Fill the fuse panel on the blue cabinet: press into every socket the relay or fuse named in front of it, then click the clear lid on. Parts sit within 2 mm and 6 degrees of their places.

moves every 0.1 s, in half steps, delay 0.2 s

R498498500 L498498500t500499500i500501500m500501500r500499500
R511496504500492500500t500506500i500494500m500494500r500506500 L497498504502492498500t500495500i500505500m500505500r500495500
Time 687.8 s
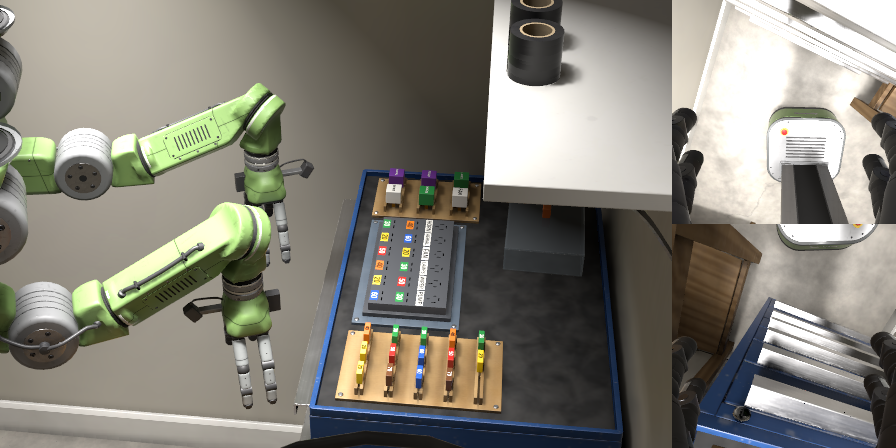C534 R462787573500600500475500597126t518426647i518574647m482574647r482426647e392750556 L464787661500600500525500403126t518574647i518426647m482426647r482574647e390742653

R533492509500480500500t500512500i500489500m500489500r500511500 L496500509505478497500i500505500m500505500r500495500
R554486515500460500500t500511500i500489500m500489500r500511500e556486515 L493500517509458496500t500495500i500505500m500505500r500495500
R568480517500442500500t500509499i500490499m500490499r500510499e568476517 L493498525512442492500t500495501i500508502m500508502r500492502
R562480514498430502500t500506500i500489500m500489500r500511500e564474517 L492500529514432491500t500482503i500528504m500528504r500472504
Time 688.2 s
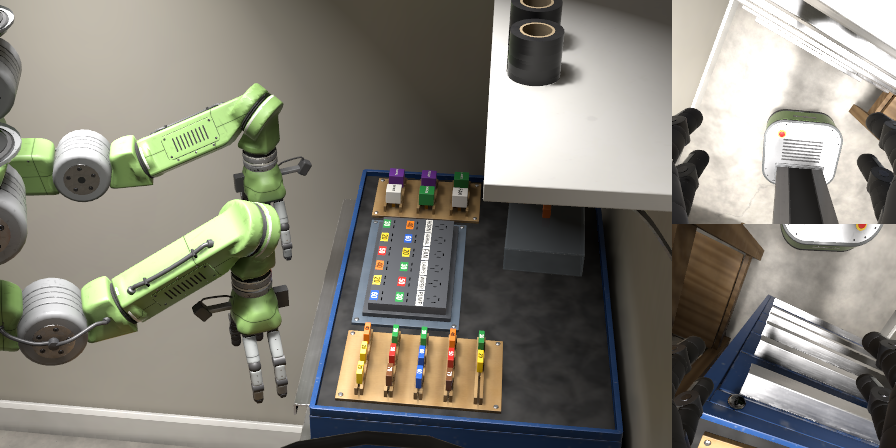C534 R467786575500600500466500594114t518435647i518565647m482565647r482435647e395749556 L464787663501600502535502406122t518569647i518431647m482431647r482569647e389743652

R543480509496428501500t500505500i500489500m500489500r500511500e546474515 L490500529516428491500t500499501i500504501m500504501r500496501
R527484505496428501500t500505500i500488500m500488500r500512500e532482512 L488498528516426491500t500490501i500517501m500517501r500483501e498508498
R522482504496430501500t500507500i500489500m500489500r500511500e526480511 L488498528516426491500t500509498i500485497m500485497r500515497e502508498
R520484504494430501500t500508500i500489500m500489500r500511500e526484511 L490500529516426491500t500507498i500487497m500487497r500513497e509510498
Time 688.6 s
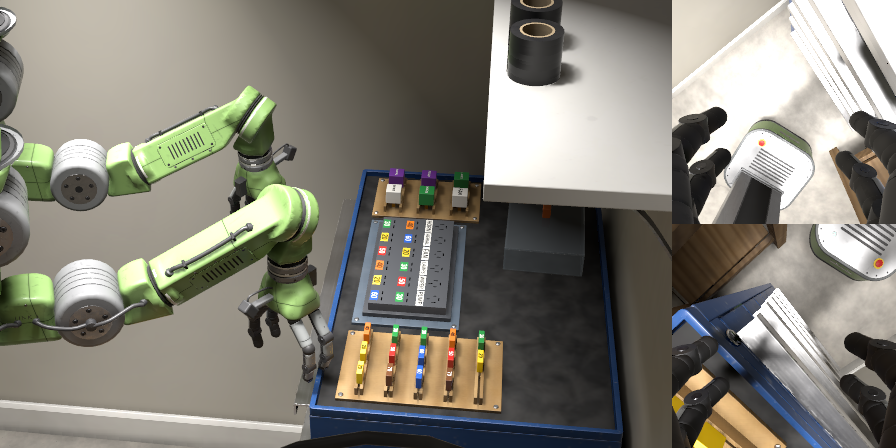C534 R479782577498600497425500566093t518444647i518552647m482552647r482448647e408744560 L463787669504599514576506435098t518560649i518446650m482446650r482554650e387747652

R520484504493430503500t500508500i500488500m500488500r500512500e522484511 L492498529516426491500e515508499
R520484504485434503500t500509500i500488500m500488500r500512500e521482516 L494498531516428491500e516504501
R518480503473440501500t500509500i500488500m500488500r500512500e516482523 L494500529516430493500e518502502
R512480502462448499500t500509500i500488500m500488500r500512500e508488530 L493500523513440494500e520498502
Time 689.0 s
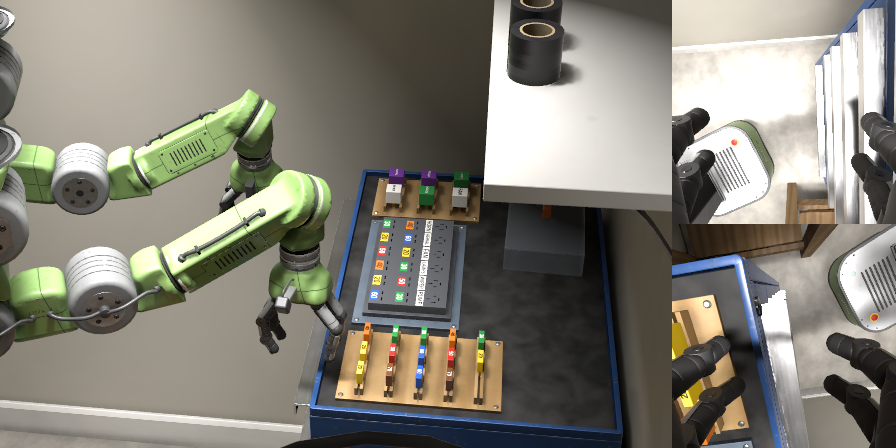C534 R483779578498600491402500521069t518453647i518538647m482538647r482462647e413740562 L461787676499596526599505484116t518566647i518435647m482435647r482565647e388749652

R508478502456454497500t500511500i500488500m500488500r500512500e502498531 L493498517509456494500e516494503
R504480501460464496500t500512500i500489500m500489500r500511500 L494498511507474497500e510494502
R500486498470474496500t500512500i500494500m500494500r500506500e497500514 L497498505502490498500e504494501
R500492498482484497500t500512500i500496500m500496500r500504500e500508512 L498498500
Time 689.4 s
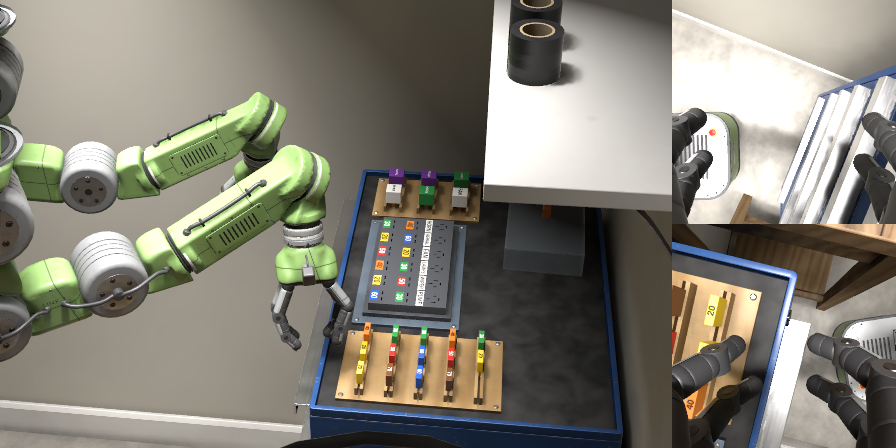C534 R487775578506594465401501484042t518466647i518524647m482524647r482476647e415737568 L460787681492594533597500523117t518567647i518434647m482434647r482566647e391749652

Rt500506498i500490497m500490497r500510497
Rt500518493i500472487m500472487r500528487
R498498498500500500500t500503500i500501500m500501500r500499500
Rt500508499i500494498m500494498r500506498
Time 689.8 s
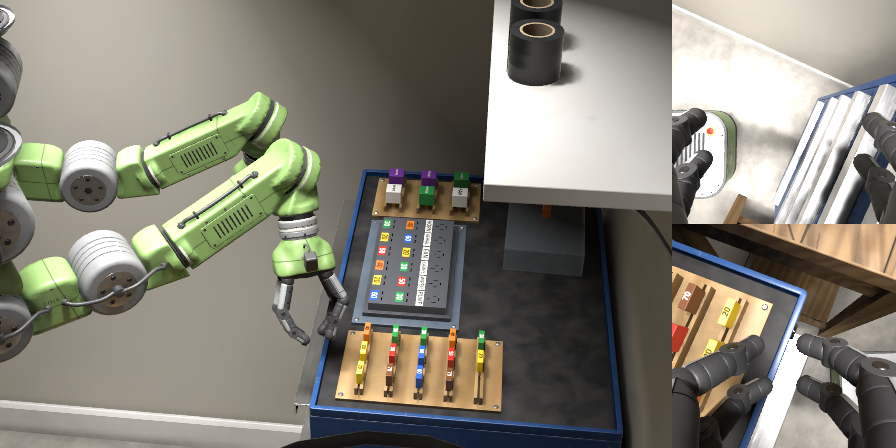C534 R487774577512589456403500475020t518479646i518514645m482514645r482486645e414738570 L460787681492594533597500525117t518567647i518434647m482434647r482566647e391748652

Rt500494503i500516506m500512504r500488504
Rt500496502m500509503r500491503
R494498499i500510503 L496498499
hold
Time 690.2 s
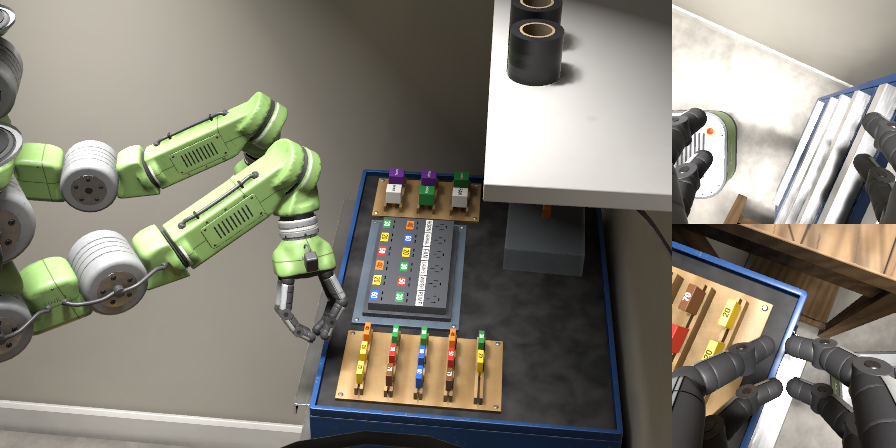C534 R487774577512589456403500475012t518484645i518512645m482512644r482488644e414738570 L460787681492594533597500525117t518567647i518434647m482434647r482566647e391748652

L496498497
hold
hold
R498498500 L498496500
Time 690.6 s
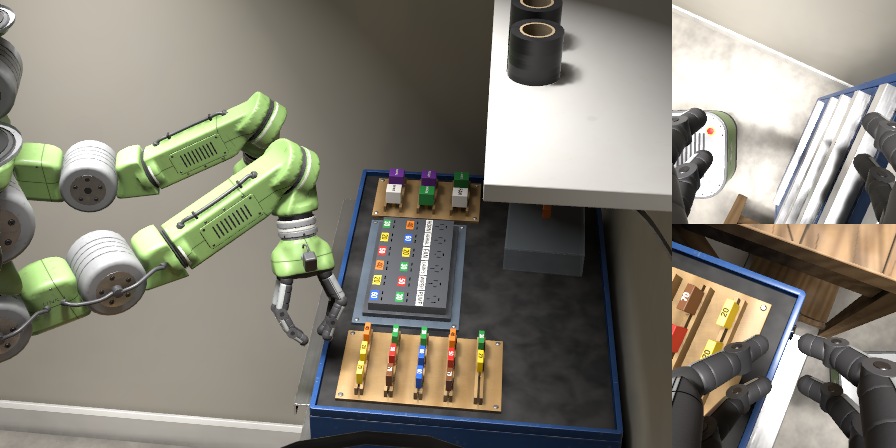C534 R487774577512589456403500475021t518481647i518518646m482518647r482482647e413738570 L460787681492594533597500525117t518567647i518434647m482434647r482566647e391748652

R498488500e502488500 L498488500e502488500
R498472500e502472500 L498472500e502472500
R498456500e502458500 L498456500e502456500
R496446499e504450501 L496446499e502448500
R496440499e504444501 L496440499e504446501
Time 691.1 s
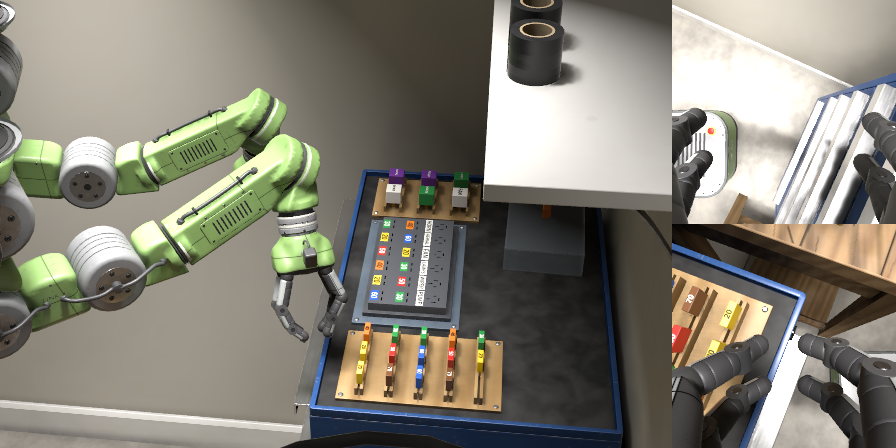C534 R487771577512589456403500475021t518481647i518518646m482518647r482482647e413735570 L460784681492594533597500525117t518567647i518434647m482434647r482566647e391746652

R496446499e504448501 L496446499e504448501
R498450498e504452501 L498450500e504452501
R498456498e504456501 L498456500e504456501
R498466500e502464500 L498466500e502464500
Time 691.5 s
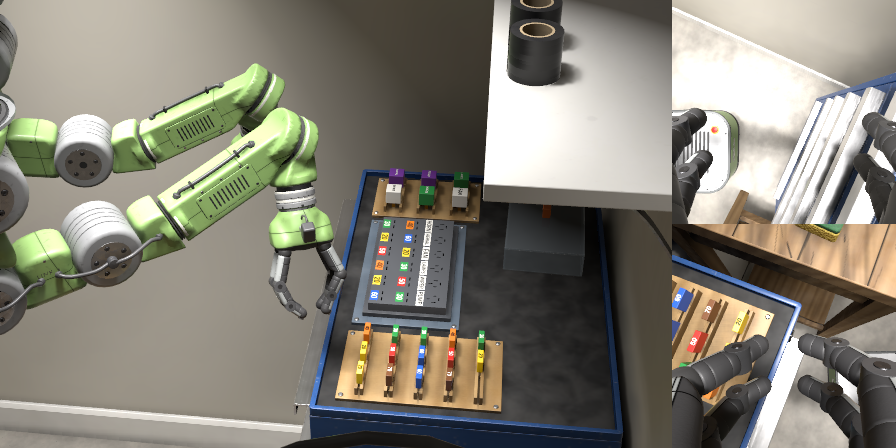C534 R486759577511589456403500475021t518481647i518518646m482518647r482482647e413724570 L460772681492594533597500525117t518567647i518434647m482434647r482566647e391734652

R498482500e502480500 L498482500e502478500
hold
hold
hold
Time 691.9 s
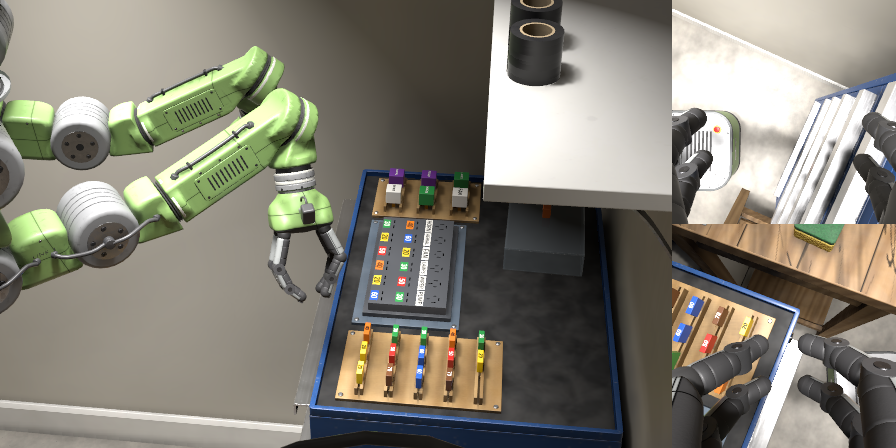C534 R487753577512589456403500475021t518481647i518518646m482518647r482482647e413717570 L460766681492594533597500525117t518567647i518434647m482434647r482566647e391727652

B503503497
B510509491
B518518483
B526526475
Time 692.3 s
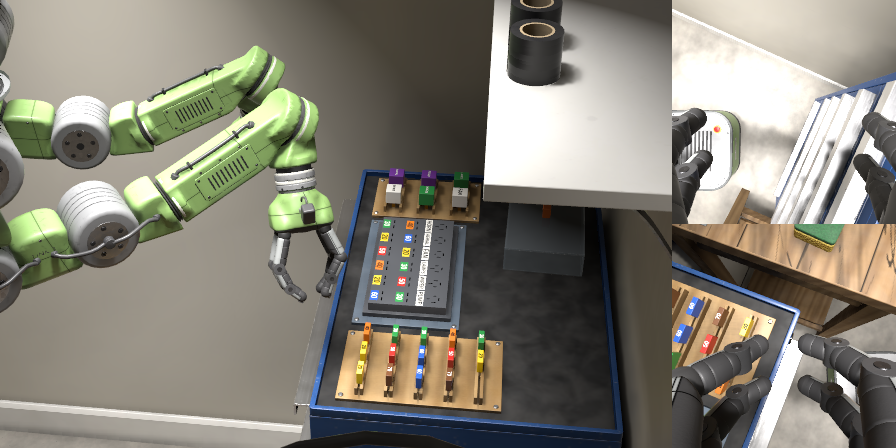C534 R487753577511589456403500475021t518481647i518518646m482518647r482482647e413717570 L461765681492594533597500525117t518567647i518434647m482434647r482566647e391727653

B534532468
B540537462
B545542458
B548545455
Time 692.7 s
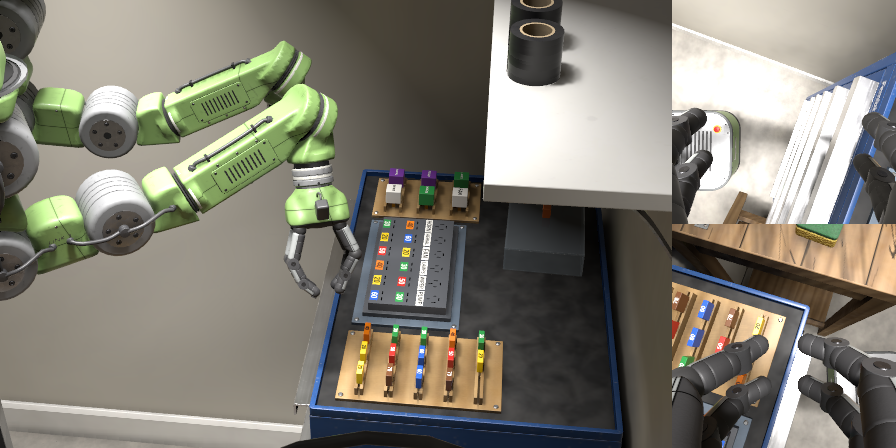C534 R493752580508589455401500483021t518481647i518518646m482518647r482482647e419717578 L475765686495594533599500517117t518567647i518434647m482434647r482566647e403727661

B551546453
B551546452
B550545453
B547543456
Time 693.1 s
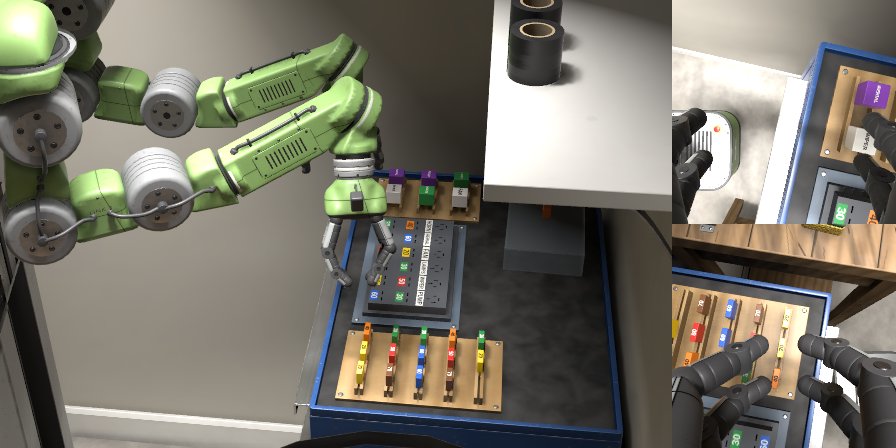C534 R506753584502589455400500496021t518481647i518518646m482518647r482482647e432717591 L502765692499594534600500504117t518567647i518434647m482434647r482566647e426727676

B542540460
B537535465
B531529471
B523522478
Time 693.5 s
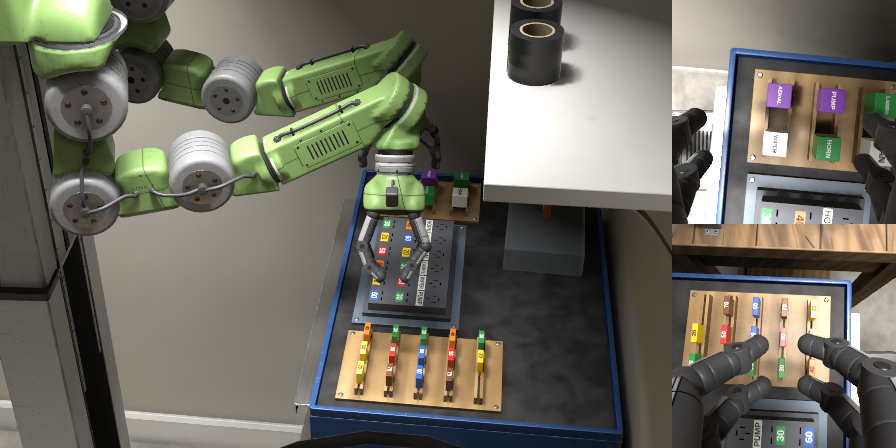C534 R519753587496589455400500509021t518481647i518518646m482518647r482482647e445717603 L528766694503594534600500491117t518567647i518434647m482434647r482566647e450727688

B514514486
B506506493
hold
hold
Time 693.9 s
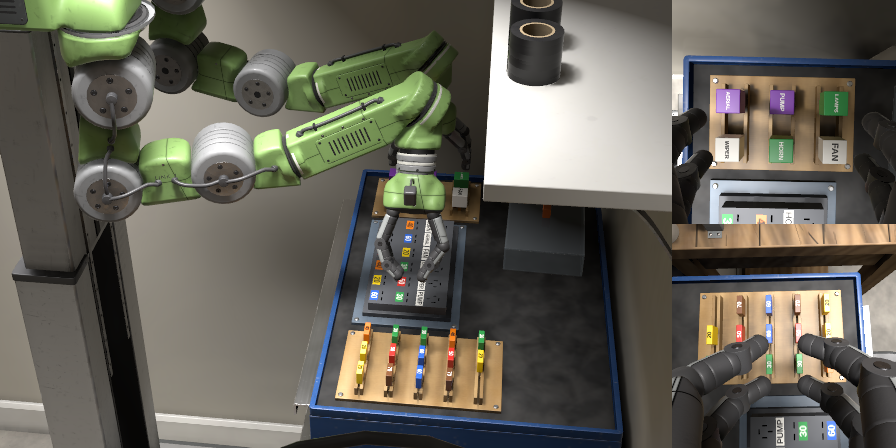C534 R524753587493589455401500514021t518481647i518518646m482518647r482482647e453717608 L540766693505594533599500485117t518567647i518434647m482434647r482566647e464727693

hold
hold
hold
hold
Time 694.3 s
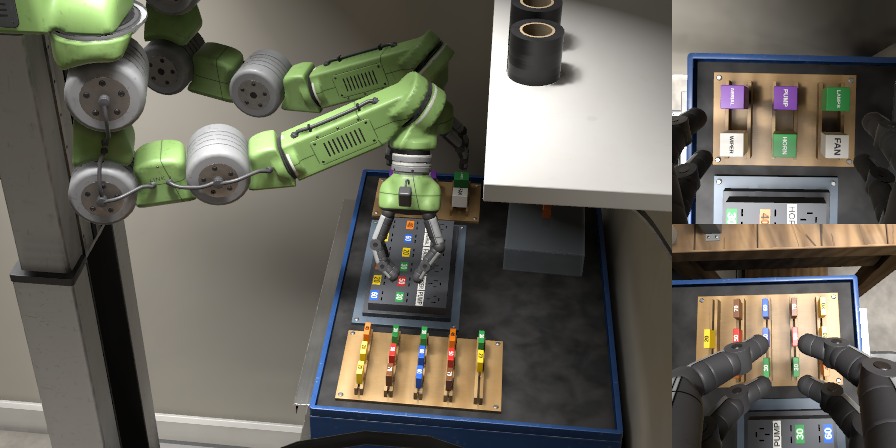C534 R523752586494589455401500514021t518481647i518518646m482518647r482482647e453717608 L538765692505594534599500485117t518567647i518434647m482434647r482566647e464727693

hold
hold
hold
hold
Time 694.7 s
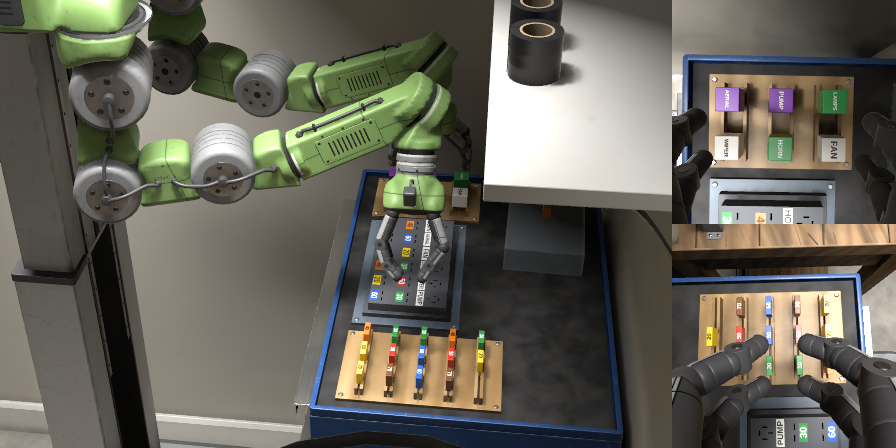C534 R524753587493589455401500514021t518481647i518518646m482518647r482482647e453717608 L540766693505594533599500485117t518567647i518434647m482434647r482566647e465727693

R491520498 L500502520494500501500t500494500i500504500m500504500r500496500
R487546497 L505506546486500503500t500488500i500510500m500510500r500490500
R479574496 L510510576476500503500t500488500i500511500m500511500r500489500
R475588497 L509510592470500504500i500511500m500511500r500489500
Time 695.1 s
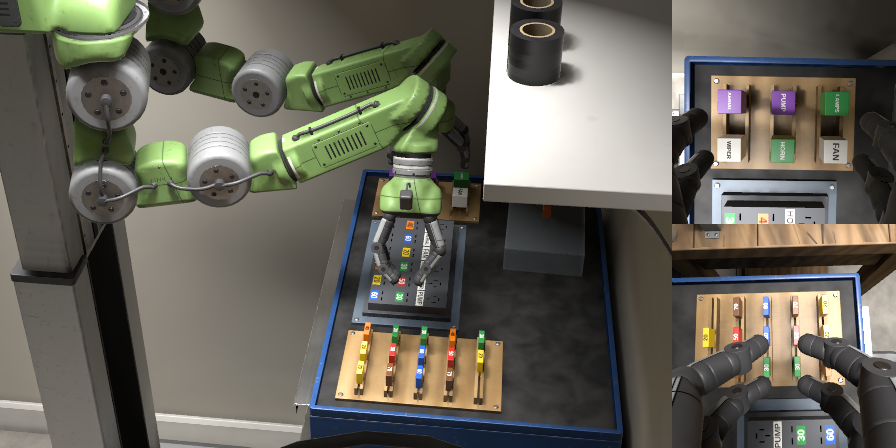C534 R523756586493589455401500514021t518481647i518518646m482518647r482482647e453718608 L540766695504595531599500485111t518563647i518436647m482436647r482564647e465727694

R475588497 L509512600468500505500t500496500i500511500m500511500r500489500
R483576497 L508510596470498502500t500496500i500511500m500511500r500489500
R491562498 L506508578476498501500t500495500i500511500m500511500r500489500
R496548499 L505506552484500501500t500493500i500511500m500511500r500489500
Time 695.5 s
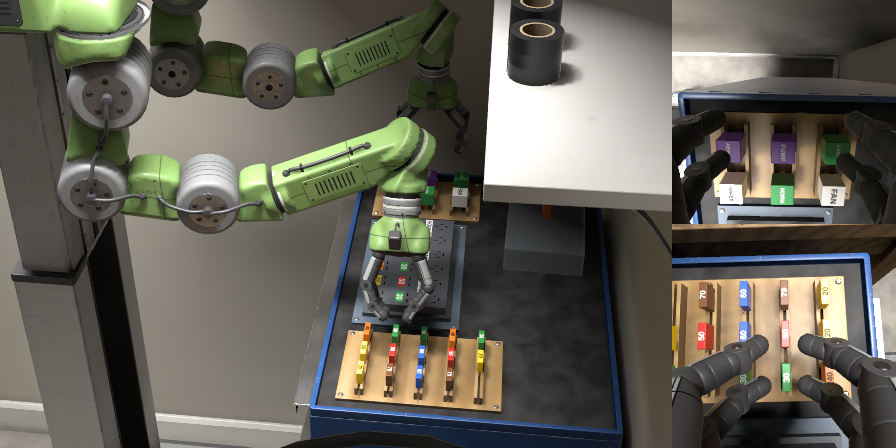C534 R518773585493589455401500514021t518481647i518518646m482518647r482482647e447730608 L542769713501599510599501485087t518553647i518450647m482450647r482550647e467728703

R498526498 L503502524t500492500i500512500m500512500r500488500
L499498506t500492500i500512500m500512500r500488500
L496498499t500492500i500505500m500505500r500495500
Lt500490500i500505500m500505500r500495500
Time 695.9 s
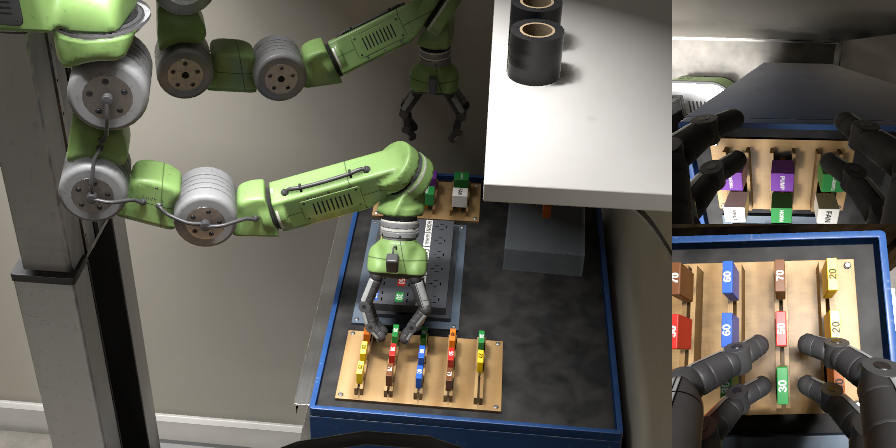C534 R518781585493589455401500515021t518481647i518518646m482518647r482482647e446735608 L543770723500600500599500486065t518544647i518464647m482464647r482536647e470728710

Lt500488500
Lt500490498i500519496m500519496r500481496
Lt500498500i500502500m500502500r500498500
L500498498t500499500
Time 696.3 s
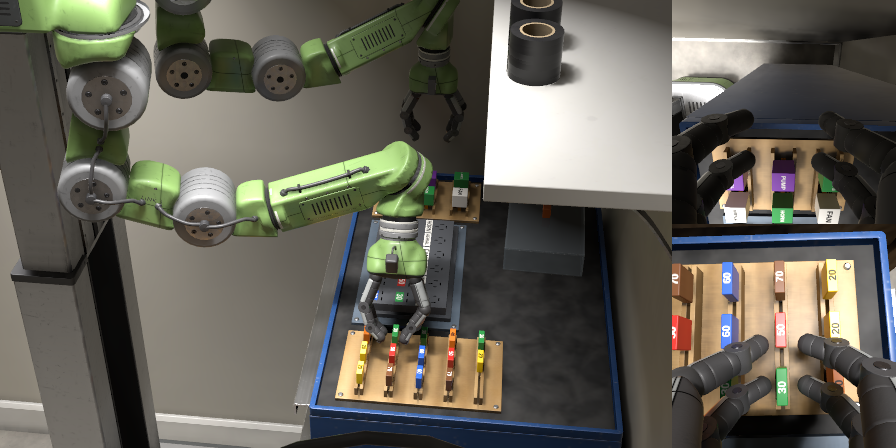C534 R518781585494589455401500514021t518481647i518518646m482518647r482482647e446736608 L543770723500600500599500486045t518531647i518470647m482470647r482530647e469728710

R500498498
hold
hold
hold
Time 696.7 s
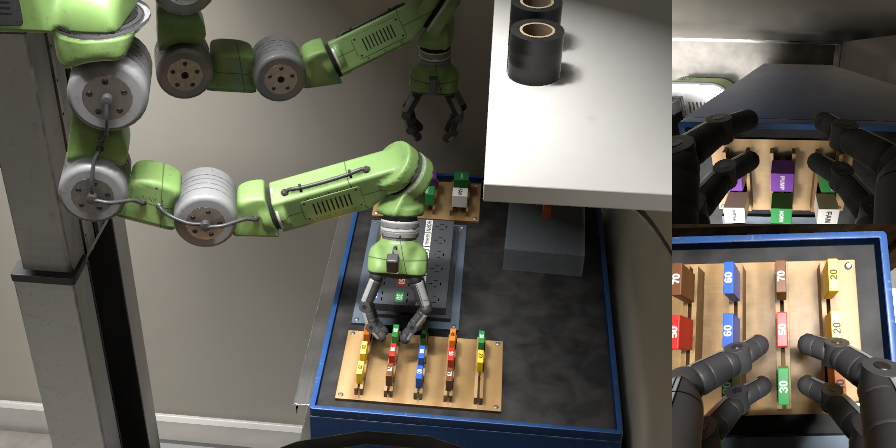C534 R518781585493589455401500514021t518481647i518518646m482518647r482482647e446735608 L543770723500600500599500486041t518529647i518472647m482472647r482528647e470728710

Rt500506500i500494500m500481494r500519494
Rm500479492r500521492
R498500500
Ri500498500m500479489r500521489
Rm500479488r500521488
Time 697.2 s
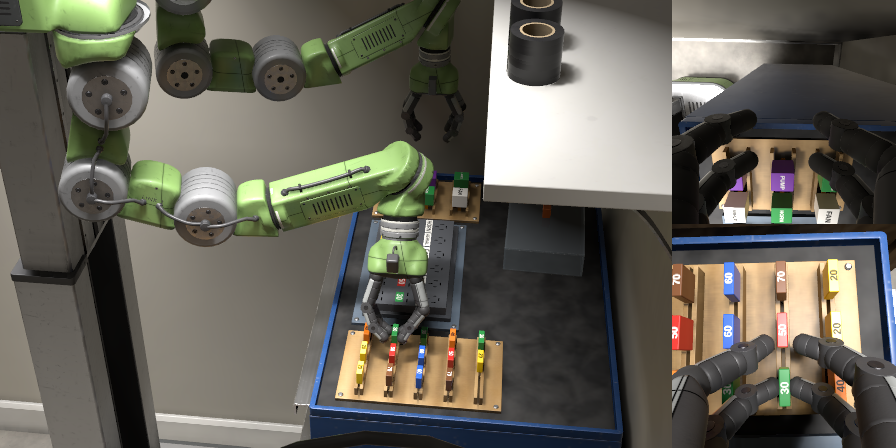C534 R518781585493589455401500514012t518486647i518514647m482510644r482490644e446735608 L543770723500600500599500486042t518529647i518471647m482471647r482529647e470728710

hold
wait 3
R498474498
R497452505
R499446533
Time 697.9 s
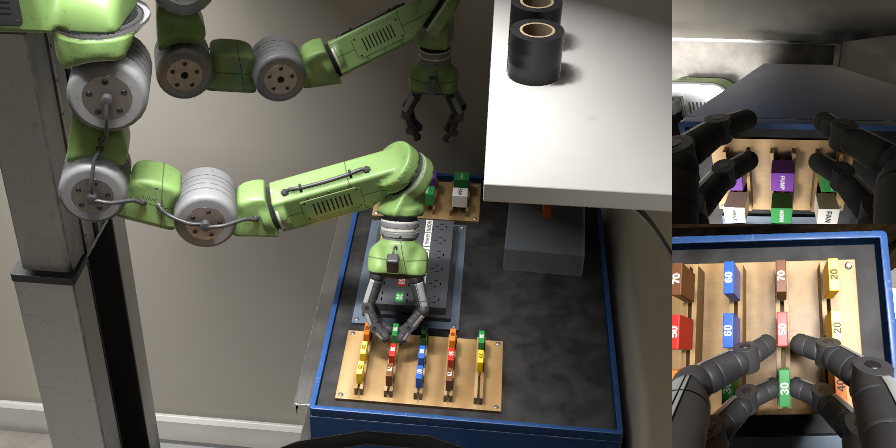C534 R518781585493589455401500514010t518487647i518513647m482509644r482490644e446735608 L543770723500600500599500486042t518529647i518471647m482471647r482529647e470728710

R499456566
R501472592
R502488606
R503498610e520472537 Le502502500
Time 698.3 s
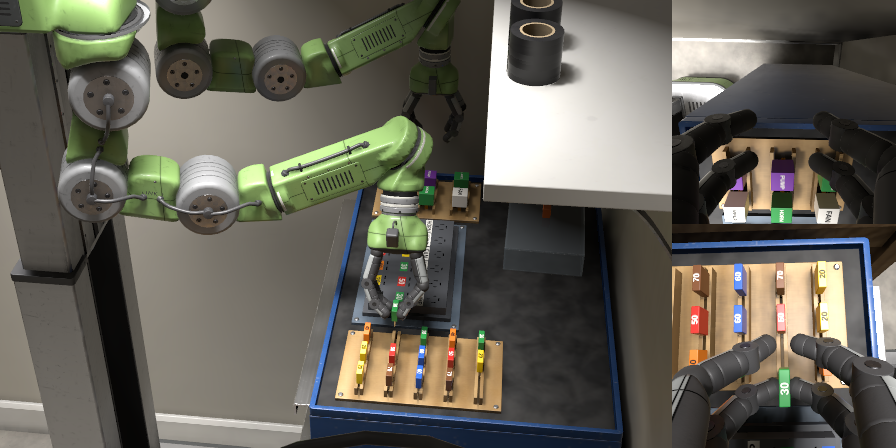C534 R518772592494589455401500514010t518487647i518513647m482509644r482490644e447730610 L543770722500600500599500486042t518529647i518471647m482471647r482529647e470728710

R502500608
R500500606
R500500606
R502498608
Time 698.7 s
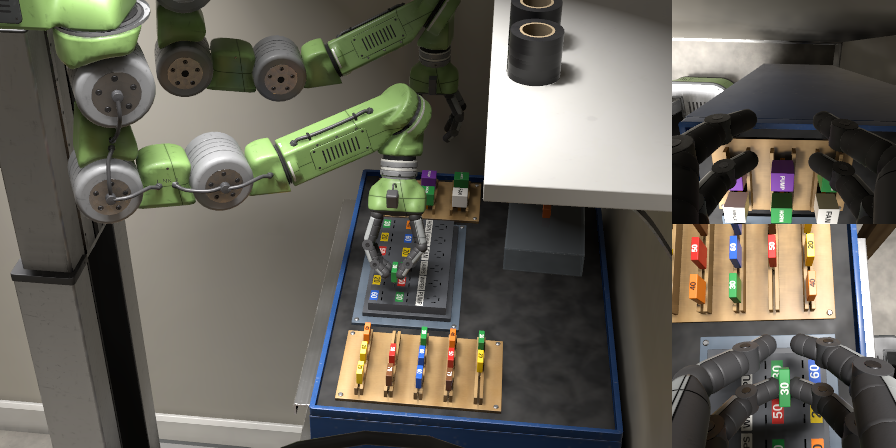C534 R519770614494589454401500514010t518487647i518513647m482509644r482490644e451724617 L543770723500600500599500486042t518529647i518471647m482471647r482529647e470728710

R502498608
R502498608
R502498606
R500500600
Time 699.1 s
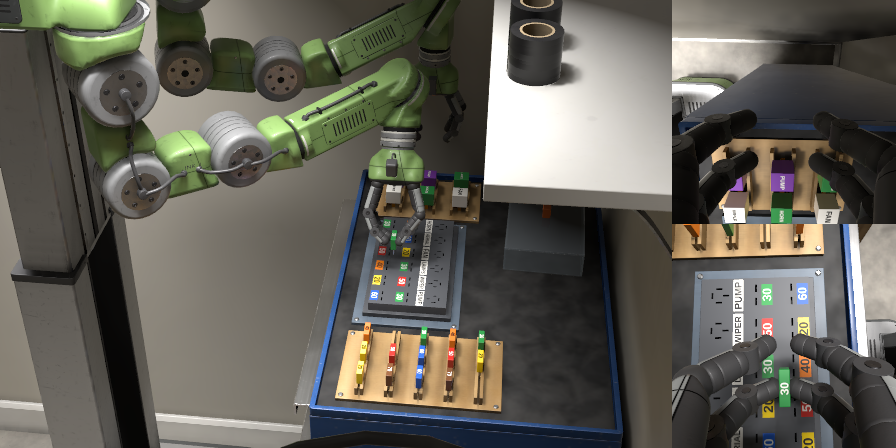C534 R520771637493589454401500514010t518487647i518513647m482509644r482490644e457721628 L543770723500600500599500486042t518529647i518471647m482471647r482529647e470728710

R500504586
R500516557 L497498496
R500526529
R498522509
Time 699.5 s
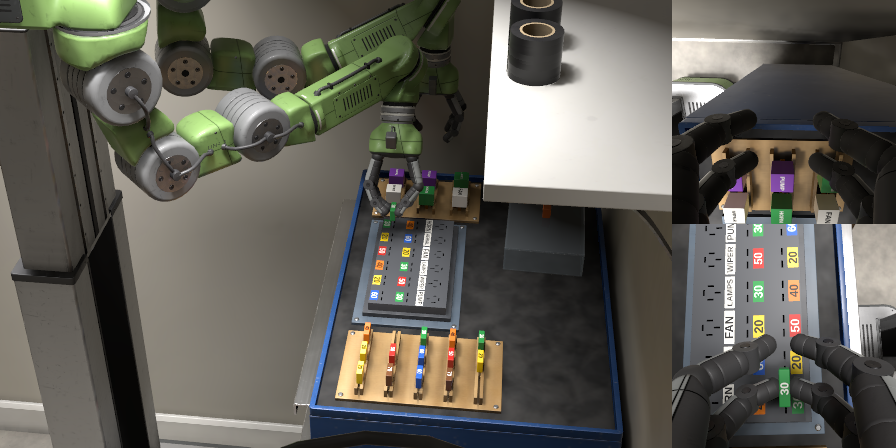C534 R521771659493589454401500514010t518487647i518513647m482509644r482490644e463717640 L543770723500600500599500486042t518529647i518471647m482471647r482529647e470728710

hold
hold
hold
hold
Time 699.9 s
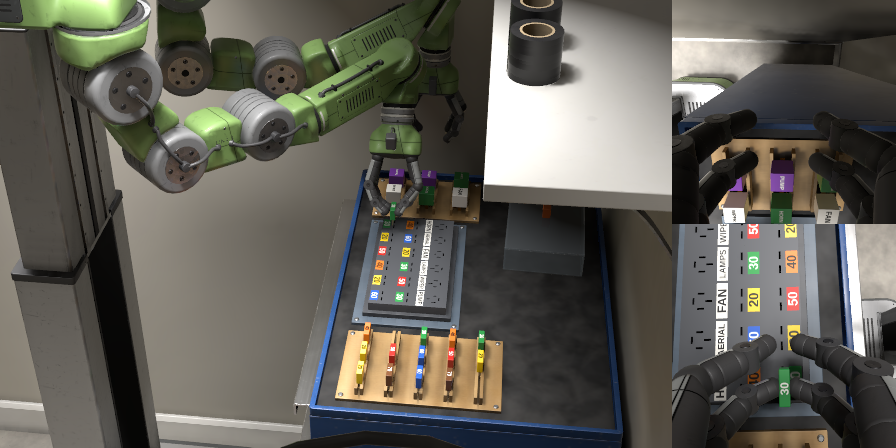C534 R521775663493589455401500515010t518487647i518513647m482509644r482490644e464720643 L543770723500600500599500486042t518529647i518471647m482471647r482529647e470728710

hold
R500500498
R501502496
R501502496
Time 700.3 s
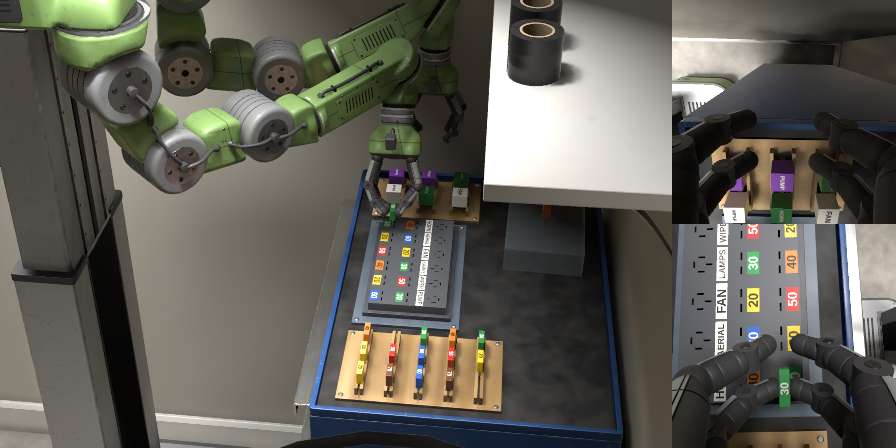C534 R521775663494589455401500514010t518487647i518513647m482509644r482490644e464720643 L543770723500600500599500486042t518529647i518471647m482471647r482529647e470728710

R497504496
R495510497
R495516497
R498512498
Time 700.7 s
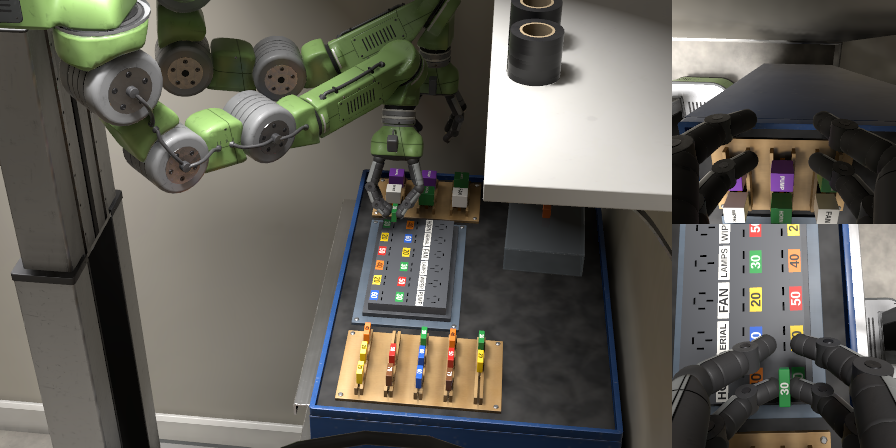C534 R522776663494589455401500514010t518487647i518513647m482509644r482490644e465721643 L543770723500600500599500486042t518529647i518471647m482471647r482529647e470728710

hold
hold
hold
R495508495
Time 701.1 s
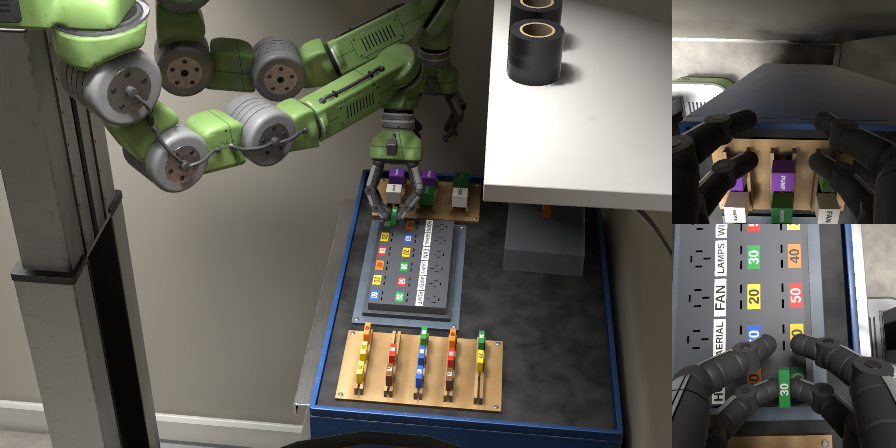C534 R522778663494589455401500514010t518487647i518513647m482509643r482490643e465722643 L543770723500600500599500486042t518529647i518471647m482471647r482529647e470728710

R494512493
R494516493
R495520495e500504500
hold
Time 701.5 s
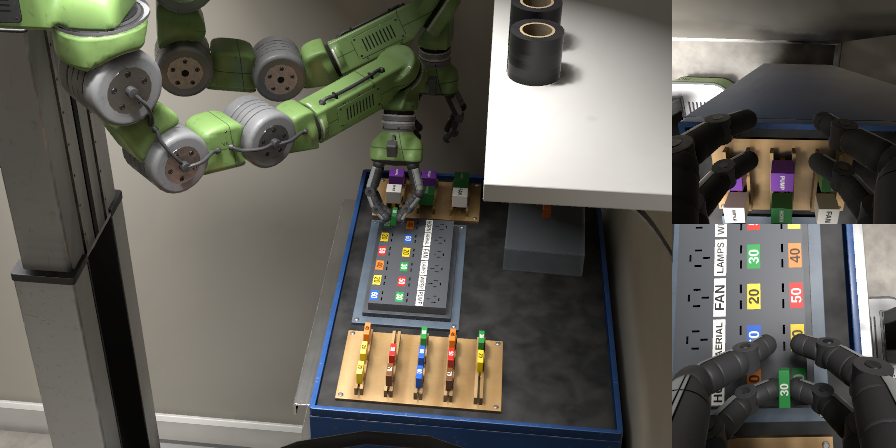C534 R522778662494589455401501514010t518487647i518513647m482509643r482490643e464723643 L543770723500600500599500486042t518529647i518471647m482471647r482529647e470728710

hold
hold
hold
R495510495m500489496r500511496
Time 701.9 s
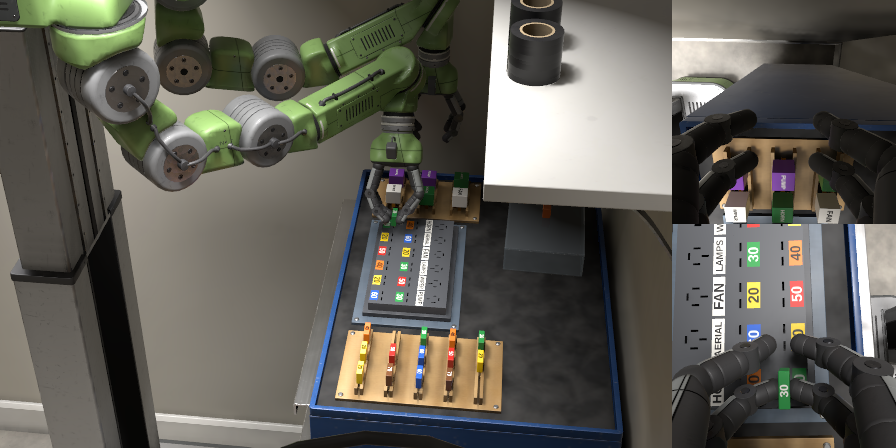C534 R522779662495590456401501514010t518487647i518513647m482509642r482490643e465723643 L543770722500600500599500486042t518529647i518471647m482471647r482529647e470728710

R495506497m500499500r500501500
R496504499t500499500i500501500m500501500r500499500
R498500498t500498500i500502500m500501500r500499500
R498496498t500497500i500503500m500501500r500499500
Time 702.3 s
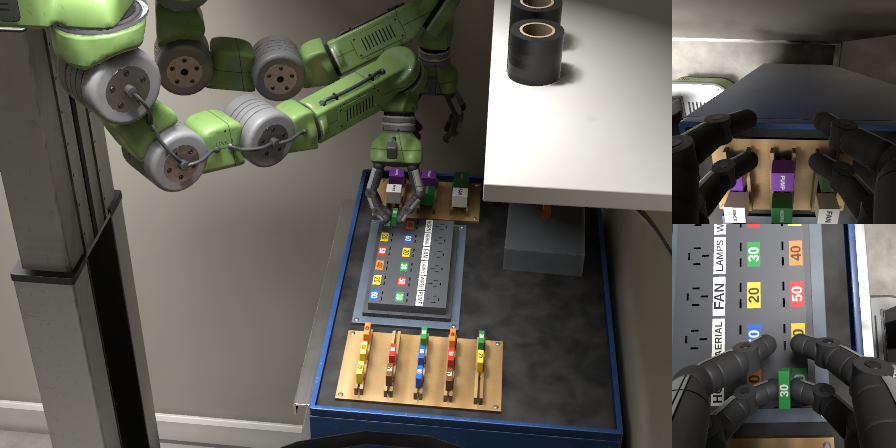C534 R522779662494590456401501514010t518487647i518513647m482510643r482490643e465722643 L543770723500600500599500486042t518529647i518471647m482471647r482529647e470728710

R497490496t500496500i500504500m500501500r500498500
R495470497m500501500
R496450489r500499500
R488458451r500501500
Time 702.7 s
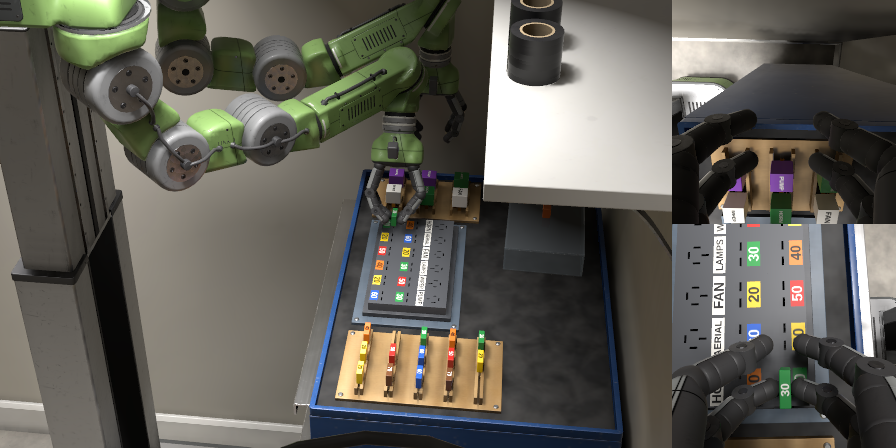C534 R522779663493589455401500514016t518484647i518516647m482513643r482488643e465722643 L543770723500600500599500486042t518529647i518471647m482471647r482529647e470728710

R482476412t500499500i500501500m500503502r500499502
R477492388i500501500r500497502
R475496383i500501500m500504503r500495503 L497498496500500500500
R475500383m500503502
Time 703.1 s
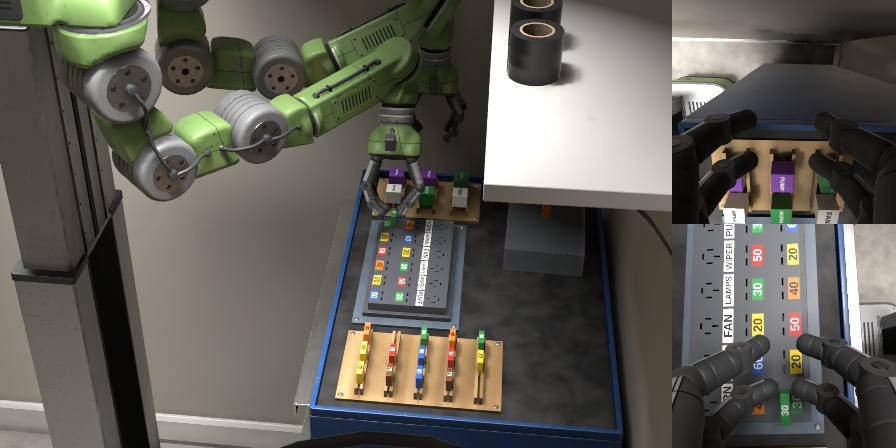C534 R520771654494589455401500514020t518482647i518518647m482514643r482487644e461719636 L543770723500600500599500486042t518529647i518471647m482471647r482529647e470728710

R476500384r500497501
R476502386
R478502386m500501500
R478502384
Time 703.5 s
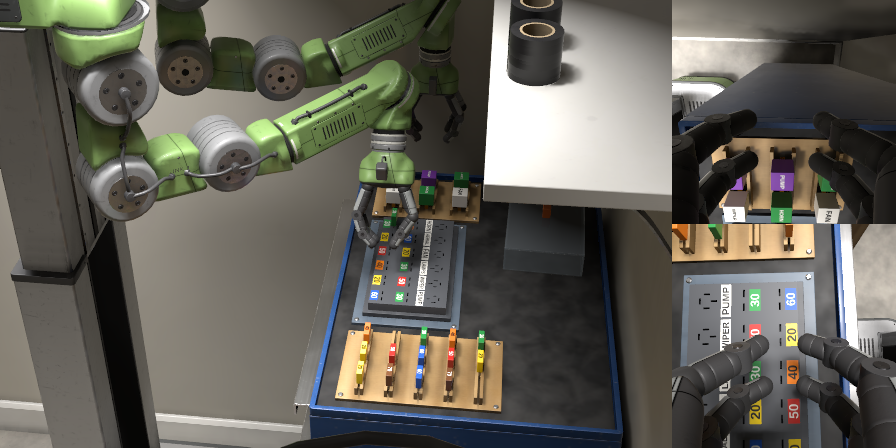C534 R516771630494590456401500514021t518482647i518518647m482517646r482483646e451722623 L543770722500600500599500486042t518529647i518471647m482471647r482529647e470728710

R478500384
R476500384
R477504388
R481520410
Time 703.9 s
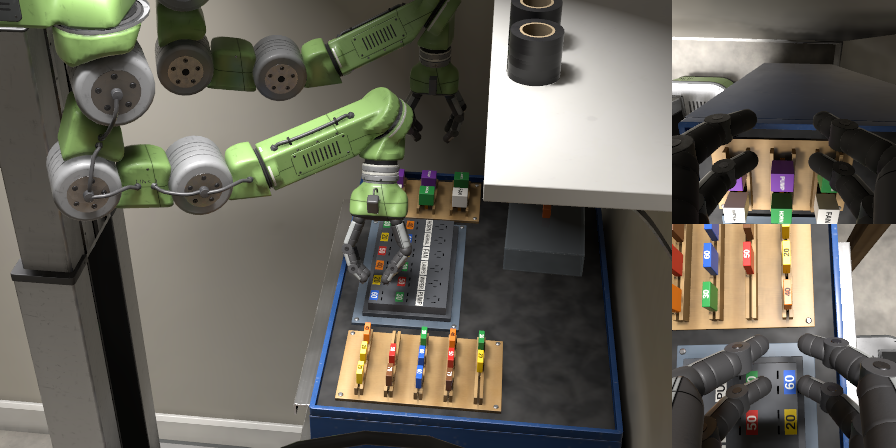C534 R511771607494590456401500514021t518482647i518518647m482518646r482482646e442725613 L543770723500600500599500486042t518529647i518471647m482471647r482529647e470728710

R485538438
R491548469
R498546488
R500530498
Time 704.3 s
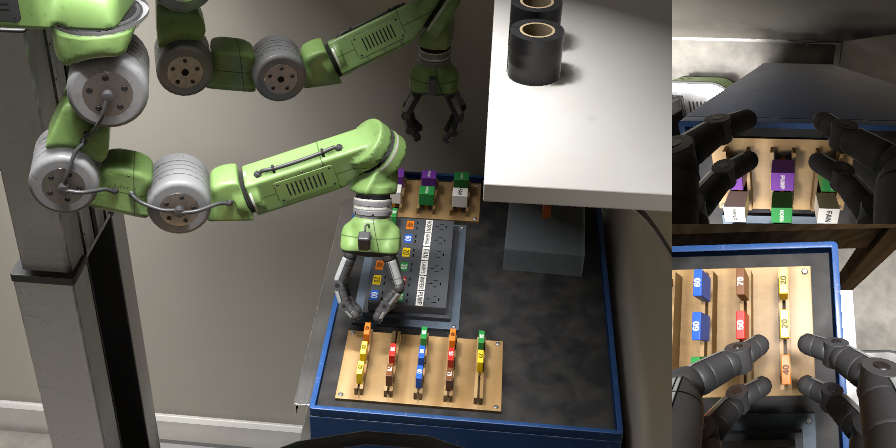C534 R508775588493589456401500514021t518482647i518518647m482518646r482482646e436730607 L543770722500600500599500486042t518529647i518471647m482471647r482529647e470728710

hold
hold
hold
hold
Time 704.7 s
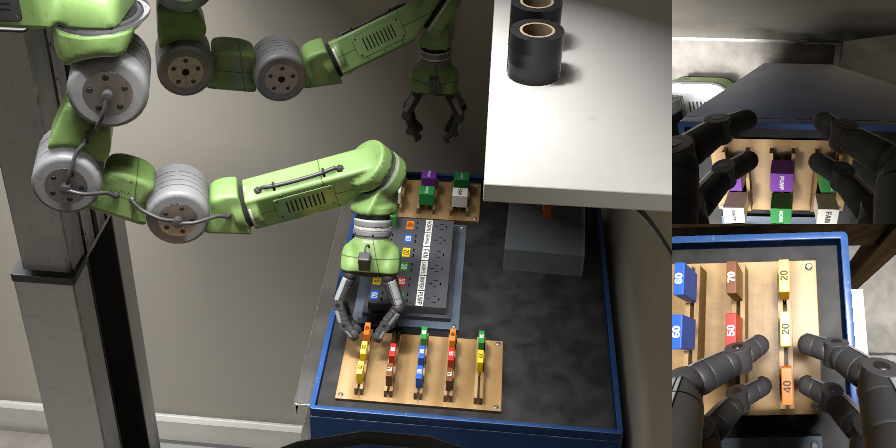C534 R508781587493589455401500514021t518482647i518518647m482518646r482482646e435733607 L543770723500600500599500486042t518529647i518471647m482471647r482529647e470728710

Rt500505500i500495500m500491500r500509500
Rm500480493r500520493 L498498498
Ri500495500m500481493r500519493
Rt500502500m500483491r500517491
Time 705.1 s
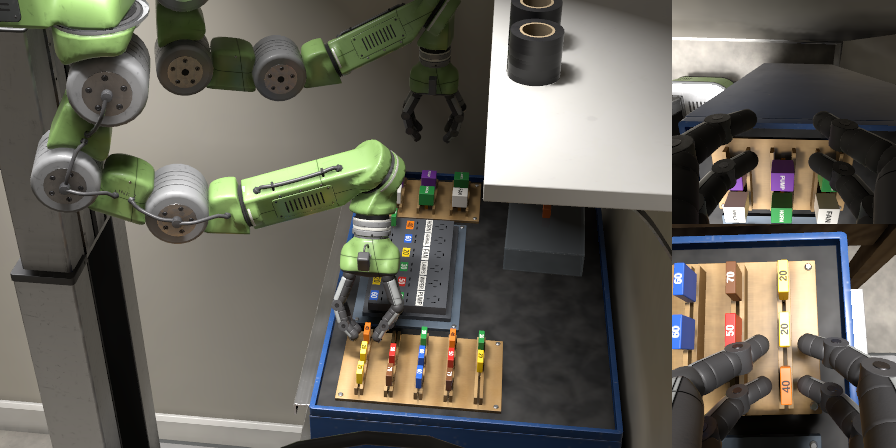C534 R508781587494589455401500514019t518483647i518518647m482517646r482483646e435733607 L543770723500600500599500486042t518529647i518471647m482471647r482529647e470728710

Rm500478488r500522488
hold
hold
hold
hold
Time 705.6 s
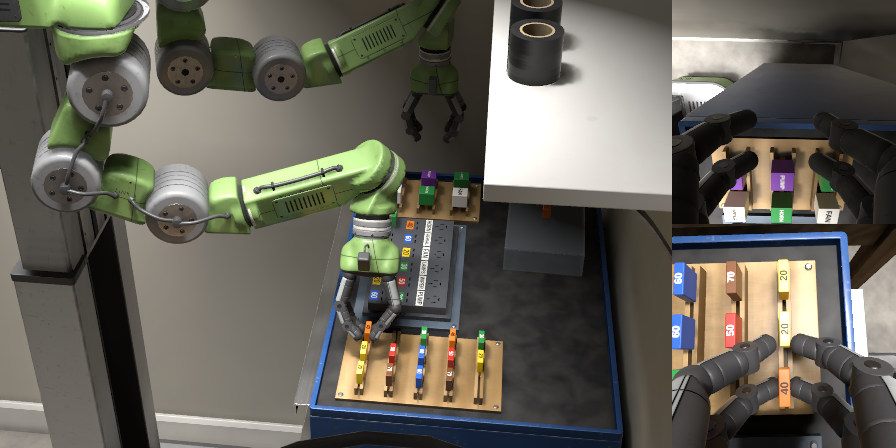C534 R508781587494589455401500514010t518487647i518513647m482510645r482490645e435733607 L543770722500600500599500486042t518529647i518471647m482471647r482529647e470728710

R498474498
R499452504
R507446533
R518456566e534480517
R529472588
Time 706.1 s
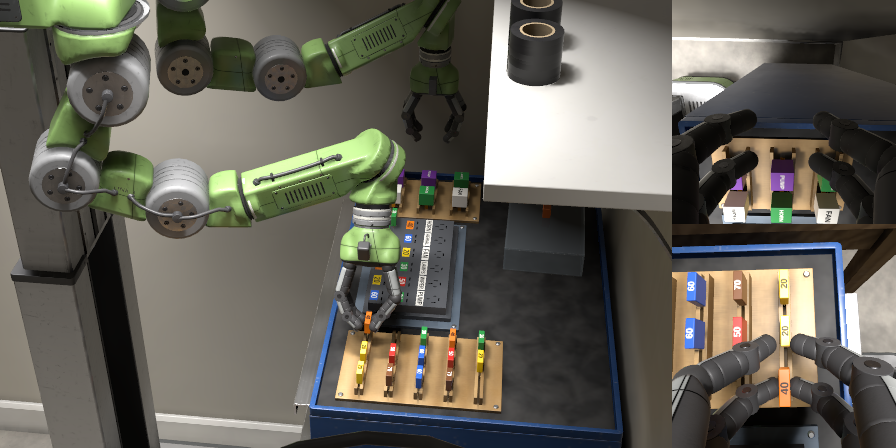C534 R508775588494589455401500514010t518487647i518513647m482510645r482490645e435731607 L543770722500600500599500486042t518529647i518471647m482471647r482529647e470728710

R533490599
R534498603
R532500604e550472543 Le502502500
R530498604e551464547 Le502504500
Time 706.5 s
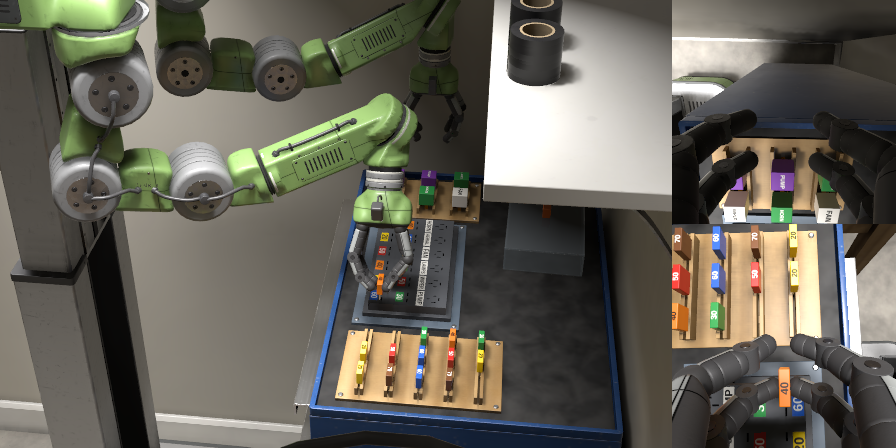C534 R514771606493589455401500514010t518487647i518513647m482510645r482490645e444727612 L543770722500600500599500486042t518529647i518471647m482471647r482529647e470728710

R530498604
R532498604
R532500604
R531500602
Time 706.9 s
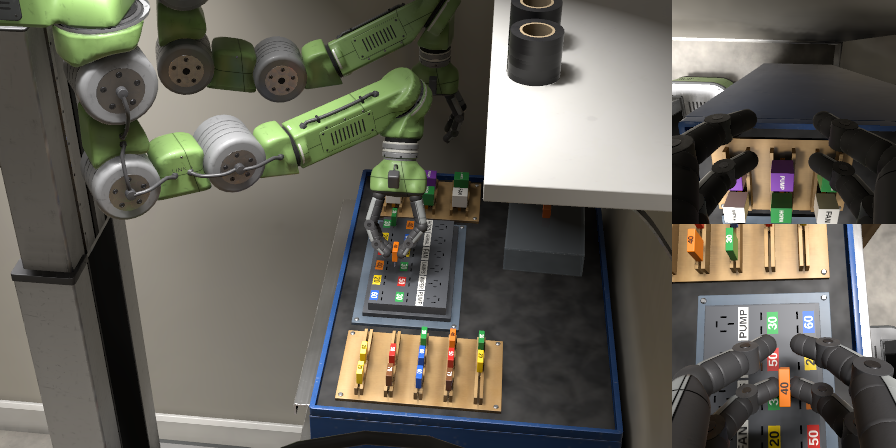C534 R521771628493589454401500515010t518487647i518513647m482510645r482490645e454721622 L543770723500600500599500486042t518529647i518471647m482471647r482529647e470729710

R531500600e554470562
R530500596e552464563
R526504585
R518516556
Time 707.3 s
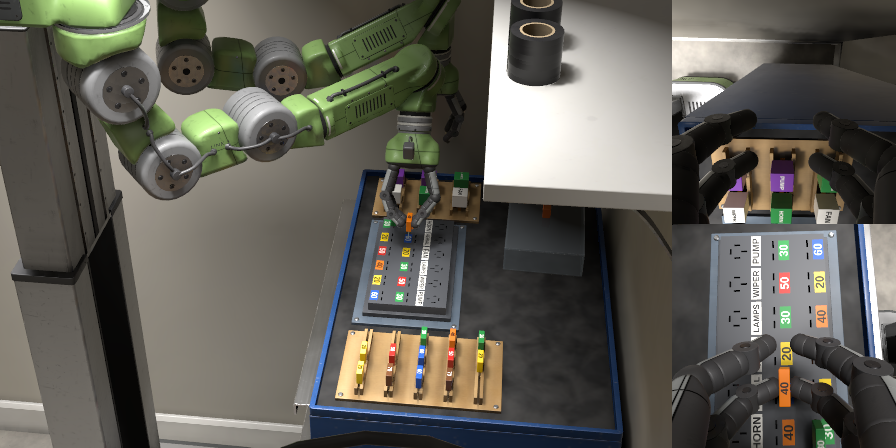C534 R528771650493589454401500515010t518487647i518513647m482510645r482490645e466716636 L543770723500600500599500486042t518529647i518471647m482471647r482529647e470729710

R508526529
R502522508
hold
R499500496
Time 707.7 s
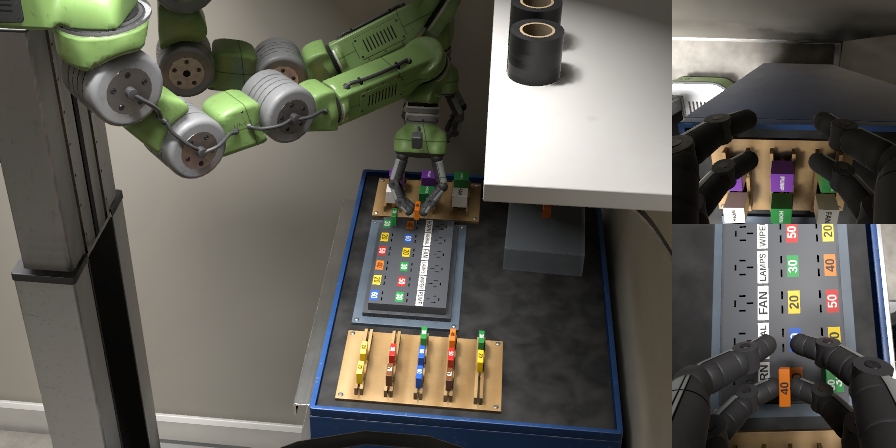C534 R532775661493589454401500514010t518487647i518513647m482510645r482490645e473713645 L543770723500600500599500486042t518529647i518471647m482471647r482529647e470729710

hold
hold
R498502498
R497508496
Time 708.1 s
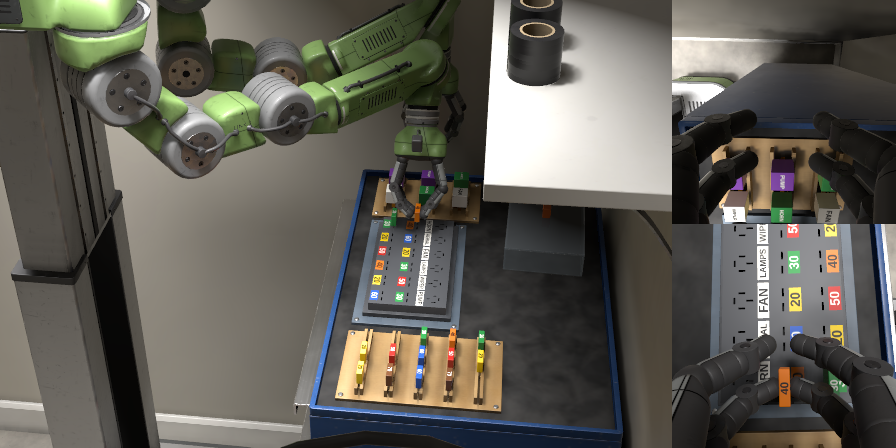C534 R532775661494589455401500514010t518487647i518513647m482510645r482490645e473714645 L543770722500600500599500486042t518529647i518471647m482471647r482529647e470729710

R497514496
R497518495
R497510496
hold
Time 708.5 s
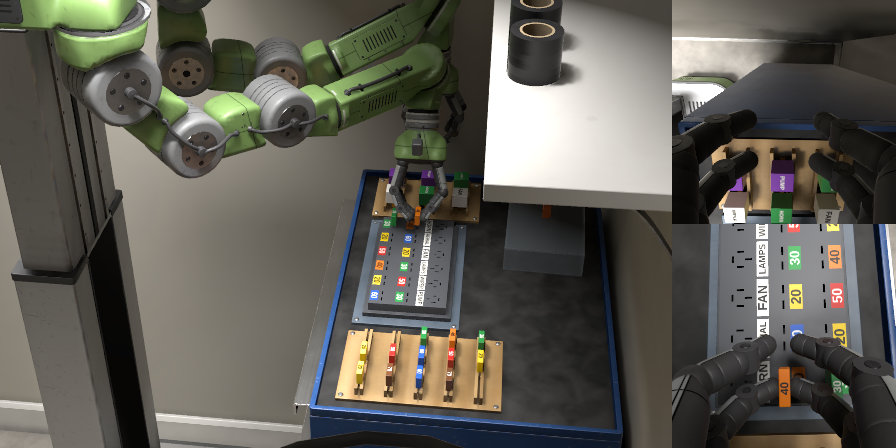C534 R532777661494589455401500514010t518487647i518513647m482510644r482490644e473715645 L543770723500600500599500486042t518529647i518471647m482471647r482529647e470729710

hold
R495508495
R495510495
L498498498
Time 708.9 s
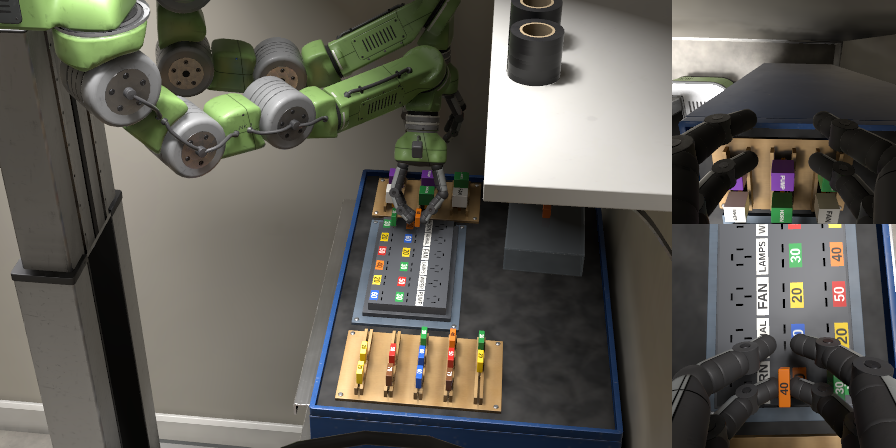C534 R532778661494589455401500514010t518487647i518513647m482509644r482490644e473716645 L543770723500600500599500486042t518529647i518471647m482471647r482529647e470729710

R495508495
hold
hold
R495504497m500484492r500516492
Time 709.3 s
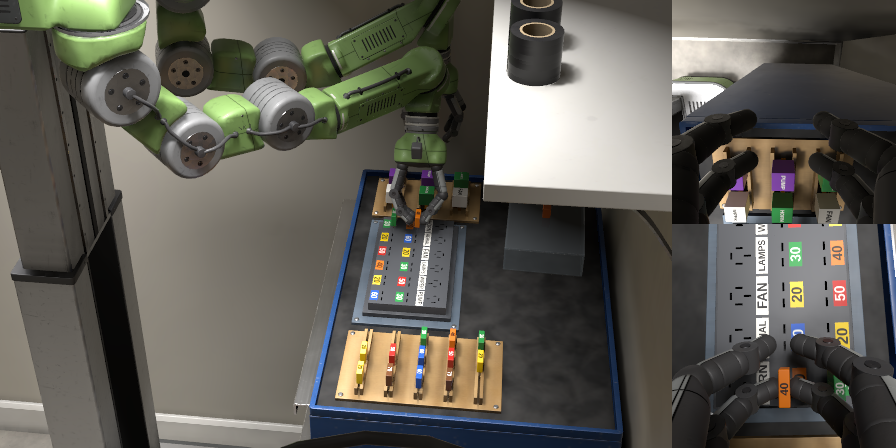C534 R532779661494589455401501514010t518487647i518513647m482509644r482491644e473716645 L543770723500600500599500486042t518529647i518471647m482471647r482529647e470729710

R495502497m500494498r500506498
R498502498t500499500i500501500m500500501r500499500
R498500498t500498500i500502500m500501500r500499500
Rt500497500i500503500m500501500r500499500
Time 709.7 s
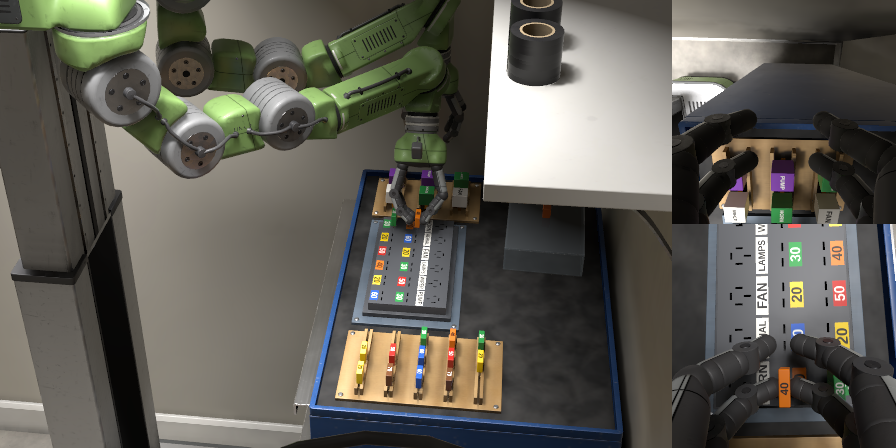C534 R532778661494589455401500514010t518487647i518513647m482510644r482490644e473716645 L543770723500600500599500486042t518529647i518471647m482471647r482529647e470729710

R495494497t500497500i500503500m500501499r500498500
R495472495t500496500i500504500m500503499r500496500
R493452485r500497500
R483458450m500503501
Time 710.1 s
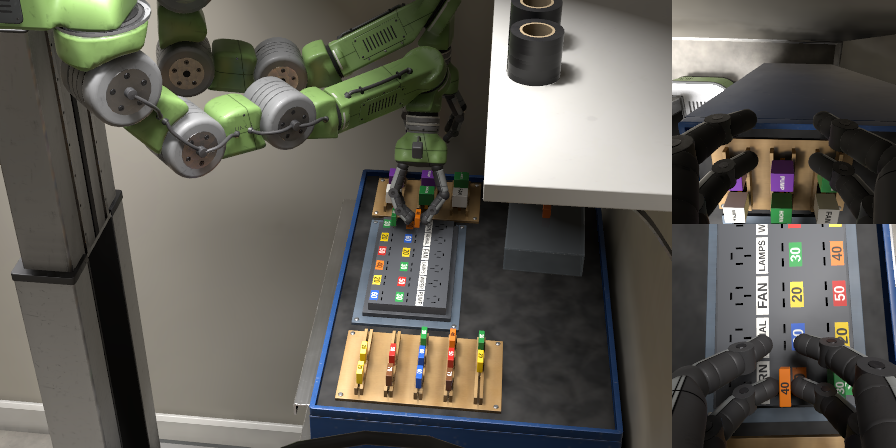C534 R532778661493589455401500514016t518484647i518516647m482512645r482488645e473716645 L543770723500600500599500486042t518529647i518471647m482471647r482529647e470729710

R469480412m500503502r500498501
R463494389i500501500m500503502r500497502
R462498385
R464500387m500502501r500497501
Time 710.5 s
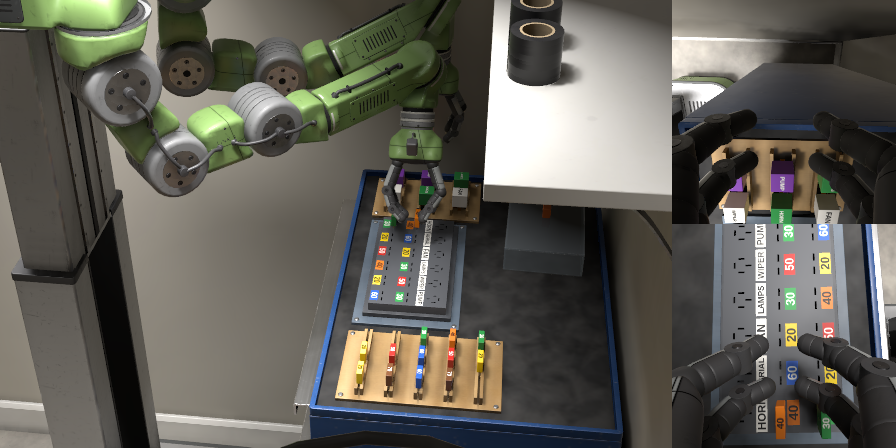C534 R528771649494589456401501514021t518481647i518518647m482516645r482485645e468715638 L543770723500600500599500486042t518529647i518471647m482471647r482529647e470729710

R464502387
R465500389
R465500389
R465500389
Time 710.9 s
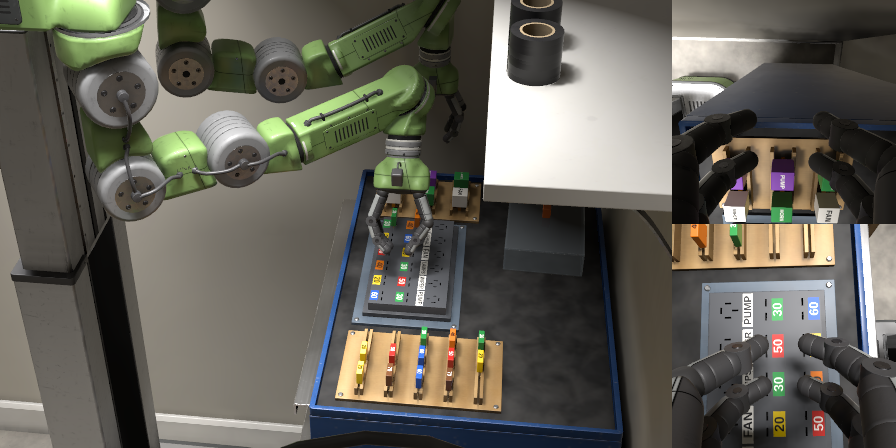C534 R521771626494590456401501514022t518481647i518519647m482518647r482482647e456719624 L543770722500600500599500486042t518529647i518471647m482471647r482529647e470729710

R464502387
R464502387
R464500387
R465500389
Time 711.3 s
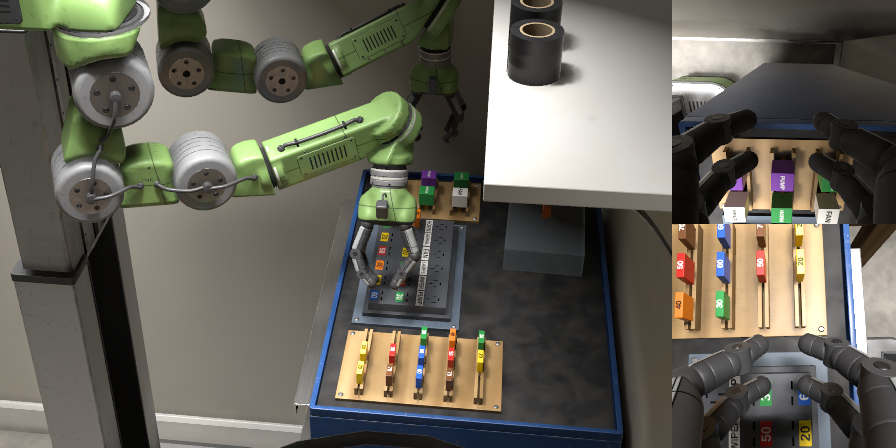C534 R514771603494590456401500514022t518481647i518519647m482518647r482481647e445722613 L543770723500600500599500486042t518529647i518471647m482471647r482529647e470729710

R465504393
R470520414
R479536441
R488548470
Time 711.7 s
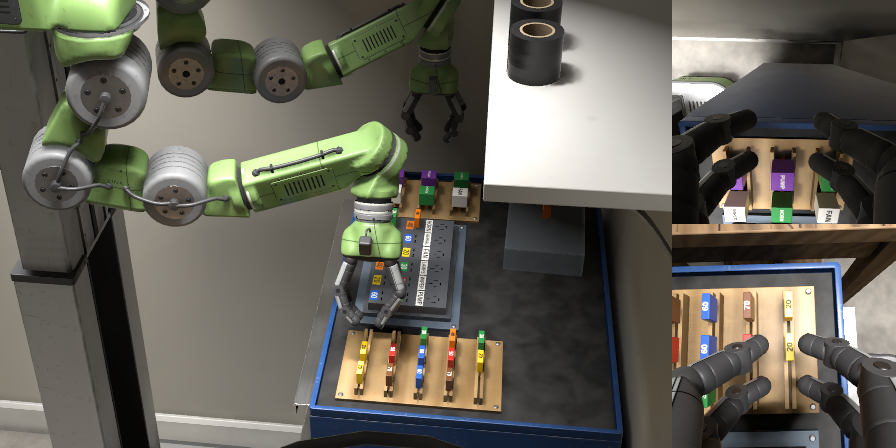C534 R507772581494589456401500514022t518481647i518519647m482518647r482481647e436725606 L543770722500600500599500486042t518529647i518471647m482471647r482529647e470729710

R496548489
R498530498
R498510500
hold
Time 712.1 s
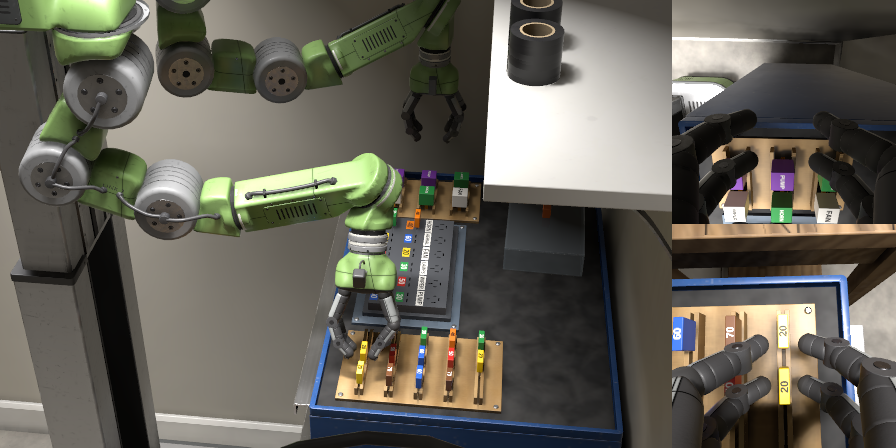C534 R506781575493589455401500514022t518481647i518519647m482518647r482481647e433730605 L543770722500600500599500486042t518529647i518471647m482471647r482529647e470729710

hold
Rt500506500i500494500m500493500r500507500
Rm500479493r500521493
Rm500480492r500520492
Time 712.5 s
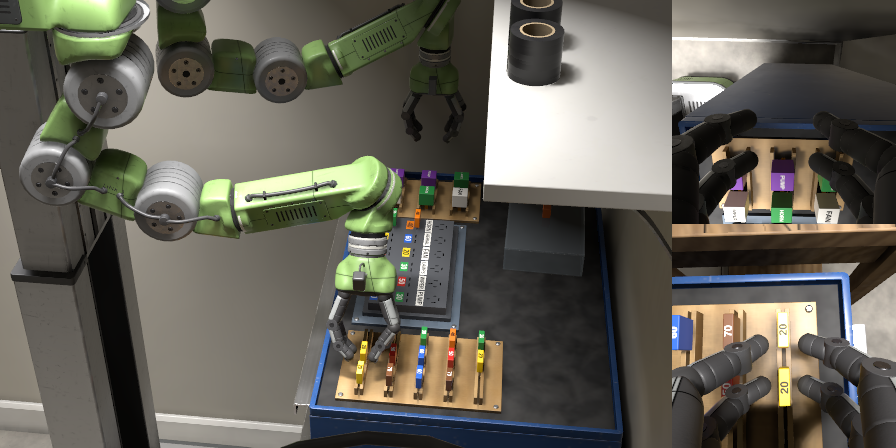C534 R506782575493589455401500514021t518482647i518519647m482518647r482481647e433731605 L543770722500600500599500486042t518529647i518471647m482471647r482529647e470729710

Rm500484492r500515493
Rm500478488r500522488
hold
hold
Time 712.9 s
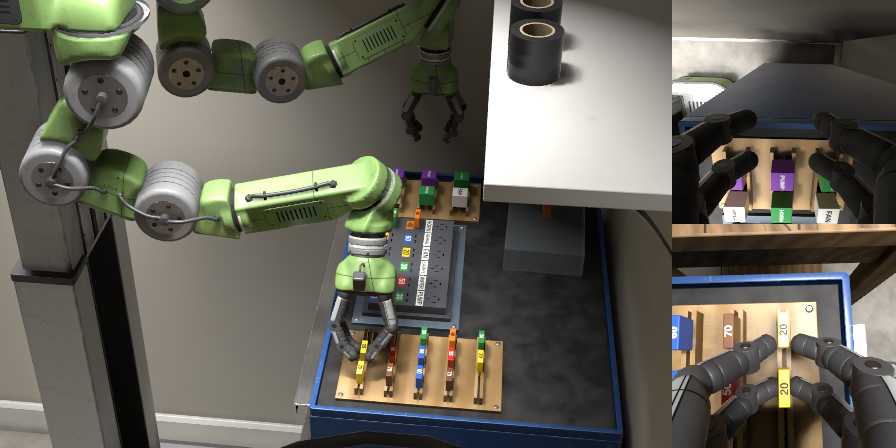C534 R506782575493589455401500514010t518487647i518513647m482510645r482490645e433731605 L543770722500600500599500486042t518529647i518471647m482471647r482529647e470729710

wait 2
R498476500
R499452504e506490501
R505444534e515498505 Le502500500
R510454565e525502513 Le502498500
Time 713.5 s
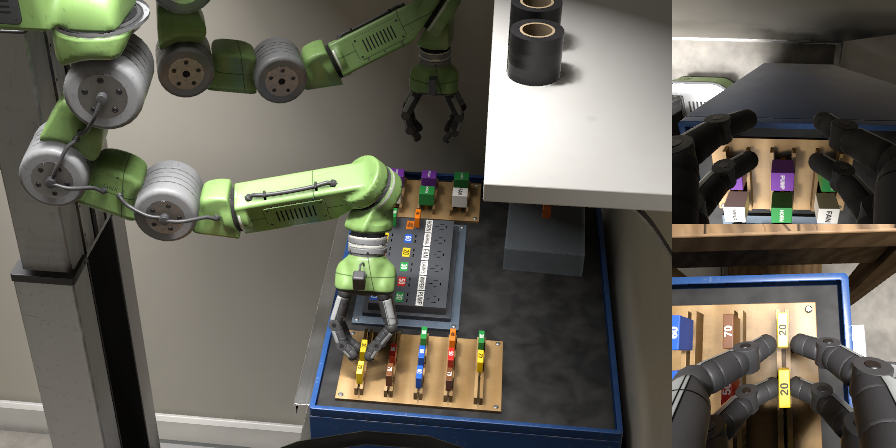C534 R506780575493589455401500514010t518487647i518513647m482509645r482490645e433730605 L543770722500600500599500486042t518529647i518471647m482471647r482529647e470729710

R515472591e528494519
R517490603
R518500607
R518500607
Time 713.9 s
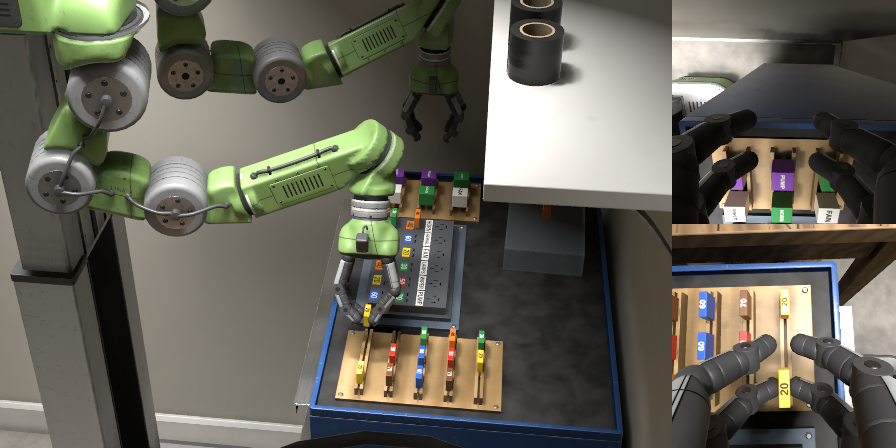C534 R508771587494589455401500514010t518487647i518513647m482509645r482490645e436729607 L543770722500600500599500486042t518529647i518471647m482471647r482529647e470729710

R519498608
R518498607
R518500607
R518498607e543472548
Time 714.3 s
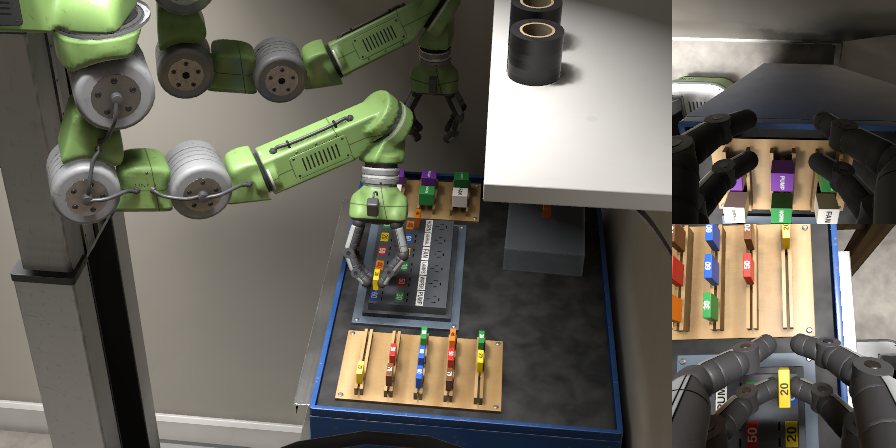C534 R512771610493589454401500514010t518487647i518513647m482509645r482490645e444726614 L543770723500600500599500486042t518529647i518471647m482471647r482529647e470729710

R518498605e541462551 Le502498500
R516498605e542470555
R515502599e542484555
R514504587
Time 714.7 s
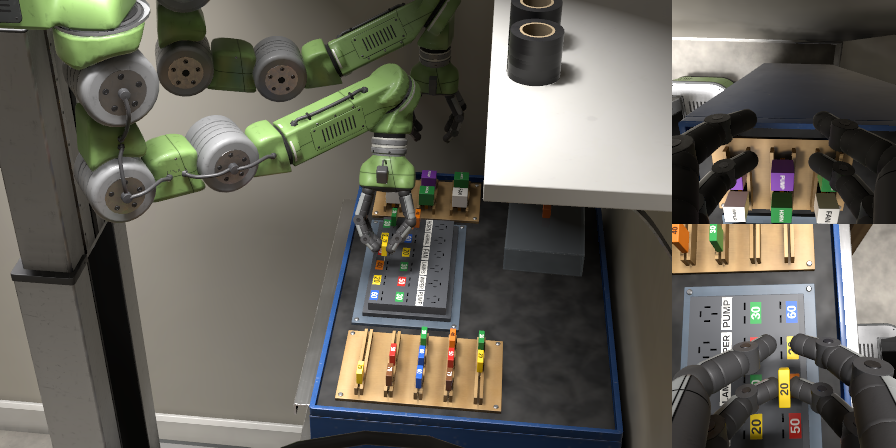C534 R517771632493589454401500514010t518487647i518513647m482509645r482490645e453720625 L543770723500600500599500486042t518529647i518471647m482471647r482529647e470728710

R510516557
R504526530
R500522508
hold
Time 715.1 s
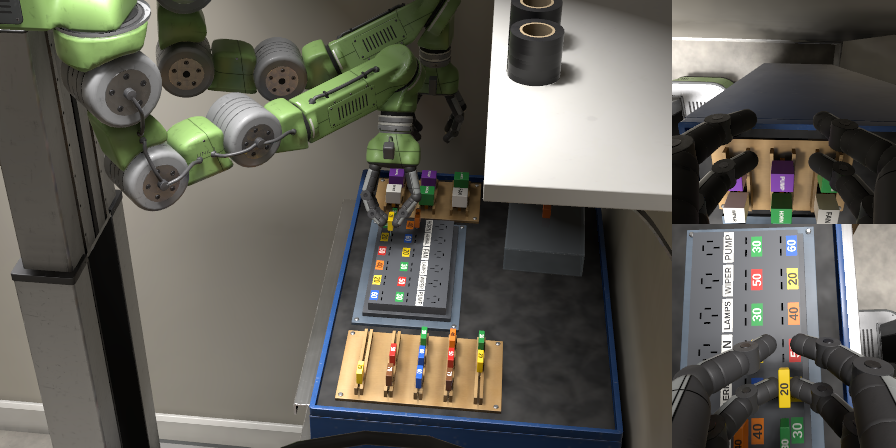C534 R520772650493589454401500515010t518487647i518513647m482509645r482490645e460718635 L543770723500600500599500486042t518529647i518471647m482471647r482529647e470729710

hold
hold
hold
hold
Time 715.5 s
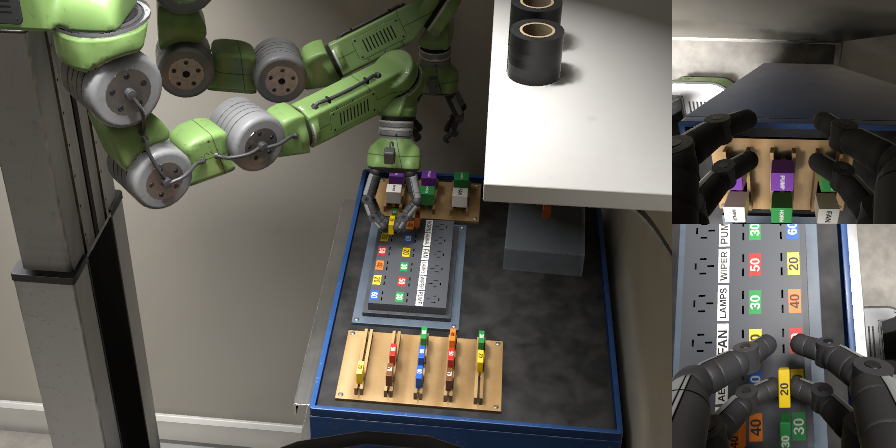C534 R520775652493589455401500514010t518487647i518513647m482509645r482490645e460720636 L543770722500600500599500486042t518529647i518471647m482471647r482529647e470729710

R498504500
R498508500
R498514498
R497516496
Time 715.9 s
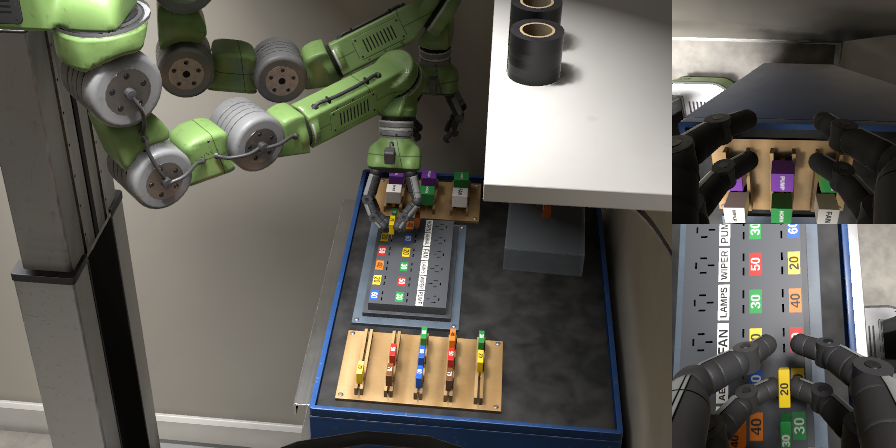C534 R520776652494589455401500514010t518487647i518513647m482509645r482490645e460720636 L543770723500600500599500486042t518529647i518471647m482471647r482529647e470729710

R497512496
hold
hold
R497508495
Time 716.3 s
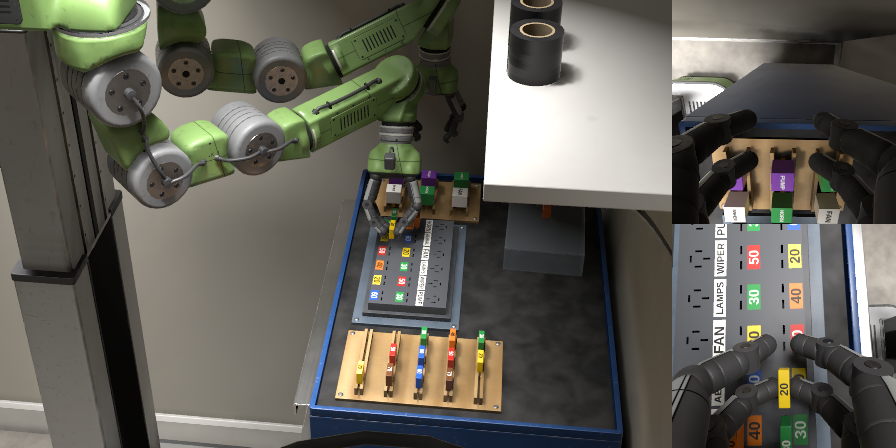C534 R520778652494589455401500514010t518487647i518513647m482509644r482490644e461722636 L543770723500600500599500486042t518529647i518471647m482471647r482529647e470729710

R494512493
R495516495
R495518495
R497516495
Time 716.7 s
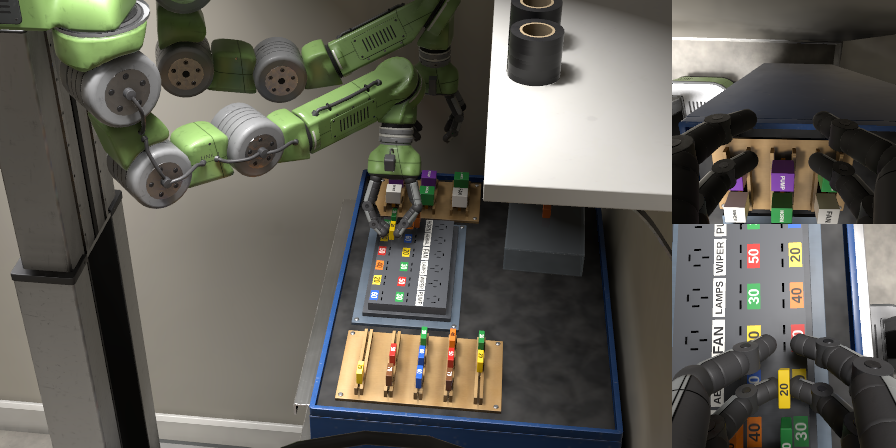C534 R520779652494589455401500514010t518487647i518513647m482509644r482490644e460723636 L543770723500600500599500486042t518529647i518471647m482471647r482529647e470729710

hold
hold
R497508496m500483492r500516492
R497504496m500494498r500506498
R498502498t500499500i500501500m500500501r500499500
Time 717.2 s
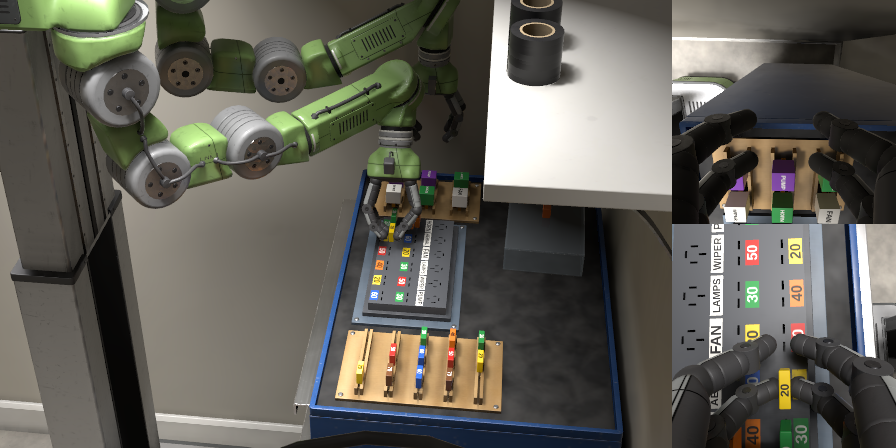C534 R520780652494589456401501514010t518487647i518513647m482510644r482491644e460724636 L543770723500600500599500486042t518529647i518471647m482471647r482529647e470729710

R498502498t500498500i500502500m500501500r500499500
R498500498t500497500i500503500m500501500r500498500
R498494498500498500500t500497500i500503500m500501499r500498500
R496474499t500496500i500504500m500502499r500496500
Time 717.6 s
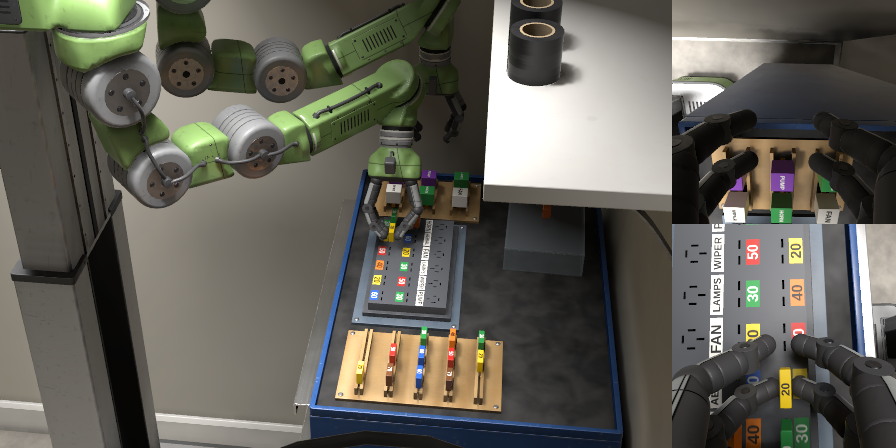C534 R520780652494589455401500514011t518486647i518514647m482512645r482489644e461723636 L543770723500600500599500486042t518529647i518471647m482471647r482529647e470729710

R496454491500500500500m500502499r500498500
R500454461m500502500
R505468425t500499500m500502502r500498502
R506484403m500503502r500496502e486488452 Le502502502
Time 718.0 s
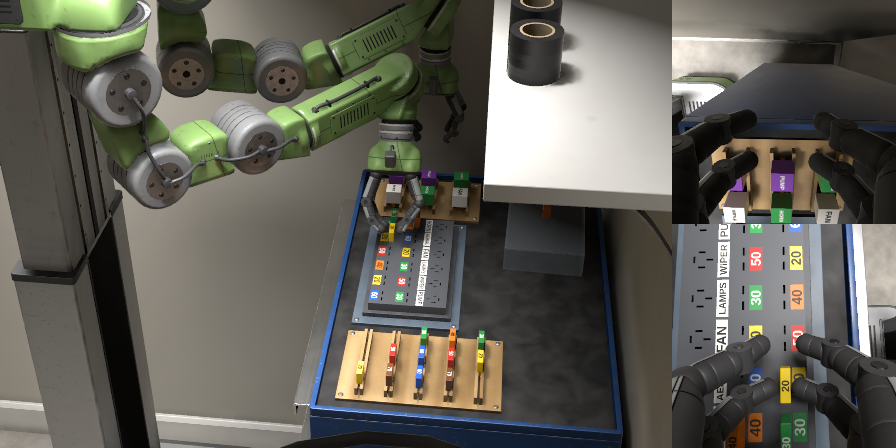C534 R520776652494589455401500514020t518482647i518518647m482514644r482486644e460720635 L543770723500600500599500486042t518529647i518471647m482471647r482529647e470729710

R509494394
R508498392m500502501r500497501
R508500392
R509498394
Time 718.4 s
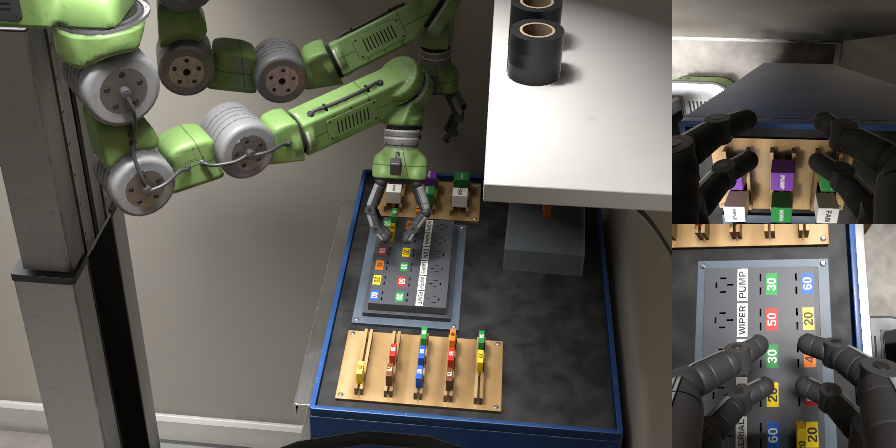C534 R522771634494589456401500514021t518481647i518518647m482517646r482483646e457718626 L543770722500600500599500486042t518529647i518471647m482471647r482529647e470729710

R509500394m500501500
R509500394
R508500392
R508498392
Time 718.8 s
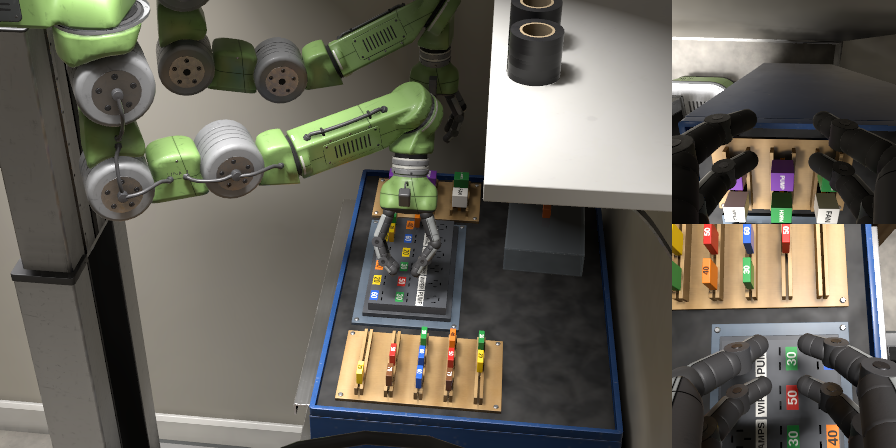C534 R524771612493589456401500514021t518481647i518518647m482518647r482482646e454721617 L543770723500600500599500486042t518529647i518471647m482471647r482529647e470729710

R508498392
R507500396
R508504402
R505520425
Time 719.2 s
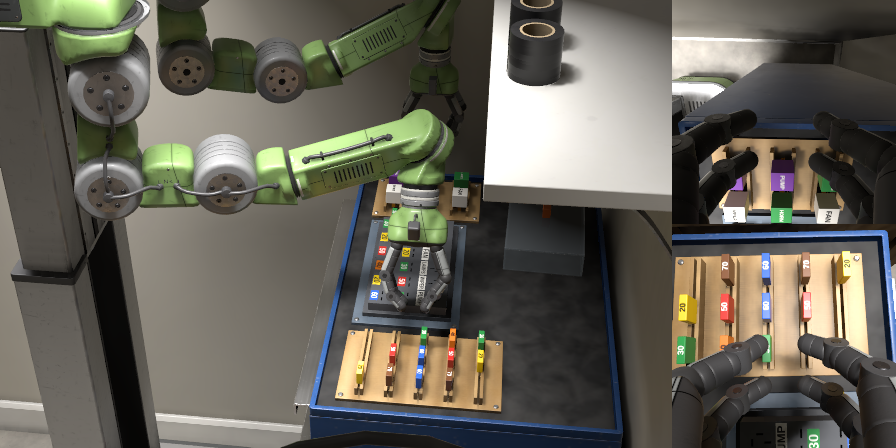C534 R526771589493589456401499514021t518481647i518518647m482519646r482482646e454723609 L543770722500600500599500486042t518529647i518471647m482471647r482529647e470729710

R502538451
R499546476
R498542492
R498526500
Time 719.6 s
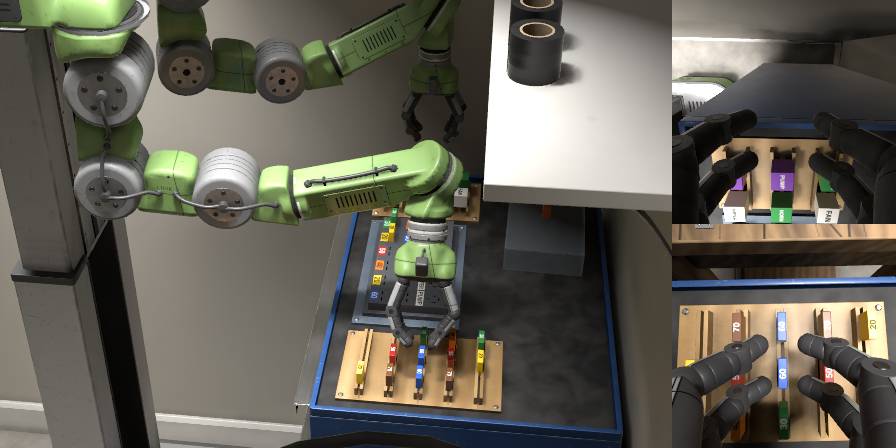C534 R528776573493589456401499514022t518481647i518518647m482519646r482482646e455725604 L543770722500600500599500486042t518529647i518471647m482471647r482529647e470729710

hold
hold
hold
Rt500506500i500495500m500494500r500505500
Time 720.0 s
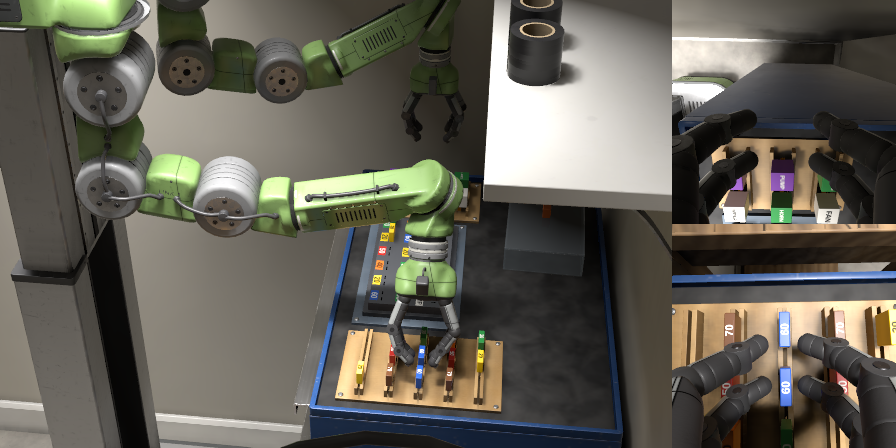C534 R528782572493589455401500514022t518481647i518518647m482519646r482482646e455728604 L543770722500600500599500486042t518529647i518471647m482471647r482529647e470729710

Rm500480493r500521493
Rm500480493
Rm500484493r500516493
Ri500499500m500478488r500522488
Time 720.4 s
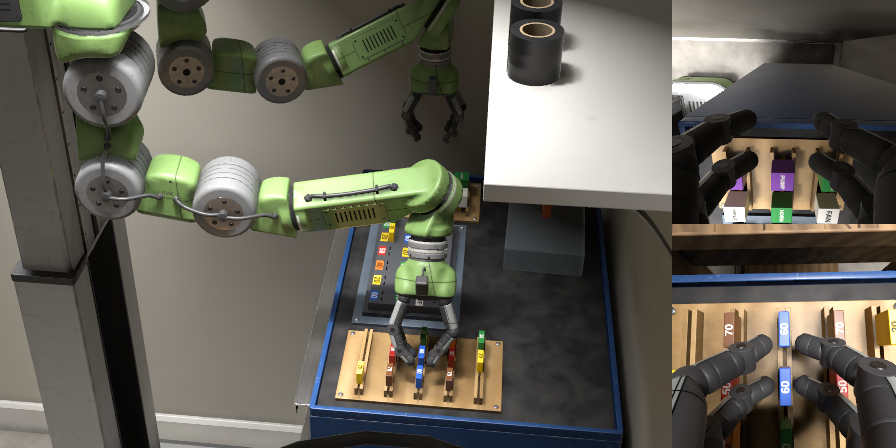C534 R528782572494589455401500514014t518485647i518515647m482512645r482488645e455728604 L543770722500600500599500486042t518529647i518471647m482471647r482529647e470729710

hold
hold
Rm500479489
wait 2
R498474500
R497452505
R499446535
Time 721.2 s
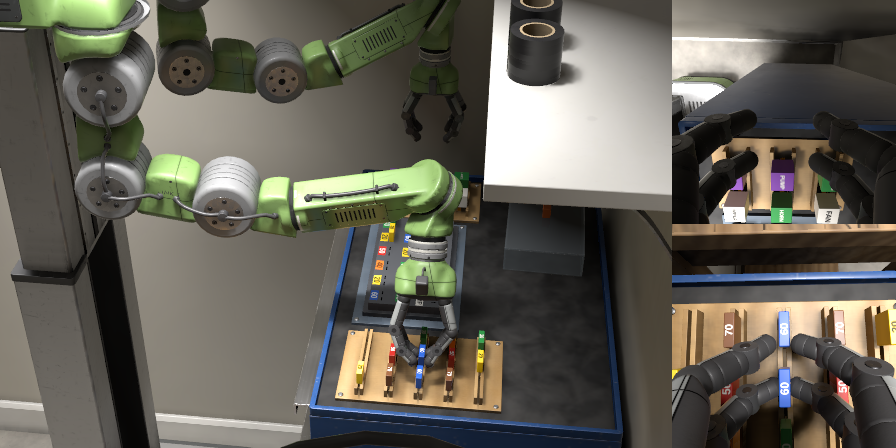C534 R528782572493589455401500514011t518487647i518513647m482510644r482491645e455728604 L543770722500600500599500486042t518529647i518471647m482471647r482529647e470729710

R500456569
R502472596
R500490606
R500498608
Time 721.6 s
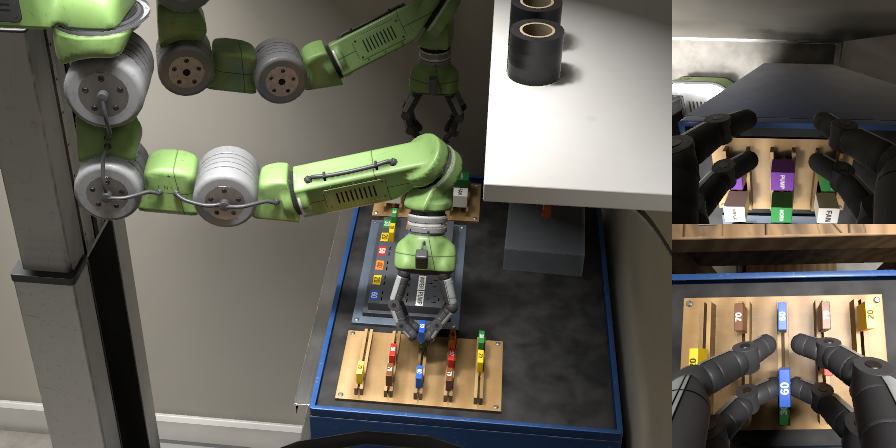C534 R528772579494589455401500514010t518487647i518513647m482510644r482491645e455724606 L543770722500600500599500486042t518529647i518471647m482471647r482529647e470729710

R502500608
R502500608
R500500608
R500498608
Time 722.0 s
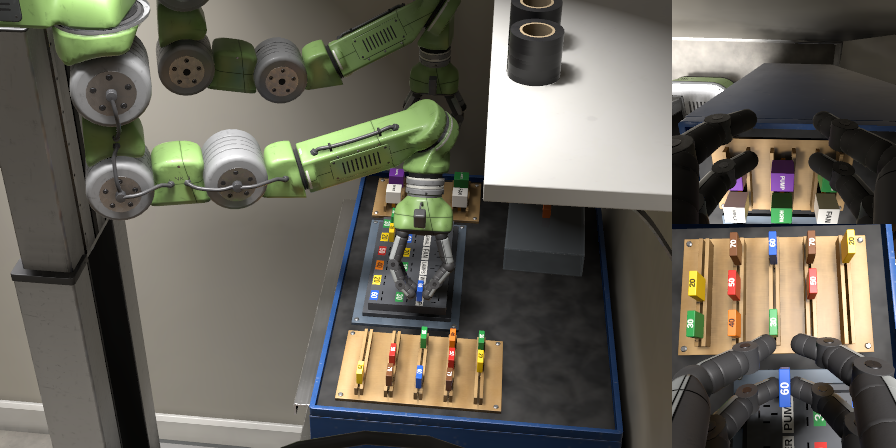C534 R529771602494589455401500514010t518487647i518513647m482510644r482491645e458722614 L543770723500600500599500486042t518529647i518471647m482471647r482529647e470729710

R500498608
R502498606
R502498606
R500500600
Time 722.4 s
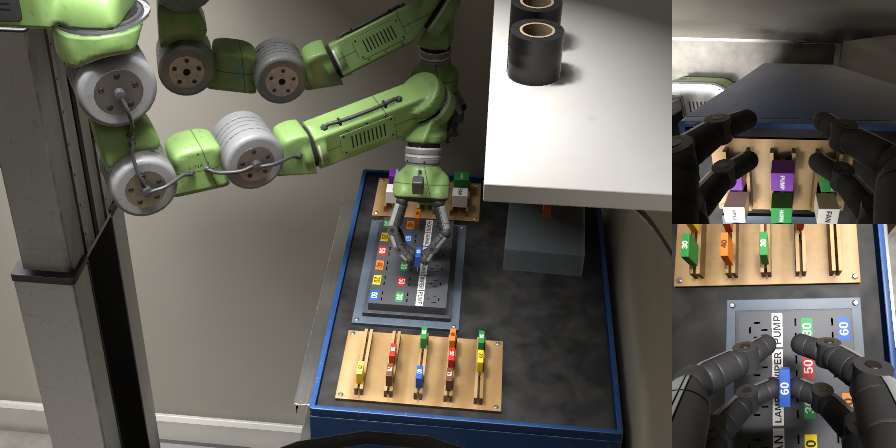C534 R530771625493589454401500514010t518487647i518513647m482510644r482491645e462719624 L543770723500600500599500486042t518529647i518471647m482471647r482529647e470729710

R500504588
R498516560
R498526531
R498520509
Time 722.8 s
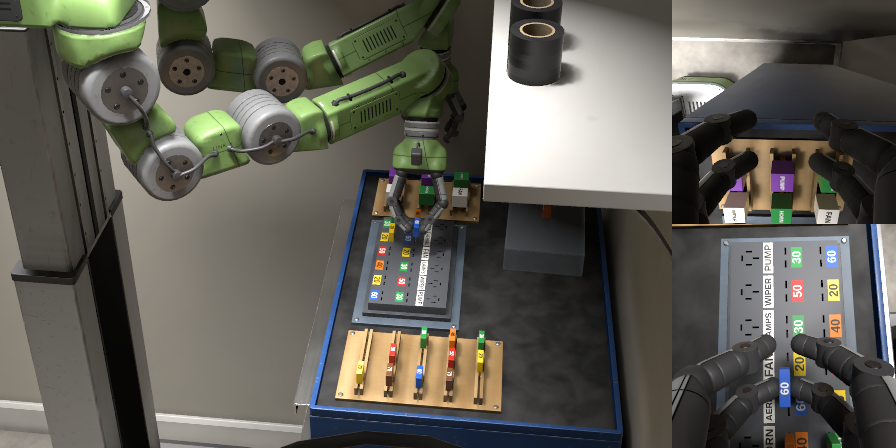C534 R531772646493589454401500514010t518487647i518513647m482510644r482491645e468716635 L543770723500600500599500486042t518529647i518471647m482471647r482529647e470729710

hold
R497498496
hold
hold
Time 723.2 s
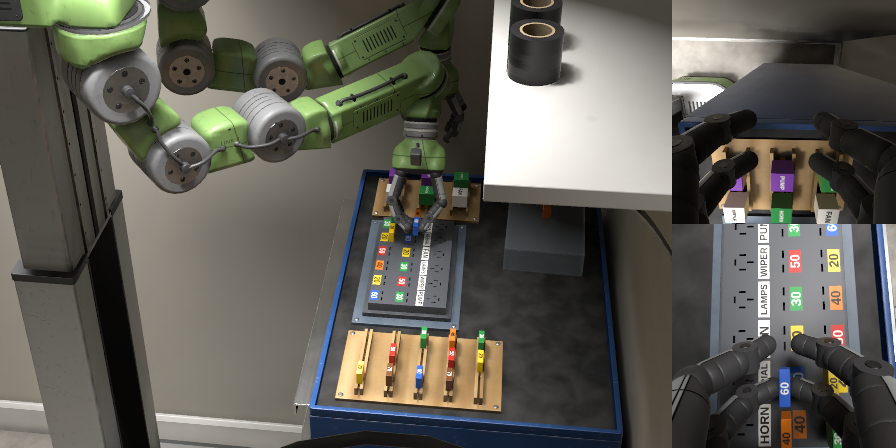C534 R531776651493589455401500514010t518487647i518513647m482510644r482491645e469717638 L543770723500600500599500486042t518529647i518471647m482471647r482529647e470729710

hold
R498502498
R498508498
R497514496
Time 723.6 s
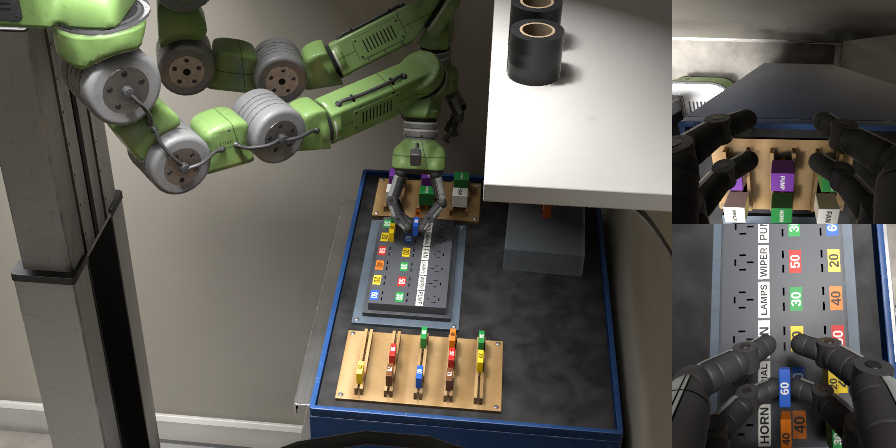C534 R531775651494589455401500514010t518487647i518513647m482510644r482491645e469718638 L543770723500600500599500486042t518529647i518471647m482471647r482529647e470729710

R497516495
R495510497
R495506497
hold
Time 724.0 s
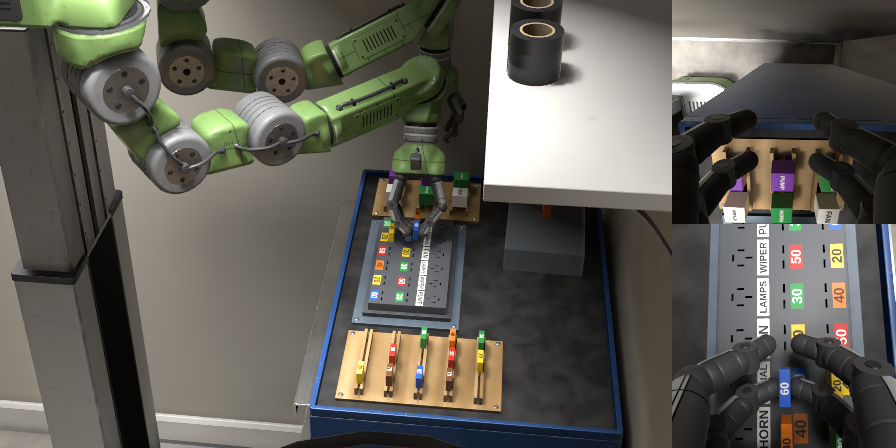C534 R531778651494589455401500514010t518487647i518513647m482510644r482491644e469719638 L543770723500600500599500486042t518529647i518471647m482471647r482529647e470729710

hold
R495508495
R494512493
R494516493
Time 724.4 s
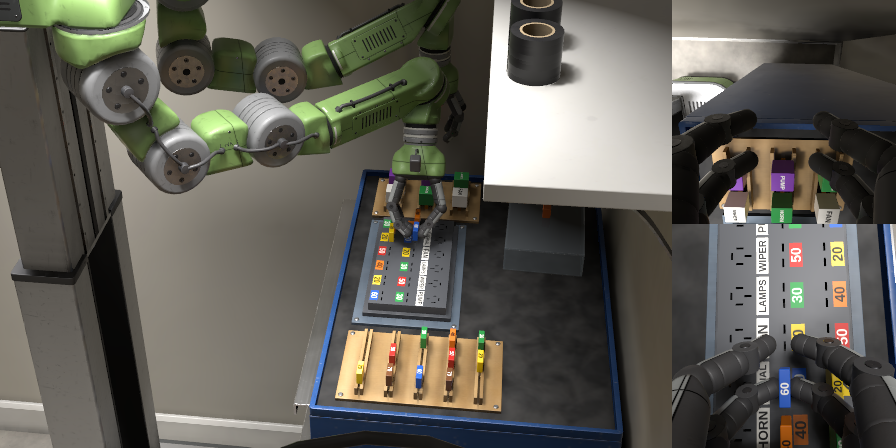C534 R531778651494589455401500514010t518487647i518513647m482510644r482491644e469719638 L543770723500600500599500486042t518529647i518471647m482471647r482529647e470729710

R495520495
hold
hold
hold
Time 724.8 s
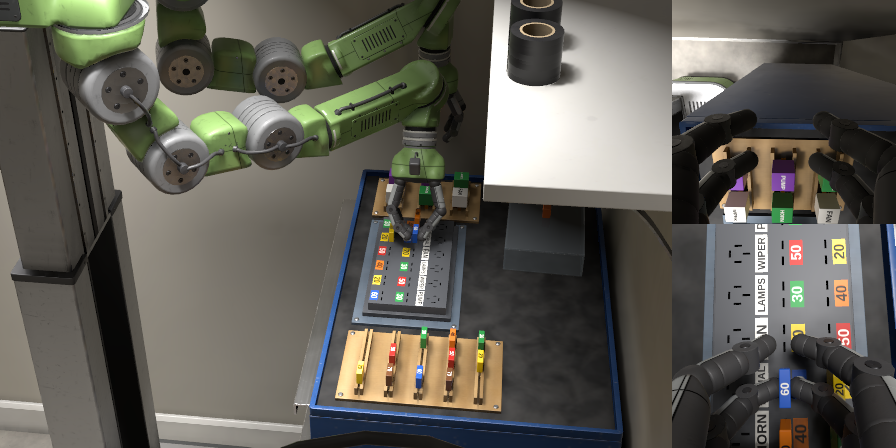C534 R531780650494589456401500514010t518487647i518513647m482510644r482491644e469721637 L543770723500600500599500486042t518529647i518471647m482471647r482529647e470729710

R495508497m500489495r500511495
R495504497m500499500r500501500
R498502498t500499500i500501500m500501500r500499500
R498500498t500498500i500502500m500501500r500499500
Rt500497500i500503500m500501500r500499500
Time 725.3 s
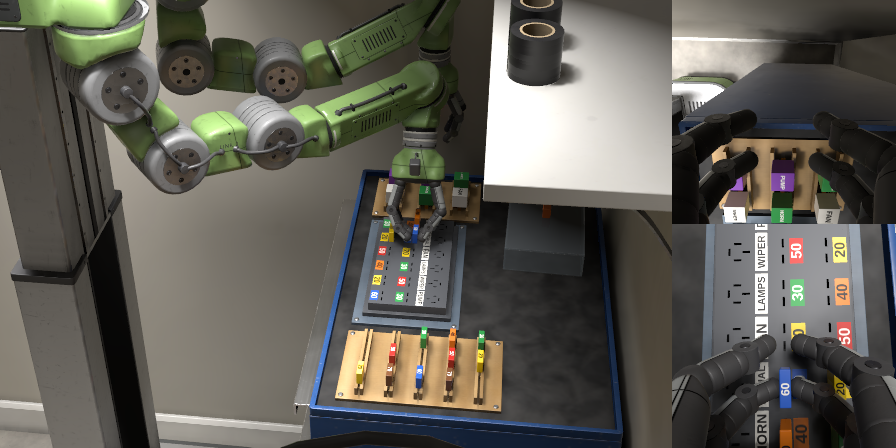C534 R531780650494589456401500514010t518487647i518513647m482511644r482490644e469721638 L543770723500600500599500486042t518529647i518471647m482471647r482529647e470729710

R496492499t500496500i500504500m500502500r500498500
R495470497t500496500i500504500m500503500r500497500
R496448489
R490452453r500497501
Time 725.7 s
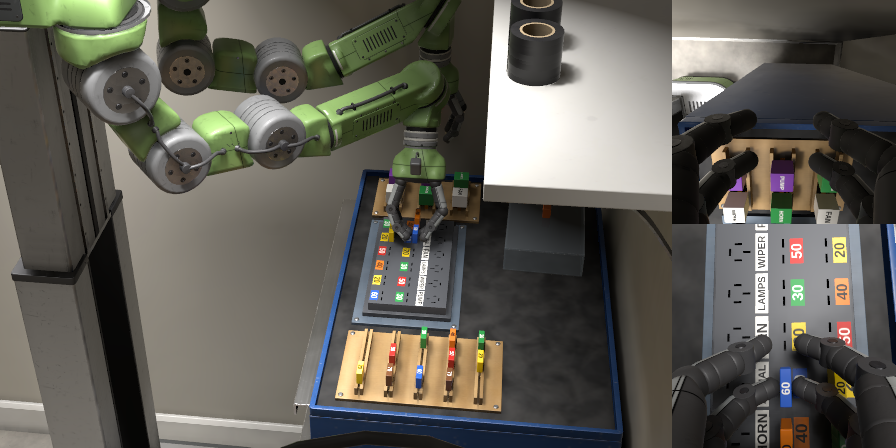C534 R531779651493589455401500514018t518483647i518517647m482514645r482488644e469720638 L543770723500600500599500486042t518529647i518471647m482471647r482529647e470729710

R482472414m500502501r500497501
R477488390m500502502r500496502
R477496382m500502502
R477500380m500502501r500497501
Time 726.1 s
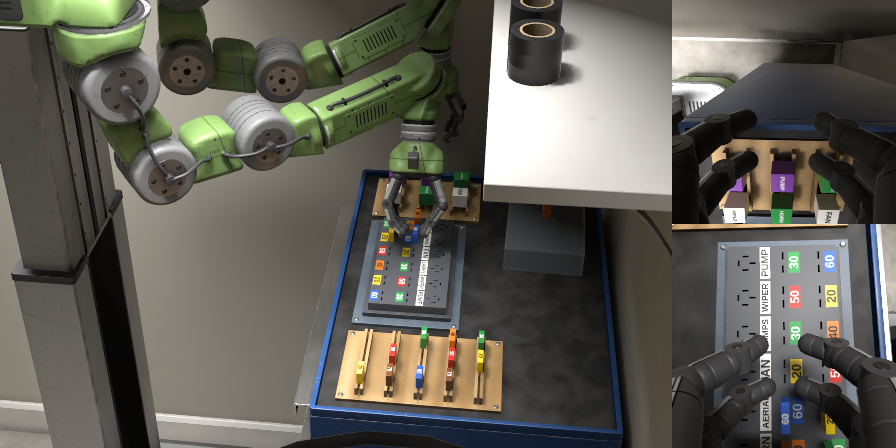C534 R529771639494589456401500514022t518481647i518519647m482516645r482485645e465718632 L543770723500600500599500486042t518529647i518471647m482471647r482529647e470729710

R477500382
R478500384
R478500384
R478500384
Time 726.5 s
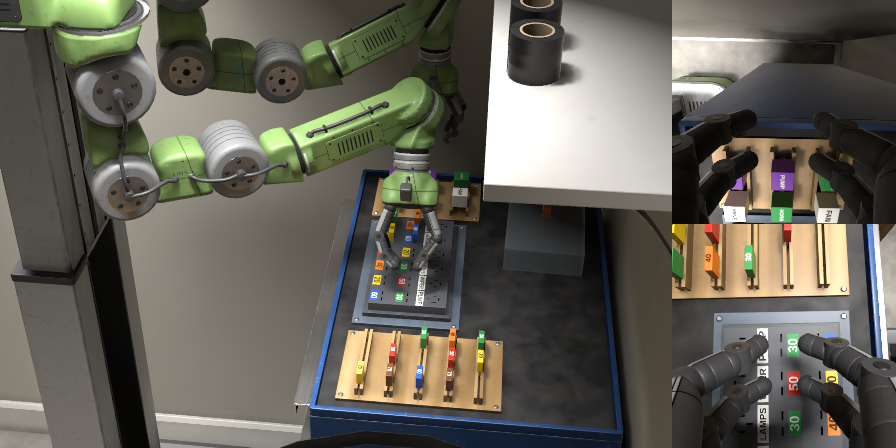C534 R524771615494590456401500514022t518481647i518519647m482518647r482482646e456721620 L543770722500600500599500486042t518529647i518471647m482471647r482529647e470729710

R477500382
R475502383
R477504388
R481518410
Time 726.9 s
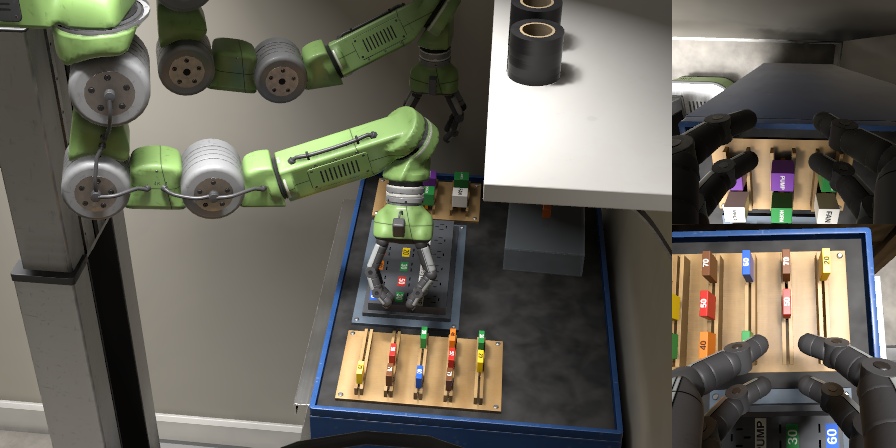C534 R520771591494590456401500514022t518481647i518519647m482519647r482481646e449724610 L543770723500600500599500486042t518529647i518471647m482471647r482529647e470729710

R487536435
R493548467
R496548491
R498528500
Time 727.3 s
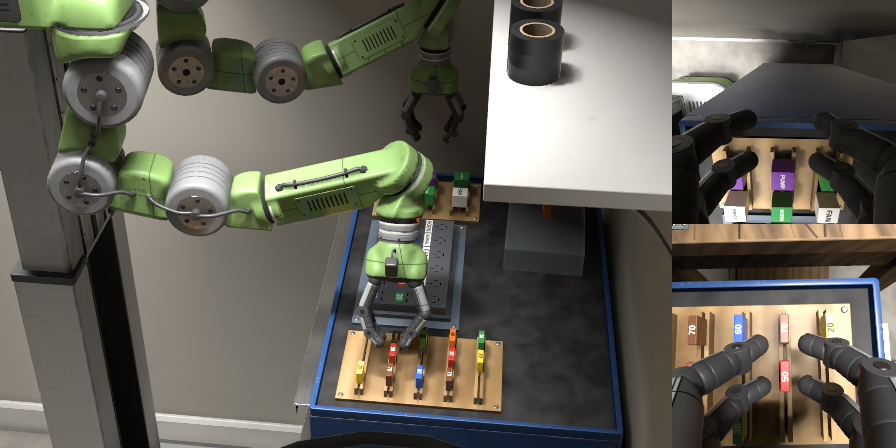C534 R517776574493589456401499514022t518481647i518519647m482519647r482481646e445728605 L543770722500600500599500486042t518529647i518471647m482471647r482529647e470729710

R498510500
hold
hold
Rt500506500i500494500m500491500r500509500
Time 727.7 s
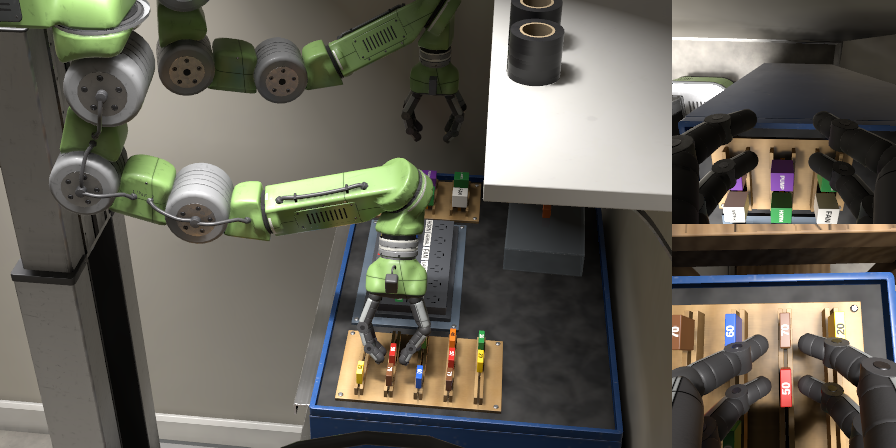C534 R517782573493589455401500514022t518481647i518519647m482519647r482481646e444732604 L543770722500600500599500486042t518529647i518471647m482471647r482529647e470729710

Rm500479493r500520493
Rr500520493
Rm500484492r500517491
Rm500478488r500522488
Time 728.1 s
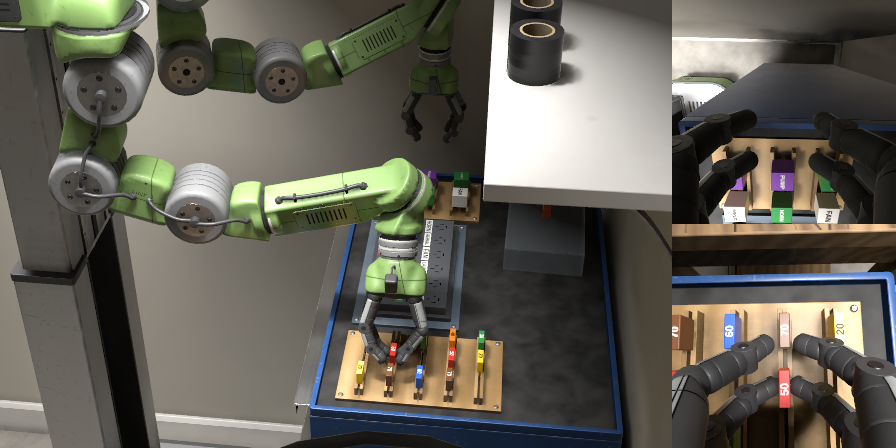C534 R517782573493589455401500514012t518486647i518514647m482510645r482490645e444732604 L543770722500600500599500486042t518529647i518471647m482471647r482529647e470729710

hold
Rr500521489
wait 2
R498474500
R497450507
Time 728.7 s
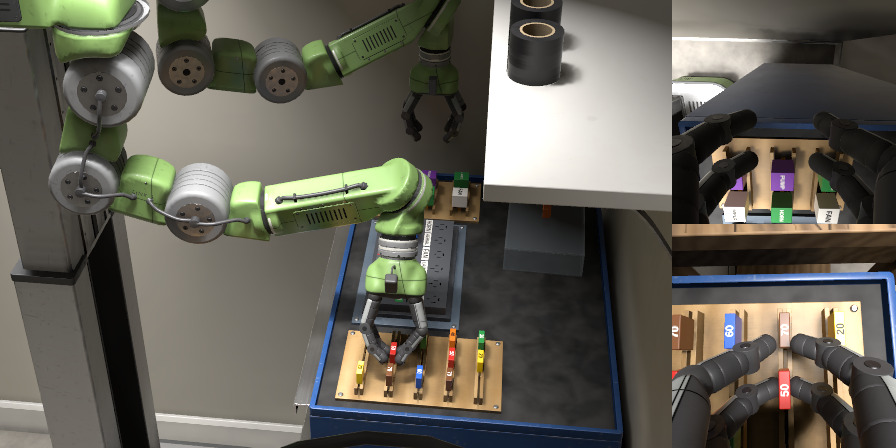C534 R517782573493589455401500514010t518487647i518513647m482510645r482490645e444732604 L543770722500600500599500486042t518529647i518471647m482471647r482529647e470729710

R499444535
R498458570
R500476596
R500490606
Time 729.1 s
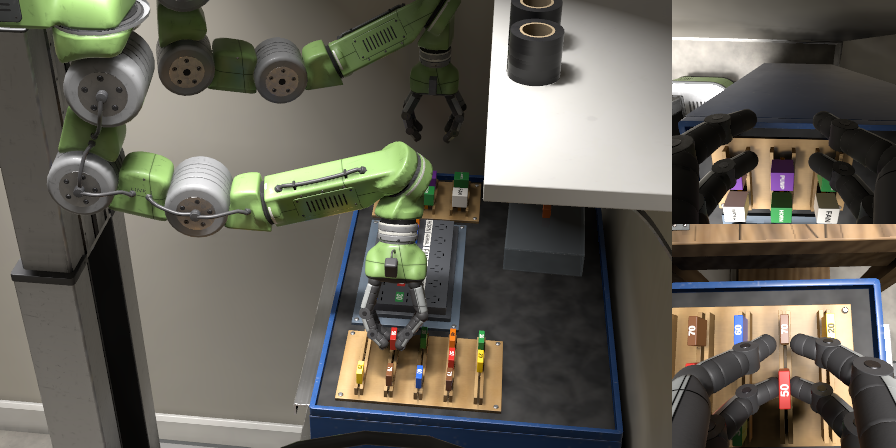C534 R517774576494589455401500514010t518487647i518513647m482510645r482490645e444728605 L543770722500600500599500486042t518529647i518471647m482471647r482529647e470729710

R501498610
R501500610
R501500610
R501498610
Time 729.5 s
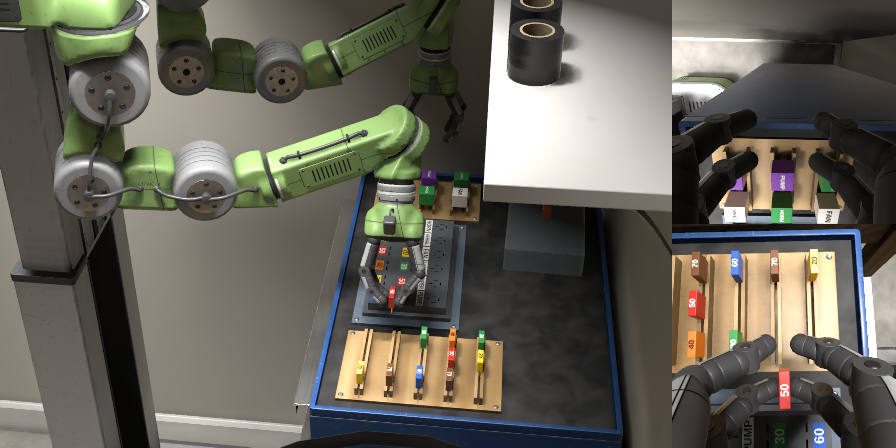C534 R518771598494589455401500514010t518487647i518513647m482510645r482490645e446725611 L543770723500600500599500486042t518529647i518471647m482471647r482529647e470729710

R501498610
R500498606
R501500602
R500504590
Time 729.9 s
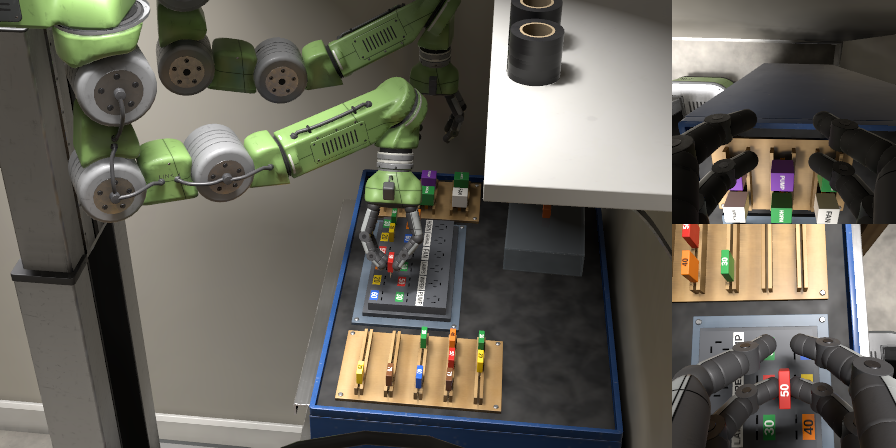C534 R518771621494589454401500514010t518487647i518513647m482510645r482490645e451722620 L543770722500600500599500486042t518529647i518471647m482471647r482529647e470729710

R499516562
R498528531
R498522509
hold
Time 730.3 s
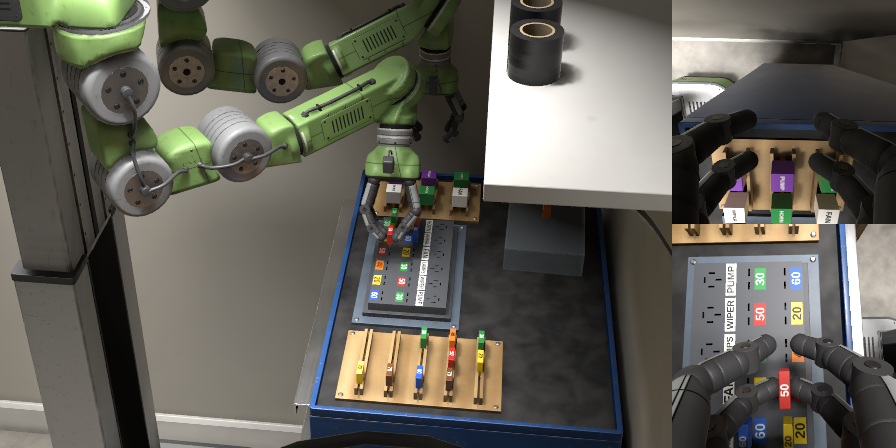C534 R519772640493589454401500514010t518487647i518513647m482510645r482490645e456720629 L543770723500600500599500486042t518529647i518471647m482471647r482529647e470729710

hold
hold
hold
hold
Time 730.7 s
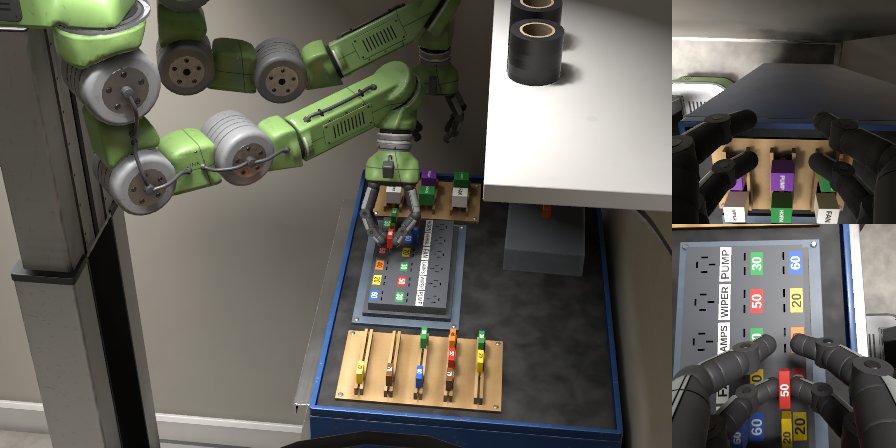C534 R519775641493589455401500514010t518487647i518513647m482510645r482490645e457723629 L543770722500600500599500486042t518529647i518471647m482471647r482529647e470729710

R496504499
R496508499
R495514497
R497518496
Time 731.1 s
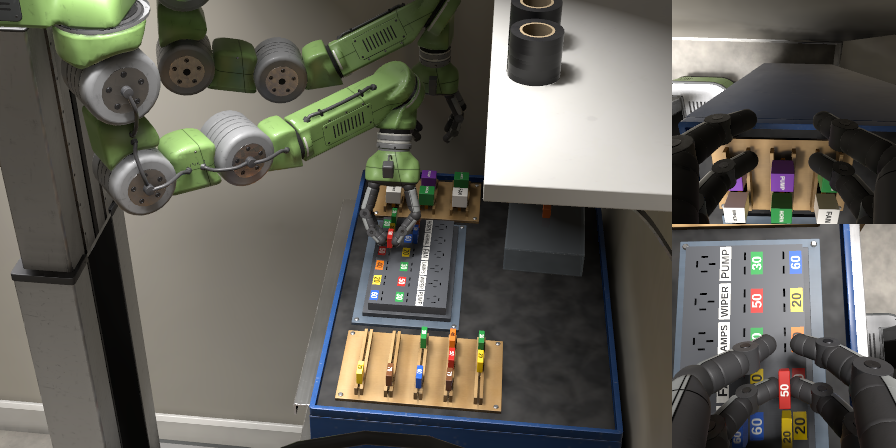C534 R519776641494589455401500514010t518487647i518513647m482510645r482490645e456723629 L543770723500600500599500486042t518529647i518471647m482471647r482529647e470729710

hold
hold
hold
R495508497
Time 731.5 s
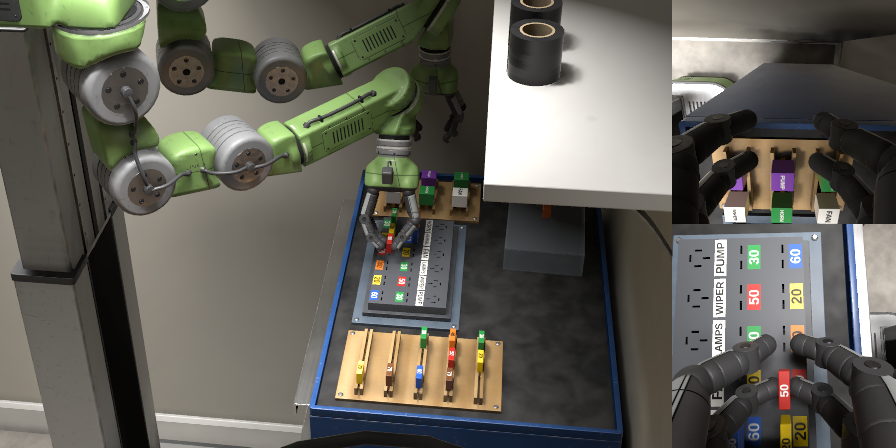C534 R519778641494589455401500514010t518487647i518513647m482509645r482490644e456725629 L543770723500600500599500486042t518529647i518471647m482471647r482529647e470729710

R495514495
R495518495
R495520495
hold
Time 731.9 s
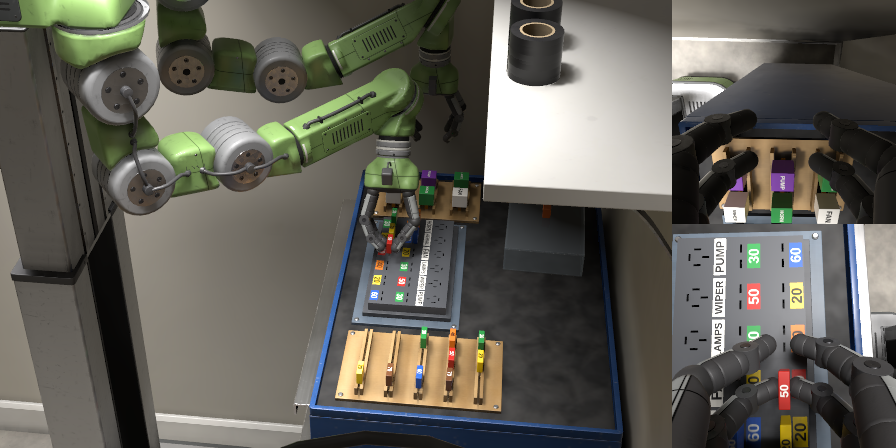C534 R519779641494589455401500514010t518487647i518513647m482509644r482490644e456725629 L543770723500600500599500486042t518529647i518471647m482471647r482529647e470729710

hold
hold
hold
R497508496m500489496r500511496
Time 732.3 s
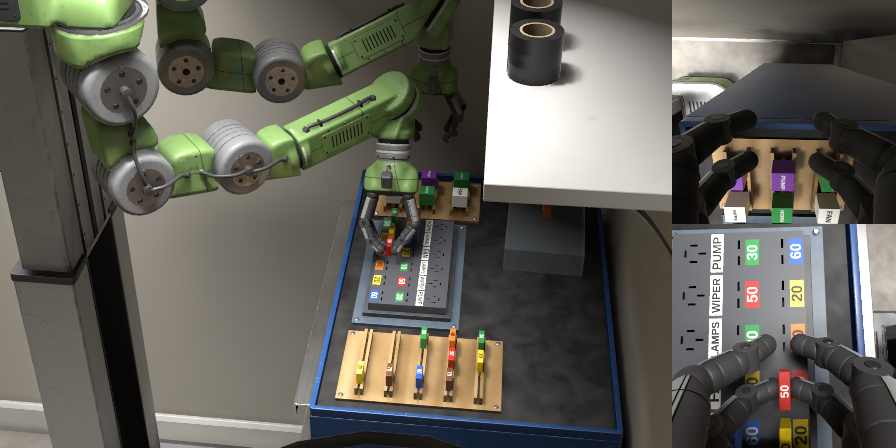C534 R519780641494590456401500514010t518487647i518513647m482509644r482491644e456726629 L543770723500600500599500486042t518529647i518471647m482471647r482529647e470729710

R497504496m500499500r500501500
R498502498t500499500i500501500m500501500r500499500
R498502498t500498500i500502500m500501500r500499500
R498498498t500497500i500503500m500501500r500498500
R496492499t500496500i500504500m500502500r500498500
R495468497t500496500i500504500m500503500r500497500
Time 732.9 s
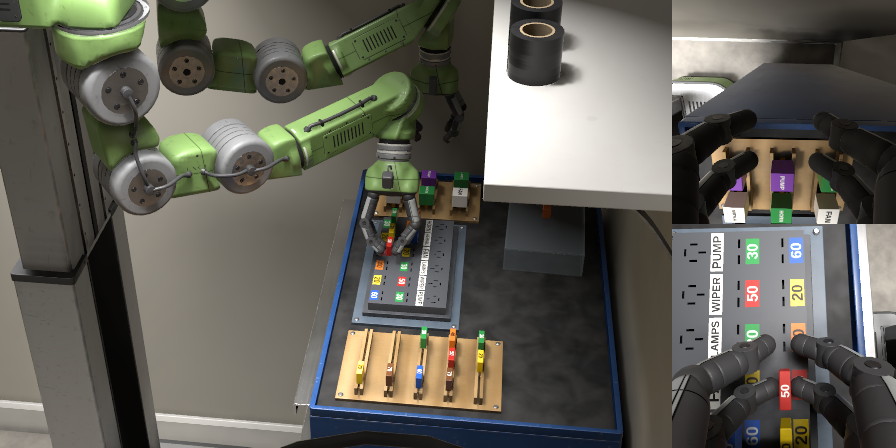C534 R519781641493589455401500514012t518486647i518514647m482512645r482489644e456726629 L543770723500600500599500486042t518529647i518471647m482471647r482529647e470729710

R500448490r500499500
R516452458i500502500m500502501r500497501
R532472420m500503501r500496502
R543488395m500503501
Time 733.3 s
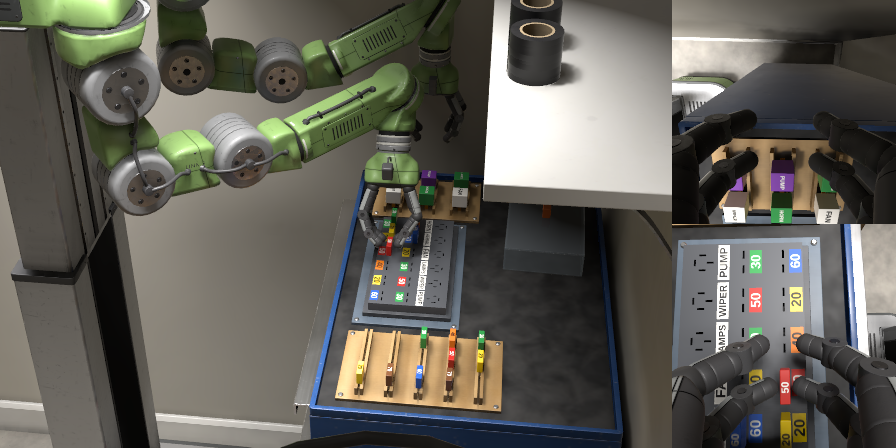C534 R519775641494589455401500514020t518482647i518518647m482515645r482486644e456722629 L543770723500600500599500486042t518529647i518471647m482471647r482529647e470729710

R547496390r500497501
R545500391m500502501
R543500391
R545498393500500498500
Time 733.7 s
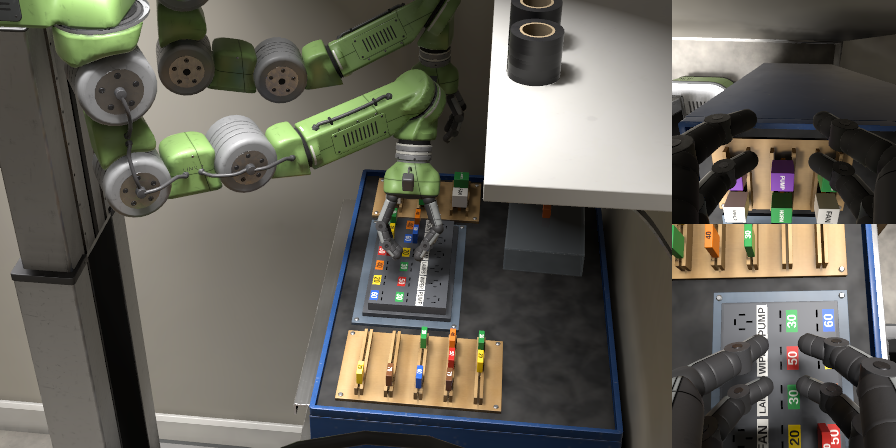C534 R527771622493589456401499514022t518481647i518519647m482517646r482483646e459722622 L543770723500600500599500486042t518529647i518471647m482471647r482529647e470729710

R545498393
R545498393r500499500
R545498391
R545498391
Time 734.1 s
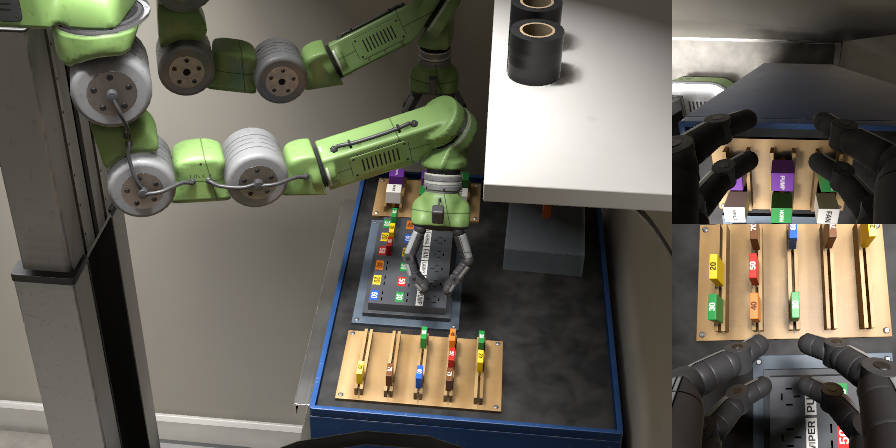C534 R537771600493589456401499514022t518481647i518519647m482519647r482482646e465723614 L543770723500600500599500486042t518529647i518471647m482471647r482529647e470729710

R543502395
R535516415
R524534440
R510546471
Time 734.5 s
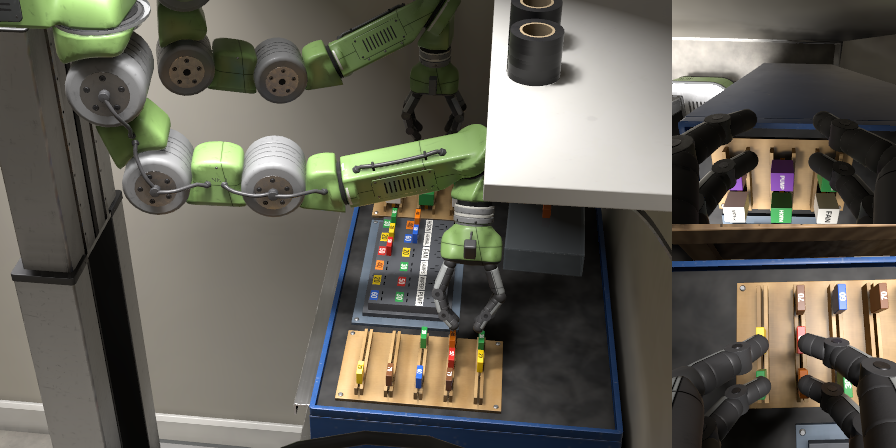C534 R547772577493589456401499514022t518481647i518519647m482519647r482481646e474721605 L543770722500600500599500486042t518529647i518471647m482471647r482529647e470729710

R502546491
R498530502
hold
hold
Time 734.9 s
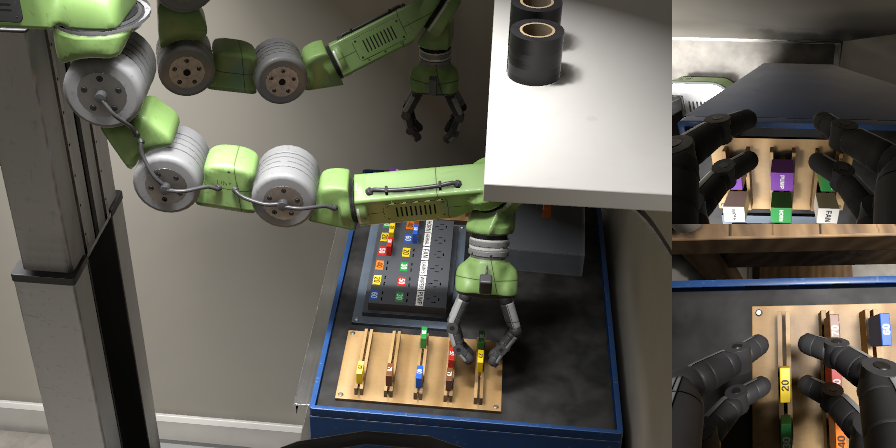C534 R550780569493589456401499514022t518481647i518519647m482519647r482481646e477723602 L543770722500600500599500486042t518529647i518471647m482471647r482529647e470729710

hold
Rt500506500i500494500m500491500r500509500
R496500499m500479493r500520493
Rm500480492r500520493
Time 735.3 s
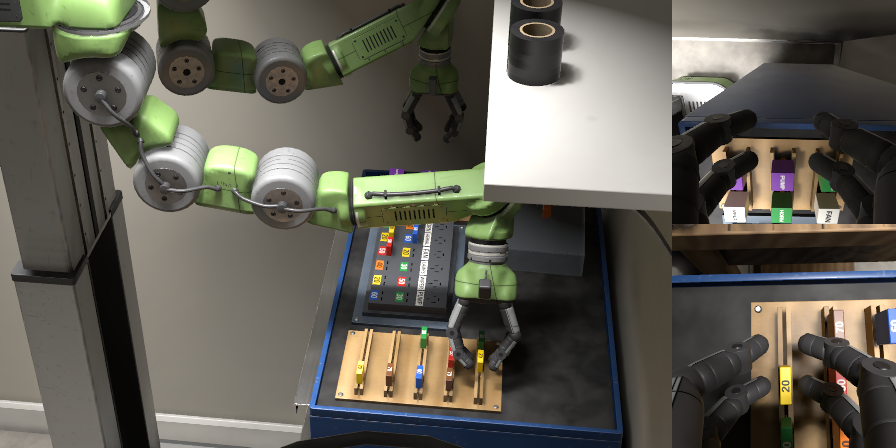C534 R550781569494589455401500514021t518481647i518519647m482518647r482481646e477724602 L543770722500600500599500486042t518529647i518471647m482471647r482529647e470729710

Rm500484492r500516492
Rm500478488r500522488
hold
Rr500521489
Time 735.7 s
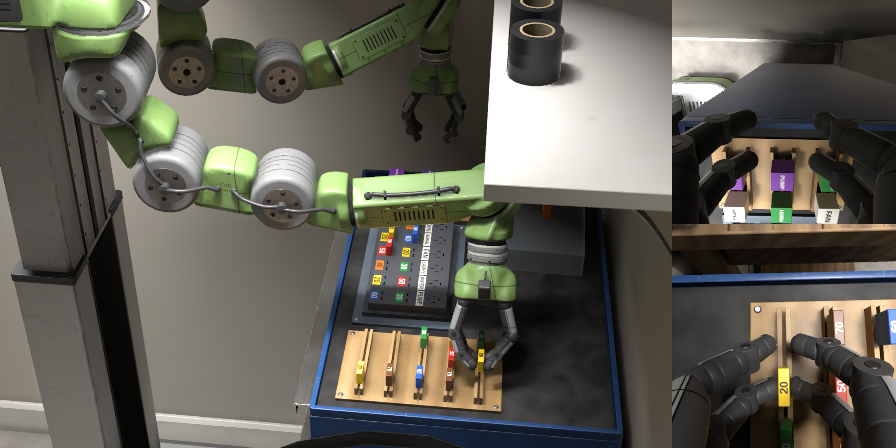C534 R550782569494589455401500514010t518487647i518513647m482509645r482490645e477724602 L543770722500600500599500486042t518529647i518471647m482471647r482529647e470729710

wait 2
R498476500
R497452505
R490444529
R479454557
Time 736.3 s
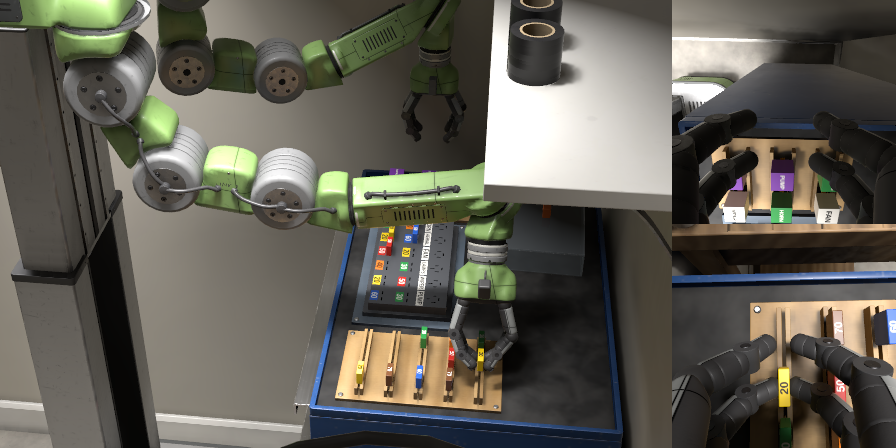C534 R550780569493589455401500514010t518487647i518513647m482509645r482490644e477724602 L543770722500600500599500486042t518529647i518471647m482471647r482529647e470729710

R471472584
R467488597
R466498601
R468498601
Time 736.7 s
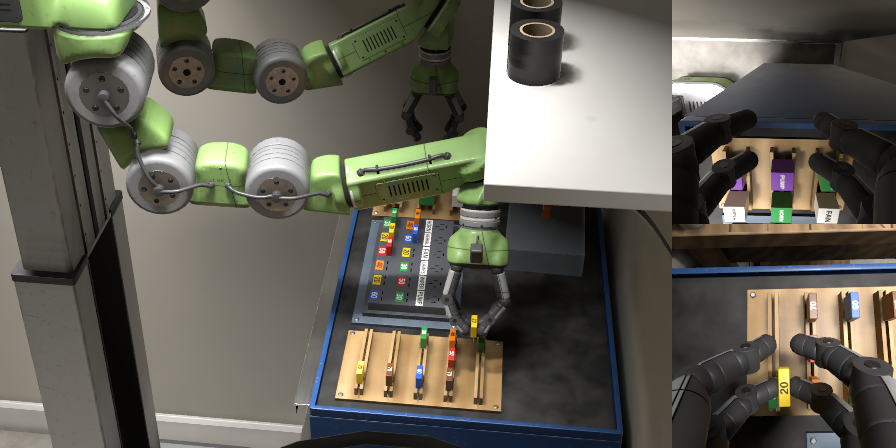C534 R547771580494589455401501514010t518487647i518513647m482509645r482490644e473721606 L543770722500600500599500486042t518529647i518471647m482471647r482529647e470729710

R468500601
R468500601
R466500601
R466498599
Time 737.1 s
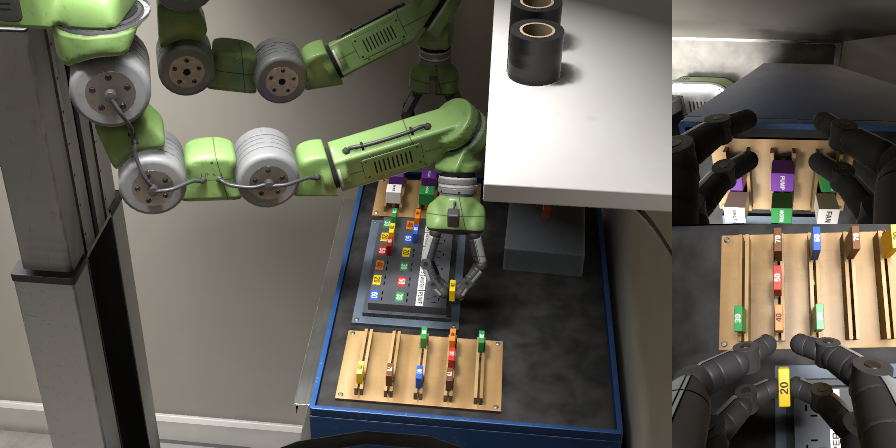C534 R541771601494589455401501514010t518487647i518513647m482509645r482490644e469722615 L543770723500600500599500486042t518529647i518471647m482471647r482529647e470729710

R466500599
R468498599
R470500592
R474506579
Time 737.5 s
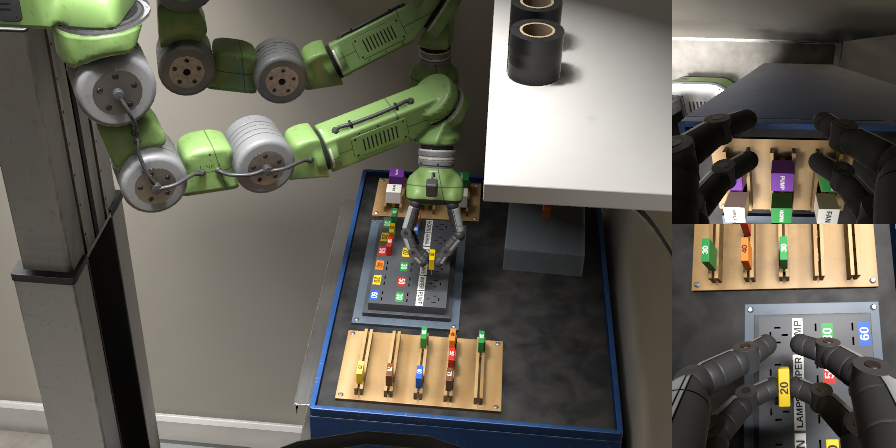C534 R534771622494589455401500514010t518487647i518513647m482509645r482490644e466721624 L543770723500600500599500486042t518529647i518471647m482471647r482529647e470729710

R482518553
R489528525
R493520508
hold
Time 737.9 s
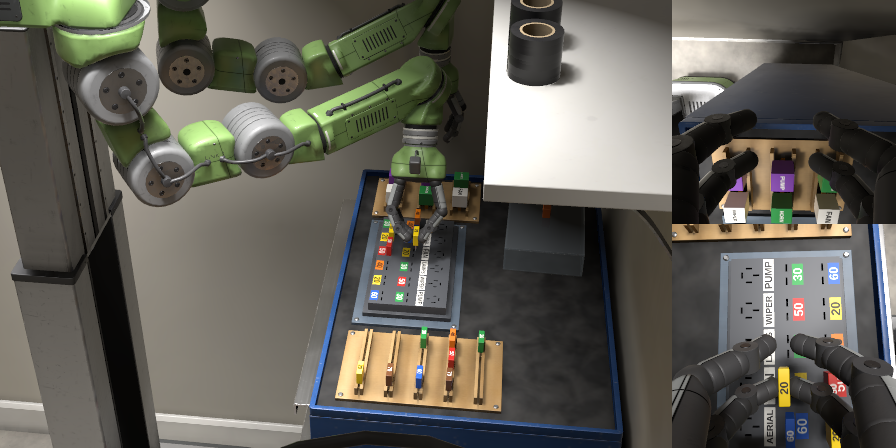C534 R529773639494589455401500514010t518487647i518513647m482509645r482490644e465720631 L543770723500600500599500486042t518529647i518471647m482471647r482529647e470729710

hold
hold
hold
hold
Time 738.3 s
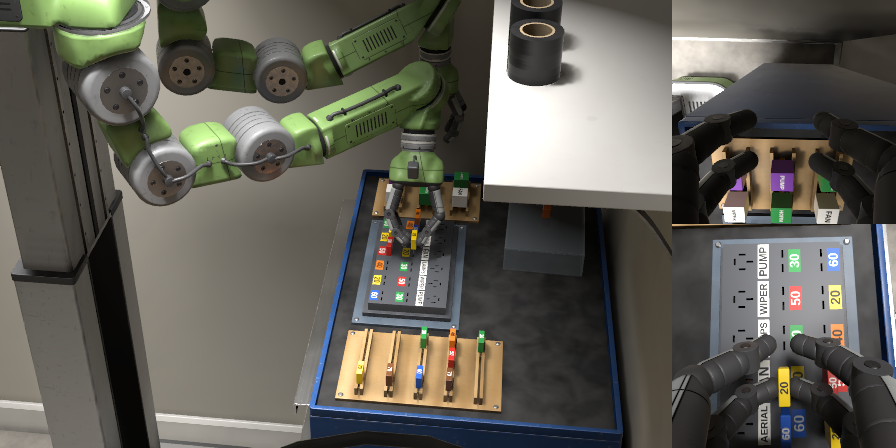C534 R529775640494589455401500514010t518487647i518513647m482509645r482490644e465722632 L543770722500600500599500486042t518529647i518471647m482471647r482529647e470729710

R497502496
R497506496
R497514496
R497516496
R497512496
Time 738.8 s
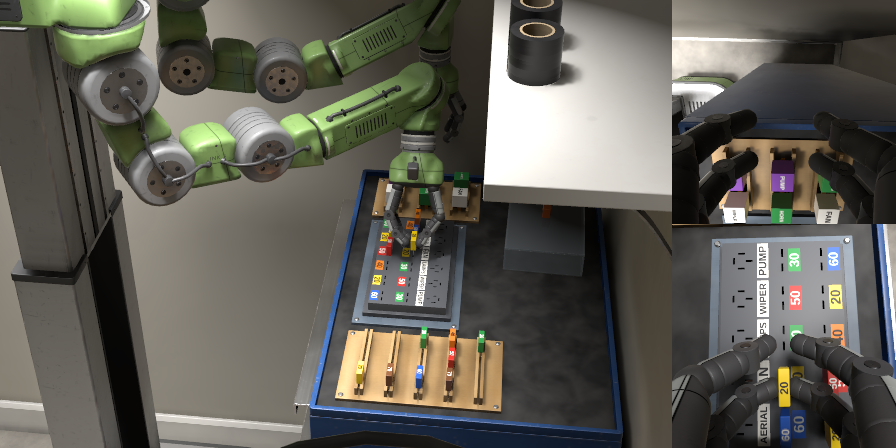C534 R529776640494589455401500514010t518487647i518513647m482509645r482490644e465722631 L543770723500600500599500486042t518529647i518471647m482471647r482529647e470729710

hold
hold
hold
R497506495
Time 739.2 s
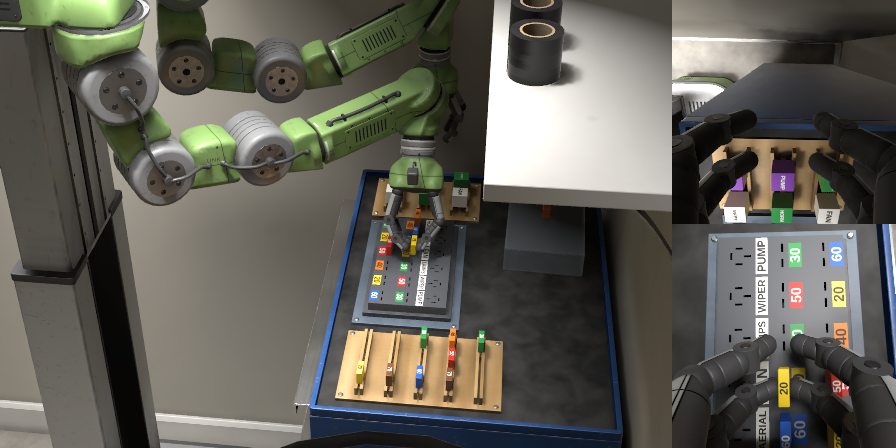C534 R529778640494589455401500514010t518487647i518513647m482509644r482490644e465724631 L543770723500600500599500486042t518529647i518471647m482471647r482529647e470729710

R495512495
R495516495
R495518495
hold
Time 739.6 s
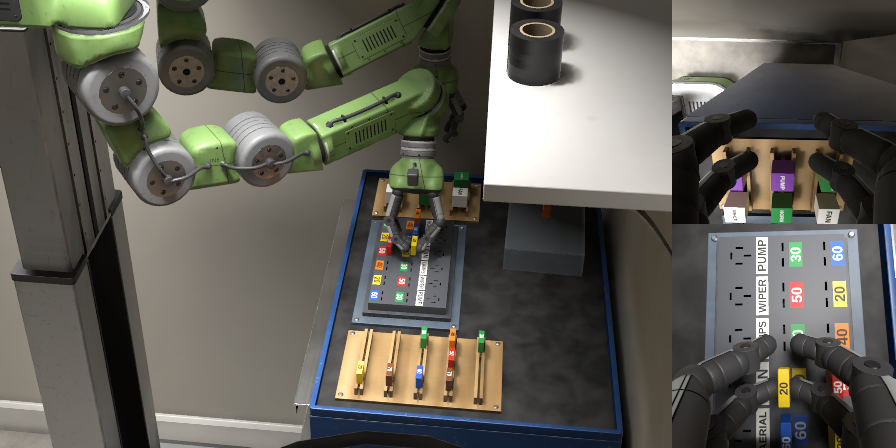C534 R529779640494589456401500514010t518487647i518513647m482509644r482490644e465724631 L543770723500600500599500486042t518529647i518471647m482471647r482529647e470729710

R497514495
hold
hold
R495506497m500483492r500516493
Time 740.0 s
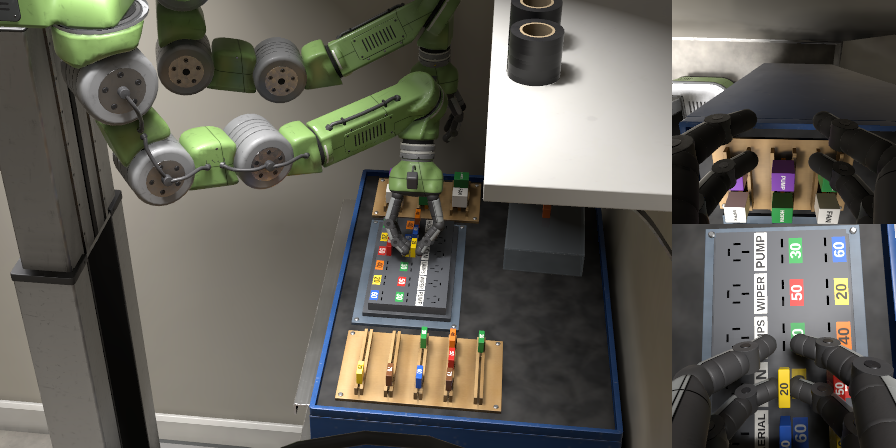C534 R529780640494590456401500514010t518487647i518513647m482509644r482491644e465725631 L543770723500600500599500486042t518529647i518471647m482471647r482529647e470729710

R497504496m500494498r500506498
R497502496t500499500i500501500m500501500r500501500
R498500498t500498500i500502500m500501500r500499500
Rt500497500i500503500m500501500r500498500
R498494498t500497500i500503500m500501500r500498500
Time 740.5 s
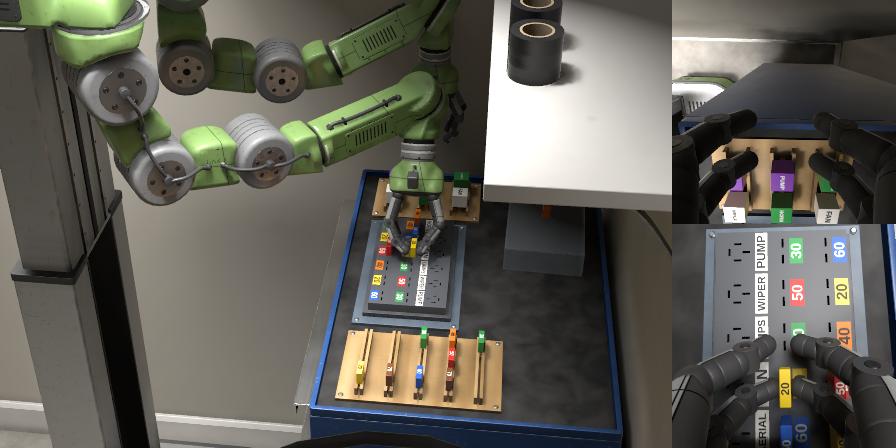C534 R529780640494589456401500514011t518487647i518513647m482512645r482490644e465725631 L543770723500600500599500486042t518529647i518471647m482471647r482529647e470729710

R498474498t500496500i500504500m500503500r500496500
R498454492r500497500
R504454460r500499500
R511466424t500499500m500502501r500499501
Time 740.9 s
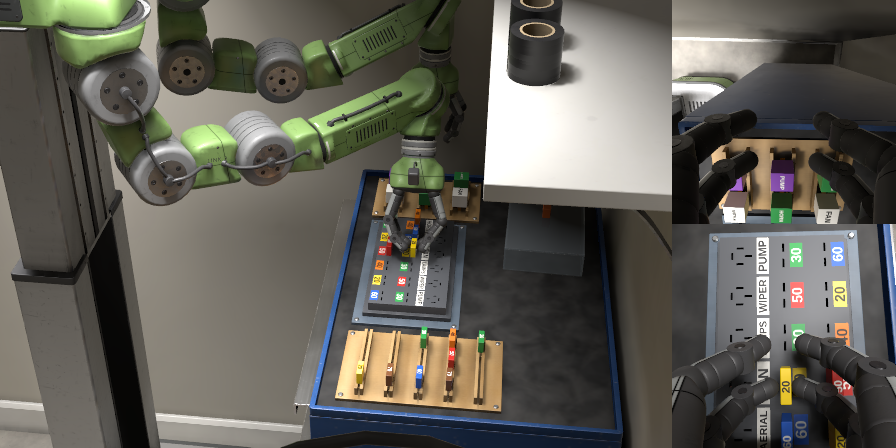C534 R529777640494589455401500514019t518482647i518517647m482514645r482487644e465724631 L543770723500600500599500486042t518529647i518471647m482471647r482529647e470729710

R516482403i500501500m500502501r500497502
R519494394m500503502
R518500392r500497501
R519498394
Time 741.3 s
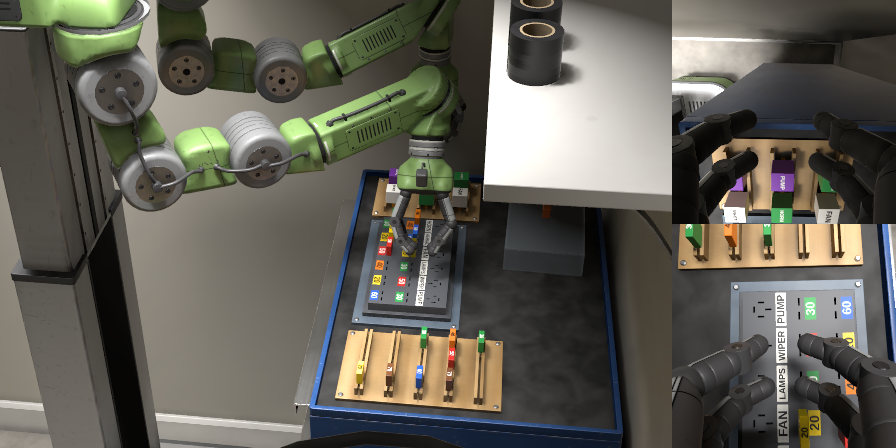C534 R532771625494589456401500514022t518481647i518518647m482516646r482484646e464721625 L543770723500600500599500486042t518529647i518471647m482471647r482529647e470729710

R519498394m500501500
R517500394
R519498394
R518502398
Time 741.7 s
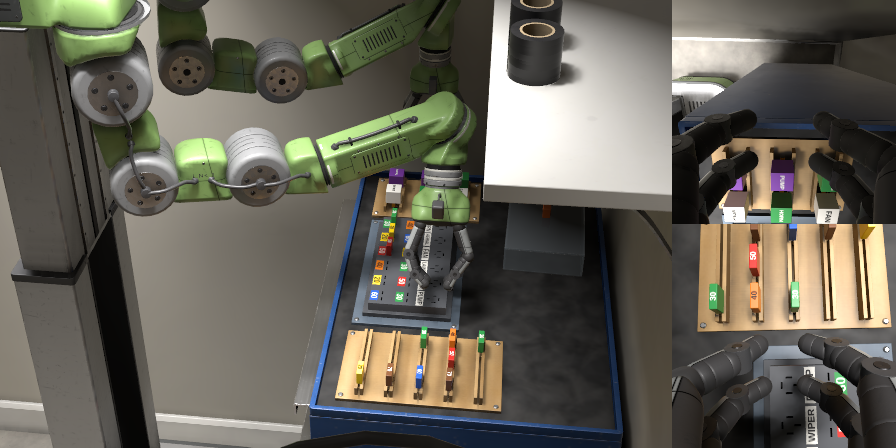C534 R537771602493589456401500514022t518481647i518519647m482518647r482482646e465723616 L543770723500600500599500486042t518529647i518471647m482471647r482529647e470729710

R512520420
R507538447
R503546475
R498544492
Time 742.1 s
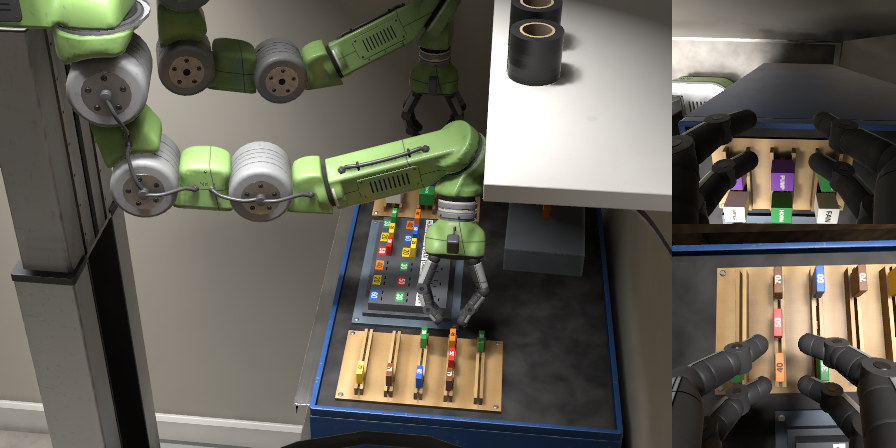C534 R540774584493589456401499514022t518481647i518519647m482518647r482482646e467725608 L543770722500600500599500486042t518529647i518471647m482471647r482529647e470729710

R496526501
hold
hold
R498500500
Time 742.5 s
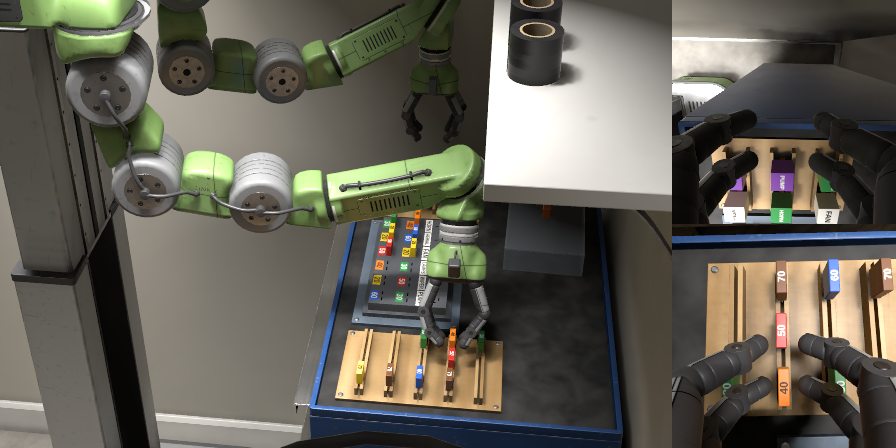C534 R541781582493589455401500514022t518481647i518519647m482518647r482482646e467729607 L543770723500600500599500486042t518529647i518471647m482471647r482529647e470729710

hold
Rt500506500i500494500m500491500r500510501
Rm500479493r500520493
Rm500480492r500519492
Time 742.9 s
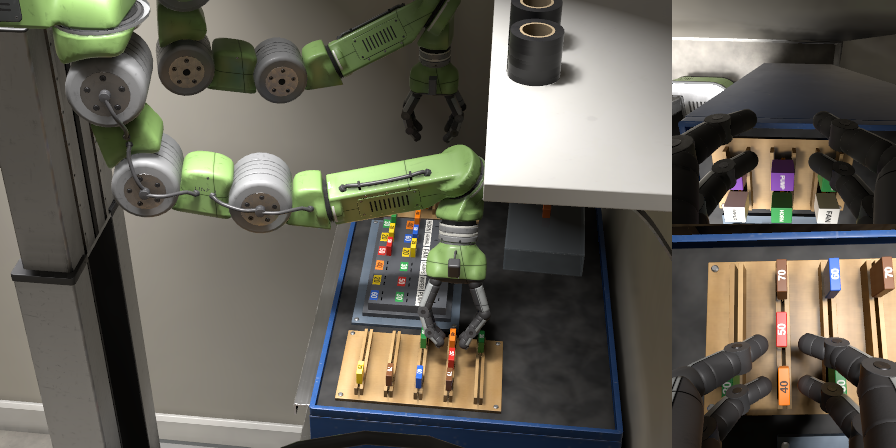C534 R541782582494589455401500514022t518481647i518519647m482518647r482482646e467729607 L543770722500600500599500486042t518529647i518471647m482471647r482529647e470729710

Rm500483491r500516491
Rm500478488r500522488
hold
R498498498
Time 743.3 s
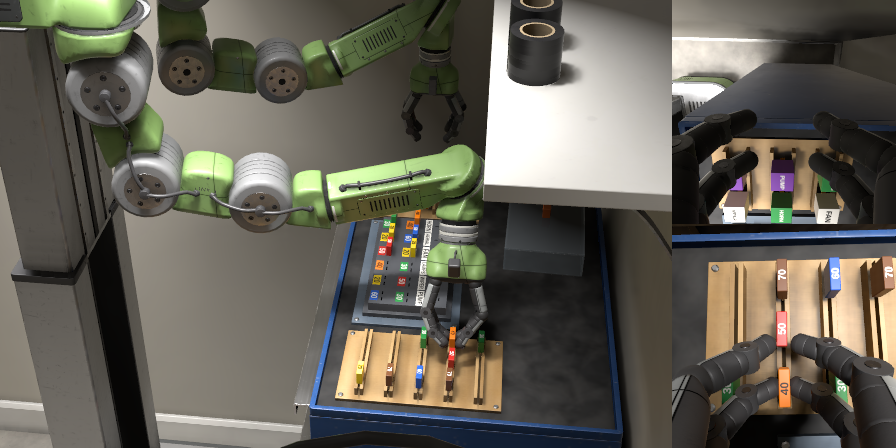C534 R541782582494589455401500514010t518487647i518513647m482510645r482490645e467729607 L543770723500600500599500486042t518529647i518471647m482471647r482529647e470729710

Rr500521488
hold
hold
R498474500
R495450505
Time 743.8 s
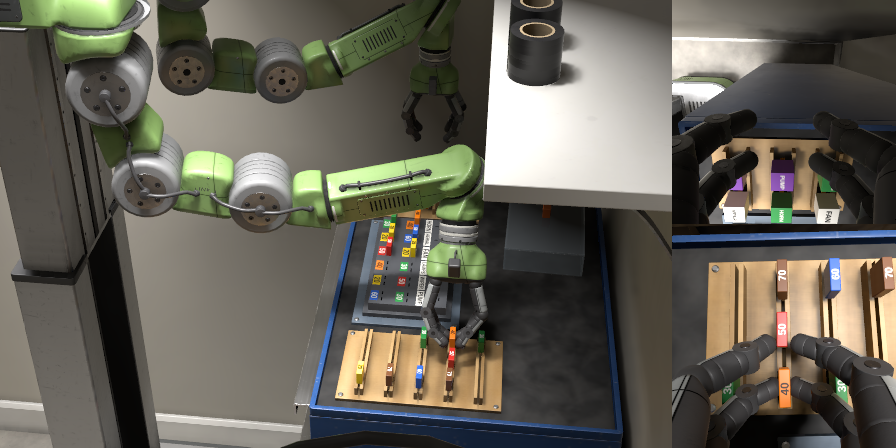C534 R541781582494589455401500514010t518487647i518513647m482510645r482490644e467729607 L543770722500600500599500486042t518529647i518471647m482471647r482529647e470729710

R484444530
R467456558
R456472581
R452488594
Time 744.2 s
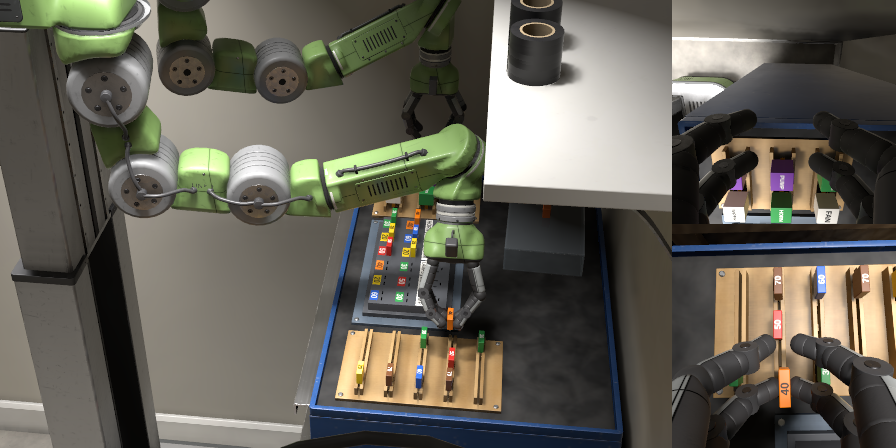C534 R539773586494589455401500514010t518487647i518513647m482510645r482490644e466726608 L543770722500600500599500486042t518529647i518471647m482471647r482529647e470729710

R449500598
R449502598
R451502598
R453500596
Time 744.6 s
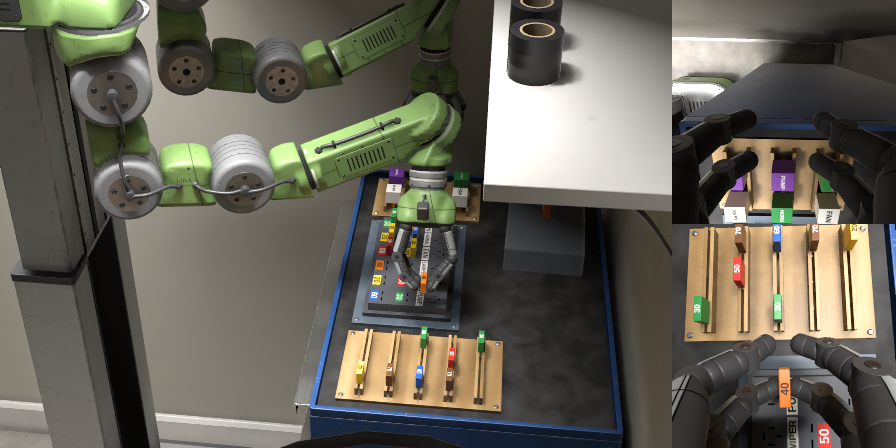C534 R529770606494589455401501514010t518487647i518513647m482510645r482490644e459725615 L543770723500600500599500486042t518529647i518471647m482471647r482529647e470729710

R454502591
R458506580
R469518556
R481528528
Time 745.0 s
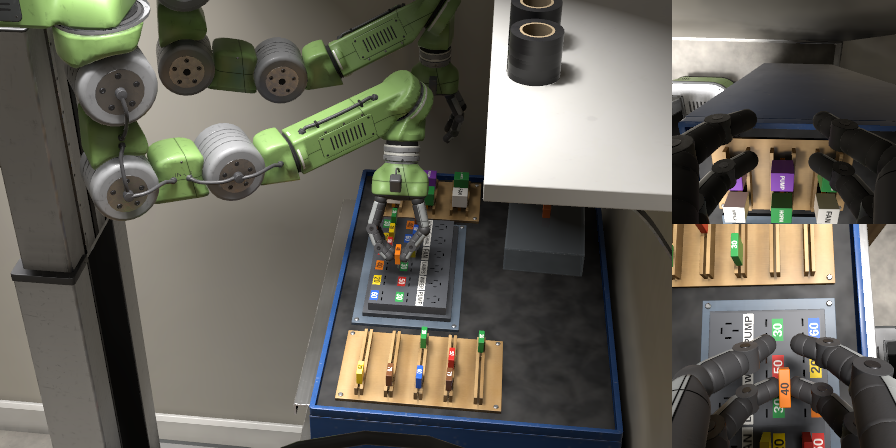C534 R520771625494589455401501514010t518487647i518513647m482510645r482490644e454724621 L543770723500600500599500486042t518529647i518471647m482471647r482529647e470729710

R491522508
Re502466502
hold
R498498498
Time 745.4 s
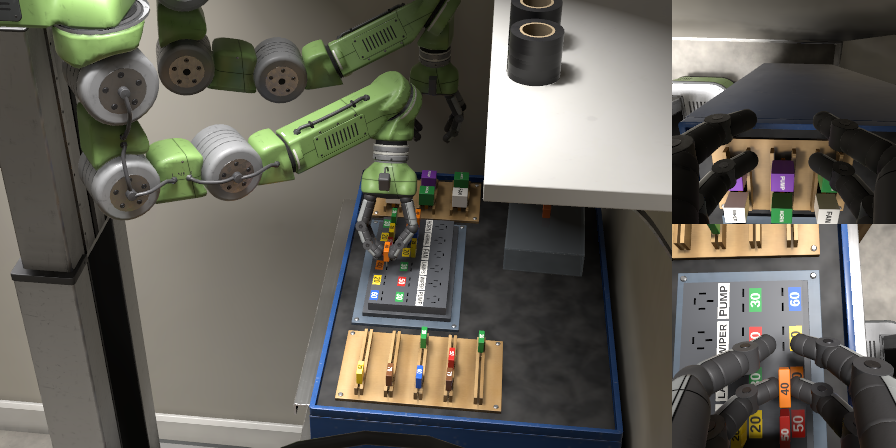C534 R517775631494589455401500514010t518487647i518513647m482510645r482490644e453726624 L543770723500600500599500486042t518529647i518471647m482471647r482529647e470729710

hold
R498502498
R498508498
R497516496
R495518497e500506500
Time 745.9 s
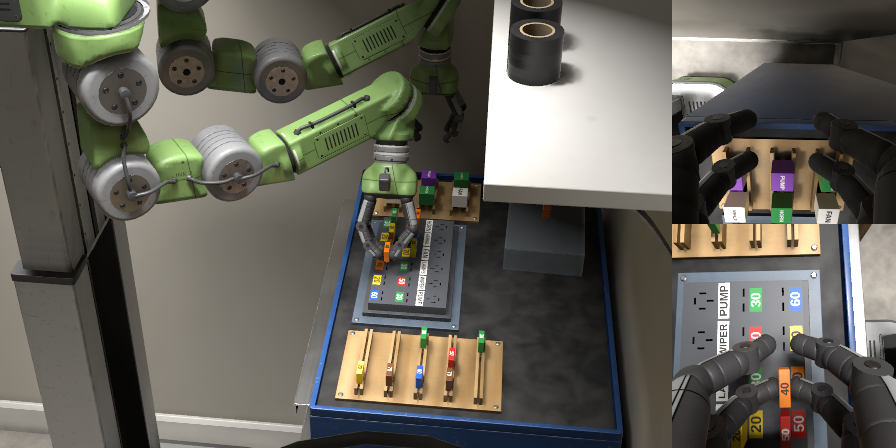C534 R517775631494589455401500514010t518487647i518513647m482510645r482490644e453726624 L543770723500600500599500486042t518529647i518471647m482471647r482529647e470729710

R497512496e500500500
hold
hold
hold
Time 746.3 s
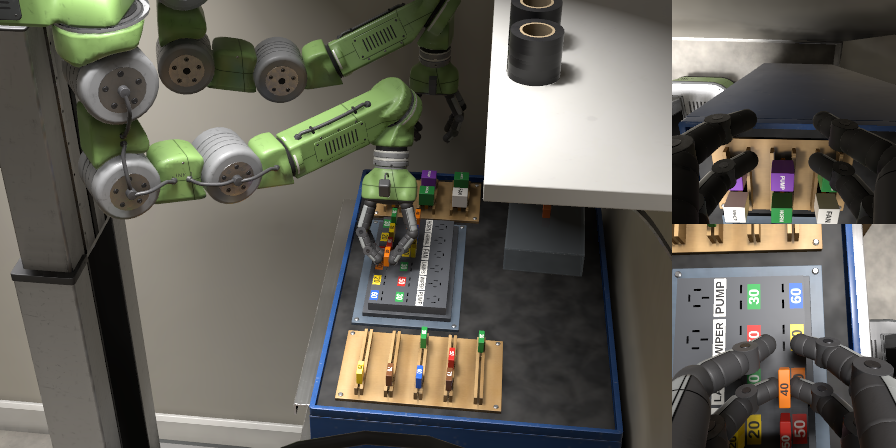C534 R517778631494589455401500514010t518487647i518513647m482509644r482490644e452727624 L543770723500600500599500486042t518529647i518471647m482471647r482529647e470729710

R497506496
R497512495
R495516495
R495518495
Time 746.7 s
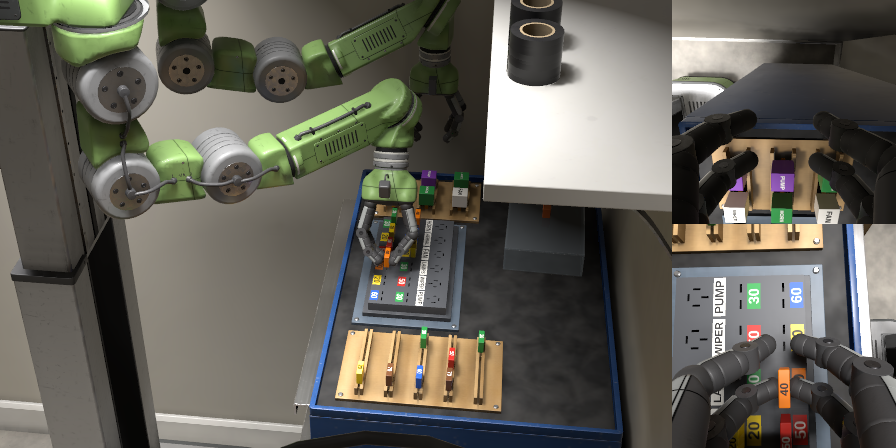C534 R517778631494589456401500514010t518487647i518513647m482509644r482490644e452727624 L543770723500600500599500486042t518529647i518471647m482471647r482529647e470729710

hold
R497514495
hold
hold
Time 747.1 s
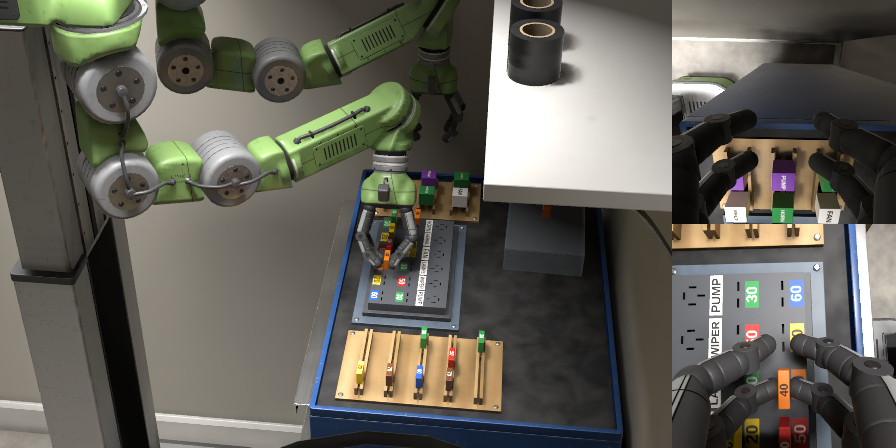C534 R517780631494590456401500514010t518487647i518513647m482509644r482490644e452729623 L543770723500600500599500486042t518529647i518471647m482471647r482529647e470729710

R497506496m500484493r500516493
R497504496m500494498r500506498
R498502498t500499500i500501500m500500501r500499500
R498500498t500498500i500502500m500501500
Rt500497500i500503500m500501500r500499500
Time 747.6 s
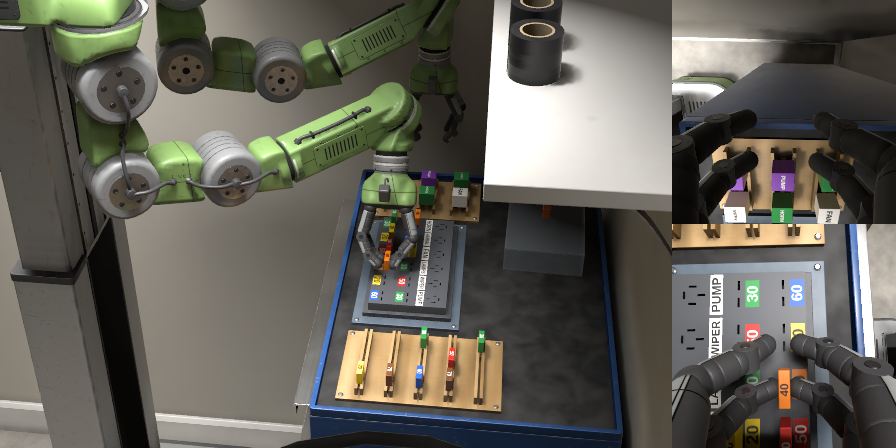C534 R517780631494590456401500514010t518487647i518513647m482510644r482490644e452728624 L543770723500600500599500486042t518529647i518471647m482471647r482529647e470729710

R498494498t500497500i500503500m500502499r500498500
R498474498t500496500i500504500m500503499r500496500
R498452492r500497500
R506452462r500499500
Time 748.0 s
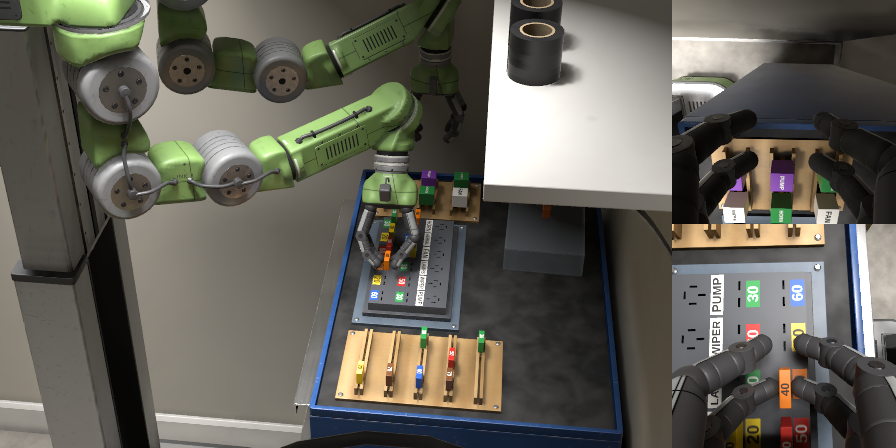C534 R517779631493589455401500514017t518484647i518516647m482513644r482488644e452728624 L543770723500600500599500486042t518529647i518471647m482471647r482529647e470729710

R515468425m500502502r500499501
R524484399m500502502r500498502
R527494392m500503502r500497502
R527500392
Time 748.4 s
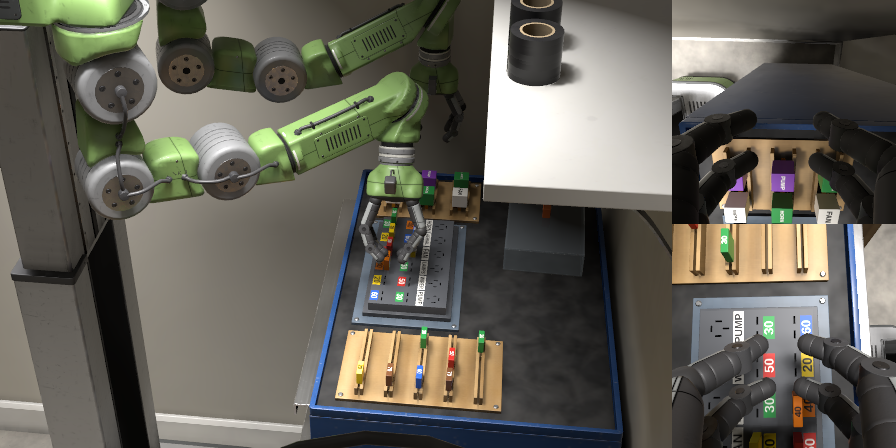C534 R520771621494589456401500514021t518481647i518518647m482516645r482485645e452723621 L543770723500600500599500486042t518529647i518471647m482471647r482529647e470729710

R525500393m500502501r500498501
R525498393
R524500399
R518518419
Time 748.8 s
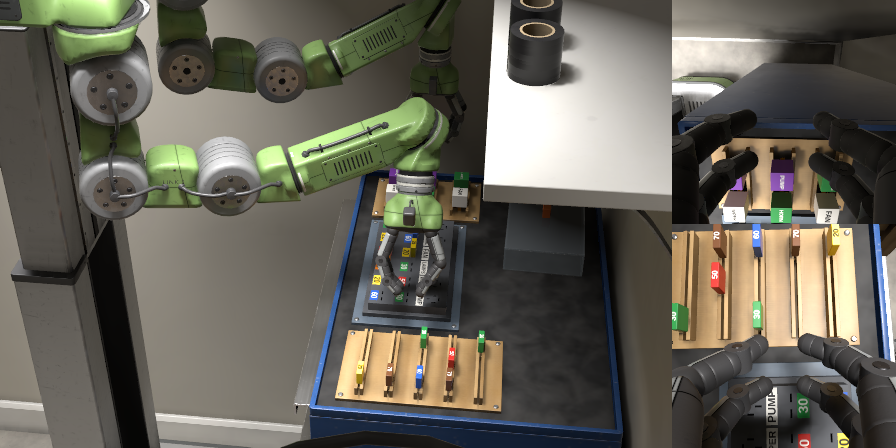C534 R526771599493590456401499514021t518481647i518518647m482518646r482482646e454725613 L543770722500600500599500486042t518529647i518471647m482471647r482529647e470729710

R511538445
R504548473
R500544492
R498528500
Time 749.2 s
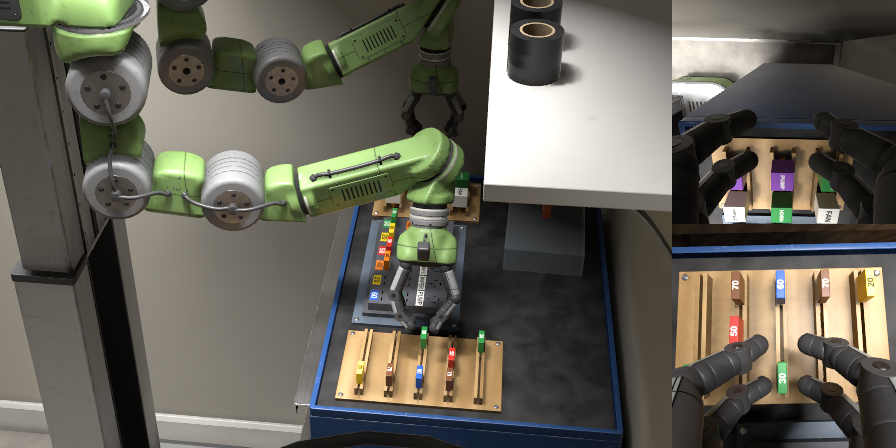C534 R529776583493589456401499514021t518481647i518518647m482518647r482482647e457728608 L543770722500600500599500486042t518529647i518471647m482471647r482529647e470729710

hold
hold
hold
Rt500506500i500495500m500491500r500508500
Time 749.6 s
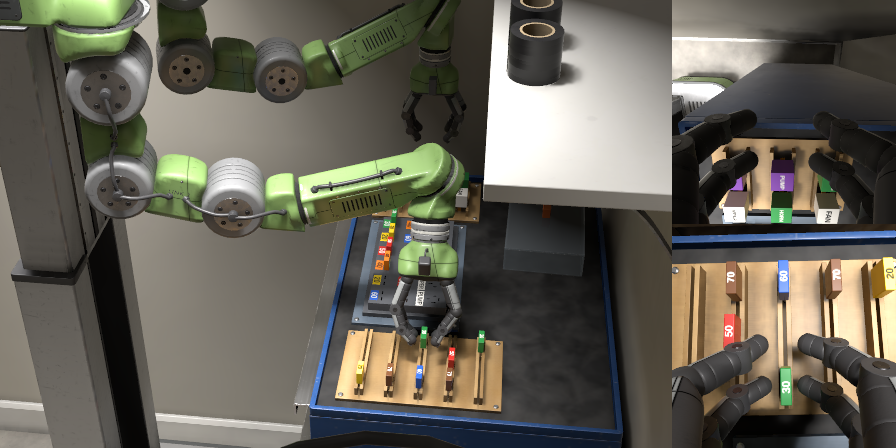C534 R530781583493589455401500514021t518481647i518518647m482518647r482482647e457731607 L543770723500600500599500486042t518529647i518471647m482471647r482529647e470729710

Rm500479493r500521493
Rm500481492r500519492
Rm500483491r500517491
Ri500499500m500478488r500522488
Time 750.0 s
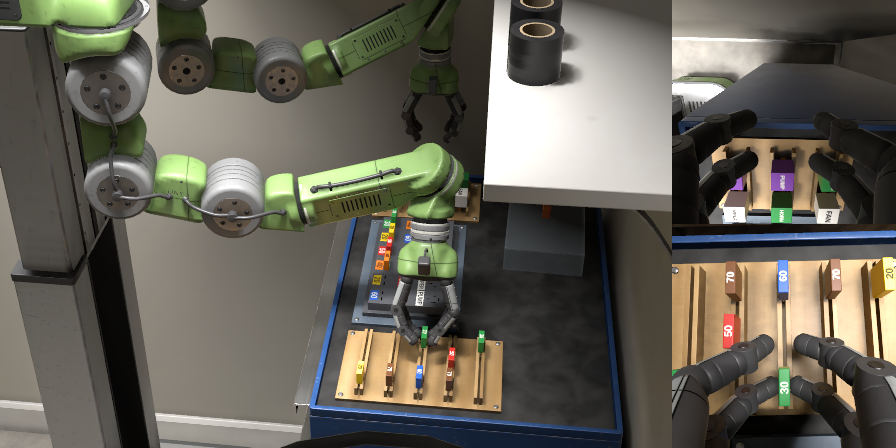C534 R530781583494589455401500514013t518486647i518515647m482510645r482490646e457731607 L543770722500600500599500486042t518529647i518471647m482471647r482529647e470729710

hold
hold
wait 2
R498474498
R497448505
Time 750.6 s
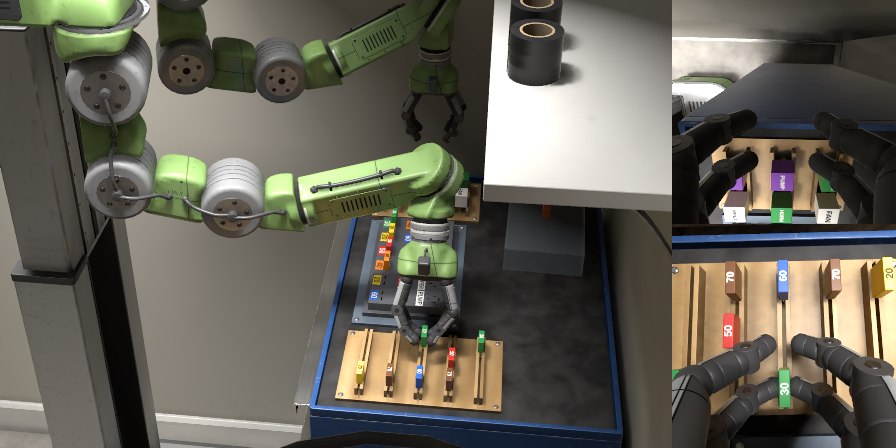C534 R530781583494589455401500514011t518487647i518513647m482510645r482490645e457731607 L543770722500600500599500486042t518529647i518471647m482471647r482529647e470729710

R496442538
R493456573
R492474600
R494490609
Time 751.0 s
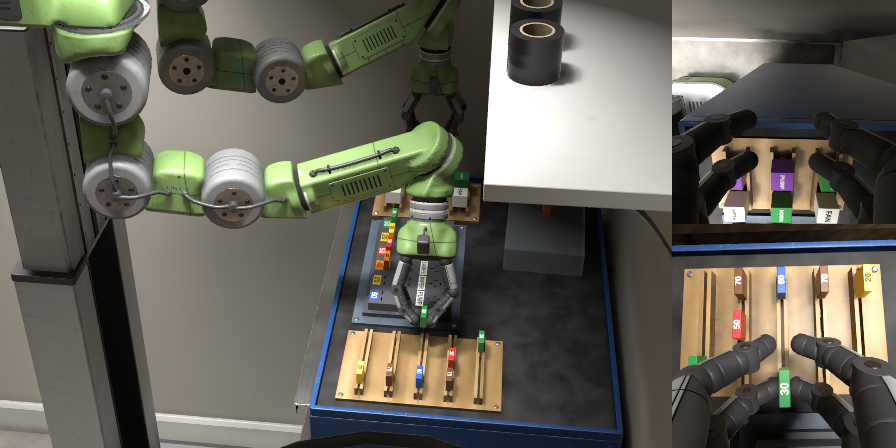C534 R529773588494589455401500514010t518487647i518513647m482510645r482490645e457728608 L543770722500600500599500486042t518529647i518471647m482471647r482529647e470729710

R493498614
R493502612
R491500606
R493504595
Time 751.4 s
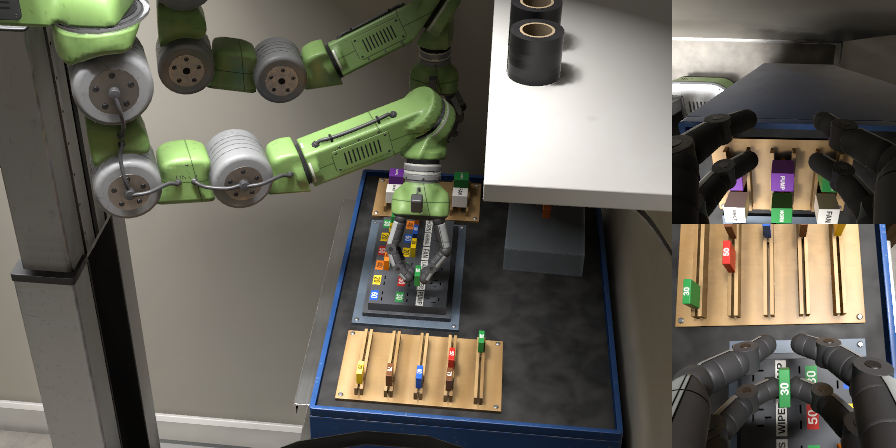C534 R528770612494589455401500514010t518487647i518513647m482510645r482490645e458724617 L543770723500600500599500486042t518529647i518471647m482471647r482529647e470729710

R493516565e512492530
R495528536e508500517
R496522511
hold
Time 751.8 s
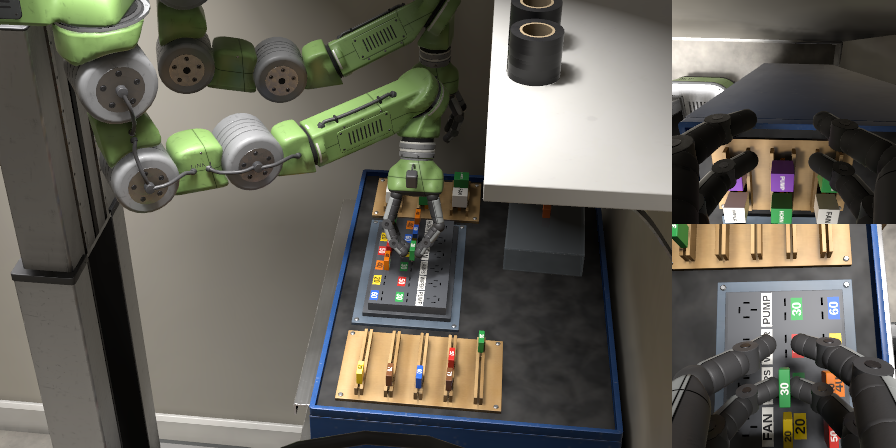C534 R528773629493589455401500514010t518487647i518513647m482510645r482490645e461722625 L543770723500600500599500486042t518529647i518471647m482471647r482529647e470729710

hold
hold
hold
hold
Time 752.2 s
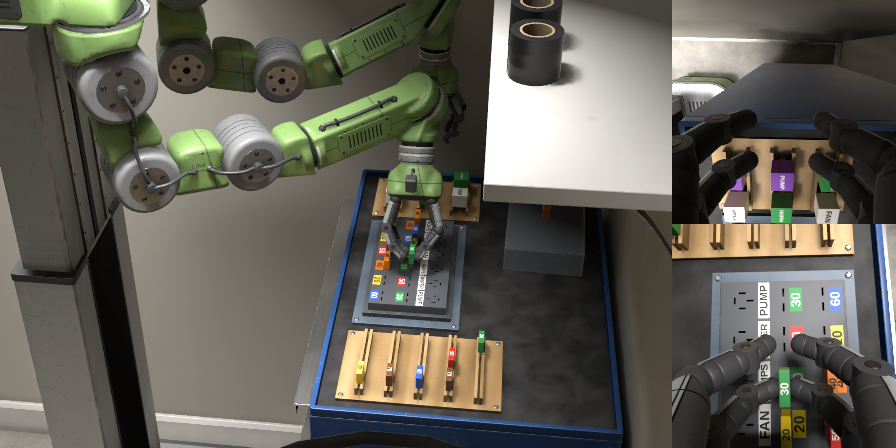C534 R528775630494589455401500514010t518487647i518513647m482510645r482490645e461722626 L543770722500600500599500486042t518529647i518471647m482471647r482529647e470729710

R498502498
R498508498
R497514496
R497516496
R497512496
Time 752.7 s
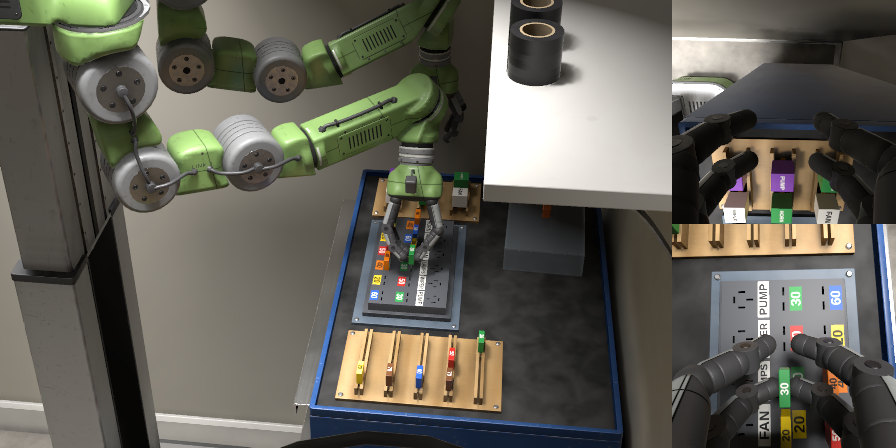C534 R528776630494589455401500514010t518487647i518513647m482510645r482490645e461723626 L543770723500600500599500486042t518529647i518471647m482471647r482529647e470729710

R495508497
hold
hold
R495510495
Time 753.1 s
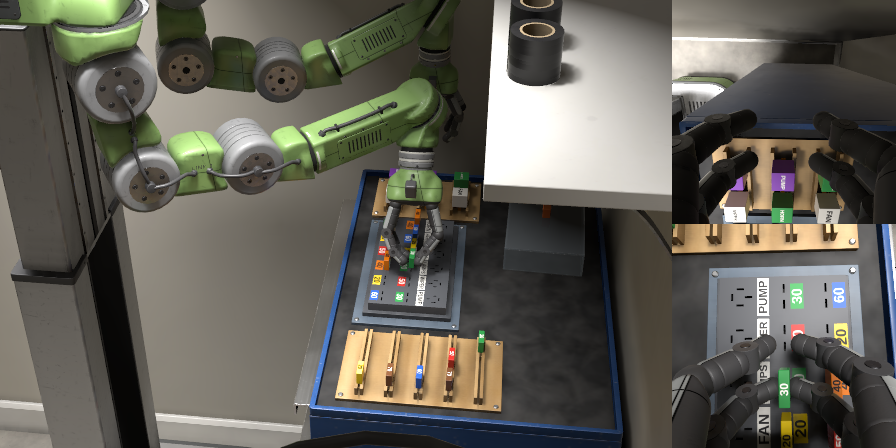C534 R528778630494589455401500514010t518487647i518513647m482509644r482490644e461724626 L543770723500600500599500486042t518529647i518471647m482471647r482529647e470729710

R494514493
R494518493
R493520495
hold
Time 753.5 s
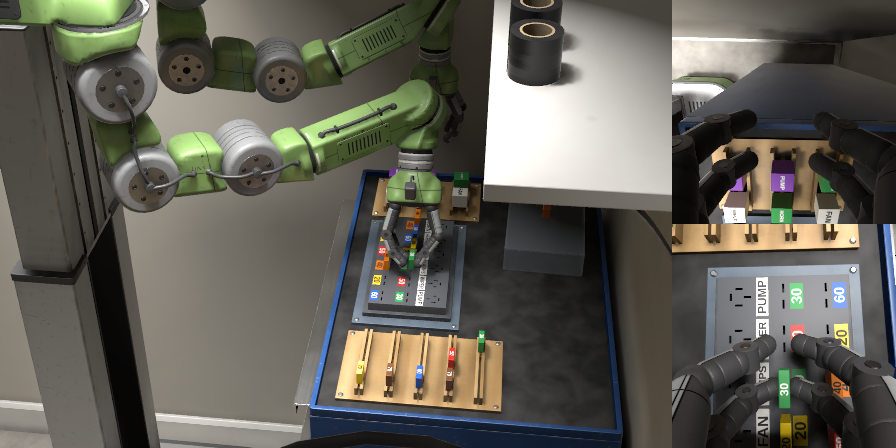C534 R528778629494589456401500514010t518487647i518513647m482509644r482490644e461725625 L543770723500600500599500486042t518529647i518471647m482471647r482529647e470729710

R495518495
hold
R495516495
Rm500484493r500516493
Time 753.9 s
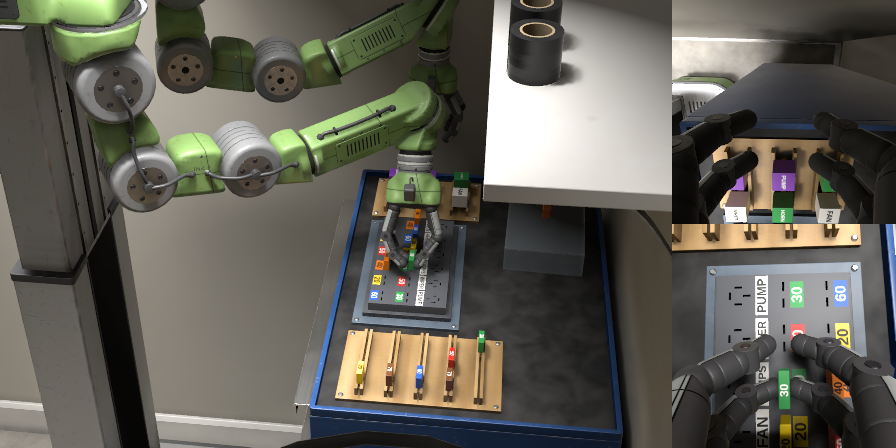C534 R528779630495590456401501514010t518487647i518513647m482509644r482491644e461725625 L543770723500600500599500486042t518529647i518471647m482471647r482529647e470729710

R495512495m500494498r500506498
R495506497t500499500i500501500m500500501r500500501
R496502499t500498500i500502500m500501500r500499500
R498498498t500497500i500503500m500501500r500499500
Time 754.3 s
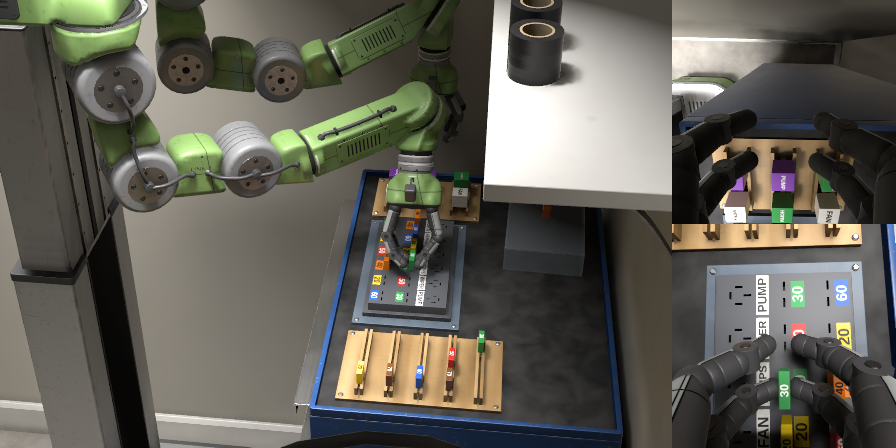C534 R528779630494590456401501514010t518487647i518513647m482510644r482490644e461725625 L543770723500600500599500486042t518529647i518471647m482471647r482529647e470729710

R498496498t500497500i500503500m500501499r500498499
R496490499t500496500i500504500m500503500r500496500
R496472499r500497500
R494456491r500499500
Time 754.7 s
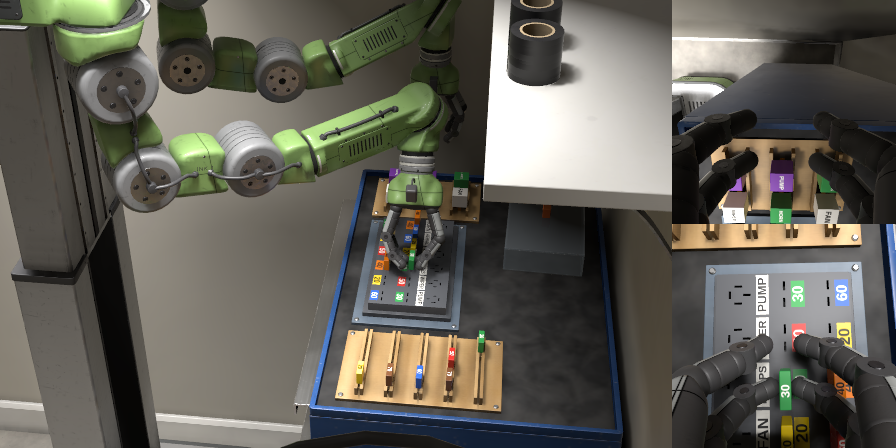C534 R528779630494589455401500514016t518484647i518516647m482513644r482488644e461725625 L543770723500600500599500486042t518529647i518471647m482471647r482529647e470729710

R486460460m500502501r500498501
R472474426m500503502r500497502
R463488403r500496502
R460496398m500502501
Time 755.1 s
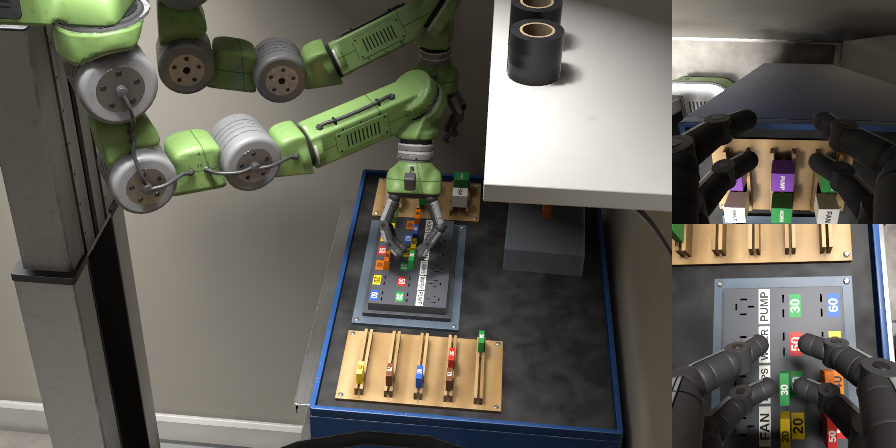C534 R527773627494589455401500514022t518481647i518519647m482515645r482486644e459722624 L543770723500600500599500486042t518529647i518471647m482471647r482529647e470729710

R460500398
R462500398
R464500397m500501501
R465500399
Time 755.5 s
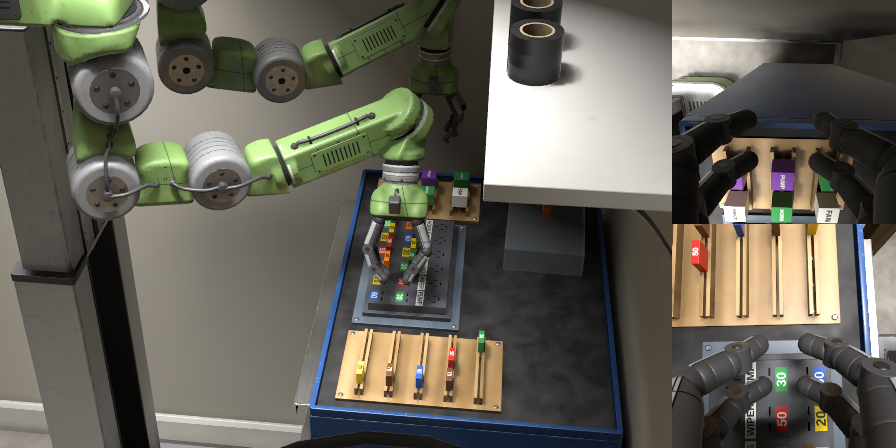C534 R519771606494590456401500514022t518481647i518519647m482517646r482482646e449724614 L543770722500600500599500486042t518529647i518471647m482471647r482529647e470729710

R463500400m500501500e464518473
R460500398
R461500400
R464502405
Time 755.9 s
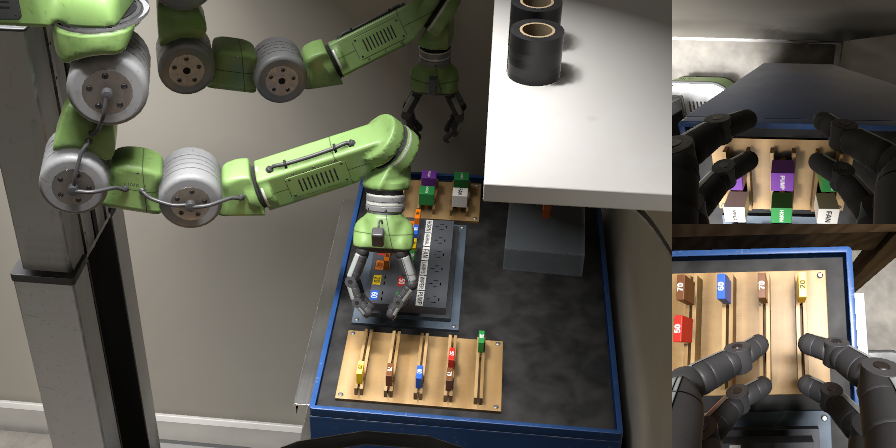C534 R512771585494590456401500514022t518481647i518519647m482519647r482482646e440727607 L543770723500600500599500486042t518529647i518471647m482471647r482529647e470729710

R473522428
R482540455
R492548479
R496542493
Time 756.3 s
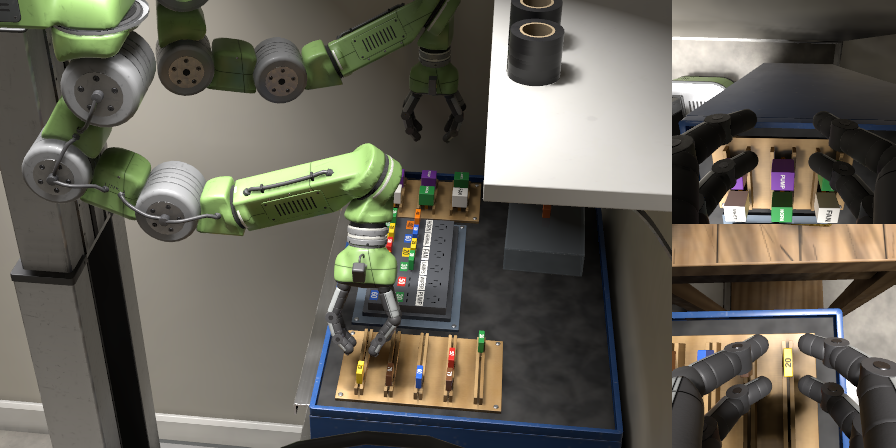C534 R505773567494590456401500514022t518481647i518519647m482519646r482482646e434731603 L543770722500600500599500486042t518529647i518471647m482471647r482529647e470729710

R498526500
hold
hold
hold
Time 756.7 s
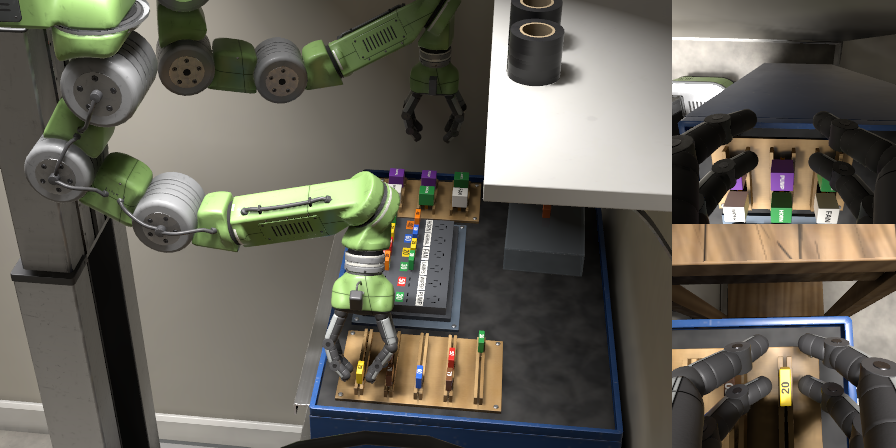C534 R504781564493589456401499514022t518481647i518519647m482519646r482482646e432735603 L543770722500600500599500486042t518529647i518471647m482471647r482529647e470729710

Rt500506500i500494500m500481494r500520493
Rm500480493
Rm500482494r500517494
Rm500480490r500520491
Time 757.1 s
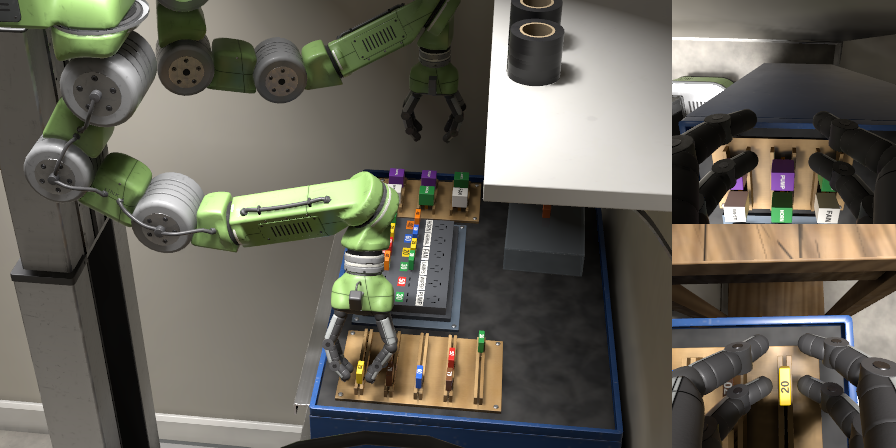C534 R504781564494589455401500514019t518483647i518518647m482515646r482486645e432735603 L543770722500600500599500486042t518529647i518471647m482471647r482529647e470729710

Rm500479489r500521490
Rr500520489
hold
hold
hold
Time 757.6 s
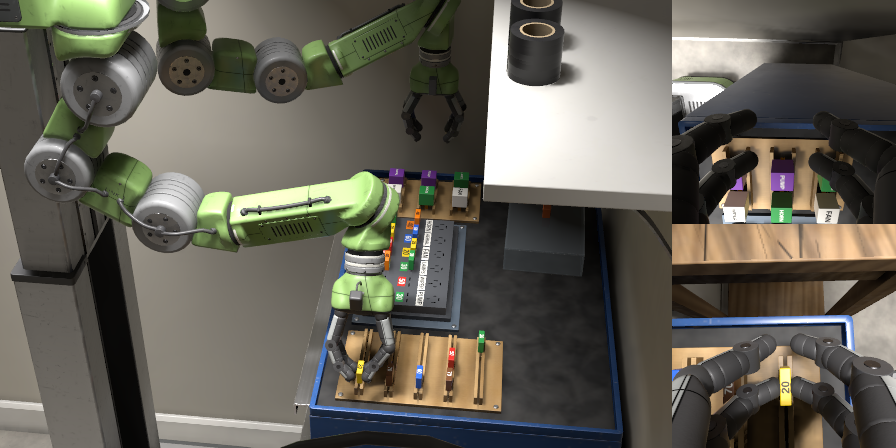C534 R504781564494589455401500514010t518487647i518513647m482510645r482491644e432735603 L543770722500600500599500486042t518529647i518471647m482471647r482529647e470729710

R498474500
R499450506
R506444538
R511458571
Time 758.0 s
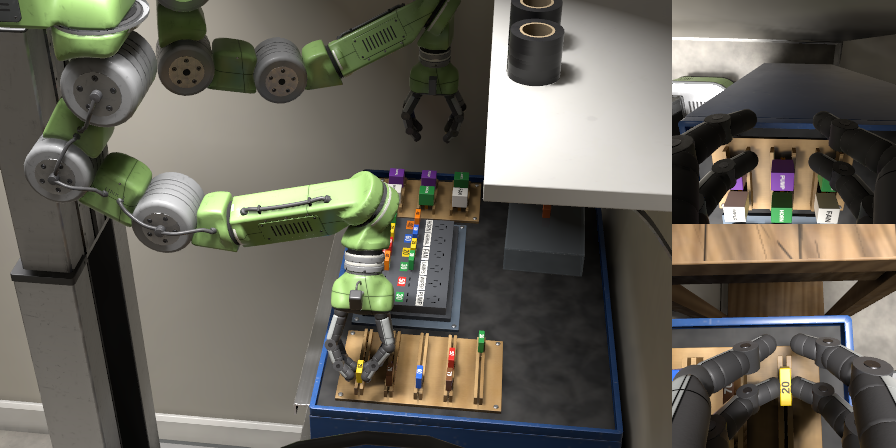C534 R504780564493589455401500514010t518487647i518513647m482510645r482491644e432734603 L543770722500600500599500486042t518529647i518471647m482471647r482529647e470729710

R516476597
R521492608
R521500610
R521500612
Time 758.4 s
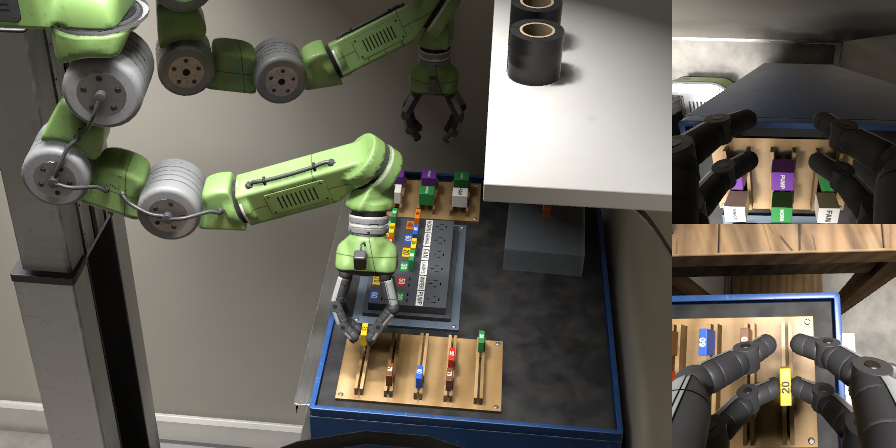C534 R507771577494589455401500514010t518487647i518513647m482510645r482491644e435729605 L543770722500600500599500486042t518529647i518471647m482471647r482529647e470729710

R519500610
R519500608
R518500605
R516502595
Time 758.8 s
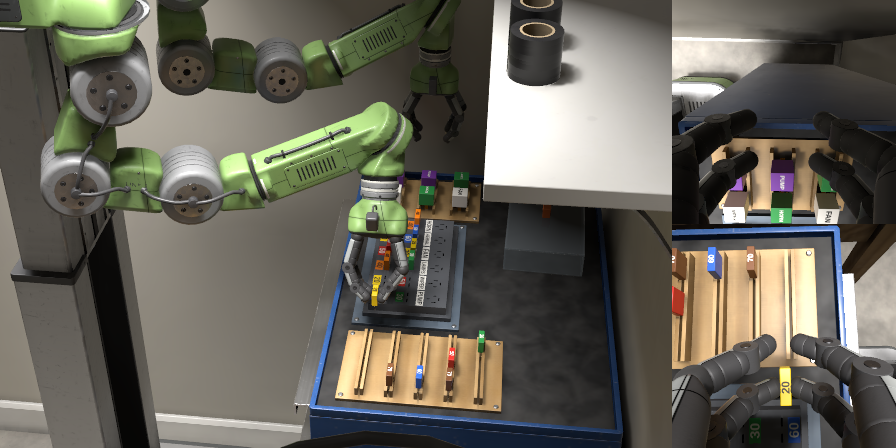C534 R512771600494589455401500514010t518487647i518513647m482510645r482491644e441726611 L543770722500600500599500486042t518529647i518471647m482471647r482529647e470729710

R510516565e526490527
R505528534e515502513
R500522510e507510505
hold
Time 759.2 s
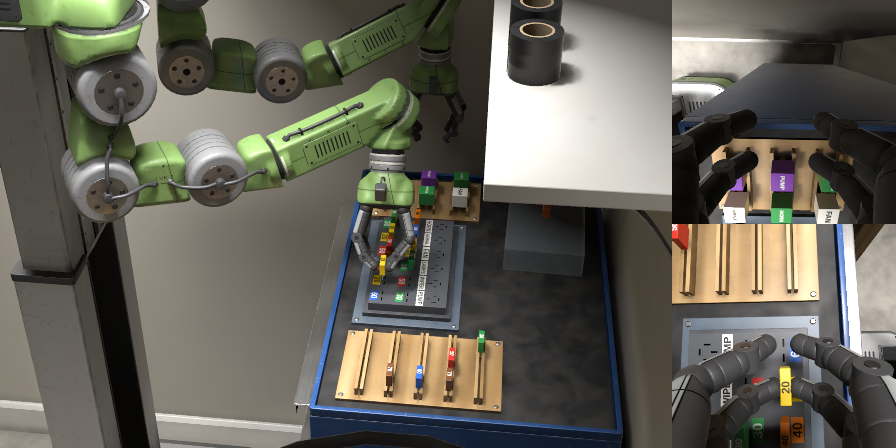C534 R515772619493589455401500514010t518487647i518513647m482510645r482491644e448724618 L543770723500600500599500486042t518529647i518471647m482471647r482529647e470729710

hold
hold
hold
hold
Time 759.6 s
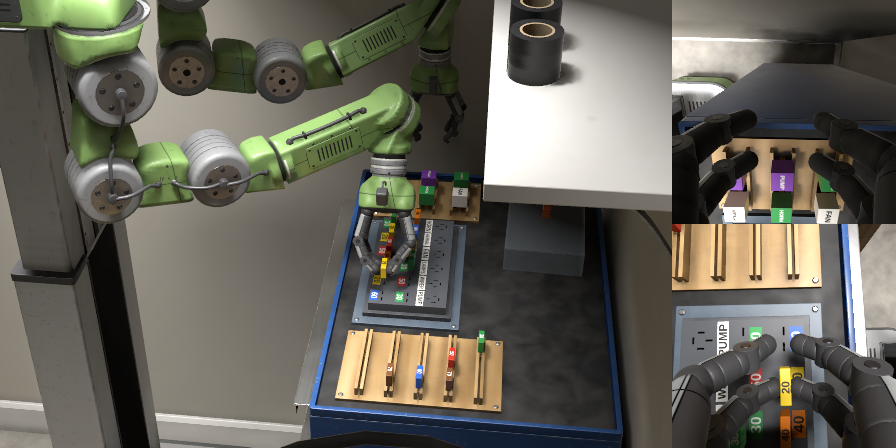C534 R515775621493589455401500514010t518487647i518513647m482510645r482491644e448725619 L543770722500600500599500486042t518529647i518471647m482471647r482529647e470729710

R500502498
R500506498
R498514498
R497518496
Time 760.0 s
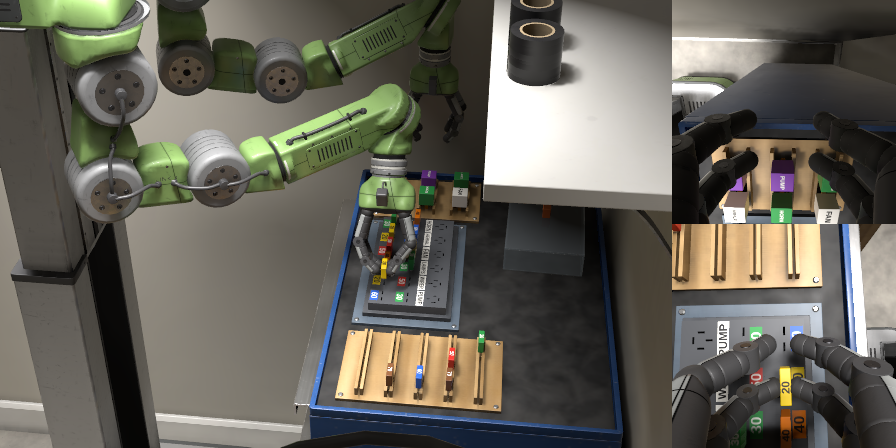C534 R516776621494589455401500514010t518487647i518513647m482510645r482491644e449725619 L543770723500600500599500486042t518529647i518471647m482471647r482529647e470729710

R497512496
hold
hold
R497508496
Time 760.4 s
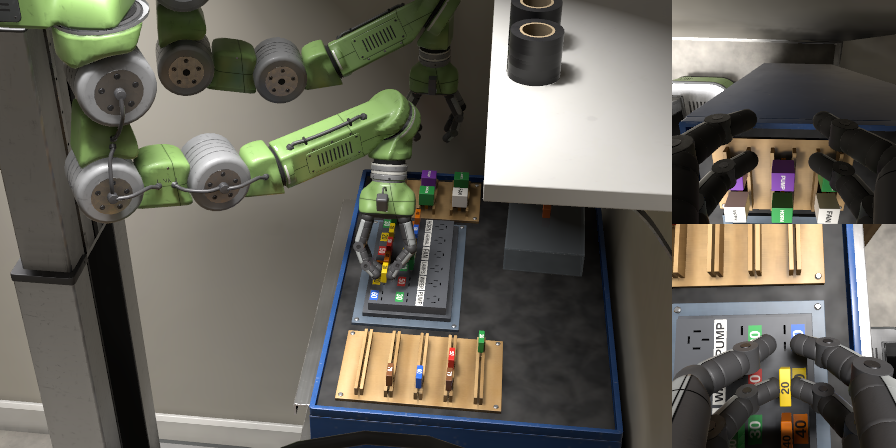C534 R516778621494589455401500514010t518487647i518513647m482510644r482491644e449727619 L543770723500600500599500486042t518529647i518471647m482471647r482529647e470729710

R497514495
R495518495
R495520495
hold
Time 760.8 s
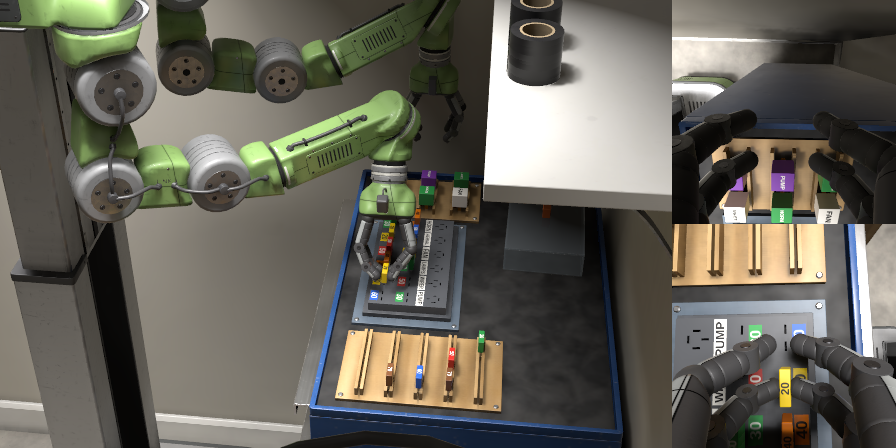C534 R516778621494589456401500514010t518487647i518513647m482510644r482491643e449727619 L543770723500600500599500486042t518529647i518471647m482471647r482529647e470729710

R497516495
hold
hold
R497508496m500484493r500515493
R497504496m500494498r500505498
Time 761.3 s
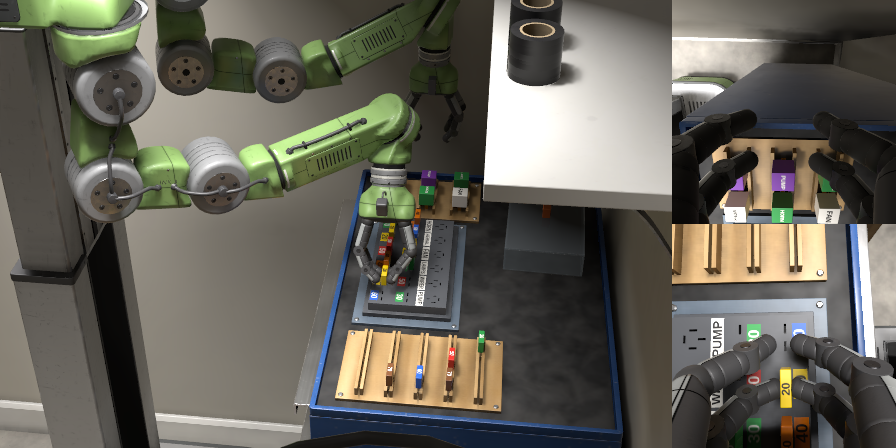C534 R516780621494590456401500514010t518487647i518513647m482510643r482491643e449728619 L543770723500600500599500486042t518529647i518471647m482471647r482529647e470729710

R497504496t500499500i500501500m500500501r500499500
R498502498t500498500i500502500m500501500
Rt500497500i500503500m500501500r500499500
R498492498t500497500i500503500m500501499r500498500
R497470496t500496500i500504500m500502499r500496500
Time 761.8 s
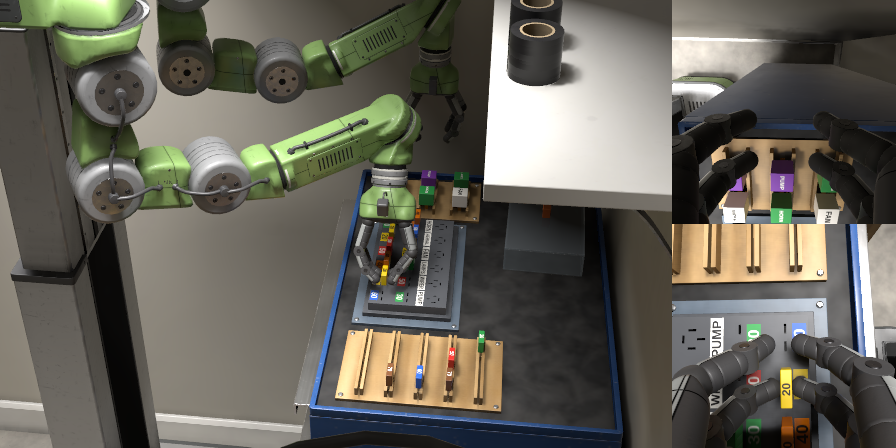C534 R516780621494589456401500514012t518486647i518514647m482513644r482490643e449728619 L543770723500600500599500486042t518529647i518471647m482471647r482529647e470729710

R500448490m500503499r500497500
R517454456m500502500r500499500
R536474419t500499500m500502502r500498502
R546490396i500501500r500497503
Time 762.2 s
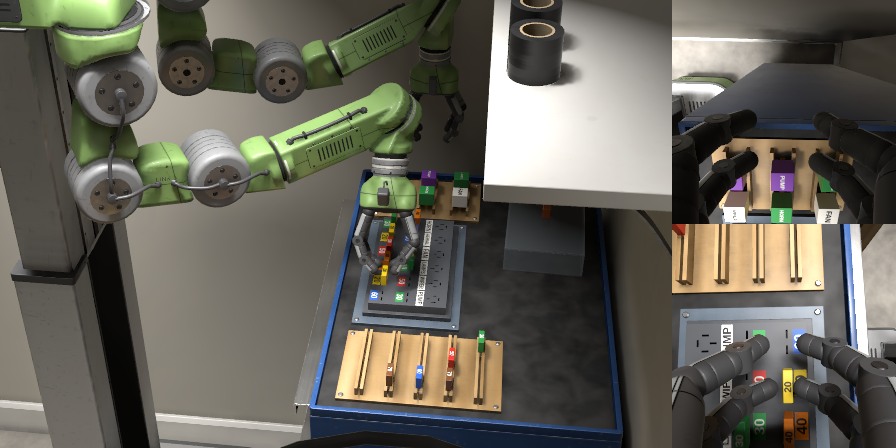C534 R517773619494589455401500514020t518482647i518518647m482515643r482487643e449725618 L543770723500600500599500486042t518529647i518471647m482471647r482529647e470729710

R548496390m500502502r500496503
R547500390
R547500392r500498501
R547498392
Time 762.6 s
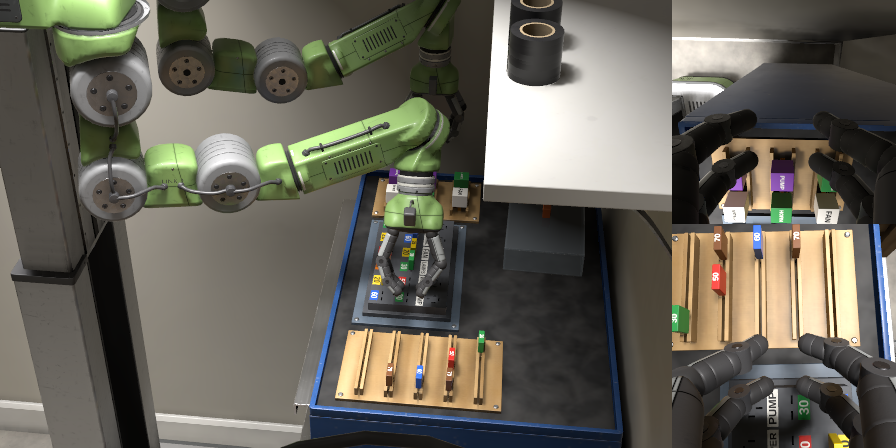C534 R526771598493589456401499514022t518481647i518519647m482518646r482483646e454724613 L543770722500600500599500486042t518529647i518471647m482471647r482529647e470729710

R544500397
R537516415r500499500
R528534437
R513546467
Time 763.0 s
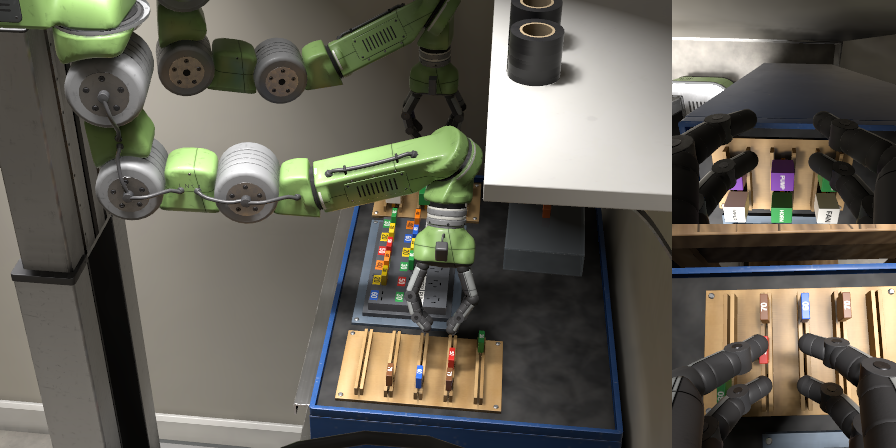C534 R536772576493589456401499515022t518481647i518519647m482518646r482482647e463724606 L543770723500600500599500486042t518529647i518471647m482471647r482529647e470729710

R504548489
R498530500
R496510503m500501501
hold
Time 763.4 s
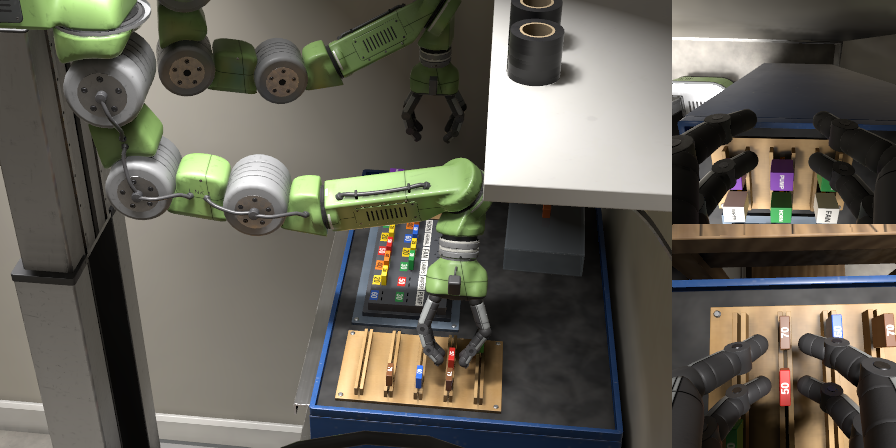C534 R539781570493589456401499514022t518481647i518519647m482518646r482481647e466727603 L543770722500600500599500486042t518529647i518471647m482471647r482529647e470729710

hold
Rt500506500i500494500m500491500r500509500
Rm500479492r500521492
Rm500480492
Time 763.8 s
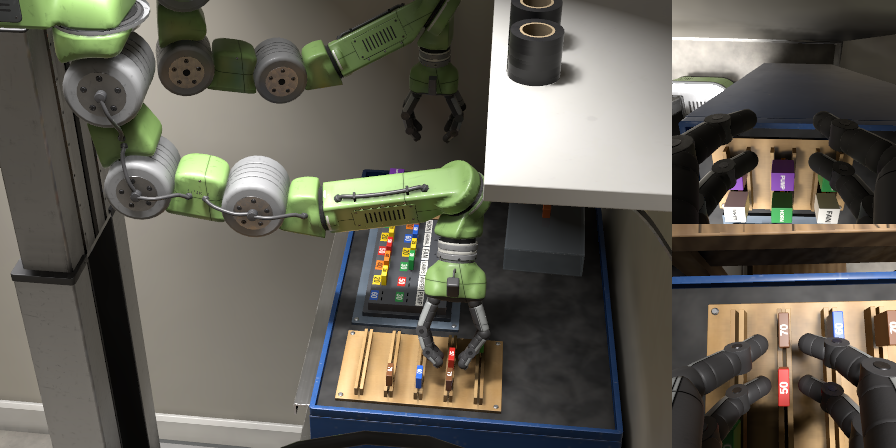C534 R539781570494589455401500514022t518481647i518519647m482519647r482482647e466728603 L543770723500600500599500486042t518529647i518471647m482471647r482529647e470729710

Rm500483491r500516492
Rm500478488r500522488
hold
hold
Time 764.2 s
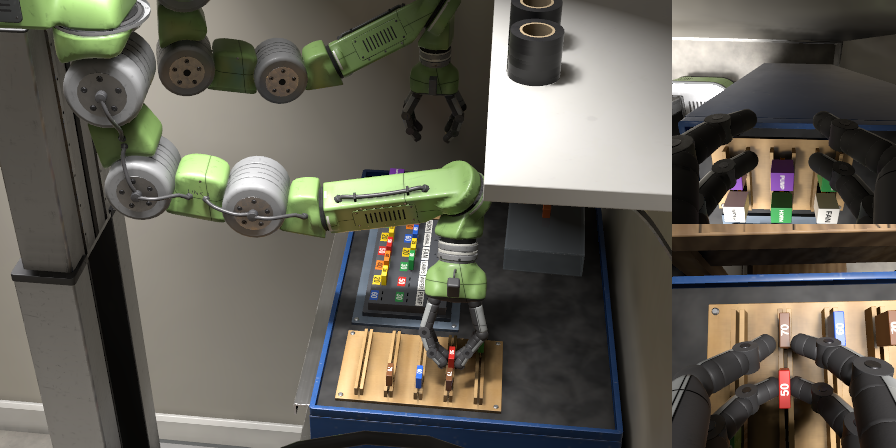C534 R539781570494589455401500514011t518487647i518513647m482510645r482490645e466728603 L543770722500600500599500486042t518529647i518471647m482471647r482529647e470729710

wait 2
R498478498
R496456503
R489446527
R479452557
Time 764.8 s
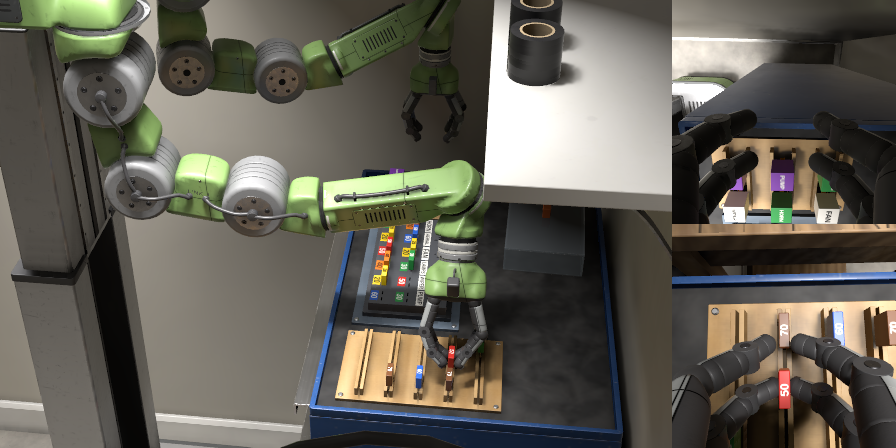C534 R539780570494589455401500514010t518487647i518513647m482510645r482490645e466727603 L543770722500600500599500486042t518529647i518471647m482471647r482529647e470729710

R474470581
R473488594
R470498600
R470500600
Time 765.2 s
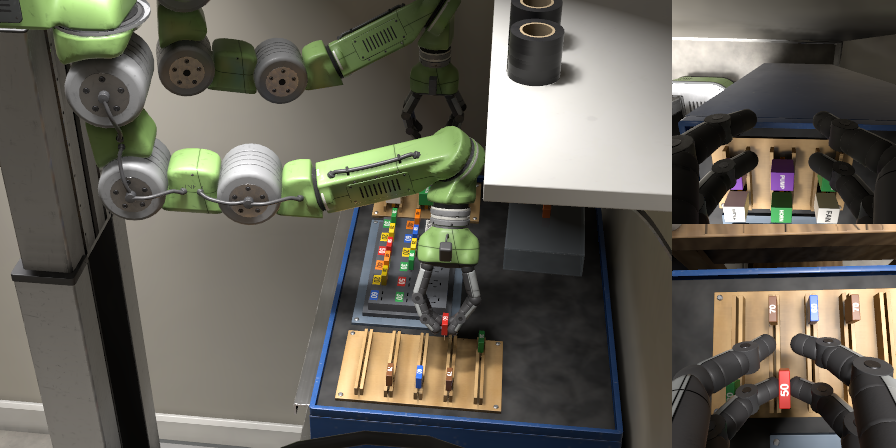C534 R536771580494589455401501514010t518487647i518513647m482510645r482490645e463724607 L543770722500600500599500486042t518529647i518471647m482471647r482529647e470729710

R472502600
R471500598
R472502590
R475506577
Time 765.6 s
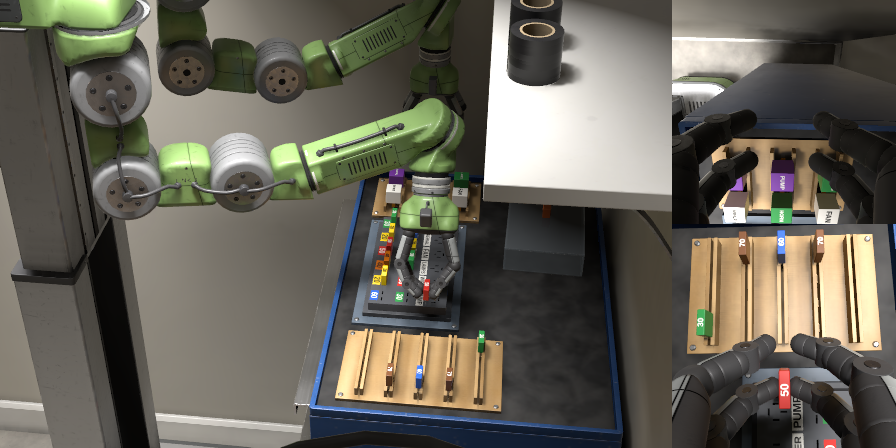C534 R531771602494589455401500514010t518487647i518513647m482510645r482490645e459724614 L543770723500600500599500486042t518529647i518471647m482471647r482529647e470729710

R482518553
R489526527
R495520507
hold
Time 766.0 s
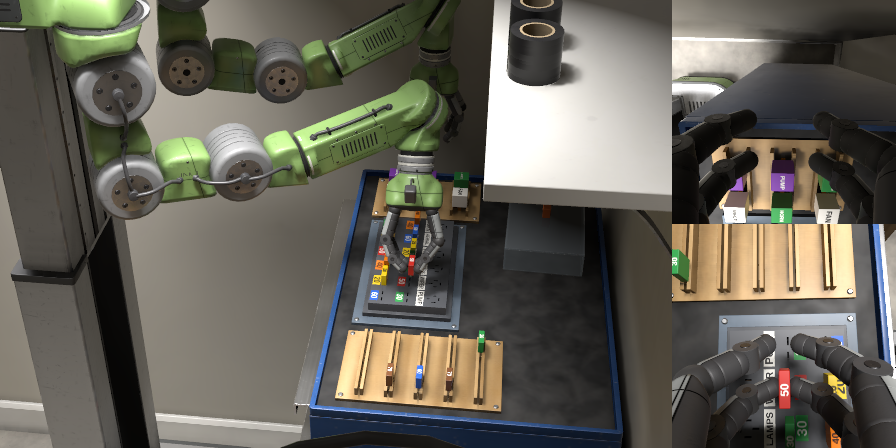C534 R526772618494589455401500514010t518487647i518513647m482510645r482490645e458723620 L543770723500600500599500486042t518529647i518471647m482471647r482529647e470729710

hold
hold
hold
hold
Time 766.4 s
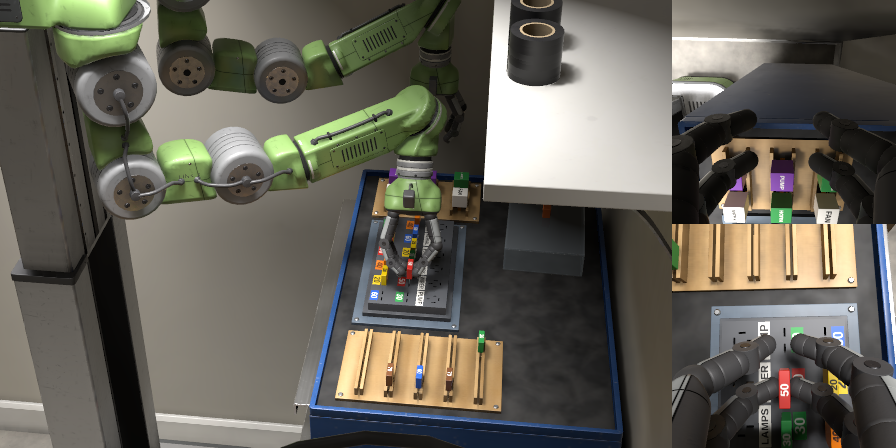C534 R526775619494589455401500514010t518487647i518513647m482510645r482490645e458725620 L543770722500600500599500486042t518529647i518471647m482471647r482529647e470729710

R498504498
R498508498
R496514499
R496516499
hold
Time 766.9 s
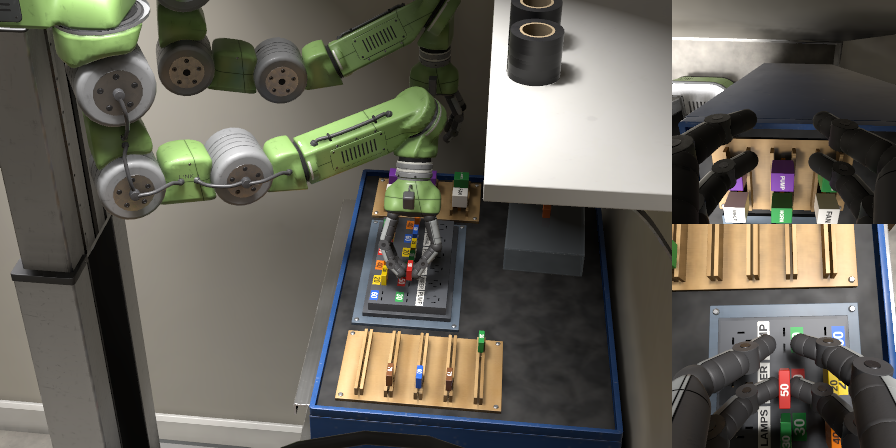C534 R526776619494589455401500514010t518487647i518513647m482510645r482490645e458726620 L543770723500600500599500486042t518529647i518471647m482471647r482529647e470729710

R497506496
hold
hold
R495508497
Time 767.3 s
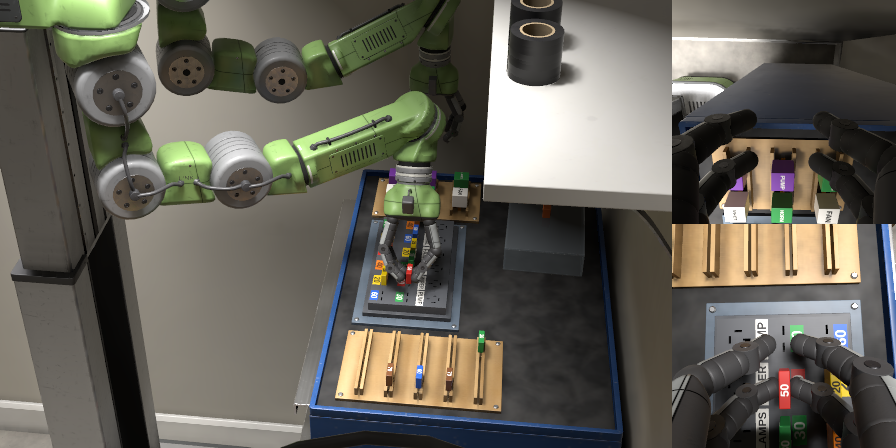C534 R526778619494589455401500514010t518487647i518513647m482509644r482490644e457727620 L543770723500600500599500486042t518529647i518471647m482471647r482529647e470729710

R495512495
R495516495498500500500
R495520495
hold
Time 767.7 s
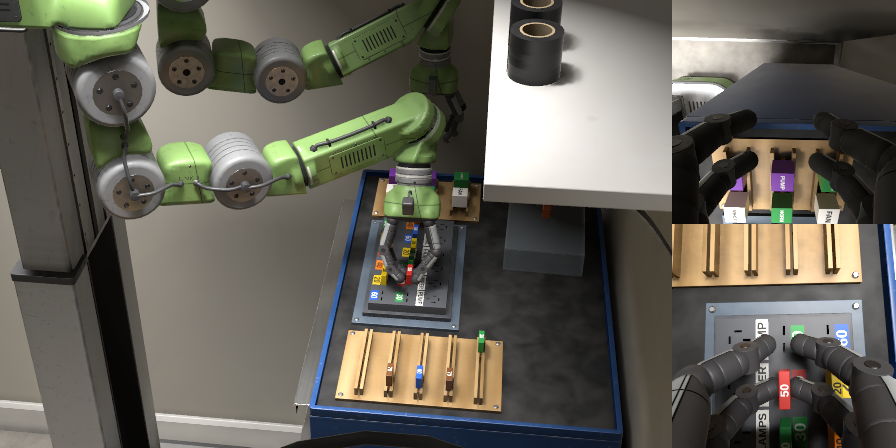C534 R526779619494589456401500514010t518487647i518513647m482509644r482491644e457727620 L543770723500600500599500486042t518529647i518471647m482471647r482529647e470729710

hold
hold
hold
R495506497m500483493r500516493
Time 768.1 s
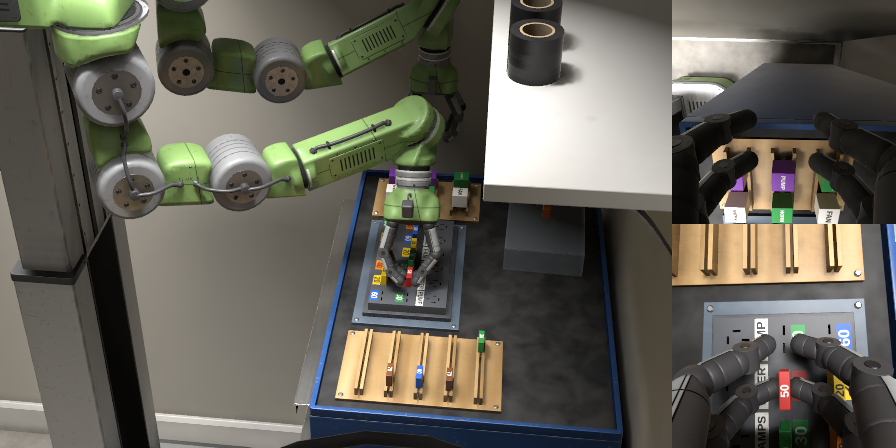C534 R526780619494589455401501514010t518487647i518513647m482510644r482491644e457728620 L543770723500600500599500486042t518529647i518471647m482471647r482529647e470729710

R497504496m500494498r500506498
R497502496t500499500i500501500m500501500r500500501
R498502498t500498500i500502500m500501500r500499500
Rt500497500i500503500m500501500r500498500
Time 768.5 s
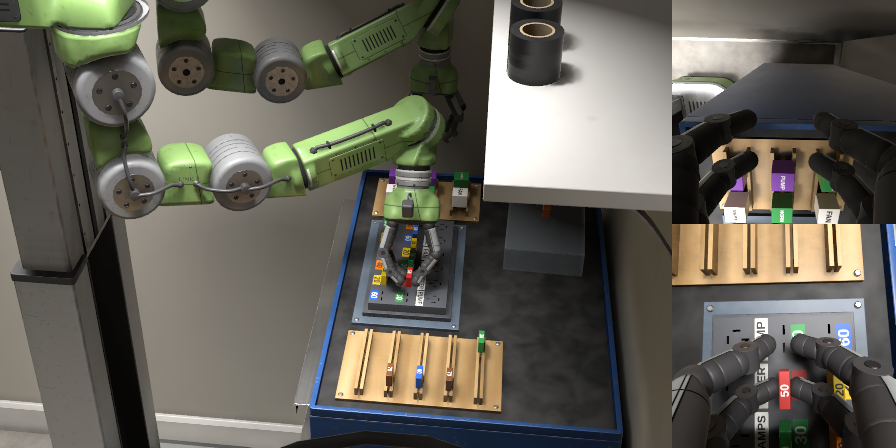C534 R526780619494589455401500514010t518487647i518513647m482510644r482490644e457728620 L543770723500600500599500486042t518529647i518471647m482471647r482529647e470729710

R498494498t500497500i500503500m500501500r500498499
R496472499t500496500i500504500m500503500r500496500
R496454493m500503500r500497500
R498454462t500497500i500503500m500503500
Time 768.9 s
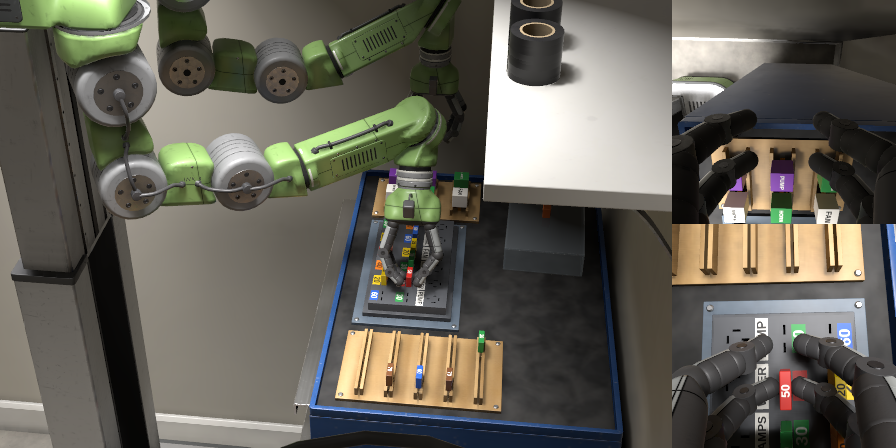C534 R526780619494589455401500514016t518484647i518516647m482513645r482488644e457728620 L543770723500600500599500486042t518529647i518471647m482471647r482529647e470729710

R497468425t500499500i500501500m500502501r500498501
R498484400m500502502r500497502
R498494392m500502502r500497502
R498500392m500502501r500497501e492500463
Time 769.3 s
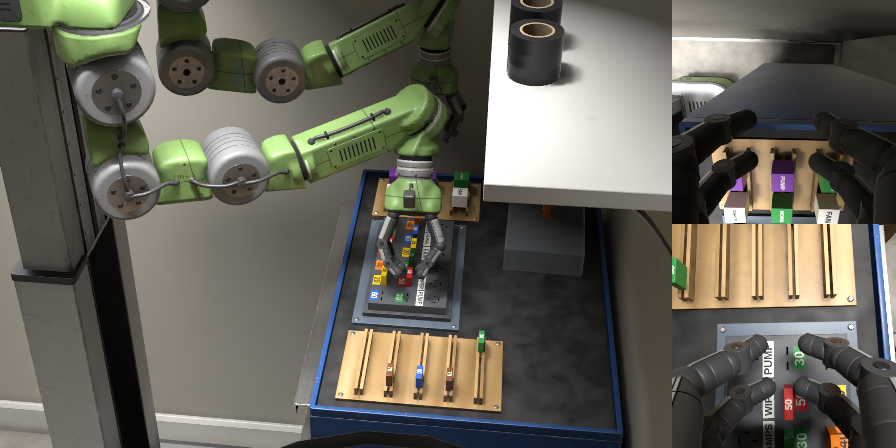C534 R526772612494589455401500514023t518480647i518519647m482516645r482485645e456724617 L543770723500600500599500486042t518529647i518471647m482471647r482529647e470729710

R498498392t500501499e495500464
R498498394
R498500392
R500498394
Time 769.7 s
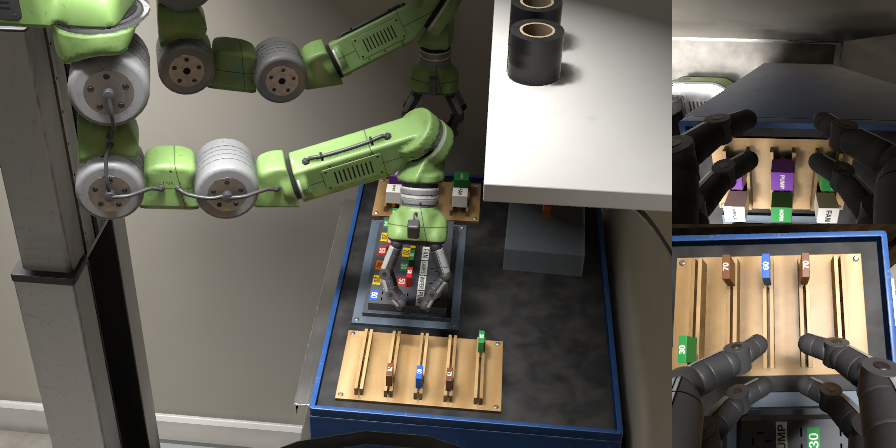C534 R526771589493589455401500514022t518481647i518519647m482518647r482482646e454724609 L543770722500600500599500486042t518529647i518471647m482471647r482529647e470729710

R499502398
R498520423
R498540449
R497546476
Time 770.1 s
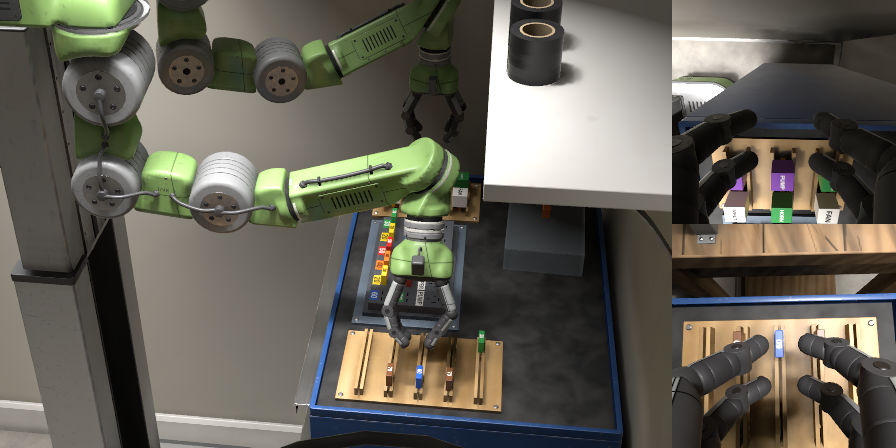C534 R526771567493589455401500514022t518481646i518519647m482518647r482481646e454726602 L543770723500600500599500486042t518529647i518471647m482471647r482529647e470729710

R496542493
R496526501
hold
hold
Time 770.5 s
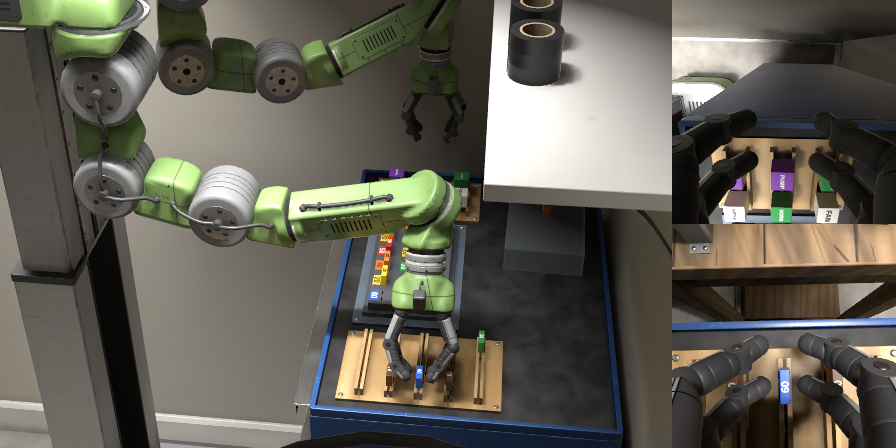C534 R526780560493589455401500514022t518481646i518519647m482518647r482481646e454730600 L543770722500600500599500486042t518529647i518471647m482471647r482529647e470729710

R498500500
Rt500506500i500494500m500491500r500509500
Rm500479492r500520493
Rr500520492
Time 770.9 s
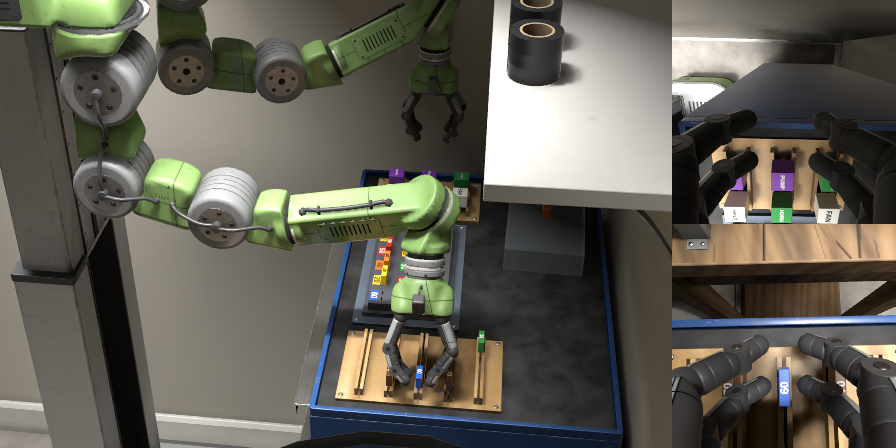C534 R526781561494589455401500514021t518482646i518519647m482518647r482481646e454731600 L543770722500600500599500486042t518529647i518471647m482471647r482529647e470729710

Rm500483491r500517491
Rm500478488r500522488
hold
hold
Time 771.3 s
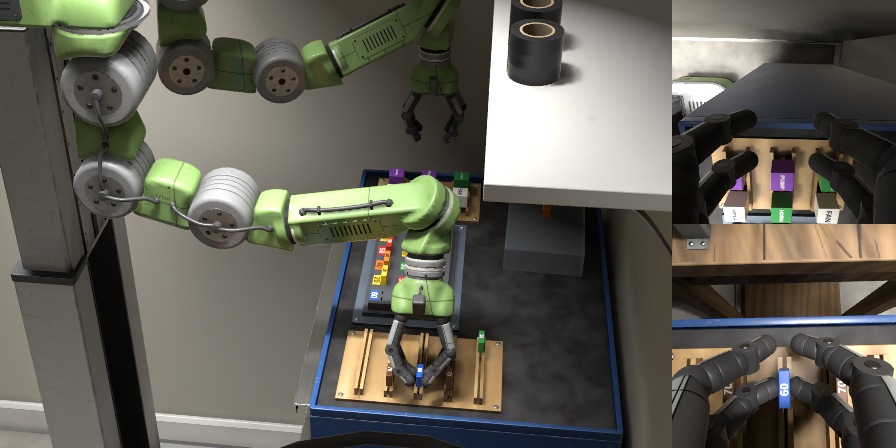C534 R526781561494589455401500514010t518487646i518513647m482510645r482490645e454731600 L543770722500600500599500486042t518529647i518471647m482471647r482529647e470729710

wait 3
R498476500
R497454505
R490444529
R481452557
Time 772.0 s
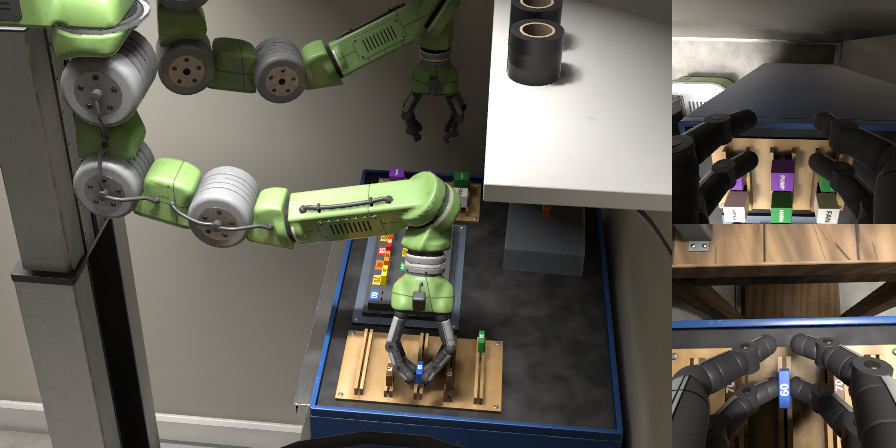C534 R526778561494589455401500514010t518487646i518513647m482509645r482490644e454731600 L543770722500600500599500486042t518529647i518471647m482471647r482529647e470729710

R476470581
R475488595
R472498602
R473500604
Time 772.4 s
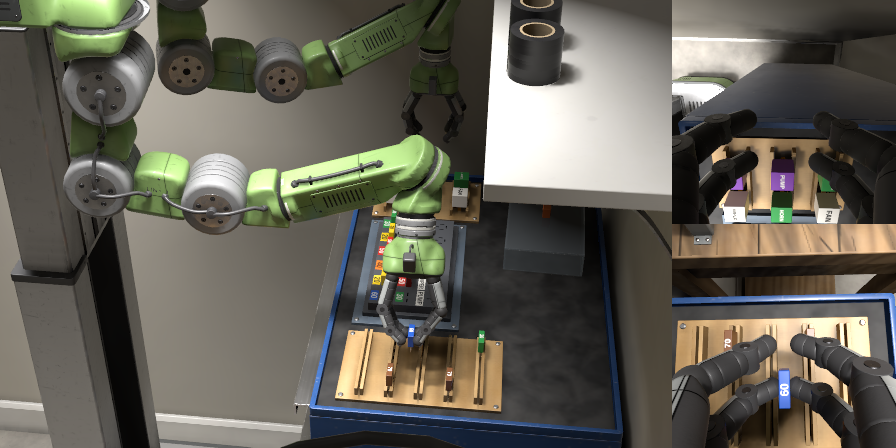C534 R523770573494589455401501514010t518487646i518513647m482509645r482490644e451727604 L543770722500600500599500486042t518529647i518471647m482471647r482529647e470729710

R472502602
R474502599
R475502593
R476506583
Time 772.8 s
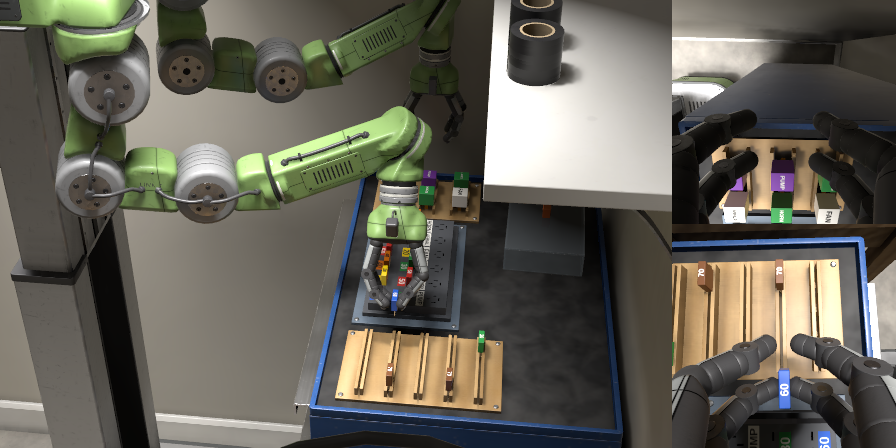C534 R518770595494589454401500514010t518487646i518513647m482509645r482490644e446726610 L543770723500600500599500486042t518529647i518471647m482471647r482529647e470729710

R483520555
R491528526
R496522509
hold
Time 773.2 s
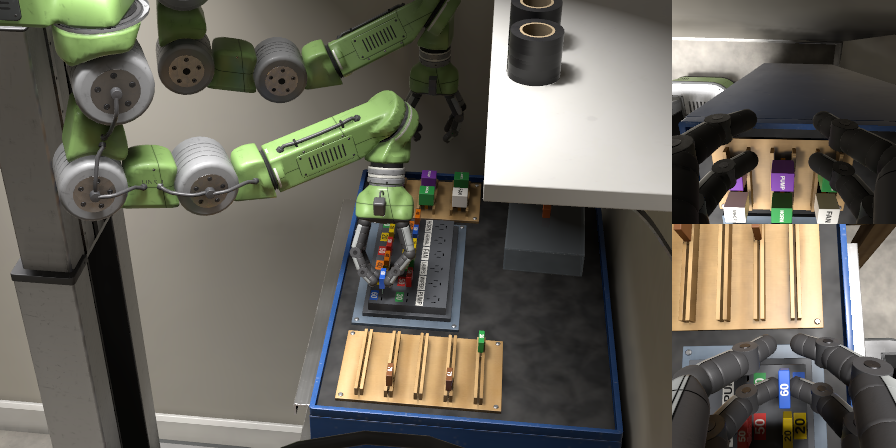C534 R514773610494589454401500514010t518487646i518513647m482509645r482490644e445726614 L543770723500600500599500486042t518529647i518471647m482471647r482529647e470729710

hold
hold
hold
hold
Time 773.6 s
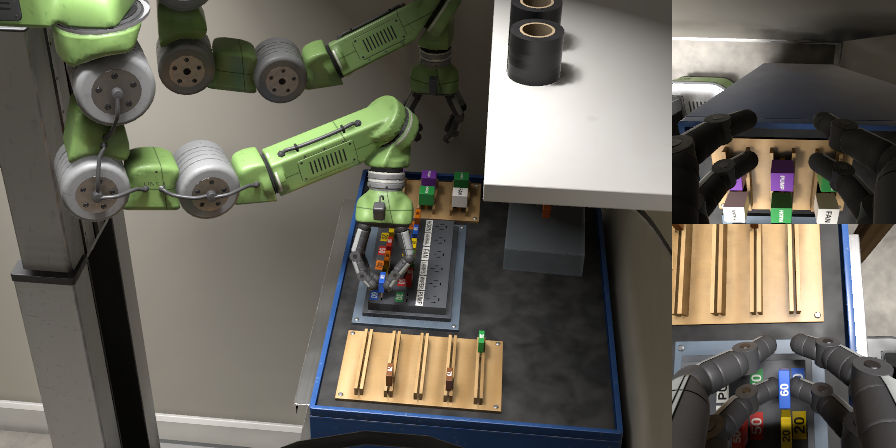C534 R514775610494589455401500514010t518487646i518513647m482509645r482490644e445727615 L543770722500600500599500486042t518529647i518471647m482471647r482529647e470729710

R498502498
R497508496
R497514496
R495518497
hold
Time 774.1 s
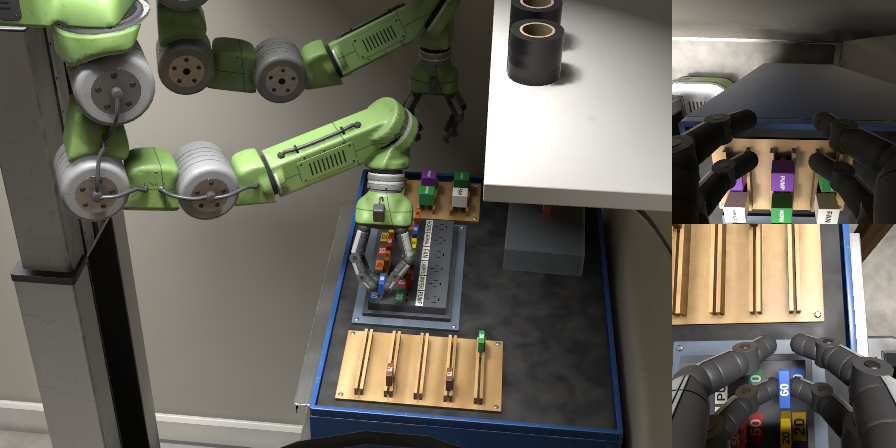C534 R514776610494589455401500514010t518487646i518513647m482509645r482490644e445728615 L543770723500600500599500486042t518529647i518471647m482471647r482529647e470729710

hold
hold
R498506498
hold
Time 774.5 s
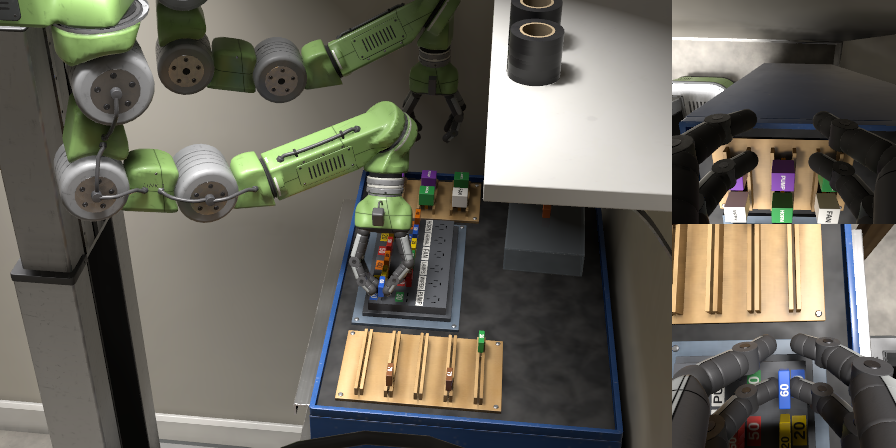C534 R514777610494589455401500514010t518487646i518513647m482509644r482490644e445729614 L543770723500600500599500486042t518529647i518471647m482471647r482529647e470729710

hold
R495510495
R495516495
R495520495
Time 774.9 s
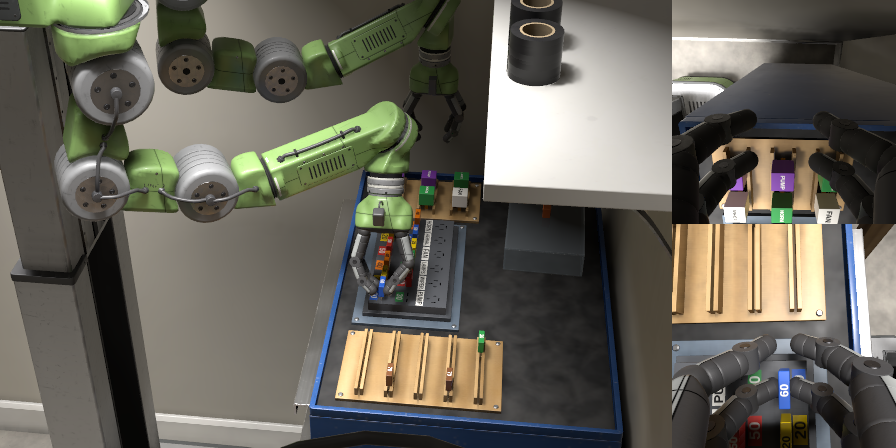C534 R514778610494589455401500514010t518487646i518513647m482509644r482490644e445729614 L543770723500600500599500486042t518529647i518471647m482471647r482529647e470729710

R495518497
R495518495
hold
hold
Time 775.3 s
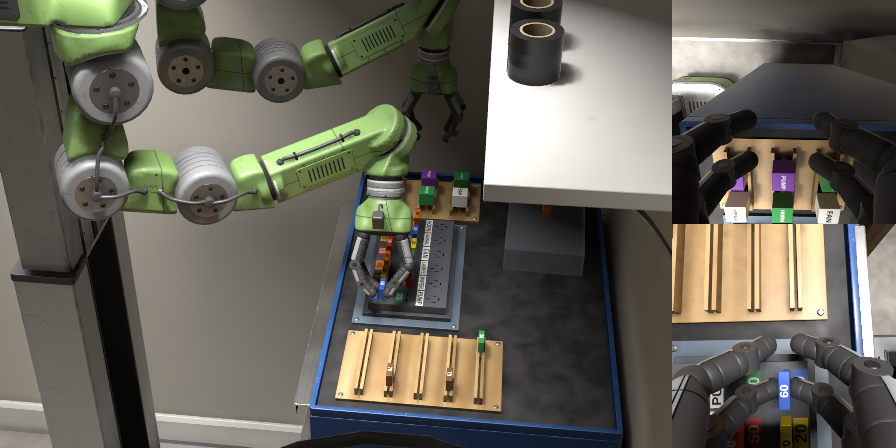C534 R514779610495589455401501514010t518487646i518513647m482509644r482490644e445730614 L543770723500600500599500486042t518529647i518471647m482471647r482529647e470729710

hold
R495510497m500489496r500511496
R495506497m500499500r500501500
R496504499t500499500i500501500m500501500r500499500
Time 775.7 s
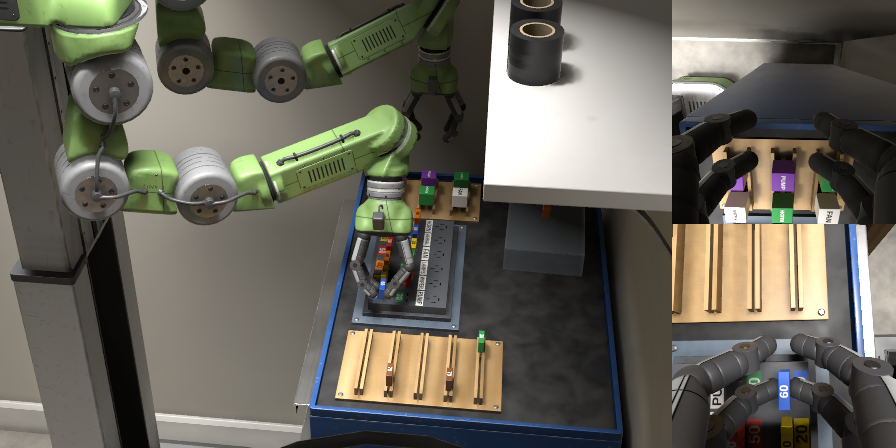C534 R514779610495589455401501514010t518487646i518513647m482509643r482491643e445730614 L543770723500600500599500486042t518529647i518471647m482471647r482529647e470729710

R496502499t500498500i500502500m500501500r500499500
R496498499t500497500i500503500m500501500r500499500
R496492499t500496500i500504500m500502500r500498500
R498472498r500497500
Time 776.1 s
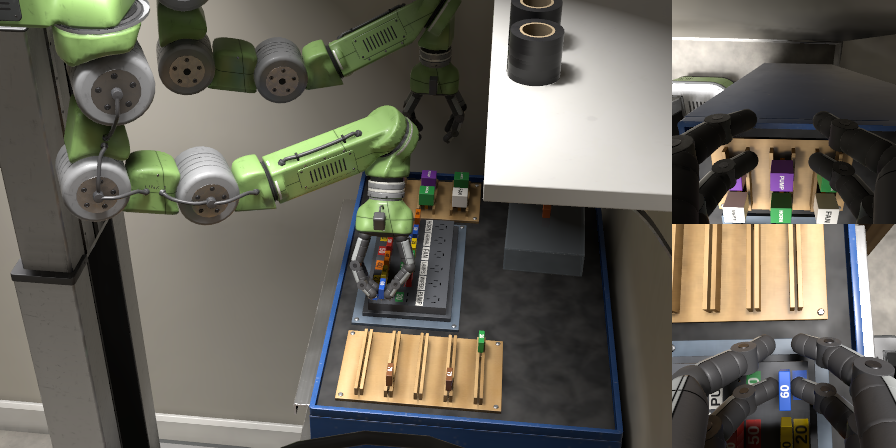C534 R514779610494589455401500514012t518486646i518514647m482512644r482488644e445730614 L543770722500600500599500486042t518529647i518471647m482471647r482529647e470729710

R503454495r500498500
R529458473t500499500i500502500m500502501r500498501
R559474451t500499500m500504502r500497502
R579488437m500504502r500496502
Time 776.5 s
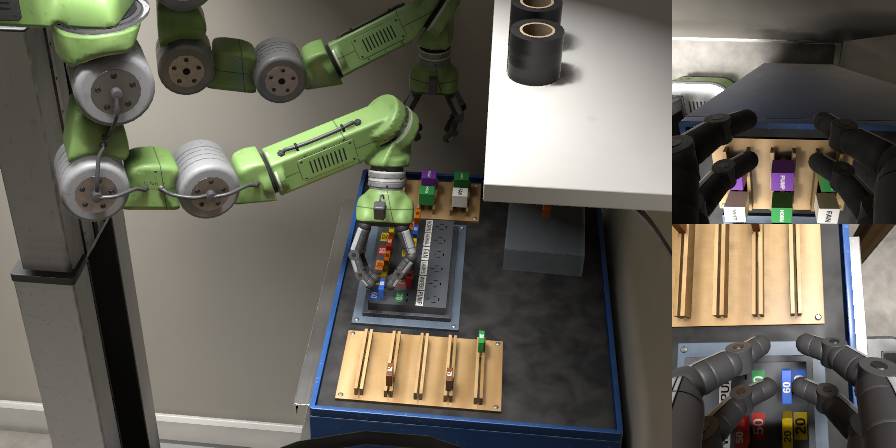C534 R515773609494589455401500514019t518483646i518517647m482513644r482486644e445727614 L543770723500600500599500486042t518529647i518471647m482471647r482529647e470729710

R584496431
R584500431m500502501
R580498432
R580498432
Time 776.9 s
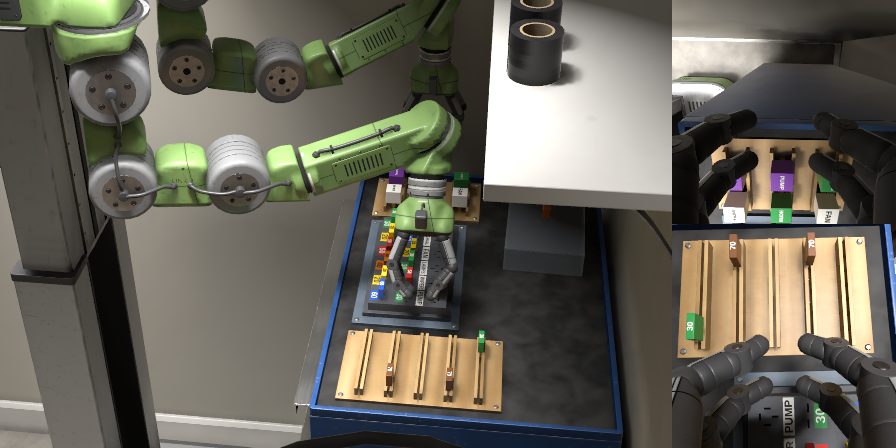C534 R531771596493589455401499514021t518482646i518519647m482517646r482483646e458724613 L543770723500600500599500486042t518529647i518471647m482471647r482529647e470729710

R575502437m500501500
R559518451
R538538468r500499500
R517548484
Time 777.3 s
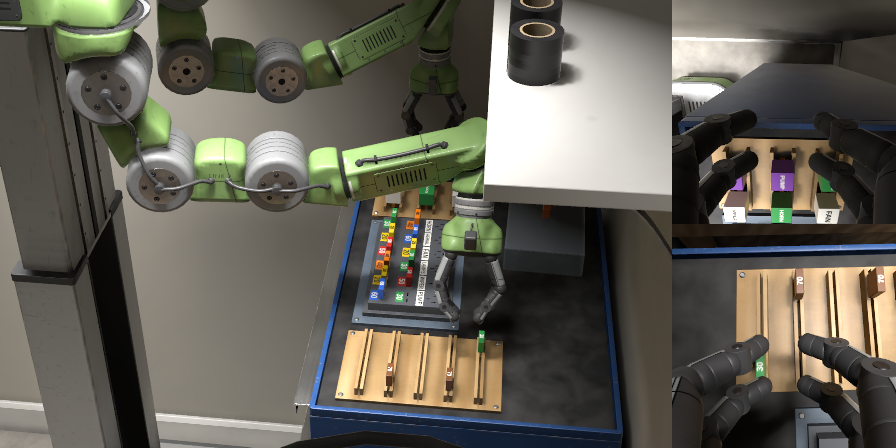C534 R548772583492589455401499515021t518482646i518519647m482518647r482482646e474721609 L543770722500600500599500486042t518529647i518471647m482471647r482529647e470729710

R503544495
R496528499
R496510501502500498500
hold
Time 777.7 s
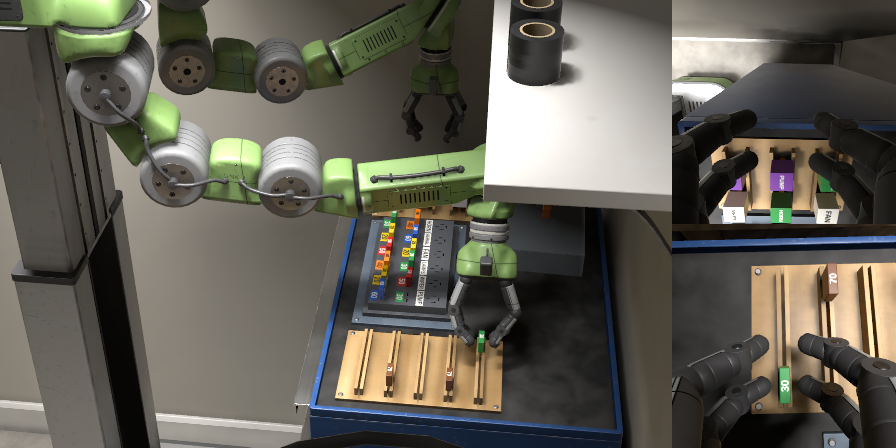C534 R552781580493589455401499514021t518482646i518519647m482519647r482481646e479722607 L543770722500600500599500486042t518529647i518471647m482471647r482529647e470729710

hold
Rt500505500i500494500m500491500r500509500
Rm500479492r500520493
Rr500520492
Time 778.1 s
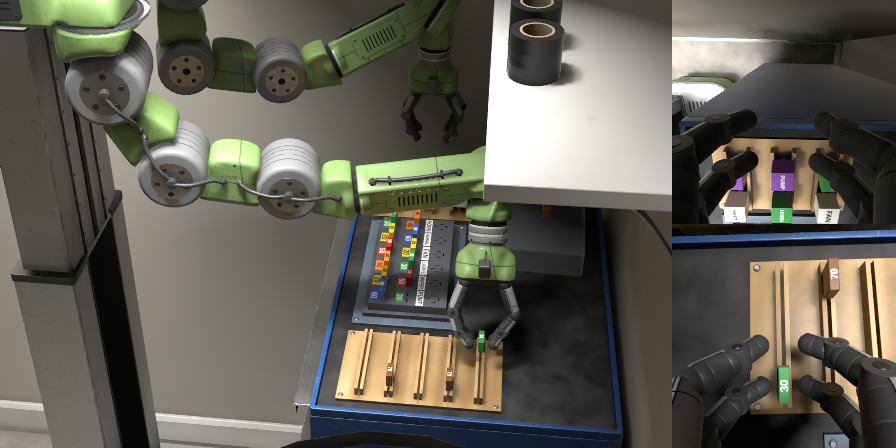C534 R552781580494589455401500514021t518482646i518518647m482519647r482481646e478723607 L543770723500600500599500486042t518529647i518471647m482471647r482529647e470729710

Rm500484492r500517492
R496498499m500479488r500522488
hold
hold
hold
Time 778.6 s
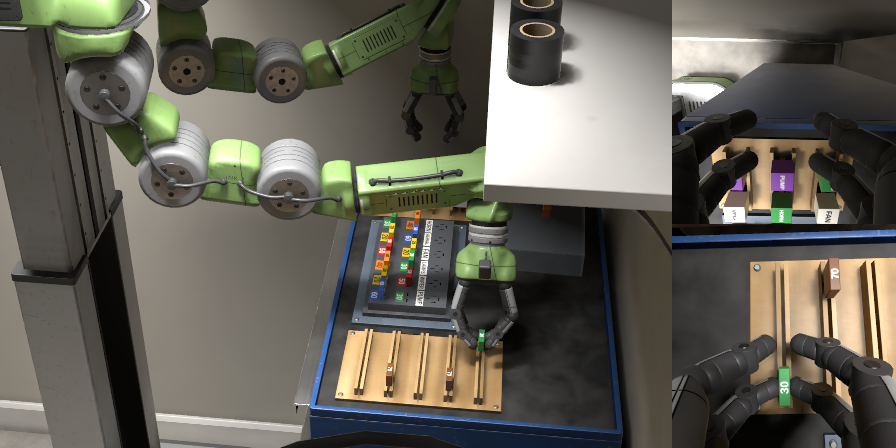C534 R552781580494589455401500514010t518487646i518513647m482510644r482490644e478723607 L543770722500600500599500486042t518529647i518471647m482471647r482529647e470729710

hold
R498476498
R495454503
R478446521
R455452540
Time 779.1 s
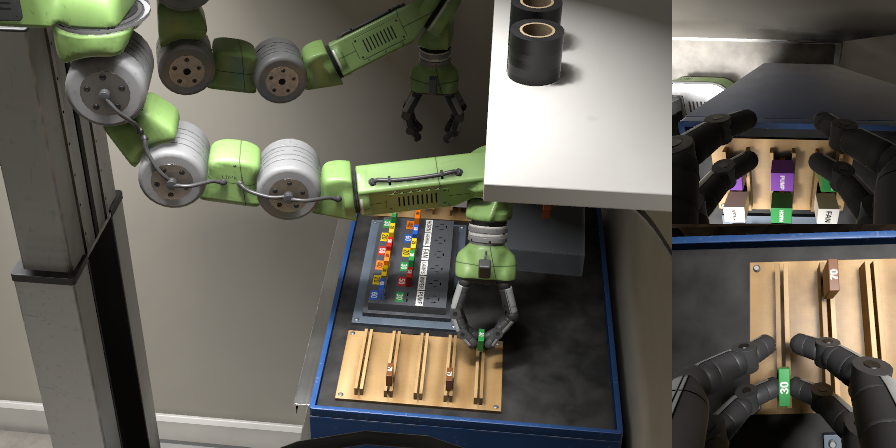C534 R552780580494589455401500514010t518487646i518513647m482510644r482490644e478723607 L543770722500600500599500486042t518529647i518471647m482471647r482529647e470729710

R439468560e454496524 Le504502499
R429486570
R426498575
R426504575
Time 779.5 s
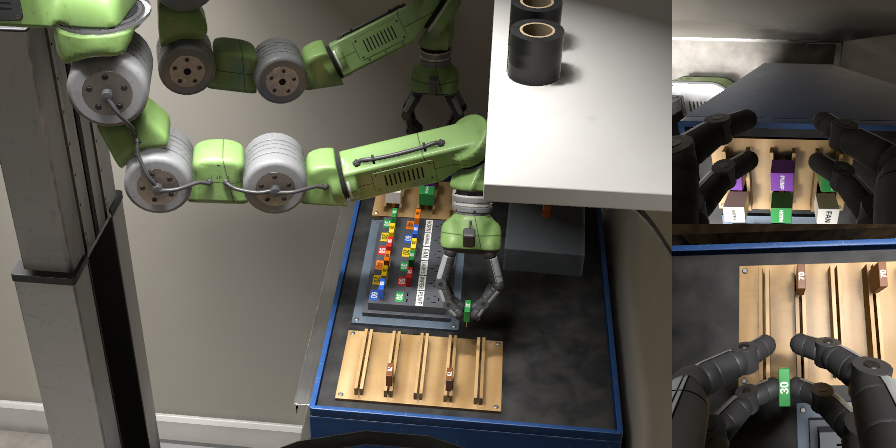C534 R545770588495589455401501514010t518487646i518513647m482509644r482490644e471721610 L543770722500600500599500486042t518529647i518471647m482471647r482529647e470729710

R433504569
R439508560
R458520542
R476528521
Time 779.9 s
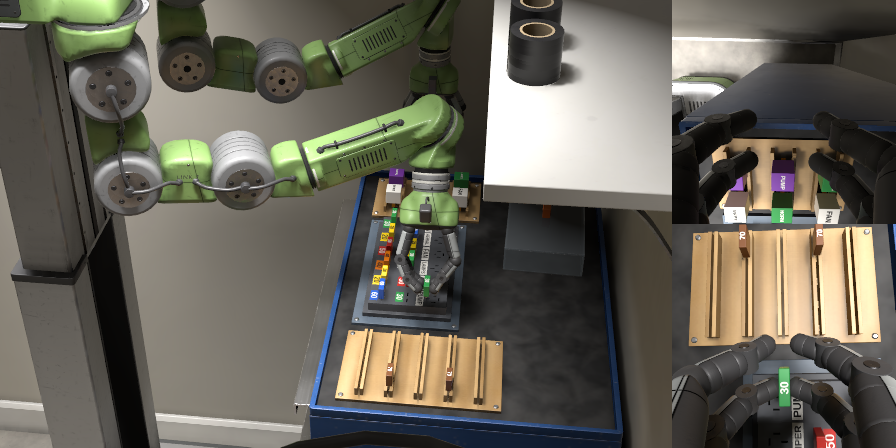C534 R530770603495589455401501514010t518487646i518513647m482509644r482490644e458724615 L543770723500600500599500486042t518529647i518471647m482471647r482529647e470729710

R489522506
hold
hold
hold
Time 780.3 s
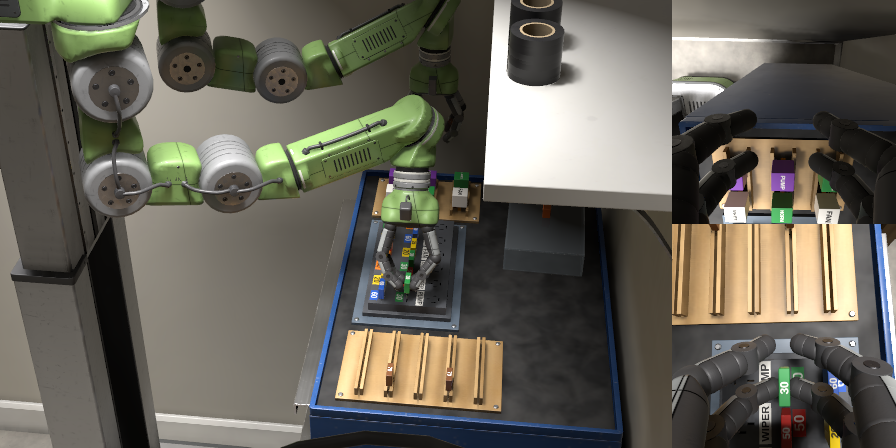C534 R524775609494589455401500514010t518487646i518513647m482509644r482490644e454726616 L543770723500600500599500486042t518529647i518471647m482471647r482529647e470729710

hold
hold
hold
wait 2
R498504498
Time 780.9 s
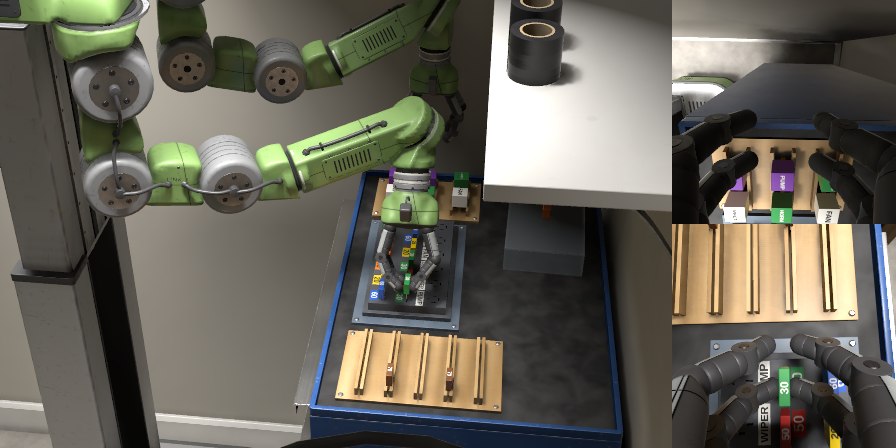C534 R524775609494589455401500514010t518487646i518513647m482509644r482490644e454726616 L543770723500600500599500486042t518529647i518471647m482471647r482529647e470729710

R498508498
R497514496
R497516496
R497512496
hold
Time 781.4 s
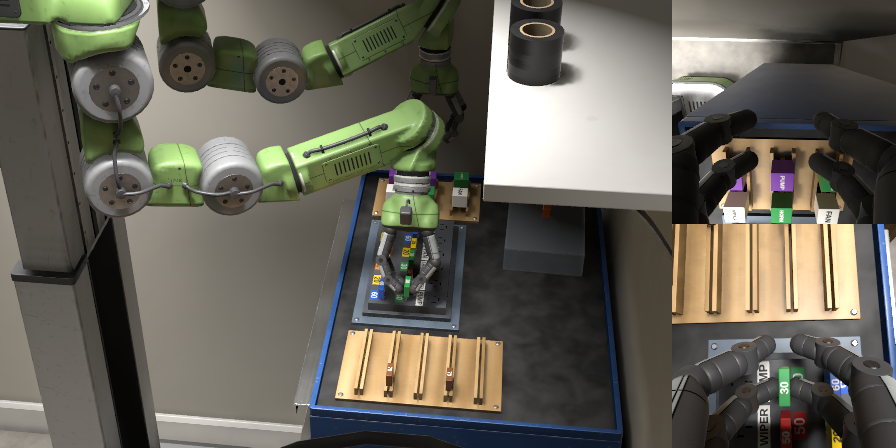C534 R524777609494589455401500514010t518487646i518513647m482509644r482490644e454727616 L543770723500600500599500486042t518529647i518471647m482471647r482529647e470729710

hold
hold
R495510497
R493512495
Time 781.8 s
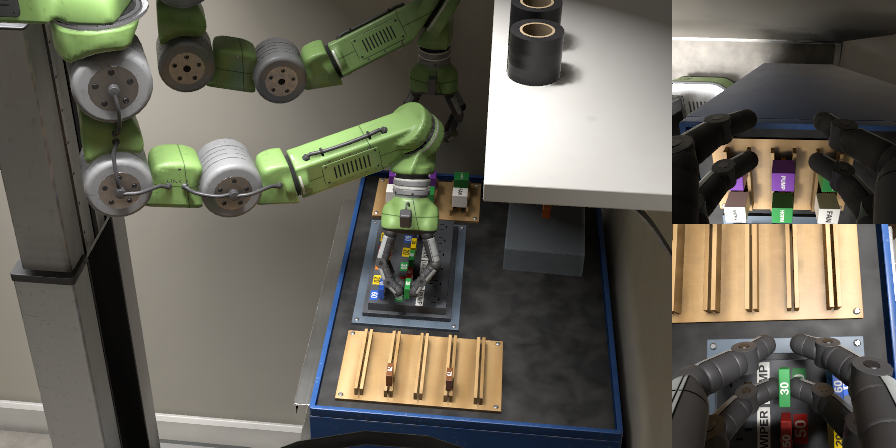C534 R525778609494589455401501514010t518487646i518513647m482510644r482491644e454728616 L543770723500600500599500486042t518529647i518471647m482471647r482529647e470729710

R493512495
hold
hold
hold
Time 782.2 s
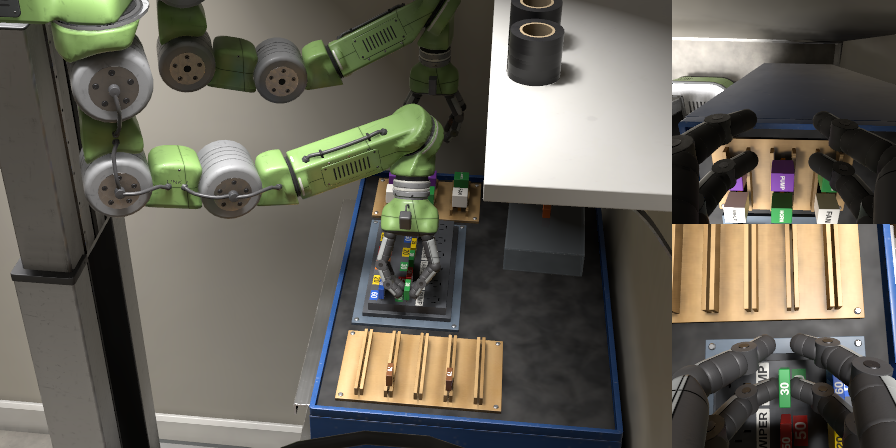C534 R524778609494589456401501514010t518487646i518513647m482510644r482491644e454728616 L543770723500600500599500486042t518529647i518471647m482471647r482529647e470729710

R495506497m500489495r500511495
R495504497m500499500r500501500
R495502497t500499500i500501500m500501500r500499500
R496500499t500498500i500502500m500501500r500499500
Rt500497500i500503500m500502500r500499500
R498496498m500501500r500499500
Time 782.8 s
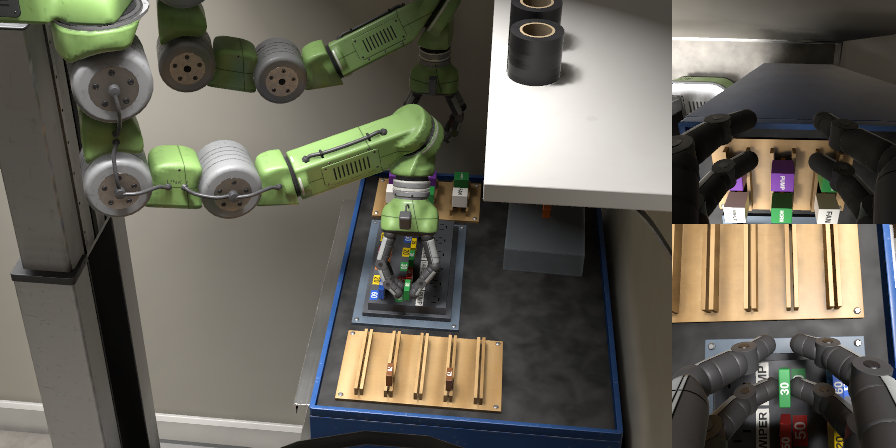C534 R524778609494589456401500514010t518486646i518513647m482511644r482489644e454728616 L543770723500600500599500486042t518529647i518471647m482471647r482529647e470729710

R498484498
R498472498i500501500
R498466498i500501500m500499500
R496472499t500499500i500502500m500502501r500498501
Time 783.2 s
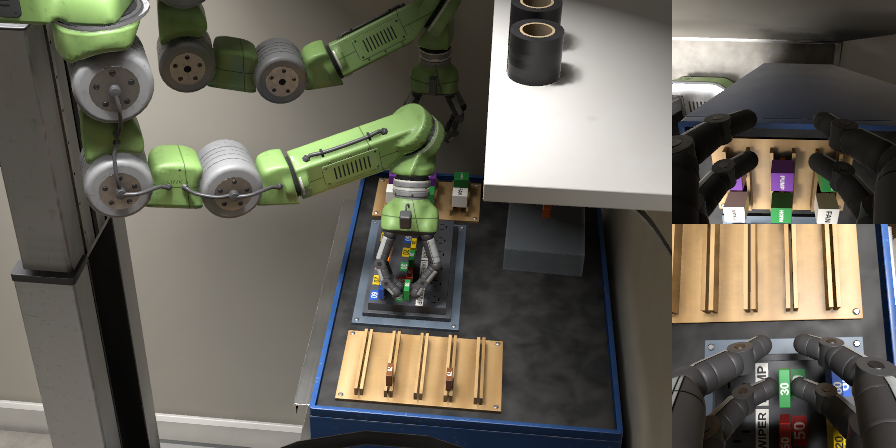C534 R524777609494589455401500514016t518484646i518515647m482512644r482488644e454728616 L543770723500600500599500486042t518529647i518471647m482471647r482529647e470729710

R498482498m500503502r500497502
Rm500504502r500496502
hold
Rm500502501r500498501
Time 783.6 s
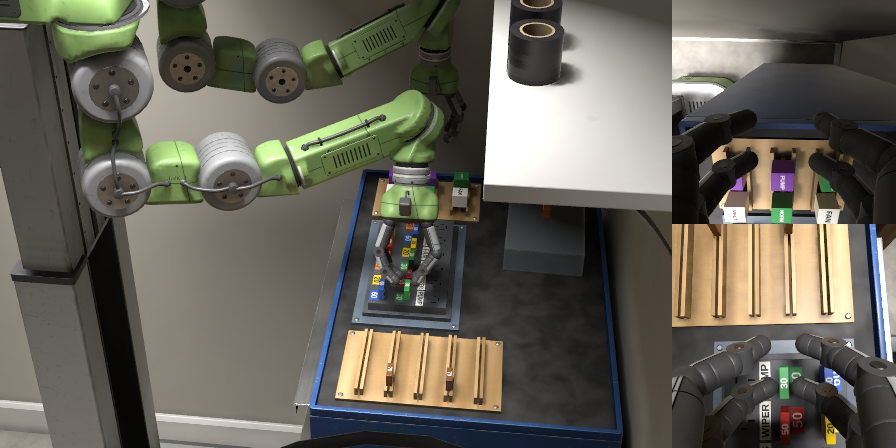C534 R524772609494589455401500514018t518483646i518517647m482514645r482486645e454725616 L543770723500600500599500486042t518529647i518471647m482471647r482529647e470729710

R494500499t500502501i500496500m500499501r500502501
R476500503t500504500i500494499m500496500r500504500
R456500505t500505500i500494500m500495500r500505500
R446500507t500506500i500495500m500495500r500506500
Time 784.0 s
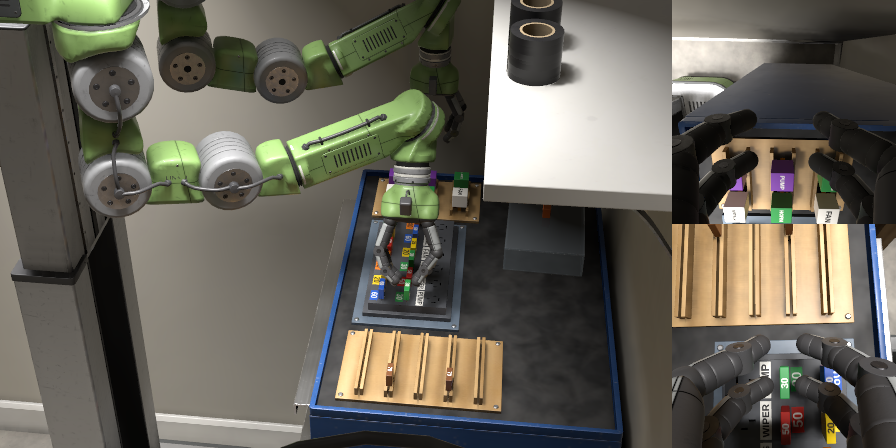C534 R524772609494589455401500514018t518483647i518517647m482516647r482484647e454724616 L543770723500600500599500486042t518529647i518471647m482471647r482529647e470729710

R450500506t500505500i500495500m500495500r500505500
R470508504t500505500i500495500m500495500r500506500
R490514500t500505500i500495500m500495500r500506500
R500518498t500503500i500498500m500497500r500502500
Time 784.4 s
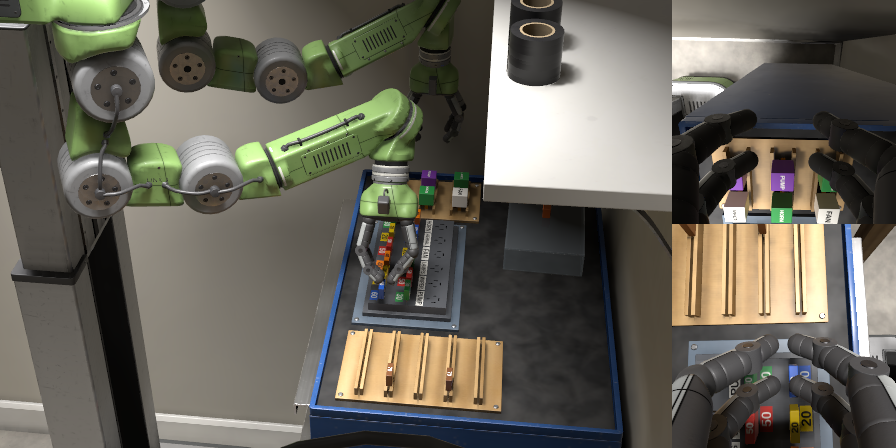C534 R515772610494589455401501514005t518490647i518510647m482511647r482490647e446726615 L543770723500600500599500486042t518529647i518471647m482471647r482529647e470729710

R500518498t500511495i500484492m500484492r500516492
R495526497t500525485i500464476m500464476r500534477
R491536494t500530480i500459468m500458468r500539471
R490532492t500523486i500467478m500466477r500529481
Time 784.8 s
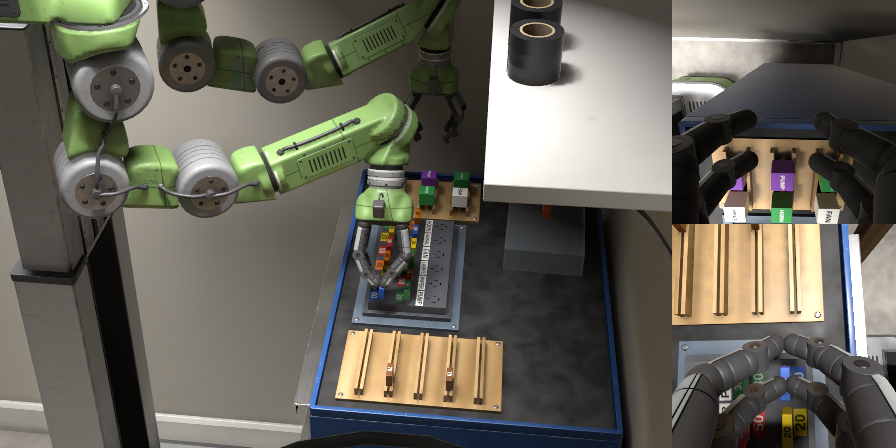C534 R514774610494589455401501514000t518494647i518506647m482508647r482496645e445727615 L543770722500600500599500486042t518529647i518471647m482471647r482529647e470729710

R492526493t500515491i500476486m500474485r500520489
Rt500508495i500486492m500484492r500511495
Rt500501499i500496498m500494498r500500501
R493522495t500500499i500499499m500497499r500497502
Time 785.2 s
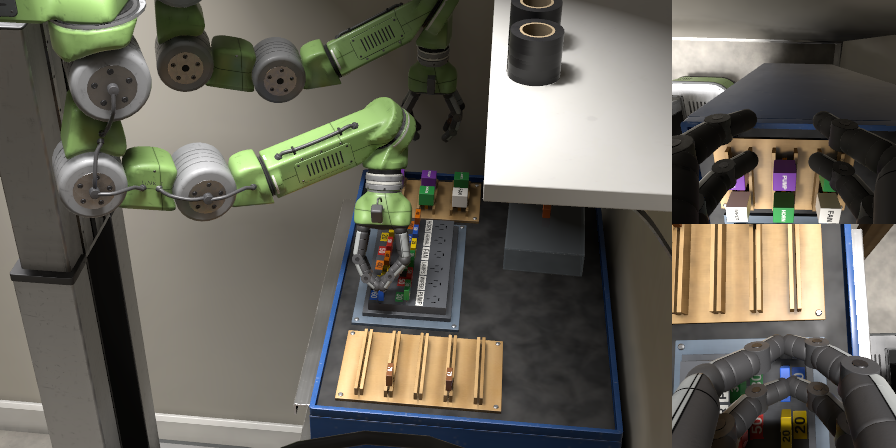C534 R514776610495590456401502514000t518495646i518505646m482507646r482498643e445729614 L543770723500600500599500486042t518529647i518471647m482471647r482529647e470729710

R494504499t500500499
R494488501
R496484501
R498488500
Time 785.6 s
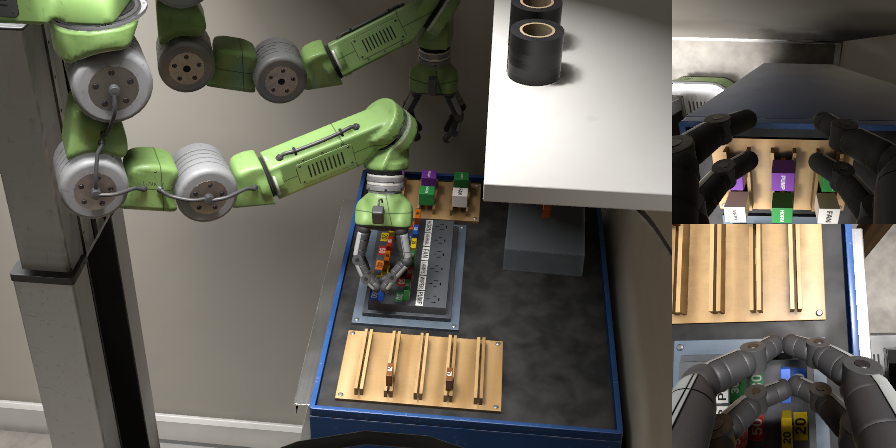C534 R514776610494590456401501514000t518493646i518506646m482510647r482498642e445728614 L543770722500600500599500486042t518529647i518471647m482471647r482529647e470729710

R496500499t500502499
R496512499t500500501i500501501m500500501r500497501
R495524495
R496532493
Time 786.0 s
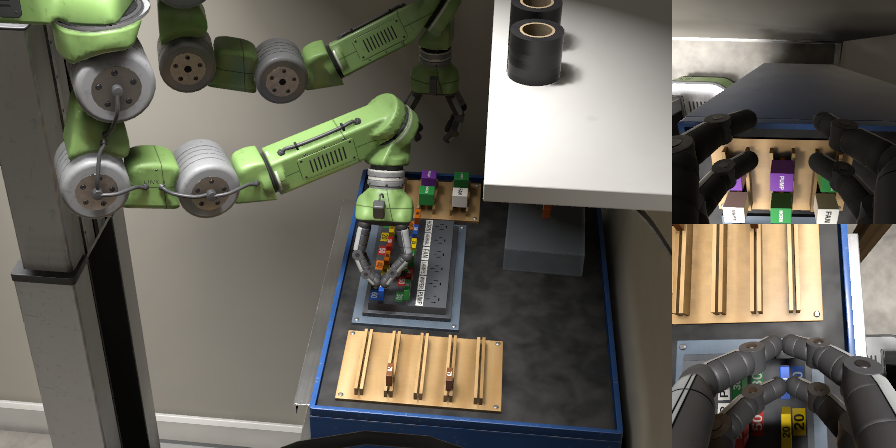C534 R514774611494589455401500514000t518492646i518506646m482508646r482494645e445727615 L543770723500600500599500486042t518529647i518471647m482471647r482529647e470729710

R492532493t500502500r500496503
Ri500499500m500501499r500493504
Rt500502500i500498500
Rt500505497i500492496m500492496r500497502
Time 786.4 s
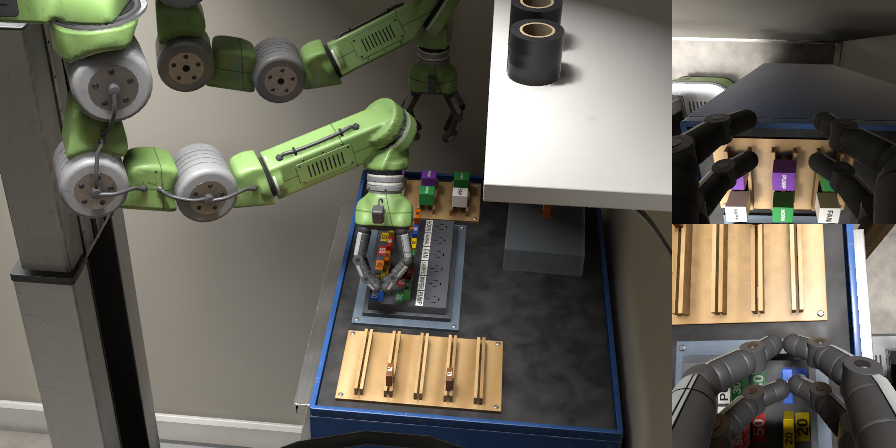C534 R514776610496590456401502514000t518492647i518507647m482510647r482496642e445729614 L543770723500600500599500486042t518529647i518471647m482471647r482529647e470729710

R491524496
R489510496t500502499i500496498m500494499r500494505
R491494498t500501499r500495505
R495480497r500496504
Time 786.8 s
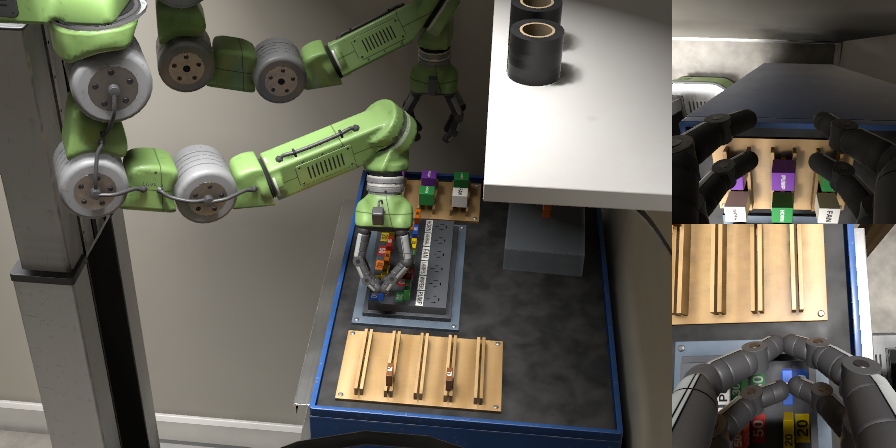C534 R514777610495590456401502514000t518494646i518506646m482510645r482496640e445729614 L543770722500600500599500486042t518529647i518471647m482471647r482529647e470729710

R505470495
R527476494r500500501
R548488496m500498499r500501500
R550496496
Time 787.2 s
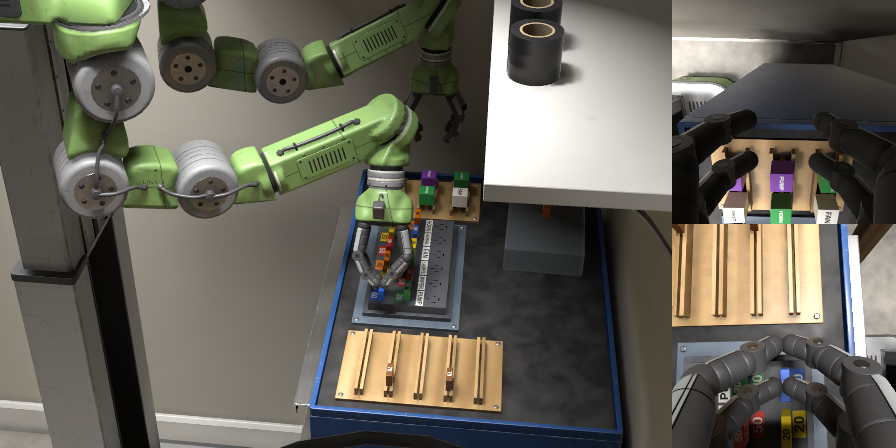C534 R514773610494589455401500514000t518493646i518506646m482506645r482491645e445726614 L543770723500600500599500486042t518529647i518471647m482471647r482529647e470729710

R538500498
R518508498r500502499
R502514498t500503499m500498500
R495516497
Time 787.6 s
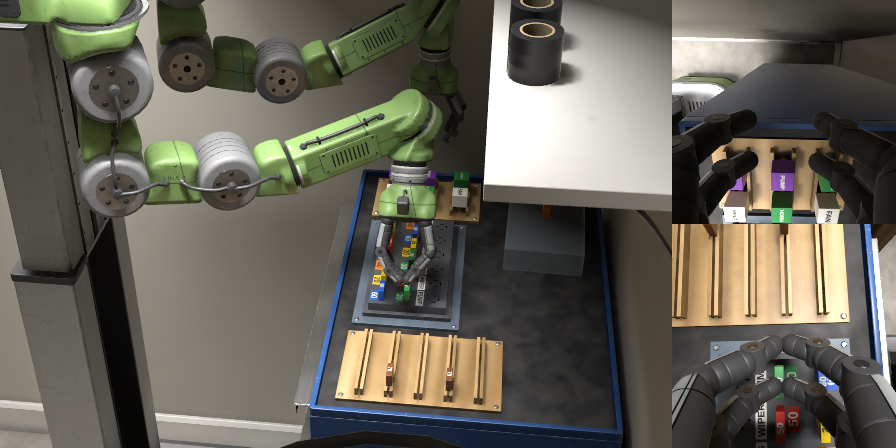C534 R524772609493589455401500515000t518493646i518506646m482505645r482491645e454725616 L543770723500600500599500486042t518529647i518471647m482471647r482529647e470729710

R493518497
R495526495m500499500
R494534493
R496534493
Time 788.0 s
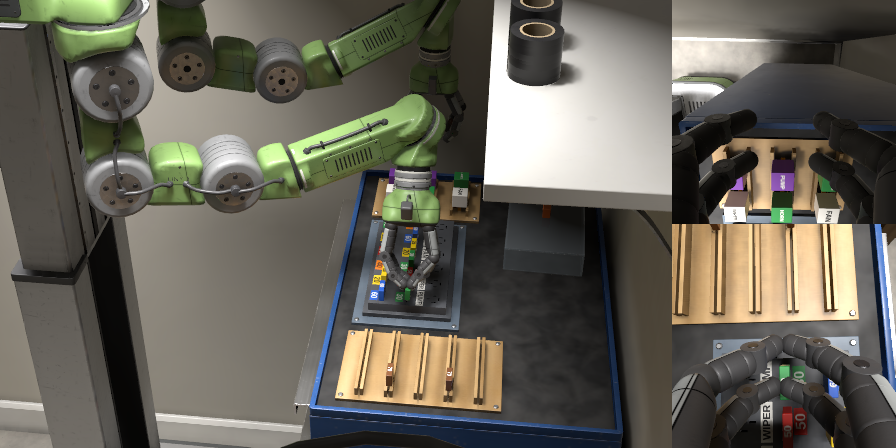C534 R525774609494589455401501514000t518493646i518506646m482502644r482490645e455726616 L543770723500600500599500486042t518529647i518471647m482471647r482529647e470729710

Rt500502499m500504504r500504499
hold
hold
R495508497
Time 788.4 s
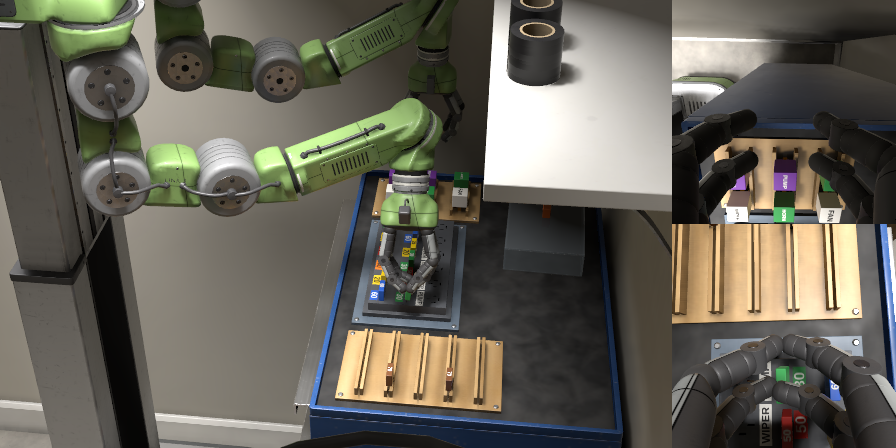C534 R525776609495590456401502514000t518493646i518506646m482498639r482487646e454728616 L542770723500600500599500486042t518529647i518471647m482471647r482529647e470729710

R496494499
R498482498
R496474499r500506498
R494486499
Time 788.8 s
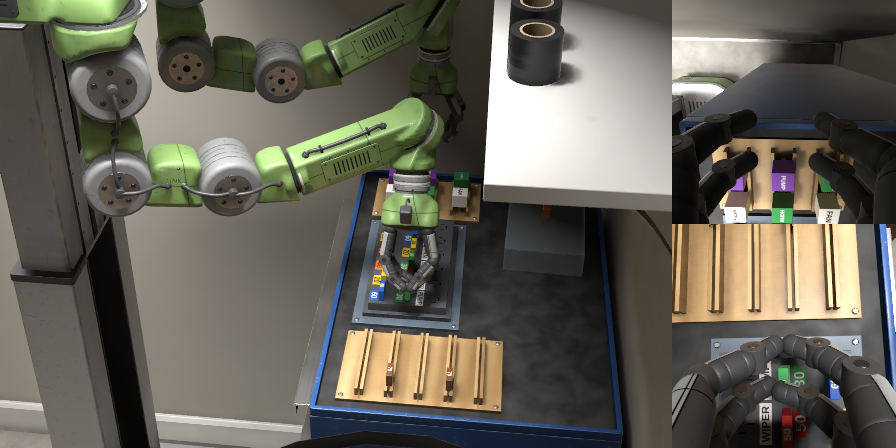C534 R525775609494590456401501514000t518493646i518506646m482498640r482487647e455727616 L543770723500600500599500486042t518529647i518471647m482471647r482529647e470729710

R494504499
R496516499m500499500
R498518498
R497524495
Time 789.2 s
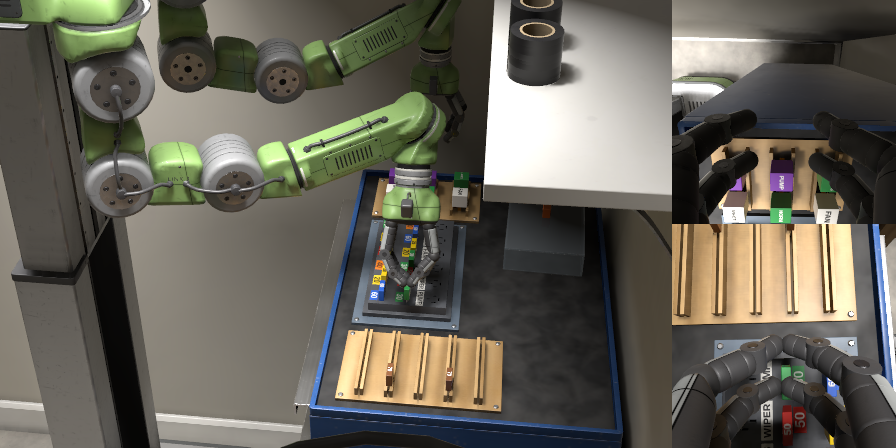C534 R525773609494589455401500514000t518493646i518506646m482504645r482490646e454726616 L543770723500600500599500486042t518529647i518471647m482471647r482529647e470729710

R494534493
R494534493
hold
Rm500506506
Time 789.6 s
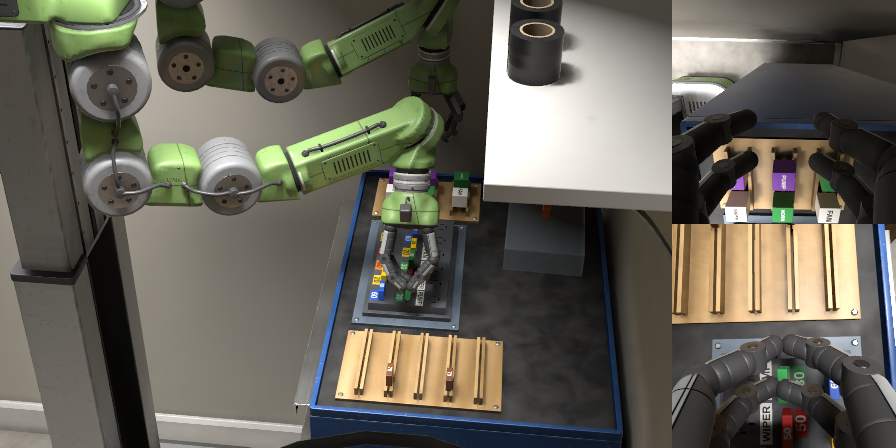C534 R525775609495589456401501514000t518493646i518506646m482499640r482488646e454728616 L543770723500600500599500486042t518529647i518471647m482471647r482529647e470729710

hold
R494522493
R495508495
R498494498
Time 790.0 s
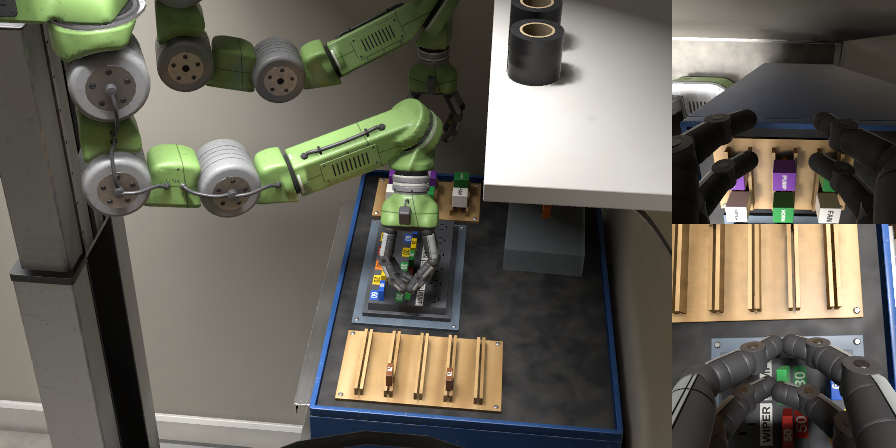C534 R525776609496590456401502514000t518493646i518506646m482497639r482486647e454728616 L543770723500600500599500486042t518529647i518471647m482471647r482529647e470729710

R498482498
R498476498
R493488497m500501501
R494504499t500503499
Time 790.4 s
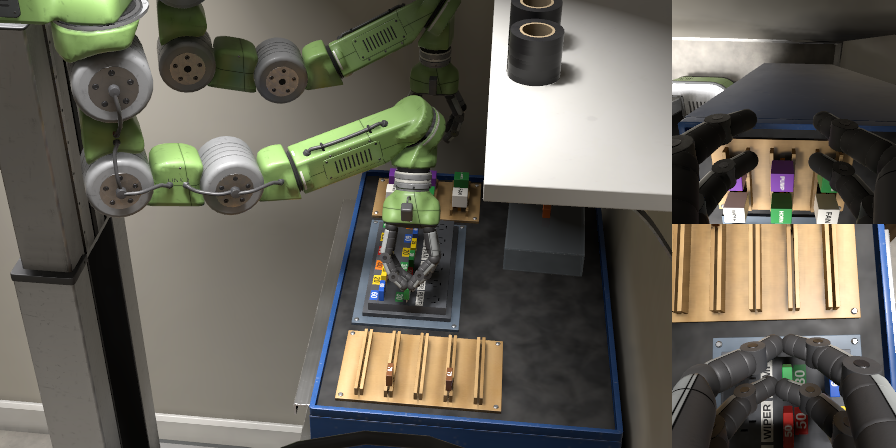C534 R525774609494590456401500514000t518493646i518506646m482502644r482488646e455726616 L543770723500600500599500486042t518529647i518471647m482471647r482529647e470729710

R496514499
R498516498
R497524495
R494534493
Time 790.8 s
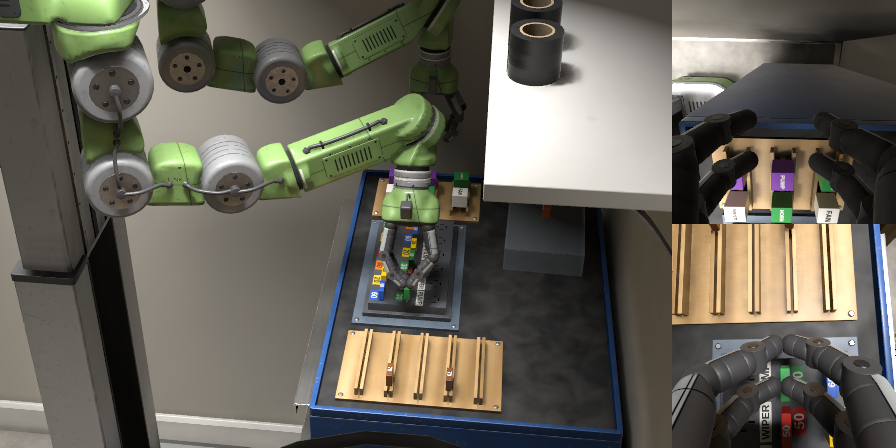C534 R525774609494589455401500514000t518493646i518506646m482504645r482490646e455726616 L543770723500600500599500486042t518529647i518471647m482471647r482529647e470729710

R494534493
Rm500504504
R496526493t500502499r500505498
hold
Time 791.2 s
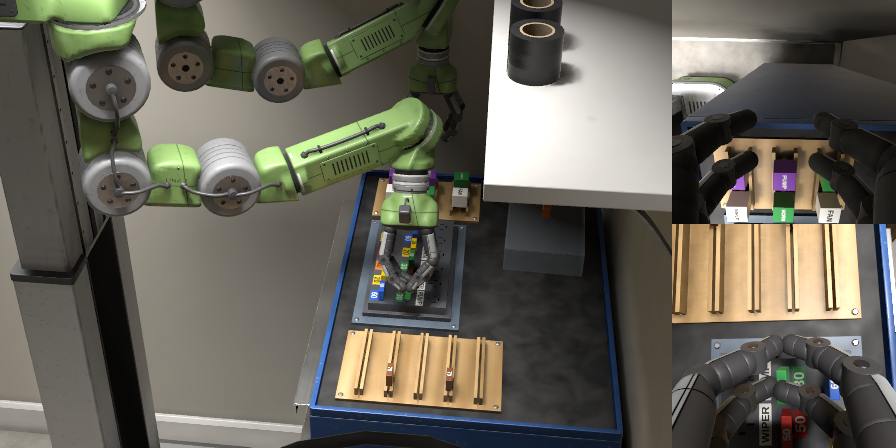C534 R525776609495590456401502514000t518493646i518506646m482498640r482487646e454728616 L542770723500600500599500486042t518529647i518471647m482471647r482529647e470729710

R494520493
R495508497
R498492498
R498480498
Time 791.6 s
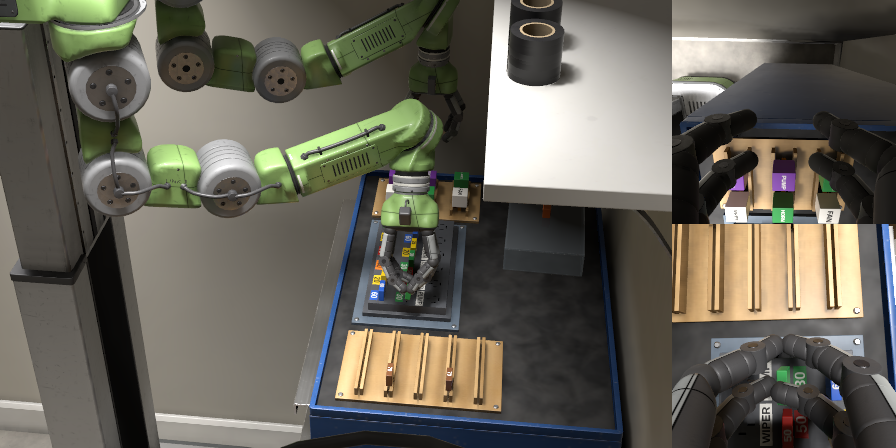C534 R525776609495590456401502514000t518493646i518506646m482497638r482486647e454728616 L543770723500600500599500486042t518529647i518471647m482471647r482529647e470729710

R498474498r500506498
R496488499m500501501
R494506499
R496516499
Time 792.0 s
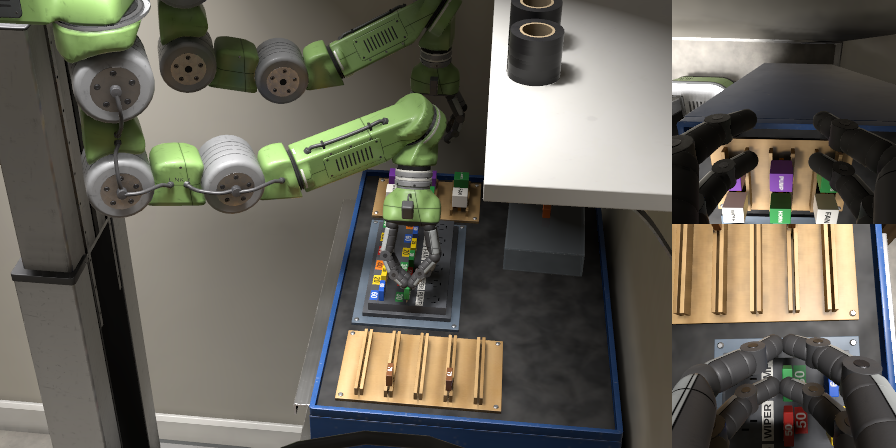C534 R525773609494589456401500514000t518493646i518506646m482504645r482490646e455726616 L544770722500600500599500486042t518529647i518471647m482471647r482529647e470729710

R497516496
R497524495
R494534493
R494532493
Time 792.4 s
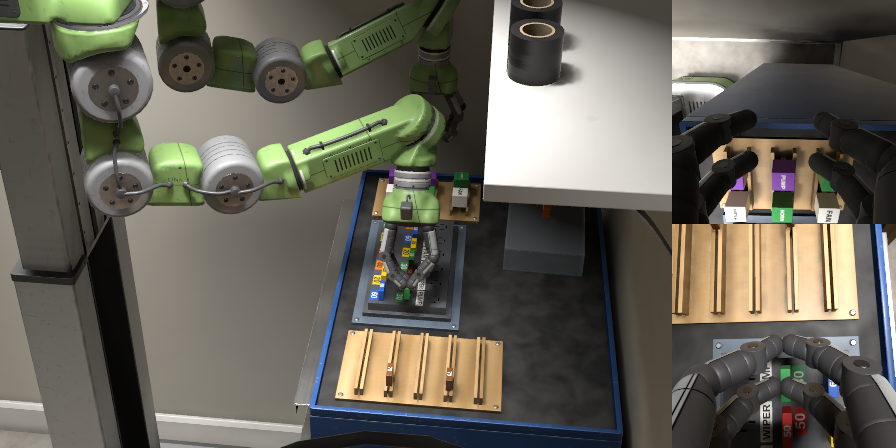C534 R525774609494589455401501514000t518493646i518506646m482503644r482490645e455727616 L543770723500600500599500486042t518529647i518471647m482471647r482529647e470729710

R494528493
Rm500505505
Rm500506506
R497522495
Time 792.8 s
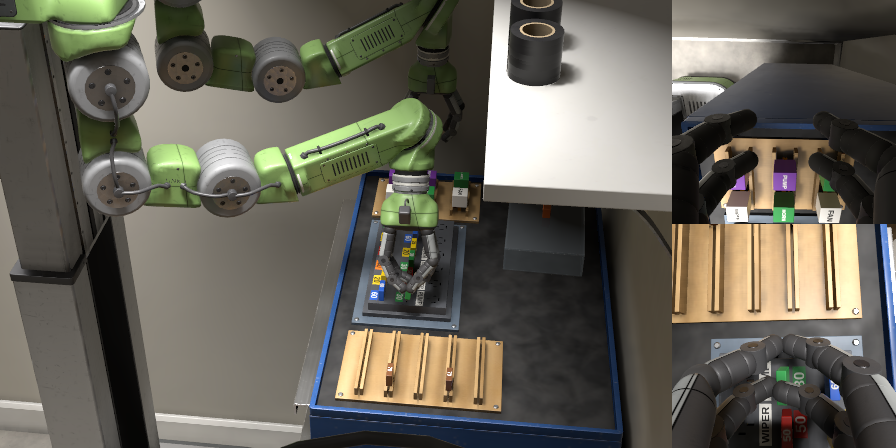C534 R525776609495590456401502514000t518493646i518506646m482498639r482487646e454728616 L542770723500600500599500486042t518529647i518471647m482471647r482529647e470729710

R495508497t500500499i500500499m500509507r500504499
R496492499t500495500i500505500m500514507r500501499
R496482499t500493501i500509501m500517508r500499500
R496476499t500494501i500508501m500516506
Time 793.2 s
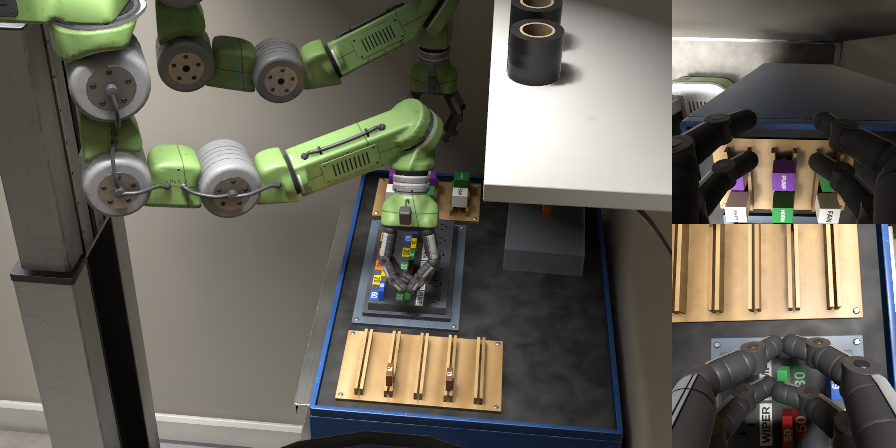C534 R525776609495590456401501514000t518493646i518506646m482497639r482486647e454728616 L543770723500600500599500486042t518529647i518471647m482471647r482529647e470729710

R493480497m500511503
Ri500501500m500503501
R496496499
Rm500499500
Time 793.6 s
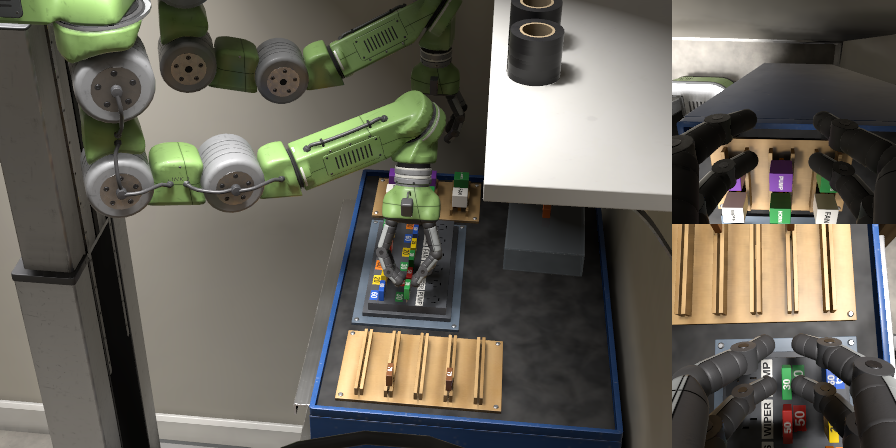C534 R525772609494589455401500514013t518486647i518514647m482514647r482486647e454725616 L544770723500600500599500486042t518529647i518471647m482471647r482529647e470729710

hold
hold
R500500498
R500500498
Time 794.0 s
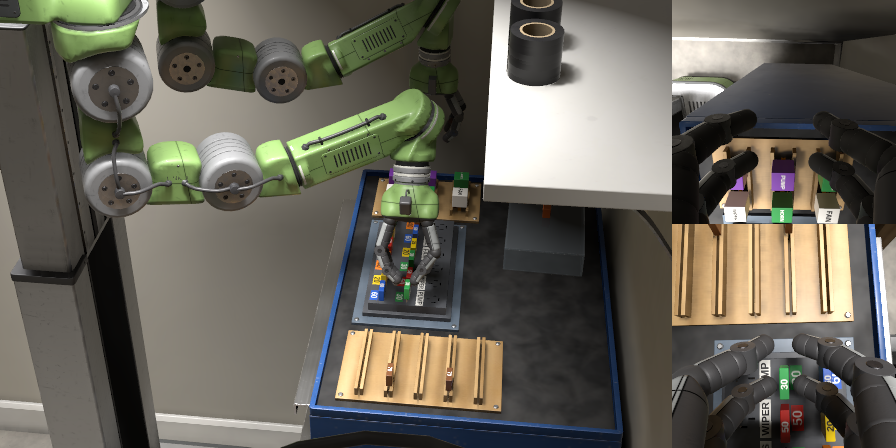C534 R524772609494589455401500514013t518486647i518514647m482515647r482486647e455725616 L543770723500600500599500486042t518529647i518471647m482471647r482529647e470729710

hold
hold
hold
R496504499t500503500i500497500m500496500r500503500
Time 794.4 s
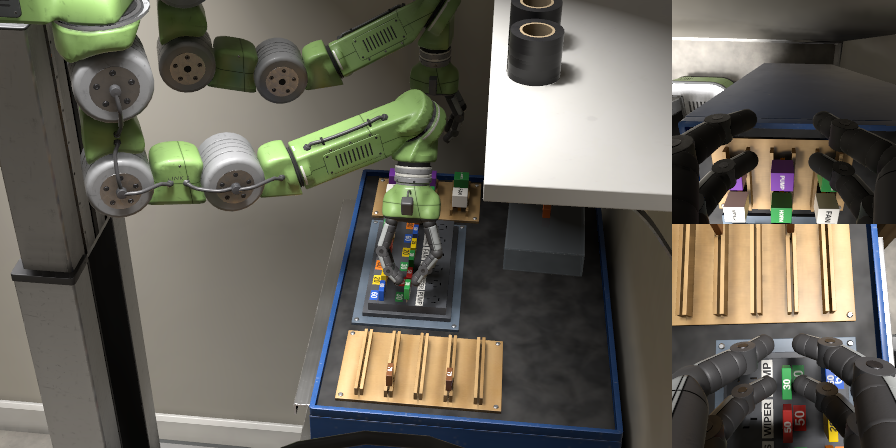C534 R525772609494589455401500514013t518486647i518514647m482515647r482486647e455725616 L543770723500600500599500486042t518529647i518471647m482471647r482529647e470729710

R496508499t500505500i500495500m500494500r500505500
R495510497t500505500i500495500m500494500r500505500
R495508497t500505500i500494500m500494500r500505500
R496510499t500505500i500494500m500494500r500505500
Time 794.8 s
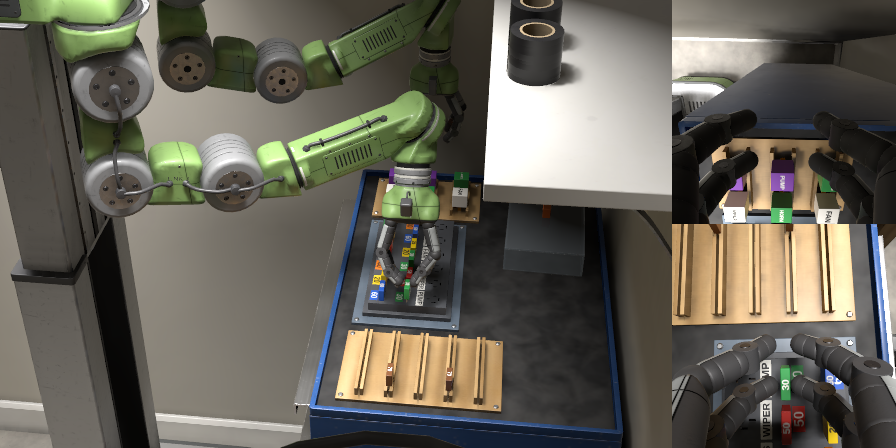C534 R525773609494589455401500514008t518488647i518512647m482512647r482488647e455726616 L543770723500600500599500486042t518529647i518471647m482471647r482529647e470729710

R498514498t500505500r500505500
R497524495t500511495i500484492m500483492r500516493
R492538493t500517491i500475486m500474486r500525486
R492538493t500510495i500485493m500484493r500516493
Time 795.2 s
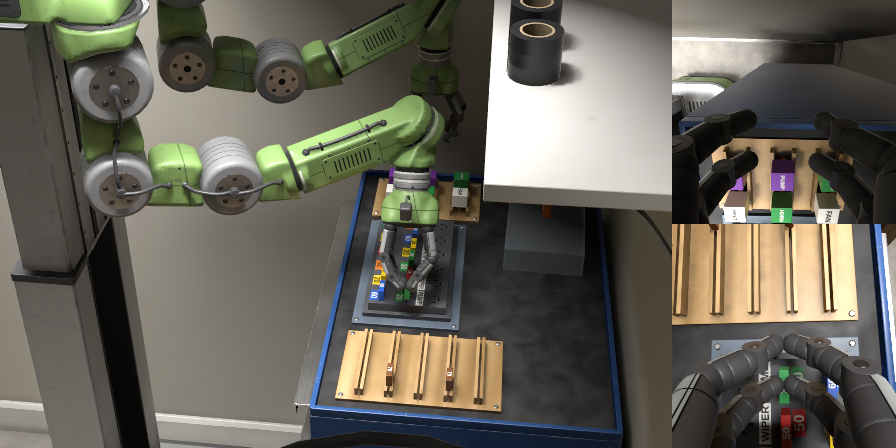C534 R525774609494589455401501514000t518493647i518507648m482507647r482492647e454727616 L543770723500600500599500486042t518529647i518471647m482471647r482529647e470729710

Rt500503499i500494498m500493498r500506498
Rt500502499i500495498
hold
R495526495
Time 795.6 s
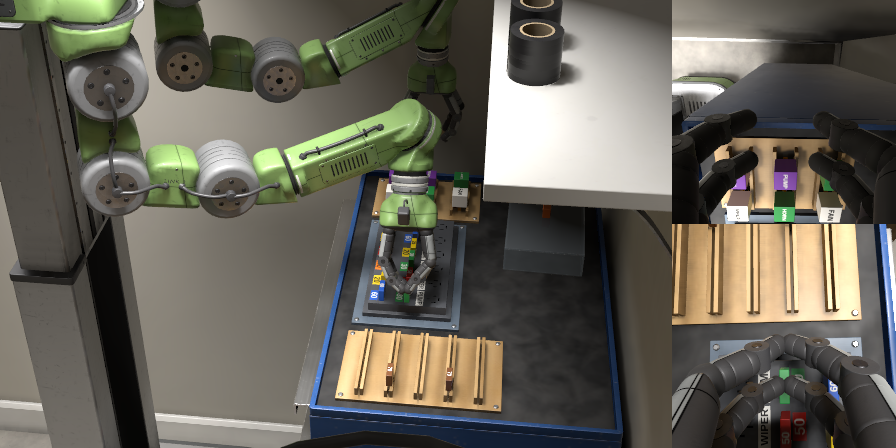C534 R524776609496590456401502514000t518495647i518506647m482506647r482493646e454728616 L542770723500600500599500486042t518529647i518471647m482471647r482529647e470729710

R495512495t500503498
R495496497i500495497
R498482511t500503498
R500470531r500506498
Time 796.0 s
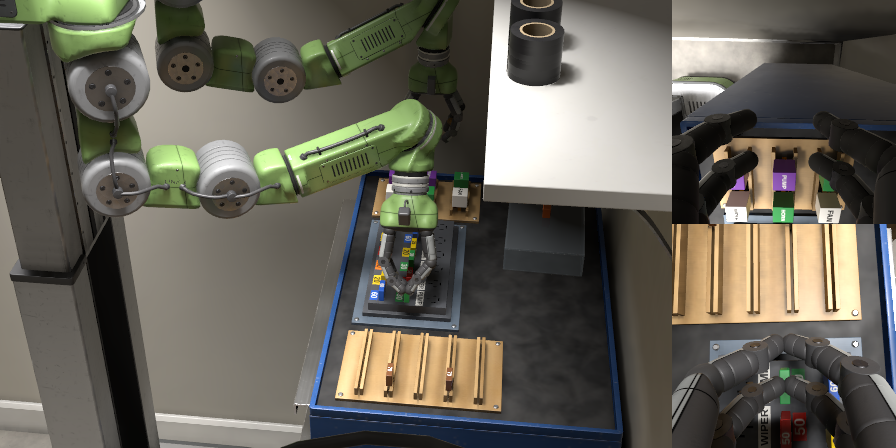C534 R524776609495590456401501514000t518494647i518506647m482506646r482494646e454728616 L543770723500600500599500486042t518529647i518471647m482471647r482529647e470729710

R506474566m500493497
R509490594i500496498m500494497
R509500590
R508502566500500500500r500505497
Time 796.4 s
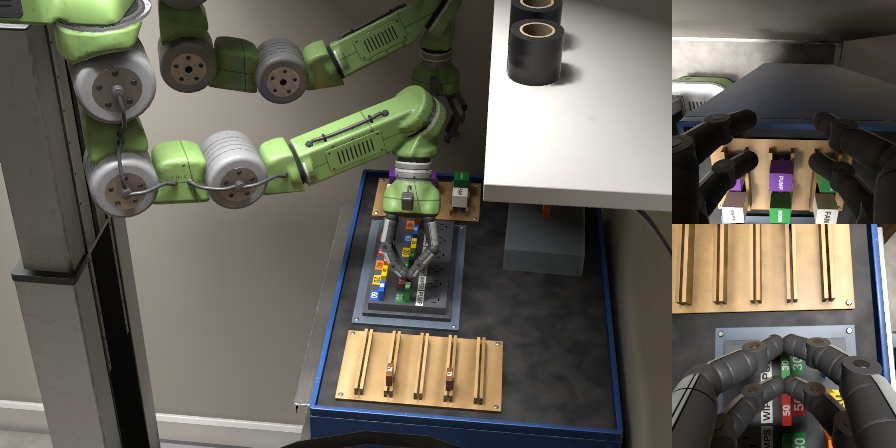C534 R525772615494589455401500514000t518494646i518506646m482506647r482493647e456724619 L543770722500600500599500486042t518529647i518471647m482471647r482529647e470729710

R505508534t500502498
R500514508m500495497
R497516496t500502499r500505498
R495518495
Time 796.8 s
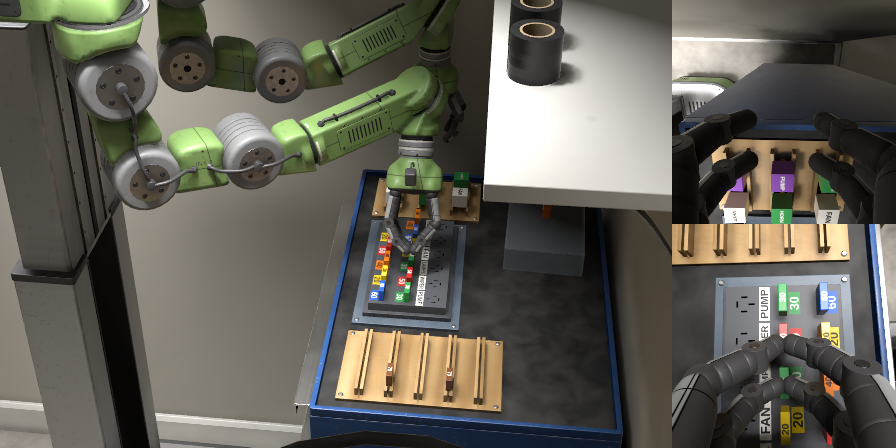C534 R527773630493589454401500514000t518494646i518506646m482505647r482493646e461722626 L543770723500600500599500486042t518529647i518471647m482471647r482529647e470729710

R494528493r500505498
R494538491
R494538491m500499501
Rm500500502r500506498
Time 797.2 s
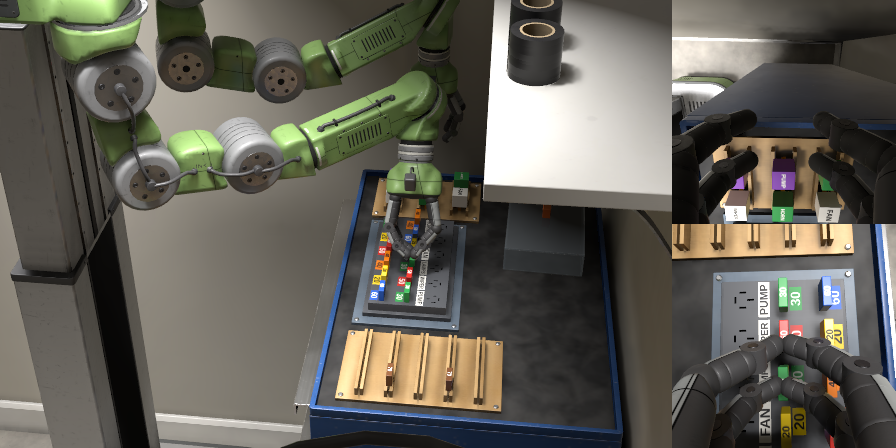C534 R527775630495589455401501514000t518493646i518506646m482502643r482491647e461724626 L543770722500600500599500486042t518529647i518471647m482471647r482529647e470729710

Rr500506498
Rm500501503
R494524493r500506498
R494512493t500499500i500500499m500505504r500502499
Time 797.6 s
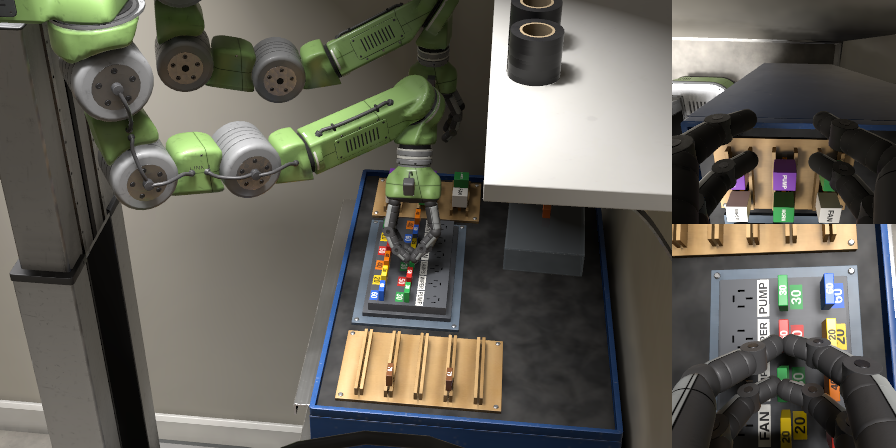C534 R527776630495590456401502514000t518493646i518506646m482501642r482490647e461726625 L543770723500600500599500486042t518529647i518471647m482471647r482529647e470729710

R495496495t500494500i500506500m500512504r500496499
R497480505t500491500i500510501m500517505r500492500
R501468522m500516504e512462516
R504474560m500509502r500496501e526458535
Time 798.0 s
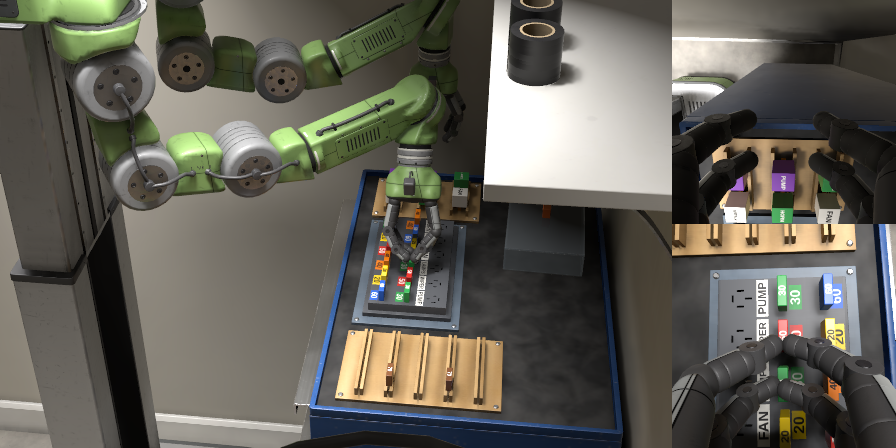C534 R527776630494590456401501514000t518491646i518507646m482503642r482489647e461725625 L543770723500600500599500486042t518529647i518471647m482471647r482529647e470729710

R507488593i500502500m500502500
R511498610t500500501m500499500r500501500
R514498607t500501501i500499500
R512500587m500498500
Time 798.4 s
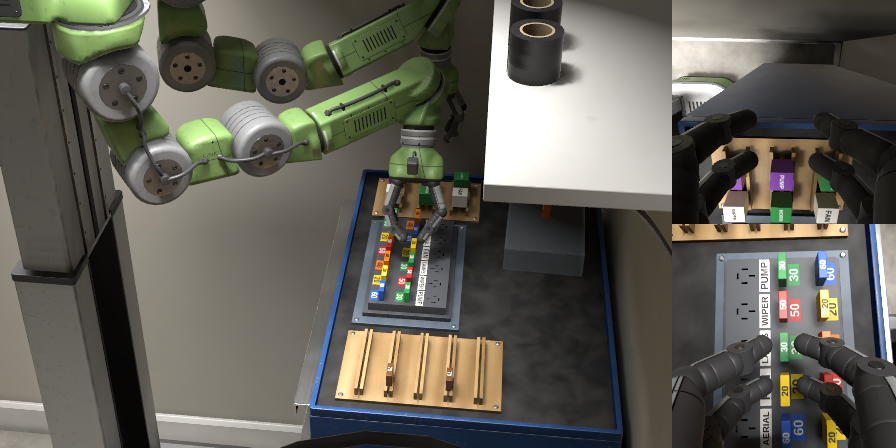C534 R529772641493589455401500514016t518484646i518516647m482518646r482483647e465718632 L543770722500600500599500486042t518529647i518471647m482471647r482529647e470729710

R508500560t500501500r500501500
R502500528r500501500
R497498507r500501500
Rr500501500
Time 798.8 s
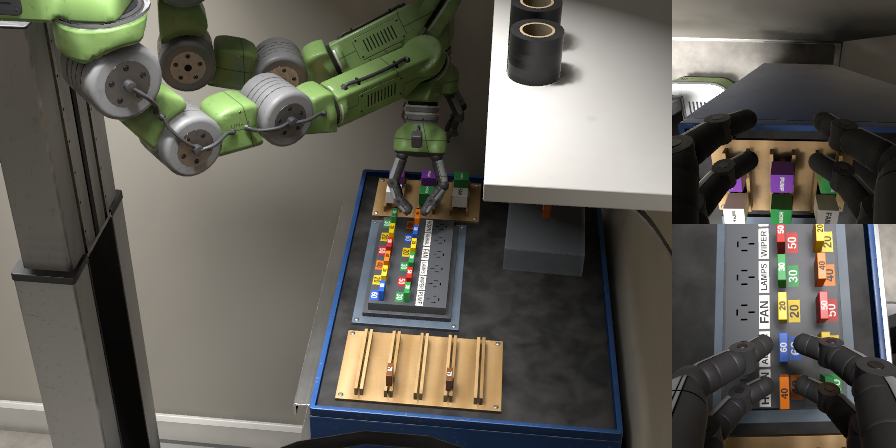C534 R532772660493589454401500514014t518485647i518515647m482516646r482484647e472713644 L543770723500600500599500486042t518529647i518471647m482471647r482529647e470729710

Rt500501500i500499500m500499501r500501500
Rr500501500
Rm500499500
R500500498t500505500i500494500m500495500r500505500
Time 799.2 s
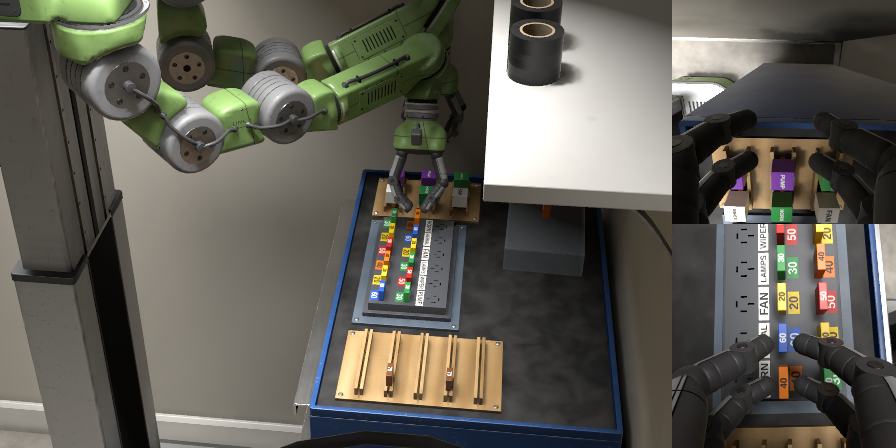C534 R532772661494589455401500514014t518485647i518515647m482515647r482485647e472713645 L543770722500600500599500486042t518529647i518471647m482471647r482529647e470729710

R500504498t500505500m500494500r500505500
R498508498t500505500i500494500m500494500r500505500
R495508497t500505500i500494500m500494500r500505500
R495510497t500505500i500495500m500494500r500505500
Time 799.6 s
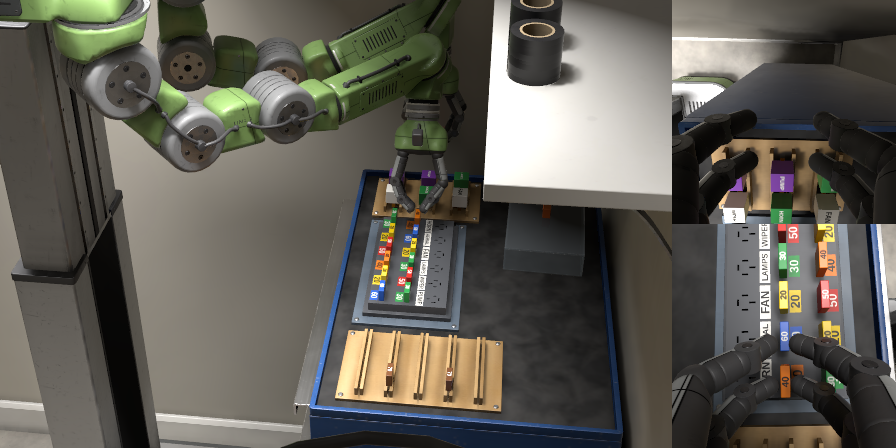C534 R532773661494589455401500514005t518489647i518511647m482512647r482488647e473713645 L543770723500600500599500486042t518529647i518471647m482471647r482529647e470729710

R497512496t500501499i500498499m500498499r500502499
R497518495t500512494i500482491m500483491r500517492
R494532491t500508497i500489495m500490496r500510496
R492538489t500505498i500493497m500494498r500506498
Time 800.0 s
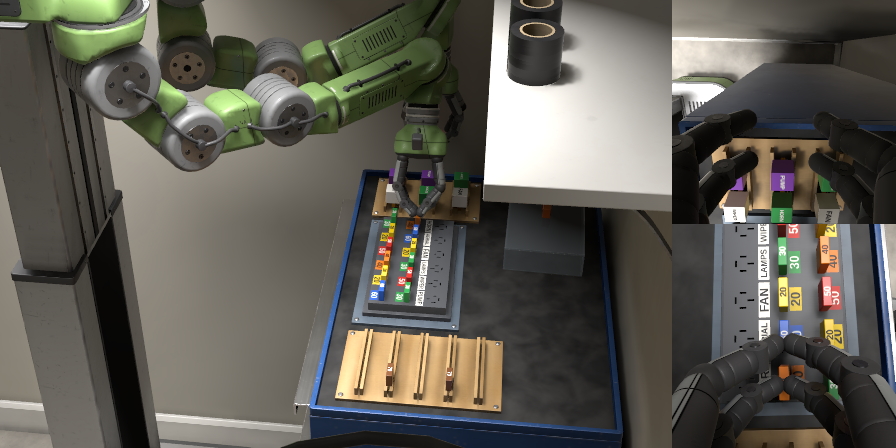C534 R532774661494589455401500514000t518493647i518507648m482506647r482492647e473714645 L543770723500600500599500486042t518529647i518471647m482471647r482529647e470729710

Rt500504499i500494498
Rt500503498
Rm500493499
Ri500494497
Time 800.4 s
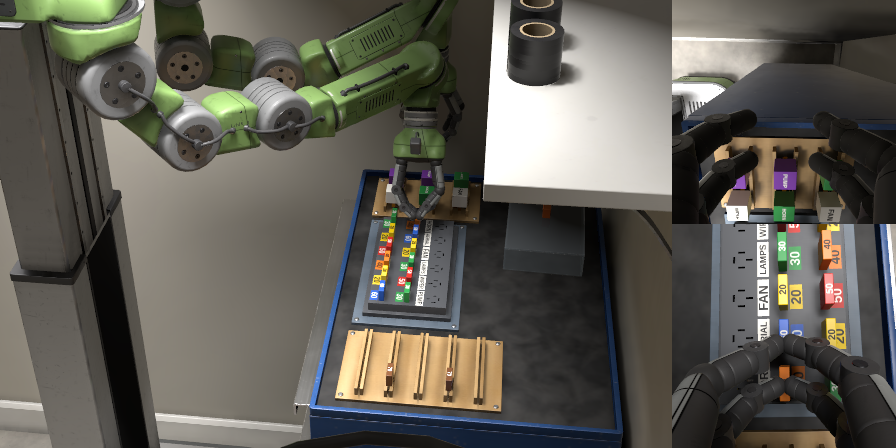C534 R532776661495590456401502514000t518494647i518506647m482506646r482493646e473716644 L542770722500600500599500486042t518529647i518471647m482471647r482529647e470729710

R494520493
R494504493
R487490495
R475476497
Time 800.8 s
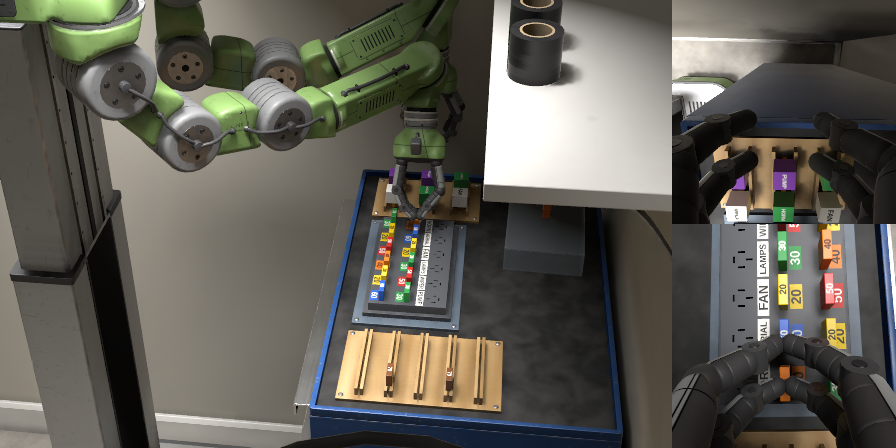C534 R532776661495590457401501514000t518493646i518506647m482507646r482494646e473716644 L543770722500600500599500486042t518529647i518471647m482471647r482529647e470729710

R456470503i500495498
R440480508t500503499
R447498509
R472512504
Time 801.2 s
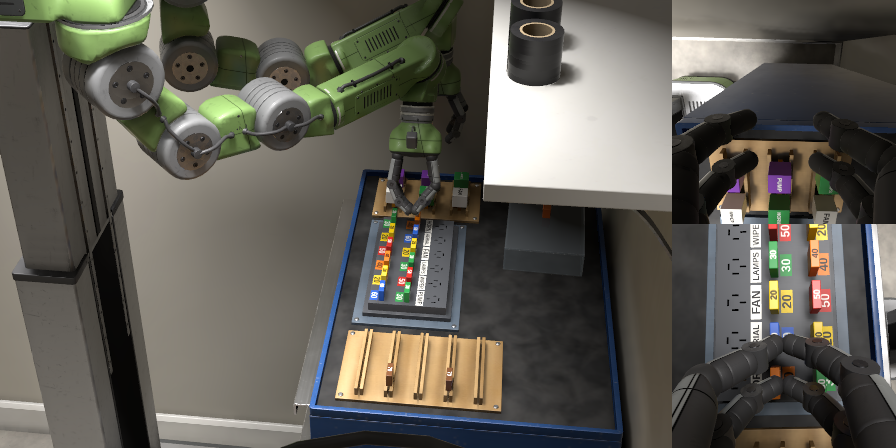C534 R528773661494589456401500514000t518493646i518506647m482505647r482492647e469715643 L544770723500600500599500486042t518529647i518471647m482471647r482529647e470729710

R494516499t500503498i500496498m500495498r500506498e503500504
R502518498e505498503
R501522496m500496498e502506500
R492536491r500504498
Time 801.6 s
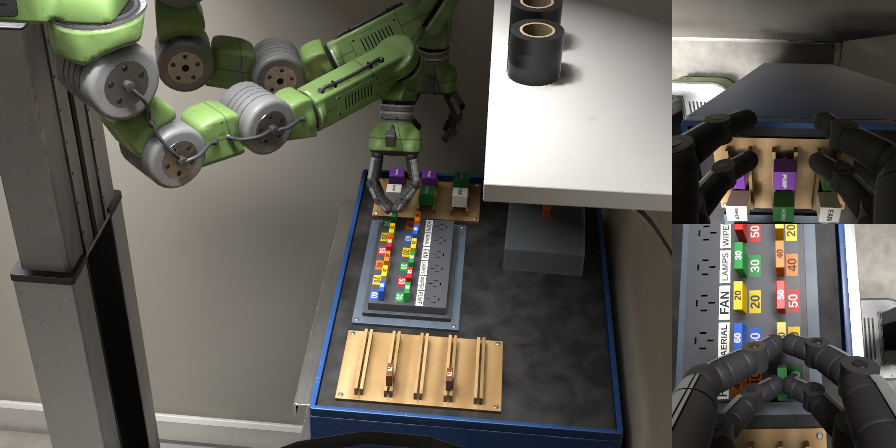C534 R521774663494589455401501514000t518493647i518506647m482505647r482493647e465717643 L543770723500600500599500486042t518529647i518471647m482471647r482529647e470729710

R489540488
hold
Rt500502499m500493498
Rr500502501
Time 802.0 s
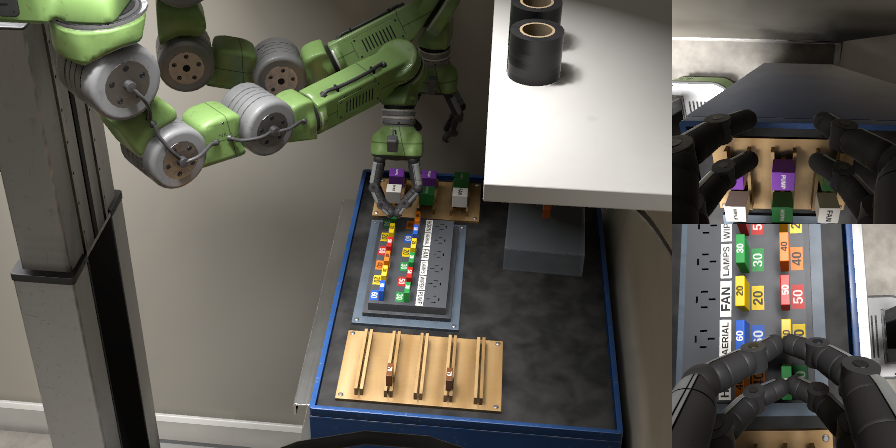C534 R522776663495590456401502514000t518493646i518506647m482508647r482496644e465717643 L543770722500600500599500486042t518529647i518471647m482471647r482529647e470729710

hold
R494532491
R492534491
R492536491
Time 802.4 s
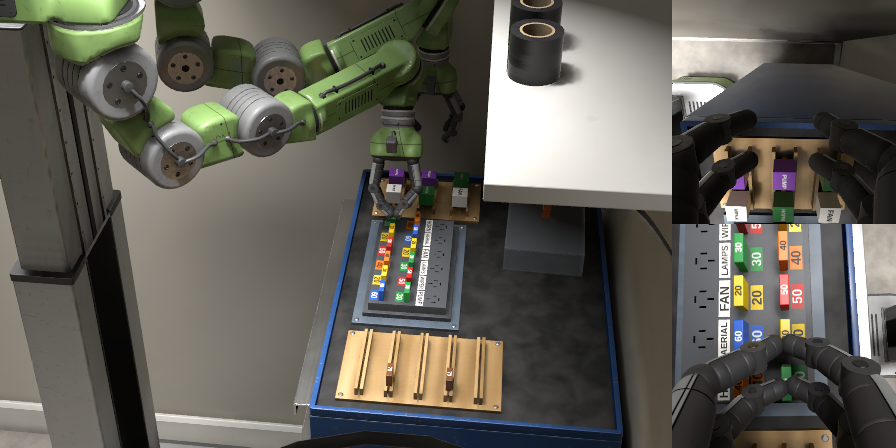C534 R522776663495590457401502514000t518493646i518506646m482508646r482496643e465718642 L543770722500600500599500486042t518529647i518471647m482471647r482529647e470729710

hold
hold
R492510489m500494499
R492486483t500497500i500503500m500499500r500495503
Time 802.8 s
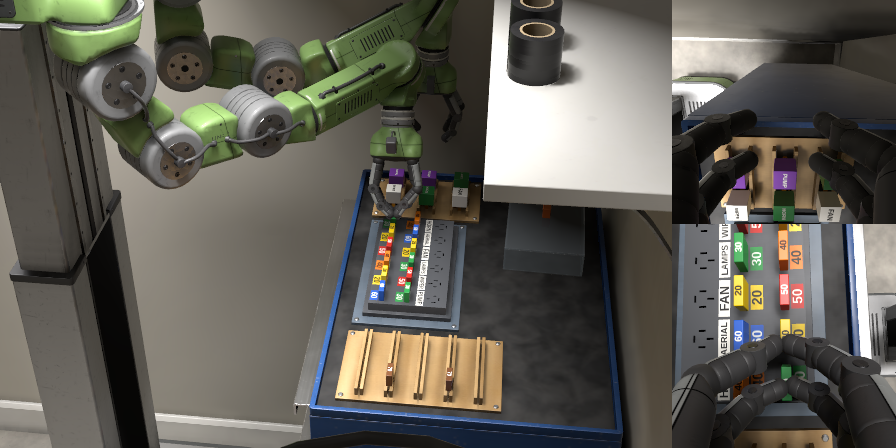C534 R522776663495590457401502514000t518493646i518506646m482508646r482496643e465718642 L542770722500600500599500486042t518529647i518471647m482471647r482529647e470729710

R496474450500500502500t500486500i500515500m500512500r500485503
R496470411508500498500t500480500i500522500m500519500r500479502e470496437
R490482386514500497500m500518500e461504422
R489490380514500499500t500492500m500511500 L490494492
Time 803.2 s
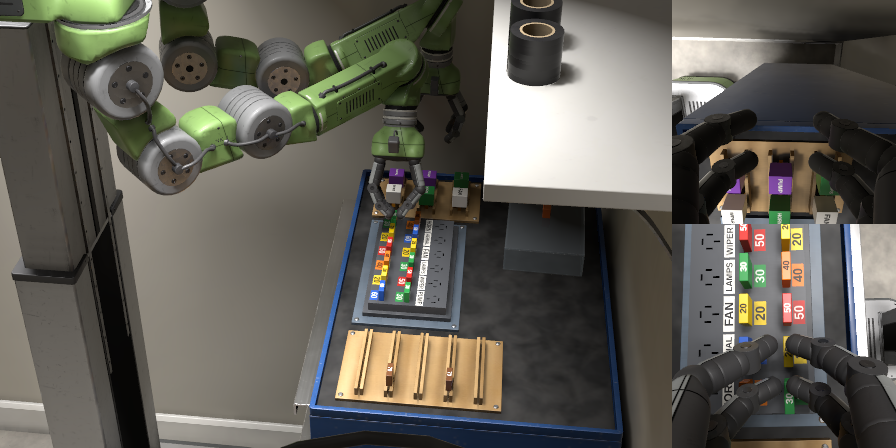C534 R522773657494590458401500514013t518484646i518513646m482512646r482487646e463717639 L544771723500600500599500486042t518529647i518471647m482471647r482529647e470729710

R493496379514500499500i500504500 L493500485508500498500
R498498382514500499500i500501500 L497506474516500497500
R500500384514500499500t500501500 L496510460524500497500
R500500384514500497500i500499500 L493512448528500496500
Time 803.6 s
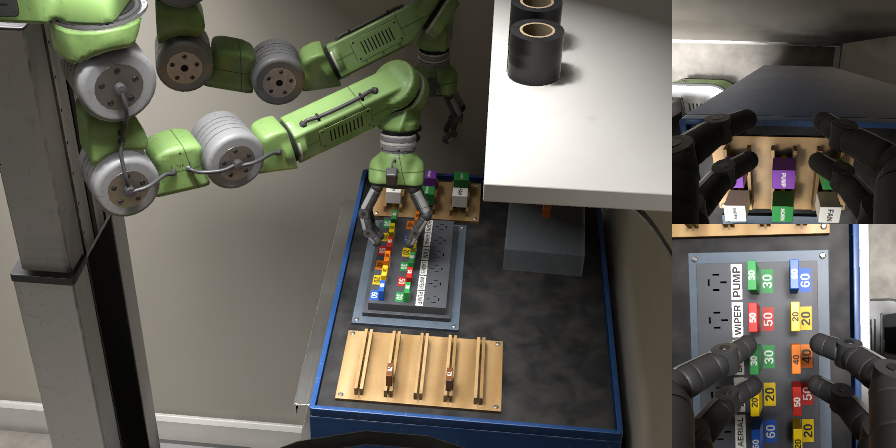C534 R520771632496595468401500514039t518472646i518527647m482527646r482473647e454719623 L543770721501600504599500486042t518529647i518471647m482471647r482529647e469730709

R496498382514500497500m500499500 L490512443532500495500
R494498383514500497500t500501500r500501500 L489512445532500495500
R494498383514500497500i500499500 L491520455526500497500
R496498382514500497500 L493530469516500497500
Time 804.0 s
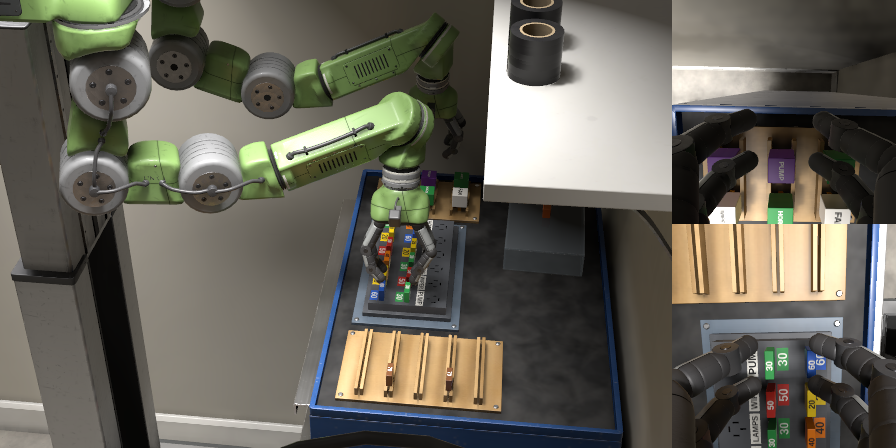C534 R521771608497598479401500514038t518473646i518527646m482527646r482473647e448722611 L542773711503597524599500486042t518529647i518471647m482471647r482529647e466733702

R498498384514500499500 L497538484508500498500
R498498384512500500500 L499538494
R497498386512500498500 L500524500
R497498390514500497500
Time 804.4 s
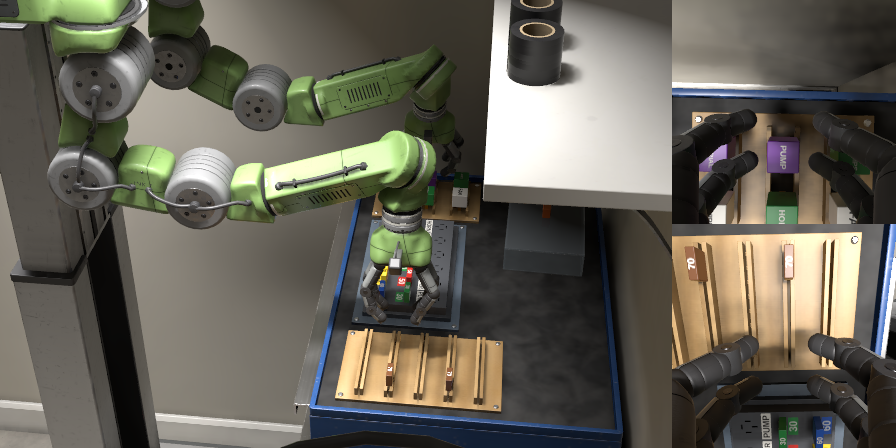C534 R520771583498600490401499514036t518474646i518526646m482526646r482474647e446723602 L541779706505594535599500486042t518529647i518471647m482471647r482529647e464737697

R496498411512500498500 L496498501
R497498435507502496500
R495498466
hold
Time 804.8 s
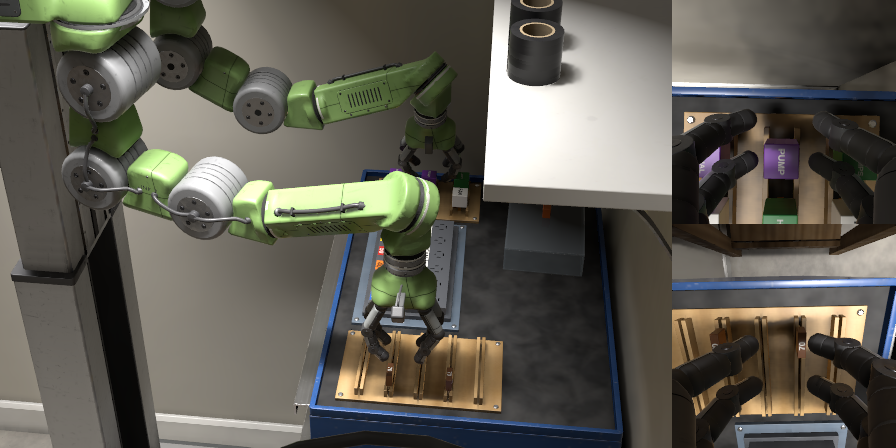C534 R520771563500600500401500514036t518474646i518526646m482526646r482474647e450722593 L541781705505594534599500486042t518529647i518471647m482471647r482529647e463738697

R498498502
hold
hold
hold
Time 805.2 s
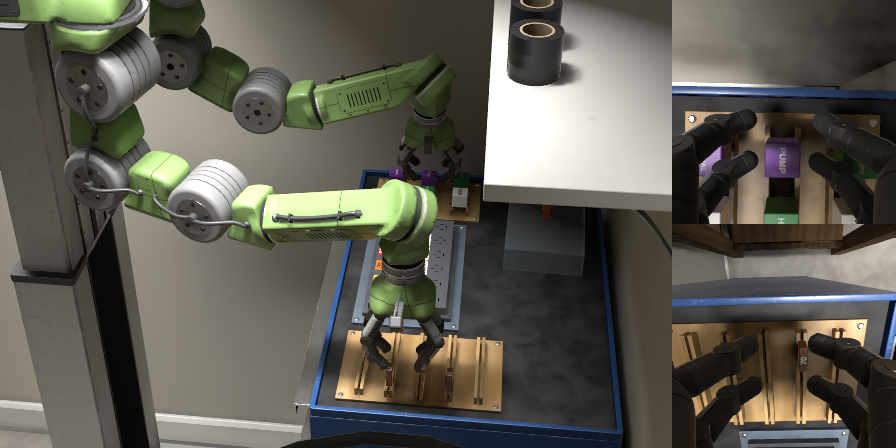C534 R520771560500600500401500515036t518474646i518526646m482526646r482474647e450721591 L541781705505594534599500486042t518529647i518471647m482471647r482529647e463738697

hold
R496500501
hold
R496498503
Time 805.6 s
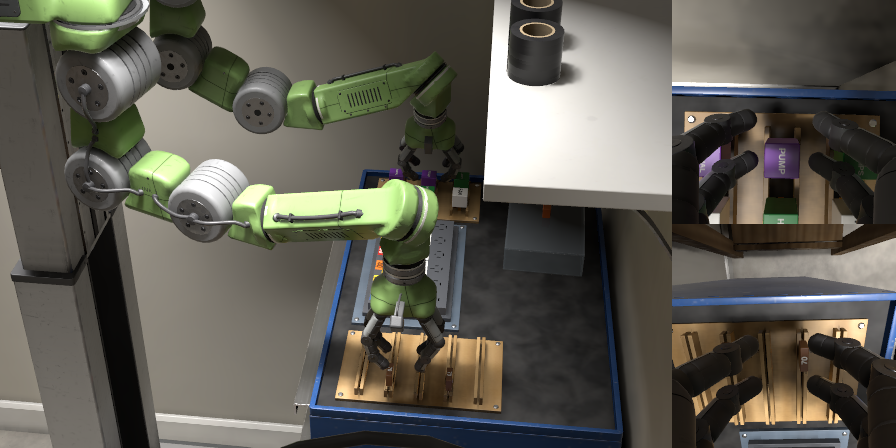C534 R520771560500600500401500515036t518474646i518526646m482526646r482474647e450721591 L541781705505594534599500486042t518529647i518471647m482471647r482529647e463738697

hold
hold
hold
Lt500494500i500506500m500514501r500486501
Lm500513501r500487501
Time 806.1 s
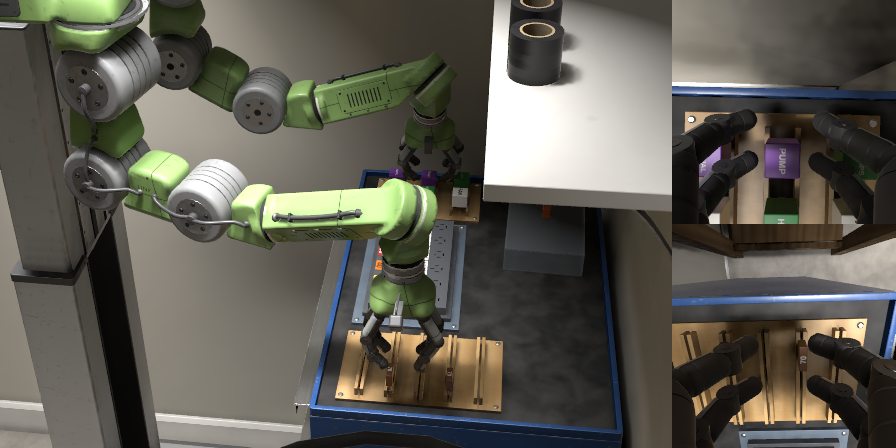C534 R520771560500600500401500515036t518474646i518526646m482526646r482474647e450721591 L541781705505594534599500486042t518529647i518471647m482471647r482529647e463738697

Lm500514500r500486500
Lm500516498r500484498
Lm500518497r500483497
Lm500518496r500482496
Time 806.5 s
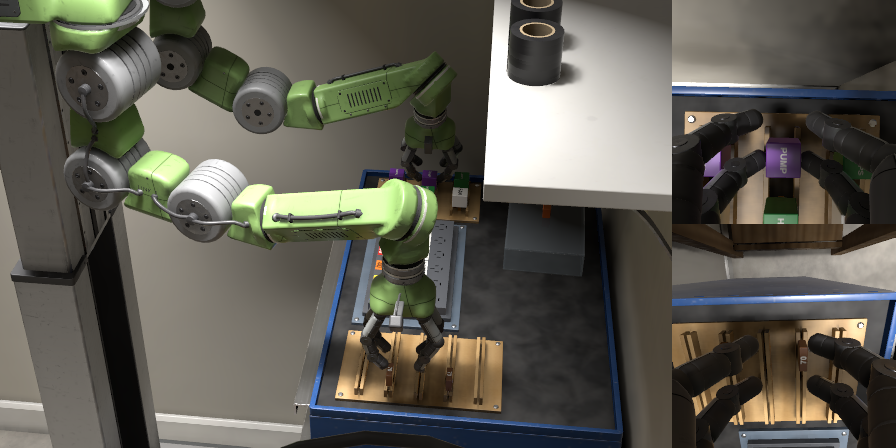C534 R520771560500600500401500515036t518474646i518526646m482526646r482474647e450721591 L541781705505594534599500486031t518523647i518477647m482480649r482520649e463738697

hold
hold
hold
L498476502e508498498
L497448496
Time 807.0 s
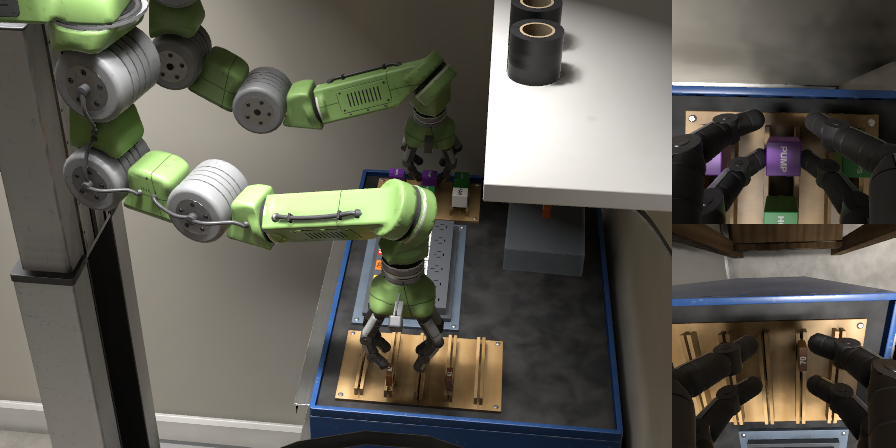C534 R520771560500600500401500515036t518474646i518526646m482526646r482474647e450721591 L541781705505594534599500486030t518523647i518477647m482481651r482519651e463738697

L498432472
L494440442
L492460412
L492484391
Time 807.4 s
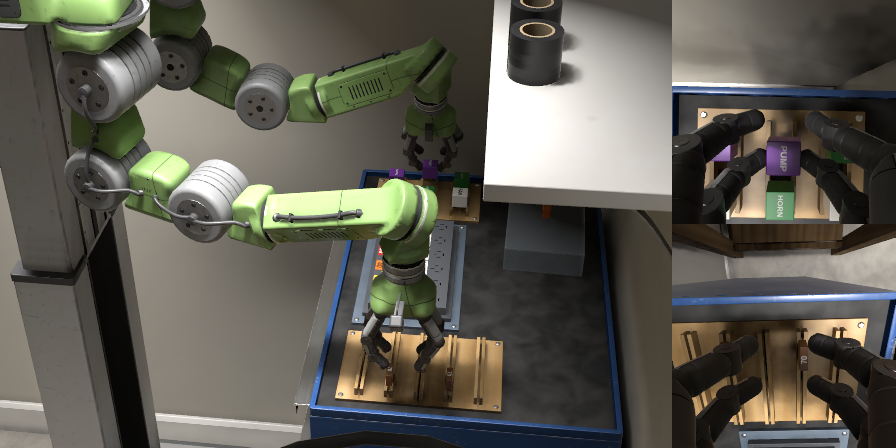C534 R520771560500600500401500515036t518474646i518526646m482526646r482474647e450722591 L541772703505594534599500486030t518523647i518477647m482481651r482519651e465735696

L492498383
L492500381
L492498383498500500500
L492498385
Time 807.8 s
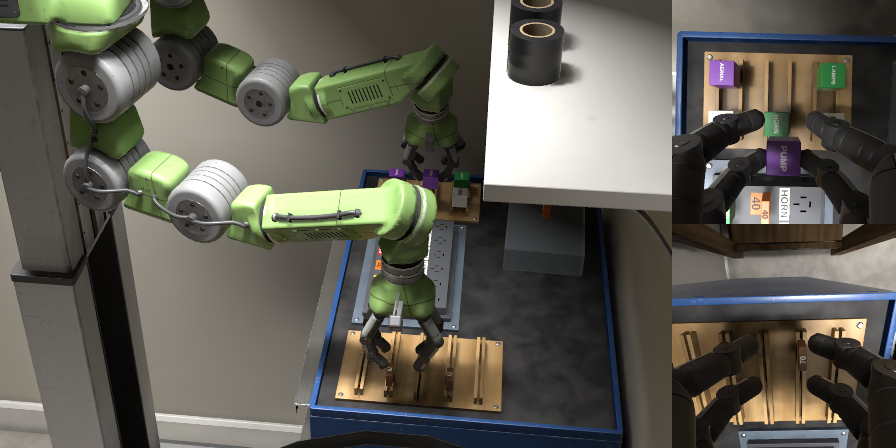C534 R520771560500600500401500515036t518474646i518526646m482526646r482474647e450722591 L540767682505594535599500486030t518523647i518477647m482481651r482519651e467729688

L492498385
L490498384
L490498384
L492498385
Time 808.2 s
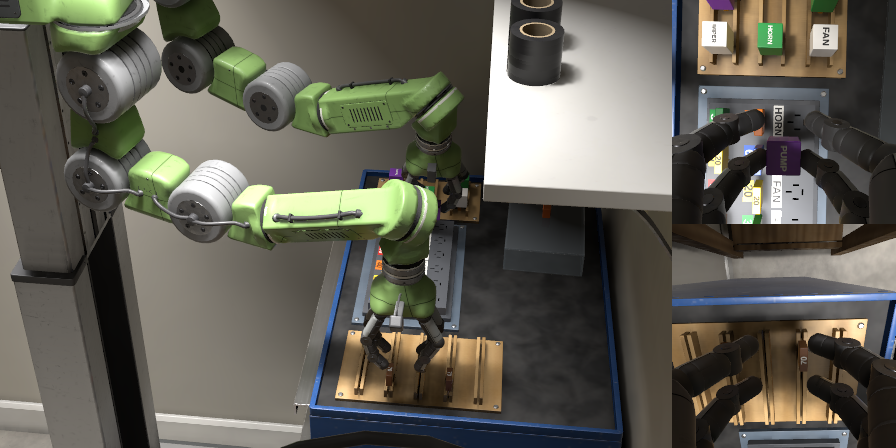C534 R520771560500600500401500515036t518474646i518526646m482526646r482474647e450722591 L539767657505594535599500486030t518523647i518477647m482481651r482519651e472725677

L492498385
L493498387
L493500397
L494506411
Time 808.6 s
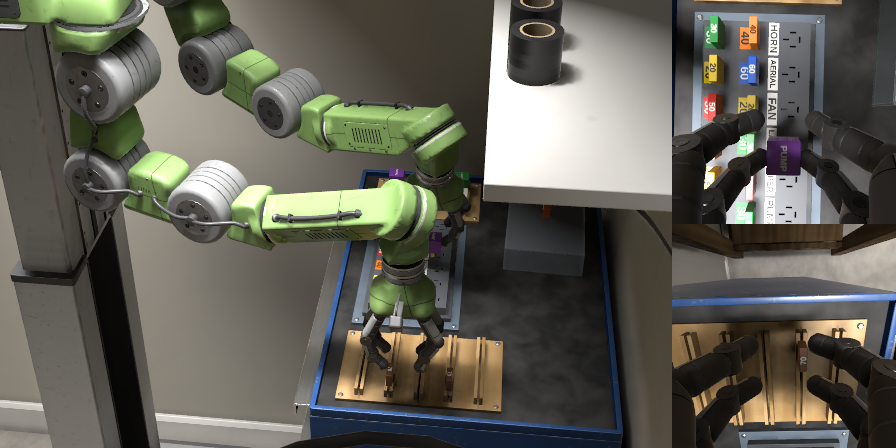C534 R520771560500600500401500515036t518474646i518526646m482526646r482474647e450722591 L537767632505594535599501486030t518523647i518477647m482481651r482519651e477720662

L495522448
L496536482
R497498505 L498528502
L499510506
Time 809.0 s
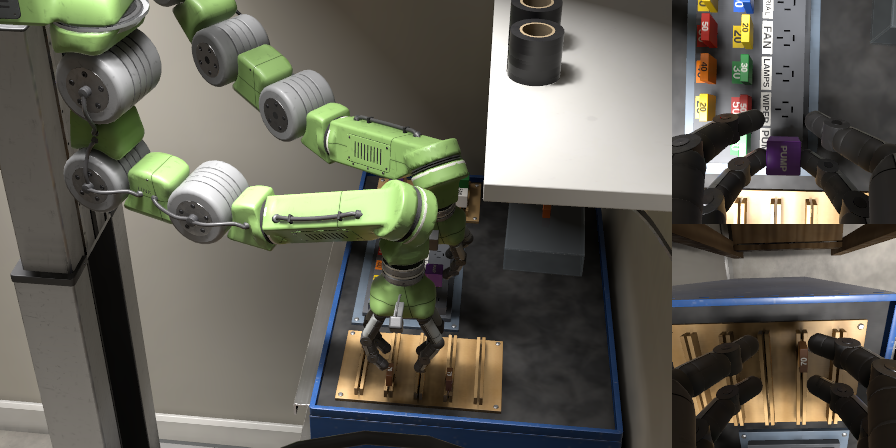C534 R520771560500600500401500515036t518474646i518526646m482526646r482474647e450722591 L536769614504594535599501486030t518523647i518477647m482481651r482519651e481715649

hold
hold
hold
hold
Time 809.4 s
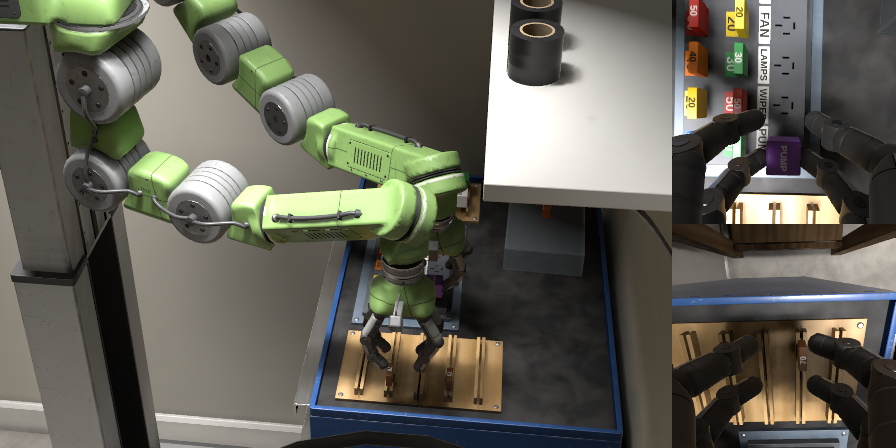C534 R520771560500600500401500515036t518474646i518526646m482526646r482474647e450722591 L536773614505594534599500486030t518523647i518477647m482481651r482519651e481716649

L497498505
L498496509
hold
hold
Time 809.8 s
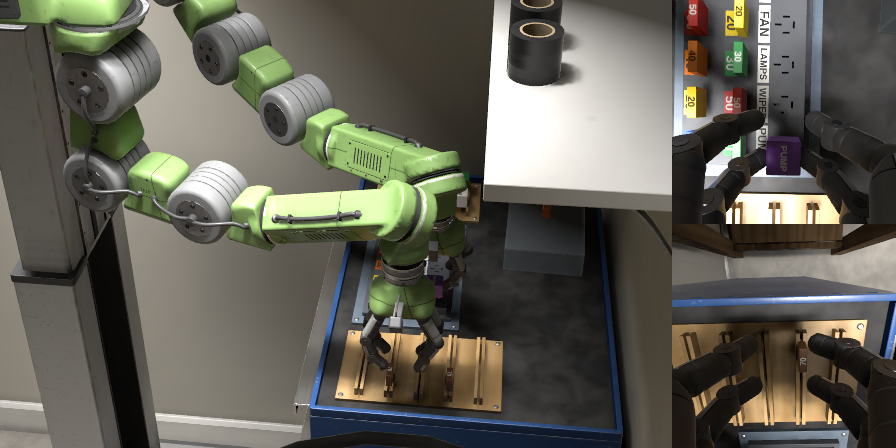C534 R520771560500600500401500515036t518474646i518526646m482526646r482474647e450722591 L536774613505594534599500486030t518523647i518477647m482481651r482519651e480717650

hold
hold
R498496502 L496500503
L496504503
L497512505
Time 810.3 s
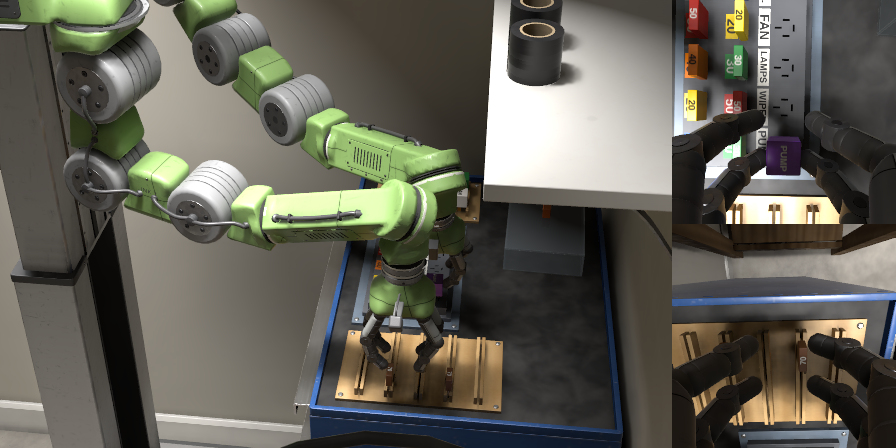C534 R520771560500600500401500515036t518474646i518526646m482526646r482474647e450722591 L536773614505594534599500486030t518523647i518477647m482481651r482519651e480717650

L497516505
L497512505
hold
hold
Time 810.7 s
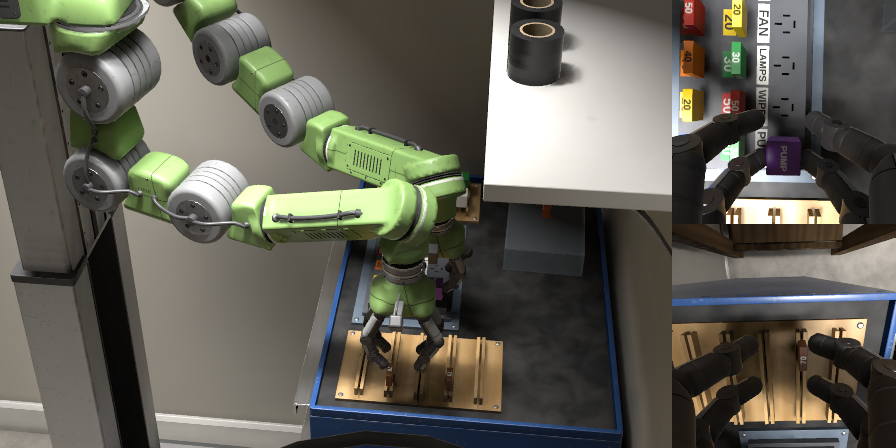C534 R520771560500600500401500515036t518474646i518526646m482526646r482474647e450722591 L536776614505594534599500486030t518523647i518477647m482481651r482519651e480718650

hold
L497502505m500509498r500491498
L497500505m500501500r500499500
Lt500501500i500499500m500499500r500501500
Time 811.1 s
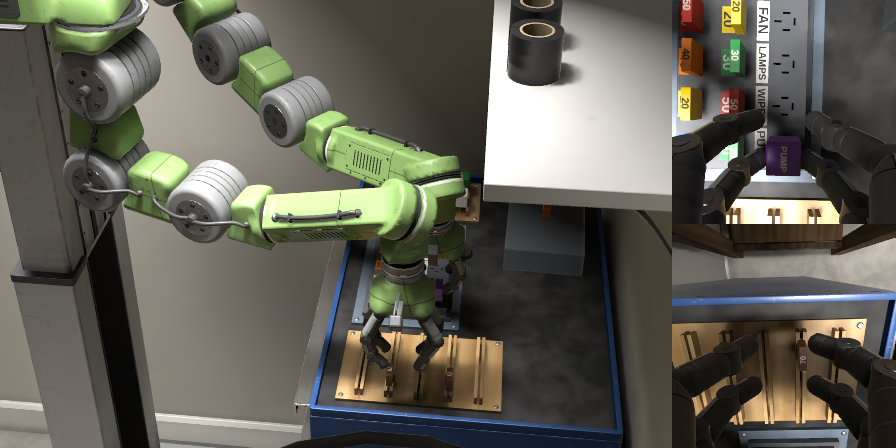C534 R520771560500600500401500515036t518474646i518526646m482526646r482474647e450722591 L536776614505594533599500486030t518523647i518477647m482481651r482519651e480718650

L496500503t500502500i500498500m500499500r500502500
Lt500503500i500497500m500498499r500502499
L497494505t500504500i500496500m500497499r500502499
L496474511t500508500i500492500m500492498r500507498
L495456524m500489497r500510497
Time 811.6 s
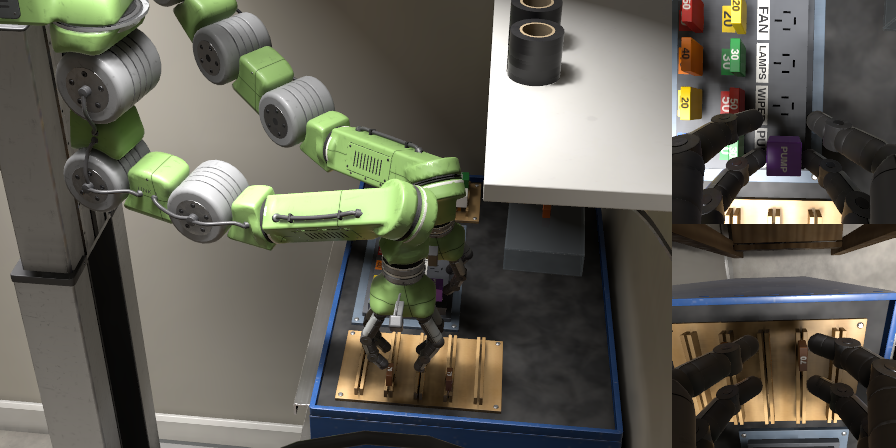C534 R520771560500600500401500515036t518474646i518526646m482526646r482474647e450722591 L536776614505594534599500486033t518525647i518476647m482479651r482522651e480717650

R496498503 L488462562t500503500i500496500m500493497r500507497
L482484600t500499500i500501500m500497498r500503498e471528567
L480498619t500497500m500500499r500500499e464520581
L479498623m500501500e460506582
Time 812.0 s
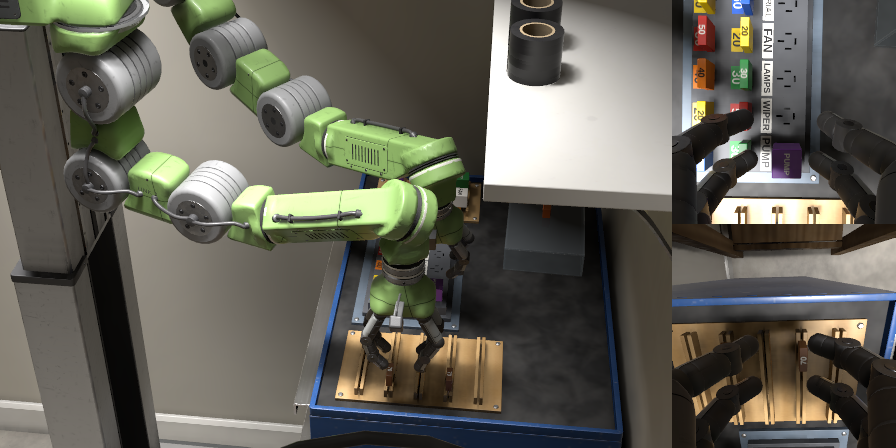C534 R520771560500600500401500515036t518474646i518526646m482526646r482474647e450722591 L535770619505594533599500485048t518532647i518469647m482470648r482530648e478720654

L478500621m500501500r500499500e457498578
L480500621e457494576
L480502619e457500570
L480500619
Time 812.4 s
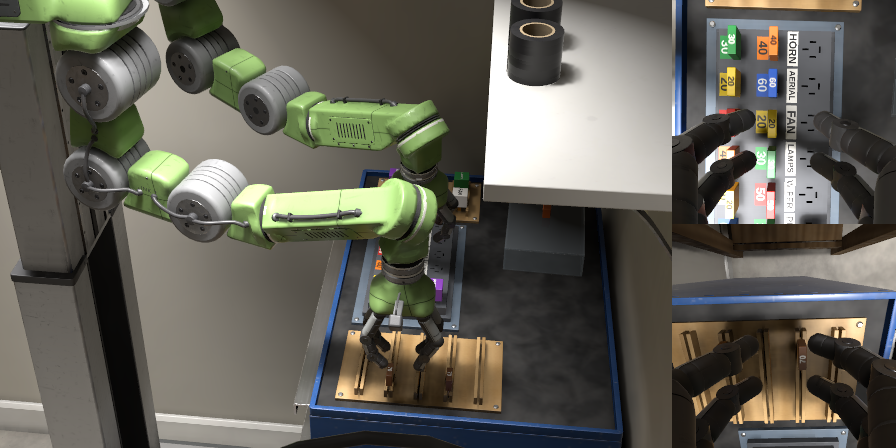C534 R520771560500600500401500515036t518474646i518526646m482526646r482474647e450721591 L531770644506594533599499485043t518529647i518470647m482470647r482530647e469723672

L480500621
L480500621
L480502621
L481504614
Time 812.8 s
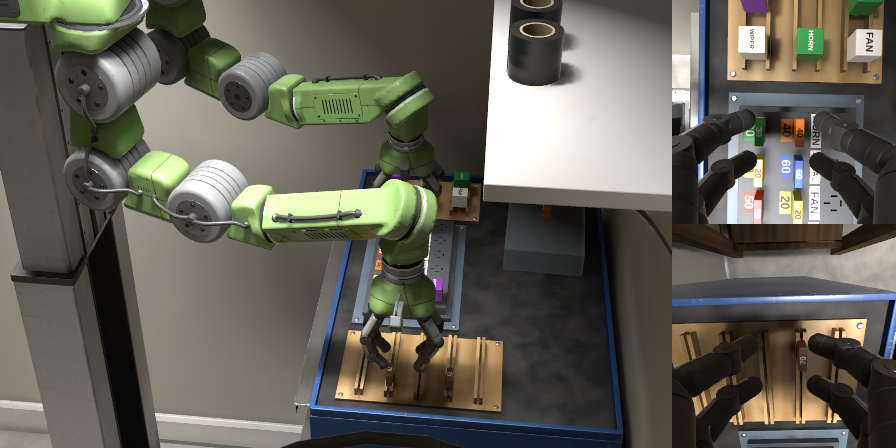C534 R520771560500600500401500515036t518474646i518526646m482526646r482474647e450722591 L528770668505594533599499485043t518529647i518471647m482470647r482529647e459724686

L485520593
L489538566
L493550536
L497548513
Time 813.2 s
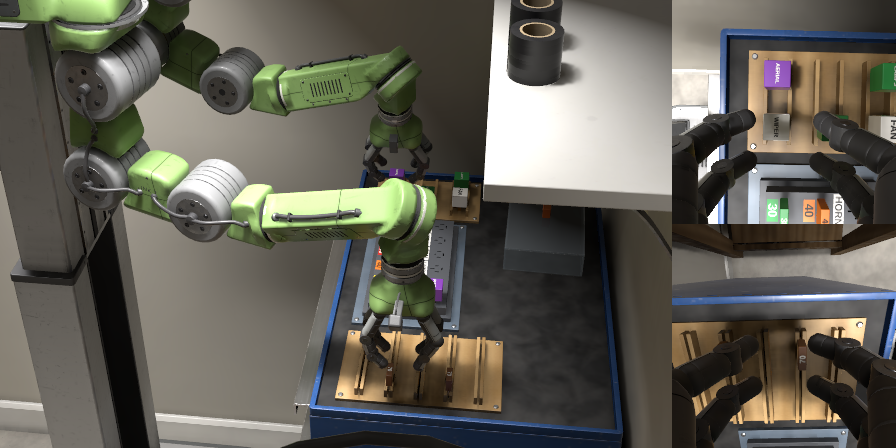C534 R520771560500600500401500515036t518474646i518526646m482526646r482474647e450722591 L524771690505594533599500485043t518529647i518471647m482470647r482529647e450727696

L498530500
hold
L498500500
hold
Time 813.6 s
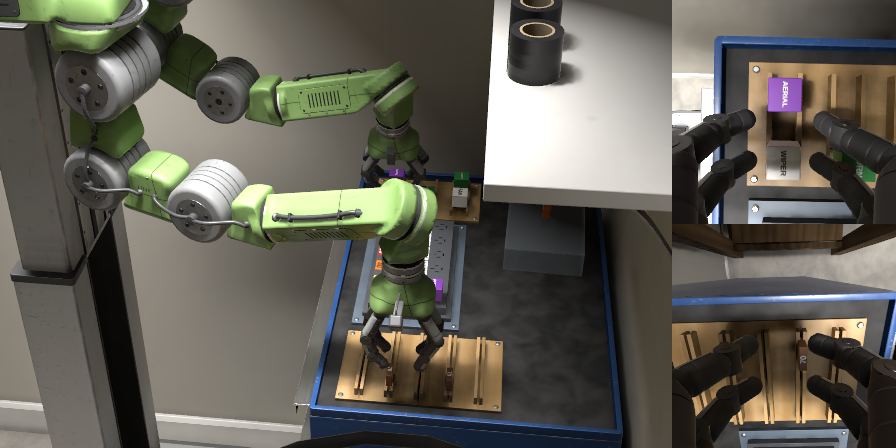C534 R520771560500600500401500515036t518474646i518526646m482526646r482474647e450722591 L524780694505594534599500486043t518529647i518471647m482470647r482529647e448733698

Lt500494500i500507500m500508500r500490500
Lm500513501r500487501
Lt500495500m500513501r500486501
Lm500515500r500486500
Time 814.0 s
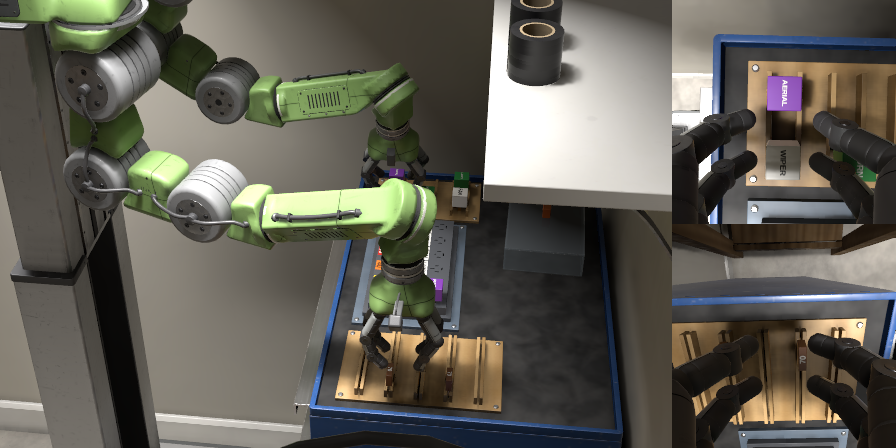C534 R520771560500600500401500515036t518474646i518526646m482526646r482474647e450722591 L524780694505594534599500486040t518528647i518472647m482472647r482527647e448733698

Lm500516498r500484498
Lm500518497r500481496
Lm500518495
L496504503
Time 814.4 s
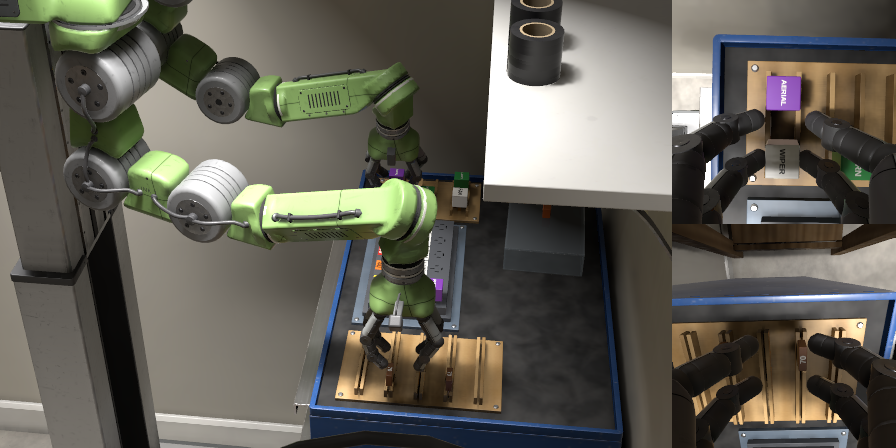C534 R520771560500600500401500515036t518474646i518526646m482526646r482474647e450722591 L524780694505594534599500486030t518523647i518477647m482480650r482519650e448733697

Lr500482494
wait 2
R498500502 L496482503
L498456500
L502436481e520478490
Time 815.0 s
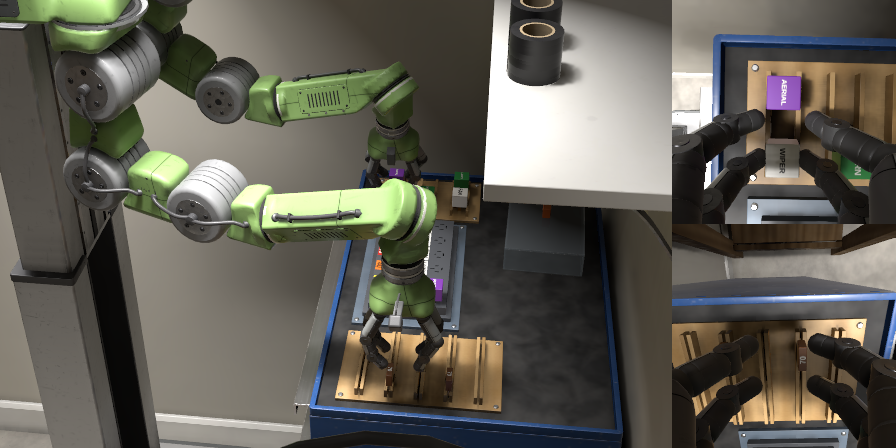C534 R520771560500600500401500515036t518474646i518526646m482526646r482474647e450722591 L524780694505594534599500486030t518523647i518477647m482480651r482518651e448732698

L507432456
L513452426
L517482405
L519498396
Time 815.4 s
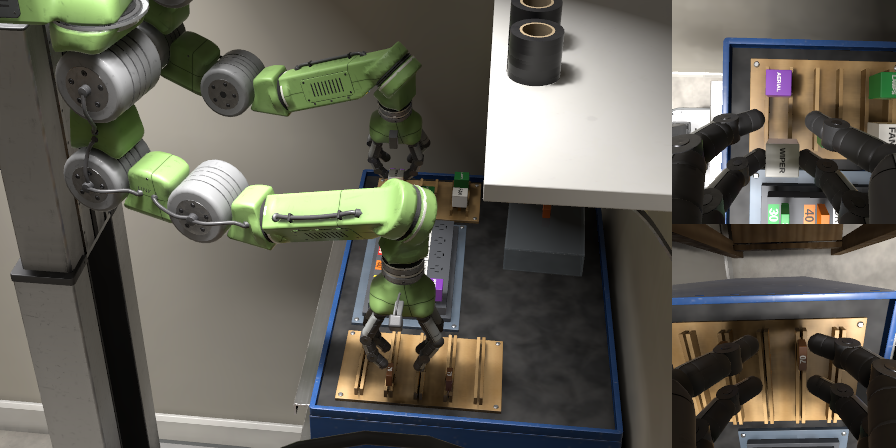C534 R520771561500600500401500515036t518474646i518526646m482526646r482474647e450722591 L525767688505594534599500486030t518523647i518477647m482480651r482518651e451728696

L521500394
L521498394
L519498394
L519498396
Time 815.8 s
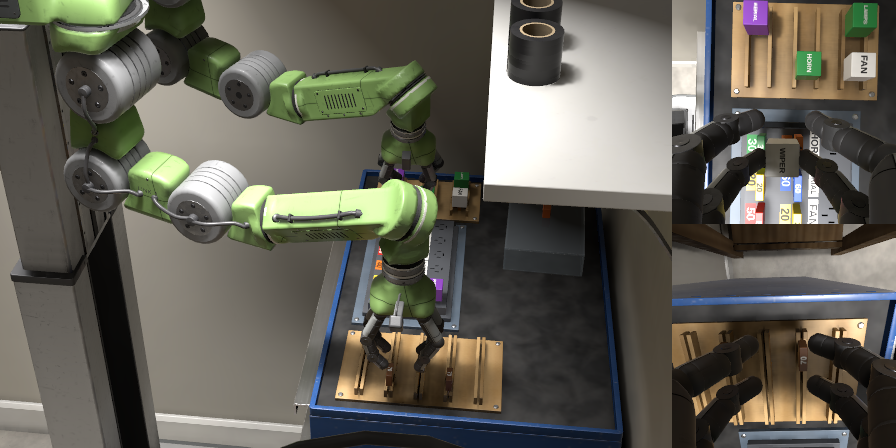C534 R520771560500600500401500515036t518474646i518526646m482526646r482474647e450722591 L529767666504594535599501486030t518523647i518477647m482480651r482518651e460724686

L519500396
L519498396
L520498398
L518504408
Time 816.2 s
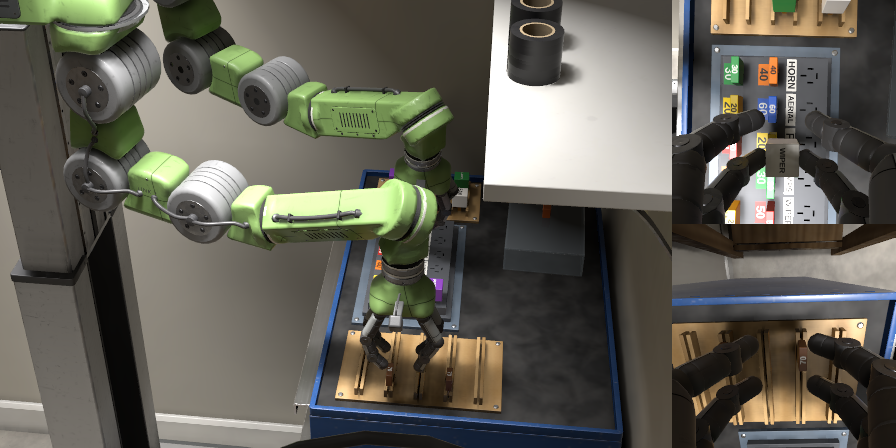C534 R520771560500600500401500515036t518474646i518526646m482526646r482474647e450722591 L534767644504594535599501486030t518523647i518477647m482480651r482518651e470720672

L515512425
L507526458
L501534487
L499526504
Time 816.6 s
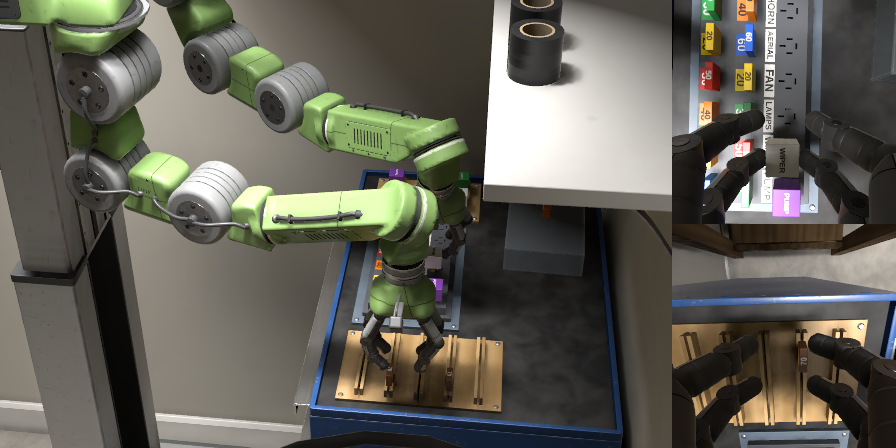C534 R520771560500600500401500515036t518474646i518526646m482526646r482474647e450722591 L538768626504594535599501486030t518523647i518477647m482480651r482518651e478716658

hold
hold
hold
L498504500
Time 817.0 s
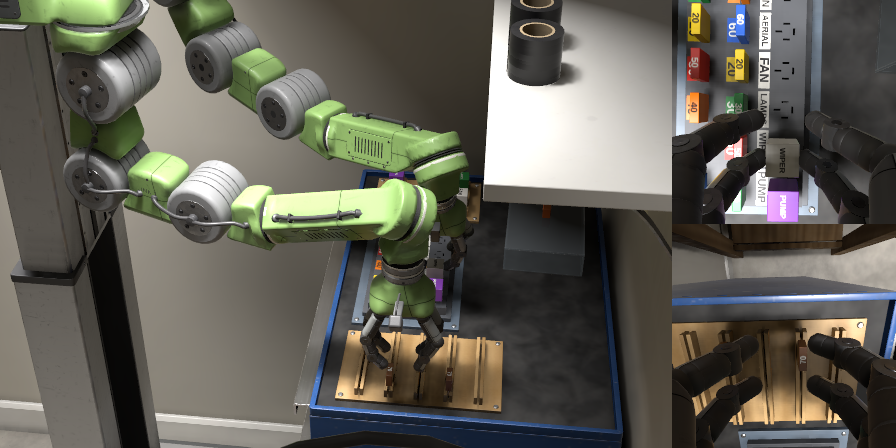C534 R520771560500600500401500515036t518474646i518526646m482526646r482474647e450722591 L538773625505594534599500486030t518523647i518477647m482480651r482518651e479718657

L500510500
L498514502e506518499
L499516504e502518502
L495514507
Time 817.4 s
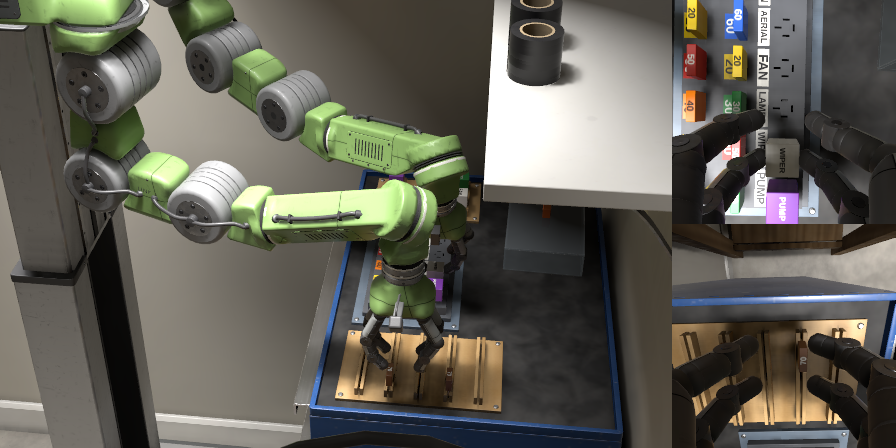C534 R520771560500600500401500515036t518474646i518526646m482526646r482474647e450722591 L538774625505594534599500486030t518523647i518477647m482480651r482518651e479719657

hold
L497514505
hold
hold
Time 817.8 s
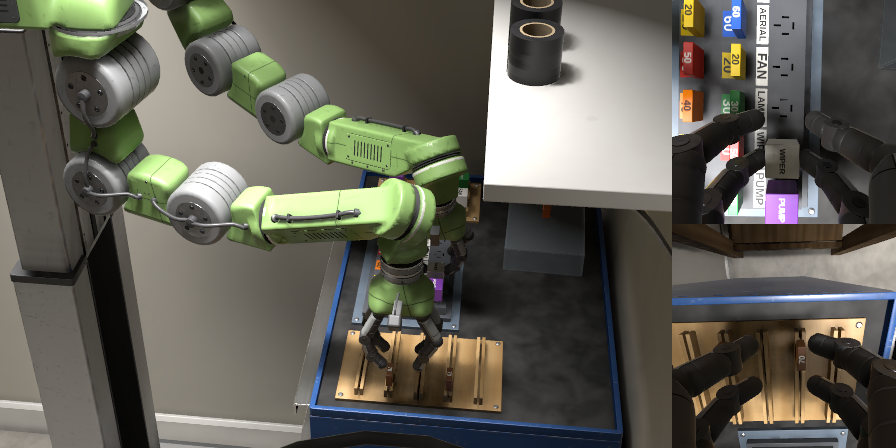C534 R520771560500600500401500515036t518474646i518526646m482526646r482474647e450723591 L538775625505594533599499486030t518523647i518477647m482480650r482518650e479721657

L496500503
L498492500
L498492500
L498492502
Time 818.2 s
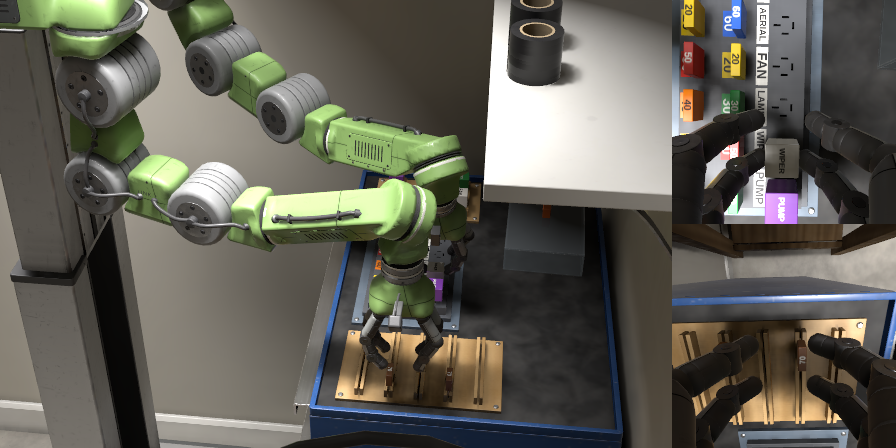C534 R520771560500600500401500515036t518474646i518526646m482526646r482474647e450723591 L538774625505594533599500486030t518523647i518477647m482479650r482518650e479720657

hold
hold
hold
hold
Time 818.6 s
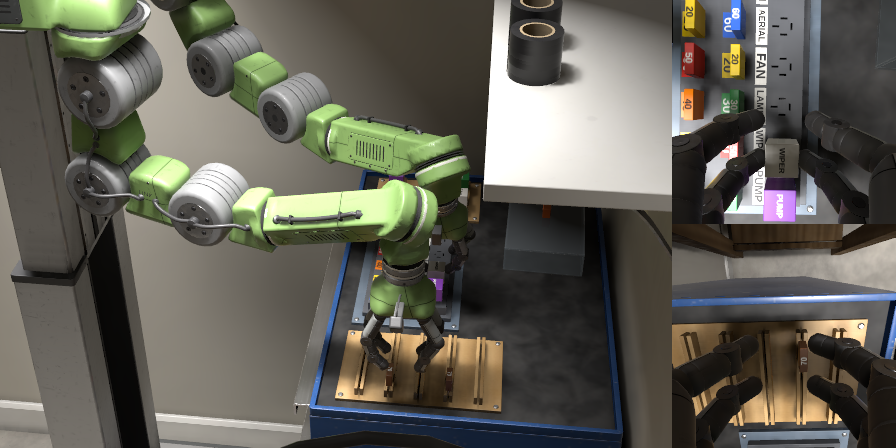C534 R520771560500600500401500515036t518474646i518526646m482526646r482474647e450723591 L538774624505594534599500486030t518523647i518477647m482479651r482518650e479720657

L499498504
L497498507
L497500507
L497504505
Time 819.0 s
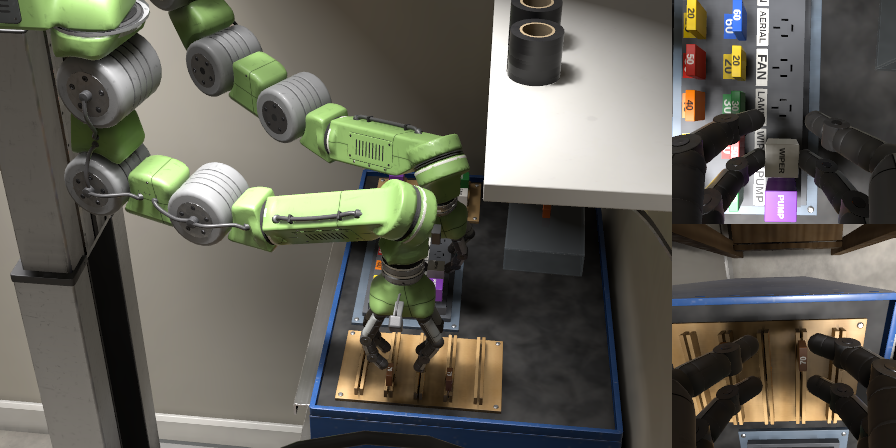C534 R520771560500600500401500515036t518474646i518526646m482526646r482474647e450723591 L538774625505594534599500486030t518523647i518477647m482479651r482518650e479720657

L497512505
L497516505
L496512503
hold
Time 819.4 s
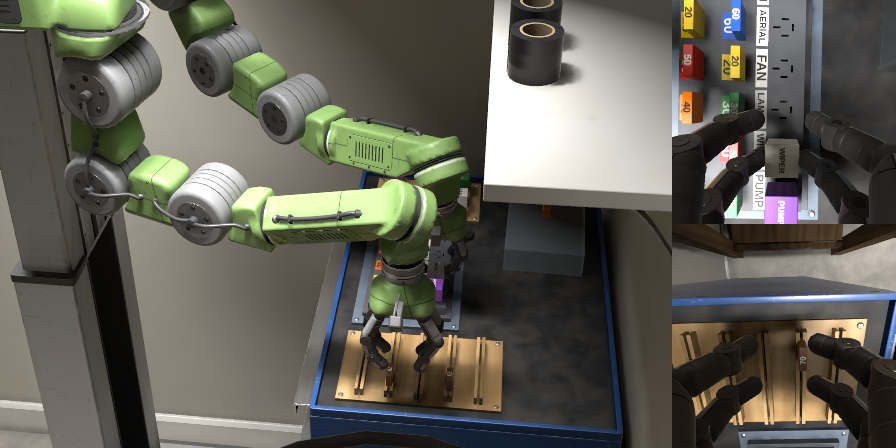C534 R520771560500600500401500515036t518474646i518526646m482526646r482474647e450723591 L538775625505594534599500486030t518523647i518477647m482479650r482518650e479720657

hold
hold
Lm500509498r500491498
L497504505m500501500r500500501
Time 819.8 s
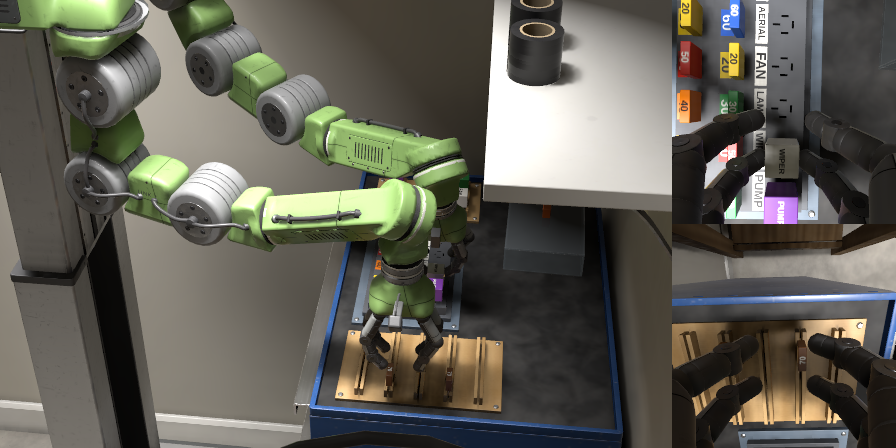C534 R520771560500600500401500515036t518474646i518526646m482526646r482474647e450723591 L538776625505594533599500486030t518523647i518477647m482479650r482518650e479721657

Lt500501500i500499500m500499500r500501500
L496504503t500502500i500498500m500498500r500501500
L498500502t500503500i500497500m500498500r500501499
L498492502t500504500i500496500m500498499r500502499
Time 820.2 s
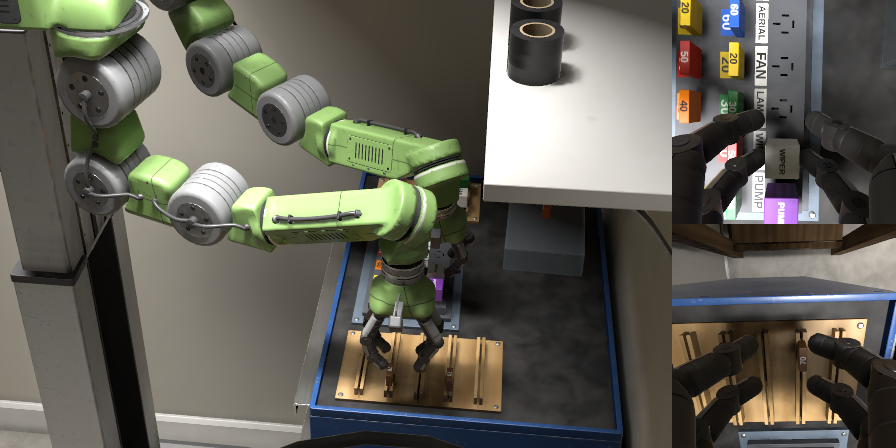C534 R520771560500600500401500515036t518474646i518526646m482526646r482474647e450723591 L538776625505594534599500486031t518524647i518477647m482478651r482520651e479721657

L498474511t500508500i500492500m500492498r500508498
L501458524m500491497r500512497
L511466561t500503500i500497500m500494497r500509497
L518484598t500499500i500501500m500498498r500504498
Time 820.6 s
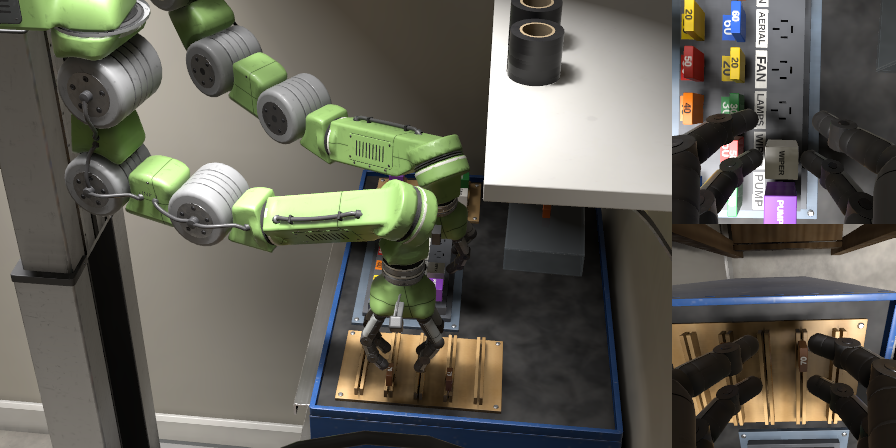C534 R520771560500600500401500515036t518474646i518526646m482526646r482474647e450723591 L538773626505594534599500486043t518530647i518471647m482473649r482524649e479720658

L523498618t500497500m500501499r500500499
L525500619
L525500617
L524498616
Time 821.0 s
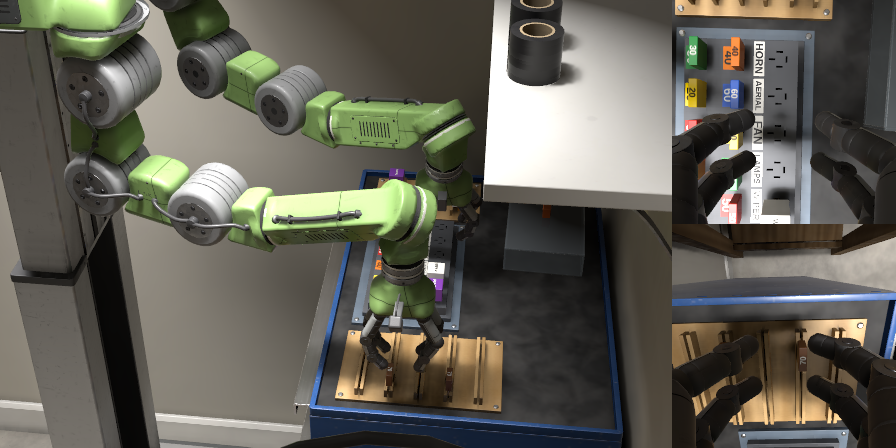C534 R520771560500600500401500515036t518474646i518526646m482526646r482474647e450723591 L543770645505594533599500486044t518530647i518470647m482470647r482530647e478722668

L524498614r500499500
L524500614
L524500616
L523500618
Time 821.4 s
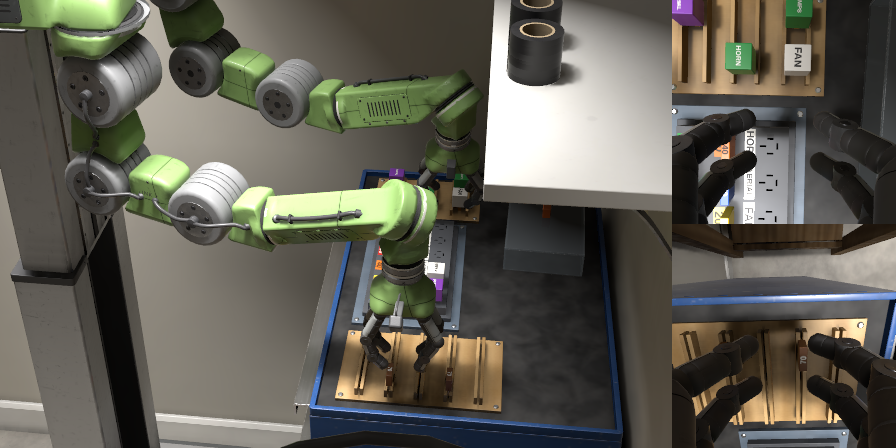C534 R520771560500600500401500515036t518474646i518526646m482526646r482474647e450723591 L548770669505594533599500486043t518529647i518471647m482470647r482529647e477725680

L522500616
L523502610
L518518588
L511536561
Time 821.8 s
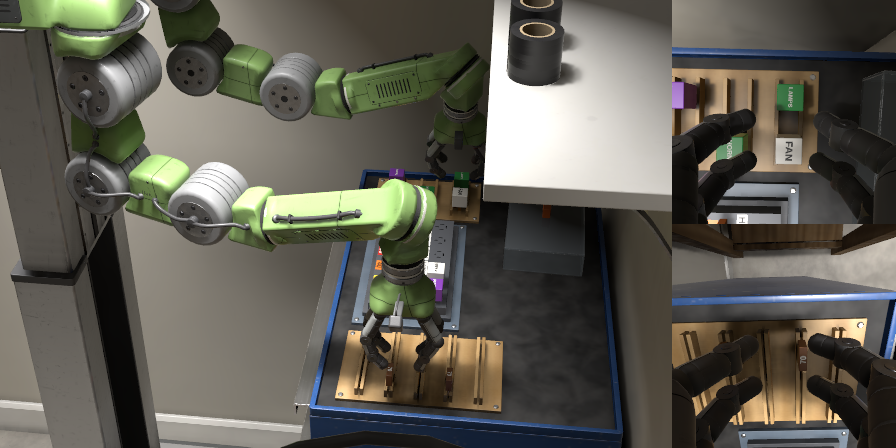C534 R520771560500600500401500515036t518474646i518526646m482526646r482474647e450723591 L553770693505594533599500486043t518529647i518471647m482470647r482529647e477728690

L504548530
L500546510
L498530500
hold
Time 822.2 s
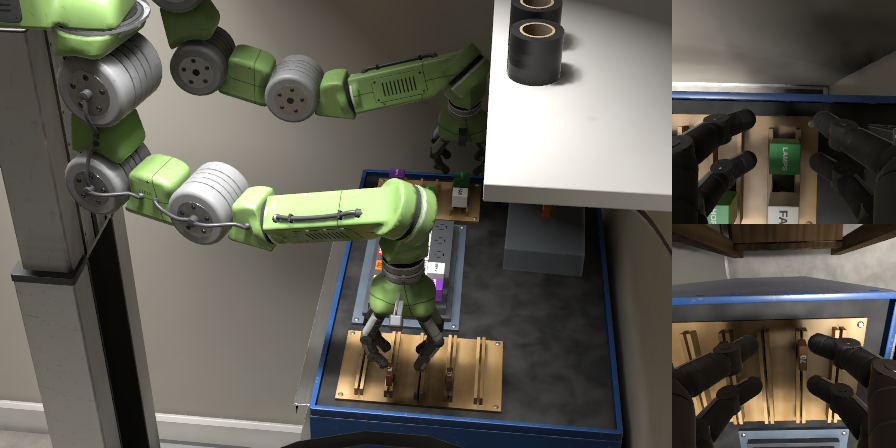C534 R520771560500600500401500515036t518474646i518526646m482526646r482474647e450723591 L556778704504594534599501486043t518529647i518471647m482470647r482529647e478731695

hold
hold
Lt500494500i500507500m500509500r500491500
Lm500513502r500487502
Lt500495500m500513501r500487501
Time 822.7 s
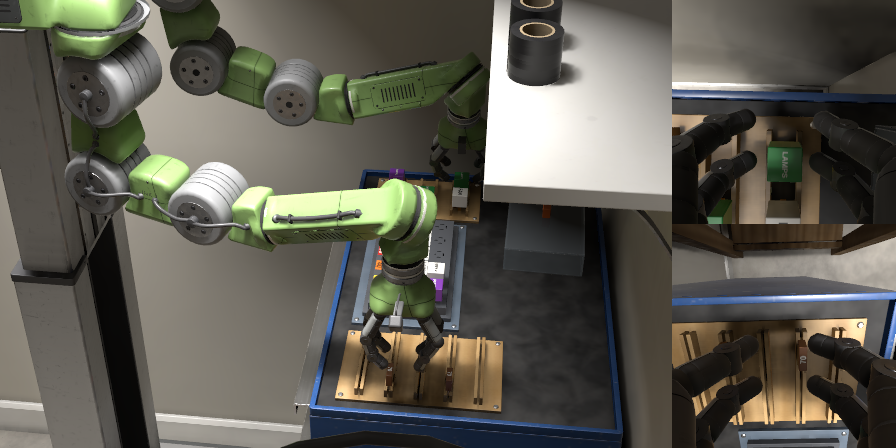C534 R520771560500600500401500515036t518474646i518526646m482526646r482474647e450723591 L556781704505594534599500486043t518529647i518471647m482470647r482529647e477733696

Lm500515499r500485499
Lm500517497r500483497
Lm500518496r500482496
hold
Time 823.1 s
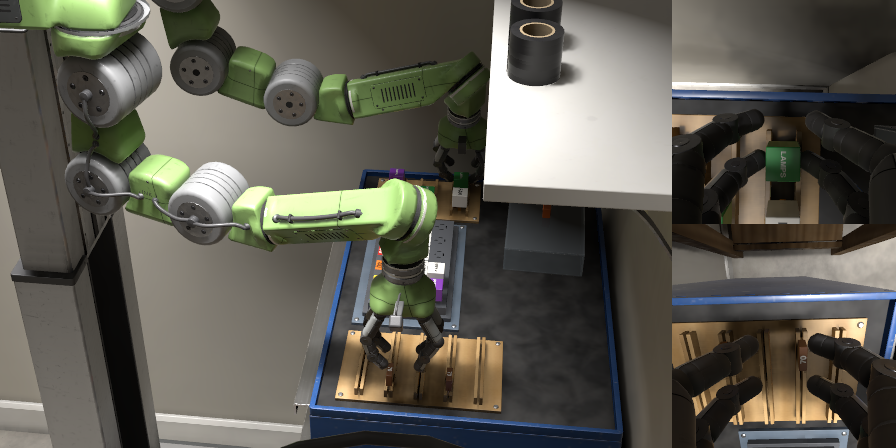C534 R520771560500600500401500515036t518474646i518526646m482526646r482474647e450723591 L556781704505594534599500486030t518523647i518477647m482480649r482520649e477733695

Lm500518495
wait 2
L496474503
L495448497
L490438469
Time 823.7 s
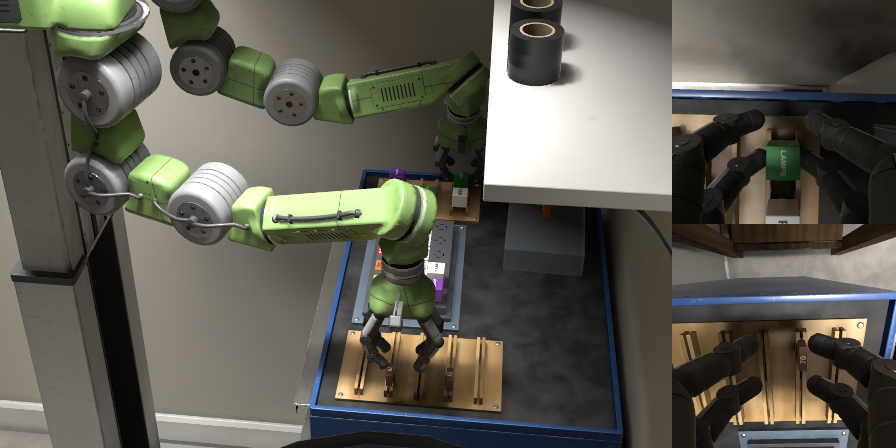C534 R520771560500600500401500515036t518474646i518526646m482526646r482474647e450723591 L556780704505594534599500486030t518523647i518477647m482481650r482519650e477733695

L480446435
L475464407
L471486392
L470498386
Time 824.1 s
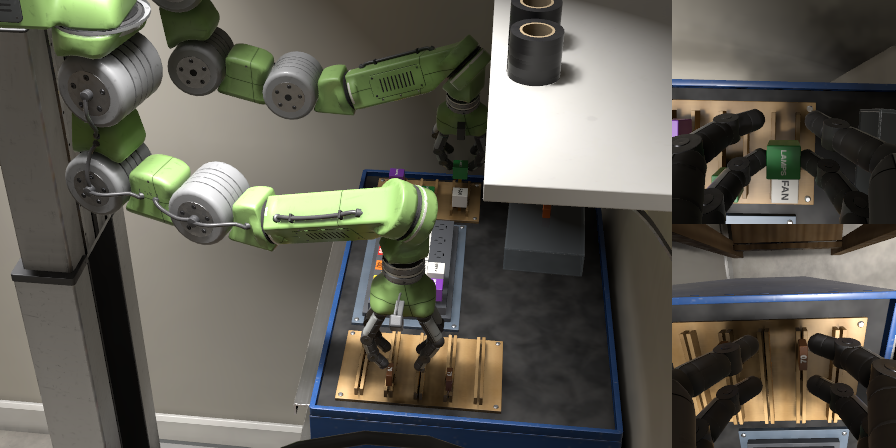C534 R520771561500600500401500515036t518474646i518526646m482526646r482474647e450723591 L554770698505594534599500486030t518523647i518478647m482481651r482519651e477728693

L470498386
L470498388
L470498388
L469498390
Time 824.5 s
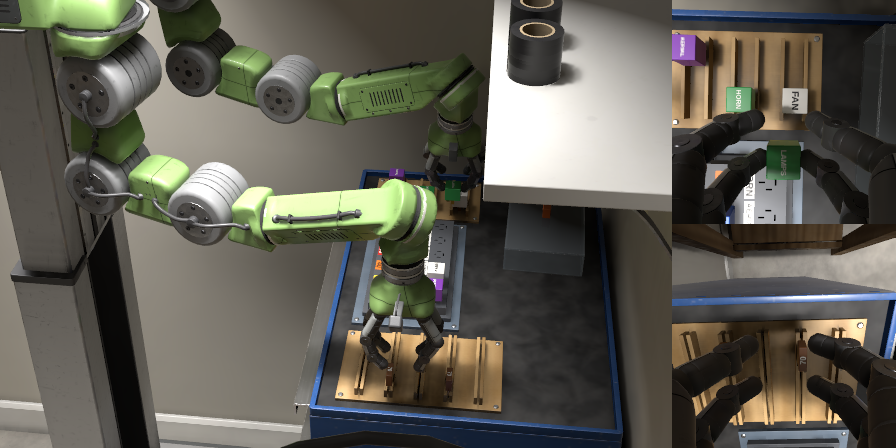C534 R520771560500600500401500515036t518474646i518526646m482526646r482474647e450723591 L549768674505594534599500486030t518523647i518478647m482481651r482519651e476725683

L469500390e505476446
L472502397e507476447
L475506411e506482452
L481520441
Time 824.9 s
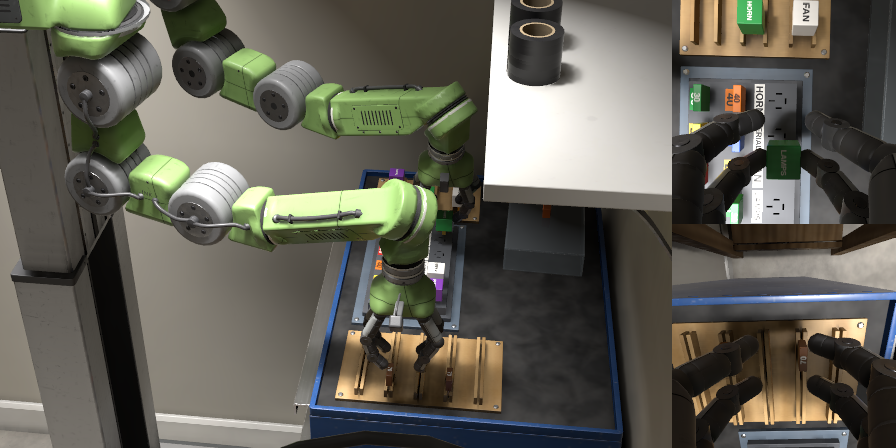C534 R520771560500600500401500515036t518474646i518526646m482526646r482474647e450723591 L543768650505594535599500486030t518523647i518478647m482481651r482519651e477722672

L490530469
L496524493
hold
hold
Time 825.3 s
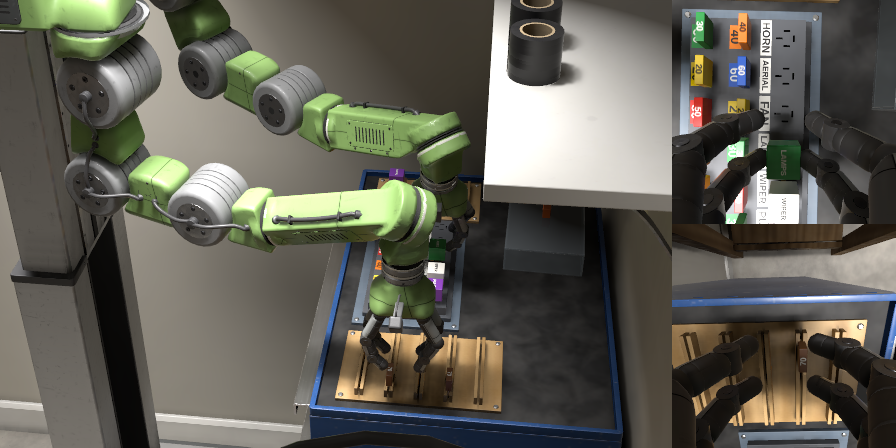C534 R520771560500600500401500515036t518474646i518526646m482526646r482474647e450723591 L539772636505594535599500486030t518523647i518478647m482481651r482519651e477721665

hold
L496502503
L496508503
L498514502
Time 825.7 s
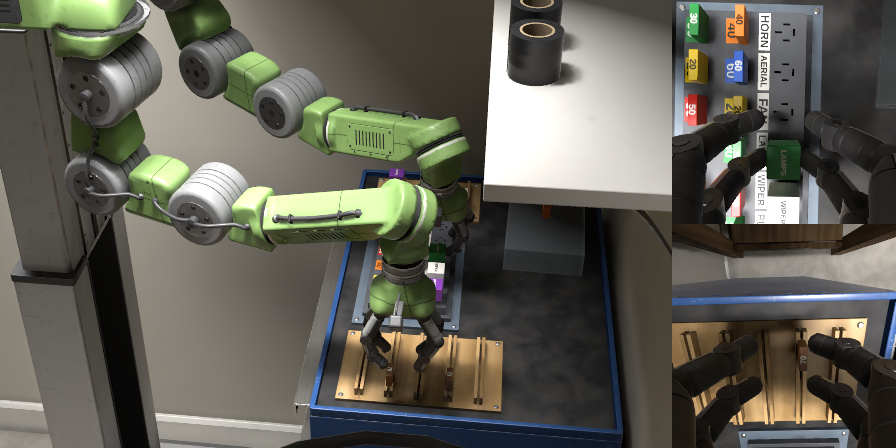C534 R520771560500600500401500515036t518474646i518526646m482526646r482474647e450723591 L539773636505594534599500486030t518523647i518478647m482481651r482519651e477722665

R498498502 L498516502
L497512505
hold
hold
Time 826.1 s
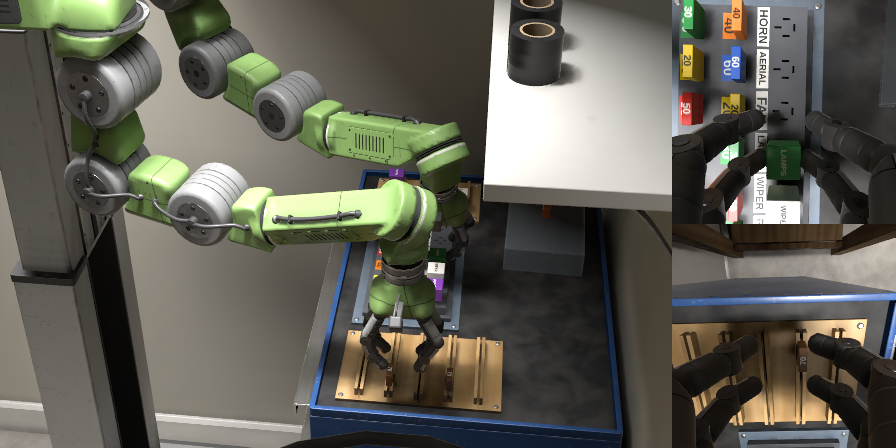C534 R520771560500600500401500515036t518474646i518526646m482526646r482474647e450723591 L539776636505594534599500486030t518523647i518478647m482481651r482519651e477723665

hold
Lm500513496r500486496
L496504503m500505499r500495499
Lt500501500i500499500m500499500r500501500
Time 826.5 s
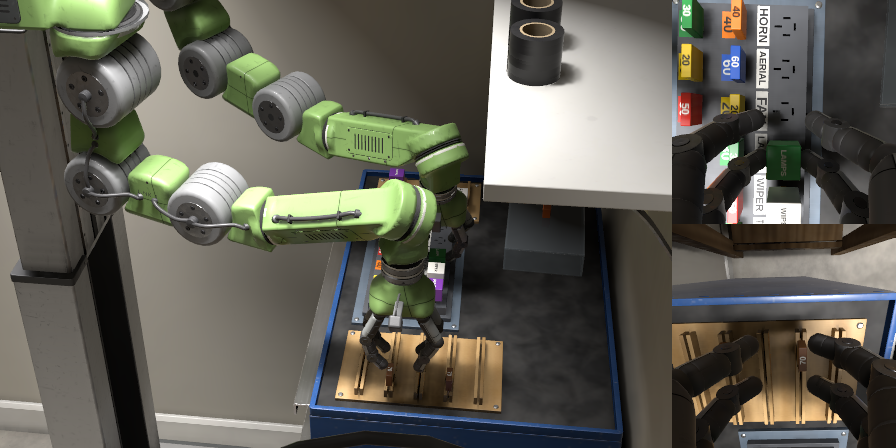C534 R520771560500600500401500515036t518474646i518526646m482526646r482474647e450723591 L539776636505594533599500486030t518523647i518478647m482481651r482520651e477723665

L496502503t500502500i500498500m500499500r500501500
Lt500503500i500497500m500498500r500502500
L499494504t500503500i500497500m500498500r500502500
L498474511t500505500i500494500m500495499r500505499
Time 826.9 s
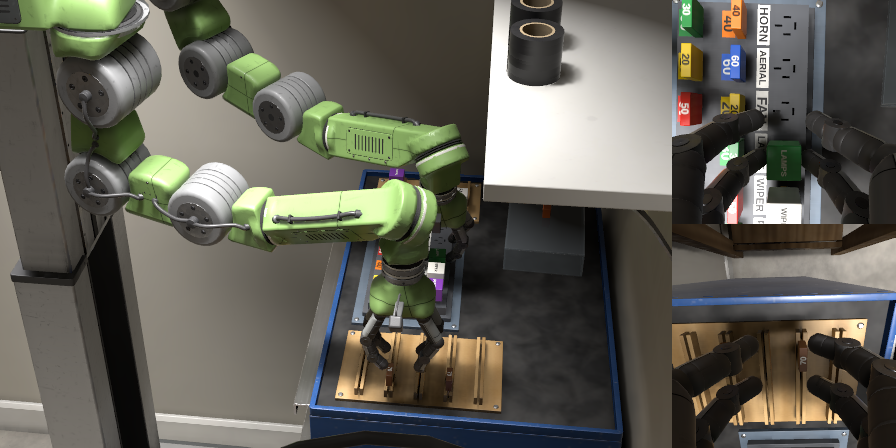C534 R520771560500600500401500515036t518474646i518526646m482526646r482474647e450723591 L539776636505594534599500486031t518524647i518477647m482479651r482521651e477724665

L503456522t500508500i500492500m500490497r500510497
L512464557t500505500i500495500m500491497r500508497
L524484595t500501499i500499499m500495497r500504497
L528498615t500497500i500502500
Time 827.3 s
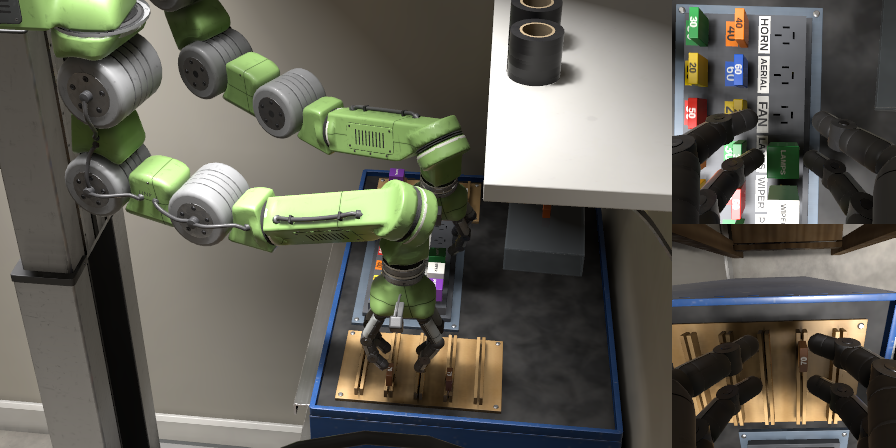C534 R520771560500600500401500515036t518474646i518526646m482526646r482474647e450723591 L540772638505594534599500485043t518530647i518471647m482475650r482526650e477721666

L530500616t500497500i500502500m500501499r500499499
L530498614
L528498613
L528500613
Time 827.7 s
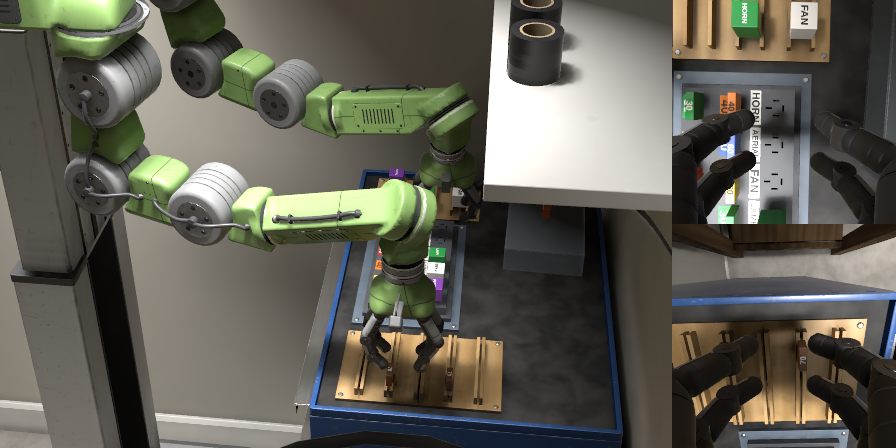C534 R520771560500600500401500515036t518474646i518526646m482526646r482474647e450723591 L545770659505594533599500486044t518530647i518470647m482470647r482530647e476723677

L527502609
L522518587
L515536562
L507548533
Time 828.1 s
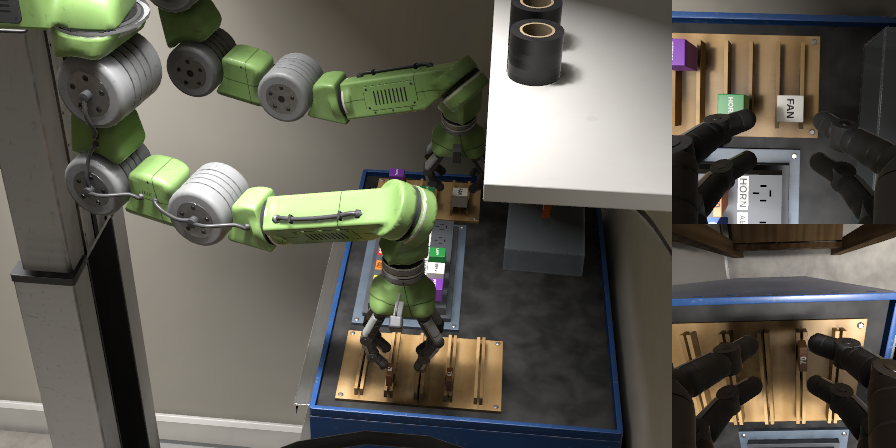C534 R520771560500600500401500515036t518474646i518526646m482526646r482474647e450723591 L552770682505594533599500486042t518529647i518471647m482470647r482529647e477726687

L500548510
L498530500
L498510498
hold
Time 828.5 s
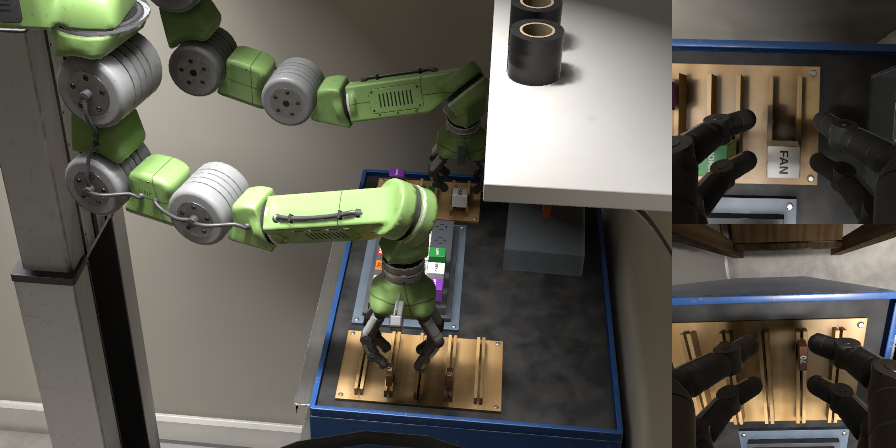C534 R520771560500600500401500515036t518474646i518526646m482526646r482474647e450723591 L554779691504594534599500486042t518529647i518471647m482470647r482529647e477730690

hold
Lt500494500i500506500m500508500r500492500
Lm500513502r500487502
Lm500513501r500487501
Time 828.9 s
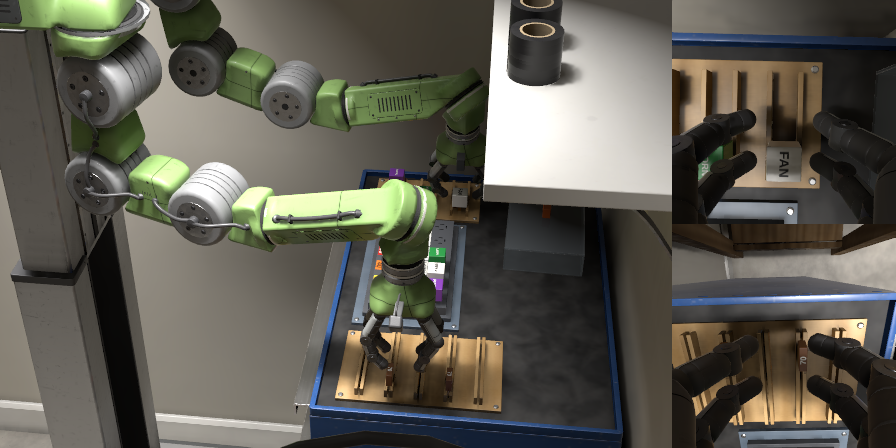C534 R520771560500600500401500515036t518474646i518526646m482526646r482474647e450723591 L554781690505594534599500486042t518529647i518471647m482470647r482529647e477731690

Lm500514500r500485500
Lm500517497r500483497
Lm500518496r500482496
Lm500518495r500482495
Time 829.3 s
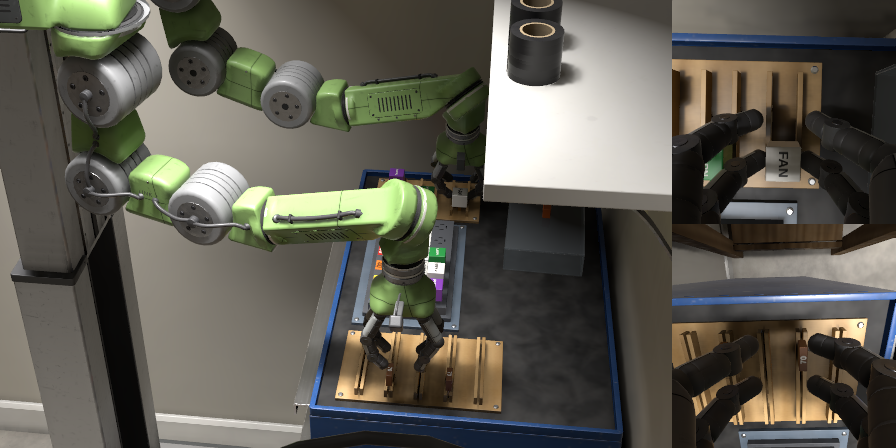C534 R520771560500600500401500515036t518474646i518526646m482526646r482474647e450723591 L554781690505594534599500486031t518523647i518477647m482480649r482520649e477731690

hold
hold
L496474503
L495446497
L488436470
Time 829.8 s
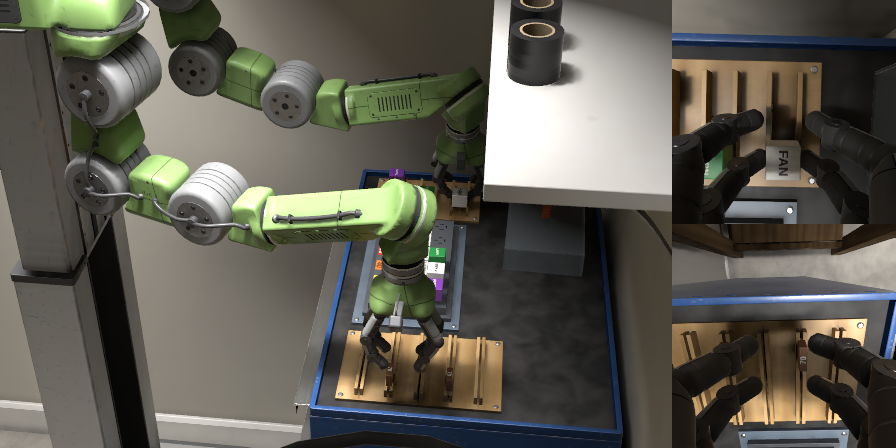C534 R520771560500600500401500515036t518474646i518526646m482526646r482474647e450723591 L554780690505594534599500486030t518523647i518477647m482481650r482519650e477731690

L477446437
L469466408
L465486393
L464498387
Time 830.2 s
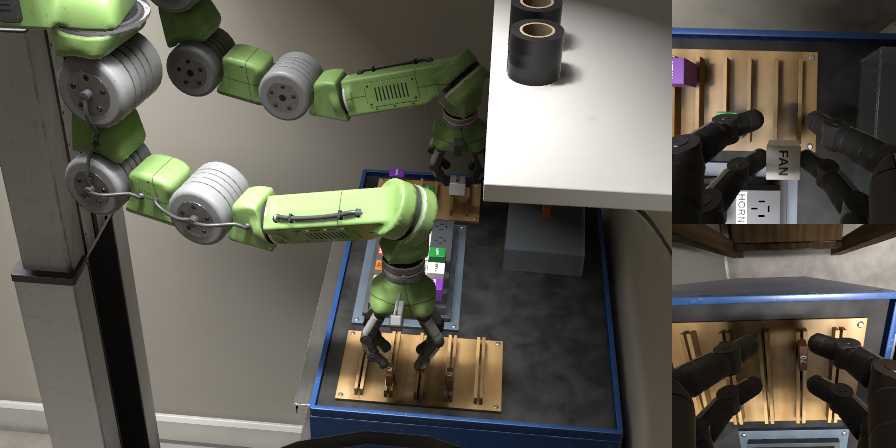C534 R520771560500600500401500515036t518474646i518526646m482526646r482474647e450723591 L551769682505594534599500485030t518523647i518477647m482481650r482519650e477726687

L465500389
L466502397
L469506410
L478520441
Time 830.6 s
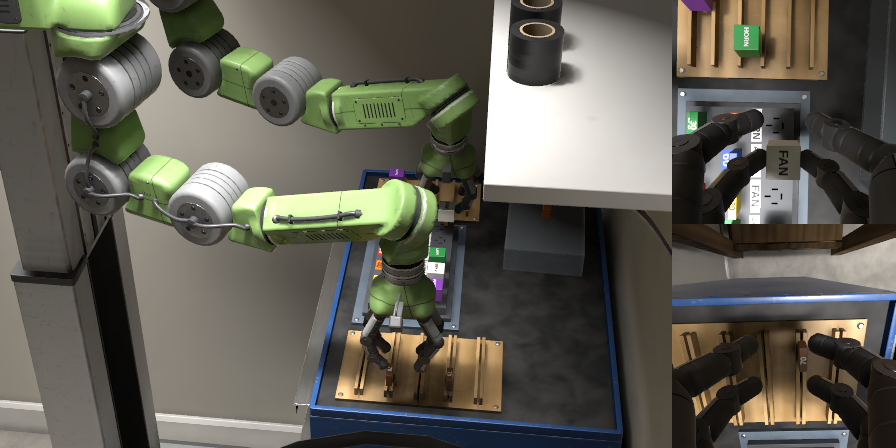C534 R520771560500600500401500515036t518474646i518526646m482526646r482474647e450723591 L544768658505594534599500486030t518523647i518477647m482481650r482519650e476723677

L486530470
L494524493
hold
hold
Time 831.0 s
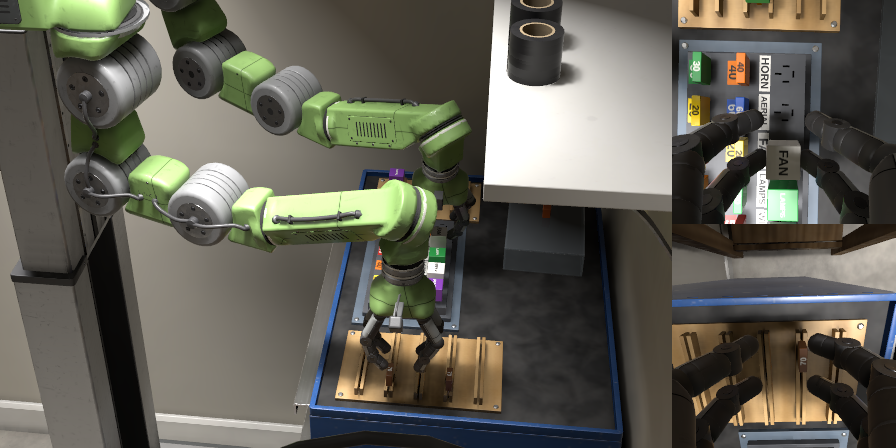C534 R520771560500600500401500515036t518474646i518526646m482526646r482474647e450723591 L540773646505594534599500486030t518523647i518477647m482481650r482519650e476724671

hold
L498502500
L498508500
L498514502
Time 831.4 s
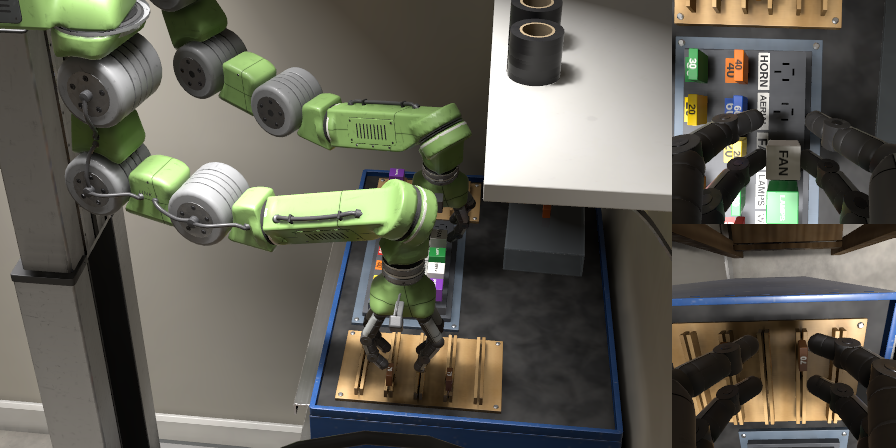C534 R520771560500600500401500515036t518474646i518526646m482526646r482474647e450723591 L541773646505594534599500486030t518523647i518477647m482481650r482519650e476724671

L498518502
hold
L497506505
L497506505
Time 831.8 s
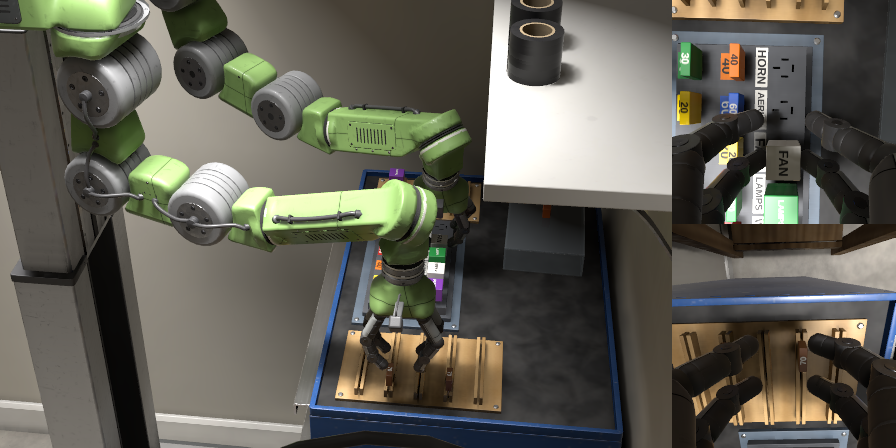C534 R520771560500600500401500515036t518474646i518526646m482526646r482474647e450723591 L541776646505594534599500486030t518523647i518477647m482481650r482519650e476726671

hold
Lm500513496r500486496
Lm500505499r500495499
L496504503t500501500i500499500m500499500r500501500
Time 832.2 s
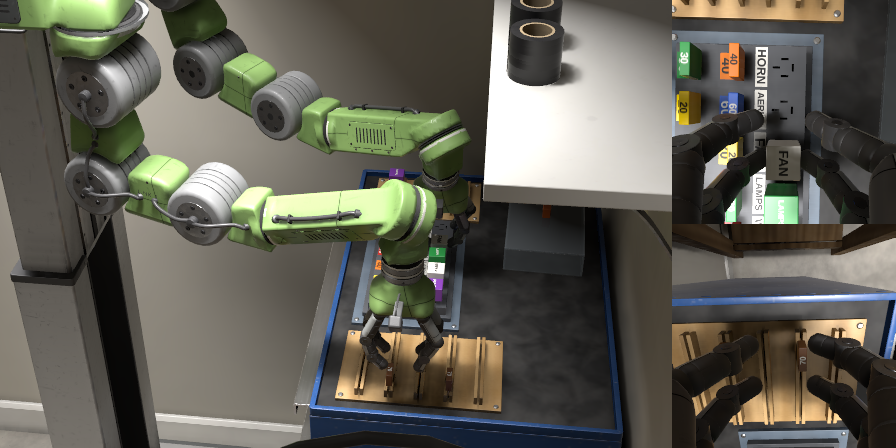C534 R520771560500600500401500515036t518474646i518526646m482526646r482474647e450723591 L541776646505594533599500486030t518523647i518477647m482480650r482519650e476726671

Lt500502500i500498500m500499500r500501500
L496502503t500503500i500497500m500498500r500502500
Lt500503500i500497500m500498500r500502500
L496494503t500505500i500494500m500495499r500505499
L495474507t500507500i500493500m500490497r500509497
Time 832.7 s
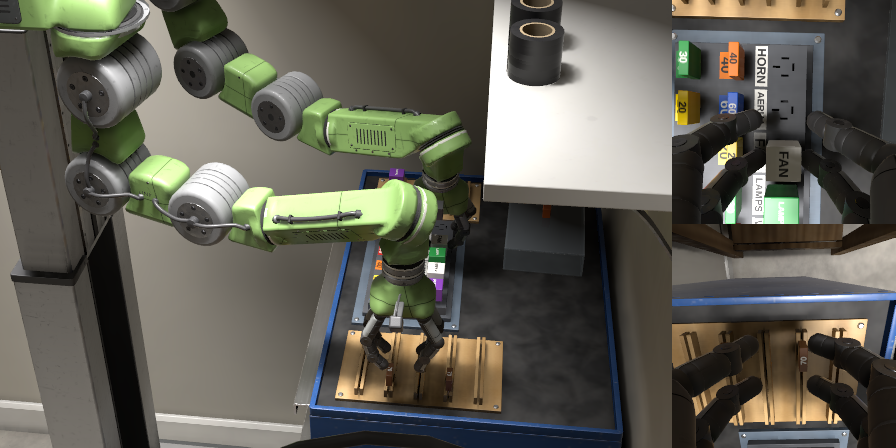C534 R520771560500600500401500515036t518474646i518526646m482526646r482474647e450723591 L541777646505594534599500486034t518525647i518475647m482478650r482521651e476726671

L493456518t500504500i500496500m500492497
L486462552t500501500i500499500m500496498r500505498
L478484588t500497500i500502500r500501499
L472496610
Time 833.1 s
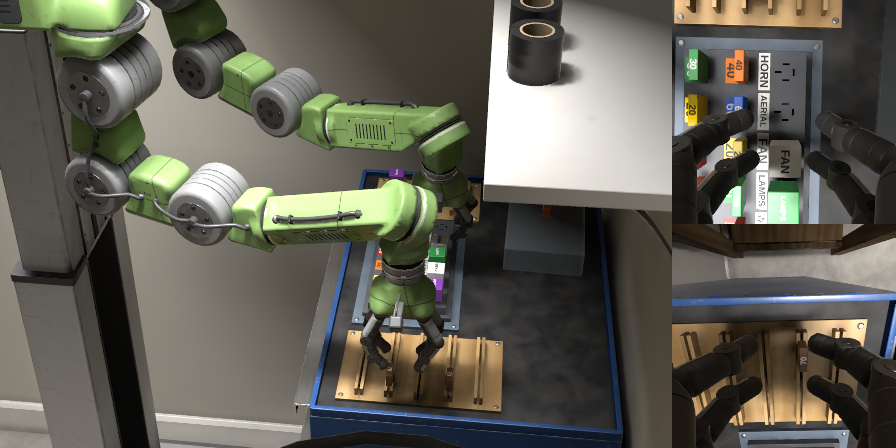C534 R520771560500600500401500515036t518474646i518526646m482526646r482474647e450723591 L541772647505594534599500485047t518532647i518469647m482471648r482528648e475724671

L471498614
L471500614
L470500612m500501500
L472500610
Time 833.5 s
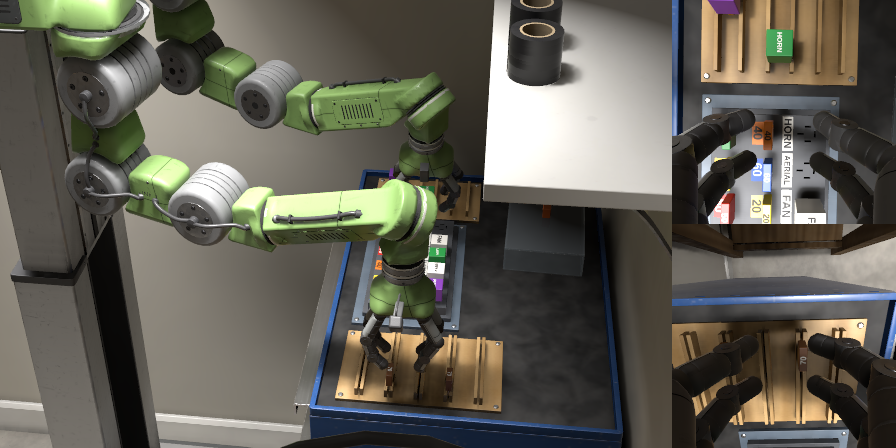C534 R520771560500600500401500515036t518474646i518526646m482526646r482474647e450723591 L536770667505594533599499485043t518529647i518470647m482470647r482529647e466727684

L472500610
L472502610
L473506606
L478522582
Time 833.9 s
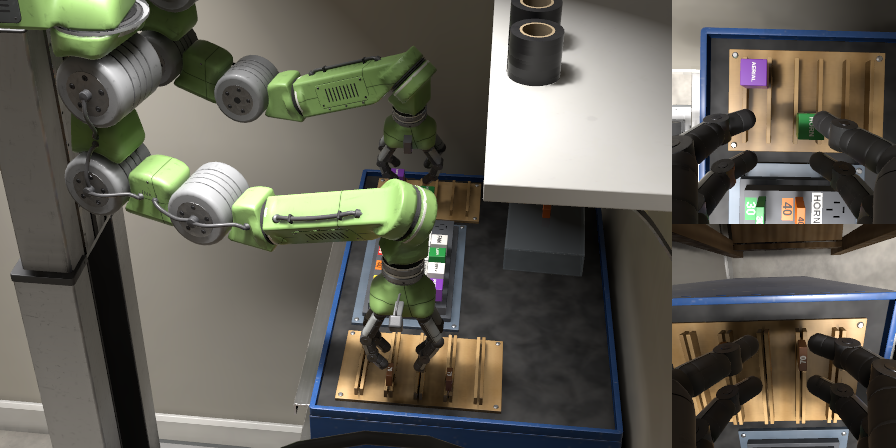C534 R520771560500600500401500515036t518474646i518526646m482526646r482474647e450723591 L530770690505594533599500485042t518529647i518471647m482471647r482529647e456730694

L483540557
L492548528
L496546509
L498528500
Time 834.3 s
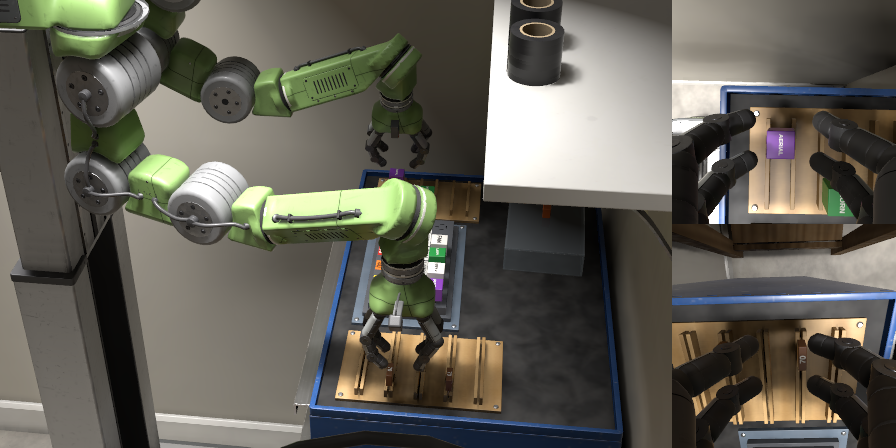C534 R520771560500600500401500515036t518474646i518526646m482526646r482474647e450723591 L526774707505594533599500485042t518529647i518471647m482471647r482529647e449734700

hold
L498500500
hold
Lt500494500i500507500m500509500r500492500
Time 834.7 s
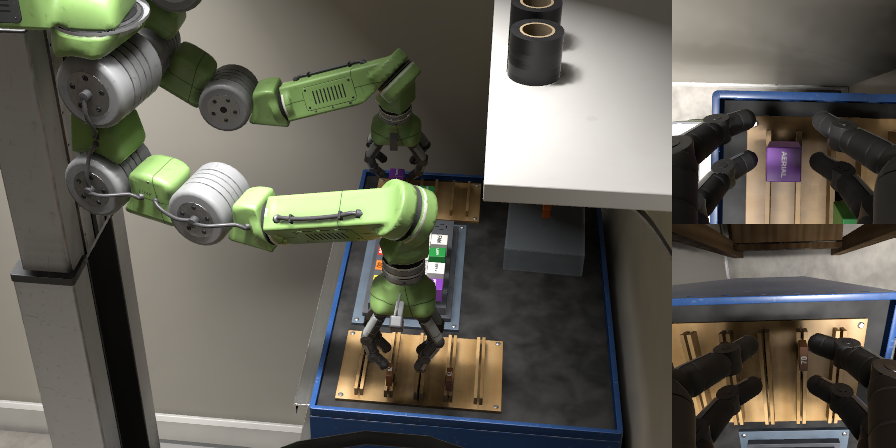C534 R520771560500600500401500515036t518474646i518526646m482526646r482474647e450723591 L525781708505594534599500486042t518529647i518471647m482471647r482529647e448738700

Lm500514501r500486501
Lm500514501r500486501
Lm500514499r500485499
Lm500517497r500483497
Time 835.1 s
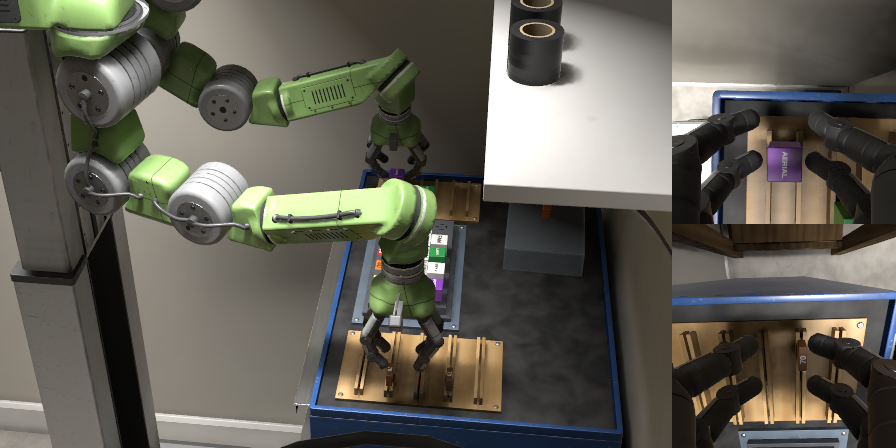C534 R520771560500600500401500515036t518474646i518526646m482526646r482474647e450723591 L525781709505594534599500486033t518524647i518475647m482478648r482523648e448738700

Lm500519496r500481496
Lm500519495
hold
Lr500482494
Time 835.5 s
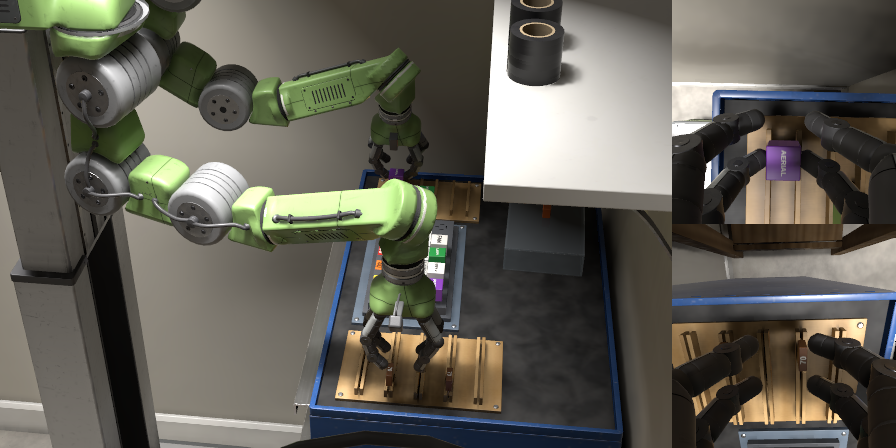C534 R520771560500600500401500515036t518474646i518526646m482526646r482474647e450723591 L525781708505594534599500486030t518523647i518477647m482481650r482519650e448738700

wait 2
L498476500
L499448496
L507434474
L515440446
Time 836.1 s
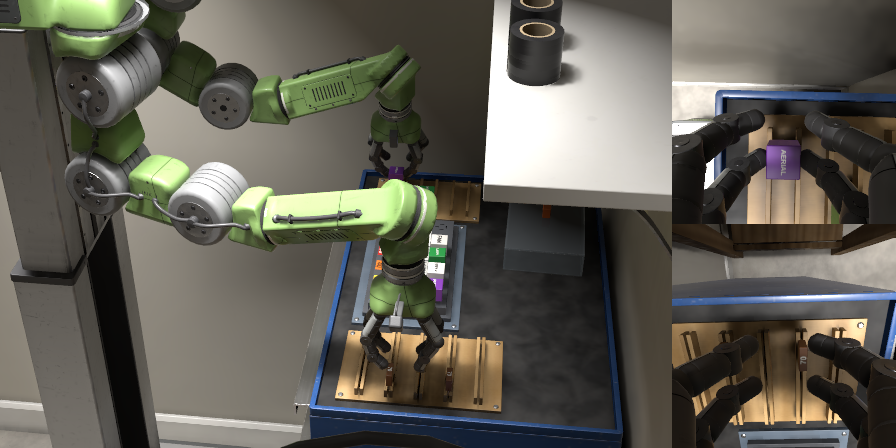C534 R520771560500600500401500515036t518474646i518526646m482526646r482474647e450723591 L526777708505594534599500486029t518523647i518477647m482481651r482519651e448737700

L526460417
L532484397
L536498390
Re502502500 L536498388e555474452
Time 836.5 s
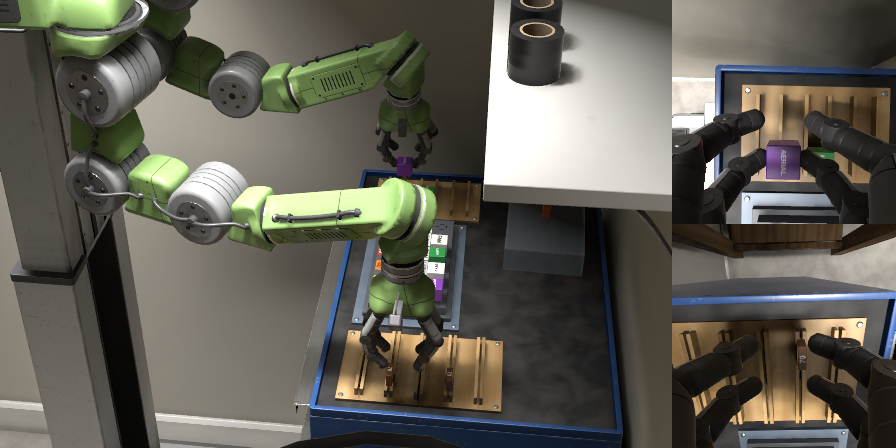C534 R520771560500600500401500515036t518474646i518526646m482526646r482474647e450723591 L530767695505594534599500486029t518523647i518477647m482481651r482519651e454729697

L534498391e556472447
L532498391498500498500e554476444
L528502400
L525506415
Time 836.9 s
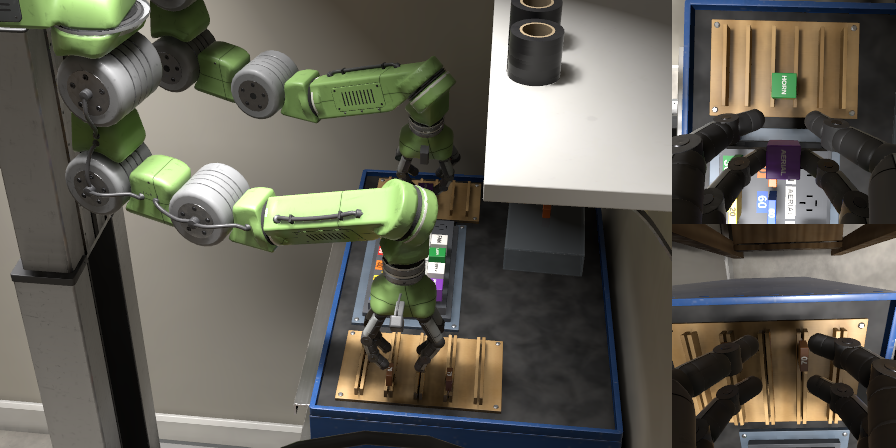C534 R520771560500600500401500515036t518474646i518526646m482526646r482474647e450723591 L538767672504594535599501486029t518523647i518477647m482481651r482519651e466724686

L516524448
L506536480
L500528500
L497510507
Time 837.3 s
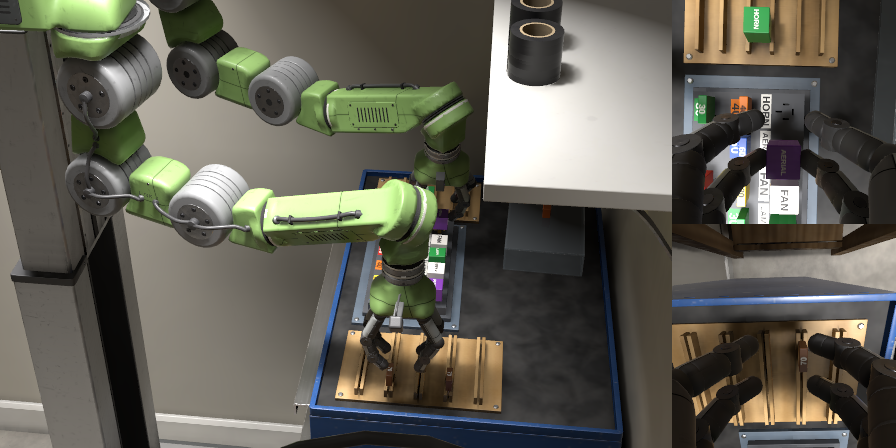C534 R520771560500600500401500515036t518474646i518526646m482526646r482474647e450723591 L542771656504594535599501486029t518523647i518477647m482481651r482519651e474722676

hold
hold
L500502500
L500508500
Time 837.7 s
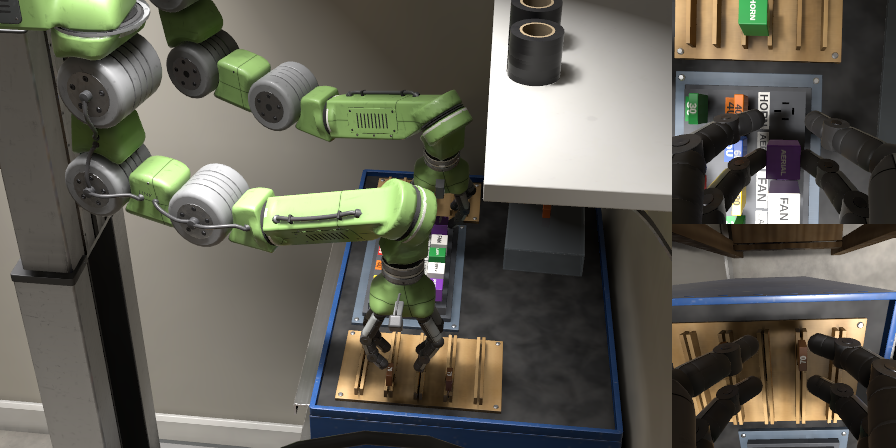C534 R520771560500600500401500515036t518474646i518526646m482526646r482474647e450723591 L542773657505594534599500486029t518523647i518477647m482481651r482519651e474725676

L500514502
L499518504
L499512504
hold
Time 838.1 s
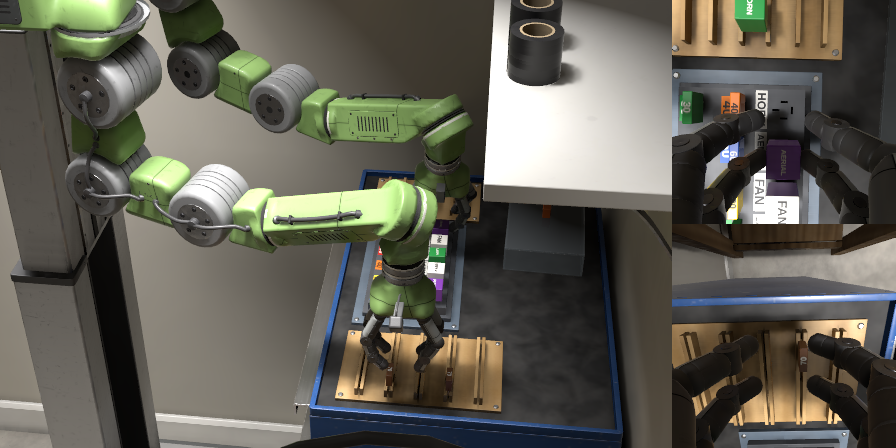C534 R520771560500600500401500515036t518474646i518526646m482526646r482474647e450723591 L543776656505594534599500486029t518523647i518477647m482481651r482519651e474726676

L496506503
hold
Lm500514496r500487496
Lm500505499r500495499
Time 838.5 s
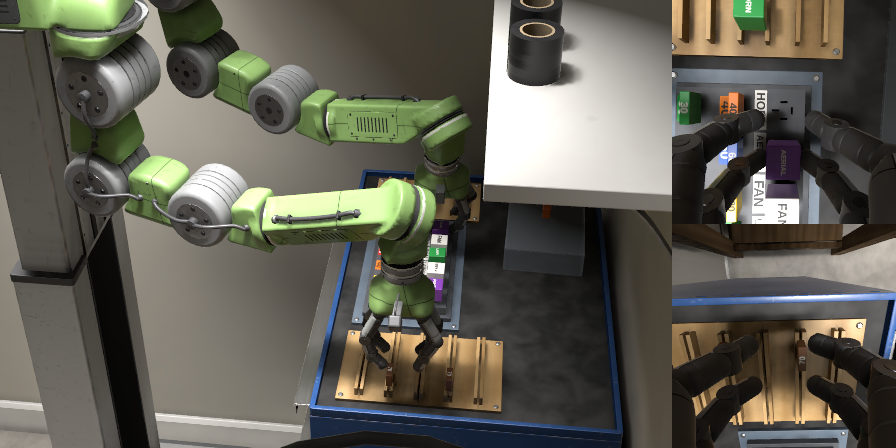C534 R520771560500600500401500515036t518474646i518526646m482526646r482474647e450723591 L542776657505594533599500486029t518523647i518477647m482481651r482519651e474726676

Lt500501500i500499500m500499500r500501500
L496504503t500502500i500498500m500499500r500501500
Lt500503500i500497500m500498500r500502500
L498498502t500503500i500497500m500498499r500502499
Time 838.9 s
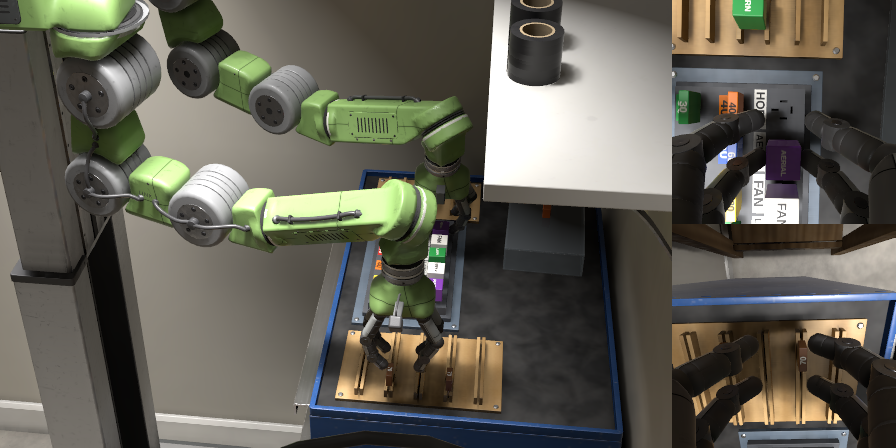C534 R520771560500600500401500515036t518474646i518526646m482526646r482474647e450723591 L542776656505594533599500486030t518523647i518477647m482479651r482521651e474726676

L498494502t500505500i500494500m500495499r500505499
L497476505t500508500i500492500m500490497r500510497
L495460513t500505500i500495500r500509497
L493464546t500501500i500499500m500495498r500505498
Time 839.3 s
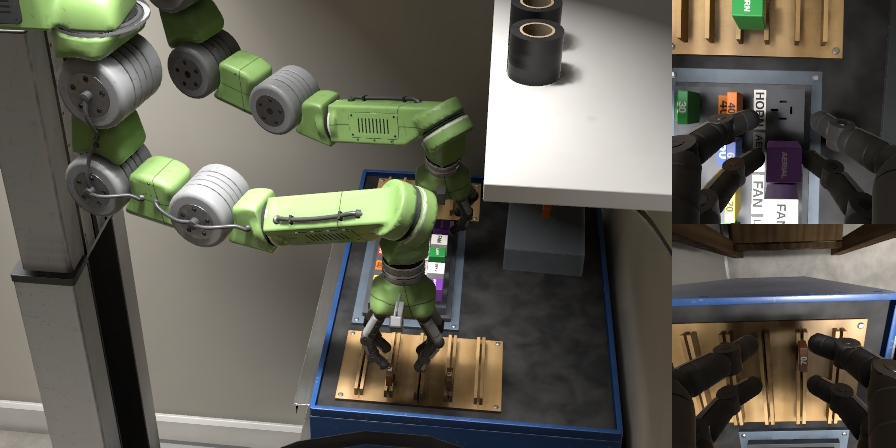C534 R520771560500600500401500515036t518474646i518526646m482526646r482474647e450723591 L543776656505594534599500486040t518528647i518472647m482476650r482524650e474726676

L491480582t500497500i500502500m500499499r500501499
L489494602m500501499
L488498607r500499499
L489500604
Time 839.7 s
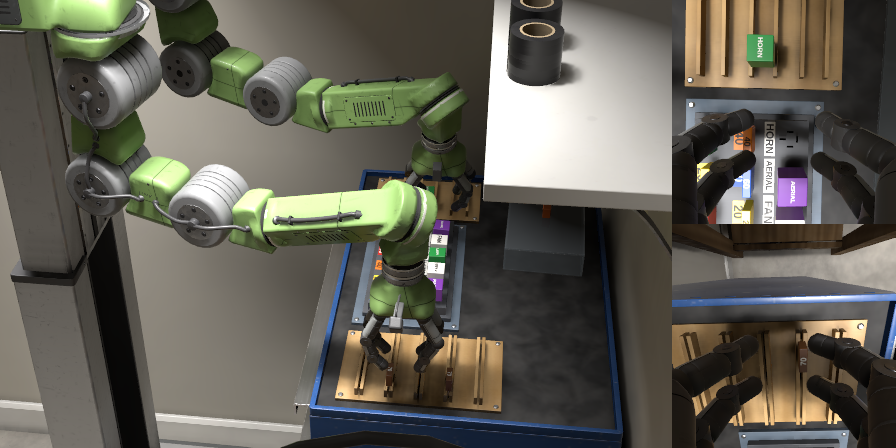C534 R520771560500600500401500515036t518474646i518526646m482526646r482474647e450723591 L541770668505594533599500486044t518530647i518470647m482470647r482530647e471725681

L489506596m500501500
L492524571
L493542544
L496548521
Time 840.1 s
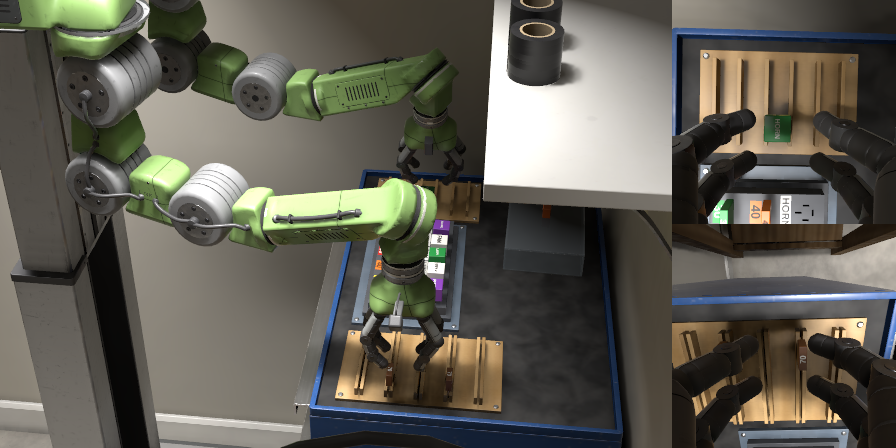C534 R520771560500600500401500515036t518474646i518526646m482526646r482474647e450723591 L539771688505594533599500486043t518529647i518471647m482471647r482529646e465728691

L497544507
L498526500
hold
hold
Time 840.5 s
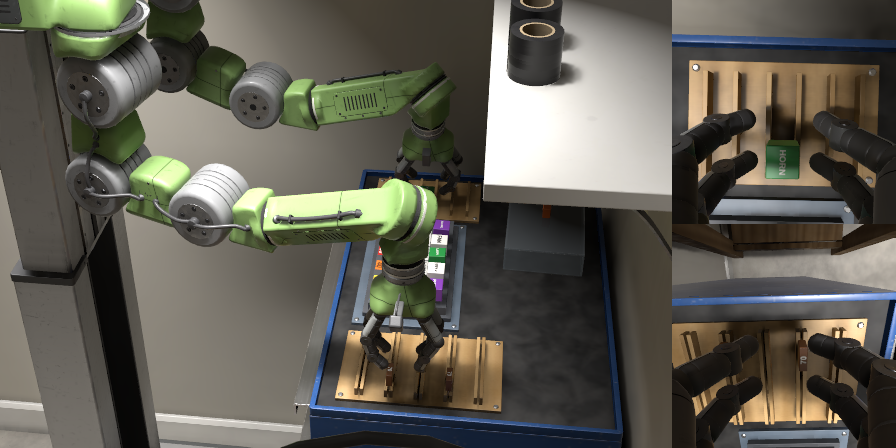C534 R520771560500600500401500515036t518474646i518526646m482526646r482474647e450723591 L539781692505594534599500486043t518529647i518471647m482471647r482529646e463733693

hold
hold
hold
L498500498
hold
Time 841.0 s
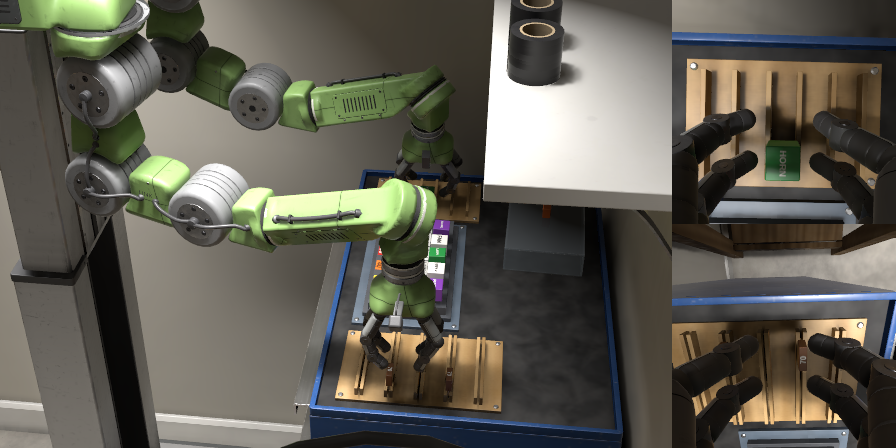C534 R520771560500600500401500515036t518474646i518526646m482526646r482474647e450723591 L539781692505594534599500486043t518529647i518471647m482471647r482529646e463734693

hold
hold
Lt500494500i500507500m500514501r500487502
Lm500513501r500488502
Lm500514500r500486501
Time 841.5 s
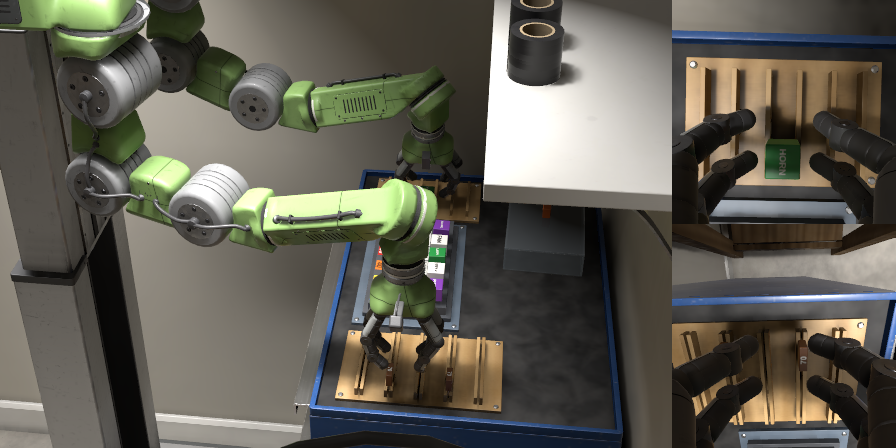C534 R520771560500600500401500515036t518474646i518526646m482526646r482474647e450723591 L539781692505594534599500486043t518529647i518471647m482471647r482529646e463734693

Lm500515498r500484498
Lm500517497r500482497
Lm500518496r500482496
L498502502r500482495
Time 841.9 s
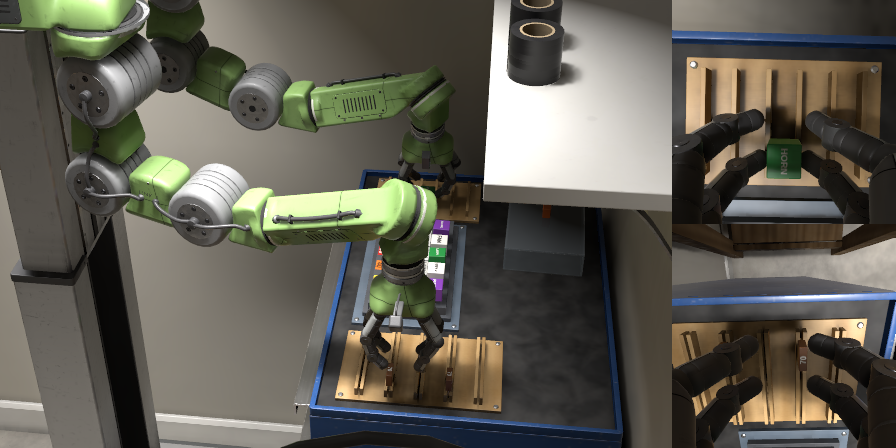C534 R520771560500600500401500515036t518474646i518526646m482526646r482474647e450723591 L539781692505594534599500486030t518523647i518477647m482481649r482520650e463734693

hold
hold
L498480502
L498458498
L502440481
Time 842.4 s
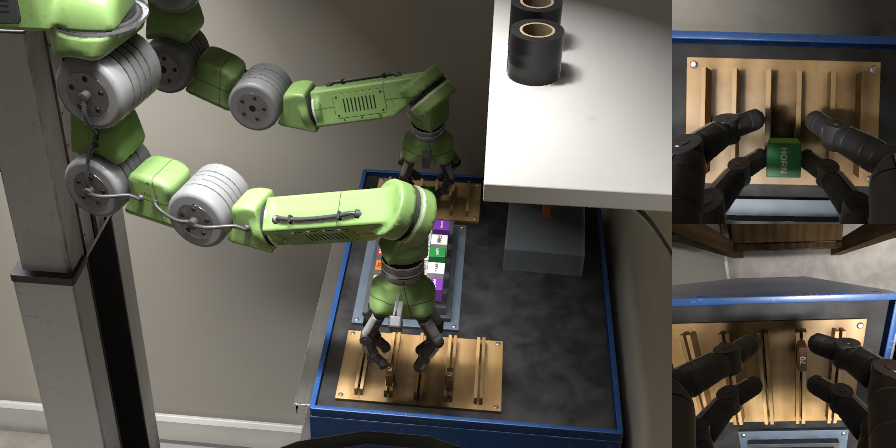C534 R520771560500600500401500515036t518474646i518526646m482526646r482474647e450723591 L539780692505594533599500486030t518523647i518477647m482481650r482520651e463734693

L506438458
L512456430
L516484409
L516502409
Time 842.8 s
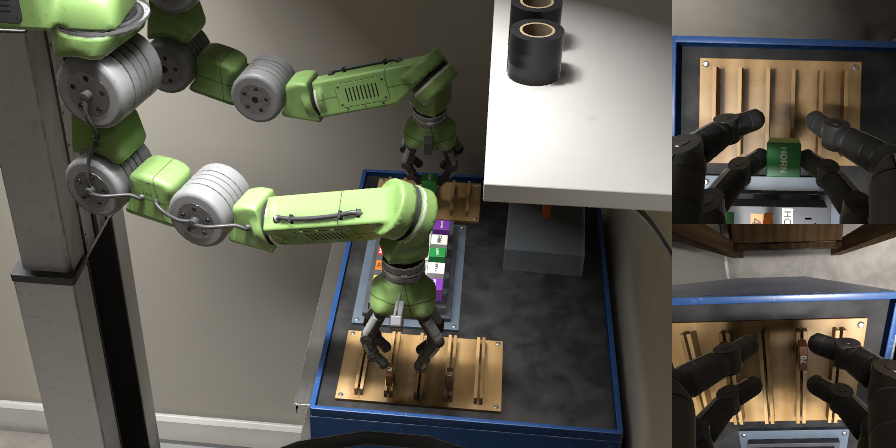C534 R520771560500600500401500515036t518474646i518526646m482526646r482474647e450723591 L540770688505594534599500486030t518523647i518477647m482481651r482520651e465728691

L514510421
L508522449
L501530477
L497520496
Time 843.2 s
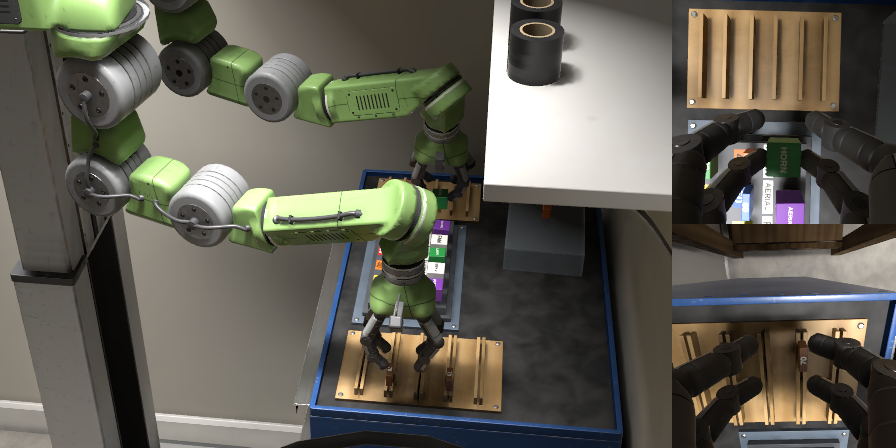C534 R520771560500600500401500515036t518474646i518526646m482526646r482474647e450723591 L543769670504594534599500486030t518523647i518477647m482481651r482520651e472724683

L496506503
hold
hold
L498502500
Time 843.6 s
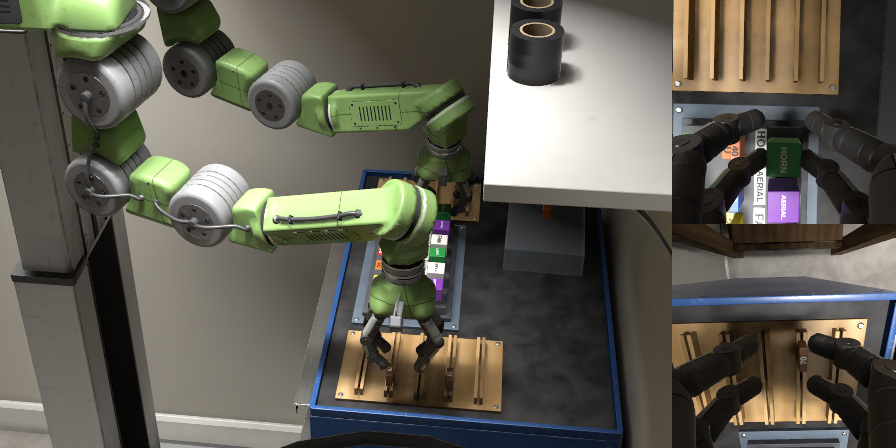C534 R520771560500600500401500515036t518474646i518526646m482526646r482474647e450723591 L544773666505594534599500486030t518523647i518478647m482481651r482520651e473726681

L498508500
L498514502
L499516504
L497512505
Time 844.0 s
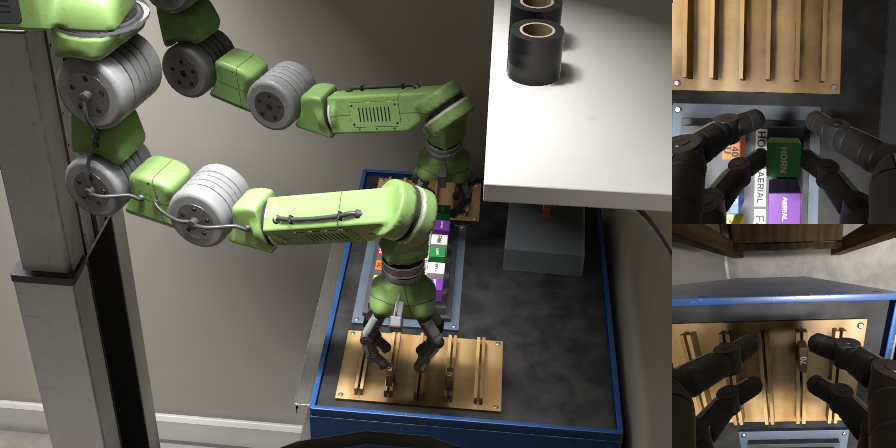C534 R520771560500600500401500515036t518474646i518526646m482526646r482474647e450723591 L544775666505594534599500486030t518523647i518478647m482481651r482520651e473727681

L496508503
hold
hold
L498506502m500509498r500491498
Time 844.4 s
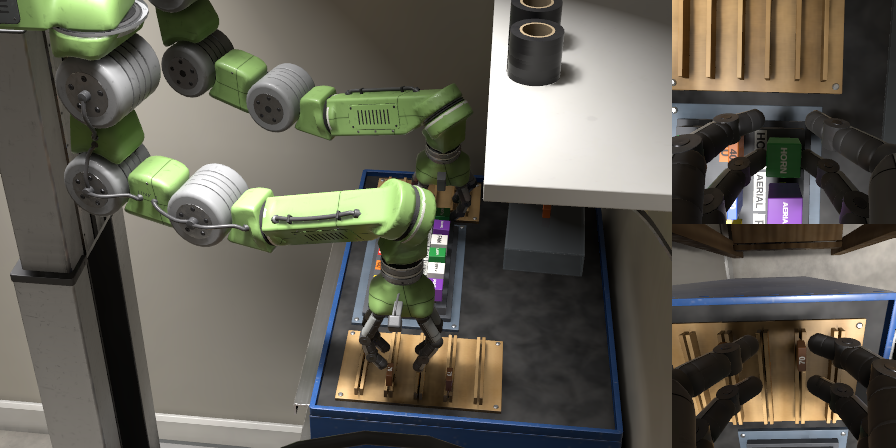C534 R520771560500600500401500515036t518474646i518526646m482526646r482474647e450723591 L544776666505594533599500486030t518523647i518478647m482481651r482519651e473728681

L498504502m500501500r500500501
Lt500501500i500499500m500499500r500501500
Lt500502500i500498500m500499500r500501500
L496500503t500503500i500497500m500498500r500502499
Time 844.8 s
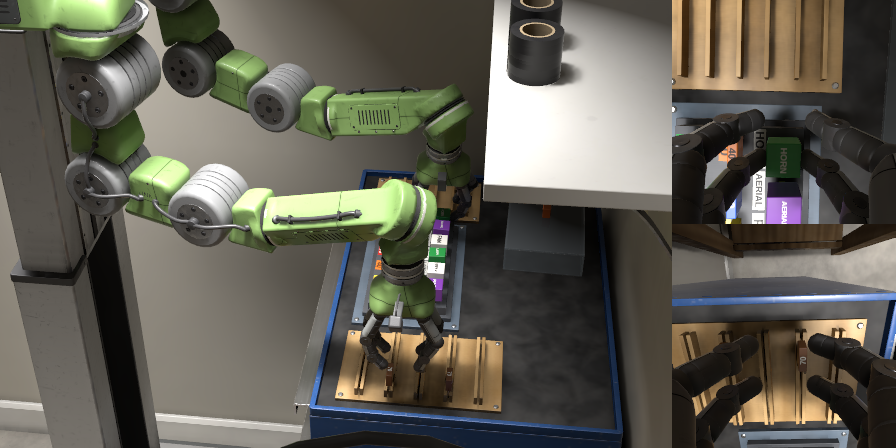C534 R520771560500600500401500515036t518474646i518526646m482526646r482474647e450723591 L544776666505594533599500486030t518523647i518478647m482480651r482520651e473728681

L496496501t500504500i500496500m500497499r500503499
L496484501t500507500i500493500m500493497r500507497
L498474502t500504500i500496500m500491497r500508497
L498470502t500501499i500499499m500495497r500505497
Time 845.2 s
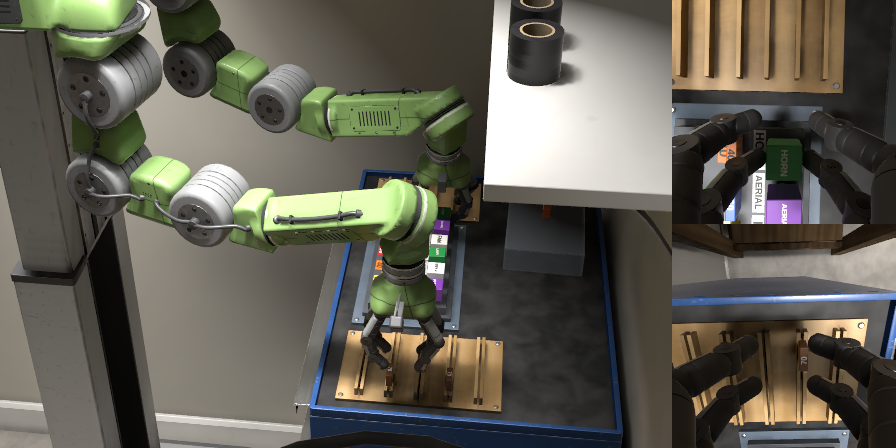C534 R520771560500600500401500515036t518474646i518526646m482526646r482474647e450723591 L544777666505594534599500486036t518526647i518475647m482478651r482523651e473728681

L498474502t500497500i500502500r500501499
Lt500497500i500502500m500501499r500499499
L498494502
Lm500501500
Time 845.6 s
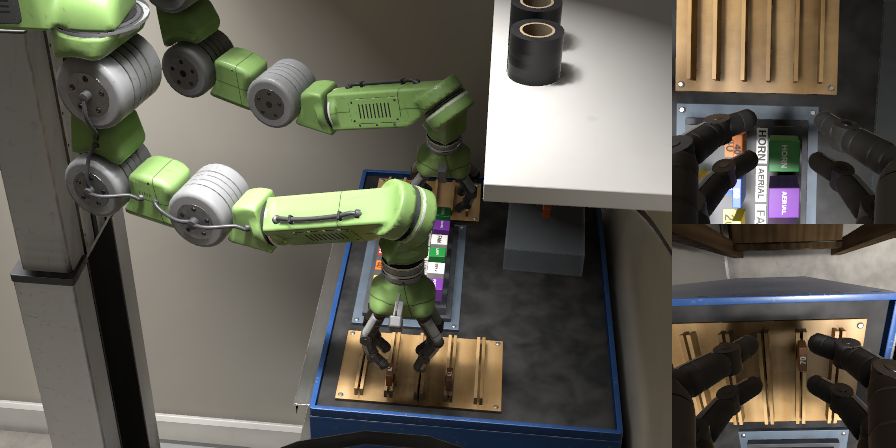C534 R520771560500600500401500515036t518474646i518526646m482526646r482474647e450723591 L544771666505594534599500486042t518529646i518472647m482472647r482529647e473725681

hold
L496498499t500497500i500503500m500503500r500497500
L494498481t500495500i500506500m500505500r500495500
L491498459t500495500m500505500r500495500
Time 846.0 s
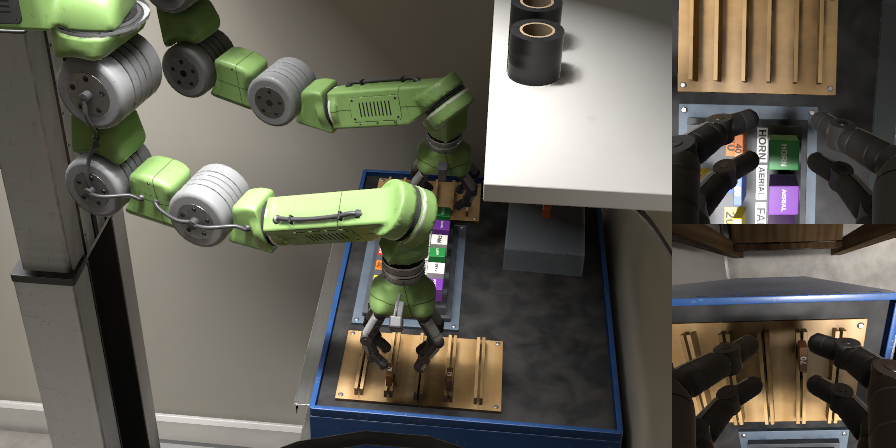C534 R520771560500600500401500515036t518474646i518526646m482526646r482474647e450723591 L544771666505594534599500486038t518527647i518473647m482473647r482527647e473725681

L488500433t500495500i500506500m500505500r500495500
L486500411t500495500i500506500m500505500r500495500
L484498403t500495500i500506500m500505500r500495500
L483498401t500495500i500506500m500505500r500495500
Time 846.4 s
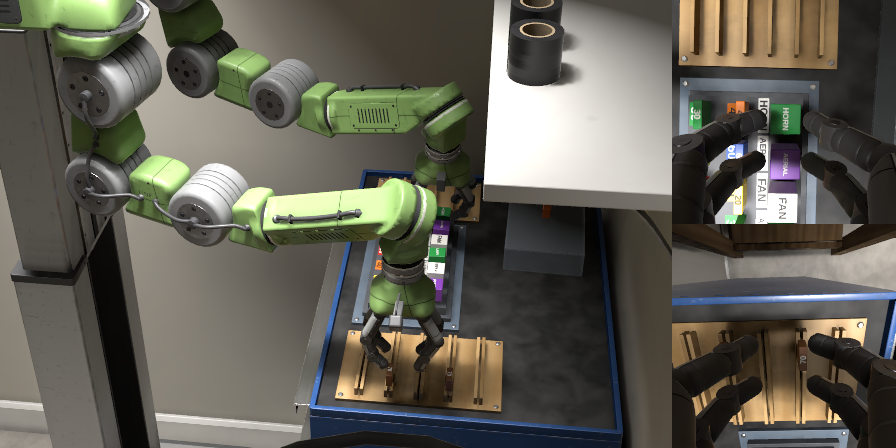C534 R520771560500600500401500515036t518474646i518526646m482526646r482474647e450723591 L542771656505594534599500486025t518521647i518480647m482478647r482522647e474724677

L484498403t500495500i500506500m500505500r500495500
L484498403t500495500i500506500m500505500r500495500
L484498405t500495500i500506500m500506500r500495500
L486498411t500495500i500506500m500506500r500495500
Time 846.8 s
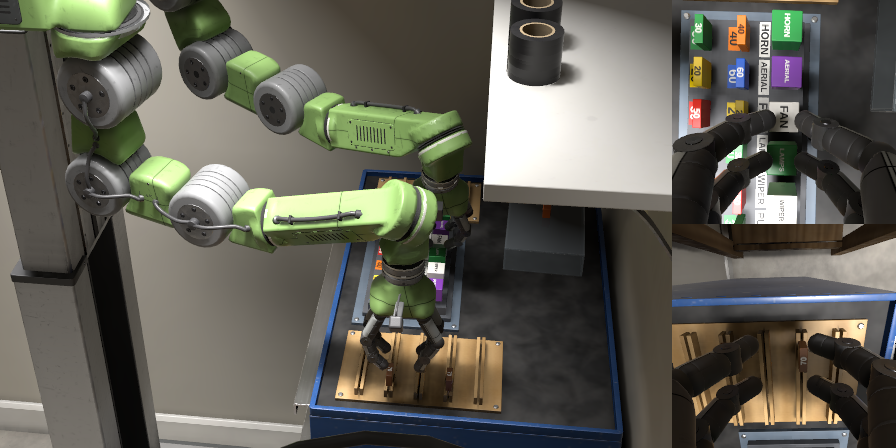C534 R520771560500600500401500515036t518474646i518526646m482526646r482474647e450723591 L539771634505594534599500486012t518514647i518487647m482484647r482516647e477720665

L487498429t500495500i500506500m500506500r500495500
L490498451t500495500i500505500m500506500r500495500
L493502477t500495500m500506500r500495500
L497508496t500498500i500502499m500502500
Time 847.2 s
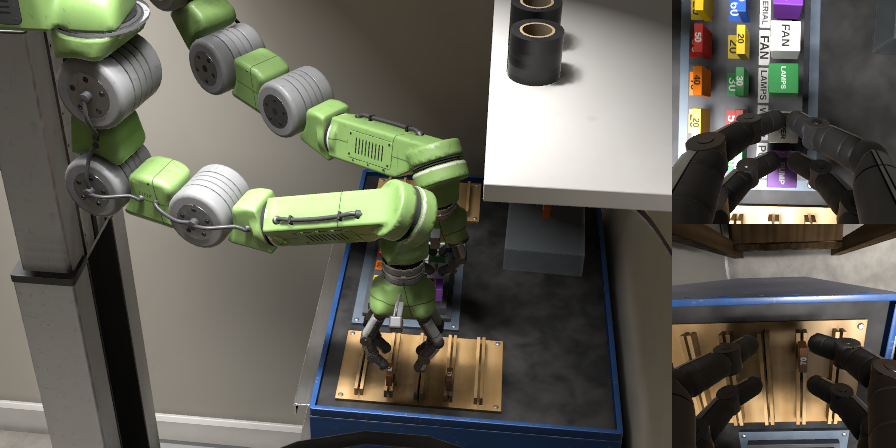C534 R520771560500600500401500515036t518474646i518526646m482526646r482474647e450723591 L537771617505594535599500486000t518508647i518493647m482491647r482510647e480714653

L497514505t500495498i500508496m500506497r500494497
L499516506m500506497r500494497
L498532509t500495498
L496544511i500507497r500494498
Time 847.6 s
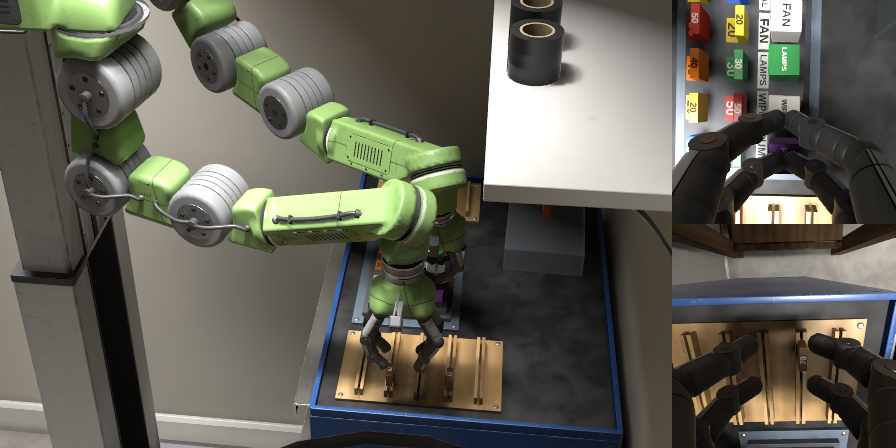C534 R520771560500600500401500515036t518474646i518526646m482526646r482474647e450723591 L537772615505594533599500486000t518506647i518494647m482495646r482507647e480714650

L494542511m500505499
Lt500496498r500495499
L498534509m500505499
Lm500504500r500497500
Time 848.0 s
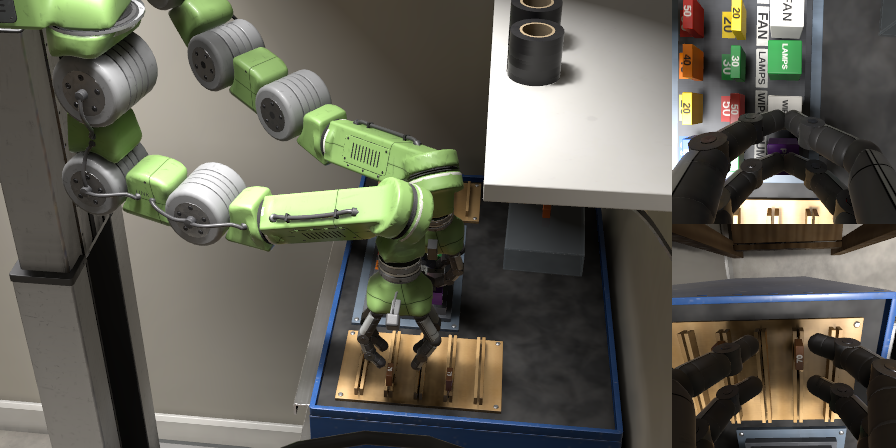C534 R519770561501600500401501515036t518474646i518526646m482526646r482474647e450723591 L536775615506595532599498486000t518506647i518494647m482494645r482506645e481716651

L496530509i500506497r500497500
L496514509r500498500
L496496511t500497498m500504500
L501480522
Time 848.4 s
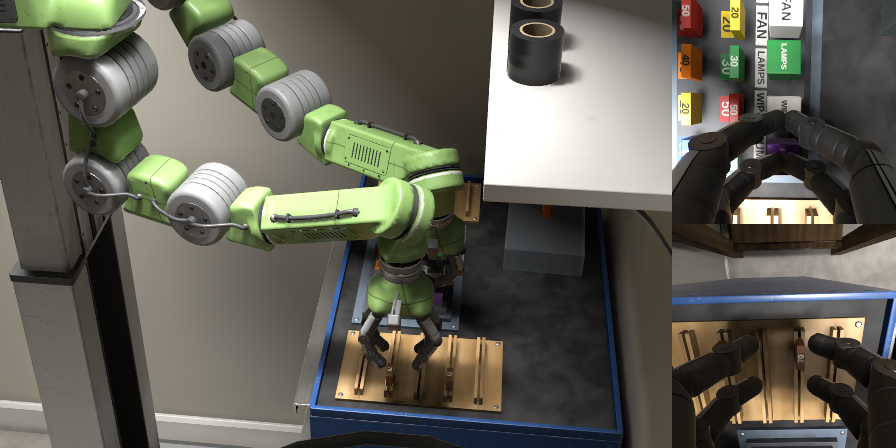C534 R519771561501600500401501515036t518474646i518526646m482526646r482474647e450723591 L537775615506595531599499486000t518506647i518494647m482494645r482506645e481716651

L503470536r500497499
L502476551i500505497
L501490555
L500502539i500505498
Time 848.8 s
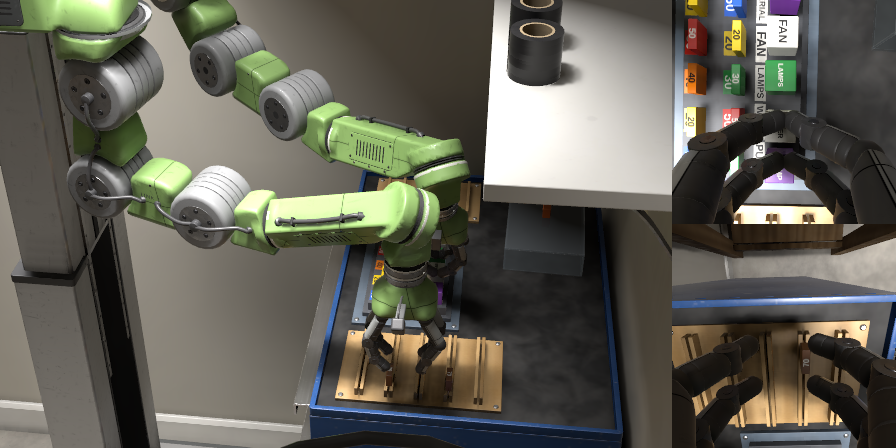C534 R520771560500600500401500515036t518474646i518526646m482526646r482474647e450723591 L538771619505594533599500486000t518507646i518494647m482494646r482507646e480716653

L501508514i500505498
L500516502t500497498
L500520500i500505498
L497532505
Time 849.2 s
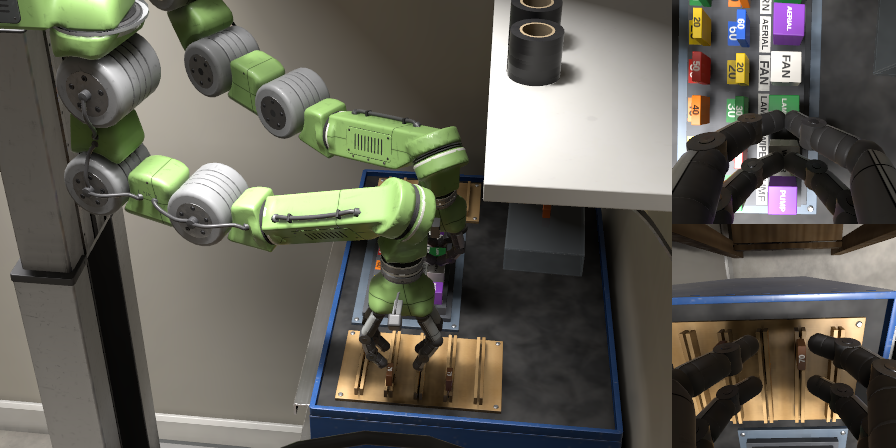C534 R520771560500600500401500515036t518474646i518526646m482526646r482474647e450723591 L538772626505594533599500486000t518506646i518494646m482494646r482507646e479718658

L494544509t500498499
L491544514m500502500
hold
Li500504498r500497500
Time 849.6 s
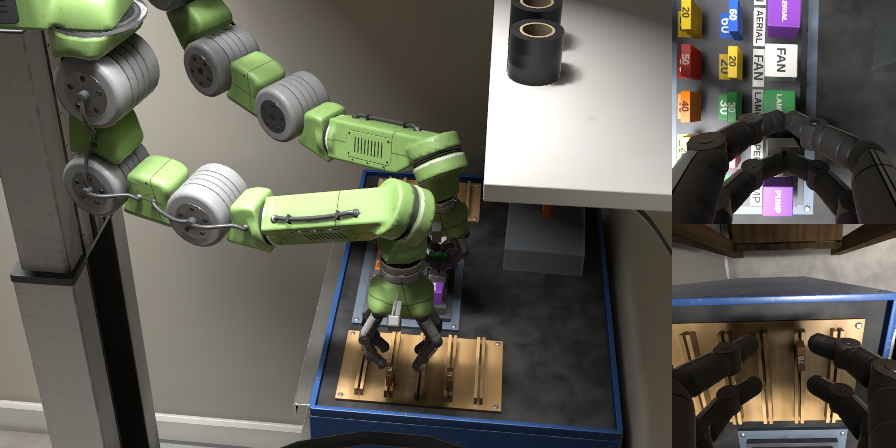C534 R519771560501600500401501515036t518474646i518526646m482526646r482474647e450723591 L539774625507595532599498486000t518507646i518494646m482495644r482508645e479720658

L497532505m500502500
Lm500502501
L495528505m500502501
L495512505
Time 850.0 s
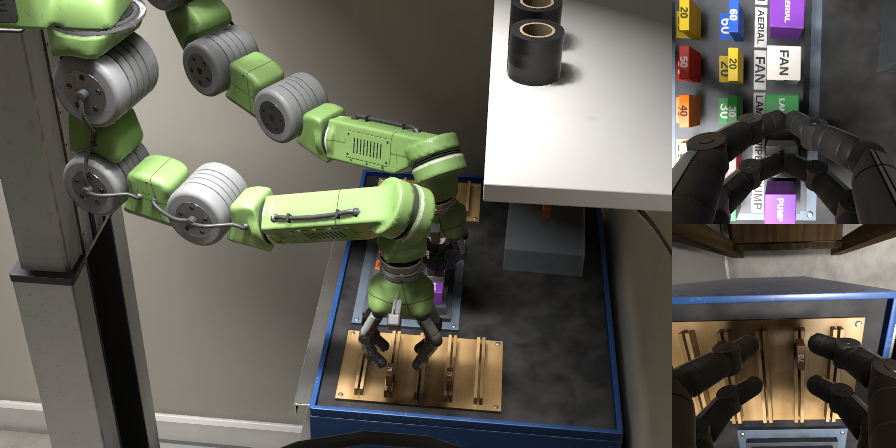C534 R519771561501600500401501515036t518474646i518526646m482526646r482474647e450723591 L538775626506595531599498486000t518507646i518494646m482494644r482506644e479721659

L495496507r500499501
L498480519r500499501
L501470533r500499500
L500474547r500498499
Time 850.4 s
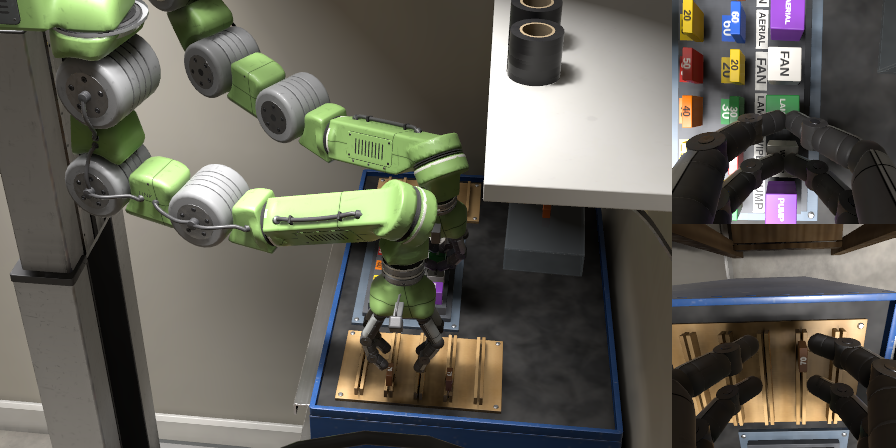C534 R520771560500600500401500515036t518474646i518526646m482526646r482474647e450723591 L538774626505594533599500486000t518507646i518494646m482494645r482507645e479721658

L501490555
L502502538
L501510514
L500514500r500497499
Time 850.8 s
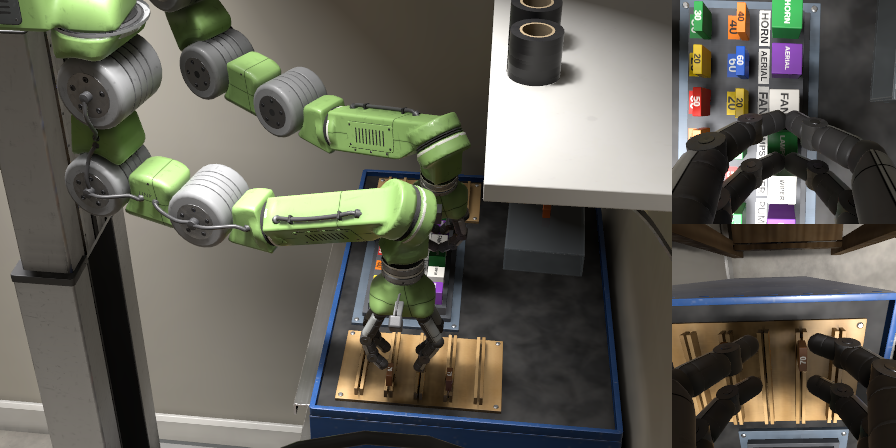C534 R520771560500600500401500515036t518474646i518526646m482526646r482474647e450723591 L539771635505594533599500486000t518507646i518494646m482494645r482508645e477720664

L500520500t500498499
L497532505m500503499
L494544511
L493542514m500502500
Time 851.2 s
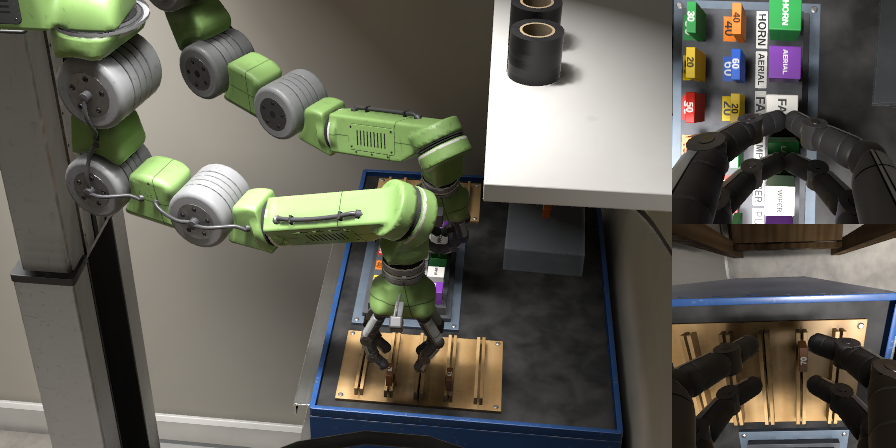C534 R520771560500600500401500515036t518474646i518526646m482526646r482474647e450723591 L540773635505594533599500486000t518507646i518494646m482495645r482508645e478722664

L494534511
Lr500498501
hold
L496528509r500499501
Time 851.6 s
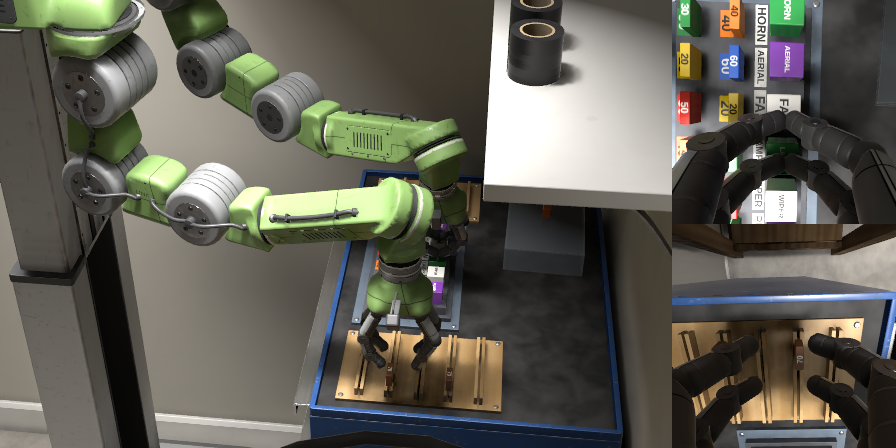C534 R519771560501600500401501515036t518474646i518526646m482526646r482474647e450723591 L540775636506595532599498486000t518507646i518494646m482494643r482507644e477724665

L496514509m500502501
L496496511
L499480523m500501501
L501468536i500503499
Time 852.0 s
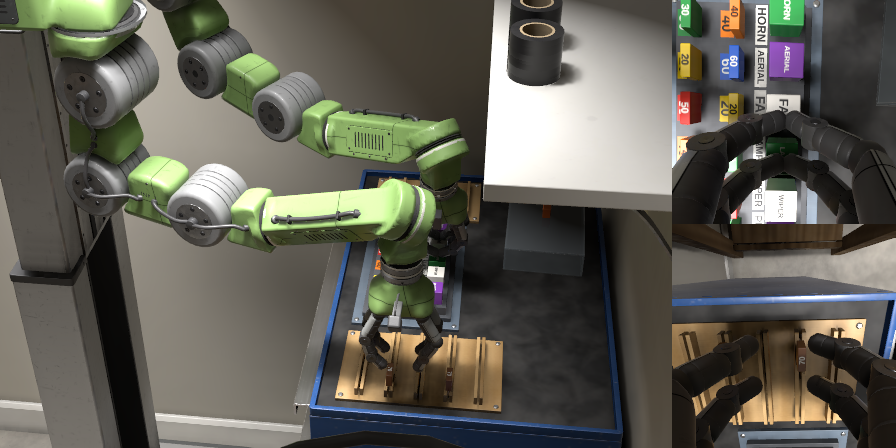C534 R520771560500600500401500515036t518474646i518526646m482526646r482474647e450723591 L540775636505595532599499486000t518507646i518494646m482495644r482507644e477724665

L500476549
L501492553m500502499
L501504536
L501508514r500497499
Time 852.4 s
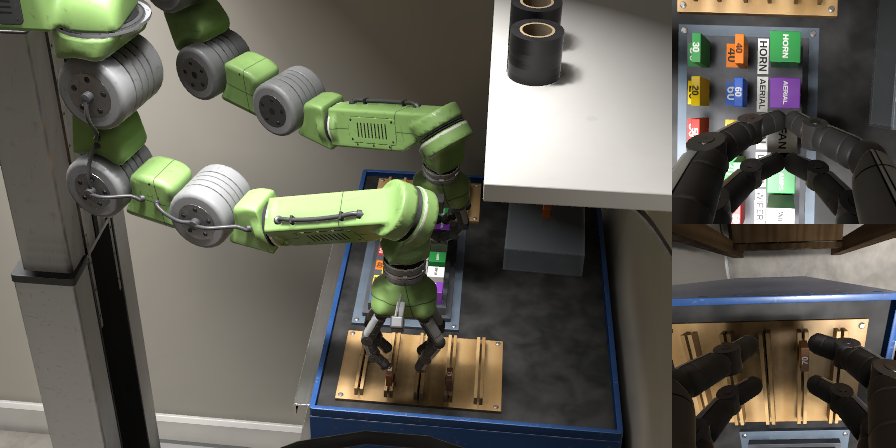C534 R520771560500600500401500515036t518474646i518526646m482526646r482474647e450723591 L541771643505594533599500486000t518507646i518494646m482494645r482508645e476722668

L500514502m500503499
L500518500
L499530504
L494542509
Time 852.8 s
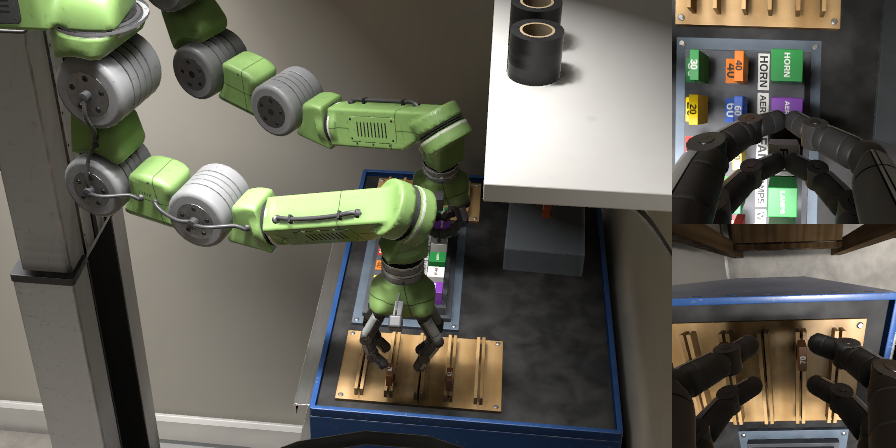C534 R520771560500600500401500515036t518474646i518526646m482526646r482474647e450723591 L541773646505594534599500486000t518507646i518494646m482494645r482507645e476724671

L492542512
Li500504498m500502501
hold
Lm500501501r500499501
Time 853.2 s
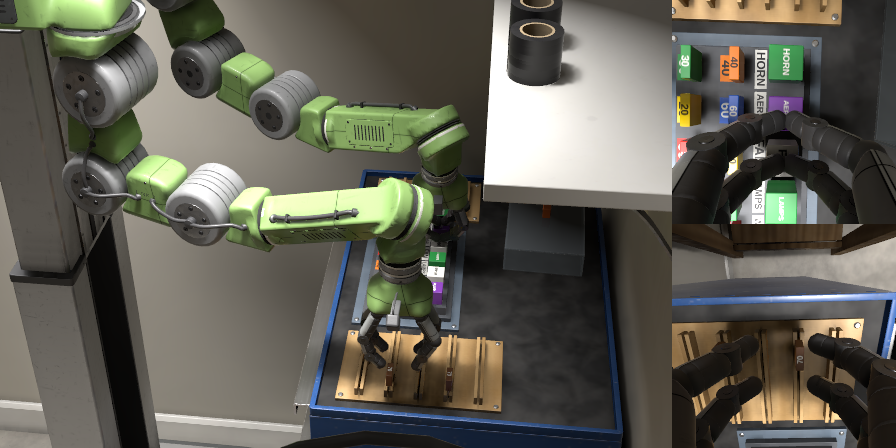C534 R519770560501600500401501515036t518474646i518526646m482526646r482474647e450723591 L541775647507594532599498486000t518507646i518494646m482495643r482507643e476726671

L495528505
L495514505i500503499
L496496509m500501501
L498480519
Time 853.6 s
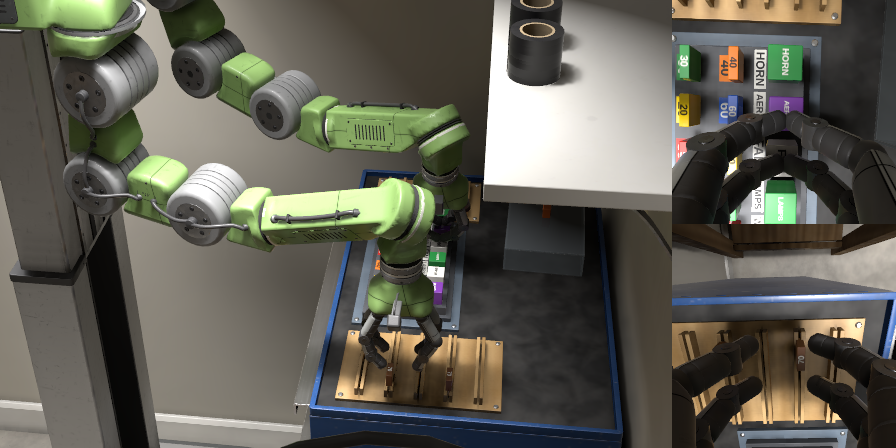C534 R519771560501600500401501515036t518474646i518526646m482526646r482474647e450723591 L541775647506595532599498486000t518507646i518495646m482495643r482506643e476726671

L501468535r500499500
L502474547
L501490553t500503501i500498501m500494502r500505502
L500504537t500500501m500497502r500503502
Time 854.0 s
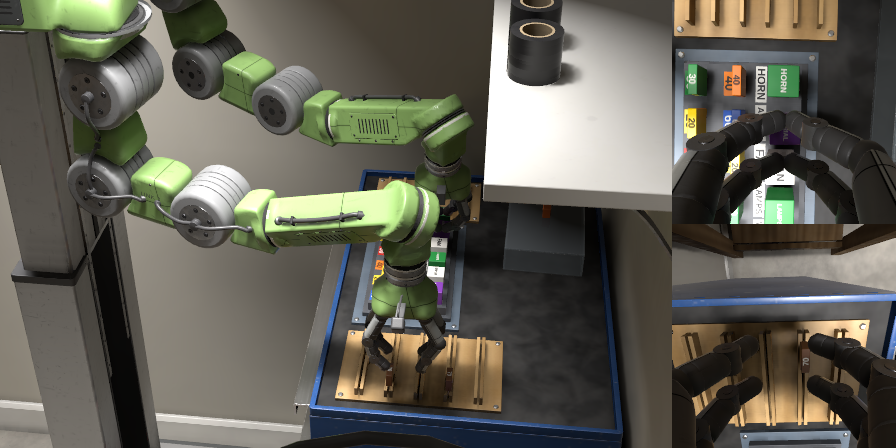C534 R520771560500600500401500515036t518474646i518526646m482526646r482474647e450723591 L542771651505594533599500486000t518507646i518494646m482494645r482508645e475724673

L501510514r500501501
L501516504i500501500m500501500r500498500
L500520502t500498500m500503500r500497500
L497534505r500497500
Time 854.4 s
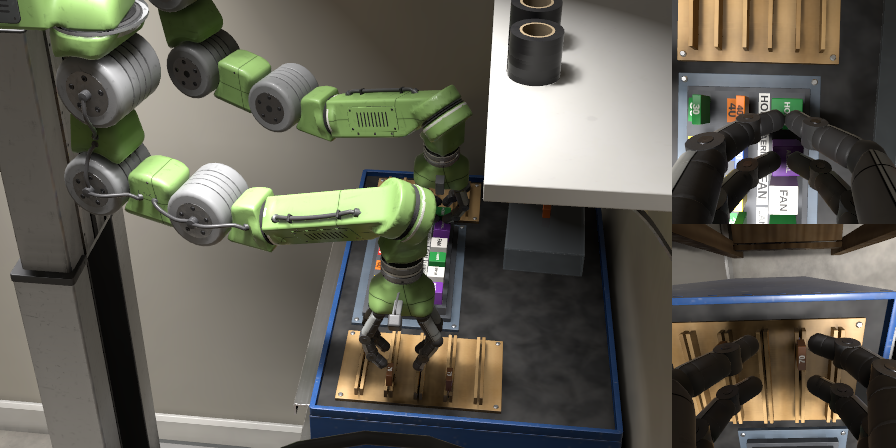C534 R520771560500600500401500515036t518474646i518526646m482526646r482474647e450723591 L542772657505594533599500486000t518508647i518492647m482491646r482510647e474725676

L495546507i500500499r500497500
L494546509t500498499
Lr500499501
Li500499500
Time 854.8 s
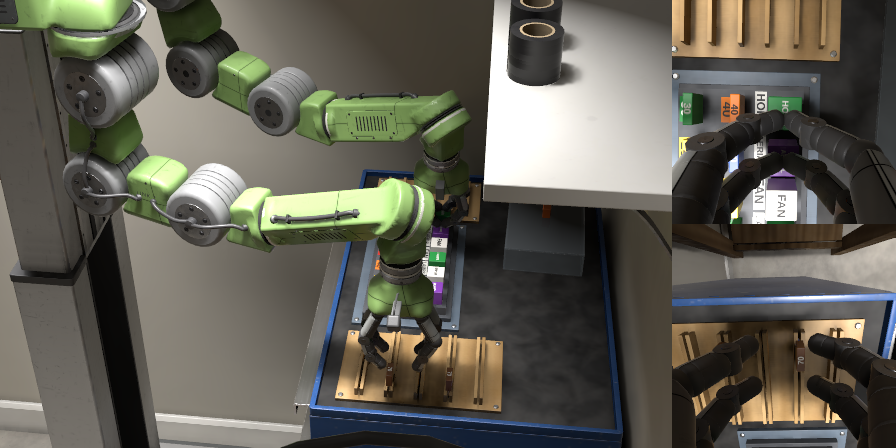C534 R519771560501600500401501515036t518474646i518526646m482526646r482474647e450723591 L543775657506594533599498486000t518507647i518492647m482493645r482506645e474728677

hold
L495532505
L495516505t500498500
L495496507r500504502
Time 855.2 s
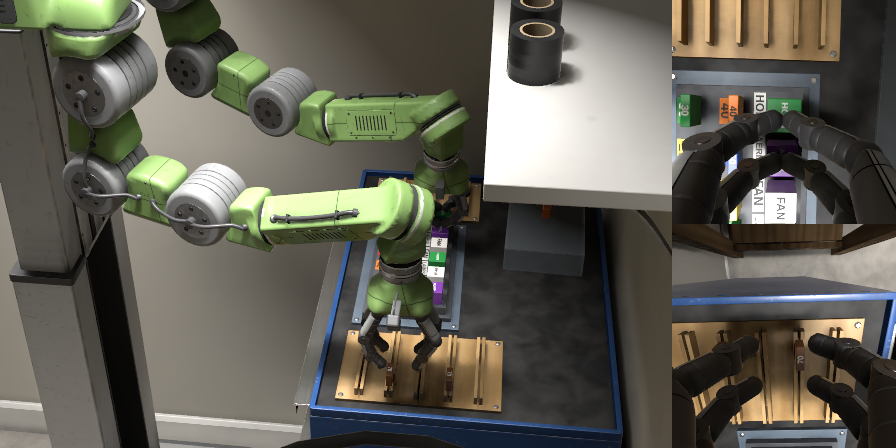C534 R519771560501600500401501515036t518474646i518526646m482526646r482474647e450723591 L543775657506595532599498486000t518506647i518491647m482492645r482505645e474728677

L498482519i500501500m500501501
L503472534t500493496i500511495m500508496r500492496
L504476546t500477486i500534479m500530480r500468479
L502490551t500472481i500540471m500536472r500461471
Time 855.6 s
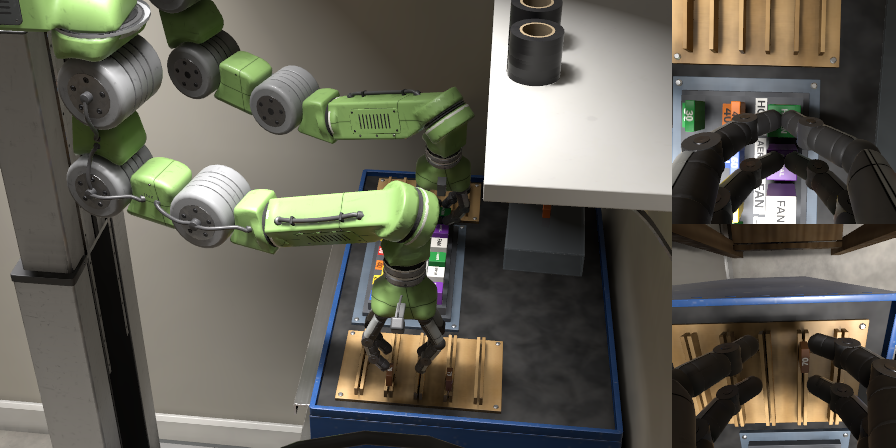C534 R521771560500600500401500515036t518474646i518526646m482526646r482474647e450723591 L543773659505594533599500486000t518505647i518491647m482493646r482509647e474727677

L501504535t500479487i500531480m500527482r500471481
L501510514t500486492i500522488m500518490r500480489
L500516502t500494496i500512494m500508496r500490495e504504499
L500520500t500501499i500502499m500498500r500500499e500504500
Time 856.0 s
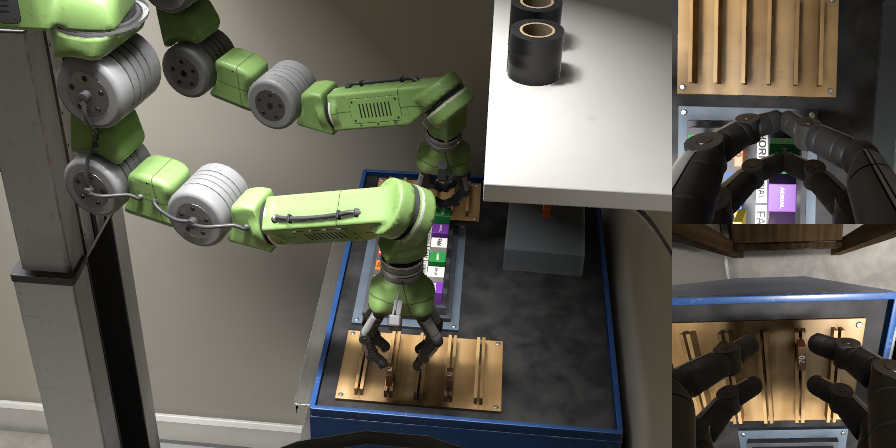C534 R520771560500600500401500515036t518474646i518526646m482526646r482474647e450723591 L544771667505594533599500486000t518503645i518493646m482496644r482505645e473727681

L497530505i500501499r500501500
L493544508
L492542510t500499499m500499501
L493538508m500499502
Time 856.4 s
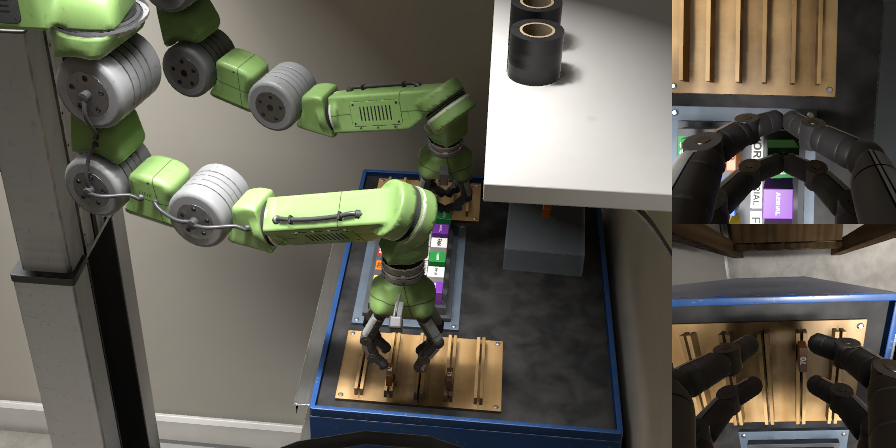C534 R520771560500600500401500515036t518474646i518526646m482526646r482474647e450723591 L545774667506594533599499486000t518505645i518492646m482494643r482506643e473727681

Lr500502502
Lm500499502
L496526503m500499502r500503502
L501504504t500504500i500497500m500494503r500509503
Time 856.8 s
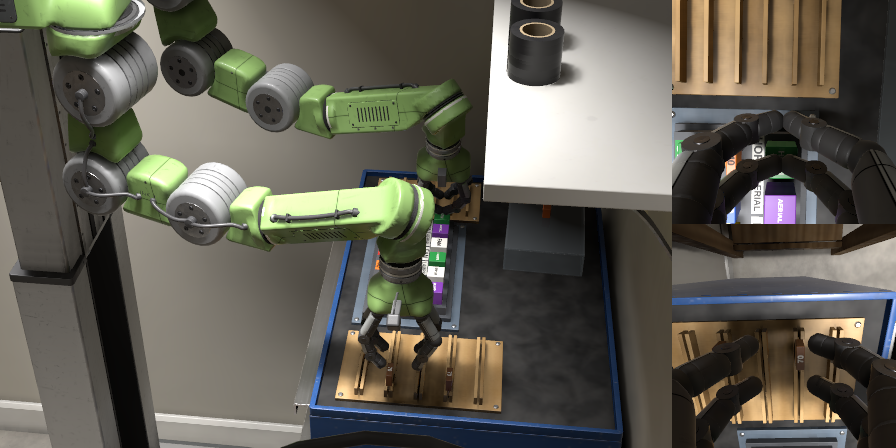C534 R519771560501600500401501515036t518474646i518526646m482526646r482474647e450723591 L544775668506595532599498486000t518506645i518492646m482493642r482505642e473729682

L511484506500500502500t500515501i500487501m500484504r500519504
L545472509488500502500t500521501i500481501m500477504r500525504
L576470511474500503500r500518502
L595476515464500505500m500491501r500509501
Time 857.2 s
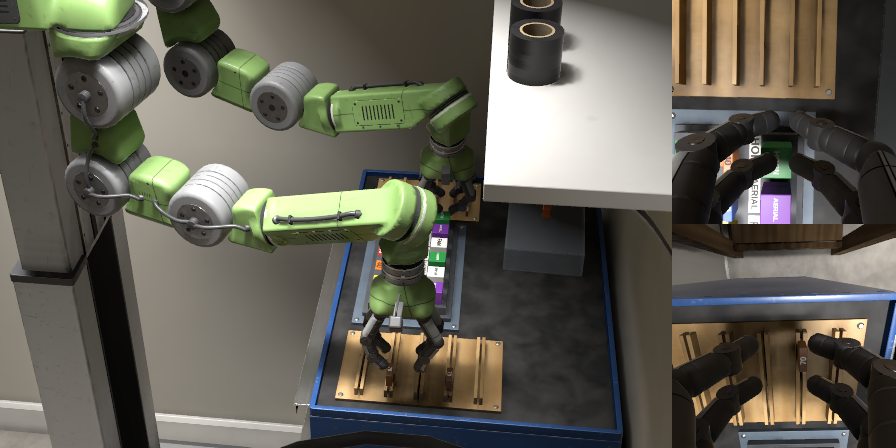C534 R520771560500600500401500515036t518474646i518526646m482526646r482474647e450723591 L547774668505595531599500485014t518515646i518485646m482483645r482516645e474728682

L601484516464500503500t500502500m500498500
L599488512468500503500i500499500r500499500
L587494506474500501500m500501500
L570500502t500499500m500501500
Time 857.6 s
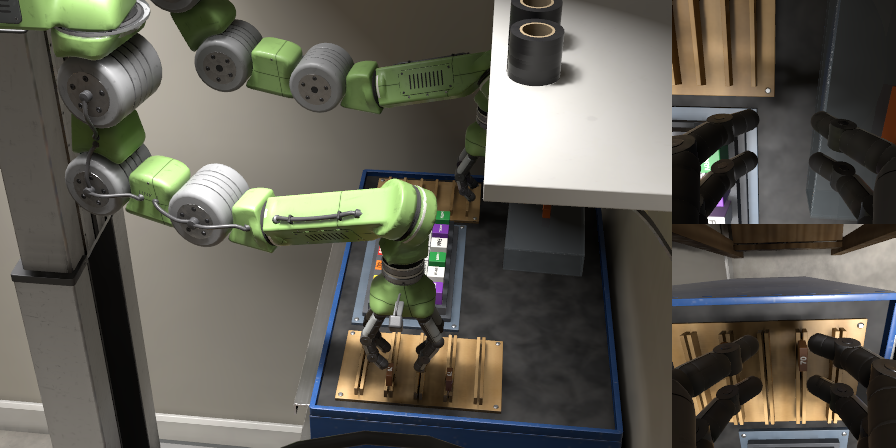C534 R520771560500600500401500515036t518474646i518526646m482526646r482474647e450723591 L567770670500600509599501486038t518527646i518473647m482471647r482529647e491720685

L553502497493500497500r500499500
L528500496m500501500r500499500
L508498498i500501500m500501500
Lm500501500r500499500
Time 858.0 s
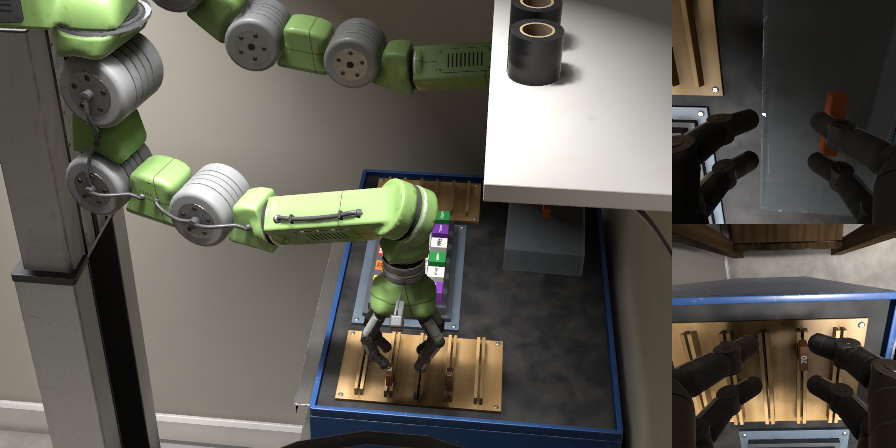C534 R520771560500600500401500515036t518474646i518526646m482526646r482474647e450723591 L581770669499600500599501485038t518527646i518473647m482472646r482528647e505710687

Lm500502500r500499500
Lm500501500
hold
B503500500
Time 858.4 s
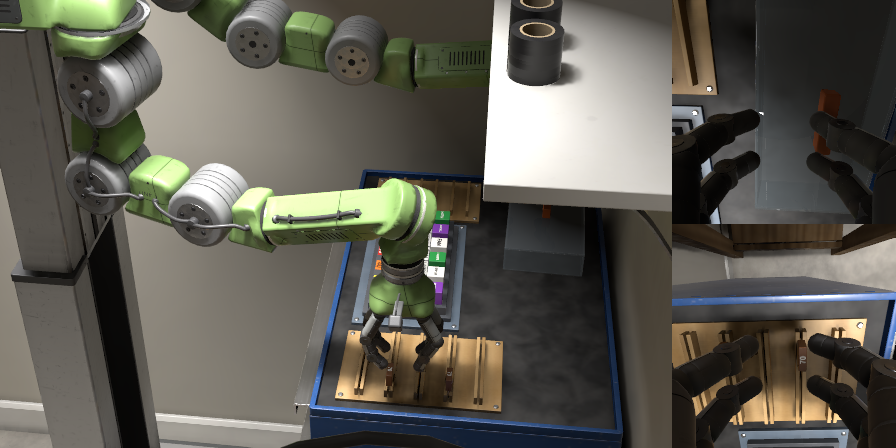C534 R520771560500600500401500515036t518474646i518526646m482526646r482474647e450723591 L581770669500600500599500486037t518526646i518474647m482473646r482527647e506709687

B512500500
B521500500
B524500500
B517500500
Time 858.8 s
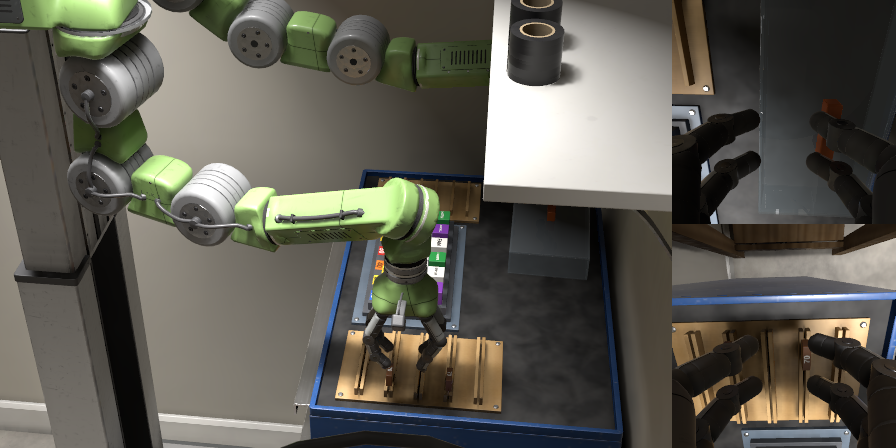C534 R522770560501600500401501515036t518474646i518526646m482526646r482474647e452723591 L583770669501600500599499485037t518526646i518474647m482474646r482526647e507709686

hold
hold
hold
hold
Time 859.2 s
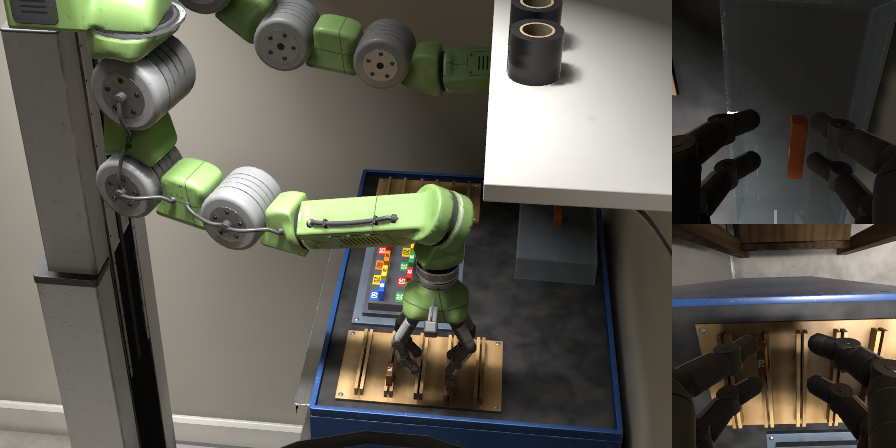C534 R531772559499600500401499515036t518474646i518526646m482526646r482474647e459723590 L593772668499600500599501486037t518526646i518474647m482474646r482526647e514709685

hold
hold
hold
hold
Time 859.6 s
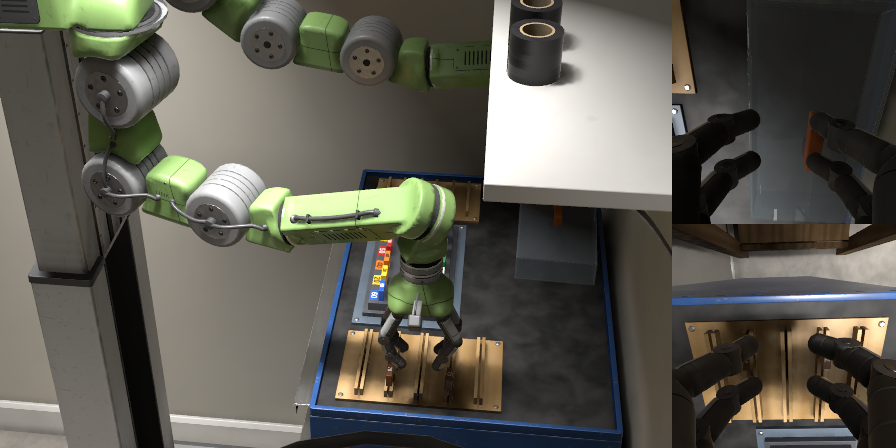C534 R527770559501600500401501515036t518474646i518526646m482526646r482474647e458723590 L588770668500600500599499486037t518526646i518474647m482474646r482526647e514709685

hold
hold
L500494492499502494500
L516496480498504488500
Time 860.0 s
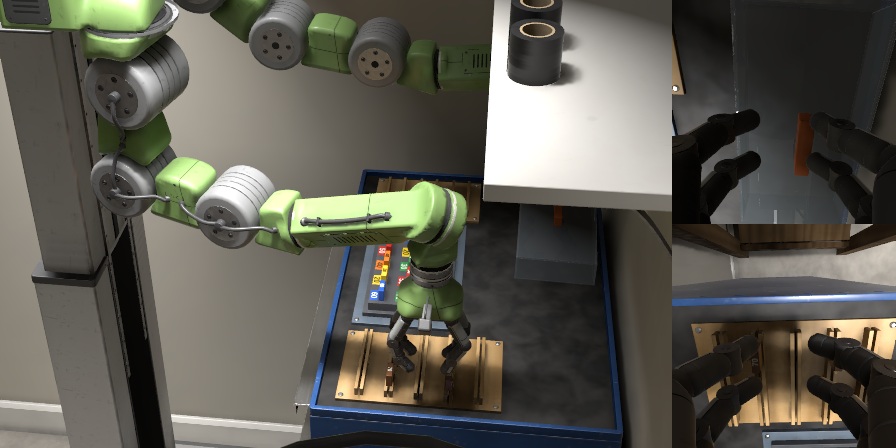C534 R529771559500600500401500515036t518474646i518526646m482526646r482474647e459723590 L591771668500600500599500486037t518526646i518474647m482474646r482526647e514709685

L525498474500504488500
L526500478500504490500
L516500487
L502500498499502496500
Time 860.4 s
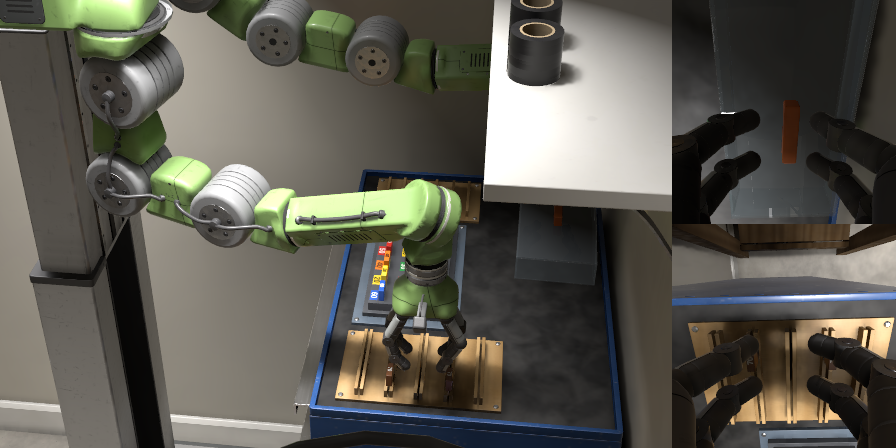C534 R528771559500600500401500515036t518474646i518526646m482526646r482474647e458723590 L594770664506600499598494483037t518526646i518474647m482474646r482526647e515708684

L495498503
hold
L495496503t500498500i500503500m500502500r500497500
L490510502t500493500i500509500m500508500r500492500
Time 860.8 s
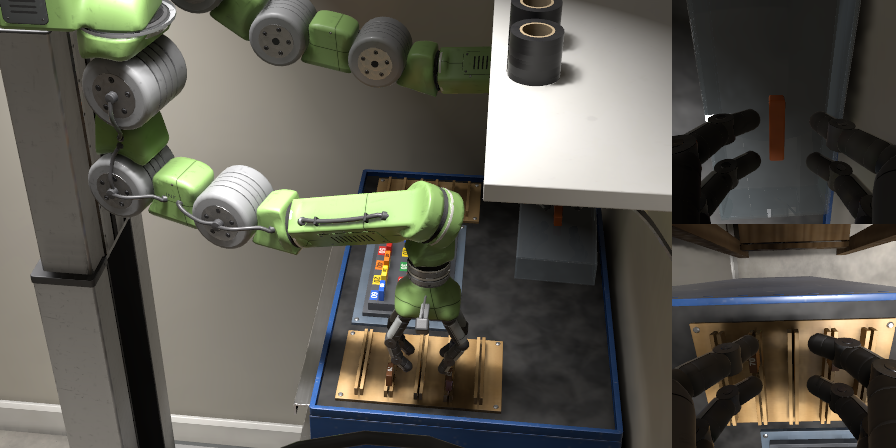C534 R528771559500600500401500515036t518474646i518526646m482526646r482474647e458723590 L596771663509600499598491482037t518526646i518474647m482474646r482526647e515708683

L488524502t500489500i500512500m500512500r500488500
L490528502t500489500i500512500m500512500r500488500
L495522503i500506500m500505500r500495500
R498498502 L496512503t500496500i500504500m500505500r500495500
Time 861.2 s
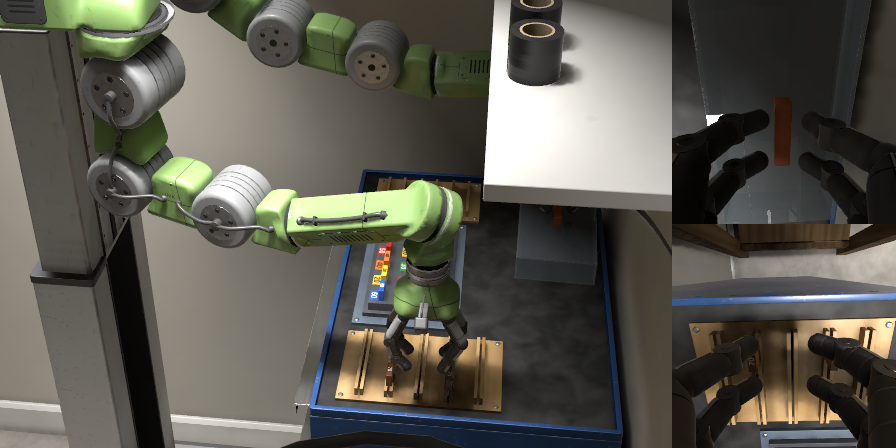C534 R528771559500600500401500515036t518474646i518526646m482526646r482474647e458723590 L595774663509600499598491482019t518518646i518483647m482482647r482518647e514710683

L495506503t500495498i500510496m500509497r500490496
Lt500483491i500528485m500526486r500473485
Lt500472484i500540473m500539474r500460473
Lt500473484
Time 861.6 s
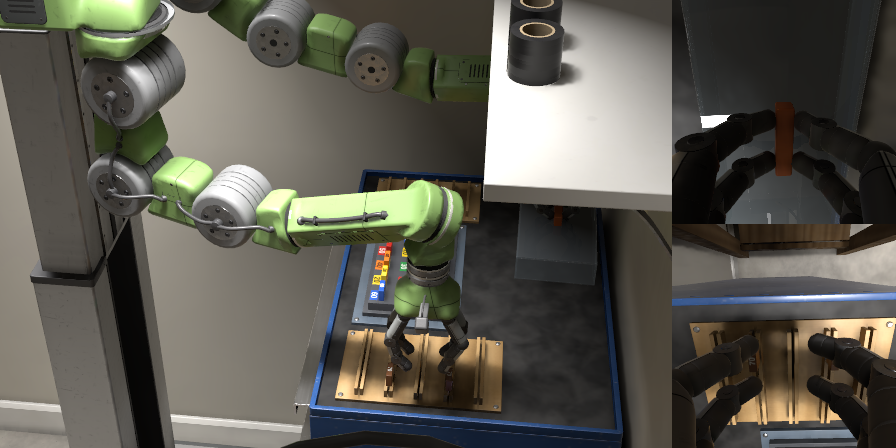C534 R528771559500600500401500515036t518474646i518526646m482526646r482474647e459723590 L595776663509600499598491482010t518513646i518488647m482488646r482513647e514711683

L496496501t500472483i500540472m500538473r500460472
L496474501m500539473
L494446501t500472483i500541471r500459471
L487418499i500542470m500540472
L470408494t500471482i500542469m500541471r500458470
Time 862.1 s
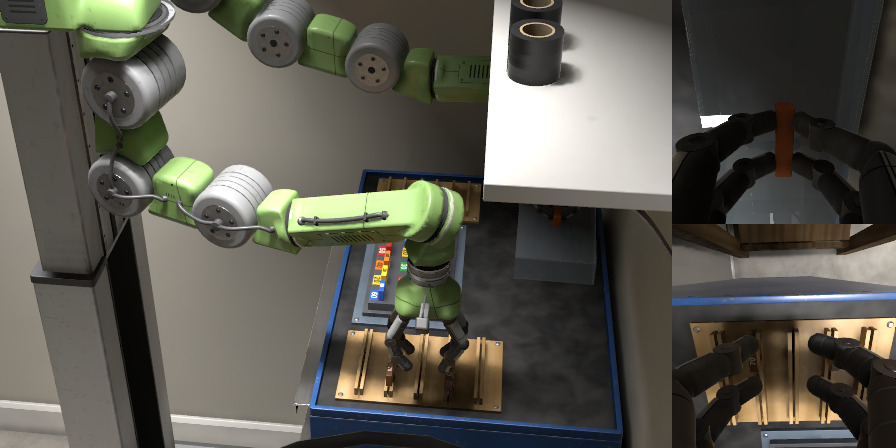C534 R529771559500600500401500515036t518474646i518526646m482526646r482474647e459723590 L595775663508600499598492482007t518512645i518489646m482489645r482512645e514711683

L441430482
L410468470500498502500
L392494463
L392496461498498502500
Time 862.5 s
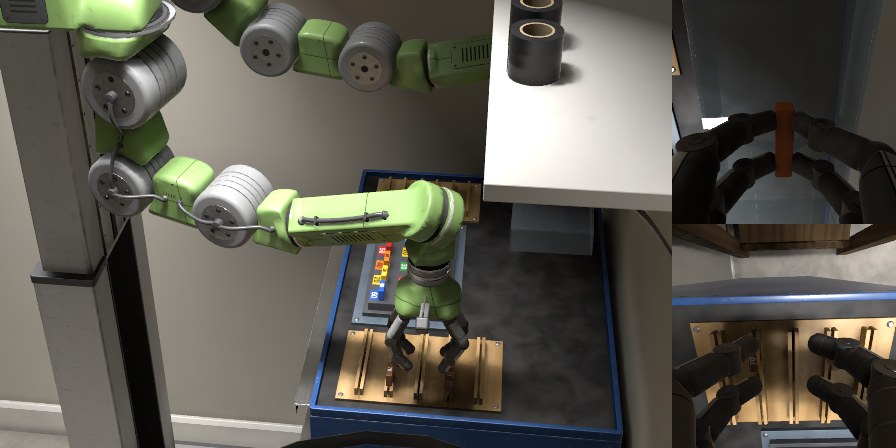C534 R529771559500600500401500515036t518474646i518526646m482526646r482474647e458723590 L589759661510600498598490482007t518512645i518489646m482489645r482512645e509711683

L394498463499498504500
L394500463
L392500463501498504500
L392500461
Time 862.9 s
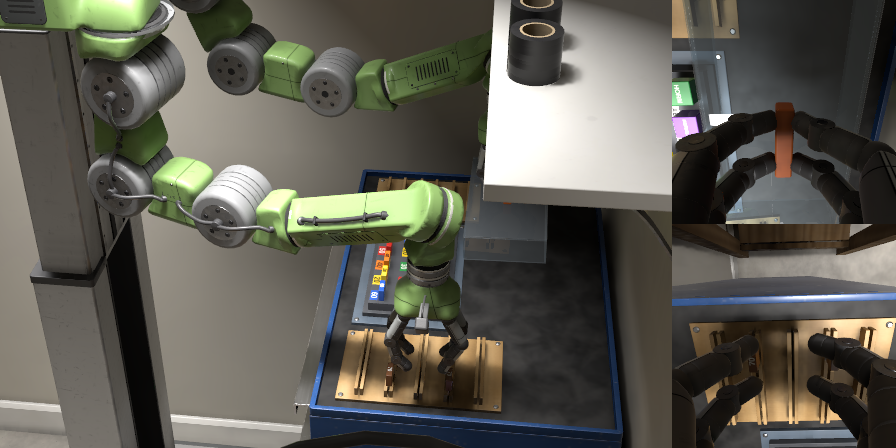C534 R528771559500600500401500515036t518474646i518526646m482526646r482474647e459723590 L568758653509600498598491484007t518512645i518489646m482489645r482512645e494722681

L394500461501498504500
L394500463501498504500
L403500467501498504500
L417502472
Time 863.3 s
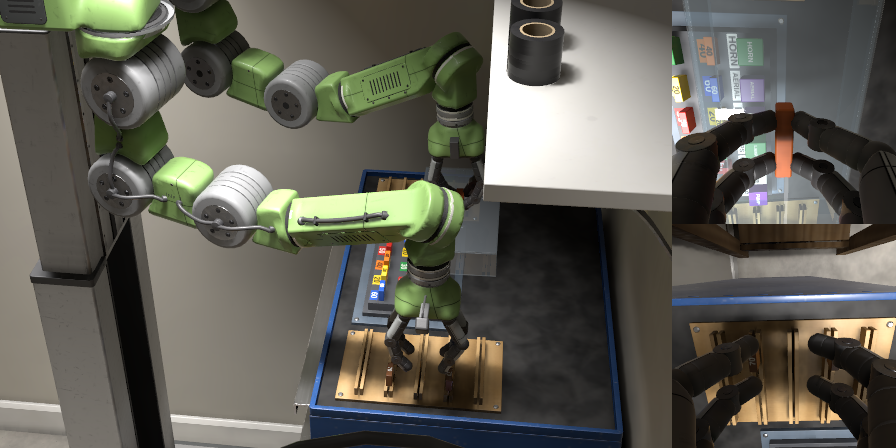C534 R529771559500600500401500515036t518474646i518526646m482526646r482474647e459723590 L546759645508600498599492485007t518512645i518489646m482489645r482512645e478726681

L447516482
L476532493
L492540500
L496536501
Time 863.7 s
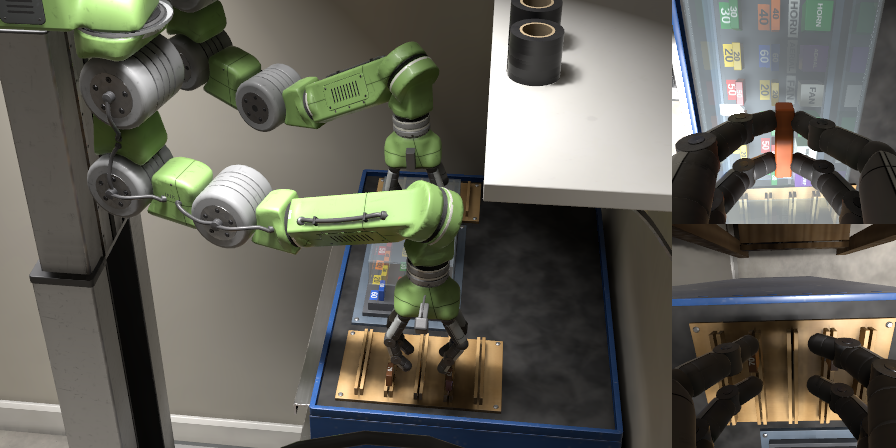C534 R528771559500600500401500515036t518474646i518526646m482526646r482474647e459723590 L529760639507600499599493486007t518512645i518489646m482489645r482512645e468729682

L498520500
hold
hold
L496498503
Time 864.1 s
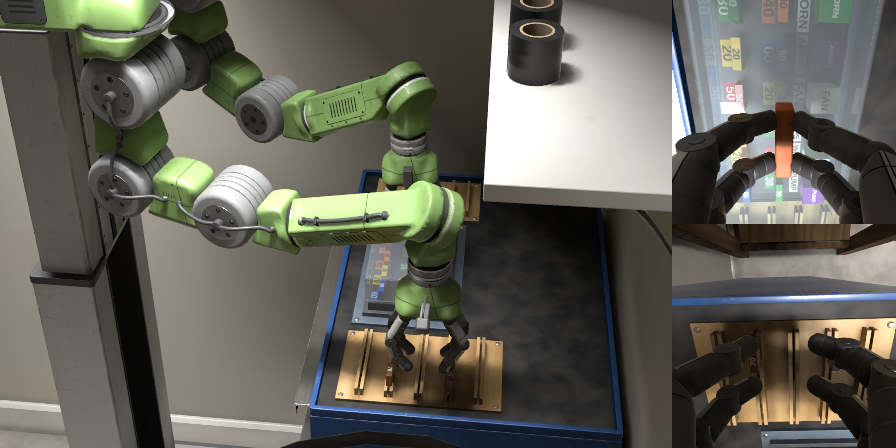C534 R529771559500600500401500515036t518474646i518526646m482526646r482474647e459723590 L529767639506600499599494486007t518512645i518489646m482489645r482512645e467734682

hold
L499502504
L499506504500500502500
L496512503
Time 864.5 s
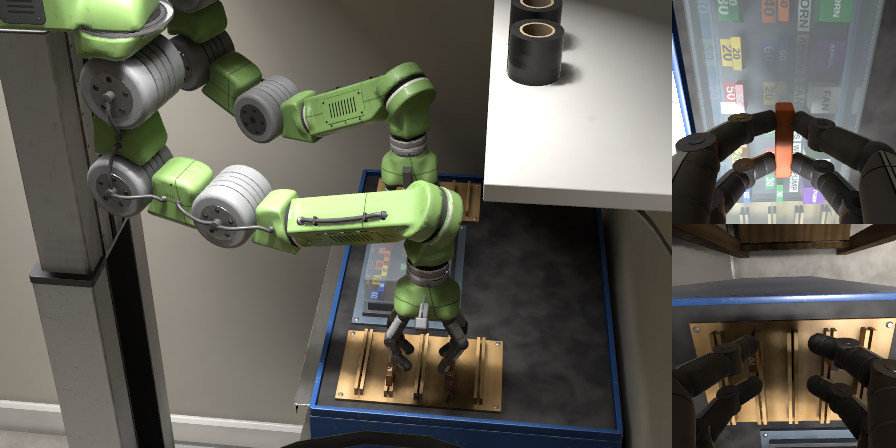C534 R528771559500600500401500515036t518474646i518526646m482526646r482474647e459723590 L529767639506600499599494486007t518512645i518489646m482489645r482512645e467734682

L496518503e500504502
L496522503e496506503
L496524503
L498534502
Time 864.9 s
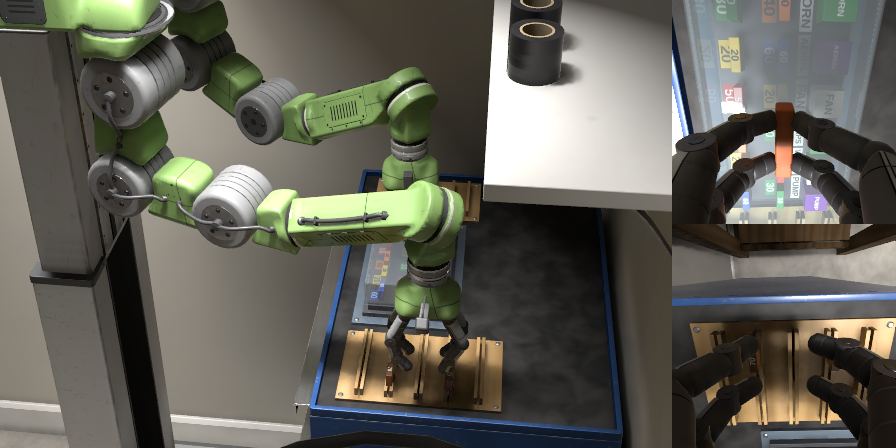C534 R529771559500600500401500515036t518474646i518526646m482526646r482474647e459723590 L529770639505600499599495486007t518512645i518489646m482489645r482512645e467735682

L496546501500500500500i500543468m500541470
L495548503t500470481i500544467m500543468r500457468
Lt500468479i500546465m500544466r500455465
Lt500465476i500548460m500547461r500451460
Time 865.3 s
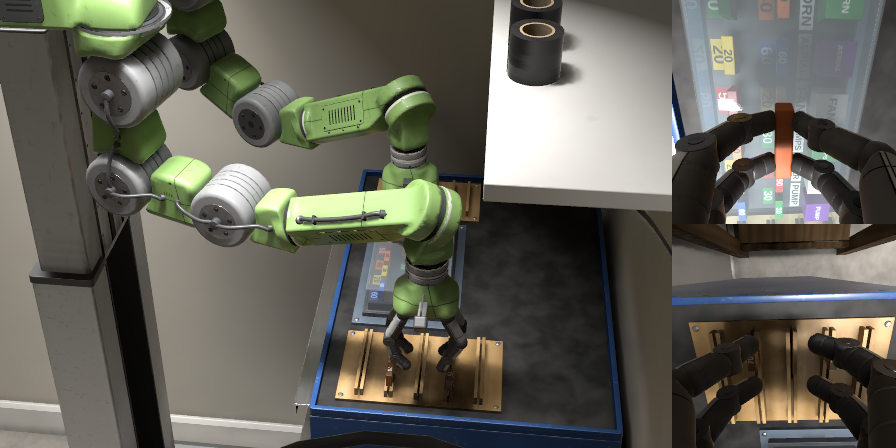C534 R528770559501600500401501515036t518474646i518526646m482526646r482474647e459723590 L529773639507600498599493486007t519511644i518489645m482489645r482511645e467737682

Lt500464474i500549458m500548459r500450457
R506502499 L506502499500500500500i500550457
R504502499
hold
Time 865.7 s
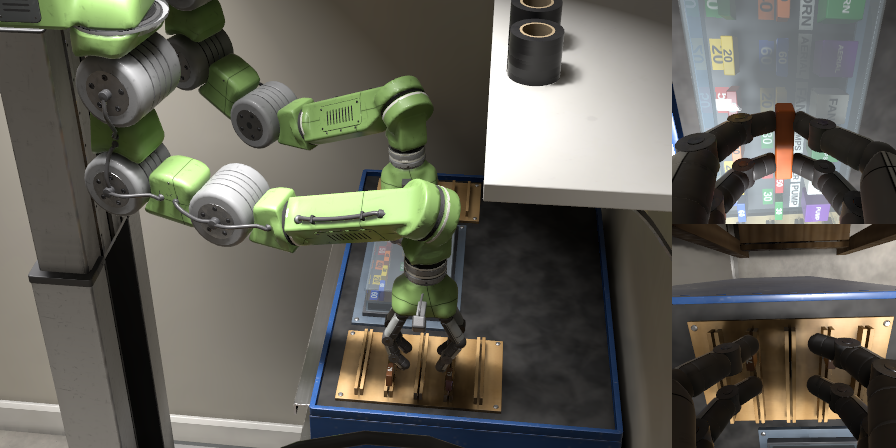C534 R528771559501600500401501515036t518474646i518526646m482526646r482474647e459723590 L529773639508600498599492486006t519511644i518489644m482489644r482511645e466737682

hold
hold
hold
L502502500
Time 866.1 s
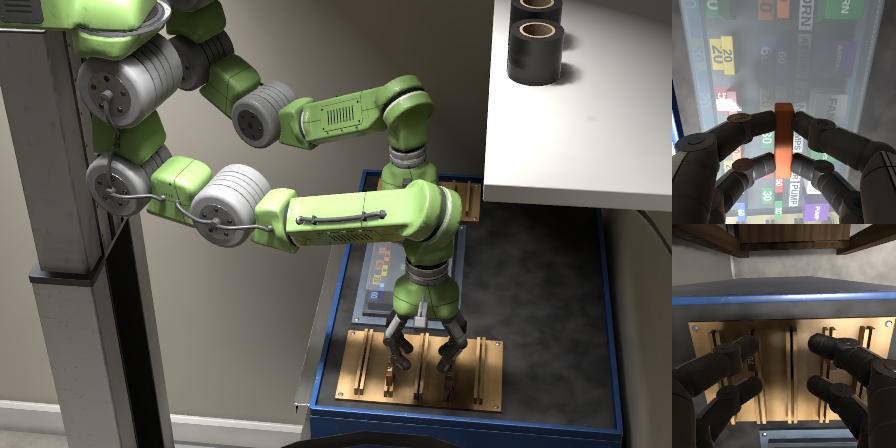C534 R528771559500600500401501515036t518474646i518526646m482526646r482474647e459723590 L529773639507600498599492486007t519511644i518489645m482489644r482511645e466737682

hold
L500500500
L498498502
L496498503
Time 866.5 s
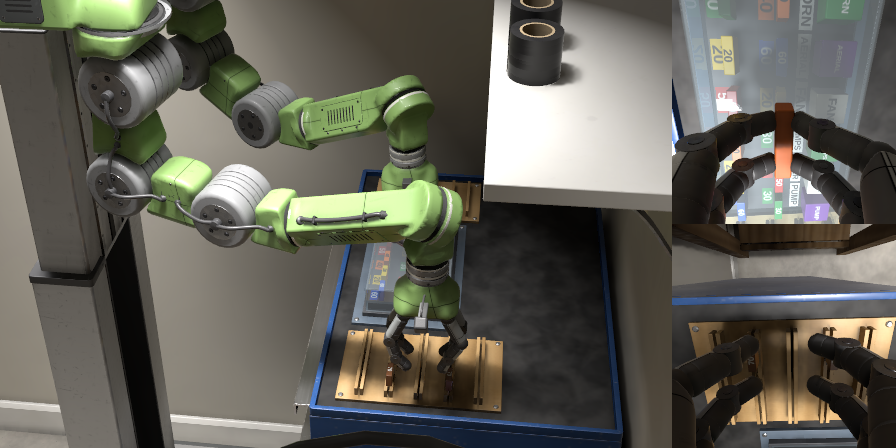C534 R528771559500600500401500515036t518474646i518526646m482526646r482474647e459723589 L529773639507600499599493486007t519511644i518489645m482489644r482511645e466737683

hold
L496494503
L496490503
Lt500464474m500549457r500450455
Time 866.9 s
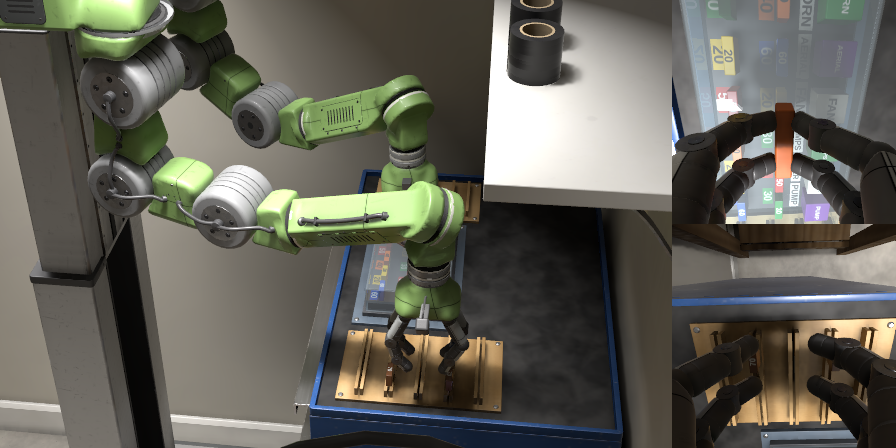C534 R529771559500600500401500515036t518474646i518526646m482526646r482474647e459723590 L529773639507600499599492486007t519512644i518489645m482489644r482511645e466737683

hold
hold
L498490502
L498488502
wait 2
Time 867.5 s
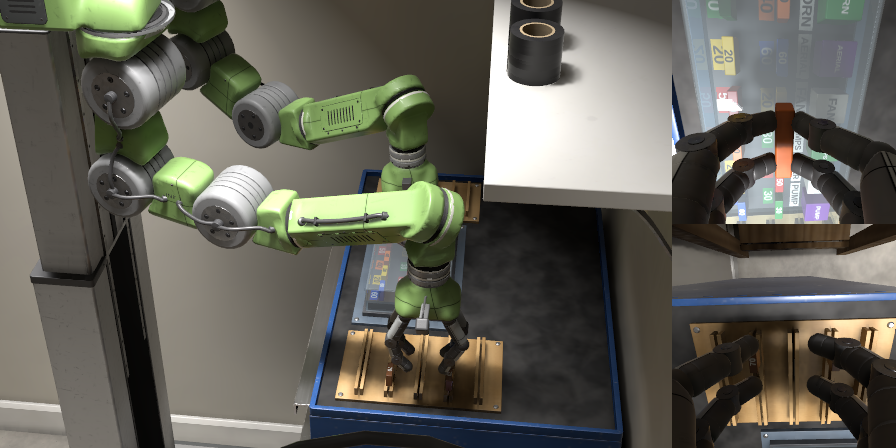C534 R529771559500600500401500515036t518474646i518526646m482526646r482474647e459723590 L529773639507600499599493486007t519512644i518489645m482489645r482511645e465737683

L496494503t500480489i500531482m500530483r500469482
L496498503t500501500i500501500m500501500r500499500
L496500503i500499500m500499500r500501500
L498496502t500501500
L498476502t500501499i500499499m500499499r500500499
L500454508t500501499i500498499m500498499r500501499
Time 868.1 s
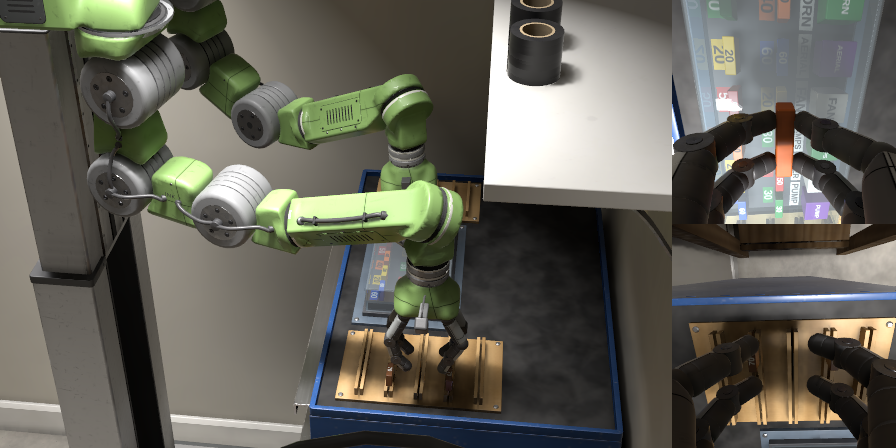C534 R528771559500600500401500515036t518474646i518526646m482526646r482474647e459723590 L529773639508600498599492486011t519514645i518487646m482487646r482514646e465737683

L502446538500500502500t500509501i500489500m500489500r500510500
L505454573501500504500t500516502i500483501m500483501r500516501
L510470596501500506500t500515502i500484502m500484502r500516501
L513488610i500490501
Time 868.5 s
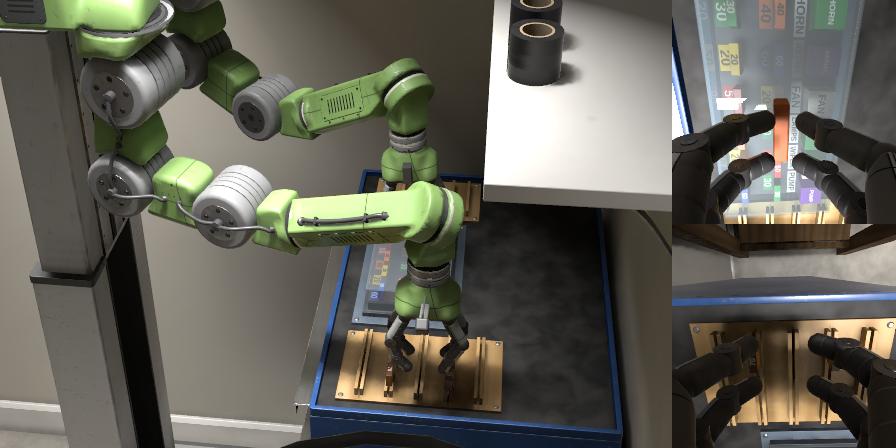C534 R529771559500600500401500515036t518474646i518526646m482526646r482474647e459723590 L529765642508600498599492486018t519517644i518484645m482484645r482516645e466732684

L515498613501500506500
L515500613t500502500i500498500m500498500
L515500609503500505500
L512498606i500499500r500501500
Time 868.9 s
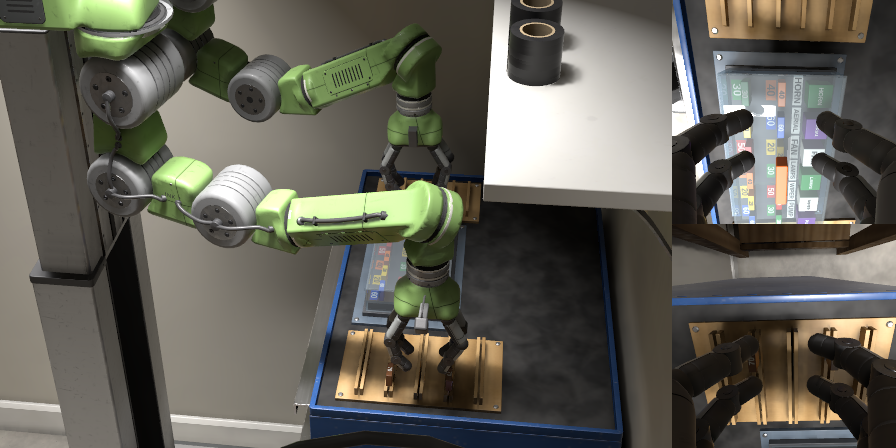C534 R528771559500600500401500515036t518474646i518526646m482526646r482474647e459723590 L532761663504600498599496486048t519532646i518468647m482468647r482532646e464728692

L510498588503500504500
L507500562
L503498532
hold
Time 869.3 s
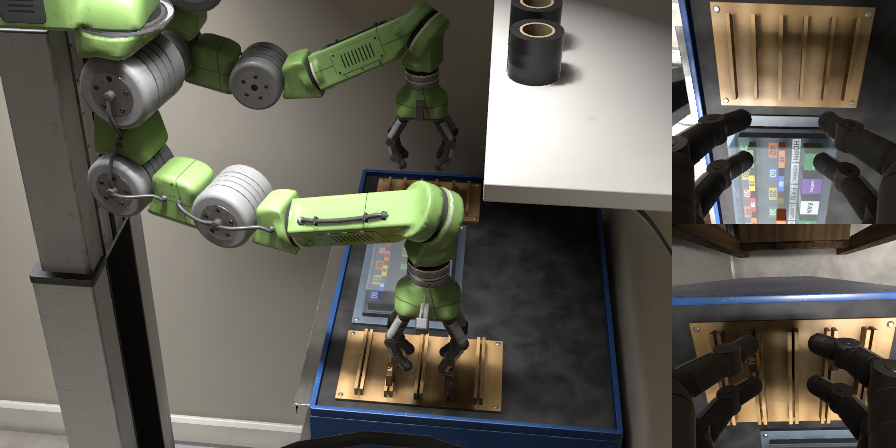C534 R529771559500600500401500515036t518474646i518526646m482526646r482474647e459723590 L535761684501600499599499486050t519533646i518467647m482467647r482532646e463725698

L498500500
hold
hold
hold
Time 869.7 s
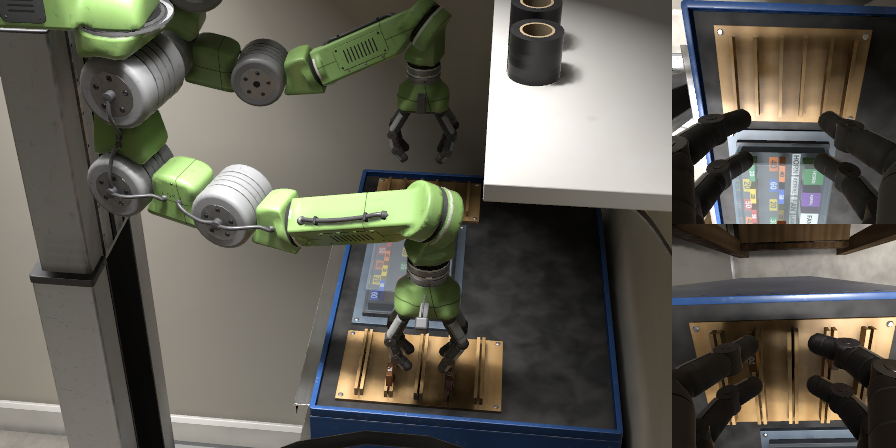C534 R529771559500600500401500515036t518474646i518526646m482526646r482474647e459723590 L536761688501600500599499486050t519533646i518467647m482467647r482533646e463725699

hold
hold
hold
hold
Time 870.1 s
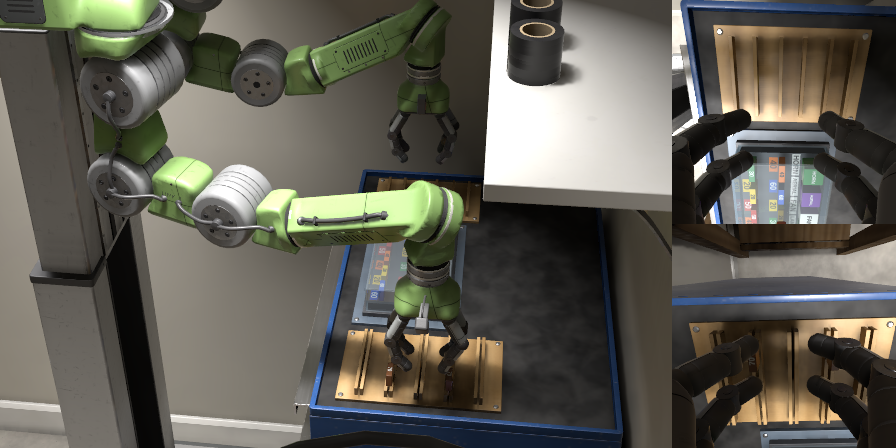C534 R529771559500600500401500515036t518474646i518526646m482526646r482474647e459723590 L536761688501600500599499486050t519533646i518467647m482467647r482533646e463725699

hold
hold
hold
hold
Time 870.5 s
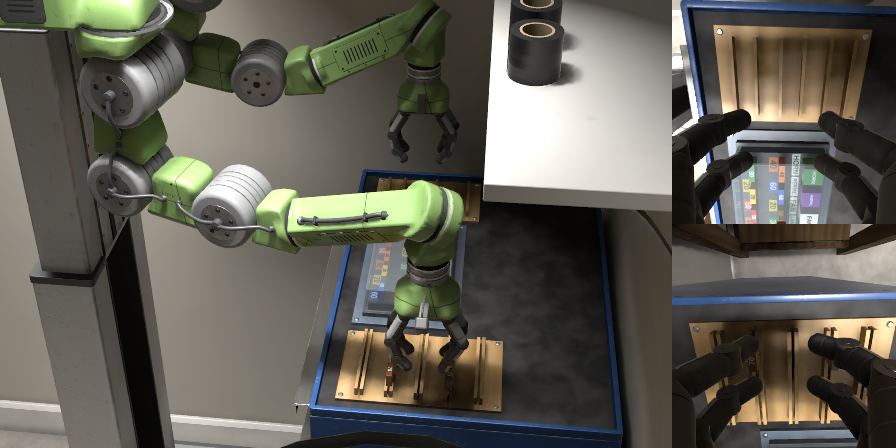C534 R529771559500600500401500515036t518474646i518526646m482526646r482474647e459723590 L536761688501600500599499486050t519533646i518467647m482467647r482533646e463725699

done
